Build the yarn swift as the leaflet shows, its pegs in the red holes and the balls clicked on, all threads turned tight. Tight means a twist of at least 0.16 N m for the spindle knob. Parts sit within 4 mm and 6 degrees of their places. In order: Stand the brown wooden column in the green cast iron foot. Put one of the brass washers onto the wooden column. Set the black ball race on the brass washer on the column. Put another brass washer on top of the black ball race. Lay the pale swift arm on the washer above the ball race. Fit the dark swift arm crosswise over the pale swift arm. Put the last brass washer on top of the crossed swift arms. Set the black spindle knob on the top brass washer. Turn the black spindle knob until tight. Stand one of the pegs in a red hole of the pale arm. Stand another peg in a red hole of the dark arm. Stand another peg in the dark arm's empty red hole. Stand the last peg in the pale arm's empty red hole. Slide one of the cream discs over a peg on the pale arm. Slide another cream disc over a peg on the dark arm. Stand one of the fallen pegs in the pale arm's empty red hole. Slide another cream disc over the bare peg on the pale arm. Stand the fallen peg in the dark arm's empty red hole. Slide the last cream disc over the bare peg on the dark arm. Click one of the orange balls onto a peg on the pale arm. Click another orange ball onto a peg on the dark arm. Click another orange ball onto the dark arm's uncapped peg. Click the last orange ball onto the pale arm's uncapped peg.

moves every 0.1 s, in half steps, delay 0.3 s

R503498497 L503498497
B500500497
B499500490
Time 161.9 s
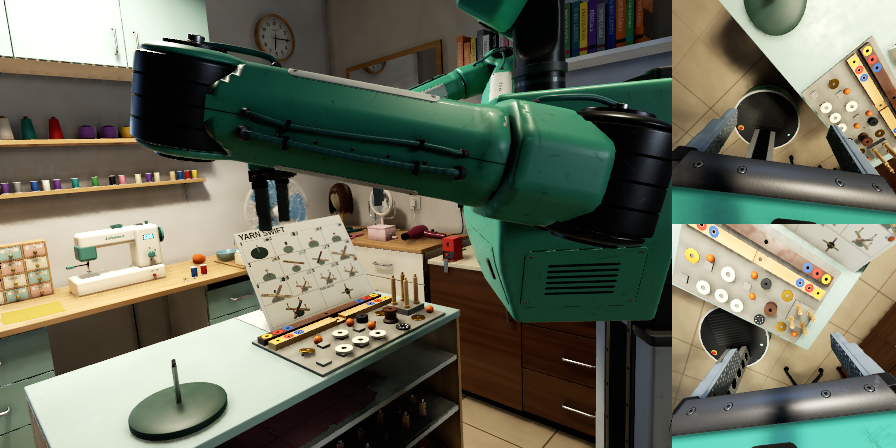C507 R526527543501600500514500599110e615443550 L469523448500600501514499599110e466480355

B498499481
B497499471
B496499462
R502498499 L502498499 B496499453
B495499445
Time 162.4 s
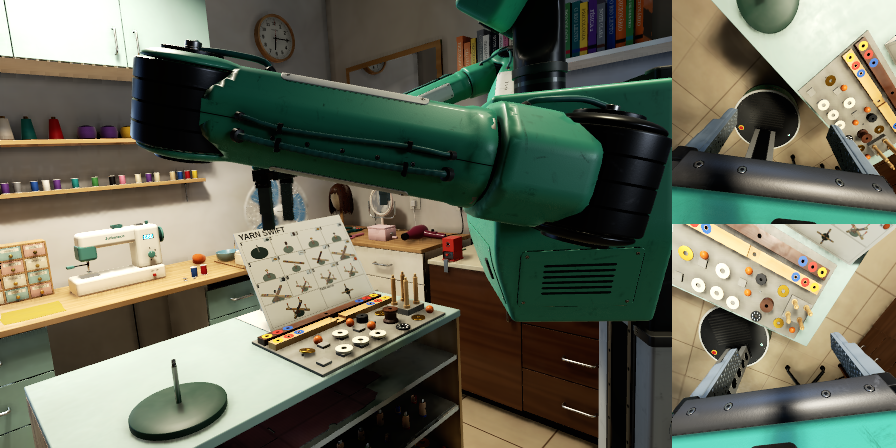C507 R534527546501600499520500598110e623443548 L472523455500600500519499598110e464480363

B494499438
B493498432
B493498429
B493498424
B493498421
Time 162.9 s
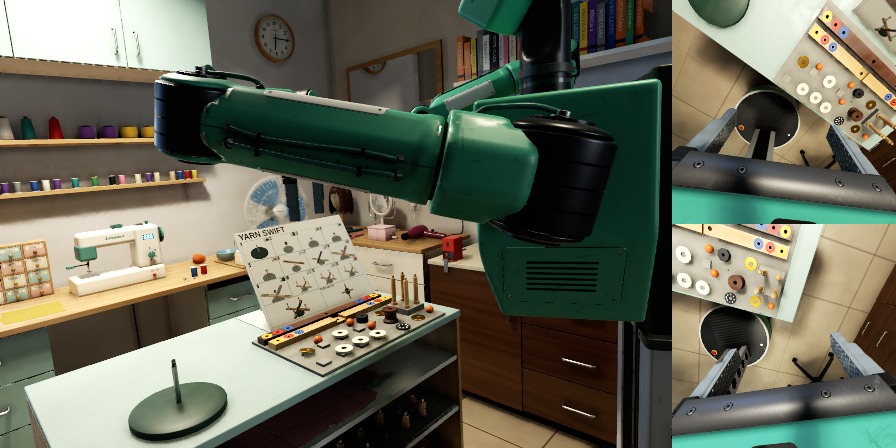C507 R567527556501600499541500591110e654444538 L486523480500600500540500592110e459480391

B492498421
B492499422
B492499422
B493498425
B493498429
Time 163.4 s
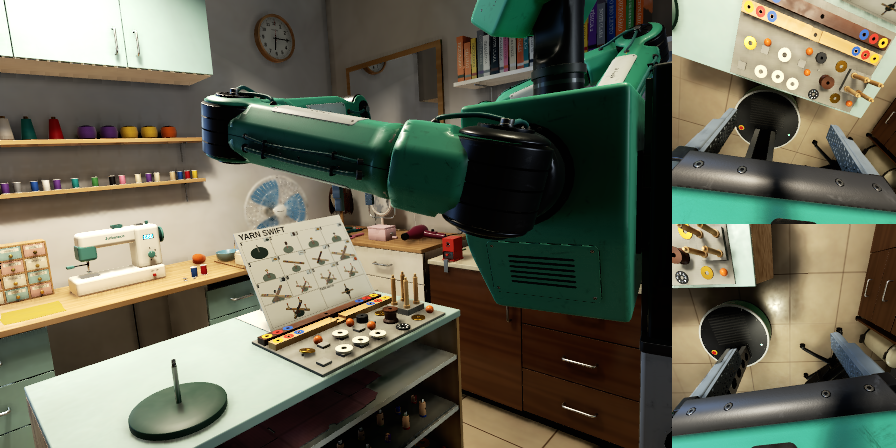C507 R609527557501600499564501577110e685443519 L512523505500600500563500577110e460480423

B494499434
B494499440
B495498448
B496499455
B497499463
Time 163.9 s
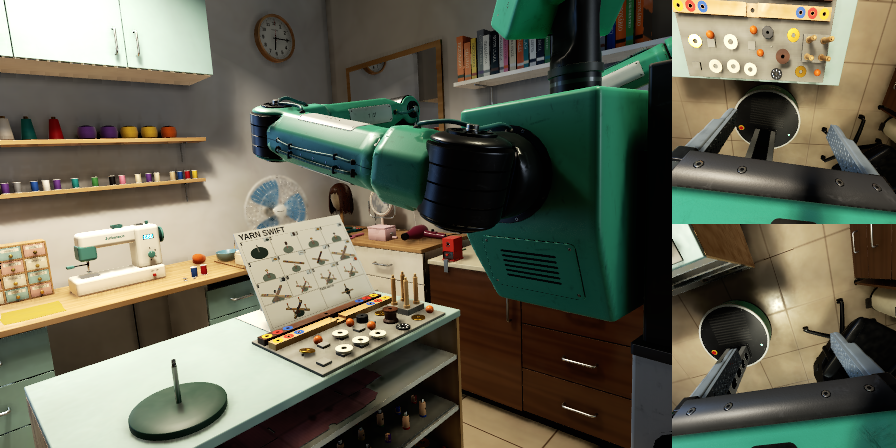C507 R655527545500600499583501555110e718444483 L546523524500600500583500556110e475480464

B497499473
B498499483
B499500492
hold
hold
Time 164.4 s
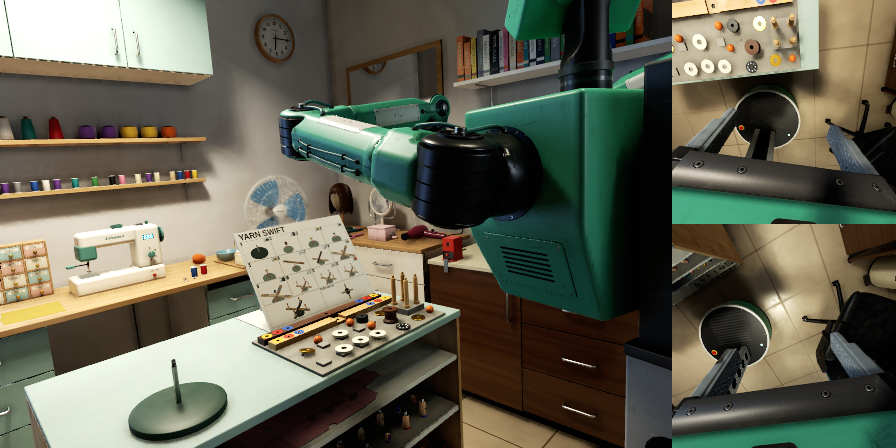C507 R672527535500600499590501544110e728443466 L562523529500600500590500545110e484480478

hold
hold
L492488498
L482484499500498500500
L463508499500492500500
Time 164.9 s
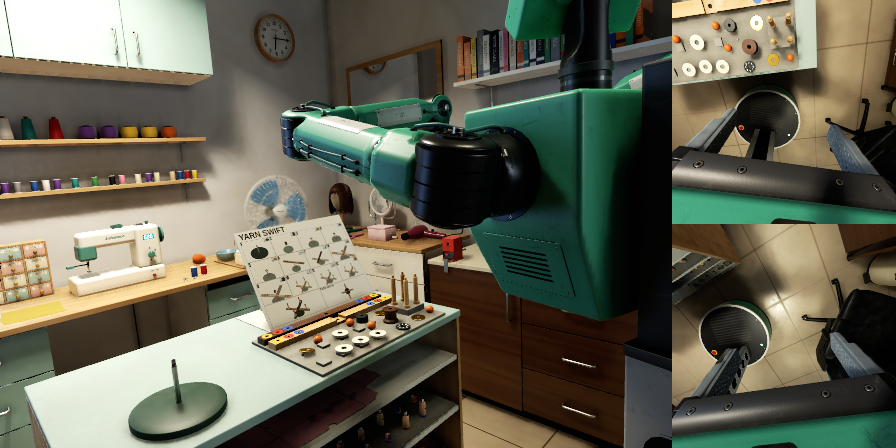C507 R673527535500600499590500544110e728443465 L562523529501600500590500544110e484480479

L446540501500484500500
L435564502500474500500
L437574502500468500500
L445578502500466500500
L451576502502464501460
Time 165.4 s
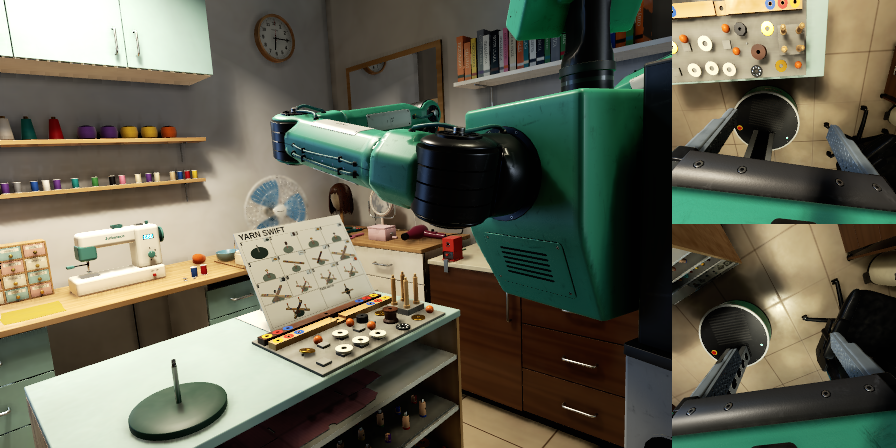C507 R673527535500600499590500544110e728443465 L553528530500600500585500552110e479482476

L456574501502464501460
L458574500500466500460
L463578499500466500480e484534489
L465582500499464502500
L469586499499464502500
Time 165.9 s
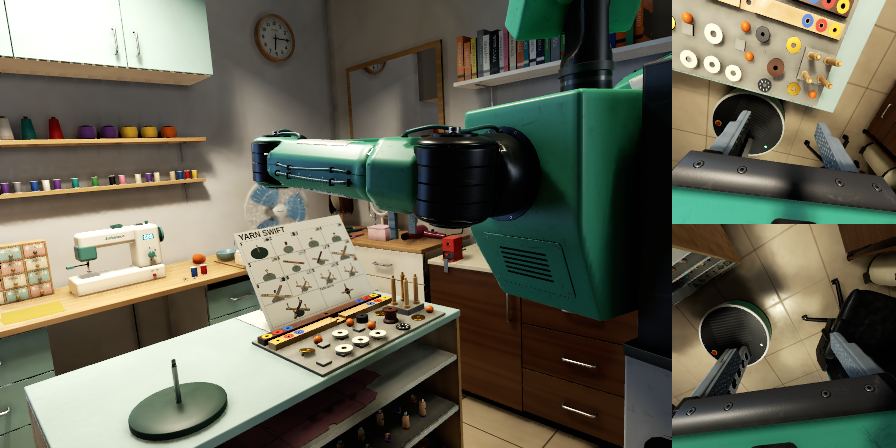C507 R673527535500600499590500544110e728444465 L539549531500600500563500577070e469494470

L471590500502468501500
L475596499502472501500
L482596499502476501500
L490576499
L497552497500496500500
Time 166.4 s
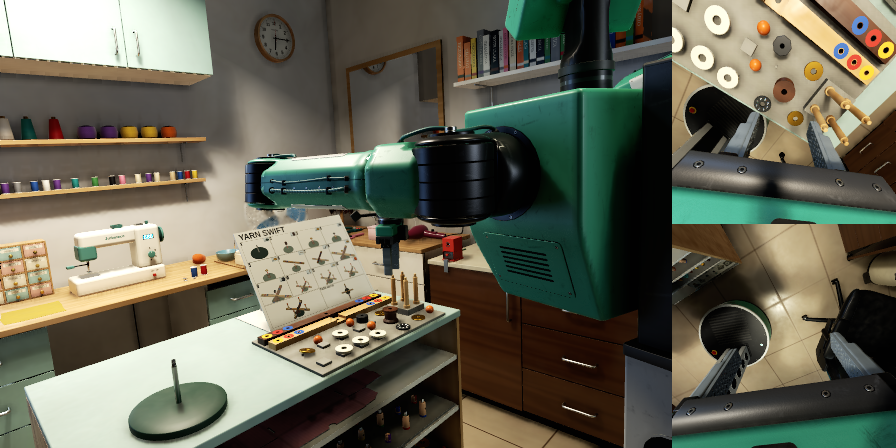C507 R673527535500600499590500544110e728443465 L529577532500600500533501594058e465508466

L499524498
L499506498
hold
hold
hold
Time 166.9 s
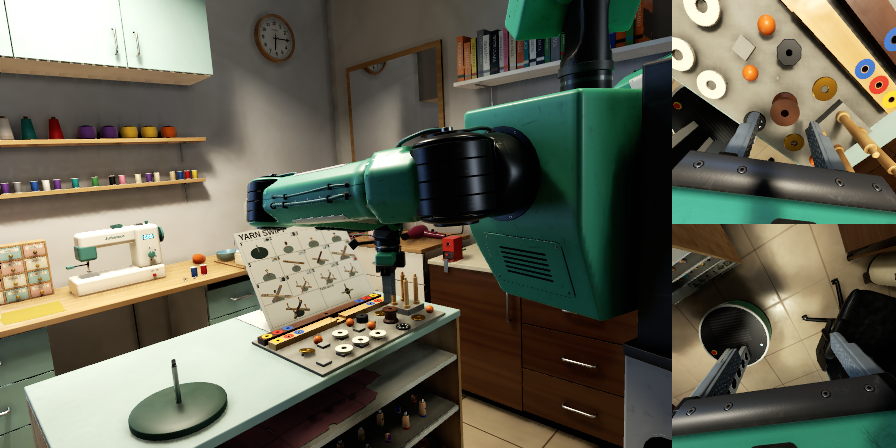C507 R673527535500600499590500544110e728443465 L528590532500600500527500596058e465515466

hold
L499496496
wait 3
L501514498
L501528498
L501532498
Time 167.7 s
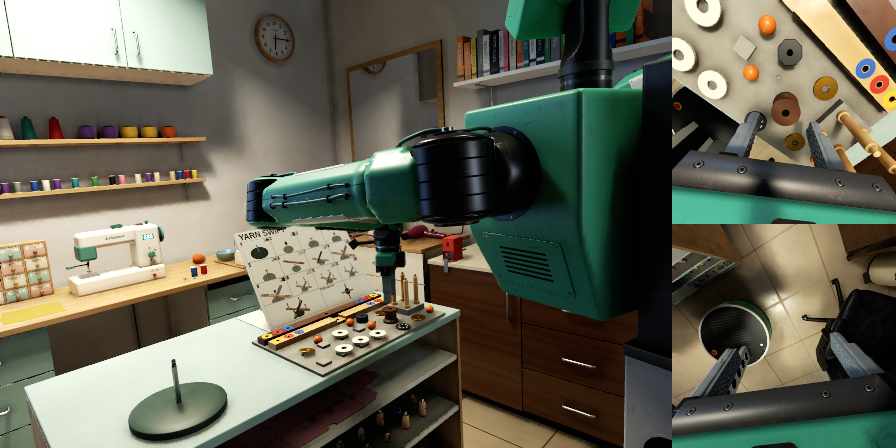C507 R673527535500600499590500544110e728443465 L528589532500600500527500596058e465515466

L500530500
L501528498
L501524498
L501512498
hold
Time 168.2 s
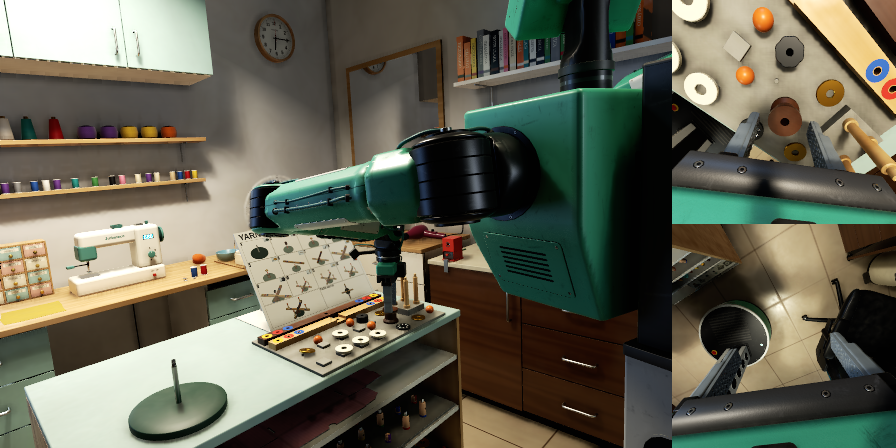C507 R673527535500600499590500544110e728443465 L528597532500600500527501596058e466518467

hold
L499498498501500498460
L499498498501500498460
L499498498500500500460
L499498498500500500462
hold
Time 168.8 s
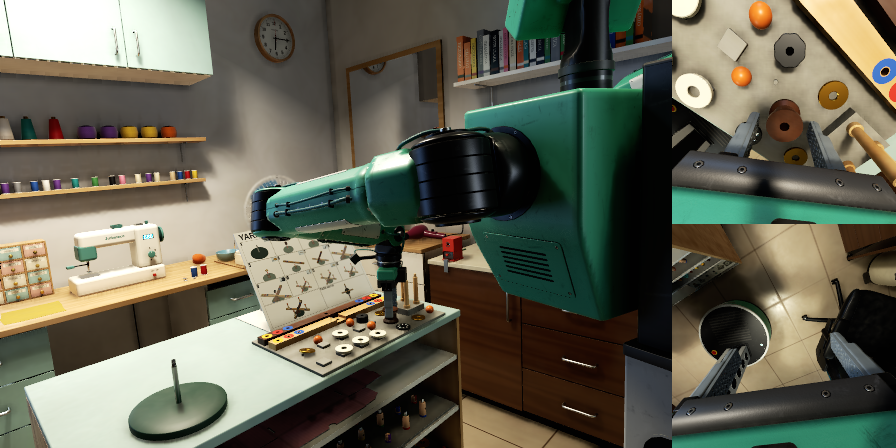C507 R673527535500600499590500544110e728443465 L529600532500600500527500596046e466520467

hold
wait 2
L494474492
L482448482
L458440465e461462461
L434446447e445460438
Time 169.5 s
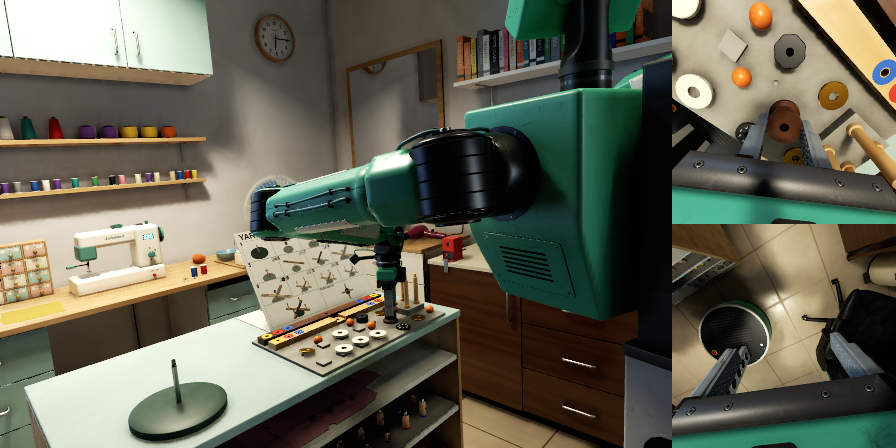C507 R673527535500600499590500544110e728443465 L528598532500600500527500596038e466519466

L423454437
L419462434
L420466432
L420472432
L418476432
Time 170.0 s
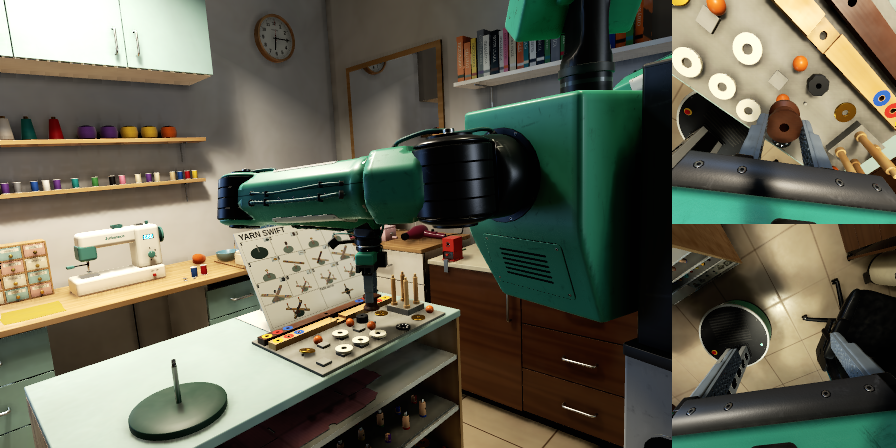C507 R673527535500600499590500544110e728444465 L513585520500600500527500596038e455511453

L416476431e464480402
L416478431
L416480431
L416482431
L417482434
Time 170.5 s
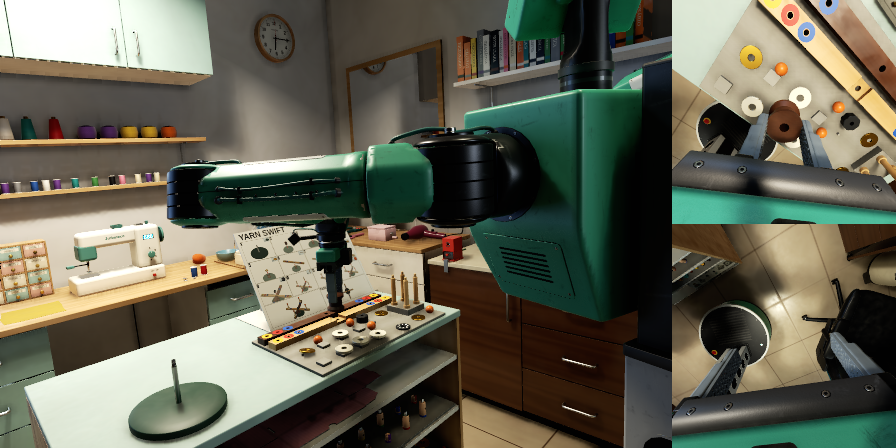C507 R673527535500600499590500544110e728443466 L488577500500600500527500596038e441505421

L418484432
L418486432
L416486431
L416486431
L416488431
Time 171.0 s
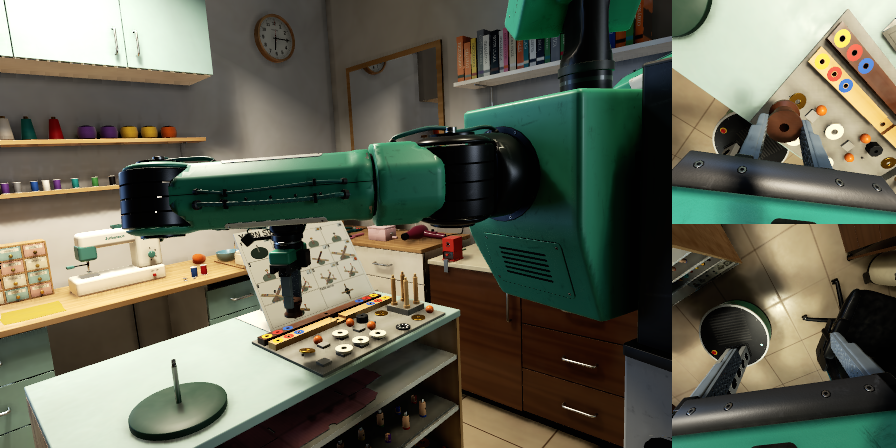C507 R672527535500600499590500544110e728444466 L464573481500600500527500596038e438505392

L418490432
L418490432
L416492431500500500500
L416494431
L418494432
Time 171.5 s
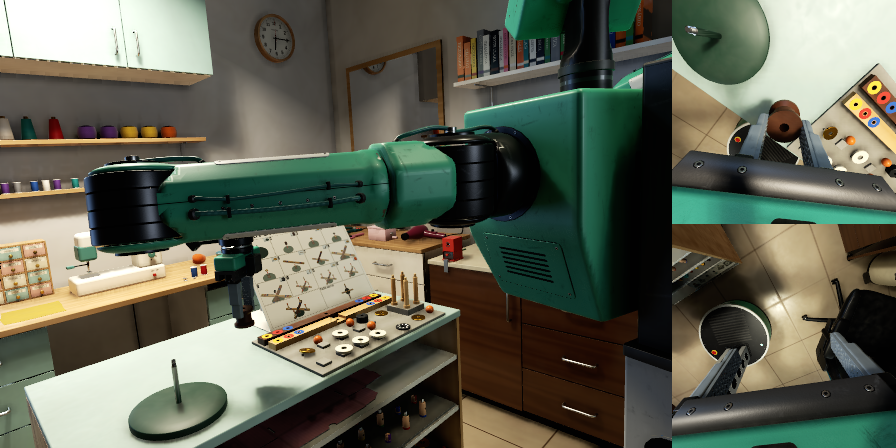C507 R672527535500600499590500544110e728444466 L443570464500600500527500596038e441506373

L418496432
L423502435
L445510452
L467514471
L485508487
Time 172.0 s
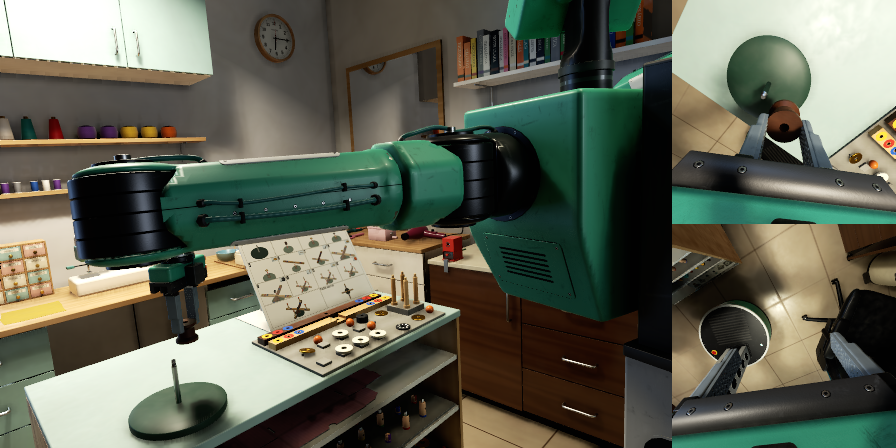C507 R672527535500600499590500544110e728444466 L417570444501600500527499596038e448506356

hold
hold
hold
hold
hold
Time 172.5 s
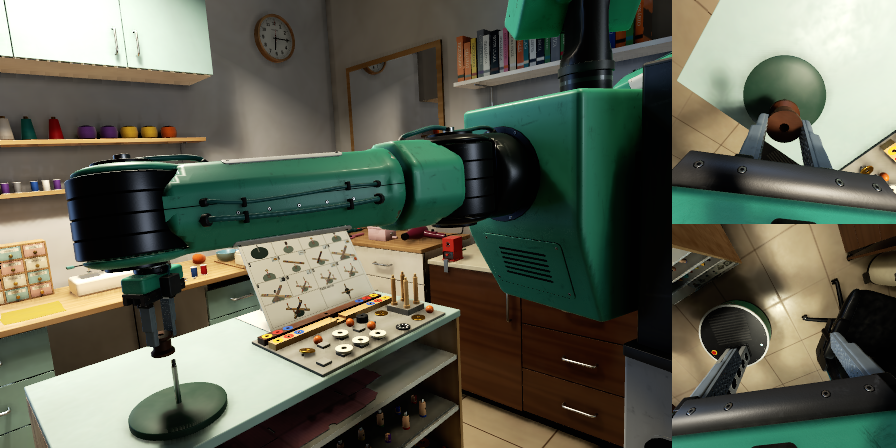C507 R672527535500600499590500544110e728443466 L413572441500600500527500596038e448506355

L504498501
hold
L504498501
hold
L502498499
hold
L504498499
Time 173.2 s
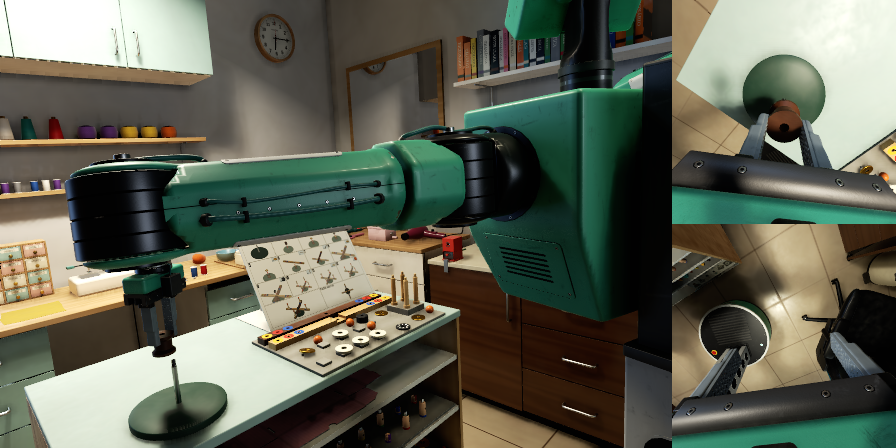C507 R672527535500600499590500544110e728443466 L413572441500600500527500596038e448506355

L509500498
L511502497
L511504497
L511502497
L513502498
L511504499
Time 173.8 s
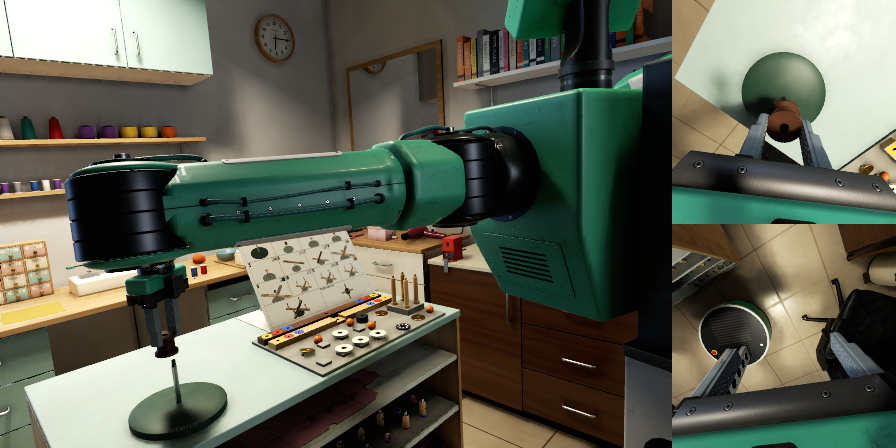C507 R672527535500600499590500544110e728443466 L414573441500600500527500596038e448506354

L507506498
L502508499
L502510499
L502510499
L502508499
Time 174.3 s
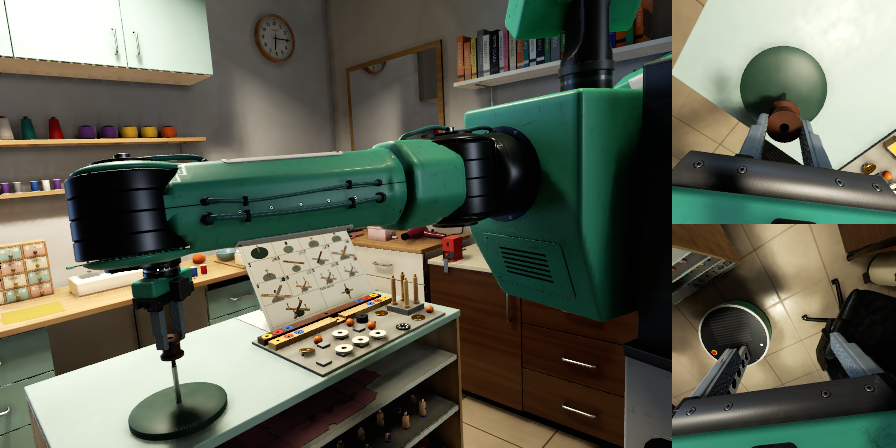C507 R672527535500600499590500544110e728443466 L417574441500600500527500596038e449506354

L501508498
L501508498
L502508501
L502508501
L502510499
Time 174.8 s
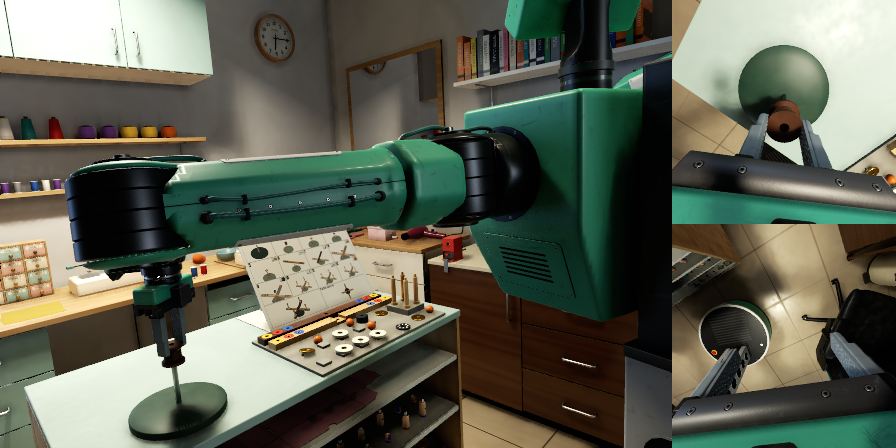C507 R672527535500600499590500544110e728443466 L417578440500600500527500596038e448506354

L501512498
L500496500
hold
L502492501
hold
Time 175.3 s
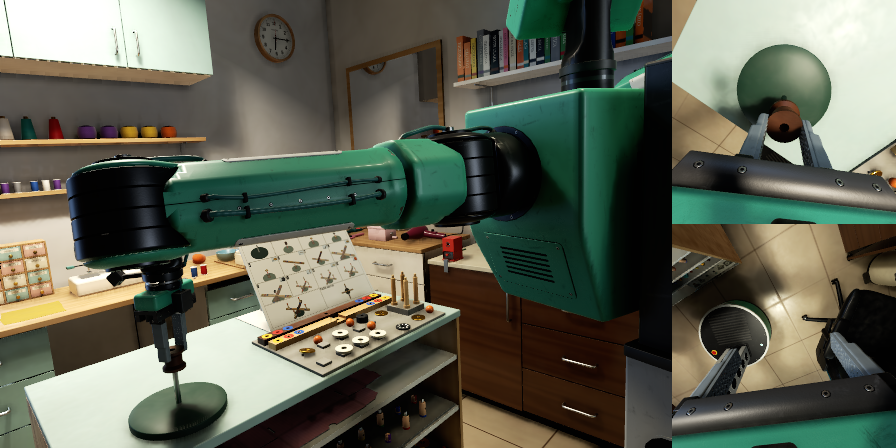C507 R672527535500600499590500544110e728444466 L417580440500600500527500596038e448506355

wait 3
L502498501
L502500499502500501500
hold
L502502501
hold
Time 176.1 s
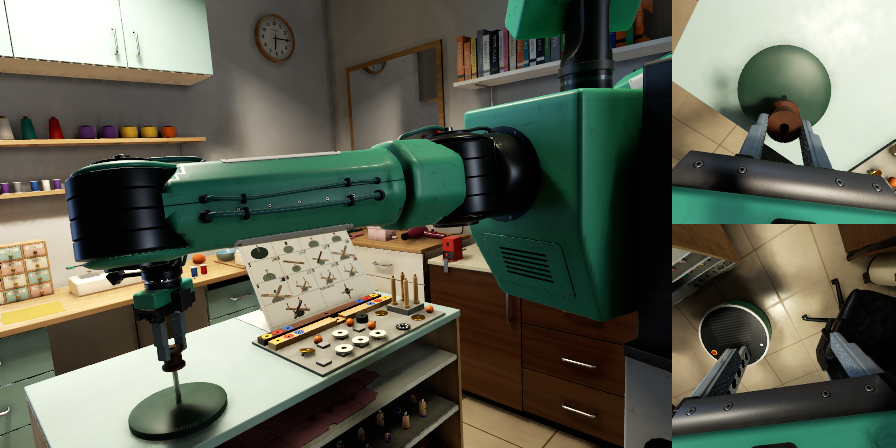C507 R672527535500600499590500544110e728443466 L417579440500600500527500596038e448506355

L501502502
hold
L499500502
hold
hold
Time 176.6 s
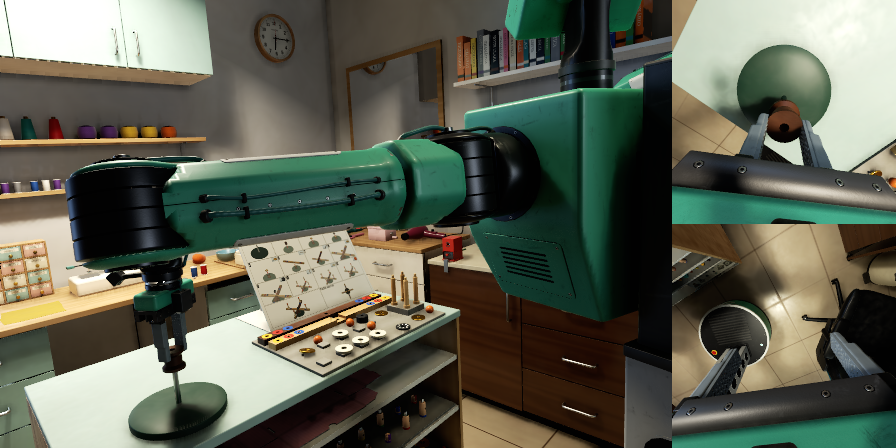C507 R672527535500600499590500544110e728443466 L417580440500600500527500596038e448506355

L500500500
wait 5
L500502500
L500504500
hold
hold
hold
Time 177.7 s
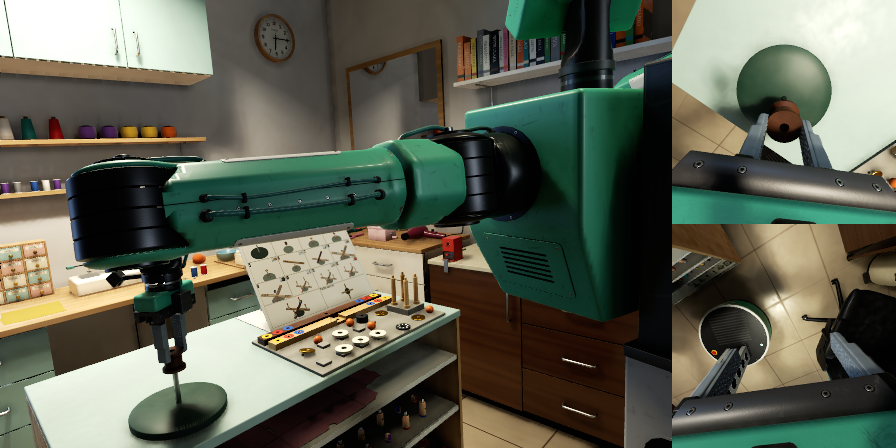C507 R672527535500600499590500544110e728444466 L417580440500600500527500596038e448506355

L502516501
L502532501
L500538500
L500538500
L500536500501500502500
L500536500
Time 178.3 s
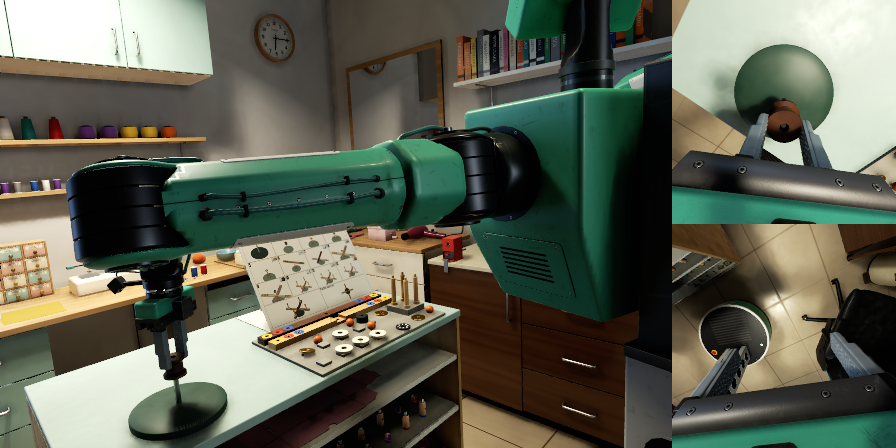C507 R672527535500600499590500544110e728443466 L417585440500600500527500596038e448507356

L502534501
L502530501
L500518500
hold
hold
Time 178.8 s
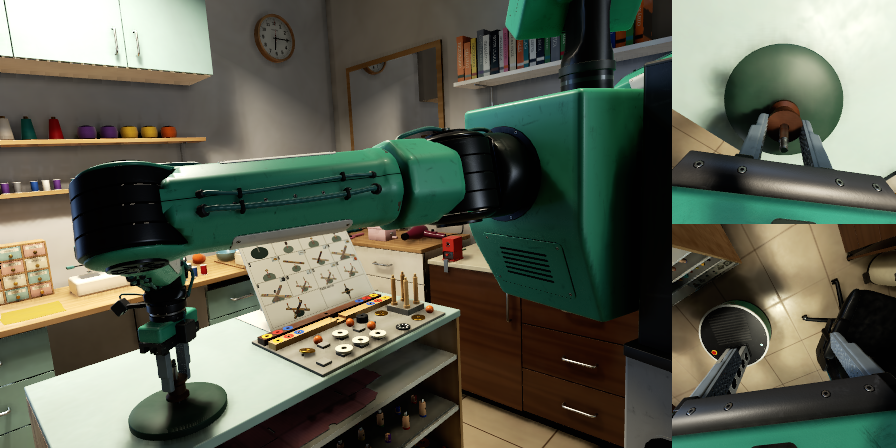C507 R672527535500600499590500544110e728443466 L417596440499600501527499596038e447507358

hold
L500500500500500500518
hold
hold
hold
L503496497
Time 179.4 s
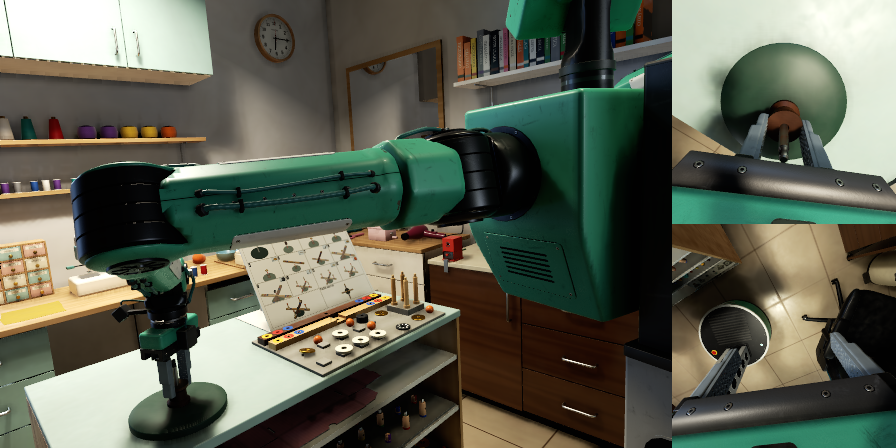C507 R672527535500600499590500544110e728444466 L417597441499600501527499596052e446508359

hold
hold
hold
hold
hold
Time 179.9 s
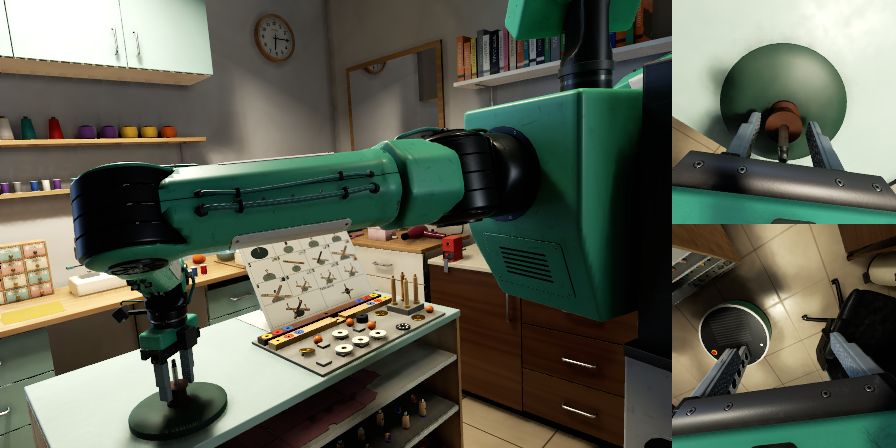C507 R672527535500600499590500544110e728443466 L416597441499600501527500596056e446507359

L501498498
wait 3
L501474498502500501500
L501448498
L502426499
L506418502
L518434516
L536454534
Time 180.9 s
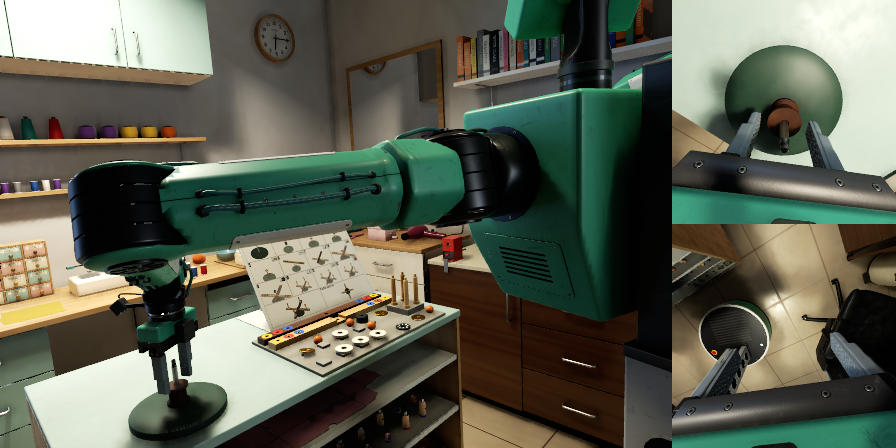C507 R672527535500600499590500544110e728443466 L416590440499600502527499596056e448506355

L557470554
L569482571
L577490577
L579494578500498500500
L578498575e476502574
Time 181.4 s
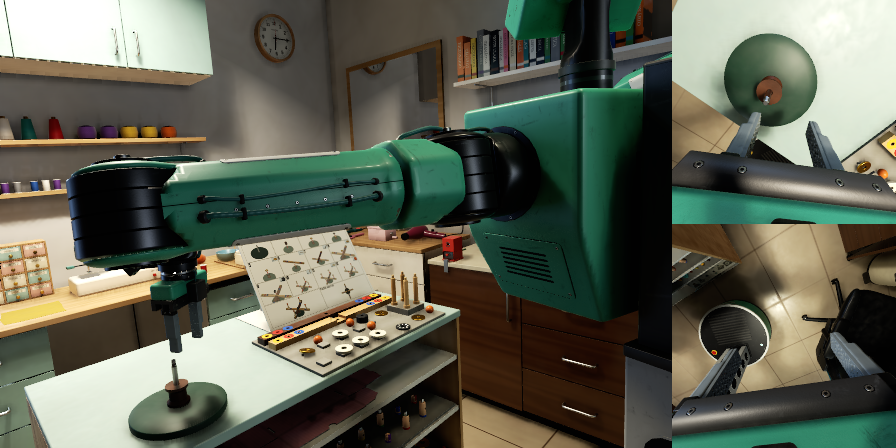C507 R672527535500600499590500544110e728443466 L424576448499600502527499596056e447506358

L579502578500498500500e476500581
L577502577e481504584
L578502575500498500494e485506587
L578504575
L576508575
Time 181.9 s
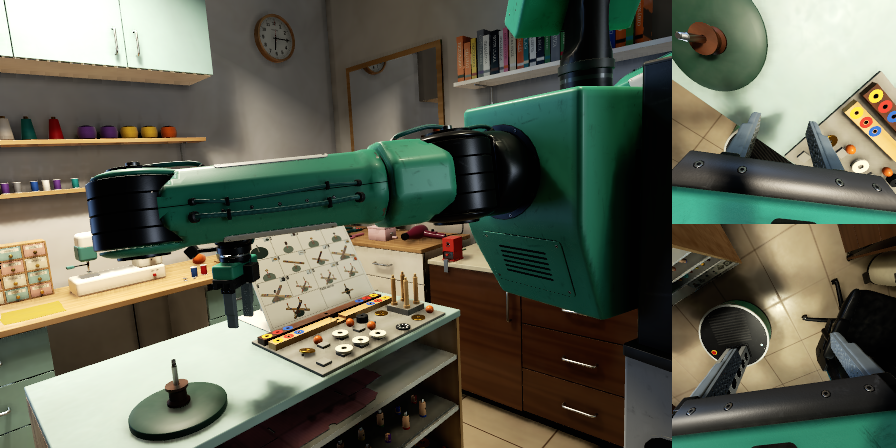C507 R672527535500600499590500544110e728444466 L447576472499600501525499597056e440508381

L577510577500498500500
L577508577
L576510575502498499500e512506601
L574512574502498499500
L574512574
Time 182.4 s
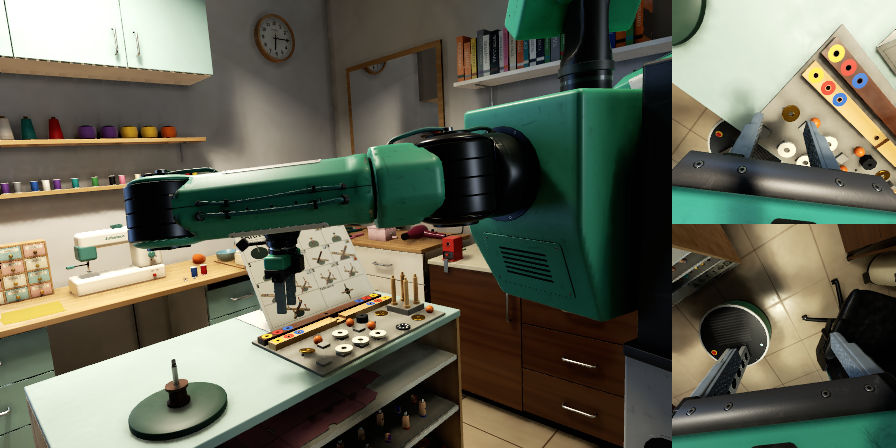C507 R672527535500600499590500544110e728443466 L469578493499600500524500597050e439511409

L578516575500498500500
L576516575
L574516574
L572520574502498501500
L574524574
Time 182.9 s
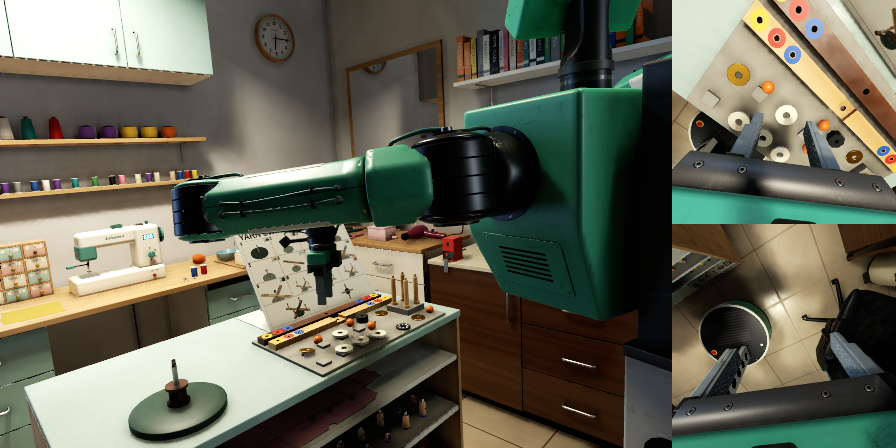C507 R672527535500600499590500544110e728443466 L488581512499600500522500598050e444513431

L574526574e561516591
L573530572
L569536569
L563544562
L542546542
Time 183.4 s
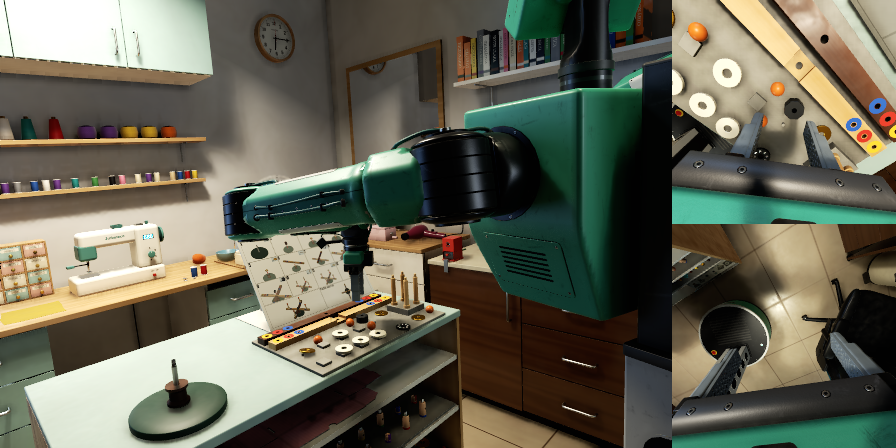C507 R673527535500600499590500544110e728443465 L511589536499600500521500598050e462519462

L521544521
L507526506
hold
hold
hold
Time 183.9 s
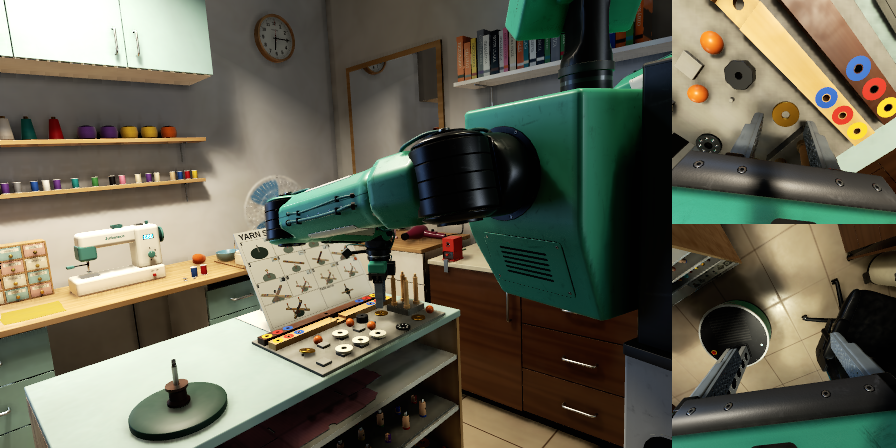C507 R673527535500600499590500544110e728443465 L523600548499600500521500598050e473525472

hold
hold
L497498497
hold
hold
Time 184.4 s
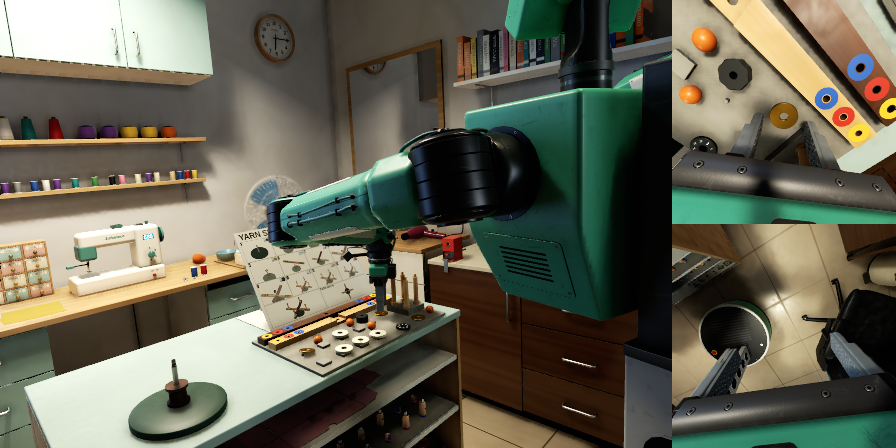C507 R673527535500600499590500544110e728443465 L524601548499600501521500598050e473526472

hold
L499500498
L499506498
L501510496
L501510496
L501508498499500498500
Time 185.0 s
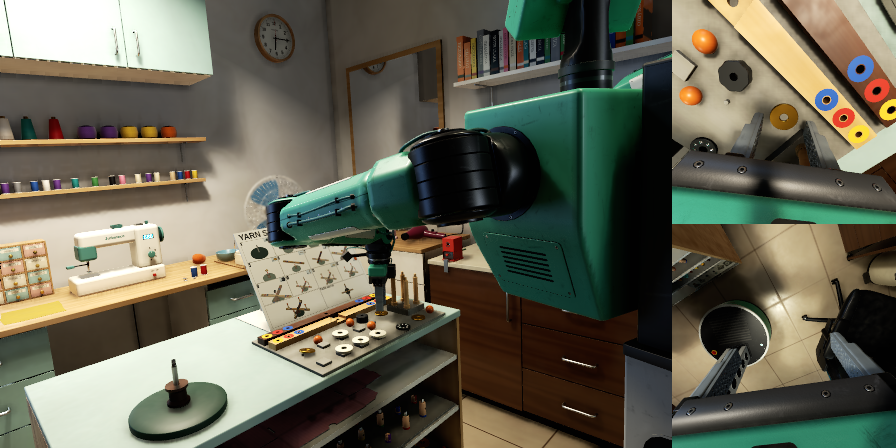C507 R673527535500600499590500544110e728443465 L523601548499600501521500598050e473526472

L501510498
L499510498
L499508498
L499508498
L499506498
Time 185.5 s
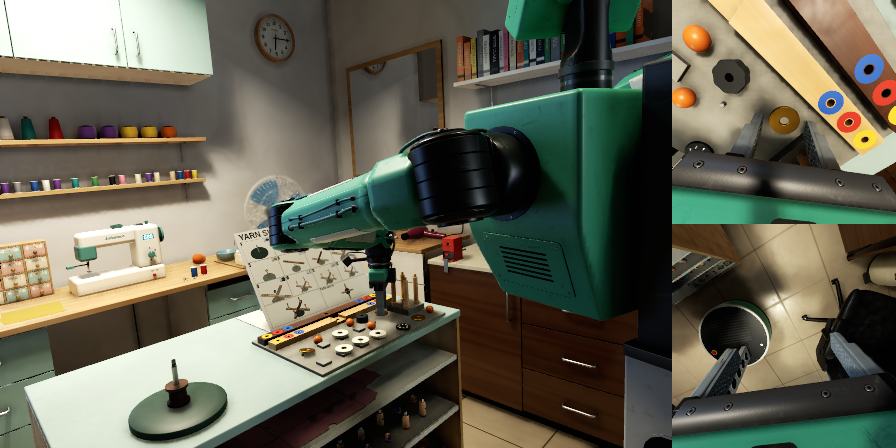C507 R673527535500600499590500544110e728443465 L524605548500600500521500598050e474528472

L499498498
hold
hold
hold
hold
hold
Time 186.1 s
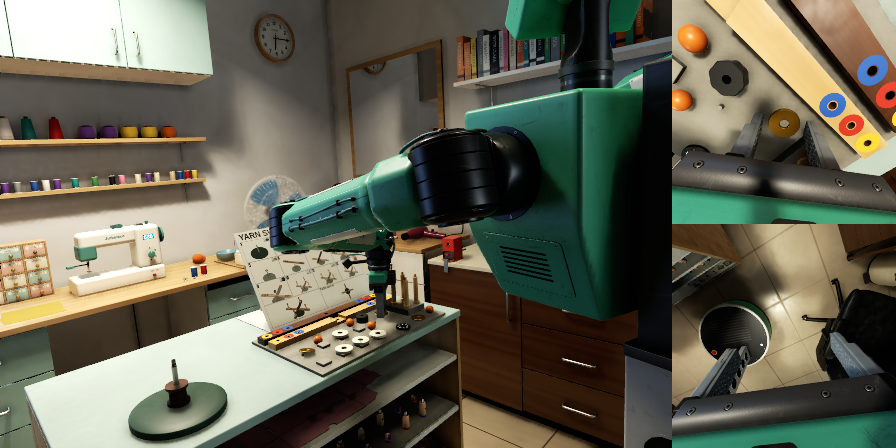C507 R673527535500600499590500544110e728443465 L523606548500600500521500598050e474529472

L499498498500500500460
L499498498502500501460
L499498498502500501460
L499498498500500500490
L501498498500500500490
L501498498500500500490
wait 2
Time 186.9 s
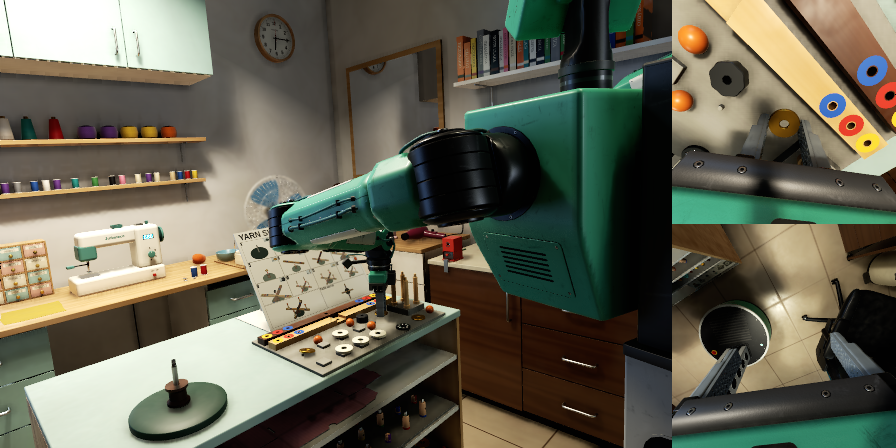C507 R673527535500600499590500544110e728443465 L523606548500600500521500598036e474529472

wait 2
L494476492
L484452483
L461444463
L442448443
L431454431
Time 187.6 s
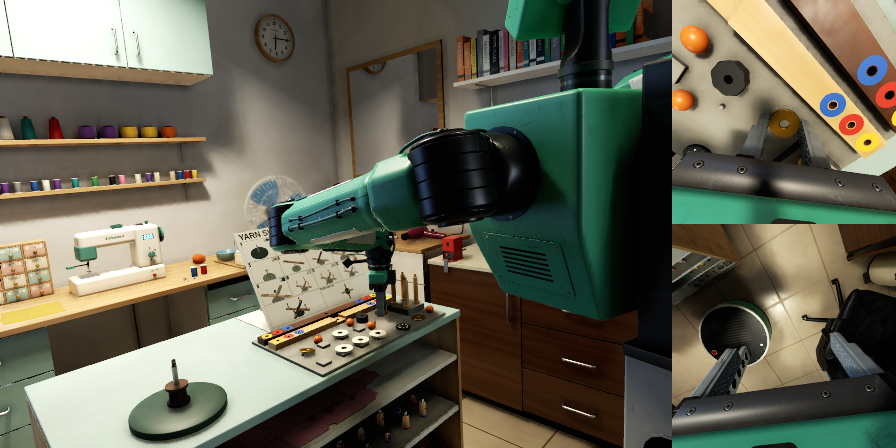C507 R673527535500600499590500544110e728443465 L523602547500600500521500598036e471526470

L428462426
L427470428
L425474428
L424476425
L424478425
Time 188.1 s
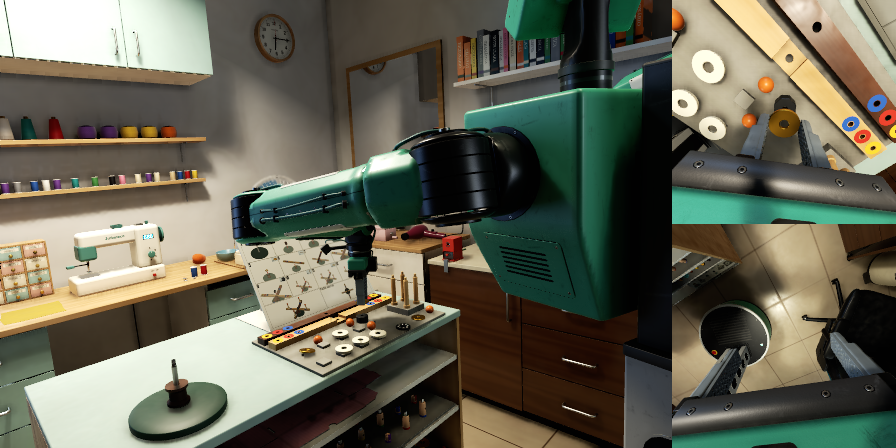C507 R673527535500600499590500544110e728443465 L506590531500600501521499598036e454519451

L424480425
L426480426
L426482426
L426484426e479480410
L426484426498500499500
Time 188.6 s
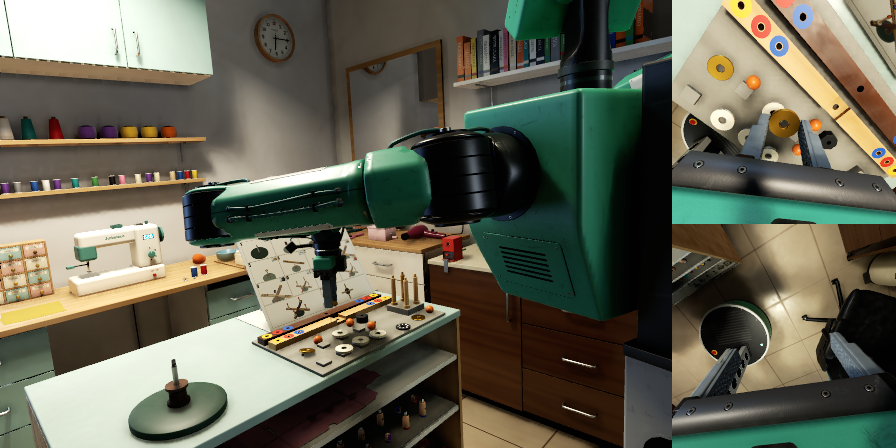C507 R673527535500600499590500544110e728444465 L487585513500600501521499598036e444515431

L424484425
L424486425
L424488425
L426488426
L424488425
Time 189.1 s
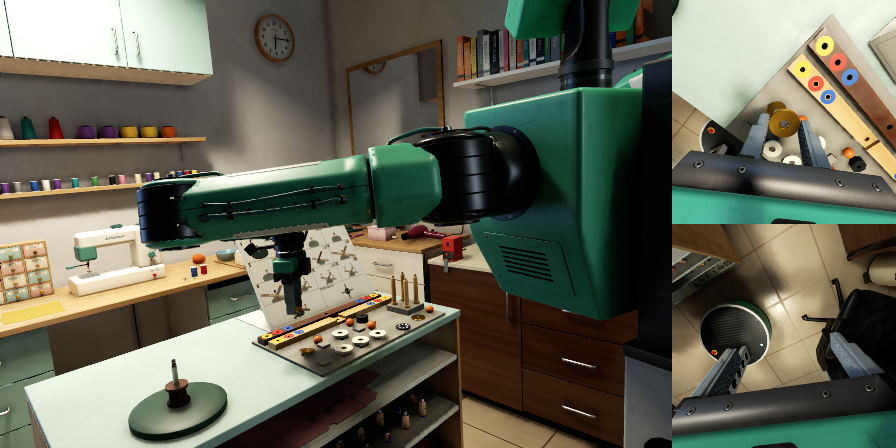C507 R672527535500600499590500544110e728443466 L466580493500600500521500598036e439511405

L426490426
L426492426
L426492426
L424492425
L426494426
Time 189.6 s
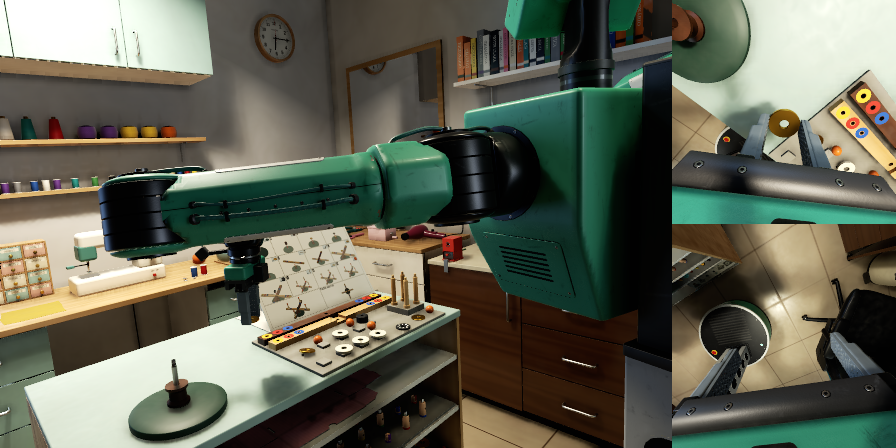C507 R672527535500600499590500544110e728443466 L444578473500600500521500598036e440509381

L427496428
L425498428
L431502431
L452510450
L472514469
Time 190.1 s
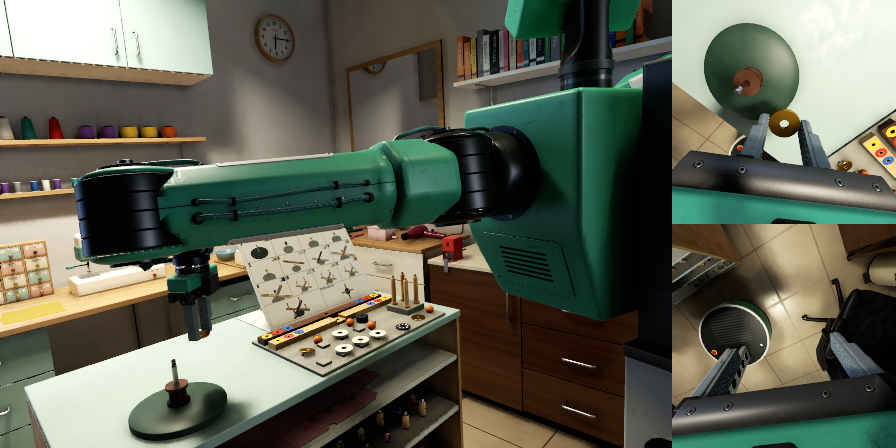C507 R672527535500600499590500544110e728443466 L421576451500600500521500598036e446506361

L489510486
hold
hold
hold
hold
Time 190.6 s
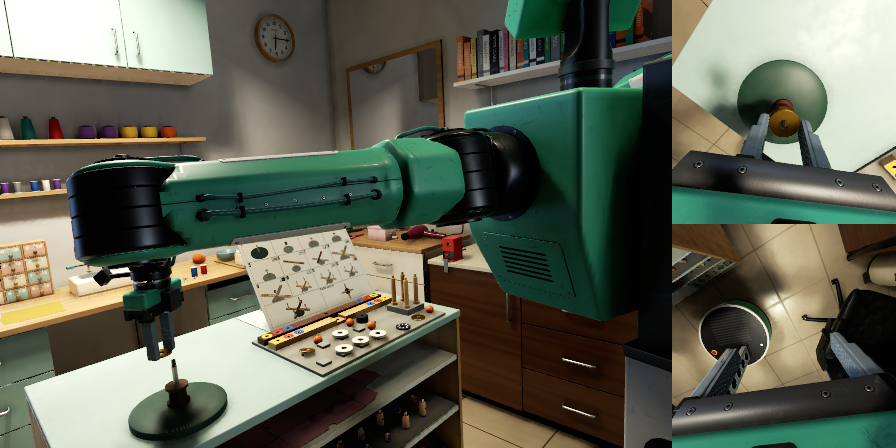C507 R672527535500600499590500544110e728443466 L411579441500600500521500598036e447506357

hold
hold
L504496501
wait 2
L502498499
hold
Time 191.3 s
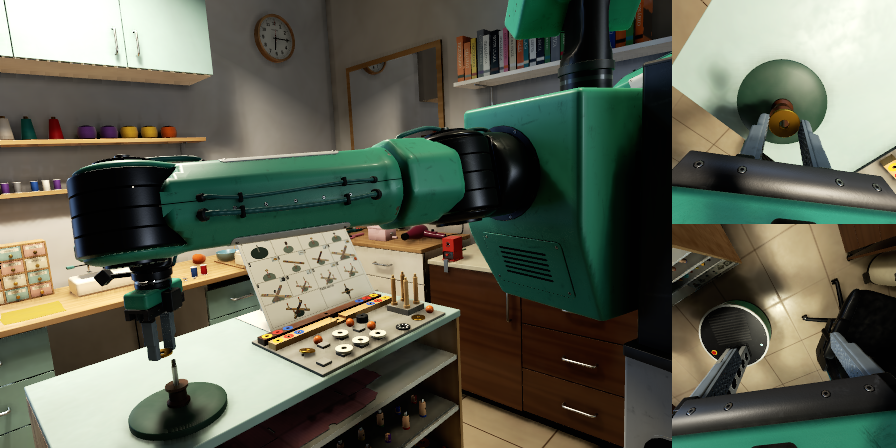C507 R672527535500600499590500544110e728443466 L411579442500600500521500598036e447506357

L505498497
L509498497
L511498497
L512498495
L514498496
L513498498
L511498497
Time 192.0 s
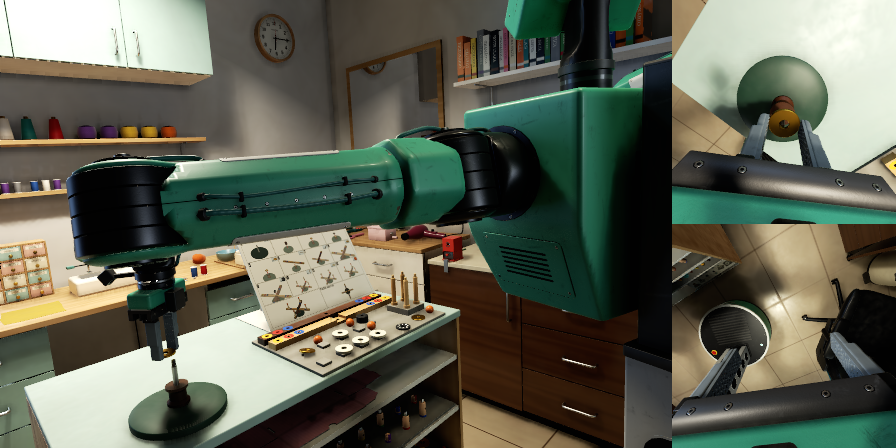C507 R672527535500600499590500544110e728443466 L413579441500600500521500598036e448506356

L512498495
L512498495
L509500497
L505506497
L502510499
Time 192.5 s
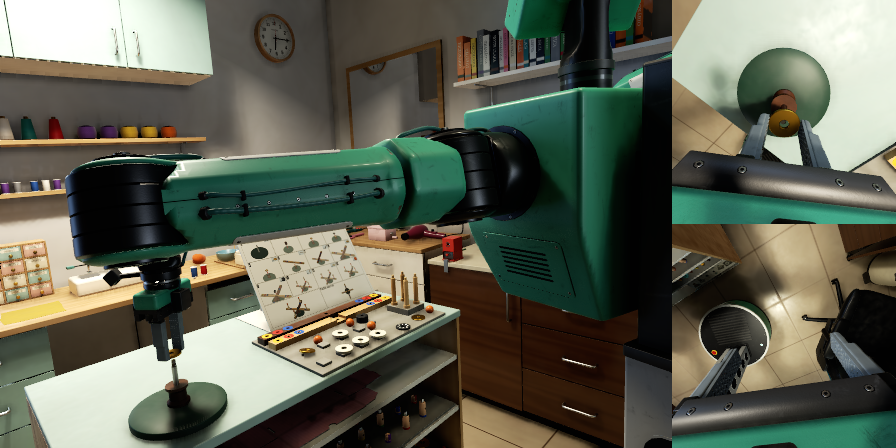C507 R672527535500600499590500544110e728443466 L416579440500600500521500598036e448505355

L502510501
L502508499
L501508498
L501508498
L502508499
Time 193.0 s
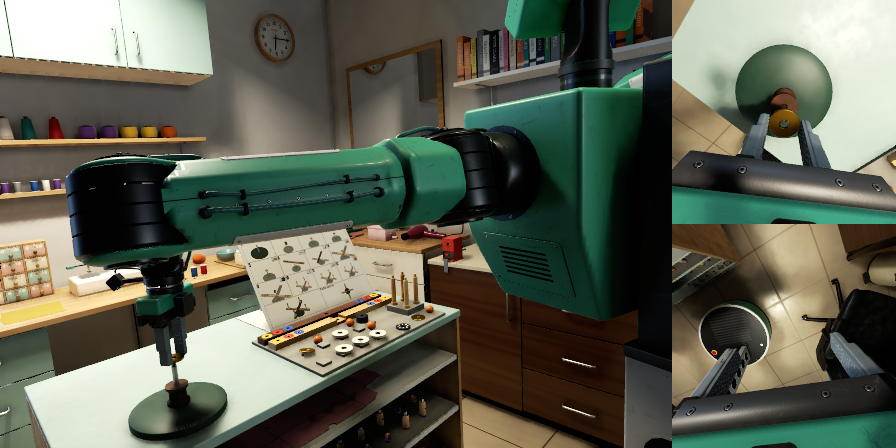C507 R672527535500600499590500544110e728443466 L417582441500600500521500598036e448506355

L502508499
L502508501
L502510501
L502510499
L502510499
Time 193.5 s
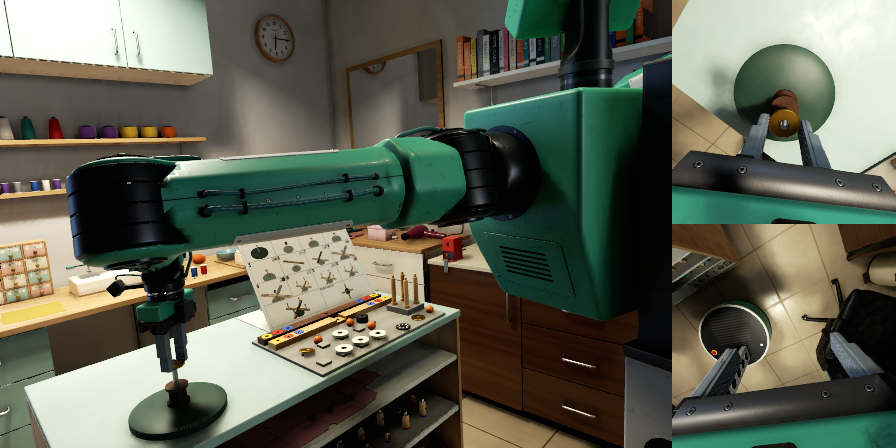C507 R672527535500600499590500544110e728443466 L417585440500600500521500598036e448506356

L502508499
L502508499
L502508499
L502510499
L502510499
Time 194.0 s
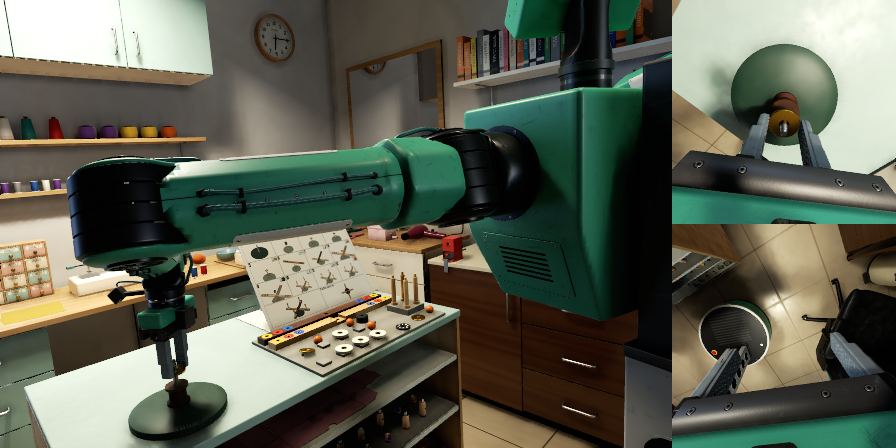C507 R672527535500600499590500544110e728443466 L417588440499600500521500598036e447506356

L502508499
L502508499
L502508499
L502510499
L502508499
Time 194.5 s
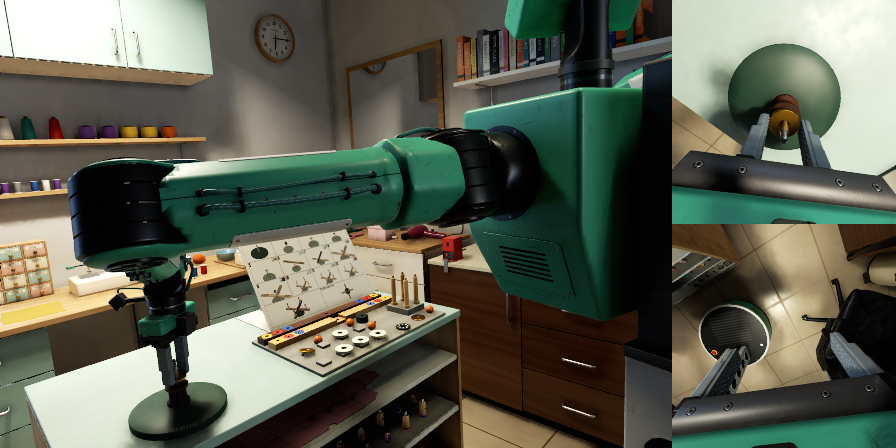C507 R672527535500600499590500544110e728443466 L417591440499600500521500598036e447506357

L502508499
hold
hold
hold
L502500499500500500516
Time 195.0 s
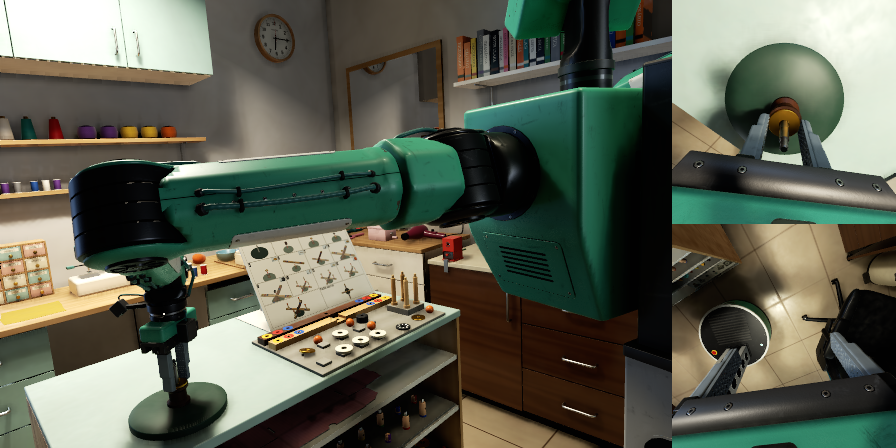C507 R672527535500600499590500544110e728443466 L417594440499600500521500598037e447507358

hold
hold
hold
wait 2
L502476499
L502452499
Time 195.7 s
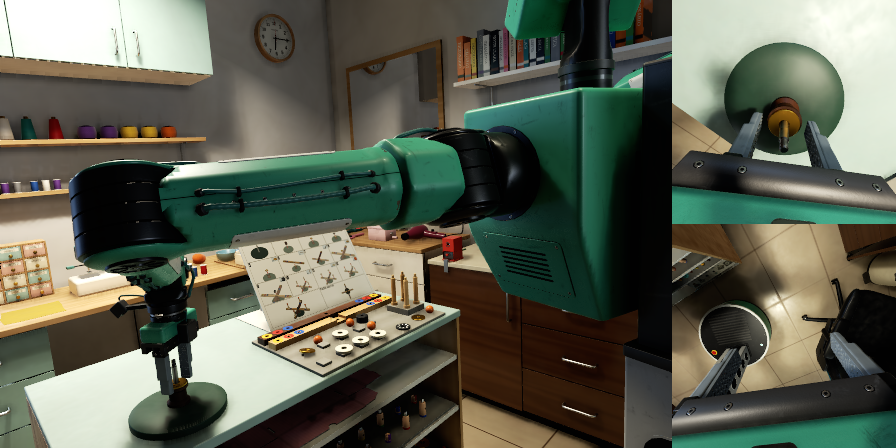C507 R672527535500600499590500544110e728443466 L417594440500600500521500598053e447507358

L502430501
L504422501
L514436508
L530460517
L554480535
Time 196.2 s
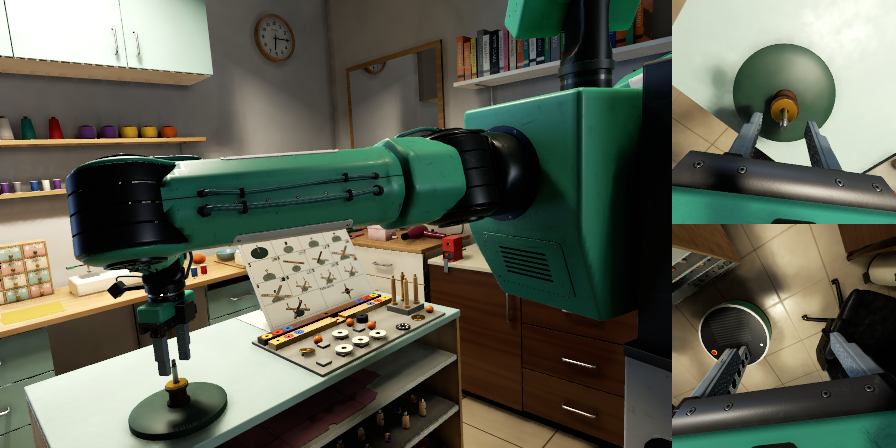C507 R672527535500600499590500544110e728443466 L417581441499600500521500598053e448505355

L575490549
L585496557
L587498557
L588502555
L588504555
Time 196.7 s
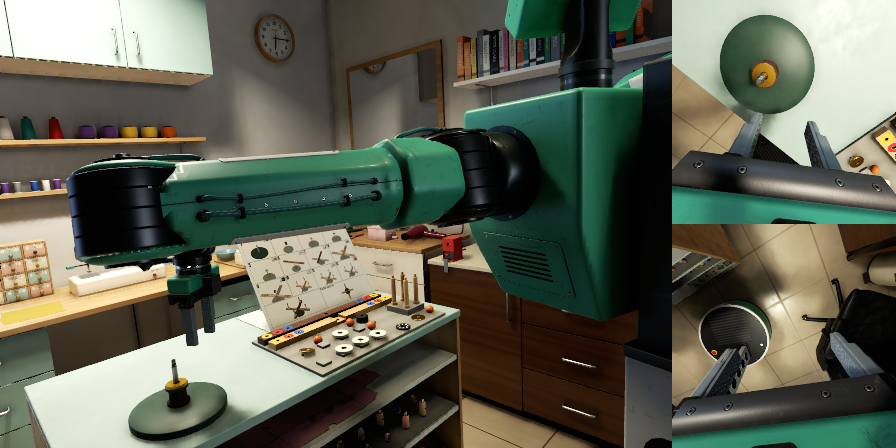C507 R672527535500600499590500544110e728443466 L431575449499600500521500598053e447506357

L587504557e479512565
L585506557501500498497e481508572
L587506557e484516576
L587508557e486520581
L586510555e489518585
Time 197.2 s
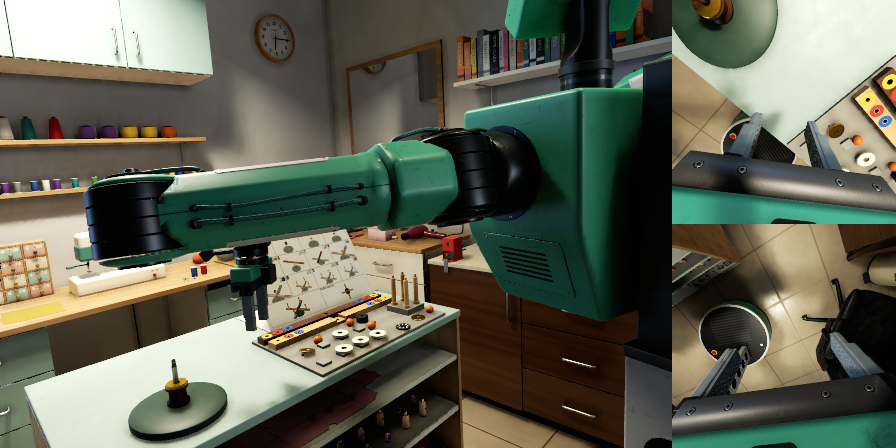C507 R672527535500600499590500544110e728443466 L457576467500600500521500598049e441510376

L586510555e495518594
L586512555e499520596
L586512555
L584514554
L583514556
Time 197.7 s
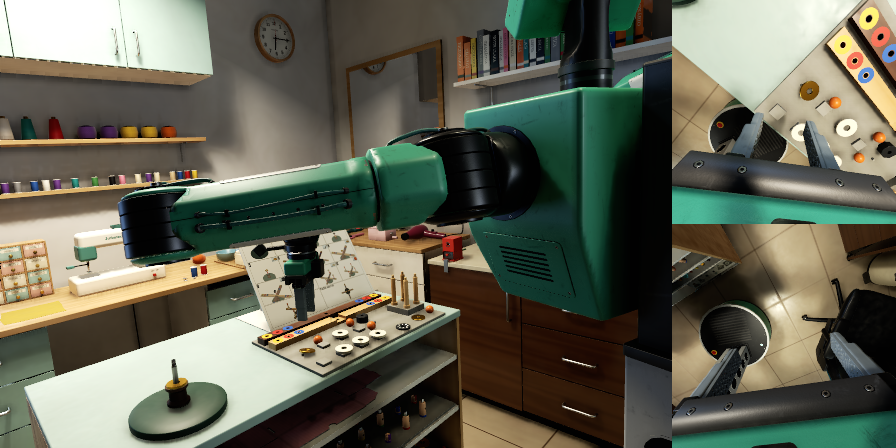C507 R672527535500600499590500544110e728443466 L481580483500600500521500598050e439515401

L584516554
L586518555
L584520554
L584522554e544522599
L582524554e547518593
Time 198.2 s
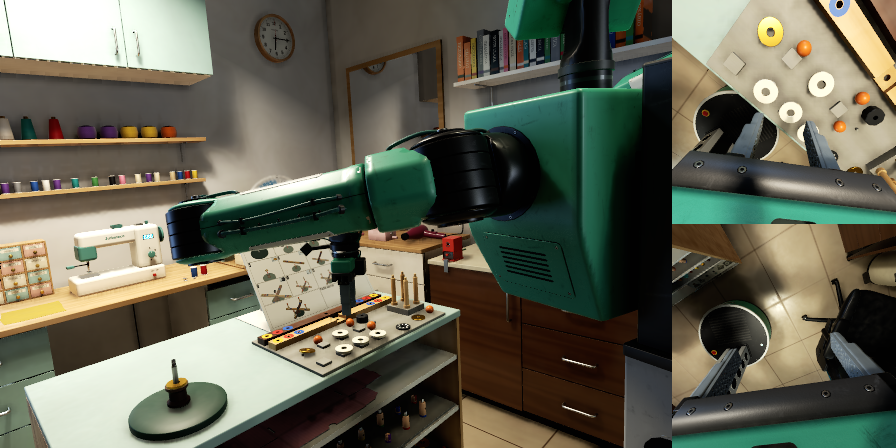C507 R673527535500600499590500544110e728443466 L505584499500600500521500598050e444522428

L580526553
L577534550
L572540546
L549540531
L527536514
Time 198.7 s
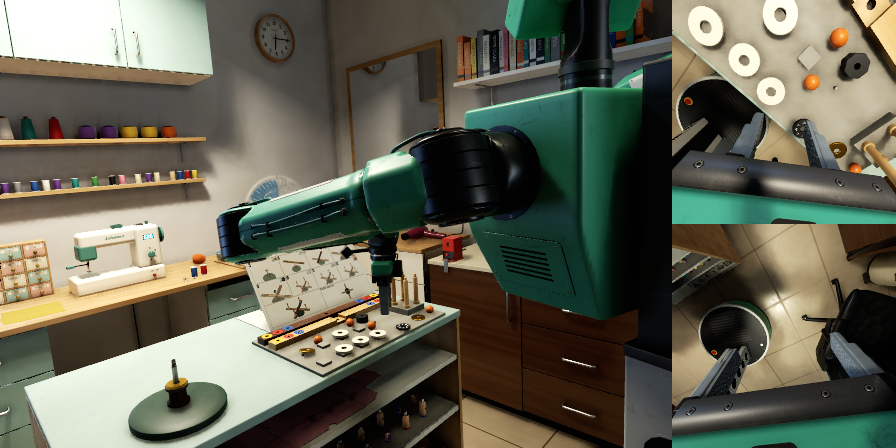C507 R673527535500600499590500544110e728443466 L526591512500600499521501598050e454527449

L507520504
L501506498
hold
hold
hold
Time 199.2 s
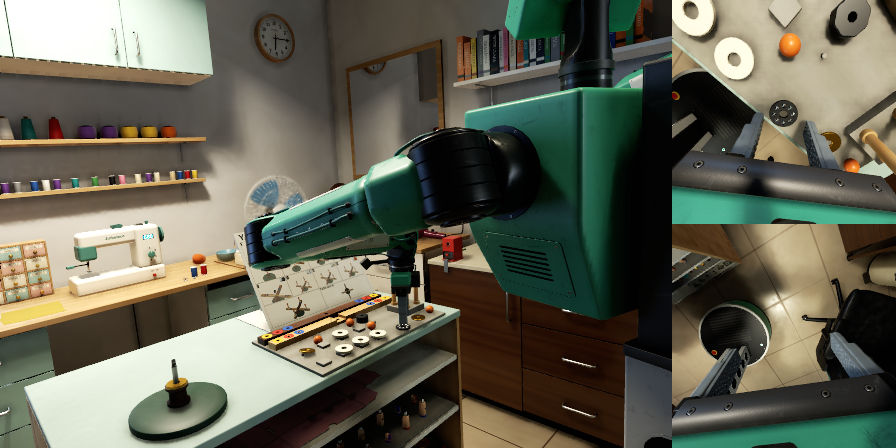C507 R673527535500600499590500544110e728443466 L535600519500600500521500598050e464534460

hold
hold
L497500497
hold
hold
hold
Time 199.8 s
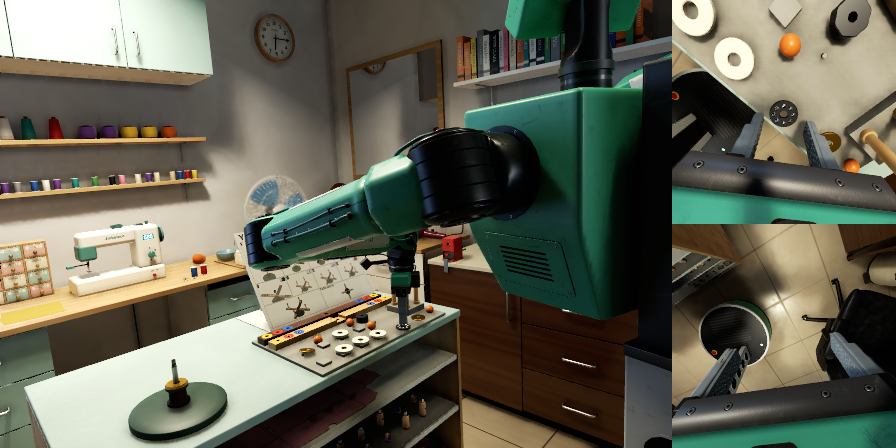C507 R673527535500600499590500544110e728443466 L535600519501600500521500598050e464534459

L499500498
L499504498
L497508497
L496510499
L496510499
L499510498
L499510498
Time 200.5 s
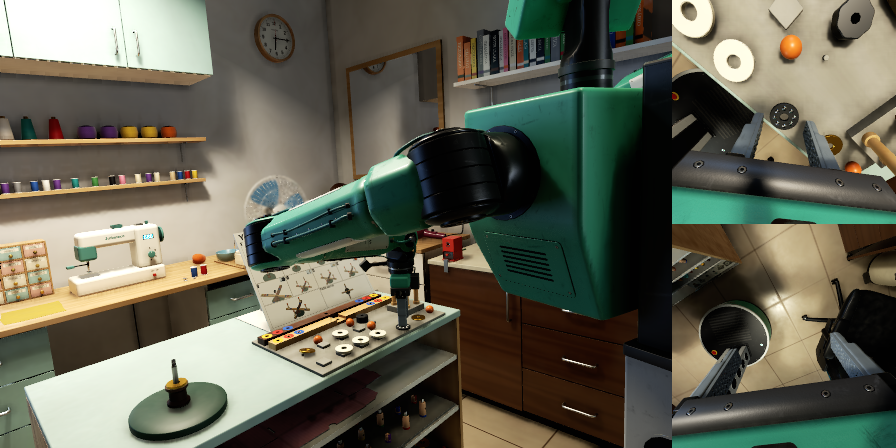C507 R673527535500600499590500544110e728443466 L535602519501600500521500598050e464535459

L501510498
L501510498
L499510498
L499508498
L499498498
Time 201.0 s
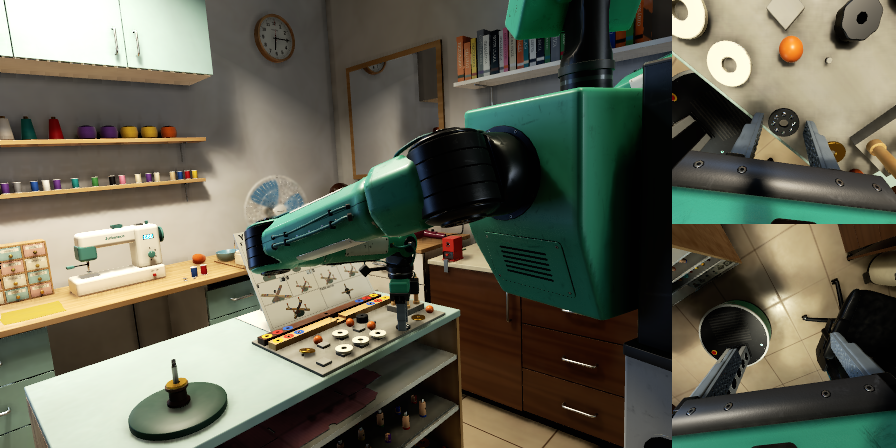C507 R673527535500600499590500544110e728443466 L534605519501600500521500598050e464536459

hold
hold
hold
hold
hold
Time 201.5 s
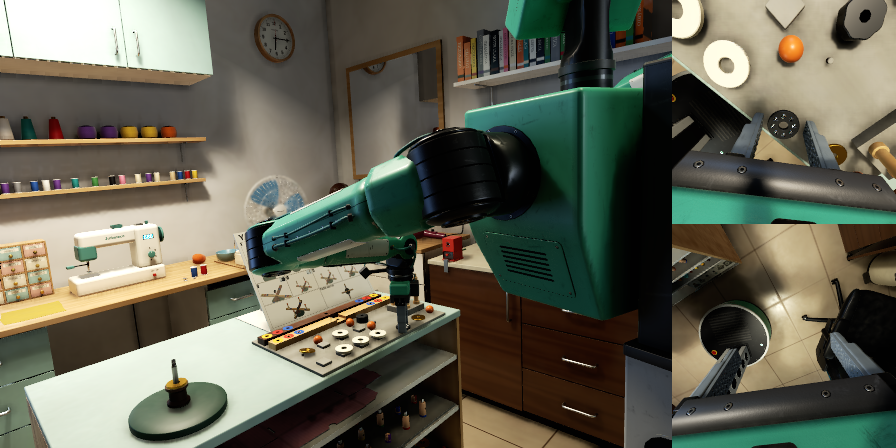C507 R673527535500600499590500544110e728443466 L534606519501600500521500598049e464536459

L501498498500500500460
L499498498500500500460
L499498498500500500460
L499498498500500500490
L501498498502500501490
L499500498502500501490
L499500498500500500500
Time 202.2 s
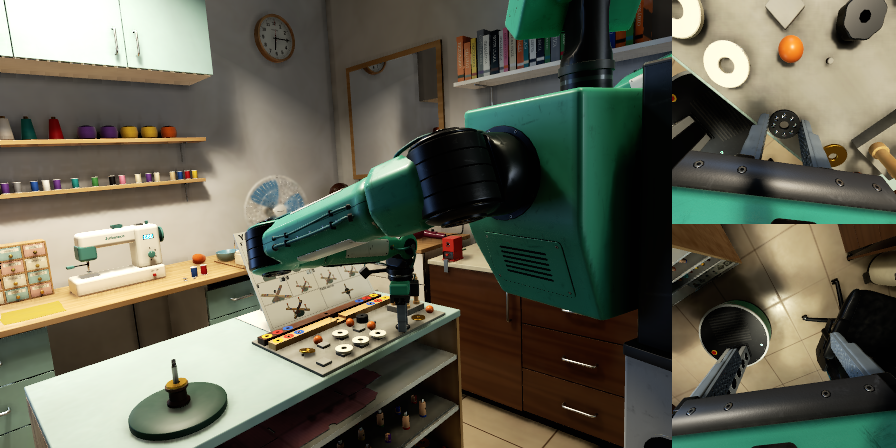C507 R673527535500600499590500544110e728443466 L534606519501600500521500598036e464536459

hold
hold
hold
hold
L493476494
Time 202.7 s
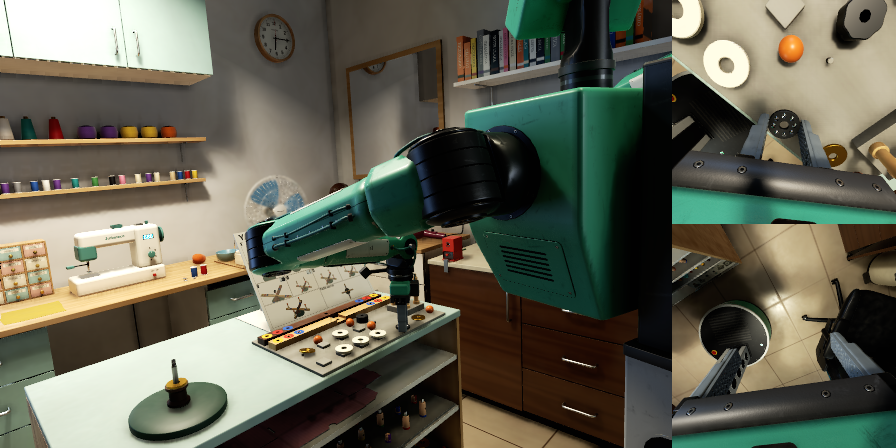C507 R673527535500600499590500544110e728443466 L534606519500600500521500598036e464536459

L481452486
L459444471
L436444456
L423454444
L417462442
L417468442
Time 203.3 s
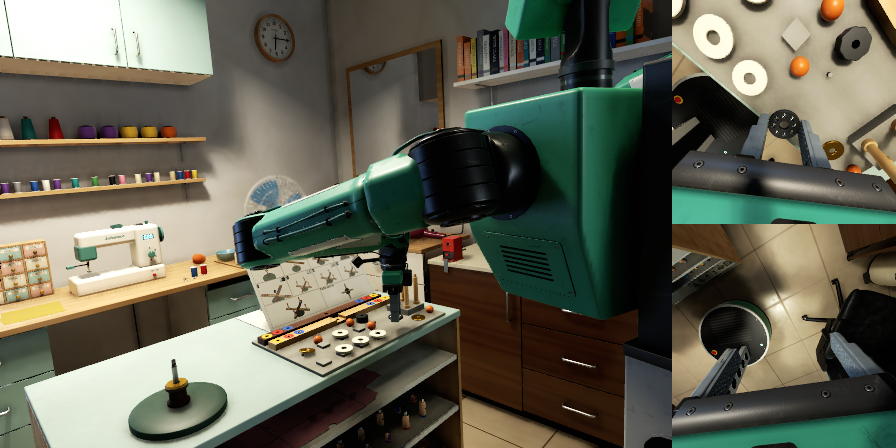C507 R673527535500600499590501544110e728443466 L526595513500600500521500598036e457530451

L415472441
L415476441
L413478441
L415478441
L416480440
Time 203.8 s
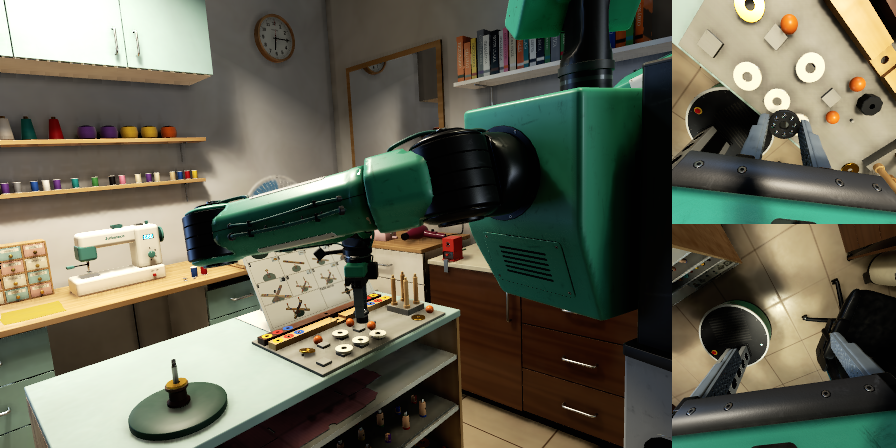C507 R673527535500600499590501544110e728443466 L505587499500600500521500598036e445524431

L414482439
L413484441e494472408
L415486441e499472412
L415486441
L415486441
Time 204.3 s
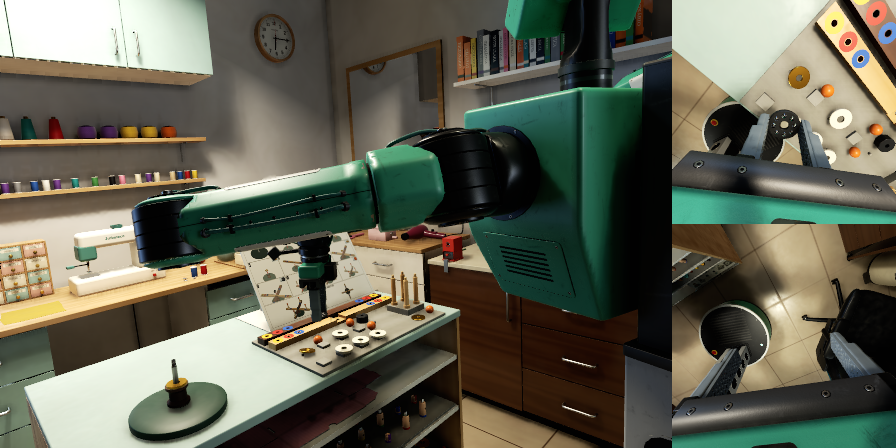C507 R672527535500600499590500544110e728443466 L478581482500600500521500598036e439515398

L414488439
L416490440
L413488441
L415490443
L415492441
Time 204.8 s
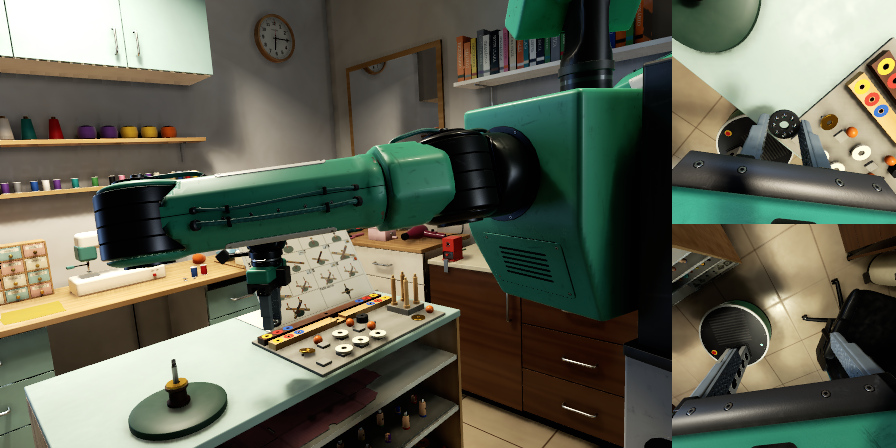C507 R672527535500600499590500544110e728443466 L454578465500600500521500598036e441510374

L418494440
L415496441
L417498442
L424502446
L443510460
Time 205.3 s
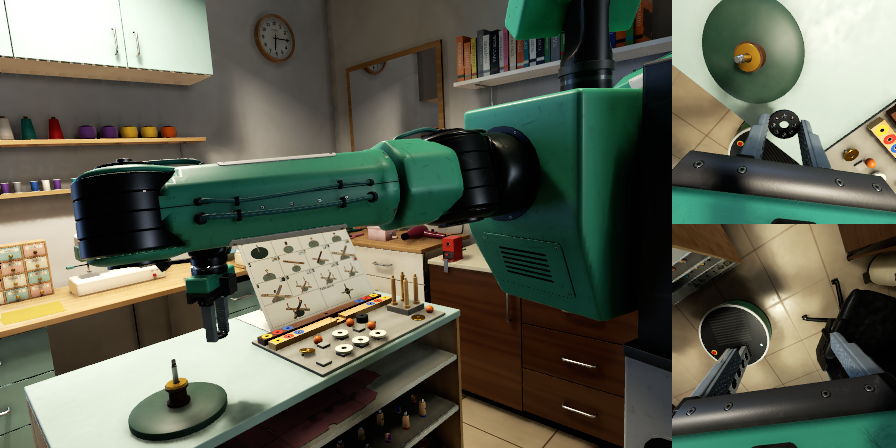C507 R672527535500600499590500544110e728443466 L432577451500600500521500598036e445507361

L468514476
L487508488
hold
hold
hold
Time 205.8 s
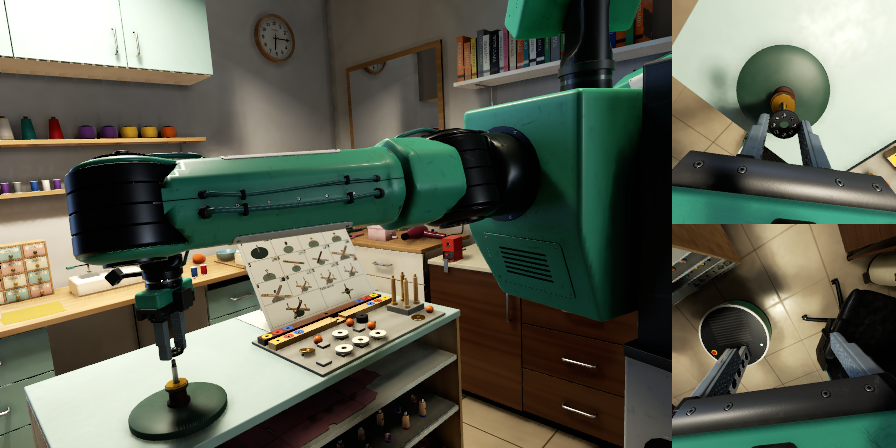C507 R672527535500600499590500544110e728443466 L416579440500600500521500598036e448505355

hold
L502498501
L504498501
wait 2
L502498499
hold
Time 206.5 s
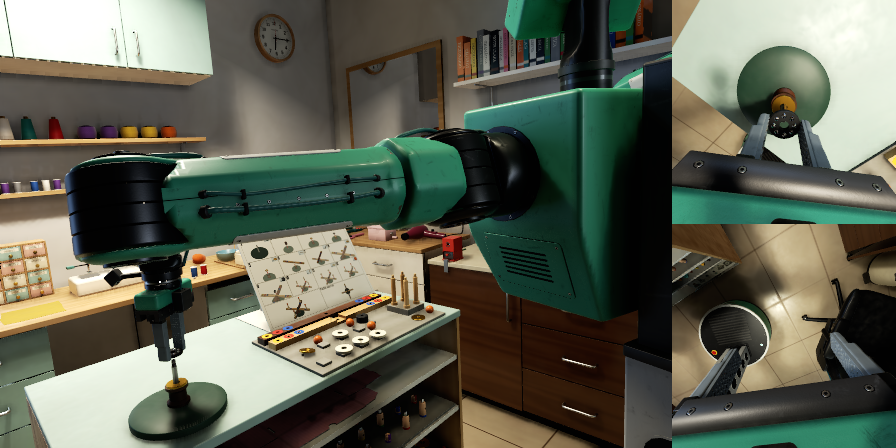C507 R672527535500600499590500544110e728443466 L417579441500600500521500598036e448505355

hold
L502502499
L501508498
L501510498
L501508498
L502508499
L502510499
L502510499
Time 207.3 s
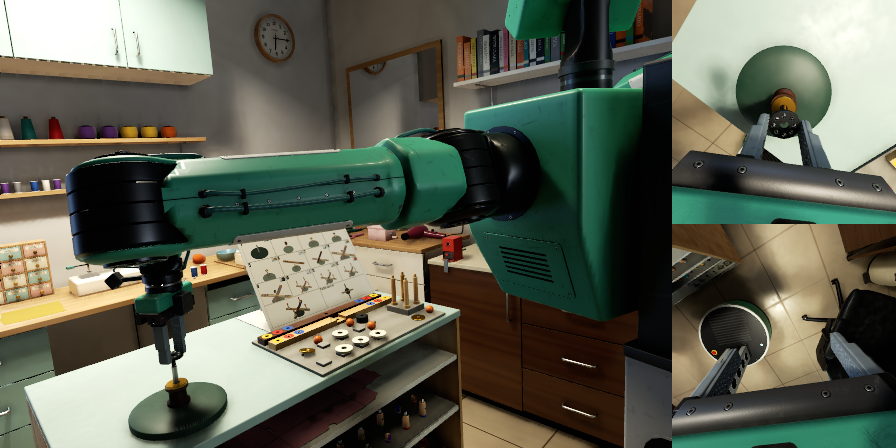C507 R672527535500600499590500544110e728443466 L416581441500600500521500598036e448505355

L502508499
L501508498
L501508498
L502508499
L502510499
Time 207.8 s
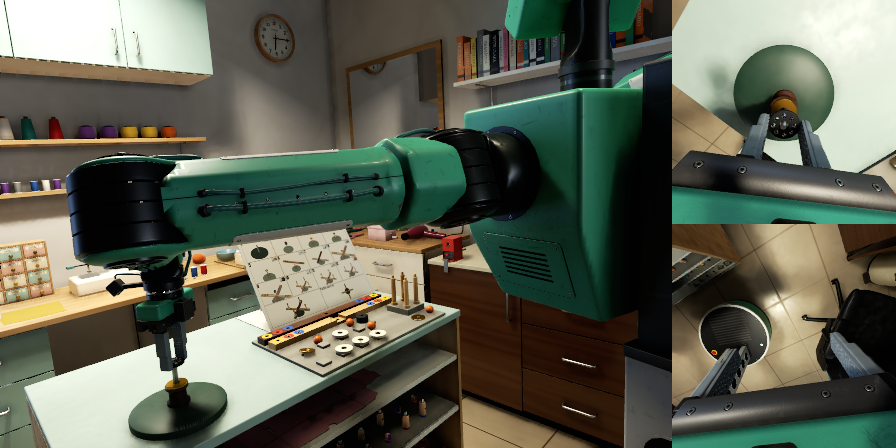C507 R672527535500600499590500544110e728443466 L417584440500600500521500598036e448506356

L502510499
L501510498
L500508500
L502508501
L502508499
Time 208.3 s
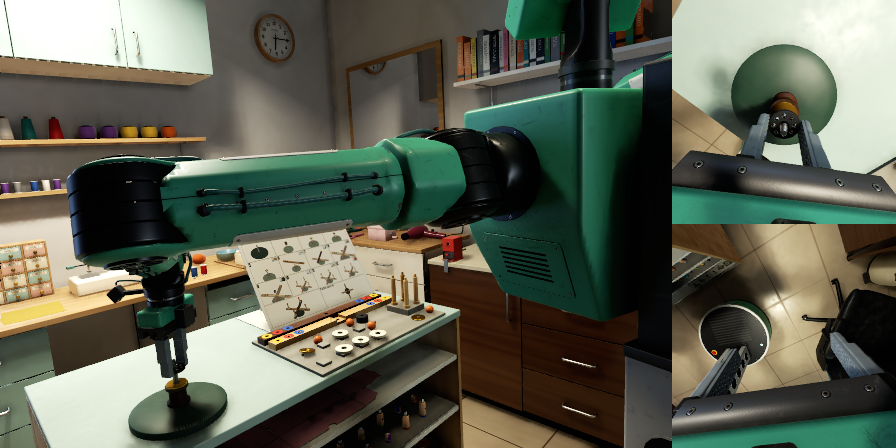C507 R672527535500600499590500544110e728443466 L417588440500600500521500598036e447506356

L501508498
L501508498
L502510499
L502510499
L502508499
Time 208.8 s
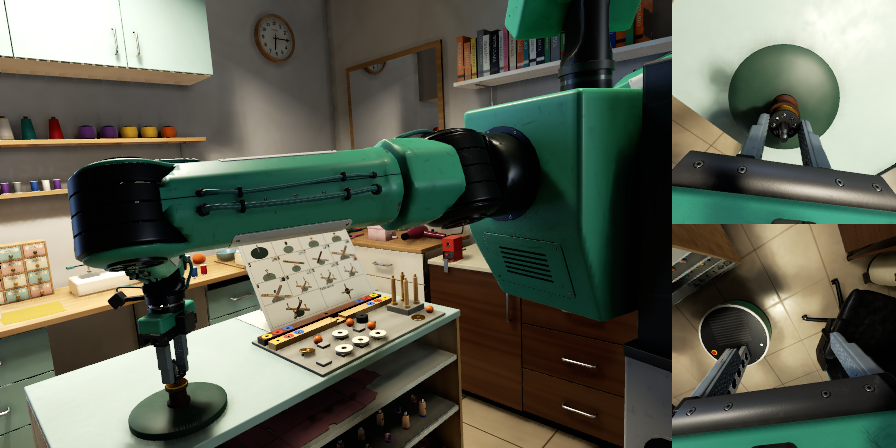C507 R672527535500600499590500544110e728443466 L416591440500600500521500598036e447506357

hold
hold
L502500499500500500516
L501498498
hold
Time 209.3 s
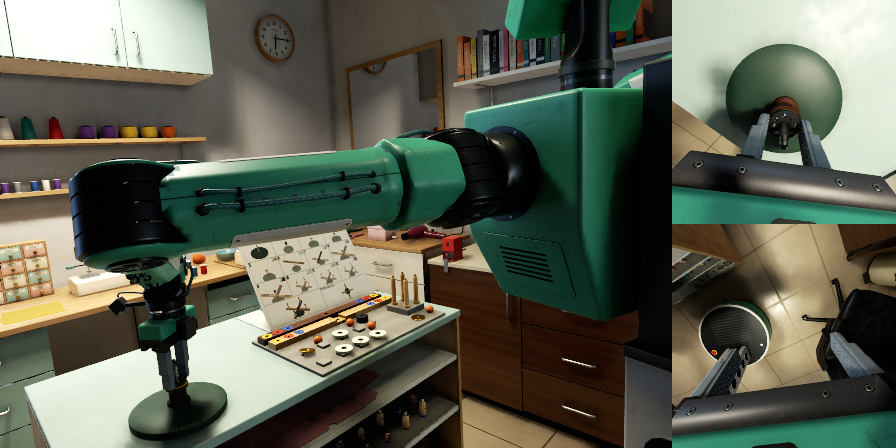C507 R672527535500600499590500544110e728443466 L417593440500600500521500598036e447507358

hold
hold
hold
L502498501
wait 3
L502474499
L502448499
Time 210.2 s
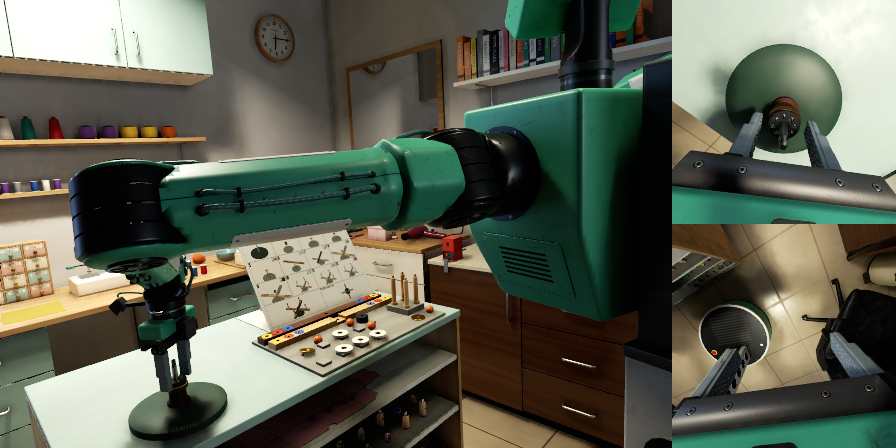C507 R672527535500600499590500544110e728443466 L416593441500600500521500598052e447507358

L502428499
L504422501
L517438511
L537464523
L561482541500504500500
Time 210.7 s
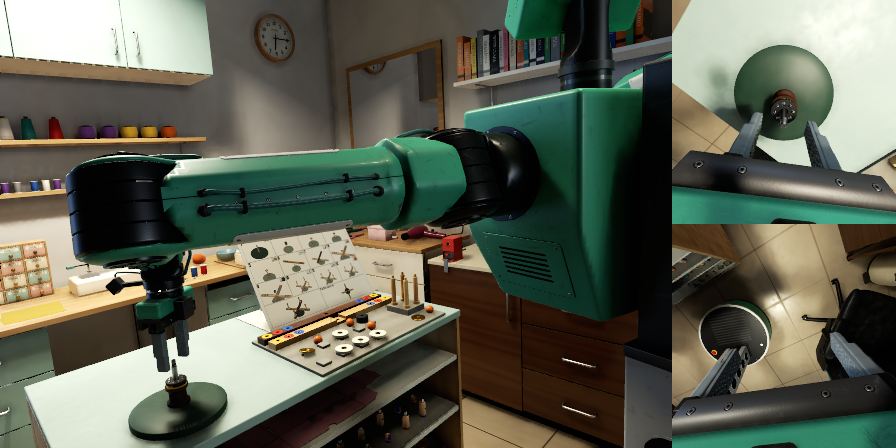C507 R672527535500600499590500544110e728443466 L417581441500600500521500598052e448505355

L580492555500508500500
L588496562500510500500
L590500562500510500500
Re499498502 L589504560500512500500e479508556
L589504560500514500500
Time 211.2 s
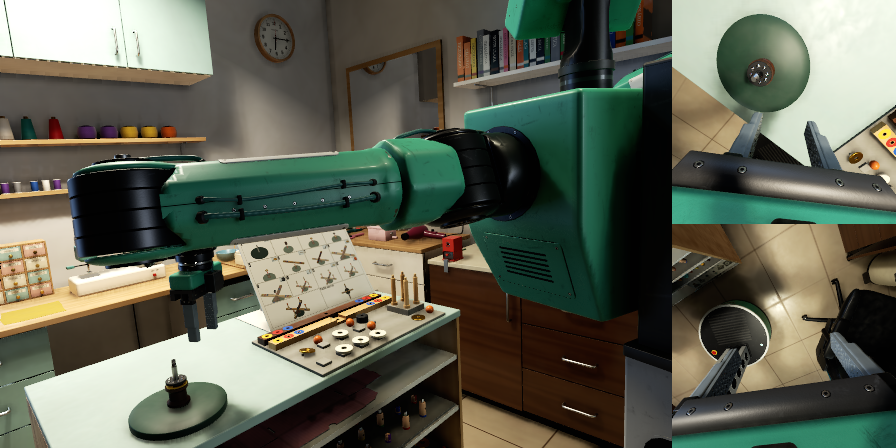C507 R672527535500600499590500544110e728443466 L434574453499600500526500597052e446507361

L588502562501514498500
L591508560501514498497
L588508562500514500500
L589508560500516500500
L591508560501516498500e492516591
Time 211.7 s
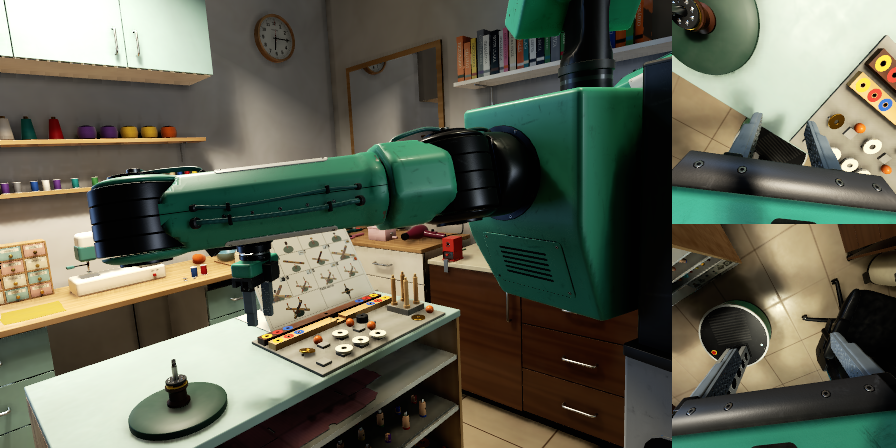C507 R672527535500600499590500544110e728443466 L456575468500600500536500593052e441509375

L589510560501516498500e499514602
L588510562500516500500
L586512561502516501500
L587514559502514501500
L587514559500514500500
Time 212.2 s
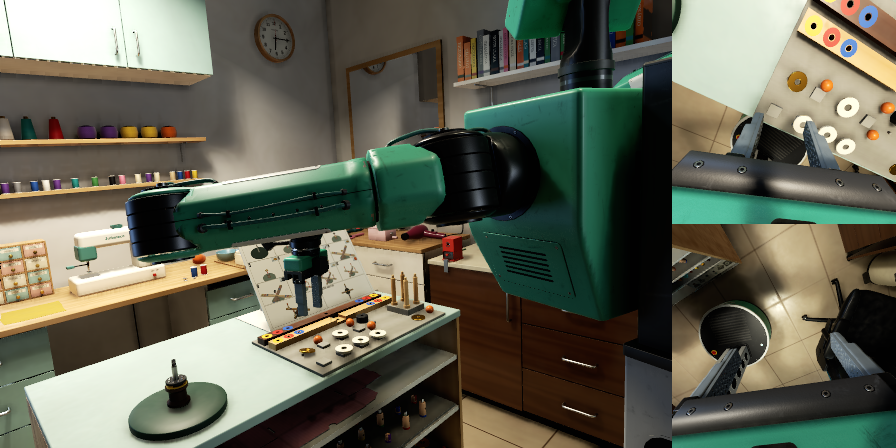C507 R672527535500600499590500544110e728443466 L481578485500600499550501587049e439514400

L587514559501516498500
L585514559501516498500e535512600
L587516559500514500500
L587518559502512501500
L585520559502512501500
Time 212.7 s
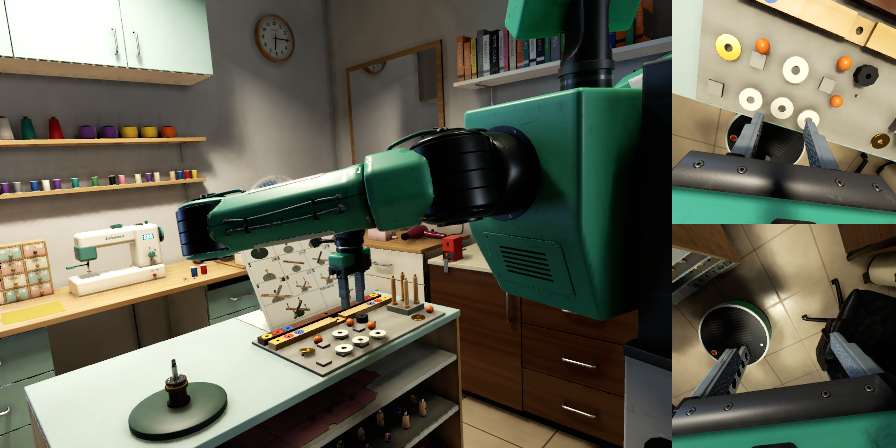C507 R673527535500600499590500544110e728443466 L505582503500600500562500578049e444521429

L585522559502512499500
L585524557501512498500
L583528556500510500500
L579534557502506501500
L574540551502504499500
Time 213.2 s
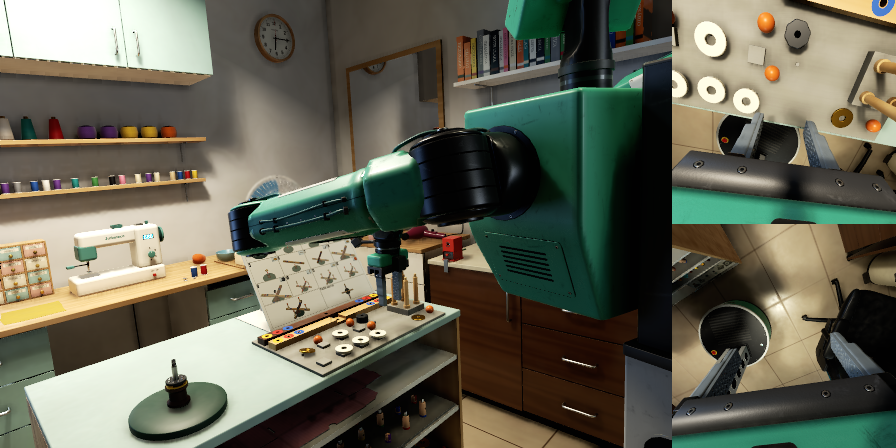C507 R673527535500600499590500544110e728443466 L529588519500600500571500570049e458525455

L552544534
L526540518
L509522505
L501504498
hold
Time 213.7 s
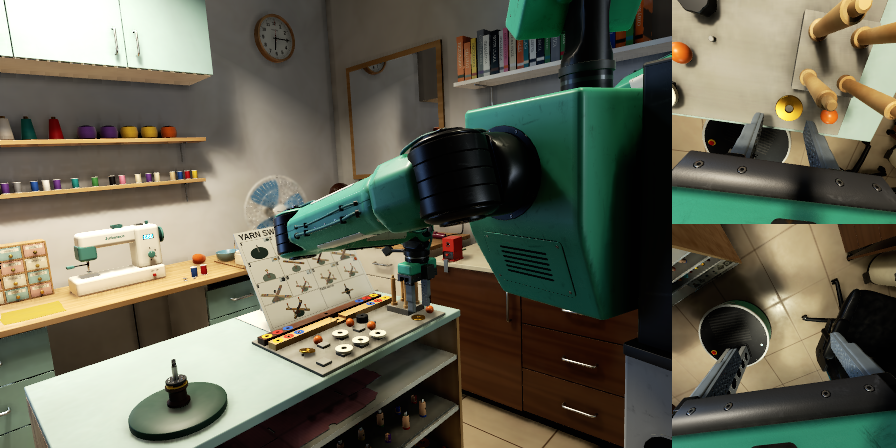C507 R673527535500600499590500544110e728443466 L549600533500600499574500567049e478533473

hold
hold
hold
L497498497
L495498496
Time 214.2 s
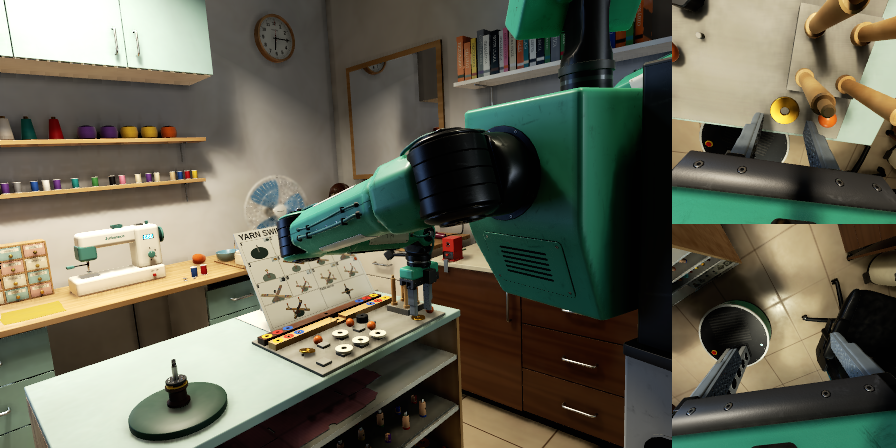C507 R673527535500600499590500544110e728443465 L549601533500600500574500567049e478534473

hold
hold
hold
L501502498
L500506500
L498508499
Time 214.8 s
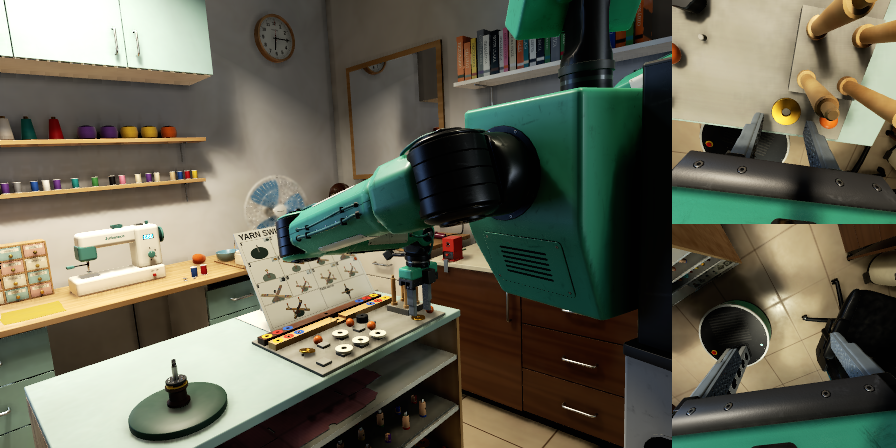C507 R673527535500600499590500544110e728443466 L548601533500600500574500567049e478534473

L499510498
L501510498
L501510498
L499510498
L499510498
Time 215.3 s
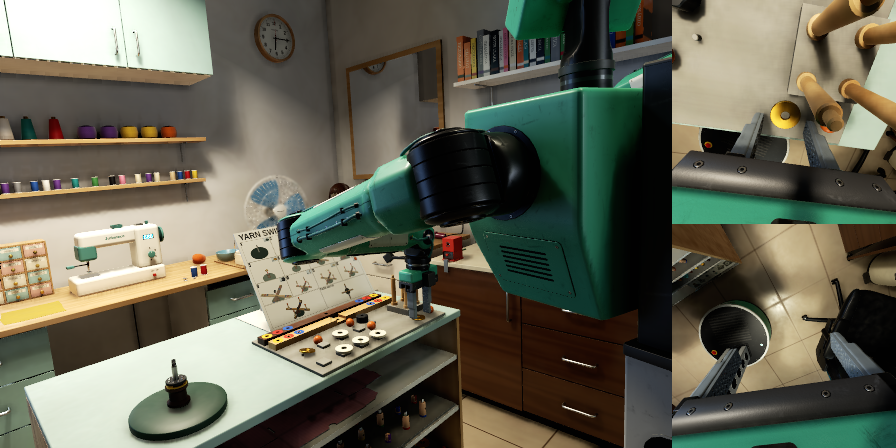C507 R673527535500600499590500544110e728443466 L548604533500600500574500567049e478535473

L501508498
L501506498
L499498498
hold
hold
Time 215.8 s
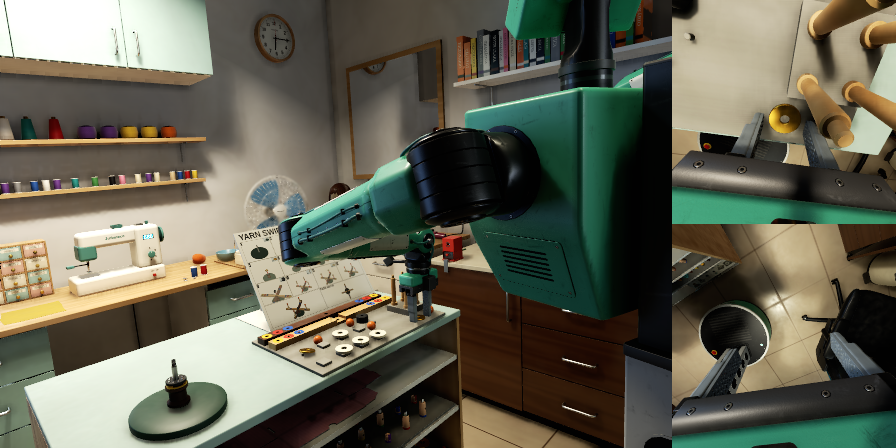C507 R673527535500600499590500544110e728443466 L548606533500600500574500567049e479536473

hold
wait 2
L501498498500500500460
L501498498500500500460
L499498498500500500465
hold
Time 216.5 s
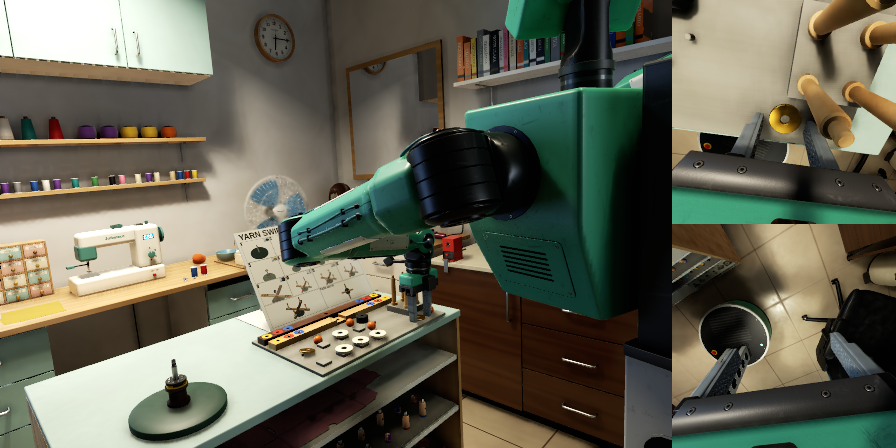C507 R673527535500600499590500544110e728443466 L548606533500600500574500567035e479536473

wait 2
L492474491
L480452484
L456444466
L432446448
L420456441
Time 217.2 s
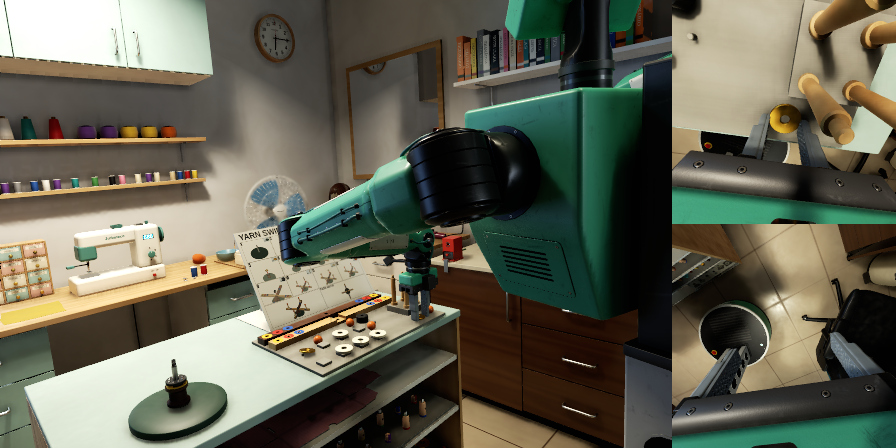C507 R673527535500600499590500544110e728443466 L547602532500600500574500567034e476533472

L414464437499498502500
L413470435
L415474435
L415476435
L411476434498498499500
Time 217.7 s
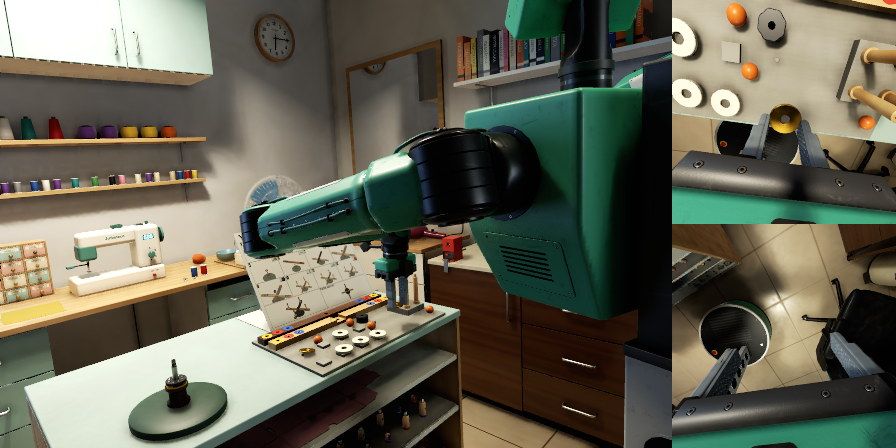C507 R673527535500600499590500544110e728443466 L527590518500600501574500568034e457526453

L413480435
L411482434500498500500
L413482435
L413484435
L413486435
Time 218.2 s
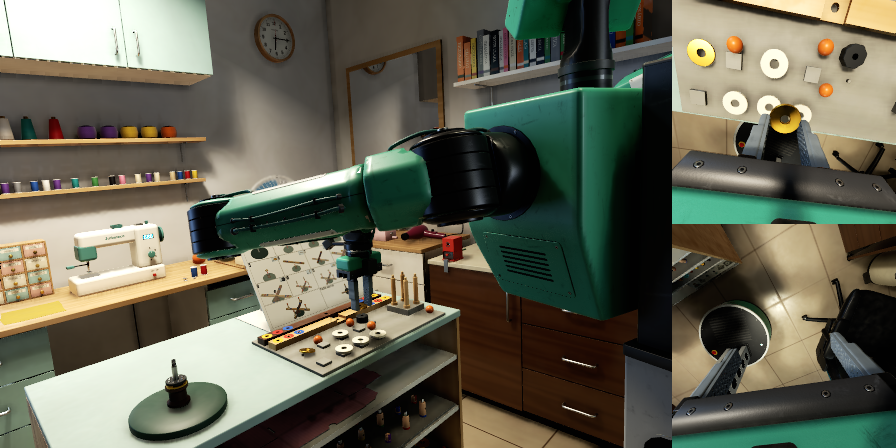C507 R673527535500600499590501544110e728443466 L503584501500600500573500568034e443520426

L413486435500498500500
L411486434
L413488435
L413488435498498499500
L413488435
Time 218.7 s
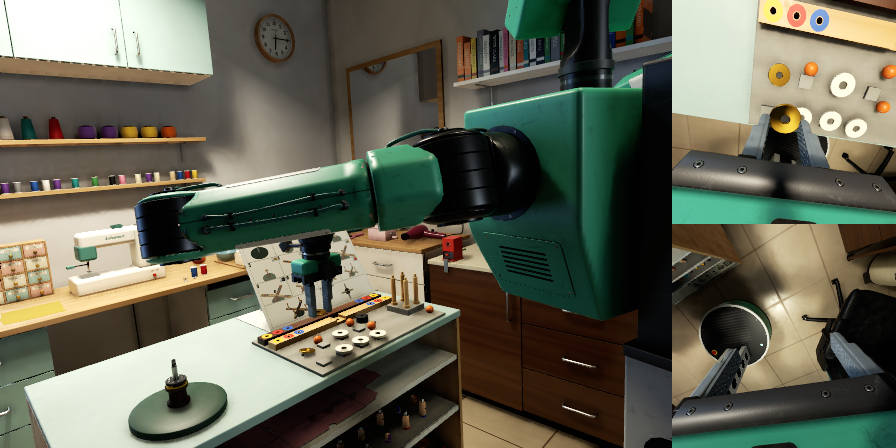C507 R672527535500600499590500544110e728443466 L478580483500600501572500569034e439514396

L412490436499498502500
L415492435
L413492435
L415492435
L413494435500498500500
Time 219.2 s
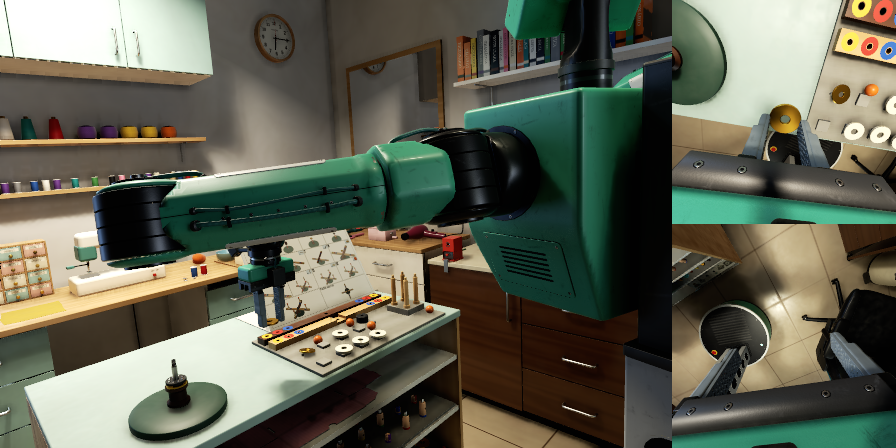C507 R672527535500600499590500544110e728443466 L454578465500600500571500570034e442509372

L413496435
L414500437
L421504441
L442508456
L466512473
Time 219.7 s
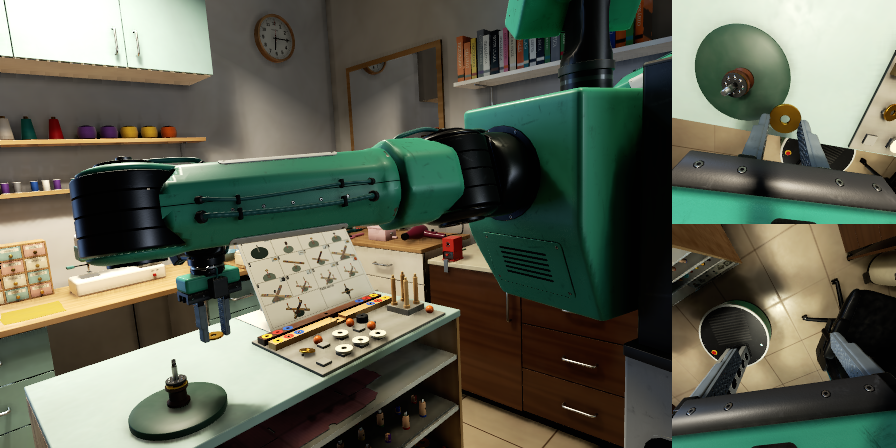C507 R672527535500600499590500544110e728443466 L429576448500600500571500571034e447505357

L487508488
L497502495
hold
hold
hold
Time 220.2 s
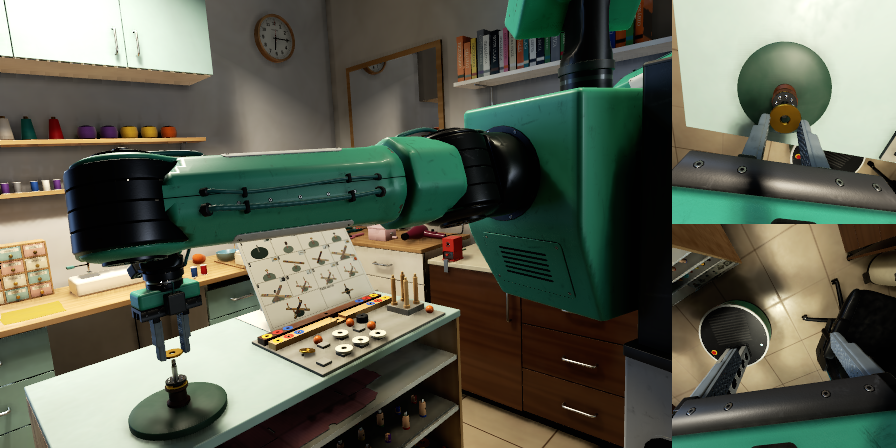C507 R672527535500600499590500544110e728443466 L417579439500600500571500571034e449504354

hold
L504498501
L506496502
hold
hold
hold
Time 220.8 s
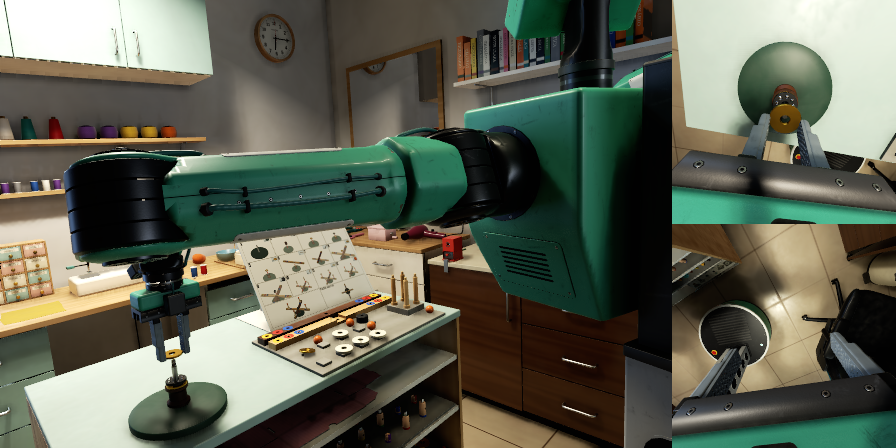C507 R672527535500600499590500544110e728443466 L418579439500600500571500571034e449504354

L502502499
L503506497
L503508497
L503508497
L501508498
L501508498
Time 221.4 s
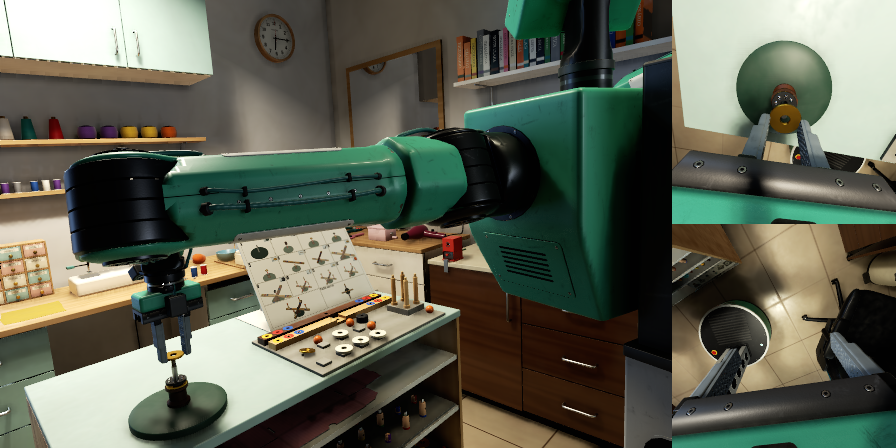C507 R672527535500600499590500544110e728443466 L418580439500600500571500571034e449504354

L502510499
L502510499
L501508498
L501508498
L502510499
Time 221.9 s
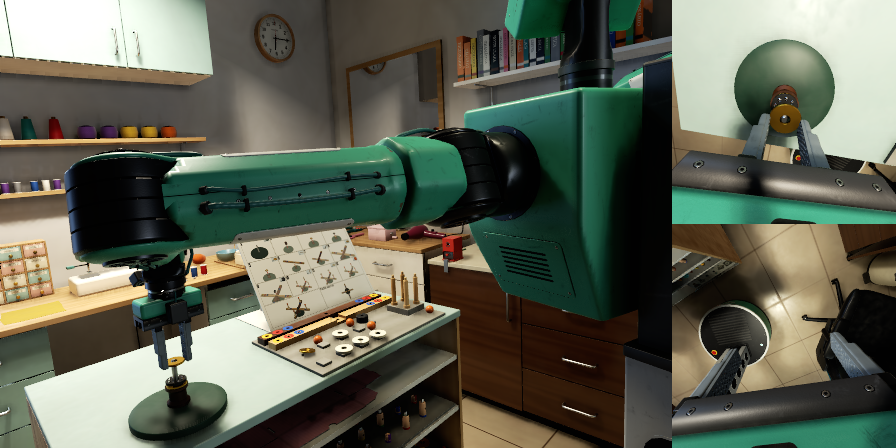C507 R672527535500600499590500544110e728443466 L418584439500600500571500571034e449505354

L502510499
L502510499
L502508499
L502508499
L502508499
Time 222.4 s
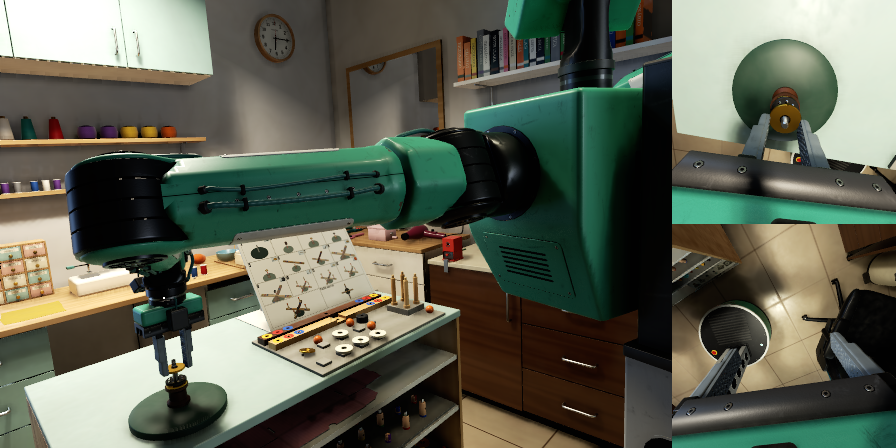C507 R672527535500600499590500544110e728443466 L418587439500600500571500571034e448505355

L502510499
L502510499
L502508499
L502506499
hold
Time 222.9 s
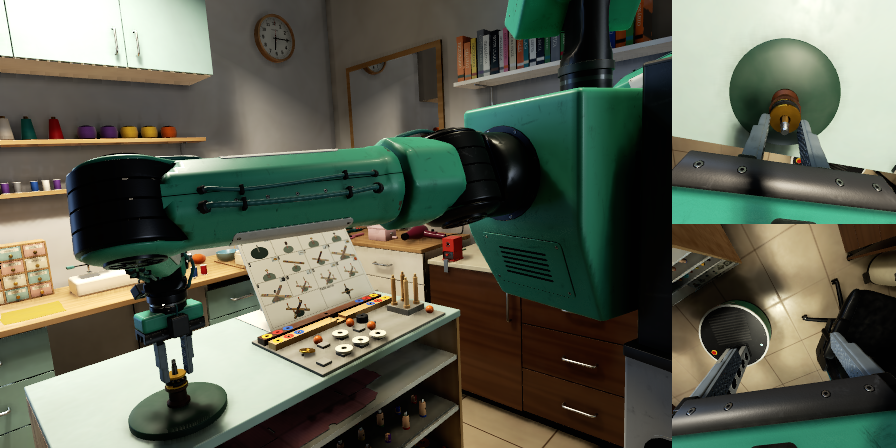C507 R672527535500600499590500544110e728443466 L418590439500600500571500571034e448505356

hold
L502500499500500500518
L502498499
hold
hold
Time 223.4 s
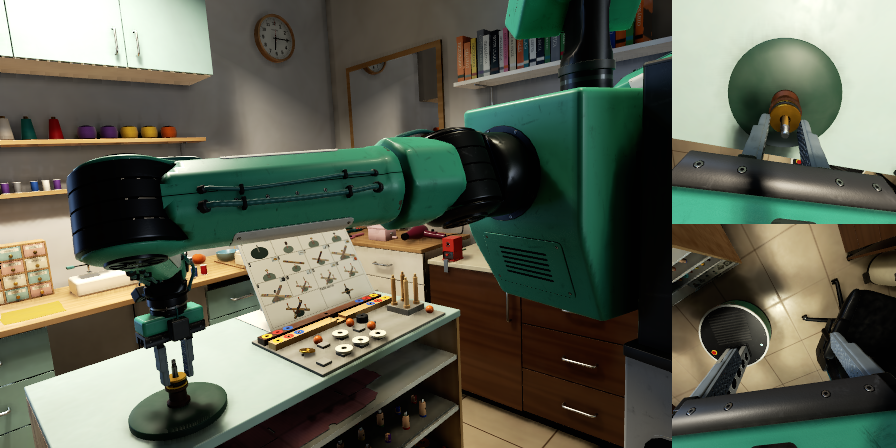C507 R672527535500600499590500544110e728443466 L418591439500600500571500571046e448506356

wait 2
L502474501
L502452501
L504438501
L510436507
L528448533500492500500
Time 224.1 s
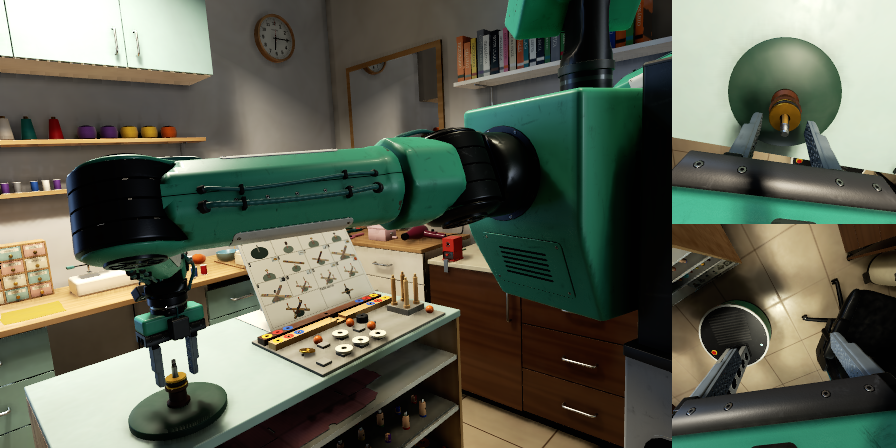C507 R672527535500600499590500544110e728443466 L418587439500600500571500571052e448505355

L545466559500482500500
L554480577500474500500
L560488580500468500500
L559496576500464500500
L554498570500464500500
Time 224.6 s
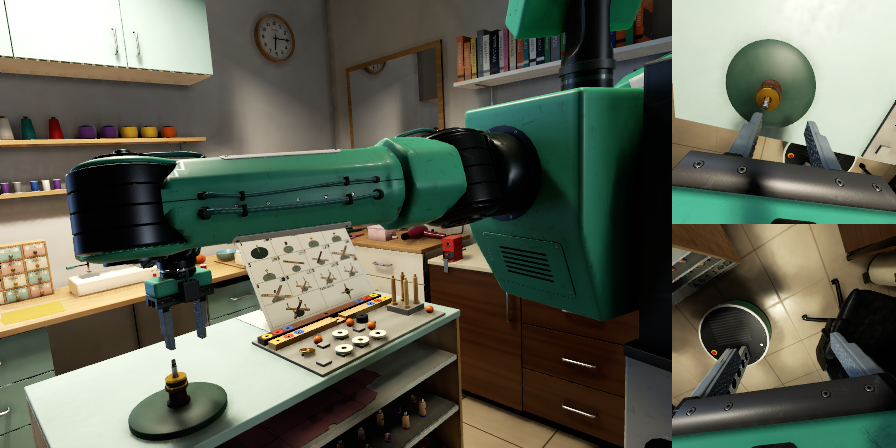C507 R672527535500600499590500544110e728443466 L424575446500600500566500575052e447505357

L551500567500464500500
L550502565502464501484e485514564
L548504562502464501500e488512563
L546506562500464500500e489516564
L545508559500464500500e492514569
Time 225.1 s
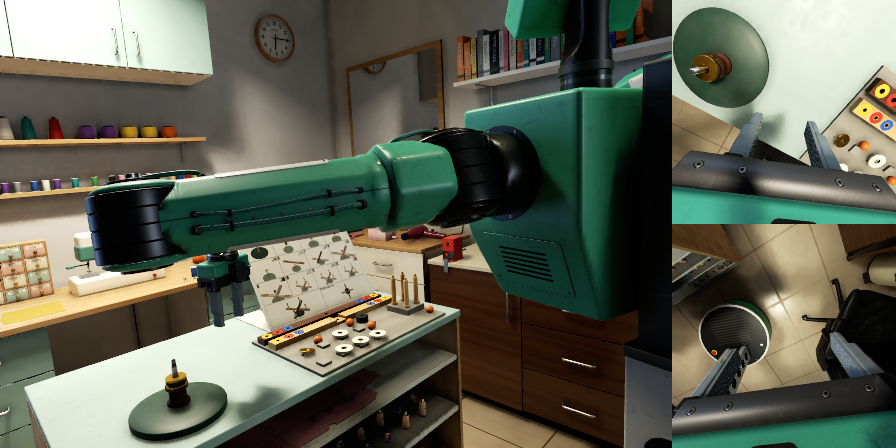C507 R672527535500600499590500544110e728443466 L439574467500600500537501593052e441511375

L545508559500462500500e495516567
L543508559502462501500
L544508557502464501500
L546508557500464500500
L545512559500464500500
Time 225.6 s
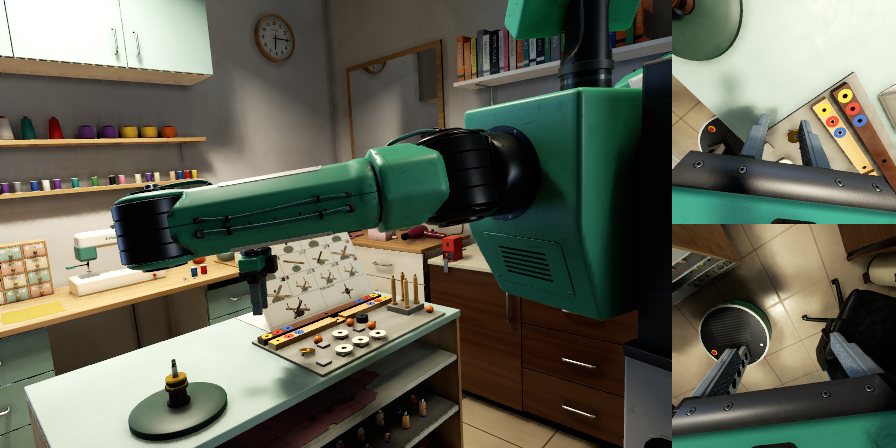C507 R672527535500600499590500544110e728443466 L453576486500600499499501600036e439516396

L546514562502464501500
L548514562502464501500
L550516565500464500500
L550520569500464500500
L555526575502464501500
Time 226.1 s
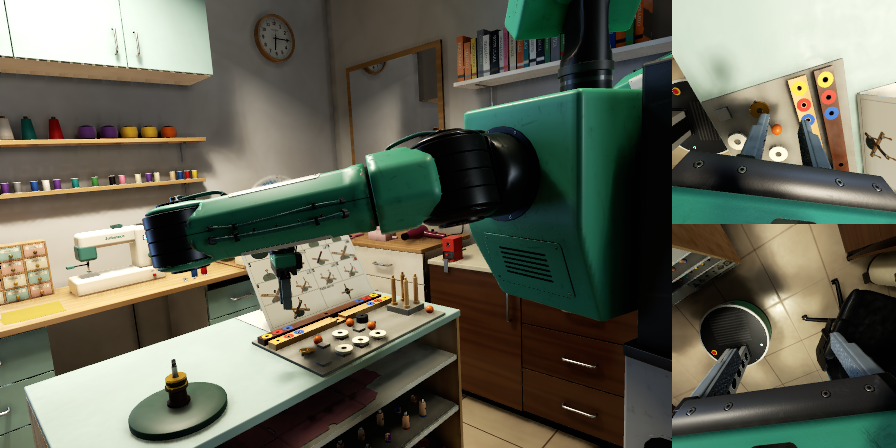C507 R672527535500600499590500544110e728443466 L464579501500600500469500595036e440520412

L557532575502466501500
L554542572502474501500e538522582
L550548565502482501500
L535548544502490501500
L518544522
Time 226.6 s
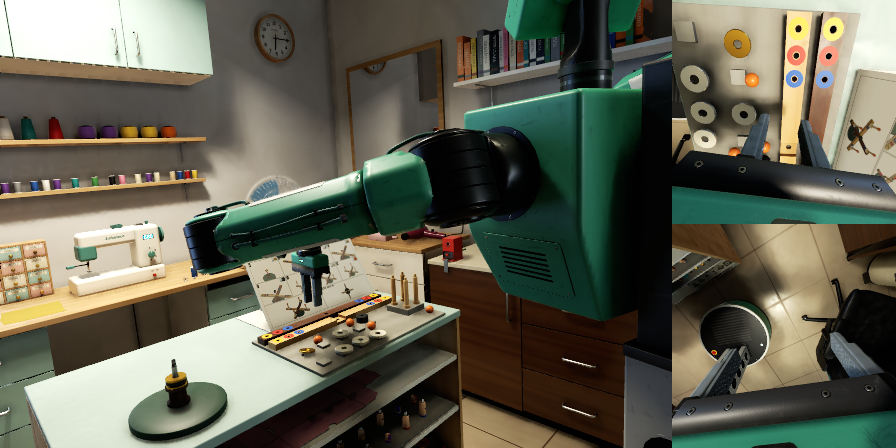C507 R673527535500600499590500544110e728443466 L480588524500600499436501577036e449528438

L505524506
L501506498
hold
hold
hold
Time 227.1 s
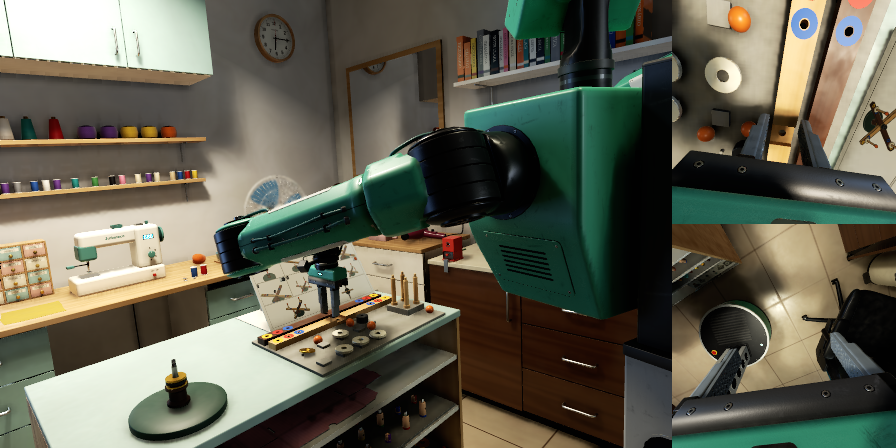C507 R673527535500600499590500544110e728443466 L487598533500600500432500573036e454532445

hold
L497498497
hold
L497500497
hold
hold
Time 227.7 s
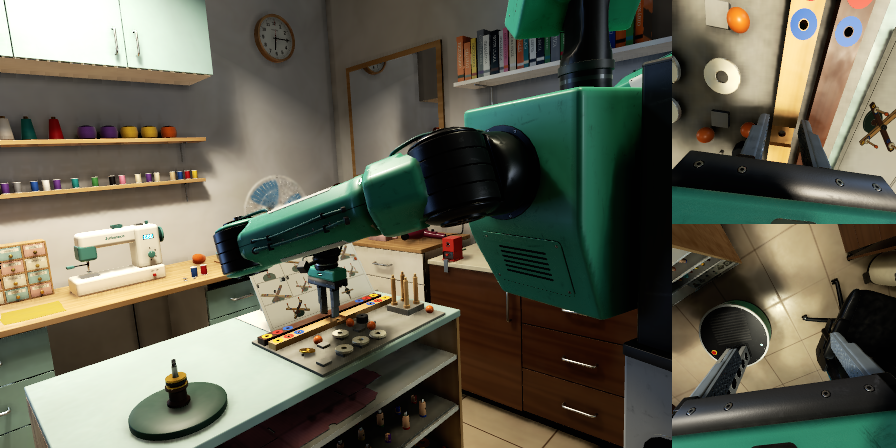C507 R673527535500600499590500544110e728443466 L487598532500600500432500573036e454533445

hold
L499510498500498500500
L497524497
L499528498500498500500
L500522500
L501510498
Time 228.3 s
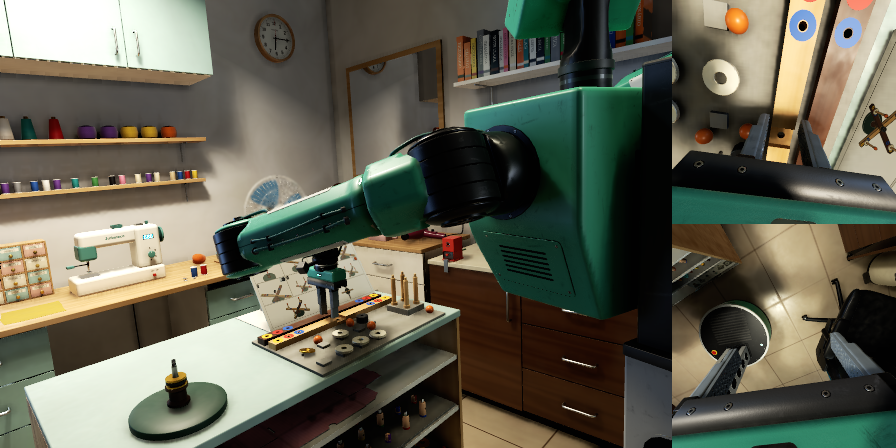C507 R673527535500600499590500544110e728443466 L486599532500600500431500573036e454533445

L499502498
hold
hold
L501498498500500500464
hold
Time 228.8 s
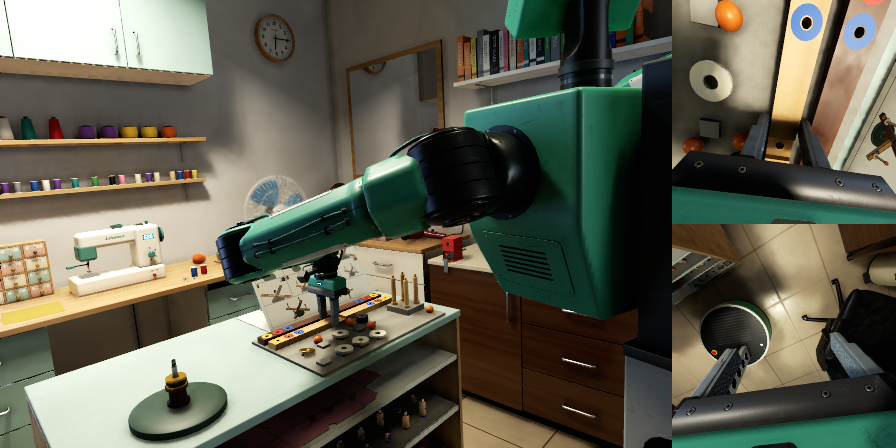C507 R673527535500600499590500544110e728443466 L486604532500600500431500572036e455535445

hold
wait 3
L495474494
L491448487
L477434466500500500500
L460434444
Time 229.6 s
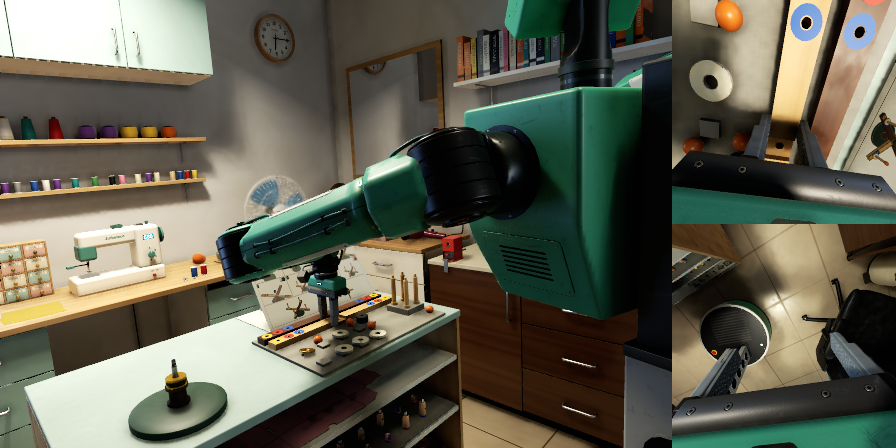C507 R673527535500600499590500544110e728443466 L486604532500600500431500572031e455535445

L450440431
L445452425
L442460422
L442466422
L442470422
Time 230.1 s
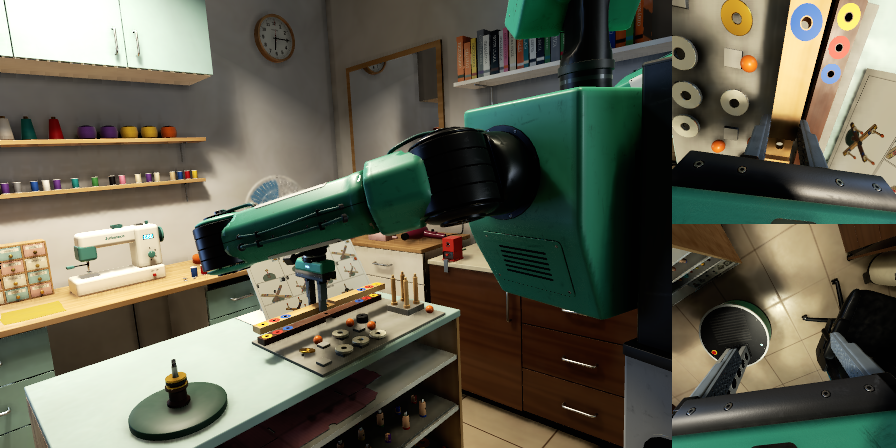C507 R673527535500600499590500544110e728443466 L476588520500600500431500572031e445526429

L442474420
L440476420
L438478419
L440480420
L441482418
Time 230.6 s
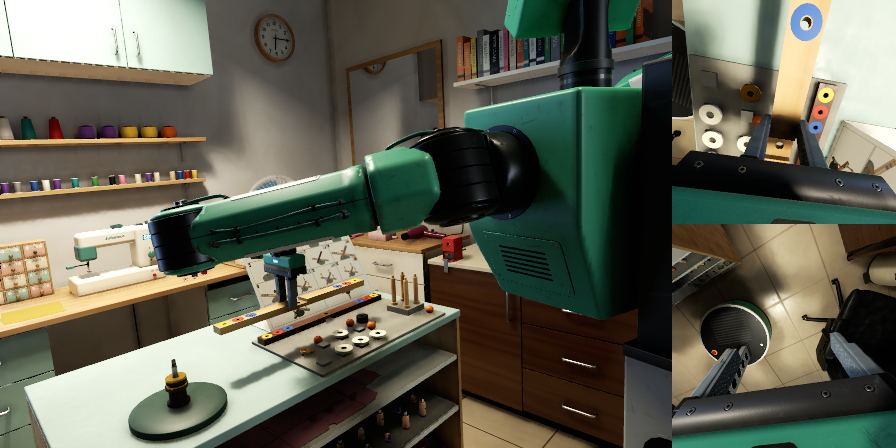C507 R672527535500600499590500544110e728443466 L461580500500600500431500572031e440521410

L439484417
L438484419
L440486420
L441488418
L441490418
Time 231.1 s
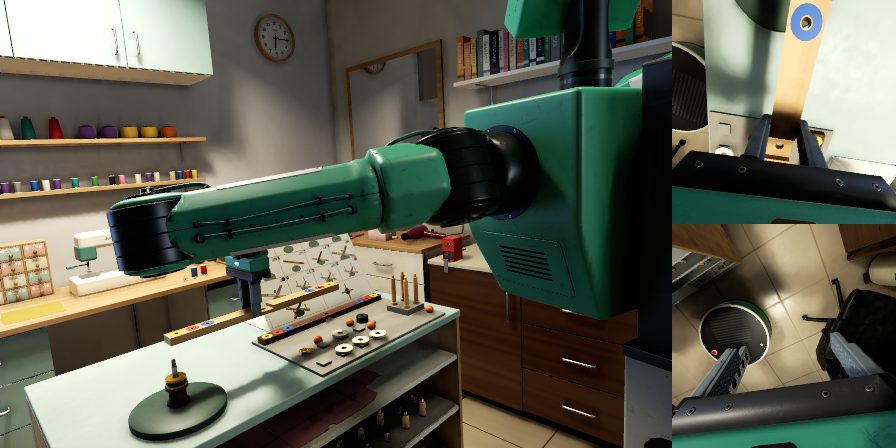C507 R672527535500600499590500544110e728443466 L442575476500600500431500572031e440513381

L440492420
L440496420500500500500
L441498418
L442504420500500500500
L445510425
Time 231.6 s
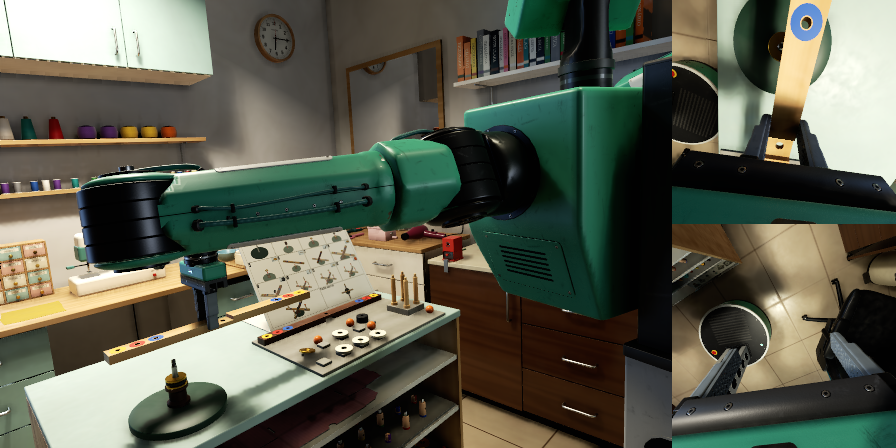C507 R672527535500600499590500544110e728443466 L425573454500600500431500572031e445507361

L462518447
L480522469
L493514488
hold
hold
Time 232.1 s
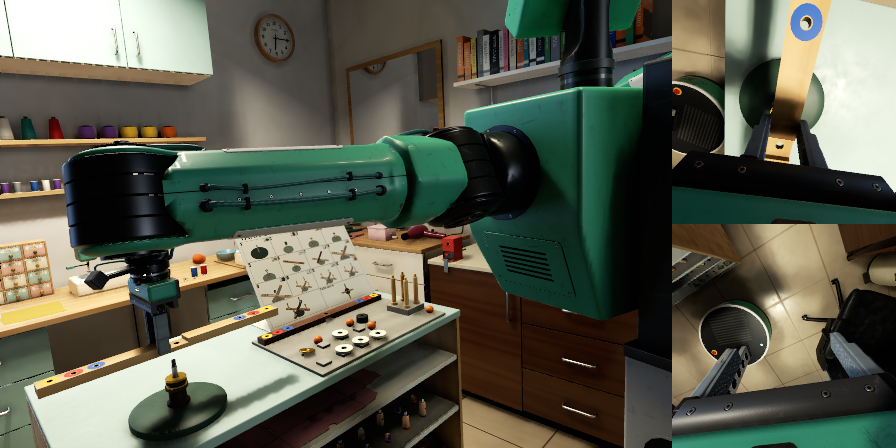C507 R672527535500600499590500544110e728443466 L411577435500600500431500572031e449503353

hold
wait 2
L504496501
hold
hold
L502496499
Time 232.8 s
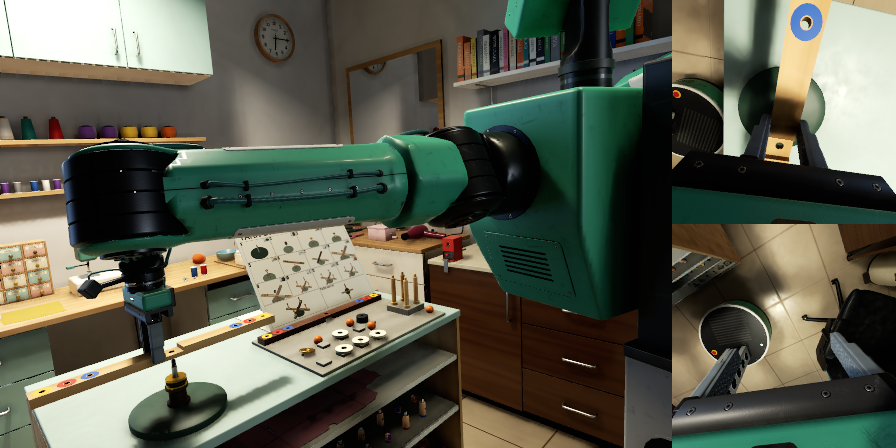C507 R672527535500600499590500544110e728443466 L410578435500600500431500572031e449503352

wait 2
L501502498
L500506500
L500508500
L502508499
L502508499
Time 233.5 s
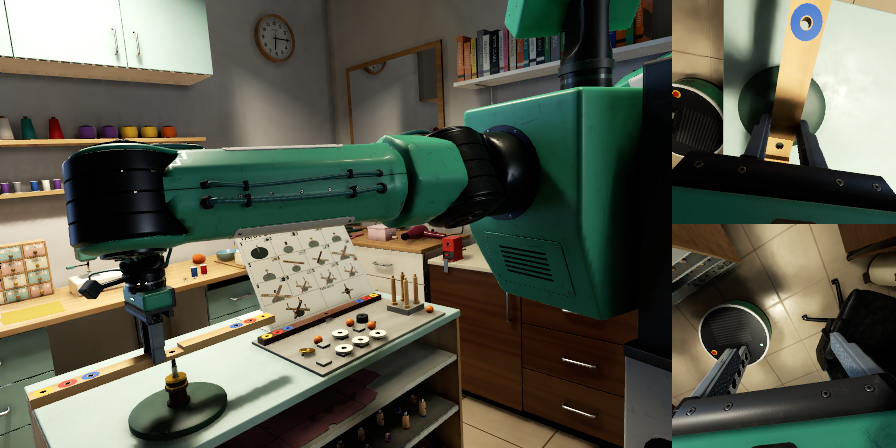C507 R672527535500600499590500544110e728443466 L411578435500600500431500572031e449503353

L502508499
L502508499
L502508499
L502508499
L502508499
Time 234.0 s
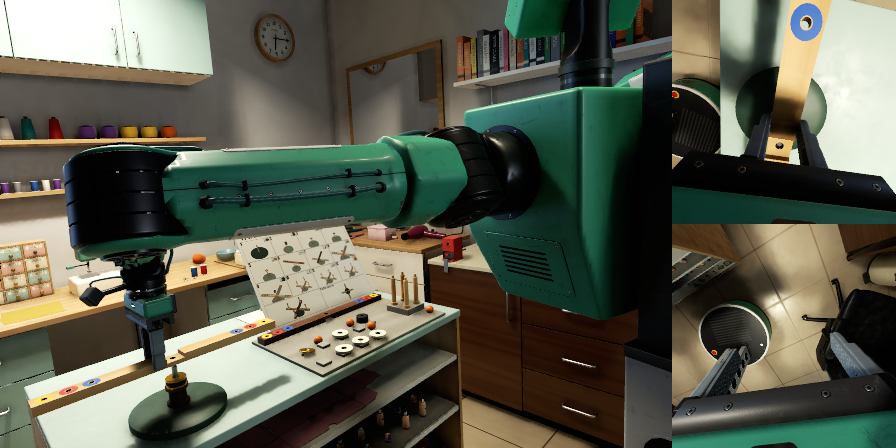C507 R672527535500600499590500544110e728443466 L411582435500600500431500572031e449503353

L502508501
L502508501
L502508499
L501508498
L501508498
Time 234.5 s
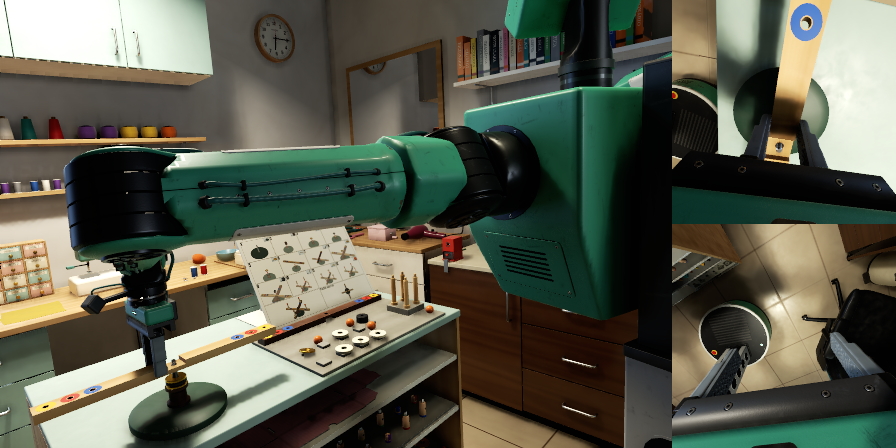C507 R672527535500600499590500544110e728443466 L411585435500600500431500572031e449504354

L502508499
L502508499
L502504499
hold
hold
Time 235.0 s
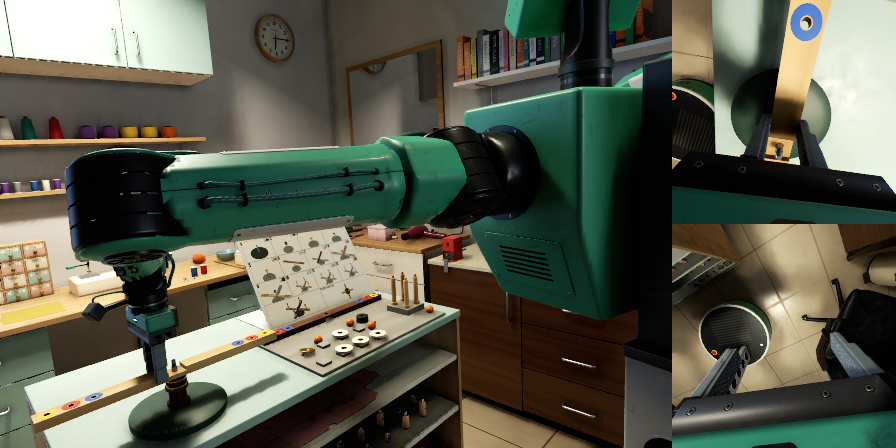C507 R672527535500600499590500544110e728443466 L411588435500600500431500572031e448504355

L502498499500500500515
hold
hold
hold
hold
hold
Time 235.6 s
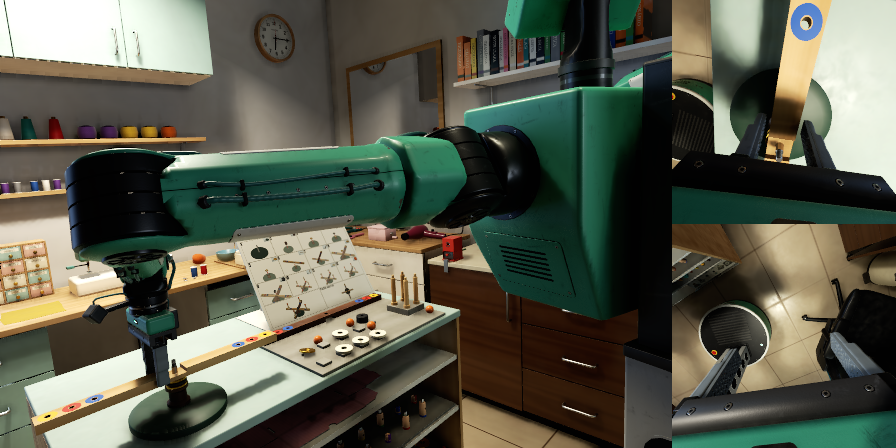C507 R672527535500600499590500544110e728443466 L411588435500600500431500572046e448504355

L501474498
L504452501
L511444514
L522450530
L537464557
L551478580
L557488590
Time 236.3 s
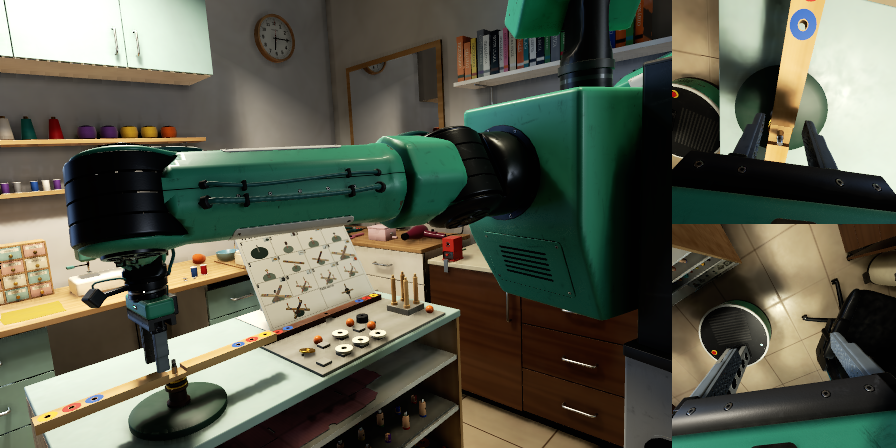C507 R672527535500600499590500544110e728443466 L412579437500600500431500572046e448503354

L560492593
L561496591e475524576
L561500591e477518583
L561502591
L559506590
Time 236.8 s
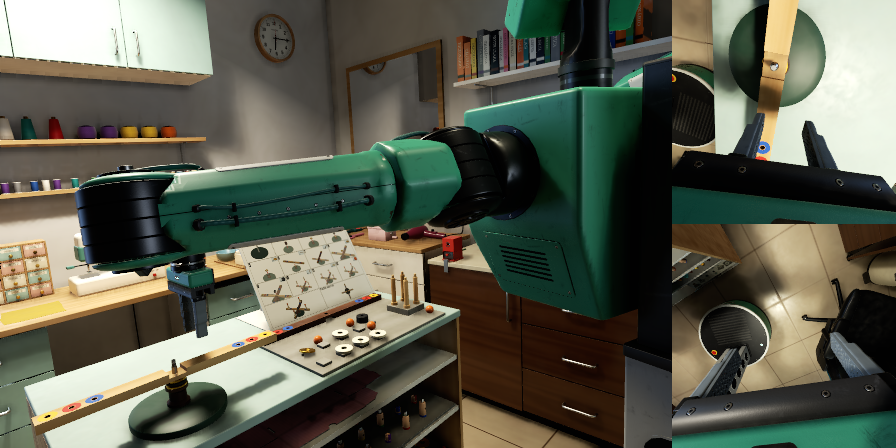C507 R672527535500600499590500544110e728443466 L425575457500600499431500572046e443510367

L559508590
L559510590500502500500
L559510589
L559512589
L559516590e510518599
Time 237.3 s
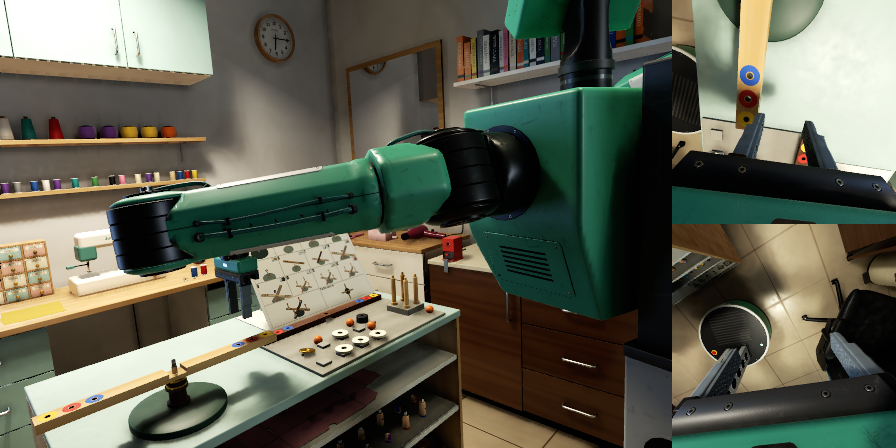C507 R672527535500600499590500544110e728443466 L443577486500600499431500572046e439517395

L557518588e515514596
L557518590
L557520588
L556526585
L555530583
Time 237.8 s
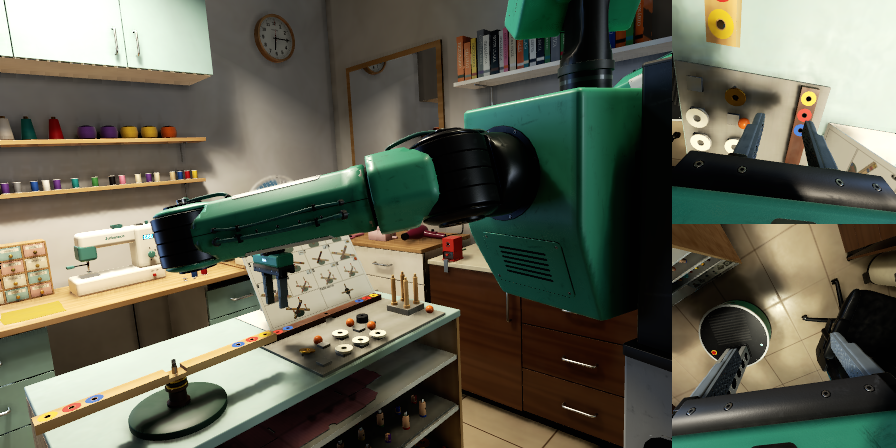C507 R672527535500600499590500544110e728443466 L459581511500600499431501573046e443523423

L553538582
L549546575
L535548550
L518542524
L504524507
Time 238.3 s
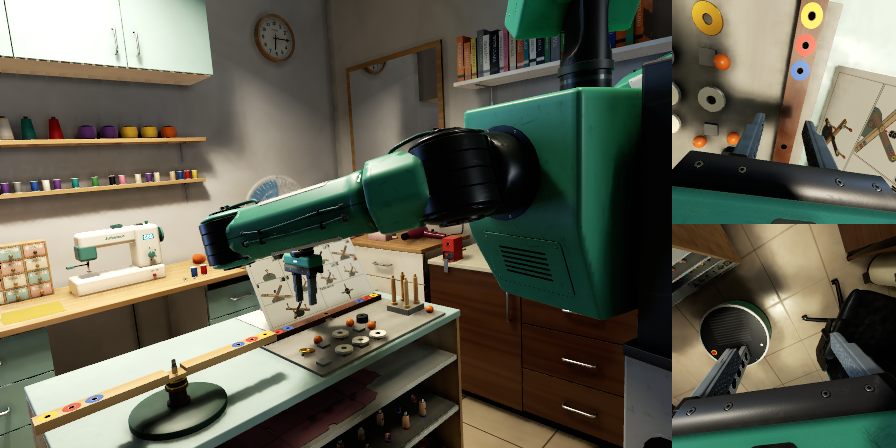C507 R673527535500600499590500544110e728443466 L474591535500600499431501573046e454529447

hold
hold
hold
hold
hold
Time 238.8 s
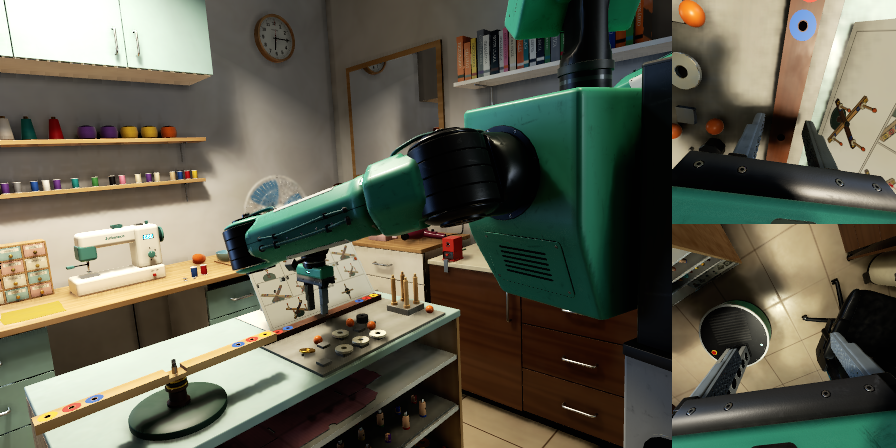C507 R673527535500600499590500544110e728443465 L478598541500600499431501573046e457532451

hold
L497500495
hold
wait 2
L498510499502500501500
L498524499502498501500
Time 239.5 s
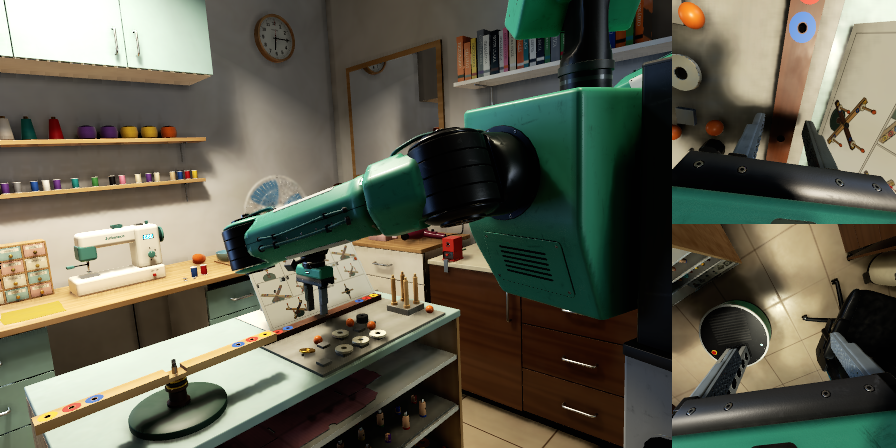C507 R673527535500600499590500544110e728443466 L478598540500600499431501573046e457532450

L501528498
L501522498
L499512498
hold
L501498498
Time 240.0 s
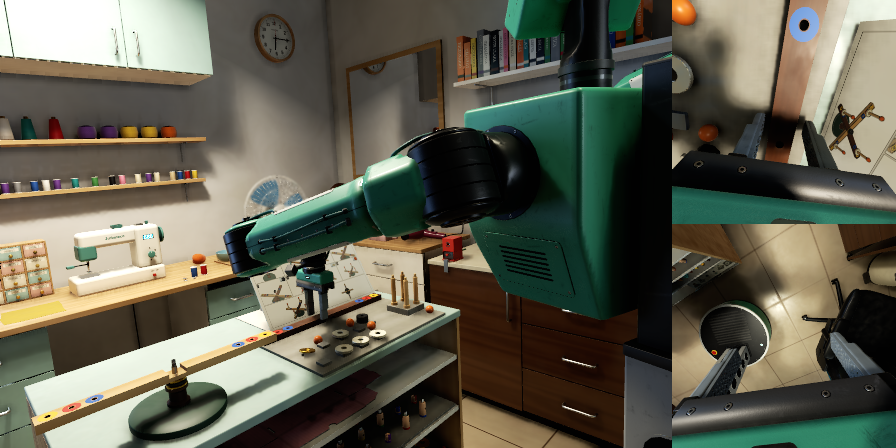C507 R673527535500600499590500544110e728443466 L478603541500600500431500572046e457534450

L501498498500500500460
L501498498500500500460
L501498498500500500460
hold
hold
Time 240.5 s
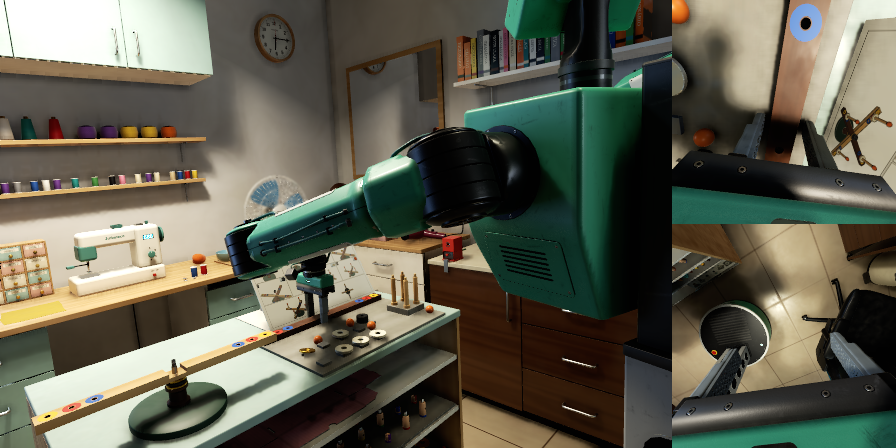C507 R673527535500600499590500544110e728443466 L478604540500600500431500572041e458535450

hold
L496472493
L487448481500504500500
L471436458500514500500
L457440435501526498500
L449450426501532498500
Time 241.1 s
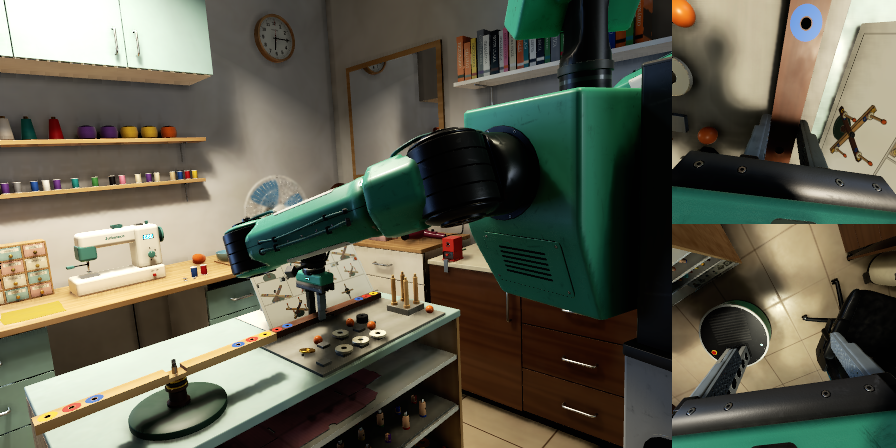C507 R673527535500600499590500544110e728443466 L476599539500600500432500573031e456532449

L447462426500534500500
L452470429498536499500
L453472432498536499500
L457476435500536500500
L458480437501536498500
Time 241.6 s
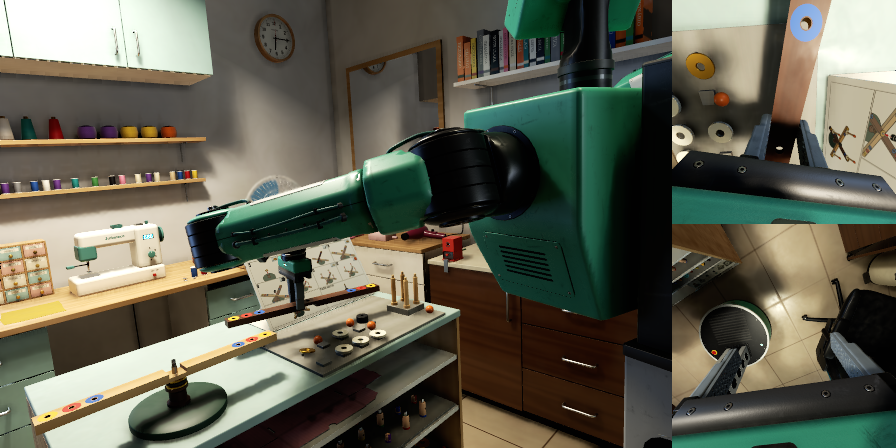C507 R672527535500600499590500544110e728443465 L465588522500600500453499589031e447526433

L458482437499534498500
L458482439498534499500
L459484442500536500500
L461484442500534500500
L461484441500534500500
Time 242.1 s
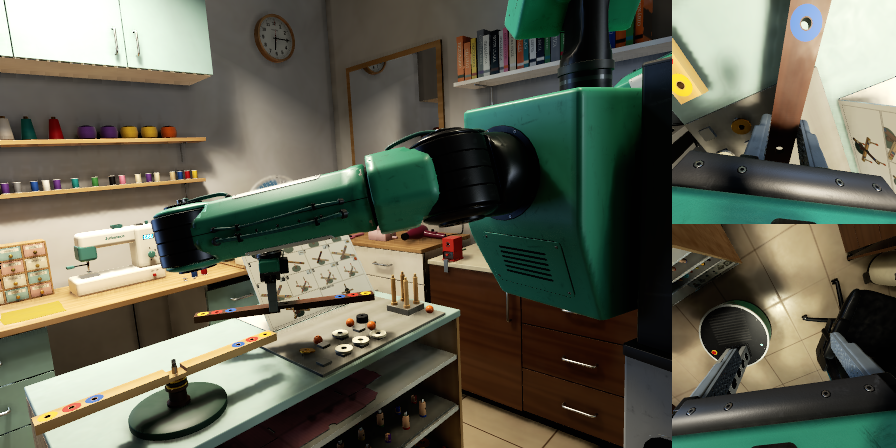C507 R672527535500600499590500544110e728443466 L451582503500600500490500600031e440520411

L459486440500536500500
L460488438500536500500
L458488437498534499500
L458488437498534499500
L457488435501536498500
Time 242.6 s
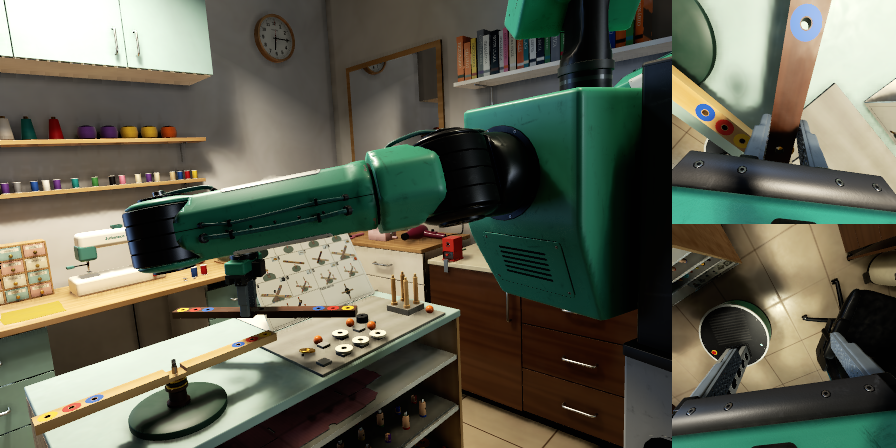C507 R672527535500600499590500544110e728443466 L440578487500600500525500597031e439516394

L453488432501536498500
L453490428500534500500
L448490422500534500500
L445492419500534500500
L443494416500526500500
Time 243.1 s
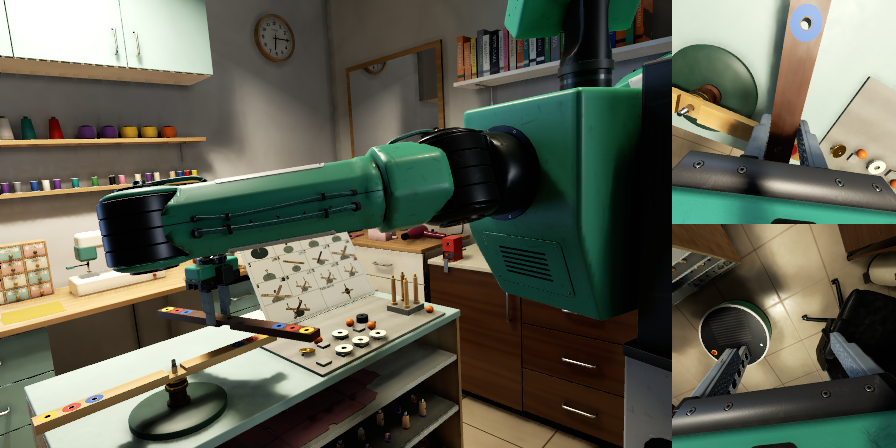C507 R672527535500600499590500544110e728443466 L428576471501600500554500584031e440513381

L445500419498516499500
L459508440
L477514464
L491510483499500502500
hold
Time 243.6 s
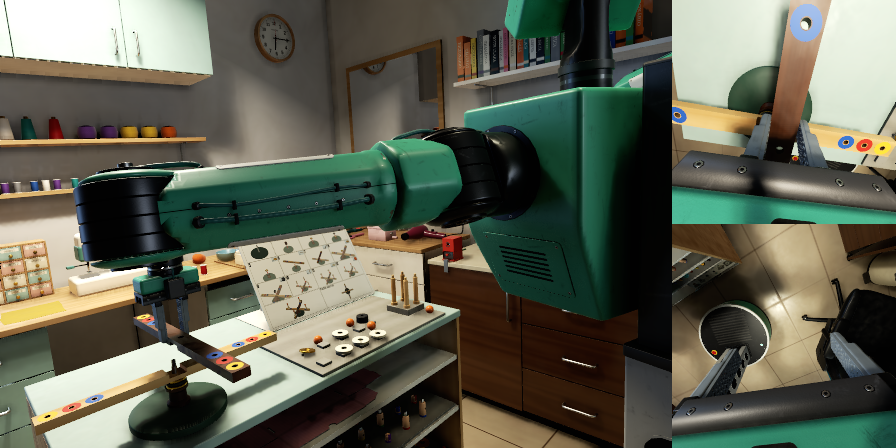C507 R672527535500600499590500544110e728443466 L412576449501600500572500569031e445507363

hold
hold
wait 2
L504496501
hold
hold
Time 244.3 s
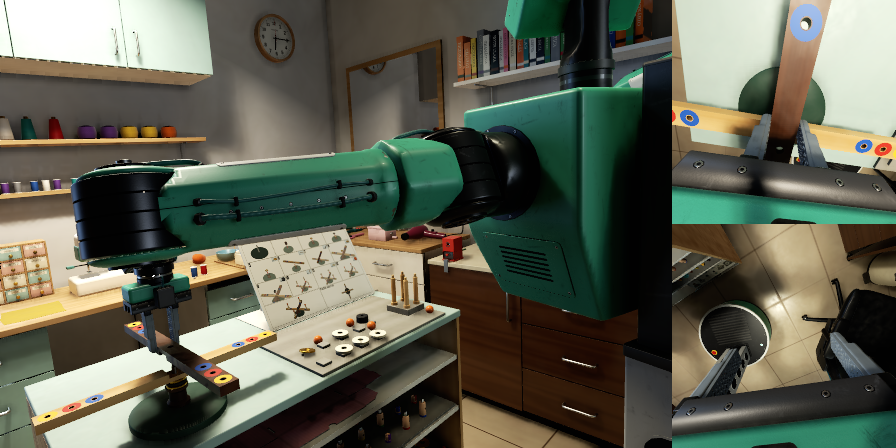C507 R672527535500600499590500544110e728443466 L410578446500600500572500569031e445507362

hold
L504500499
L504504499
L503506497
L503508497
L503508497
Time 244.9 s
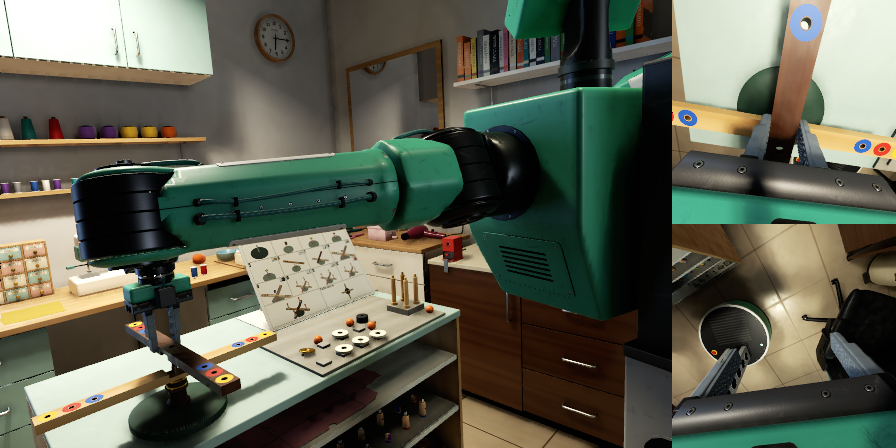C507 R672527535500600499590500544110e728443466 L411579447500600500572500569031e445507362

L502508499
L502508499
L502508499
L502508499
L502508499
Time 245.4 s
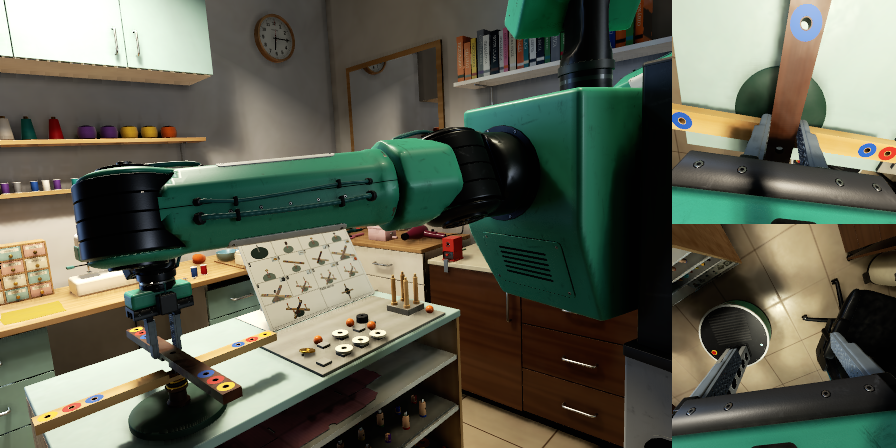C507 R672527535500600499590500544110e728443466 L411581447500600500572500569031e445507362

L502508499
L502508499
L502508499
L501508498
L502496499
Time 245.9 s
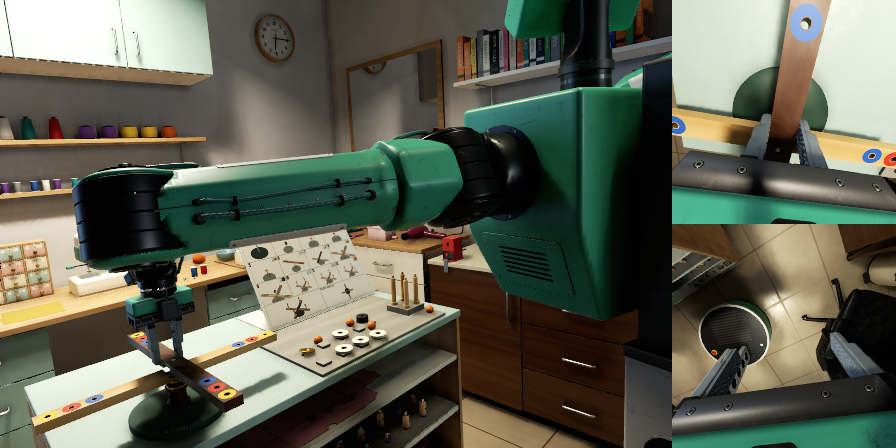C507 R672527535500600499590500544110e728443466 L411585446500600500572500569031e445508362

hold
hold
hold
hold
hold
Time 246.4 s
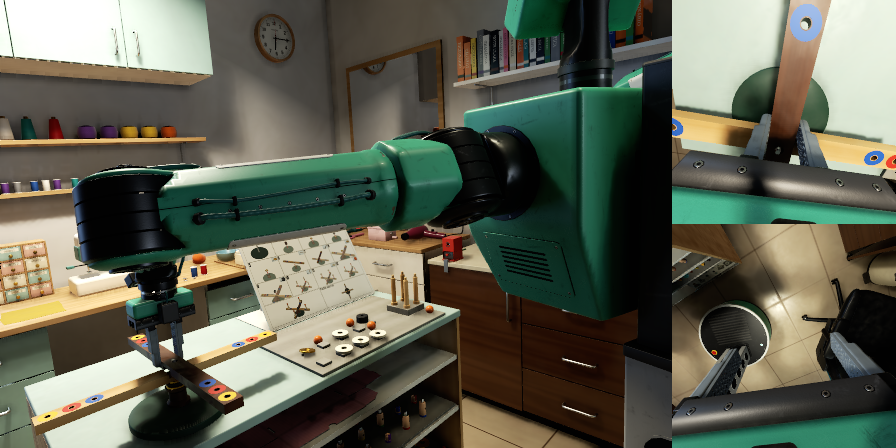C507 R672527535500600499590500544110e728443466 L411585446500600500572500569031e445508362

hold
L501498498
L499500498
L501500498
L502500499
L504500499
L505500497
L504502499
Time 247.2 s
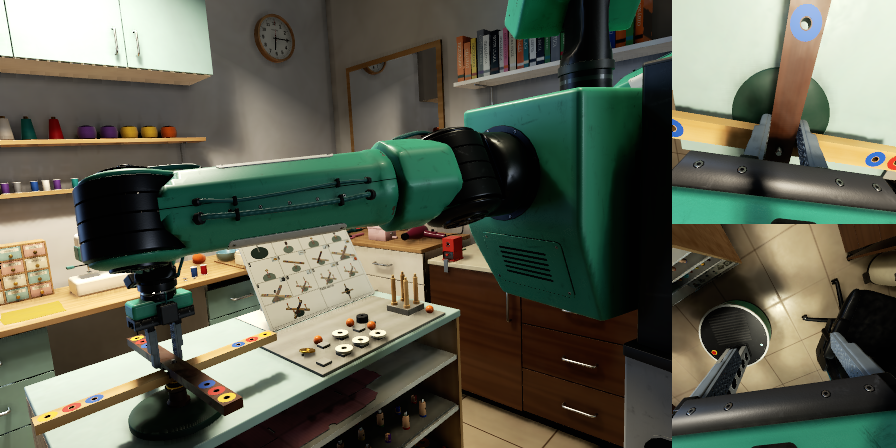C507 R672527535500600499590500544110e728443466 L411586446500600500572500569031e445508363

hold
L504500501
hold
L501500502
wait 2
L502500501
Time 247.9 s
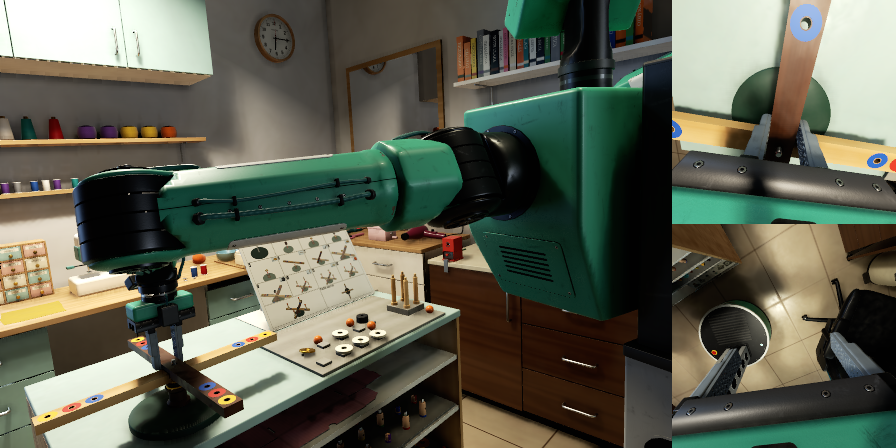C507 R672527535500600499590500544110e728443466 L411587446500600499572501569031e445508363

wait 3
L502506499
L502510499
L502496501500500500500
hold
hold
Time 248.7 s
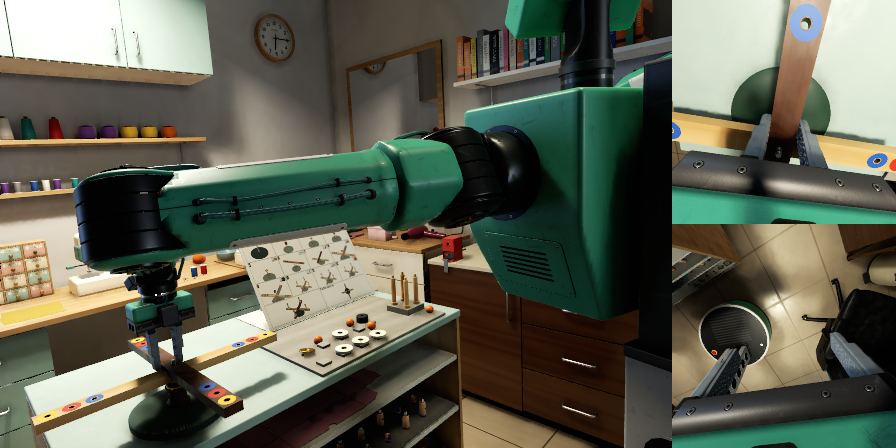C507 R672527535500600499590500544110e728443466 L411588446500600499572500569031e445509363

hold
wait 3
L502498499
L501500496
L503502497
L503502497
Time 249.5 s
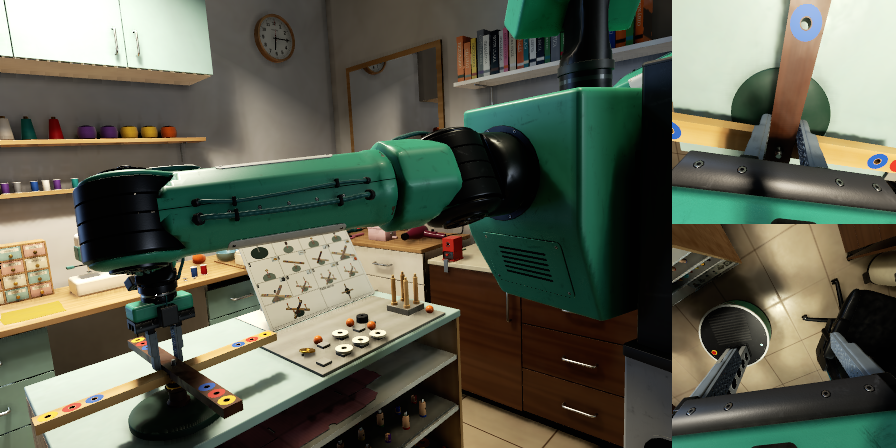C507 R672527535500600499590500544110e728443466 L411587446500600500572500569031e445508363

L502500499
L504500499
L504500501
L504502501
L501500502
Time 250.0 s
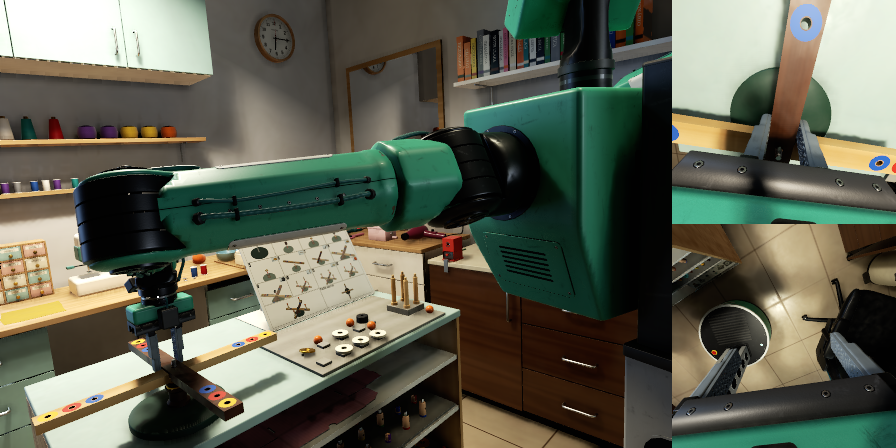C507 R672527535500600499590500544110e728443466 L411588446500600499572500569031e445508363

hold
L500498500
hold
L501500498
L502500499
hold
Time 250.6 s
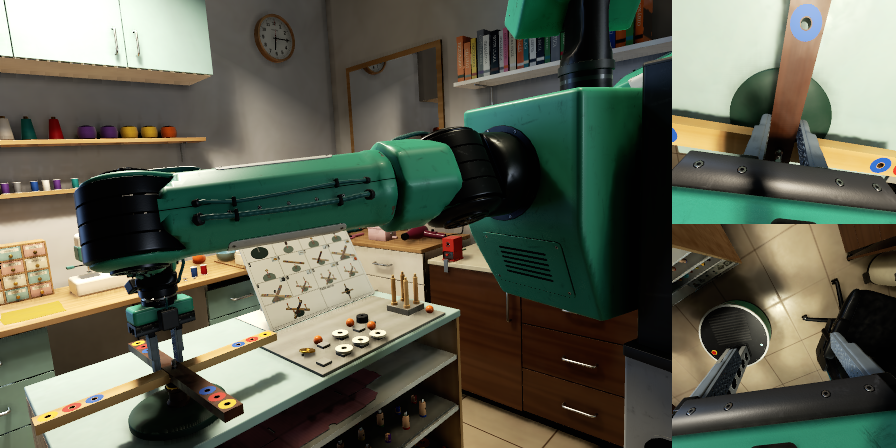C507 R672527535500600499590500544110e728443466 L411588446500600499572500569031e445509363

L502500499
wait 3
L503502497500498500500
hold
hold
L503502497500500500515
L503500497
hold
hold
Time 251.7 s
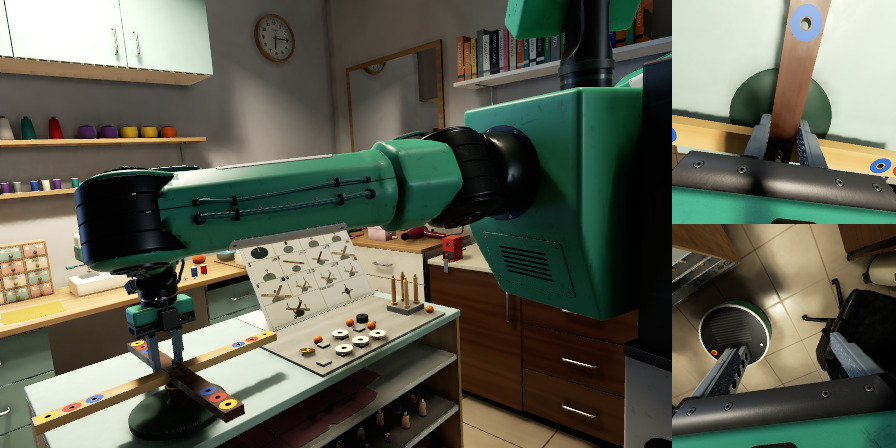C507 R672527535500600499590500544110e728443466 L411589446500600500572500570032e445509363

hold
L501498498
hold
hold
hold
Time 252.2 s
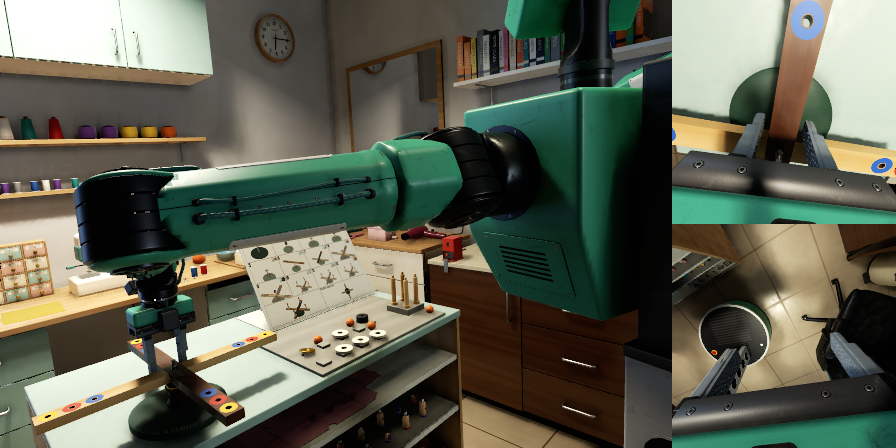C507 R672527535500600499590500544110e728443466 L411589446500600500572500570046e445509363

L502474499
L506452502500498500500
L519446512499488502500
L534448525497478503500
L545462532495470503500
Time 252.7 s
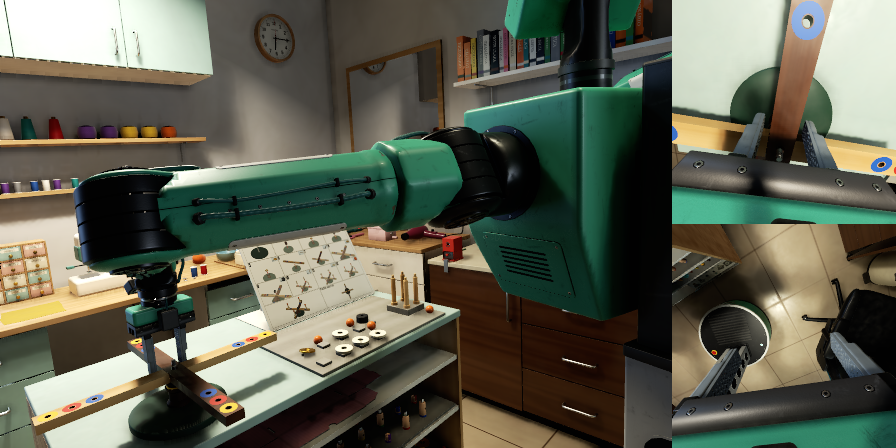C507 R672527535500600499590500544110e728443466 L411587446500600500572500570046e445508362

L547476533495466503500
L545486532495464503500
L543492530495464503500
L541494529494464505500
L540496528494464505500
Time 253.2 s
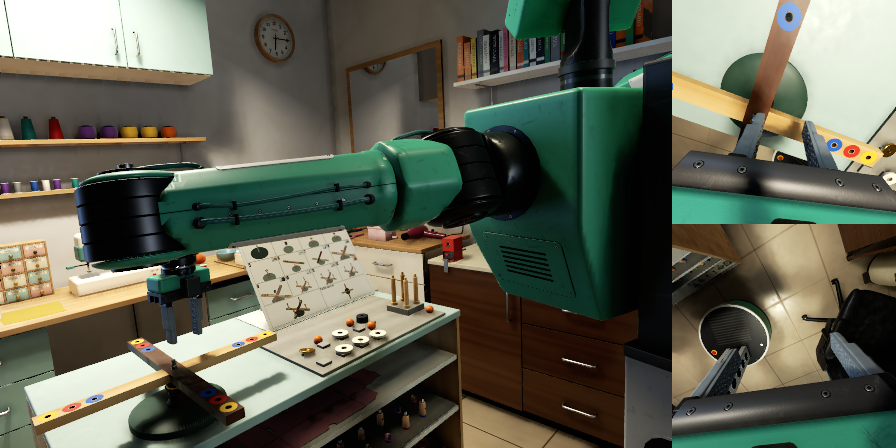C507 R672527535500600499590500544110e728443466 L420576453498600497555504584046e444508365

L540498527494464505500
L539500524496464505504
L536502525496464507500
L535502523496464507500
L534502525496464507500
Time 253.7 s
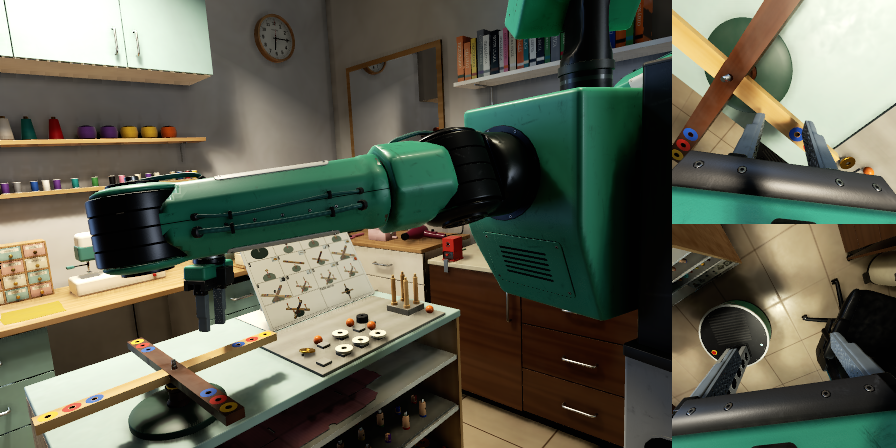C507 R672527535500600499590500544110e728443466 L431575461497599490522510597046e442512374

L535504523496464507500e494508542
L535504523496464507500
L535504523498464508500
L535506523498464508500
L533508522497464510500
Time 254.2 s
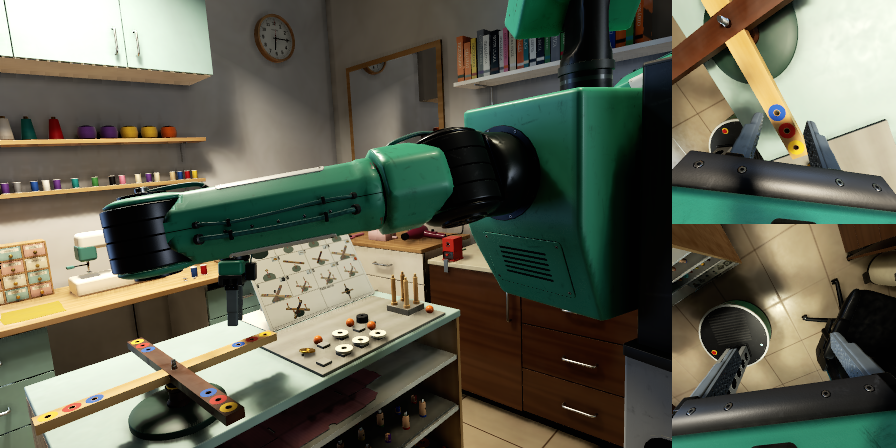C507 R672527535500600499590500544110e728443466 L441576468494599485487515598050e440515383

L532508524497464510500
L535510523497464510500
L535510523497464510500
L535512523497464510500
L534514525499464510500
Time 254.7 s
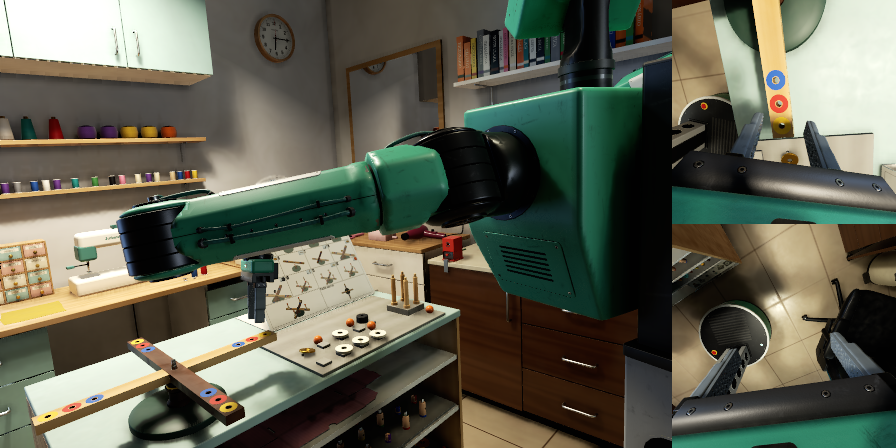C507 R672527535500600499590500544110e728443466 L451578475493597479450515585050e439520396

L537514523498466512500
L539516524497466512500
L538520528498466512500
L538524528498466512500e510516551
L542530527498466512500
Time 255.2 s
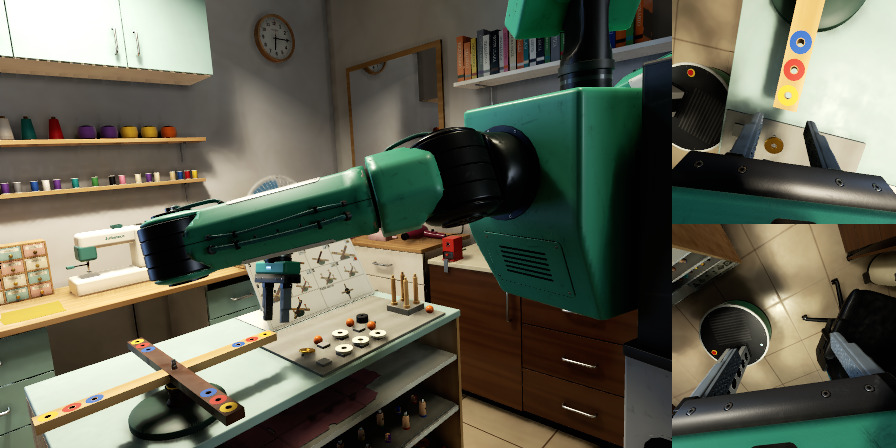C507 R672527535500600499590500544110e728443466 L461582482491596473423510563050e441525409

L543542530498468512500
L540554528499472510500
L528554519500484506500
L515546506
L506528502
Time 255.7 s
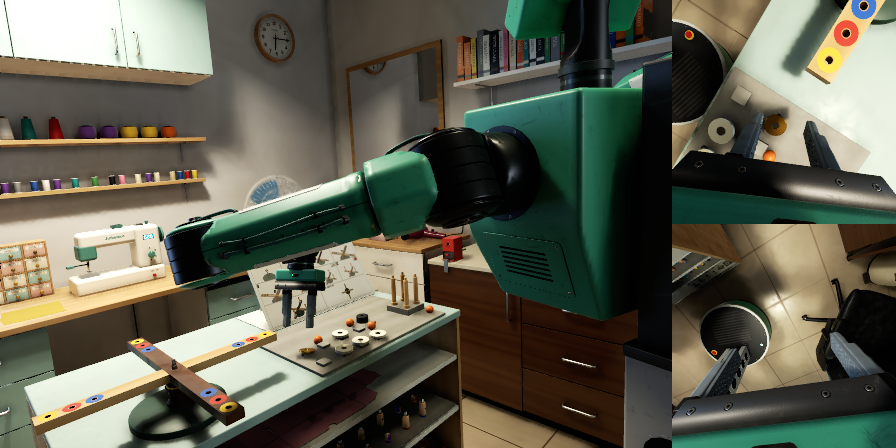C507 R673527535500600499590500544110e728443466 L471590490490594469407503538050e444530420

hold
hold
hold
hold
hold
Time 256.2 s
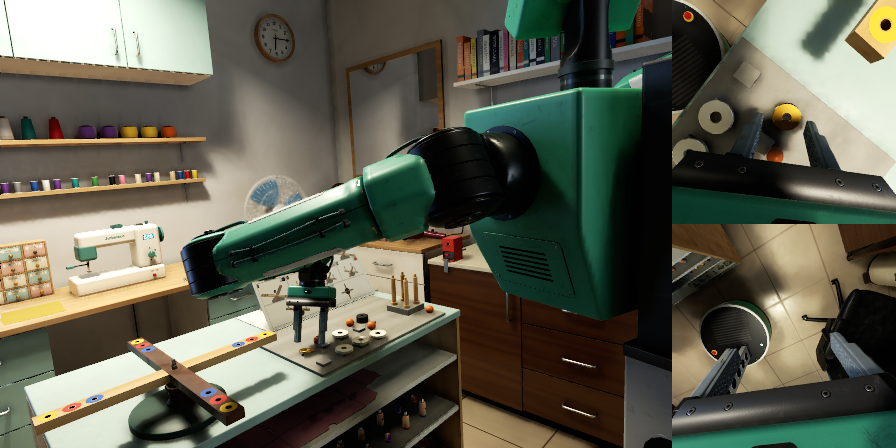C507 R673527535500600499590500544110e728443466 L475600493490594468405500531050e446535425

L497498495
hold
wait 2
L499504498509500498500
L497508495518500497500
L496510493524500497500
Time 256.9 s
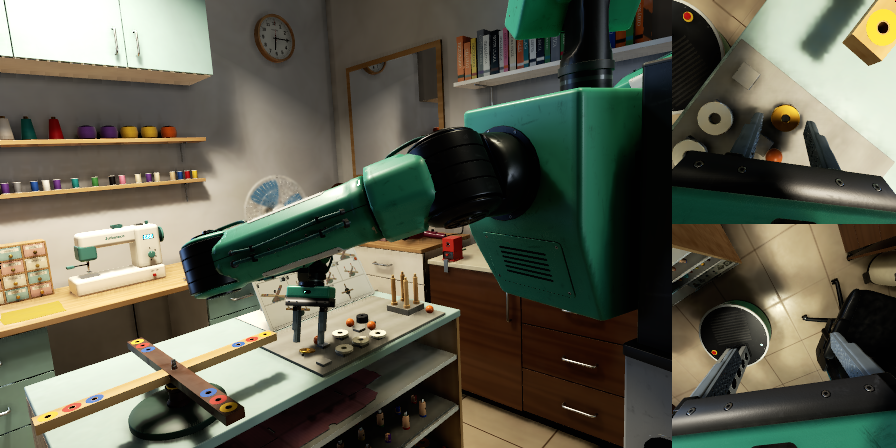C507 R673527535500600499590500544110e728443466 L475600493490594468405500531050e446535424

L496512493526500497500
L498516493520500497500
L497518495509500498500
L499510498504500499500
hold
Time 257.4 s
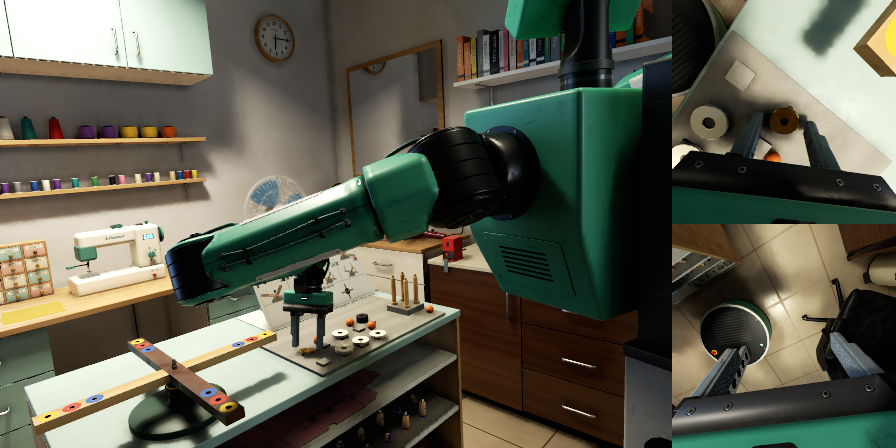C507 R672527535500600499590500544110e728443466 L474603492492599485405497531050e444535415

L501500498
L501500498500500500460
L501500498500500500460
L499500498500500500460
hold
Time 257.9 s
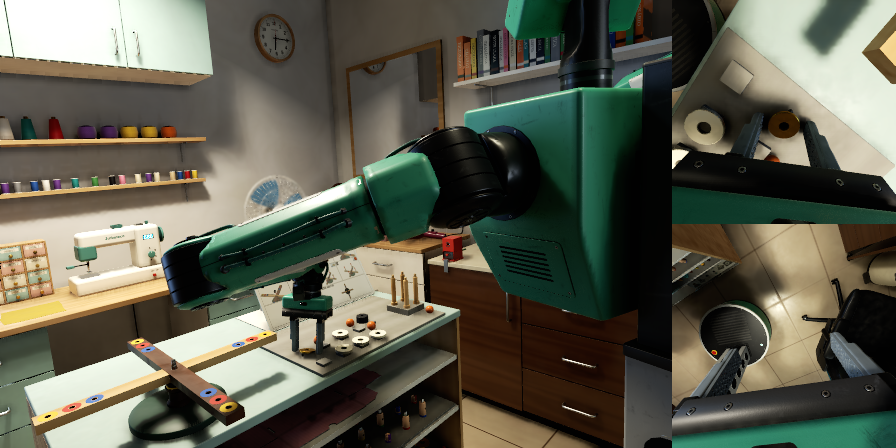C507 R673527535500600499590500544110e728443466 L474605491493599488405497531041e444535412

hold
hold
L499474498
L495448494
L484426483
L470418468502500499500
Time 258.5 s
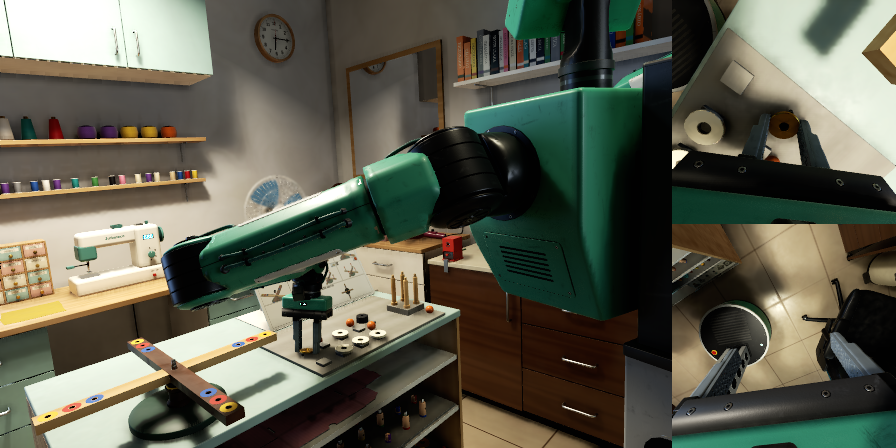C507 R672527535500600499590500544110e728443466 L473603491493599488405497531034e443534412

L455424453503500497500
L446434444503500497500
L440444441503500497500
L437454438503500497500
L434462434505500497500
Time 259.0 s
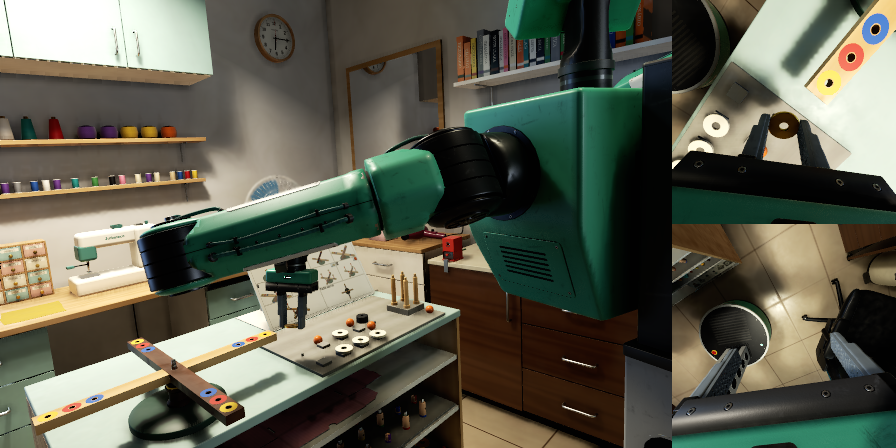C507 R673527535500600499590500544110e728443466 L465585483494599490405497531034e440526402

L434468434505500497500
L431472431505500497500
L429478429503500497500
L429484431503498497500
L431488431505498497500
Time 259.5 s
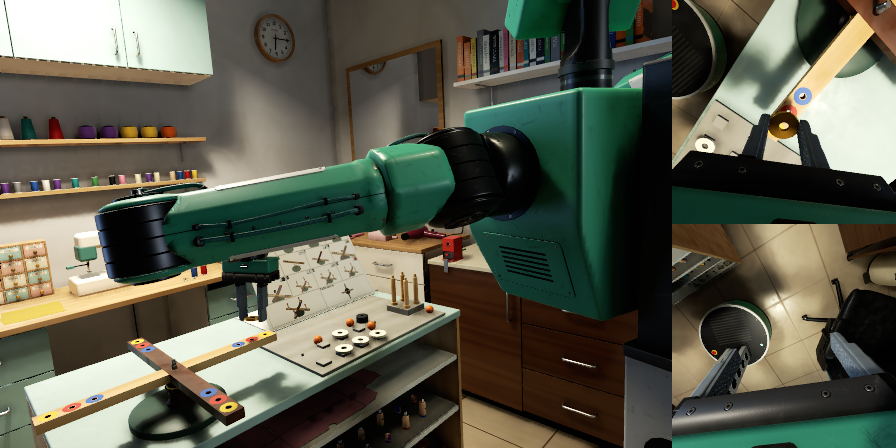C507 R672527535500600499590500544110e728443466 L445574464497600495405499531034e442513374

L431494429504500499500
L429500429504500499500
L433514432502500499500
L439524438
L458532458
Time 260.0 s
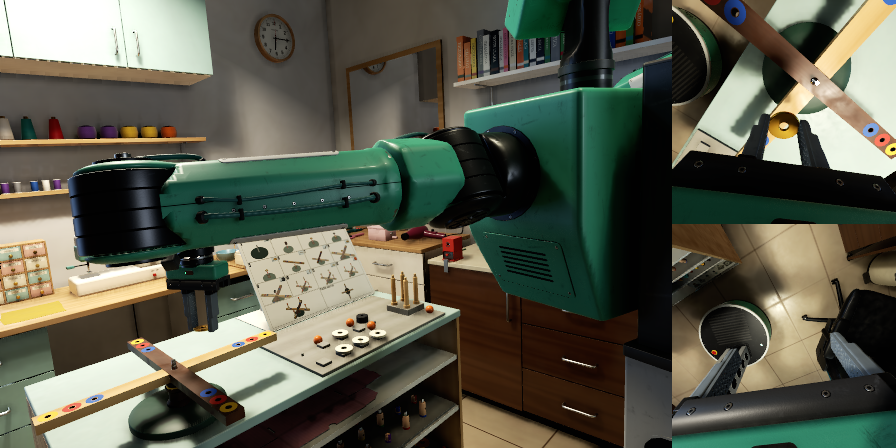C507 R672527535500600499590500544110e728443466 L425572445500600499405500530034e448504356

L480534477
L496522493
hold
hold
hold
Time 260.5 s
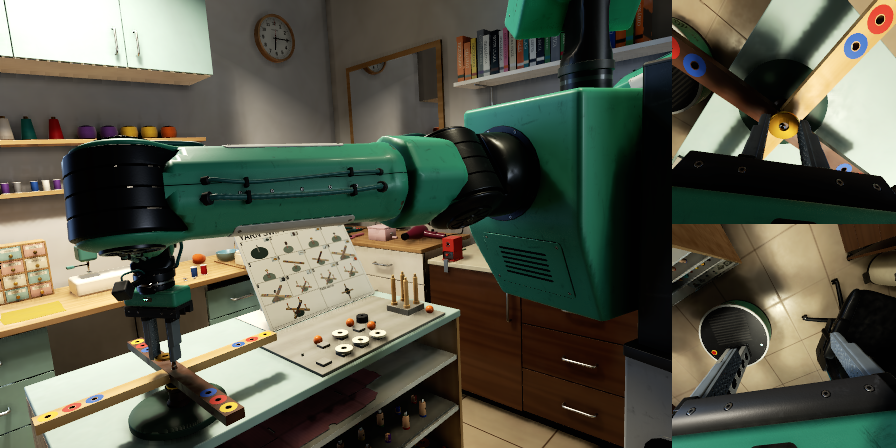C507 R672527535500600499590500544110e728443466 L415580436500600499405500530034e450502352

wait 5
L503498503
L504498507
L503498509
L503498509
L503496509
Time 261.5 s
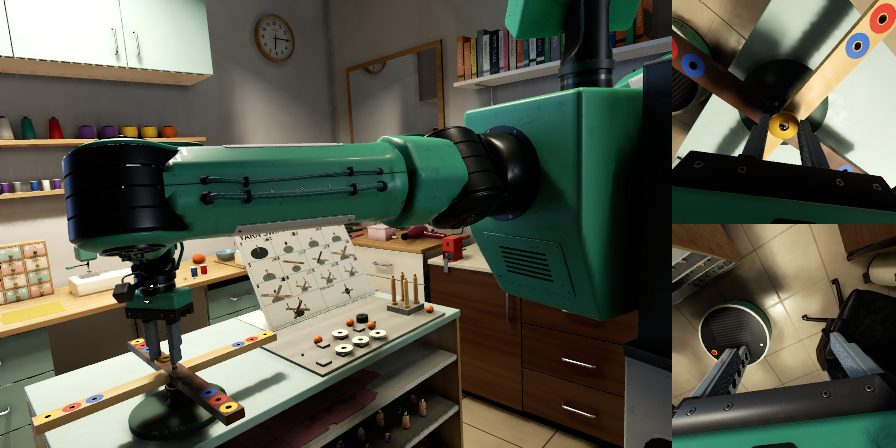C507 R672527535500600499590500544110e728443466 L415580436500600499405500530034e449502353

L503496509
L503498509
L505498510
L504500507
L503504503
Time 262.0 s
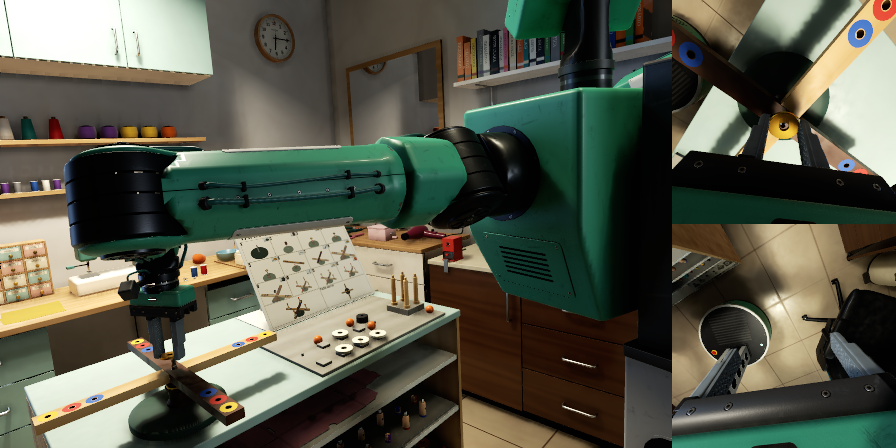C507 R672527535500600499590500544110e728443466 L416580439500600499405500530034e448504355

L502508501
L502510499
L502508499
L501508498
L501508498
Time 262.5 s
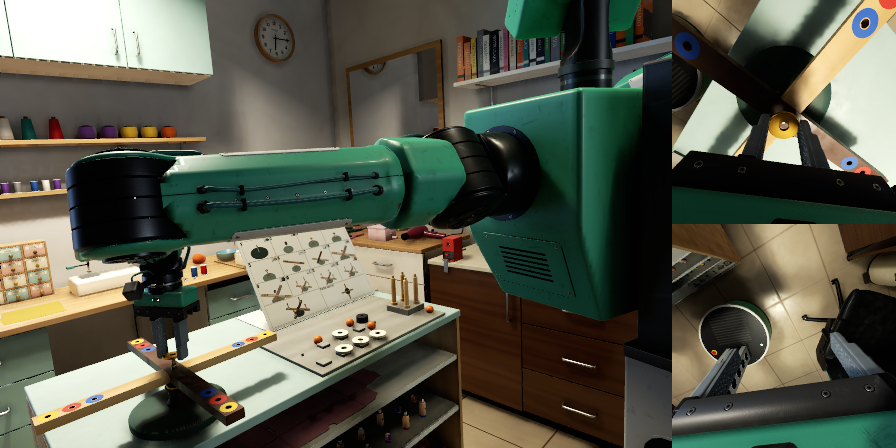C507 R672527535500600499590500544110e728443466 L416581441500600499405500530034e448504356

L502510499
L502510499
L502510499
L502508501
L502508501
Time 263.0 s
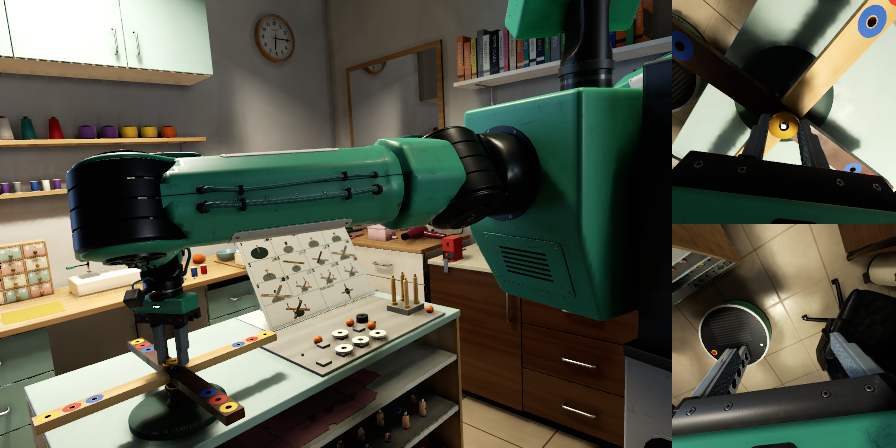C507 R672527535500600499590500544110e728443466 L416584441500600499405500530034e447505356

L500498500
hold
hold
hold
hold
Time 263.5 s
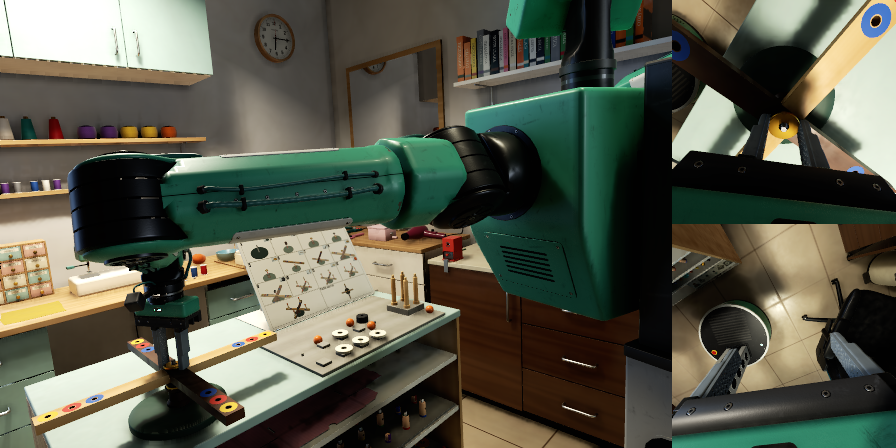C507 R672527535500600499590500544110e728443466 L416585441500600499405500530034e447505357

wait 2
L502500499
L503500497
hold
L502500499
L502500501
hold
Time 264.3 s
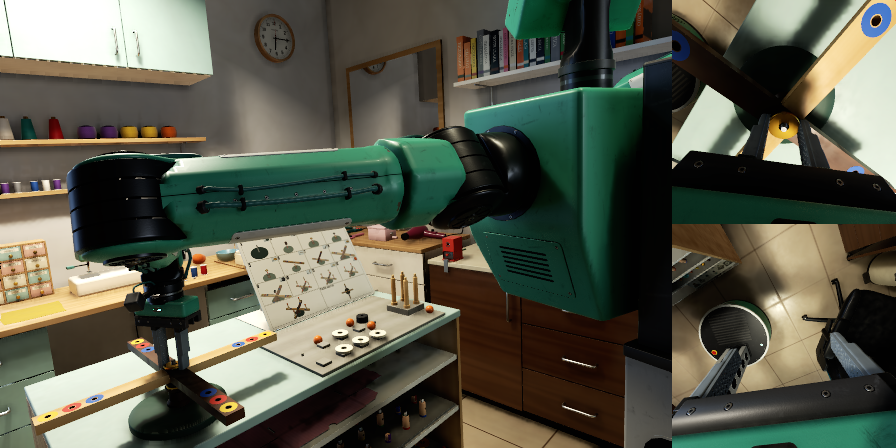C507 R672527535500600499590500544110e728443466 L416585441500600499405500530034e447505357

L501502502
hold
L499500502
L500500500
hold
L501502498
hold
L502500501
L502498501
hold
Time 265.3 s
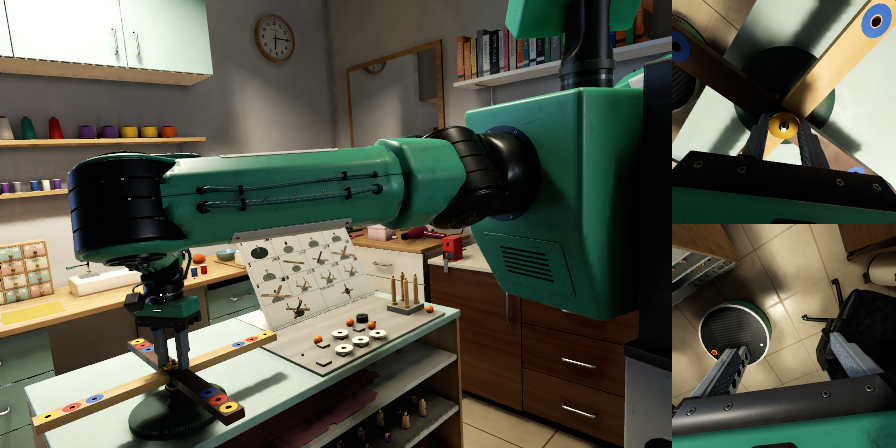C507 R672527535500600499590500544110e728443466 L416585440500600499405500530034e447505357

hold
hold
L502500501
hold
L500502500
hold
hold
L502498501502500501518
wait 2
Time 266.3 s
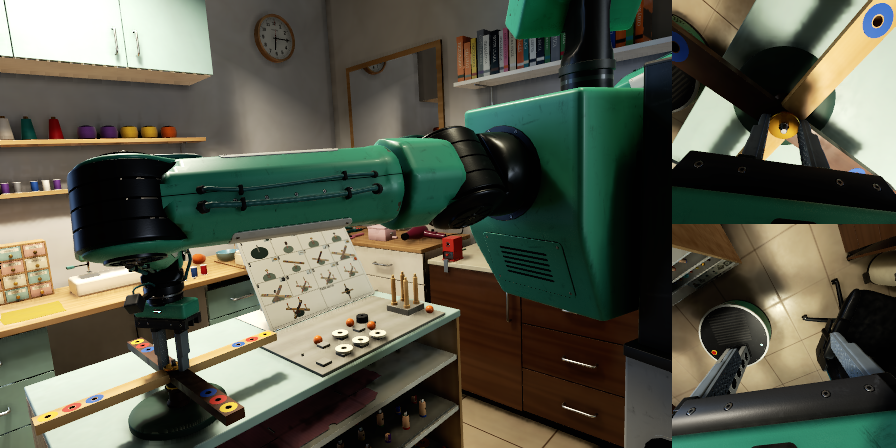C507 R672527535500600499590500544110e728443466 L416586440500600499405500530034e447505357

L501496498
hold
hold
hold
hold
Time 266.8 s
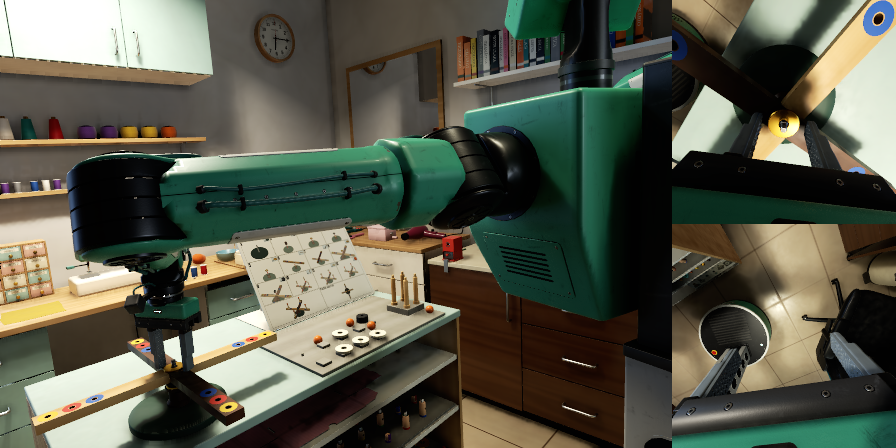C507 R672527535500600499590500544110e728443466 L416586441500600500405500530052e447505357

L502478501
L507460504
L526462524502500501500
L547474545
L562486564
L573492576
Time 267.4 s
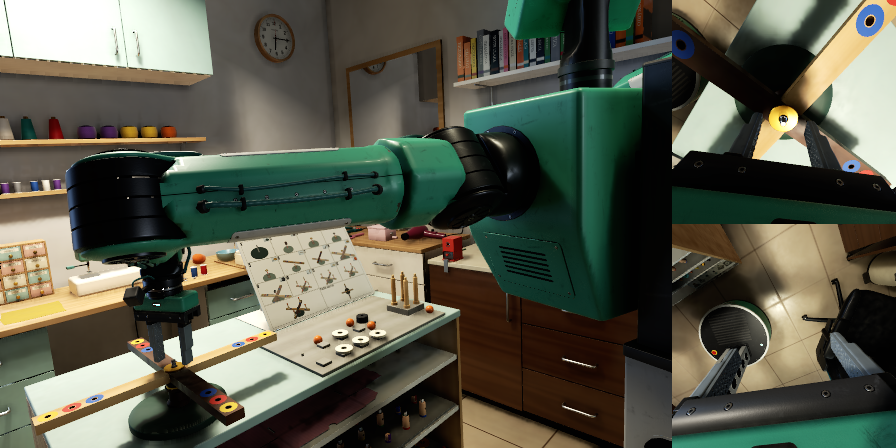C507 R672527535500600499590500544110e728443466 L417580442499600500405499530052e447504356

L577498579
L577500577
L576502575500494500500
L576502575500488500500
L567504568500478500500e489530574
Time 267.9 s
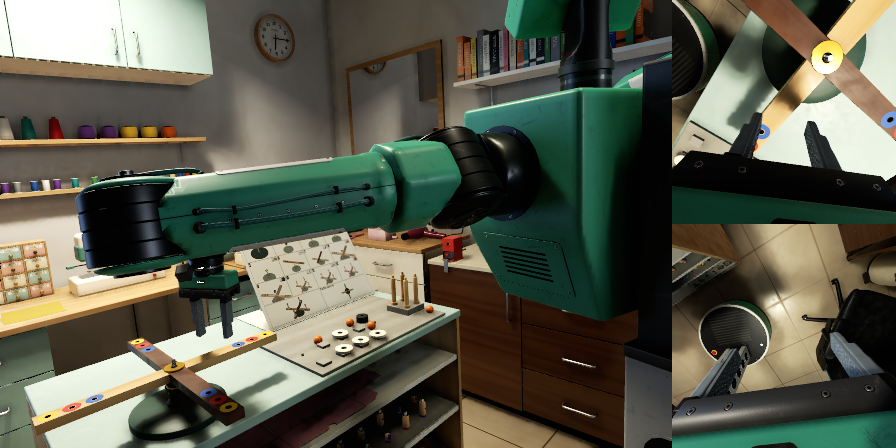C507 R672527535500600499590500544110e728443466 L436578461499600501405499530052e443513370

L561504560502468501494
L552504551502464501500
L548504548500462500500
L545504545500462500500
L542504542500464500500
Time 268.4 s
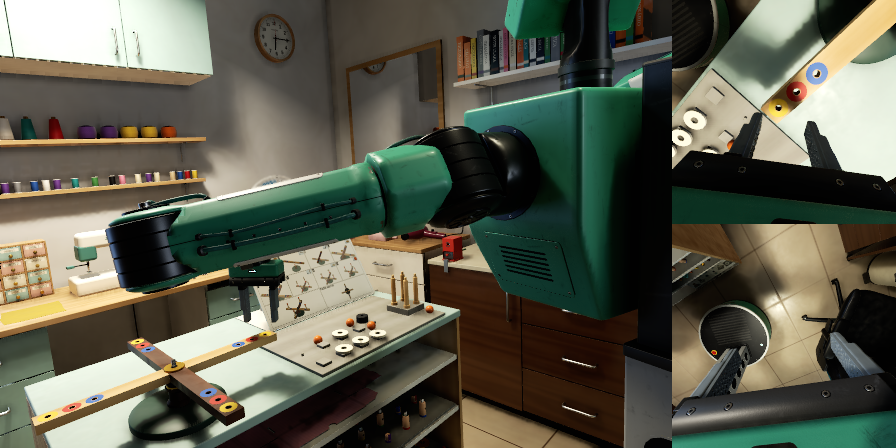C507 R672527535500600499590500544110e728443466 L454579480499600501401499511046e440522389

L540504541502464501500
L541504539502462501500
L539504539500462500500
L539506539500464500500
L539506537502464501500
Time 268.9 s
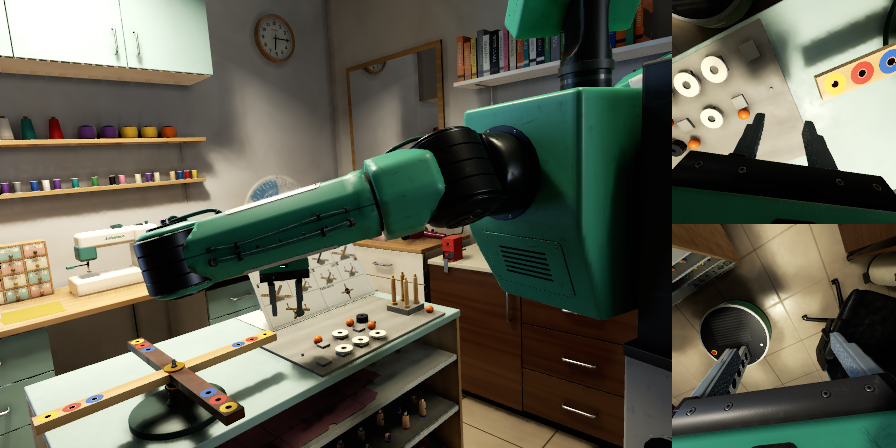C507 R672527535500600499590500544110e728443466 L466581493499600500403499475046e441528404

L537506536502462501500
L537506536500462500500
L539506537500462500500
L539506539502464501500e516512551
L537506538502464501500
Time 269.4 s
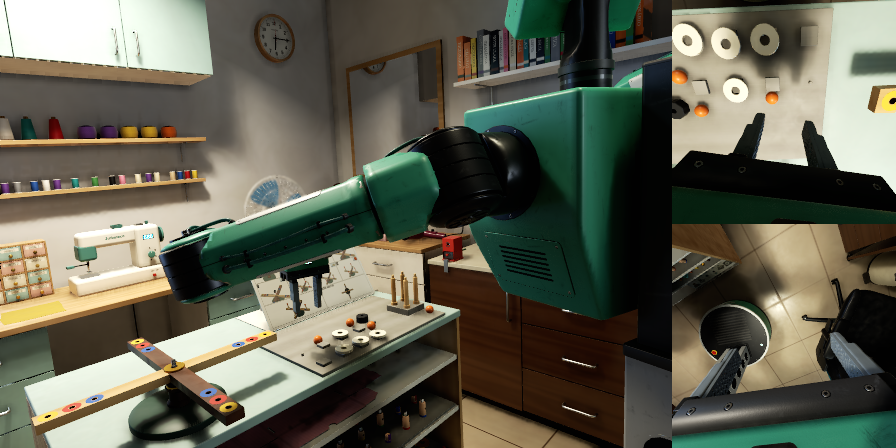C507 R672527535500600499590500544110e728443466 L477583503499600500418499442046e444534418

L539508539500464500500
L541510539500464500500
L541510539502462501500
L542510542502462501500
L545512545500464500500
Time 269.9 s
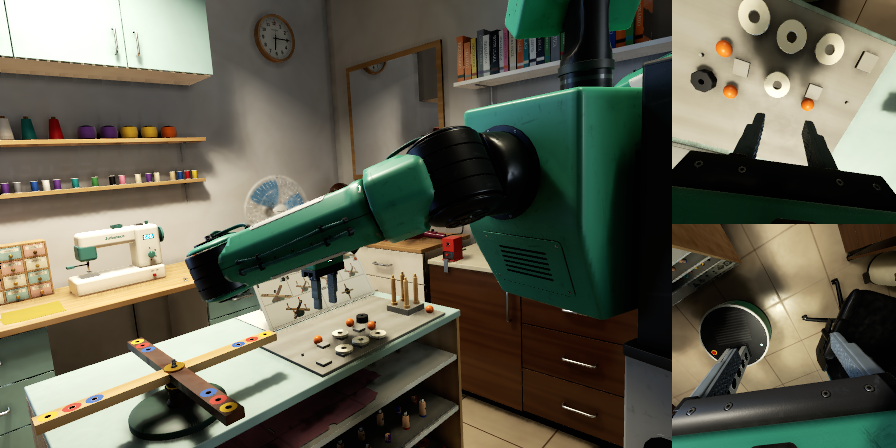C507 R673527535500600499590500544110e728443466 L488585515499600500444499417046e450539432

L548516548500464500500
L553524553502466501500
L554530556502470501500
L542536542500482500500
L526536524
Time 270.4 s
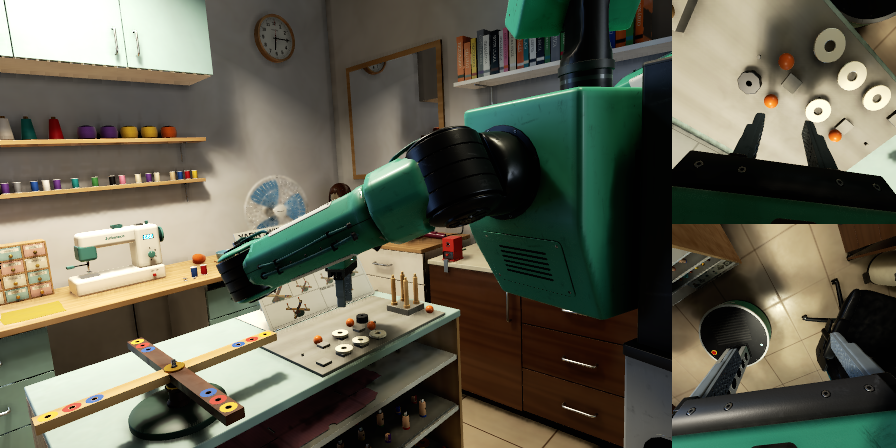C507 R673527535500600499590500544110e728443466 L499589526499600499473499404046e457543444

L510520507
L502504501
L499498498
hold
hold
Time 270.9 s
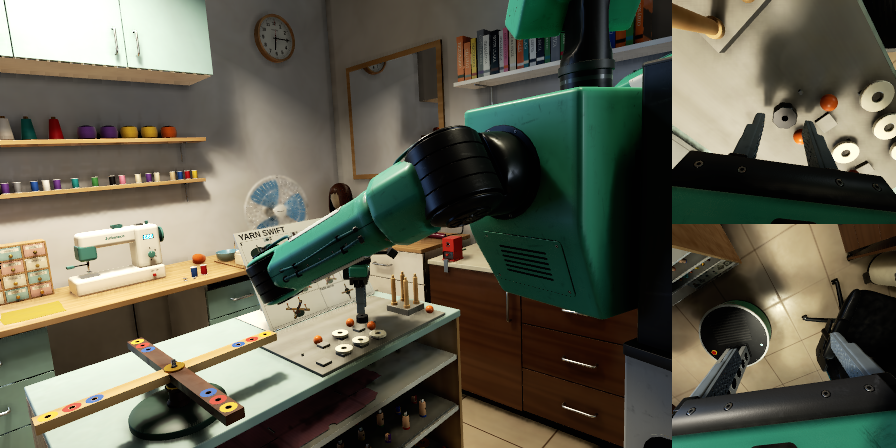C507 R673527535500600499590500544110e728443466 L509598536499600499487499401046e467548454

hold
L497498497
hold
hold
hold
L499512496502494501500
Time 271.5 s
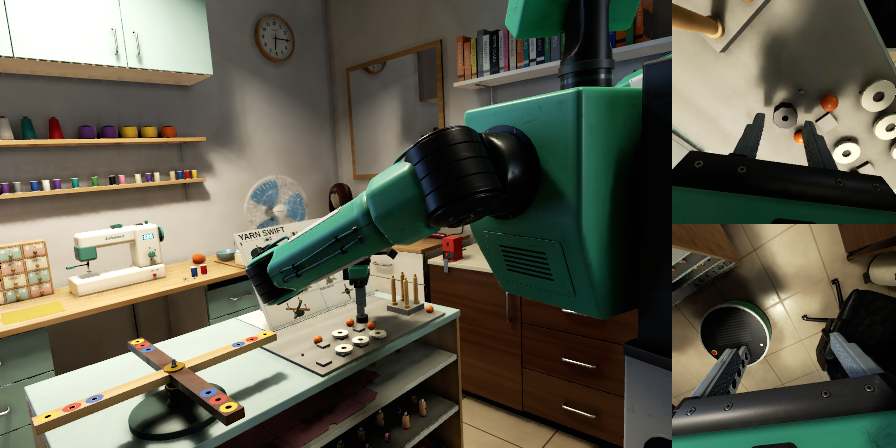C507 R673527535500600499590500544110e728443466 L508598536499600499487499401046e466548453

L498526493502488499500
L498532493
L499530498
L501518498
L501506498
hold
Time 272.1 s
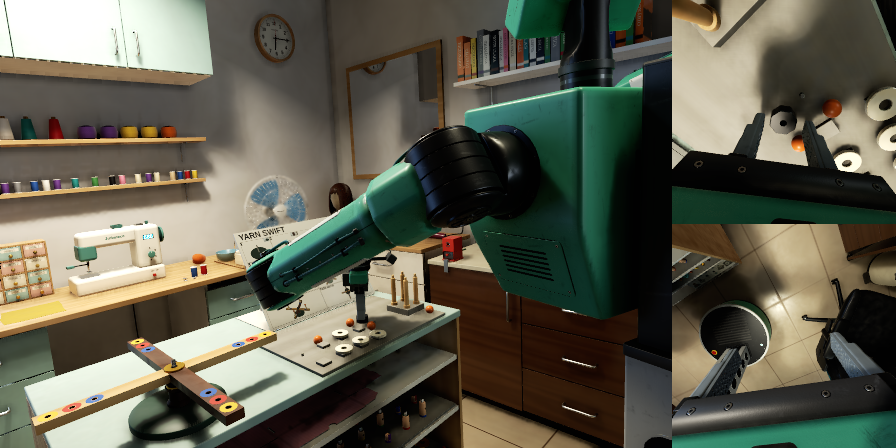C507 R673527535500600499590500544110e728443466 L508602535500600500492500400046e467551452

L499498498500500500460
L499498498500500500460
L499498498500500500466
hold
hold
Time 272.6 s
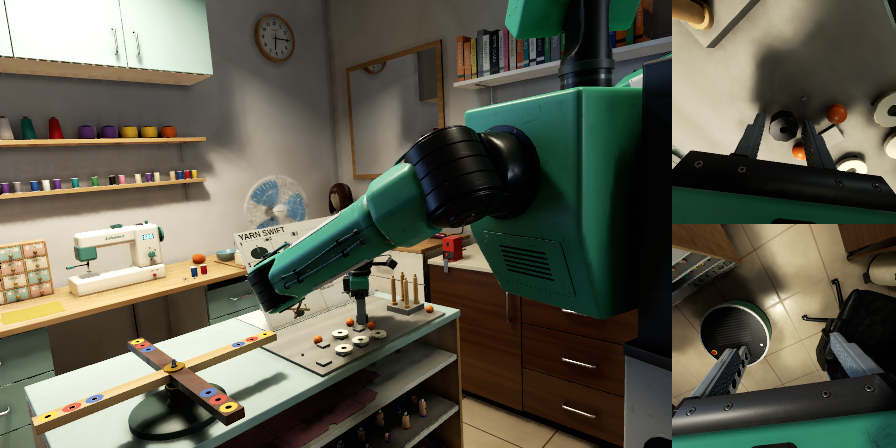C507 R673527535500600499590500544110e728443466 L508605535500600500492500400034e467552452

hold
L499476498
L496452493
L480440475
L461440455
L444446437
L434458428
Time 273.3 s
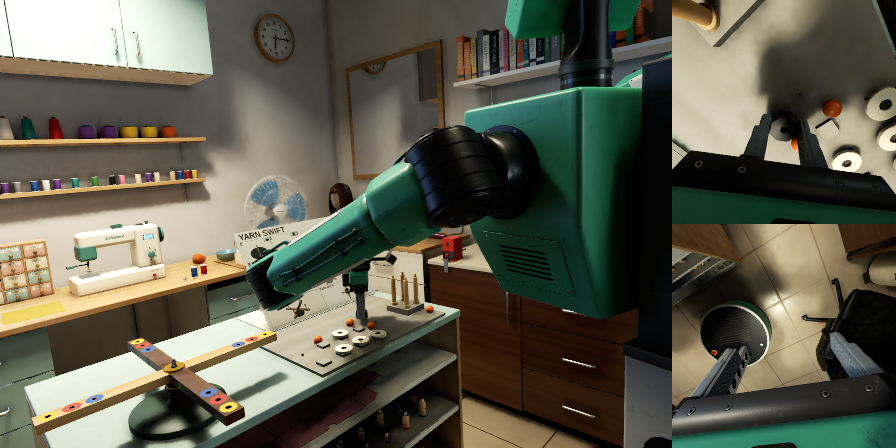C507 R673527535500600499590500544110e728443466 L508600535500600500492500400032e466550452

L429466423
L432472421
L430474421
L430476421
L430478421
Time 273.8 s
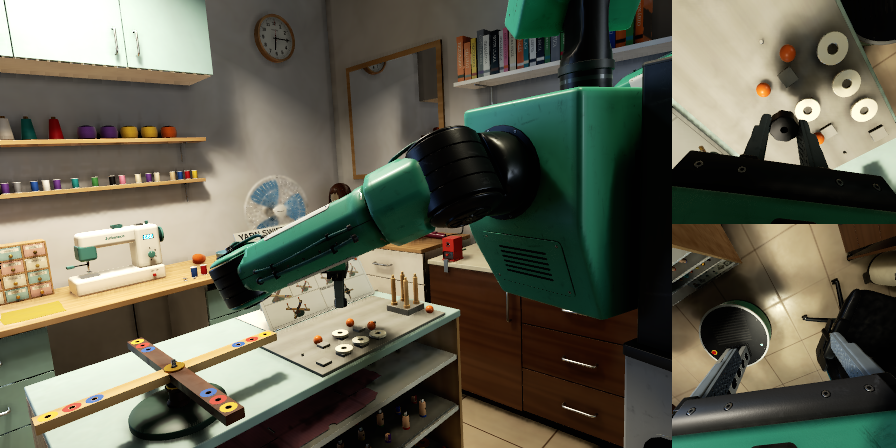C507 R673527535500600499590500544110e728443466 L493587519500600501492501400032e453543435

L430482421
L430484421
L428484420
L426484418
L428486418
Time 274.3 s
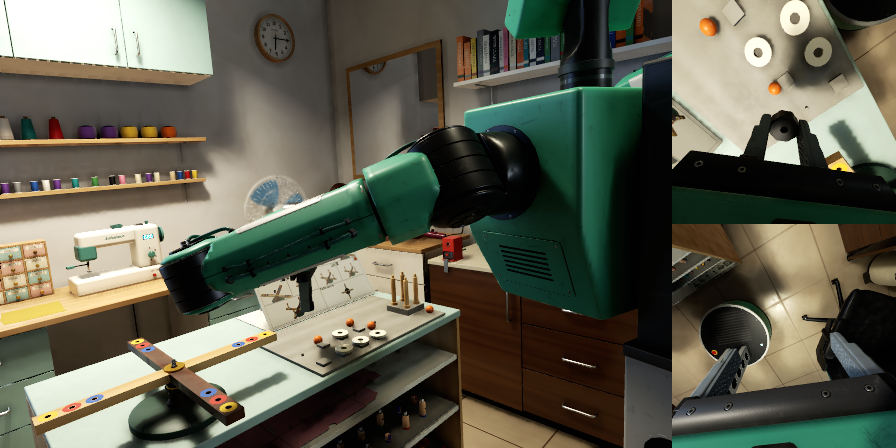C507 R672527535500600499590500544110e728443466 L473581497500600501492501400032e443535409

L428488418
L430490421
L428490420
L426490418
L430492419
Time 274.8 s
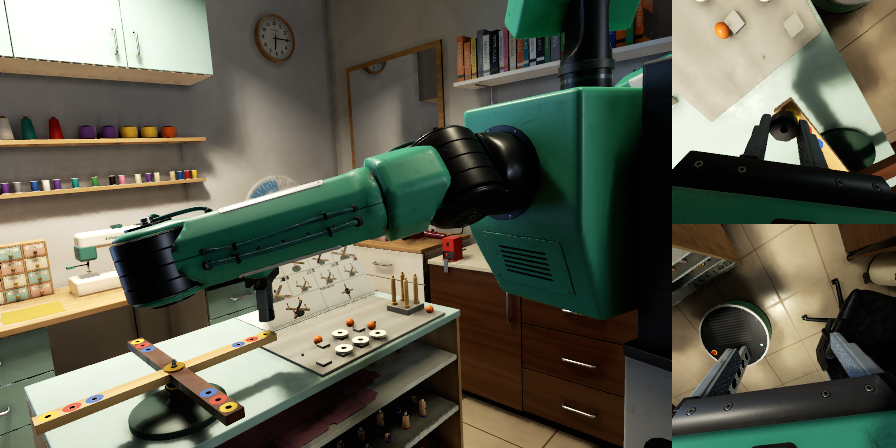C507 R672527535500600499590500544110e728443466 L453577475500600501492501400032e441523382

L430494419
L430500421498498499500
L433504424
L452510444500500500500
L474514467
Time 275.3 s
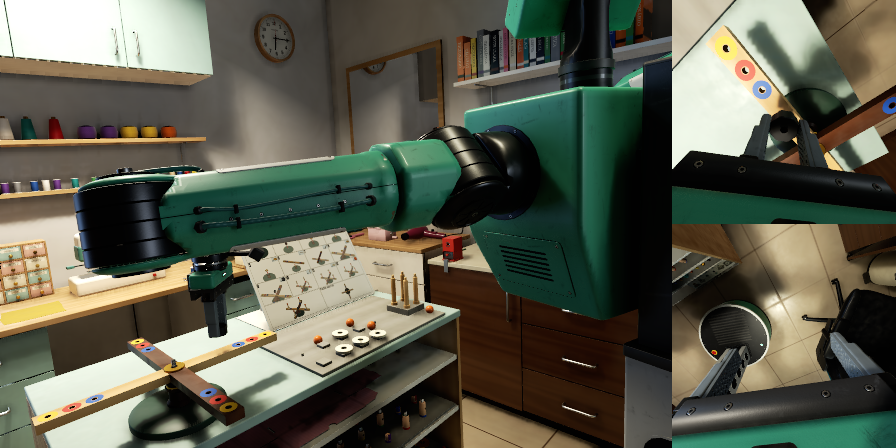C507 R672527535500600499590500544110e728443466 L430576451500600500492500400032e447505359

L488510484
hold
hold
hold
hold
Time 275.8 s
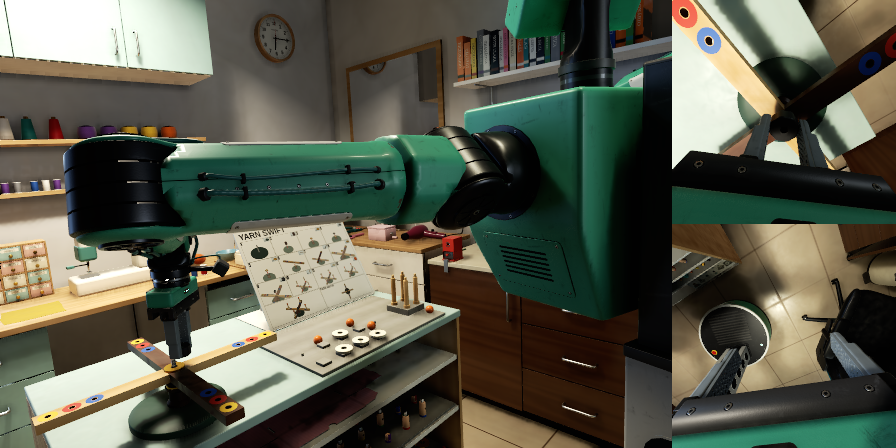C507 R672527535500600499590500544110e728443466 L420579440500600500493500400032e449501354

hold
L504498501
hold
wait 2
L501498498
L496498499
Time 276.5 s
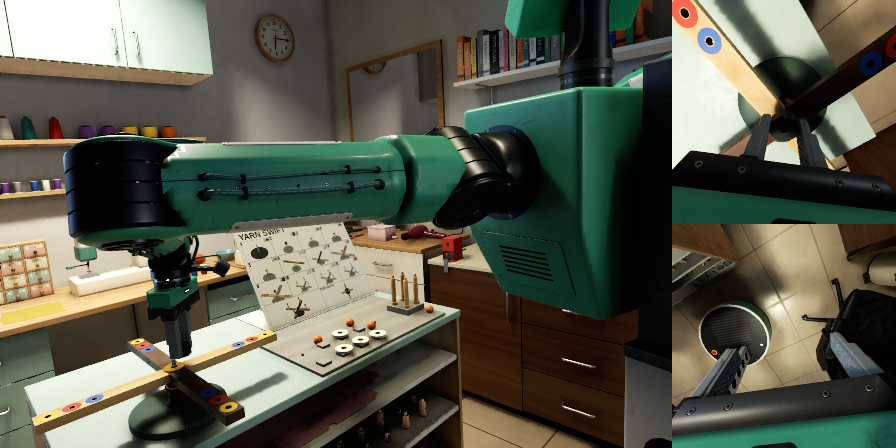C507 R672527535500600499590500544110e728443466 L421579440500600500493500400032e449501354

L490496497
L490496499
L490498499
L490498499
L490498497
L492500498
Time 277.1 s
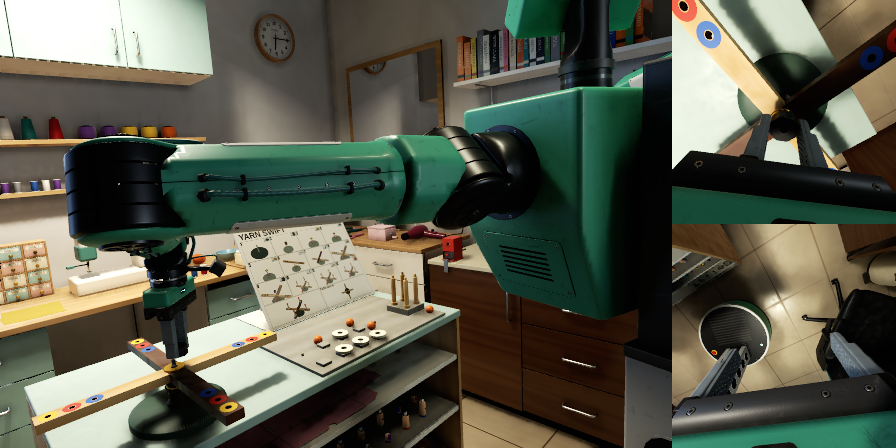C507 R672527535500600499590500544110e728443466 L419578440500600500493500400032e448501355

L496504499
L500508500
L502508499
L502508499
L502510499
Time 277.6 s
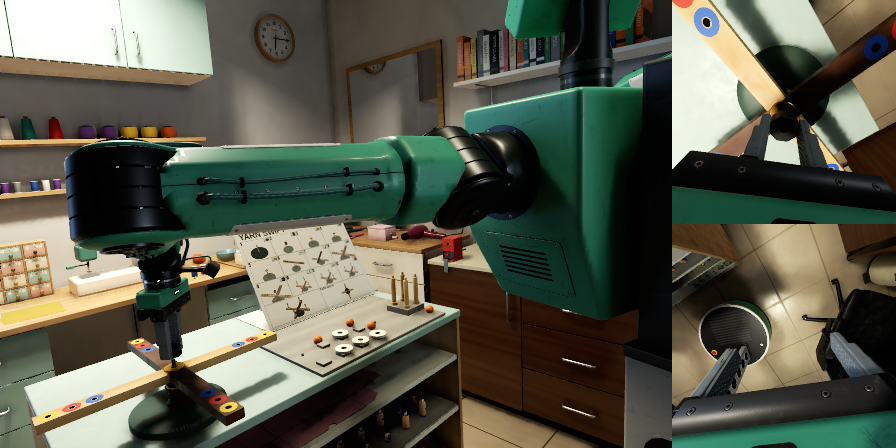C507 R672527535500600499590500544110e728443466 L416579440500600500493500400032e448502356

L502510499
L501506498
hold
hold
L502500499500544500500
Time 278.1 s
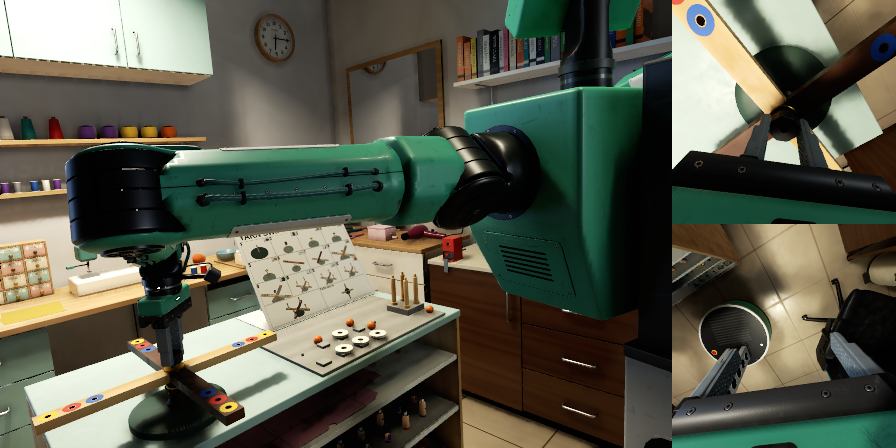C507 R672527535500600499590500544110e728443466 L416582440500600500493500400032e448503356

L502500499500590500500
L502500499500604500500
L502500501500604500500
L502500501498606499500
L502500501498606499500
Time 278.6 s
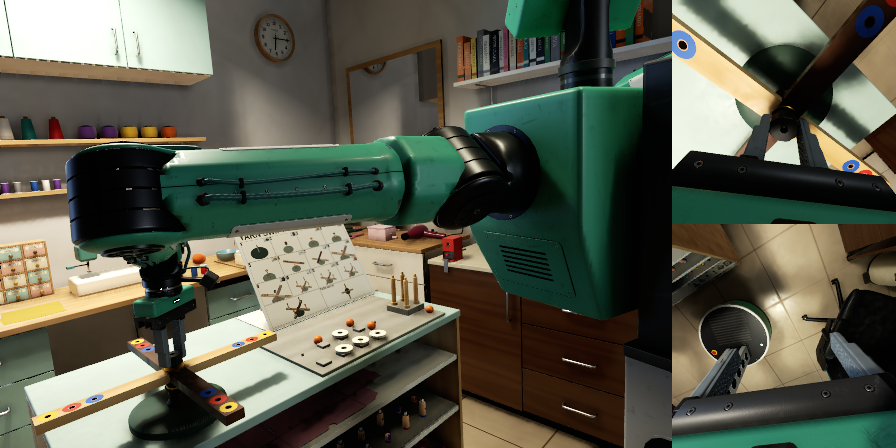C507 R672527535500600499590500544110e728443466 L416582440499600500460500408032e448503356

L502500499500606500500
L502500499501608498500
L502500499498606499500
L502500499500606500500
L502500499501606498500
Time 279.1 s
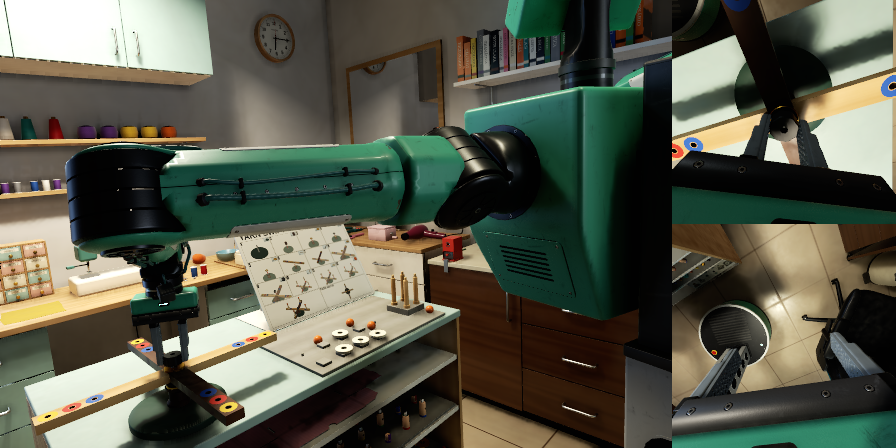C507 R672527535500600499590500544110e728443466 L416583440499600500400500494032e448502356

L502500499498606499500
L502500499498606499500
L502500499499606498500
L502500499499604498500
L502500499499604498500
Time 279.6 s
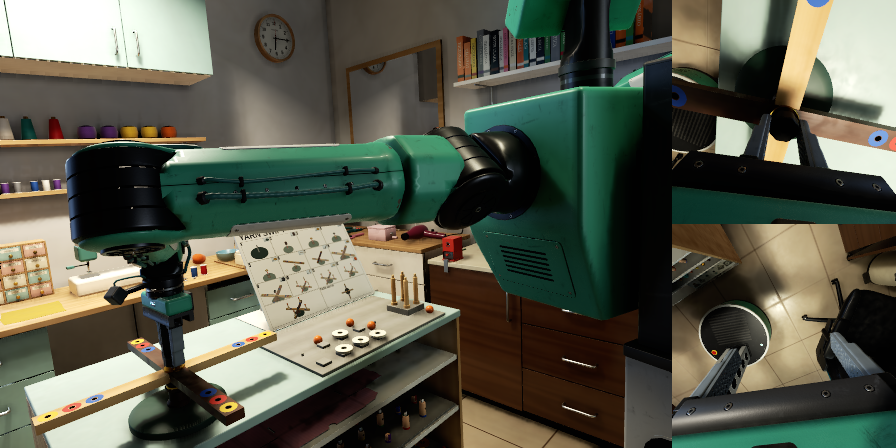C507 R672527535500600499590500544110e728443466 L416583440499600500442499582032e448502356

L502500499498606499500e498510501
L502500499498604499500
L502500499498606499500
L502500499498600499500
L502500499498560499500
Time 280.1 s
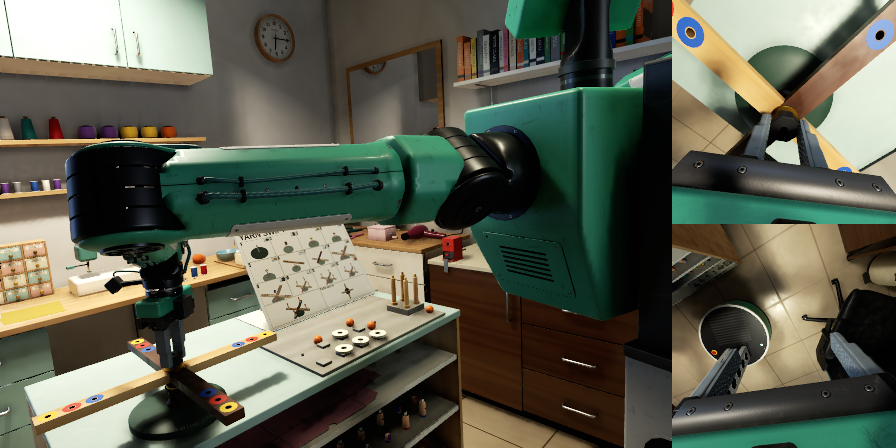C507 R672527535500600499590500544110e728444466 L416583440500600500538500593032e448503356

L502500499498520499500
hold
hold
L502500499500500500514
hold
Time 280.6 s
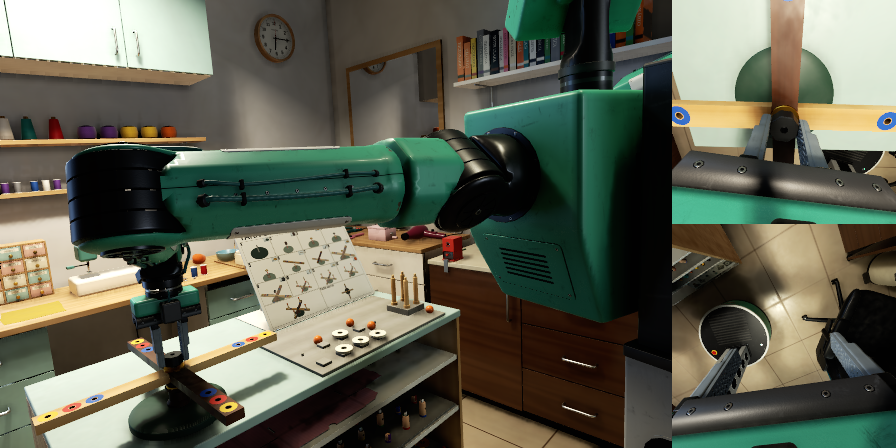C507 R672527535500600499590500544110e728444466 L416583440500600500582500557032e448503356

L502498499
hold
hold
hold
L501498498500456500500
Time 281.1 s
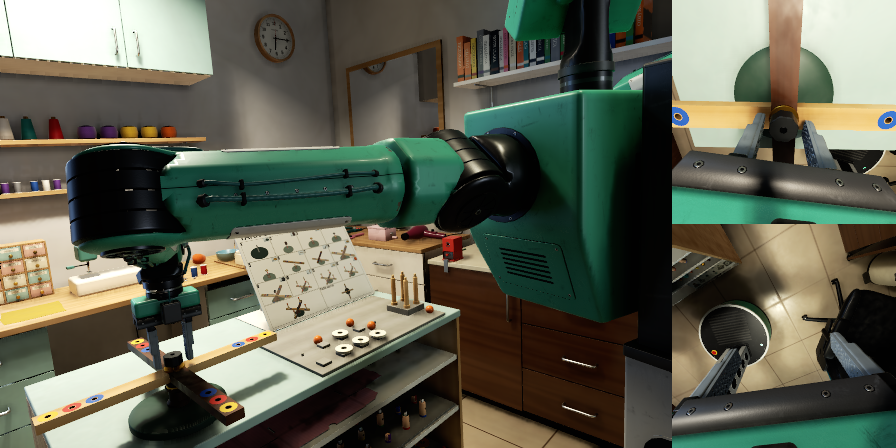C507 R672527535500600499590500544110e728444466 L417583440500600500582500557046e448503356

L500498500500412500500
L502498501500398500500
L502498499500398500500
L502498499500396500500
L501498498499398502500
L501498498499398502500
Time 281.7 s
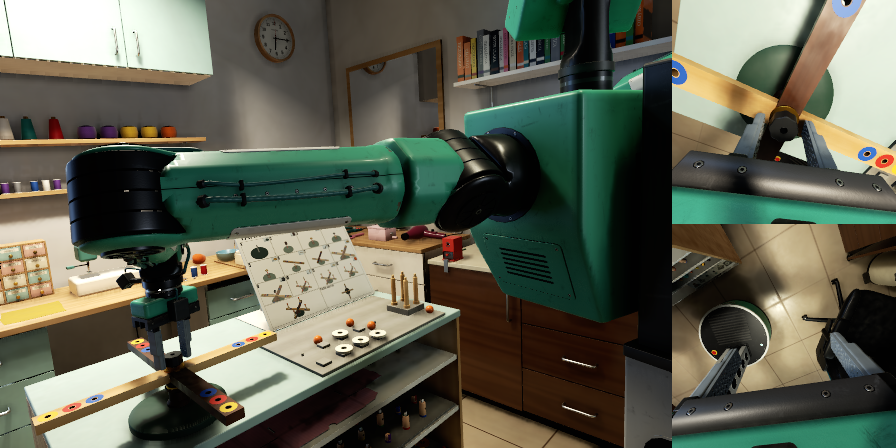C507 R672527535500600499590500544110e728444466 L417583440500600500534500594046e448503356

L502498499500398500500
L502498501500398500500
L500498500500396500500
L501498498499396502500
L501498498499398502500
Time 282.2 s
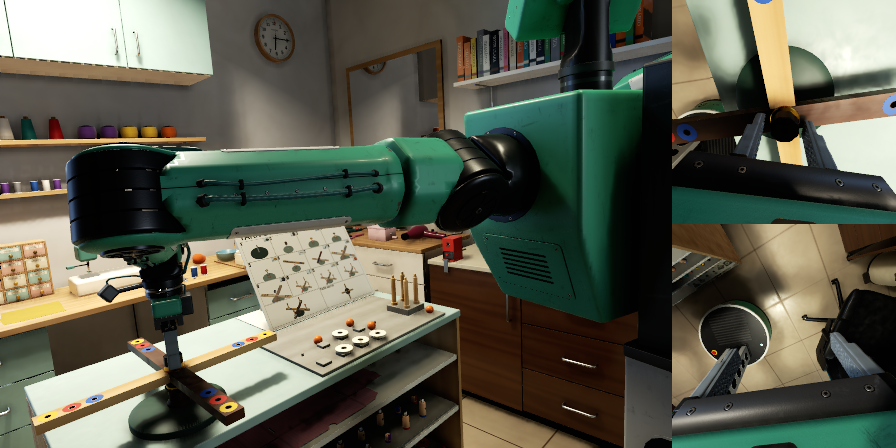C507 R672527535500600499590500544110e728444466 L417583440501600500441500581046e448503356

L502498499499398502500
L502498499500396500500
L502498499502398501500
L501498498499398502500
L502498499499396502500
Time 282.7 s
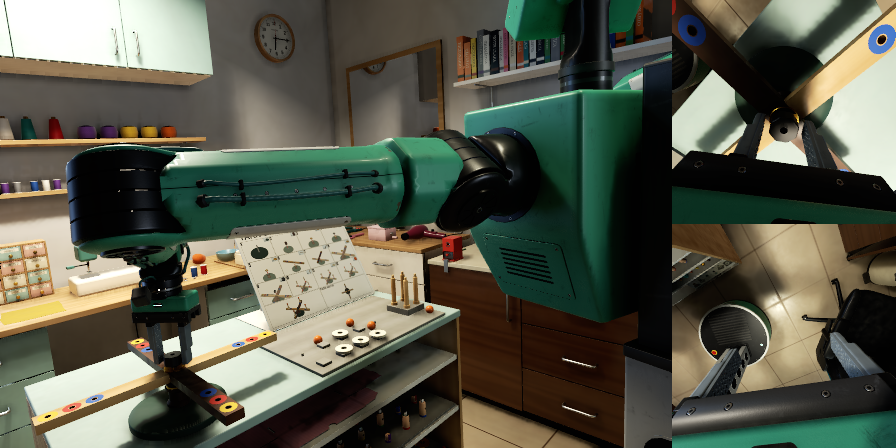C507 R672527535500600499590500544110e728444466 L417583440500600500400500495046e448503356

L502498501500398500500
L501496498500398500500
L502498499499398502500
L502498499499398502500
L502498499500398500500
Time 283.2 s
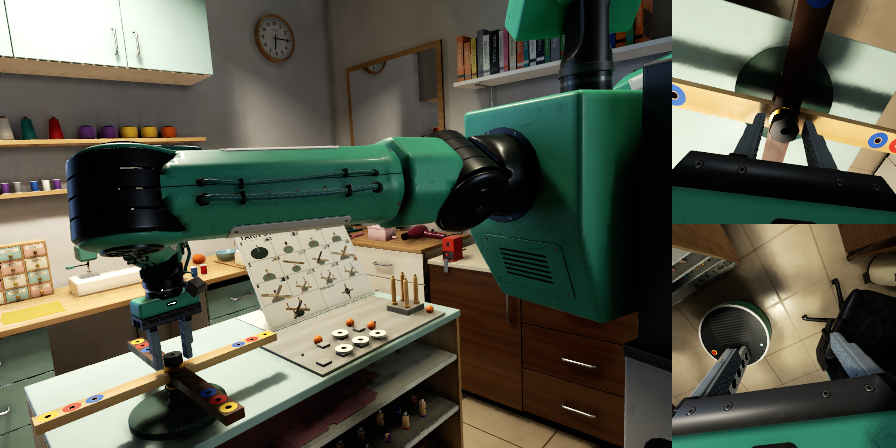C507 R672527535500600499590500544110e728444466 L416583440500600500448500414046e448503356

L501498498500398500500
L501498498499398502500
L502498499499396502500
L502498499500398500500
L502498501500398500500
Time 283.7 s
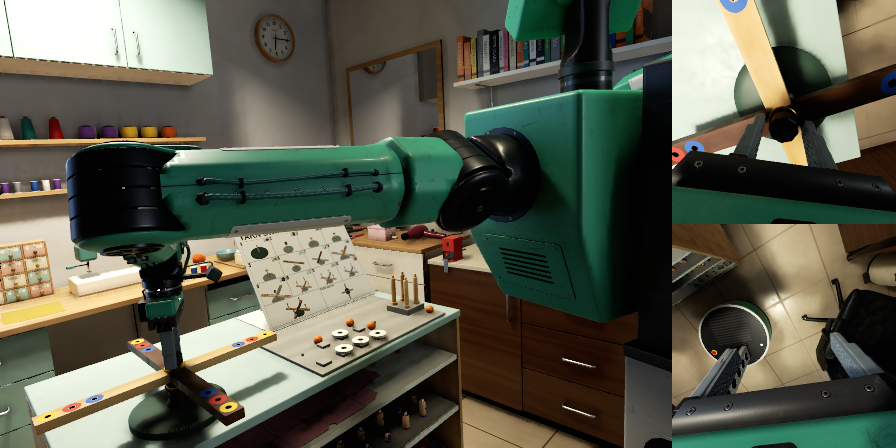C507 R672527535500600499590500544110e728444466 L416583440500600500542500409046e448502356

L502498501500406500500
L501498498500442500500
L501498498500478500500
hold
L502498499
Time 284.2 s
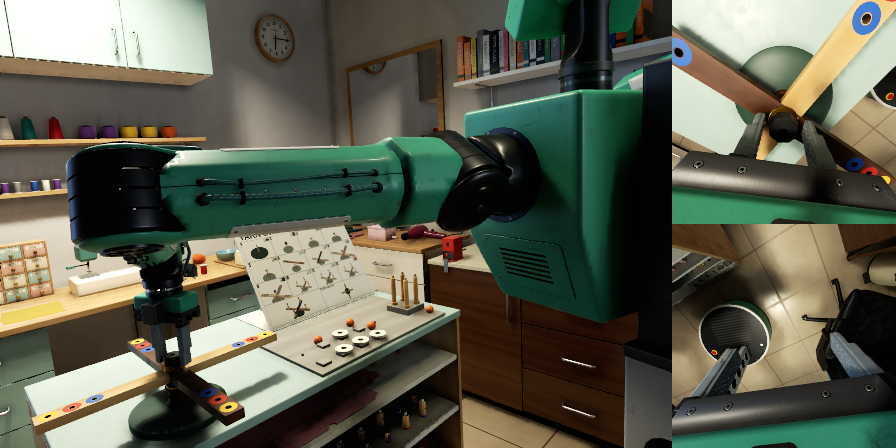C507 R672527535500600499590500544110e728444466 L417583440500600500596500473046e448503356

L502498499500502500460
L502498499500502500460
L502498499500500500464
hold
hold
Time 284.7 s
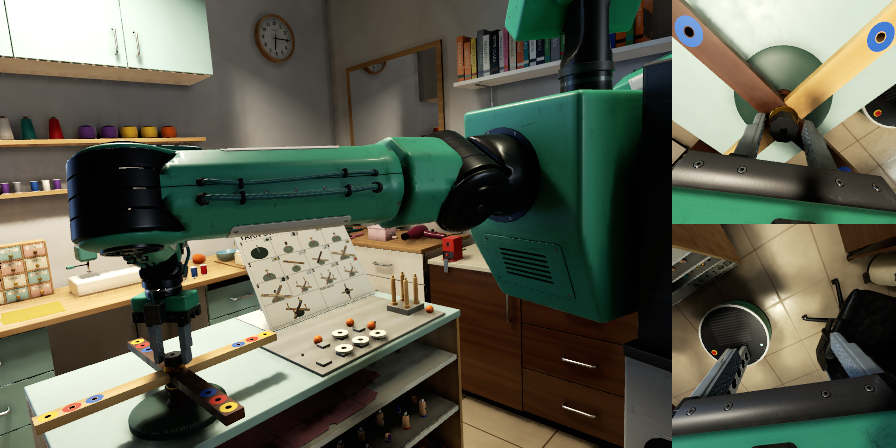C507 R672527535500600499590500544110e728444466 L416583440501600500598499482036e448502356

hold
L502498499500544500500
L502498499500586500500
L502498499501602498500
L502498499501602498500
L502498499501602498500
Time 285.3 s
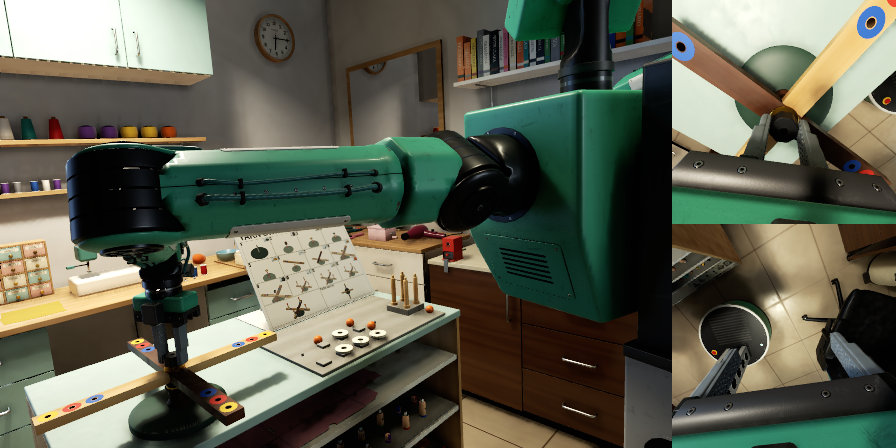C507 R672527535500600499590500544110e728444466 L416583440500600500587500451032e448503356

L502498499501600498500
L502498499501602498500
L502498499501602498500
L502498499501604498500
L502498499501604498500
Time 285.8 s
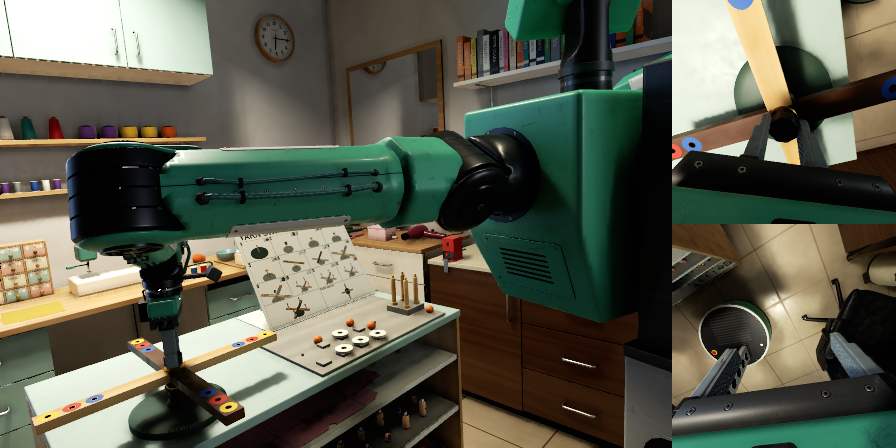C507 R672527535500600499590500544110e728444466 L416583440500600500509500400032e448502356

L502498499501602498500e498508499
L502498499501604498500
L502498499501602498500
L502498499501604498500
L502498499501604498500
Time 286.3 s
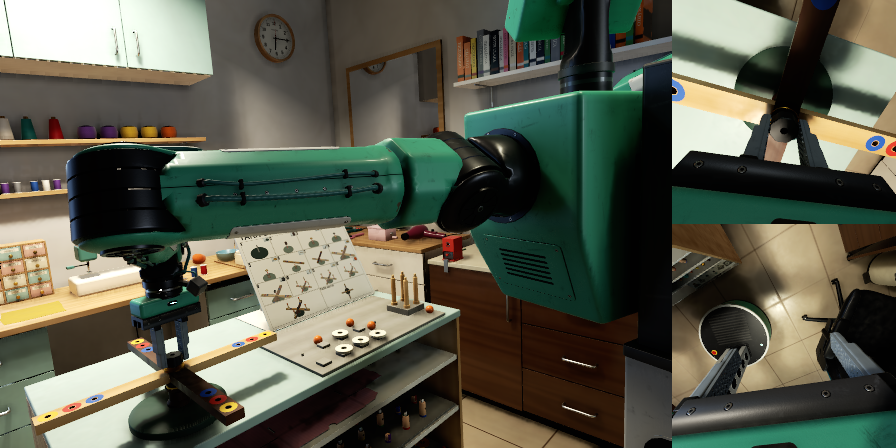C507 R672527535500600499590500544110e728444466 L416583440500600500422500437032e448503356

L502498499501602496500
L502498499501602496500
L502498499501604498500
L502498499501602498500
L504498499501602498500
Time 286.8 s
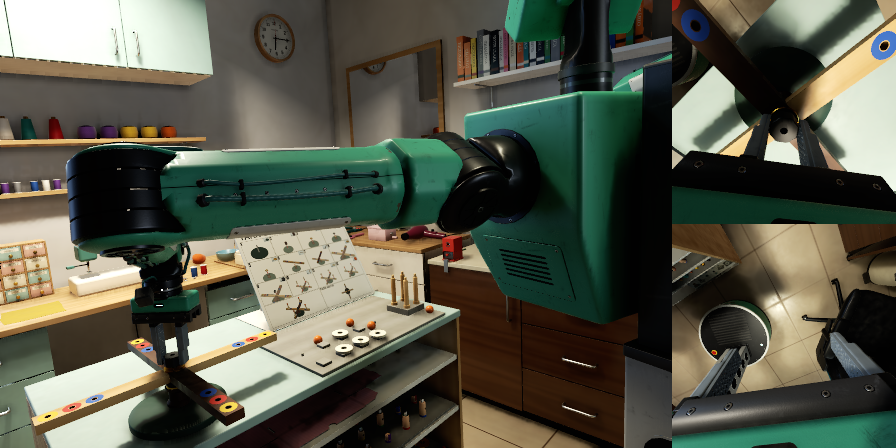C507 R672527535500600499590500544110e728444466 L416583440500600500405500530032e448503356

L504498499499604498500
L504498499499602498500
L504498499499602496500
L504498499499602498500
L502498499499604498500
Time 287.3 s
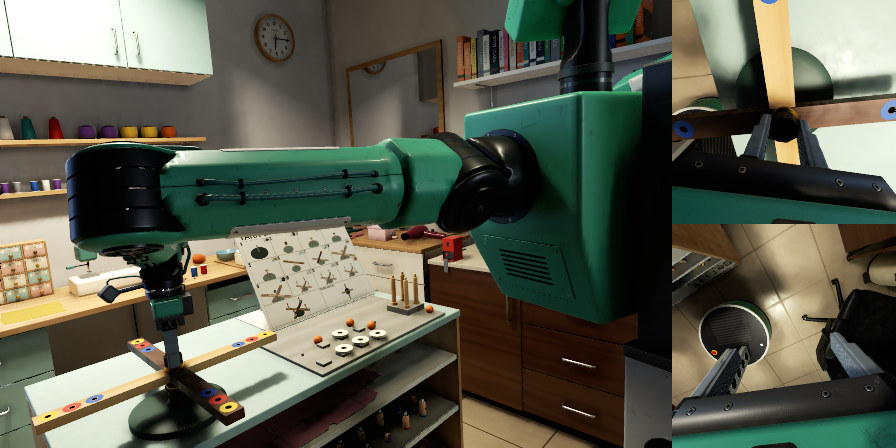C507 R672527535500600499590500544110e728444466 L416583440500600500472500596032e448502356

L502498499499602498500
L502498499501602498500
L502498499501596498500
L502498499500560500500
hold
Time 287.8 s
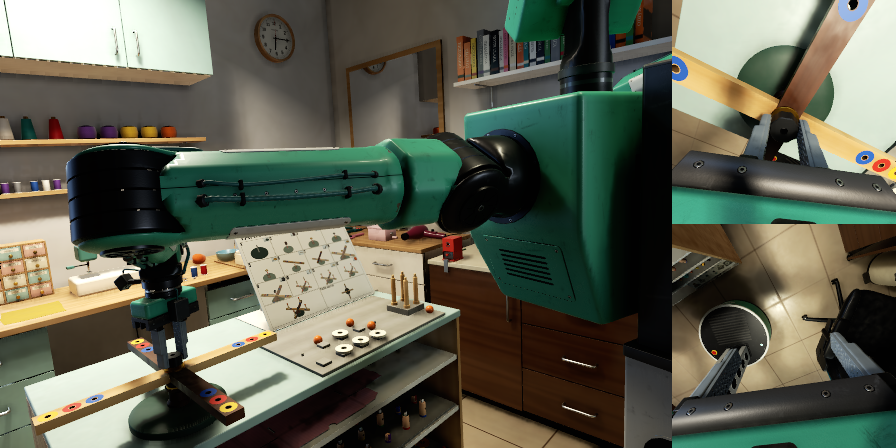C507 R672527535500600499590500544110e728444466 L416583440501600500556500583032e448503356

hold
hold
L502498499500500500514
hold
hold
L502498499
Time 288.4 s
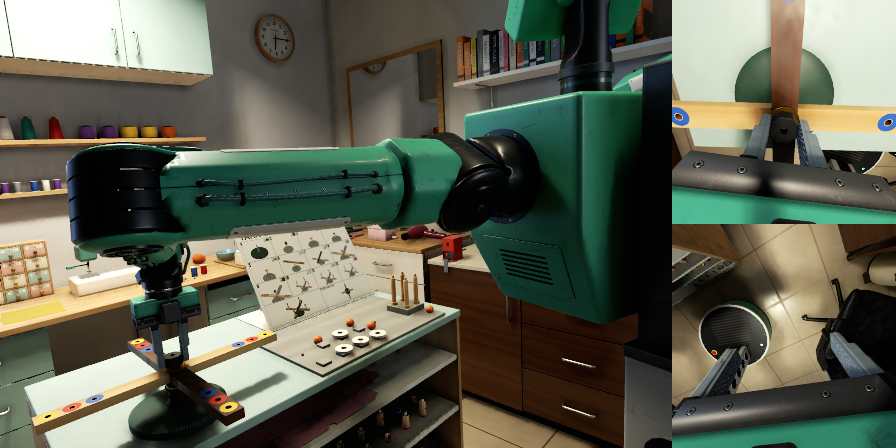C507 R672527535500600499590500544110e728444466 L416583440500600500582500557032e448503356

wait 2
L501498498500456500500
L501498498500412500500
L502498499499400502500
L502498499499400502500
L502496499500398500500
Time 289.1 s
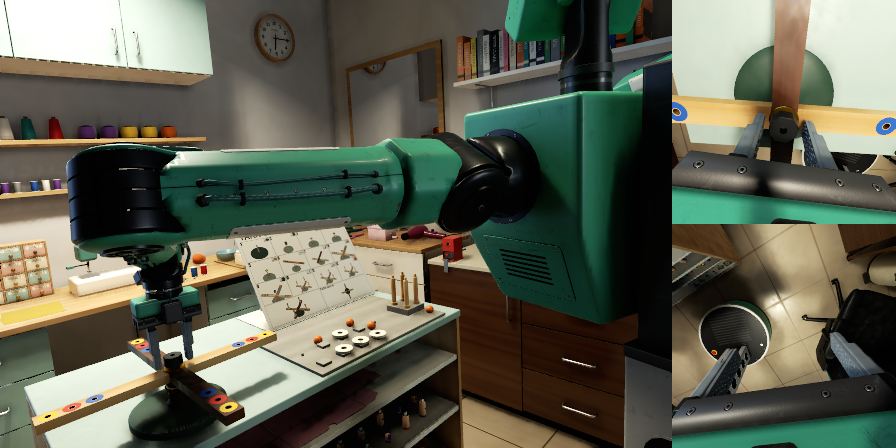C507 R672527535500600499590500544110e728444466 L416583440501600500566500575046e448503356

L501496498500396500500
L501498498499396502500
L502500499499398502500
L502498499499398502500
L502498499499400502500
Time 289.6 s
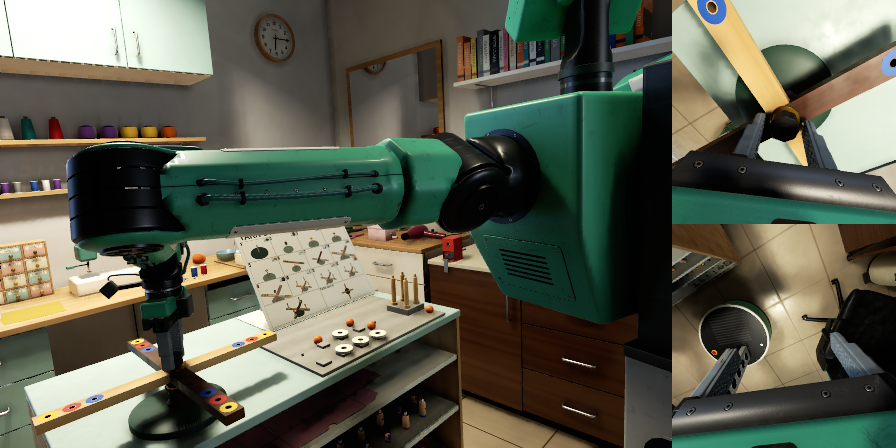C507 R672527535500600499590500544110e728444466 L416583440501600500475501597046e448502356

L502498499500398500500
L500498500500398500500
L500498500499398502500
L502498499499396502500
L502498499499398502500
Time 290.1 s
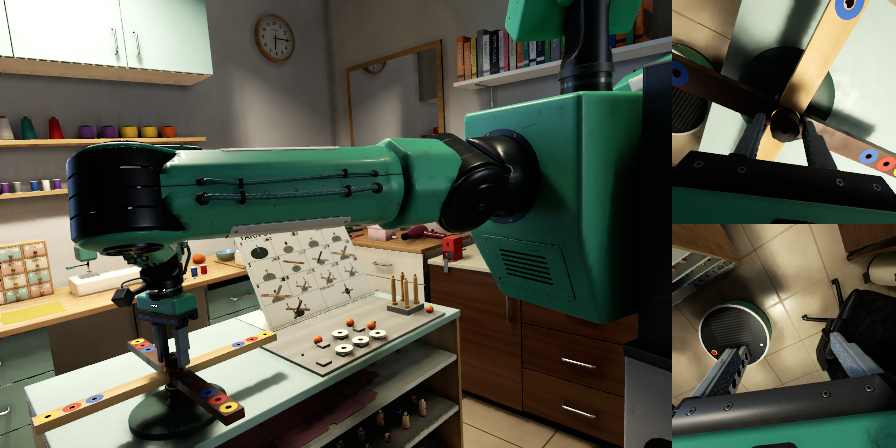C507 R672527535500600499590500544110e728444466 L417583440501600500406501533046e448502357

L501498498499398502500
L501498498499398502500
L502496499499398502500
L502498499499396502500
L502498499499398502500
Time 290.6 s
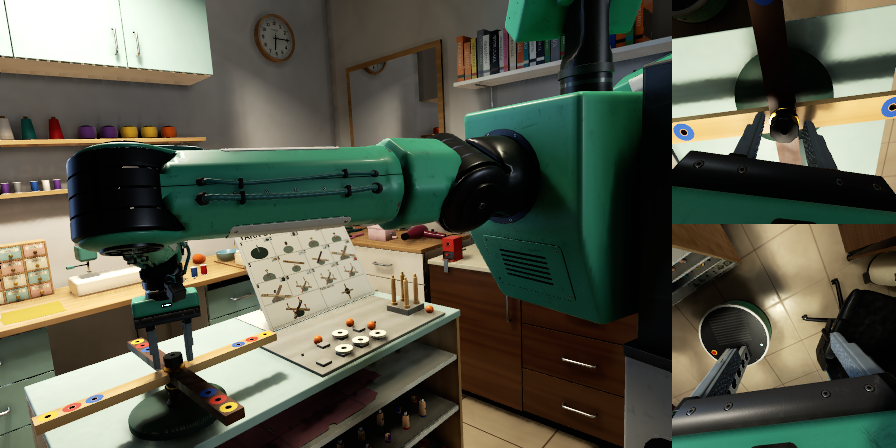C507 R672527535500600499590500544110e728444466 L416583440501600500415500448046e447502357

L502498499500398500500
L502498499500398500500
L501498498499398502500
L501498498499398502500
L502498499499398502500
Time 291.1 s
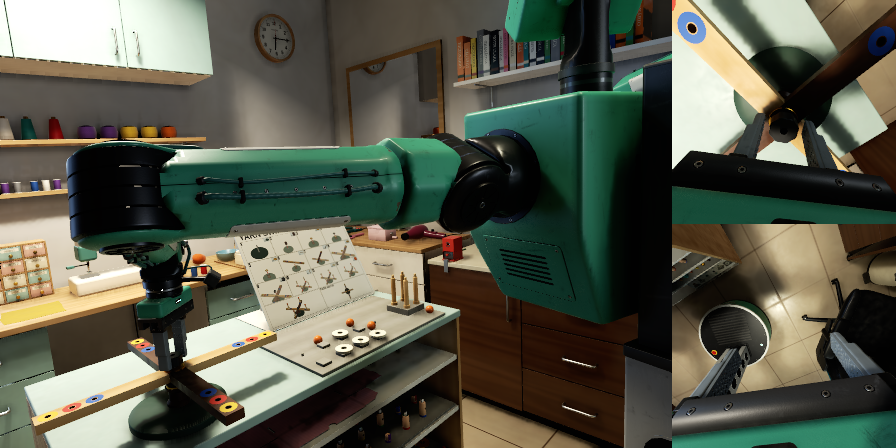C507 R672527535500600499590500544110e728444466 L417583440501600500506500400046e448502357

L502498501499398502500
L502498501500398500500
L501498498500404500500
L501498498500442500500
L502498499500480500500
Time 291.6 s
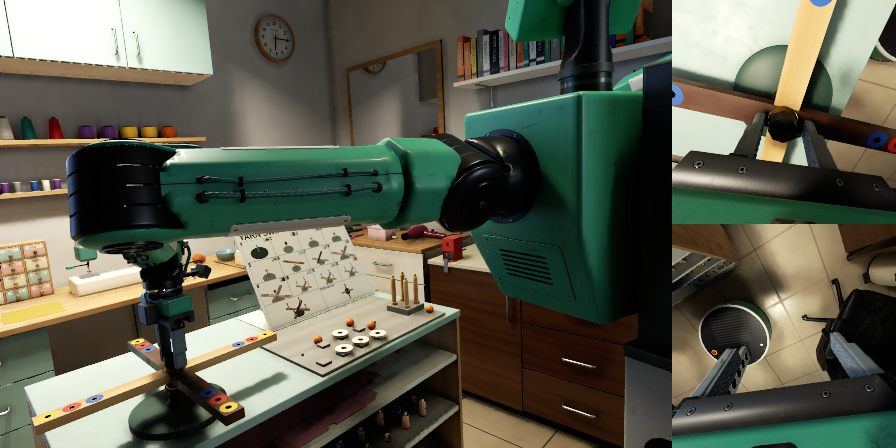C507 R672527535500600499590500544110e728444466 L417583440500600500586500449046e447502357

L502498499
hold
L501498498500502500460
L501498498500500500460
L502498499500500500462
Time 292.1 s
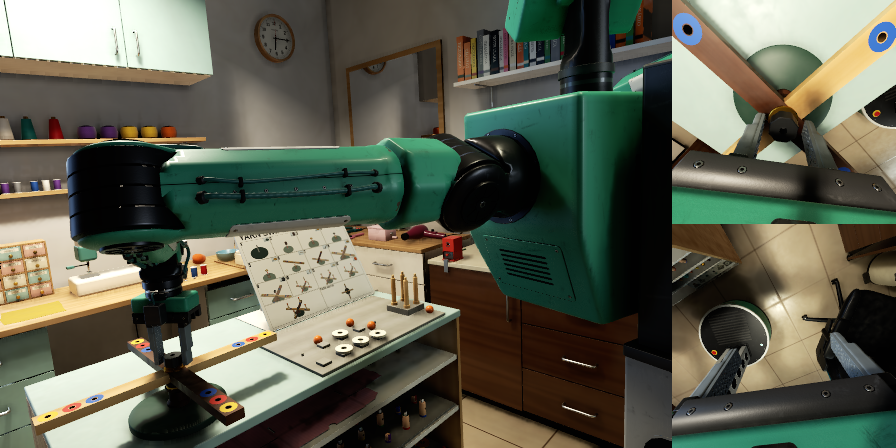C507 R672527535500600499590500544110e728444466 L417583440501600500599499483046e447502357

hold
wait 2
L502498499500544500500
L502498499501586498500
L502498499501602498500
L502498499501604498500
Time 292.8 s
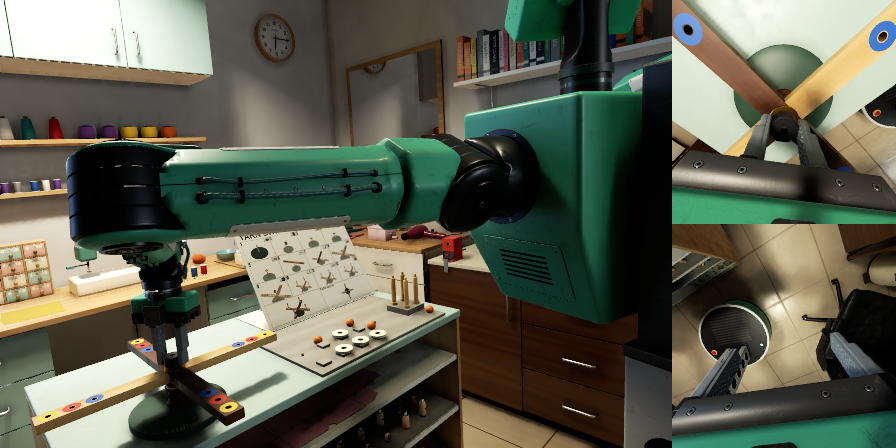C507 R672527535500600499590500544110e728444466 L416583440501600500599499483032e447502357

L504498499501602498500
L504498499501602498500
L504498499501602496500
L504498499501602496500
L504498499501604498500
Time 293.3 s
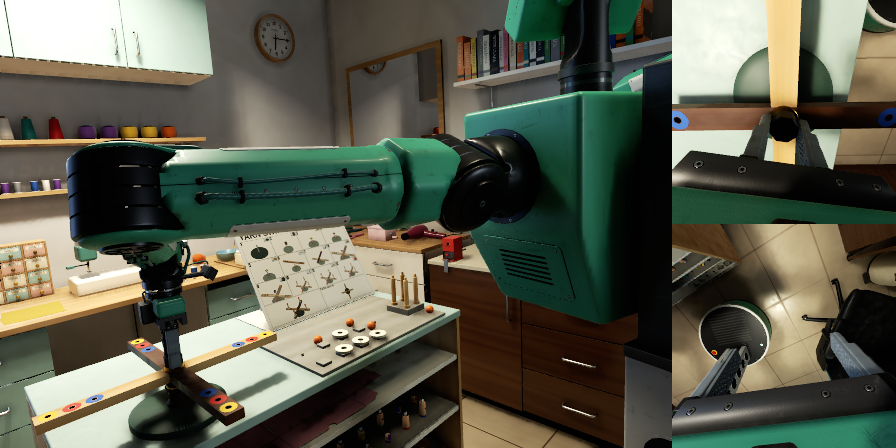C507 R672527535500600499590500544110e728444466 L416583440500600499537499407032e447502357

L505498497501602498500
L505498497501602498500
L505498497501604498500
L505498497501602496500
L503498497501602496500
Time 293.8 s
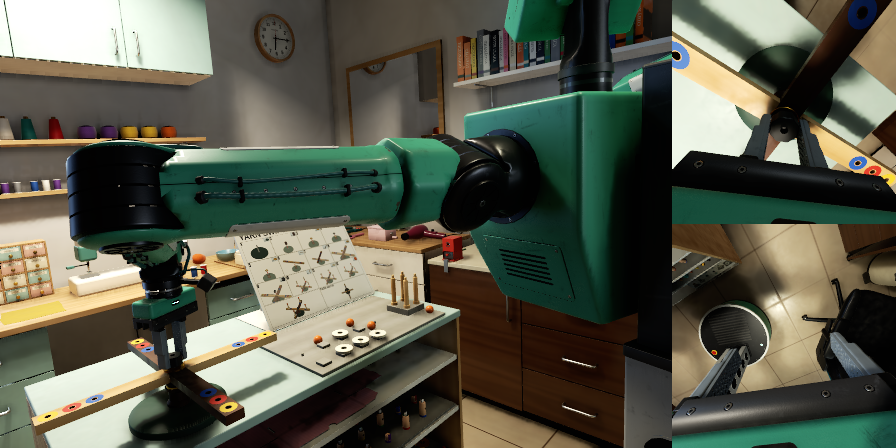C507 R672527535500600499590500544110e728444465 L416583440500600500444500417032e447502357

L503498497501602496500
L503498497501602498500
L503498497501604498500e498512499
L503498497499604496500
L503498497499602496500
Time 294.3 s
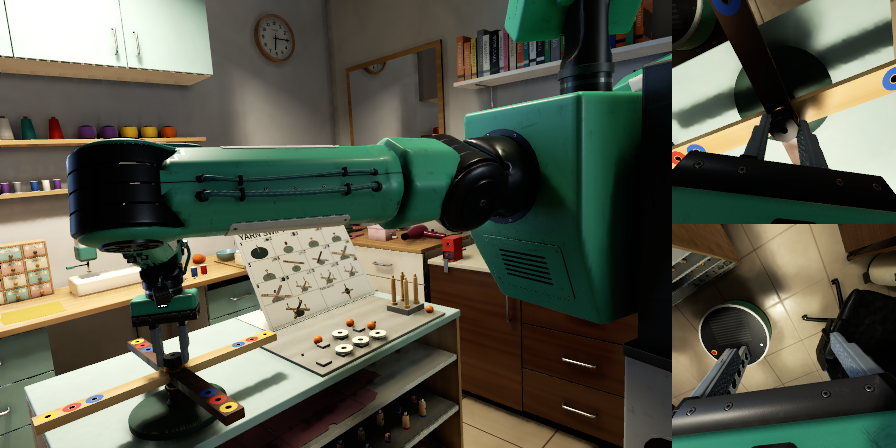C507 R672527535500600499590500544110e728444465 L416583440500600500400500500032e448501357

L503498497501602496500
L503498497499602498500
L503498497499602498500
L503498497499602498500
L502498499499604498500
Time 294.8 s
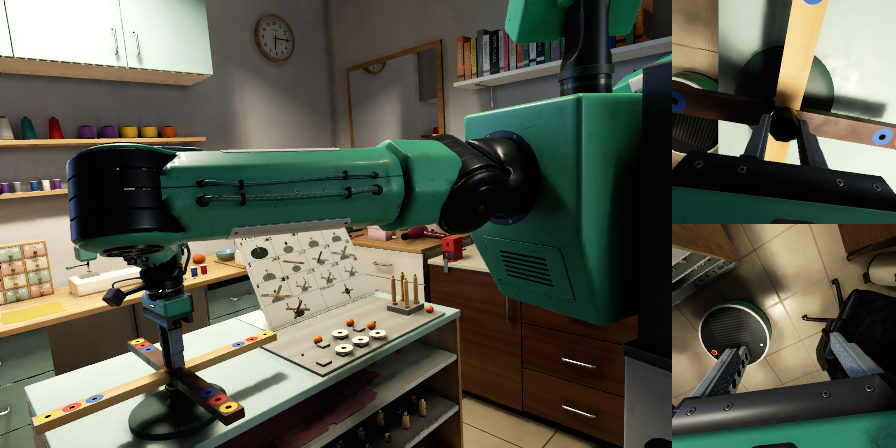C507 R672527535500600499590500544110e728445465 L416583440500600500437500578032e448503356

L502498499499602498500
L502498499501602498500
L502498499501602498500
L502498499501596498500
L502498499501560498500
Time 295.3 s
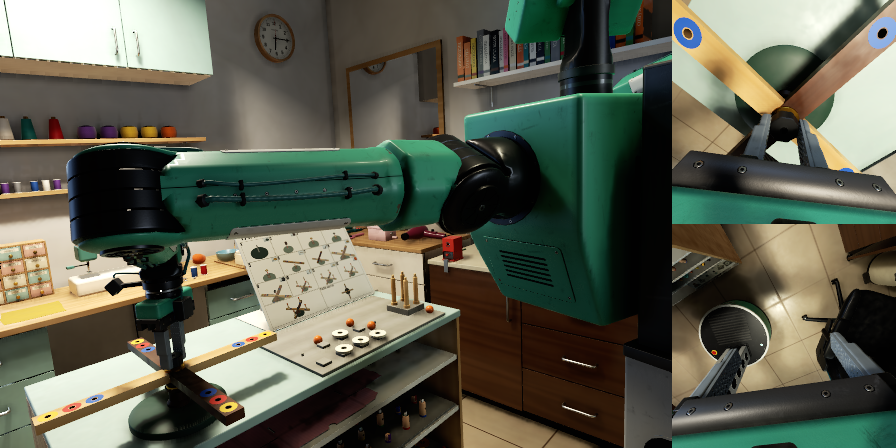C507 R672527535500600499590500544110e728445465 L416583440500600500539500592032e448503356

hold
L502498499501504498500
hold
hold
L502498499501500498514
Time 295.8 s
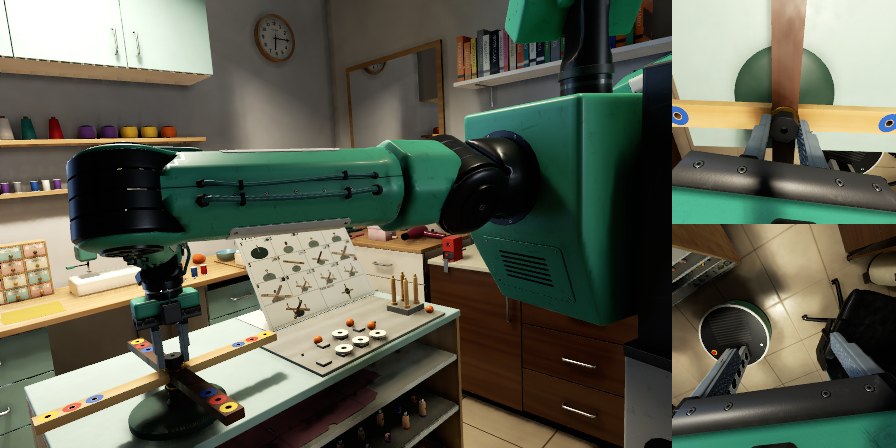C507 R672527535500600499590500544110e728445465 L416583440500600499581500558032e448503356

hold
hold
hold
hold
hold
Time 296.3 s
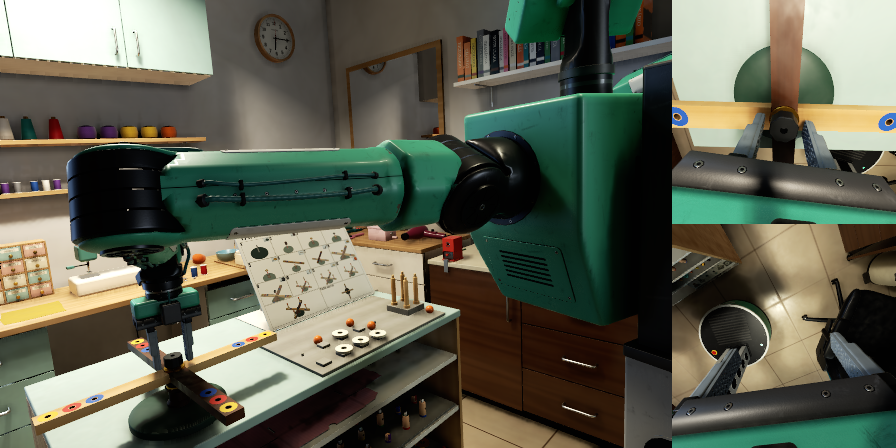C507 R672527535500600499590500544110e728445465 L417584440501600500582499557046e448503357

L502498499500456500500
L502498499498412501500
L501498498498398501500
L501498498499398502500
L501498498499396502500
L502498499500398500500
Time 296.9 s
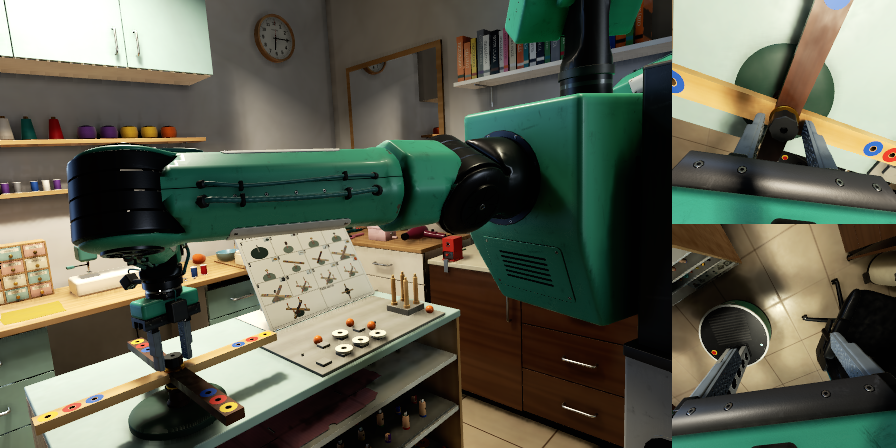C507 R672527535500600499590500544110e728445465 L417584440501600499543500590046e447503357

L502498501500398500500
L500496500498398501500
L502498499498398501500
L502498499499396502500
L501496498499398502500
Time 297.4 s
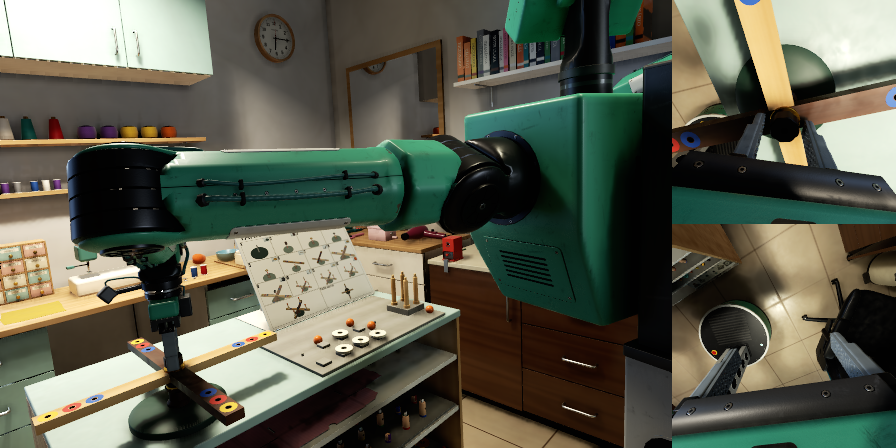C507 R672527535500600499590500544110e728445465 L417583440502600499449501586046e447503357

L501496498499398502500
L502498499498398501500
L502500499498398501500
L502500501499398502500
L502498499499398502500
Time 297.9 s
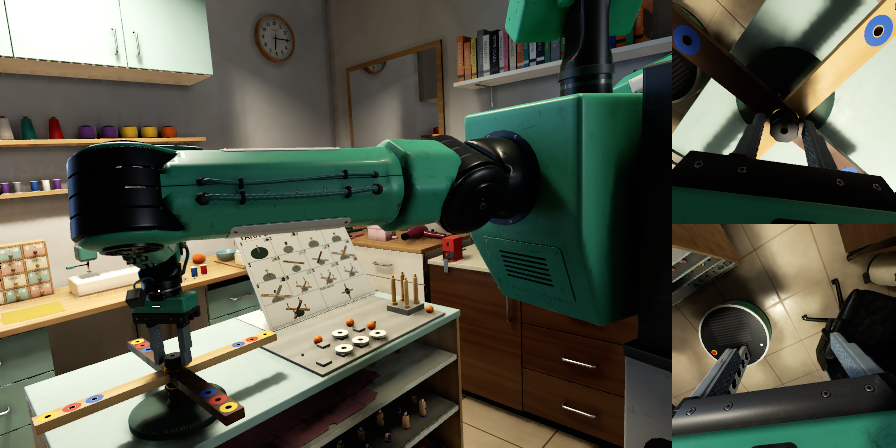C507 R672527535500600499590500544110e728445465 L416583440501600500401501514046e448502357

L501496498499398502500
L501498498499398502500
L502498499498398499500
L502498499498398499500
L501498498499396502500
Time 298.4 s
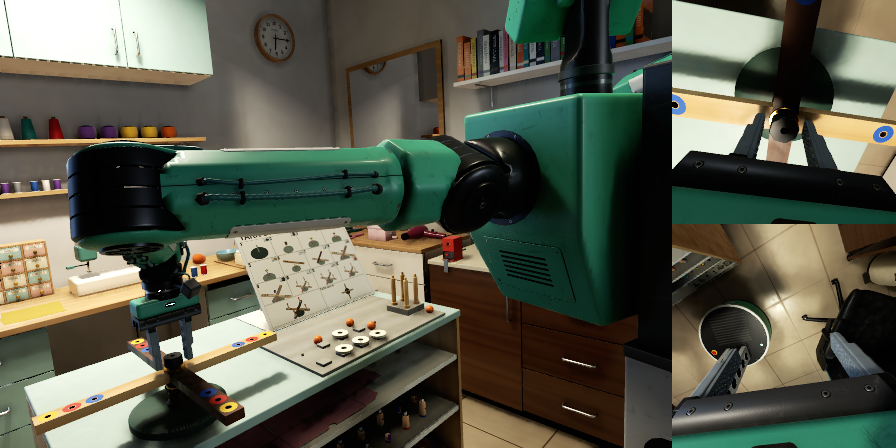C507 R672527535500600499590500544110e728445465 L416583440501600500441500419046e448502357

L501498498499400502500
L502498499498398501500
L502498501498398501500
L502498501498396501500
L502498499499396502500
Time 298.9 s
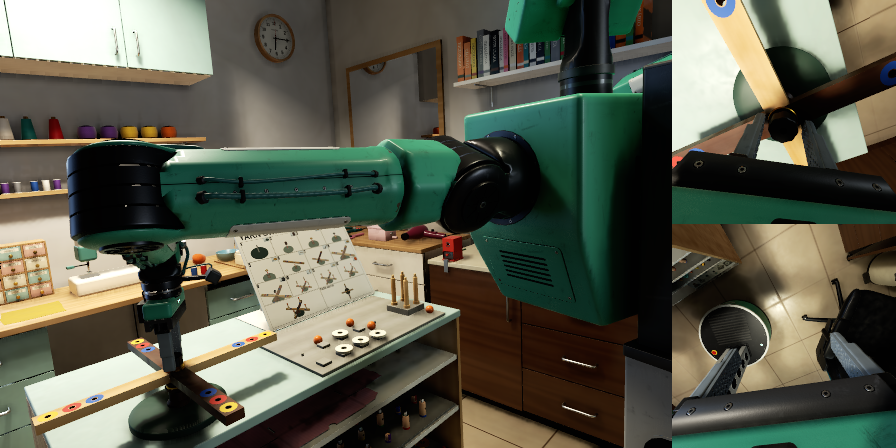C507 R672527535500600499590500544110e728445465 L417583440501600500534499406046e447502357

L501498498499398502500
L501498498498404499500
L502498499500442500500
L502498499500480500500
hold
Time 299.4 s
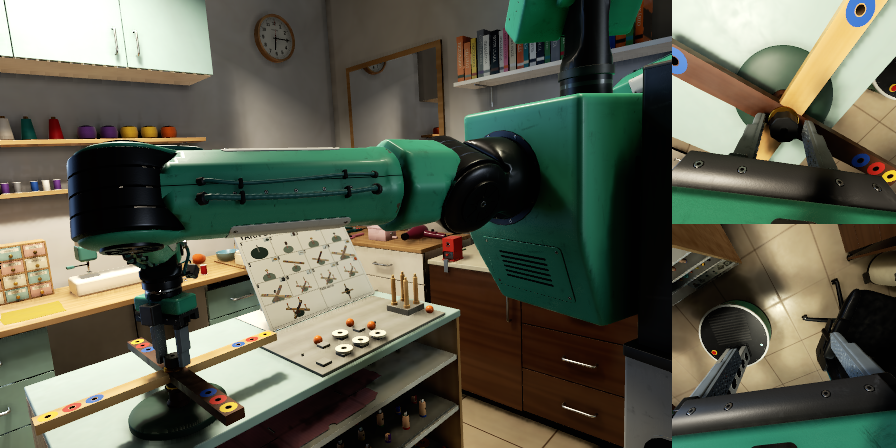C507 R672527535500600499590500544110e728445465 L416583440502600499597498474046e447503357

hold
hold
L502498499500500500460
L502498499500500500460
L501498498500500500460
L502498499500500500467
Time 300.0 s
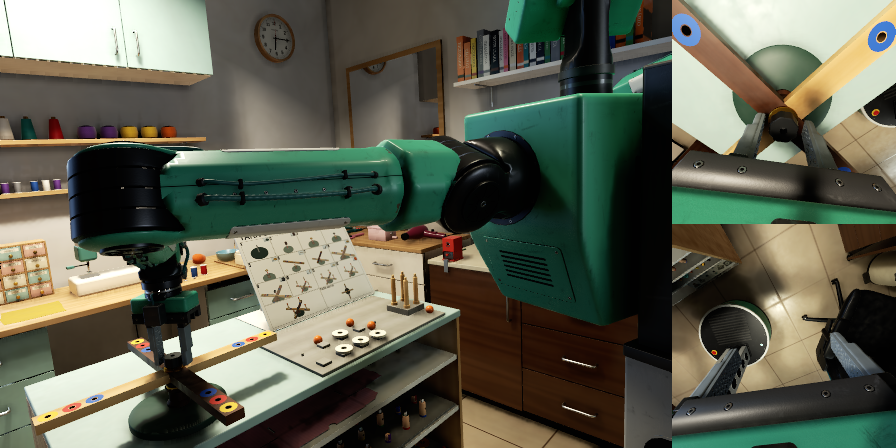C507 R672527535500600499590500544110e728445465 L417583440502600499598498483046e447502357

hold
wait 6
L502498499500544500500
L502498499501586498500
L502498499502600499500
L502498499502602499500
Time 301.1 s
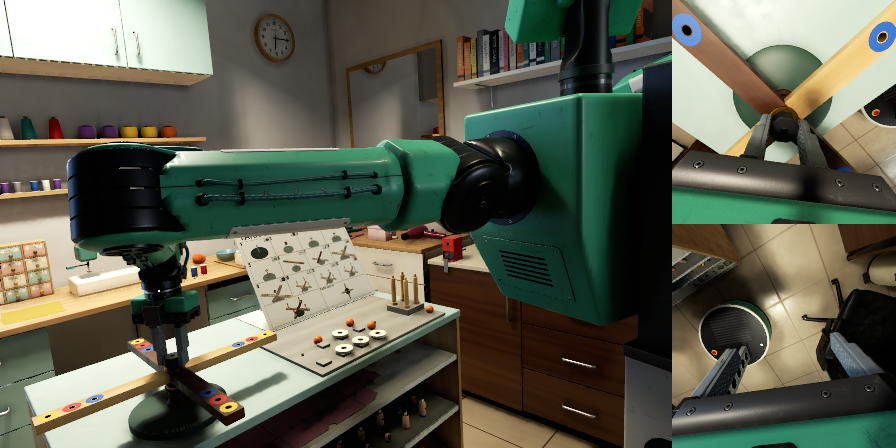C507 R672527535500600499590500544110e728445465 L416583440502600499598498478032e447503357

L502498499501604498500
L502498499501602498500
L502498499503602497500
L502498499501602496500
L502498499501602498500
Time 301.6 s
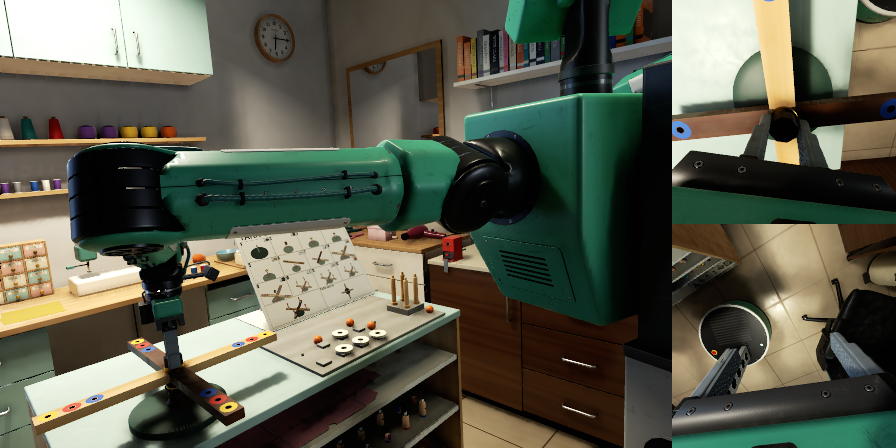C507 R672527535500600499590500544110e728445465 L416583440501600499528499404032e447503357

L502498499502604499500
L502498499503602497500
L502498499503602497500
L502498499503602497500
L502498499503602497500
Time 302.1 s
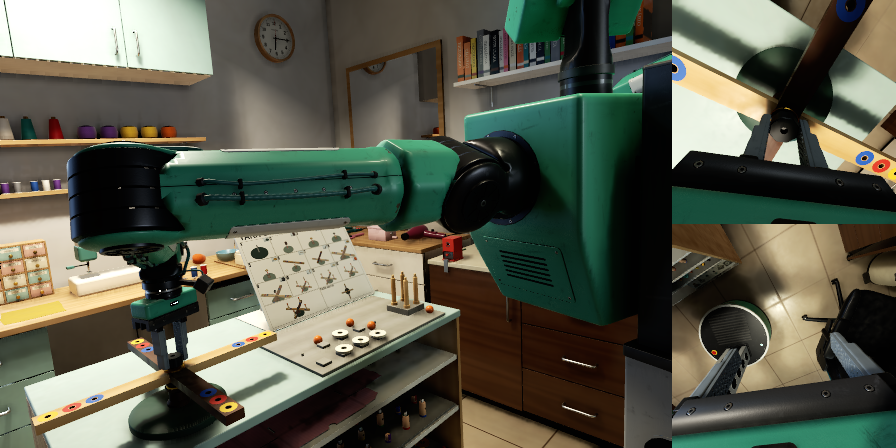C507 R672527535500600499590500544110e728445465 L416584440501600499436500423032e447502357

L502498499503604497500
L502498499503604497500
L502498499503602497500
L502498499501602496500
L502498499501602496500
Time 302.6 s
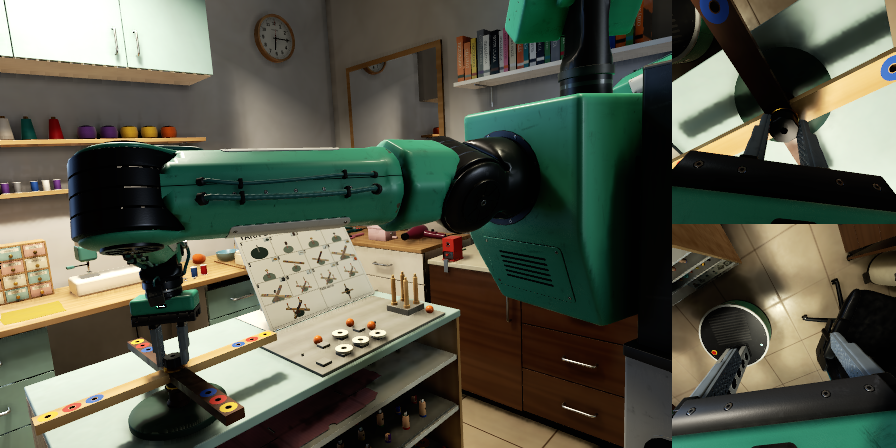C507 R672527535500600499590500544110e728445465 L416584440501600499401501510032e447502357

L502498499501602496500
L503498497501602496500
L503498497501604496500
L503498497501602496500
L502498499501602498500
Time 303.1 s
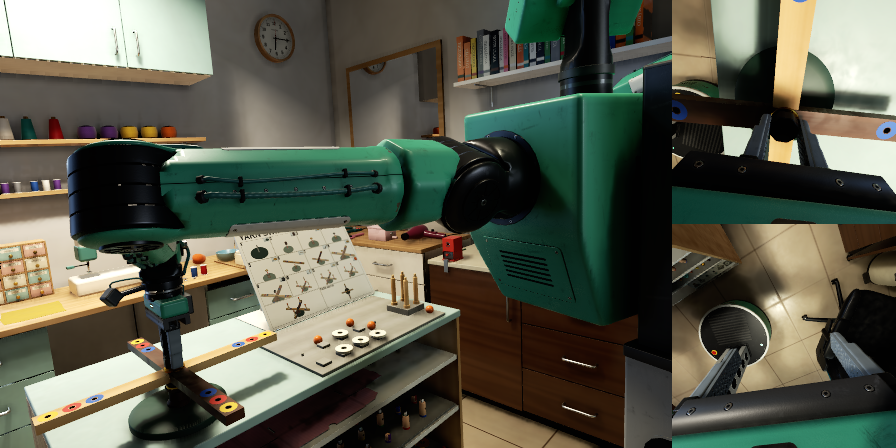C507 R672527535500600499590500544110e728445465 L416584440501600500444501583032e447502357

L502498499501602498500
L502498499501602498500
L502498499501602498500
L502498499502596499500
L502498499502560499500
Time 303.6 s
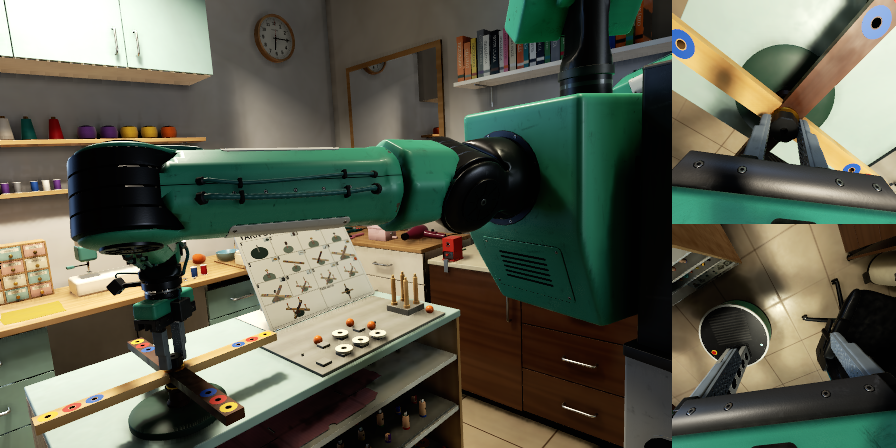C507 R672527535500600499590500544110e728445465 L416584440501600499547500588032e447502357

L502498499501520498500
hold
L502498499501500498500
hold
L502498499501500498514
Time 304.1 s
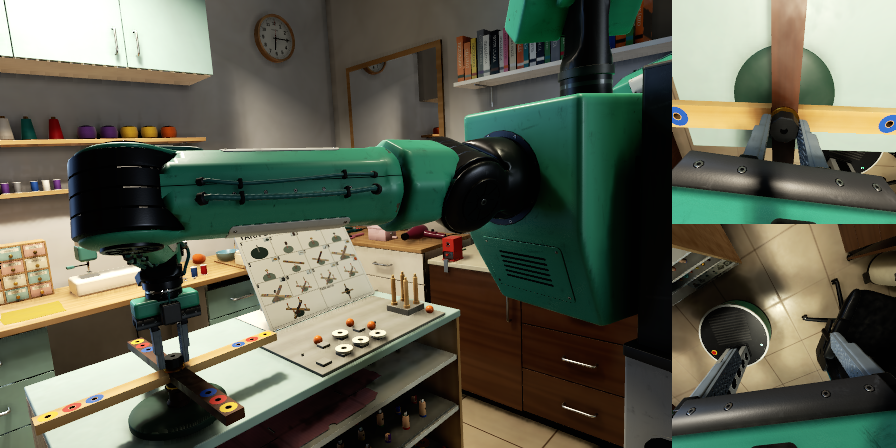C507 R672527535500600499590500544110e728445465 L416584440501600499581500558032e447502357

hold
hold
L502498499
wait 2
L501498498500456500500
L501498498498412501500
L502498499498398501500
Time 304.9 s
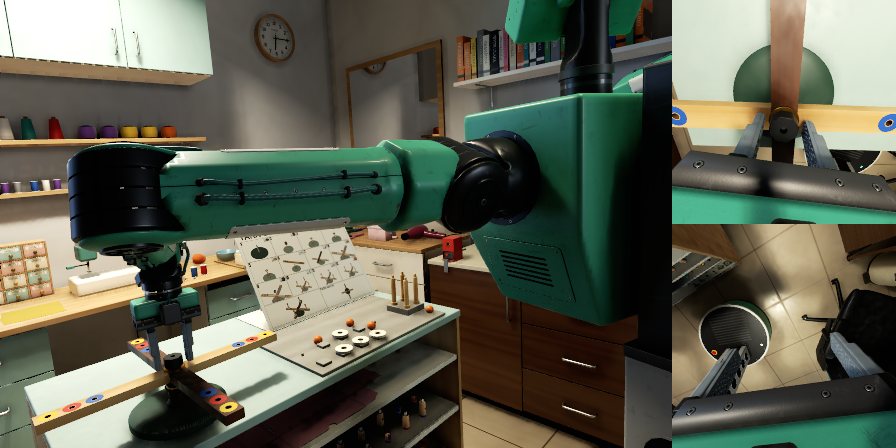C507 R672527535500600499590500544110e728445465 L417584440502600499581499558046e447502357

L502498499498398501500
L502496499498398501500
L502498499499398502500
L501498498499398504500
L501498498498398501500
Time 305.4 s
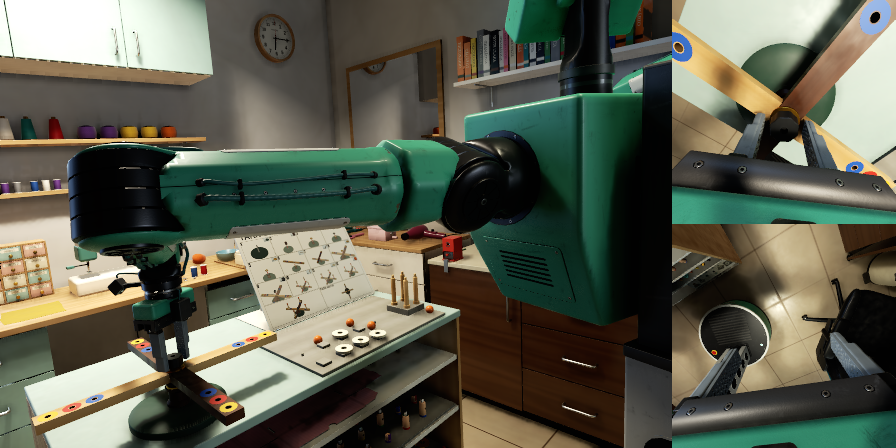C507 R672527535500600499590500544110e728445465 L417584440502600499523501597046e447503357

L502498499498398501500
L502498499498396501500
L502498499498396501500
L502498499499398504500
L502498499499398504500
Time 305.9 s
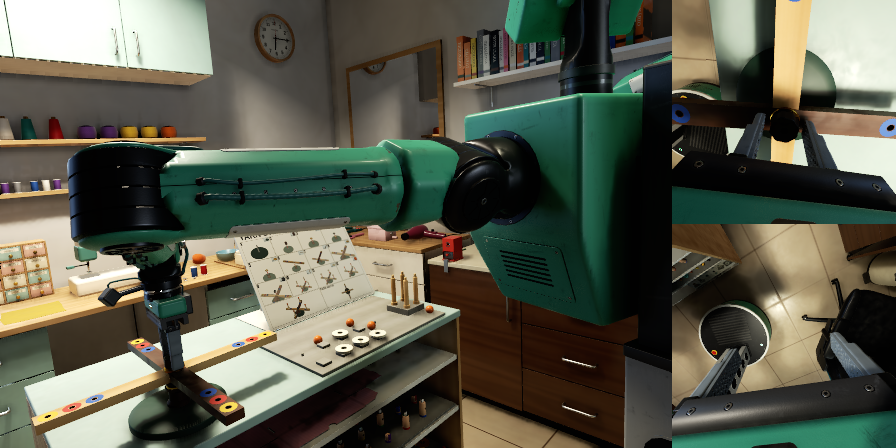C507 R672527535500600499590500544110e728445465 L417584440502600499425502566046e447502357

L501498498498396501500
L501498498498398501500
L502498501499398502500
L502498501499398502500
L501498498498396501500
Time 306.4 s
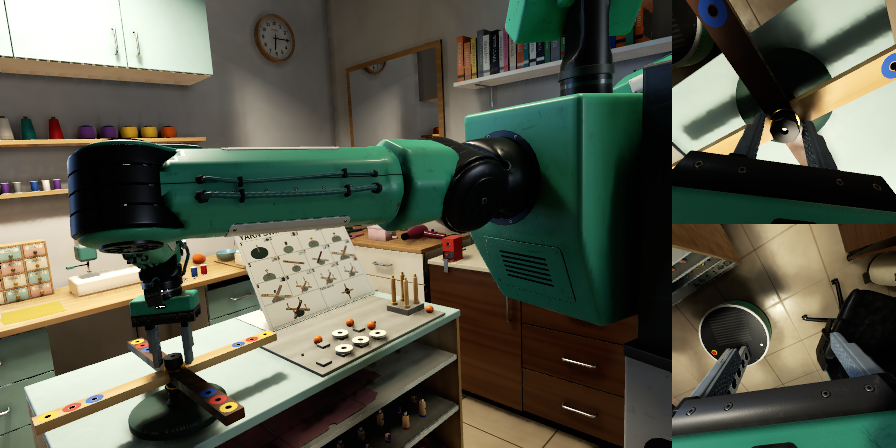C507 R672527535500600499590500544110e728445465 L417584440502600499403502474046e447502357

L501498498498396501500
L502498499497398503500
L502498499497398503500
L502498499498398501500
L501498498499398502500
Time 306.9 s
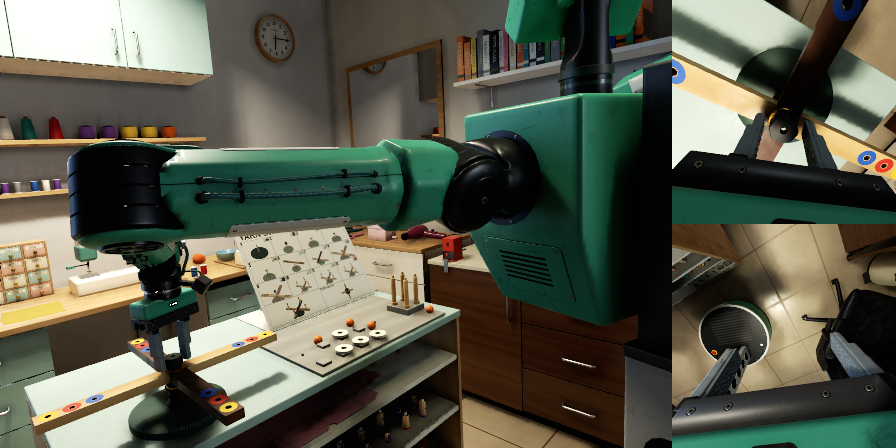C507 R672527535500600499590500544110e728445465 L416584440502600499459500409046e447502357

L501498498499396502500
L502498499498398501500
L502496499498398501500
L502498499498398501500
L502498499498406501500
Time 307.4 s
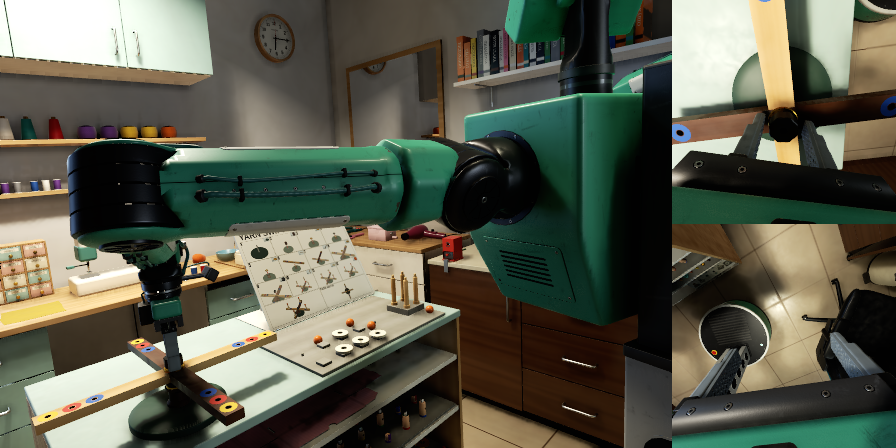C507 R672527535500600499590500544110e728445465 L417584440502600499553498415046e447502357

L501498498498442501500
L501498498500480500500
hold
hold
hold
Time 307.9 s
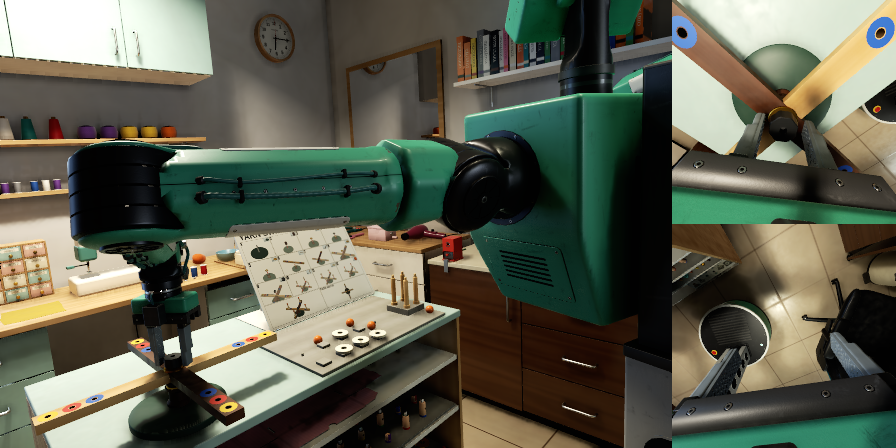C507 R672527535500600499590500544110e728445465 L417584440502600498598498482046e447502357

L502498499500500500460
L502498499500500500460
L502498501500500500460
L502498499500500500490
L502498499500500500490
L502498499500500500490
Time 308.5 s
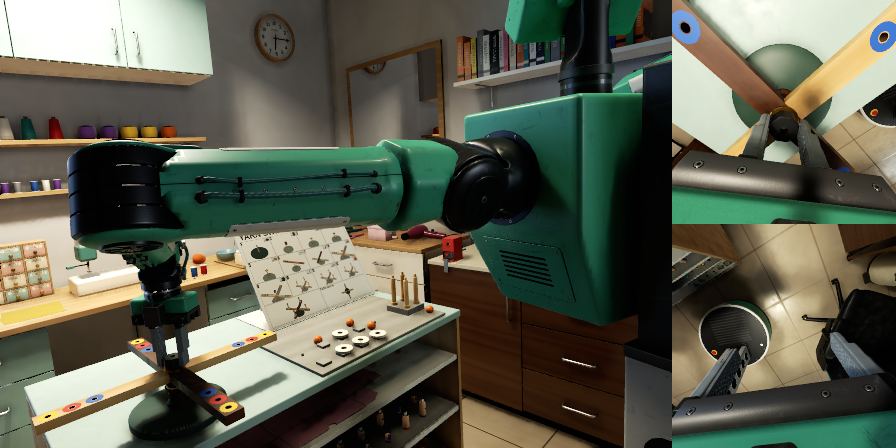C507 R672527535500600499590500544110e728445465 L416584440502600499599498484032e447502357

hold
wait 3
L504498499500542500500
L504498499501584498500
L504498499503598497500
L504498499503600497500
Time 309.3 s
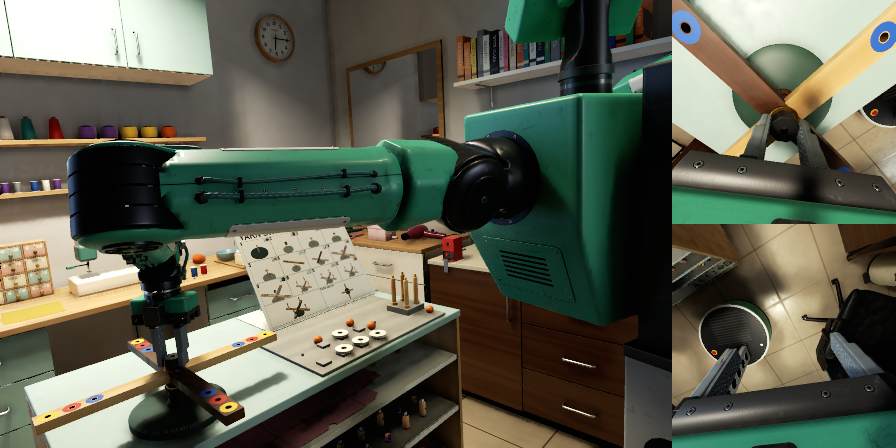C507 R672527535500600499590500544110e728445465 L416584440502600498596498471032e447502357

L504498499501598496500
L504498499501600496500
L504498499501602496500e498512499
L504498499503602497500
L504498499503600497500
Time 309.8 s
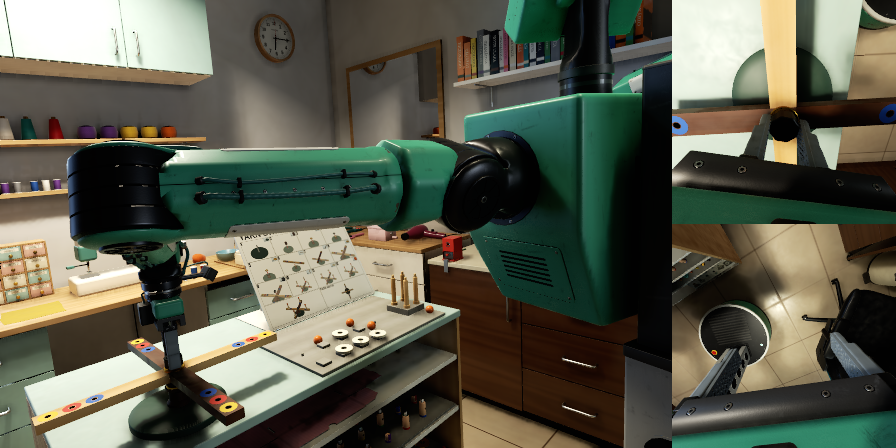C507 R672527535500600499590500544110e728445465 L416584440502600499543498410032e447502357

L505498497503600497500
L505498497503600497500
L505498497502600499500
L505498497503600497500
L505498497503600497500
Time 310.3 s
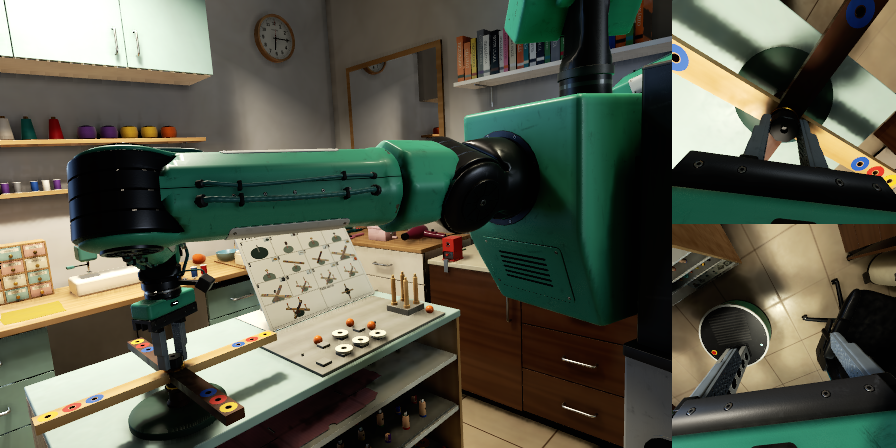C507 R672527535500600499590500544110e728445465 L416584440502600499451500413032e447503357

L505498497503600497500
L505498497501600496500
L505498497502598494500
L505498497502600494500
L503498497502600494500
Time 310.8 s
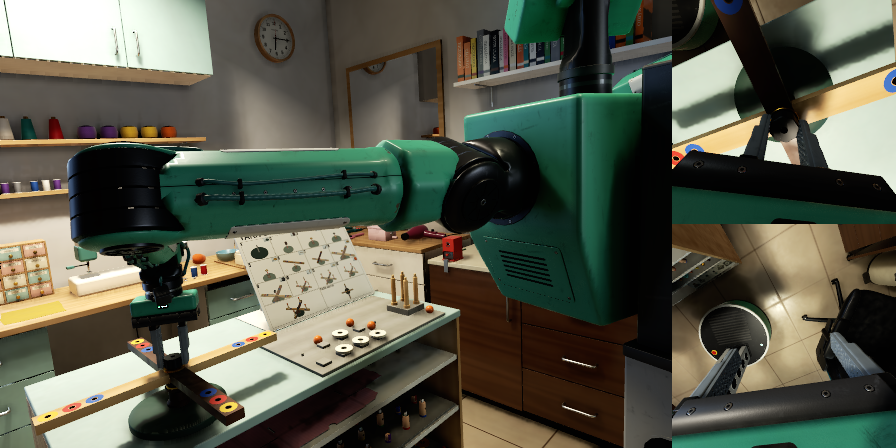C507 R672527535500600499590500544110e728445465 L416584440501600499401501489032e447502357

L503498497502600494500
L503498497501600496500
L503498497499596496500
L503498497499586496500
L503498497501570498500
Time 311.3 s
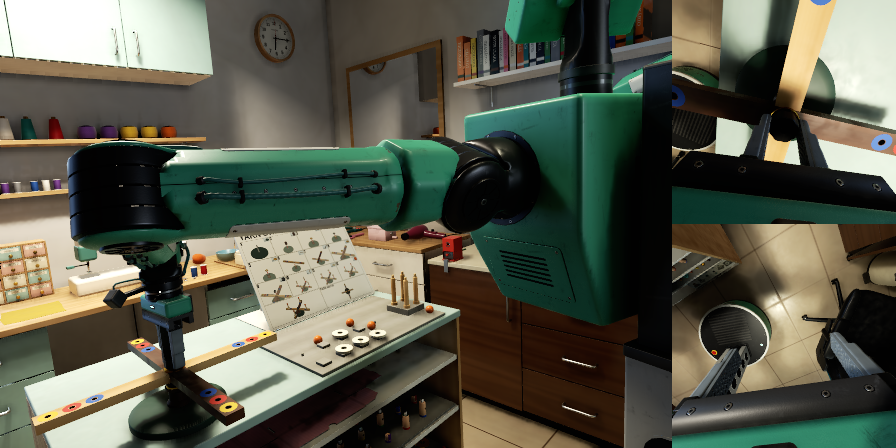C507 R672527535500600499590500544110e728445465 L417584440501600500433501574032e447502357

L503498497501552498500
L503498497499538498500
L502498499499520498500
hold
hold
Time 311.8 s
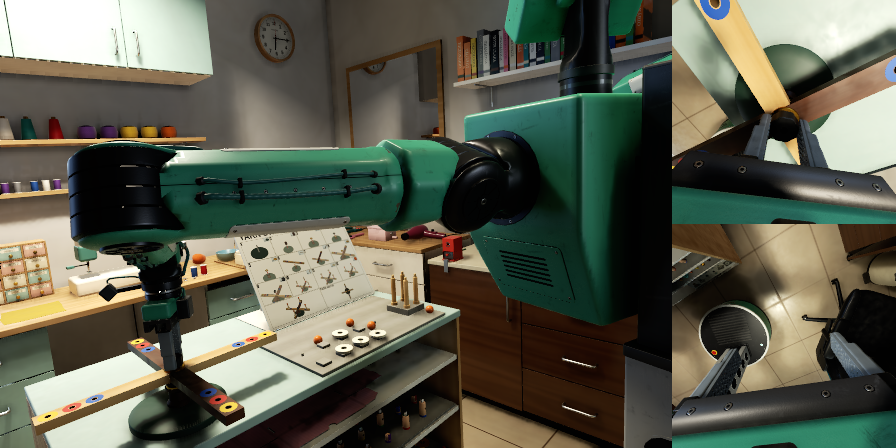C507 R672527535500600499590500544110e728445465 L417584440502600499493501600032e447502357

L503498497500502500514
hold
hold
hold
hold
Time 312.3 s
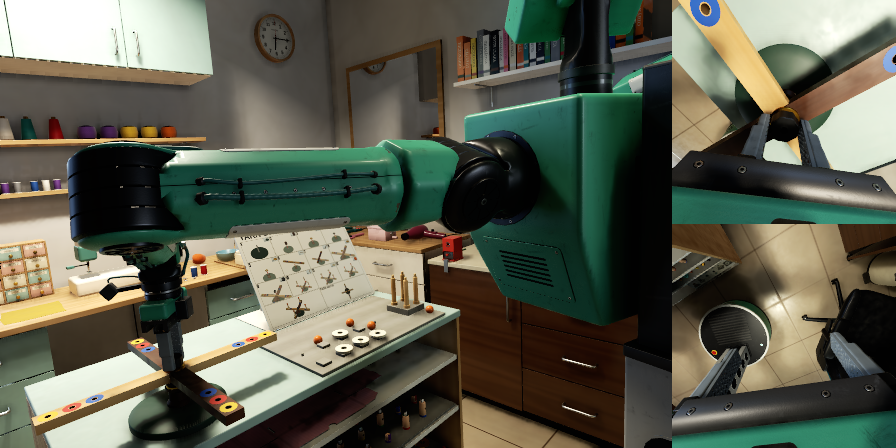C507 R672527535500600499590500544110e728445465 L417584440502600499498501600045e447502357

hold
L502478501
L505460504
L523458519
L543466538
L560474557
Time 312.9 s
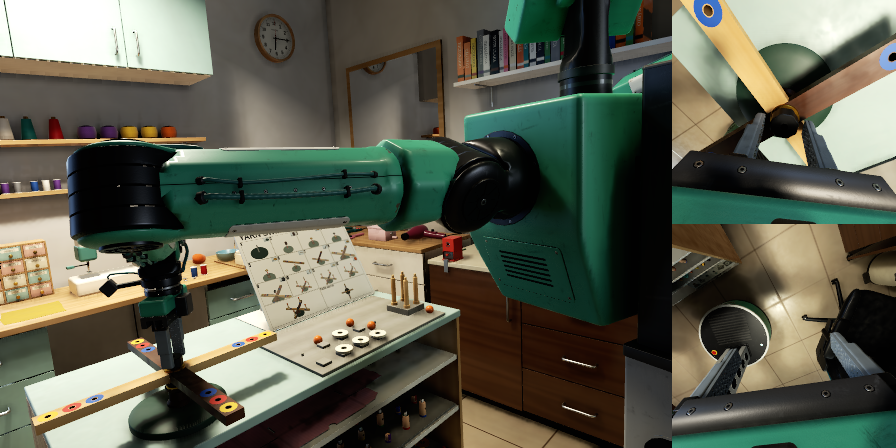C507 R672527535500600499590500544110e728445465 L417581440502600499499501600046e447502357

L571482569
L576486573e485582552
L576486573e487582565
L576488575e490584576
L576492573e493576579
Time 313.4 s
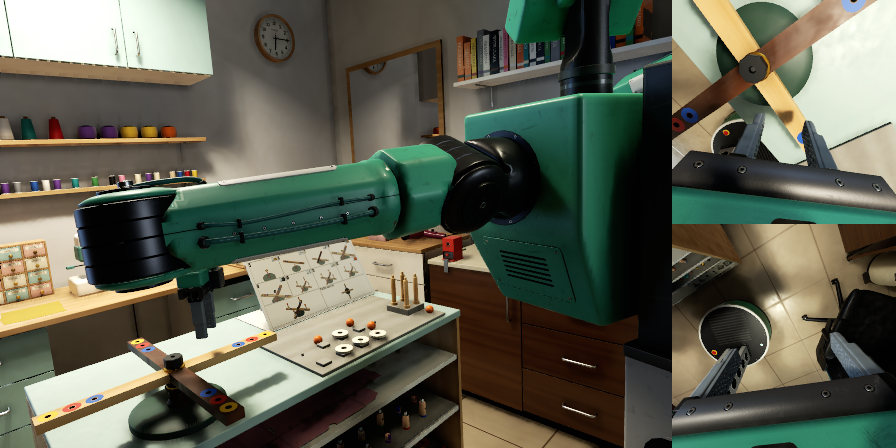C507 R672527535500600499590500544110e728445465 L433574456503600499498501600046e445517365

L576492573501500502500e497568587
L576492575e499552589
L576494573e498530591
L576494573500500500481e497510593
L575496572e498496591
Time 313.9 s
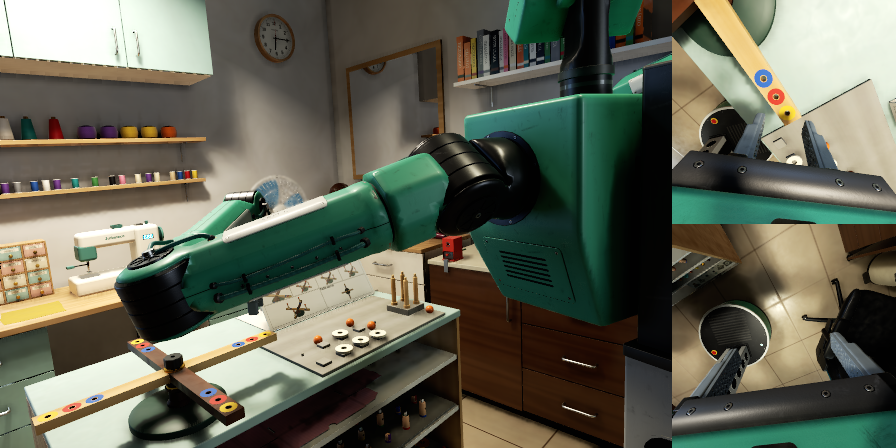C507 R672527535500600499590500544110e728445465 L454571477501600499498501600046e443536387

L575496572e500490590
L577496571502500501500e506492592
L575496572e510488593
L575498572e518490595
L576498573e522484596
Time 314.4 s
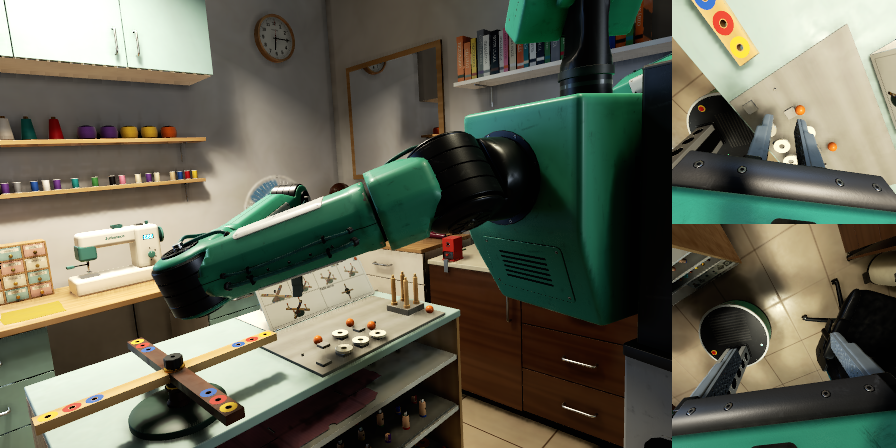C507 R672527535500600499590500544110e728445465 L475570498501600499498501600027e443536413

L575498572e528490594
L573498572502500501500
L575500572e540492591
L575502572e542480590
L575500572502500501500e548484585
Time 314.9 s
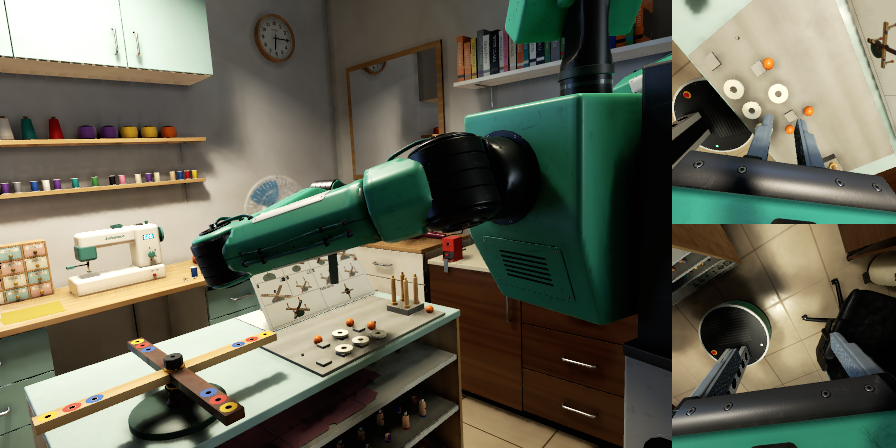C507 R673527535500600499590500544110e728444465 L496570518501600499498501600027e451533439

L575502570e558498584
L575502572
L573504572
L571508569
L567510564
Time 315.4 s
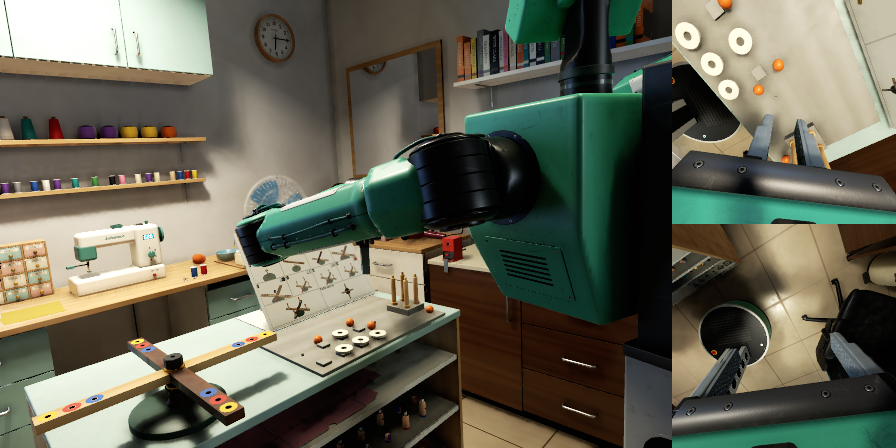C507 R673527535500600499590500544110e728444465 L517571539500600499498501600027e465530463

L549514546
L528516525
L510512509
hold
hold
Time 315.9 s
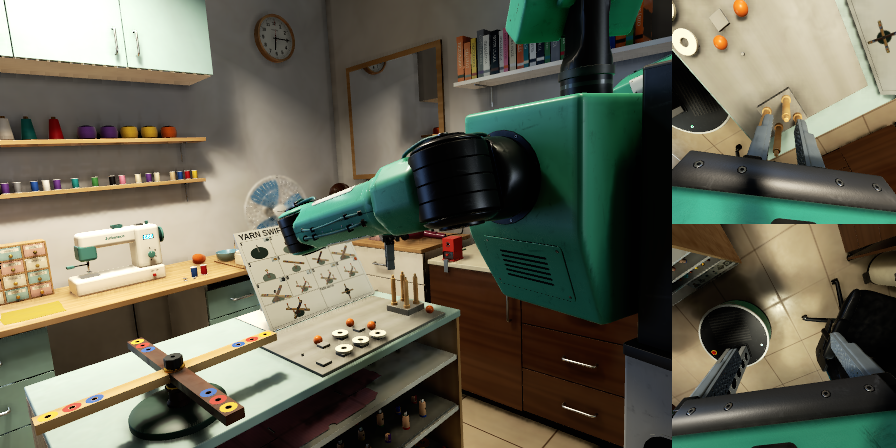C507 R673527535500600499590500544110e728444465 L533574554500600499498501600027e480530476

hold
hold
hold
hold
L497498495
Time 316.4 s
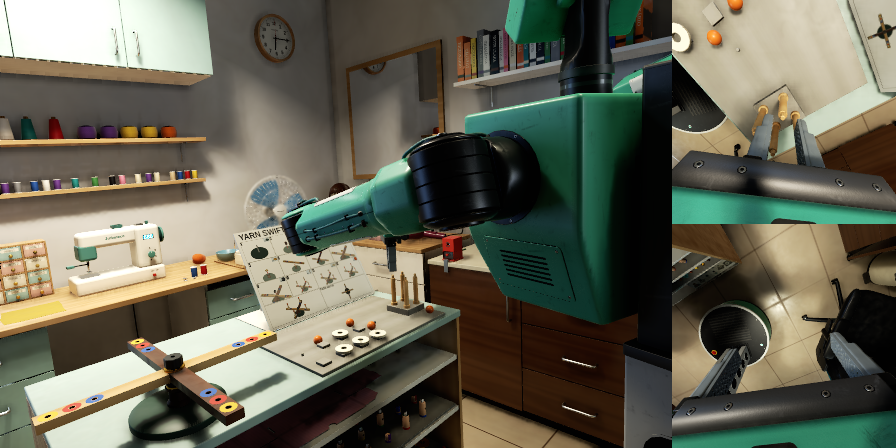C507 R673527535500600499590500544110e728444465 L533576554500600500498500600027e481531477

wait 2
L499498498
hold
L501506498
L503518497
L504528495
L501528496502500501500
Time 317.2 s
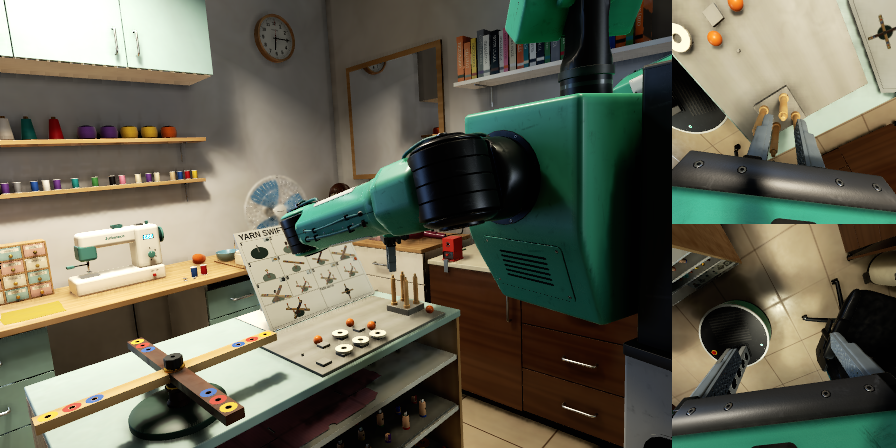C507 R673527535500600499590500544110e728444465 L533576554500600500498500600027e481531477

L499526498
L499526498
L499518498
L499506498
L499500498
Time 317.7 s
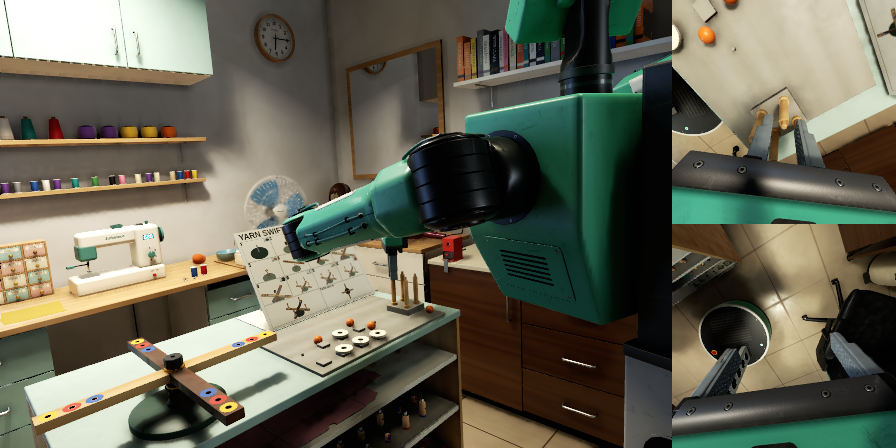C507 R673527535500600499590500544110e728444465 L534583554500600500498500600027e481534476

L499498498500500500473
hold
L501498498
hold
hold
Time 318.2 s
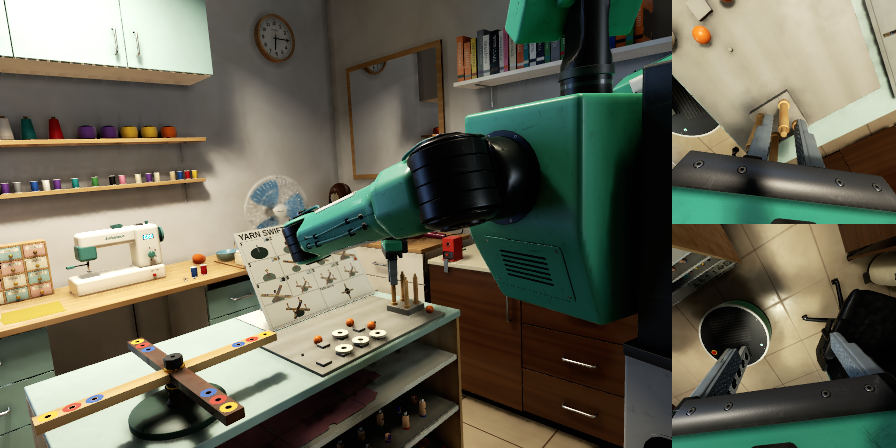C507 R673527535500600499590500544110e728444465 L533585554500600500498500600017e482535476

hold
L499476496
L494454492
L476442476
L455442455
L437448439
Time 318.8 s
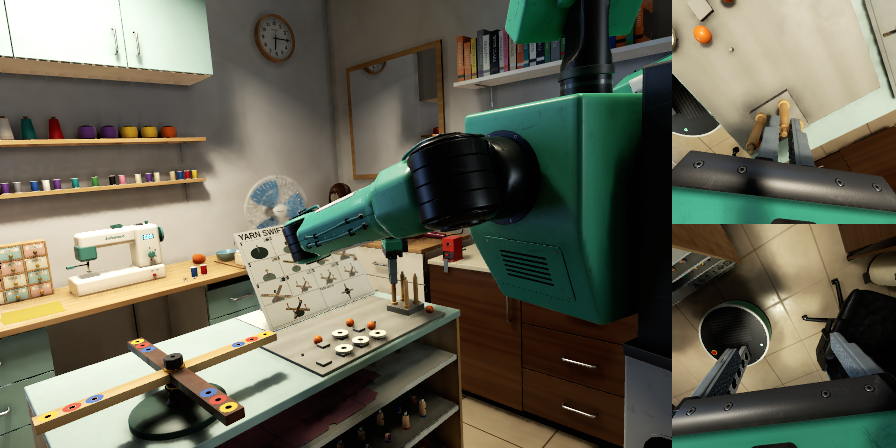C507 R673527535500600499590500544110e728444465 L533584554500600500498500600012e481534476

L429460429e436494441
L425468423498498499500
L425472423
L424476425
L424478425500498500500
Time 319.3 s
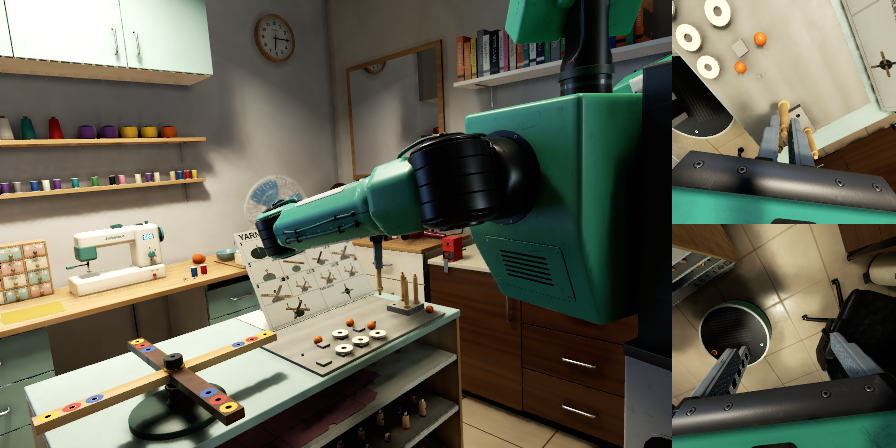C507 R673527535500600499590500544110e728445465 L519569540500600501498499600012e464529462

L423480423
L421482422498498499500
L421484422
L423486423
L424486425500498500500
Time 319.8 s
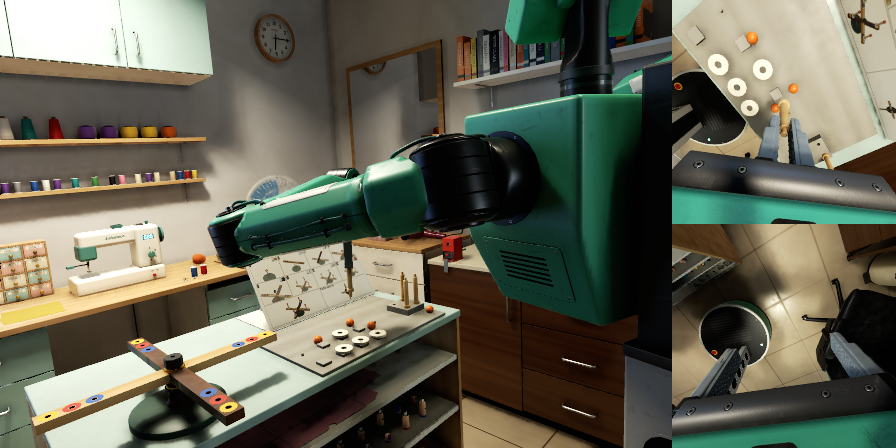C507 R673527535500600499590501544110e728445465 L500563522500600501497499600012e451527444

L423486423
L423488423500498500500
L425488423
L423488423498498499500
L423490423
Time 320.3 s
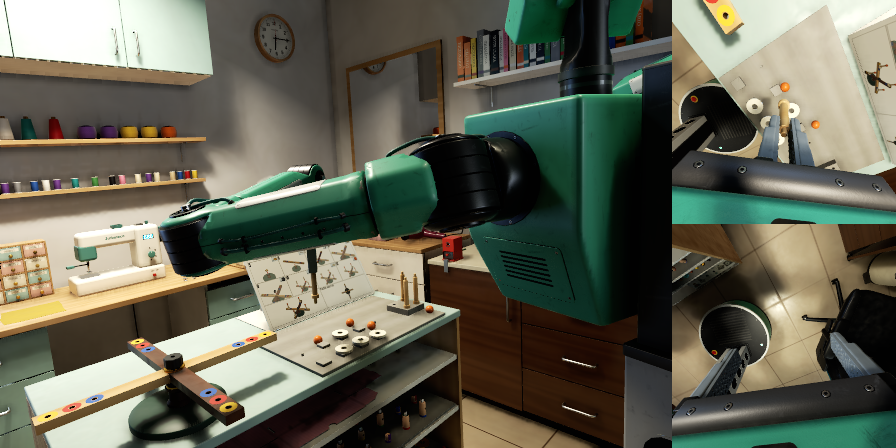C507 R672527535500600499590500544110e728445465 L476559499500600501495499600012e440522411

L425492423499498502500
L424490425499498502500
L424490425500498500500
L423494423500498500500
L425494423500498500500
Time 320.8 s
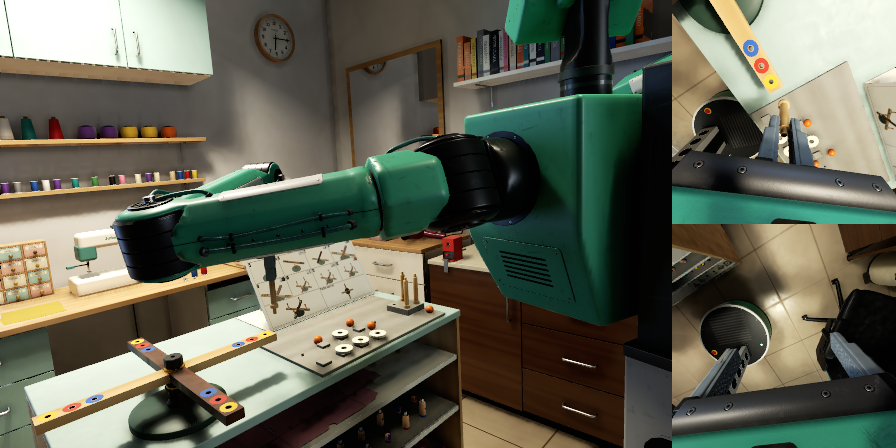C507 R672527535500600499590500544110e728445465 L456557480500600500494500600012e439517389

L424494425
L423494423500498500500
L425494423
L425494423499498502500
L424496425
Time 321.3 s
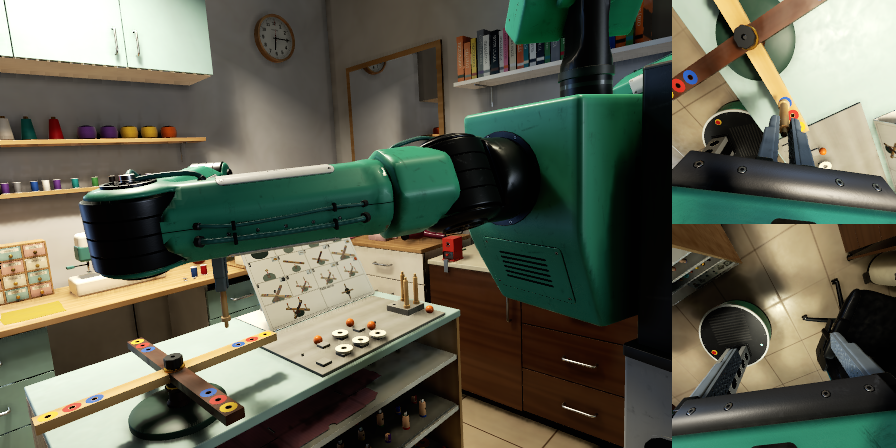C507 R672527535500600499590500544110e728445465 L432555458500600501492499600012e445509363

L425498423
L425500423498498499500
L424500425
L424500425
L427504424e509494484
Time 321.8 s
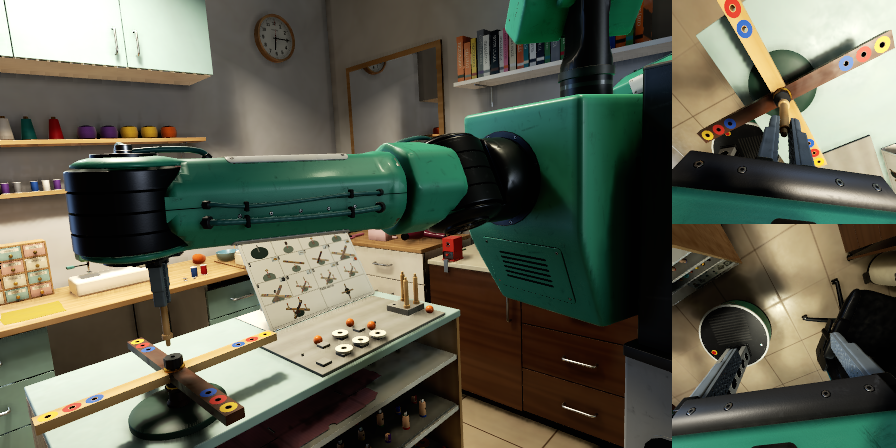C507 R672527535500600499590500544110e728445465 L411555437500600500491500600012e450503351

L428506426e505504489
L434512433e504502495
L449520447
L472528469
L491530489
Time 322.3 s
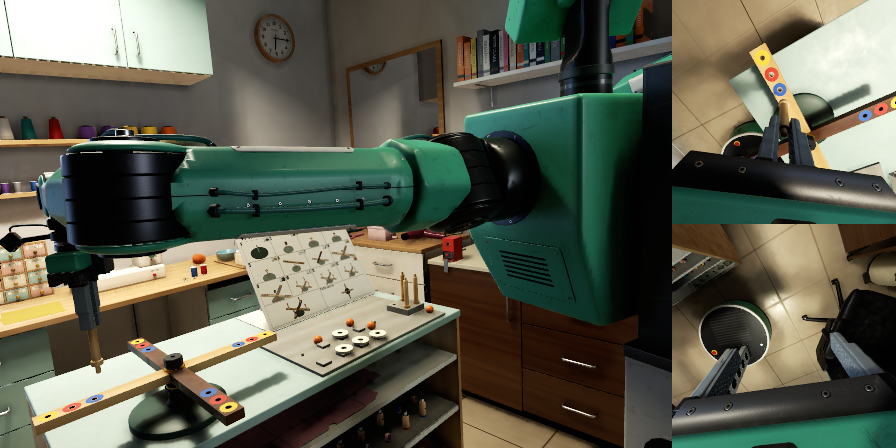C507 R672527535500600499590500544110e728445465 L389557416501600500490500600012e452501348

L501518498
hold
L502498499
hold
hold
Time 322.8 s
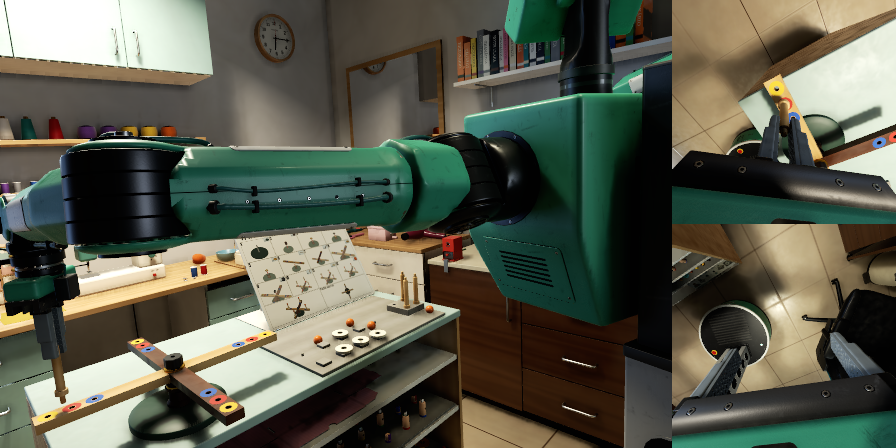C507 R672527535500600499590500544110e728445465 L383563411500600500490500600012e452501348

hold
L504496501
L506496502
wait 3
L510502501502500501509
L517508505
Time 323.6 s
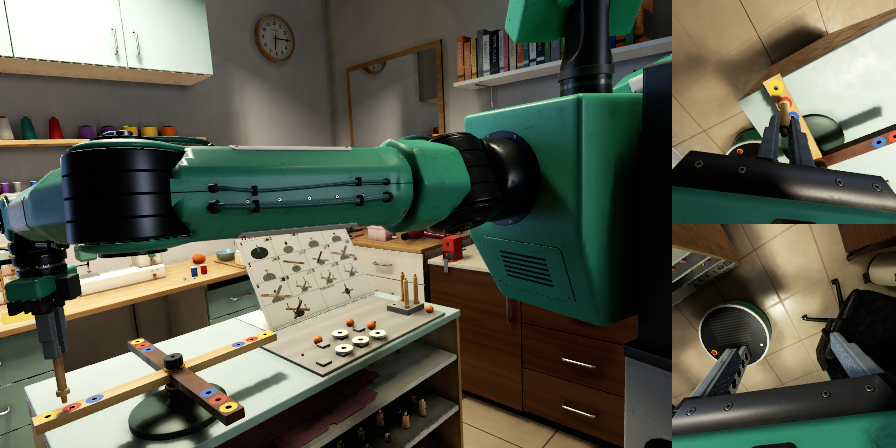C507 R672527535500600499590500544110e728445465 L384563411500600500490500599012e452501348

L513508504
L506506500500500500509
L504508499500500500509
L502508501
L502502501501500502509
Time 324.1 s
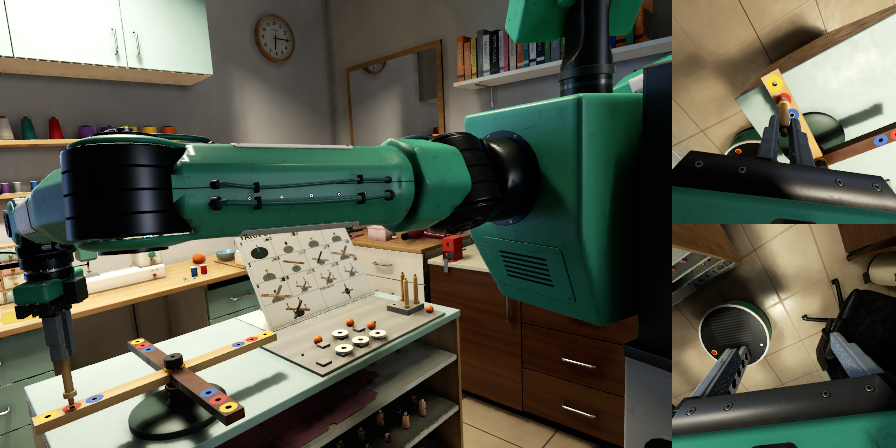C507 R672527535500600499590500544110e728445465 L386565412500600500490500599012e453501347

L502498499
L503496497500500500500
hold
L502498501
hold
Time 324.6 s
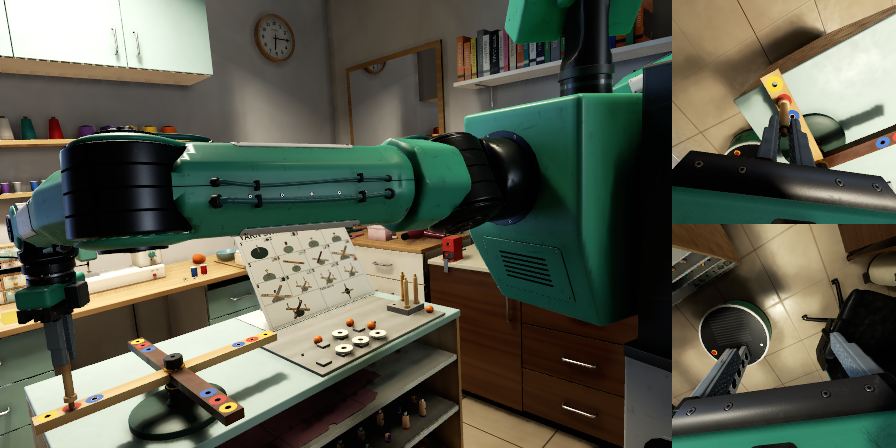C507 R672527535500600499590500544110e728445465 L386567412499600501490499599013e453501347

hold
L502502499
L502508499
L502512499
L502510501
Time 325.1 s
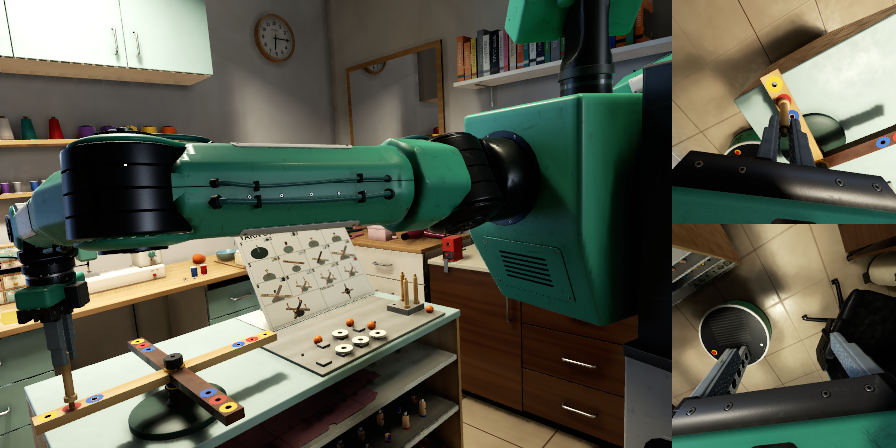C507 R672527535500600499590500544110e728445465 L386567412499600501490499599013e453501347

L502504501
L502500499
hold
hold
L502496499501500498500
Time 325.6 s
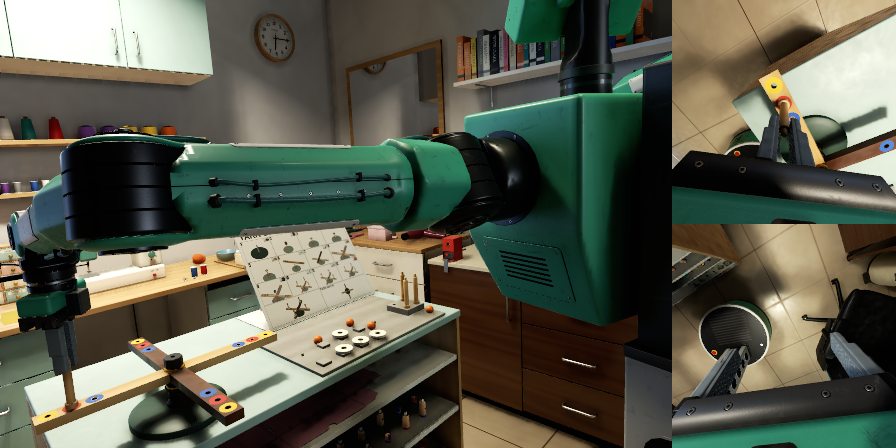C507 R672527535500600499590500544110e728445465 L386570412499600501490499599013e452501347

L501496498
L500498500
hold
hold
hold
L502496499500500500526
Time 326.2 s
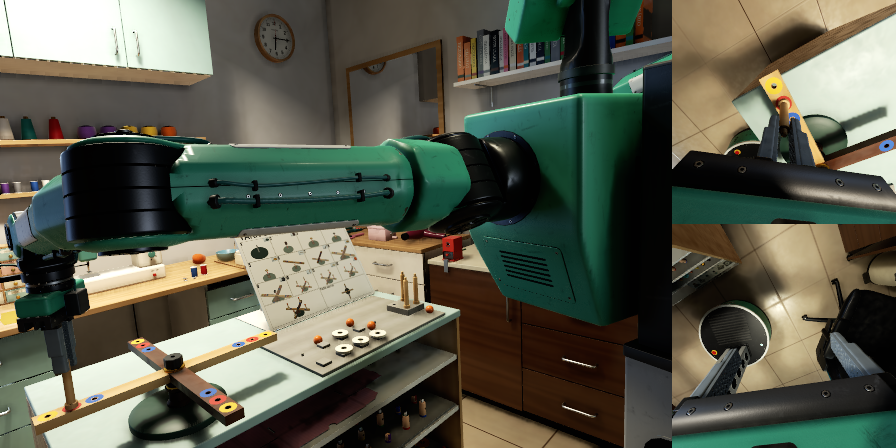C507 R672527535500600499590500544110e728445465 L386570412500600501490499599013e452501348

hold
hold
hold
hold
hold
L502498499
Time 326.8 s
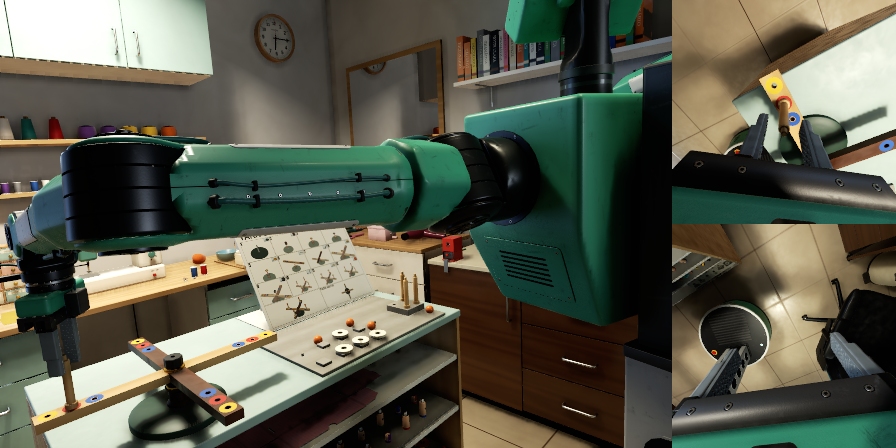C507 R672527535500600499590500544110e728445465 L386569412501600501490499599039e452501348

hold
L502490499
L502468499
L506450502
L516450509
L531458524
L553468545
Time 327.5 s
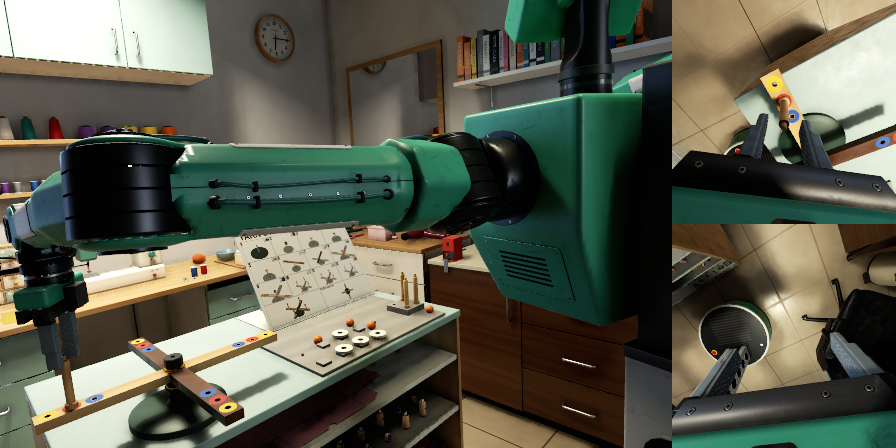C507 R672527535500600499590500544110e728445465 L386565412501600501490499599039e452501347

L573478563
L580486568
L584488569
L584492569
L582494568
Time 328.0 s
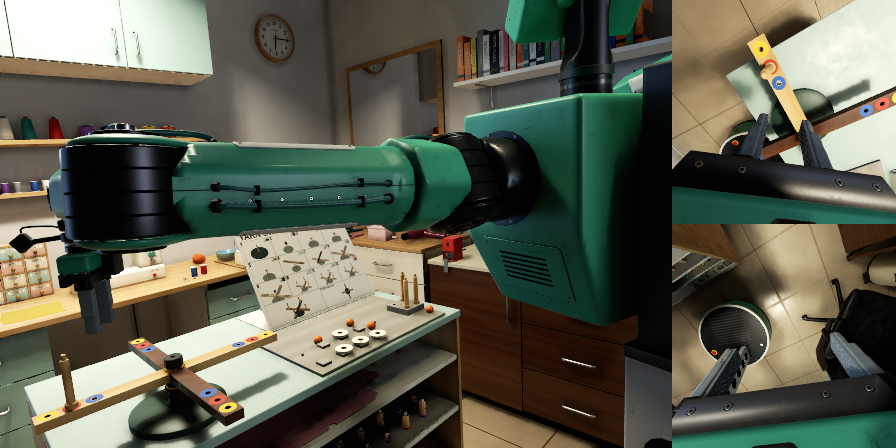C507 R672527535500600499590500544110e728445465 L401556425500600501490499599039e453500347

L581496570
L581496570
L580498568
L582500568
L582500568500500500500
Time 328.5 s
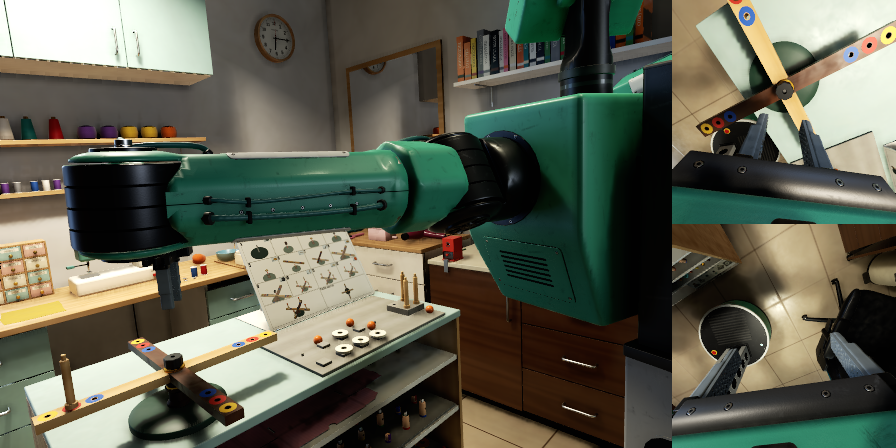C507 R672527535500600499590500544110e728445465 L421555443500600501490499599039e450503352

L580500568500500500488e474526565
L581502570e476522572
L581502570
L582502568
L580504568
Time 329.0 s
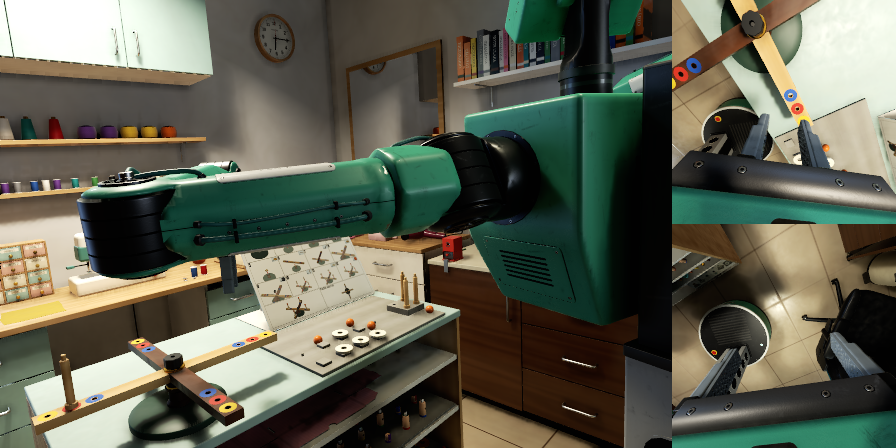C507 R672527535500600499590500544110e728444465 L444556462500600500490500599027e443510367

L580504568
L580504568
L582504568e501518602
L582506568
L580506568
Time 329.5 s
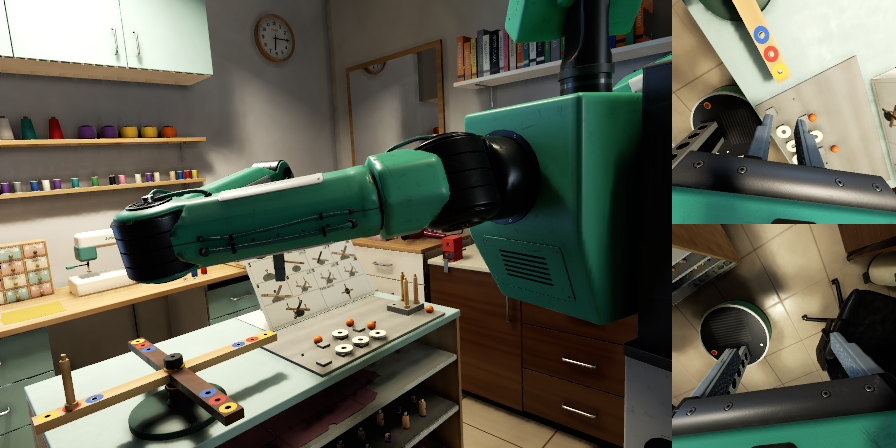C507 R672527535500600499590500544110e728444465 L466557481501600500490500599027e439518391

L580508568
L578508567
L579508565e529508598
L580508568501500502500e531486599
L578510567e538488597
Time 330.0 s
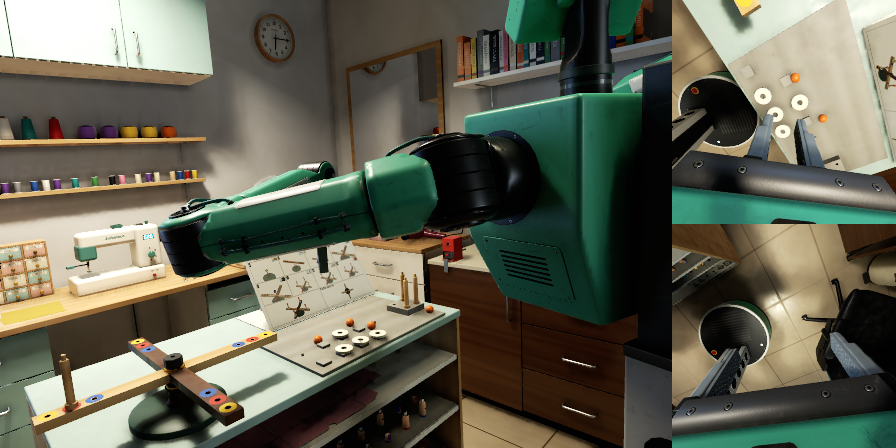C507 R672527535500600499590500544110e728444465 L491559503501600500490500599027e443524425

L578510567
L579514565
L579516565
L578516567
L576518566
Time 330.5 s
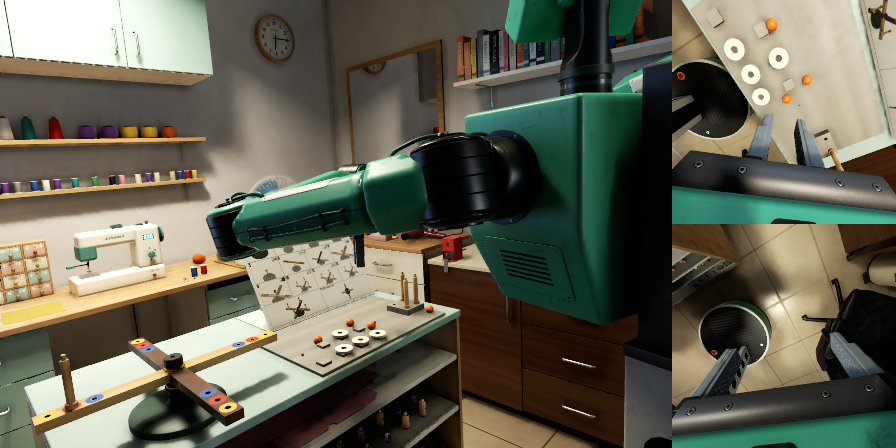C507 R673527535500600499590500544110e728444465 L513563522500600500490500599027e455524451

L577522565
L575528562
L563532554
L542536535
L522530517
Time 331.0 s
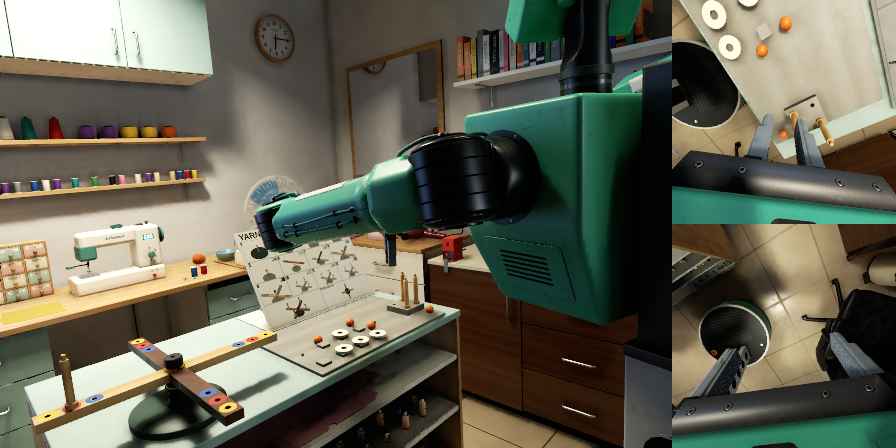C507 R673527535500600499590500544110e728444465 L535569541500600500490500599027e473526472

L507516504
hold
hold
hold
hold
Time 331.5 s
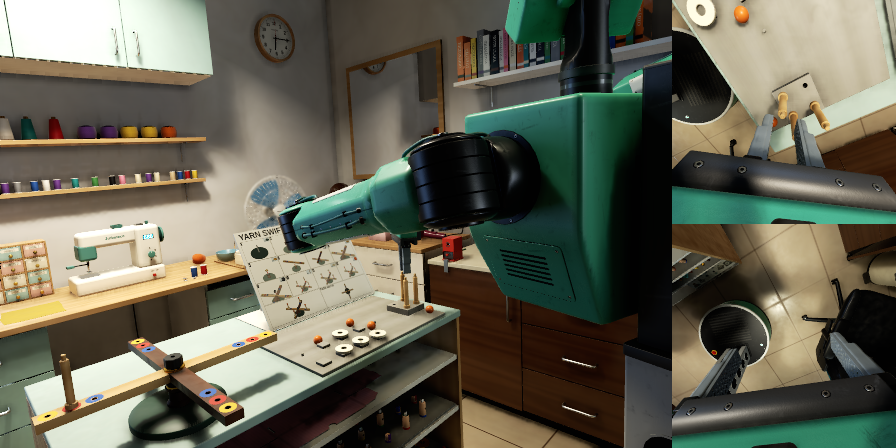C507 R673527535500600499590500544110e728444465 L541576546500600500490500599027e480529477

hold
L495498496
hold
hold
hold
L502512494
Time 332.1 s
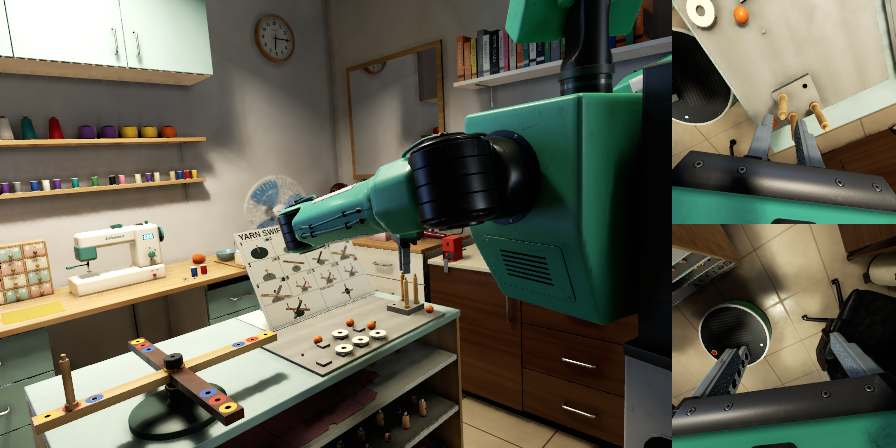C507 R673527535500600499590500544110e728444465 L541576546500600500490500599027e479529476

L502526494
L499530496
L499528498
L499526498
L499522496
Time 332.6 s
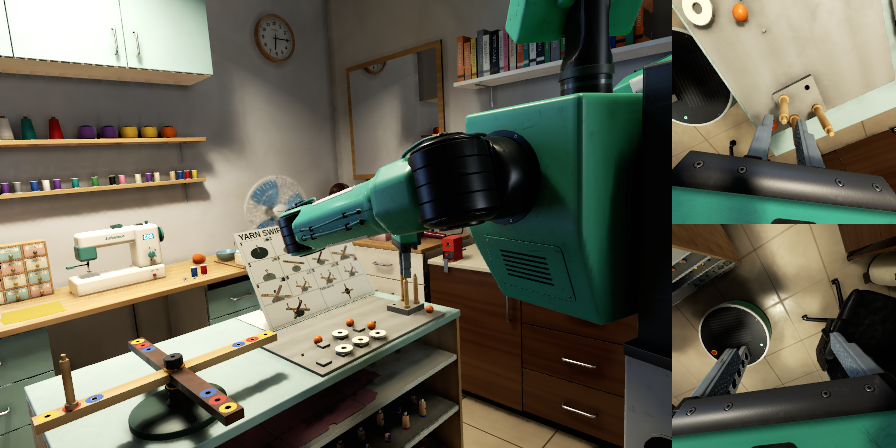C507 R673527535500600499590500544110e728444465 L541580546500600500490500599027e479531476

L499512496
hold
hold
L499498498500500500473
hold
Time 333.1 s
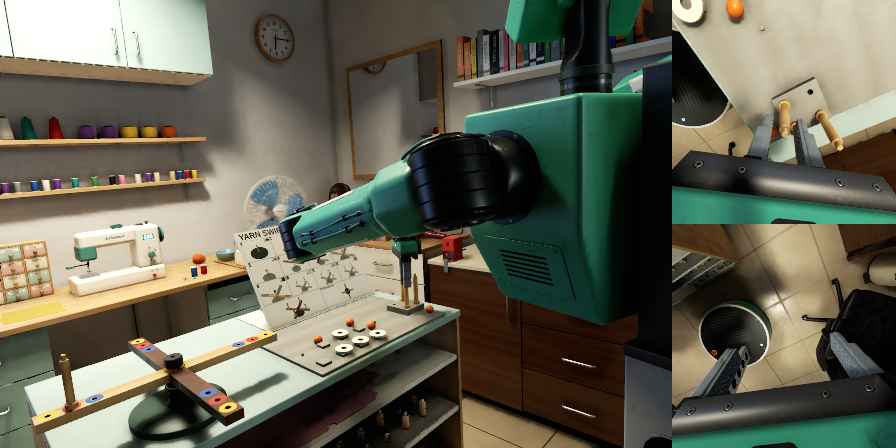C507 R673527535500600499590500544110e728444465 L541585545500600500490500599027e480534475

hold
L501498498
hold
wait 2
L499476498
L494456492
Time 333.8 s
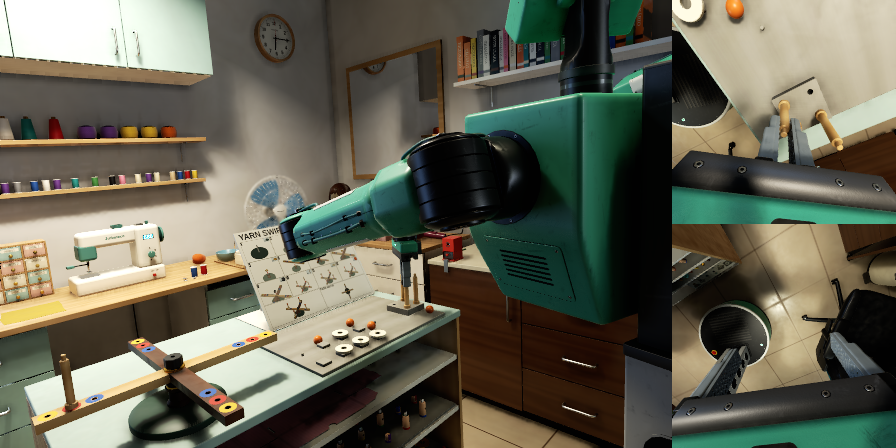C507 R673527535500600499590500544110e728444465 L541585545500600500490500599012e480534475

L480448469
L464450446
L448458428500502500500
L442466416498504499500
L437472410498506499500
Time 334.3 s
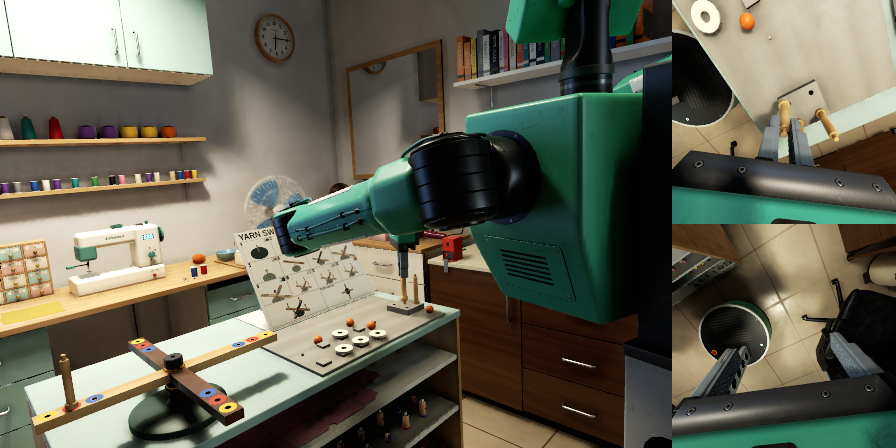C507 R673527535500600499590501544110e728444465 L537575540500600501490499599012e473529472

L437476410498506499500
L439480411498504499500
L437482410498504499500
L435484410498506499500
L436486408498508499500
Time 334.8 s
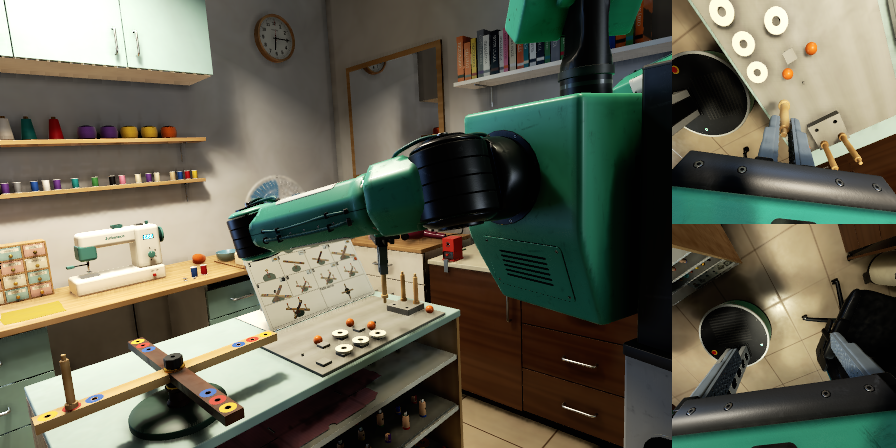C507 R673527535500600499590501544110e728444465 L522568519500600501494499600012e459527456

L437488408500506500500
L437488410500506500500
L435488410498506499500
L437490410498506499500
L439490411498506499500
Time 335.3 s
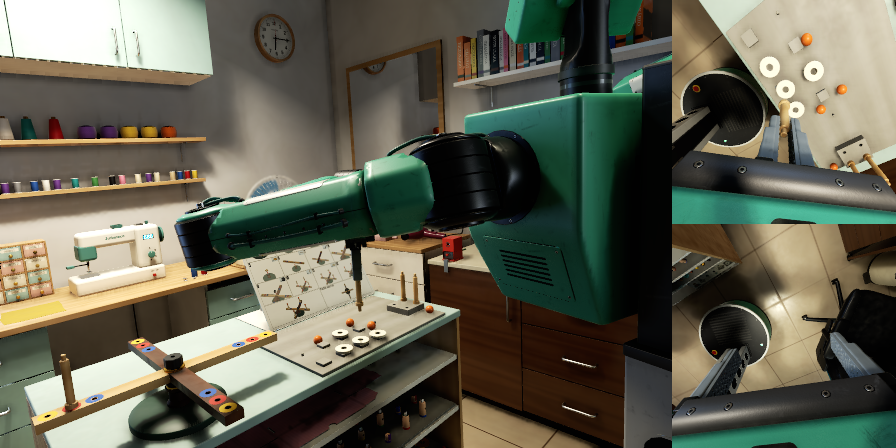C507 R673527535500600499590501544110e728445465 L503564492500600501500499600012e442523422

L437490410500506500500
L439490411500506500500
L439492411498506501500
L438494413498506501500
L438494413500506500500
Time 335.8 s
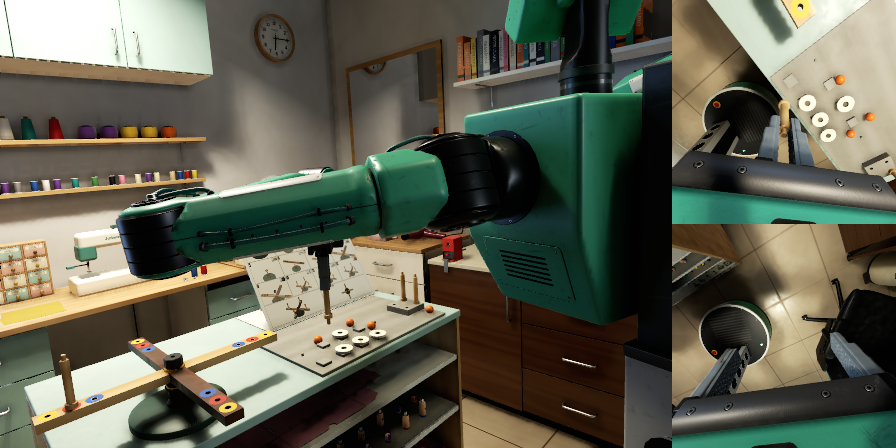C507 R672527535500600499590500544110e728445465 L486562470500600501506499600012e439517394

L439494411500506500500
L439494411500506500500
L437494410500504500500
L439496411500504500500e564464404
L437498410500504500500e567468414
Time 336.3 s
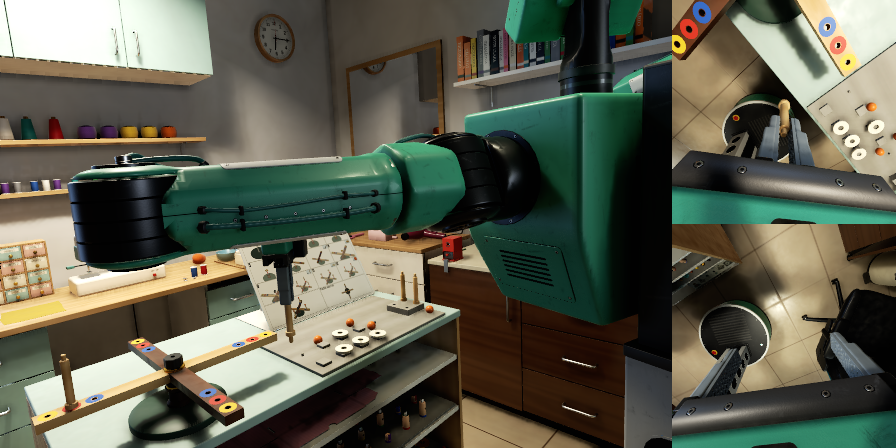C507 R672527535500600499590500544110e728444465 L469560446500600500512500599012e447506358

L437500410500504500500e566472426
L440502413
L445506419
L459512440
L475514463
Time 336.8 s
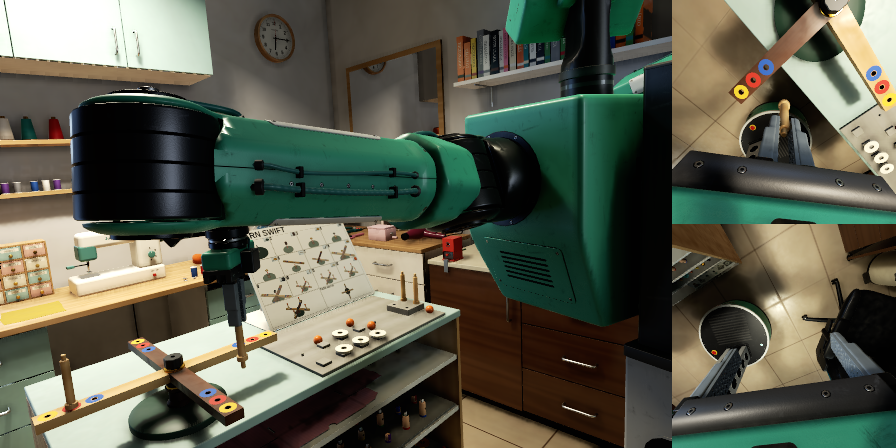C507 R672526535500600499590500544110e728444466 L449560419501600501515499599012e468494328

L488510484
hold
hold
hold
L502498499
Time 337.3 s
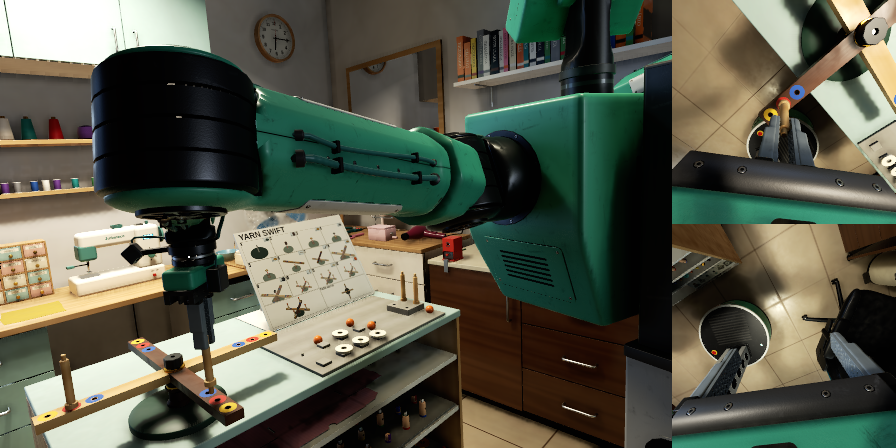C507 R672527535500600499590500544110e728444466 L443563410500600500515500599012e474491324

hold
L504498499
hold
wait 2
L509504498499500502509
L515510498
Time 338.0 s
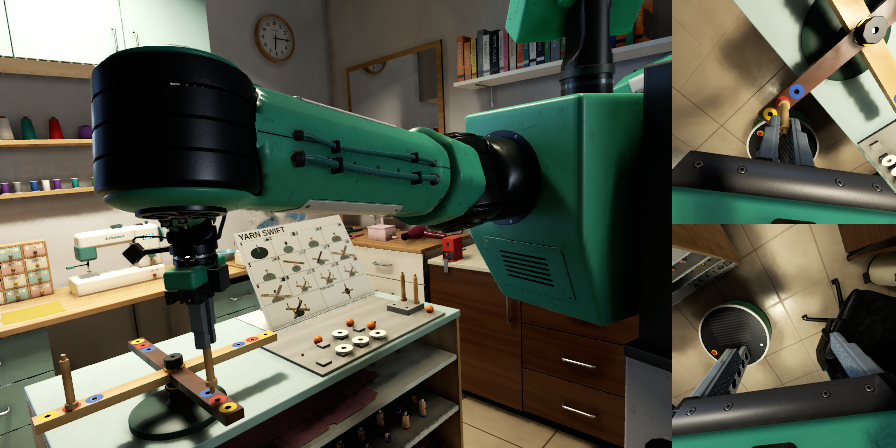C507 R672527535500600499590500544110e728444466 L443563410500600500515500599012e474491324

L513510498
L505508497502500501509
L503508497502500501509
L502508499500500500509
hold
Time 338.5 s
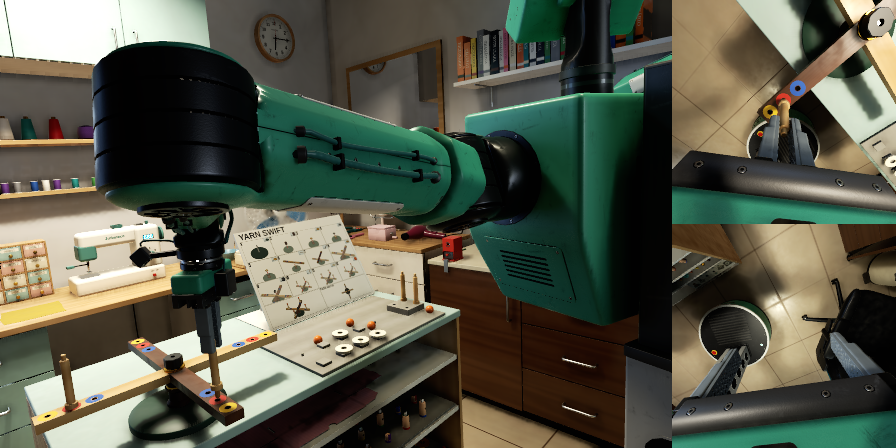C507 R672527535500600499590500544110e728444466 L445566410499600501515500599012e474491323

L501500498
L501498498500500500509
hold
hold
L502494499e500510500
L502492499e504506495
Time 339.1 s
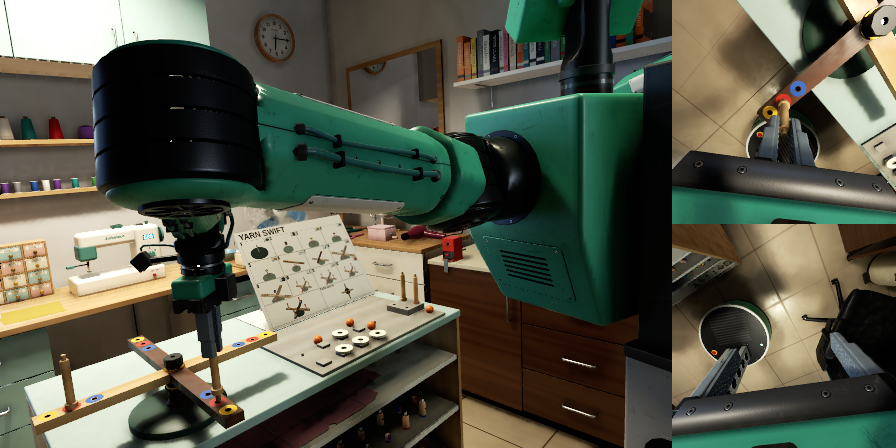C507 R672527535500600499590500544110e728444466 L445567410499600500515500599013e474491324

L501494498
L501498498
L501502498
L501506498
hold
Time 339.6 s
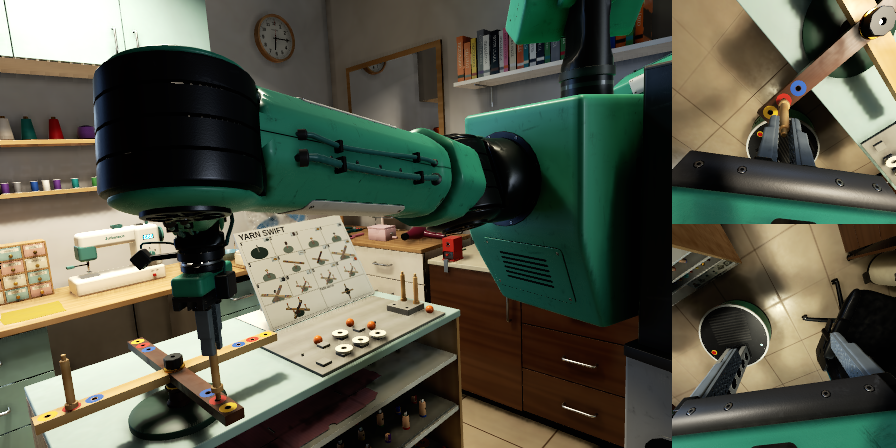C507 R672527535500600499590500544110e728445465 L445566410499600500515500599013e474492323

hold
hold
L502504499
L502510499
L502512499
L502510499
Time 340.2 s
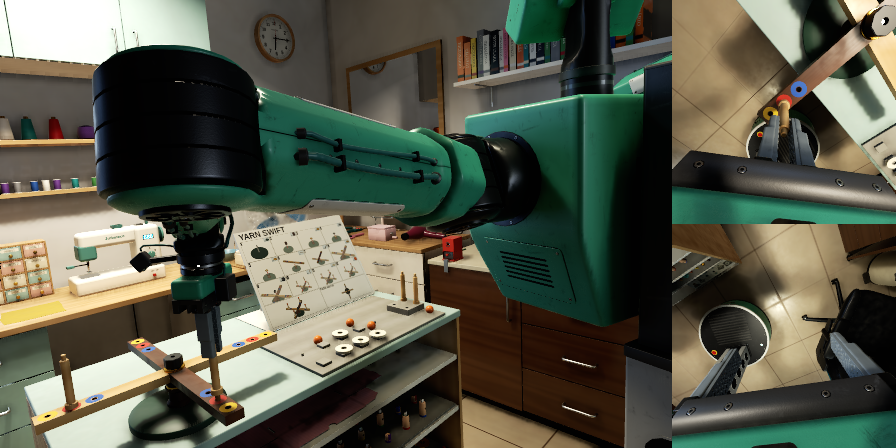C507 R672527535500600499590500544110e728445465 L445567410499600500515500599013e474492323

L501506498
hold
hold
L502498501
hold
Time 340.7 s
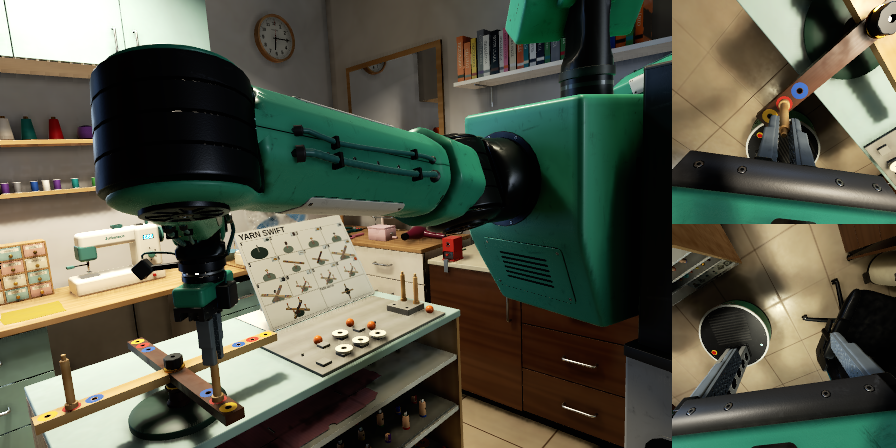C507 R672527535500600499590500544110e728445465 L445570410499600500515500599013e474491324

hold
hold
L501498498
hold
hold
hold
L501500498500500500526
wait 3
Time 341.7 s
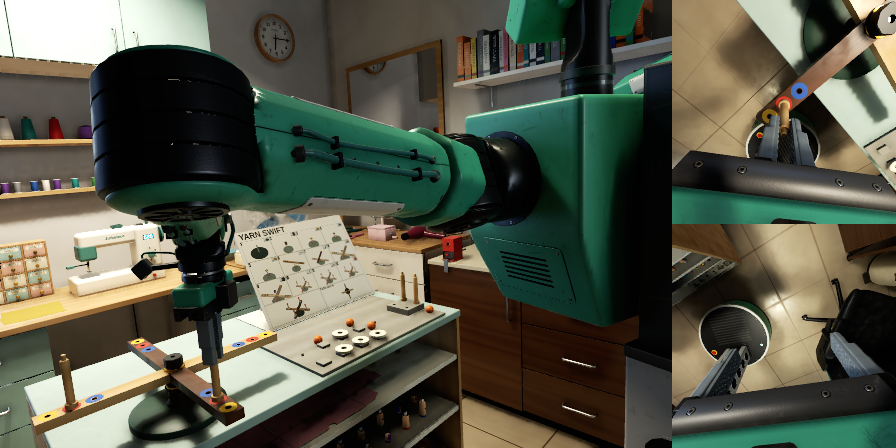C507 R672527535500600499590500544110e728445465 L445570410499600500515500599013e474491324

hold
hold
L502476499
L504454501
L508450509
L516456524e487514509
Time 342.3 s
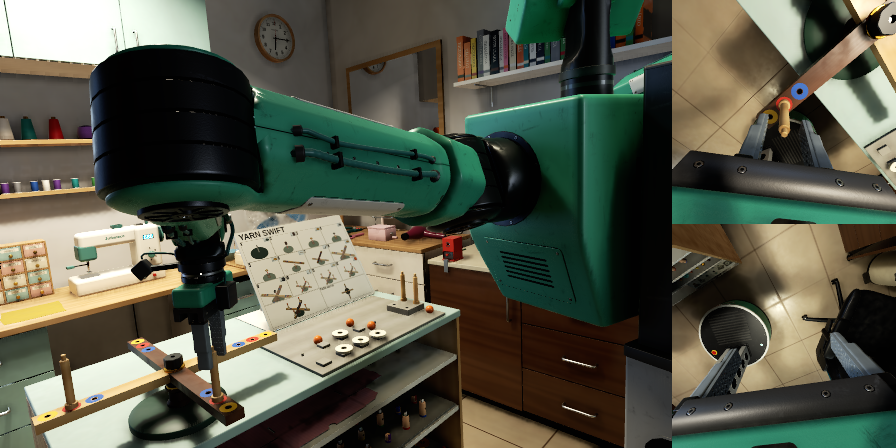C507 R672527535500600499590500544110e728445465 L445569410500600500515500599039e474491324

L533466550
L547476574
L554484585
L555488589
L555492587
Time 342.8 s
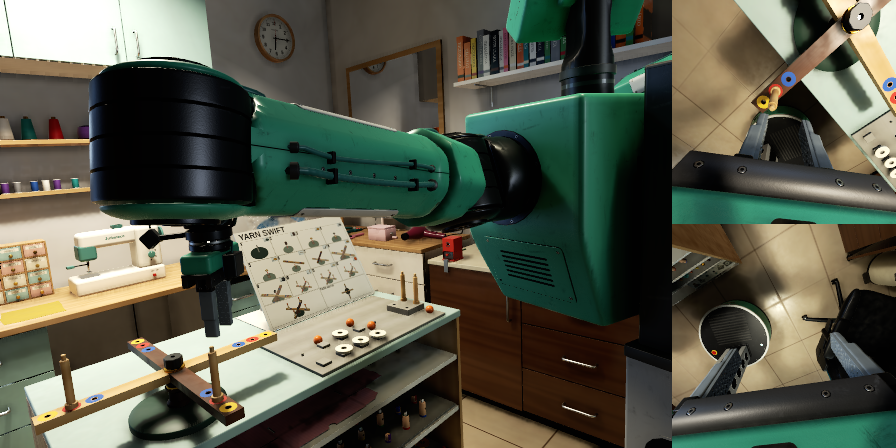C507 R672527535500600499590500544110e728444466 L451558418499600500515500599039e467494329

L555496587
L557498588
L557498588
L557498588
L557500588e460540626
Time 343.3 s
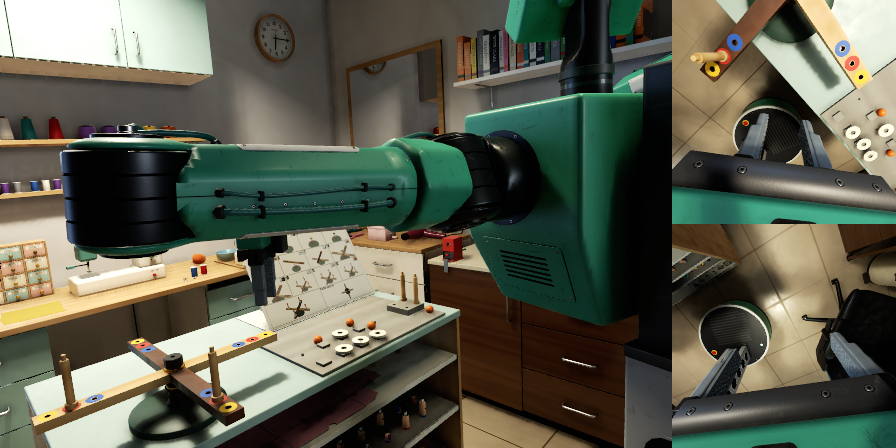C507 R672527535500600499590500544110e728444466 L466556443499600500515500599039e449505354

L558502586
L556502585500500500488
L557502588
L557504588
L557504588
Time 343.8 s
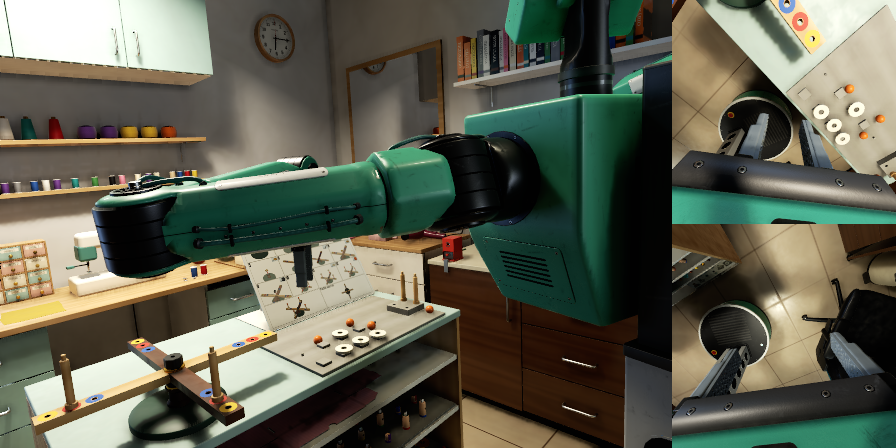C507 R672527535500600499590500544110e728445465 L482556468500600500515500599037e439516390

L555506587
L556506585
L556506585e532508610
L555508587e532490601
L555508587e536482596
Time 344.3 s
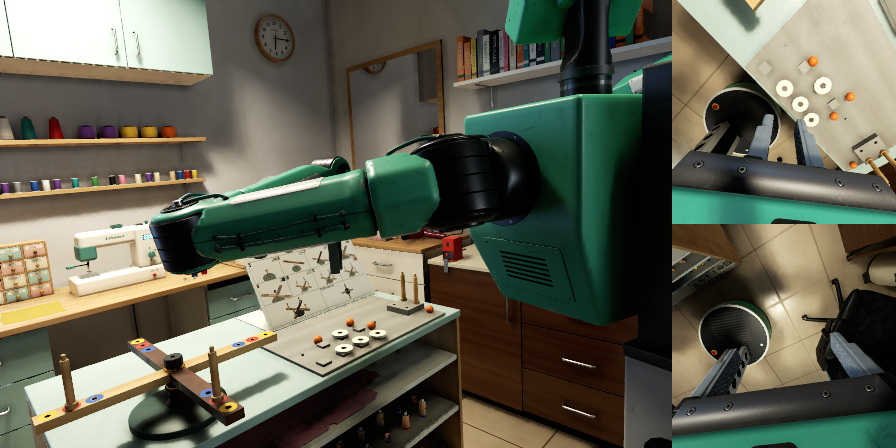C507 R672527535500600499590500544110e728445465 L496557490500600500515500599027e441522418

L554508585e542488592
L556510585
L554512585
L553512587
L553514587
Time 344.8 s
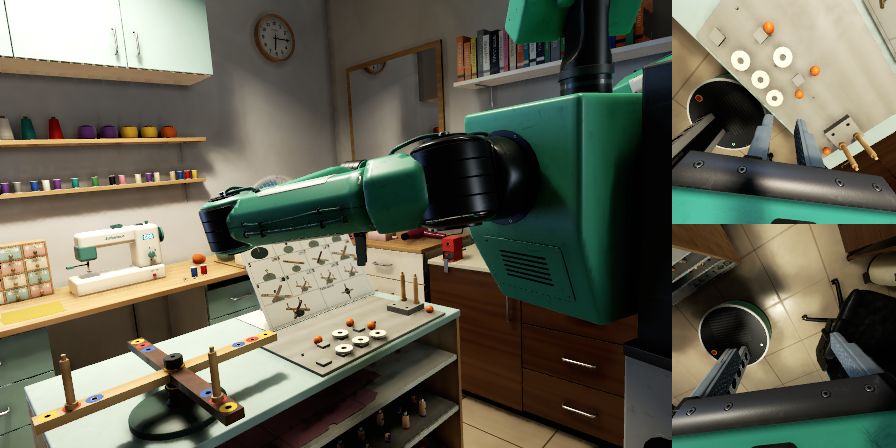C507 R673527535500600499590500544110e728444465 L512560515500600499515501599027e451520446

L554518585
L554520585
L552522586
L551526582
L547532574
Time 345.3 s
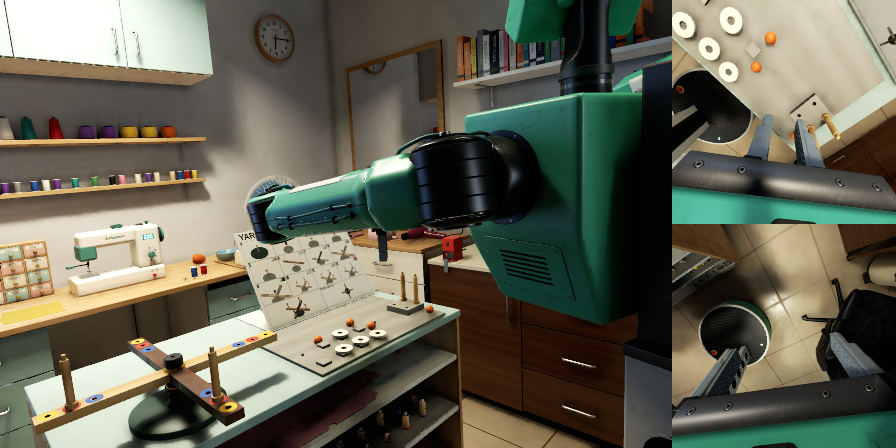C507 R673527535500600499590500544110e728444465 L527564539500600499515501599027e468521469

L532536553
L516536530
L503522509
L498506499
hold
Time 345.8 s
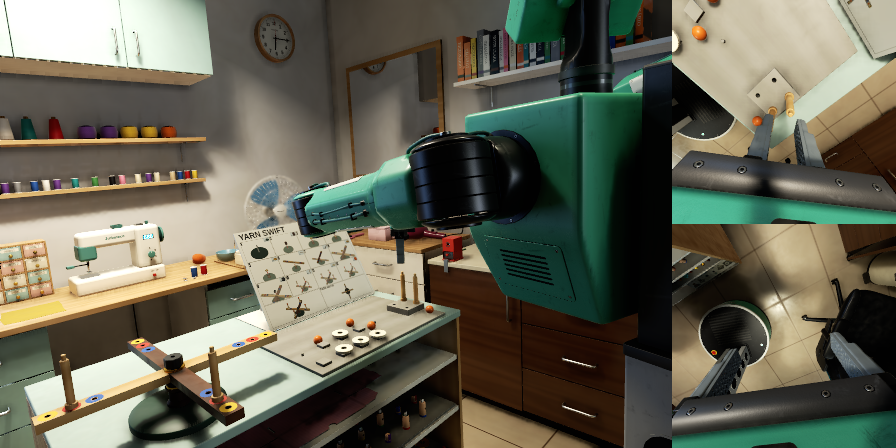C507 R673527535500600499590500544110e728444465 L541573560500600499515501599027e488523484

hold
hold
hold
L497498497
L495498496
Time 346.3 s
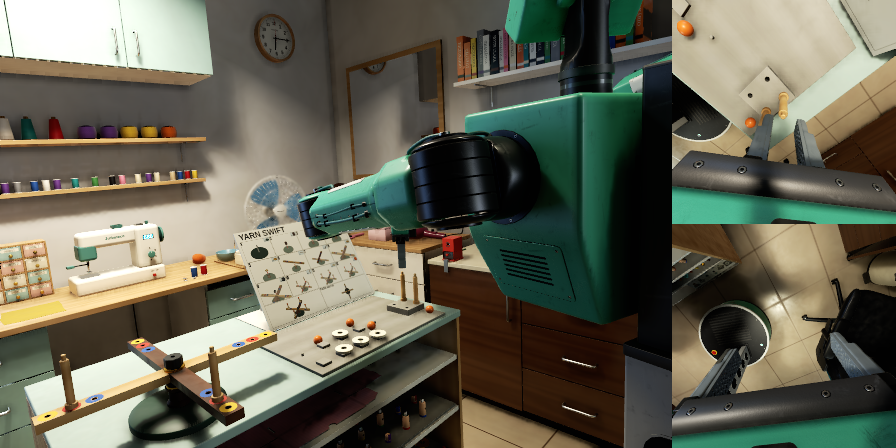C507 R673527535500600499590500544110e728444465 L542576562500600500515500599027e490524484

hold
hold
hold
L501512496
L502526494
L501530496
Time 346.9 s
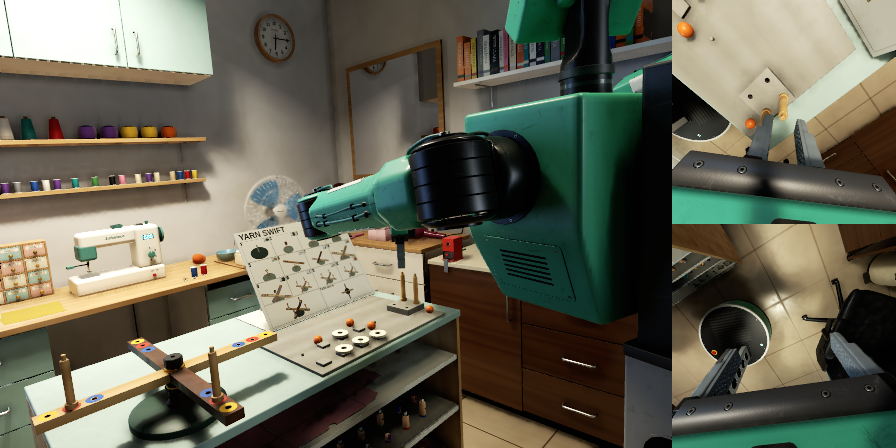C507 R673527535500600499590500544110e728444465 L541576562500600500515500599027e489524484

L499526498
L499524498
L499522498
L499514498
hold
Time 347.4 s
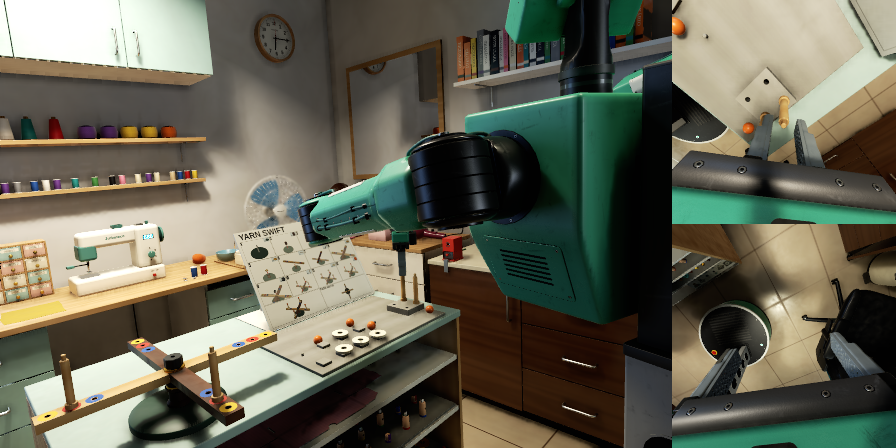C507 R673527535500600499590500544110e728444465 L542583561500600500515500599027e490528484

hold
L499496498500500500473
hold
hold
hold
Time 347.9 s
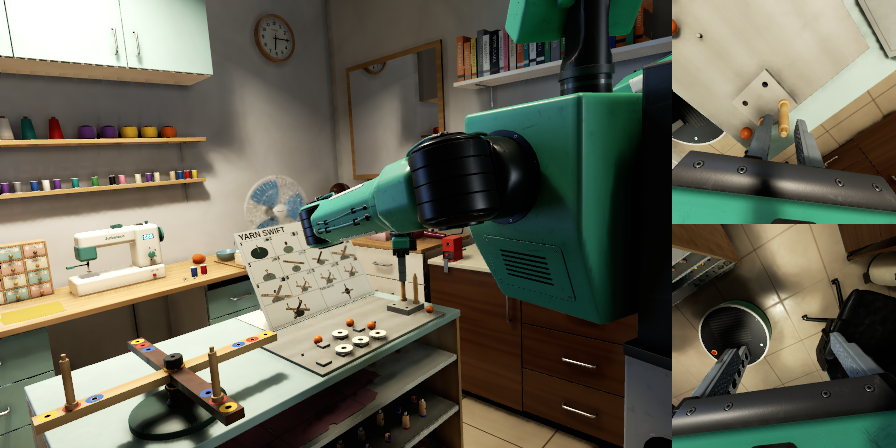C507 R673527535500600499590500544110e728444465 L541585561500600500515500599027e490529483

hold
hold
L499476498
L493456494
L470450481
L444452465
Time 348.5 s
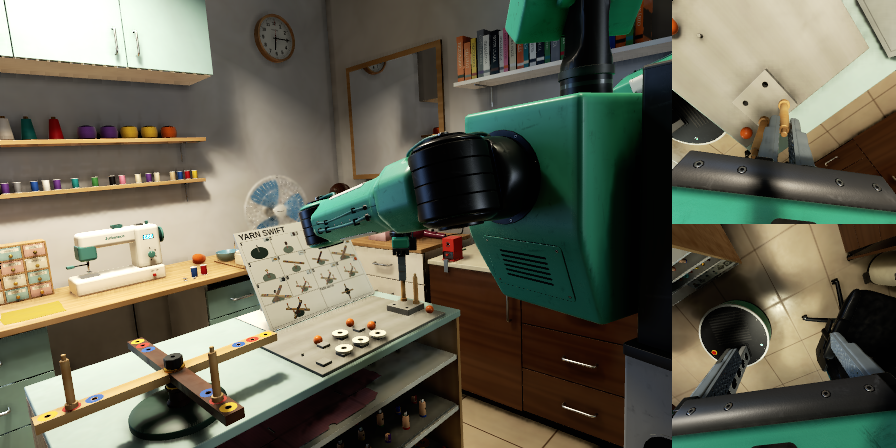C507 R673527535500600499590500544110e728444465 L541585561500600499515501599012e490529484

L422458452
L412468445
L408472444
L408476444
L406480443
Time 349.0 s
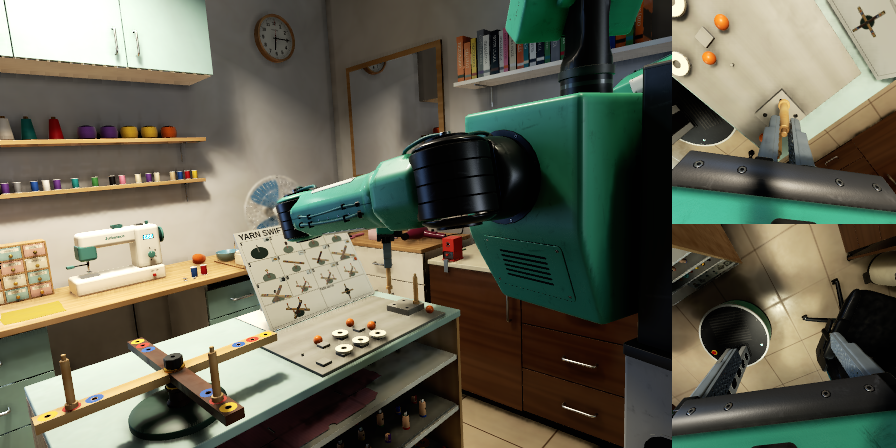C507 R673527535500600499590500544110e728444465 L525572552500600500515500599012e474523474

L404482442
L406484443
L406484443
L408486444
L408488444
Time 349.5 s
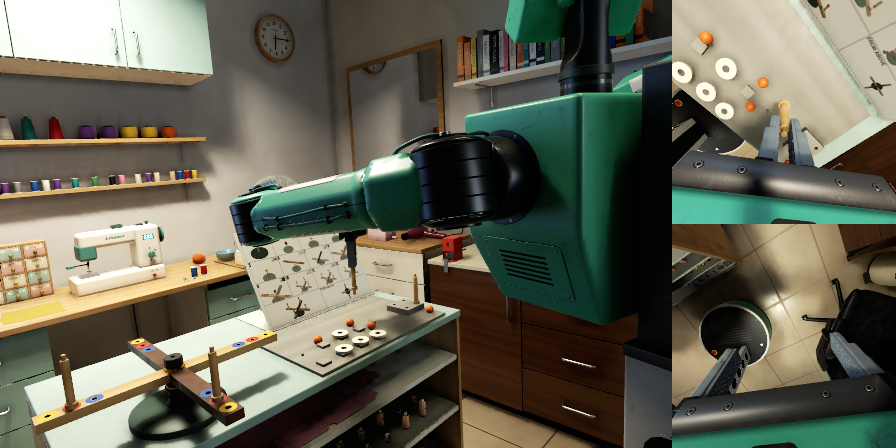C507 R673527535500600499590501544110e728444465 L499567537500600500515500599012e456520455

L405488440
L404488442
L408490444
L408490444
L406490443
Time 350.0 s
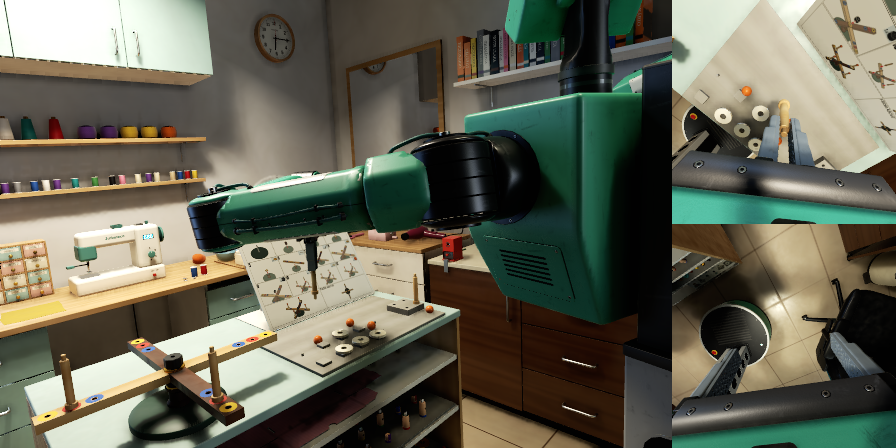C507 R673527535500600499590500544110e728444465 L473563522500600500515500599012e445518433

L406490443
L406492443
L406492443
L406494443
L408494444
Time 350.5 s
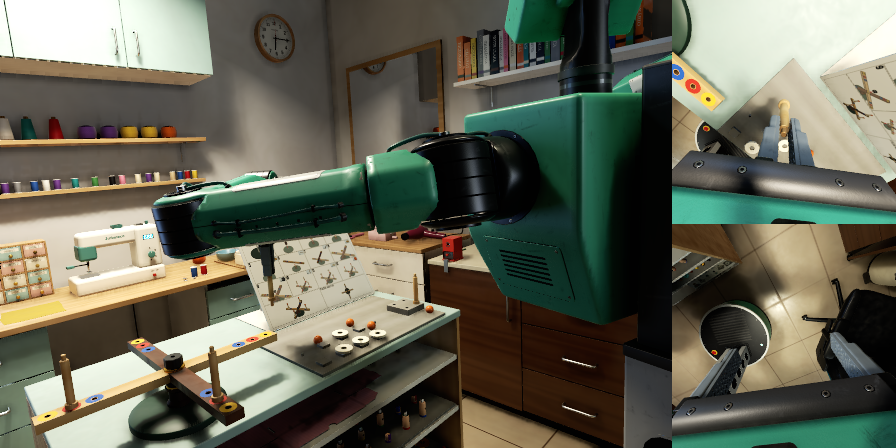C507 R672527535500600499590500544110e728444465 L450561508500600500515500599012e440516418

L406494443
L406494443
L408496444
L408498444
L408498444500500500500
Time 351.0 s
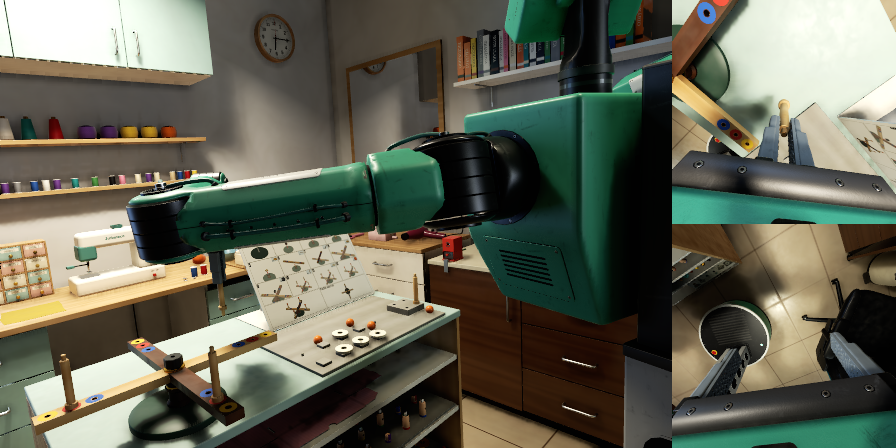C507 R672527535500600499590500544110e728444465 L423560493500600500515500599012e439514402

L406498443
L410502444
L417506448
L439510461
L463512477
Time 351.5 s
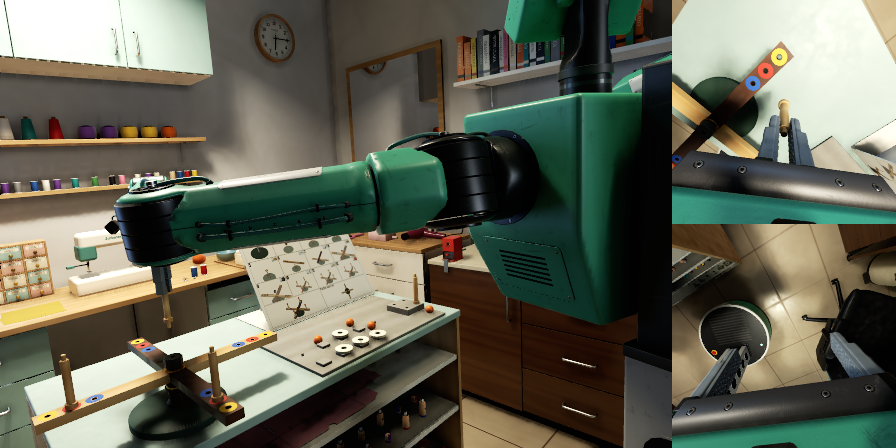C507 R672527535500600499590500544110e728444465 L395561476501600500515500599012e438513394

L484508489
hold
hold
hold
hold
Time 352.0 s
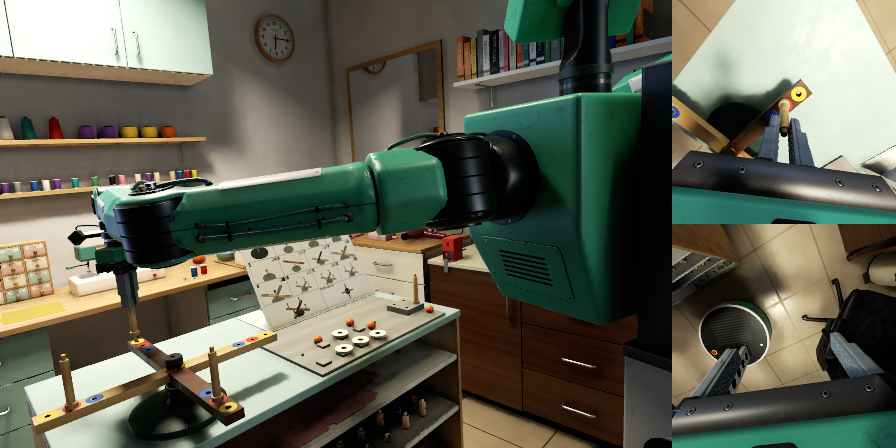C507 R672527535500600499590500544110e728444465 L384563470500600500515500599012e438514394

hold
L504496501
L506496502
hold
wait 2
L511502499500500500509
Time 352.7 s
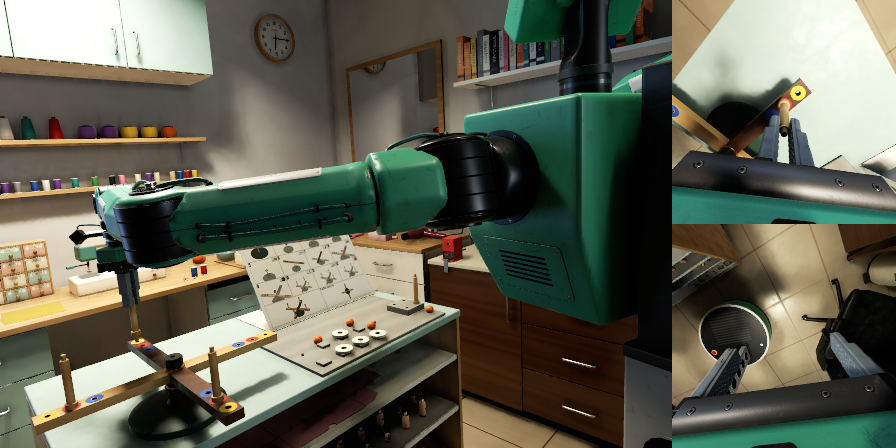C507 R672527535500600499590500544110e728444465 L385563471500600500515500599012e438513394

L521508500501500502500
L517510499
L509508498500500500509
L504508499501500498509
L502506501500500500509
L502502499
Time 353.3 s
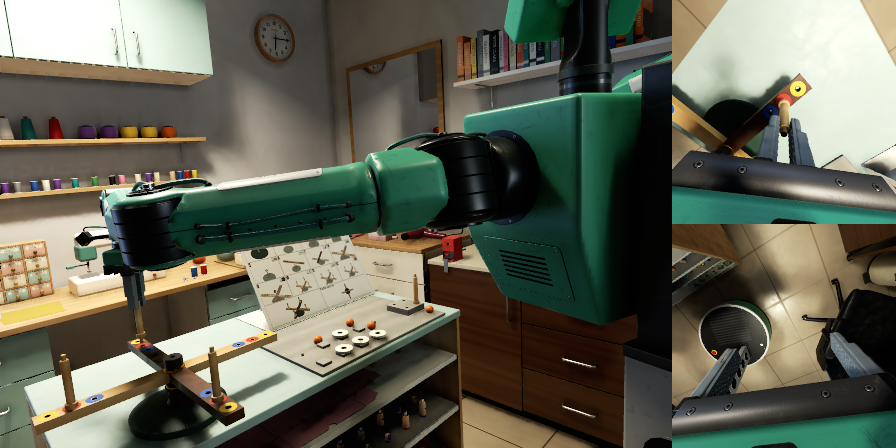C507 R672527535500600499590500544110e728444465 L388565471499600500515500599012e439514392

hold
L501498498500500500509
hold
hold
L502502499
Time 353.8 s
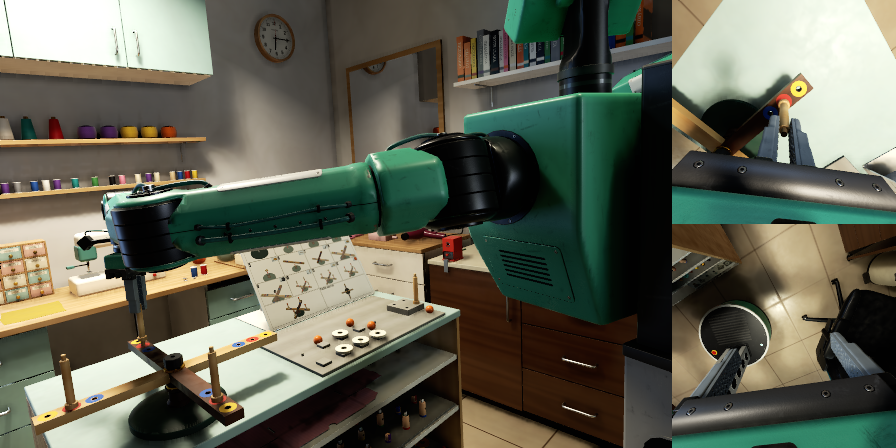C507 R672527535500600499590500544110e728444465 L388567471499600500515500599013e439514392

L502508499
L502512499
L502510499
L502506499
L502500499
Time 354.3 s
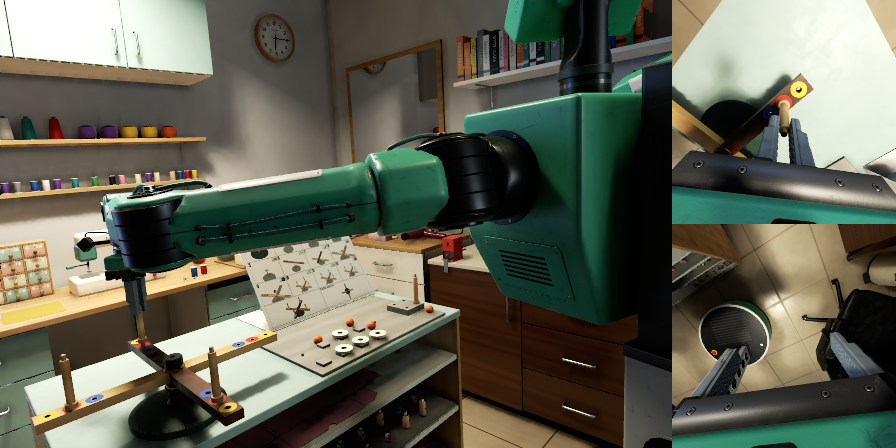C507 R672527535500600499590500544110e728444465 L388568471499600500515500599013e439515392

hold
hold
L502498499500500500526
hold
hold
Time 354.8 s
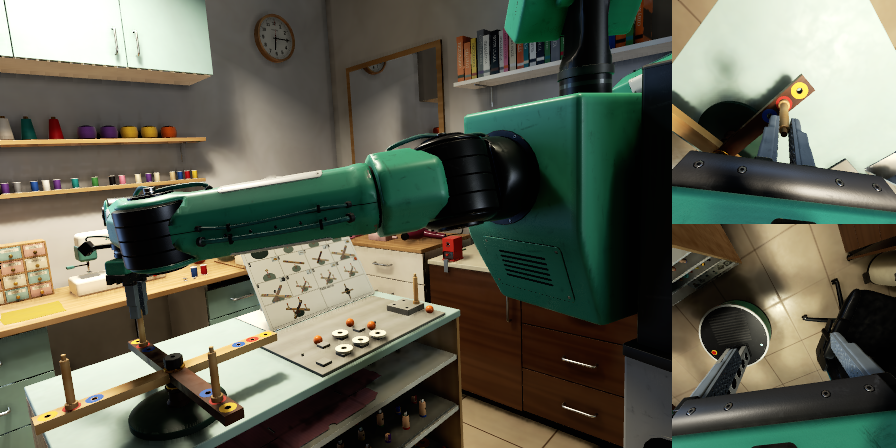C507 R672527535500600499590500544110e728444465 L388570471499600500515500599013e439515392

hold
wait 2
L502474499
L504454499
L513452504
L528462512
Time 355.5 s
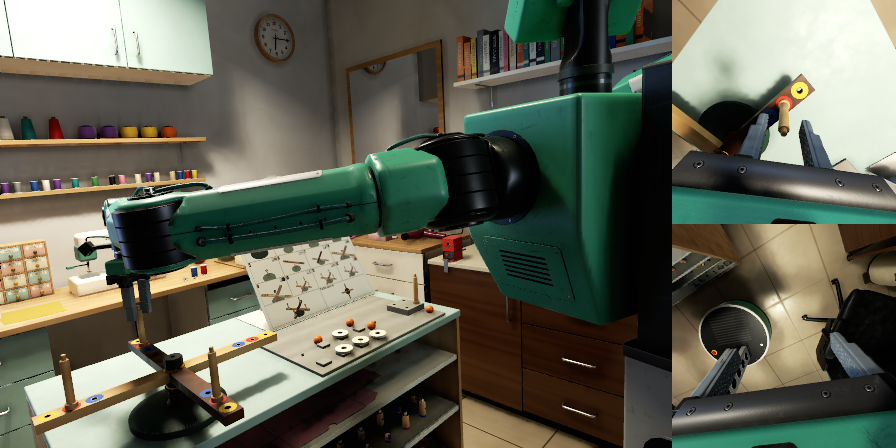C507 R672527535500600499590500544110e728444465 L388569471500600500515500599039e439515392

L555474527e500490500
L580484538e499492504
L591488544
L596492547
L596496549
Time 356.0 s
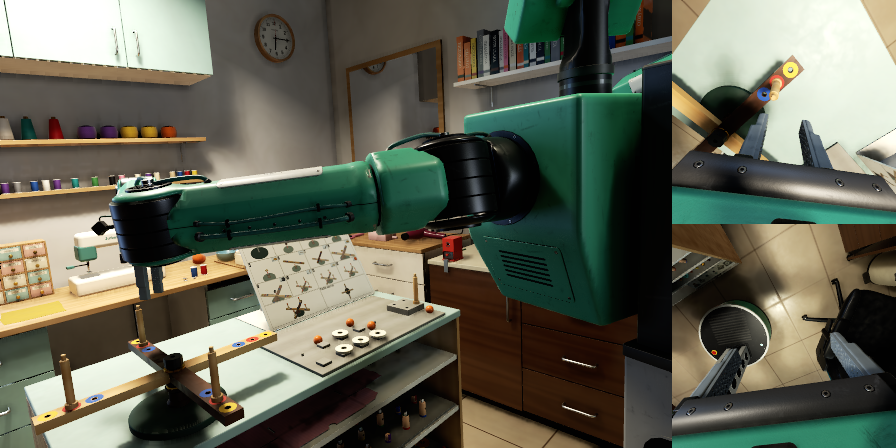C507 R672527535500600499590500544110e728445465 L397560476499600500515500599039e439512392

L596498549
L595498547
L595500547
L595500545
L595502545e502502549
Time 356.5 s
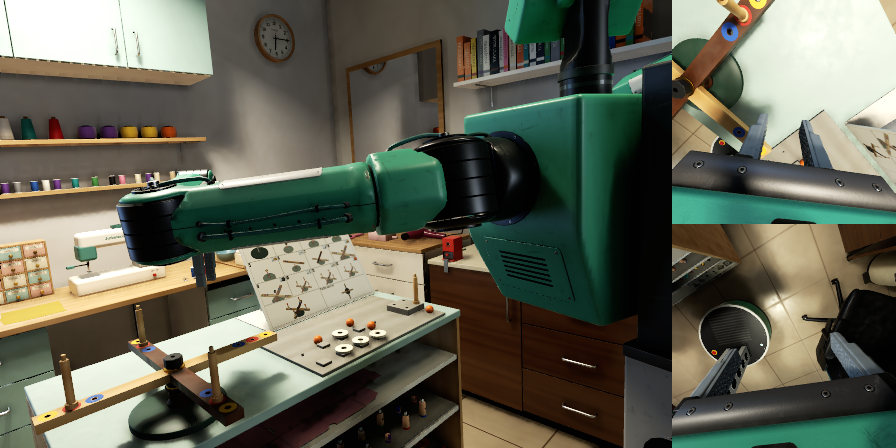C507 R672527535500600499590500544110e728445465 L426558490499600500515500599039e438514398

L593502546
L596502549500500500488
L596502547
L593504546
L593504546
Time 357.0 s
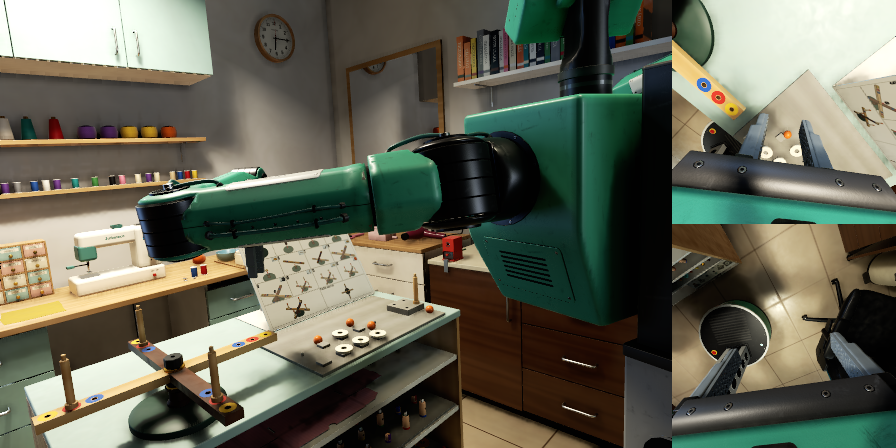C507 R672527535500600499590500544110e728445465 L452559504499600500515500599029e439515412

L593504546
L593504546
L595506547
L595506547
L593506544e534500575
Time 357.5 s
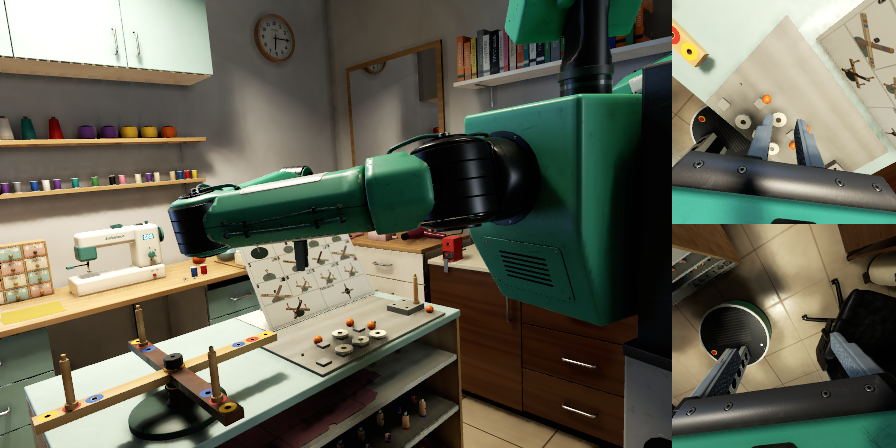C507 R672527535500600499590500544110e728445465 L478561517499600500515500599027e444518431

L595508547e540502577
L593508546
L593510546
L593510546
L593512546
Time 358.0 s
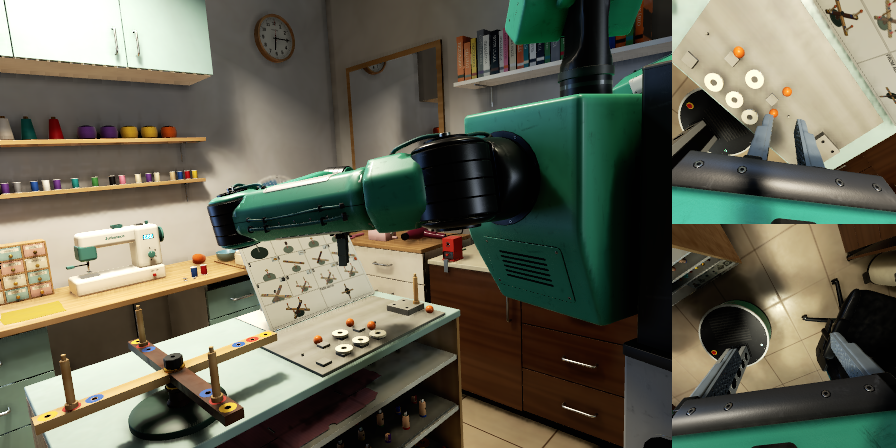C507 R673527535500600499590500544110e728445465 L502563529499600499515501599027e452519448

L593512546
L591514544
L591516544
L587520543
L582526541
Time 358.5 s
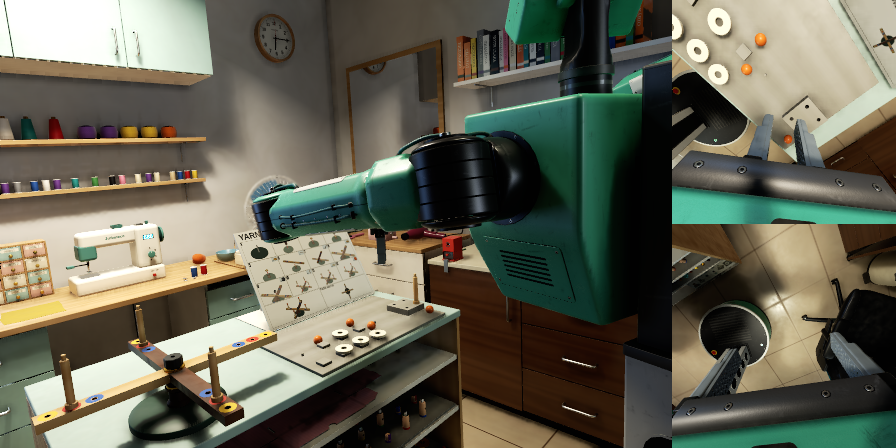C507 R673527535500600499590500544110e728445465 L530567544500600499515501599027e472522472

L560530528
L533528514
L513516504
hold
L499498498
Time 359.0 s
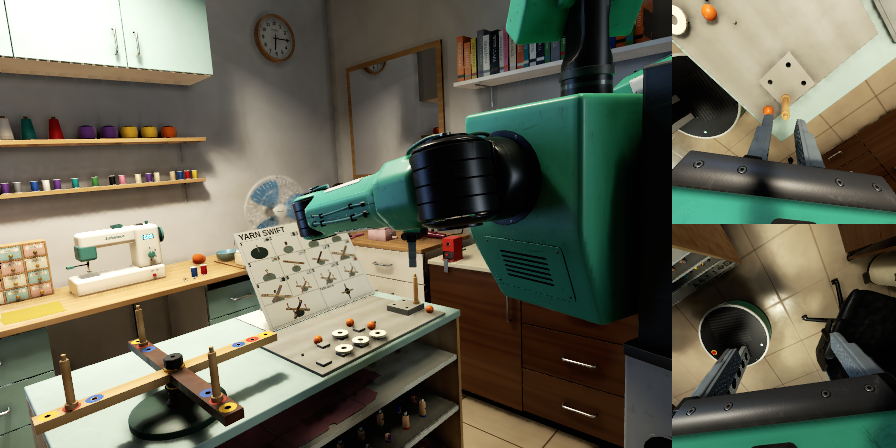C507 R673527535500600499590500544110e728445465 L549574553499600499515501599027e487524483

hold
hold
hold
L497498497
L495498496
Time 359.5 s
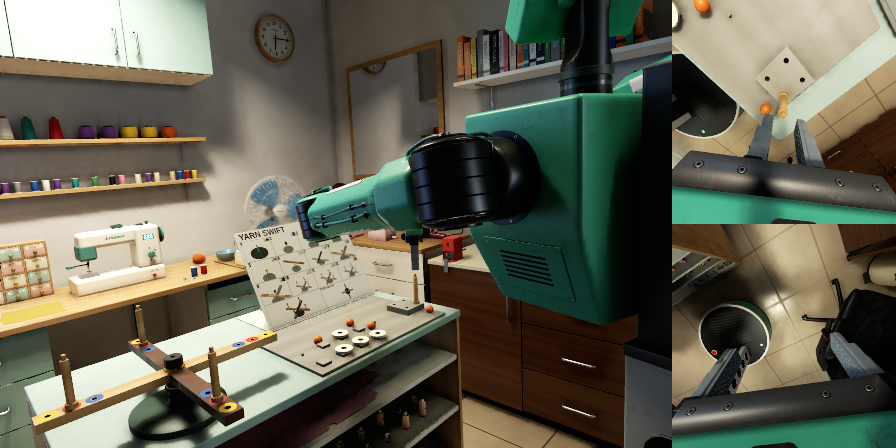C507 R673527535500600499590500544110e728444465 L550575553500600500515501599027e488525484

hold
hold
hold
L499512496
L500526494
L499530496
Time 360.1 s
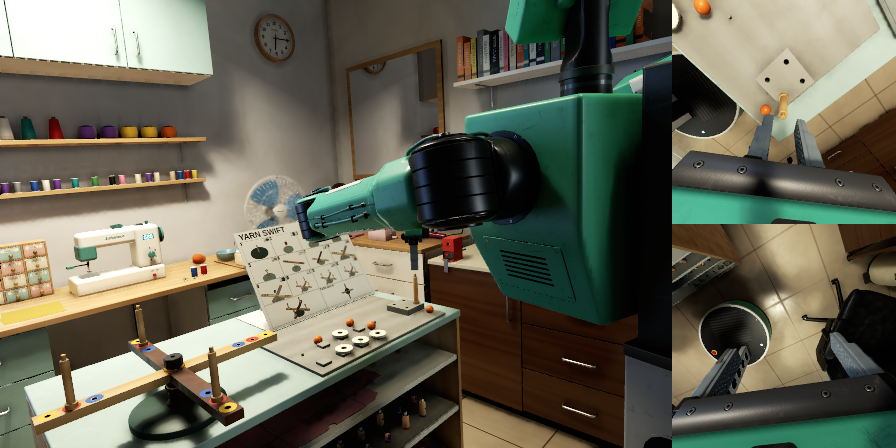C507 R673527535500600499590500544110e728445465 L549575553500600500515500599027e488525483

L499528498
L501526498
L501522496
L499512496
L499502498
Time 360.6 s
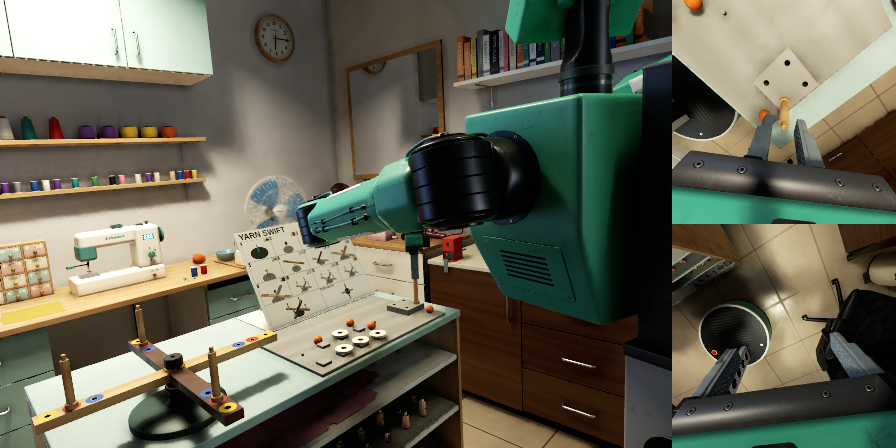C507 R673527535500600499590500544110e728445465 L549584553500600499515501599027e488529483

hold
L499498498502500499473
hold
L499498498500500500500
hold
hold
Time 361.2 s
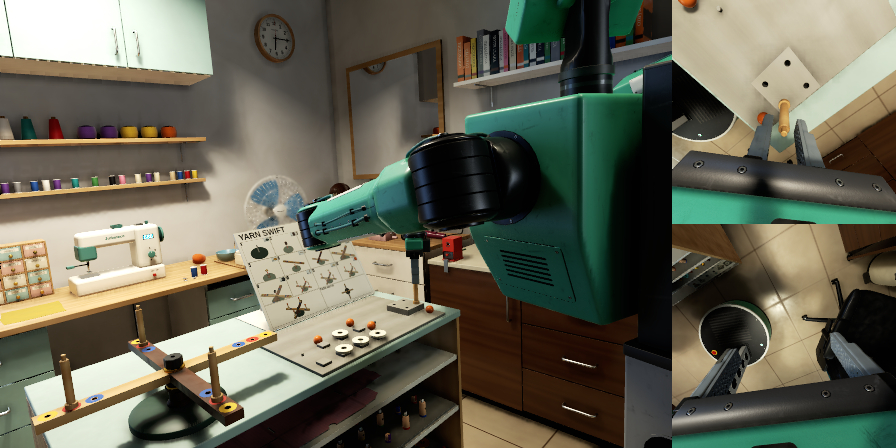C507 R673527535500600499590500544110e728445465 L549585553500600500515500599012e488530482

hold
L499478496
L493456494
L477446481
L457448462500498500500
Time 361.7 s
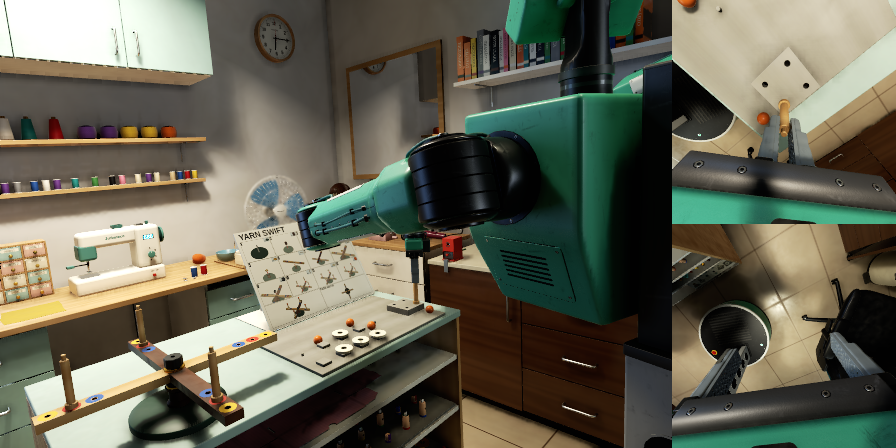C507 R673527535500600499590500544110e728445465 L549585553500600500515500599012e488529482

L439454446500496500500
L426462439498496499500
L423470435498494499500
L424474434498494499500
L422478433500494500500
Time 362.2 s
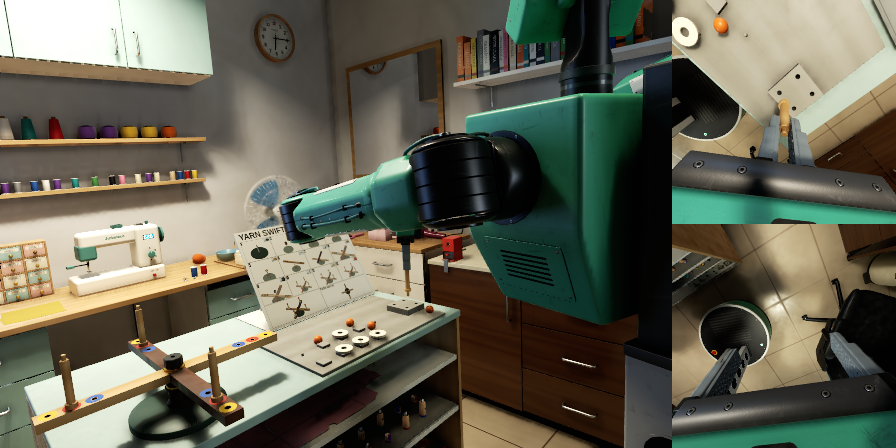C507 R673527535500600499590501544110e728445465 L541573546500600501514499599012e478524477

L422480433500494500500
L420482432498492499500
L420484432498492499500
L422486433500492500500
L422486433500492500500
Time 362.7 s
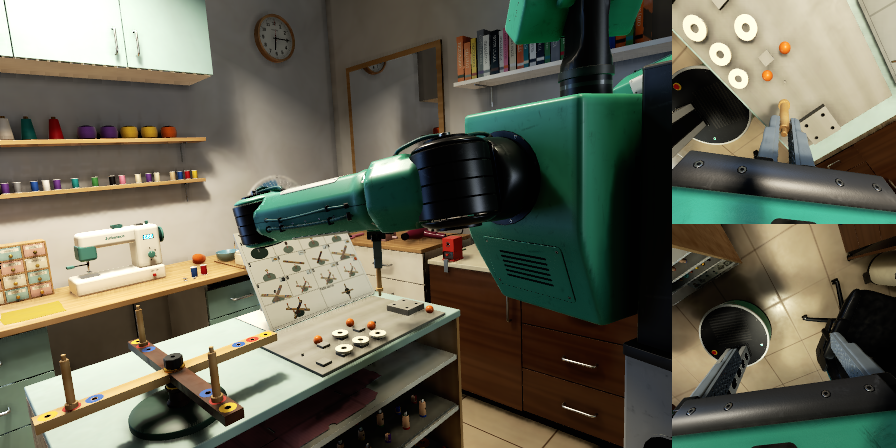C507 R673527535500600499590501544110e728445465 L517566527500600501508499600012e456521453

L420488432498494501500
L420490432498494501500
L422490433500492500500
L422490433500492500500
L422492433500494500500
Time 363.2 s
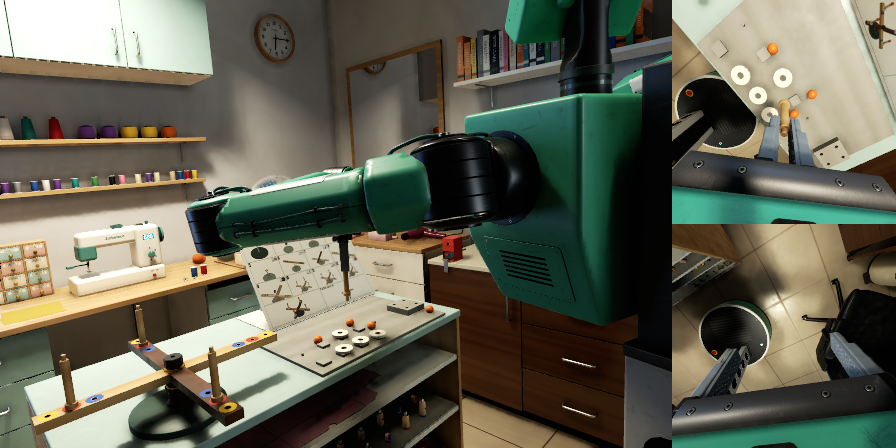C507 R673527535500600499590500544110e728445465 L495562509500600500501500600012e443519429

L420492432500494500500
L422494433500494500500
L421496435498494499500
L422498433498494499500
L423498435500494500500
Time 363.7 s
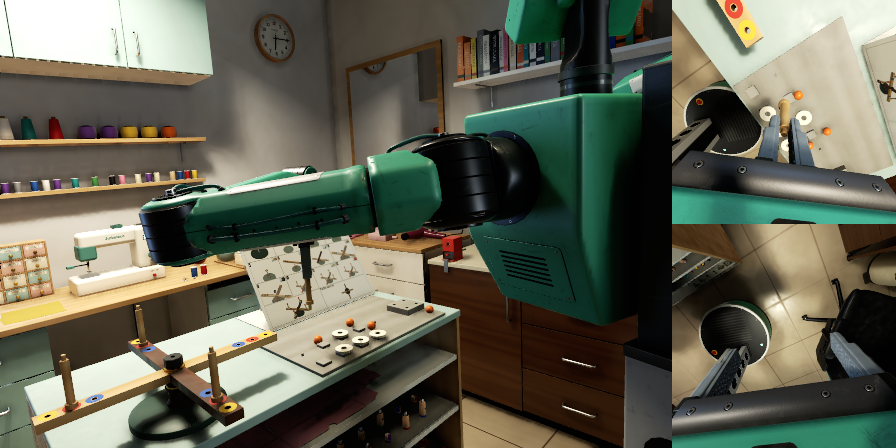C507 R672527535500600499590500544110e728445465 L475560492500600501494499600012e439516407

L425500436
L428506439499498502500
L449512456
L471514472
L487510488
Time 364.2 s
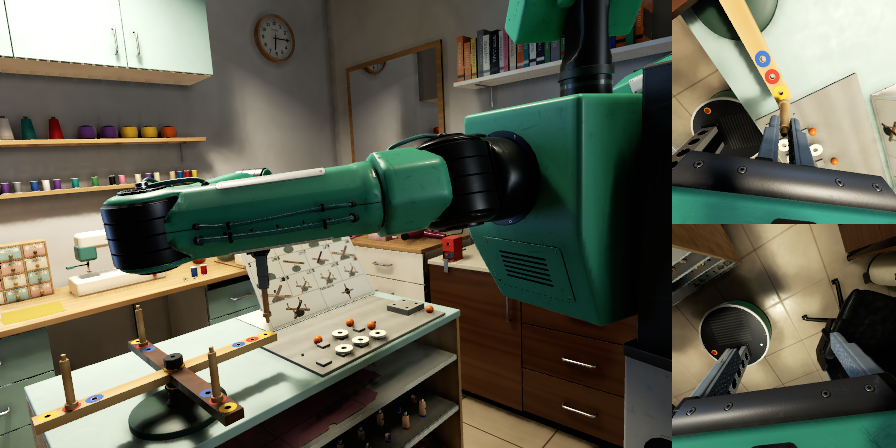C507 R672527535500600499590500544110e728445465 L453560475501600500490500599012e440513383

hold
hold
hold
hold
hold
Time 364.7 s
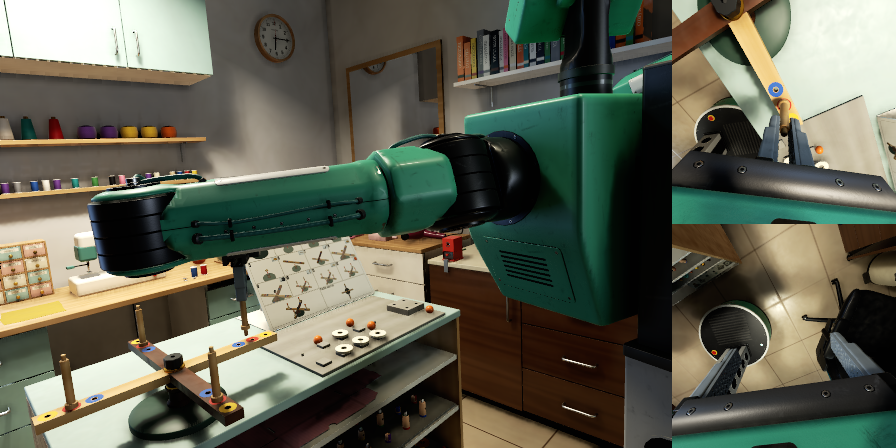C507 R672527535500600499590500544110e728445465 L445563468500600500489500599012e441512375

L504498499
hold
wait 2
L510504501502500501509
L518508503
L514508502500500500509
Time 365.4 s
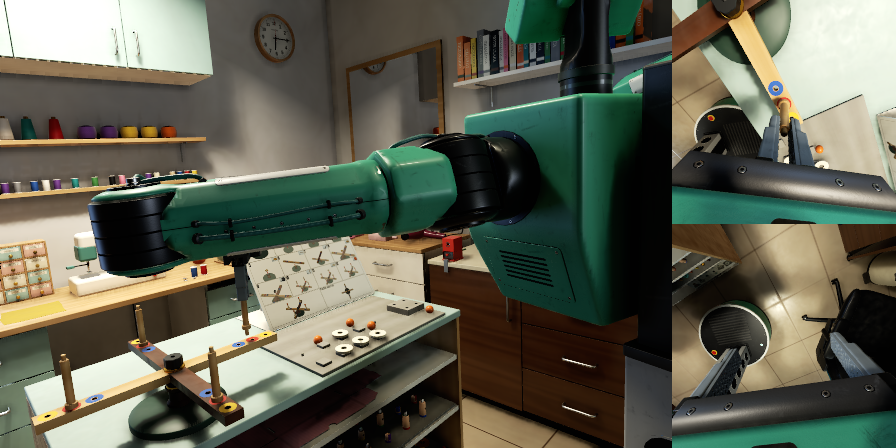C507 R672527535500600499590500544110e728445465 L445563468500600500489500599012e441512375

L506508500500500500509
L502508499500500500509
L501506498
L501502498500500500509
hold
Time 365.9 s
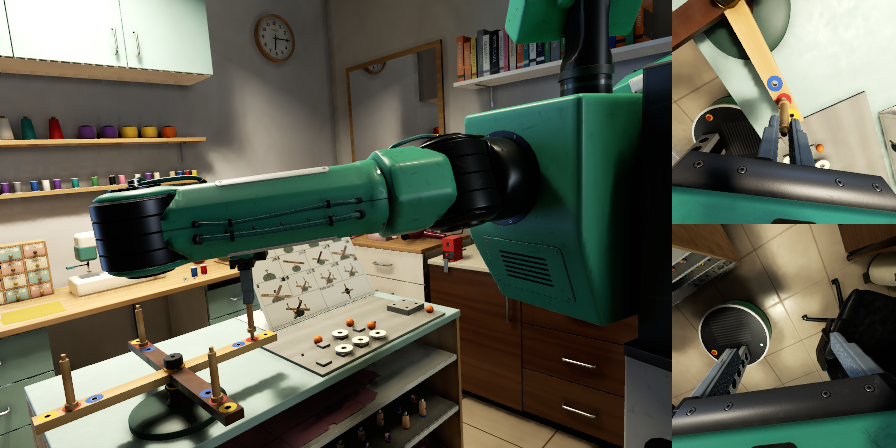C507 R672527535500600499590500544110e728445465 L448566469500600500489500599012e441513376

hold
L502504499
L502510499
L501512498
L501510498
L501506498
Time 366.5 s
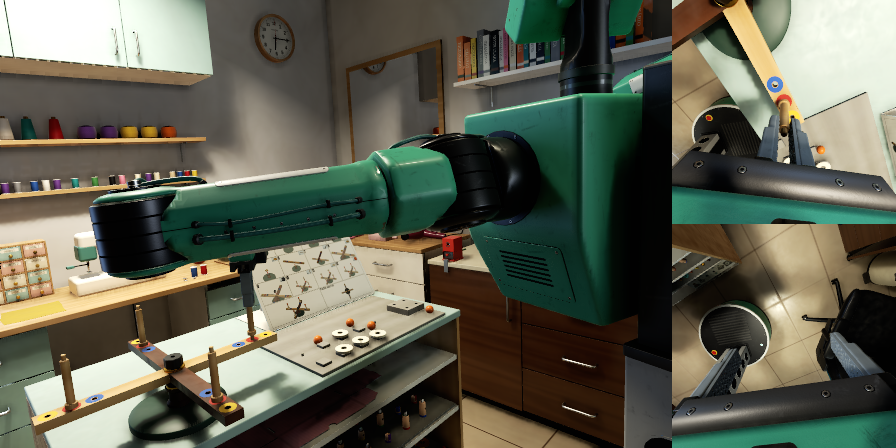C507 R672527535500600499590500544110e728445465 L448567469500600500489500599013e441513376

hold
hold
hold
L502498499499500502526
hold
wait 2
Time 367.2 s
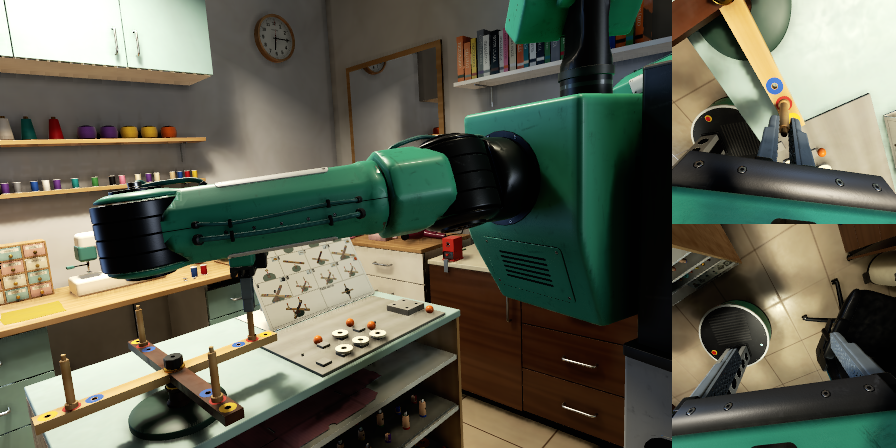C507 R672527535500600499590500544110e728445465 L448569469499600500489500599013e441513376

hold
hold
hold
hold
hold
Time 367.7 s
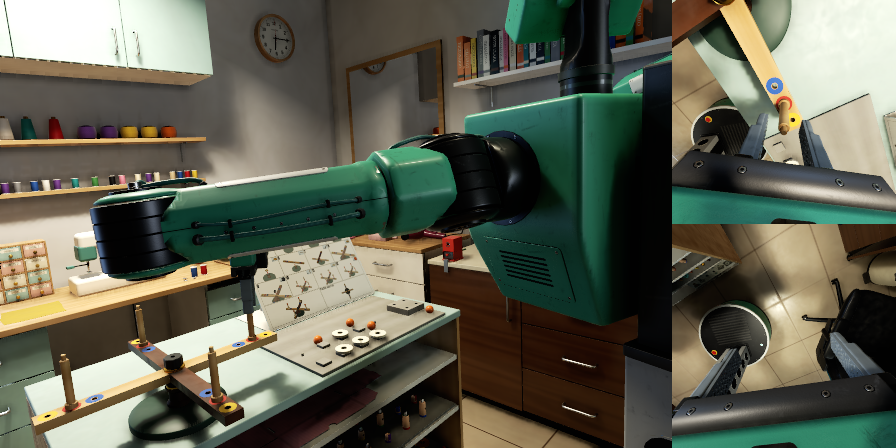C507 R672527535500600499590500544110e728445465 L448569469499600500489500599039e441513376

L501496498
L502478499
L506458500
L527456508
L549468517
L573490528e491504543
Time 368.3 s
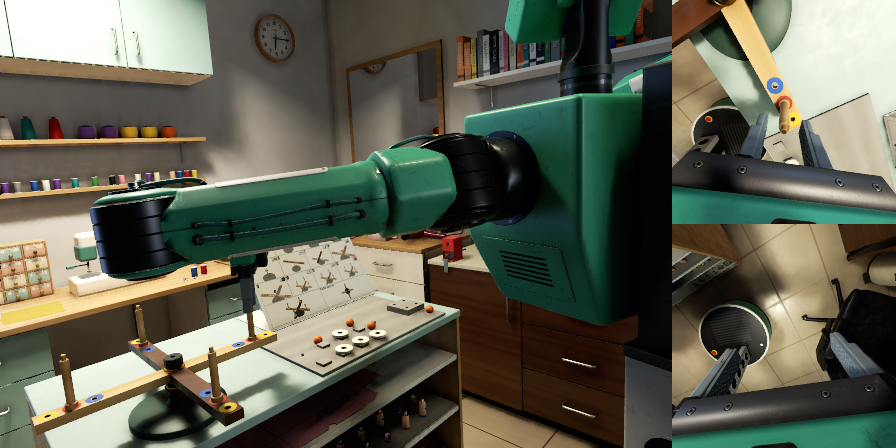C507 R672527535500600499590500544110e728445465 L448566469499600500489500599039e441513376

L588512534500500500517e491510558
L592530534e493518565
L590542533e495524565
L585550529501500498500
L581556528
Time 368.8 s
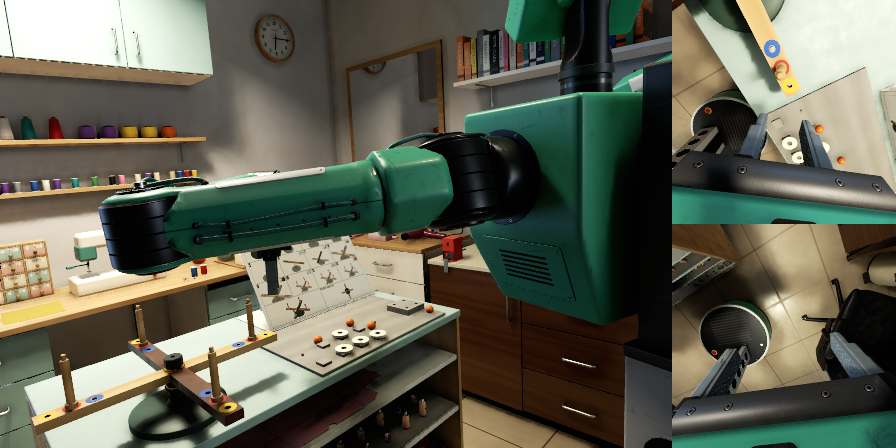C507 R672527535500600499590500544110e728444465 L466564476499600500489500599056e439515389

L576564527
L570572525
L556580521
L544582515
L525570505
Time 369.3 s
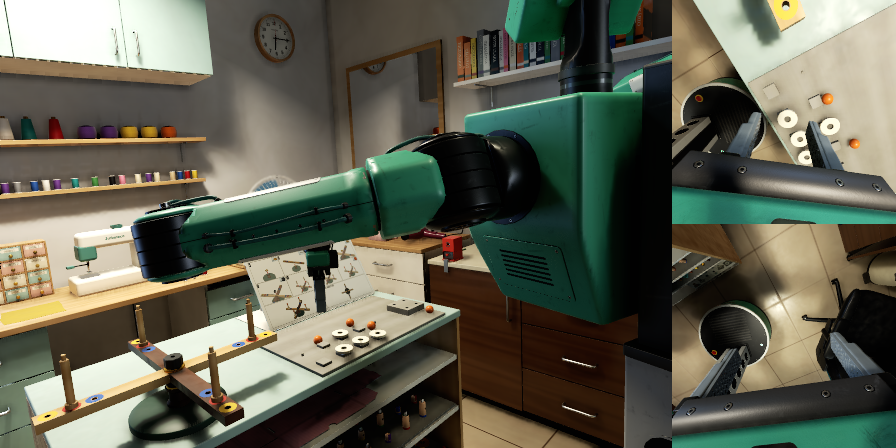C507 R672527535500600499590500544110e728444465 L486578483499600500489500599056e440522403

L510552501
L502526499
L501506498
hold
hold
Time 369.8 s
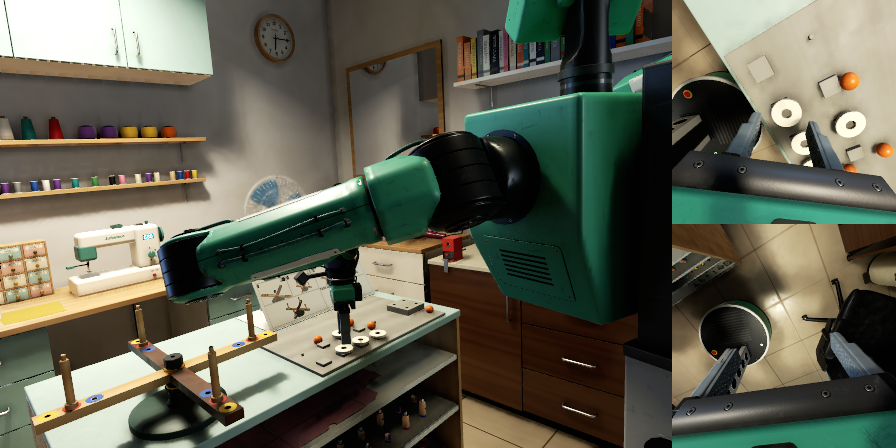C507 R672527535500600499590500544110e728444465 L496598487500600500489500599056e443534412

hold
hold
hold
L498498499
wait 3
L498510499
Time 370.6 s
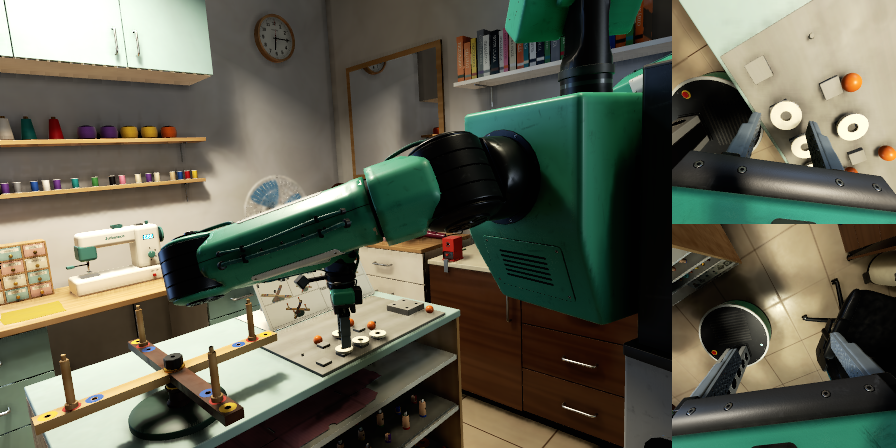C507 R673527535500600499590500544110e728444465 L496599487500600500489500599056e443533412

L498520501e499502502
L498522499
L500518500
L501510498
hold
hold
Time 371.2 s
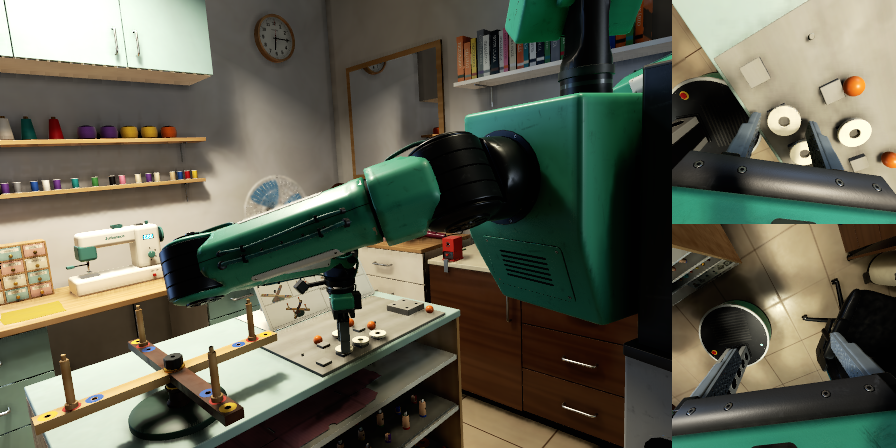C507 R672527535500600499590500544110e728444465 L495603488500600500489500599056e443534412

L501498498501500498460
L501498498501500498460
L501500498500500500460
L501500498500500500490
L501500498500500500490
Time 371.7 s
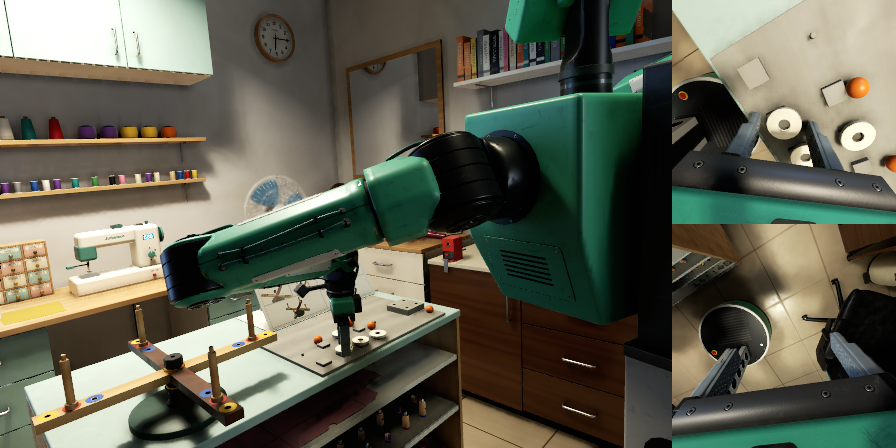C507 R673527535500600499590500544110e728444465 L496604488500600500489500599042e443535412

L501500498500500500490
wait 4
L499472498
L495442494
L483420487
L469408478
L455408468500502500500
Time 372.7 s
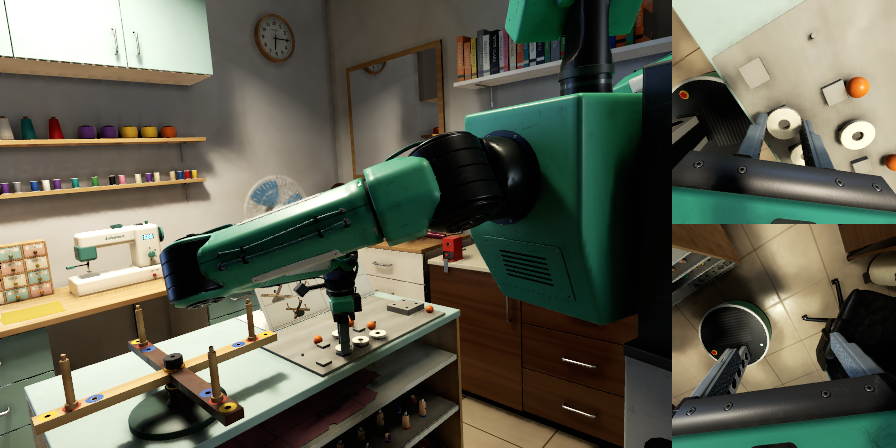C507 R672527535500600499590500544110e728444465 L495599488500600500489500599040e442532411

L445416461
L436426456
L433434453498502499500
L429442452
L426448449500502500500
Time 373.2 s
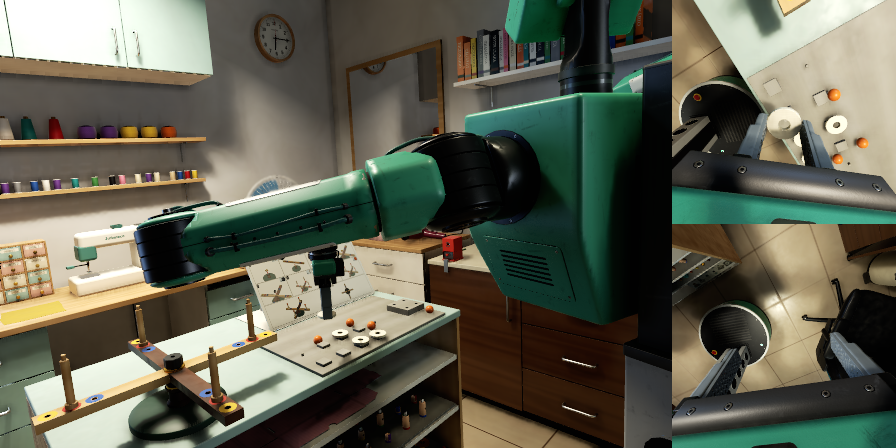C507 R673527535500600499590500544110e728444465 L486578481500600501490499599040e439522400

L420450445
L420454445500502500500
L418458444
L418462444499502502500
L417466444499502502500
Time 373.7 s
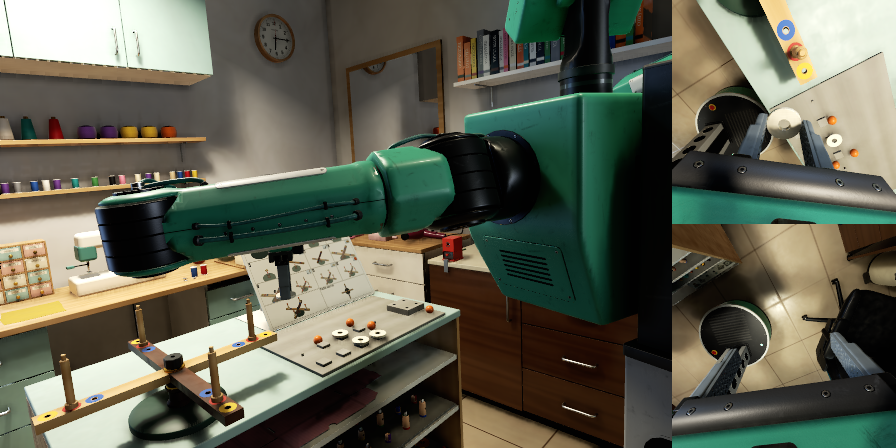C507 R672527535500600499590500544110e728444465 L465562468501600500492500600040e440513378

L417468444500502500500
L415472441500502500500
L415474441499502502500
L415478441499502502500
L415480441e512496472
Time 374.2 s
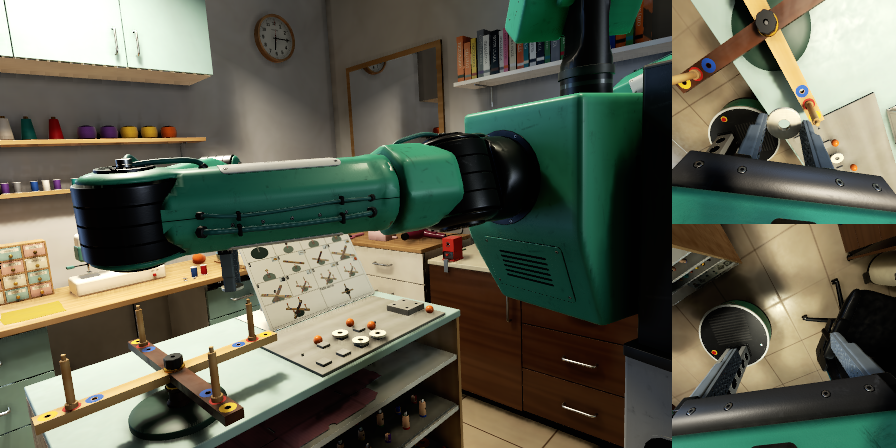C507 R672527535500600499590500544110e728444465 L442552453501600500494500600040e446507360

L413482441500502500500e509502478
L415486441
L415490441499502502500
L414492439
L413498441499502502500
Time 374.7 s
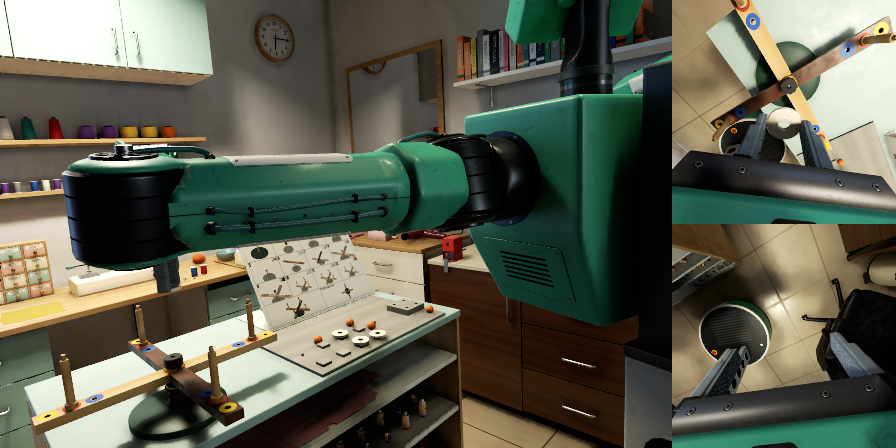C507 R672527535500600499590500544110e728445465 L417547437501600500496500600040e450504351

L413504441
L417516444
L426528449
L450538464
L476538482
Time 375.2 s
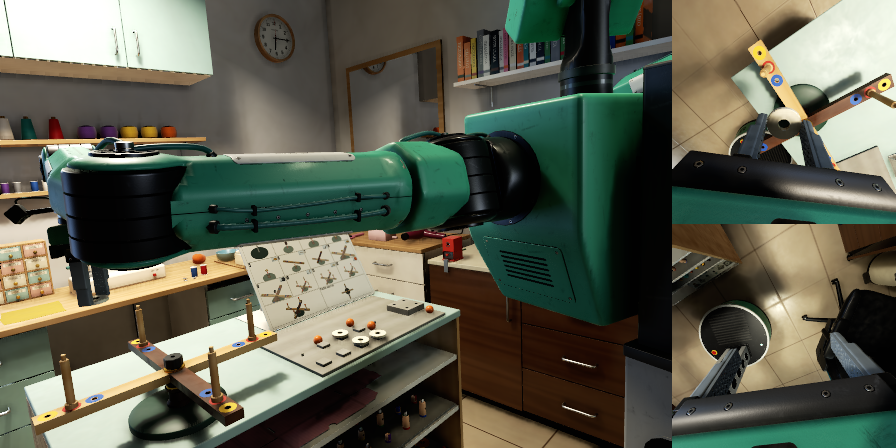C507 R672527535500600499590500544110e728445465 L393546421501600500498500600040e451504349

L493522494
hold
hold
L502498501
hold
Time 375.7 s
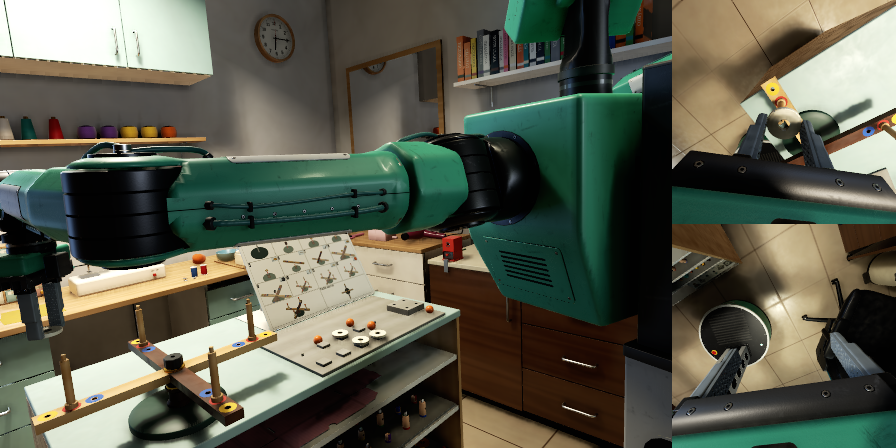C507 R672527535500600499590500544110e728445465 L380555412500600500497500600040e450504351

L509504498
L522518496
L526526495
L524526497
L515524498
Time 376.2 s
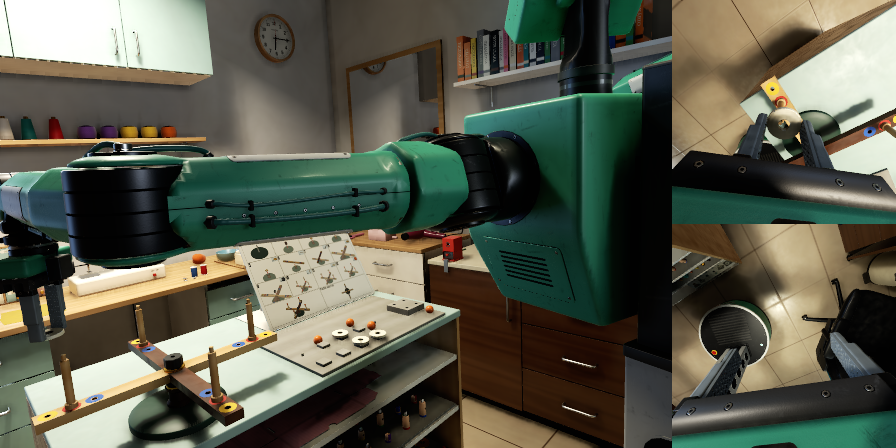C507 R672527535500600499590500544110e728445465 L382557412500600500498500600040e451504349

L507522498
L503522497
L502520499
L502514499
hold
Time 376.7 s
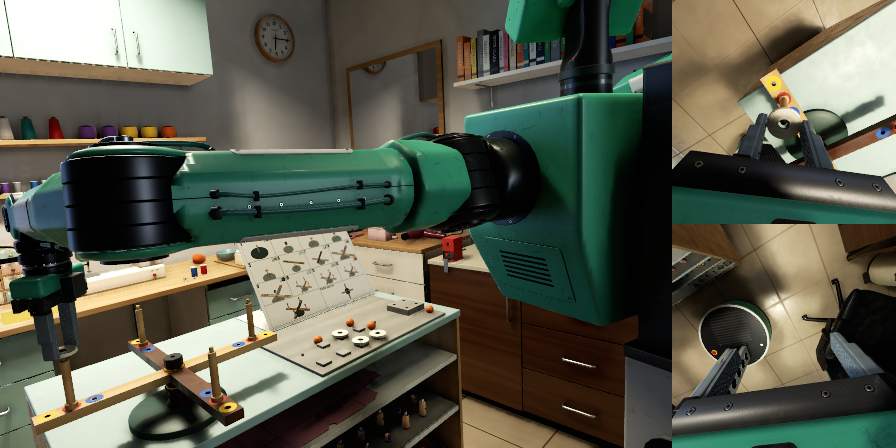C507 R672527535500600499590500544110e728445465 L385564412500600500497500600040e452503347

hold
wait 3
L504496499
hold
L504498499
hold
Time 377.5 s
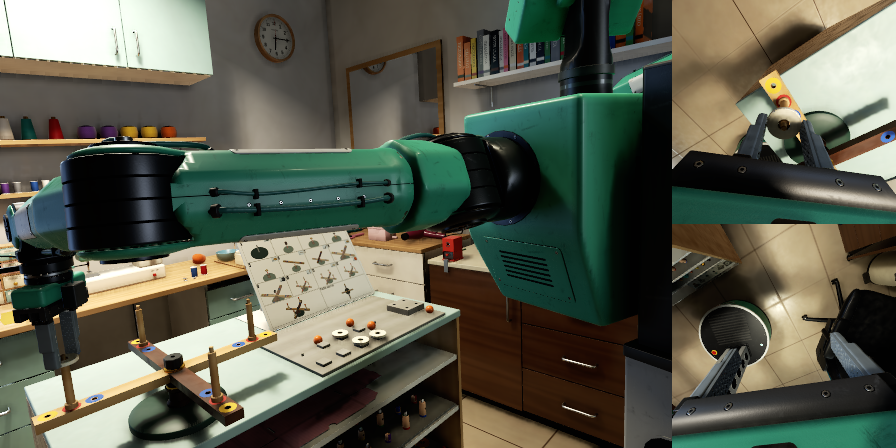C507 R672527535500600499590500544110e728445465 L385566412500600500497500600040e452503347

hold
L502518499
L502540499
L502552501
L501556498
L501550498
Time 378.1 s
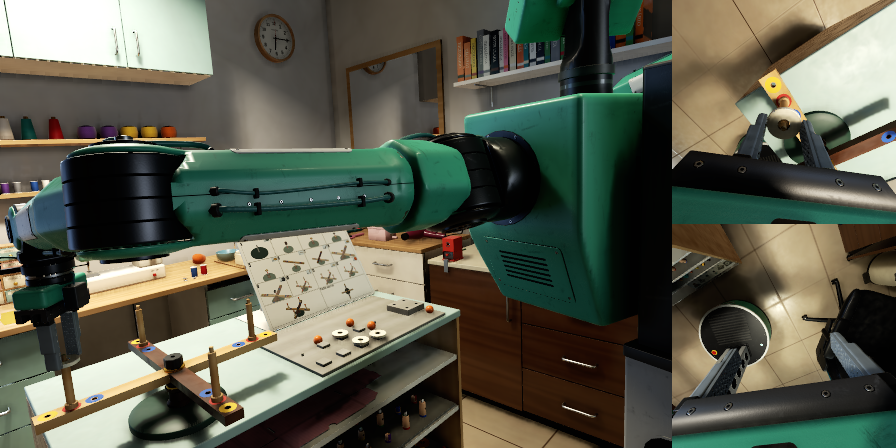C507 R672527535500600499590500544110e728445465 L386570412500600500497500600040e452503348

L502536499
L504518501
hold
L502498499
hold
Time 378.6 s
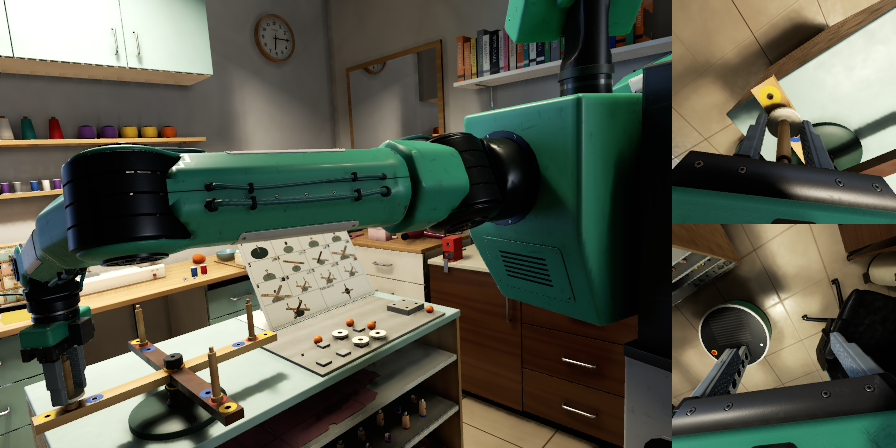C507 R672527535500600499590500544110e728445465 L386583412500600500497500600040e451504350

L501496498500500500519
hold
hold
hold
hold
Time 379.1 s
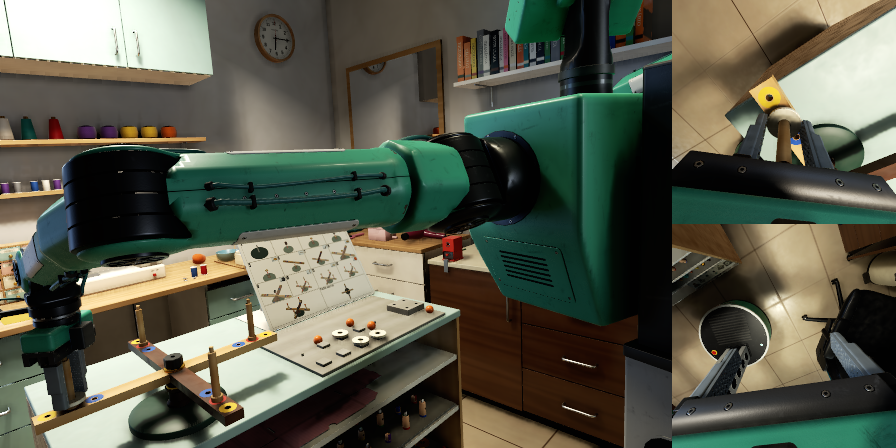C507 R672527535500600499590500544110e728445465 L386583412500600500497500600041e451504350

hold
L502474499
L502448499e503502490
L502422499e508502486
L502404501
L502398501
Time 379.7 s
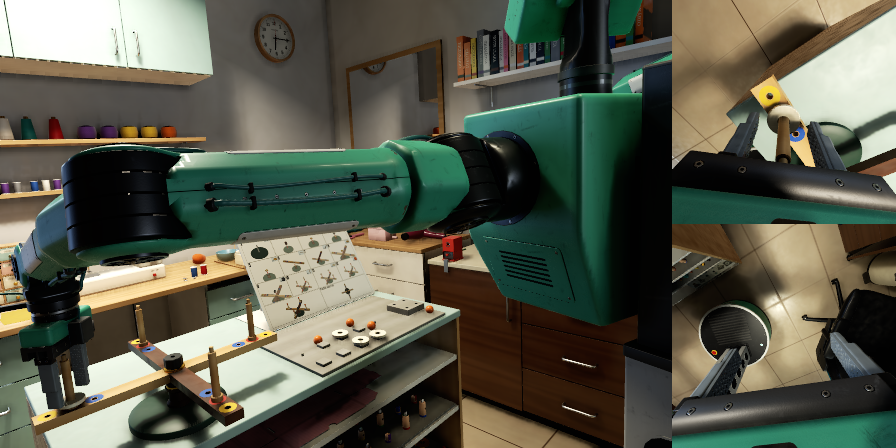C507 R672527535500600499590500544110e728445465 L386579412500600500497500600059e451503349

L507400504
L525416520500502500500
L547436539
L565456557500504500500
L574472566500506500500
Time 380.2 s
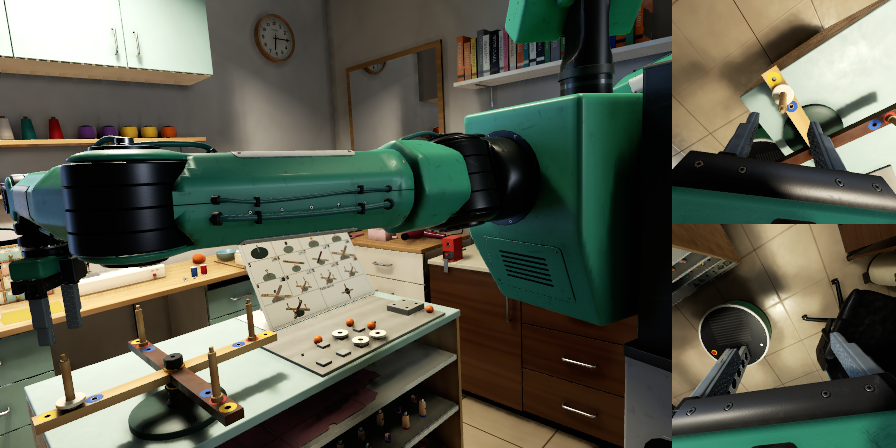C507 R672527535500600499590500544110e728444465 L387554413500600500498500600059e453503347

L579484571500508500500
L581494572501508498500
L581500572501508498500
L581504572500510500497
L579506571500510500500
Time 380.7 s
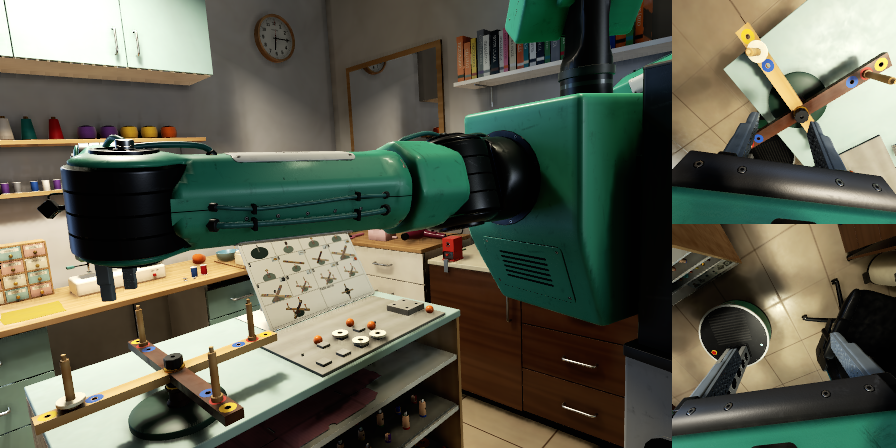C507 R672527535500600499590500544110e728444465 L405545430500600500503500600059e451503349

L578510569501510498500
L578514569501510498500
L579516570500510500500
L578518569500510500500e478514560
L578520569501510498500e479512565
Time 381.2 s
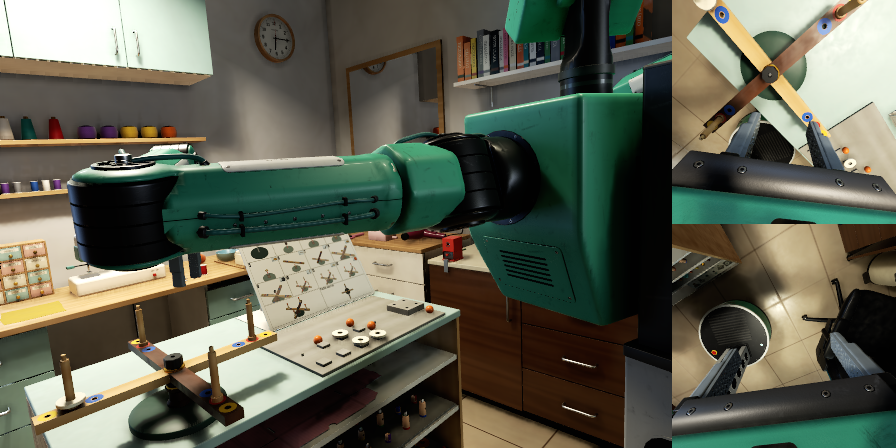C507 R672527535500600499590500544110e728444465 L427547450500600500512500599056e447506359

L578522569502510499500e481516570
L578526569502510501500e484520576
L576528568500510500500e486518583
L576530568500510500500
L576534568502510501500
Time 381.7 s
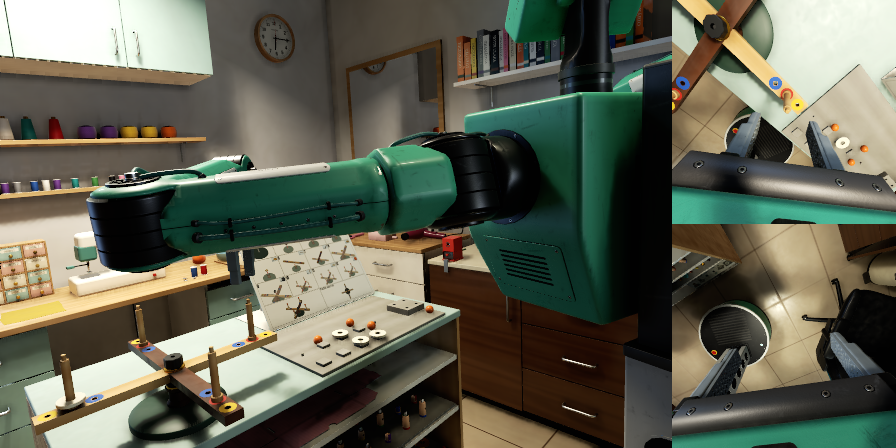C507 R672527535500600499590500544110e728444465 L451554472500600500523500597056e440512380

L573536563502510501500
L573540563500510500500
L571544563501508498500
L567548562502508499500
L566554559502508501500e516528580
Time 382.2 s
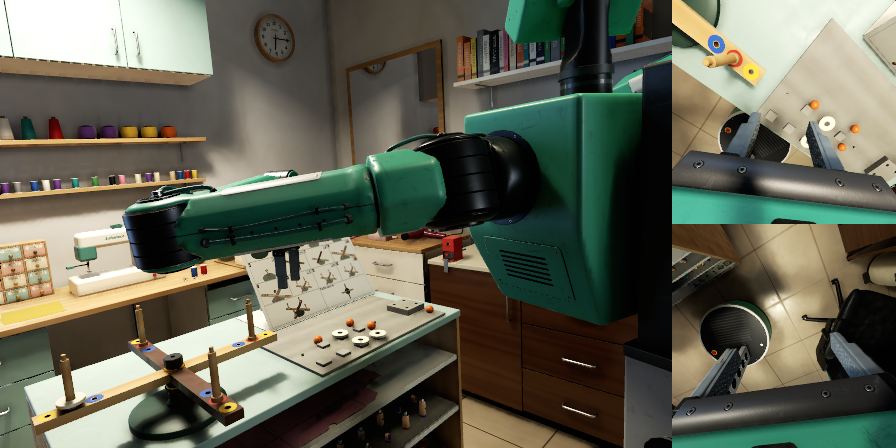C507 R672527535500600499590500544110e728444465 L469563489500600500531500595056e439517399

L561562554500506500500
L558568551500506500500
L544580540
L533584529
L519574512
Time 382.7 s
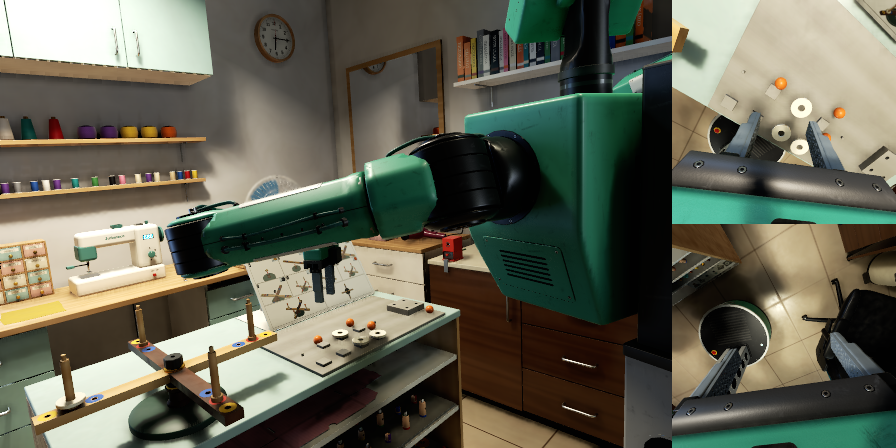C507 R673527535500600499590500544110e728444465 L488579505500600499537501593056e443525422

L506554502
L499528498
hold
hold
hold
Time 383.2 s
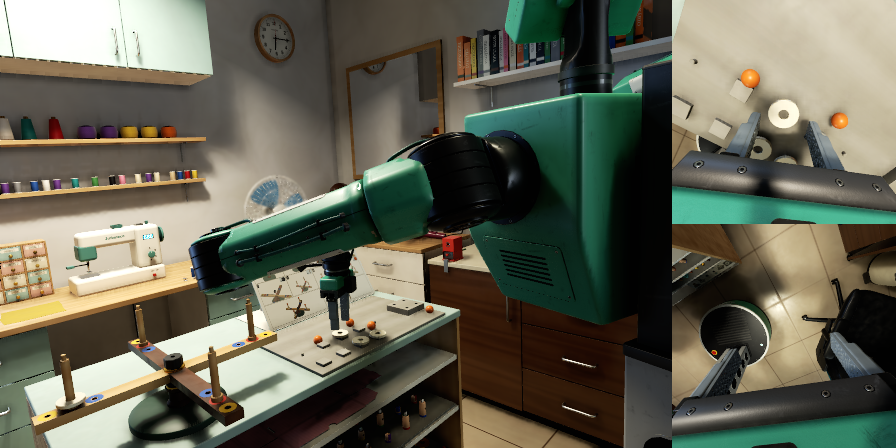C507 R673527535500600499590500544110e728444465 L494599511500600500538500592056e448536430

hold
hold
L497498497
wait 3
L501510498
L501520498
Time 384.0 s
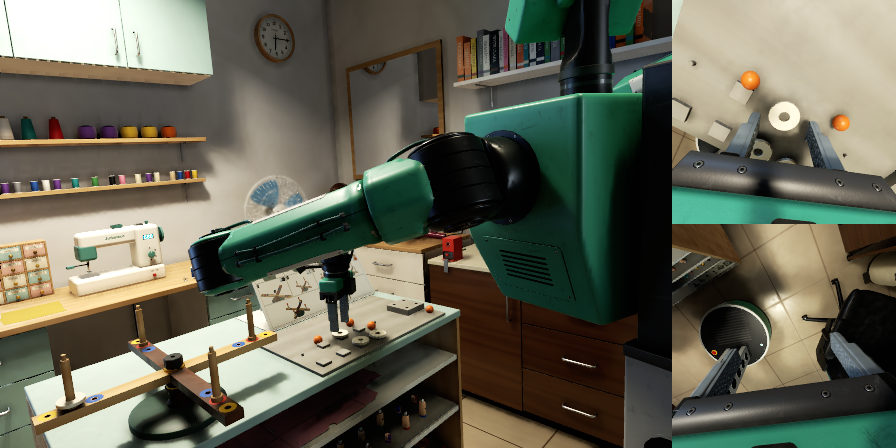C507 R673527535500600499590500544110e728444465 L493598511500600500538500592056e448536430

L501522498
L500518500
L500510500
hold
hold
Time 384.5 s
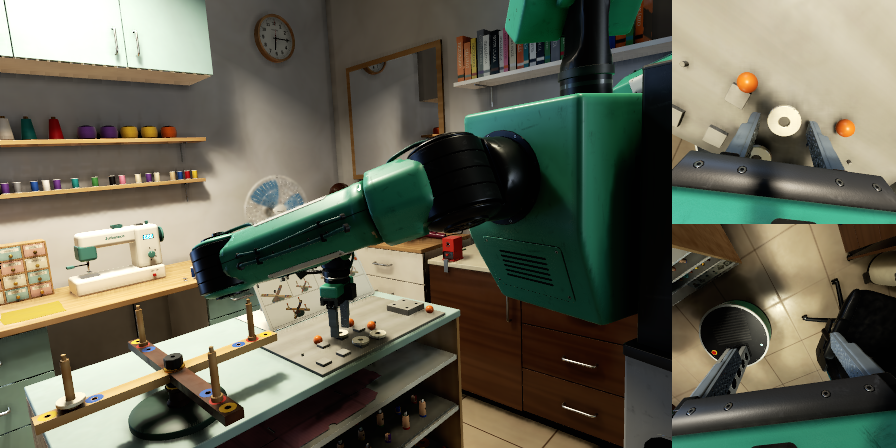C507 R673527535500600499590500544110e728444465 L494603511500600500538500592056e448538430

L499498496500500500460
L499498496500500500460
L501500498500500500460
L501500498500500500490
L501500498500500500490
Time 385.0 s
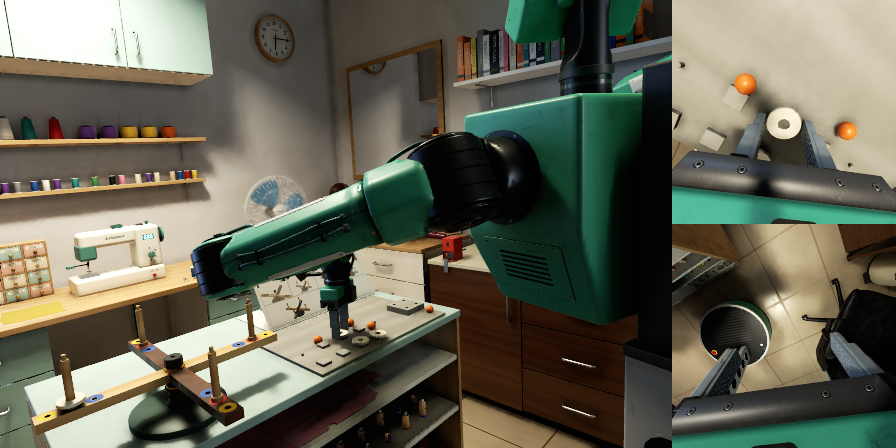C507 R673527535500600499590500544110e728444465 L493603511500600500538500592039e448538430

L501500498500500500490
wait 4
L497472495
L493442488
L484422468500498500500
L475418445500496500500
L465424429500494500500
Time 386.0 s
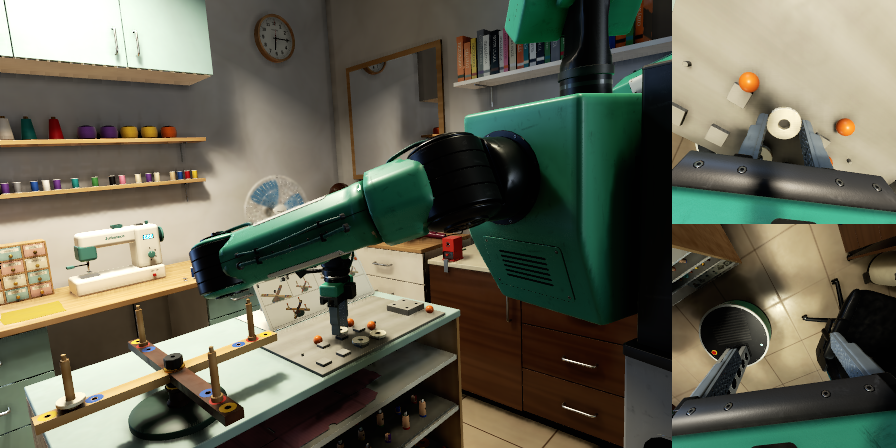C507 R672527535500600499590500544110e728444465 L493599510500600500538500592039e448537430

L459432421500492500500
L456440416498492499500
L455448414498492499500
L455452412500492500500
L454456409500492500500
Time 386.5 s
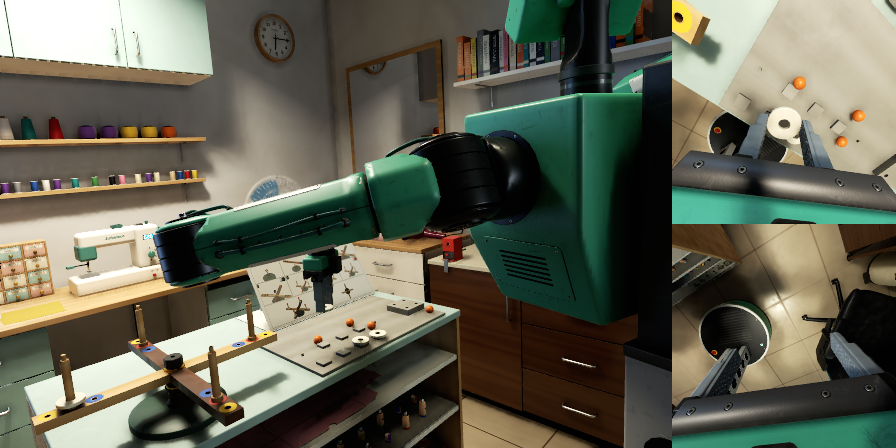C507 R673527535500600499590500544110e728444465 L485579493500600500533500594039e441526414

L454460409498492499500
L453462407498492499500
L455464407500492500500
L453466407500492500500
L453466407500492500500
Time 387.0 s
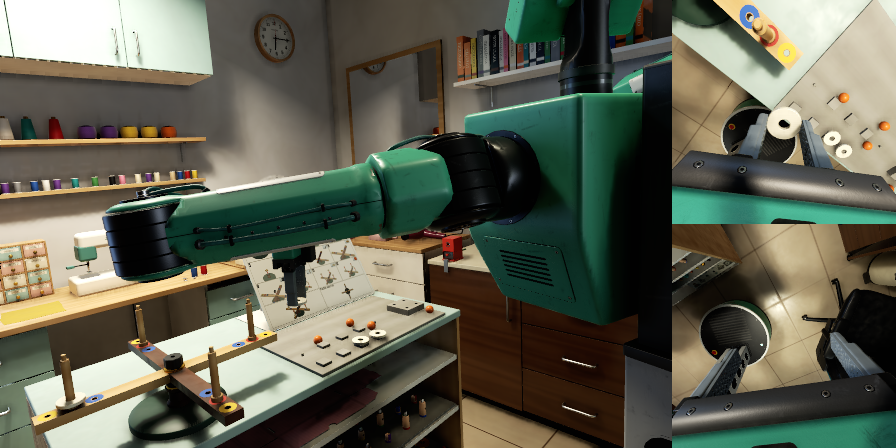C507 R672527535500600499590500544110e728444465 L471567469500600500526500596039e440516385

L453470405500492500500
L453472405498492499500e552466403
L451474404498492499500e558474404
L451476404500492500500
L453478405500494500500
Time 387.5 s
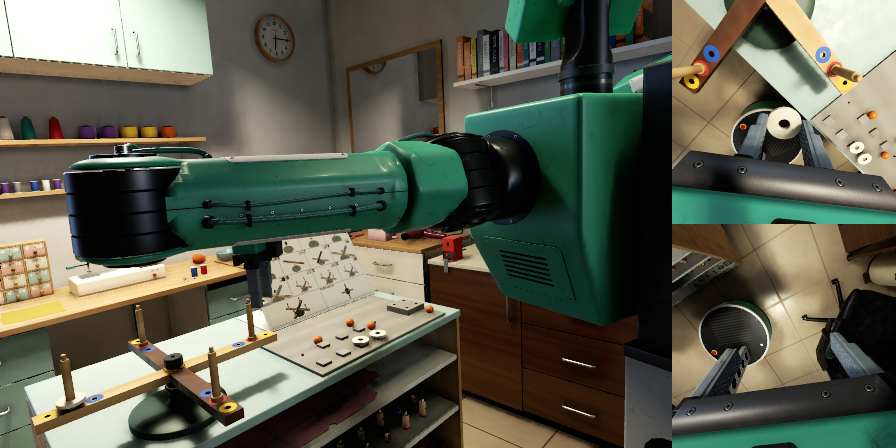C507 R672527535500600499590500544110e728445465 L457558441500600500518500598039e452503348

L453484405500496500500
L455490412
L467500434
L481510459
L492508483
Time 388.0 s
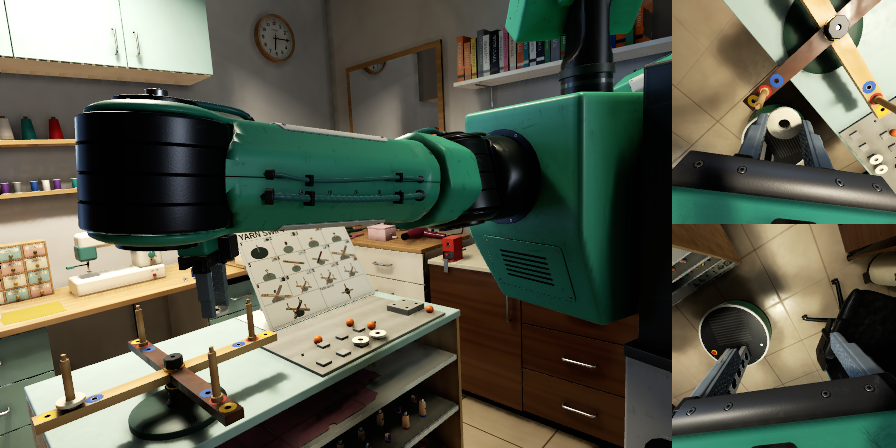C507 R672527535500600499590500544110e728444466 L444553417501600501513499599039e467497329

L499502496
hold
hold
hold
hold
L502500501
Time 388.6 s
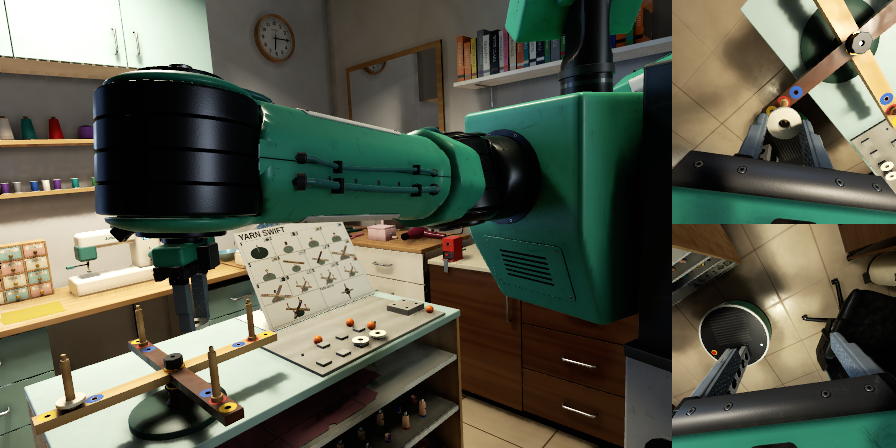C507 R672527535500600499590500544110e728444466 L440554410500600500513500599039e474495323

hold
hold
L502498499
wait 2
L515512500
L525526499e506504495
L523530499
L517526499
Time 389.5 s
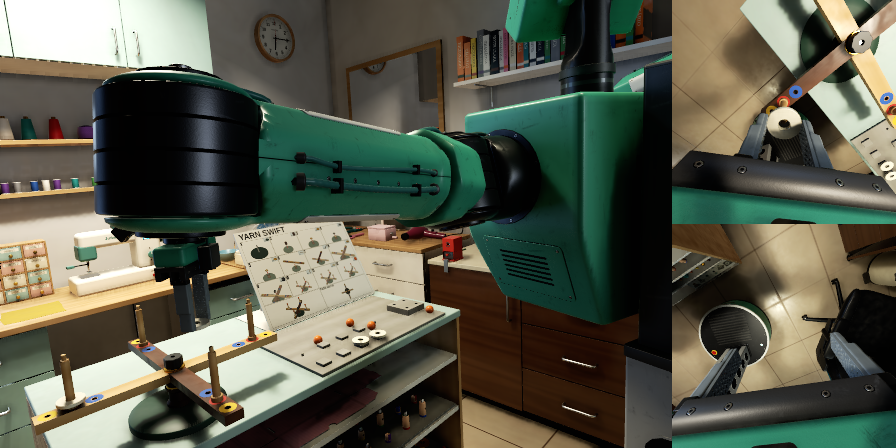C507 R672527535500600499590500544110e728444466 L441555410500600500513500599039e474494323

L509522498
L504522499
L502522499
L502518499
L502510499
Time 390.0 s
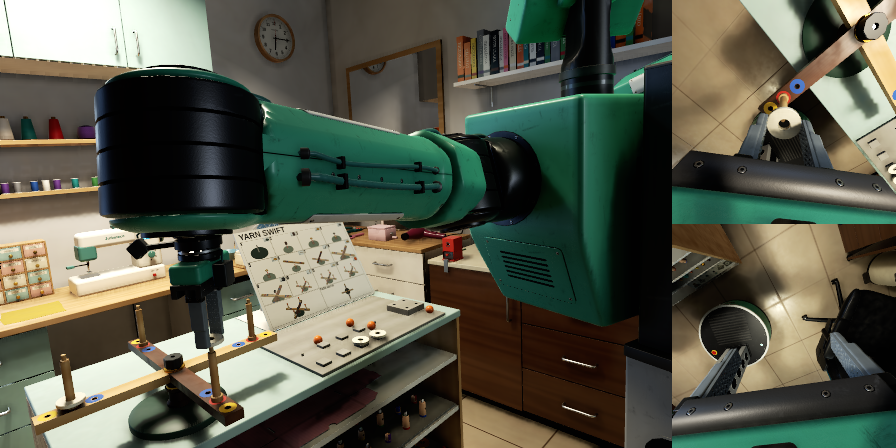C507 R672527535500600499590500544110e728445465 L445562410500600500513500599039e474495322

hold
hold
L501520498
L501542498
L500554500e486506511
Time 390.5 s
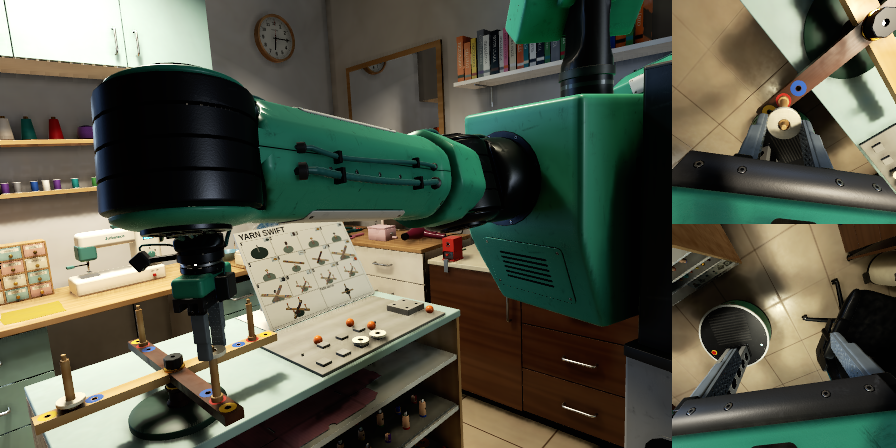C507 R672527535500600499590500544110e728445465 L445566410500600500513500599039e474494323

L500556500e487508509
L501550498
L501538498
L502520499
L502504499500500500490
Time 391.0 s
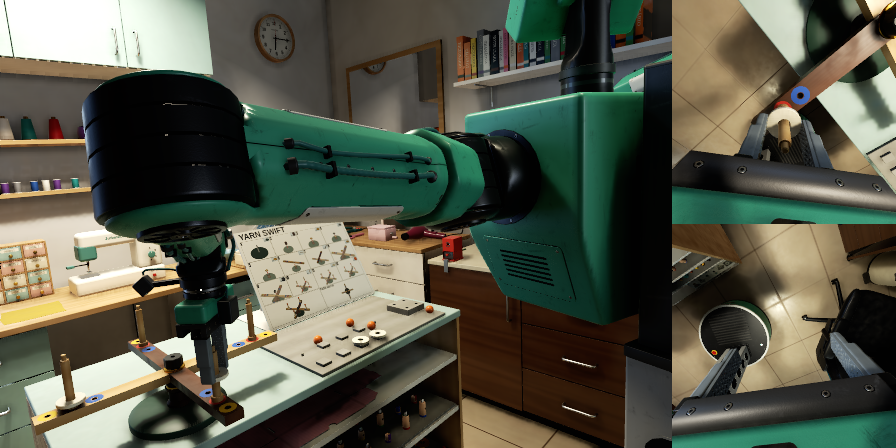C507 R672527535500600499590500544110e728445466 L445579410500600500513500599039e471495326

L502498499500500500490
L502498499500500500490
hold
hold
L501498498
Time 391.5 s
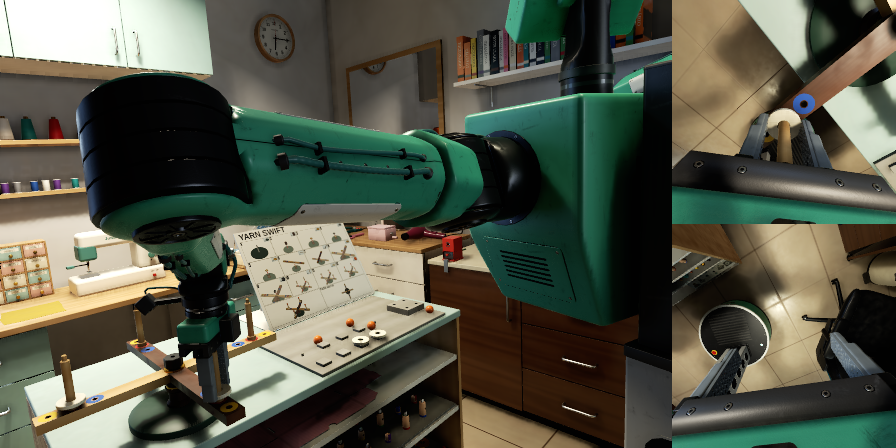C507 R672527535500600499590500544110e728445466 L445583410500600500513500599038e470495327

hold
hold
hold
hold
L502498499500500500522
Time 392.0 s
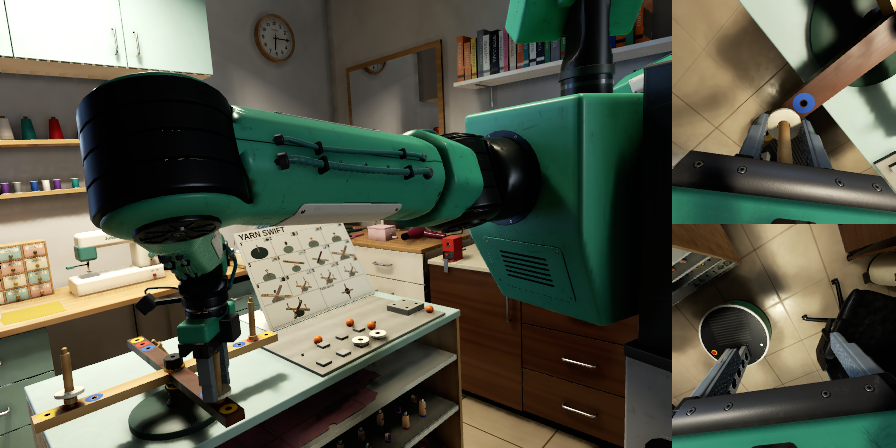C507 R672527535500600499590500544110e728445466 L445583410500600500513500599038e470495326

hold
hold
hold
hold
hold
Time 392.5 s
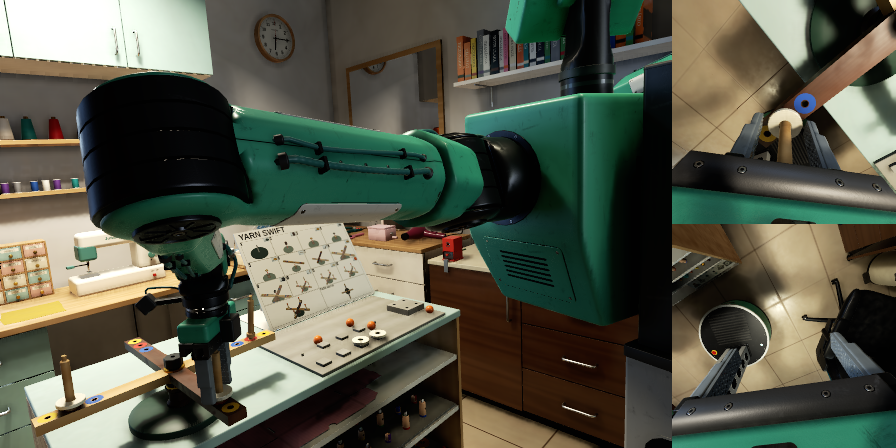C507 R672527535500600499590500544110e728445466 L445583410500600500513500599060e470495326

hold
hold
hold
hold
hold
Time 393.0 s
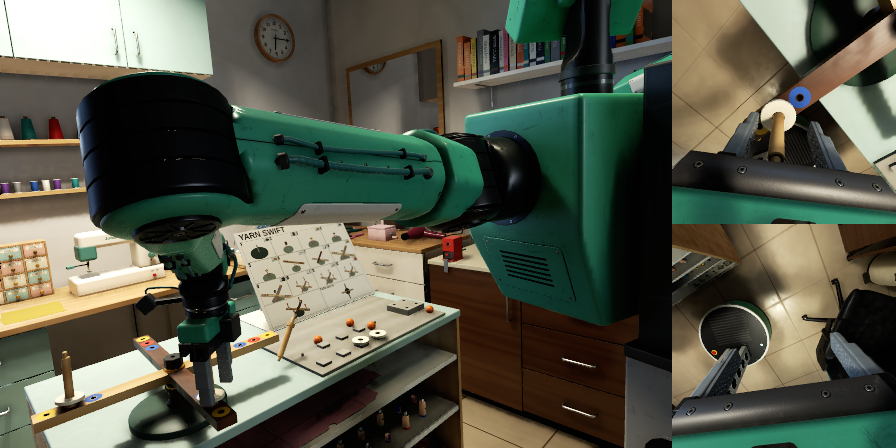C507 R672527535500600499590500544110e728445466 L445583410500600500513500599060e470495326

hold
hold
hold
hold
hold
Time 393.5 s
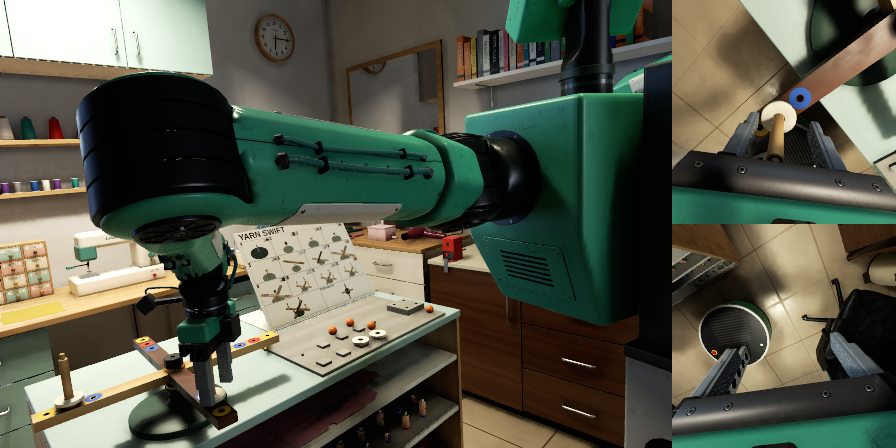C507 R672527535500600499590500544110e728445466 L445583410500600500513500599060e470495326

hold
L500476500
L500448500
L502424499e520498481
L505412504e518502482
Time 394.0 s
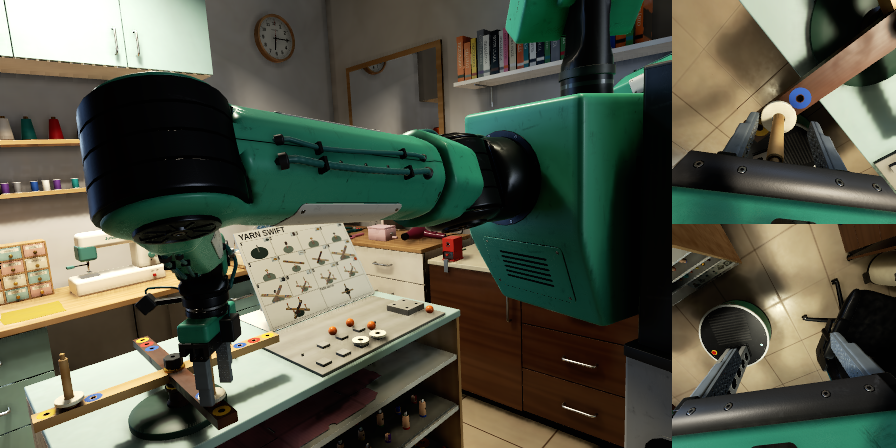C507 R672527535500600499590500544110e728445466 L445583410500600500513500599060e470495326

L515420521e498510501
L531440543
L547462568500502500500
L557482584
L561496589
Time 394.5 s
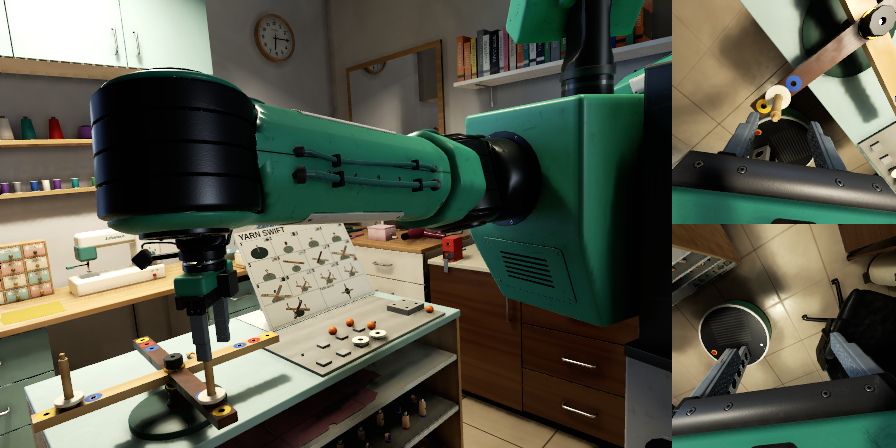C507 R673526535500600499590500544110e728444466 L448562413500600500513500599060e471496325

L561504589500502500496
L561508589
L562512587500502500500
L562518587500504500500
L562522587
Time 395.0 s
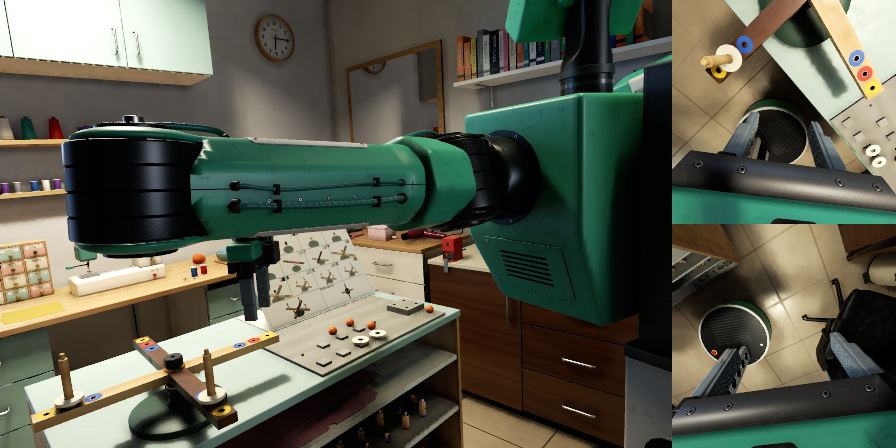C507 R672527535500600499590500544110e728444466 L464560437500600500515500599056e452503347

L560524585
L558528584502502501500e470536621
L557532582502504501500
L559534582
L557540582
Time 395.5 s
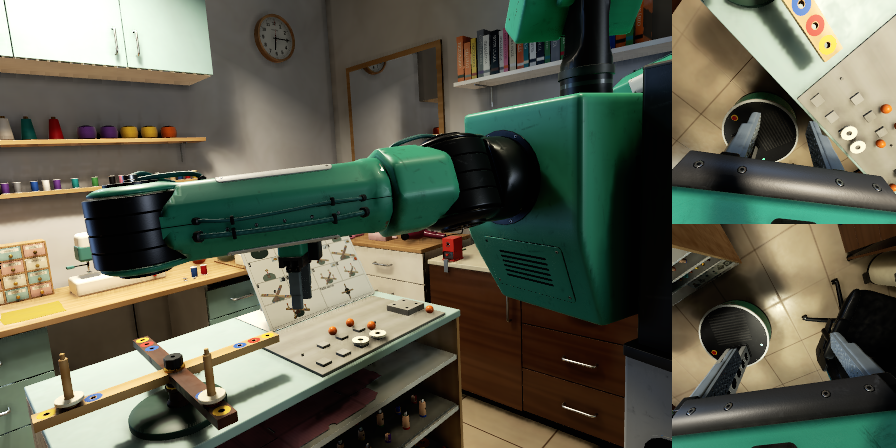C507 R672527535500600499590500544110e728444465 L480566461500600499517501599056e440514381

L556546579502502501500
L553552574502504501500
L550560571
L544570563e524538580
L537576553
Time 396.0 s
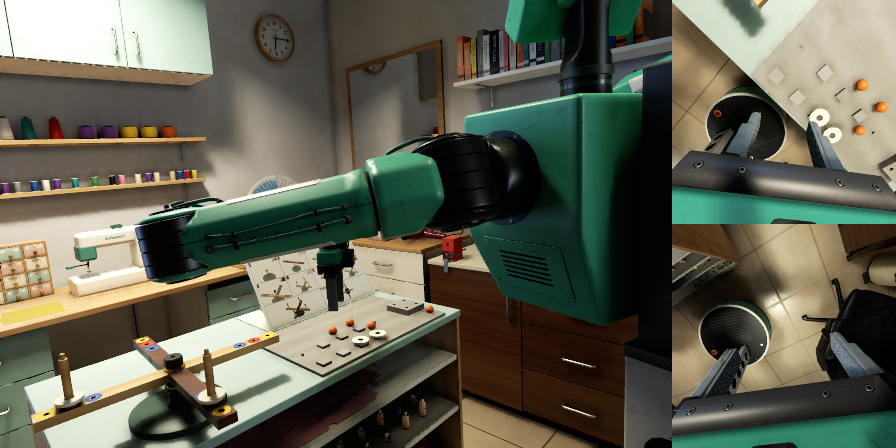C507 R672527535500600499590500544110e728445465 L496577484500600500519500598056e441526413

L522568532
L509552511
L502528501
hold
hold
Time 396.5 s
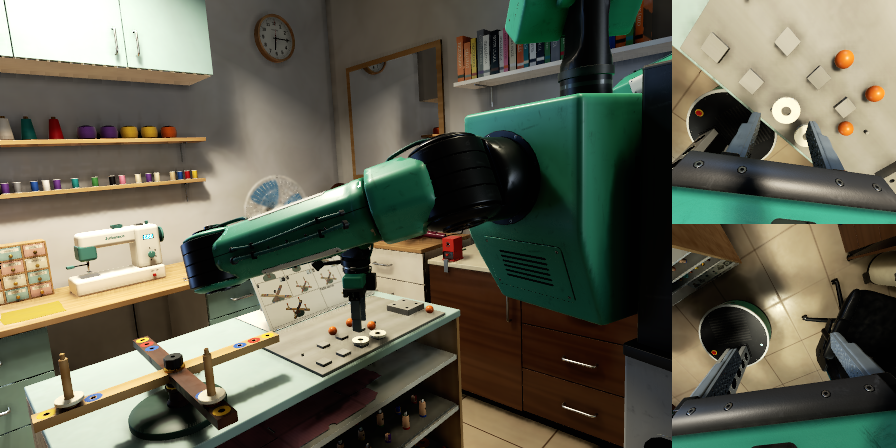C507 R673527535500600499590500544110e728445465 L506595498500600500520501598056e446534427

hold
hold
L499498498
L497498497
L497498497
hold
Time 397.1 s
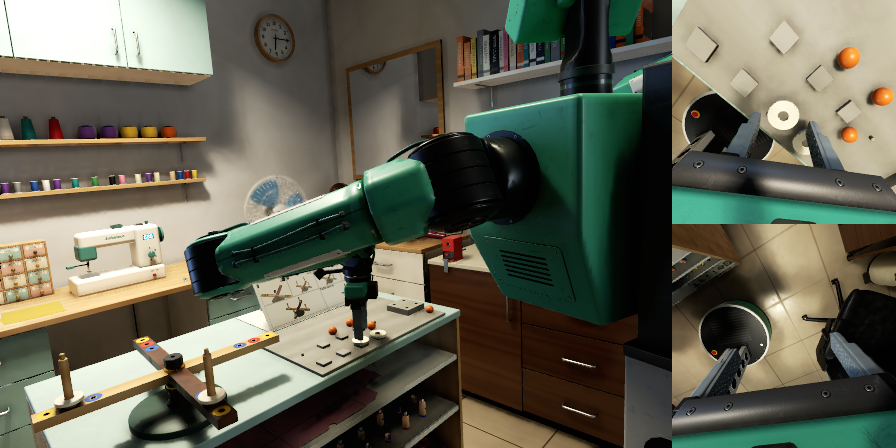C507 R673527535500600499590500544110e728445465 L506599498500600500520500598056e447536427

hold
L499510498
L499520498
L501522498
L501518498
L501510498
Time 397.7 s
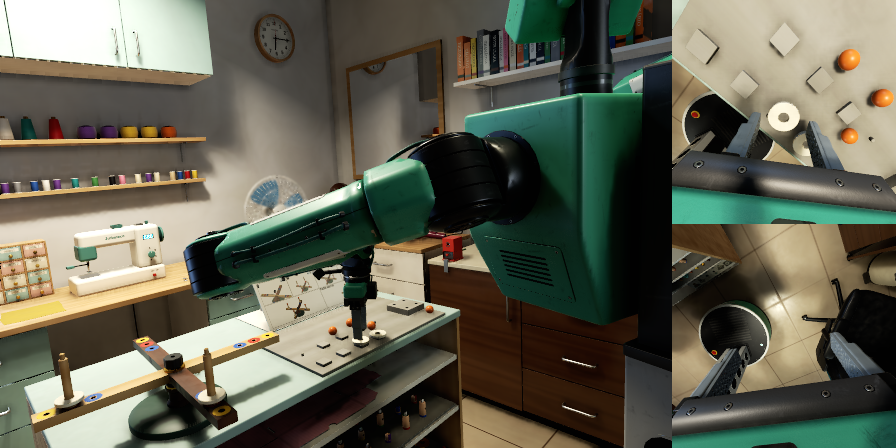C507 R673527535500600499590500544110e728445465 L506600498500600500520500598056e447537426

hold
hold
L501498498500500500460
L501498498500500500460
L499498498500500500460
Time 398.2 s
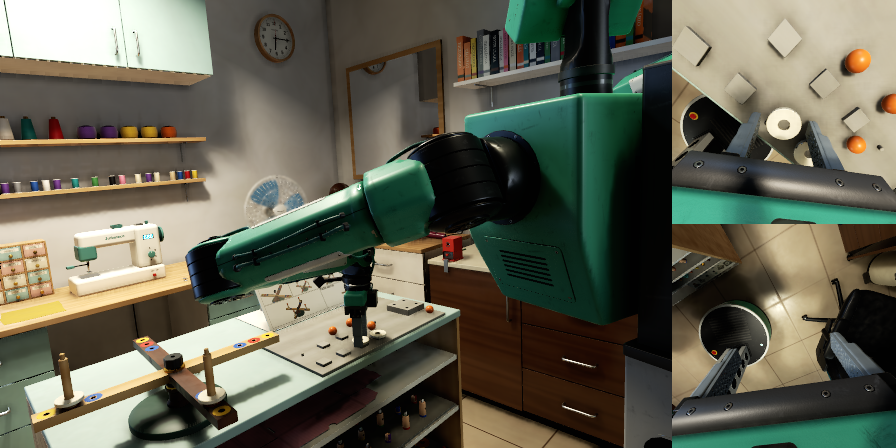C507 R673527535500600499590500544110e728445465 L506604498500600500520500598056e447538426

L499498498500500500490
L501498498500500500490
L501498498500500500490
hold
hold
hold
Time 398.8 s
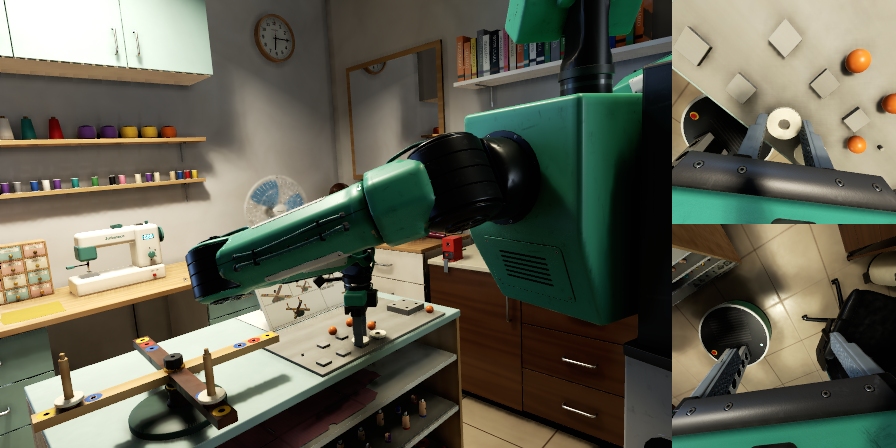C507 R673527535500600499590500544110e728445465 L506603498500600500520500598040e447538427

hold
L494472498
L487442496
L465426490
L442422483500498500500
L425428480500496500500
L415436479500496500500
L409444477498496499500
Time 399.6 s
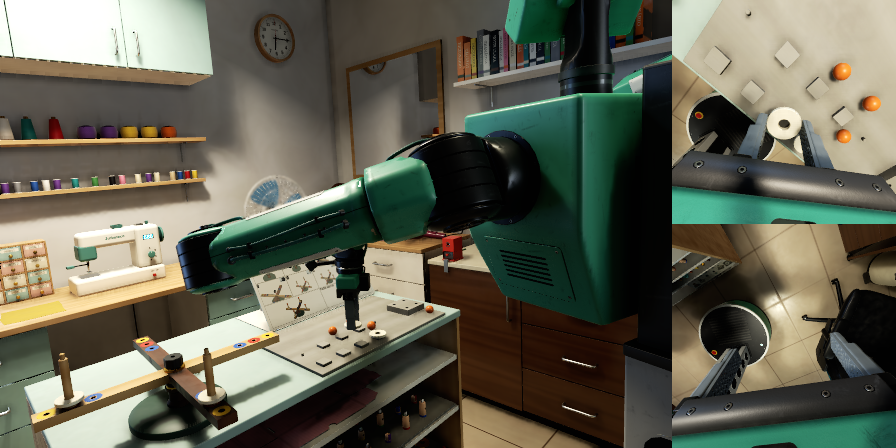C507 R673527535500600499590500544110e728445465 L498589497500600500519500598040e444530421

L407450476498496499500
L405454476500494500500
L403458475500494500500
L401460475500494500500
L401462475
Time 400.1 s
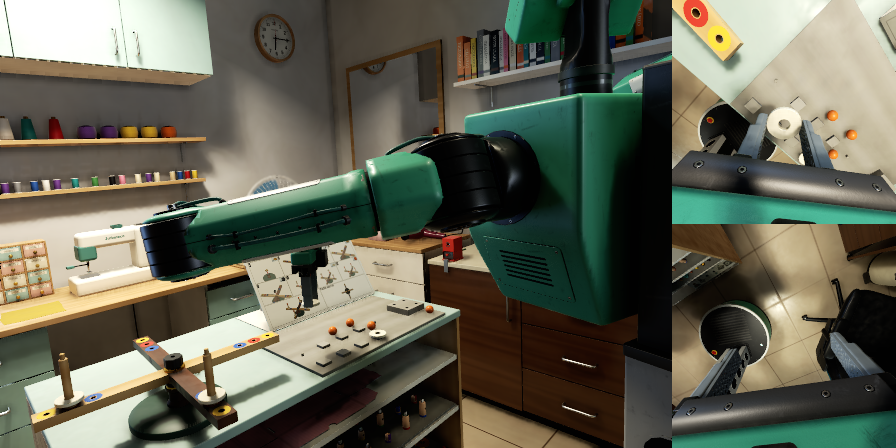C507 R672527535500600499590500544110e728445465 L473574491500600500515500599040e439521404

L402466477499496502500
L401468475499494502500e500478466
L399468476501494502500
L401470477502494501500
L401472475500494500500
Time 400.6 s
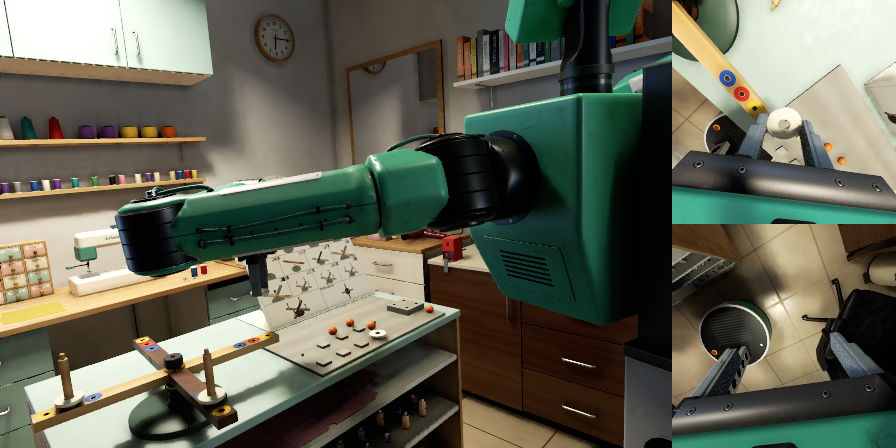C507 R672527535500600499590500544110e728445465 L448565485501600499511500599040e439516394

L399474474
L399476476499496502500
L399478476499494502500
L399478474
L399480474499498502500
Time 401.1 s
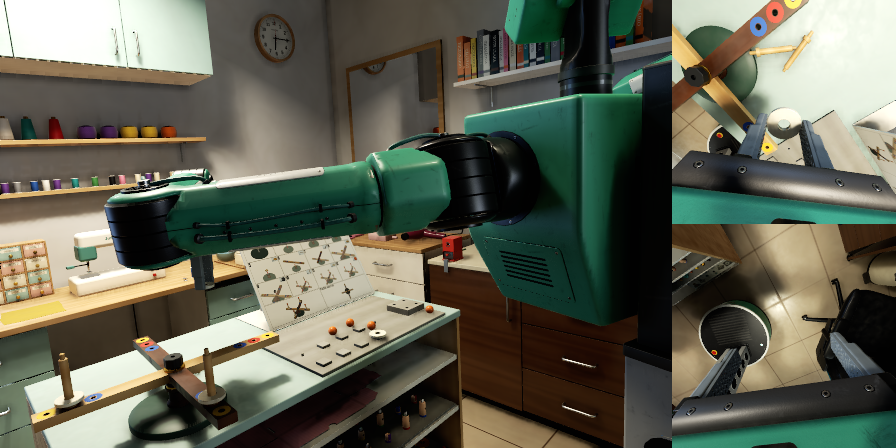C507 R672527535500600499590500544110e728445465 L419557479501600500506500600040e439513388

L401486477499498502500
L408492479
L432502484
L459510490
L483506495
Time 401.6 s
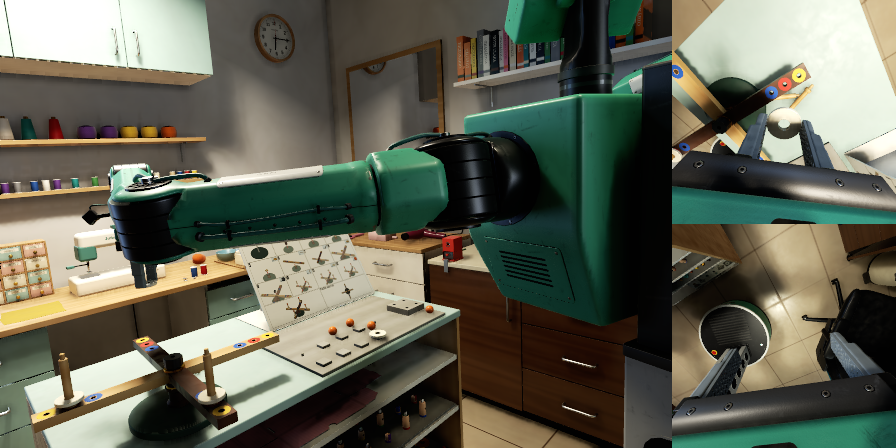C507 R672527535500600499590500544110e728445465 L391553472501600500503500600040e438512393

hold
L502498499
hold
hold
hold
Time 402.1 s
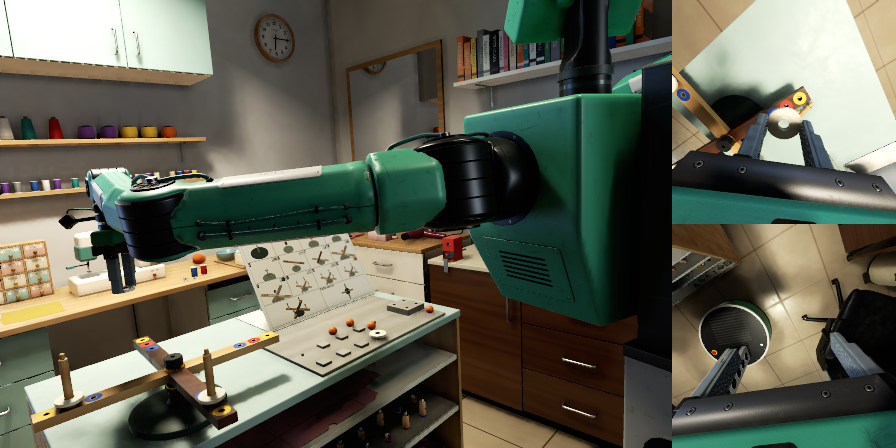C507 R672527535500600499590500544110e728445465 L383555470500600500503500600040e438512397

L504498499
hold
L504496499
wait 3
L510498507
L518498516
L515498513
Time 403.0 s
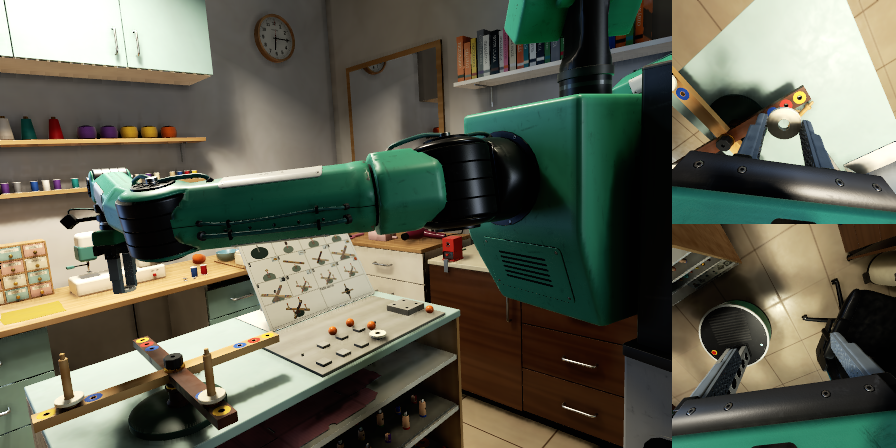C507 R672527535500600499590500544110e728445465 L383555471500600500503500600040e438512397

hold
hold
hold
hold
L515486498e500490494
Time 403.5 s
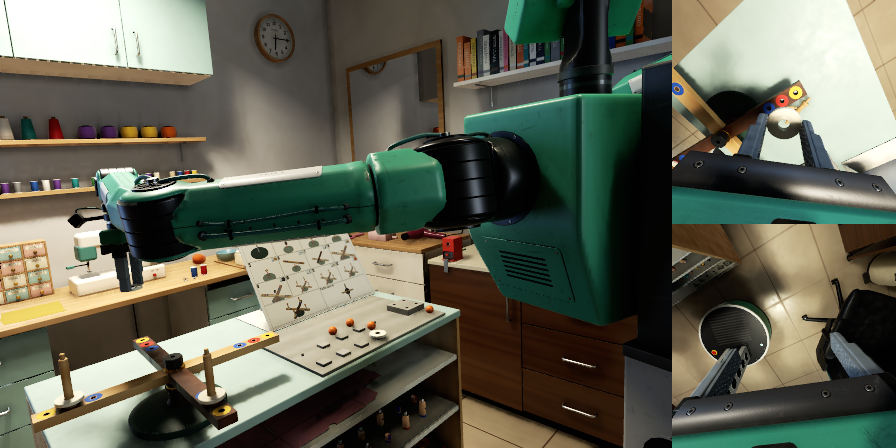C507 R672527535500600499590500544110e728445465 L385555473500600499503501600040e438512397

L532476499
L562484502
L591500504
L604512502
L608520501
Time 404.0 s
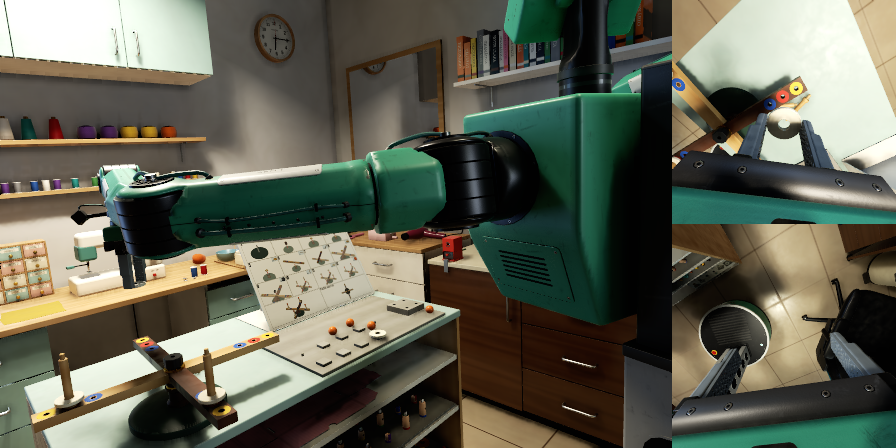C507 R672527535500600499590500544110e728444465 L390552473500600500503500600040e438511393

L610526503
L606528502
L606530502
L608534503
L606536502
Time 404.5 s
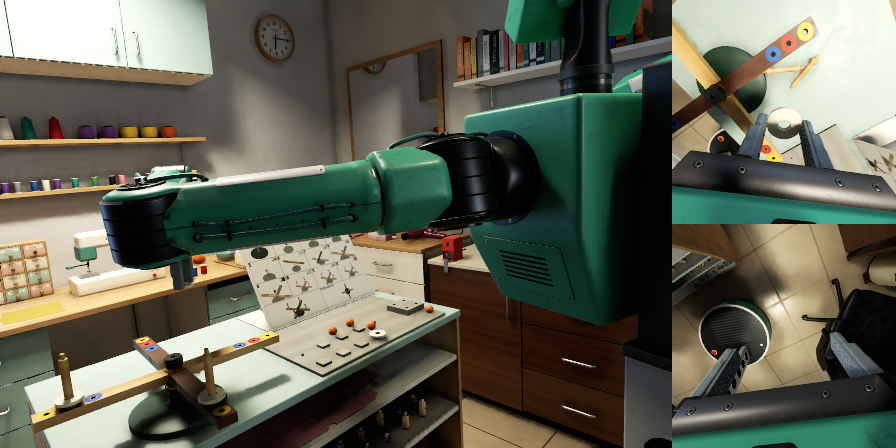C507 R672527535500600499590500544110e728444465 L418557474499600500503500600040e439512383

L603538504
L601542503e498506512
L601544503
L598546502
L598552502
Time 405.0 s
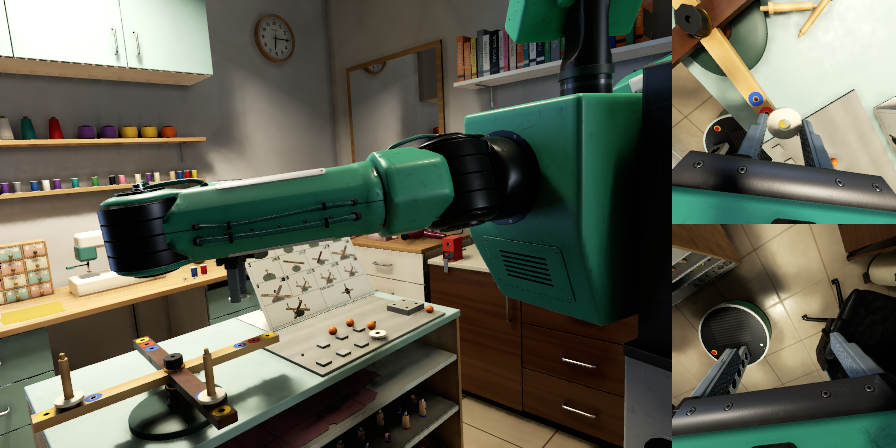C507 R672527535500600499590500544110e728444465 L444566475500600499503501600040e440514382

L591556502
L587564501502500501500
L579572502
L565576500
L540568499
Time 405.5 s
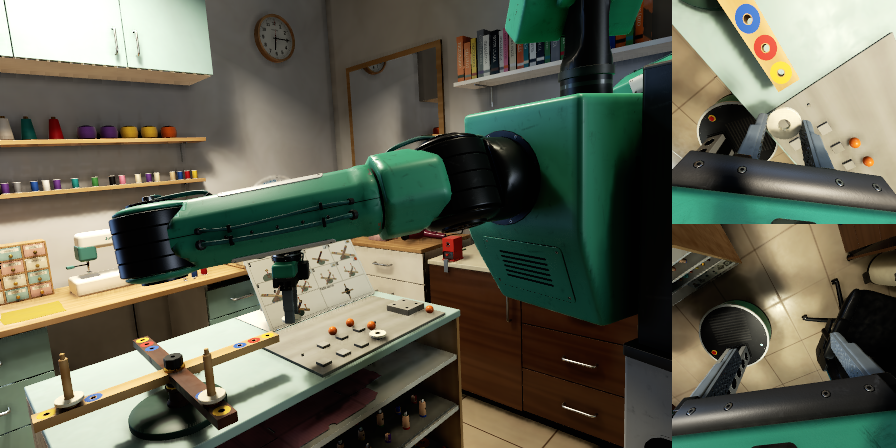C507 R672527535500600499590500544110e728445465 L471580476500600499503501600040e439519389

L520552497
L507528498
hold
hold
hold
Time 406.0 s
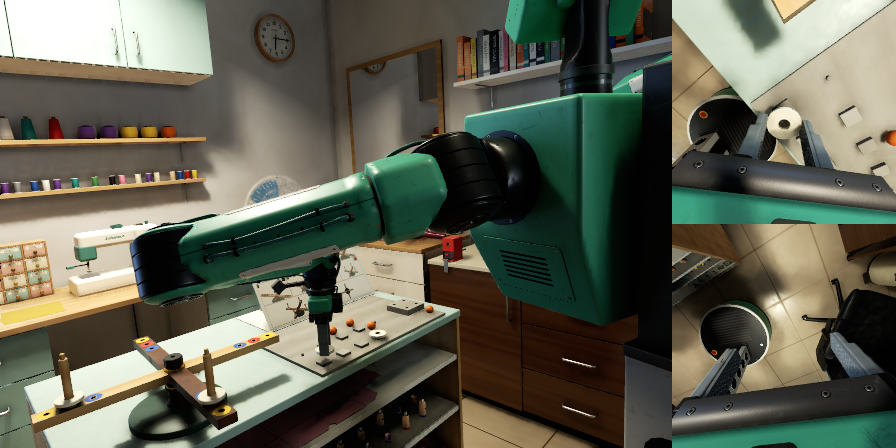C507 R672527535500600499590500544110e728445465 L486600476500600500503500600040e441529396

hold
hold
L499498498
hold
L499498498
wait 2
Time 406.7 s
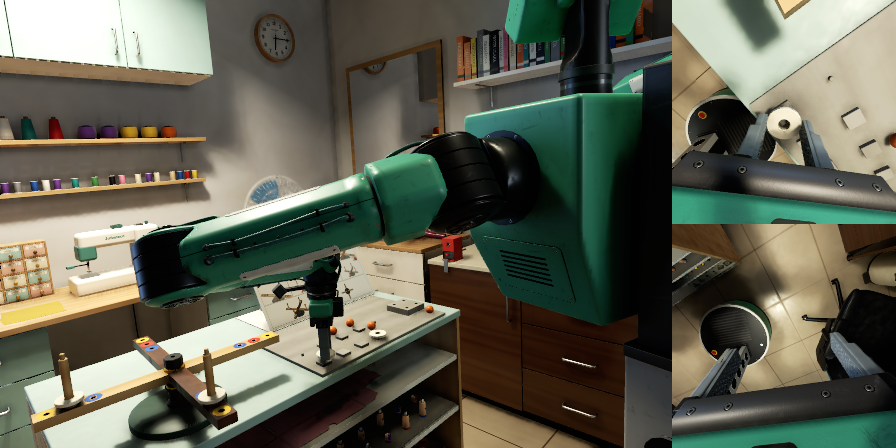C507 R672527535500600499590500544110e728445465 L485600476500600500503500600040e441529396

L500500500
L500504500
L501508498
L501510498
L501510498
L502510499e500500506
L502508499e498496506
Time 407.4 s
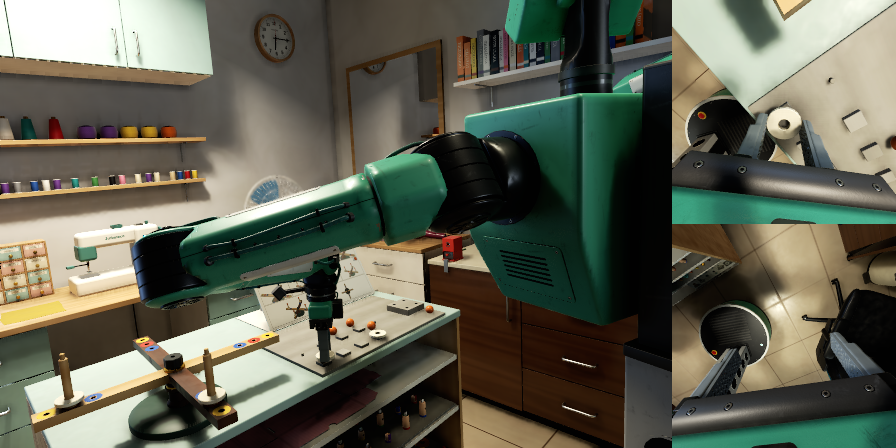C507 R672527535500600499590500544110e728445465 L485602476500600500503500600040e441529396

hold
L501498498
hold
hold
hold
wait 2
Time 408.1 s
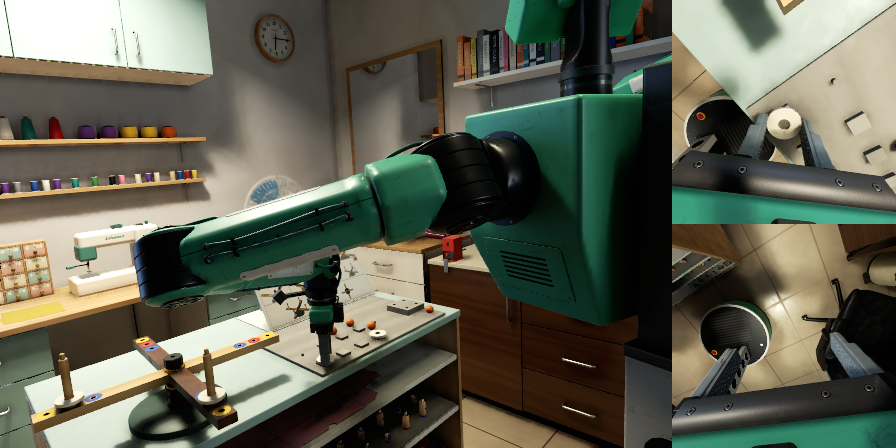C507 R672527535500600499590500544110e728445465 L485604476500600500503500600040e441529397

L501500498500500500516
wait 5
L498474499500498500500
L494452498500492500500
L488446498503480503500
L484452499505470506500
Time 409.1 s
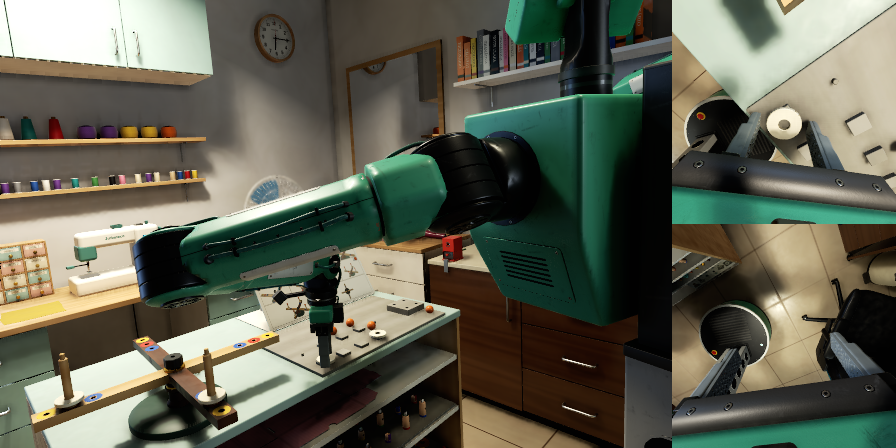C507 R672527535500600499590500544110e728445465 L485603476500600500503500600056e440528397

L479458500504466507500
L475464499504464507500
L473468500507464506500
L473472500507464504500
L471476500507464504500
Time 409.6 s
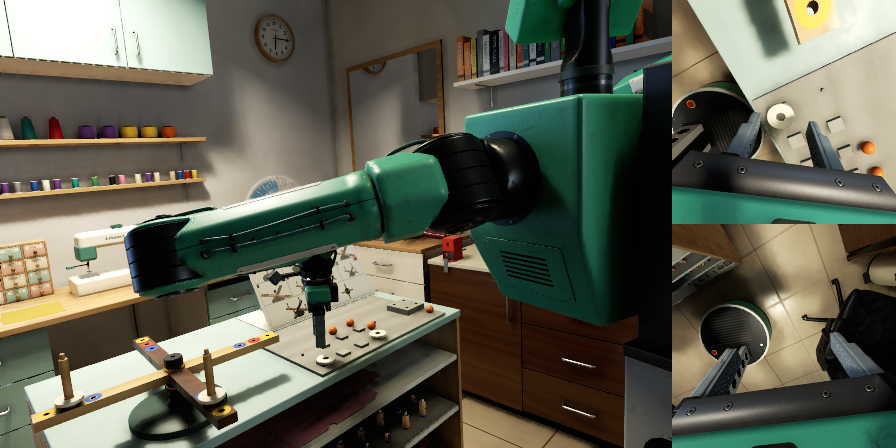C507 R672527535500600499590500544110e728445465 L481590476495600502479497598056e440524393

L470478497507464506500
L471480500508464507500
L471482500509464505500
L471484498507466504500
L469486499509466505500
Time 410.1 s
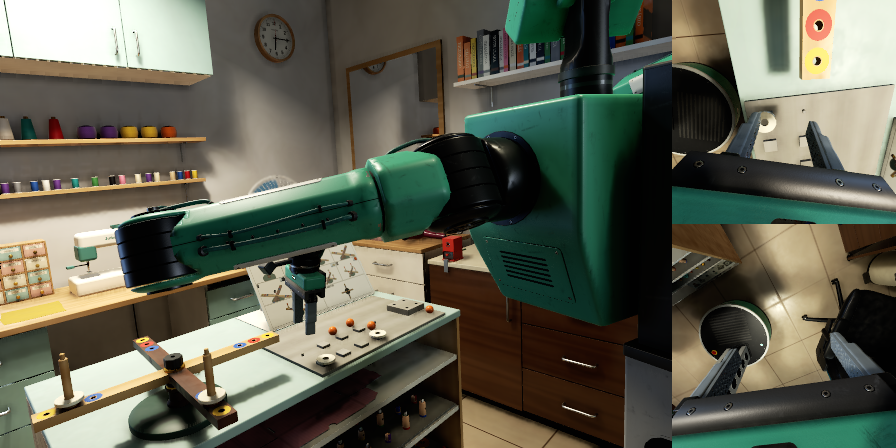C507 R672527535500600499590500544110e728445465 L473583477489599506447489584056e440521389

L469488499510464503500
L471488500510464503500
L471488500512466503500
L471490500512466503471
L471492500512466503500
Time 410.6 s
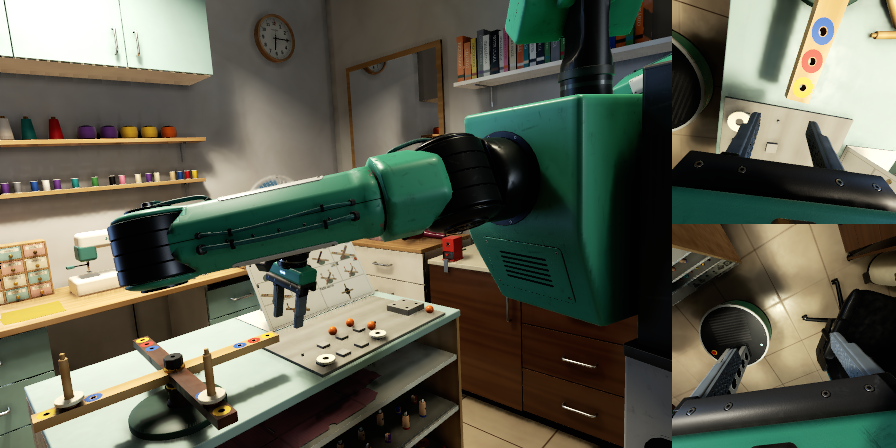C507 R672527535500600499590500544110e728445465 L464580477483598510422481560056e440519385

L470492497512464503500
L470494497512466502500
L471494500512466502500
L471494500512466502500
L469494499512466502500
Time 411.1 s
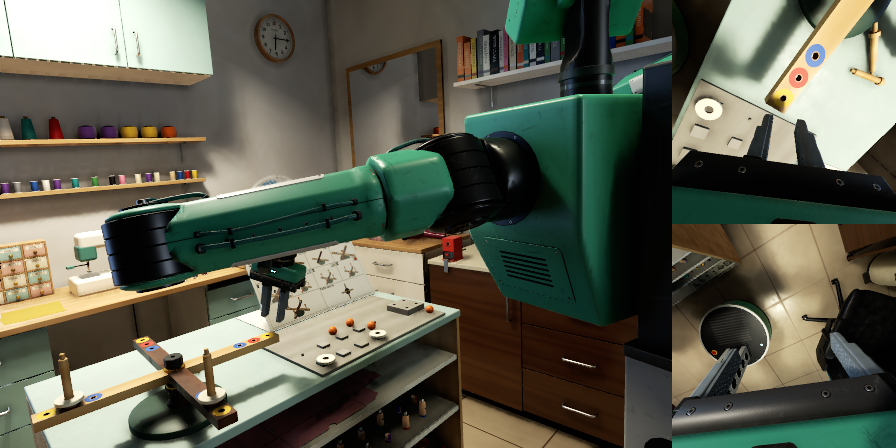C507 R672527535500600499590500544110e728445465 L456577477477596514408474528027e440518381

L469496499514466502500e501492490
L471498500515466500500e501492490
L469496499515466500500e501492490
L469498499515466500500e502498494
L469500499515466500500
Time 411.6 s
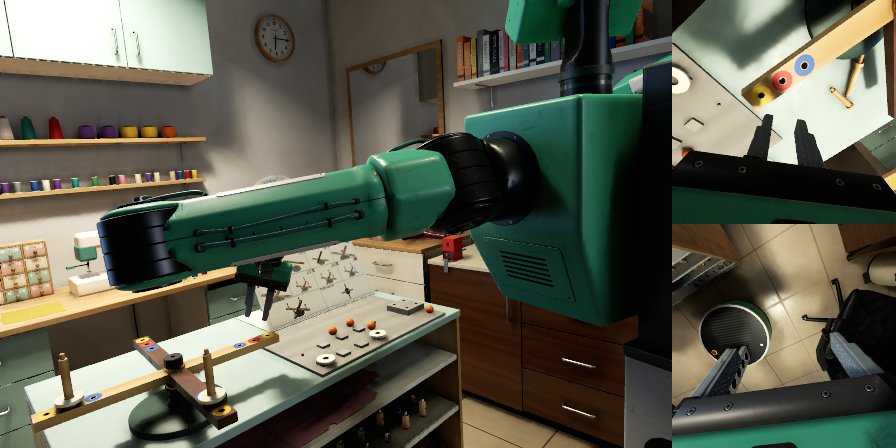C507 R672527535500600499590500544110e728445465 L448577477472595516404472497027e441517378

L467502499515468500500
L467500499516468501500
L467502499517466499500
L467504499517466499500
L467506499517468499500
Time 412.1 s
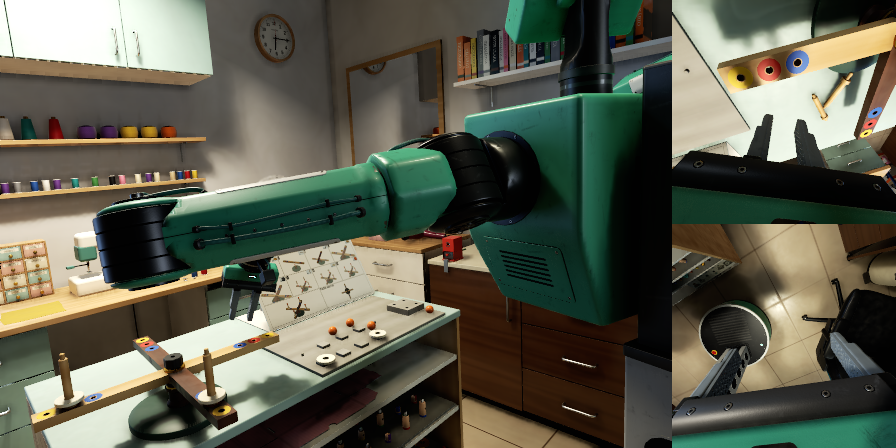C507 R672527535500600499590500544110e728445465 L439577478466592519410475463027e441516376

L465508498517468499500
L463510497517468499500
L463512499517468499500
L463518499518468497500
L461528499518470497500
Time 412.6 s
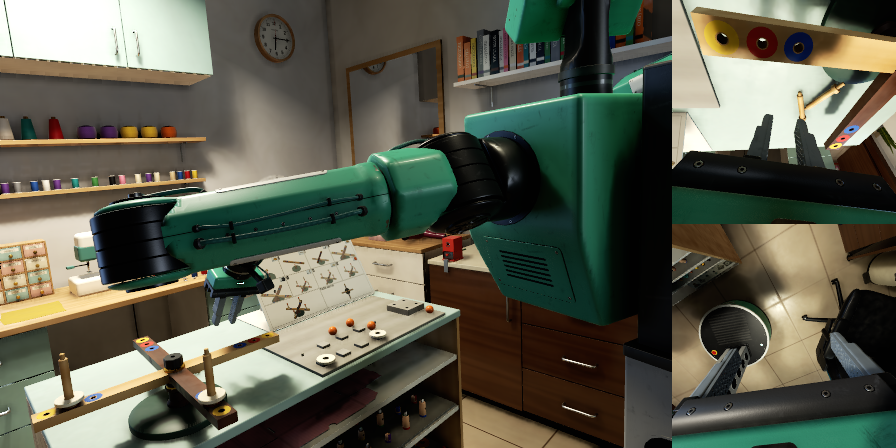C507 R672527535500600499590500544110e728445465 L428579478461589522429486431027e442516373

L461538499515474498500
L468550501509484498500
L476558503
L479554506
L481540509
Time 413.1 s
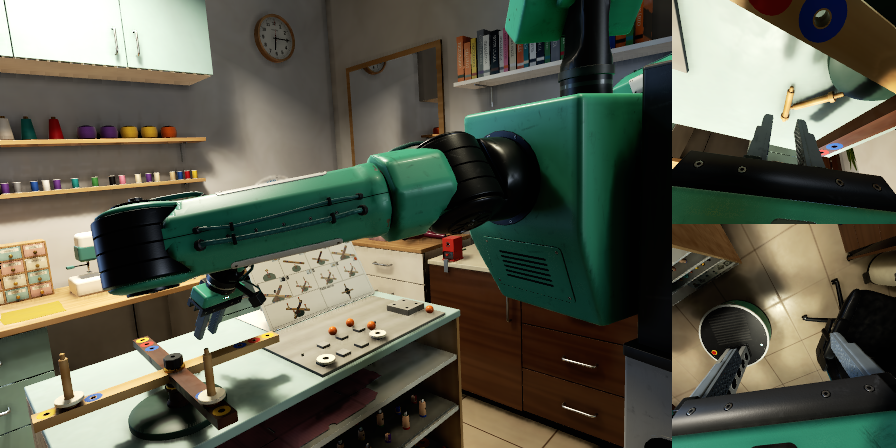C507 R672527535500600499590500544110e728445465 L417587478457587524450500413027e442519374

L490522505
L498506501
hold
hold
hold
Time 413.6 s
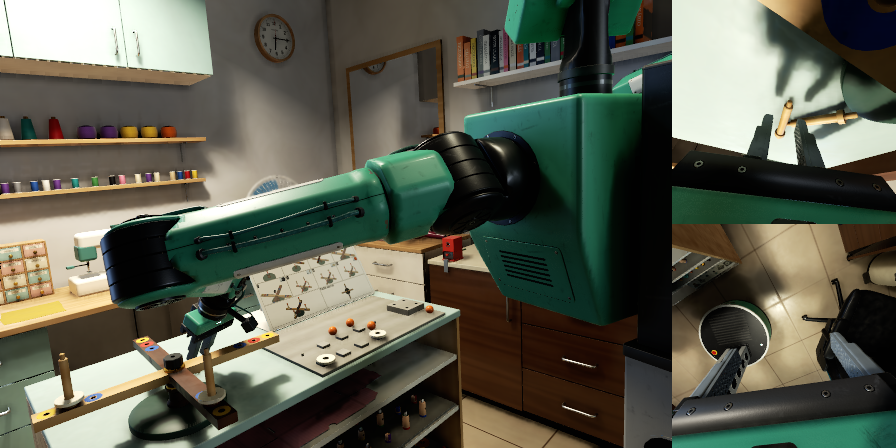C507 R672527535500600499590500544110e728445465 L412599480457587524451500413027e442523378

hold
hold
L502496499
hold
L502498499
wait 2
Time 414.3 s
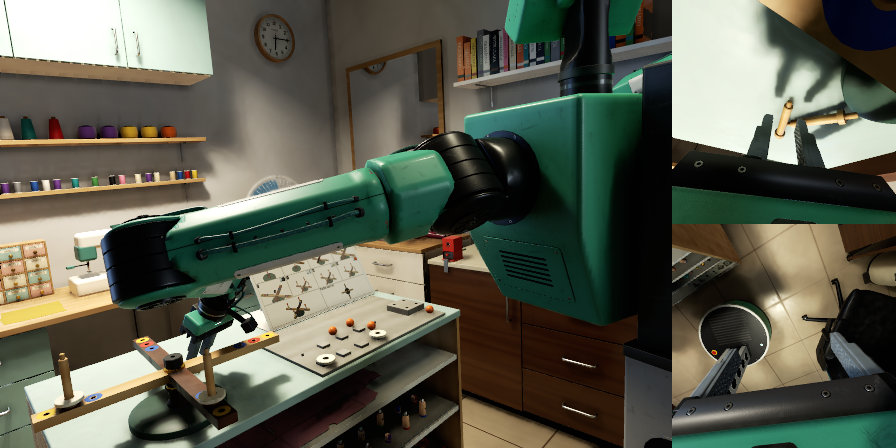C507 R672527535500600499590500544110e728445465 L413599480457587524451500413027e442523378

L492514500500502500500
L481530501500504500500
L480534503e498506514
L486528506
L493514504
hold
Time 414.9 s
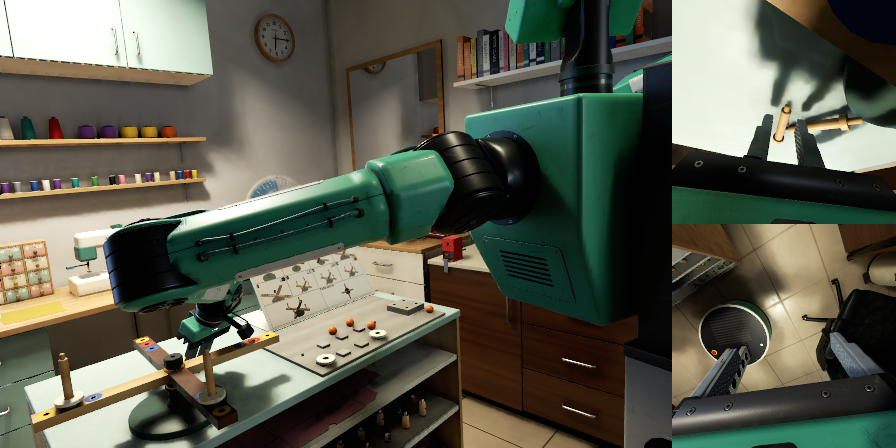C507 R672527535500600499590500544110e728445465 L410604480457587525450500414027e441524379

hold
L502496499499500502473
hold
hold
hold
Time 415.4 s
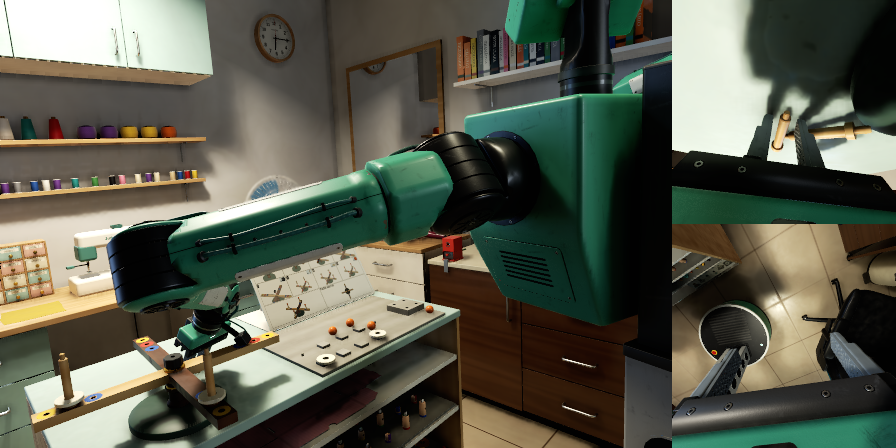C507 R672527535500600499590500544110e728445465 L408606481457587525450500414024e441525381

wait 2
L502482501
L504468501
L507470504500490500500
L514482510502480501500
L520492516502474501500
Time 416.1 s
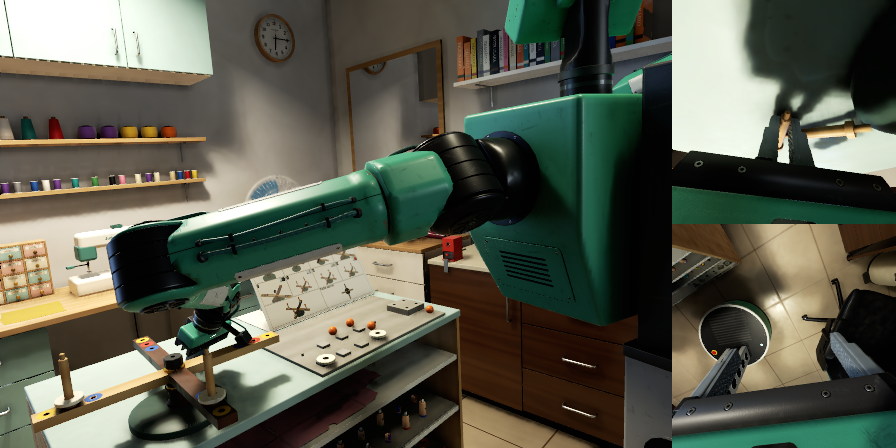C507 R672527535500600499590500544110e728445465 L409604481457587525450500414012e441524380

L525496520500468500500
L525498522500466500500
L527498523500466500500
L529498521500466500500
L527498521499466502500
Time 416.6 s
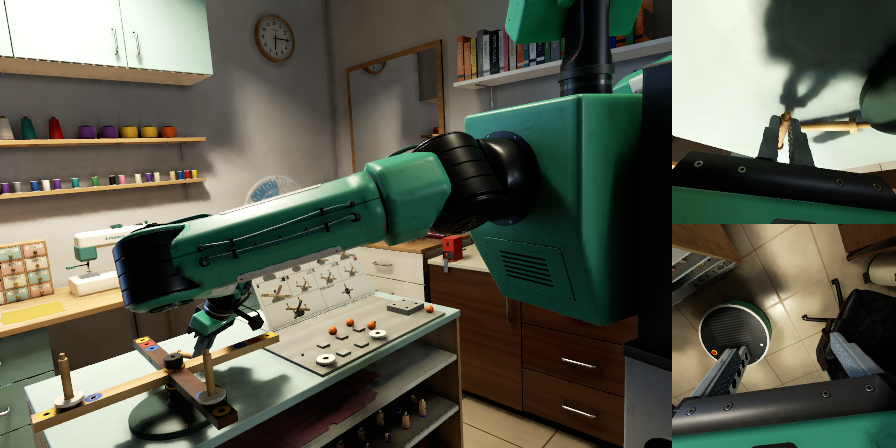C507 R672527535500600499590500544110e728445465 L413601485453587517467500405012e441527386

L527500521499466502500
L529500521500468500500
L529498521500468500500
L527498521500466500500
L526500518500468500500e509512553
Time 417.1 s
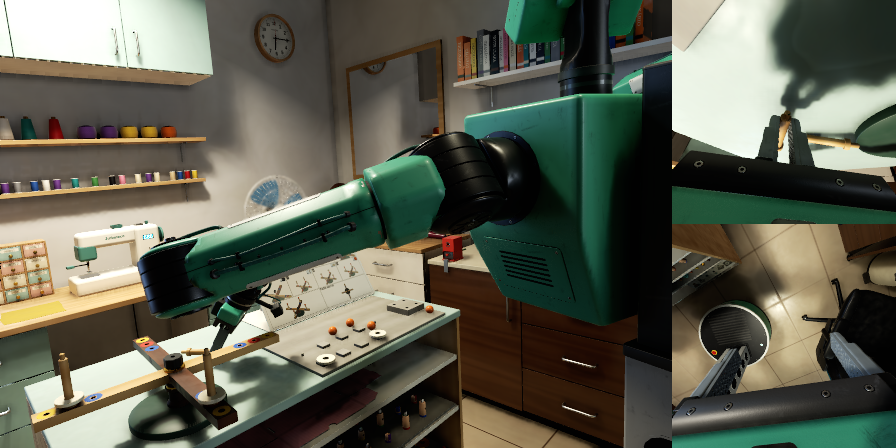C507 R672527535500600499590500544110e728445465 L420601491450586500500500400012e442534400

L523502515500474500500
L516508509500482500500
L509514505500490500500
L504518501
L502520499
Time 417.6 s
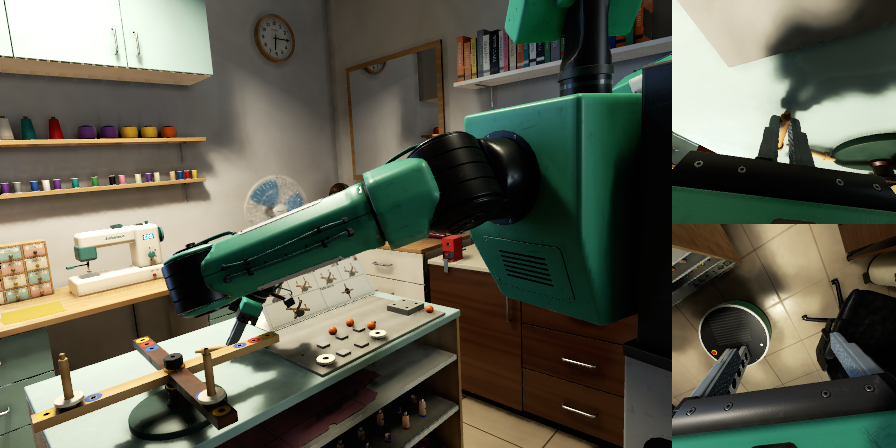C507 R672527535500600499590500544110e728445465 L428602497452587485531500405012e445539414

L502512499
hold
hold
L501498498500500500515
hold
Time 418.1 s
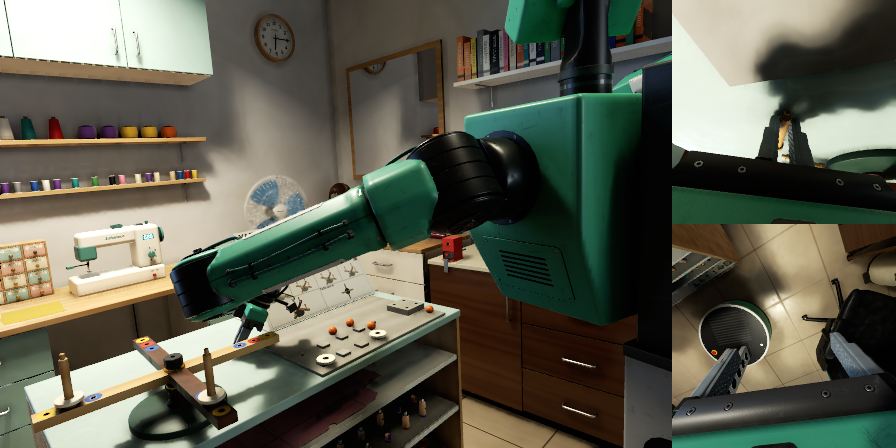C507 R672527535500600499590500544110e728445465 L429606497453587483534500406012e446541415

hold
hold
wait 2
L496496499498500508500
L493492496495500517500
L491492495491502524500
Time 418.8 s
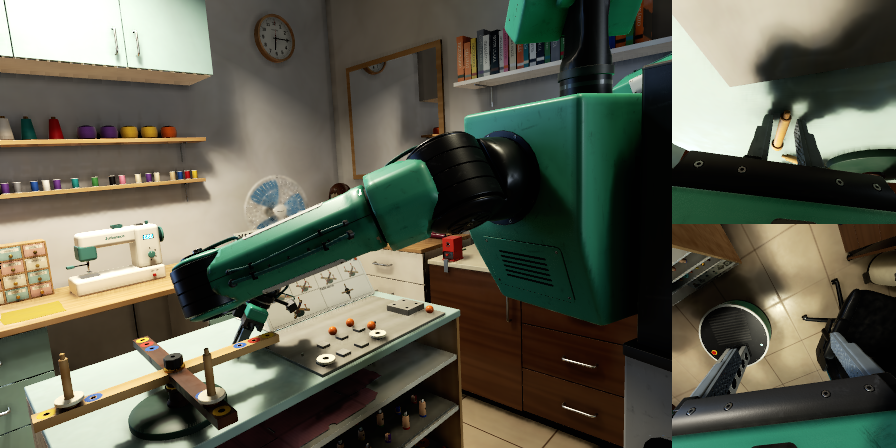C507 R672527535500600499590500544110e728445465 L429606497453587483533500406027e446541415

L491496495490502528500
L493500496493500525500
L495500496495500517500e503496518
L497500495497500510500
L499498498
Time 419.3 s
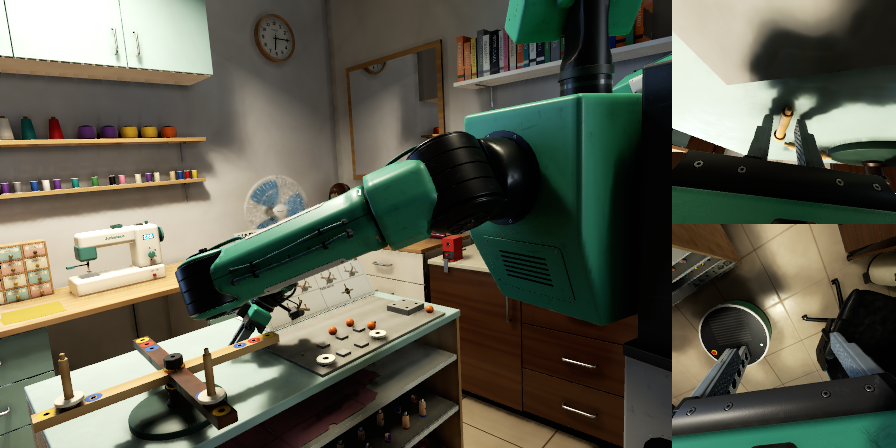C507 R672527535500600499590500544110e728445465 L426605497437575478533500406027e447542420

hold
L501498498500500500473
hold
hold
hold
hold
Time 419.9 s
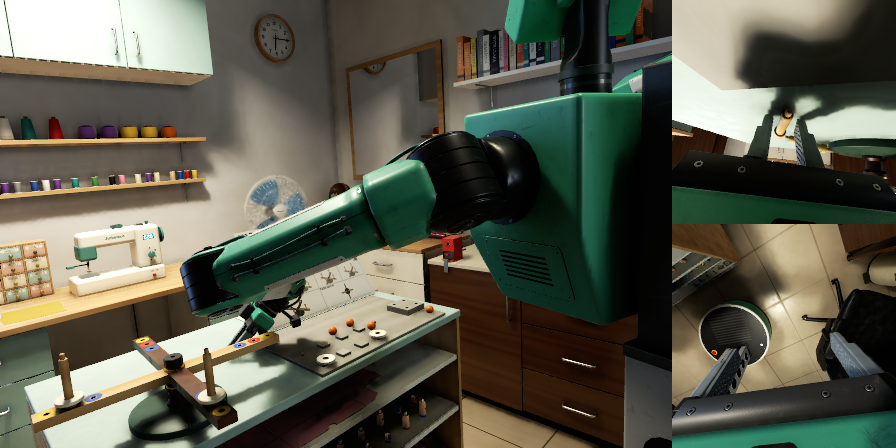C507 R672527535500600499590500544110e728444465 L426606497433570477533500406027e447541421

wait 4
L501500498
L499500498
hold
L499502496
hold
hold
L510486501e497486510
L522468504502500501500e492472512
L518452503510496501500e488470497
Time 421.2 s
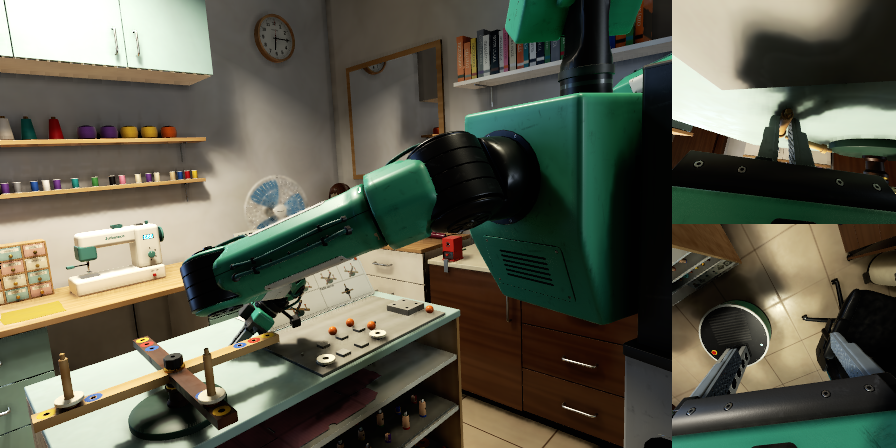C507 R673527535500600499590500544110e728444465 L426606496433570477533500406012e447541421

L509448497519492499500
L505452491528490498500
L505458491533488495500
L507466490535488494500
L509470490535488494500
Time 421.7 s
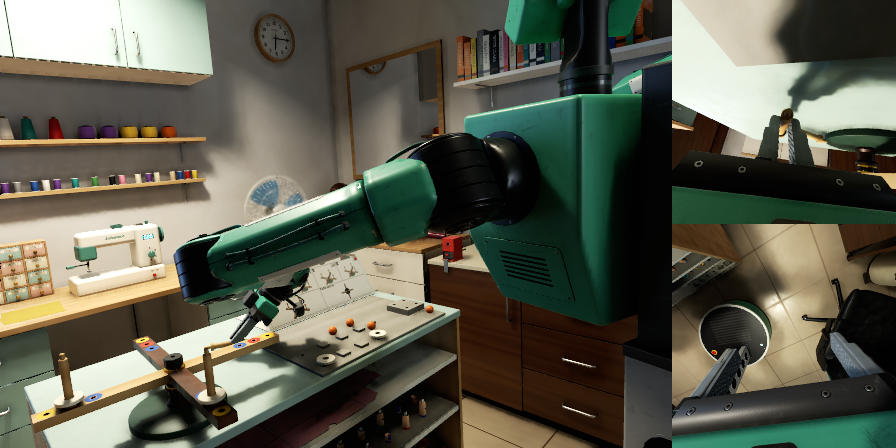C507 R673527535500600499590500544110e728445465 L429597497433572480535507407012e445536419

L509472490534488491500
L508474488532488491500
L508476488532488491500
L510476488533488489500
L510476488533488487500
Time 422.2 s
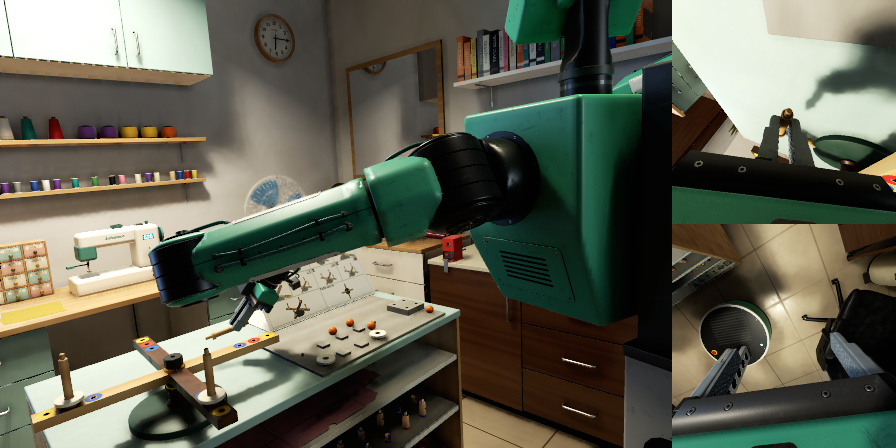C507 R672527535500600499590500544110e728445465 L431588495439579498547534418012e442532406

L510480488534488485500
L510480486532490484500
L510480486530490484500
L512480487530488482500
L512480487528488481500
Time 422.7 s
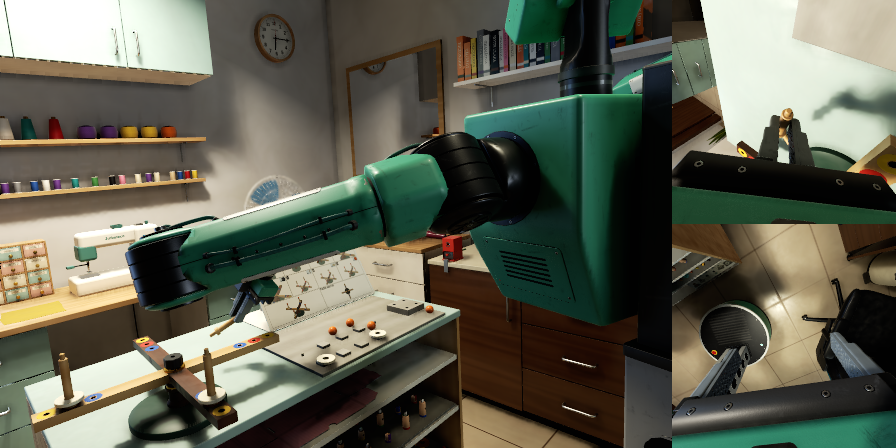C507 R672527535500600499590500544110e728445465 L434581491449584519562551441012e441527389

L510482488524490482500
L507488490521492485500
L509488492519492487500e508502467
L509488492516494488500e512522468
L509490490514494488500e515534471
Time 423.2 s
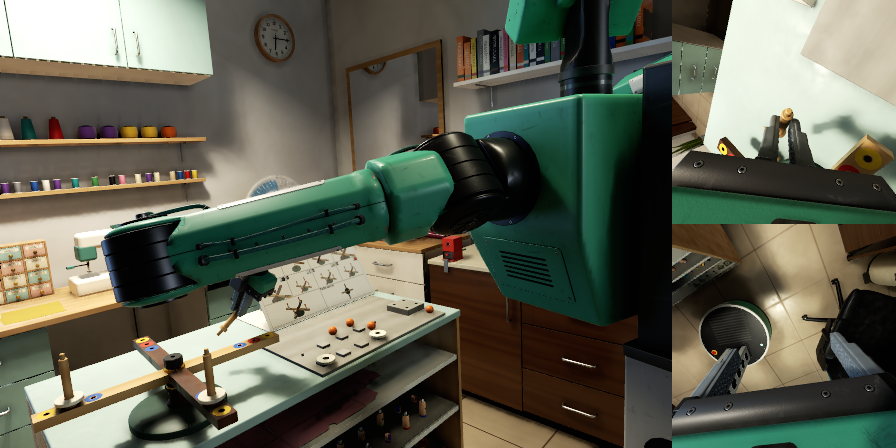C507 R672527535500600499590500544110e728445465 L436576488459584535575553460012e441522378

L507490492514494489500e515536471
L507490492514494489500e516538474
L507488490515494486500e521542473
L510484488518492482500e524546468
L511484484518490480500e529550467
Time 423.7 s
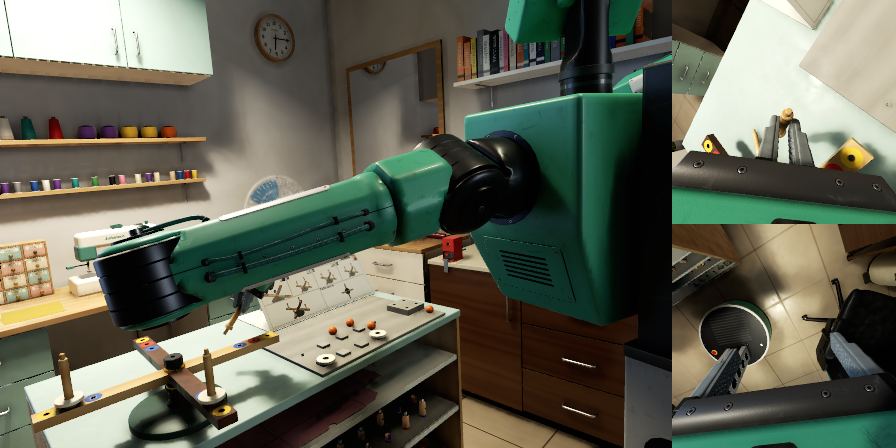C507 R672527535500600499590500544110e728445465 L438574486467582546584548474012e445529368

L511482483519490478500e534558464
L515480479522488475500e546580470
L515478477523486473500e559604478
L516476475521486473500e567612493
L517478472519488472500e570608504
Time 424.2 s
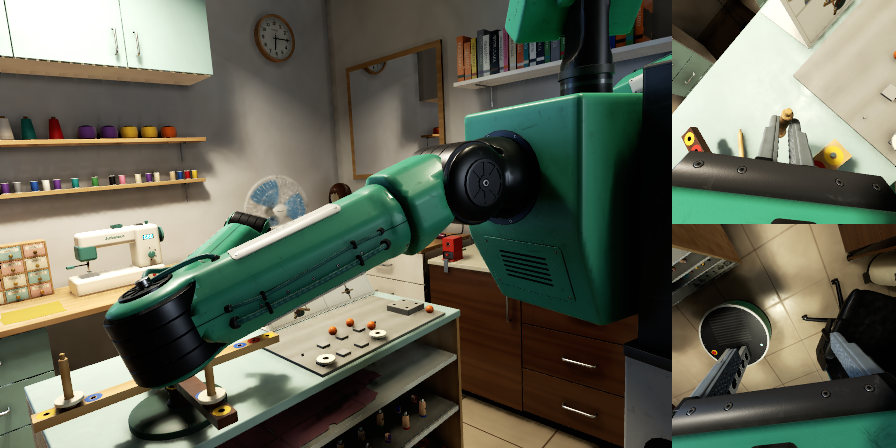C507 R672527535500600499590500544110e728444465 L441570483477579556592536487012e452539360

L520480468517490472500e563580500
L522482461514490473500
L523486459511490478500
L518500468505494489500
L510508480
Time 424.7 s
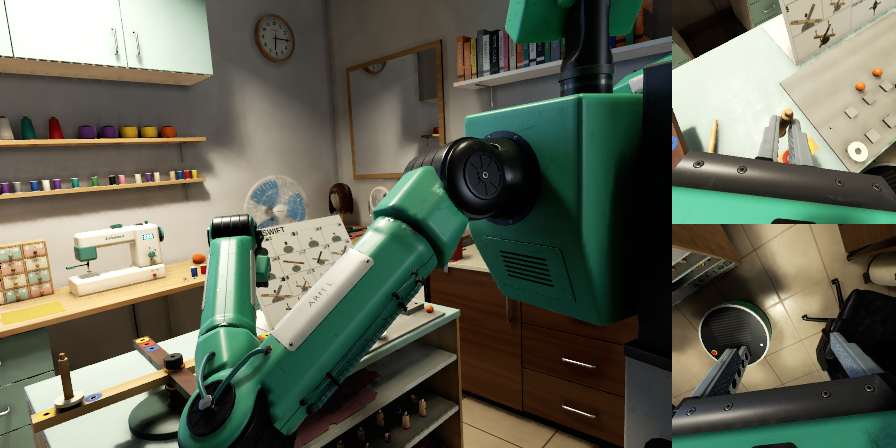C507 R672527535500600499590500544110e728444465 L446564474492571570600508504012e473569356

L504506493
hold
hold
L501498498
L499502496502500501509
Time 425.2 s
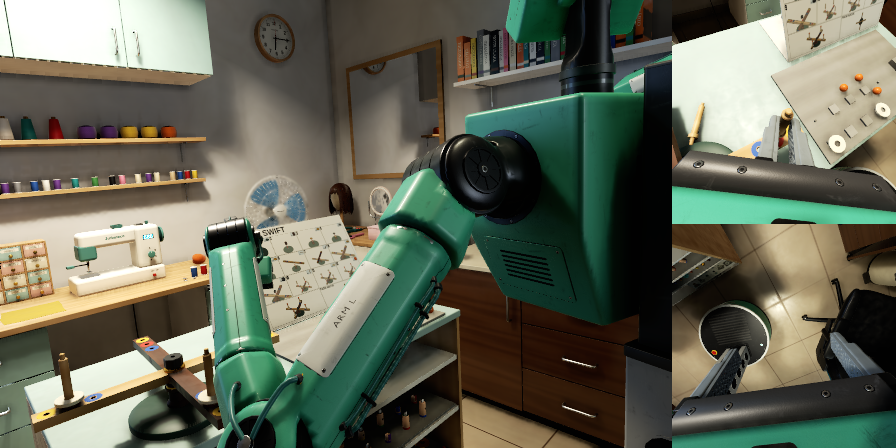C507 R672527535500600499590500544110e728444466 L449564468494569572600500508012e478572352

L499512489
L498518487501500498509
L497518489501500498509
L500514494500500500509
L501510496
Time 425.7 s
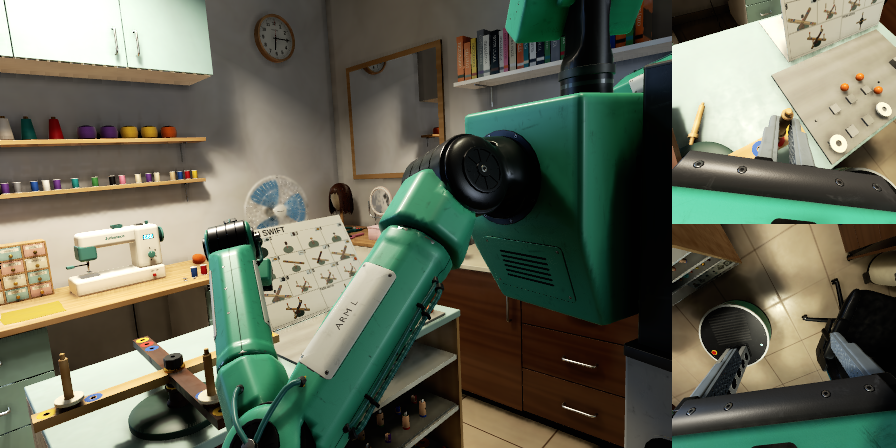C507 R672527535500600499590500544110e728444465 L448566467494569572600500508012e481574351

L501508498500500500509
hold
hold
L501504498
L501510498
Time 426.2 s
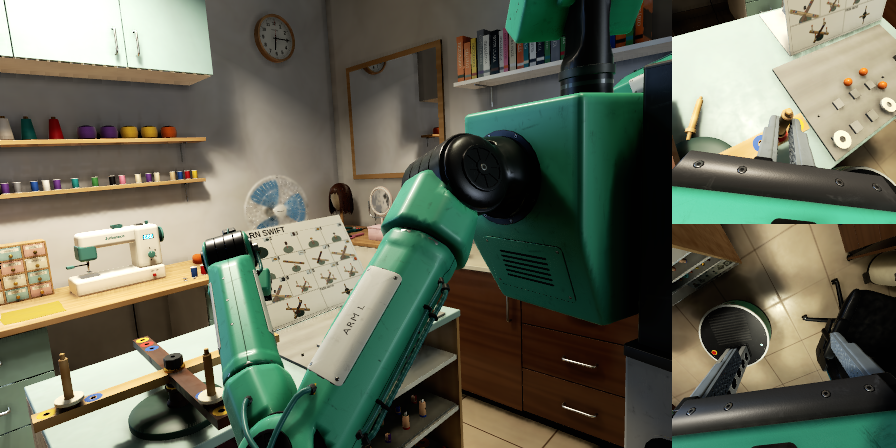C507 R672527535500600499590500544110e728444466 L448570466494569572600500508013e483575350

L501512498
L501510498
L501506498
hold
hold
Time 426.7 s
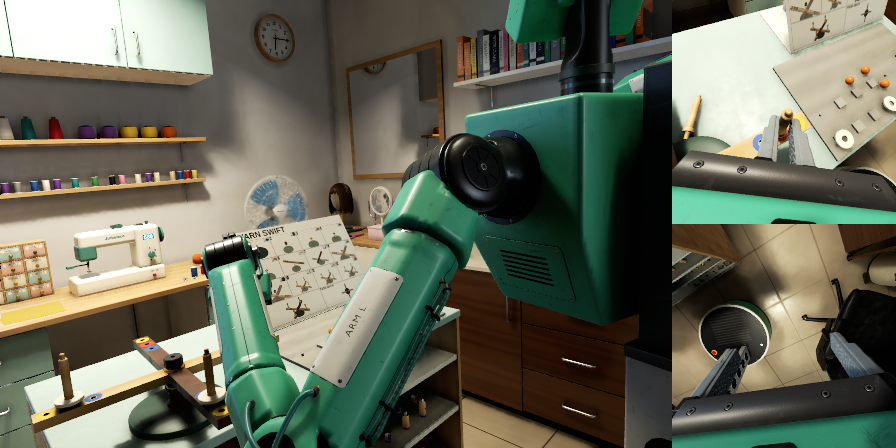C507 R672527535500600499590500544110e728444466 L448572466495569572600500508013e484576350

hold
L501498498500500500526
hold
hold
hold
hold
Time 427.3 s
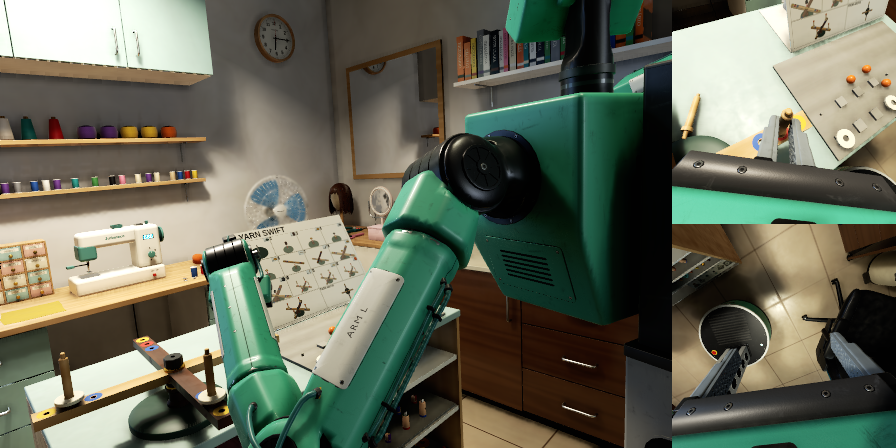C507 R672527535500600499590500544110e728444466 L448573466495569572600500508014e484576350

hold
hold
R501498498 L501496498
R501488498e500492500 L501488498e499488498
R501474498e500476500 L502474499e499474498
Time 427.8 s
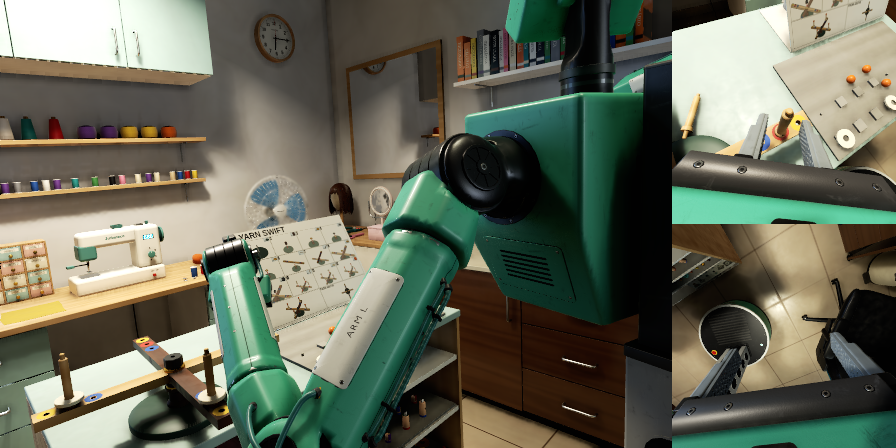C507 R672527535500600499590500544110e728444466 L448573466495569572600500508039e484576350

R501460498e500462500 L502460499e498462499
R501450496e499458498 L501450498e496456501
R502448499e499458498 L501448498e496456501
R501456498e500460500 L501456498e500460500
R501462498e499460502 L501460498e502460501
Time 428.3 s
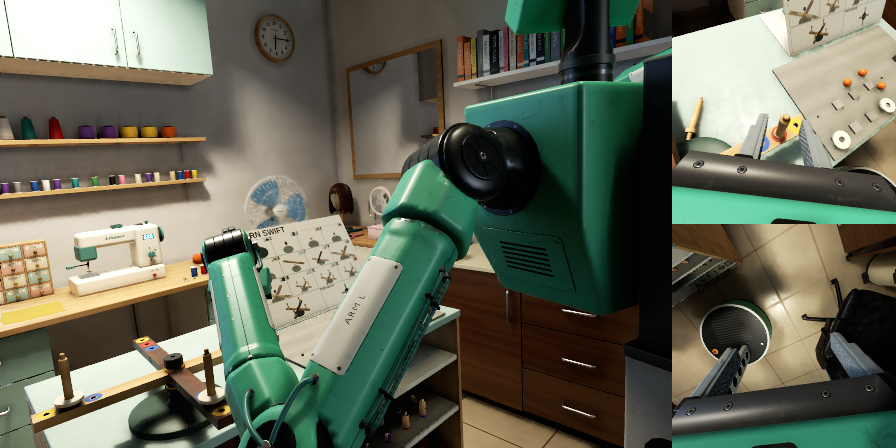C507 R672521535500600499590500544110e728440465 L448568466495569572600500508039e484571350

R501460498e499460502 L501460498e500460500
R501458498e500460500 L501458498e500460500
R501458496e500460500 L501458498e500460500
R501460496e500460500 L501460498e502460501
R501464498e501460504 L501464498e504462499
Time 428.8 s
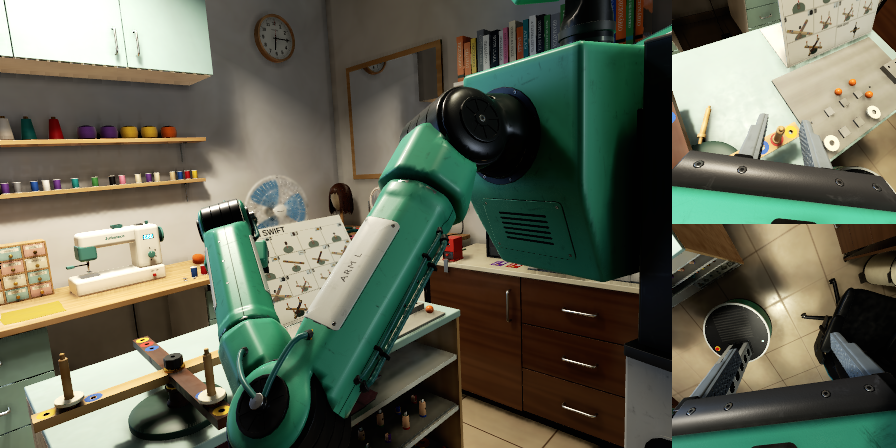C507 R672509535500600499590500544110e728428465 L448555466495569572600500508039e483559350

R501474498e500464506 L501476498e507466498
L502490499
hold
R502498499 L501496498
hold
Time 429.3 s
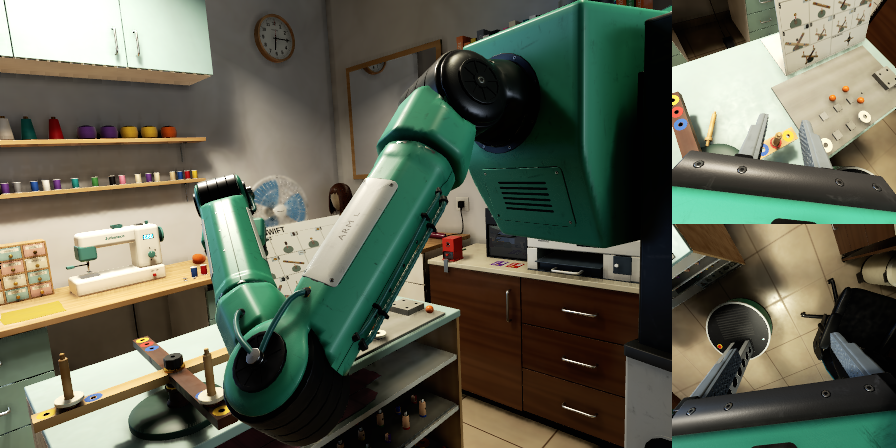C507 R672499535500600499590500544110e728417466 L448546466495569572600500508039e484548350

hold
hold
L502498501499502502500
L507500506501506504500
L511500512500510506500
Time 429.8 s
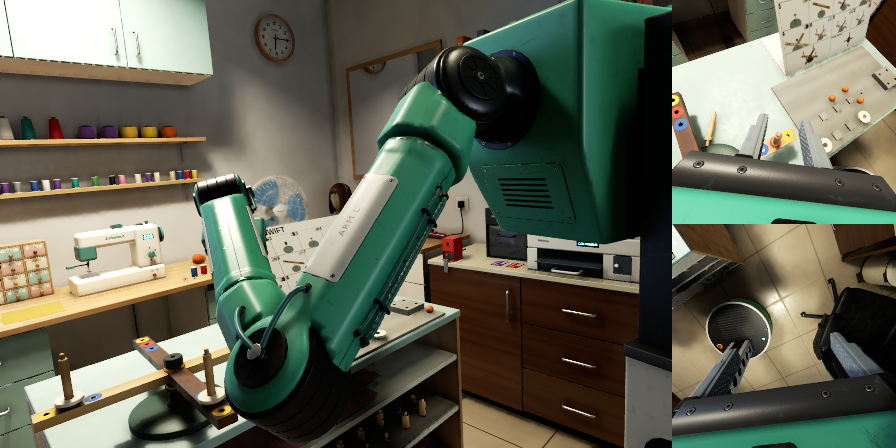C507 R672499535500600499590500544110e728417465 L448545466495569572600500508039e484548350

L516500517499516510500e492502514
L522502523498522514500e488504519
L527504529499528516500e485504521
L532504532500534521500e482502524
L537504536499538523500e479500527
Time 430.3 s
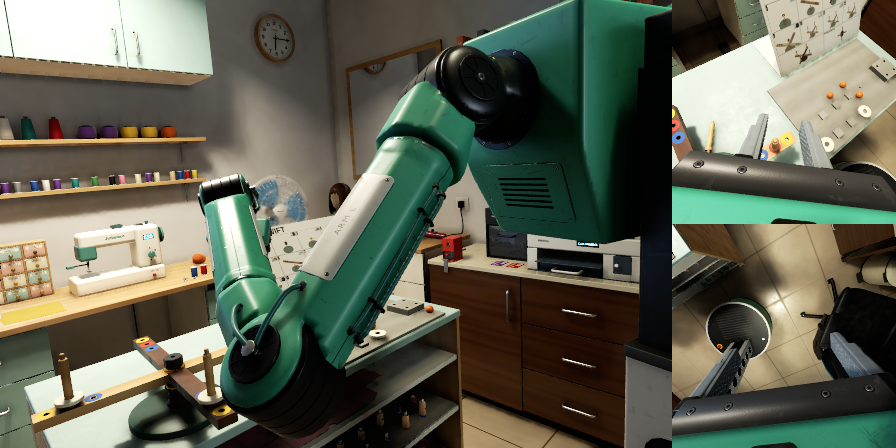C507 R672499535500600499590500544110e728417465 L451546470497569572600506498039e483548351

L541504539500542527500e476498531
L544504540501548532500e475498534
L550506542500552534500e474496538
L553508541500554535500e472492540
L555508539501558538500e469490541
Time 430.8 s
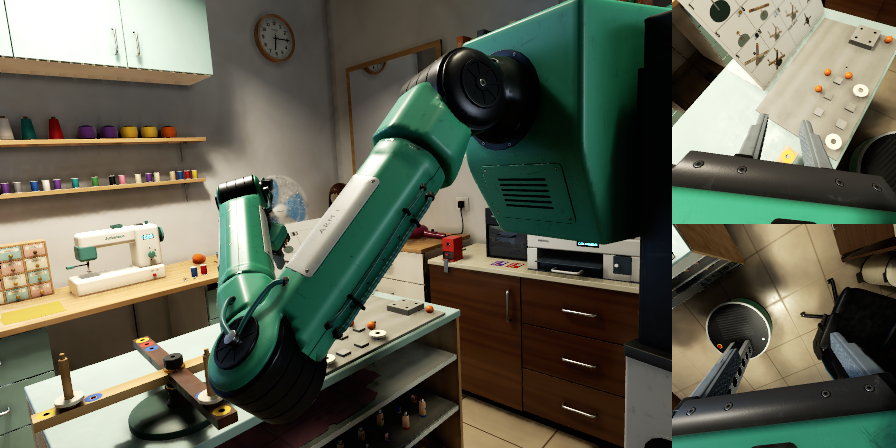C507 R672499535500600499590500544110e728417465 L462548482509570571586531459039e476548360

L556510535505562539500e469490541
L557512534504568543500e467486542
L556512529505570545500
L557514525505572545500
L554518520505574545500e467476542
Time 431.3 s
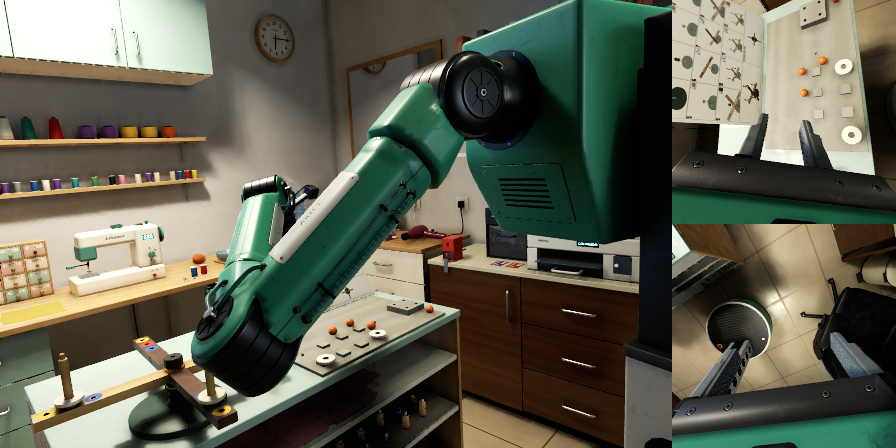C507 R672499535500600499590500544110e728417465 L476551492519574565541554426039e469546369

L550520515507576546500e465472540
L546522507508578544500e468470538
L537524501506578543500e470468537
L532526497506578543500e471464535
L525528493505578541500e471462533
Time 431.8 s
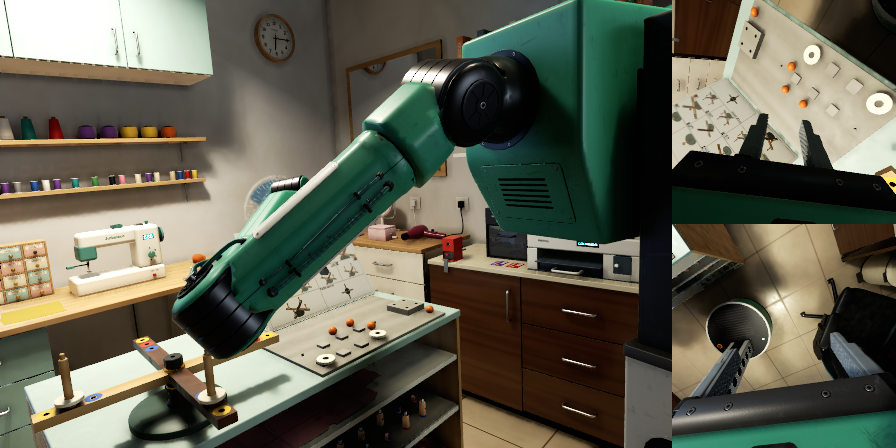C507 R673499535500600499590500544110e728417465 L492557498527582550452557433039e458538383

L520530487505578541500e472462529
L514530481503578538500e474460526
L506530479500576535500e476460524
L499530475499574533500e479460523
L493530473498570529500e480462517
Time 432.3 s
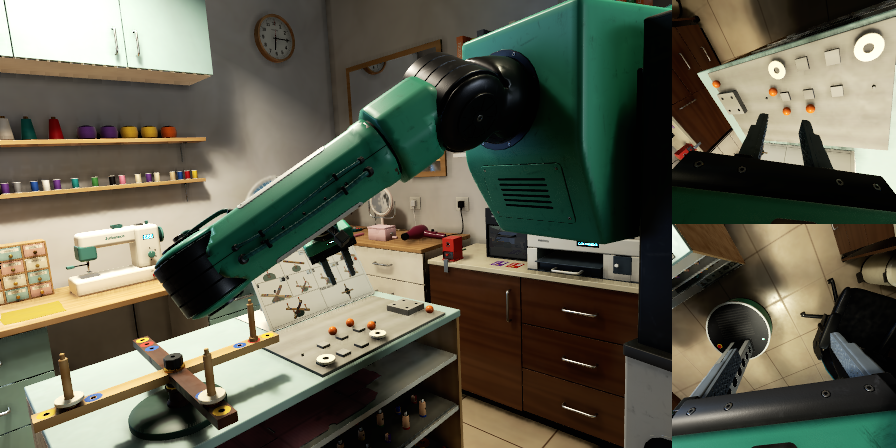C507 R673499535500600499590500544110e728417465 L498565497524590536406531485039e452530391

L488528469496568526500e482464511
L484524468495564524500e484464512
L482524468496560522500e486464511
L480522469494556519500e489468509
L478520468493552517500e489470507
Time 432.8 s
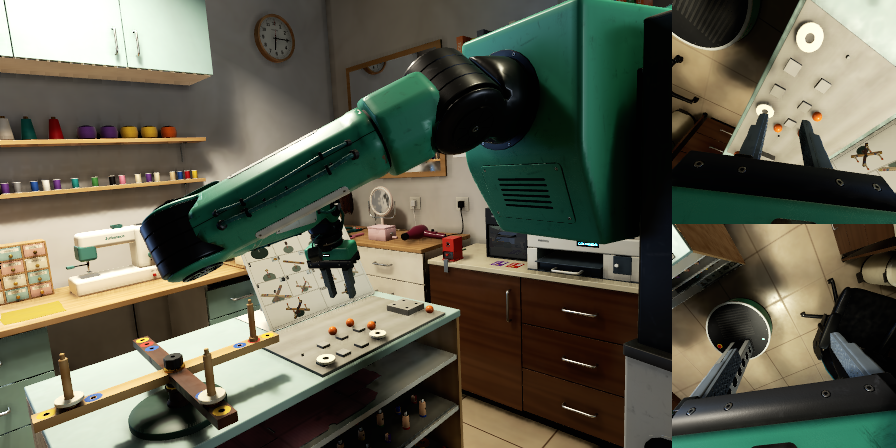C507 R673499535500600499590500544110e728417465 L496574489515597519417502555039e445517396

L479518471492548514500e490472505
L479514471492544512500e493476504
L479512473493538510500e493478502
L482510476493532508500e494482500
L485508479494528507500e495482503
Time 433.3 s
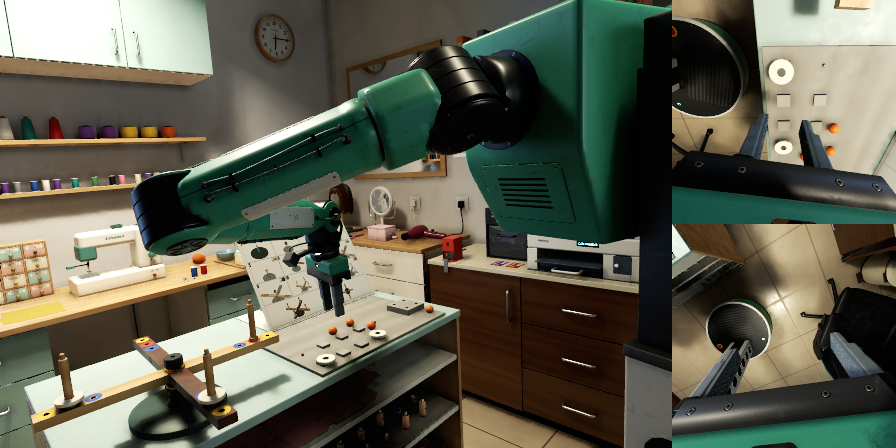C507 R673499535500600499590500544110e728417465 L490580481506600507453496588039e443509397

L487506481494524505500e497486503
L488504484495518503500e498488501
L493504488497512503500
L496502493498506501500
L499500498500502500500
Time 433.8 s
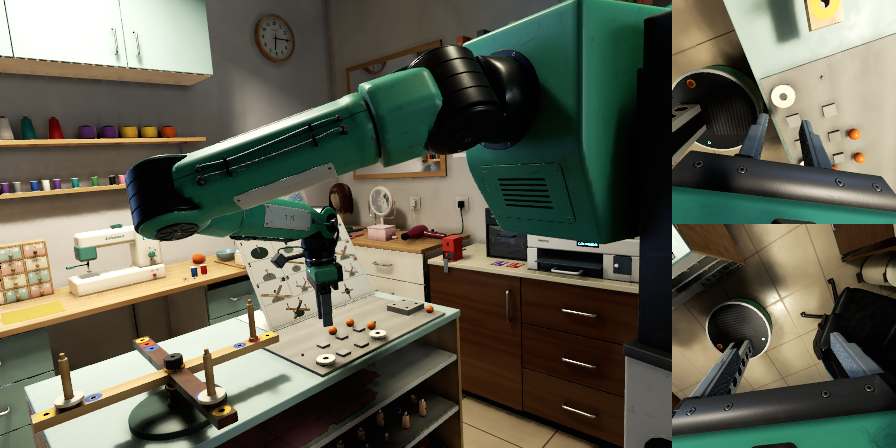C507 R673499535500600499590500544110e728417465 L486582476501600501477499597039e441504397

hold
L501498498
hold
L501498498500500500517
L501514498
L500532500
L502550501
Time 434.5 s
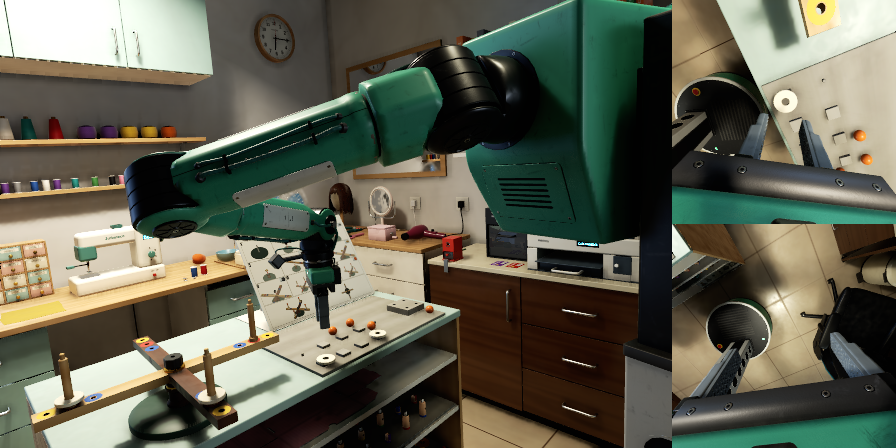C507 R673499535500600499590500544110e728417465 L485583476500600500479500598039e441504397

L502560499
L501552498
L501536498
L501518498
hold
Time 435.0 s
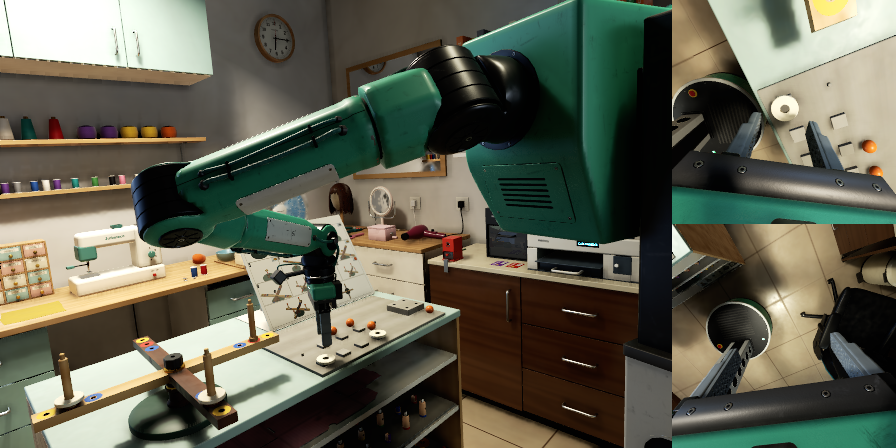C507 R673499535500600499590500544110e728417465 L485593476500600500480500598056e442508399

hold
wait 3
L502498501
hold
hold
hold
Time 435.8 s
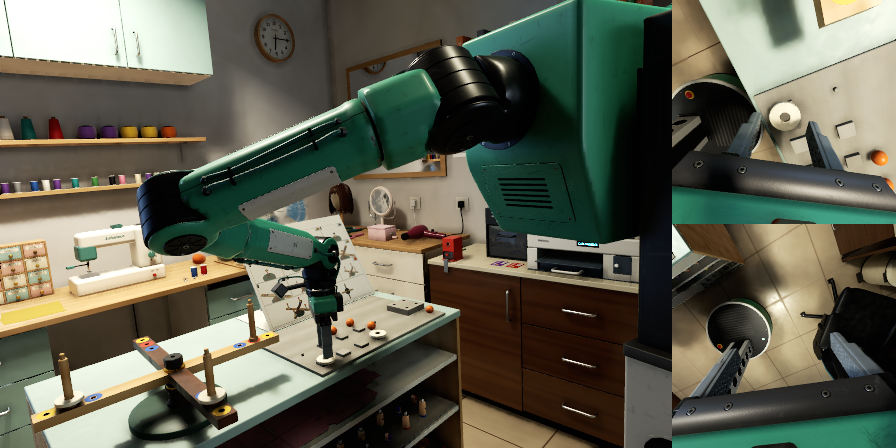C507 R673499535500600499590500544110e728417465 L485598476500600500479500598056e443511400

L501510498
L500522500
L500524500
L501518498
L501510496
hold
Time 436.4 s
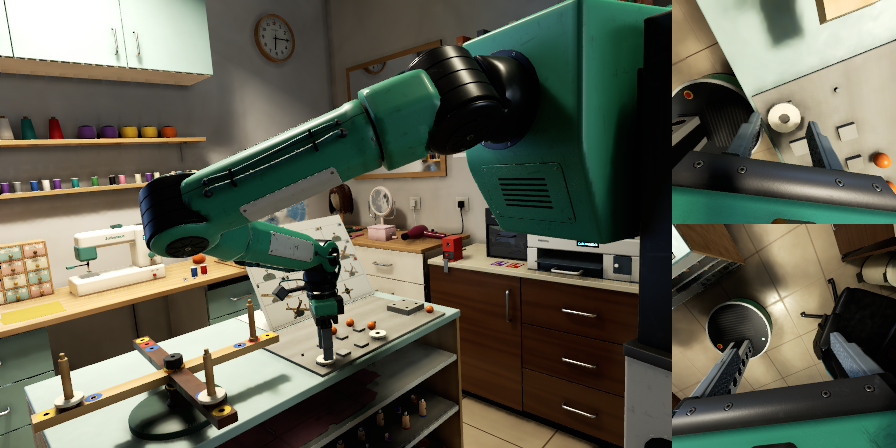C507 R673499535500600499590500544110e728417465 L485601477500600500480500598056e444512401

hold
L500498500500500500460
L500498500499500502460
L501498498500500500460
L501498498500500500490
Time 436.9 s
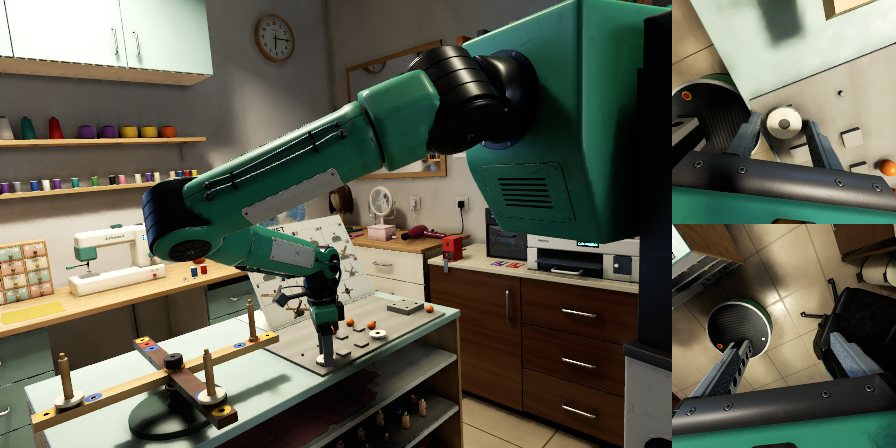C507 R673499535500600499590500544110e728417465 L485604476500600500479500598054e444513401

L501498498500500500490
L501498498500500500490
hold
hold
hold
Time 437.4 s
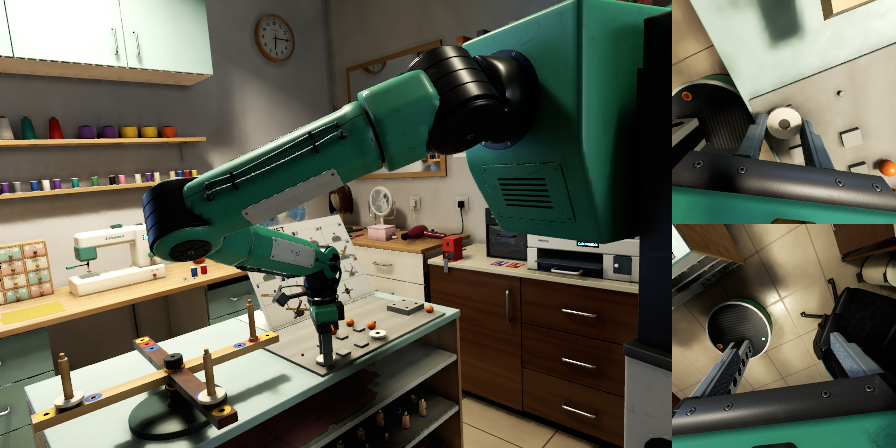C507 R673499535500600499590500544110e728417465 L485603476500600500479500598041e444513401

hold
L501474498
L498446499500502500500
L490424497500506500500
L481408494500508500500
L470406489500510500500e487448473
L462408489500512500500
L452412488498514499500
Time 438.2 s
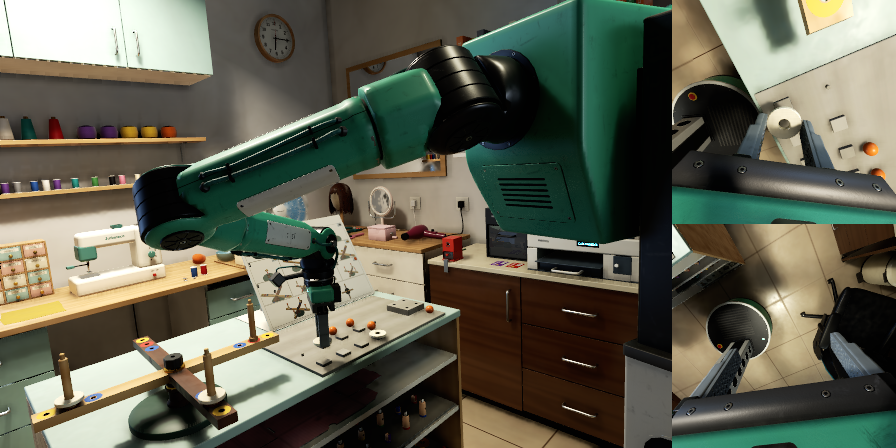C507 R673499535500600499590500544110e728417465 L484591476500600500482500598041e442509399

L444418485498514499500
L438422484500514500500
L432428482500512500500
L425436480500512500500
L421444479500512500500
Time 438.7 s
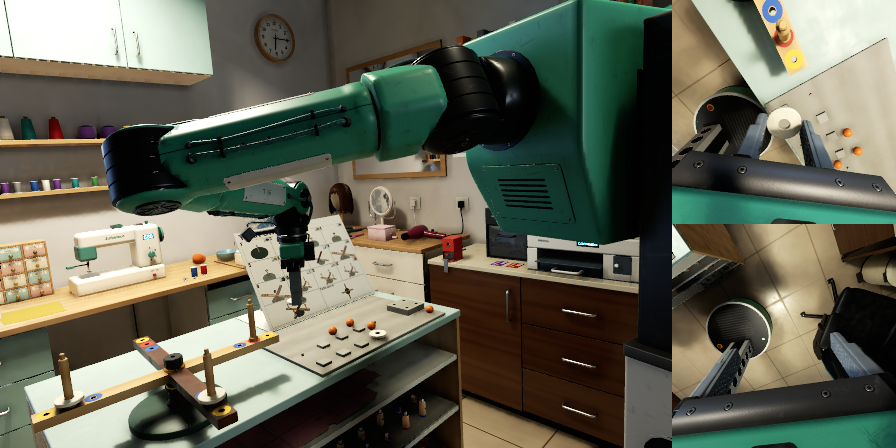C507 R672499535500600499590500544110e728417465 L469564473500600500496500600041e440493386

L420460480500508500500
L428478483500506500500
L450502485
L475518493
L493514496
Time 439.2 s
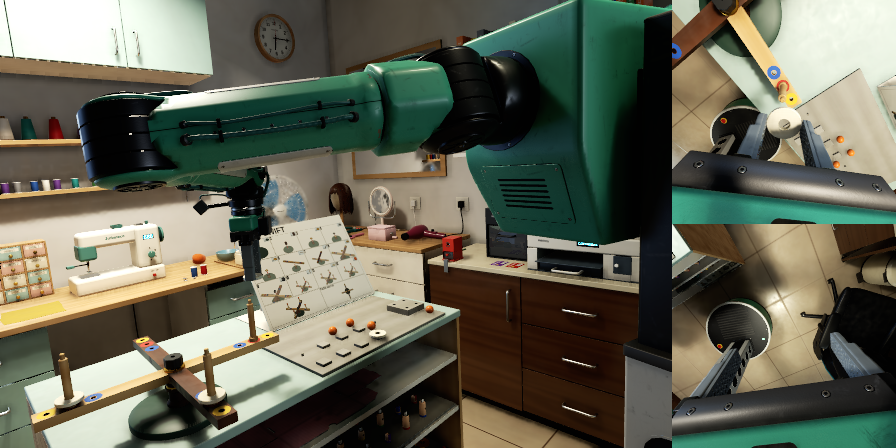C507 R672499535500600499590500544110e728417465 L448551468500600500505500600041e441487375

L501504498
hold
hold
hold
L513512500
L522526502
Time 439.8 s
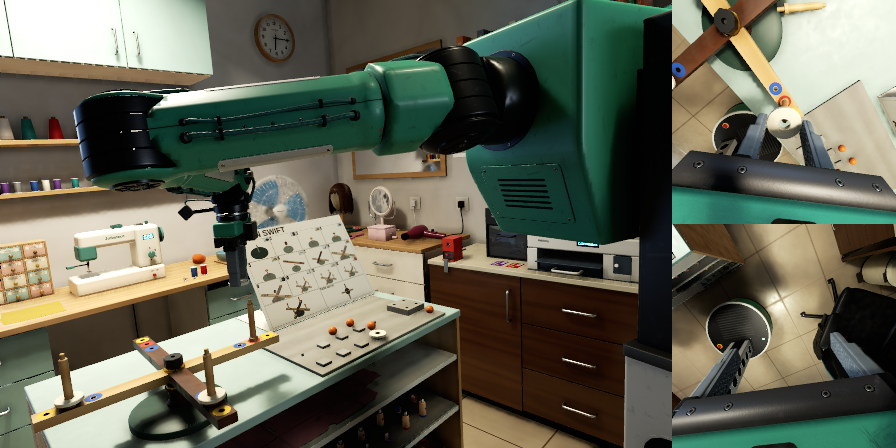C507 R672499535500600499590500544110e728417465 L444554467500600500506500600041e441487374

L522530502
L518528501
L510524501
L504522499
L501522498
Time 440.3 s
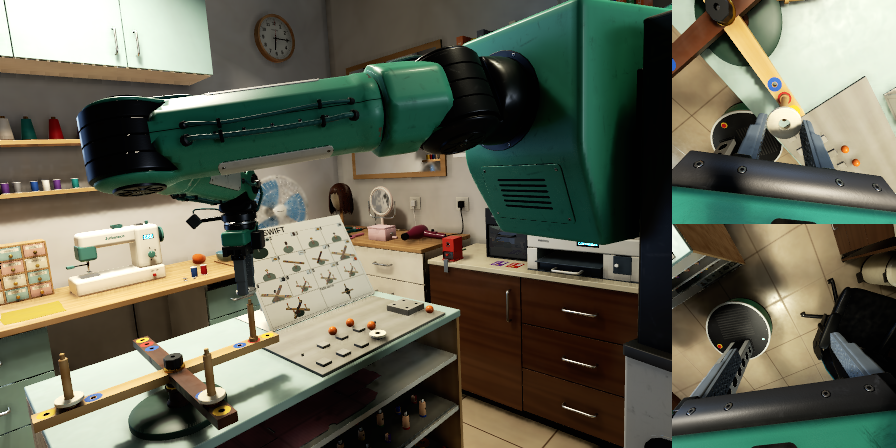C507 R672499535500600499590500544110e728417465 L448561467500600500506500600041e441489376

L501520498
L501510498
hold
hold
L501520498
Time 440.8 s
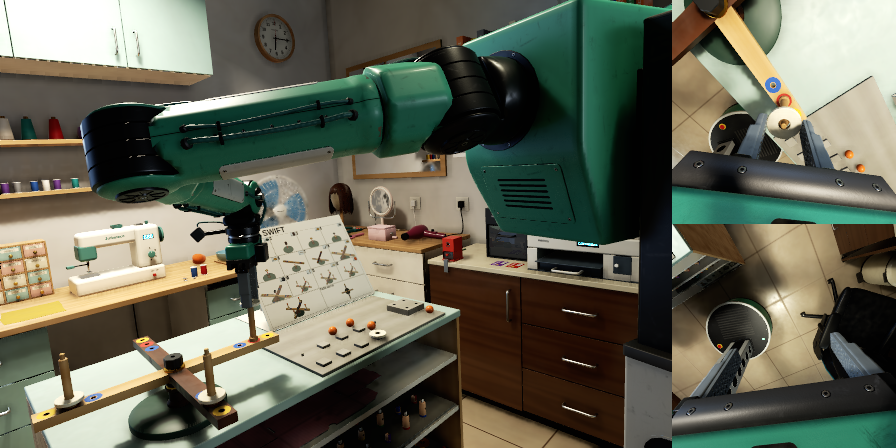C507 R672499535500600499590500544110e728417465 L449566468500600500506500600041e441490377

L501542498e498504514
L501554498
L502554499
L503548497
L501538498
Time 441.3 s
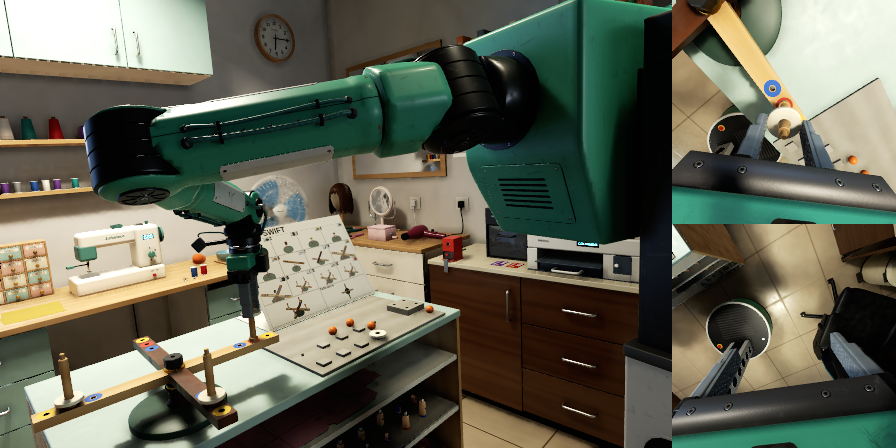C507 R672499535500600499590500544110e728417465 L449574468500600500506500600041e441491379

L502520499
hold
hold
hold
L501498498500500500519
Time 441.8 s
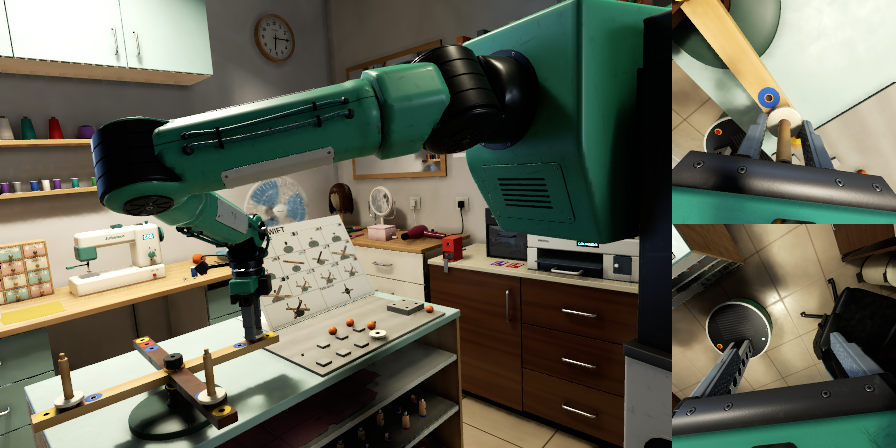C507 R672499535500600499590500544110e728417465 L449583468500600500506500600041e441494381

hold
hold
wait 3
L501476498
L501450498
L500426500
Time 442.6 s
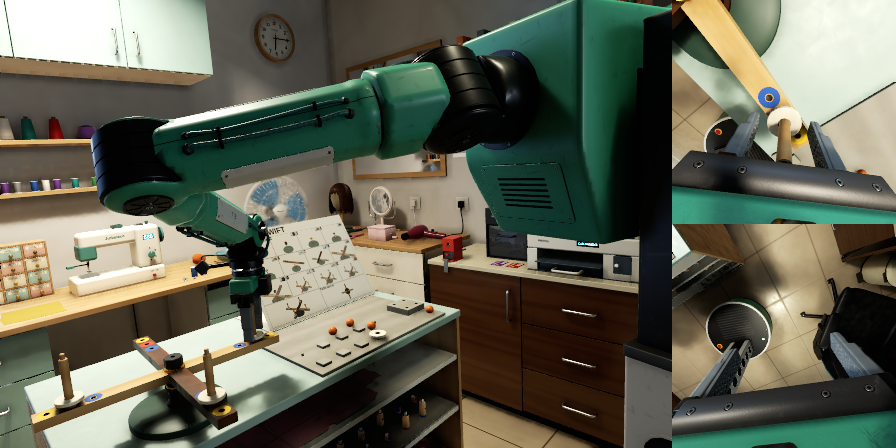C507 R672499535500600499590500544110e728417465 L449583467500600500506500600060e441494381

L500416500
L489428503500494500500
L477452506499486502500
L466478511499476502500
L459492513499468502500
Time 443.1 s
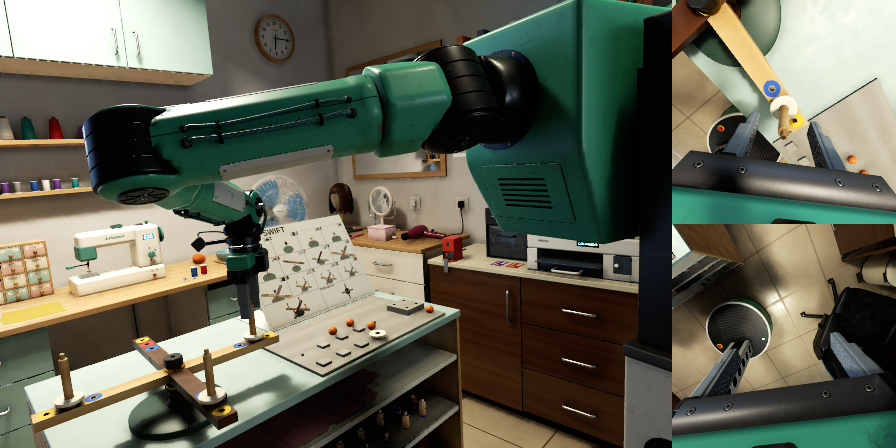C507 R672499535500600499590500544110e728417465 L448568468500600500506500600060e441490378

L459502513499464502500
L461506511499464502464
L466508509501466502500
L469510507501466502500
L469512507501464504500
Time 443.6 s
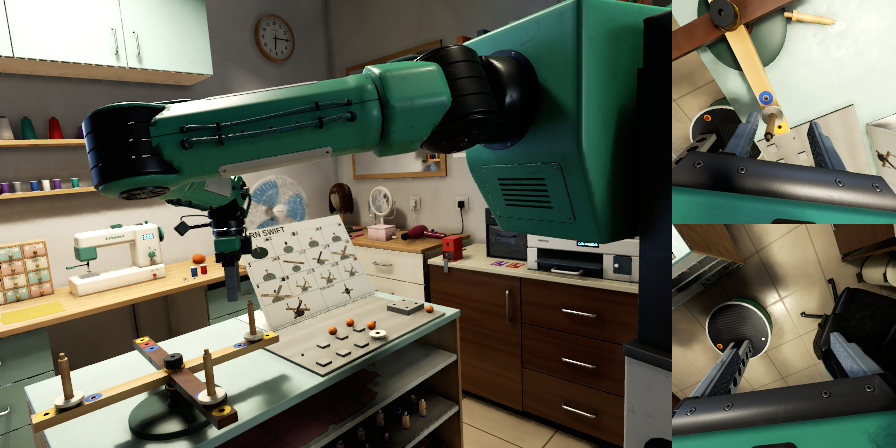C507 R672499535500600499590500544110e728417465 L439562471499600499481501598060e441490380

L471512508501464504500
L472512509501464502500
L472514509501466502500
L473514507501466502500
L475514507501464504500e499504518
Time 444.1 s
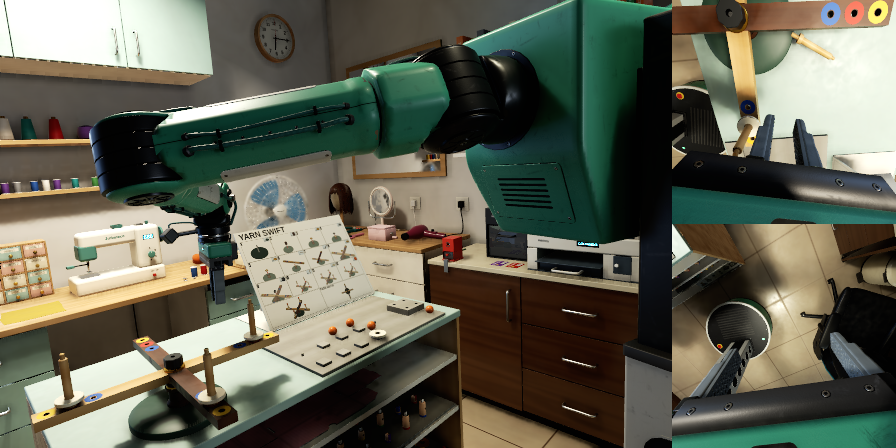C507 R672499535500600499590500544110e728417465 L429566474497600499446499584024e440492384

L475514507501464504500e498504520
L475516507503466503500e499508518
L475518505503466503500e499512516
L477516506501464502500e499506516
L477520506501464502500e500512521
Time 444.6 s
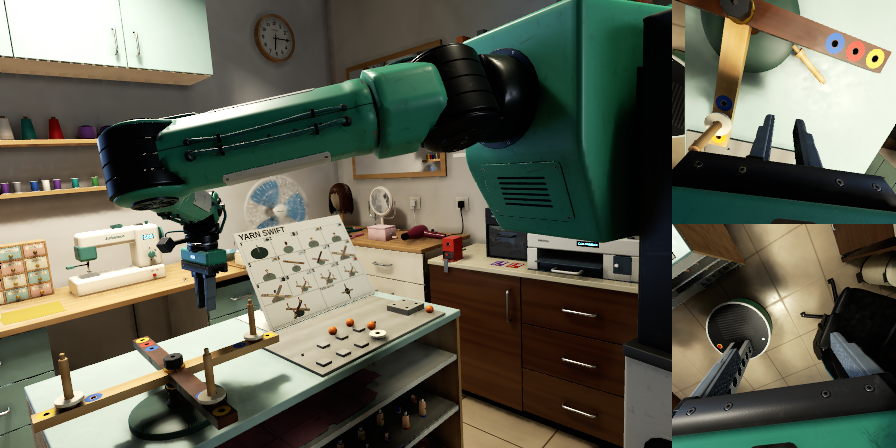C507 R672499535500600499590500544110e728417465 L421571477495600498421497561024e440494388

L477520506503466505500e500514521
L477522506503466505500e501514517
L477522506503466503500e501512519
L479524506503464503500
L477526506503464503500
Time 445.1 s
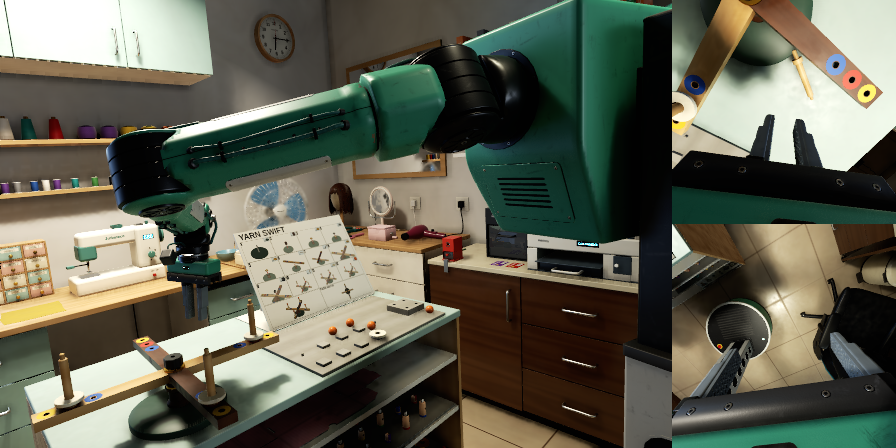C507 R672499535500600499590500544110e728417465 L415576478493600498406495534024e440496392

L480530504503466503500
L480534504503466503500
L480542504503466503500
L484546506501470502500
L489548503501482502500
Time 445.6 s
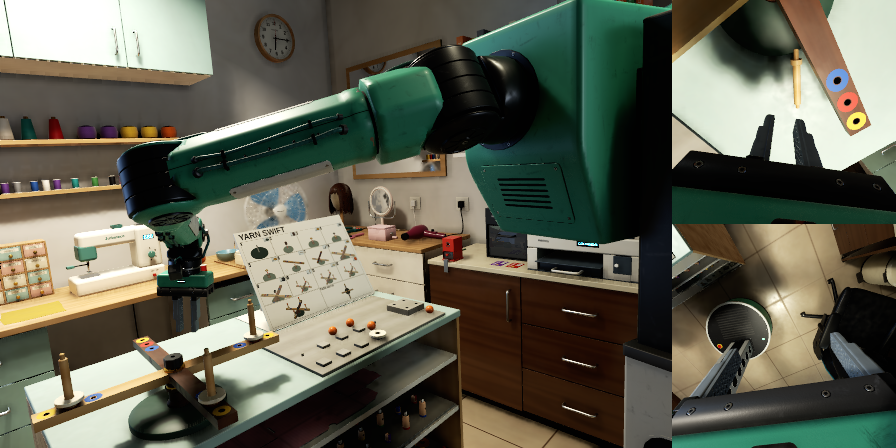C507 R672499535500600499590500544110e728417465 L408585481492600498400492497024e441501398

L494544500501494502500
L499526498
hold
L501496498
hold
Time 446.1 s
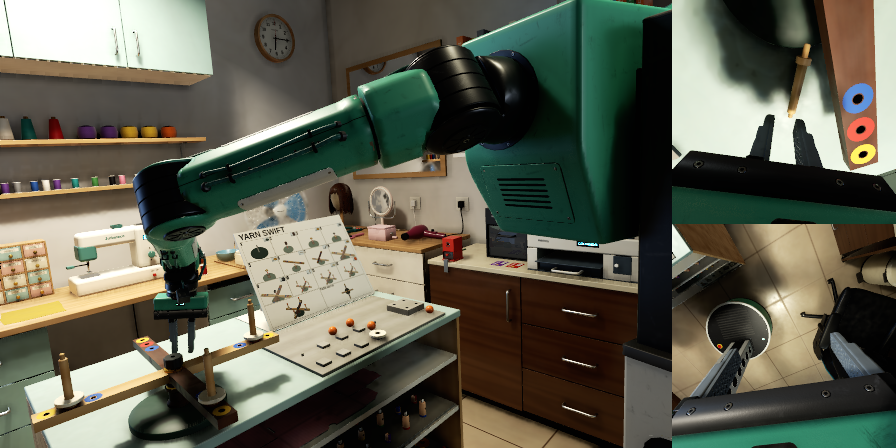C507 R672499535500600499590500544110e728417465 L404597482491600498403490479024e442506403

L499500498
L491510495
L486522492500498500500
L486526490
L492524493
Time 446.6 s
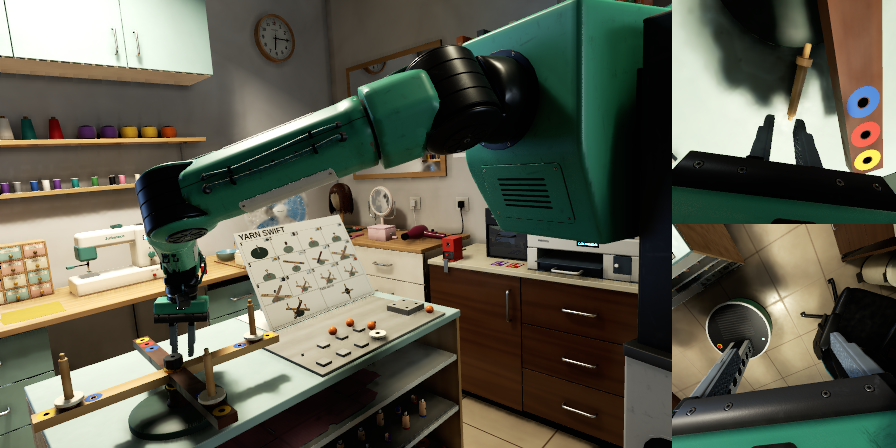C507 R672499535500600499590500544110e728417465 L404598481490600498403490479024e442507403

L495522496
L499518498
L501510498
hold
hold
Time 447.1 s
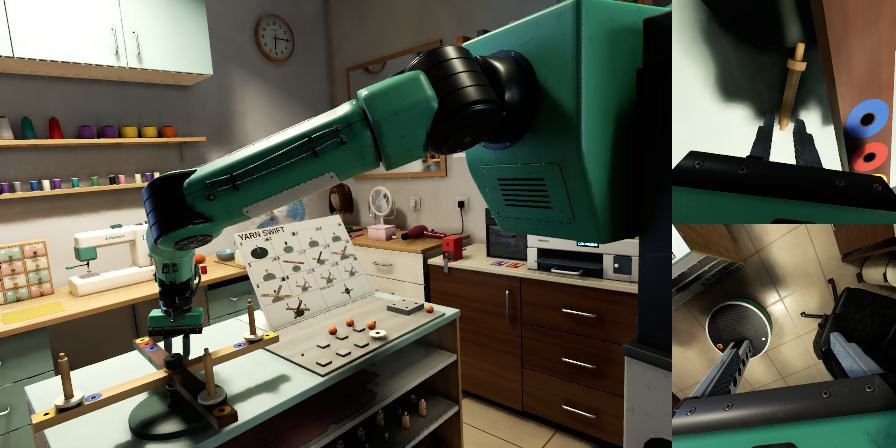C507 R672499535500600499590500544110e728417465 L401605480491600498403490478024e443510405

L502498499500500500476
hold
hold
hold
hold
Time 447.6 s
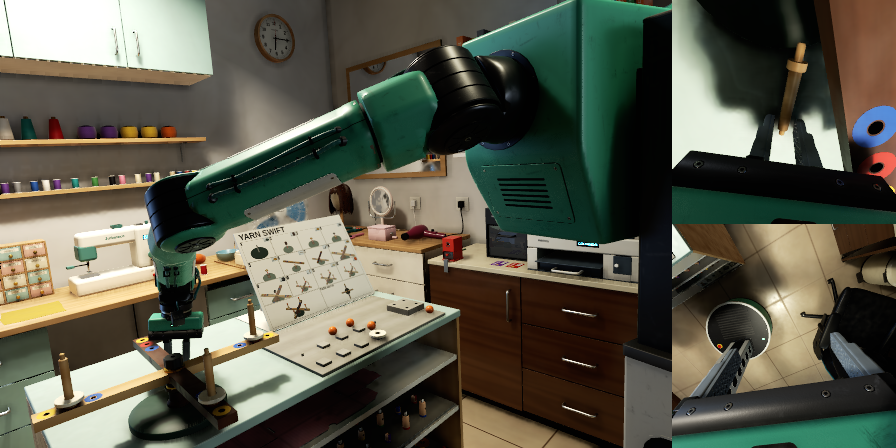C507 R672499535500600499590500544110e728417465 L401607480490600498403490478018e444511406

hold
L503486509
L508476521
L521478535
L532484547
L536488546500502500500
L537490538500508500500
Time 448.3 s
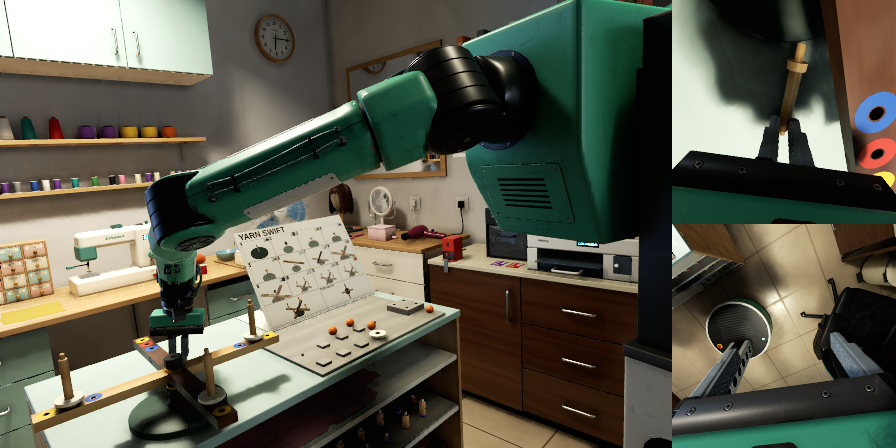C507 R672499535500600499590500544110e728417465 L401604482491600498403490478012e443510407

L528492525501520498500
L519496512501530496500
L517498505501536496500
L517498505501538498500
L519498506499536498500
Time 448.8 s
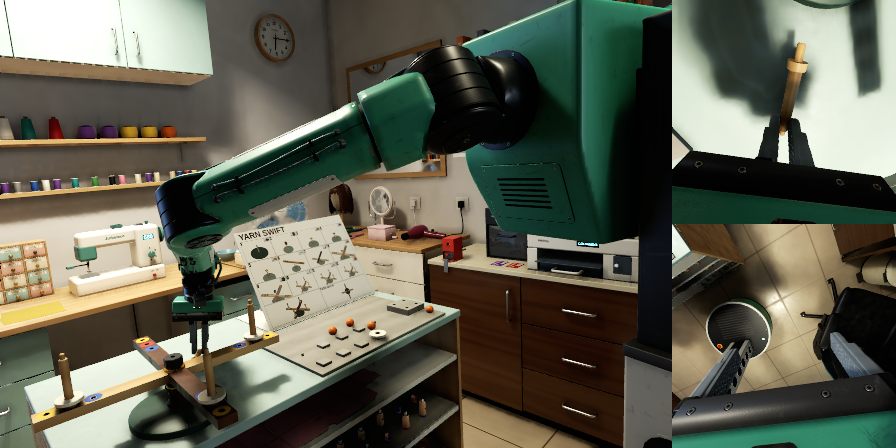C507 R672499535500600499590500544110e728417465 L411602494491600498401491489012e444511413

L520498504499536496500
L520498502501536496500
L518498501501538496500
L518498501499538496500
L520498502499536498500
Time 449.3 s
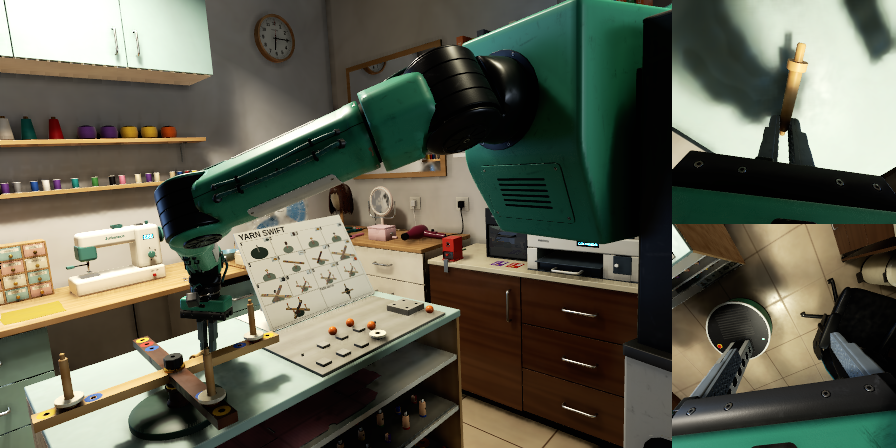C507 R672499535500600499590500544110e728417465 L415602495494600501403494524012e444511412

L522498502499536498500
L520498504501536496500
L520496504501536496500
L518496501499536498500e500496506
L518498501499536498500e500494508
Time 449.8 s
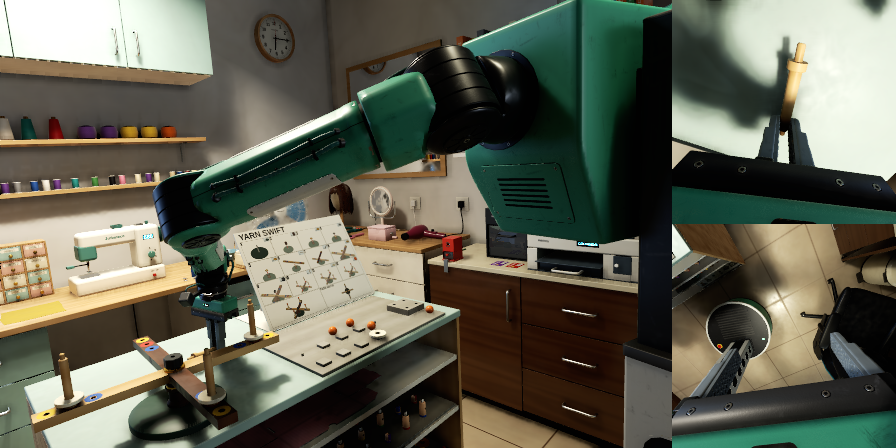C507 R672499535500600499590500544110e728417465 L420602496497600502416497554012e444511412

L520498502501536496500
L520500502499538496500
L518500501499536496500
L516500501501534496500
L515502500501530498500
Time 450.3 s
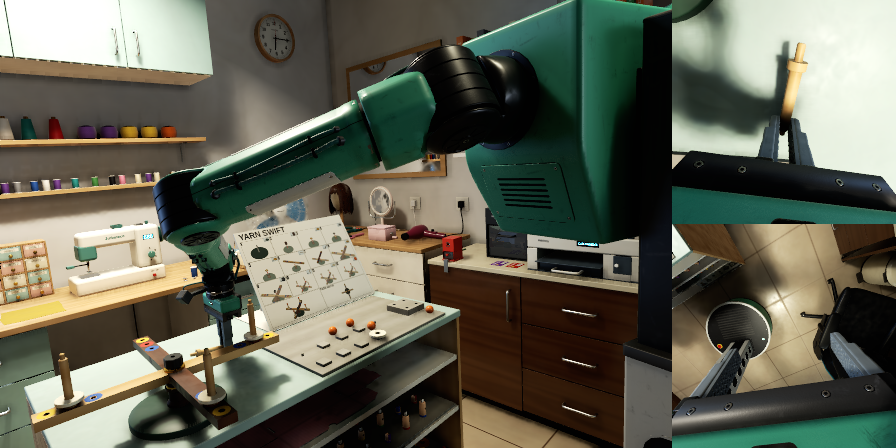C507 R672499535500600499590500544110e728417465 L426602497502600502442499582012e444510412

L510508501500520500500
L508514500500510500500
L506518500
L504518499
L501510498
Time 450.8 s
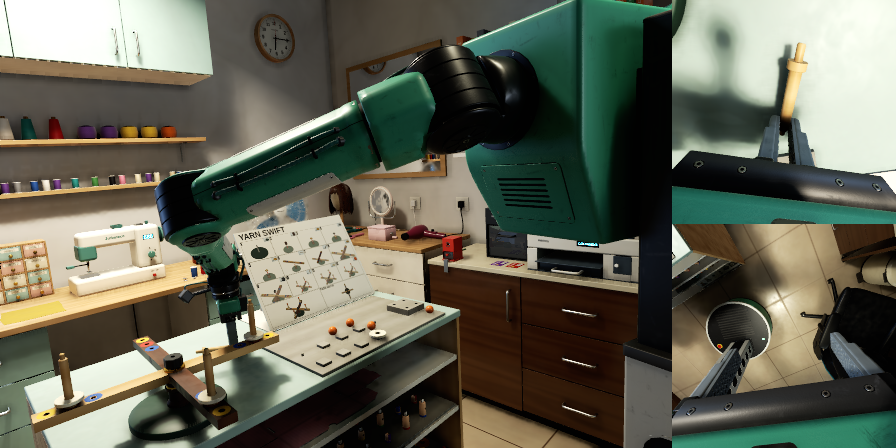C507 R672499535500600499590500544110e728417465 L429603498504600502465500594012e444510413

L499502498500500500500
hold
hold
L500496500500500500519
hold
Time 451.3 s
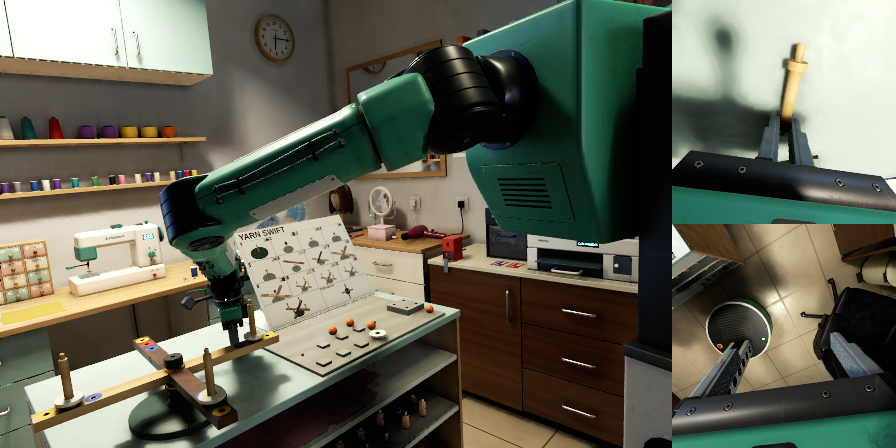C507 R672499535500600499590500544110e728417465 L430607498504600501466500594012e445512414

L502498499
hold
L501498498
hold
hold
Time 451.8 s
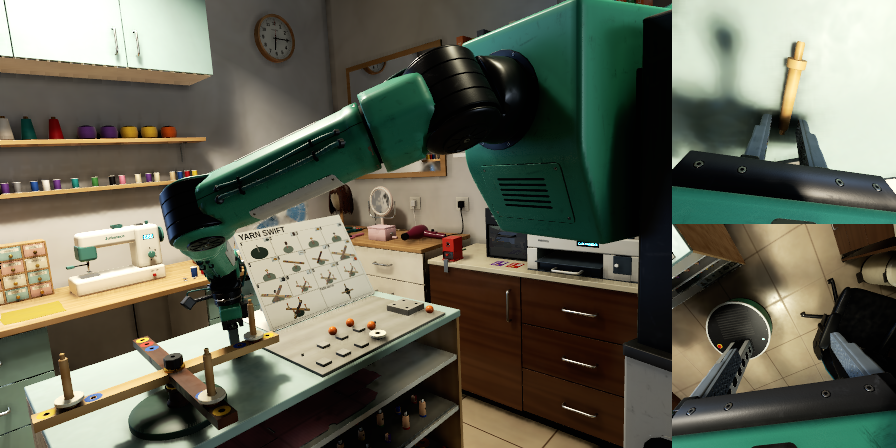C507 R672499535500600499590500544110e728417465 L430607498504600501466500594031e445512414

hold
Le497484510
Le493470517
Le493466517
Le494466519
Le496466520
Le498468522
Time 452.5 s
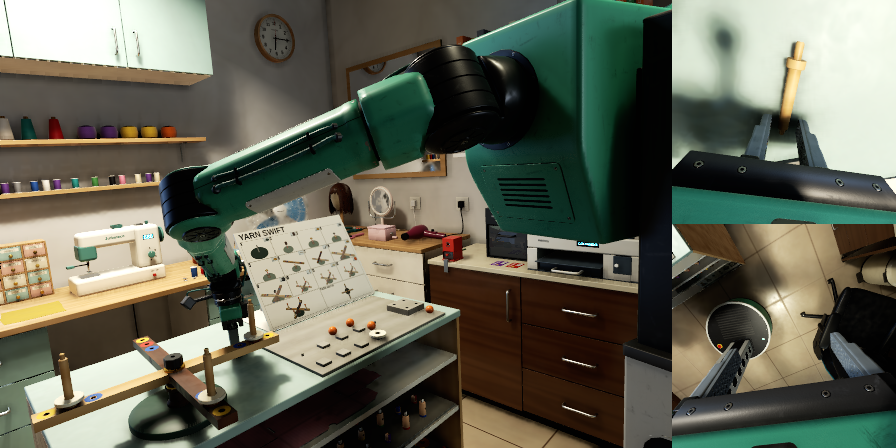C507 R672499535500600499590500544110e728417465 L430607498504600501466500594031e444509416

Le499468525
Le500466527
L501498498
hold
hold
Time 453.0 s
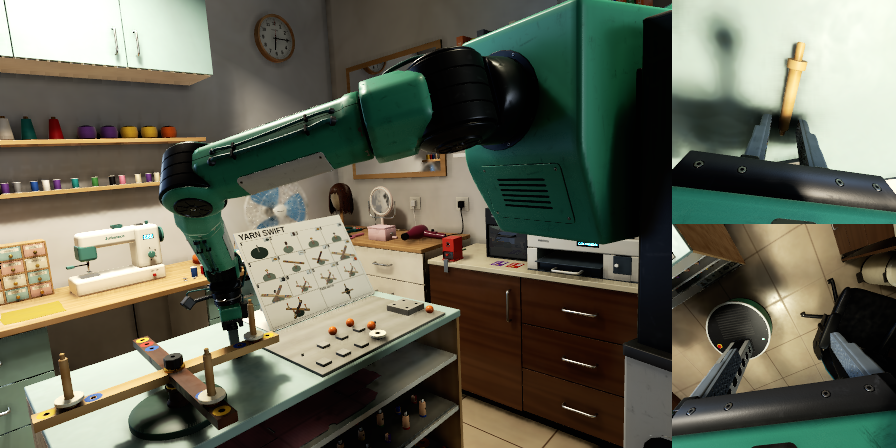C507 R672499535500600499590500544110e728417465 L430607498504600501466500594031e443500421

hold
L501486498499494502500
L501474498499488504500
L501478498498478508500
L501488498497470510500
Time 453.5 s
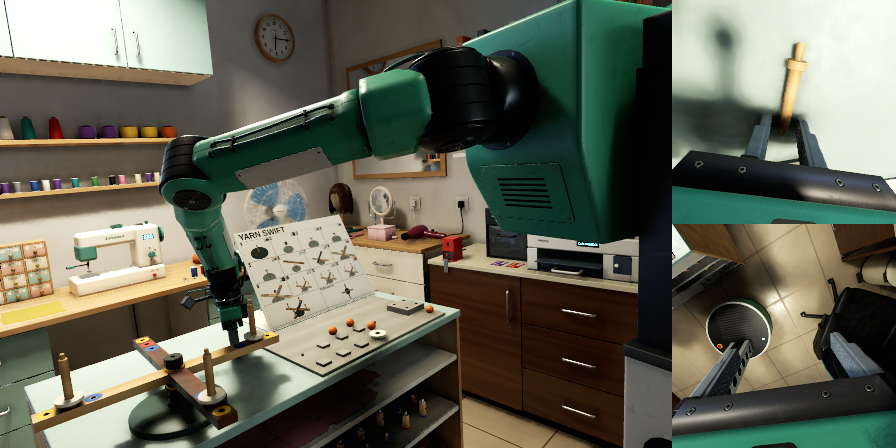C507 R672499535500600499590500544110e728417465 L430606498504600501466500594031e443497423

L498492499497466512500
L498492499497466512500
L501494498498466512500e502486513
L499494498498466512500
L499492498500466513500
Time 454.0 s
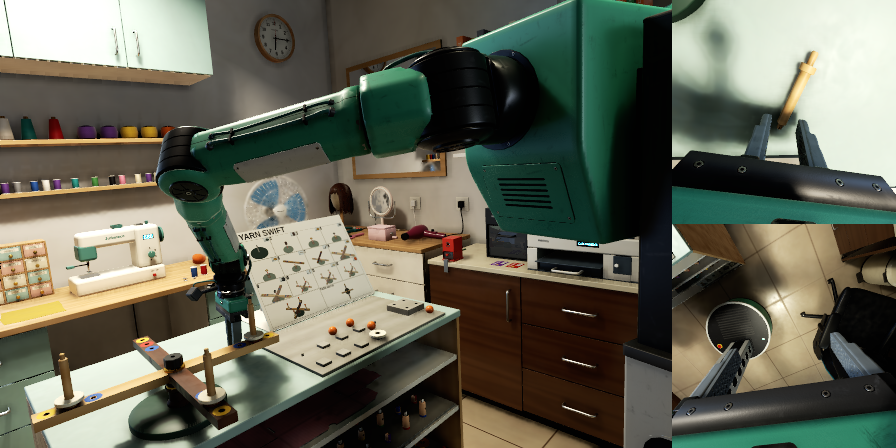C507 R672499535500600499590500544110e728417465 L429602498495600498441499580031e442493423

L501494498500466513500
L501494498500466513500
L501494498502466513500
L499494498502466513500
L499494498502464513496
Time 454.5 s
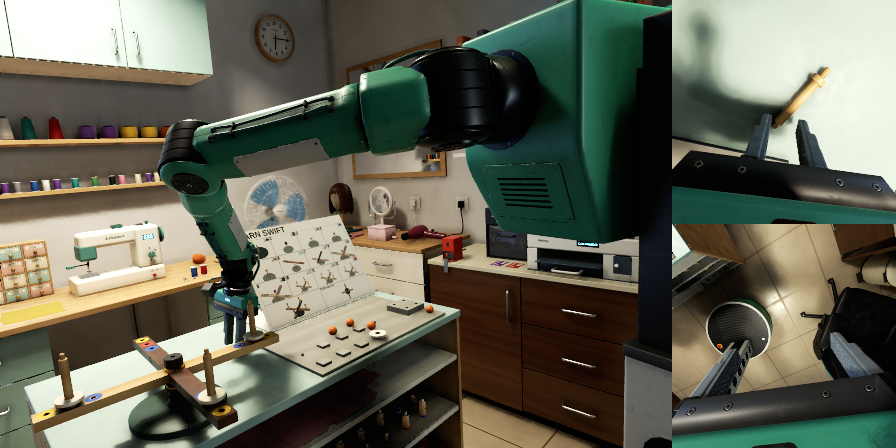C507 R672499535500600499590500544110e728417465 L429601498485599494418490557031e443491426

L501494498504466514500
L501494498506468514500
L501494498506466514500
L501494498506466514500
L501494498506468514500e505496518
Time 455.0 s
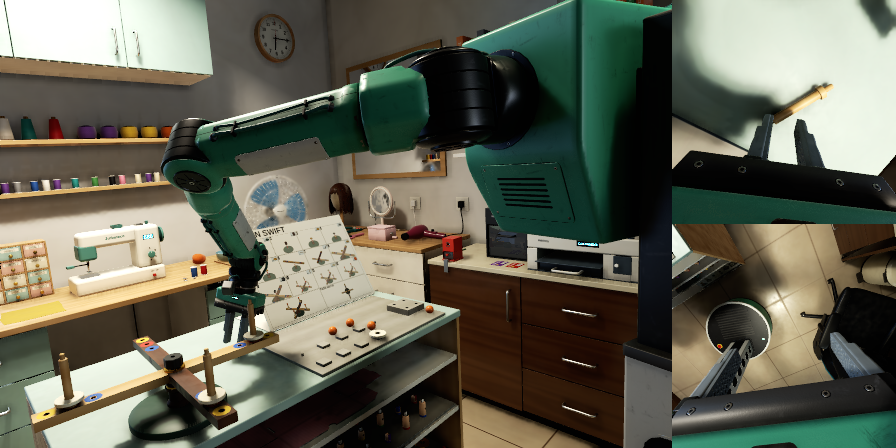C507 R672499535500600499590500544110e728417465 L429600498474596491406478527027e443490428

L501494498506468514500
L500494500508468515500
L501496498509468513500
L501494498511468514500
L502494499510468515500
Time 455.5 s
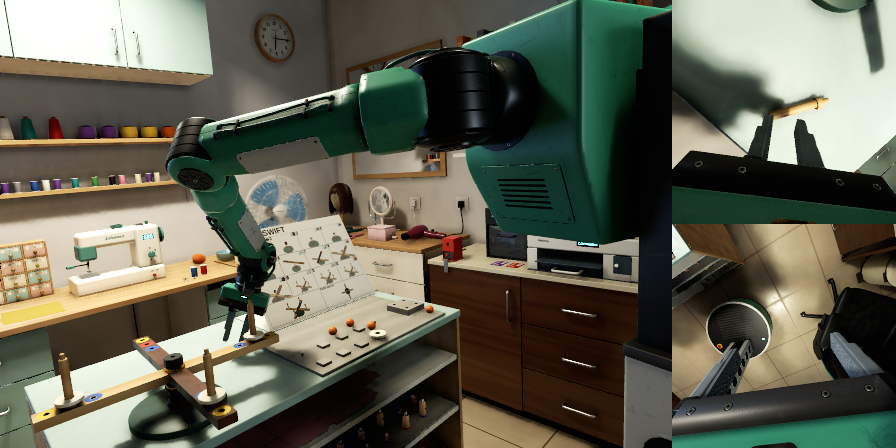C507 R673499535500600499590500544110e728417465 L429599498466593488406465498027e444490431

L502496499510468515500
L501496498512468514500
L501494498512468514500
L502494499512470514500
L502496499512470514500
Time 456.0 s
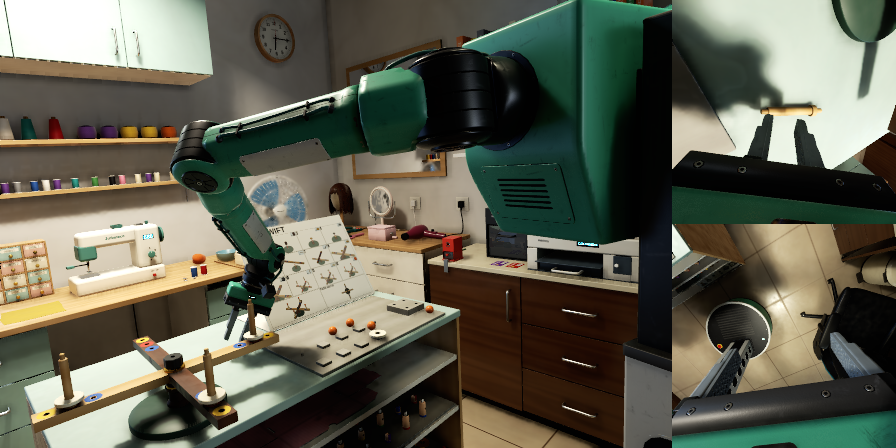C507 R673499535500600499590500544110e728417465 L429598498457589485419454463027e445491433

L502496499514470515500
L502496499514470515500
L502496499514470515500e506504514
L502498499516470515500
L502496499516472515500
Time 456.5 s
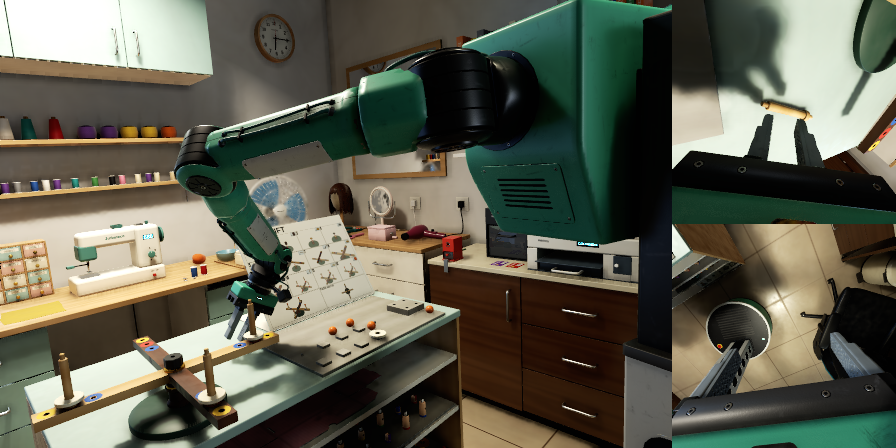C507 R673499535500600499590500544110e728417465 L429597498450585482441451436027e446493435

L502498499516472515500
L502498499516472515500
L502498499516472515500
L502498501519472514500
L502498499519472514500
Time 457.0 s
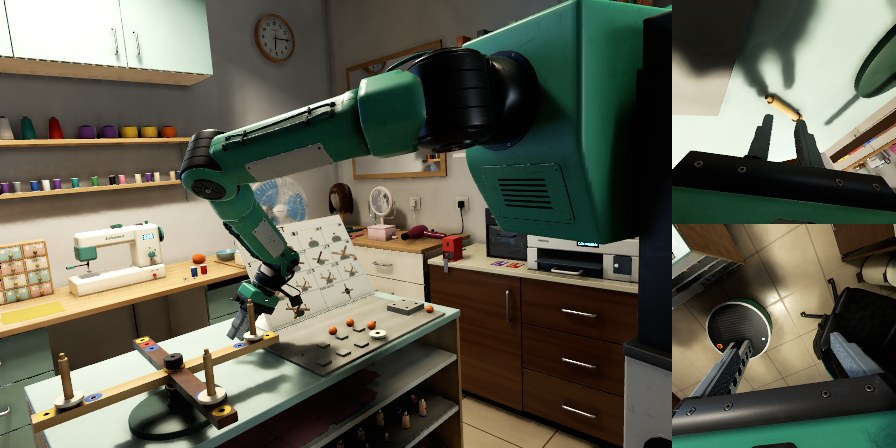C507 R673499535500600499590500544110e728417465 L430597498444580480465456417027e447494437

L503498497518472516500
L504500499520472516500
L502500501521474515500
L502500499519474514500e507508511
L502502499519474514500
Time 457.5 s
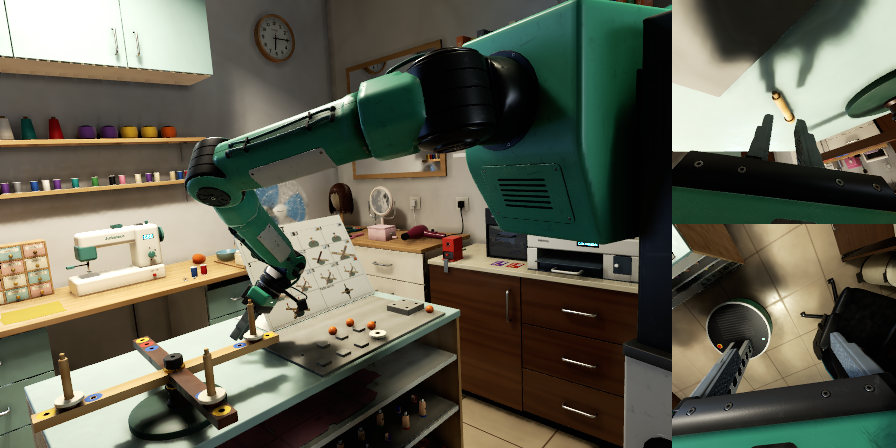C507 R673499535500600499590500544110e728417465 L431597498438575478499471404027e448498438

L502502499521476515500
L501504498519478514500
L501508498514484508500
L499512498509490505500
hold
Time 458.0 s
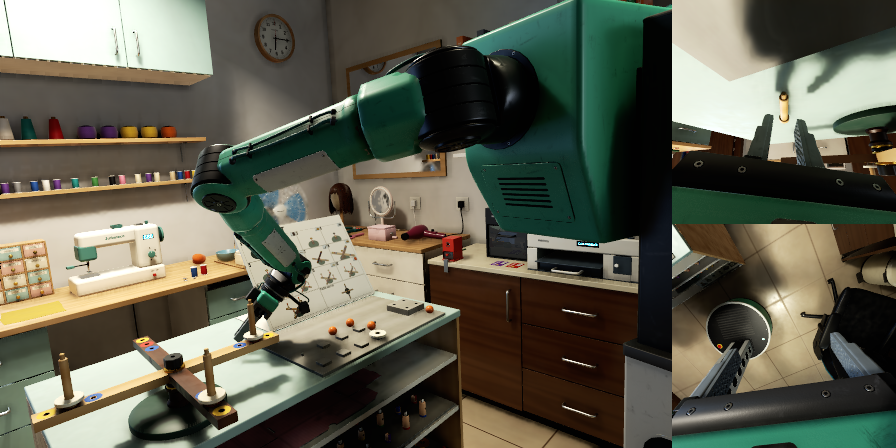C507 R673499535500600499590500544110e728417465 L431598499434571476524490403027e450501440

L499502498
hold
hold
L493504494504496501500
L488512492507490504500
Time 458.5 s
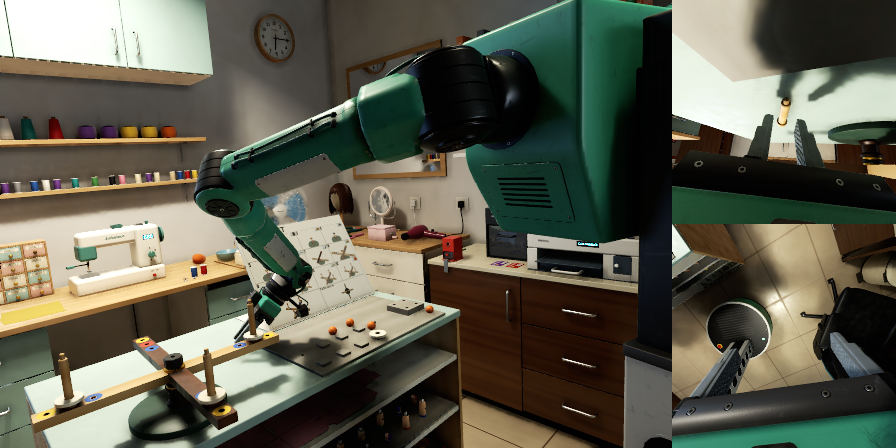C507 R673499535500600499590500544110e728417465 L431600498434571476529495404027e450503440

L484516491507492504500
L483516493506496502500
L481516492
L484516491
L490508493
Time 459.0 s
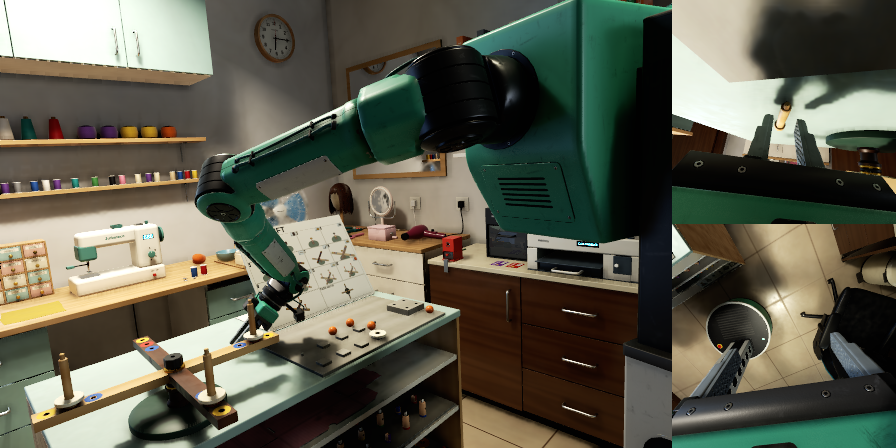C507 R673499535500600499590500544110e728417465 L428603497433570476534500406027e450505439

L497502497
hold
L501498498500500500473
hold
hold
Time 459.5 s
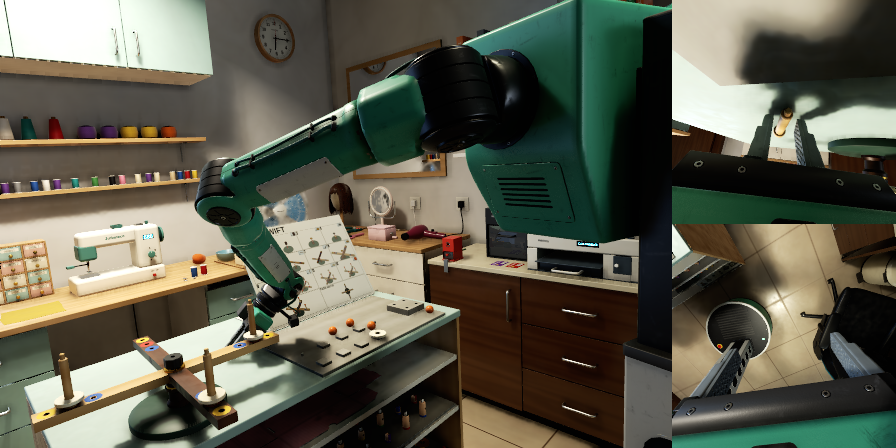C507 R673499535500600499590500544110e728417465 L425606496433570476534500406027e451506439

hold
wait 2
L512484502
L521468506498500499500
L514456502492506498500
L503454497485512494500e491466502
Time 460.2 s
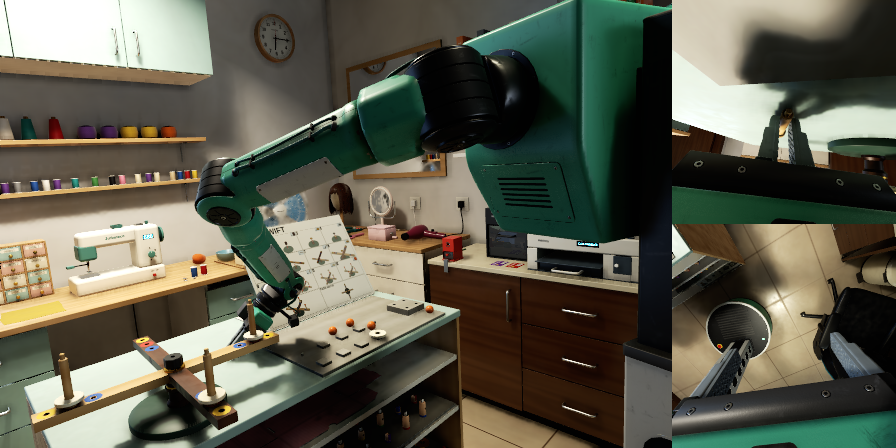C507 R672499535500600499590500544110e728417465 L426604496433570476534500406012e450506439

L495458494479518492500e492466500
L493462494476522491500
L492468491474522490500
L490470491474522490500
L490472491474522488500
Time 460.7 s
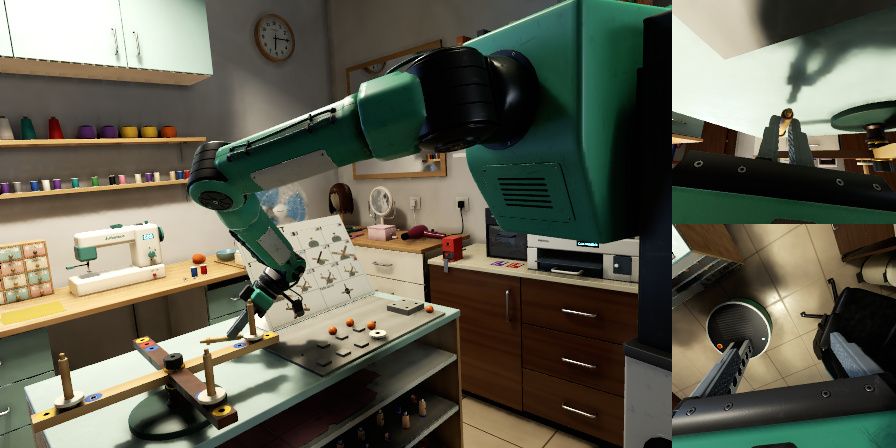C507 R673499535500600499590500544110e728417465 L427594496434570474523487404012e448499438

L492474491474522488500
L490474493474522488500
L490476491474522488500
L488476490476522489500
L488478490474522488500
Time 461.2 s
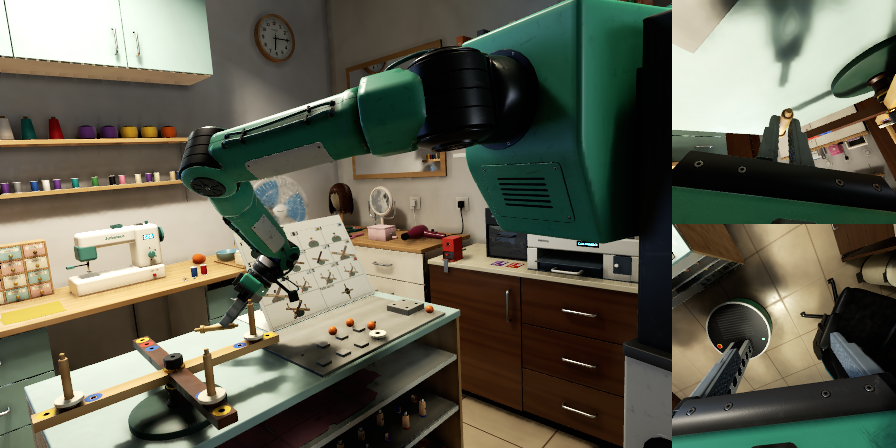C507 R673499535500600499590500544110e728417465 L425586494436571470497459409012e446492436

L488478490474522488500
L488480490475522486500
L489482488475524486500
L488480490477524487500
L488480490477522487500
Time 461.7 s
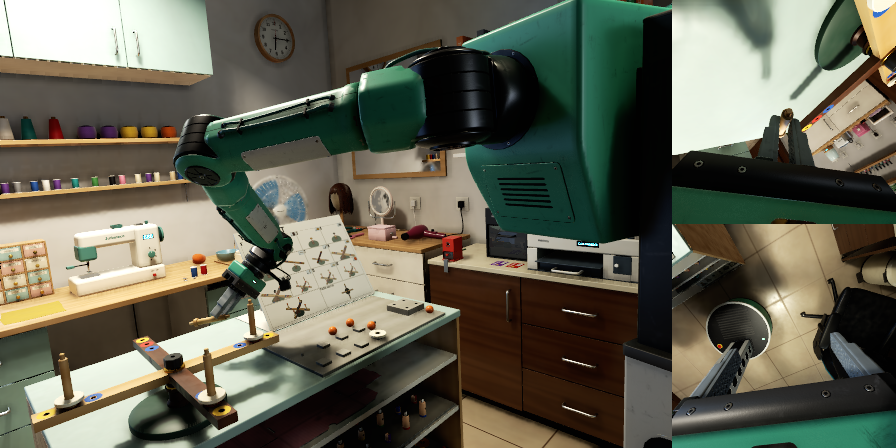C507 R673499535500600499590500544110e728417465 L422580493437570467475442423012e446488435

L488482490475522486500e497502491
L486482490475522486500
L485484487475522486500
L486482490477522487500
L486484490477524487500
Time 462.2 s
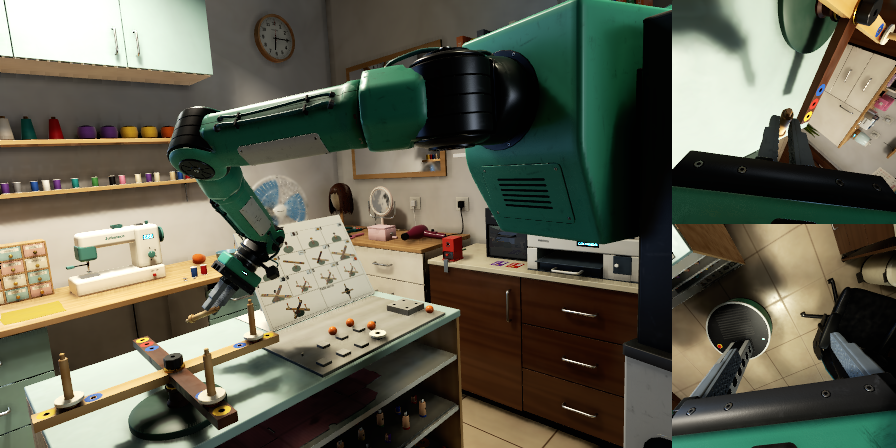C507 R673499535500600499590500544110e728417465 L418575490439570464449430449012e444485432

L486484490477524485500
L487484488475522484500
L485484487475522484500
L484484489477522485500
Re500500506 L487484488477522485500e497502491
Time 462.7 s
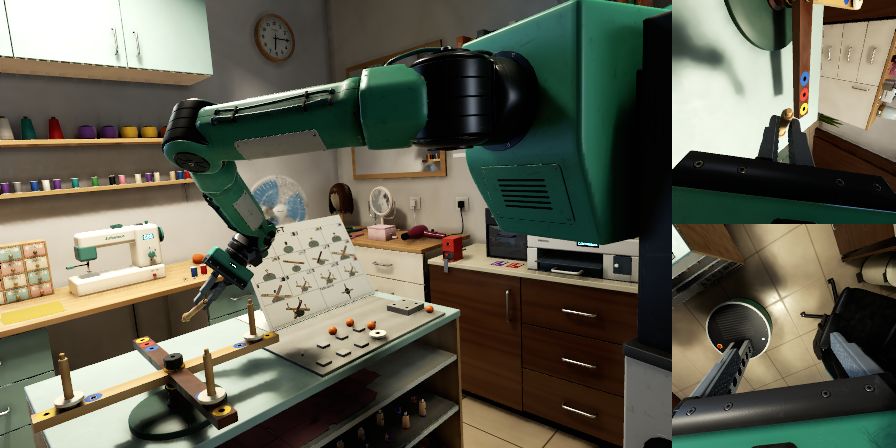C507 R673499535500600499590500544110e728417465 L414571487440570461432430479012e443482430

L487486488475522484500e497508489
L485486487475522484500
L483486487477522485500
L483486487478524483500
L483486487478522483500
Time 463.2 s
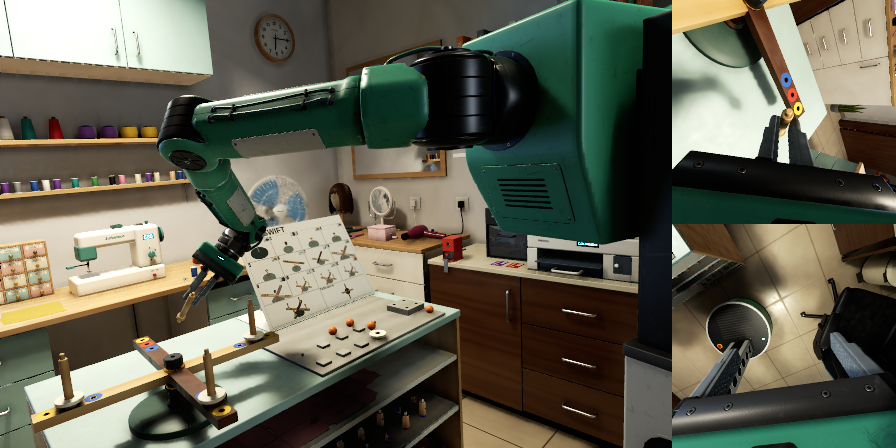C507 R672499535500600499590500544110e728417465 L409568485442570458421440511012e442481428

L481486486478522483500
L481486486478522483500
L481488486478522483500
L481488486478522483500e497508491
L480488484478522483500e497508489
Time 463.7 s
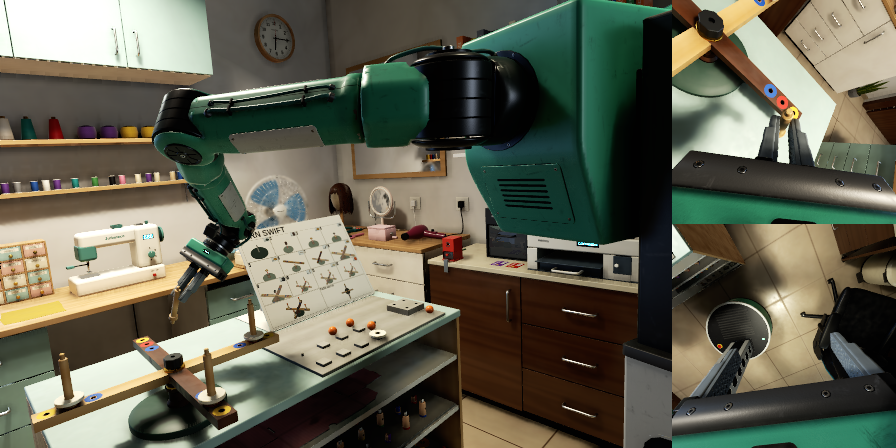C507 R672499535500600499590500544110e728417465 L404565482443570456418457537012e442479426

L476488482478524483500e498500493
L475488484478524483500
L474490482478522483500
L469494478480520484500
L466500475484516485500
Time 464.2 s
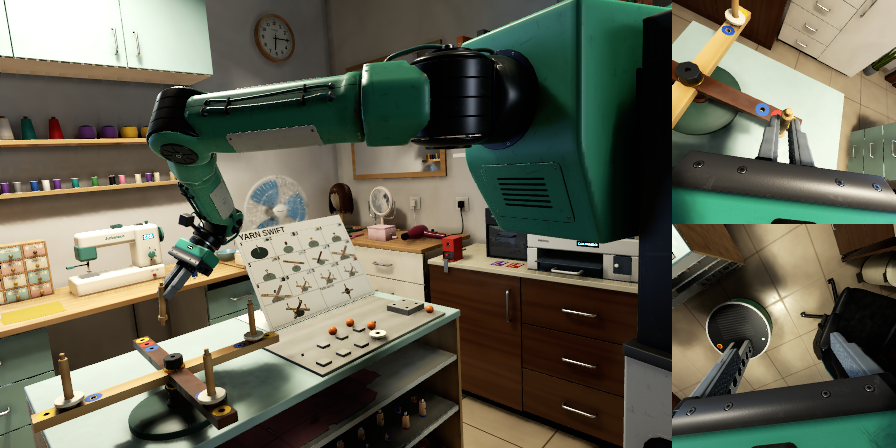C507 R672499535500600499590500544110e728417465 L398562478445569453424481562012e441479423

L469512478490510491500e497516495
L478520483e500530494
L488514490
L497504495
hold
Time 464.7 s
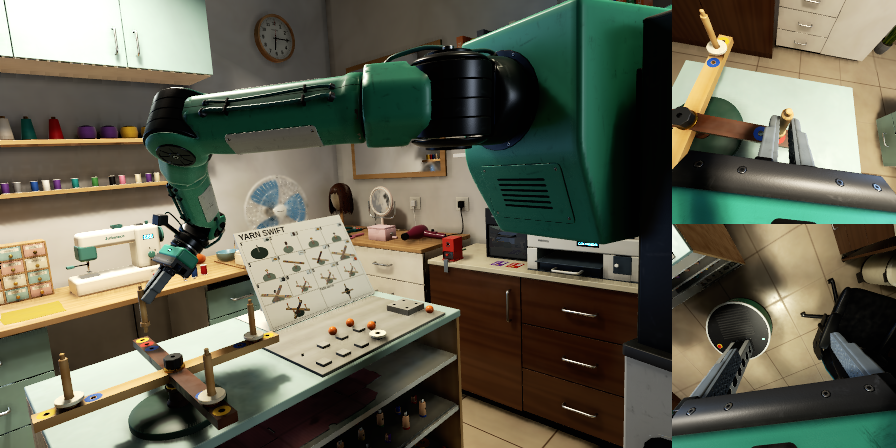C507 R672499535500600499590500544110e728418465 L389564472446569451433500574012e440481420

hold
hold
hold
L504508501502500501509
L507520504
L506520502502500501509
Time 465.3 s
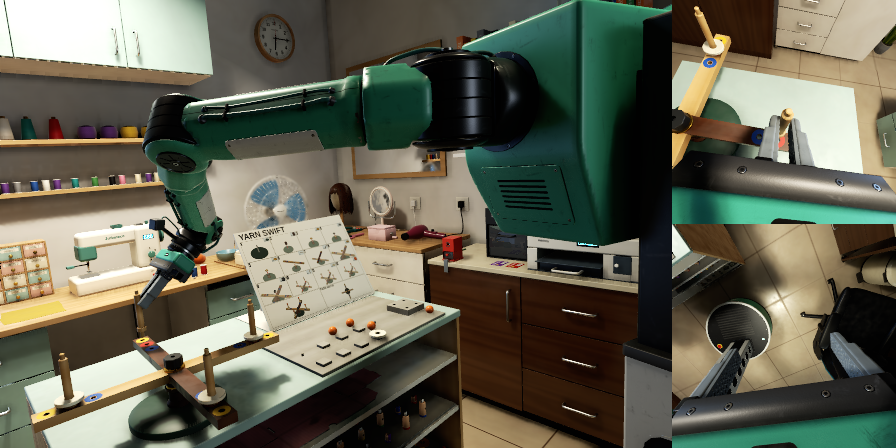C507 R672499535500600499590500544110e728418465 L389564472446569451433500574012e440482420

L504512501500500500509
L502508499500500500509
L502508499
L501504498500500500509
L501500498
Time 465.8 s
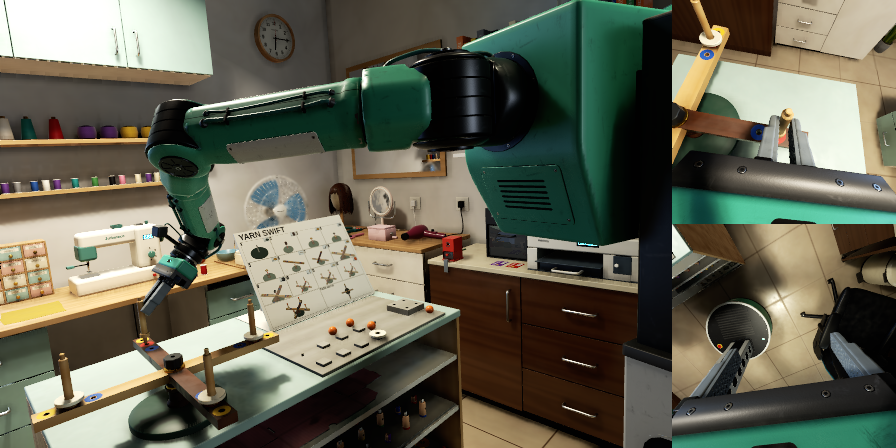C507 R672499535500600499590500544110e728418465 L390569473446569452433499574013e441484421

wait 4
L503498497
hold
hold
hold
L501504498
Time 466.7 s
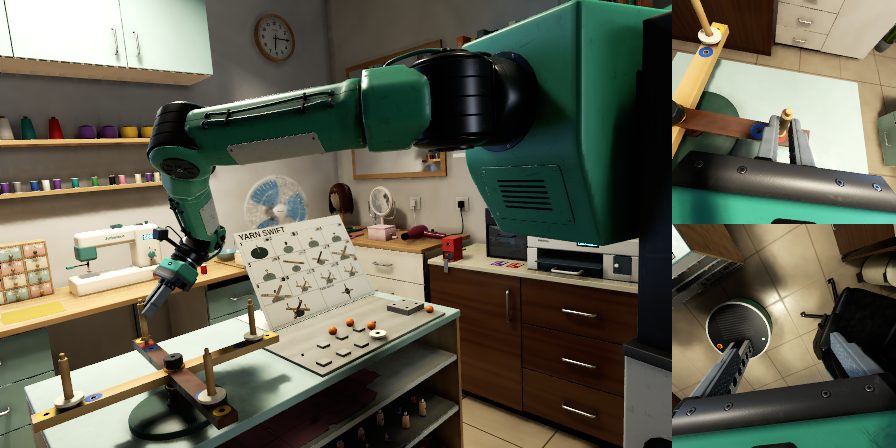C507 R672499535500600499590500544110e728418465 L390570473446569452433499574013e441484421

L501508498
L501512498
L501510498
L502504499
L502500499
hold
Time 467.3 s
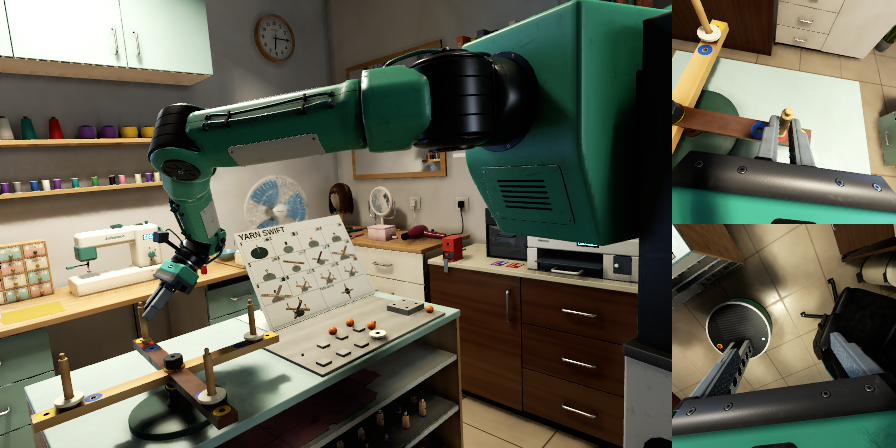C507 R672499535500600499590500544110e728418465 L390572472446569452433499574013e441486422

hold
L501498498502500501526
hold
L501498498500500500500
hold
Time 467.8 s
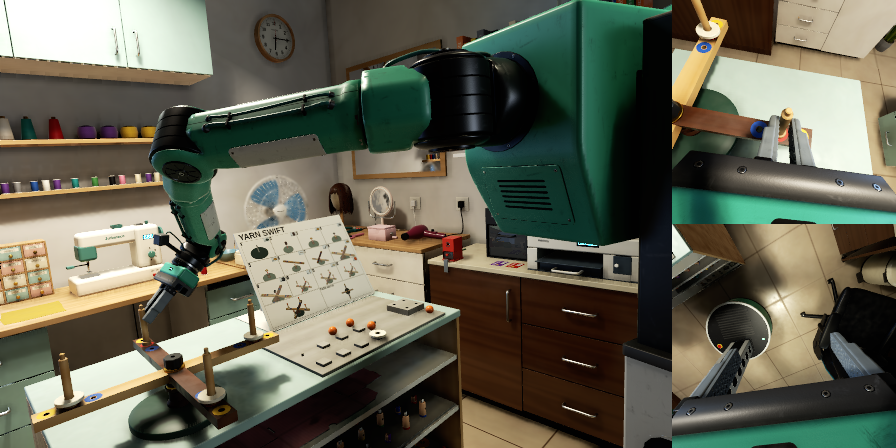C507 R672499535500600499590500544110e728418465 L390573473446569452433499574013e441486422

hold
hold
hold
hold
hold
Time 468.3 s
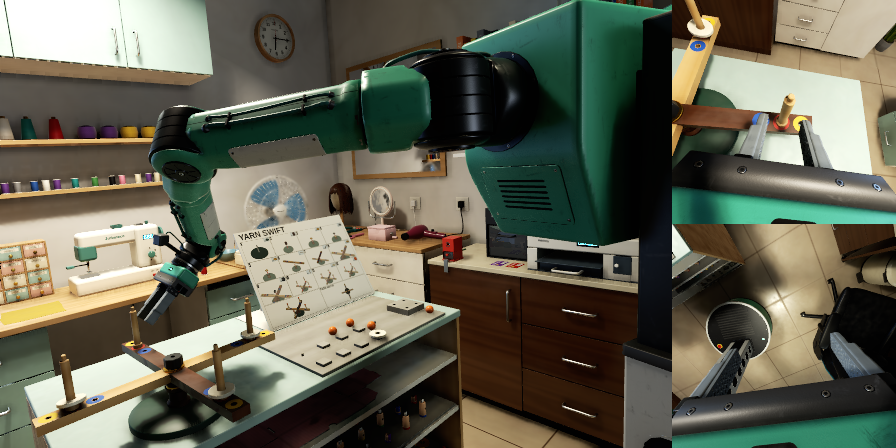C507 R672499535500600499590500544110e728418465 L390573473446569452433499574039e441486422

hold
hold
hold
hold
hold
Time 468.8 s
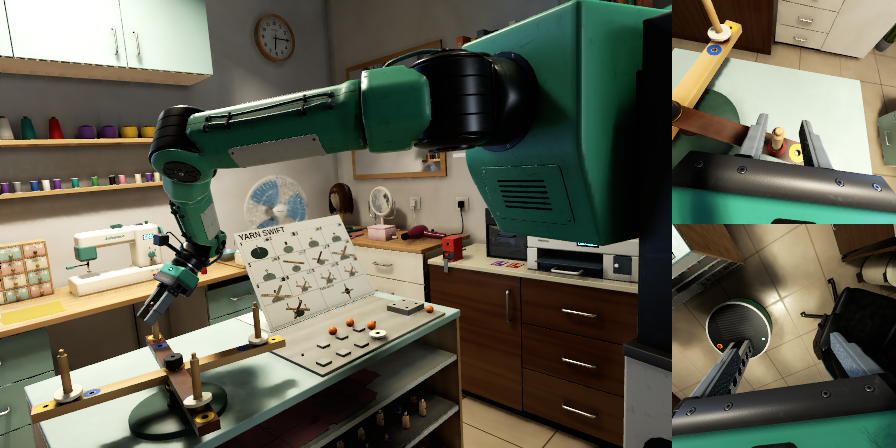C507 R672499535500600499590500544110e728418465 L390573473446569452433499574039e441486422

hold
hold
hold
hold
hold
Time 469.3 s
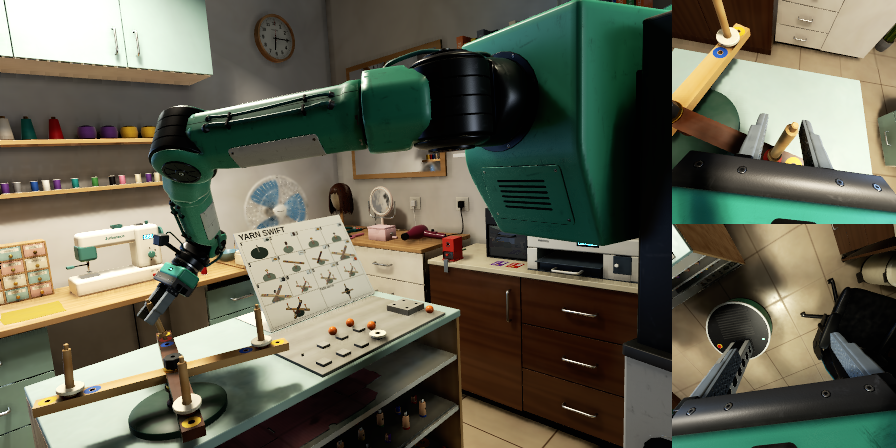C507 R672499535500600499590500544110e728418465 L390573473446569452433499574039e441486422

hold
hold
hold
hold
hold
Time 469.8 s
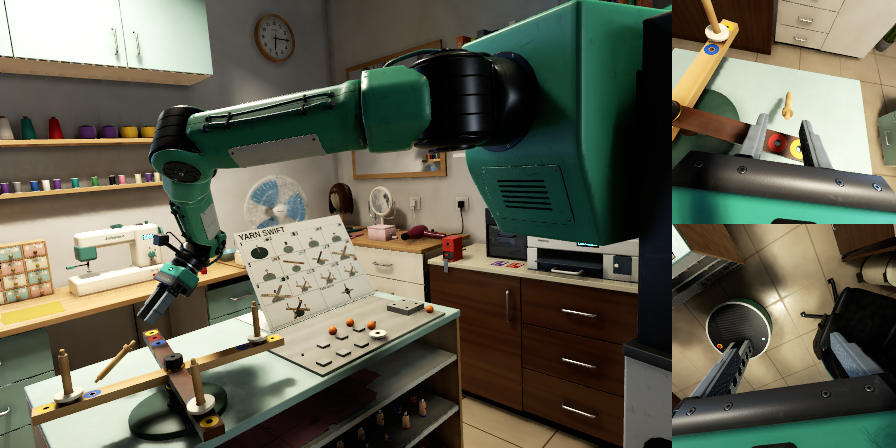C507 R672499535500600499590500544110e728418465 L390573473446569452433499574039e441486422

hold
hold
hold
hold
hold
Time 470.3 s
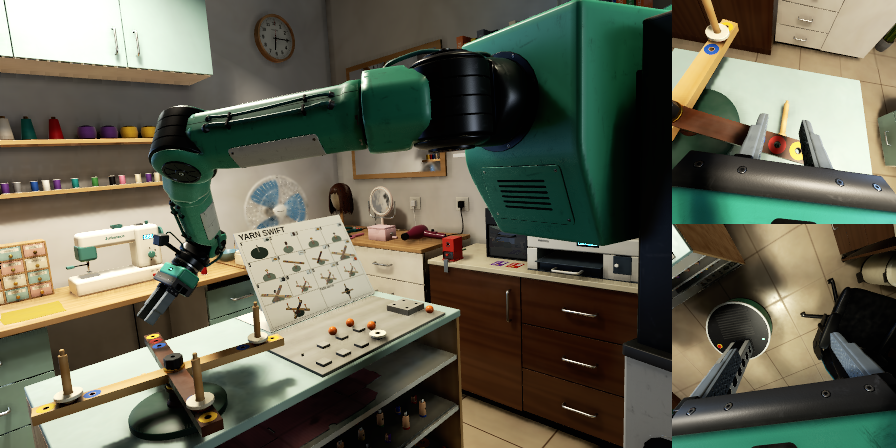C507 R672499535500600499590500544110e728418465 L390573473446569452433499574039e441486422

hold
hold
L501494498
L501484498
L497478495502500499500
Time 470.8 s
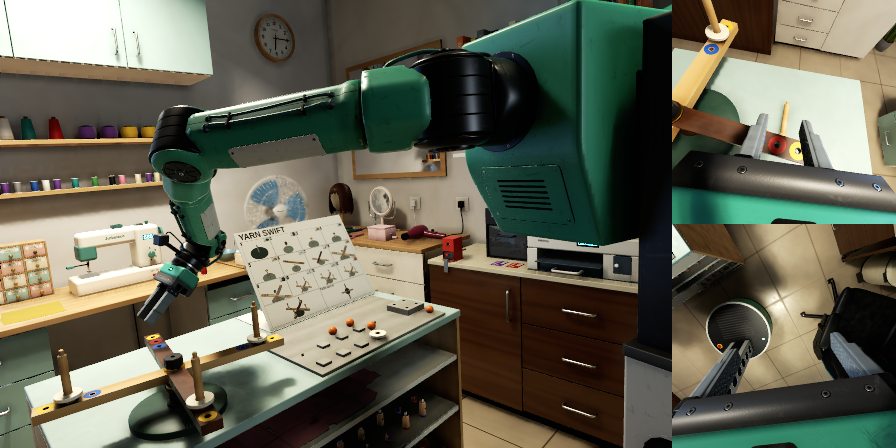C507 R672499535500600499590500544110e728418465 L390573473446569452433499574039e441486422

L479490485509500490500
L464512475514500481500
L462530474519500477500
L468536480522502475493
L475536484524502474500
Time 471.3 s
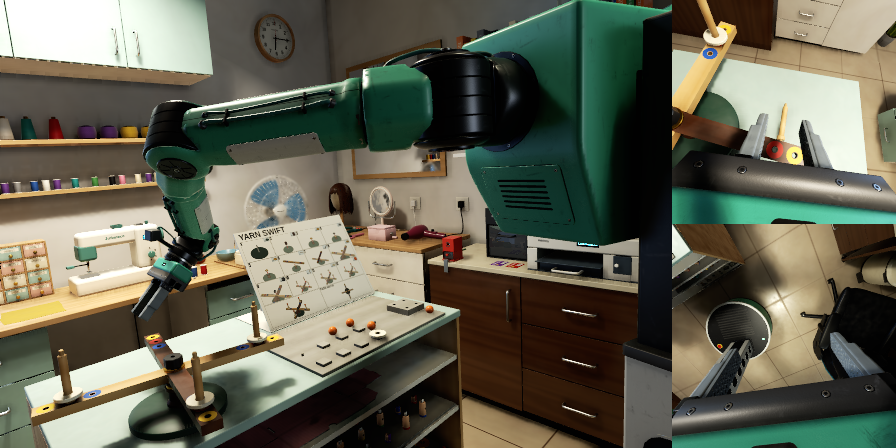C507 R673499535500600499590500544110e728418465 L385571470451575456433499574039e440485417

L483536489524502474500
L488534490524500474500
L490532493523500473500
L492534493523502473500
L493536496524502474500
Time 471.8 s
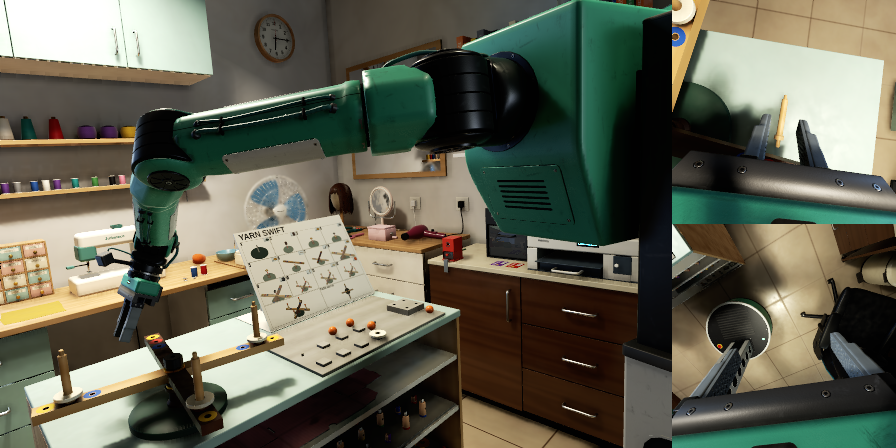C507 R672499535500600499590500544110e728418465 L379582466472593475433500574032e439489409

L495538496524500474500
L497540497522500475500
L499542498515502484500
L501538498508500494500
R502500499 L502522499502500499500
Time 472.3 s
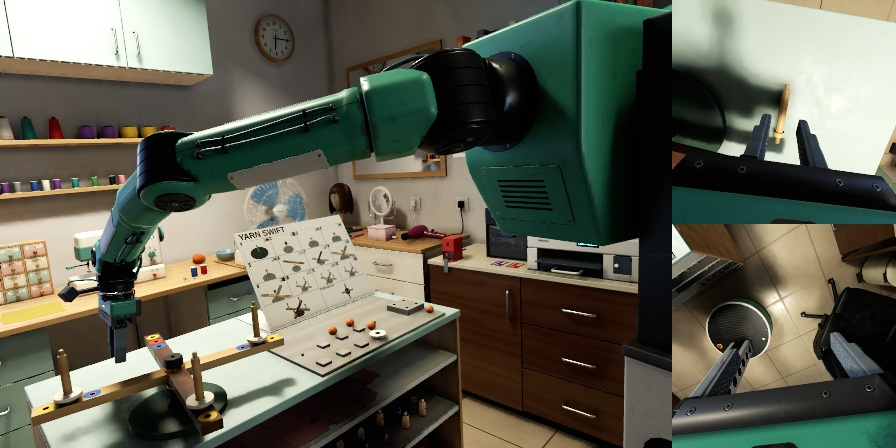C507 R672499535500600499590500544110e728418465 L376593465497600496434501575032e441498410

hold
hold
hold
hold
hold
L502496501
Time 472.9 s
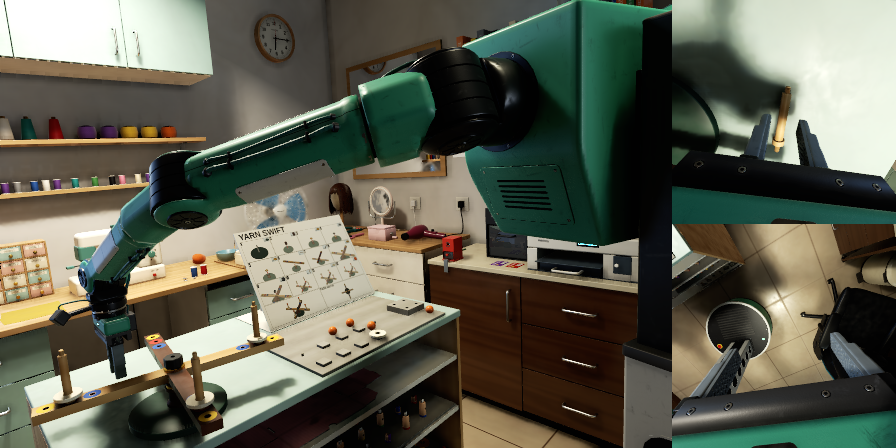C507 R672499535500600499590500544110e728418465 L376599465500600500434500575032e442503413

hold
hold
L502498501
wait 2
L503516497500498500500
L502534494
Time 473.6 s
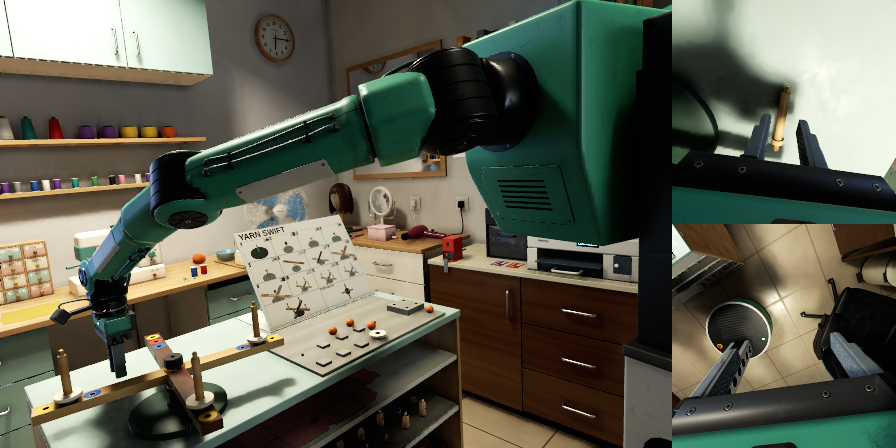C507 R672499535500600499590500544110e728418465 L376599466500600500434500575032e442503413

L501538496
L501532498
L502516499
L502502499
hold
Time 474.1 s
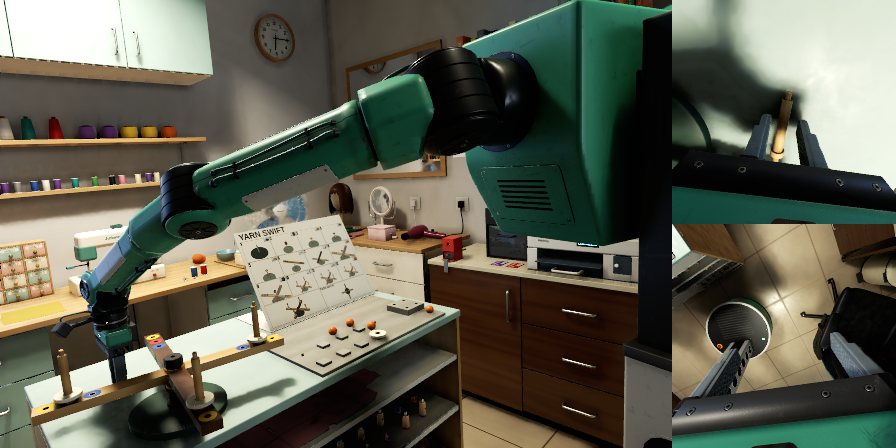C507 R672499535500600499590500544110e728418465 L376607465500600500434500575032e445509418

L502498499502500501468
hold
hold
L502496499
hold
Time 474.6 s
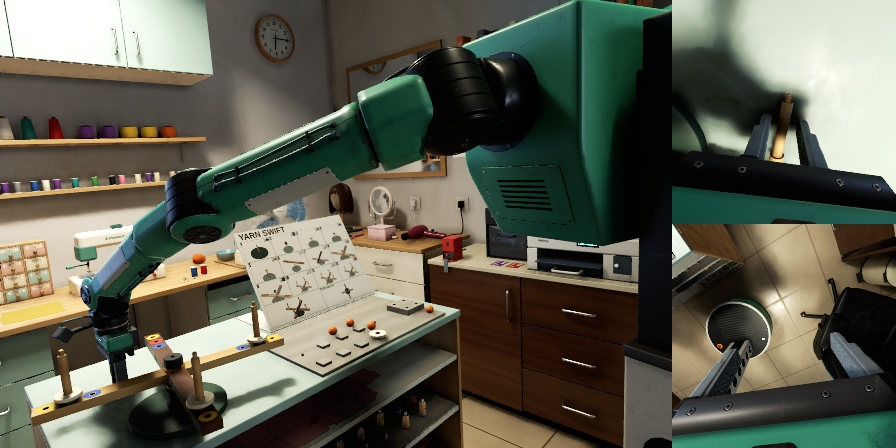C507 R672499535500600499590500544110e728418465 L376607465500600500434500575012e445510418

hold
hold
L496486493500490500500
L489474486500480500500
L488462484500472500500
L490456485500466500500
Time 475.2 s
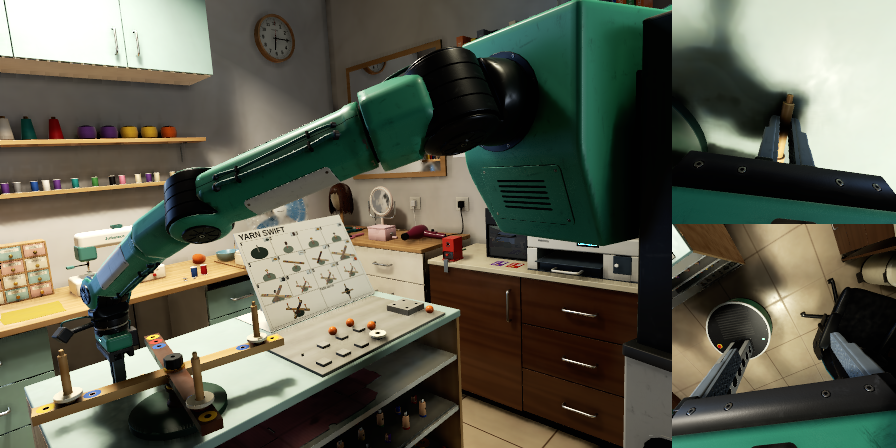C507 R672499535500600499590500544110e728418465 L376607465500600500433500574012e444509417

L493454488500464500500
L497454495500464500500
L501452498500466500500e491466487
L502452499500466500500
L504452501500464500500
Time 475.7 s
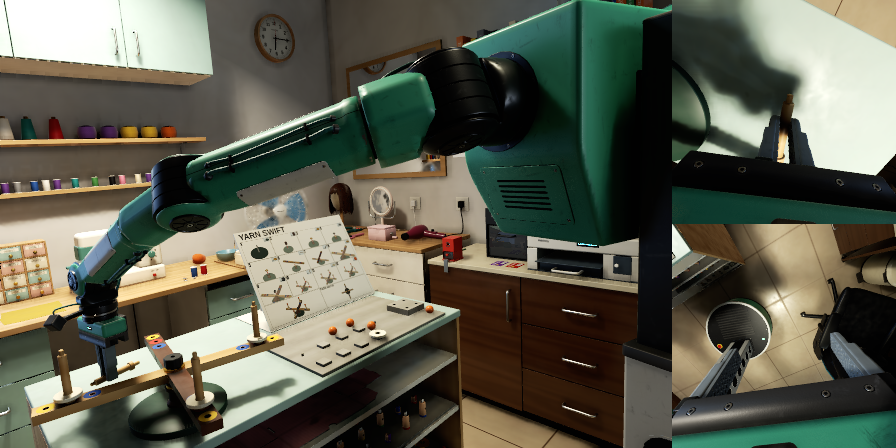C507 R672499535500600499590500544110e728418465 L372597462500600500414500551012e441502412

L504452499500464500500
L506456502500464500500
L512464503500466500500
L516470509499466502500
L519474512500464500500
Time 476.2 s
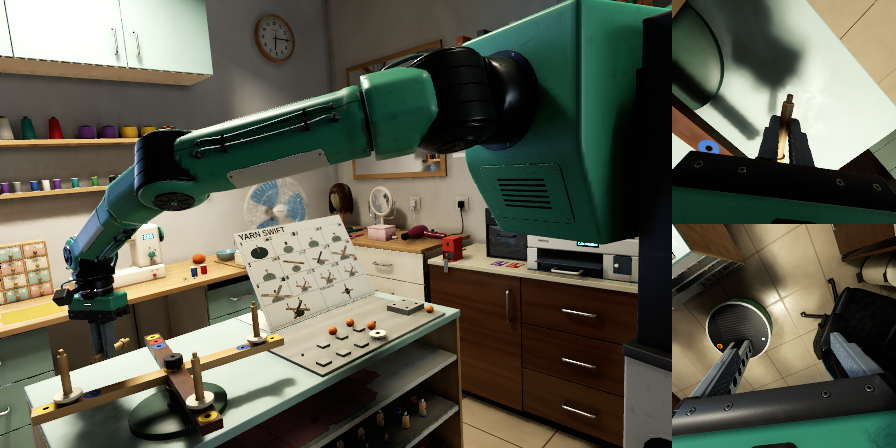C507 R672499535500600499590500544110e728417465 L373584462500600500402500519012e439493406

L525480514500464500500
L528486517500464500500
L532492518500464500500
L535496521500466500500
L537498523500466500500
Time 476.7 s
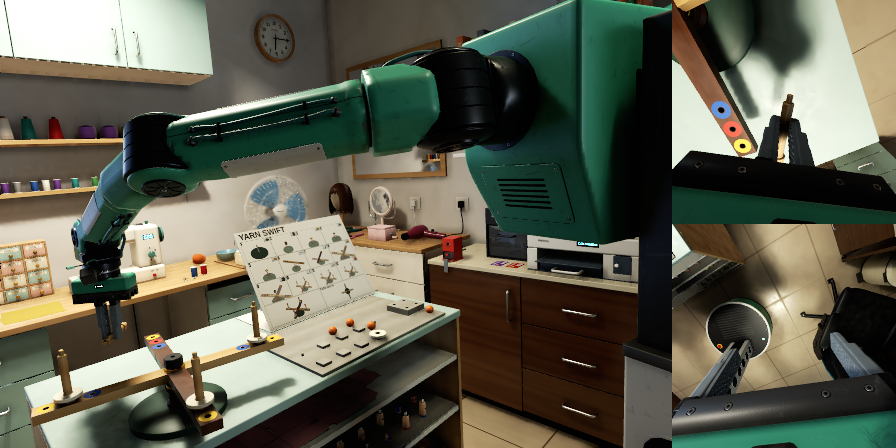C507 R672499535500600499590500544110e728417465 L377578465500600500401500489012e439490403

L539498522500464500500
L539498522500464500500
L537498522500466500500
L537500523500466500500e502490509
L537500523500464500500
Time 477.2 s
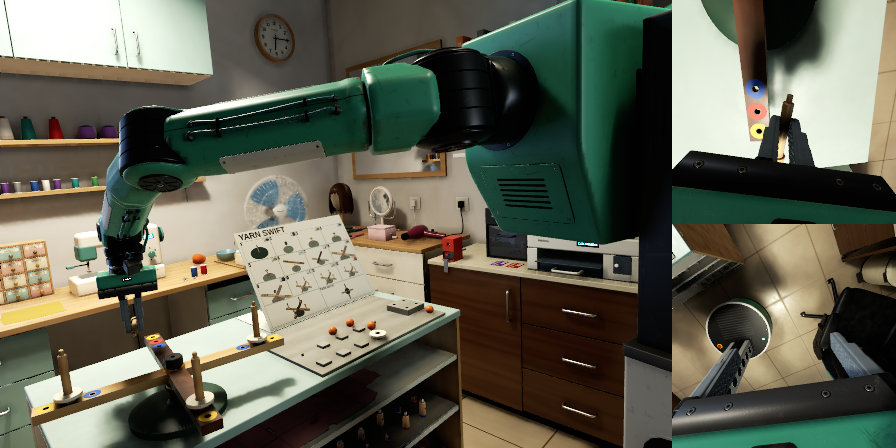C507 R672499535500600499590500544110e728417465 L386577471500600500410500456012e439488401

L537498523502464501500
L539500522500464500500
L537498522500464500500
L537498523500464500500
L537498522500466500500
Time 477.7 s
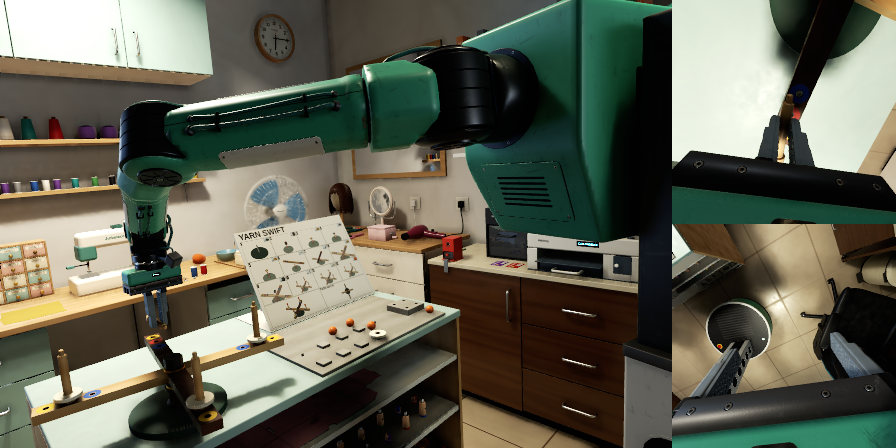C507 R672499535500600499590500544110e728417465 L397578478500600500433500426012e438486403

L537498522500466500500
L537500523500464500500
L537500523500464500500
L534504520500466500500
L532508518500466500500
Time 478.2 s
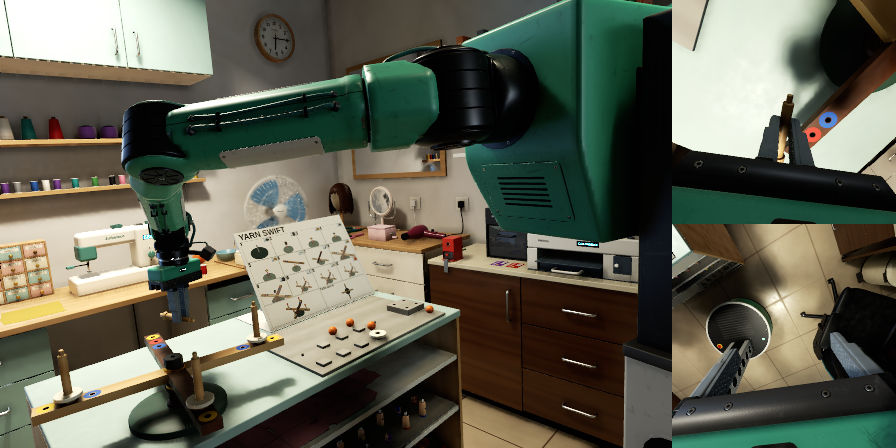C507 R672499535500600499590500544110e728417465 L406578484500600500458500409012e439486404

L532520518499464502500
L535532521499464502500e504508528
L534550520502464501500e505518533
L530566517502464501500e507526540
L529576515500466500500
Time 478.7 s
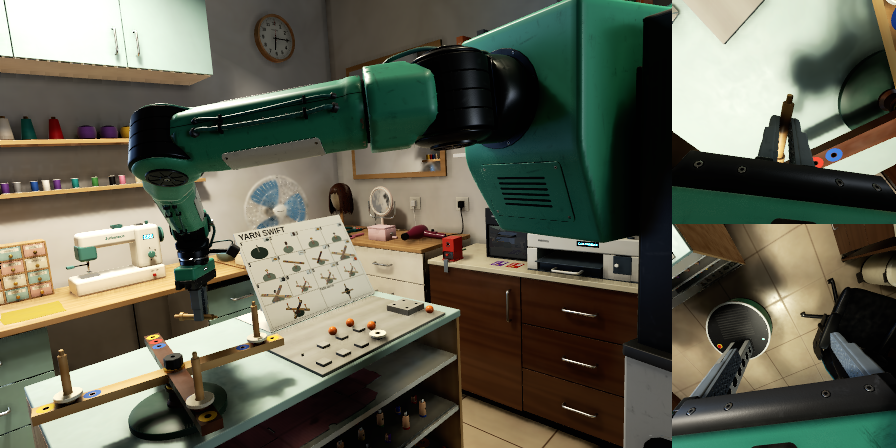C507 R672499535500600499590500544110e728417465 L416582491500600499495499400012e439487410

L525574514500468500500
L520562510502474501500
L515542506502482501500
L508520502500490500500
hold
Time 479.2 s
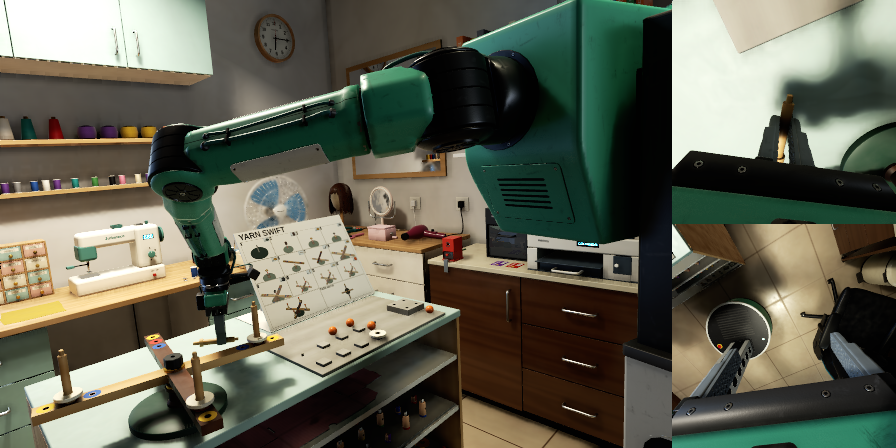C507 R672499535500600499590500544110e728417465 L424601496500600499527499404012e442496420

hold
hold
L502500499
L502504499
L501508498
L501510498
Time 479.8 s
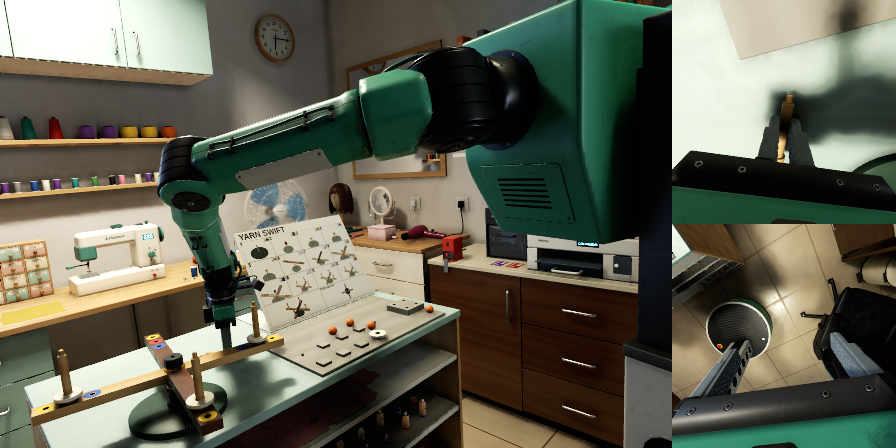C507 R672499535500600499590500544110e728417465 L426605496500600500534500406012e442497421

L501508498502500501500
L501498498500500500500
L501498498500500500500
hold
hold
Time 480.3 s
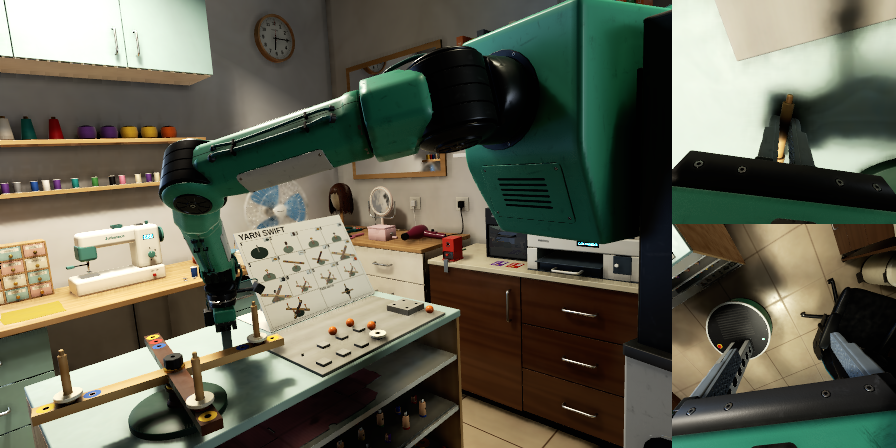C507 R673499535500600499590500544110e728417465 L426607496500600500533500406012e443499422

hold
hold
L501498498500500500518
hold
hold
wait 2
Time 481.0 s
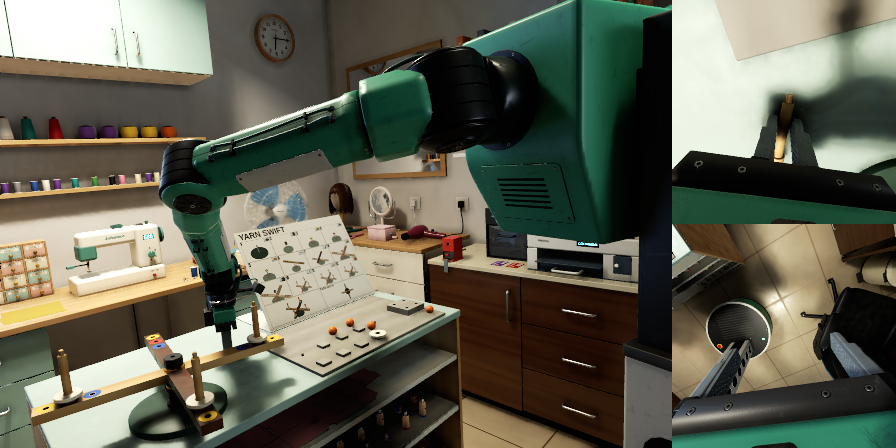C507 R672499535500600499590500544110e728417465 L426607496500600500533500406030e443499422

hold
L501496498497500510500
L501496498494500519500
L502494499493500525500
L501494498489500530500
L500494500488500532500
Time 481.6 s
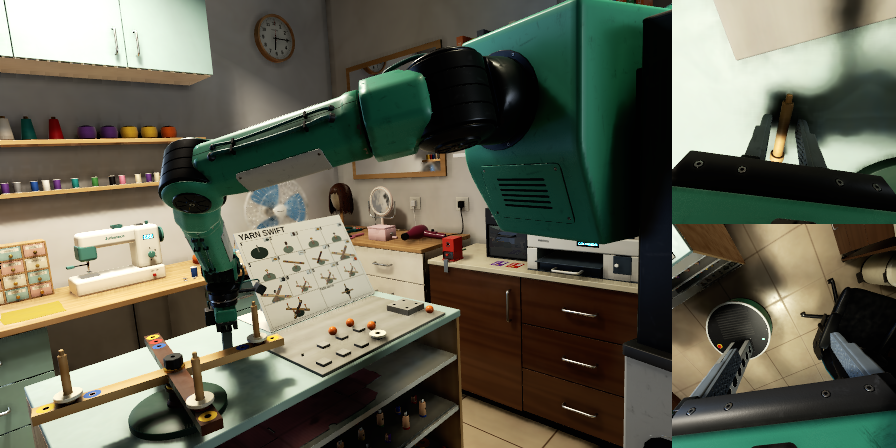C507 R672499535500600499590500544110e728417465 L425607496495600498533500406030e443498422

L502494499488500532500
L501494498488500532500
L501496498488500532500
L501496498488500532500
L502498499488500532500e518522532
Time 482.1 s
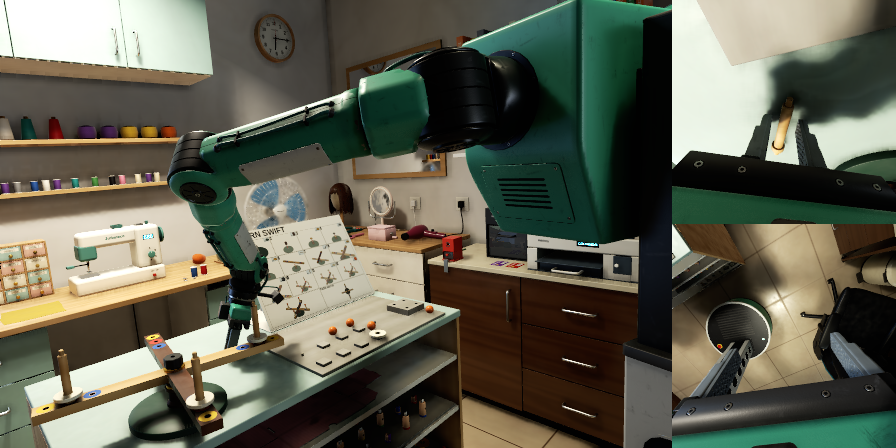C507 R672499535500600499590500544110e728417465 L426606496465593488533500406030e445495431

L502498499488500532500
L501498498489500530500e521530533
L500498500493500523500
L502500499495500517500e513526512
L502498501497500510500
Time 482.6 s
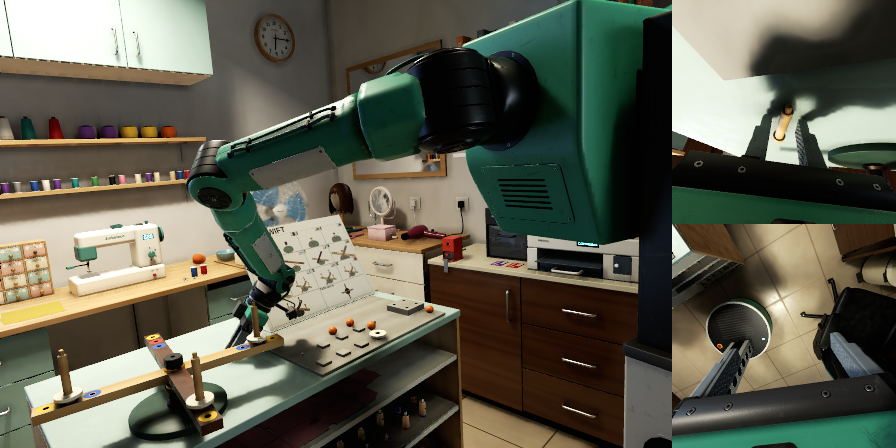C507 R672499535500600499590500544110e728417465 L426606497441578479534500406030e449499439

hold
hold
L499498496500500500470
hold
L501498498
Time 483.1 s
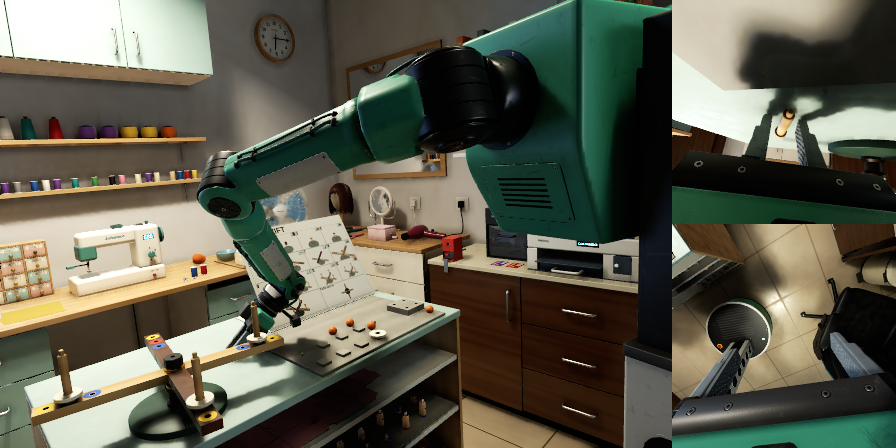C507 R672499535500600499590500544110e728417465 L426606497433571477534501406030e451503442

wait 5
L499500498
hold
hold
L512484502
L522468504500502500500
L514458502492506498500
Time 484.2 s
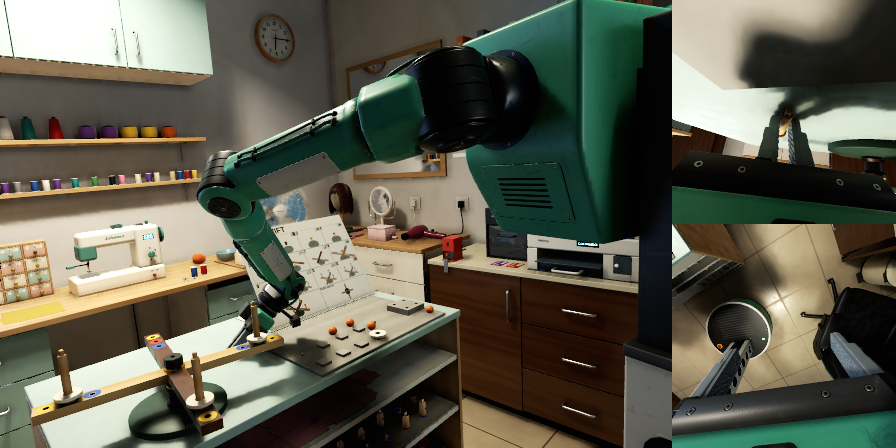C507 R673499535500600499590500544110e728417465 L426606497433570477534501406012e451503442

L503456497485512495500
L495458496479518492500
L493464494476520491500
L492468493474522490500
L492472493474524490500
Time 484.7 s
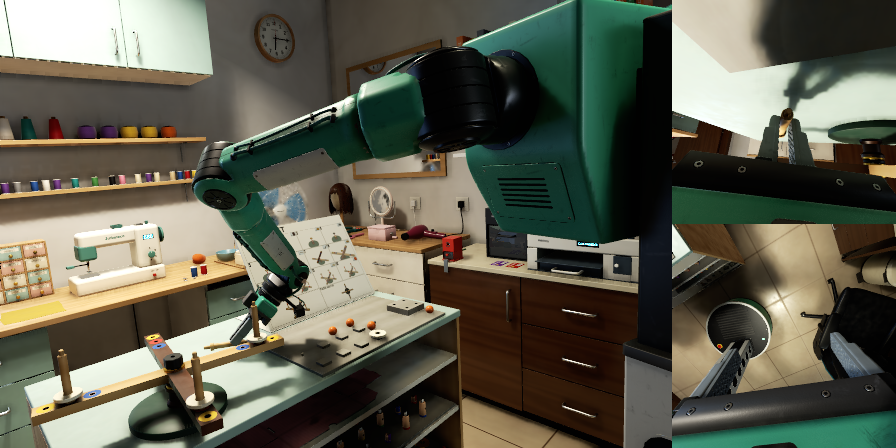C507 R673499535500600499590500544110e728417465 L429597497433570476527492404012e449497441

L494472492474522488500
L492474491474522488500
L490474493474524488500e495490494
L490478491474522490500e495498488
L490478491474522490500
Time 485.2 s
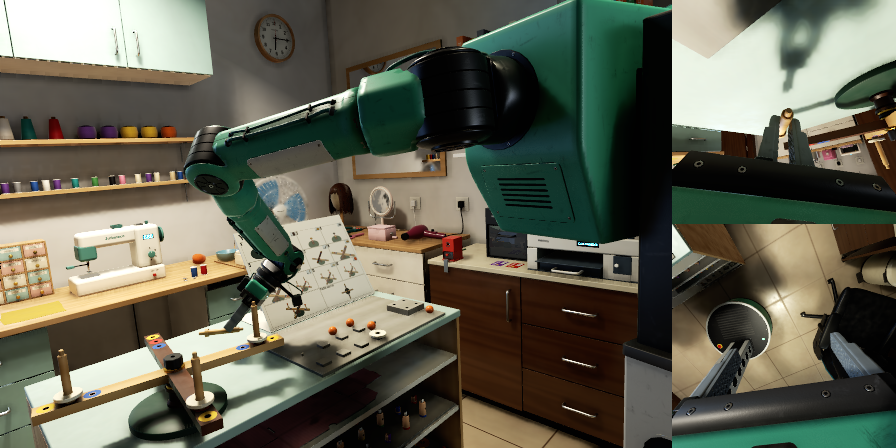C507 R672499535500600499590500544110e728417465 L426588496435571473504467406012e447491439

L490478491474522488500
L490478493475522486500
L490480491475522486500
L490480491476522489500
L488480490474524488500e497494495
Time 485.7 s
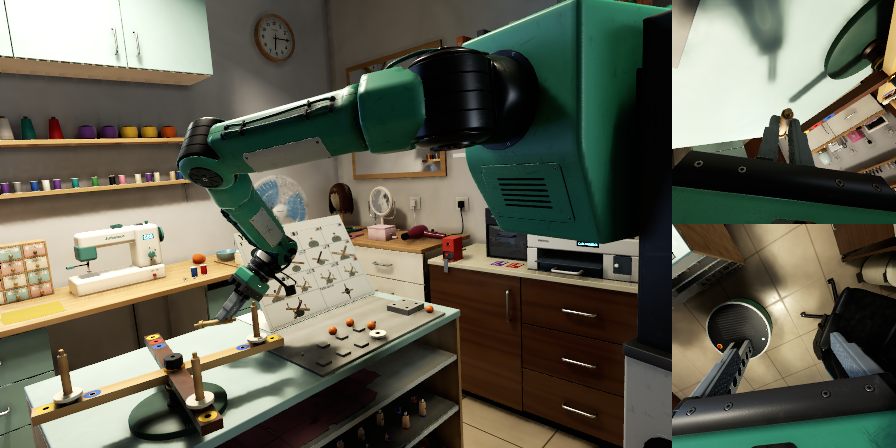C507 R672499535500600499590500544110e728417465 L424583494436570470481447417012e446489437

L488482490475524486500e495504488
L488482490477522487500
L489484488477522487500
L488482490475522486500
L488482490475522486500
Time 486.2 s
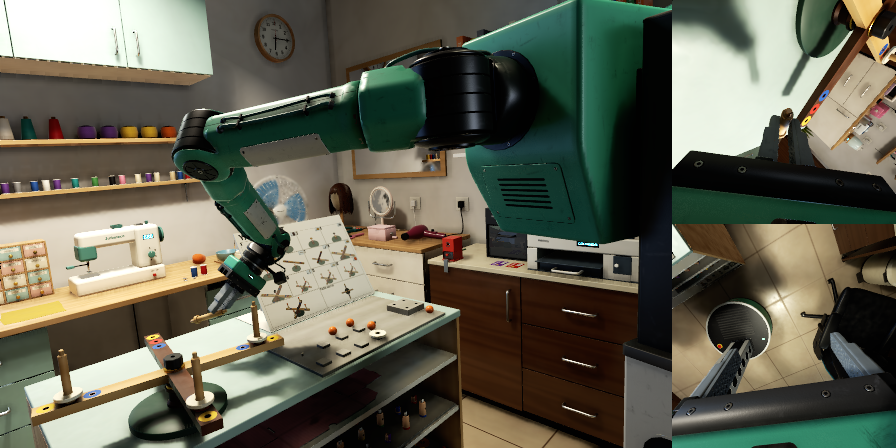C507 R673499535500600499590500544110e728417465 L421578492437570466457433439012e445486434

L488484490475522486500
L486484490475522484500
L486484490475522484500
L487484488477524485500e496500486
L487484488477524485500e494508484
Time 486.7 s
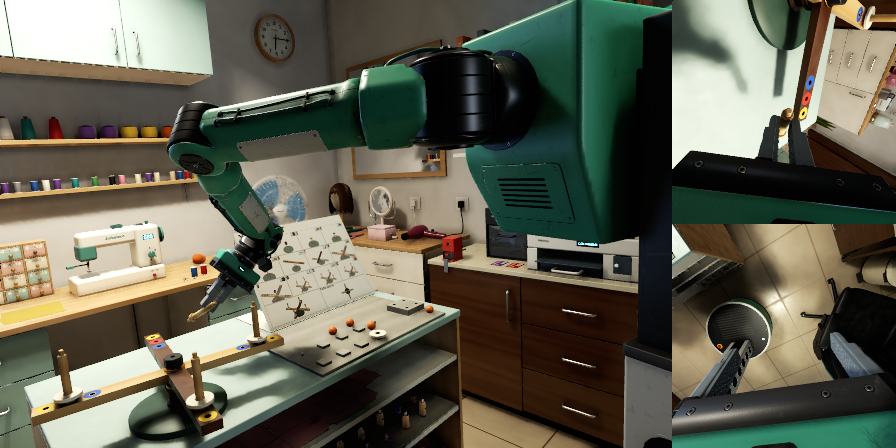C507 R672499535500600499590500544110e728417465 L417574490439570463436429470012e444482433

L487486488475522484500
L484486489475522484500
L484484491477522485500
L484486489477522485500
L485486487478522483500
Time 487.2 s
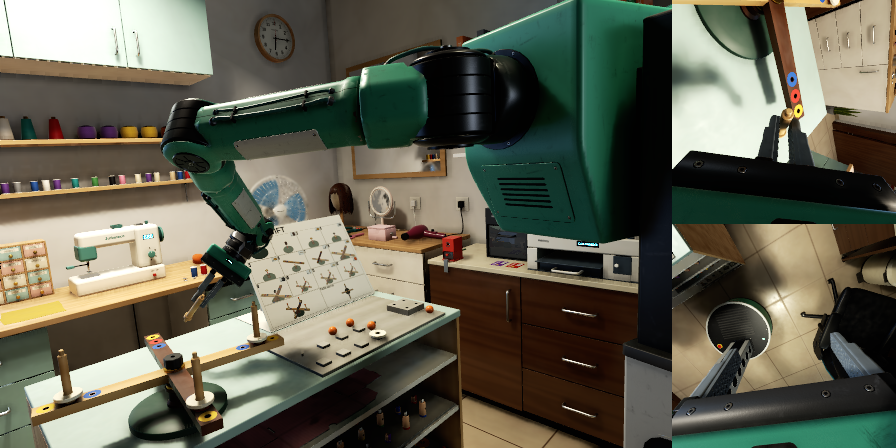C507 R672499535500600499590500544110e728417465 L413570487441570460424435499012e443482430

L485486487476522482500
L483486487475522484500
L483486487478524483500e497500495
L483486487478522483500e495506488
L481486486478522483500e497506491
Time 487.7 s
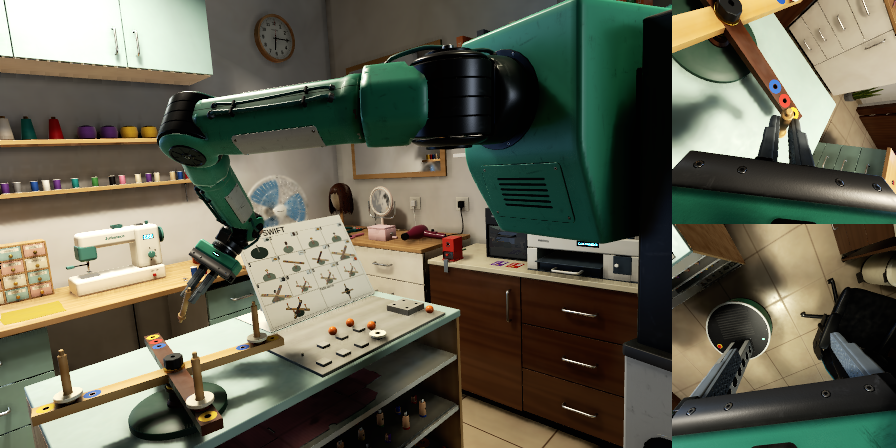C507 R672499535500600499590500544110e728417465 L408566484443569456418453532012e443479429

L477488485478522483500
L478488483478522483500
L478488483478522483500
L474490482478522483500
L470494481480520484500
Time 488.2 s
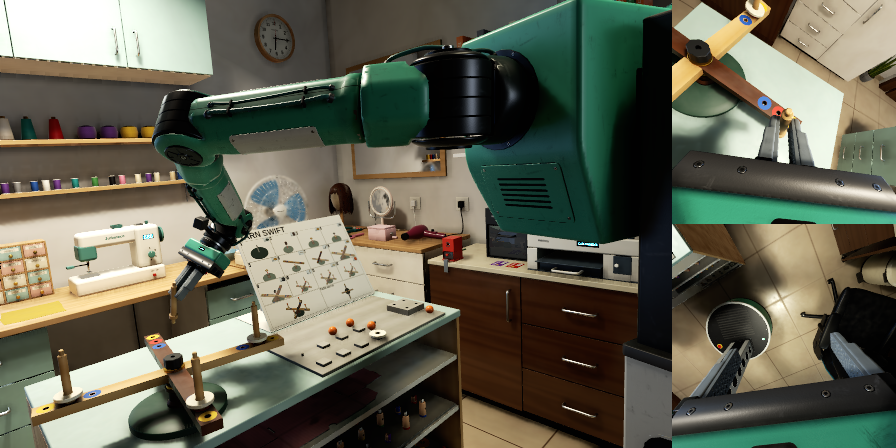C507 R672499535500600499590500544110e728417465 L403563481444569454421474556012e442479426

L469498478482518484500e498506493
Re498500506 L471512479490510491500e497522489
L478522483e499524498
L488516490e500518500
Le501506504
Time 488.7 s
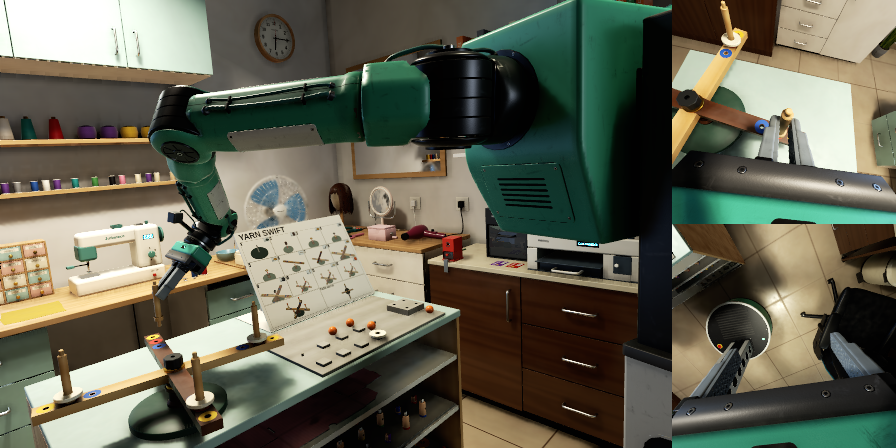C507 R672499535500600499590500544110e728417465 L395562477446568451432499573012e441478423

hold
hold
hold
L501498498
L502504501
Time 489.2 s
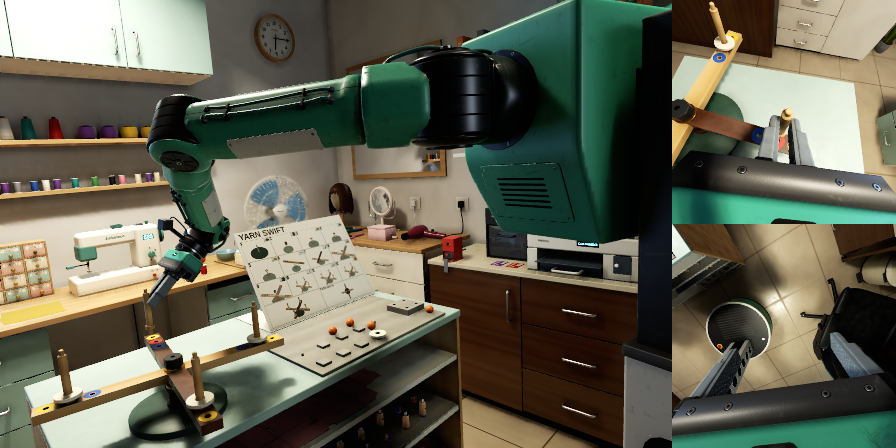C507 R672499535500600499590500544110e728417465 L392565475446568451433500574012e441482422

L507514504
L509518505
L506512502
L502508499
L502508499
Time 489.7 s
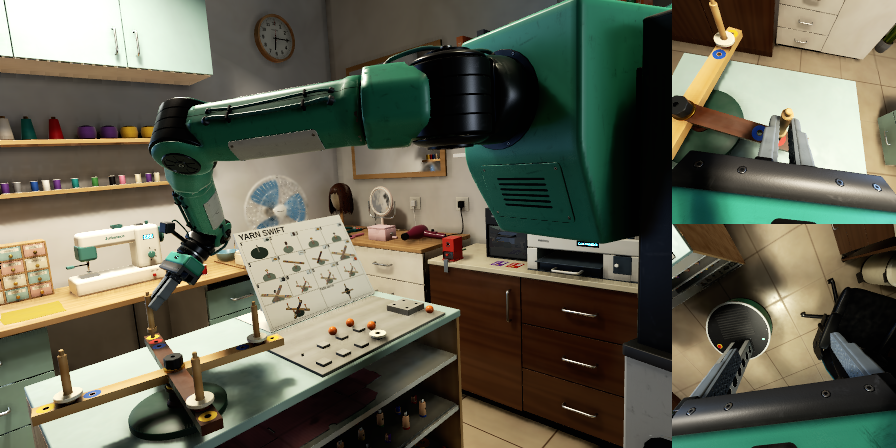C507 R672499535500600499590500544110e728417465 L393568475446568451433500574012e441482423

L502506499
hold
hold
hold
L501496498
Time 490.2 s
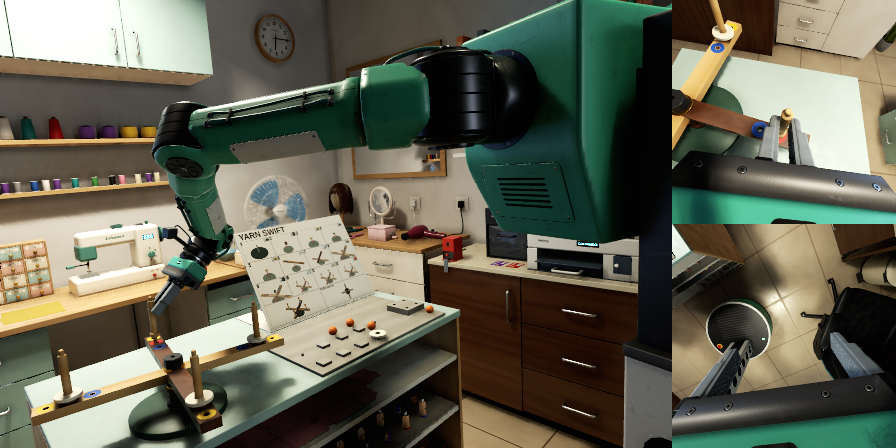C507 R672499535500600499590500544110e728417465 L393570476446568451433500574012e442484425

L501492498
L501492498
L502494499
hold
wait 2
L502500499
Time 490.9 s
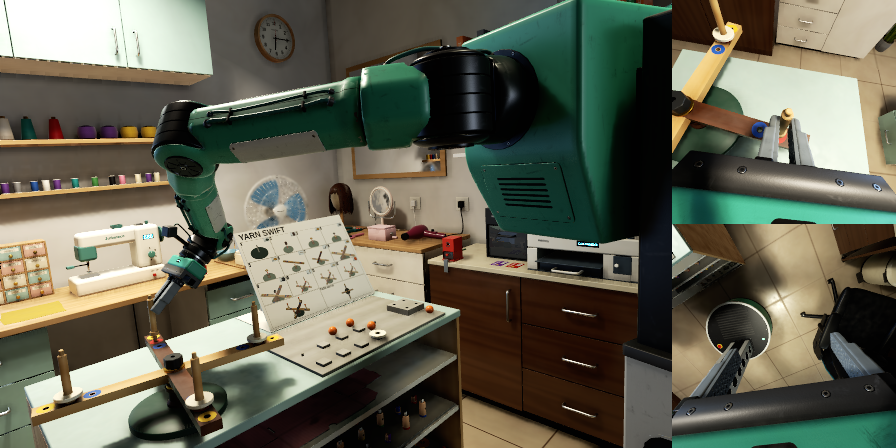C507 R672499535500600499590500544110e728417465 L394569476446568451433500574012e442483424

L502502499
L502504499
L501504498
hold
hold
hold
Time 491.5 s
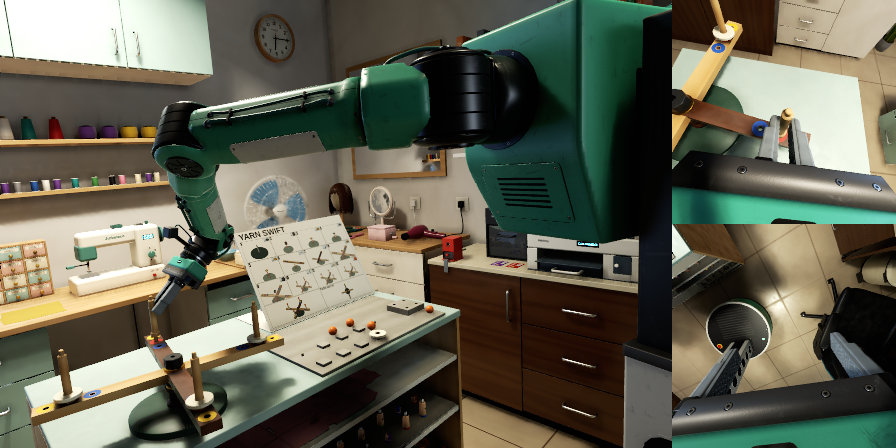C507 R672499535500600499590500544110e728417465 L394570476446568451433500574012e442484425

L501502498
L501508498
L502512499
L502510501
hold
hold
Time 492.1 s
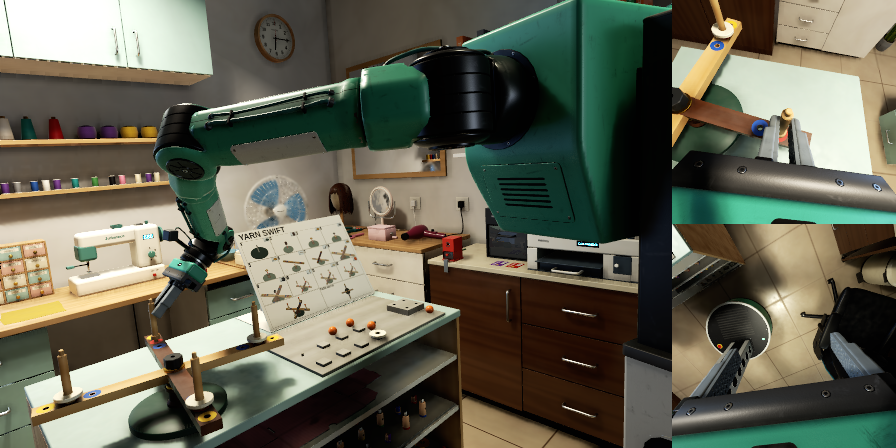C507 R672499535500600499590500544110e728417465 L394572476446568451433500574012e442485425

hold
L501498498502500499509
hold
hold
L501498498500500500509
L501498498500500500509
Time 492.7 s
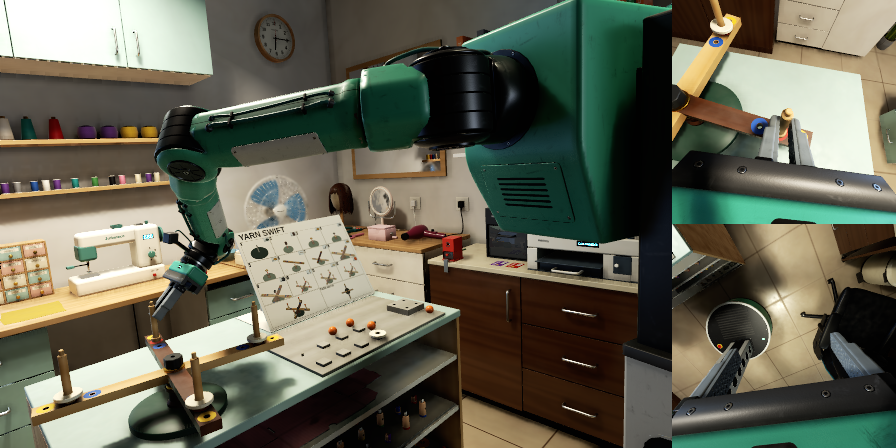C507 R672499535500600499590500544110e728417465 L394573476447569451433500574012e442485425

hold
L502498499500500500509
hold
L501498498
hold
L501498498500500500526
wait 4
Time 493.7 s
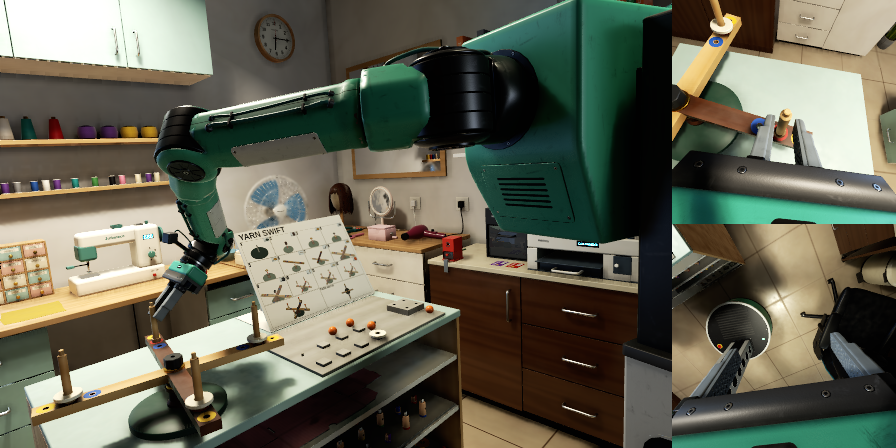C507 R672499535500600499590500544110e728417465 L394573476447569451433500574039e442485425

hold
hold
L514482508
L525466520
L533456522
L542456519
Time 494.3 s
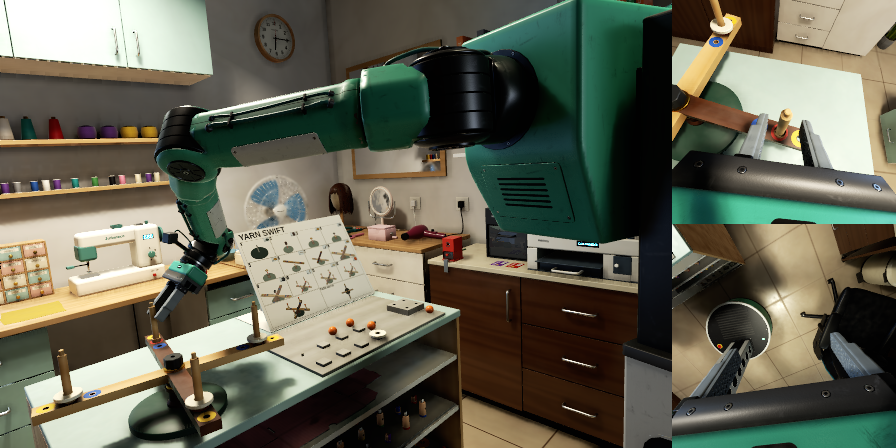C507 R672499535500600499590500544110e728417465 L395572477447569451433500574039e442485426

L566468517503500497500
L590482519506500493500
L603494518507500492500
L606500521507498490500
L608508522510498488500
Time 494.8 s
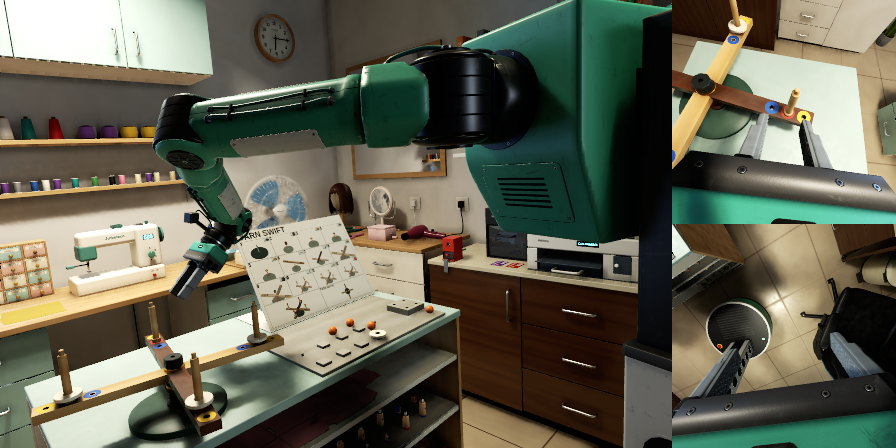C507 R672499535500600499590500544110e728417465 L411563483448572453433500574039e442480425

L610512522512500487500e505502518
L608516522513500485500e506504521
L608518522516500482517e504510514
L608522522516498480500e506514516
L608524522516498480500
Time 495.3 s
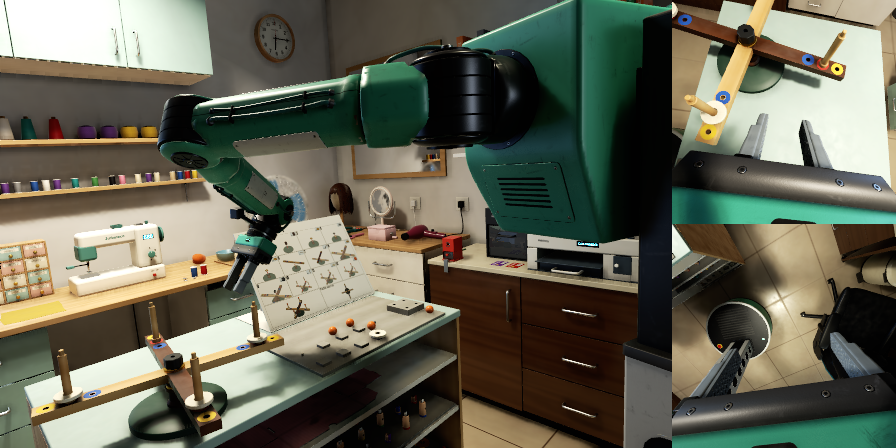C507 R672499535500600499590500544110e728417465 L440565489457581461433500574039e443481429

L608524524518500480500
L608528524521500479500
L606530523521500477500
L606530523519500477500
L606534523519500478500
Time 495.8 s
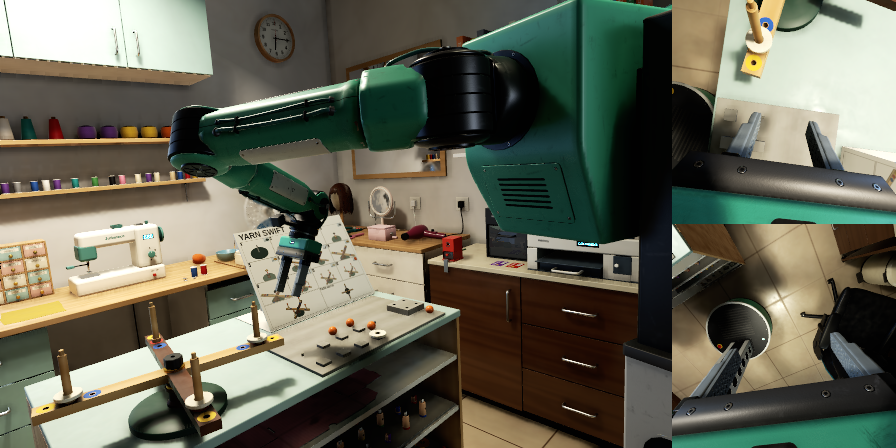C507 R673499535500600499590500544110e728417465 L470572496473593476433500574056e444486433

L604538523519500478500e515530527
L599542523518500480500
L600546521518500482500
L590554519515500486500
L577562515509500490500
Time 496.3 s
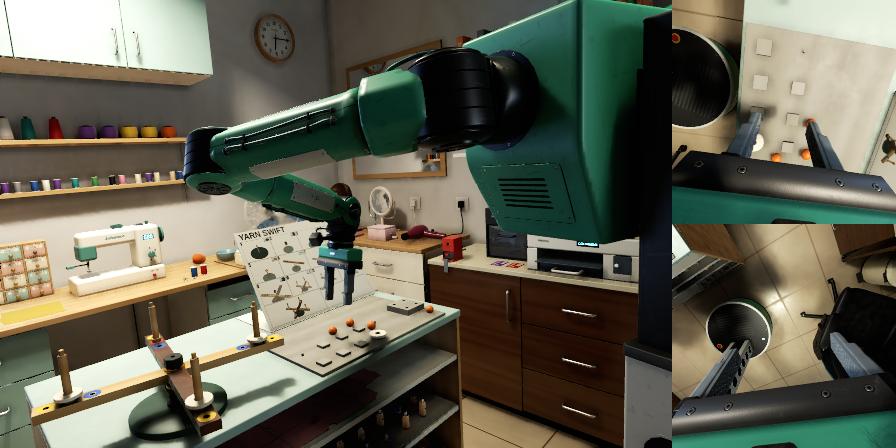C507 R673499535500600499590500544110e728417465 L500582503493599493433500574056e448494439

L550560508
L524550503502500499500
L506528500
hold
hold
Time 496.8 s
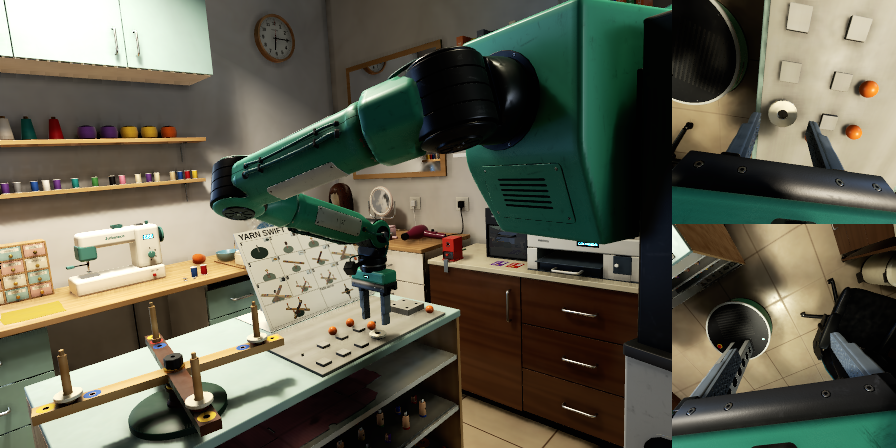C507 R673499535500600499590500544110e728417465 L517598507500600500433500574056e455507447

hold
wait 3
L498498499
hold
hold
hold
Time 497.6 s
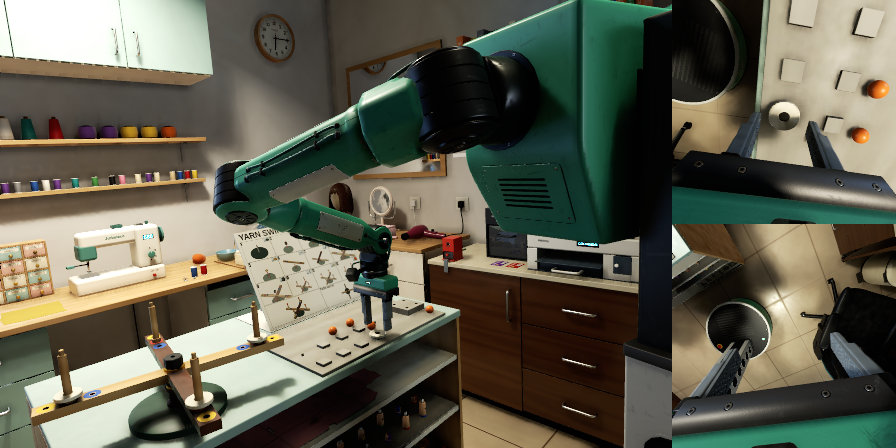C507 R673499535500600499590500544110e728417465 L517599507500600500433500574056e455507447

L499510496
L499520496
L501522498
L501518498
L501510498
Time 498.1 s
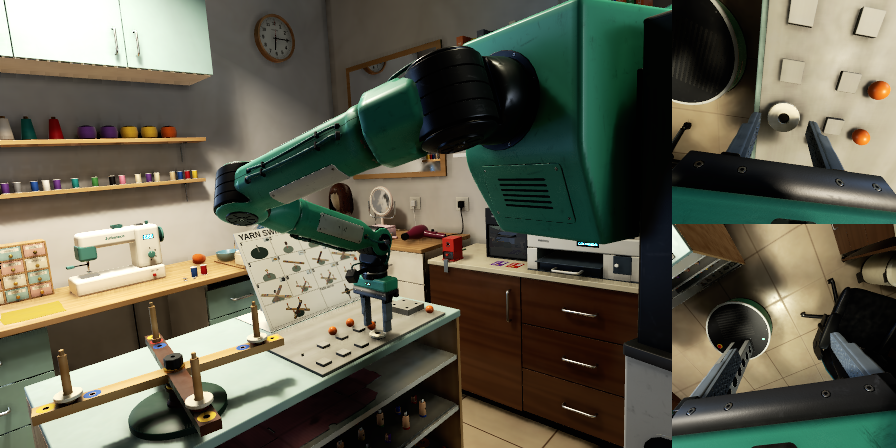C507 R673499535500600499590500544110e728417465 L517601507500600500433500574056e456509447

hold
hold
L499498498501500498460
L499498498501500498460
L499500498500500500460
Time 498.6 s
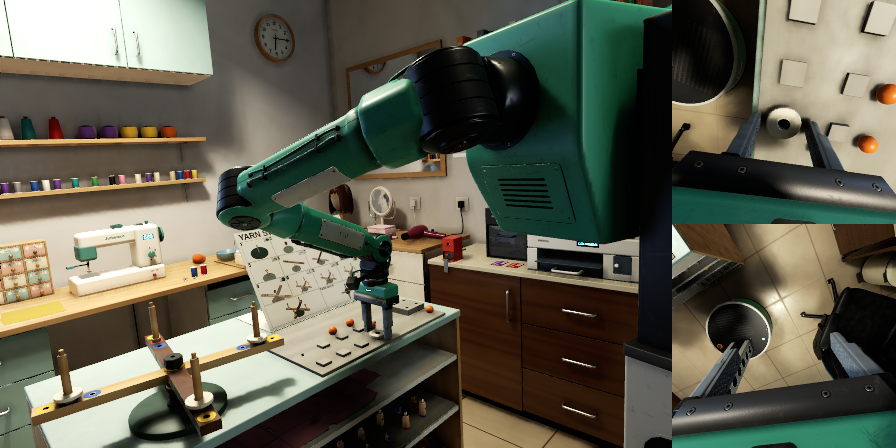C507 R673499535500600499590500544110e728417465 L517604507500600500433500574056e456510447

L501500498500500500490
L501500498500500500490
L499500498500500500490
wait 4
L497474497e494480500
L489446495
L467428490
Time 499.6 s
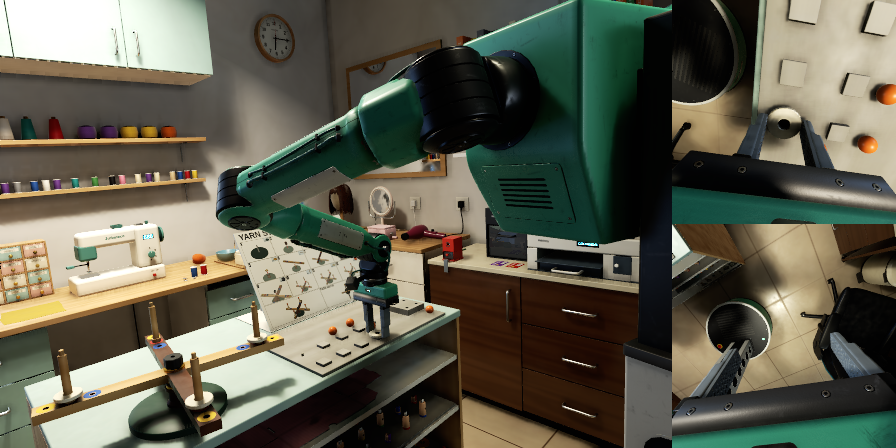C507 R673499535500600499590500544110e728417465 L517604507501600500433500574041e456510447

L444424483
L427428478
L420440474
L416448475
L413452476
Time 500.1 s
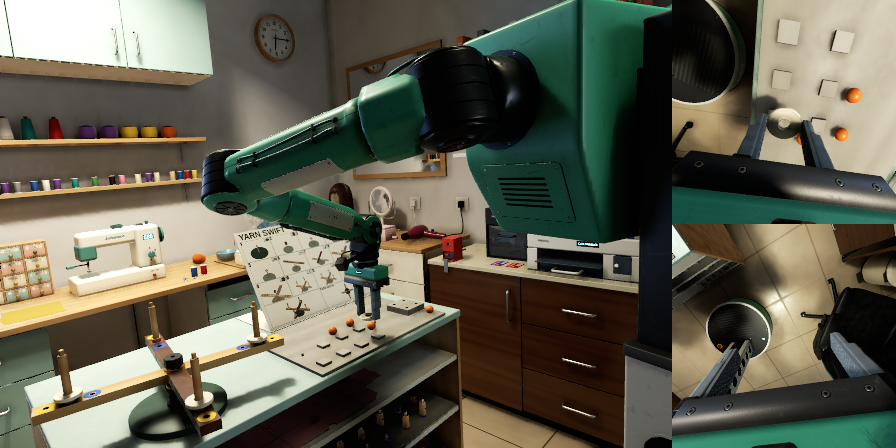C507 R673499535500600499590501544110e728417465 L508587505501600500433500574041e448498437

L410454473e476464432
L408458473e480466434
L408462473e485474437
L408466473e489482438
L406468472e492480443
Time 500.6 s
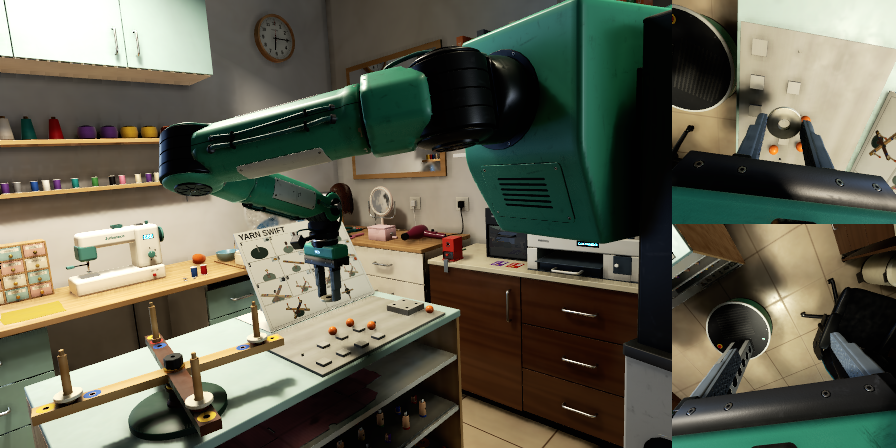C507 R673499535500600499590500544110e728417465 L486575499501600500433500574041e442490422

L404468473
L405470474
L406470472
L404472472
L404474472
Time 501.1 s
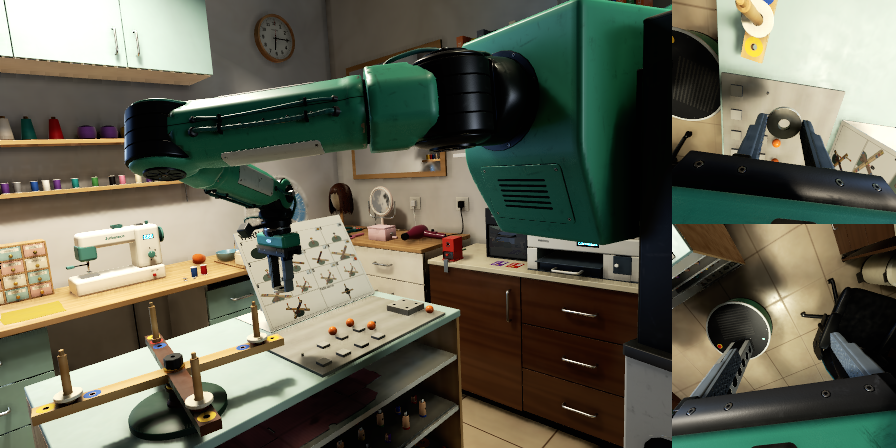C507 R672499535500600499590500544110e728418465 L460566492501600500433500574041e438484404

L406476472
L404476473
L402478473e499488489
L404480473
L404482472
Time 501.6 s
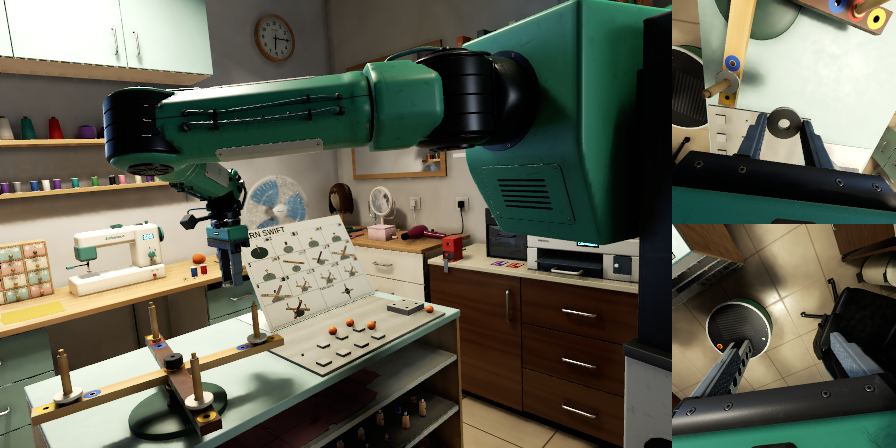C507 R672499535500600499590500544110e728417465 L430558484501600500433500574041e438482392

L404484472
L406488472
L412492474
L437502481
L464508489
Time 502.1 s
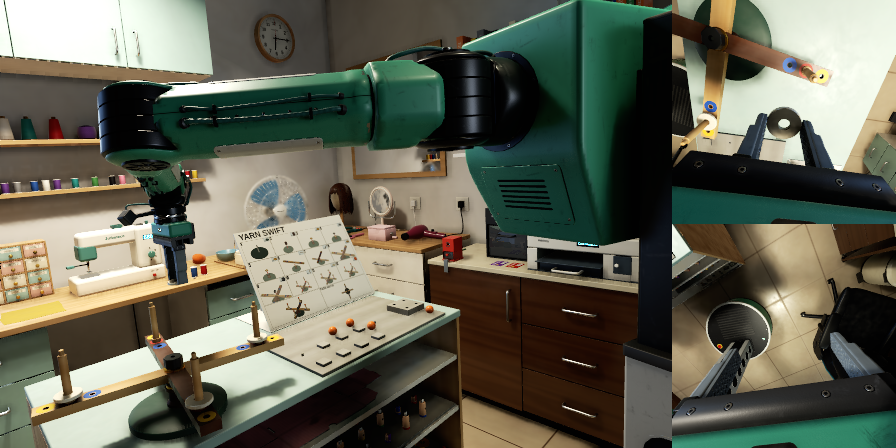C507 R672499535500600499590500544110e728418465 L403553477501600500433500574041e438481392

L485506495
L499500498
hold
hold
hold
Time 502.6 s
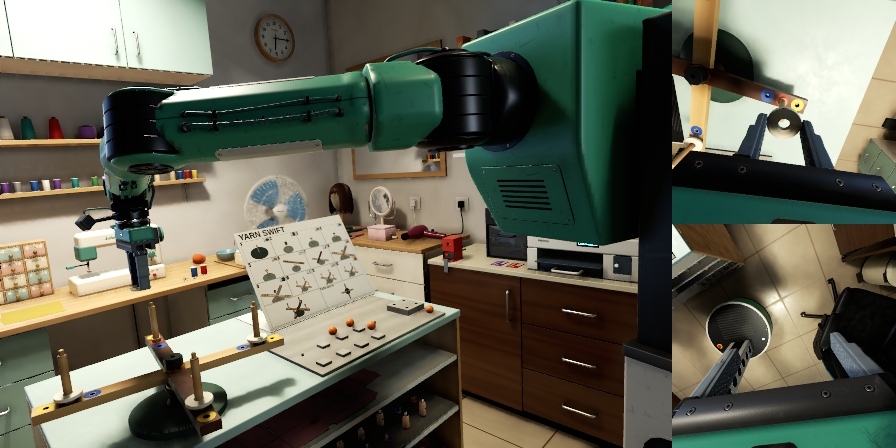C507 R672499535500600499590500544110e728418465 L390555473500600500433500574041e438482395

hold
L504498499
L506498500
hold
hold
hold
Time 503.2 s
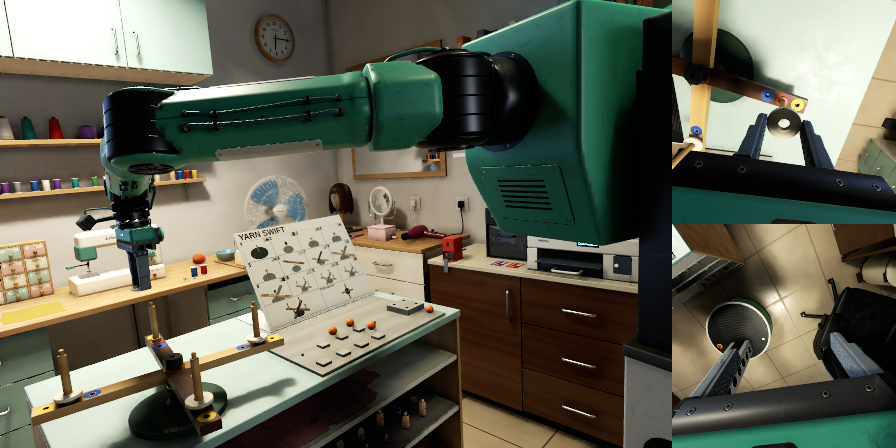C507 R672499535500600499590500544110e728418465 L391555473500600500433500574041e438482395

L509512505
L516528511
L515530513
L510524507
L506522502
L502520499
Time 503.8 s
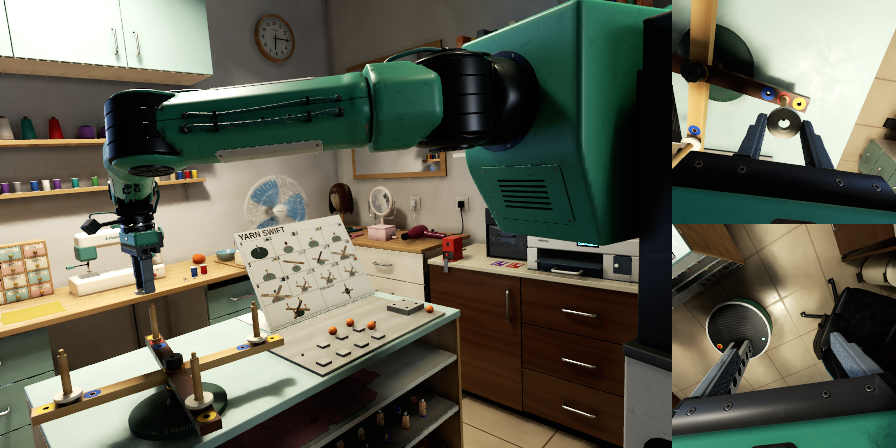C507 R672499535500600499590500544110e728418465 L393559475500600500433500574041e438484396

L501518498
L501518498
L502510499
hold
hold
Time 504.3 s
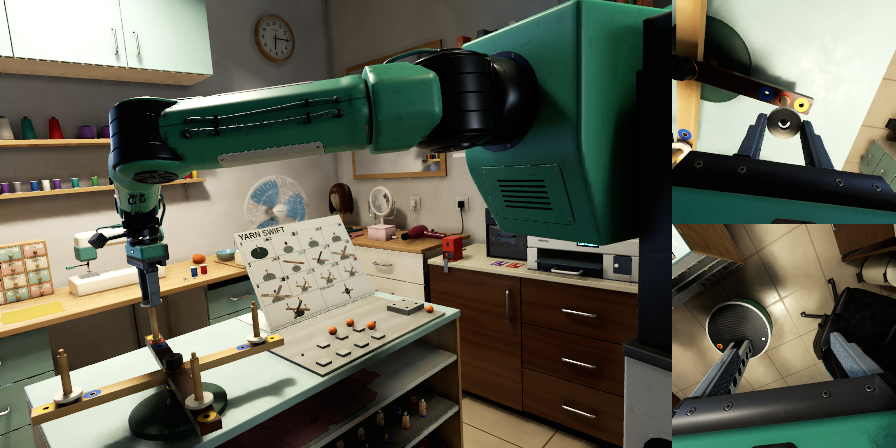C507 R672499535500600499590500544110e728418465 L393565476500600500433500574041e438485397

hold
hold
L501520498
L502542499e501510517
L502554501e502512521
L500554500
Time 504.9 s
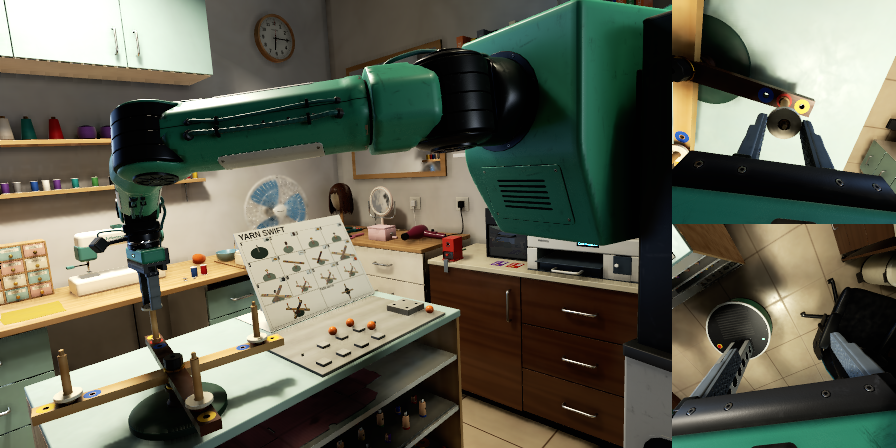C507 R672499535500600499590500544110e728418465 L393568476500600500433500574041e438487398

L501548498
L502536499
L501520496
hold
L502496499
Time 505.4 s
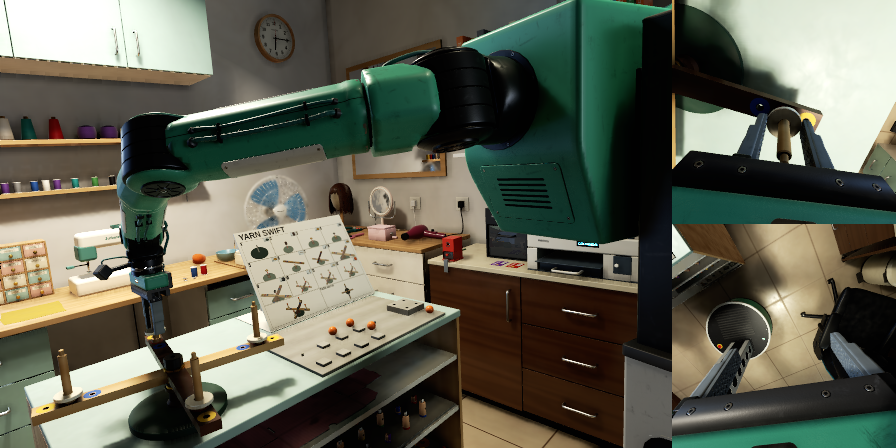C507 R672499535500600499590500544110e728417465 L393581476500600500433500574041e439490402

hold
L502498499500500500519
hold
hold
hold
hold
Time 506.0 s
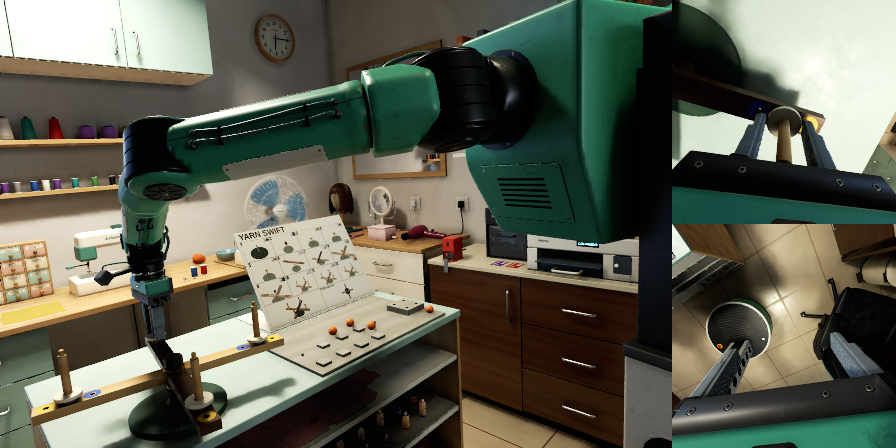C507 R672499535500600499590500544110e728417465 L393583476500600500433500574055e439491403

hold
L512482502
L527470508500502500500
L550474515500514500500
L571484521500528500500
L577492523500534500500
L571498521500536500500
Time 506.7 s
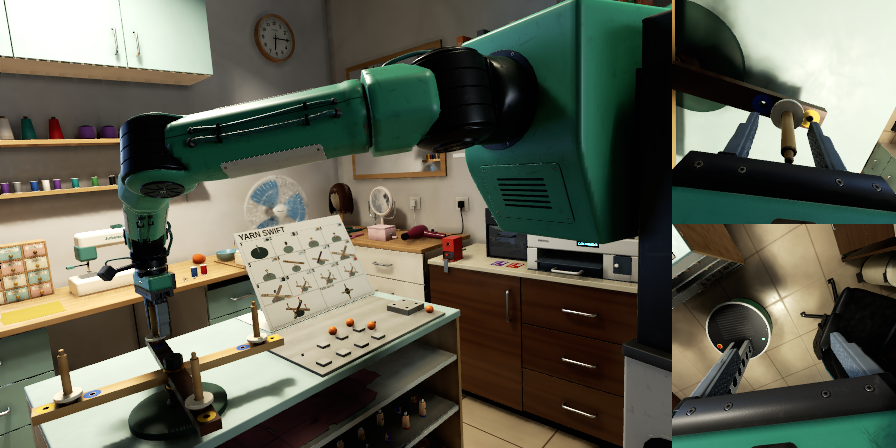C507 R672499535500600499590500544110e728417465 L397579477500600500434500575060e439489400

L565500519501534498500
L561502518501534498500
L559502518500536500500
L558502517500536500477e500498515
L556502517500536500500e499496516
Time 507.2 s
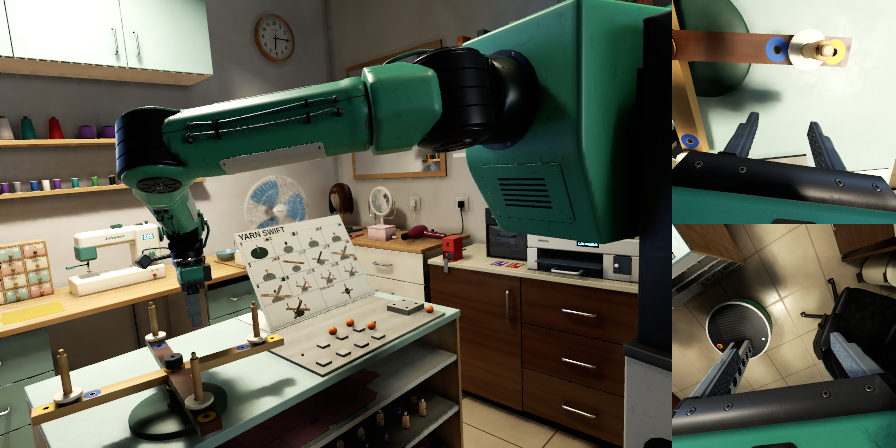C507 R672499535500600499590500544110e728417465 L415578483500600500459500591060e439489399

L554504516500536500500e500500521
L554504516499536498500
L554504516501536498500
L552506515500534500500
L552506515500534500500
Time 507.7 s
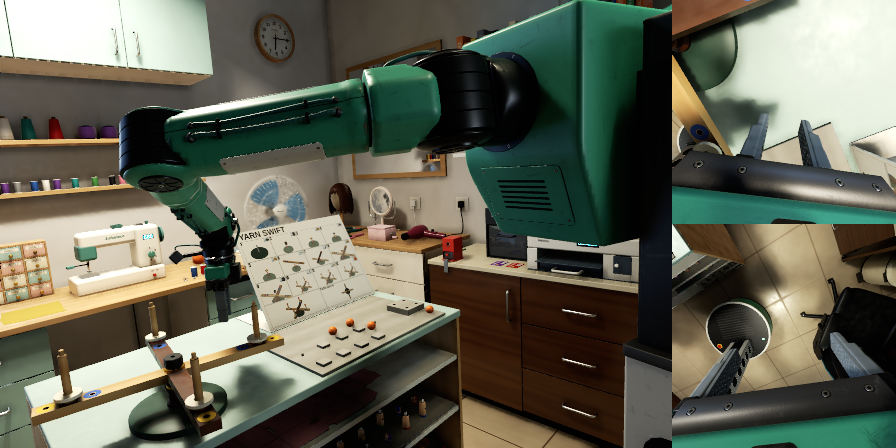C507 R672499535500600499590500544110e728418465 L430580488500600500492500600037e439488402

L554506516500536500500
L552508515500536500500
L554508516500536500500
L556510517500534500500
L558512517500534500500
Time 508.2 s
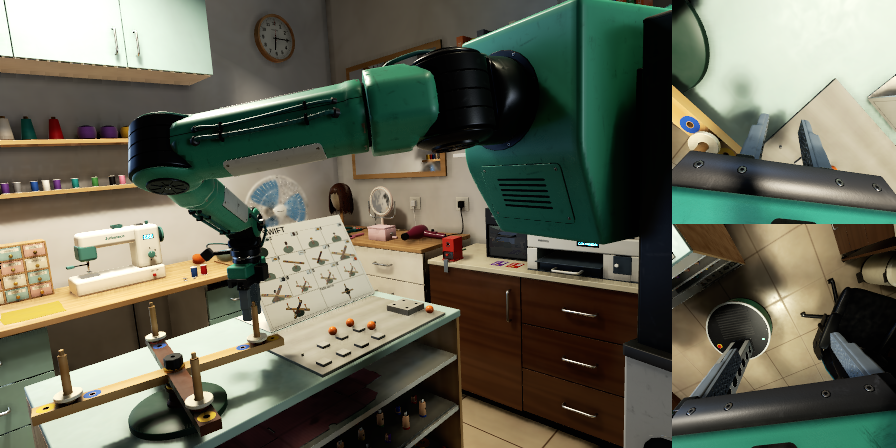C507 R672499535500600499590500544110e728417465 L446582493500600500530500595037e439490408

L559512518501534498500e506502537
L563516519501536498500
L567520520500536500500
L575528522500532500500
L575536522500526500500
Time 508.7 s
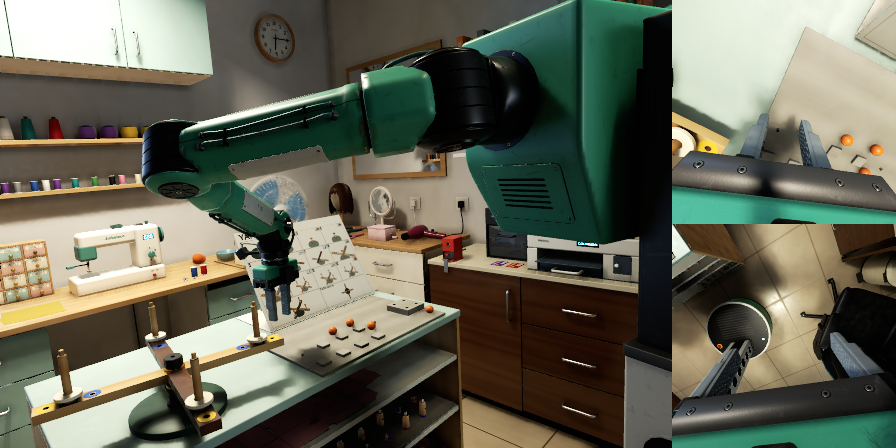C507 R672499535500600499590500544110e728417465 L460585497500600500557500582037e440491415

L556540517500514500500
L531536509
L512522502
hold
hold
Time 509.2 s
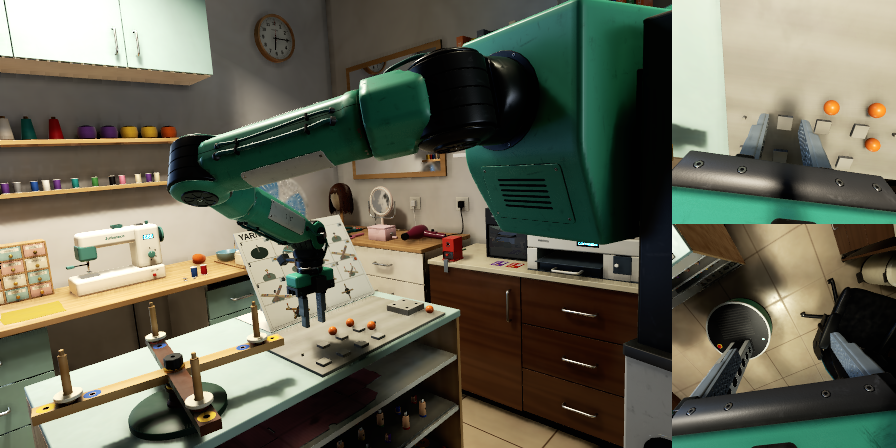C507 R673499535500600499590500544110e728417465 L480595504500600499576501565037e445498429

hold
hold
hold
L499498498
L497498497
hold
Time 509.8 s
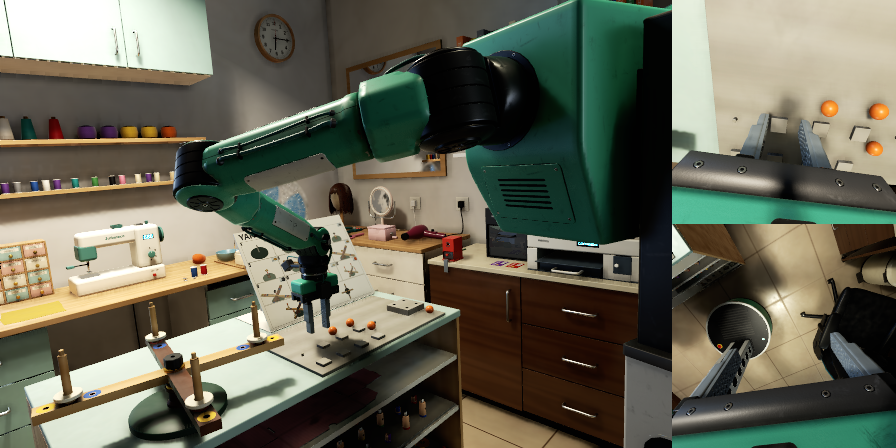C507 R673499535500600499590500544110e728417465 L480597504500600499576500565037e445499430

hold
hold
L502480501
L506464508
L515464525500496500500
L527476541500492500500
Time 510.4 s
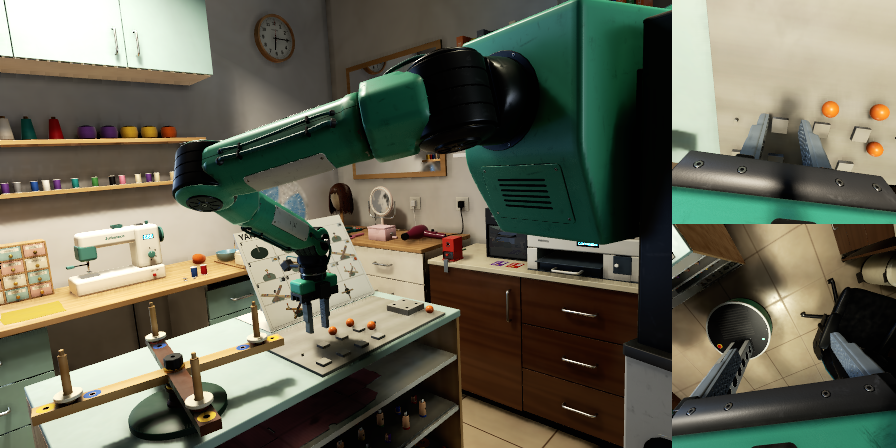C507 R673499535500600499590500544110e728417465 L480597504500600499576500565037e445498429

L533500550500492500500
L533522550500492500500
L522532532
L511528514502498501500
L502516501
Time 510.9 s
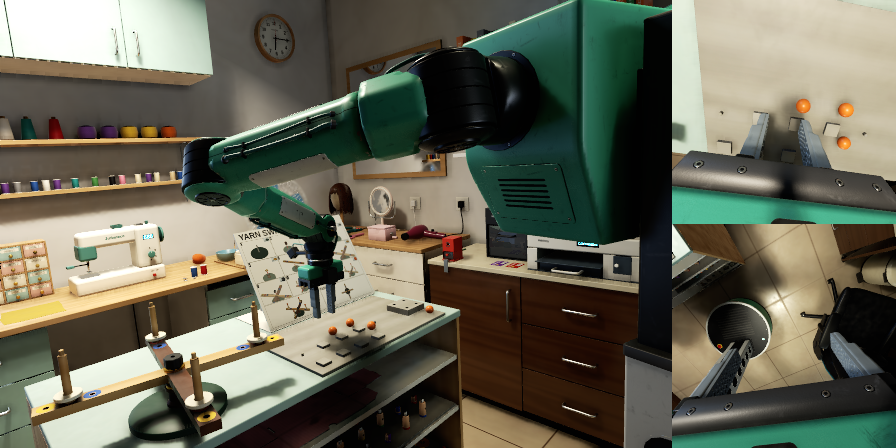C507 R673499535500600499590500544110e728417465 L485591512500600499573500568037e447498437

hold
hold
hold
L501516498
L501532496e509512511
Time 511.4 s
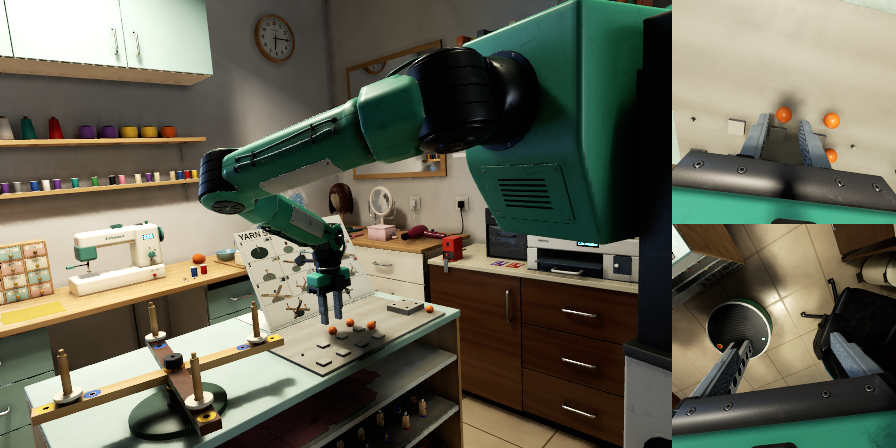C507 R673499535500600499590500544110e728417465 L489597517500600500571500570037e451502442

L501536496
L501530498
L501518496
hold
hold
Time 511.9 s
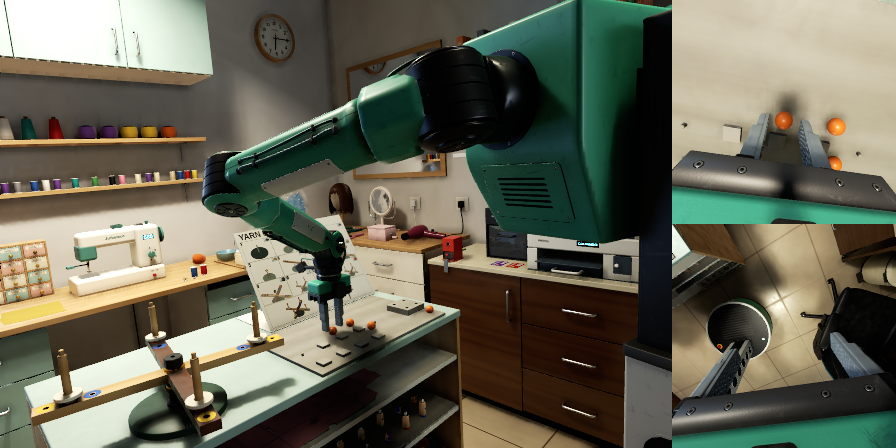C507 R673499535500600499590500544110e728417465 L489603517500600500571500570037e452504443

L501498498500500500463
hold
hold
hold
hold
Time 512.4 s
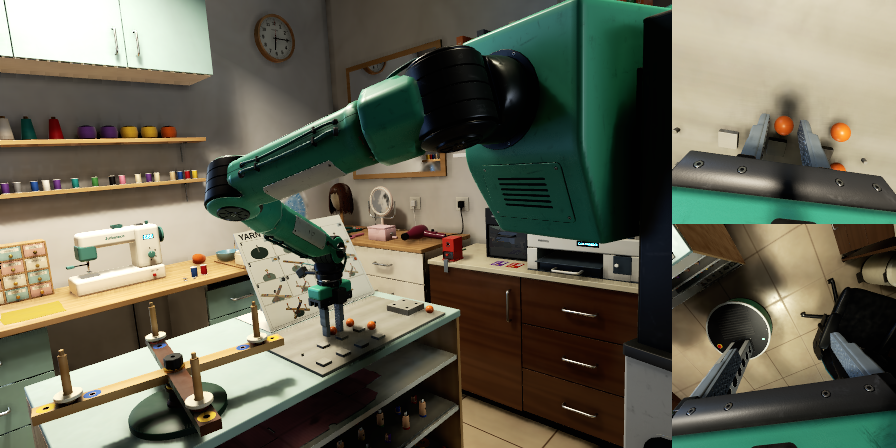C507 R673499535500600499590500544110e728417465 L489605517500600500571500570022e453505444

hold
L495472494
L489446488
L473430473500498500500
L455428455498494499500
L442434443498492499500
L433442436500490500500
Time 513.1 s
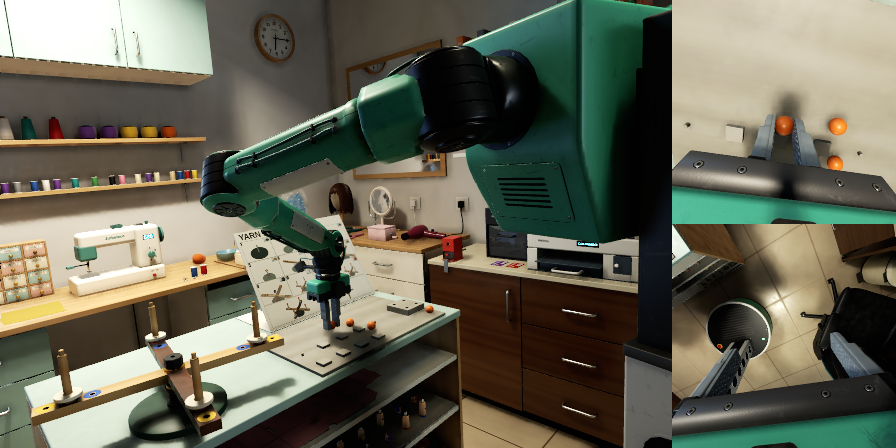C507 R673499535500600499590500544110e728417465 L487598515500600500571500570021e449500439

L430450433500490500500
L430456435500490500500
L428460433500488500500
L429462431500488500500e488472415
L427466430500488500500e493476419
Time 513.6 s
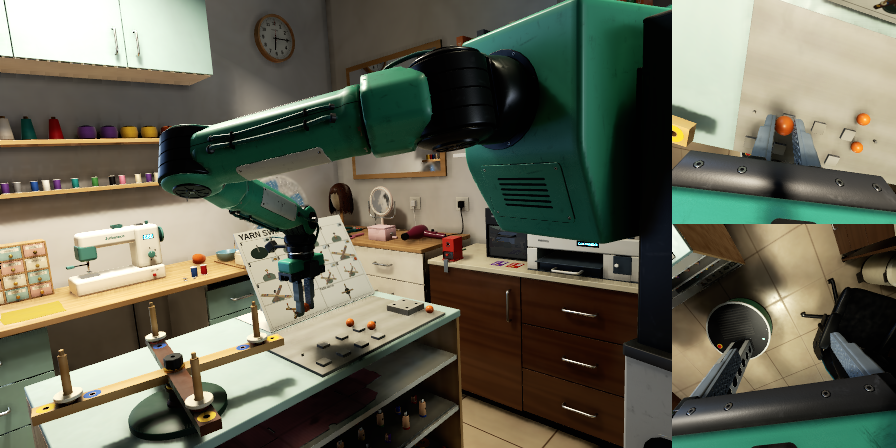C507 R672499535500600499590500544110e728417465 L470581500500600500565500576021e440490416

L426466432498486499500e497478420
L427470430498486499500
L427470430500486500500
L427474430500486500500
L426474432499488502500
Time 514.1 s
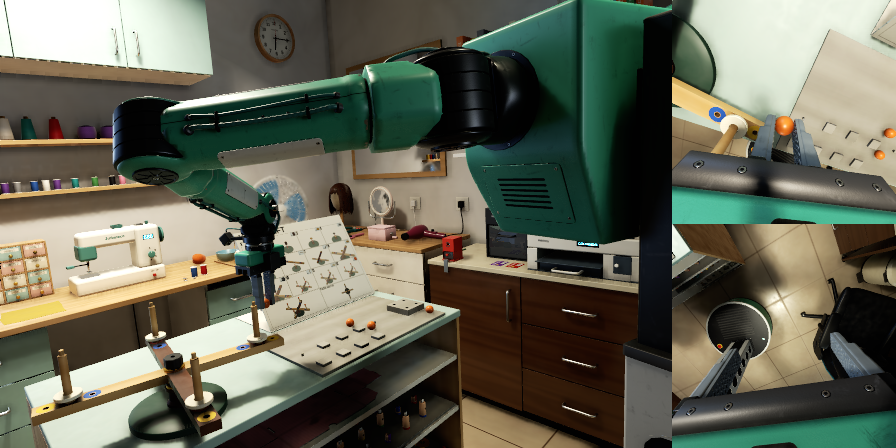C507 R672499535500600499590500544110e728417465 L449571481500600500555500583021e439484392

L425474430499488502500
L425476430500486500500
L425476430500486500500
L427478430500488500500
L427480428499488502500
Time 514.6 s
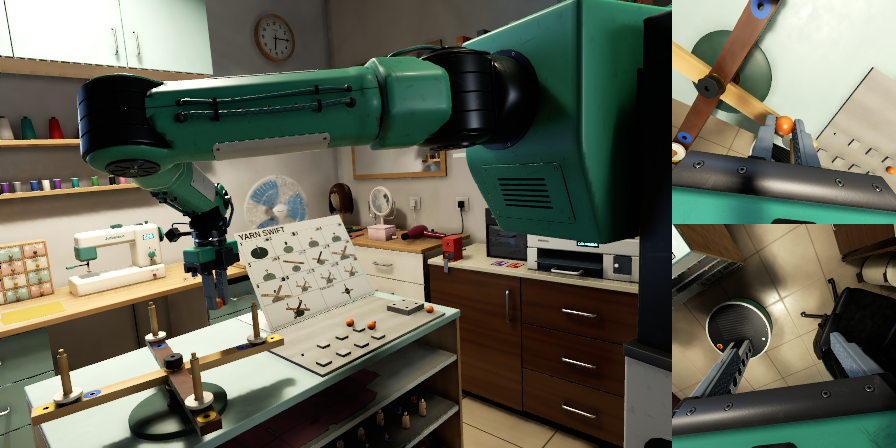C507 R672499535500600499590500544110e728417465 L430565464500600500546500589021e441482375

L425480430499488502500
L425482430500490500500
L425482428500490500500
L425484428499492502500
L425486430499492502500
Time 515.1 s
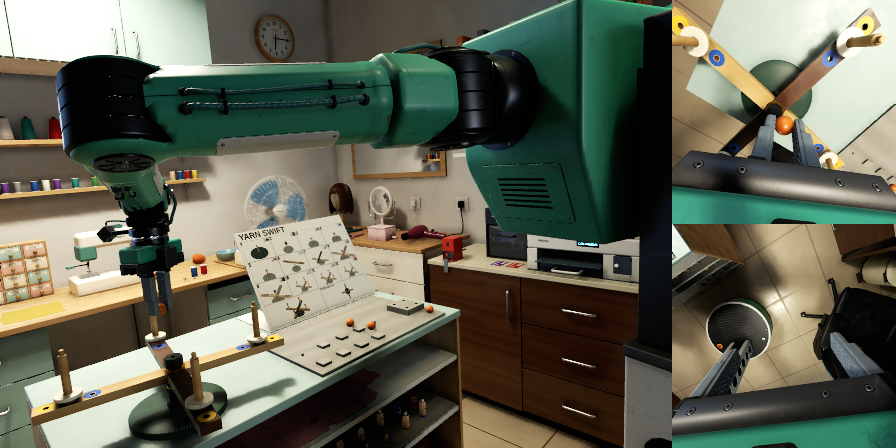C507 R672499535500600499590500544110e728417465 L406559443500600500533500594021e446481360

L427490430
L432494434
L452504452
L473510473
L489508488
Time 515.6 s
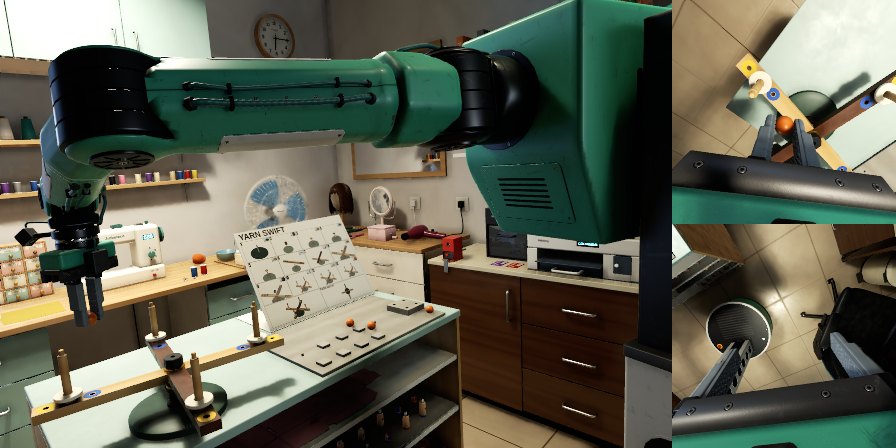C507 R672499535500600499590500544110e728417465 L385556423500600500527500596021e447480357

hold
L502496499
hold
hold
hold
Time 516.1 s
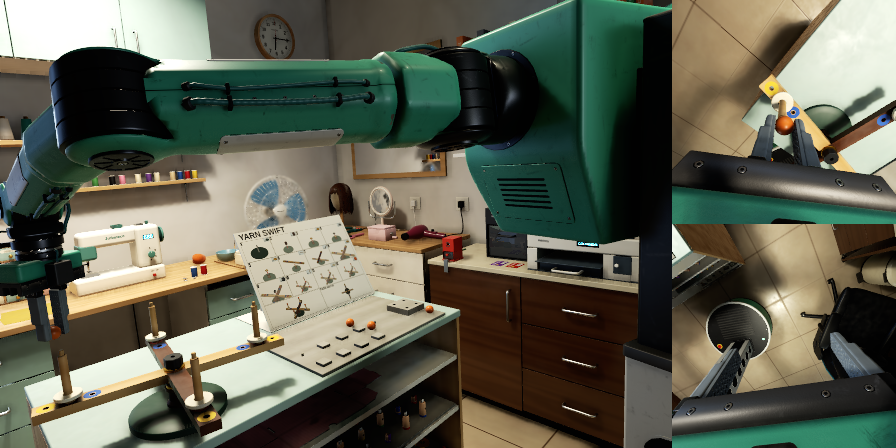C507 R672499535500600499590500544110e728417465 L379558418500600500527500596021e447481358

L504498499
hold
L504496499
hold
hold
hold
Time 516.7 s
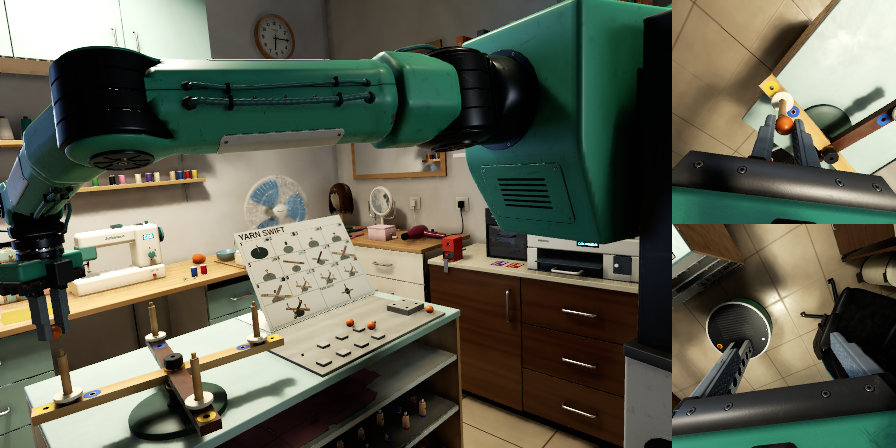C507 R672499535500600499590500544110e728417465 L379558418500600500527500596021e447481357

L511508497
L519520493
L515522492
L507520496
L504518499
L502516501
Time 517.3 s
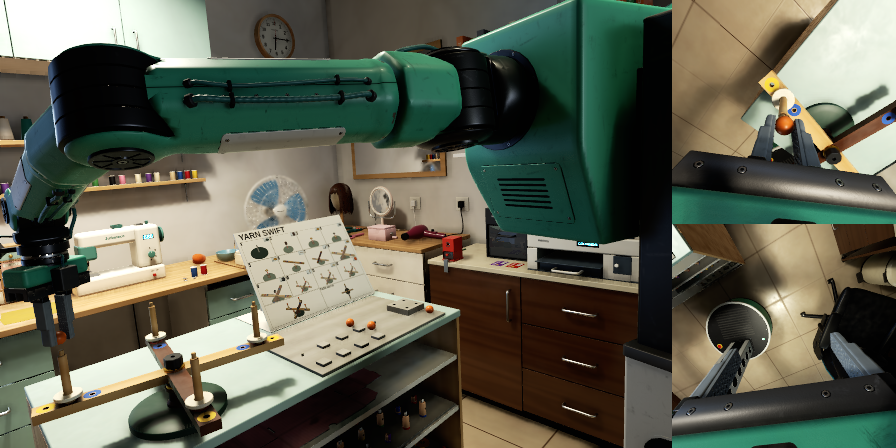C507 R672499535500600499590500544110e728417465 L382562417500600500527500596021e448481356

hold
L502500499
hold
hold
L502508499
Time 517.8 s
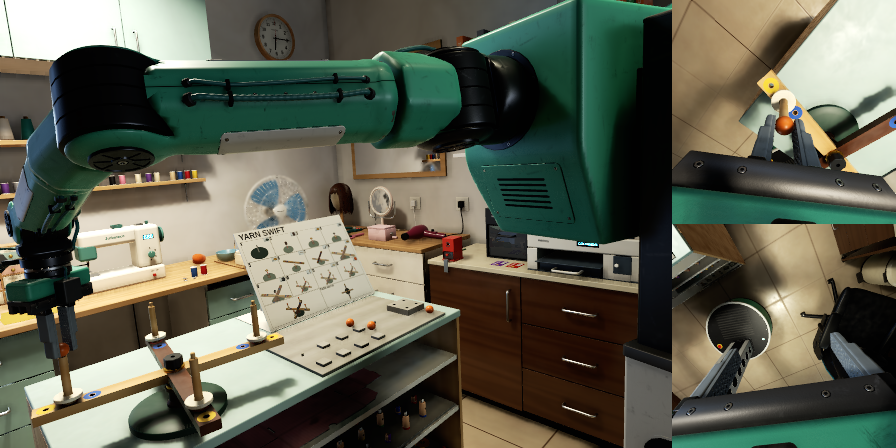C507 R672499535500600499590500544110e728417465 L382565417500600500527500596021e447481357

L502520499
L502524499
L502524499
L502522499
hold
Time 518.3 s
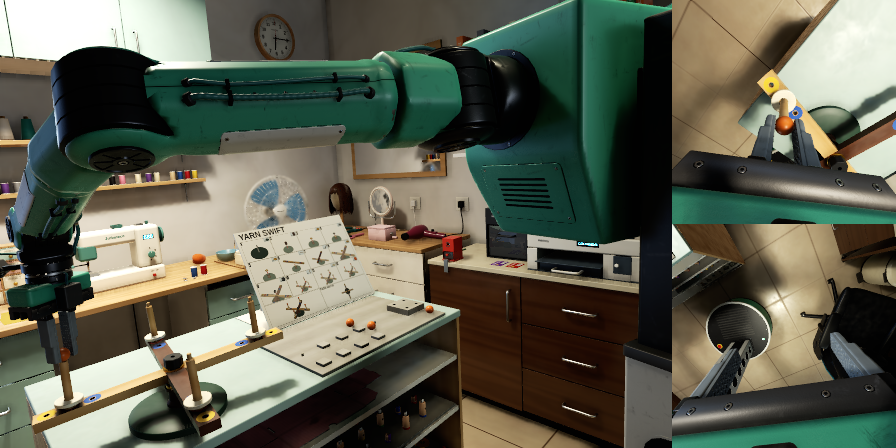C507 R672499535500600499590500544110e728417465 L382568417500600500527500596021e447481358

L501508498
L501496498
L501488498
L503482497
L503484497
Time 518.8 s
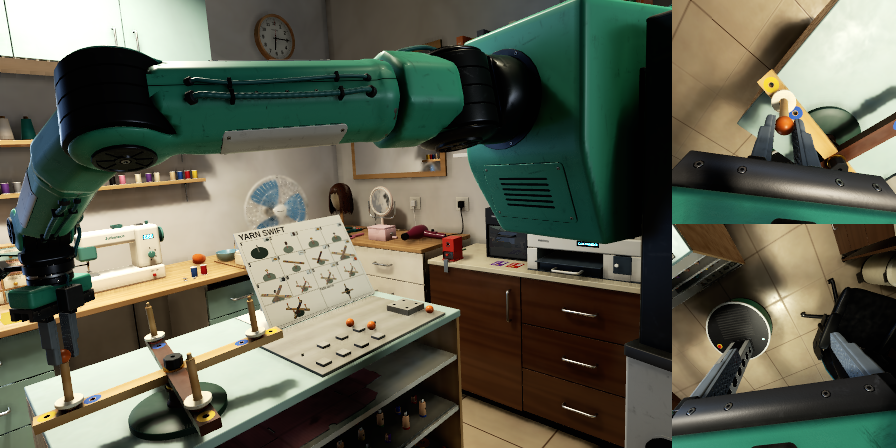C507 R672499535500600499590500544110e728417466 L382568417500600500527500596021e447481358

hold
hold
hold
L502498501500500500519
L502498499
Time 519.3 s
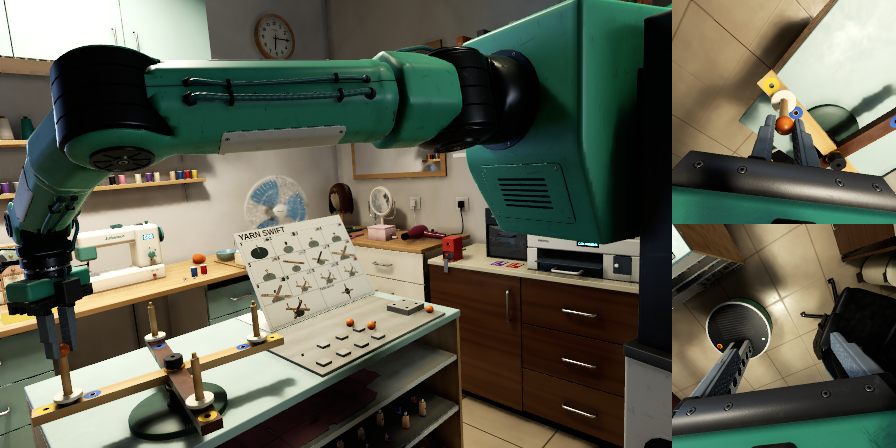C507 R672499535500600499590500544110e728417465 L382565417500600500527500596021e447481357

hold
hold
hold
hold
L502476501
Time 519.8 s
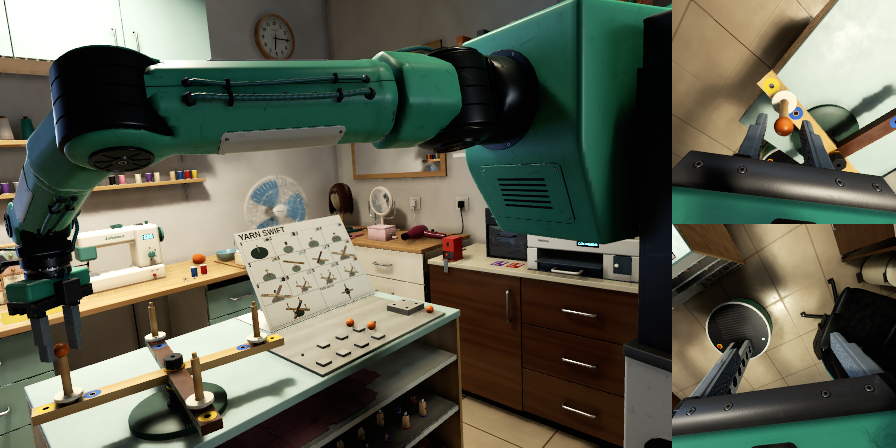C507 R672499535500600499590500544110e728417465 L382565417500600500527500596040e447481357

L504456501
L512454508
L523462519
L546478541
L565492561
L575500570
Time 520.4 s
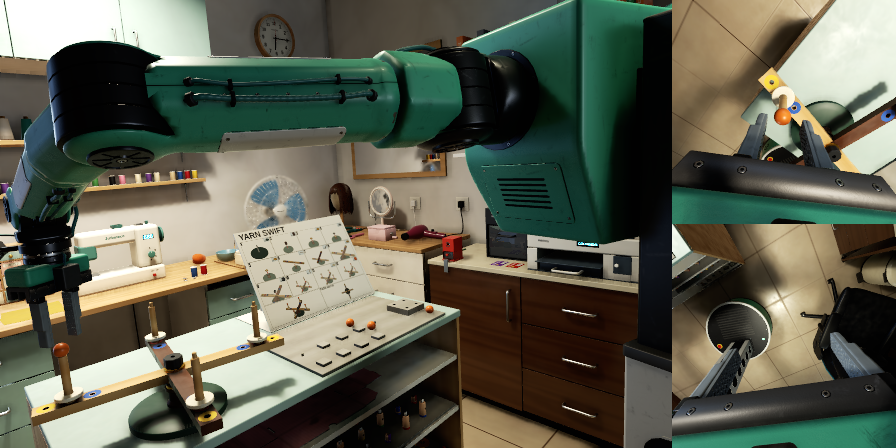C507 R672499535500600499590500544110e728417465 L383559418500600500527500596040e448480355

L579502571500502500500
L581506572
L579508571
L577510571
L576512573501502498500
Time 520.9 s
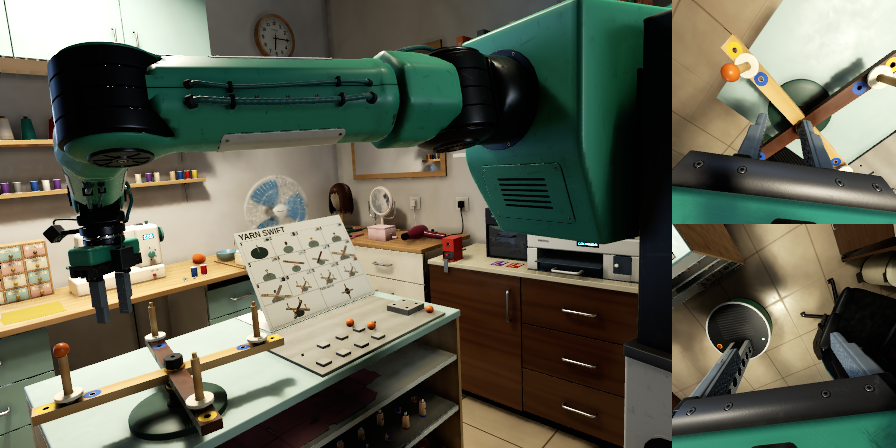C507 R672499535500600499590500544110e728417465 L400557434500600500528500596040e447480357

L576512573
Re499500502 L577512571500502500496e483504551
L579514571500502500500
L576514573
L578518569500502500500
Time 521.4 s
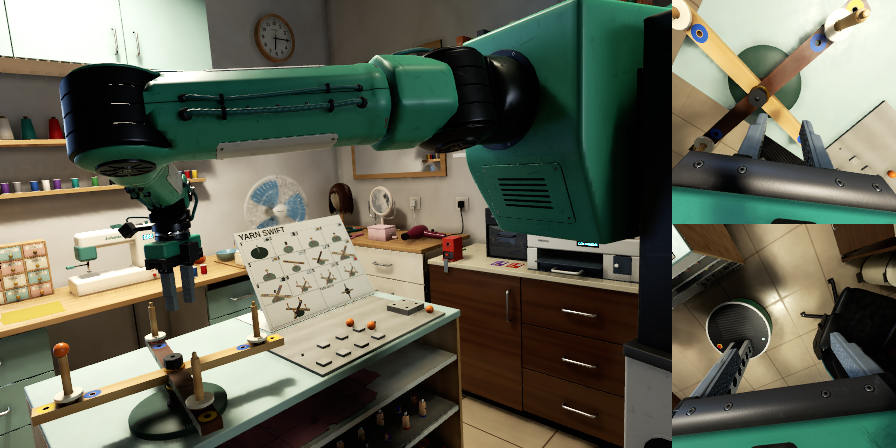C507 R672499535500600499590500544110e728417465 L421560454500600500529500596040e443483367

L578518569
L573518570
L575518570502502499500e493512579
L577520571
L577520571500502500500
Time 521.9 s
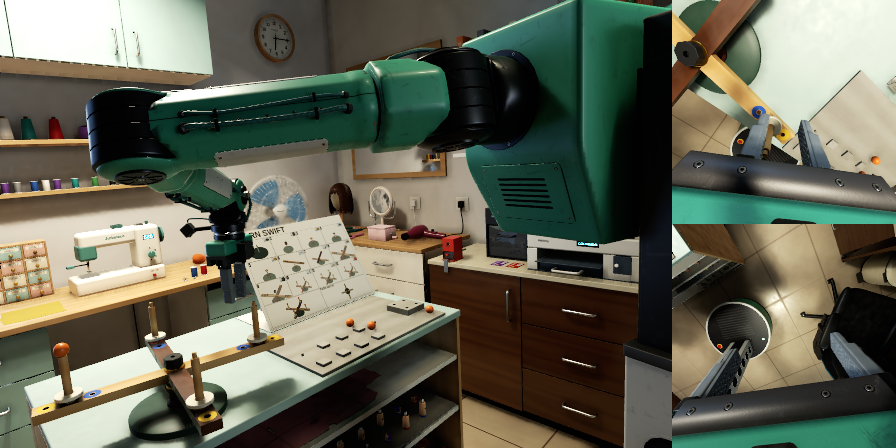C507 R672499535500600499590500544110e728417465 L444566476500600499530501595036e439487389

L575522570500502500500
L574524568
L574526568502502501500
L575526570e522522594
L574530568500502500500e528520596
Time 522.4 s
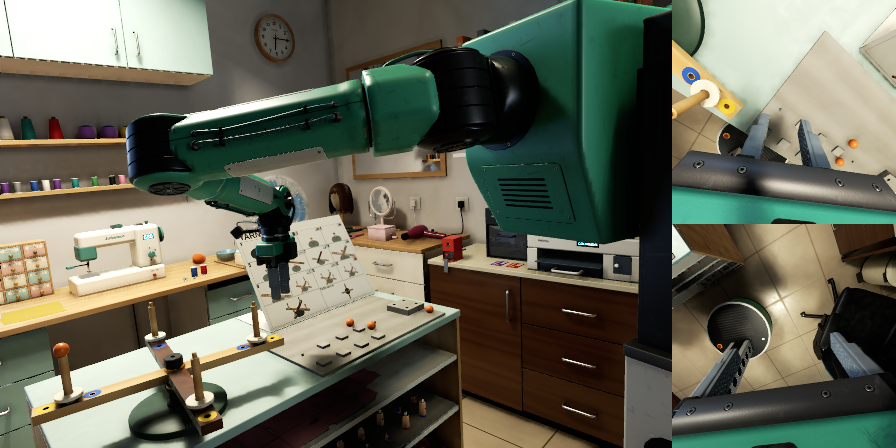C507 R672499535500600499590500544110e728417465 L465572496500600499532501595036e440492413

L572532567
L570536567
L570540565502502501500
L566548559
L557556553
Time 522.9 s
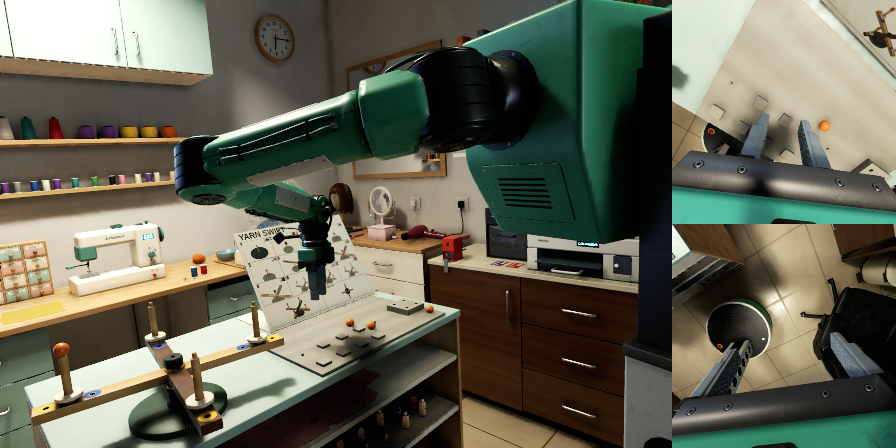C507 R673499535500600499590500544110e728417465 L484580514500600499533501594036e446497433

L537554536
L518544516
L508526502
hold
hold
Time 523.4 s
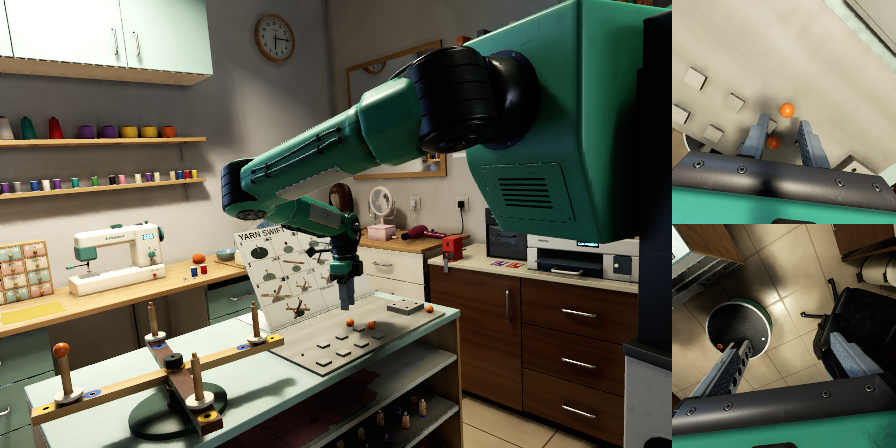C507 R673499535500600499590500544110e728417465 L500595530500600499534501594036e459508453

hold
hold
hold
L497498497
L495498496
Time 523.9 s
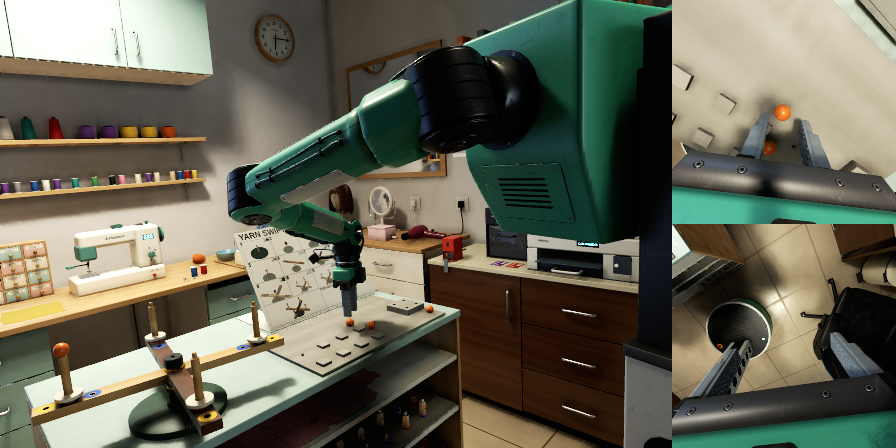C507 R673499535500600499590500544110e728417465 L501597530500600500534500594036e459509453

hold
hold
hold
L499516498
L499532496
L499536496
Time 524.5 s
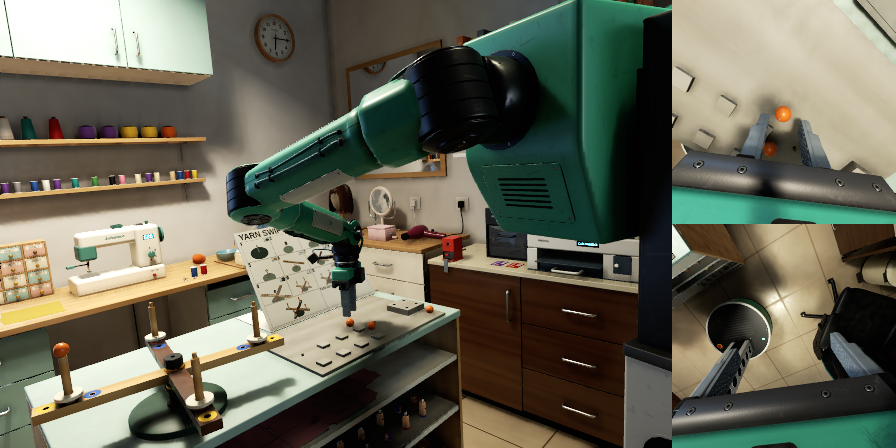C507 R673499535500600499590500544110e728417465 L500597530500600500534500594036e459509453

L501530498
L501518498
hold
hold
L499498498500500500464
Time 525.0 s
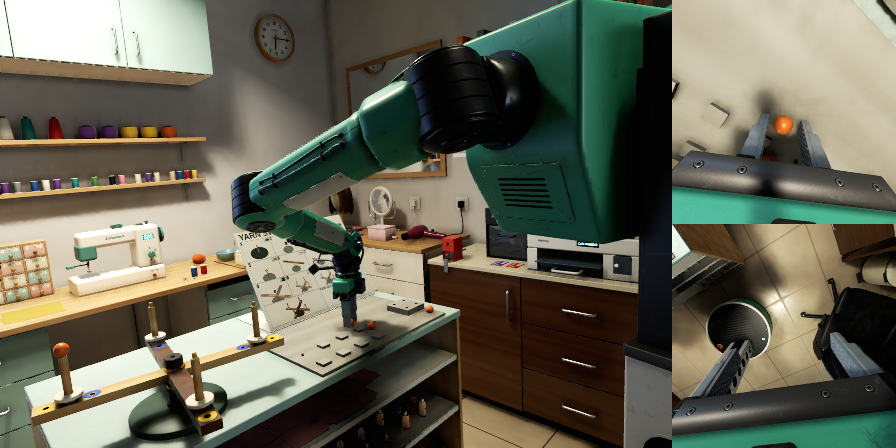C507 R673499535500600499590500544110e728417465 L500605529500600500534500594036e461513453

hold
hold
hold
hold
hold
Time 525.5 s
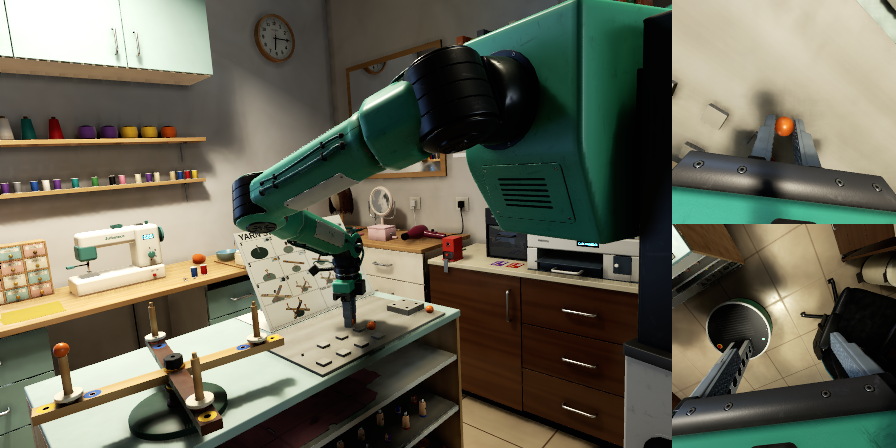C507 R673499535500600499590500544110e728417465 L500605529500600499534501594021e461513453

L498472493
L492444485
L480428463
L471424441
L464430425
L458440417
L455450412e458462417
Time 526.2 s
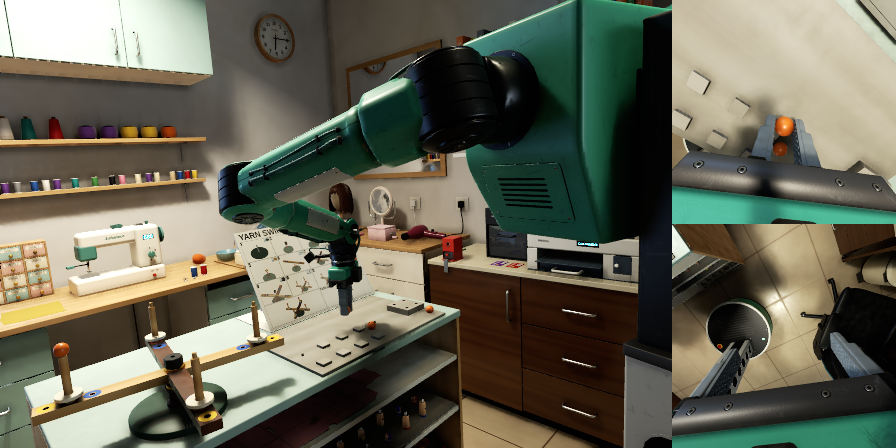C507 R673499535500600499590501544110e728417465 L497593524500600500534500594021e456508449

L456454410e462460411
L456458410
L455462407
L453464407
L455466407
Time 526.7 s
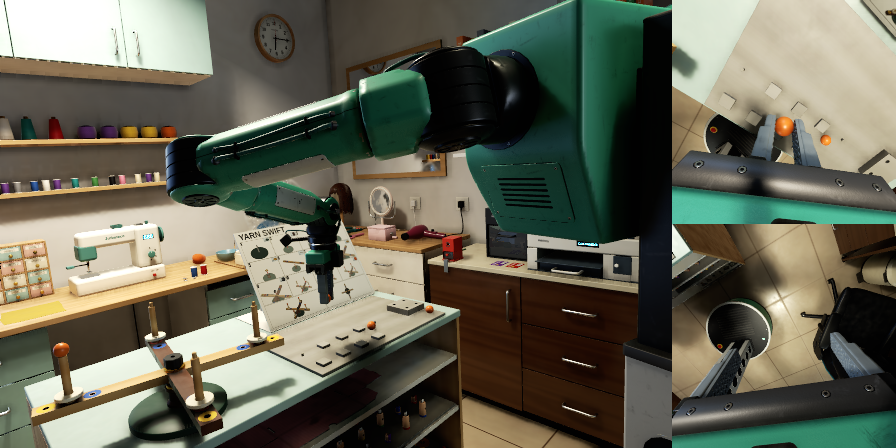C507 R673499535500600499590500544110e728417465 L485577499500600500534500594021e442495421

L455468405
L455470405
L453472407
L453474407
L455476405
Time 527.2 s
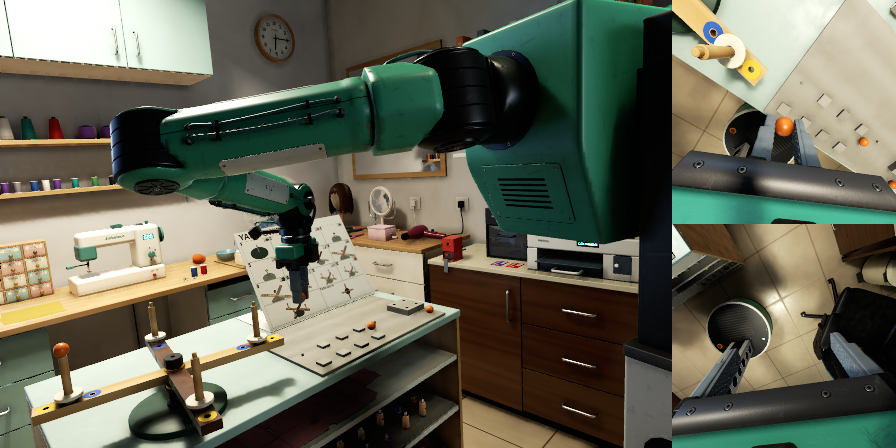C507 R672499535500600499590500544110e728417465 L471568473500600500534500594021e439488390

L454476403
L453476405
L453478405501500498500
L453480405
L453482405e554488410
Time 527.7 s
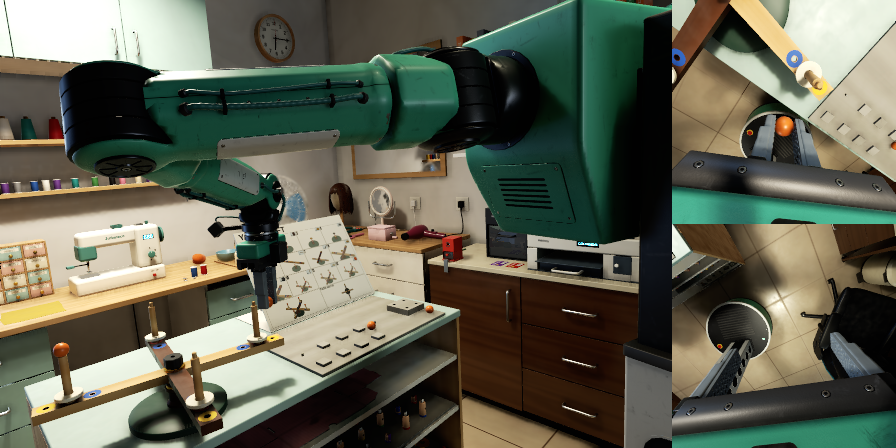C507 R672499535500600499590500544110e728417465 L459562450500600500534500594021e444482364

L453482405
L453486405
L455490405
L459494413
L469502436e534498468
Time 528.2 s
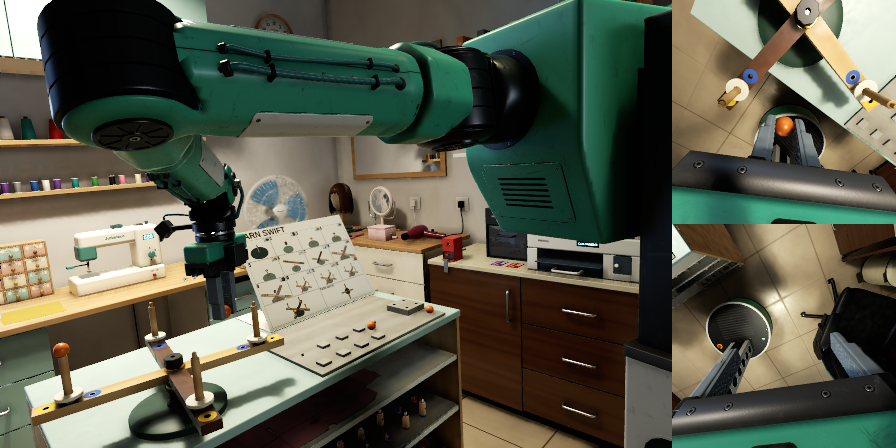C507 R672499535500600499590500544110e728417465 L444557421500600501534499594021e463476333

L481510459
L493508481
L499502496
hold
hold
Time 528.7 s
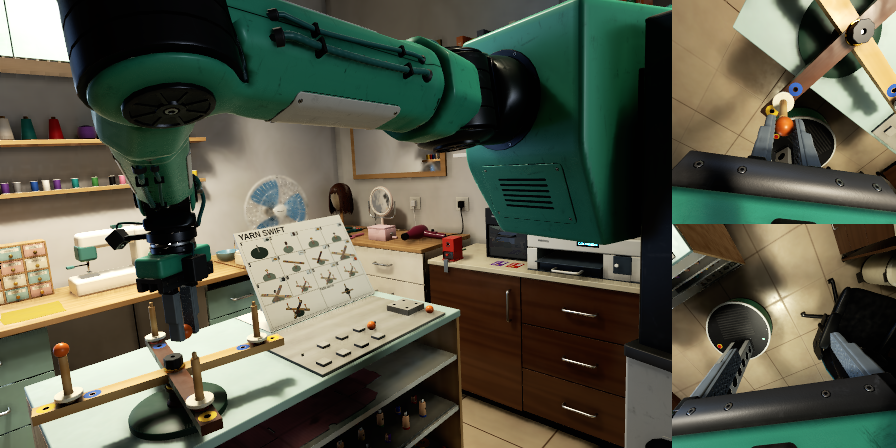C507 R672499535500600499590500544110e728417466 L437558406500600500534500594021e471475324

hold
hold
L502500499
L504500499
hold
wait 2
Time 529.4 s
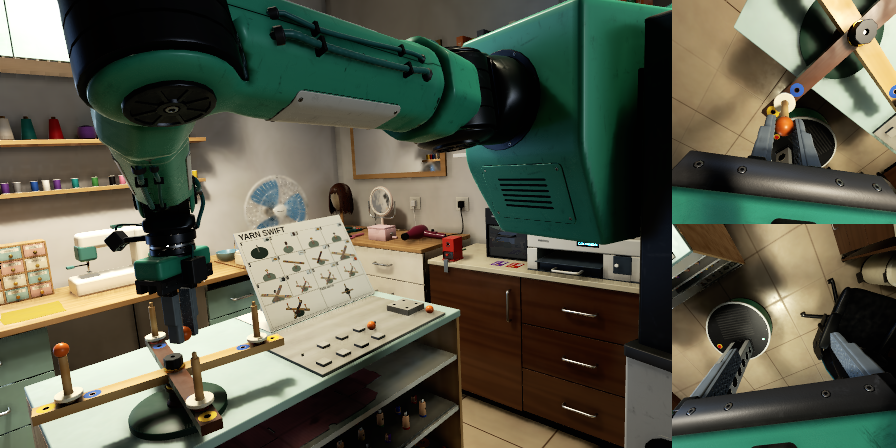C507 R672499535500600499590500544110e728417466 L437558406500600500534500594021e471474324

L511508497
L520520497
L518522497
L509520498
L502520499
L501518498
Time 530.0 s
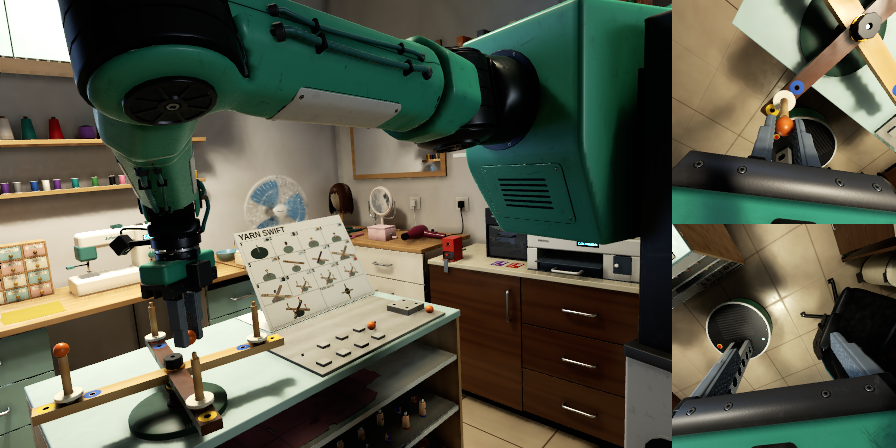C507 R672499535500600499590500544110e728417466 L439560406500600500534500594021e471474324

L501510498
hold
L502498499
hold
L502500499
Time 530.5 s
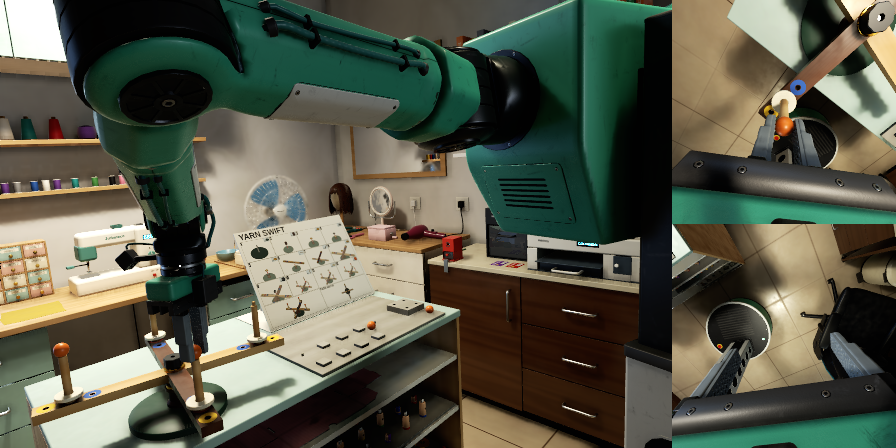C507 R672499535500600499590500544110e728417466 L440566406500600500534500594021e470474326

L501510498
L501520498
L502524499
L502526499
L501524498
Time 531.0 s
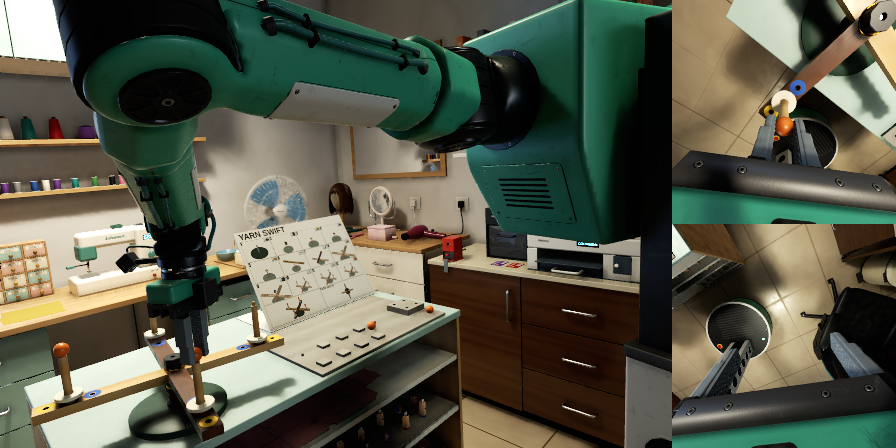C507 R672499535500600499590500544110e728417466 L440568406500600500534500594021e469474326

L499518498e498510501
L497506497
L497496497
L499488498
L501482498
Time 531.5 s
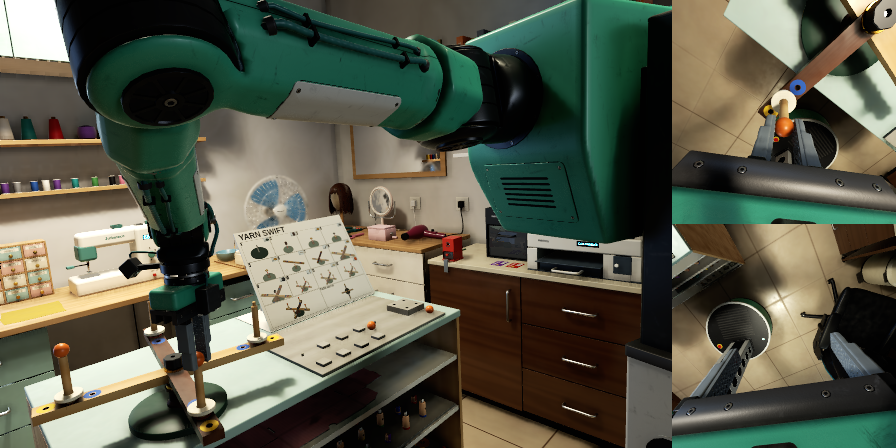C507 R673499535500600499590500544110e728417466 L440569406500600500534500594021e469475326

L502486499
L502492499
hold
hold
L501500498500500500519
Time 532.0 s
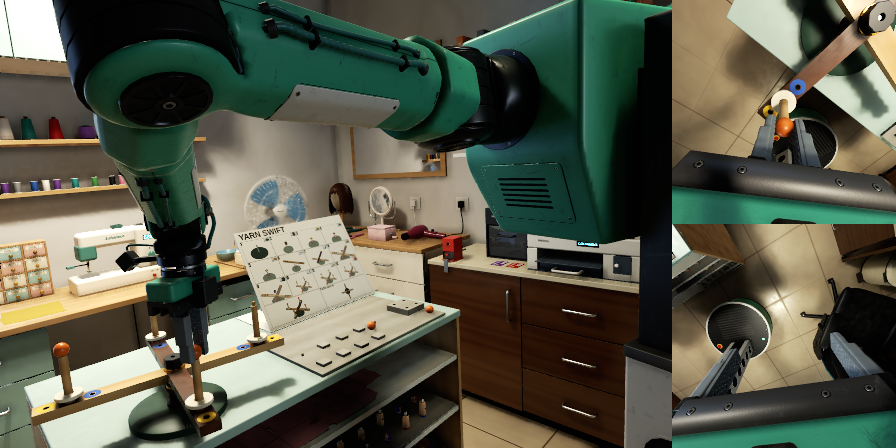C507 R672499535500600499590500544110e728417466 L440566406500600500534500594021e470474325

hold
hold
hold
hold
hold
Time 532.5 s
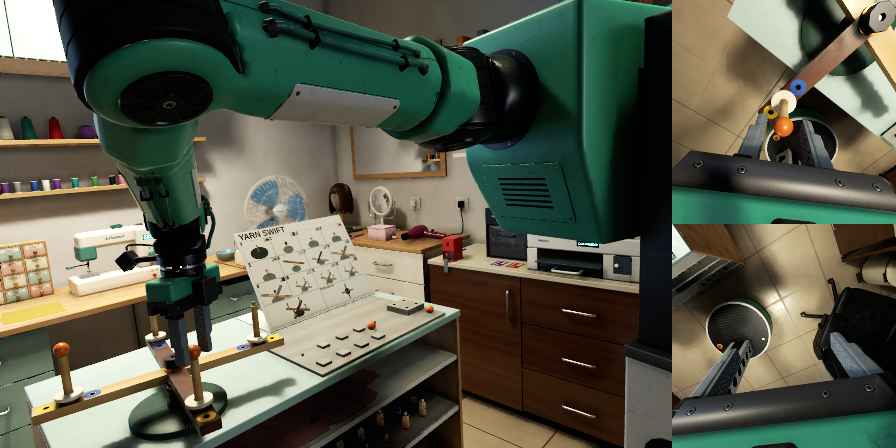C507 R672499535500600499590500544110e728417466 L440566405500600500534500594040e470474325

L502476501
L502456501
L508454509
L517464522e498510501
L533480550
L547494574
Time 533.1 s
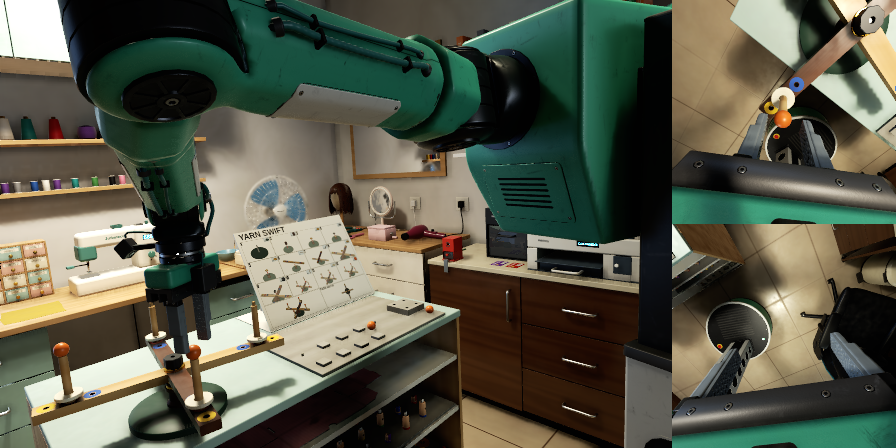C507 R672499535500600499590500544110e728417466 L440559406500600500534500594040e472473324

L554504585
L555506587
L556508585
L558512586
L558514586
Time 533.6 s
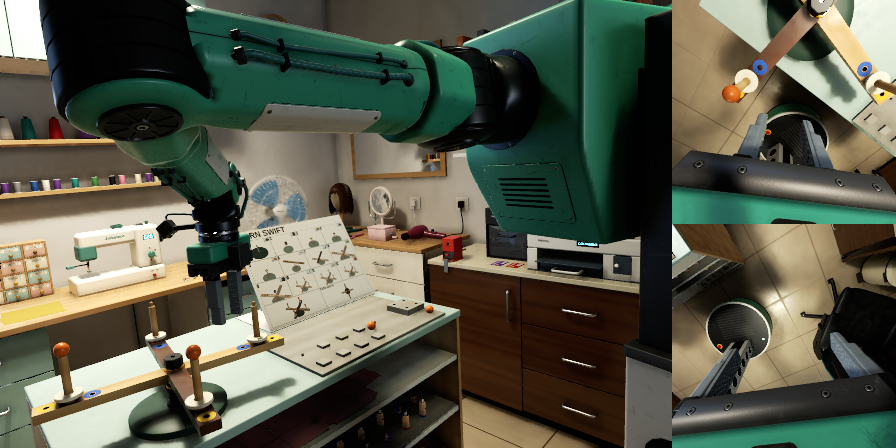C507 R672499535500600499590500544110e728417466 L451557424500600500534500594040e463476333

L558516586500500500496
L555516587
L556518585
L556520585e466518615
L554520585
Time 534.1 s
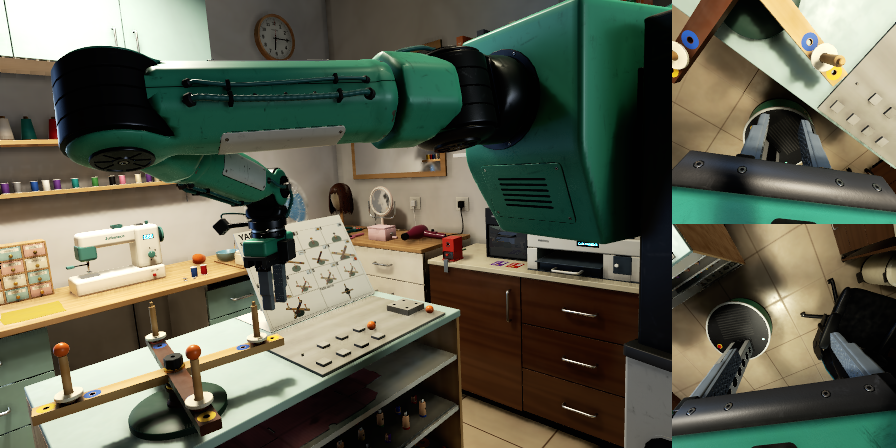C507 R672499535500600499590500544110e728417465 L468562450500600499534501594036e444482364

L556520585
L557522584
L555524583
L555526583
L553528582
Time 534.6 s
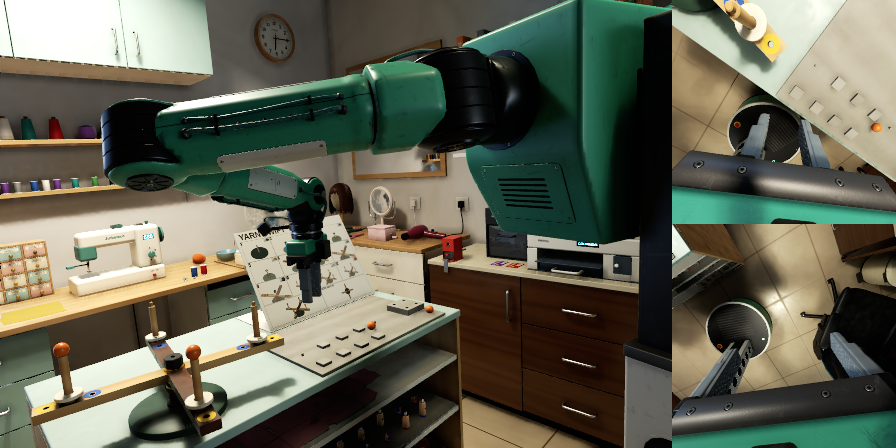C507 R672499535500600499590500544110e728417465 L483567472500600499534501594036e439487391

L555530583e524526609
L553532581502500501500e529522605
L551534582
L551540580
L550544577
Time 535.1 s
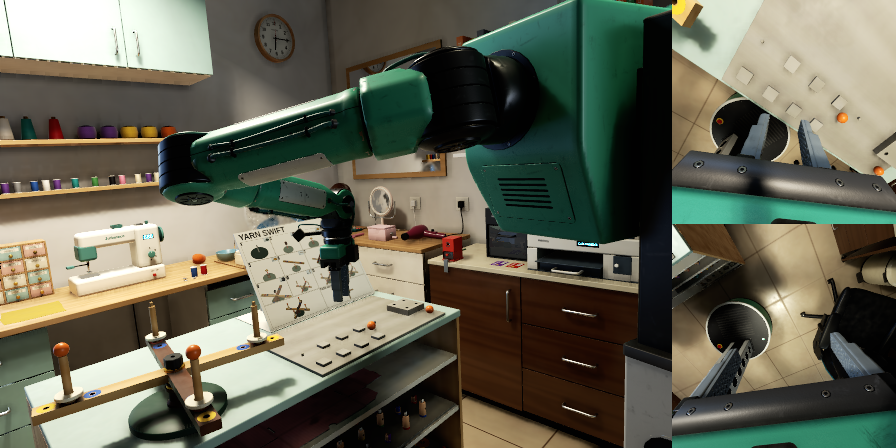C507 R672499535500600499590500544110e728417465 L498576496500600499534501594036e442495422

L546554570
L540558562
L526556539
L511546518
L503526503
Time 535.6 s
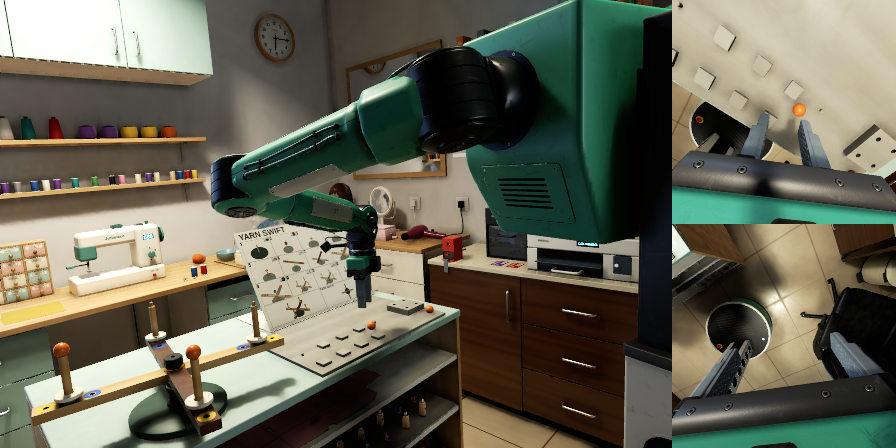C507 R673499535500600499590500544110e728417465 L512589517500600499534501594036e454504447

hold
hold
hold
hold
hold
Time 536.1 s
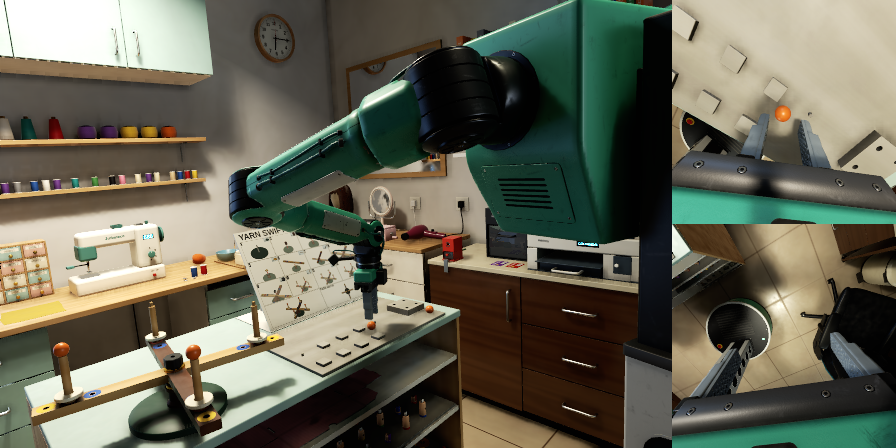C507 R673499535500600499590500544110e728417465 L514597522500600500534500594036e460510453

L497498497
hold
hold
L499500498
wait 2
L499514496
L501532496
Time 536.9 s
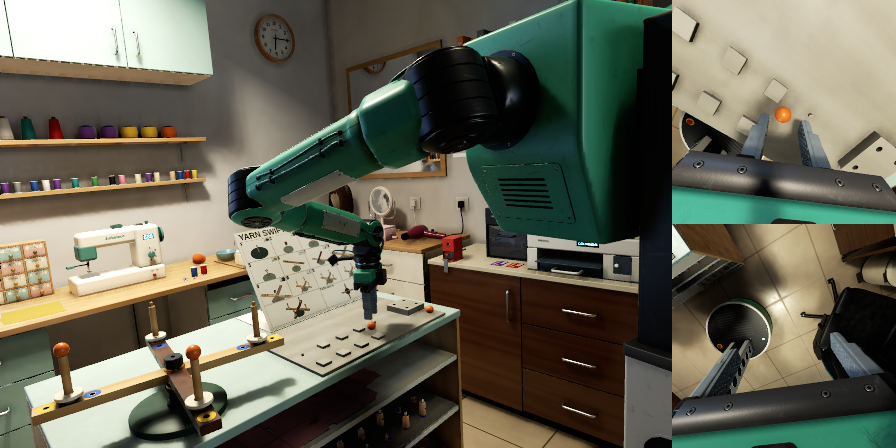C507 R673499535500600499590500544110e728417465 L514597522500600500534500594036e460510453

L501536496
L499530498
L499518498
hold
hold
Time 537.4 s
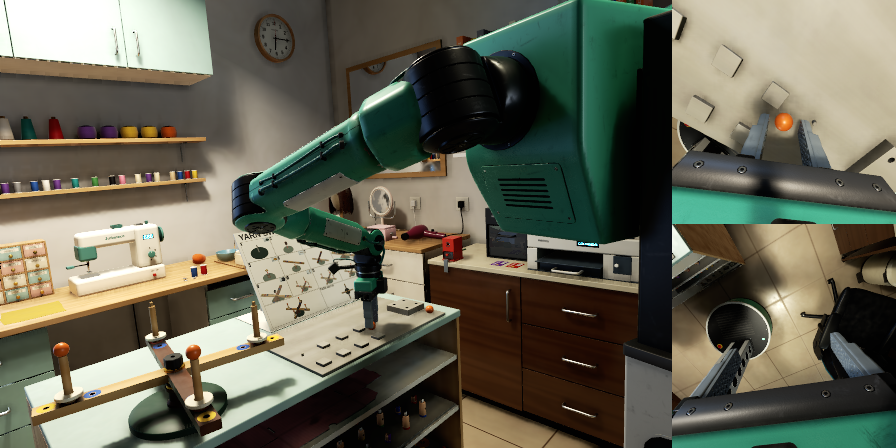C507 R673499535500600499590500544110e728417465 L514605521500600500534500594036e461514453

L499496498500500500464
hold
hold
hold
hold
hold
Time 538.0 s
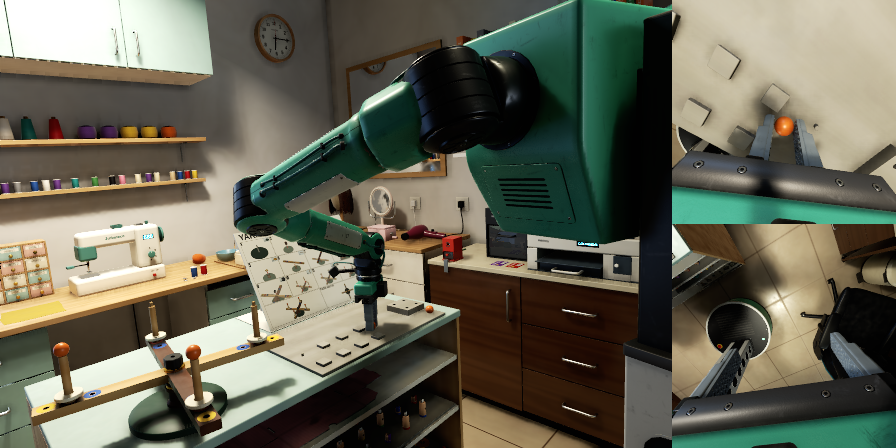C507 R673499535500600499590500544110e728417465 L514605521500600500534500594021e462514453

L495474496
L487446494
L469430486
L447428476
L429432471
L422438468
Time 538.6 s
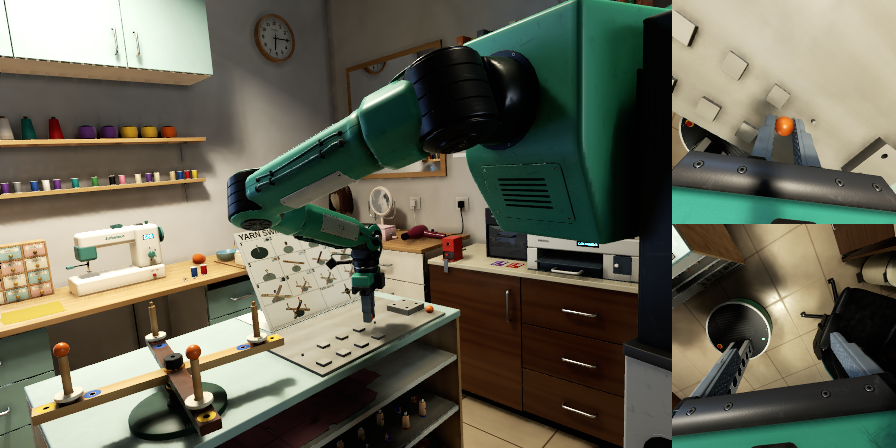C507 R673499535500600499590500544110e728417465 L511595520500600500534500594021e457509450

L416448467
L414454466e468464440
L412458466e470464439
L410460465e475470438
L408464464e478472439
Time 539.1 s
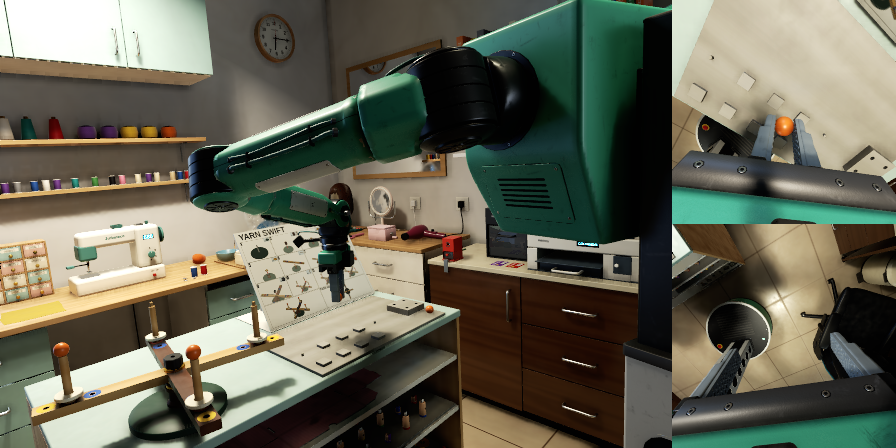C507 R673499535500600499590500544110e728417465 L489580512500600500534500594021e446498433

L406466464e482476440
L408468464
L408468464
L408470464
L408472464
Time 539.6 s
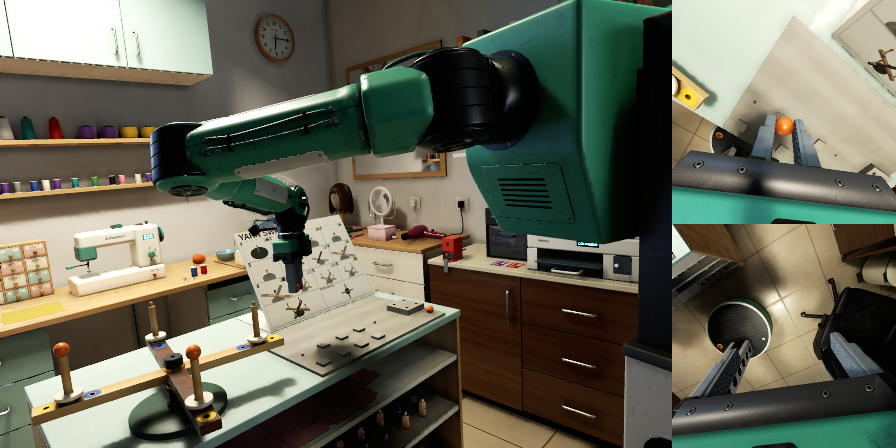C507 R672499535500600499590500544110e728417465 L463570503500600500534500594021e440491416

L408474464
L406476464
L406478464
L406478464e499486477
L406478464
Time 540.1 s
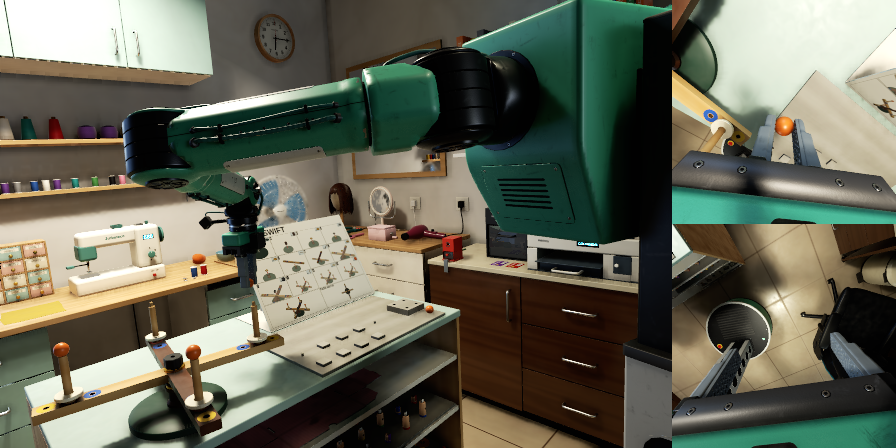C507 R672499535500600499590500544110e728417465 L437563494500600500534500594021e439487402

L406480464
L406482464
L406484464
L406488464
L414494466
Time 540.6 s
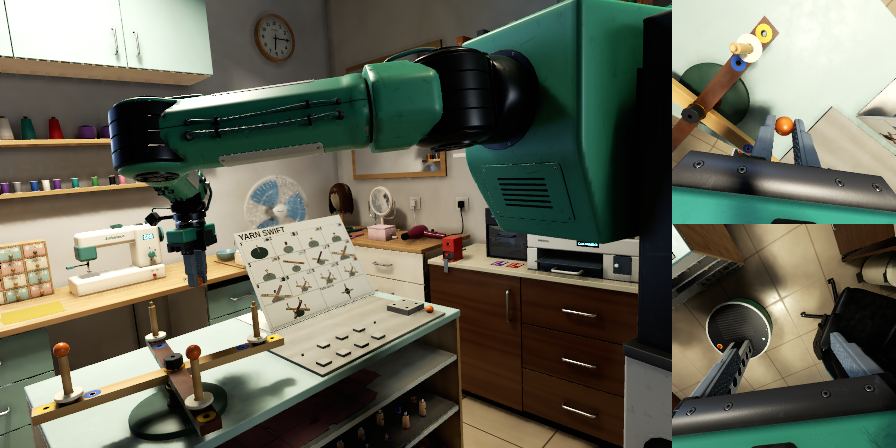C507 R672499535500600499590500544110e728417465 L411557484501600500534500594021e438485397

L440504476
L465510485
L487506494
hold
hold
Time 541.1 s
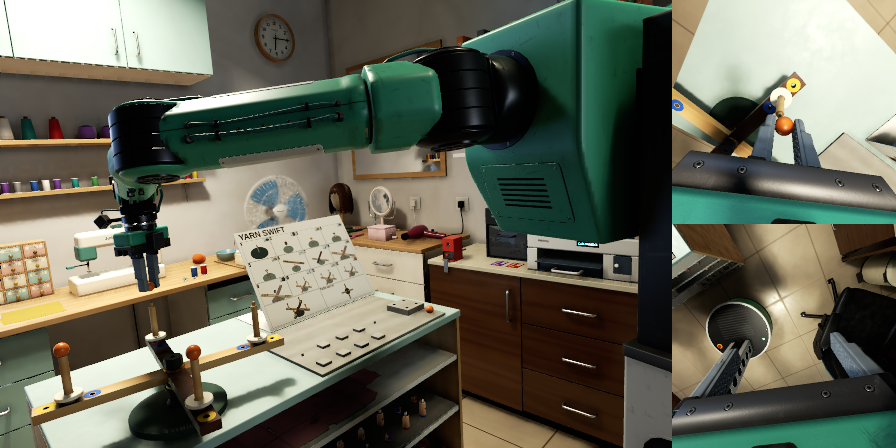C507 R672499535500600499590500544110e728417465 L391558477500600500534500594021e438486398

hold
hold
L501498498
L506504495
L517514492
L517522491
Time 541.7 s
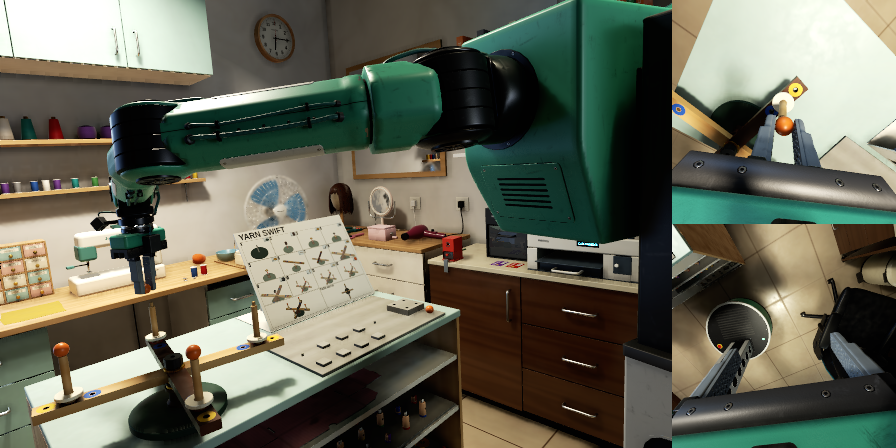C507 R672499535500600499590500544110e728417465 L391558477500600500534500594021e438486398

L510522495
L503518497
L502518499
L502514499
hold
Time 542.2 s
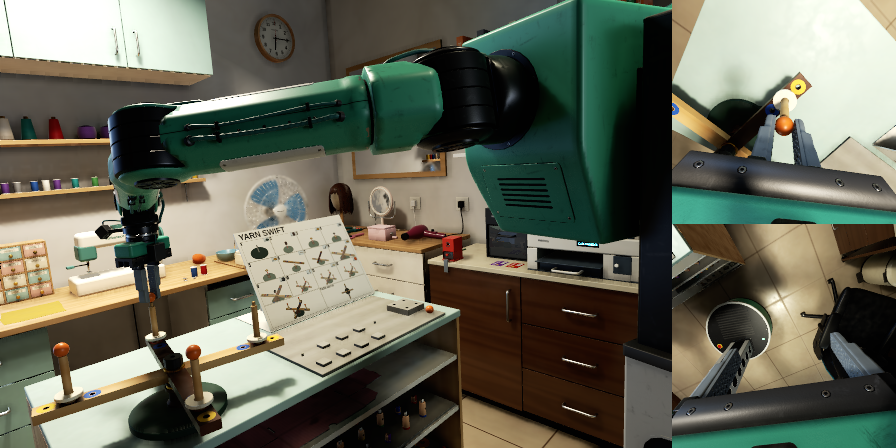C507 R672499535500600499590500544110e728417465 L393564476500600500534500594021e439487397

hold
hold
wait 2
L502496501
hold
L502498499
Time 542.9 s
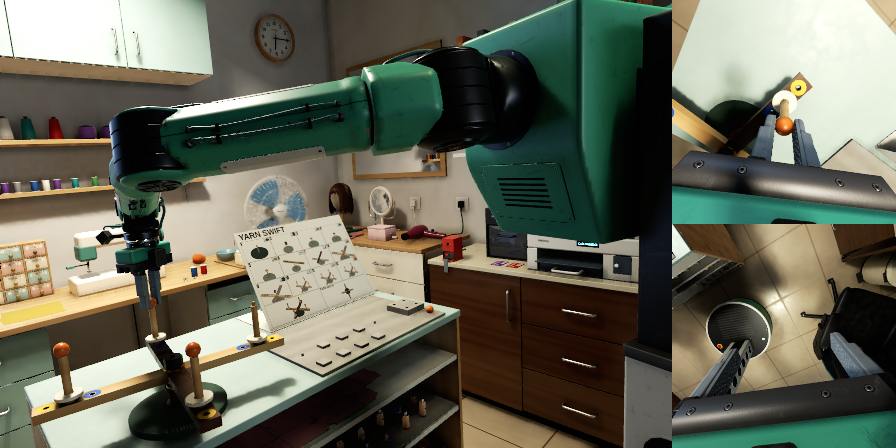C507 R672499535500600499590500544110e728417465 L393566476500600500534500594021e439488397

hold
L502498499
L502500499
L502508499e500498506
L502518499e498502512
L502524499e502506509
L503526497
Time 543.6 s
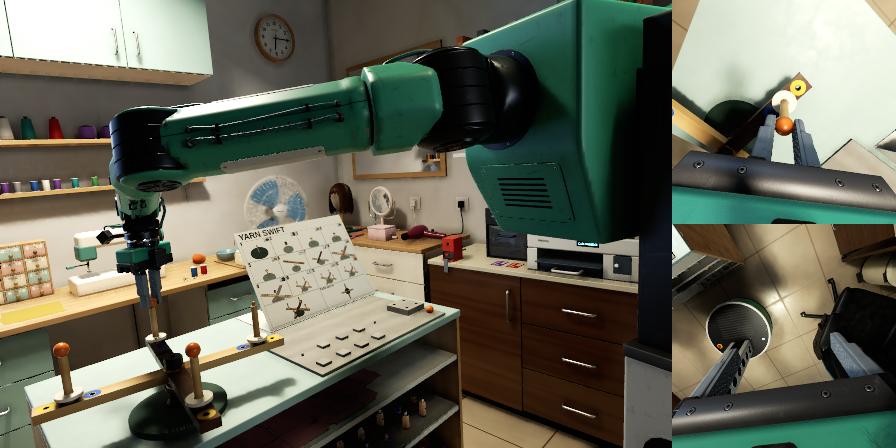C507 R672499535500600499590500544110e728417465 L393566476500600500534500594021e439488397

L501524496
L501520496
L501510496
L502498494
L502490494
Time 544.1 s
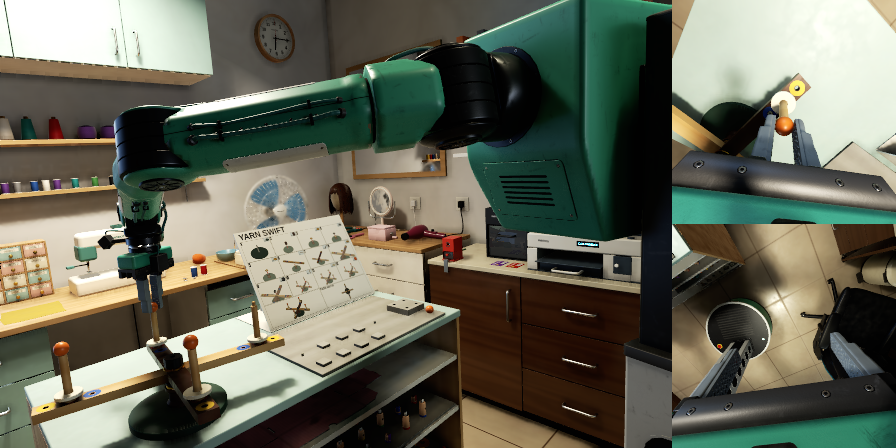C507 R673499535500600499590501544110e728417466 L393568476499600500534500594021e439488399

L501484496
L503484497
hold
L502496499
hold
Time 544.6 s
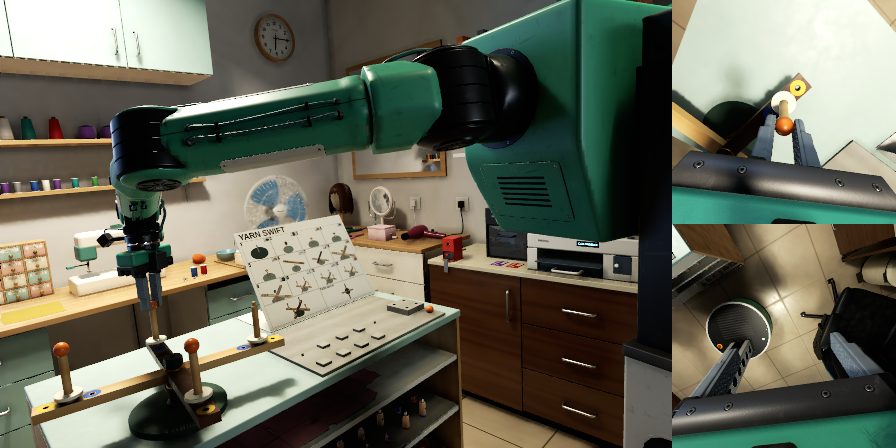C507 R672499535500600499590500544110e728417465 L393567476500600500534500594021e439488397

L501498498500500500519
hold
L502498499
L502498499
hold
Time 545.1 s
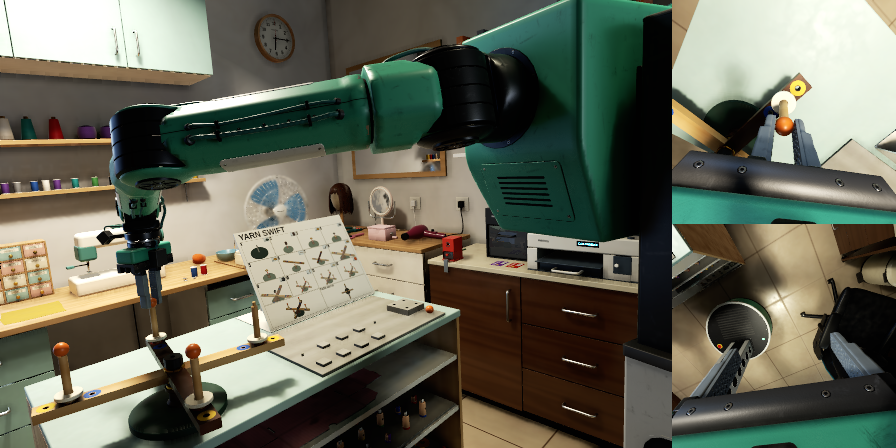C507 R672499535500600499590500544110e728417465 L393566476500600500534500594033e439487397

hold
L502476499
L504454499
L513452504
L530464511
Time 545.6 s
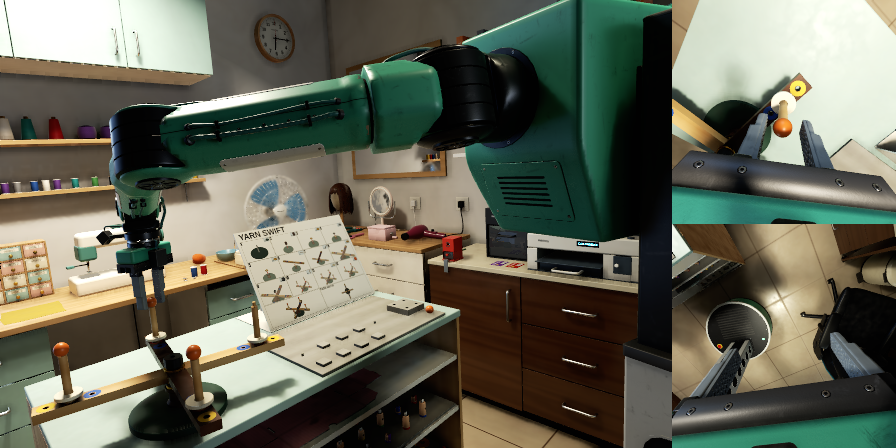C507 R672499535500600499590500544110e728417465 L393565476500600500534500594040e439487397

L558478523
L584490533
L597498539
L599504540e499500518
L601506540e498496527
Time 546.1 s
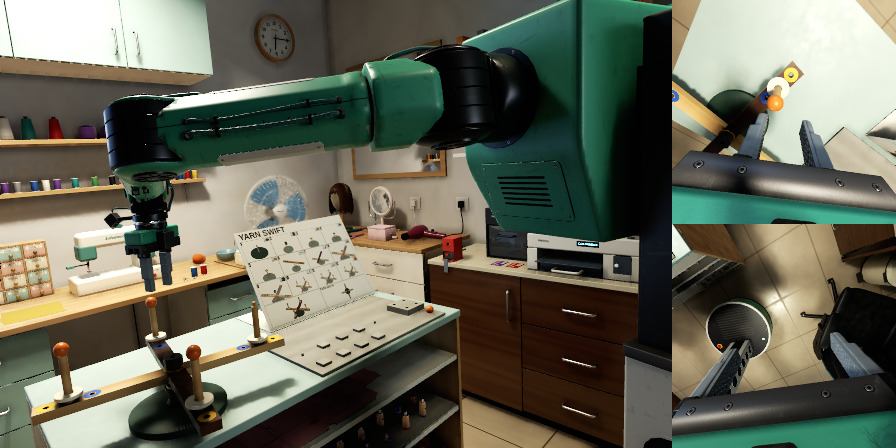C507 R672499535500600499590500544110e728417465 L403556480500600500534500594040e438485395

L600506542
L599508540
L599510540
L597512539
L597512539
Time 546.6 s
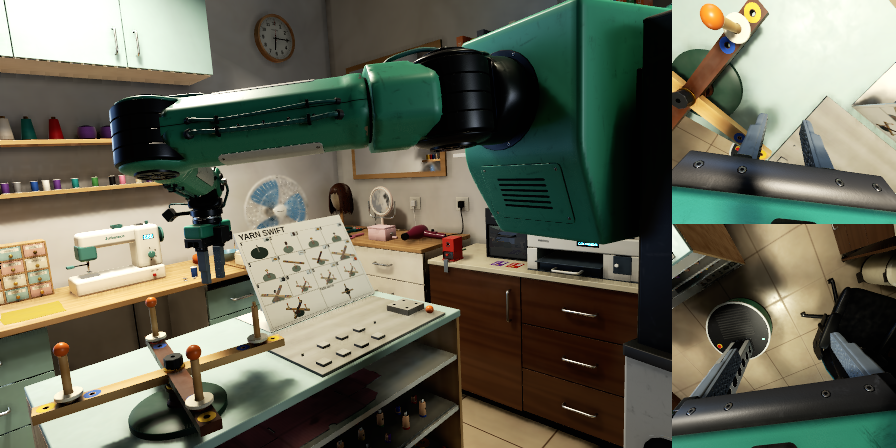C507 R672499535500600499590500544110e728417465 L430558491500600500534500594040e438485401

L599512540
L599514540500500500496e509510561
L597514539e512506566
L597514539
L597516539
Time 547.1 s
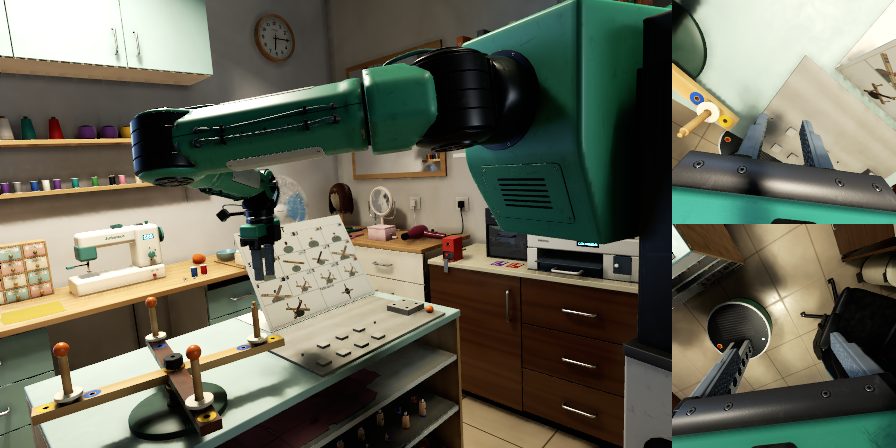C507 R672499535500600499590500544110e728417465 L457562502500600500534500594040e440488415

L595516539
L595518539
L597518539
L597520539e535514577
L597520539
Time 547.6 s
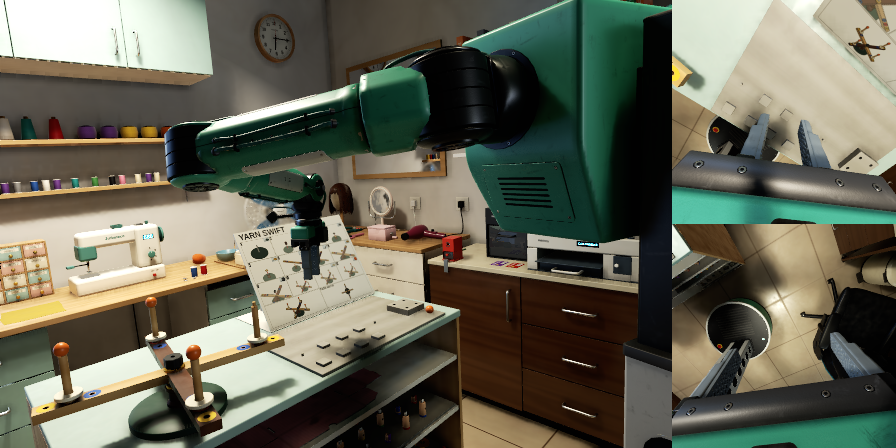C507 R672499535500600499590500544110e728417465 L484566514500600499534501594036e445492434

L595522539
L595524539
L593524538
L593524538
L594528536
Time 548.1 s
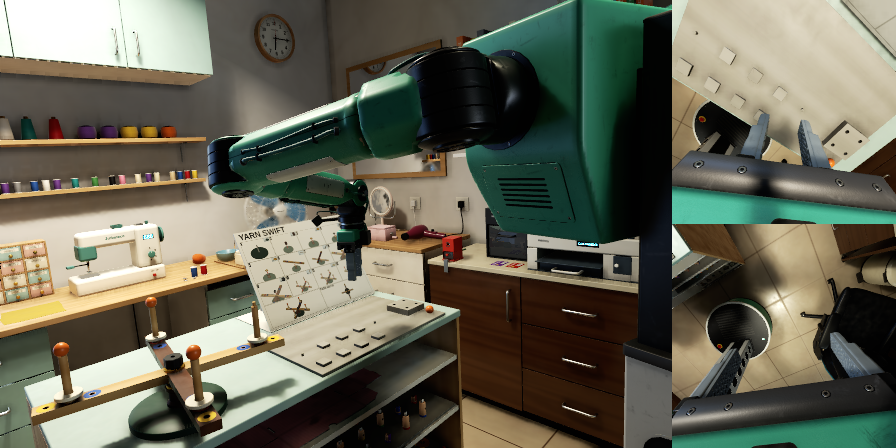C507 R673499535500600499590500544110e728417465 L511573525500600499534501594036e458498455

L594532536
L589534537
L588540534
L584548533
L575552529
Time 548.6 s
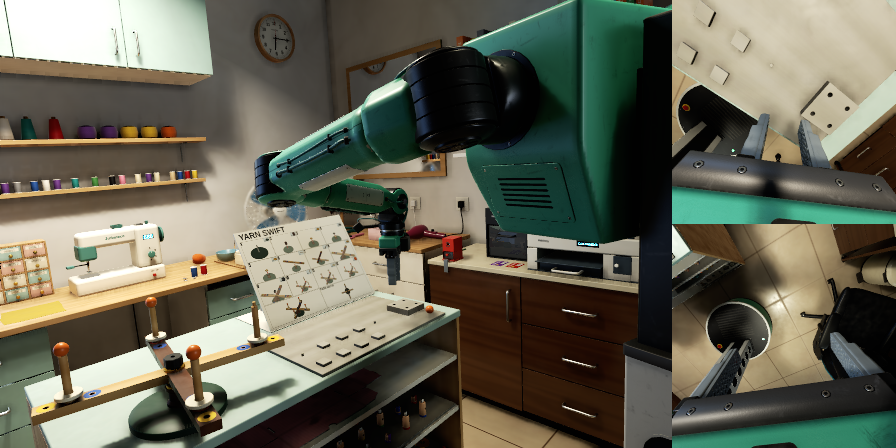C507 R673499535500600499590500544110e728417465 L535580535500600499534501594036e472504470

L549550519
L525544507
L506524502
L501506498
hold
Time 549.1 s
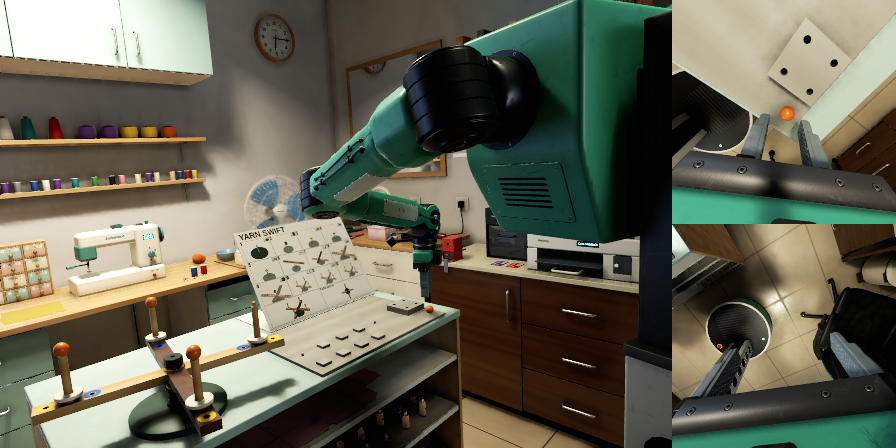C507 R673499535500600499590500544110e728417465 L556594544500600499534501594036e492513481

hold
hold
hold
hold
L497498497
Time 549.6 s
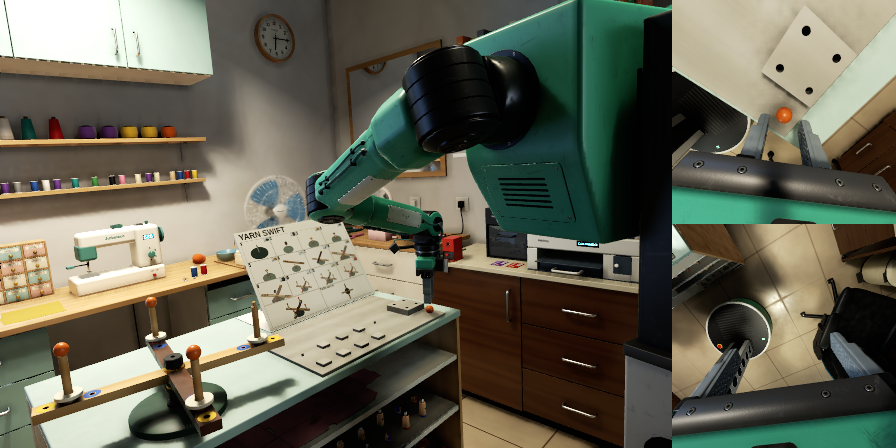C507 R673499535500600499590500544110e728417465 L557597544500600499534501594036e494515481

hold
hold
hold
L501514496
L503530497
L502536499
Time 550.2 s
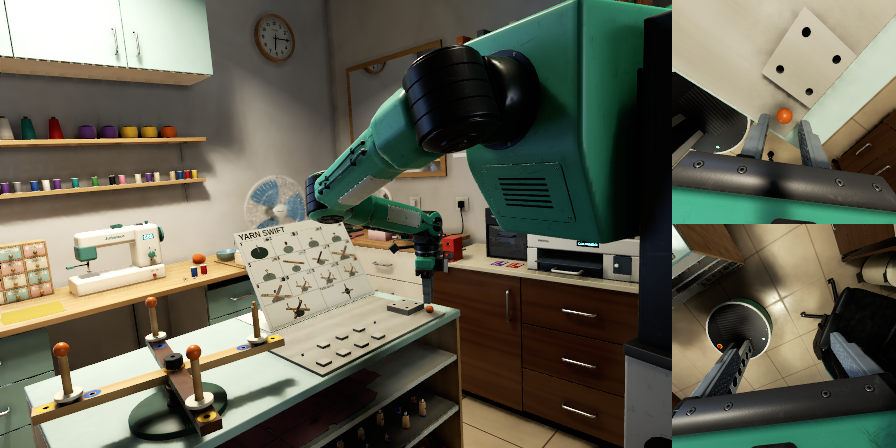C507 R673499535500600499590500544110e728417465 L557597544500600499534501594036e493515481

L501532498502500501500
L499518496
hold
hold
L501496498500500500464
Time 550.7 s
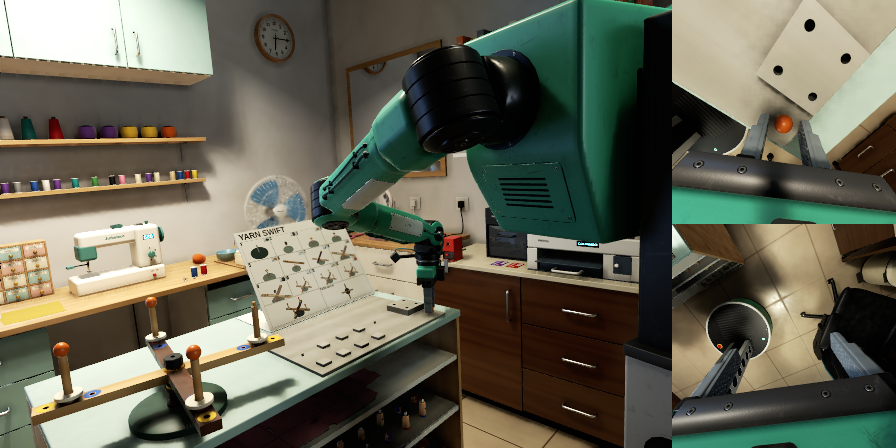C507 R673499535500600499590500544110e728417465 L557605544500600500534500594036e496519481

hold
hold
hold
L499498498
hold
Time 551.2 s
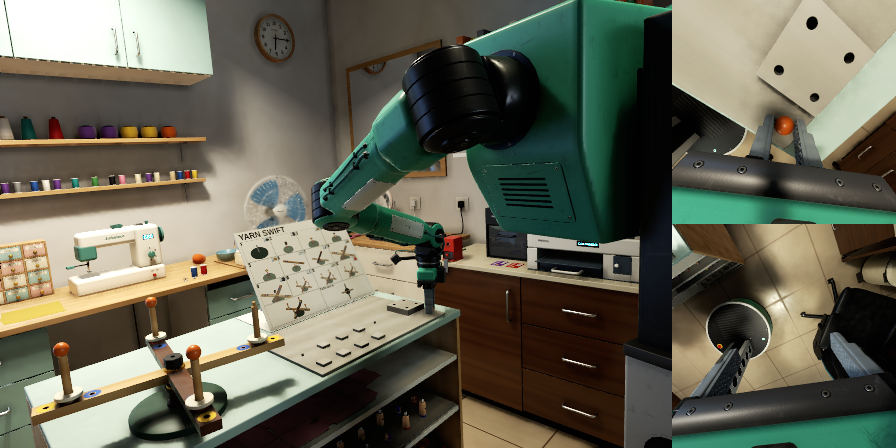C507 R673499535500600499590500544110e728417465 L557605544500600500534500594022e496519481

hold
L495472494
L488444490
L471428477
L453426461
L437432452
L429440445
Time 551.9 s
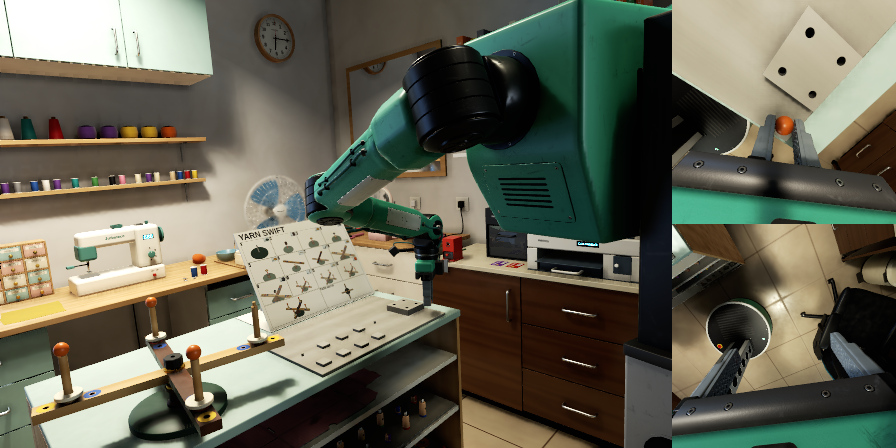C507 R673499535500600499590501544110e728417465 L554595542500600500534500594021e490513479

L425448442
L423452442
L422458439
L420460439
L422464439
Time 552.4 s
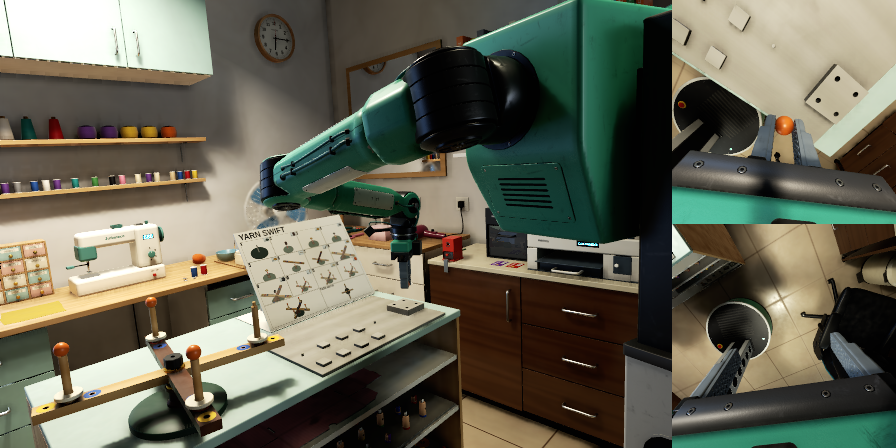C507 R673499535500600499590500544110e728417465 L535579528500600501534500594021e468503466

L420466439
L418468438
L418468438
L419472436e457472412
L419474436498500499500e462472409
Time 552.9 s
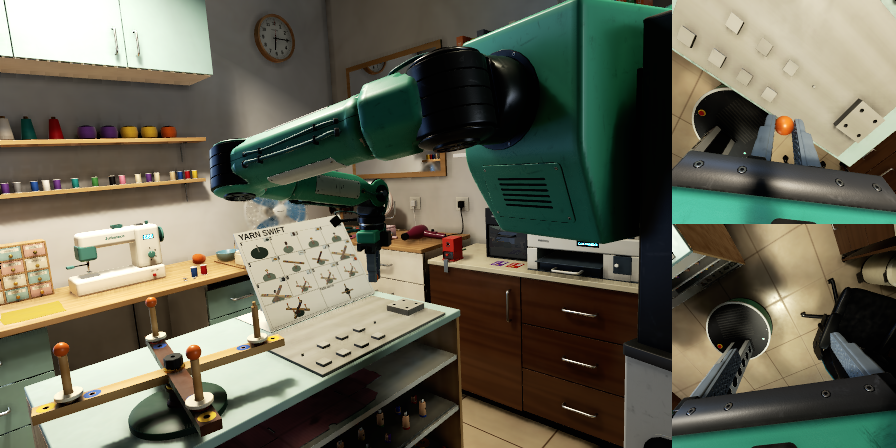C507 R673499535500600499590501544110e728417465 L515570513500600500534500594021e454497449

L420474439e467474407
L420476439
L418478438
L417478436
L417478436
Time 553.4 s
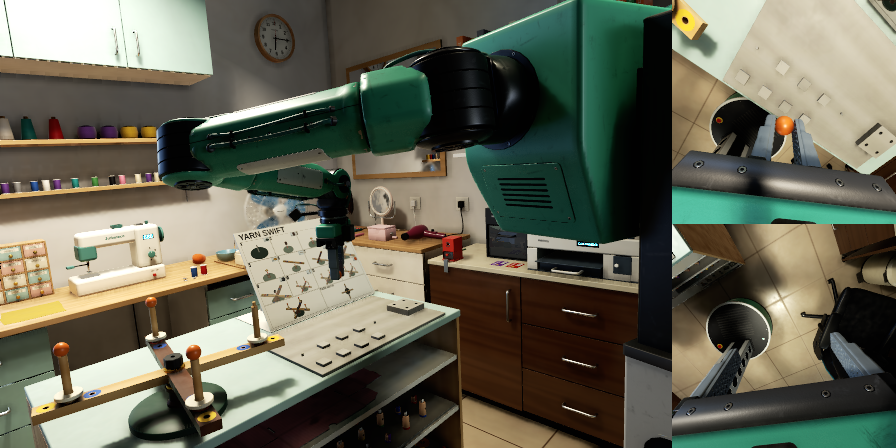C507 R673499535500600499590500544110e728417465 L492563497500600500534500594021e442489423

L419480436500500500500
L419484436
L418486438
L420490439
L425494442
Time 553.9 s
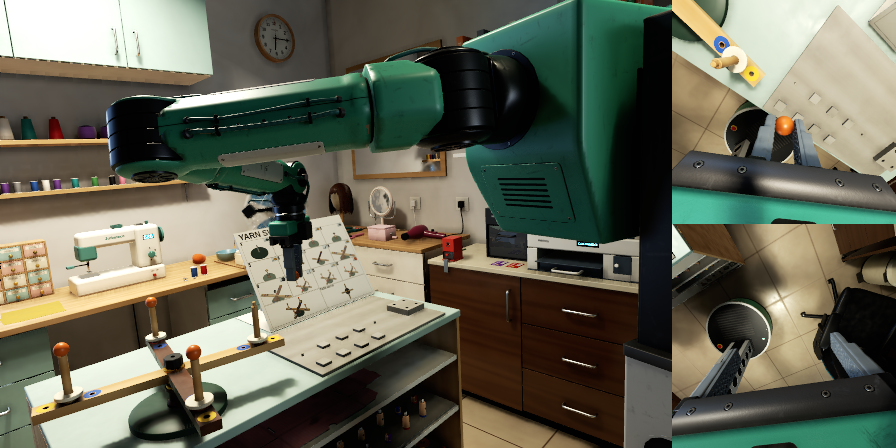C507 R672499535500600499590500544110e728417465 L467557478500600500534500594021e439484390

L445504459
L468510474
L487508488
hold
hold
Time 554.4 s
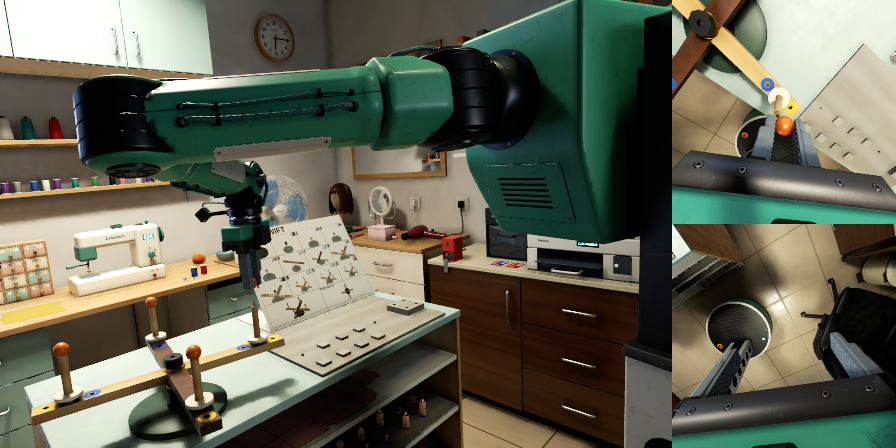C507 R672499535500600499590500544110e728417465 L450557466500600500534500594021e441483375

hold
hold
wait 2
L504500501
hold
hold
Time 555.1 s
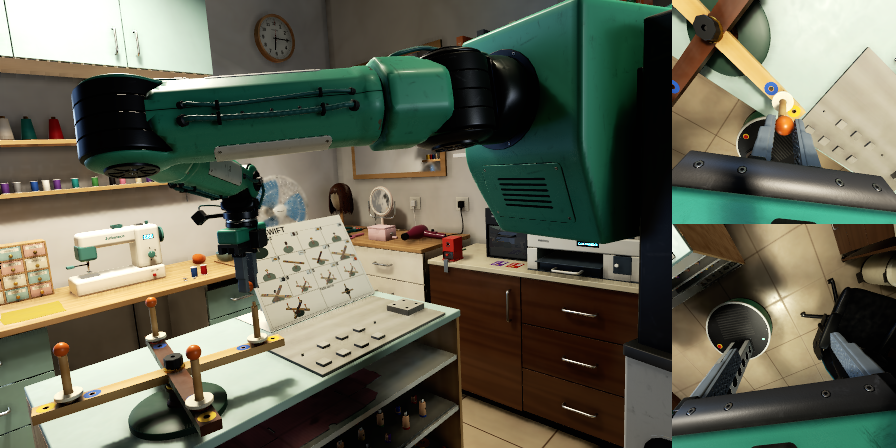C507 R672499535500600499590500544110e728417465 L449558465500600500534500594021e441483374

hold
L511508493
L519520487
L514522489
L506520495
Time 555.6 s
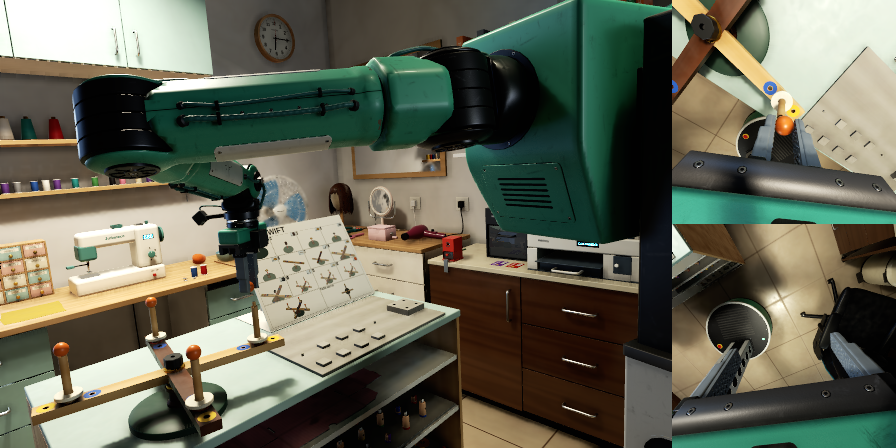C507 R672499535500600499590500544110e728417465 L450558465500600500534500594021e441483374

L502518499
L501518498
L501510498
hold
hold
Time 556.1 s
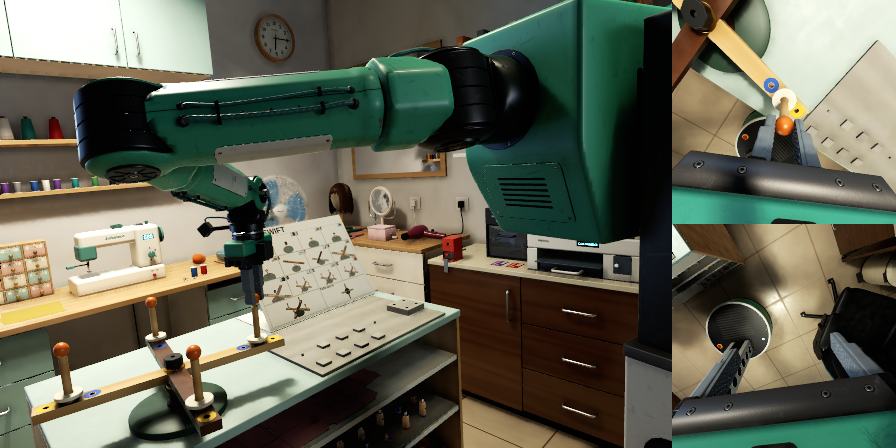C507 R672499535500600499590500544110e728417465 L452565463500600500534500594021e441484374

L501510498
L501522498
L501526498e497498512
L501524496
L499522496
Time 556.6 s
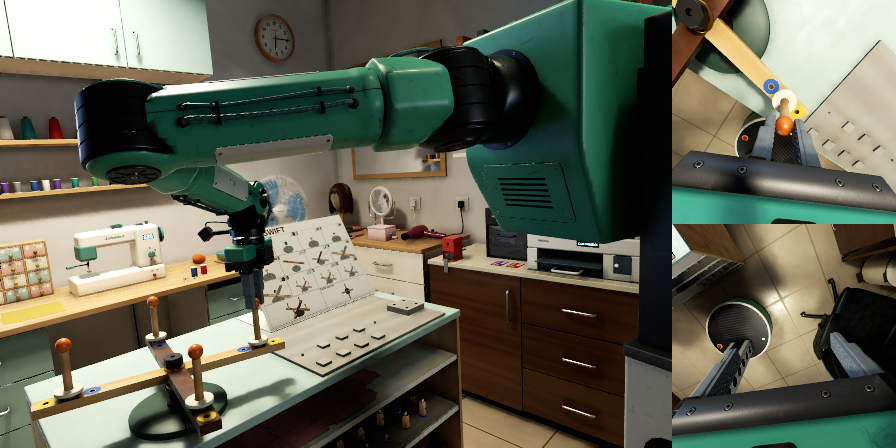C507 R672499535500600499590500544110e728417465 L452567464500600500534500594021e441485375

hold
L497508495
L497494495
L498486493
L500482494
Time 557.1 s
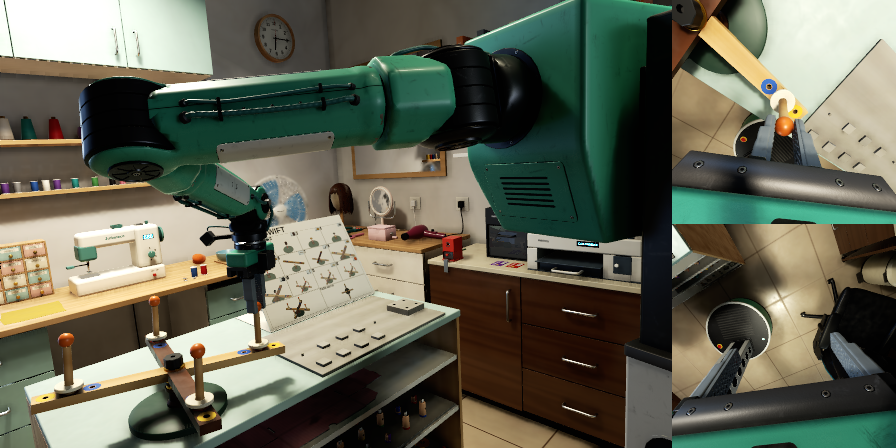C507 R673500535500600499590501544110e728417466 L452569464500600501534499594021e441484376

L501484496
hold
hold
hold
L501498498500500500519
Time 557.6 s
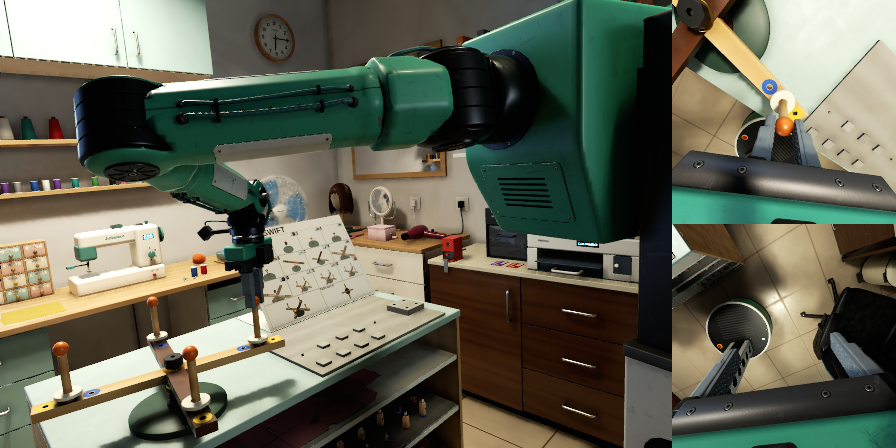C507 R672499535500600499590500544110e728417465 L452565463500600500534500594021e441484375

L501498498
hold
hold
hold
hold
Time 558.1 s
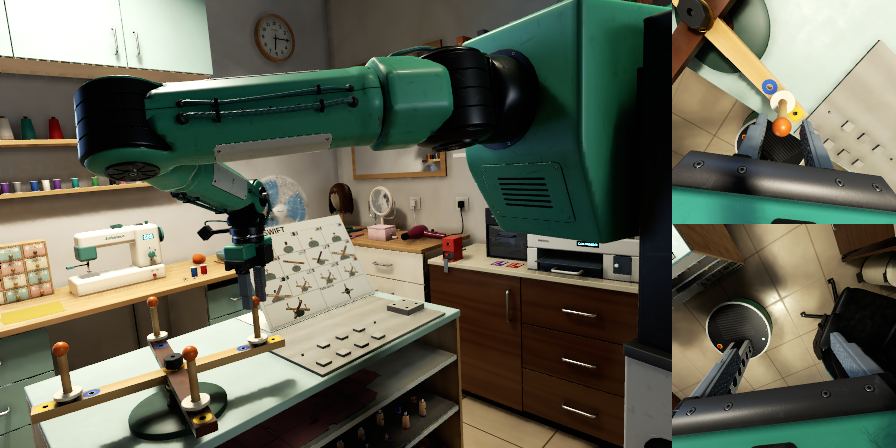C507 R672499535500600499590500544110e728417465 L452565463500600500534500594040e441484375

hold
L501474498
L502448499
L507428496
L513418491
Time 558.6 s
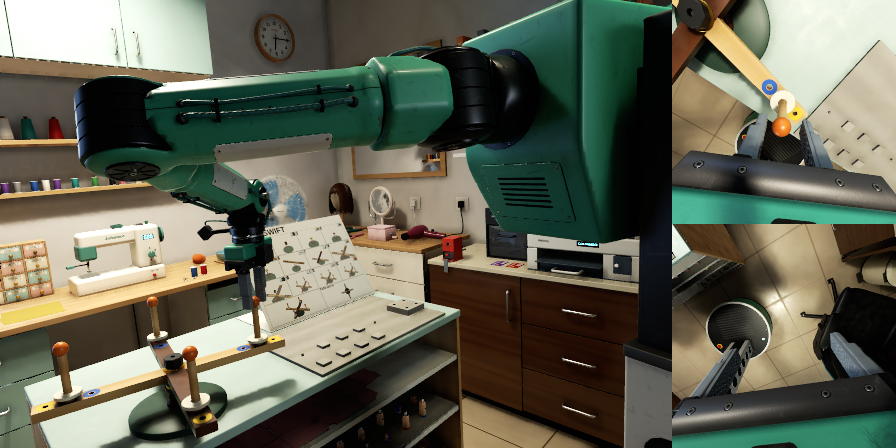C507 R672499535500600499590500544110e728417465 L452563463500600500534500594040e441483374

L525418480
L535428473
L533446474
L524462482
L511480491
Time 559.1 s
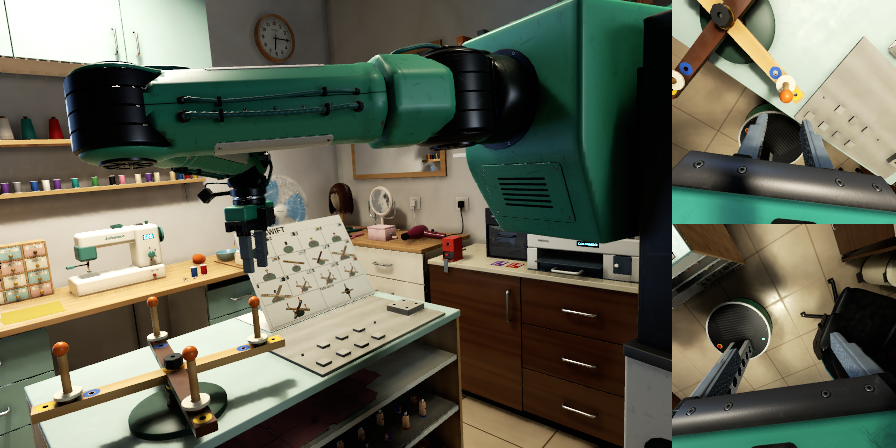C507 R672499535500600499590500544110e728417465 L456545461500600500534500594040e443481369

hold
hold
hold
L503500497
hold
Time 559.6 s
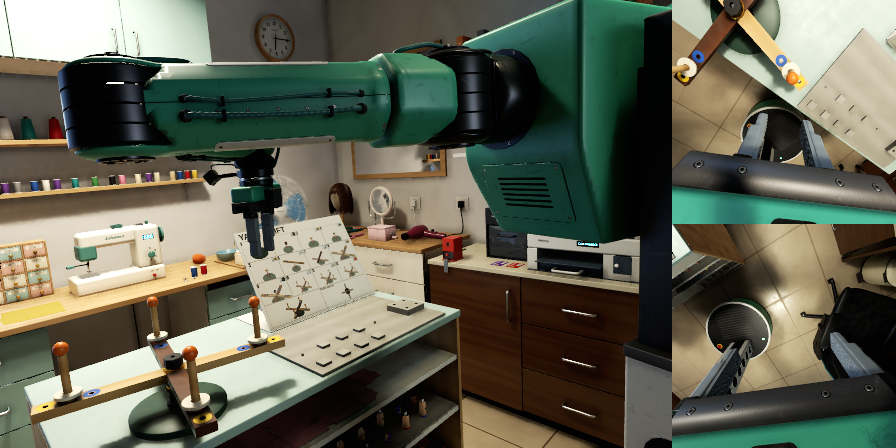C507 R672499535500600499590500544110e728417465 L460538458500600500534500594040e444480366

hold
hold
hold
hold
hold
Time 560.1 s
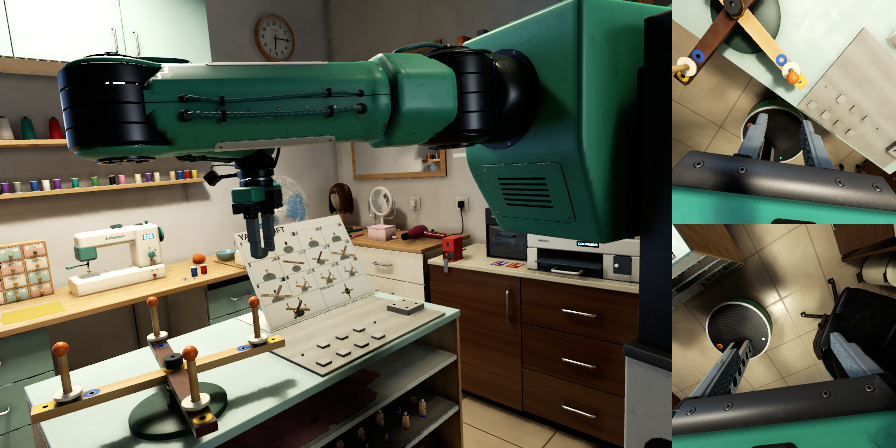C507 R672499535500600499590500544110e728417465 L460538457500600500534500594040e444480366

hold
hold
hold
hold
hold
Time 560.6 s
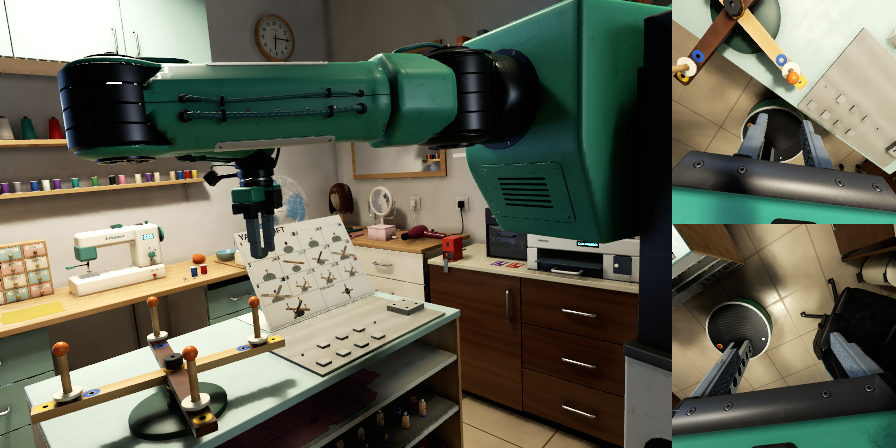C507 R672499535500600499590500544110e728417465 L460538457500600500534500594040e444480366

done
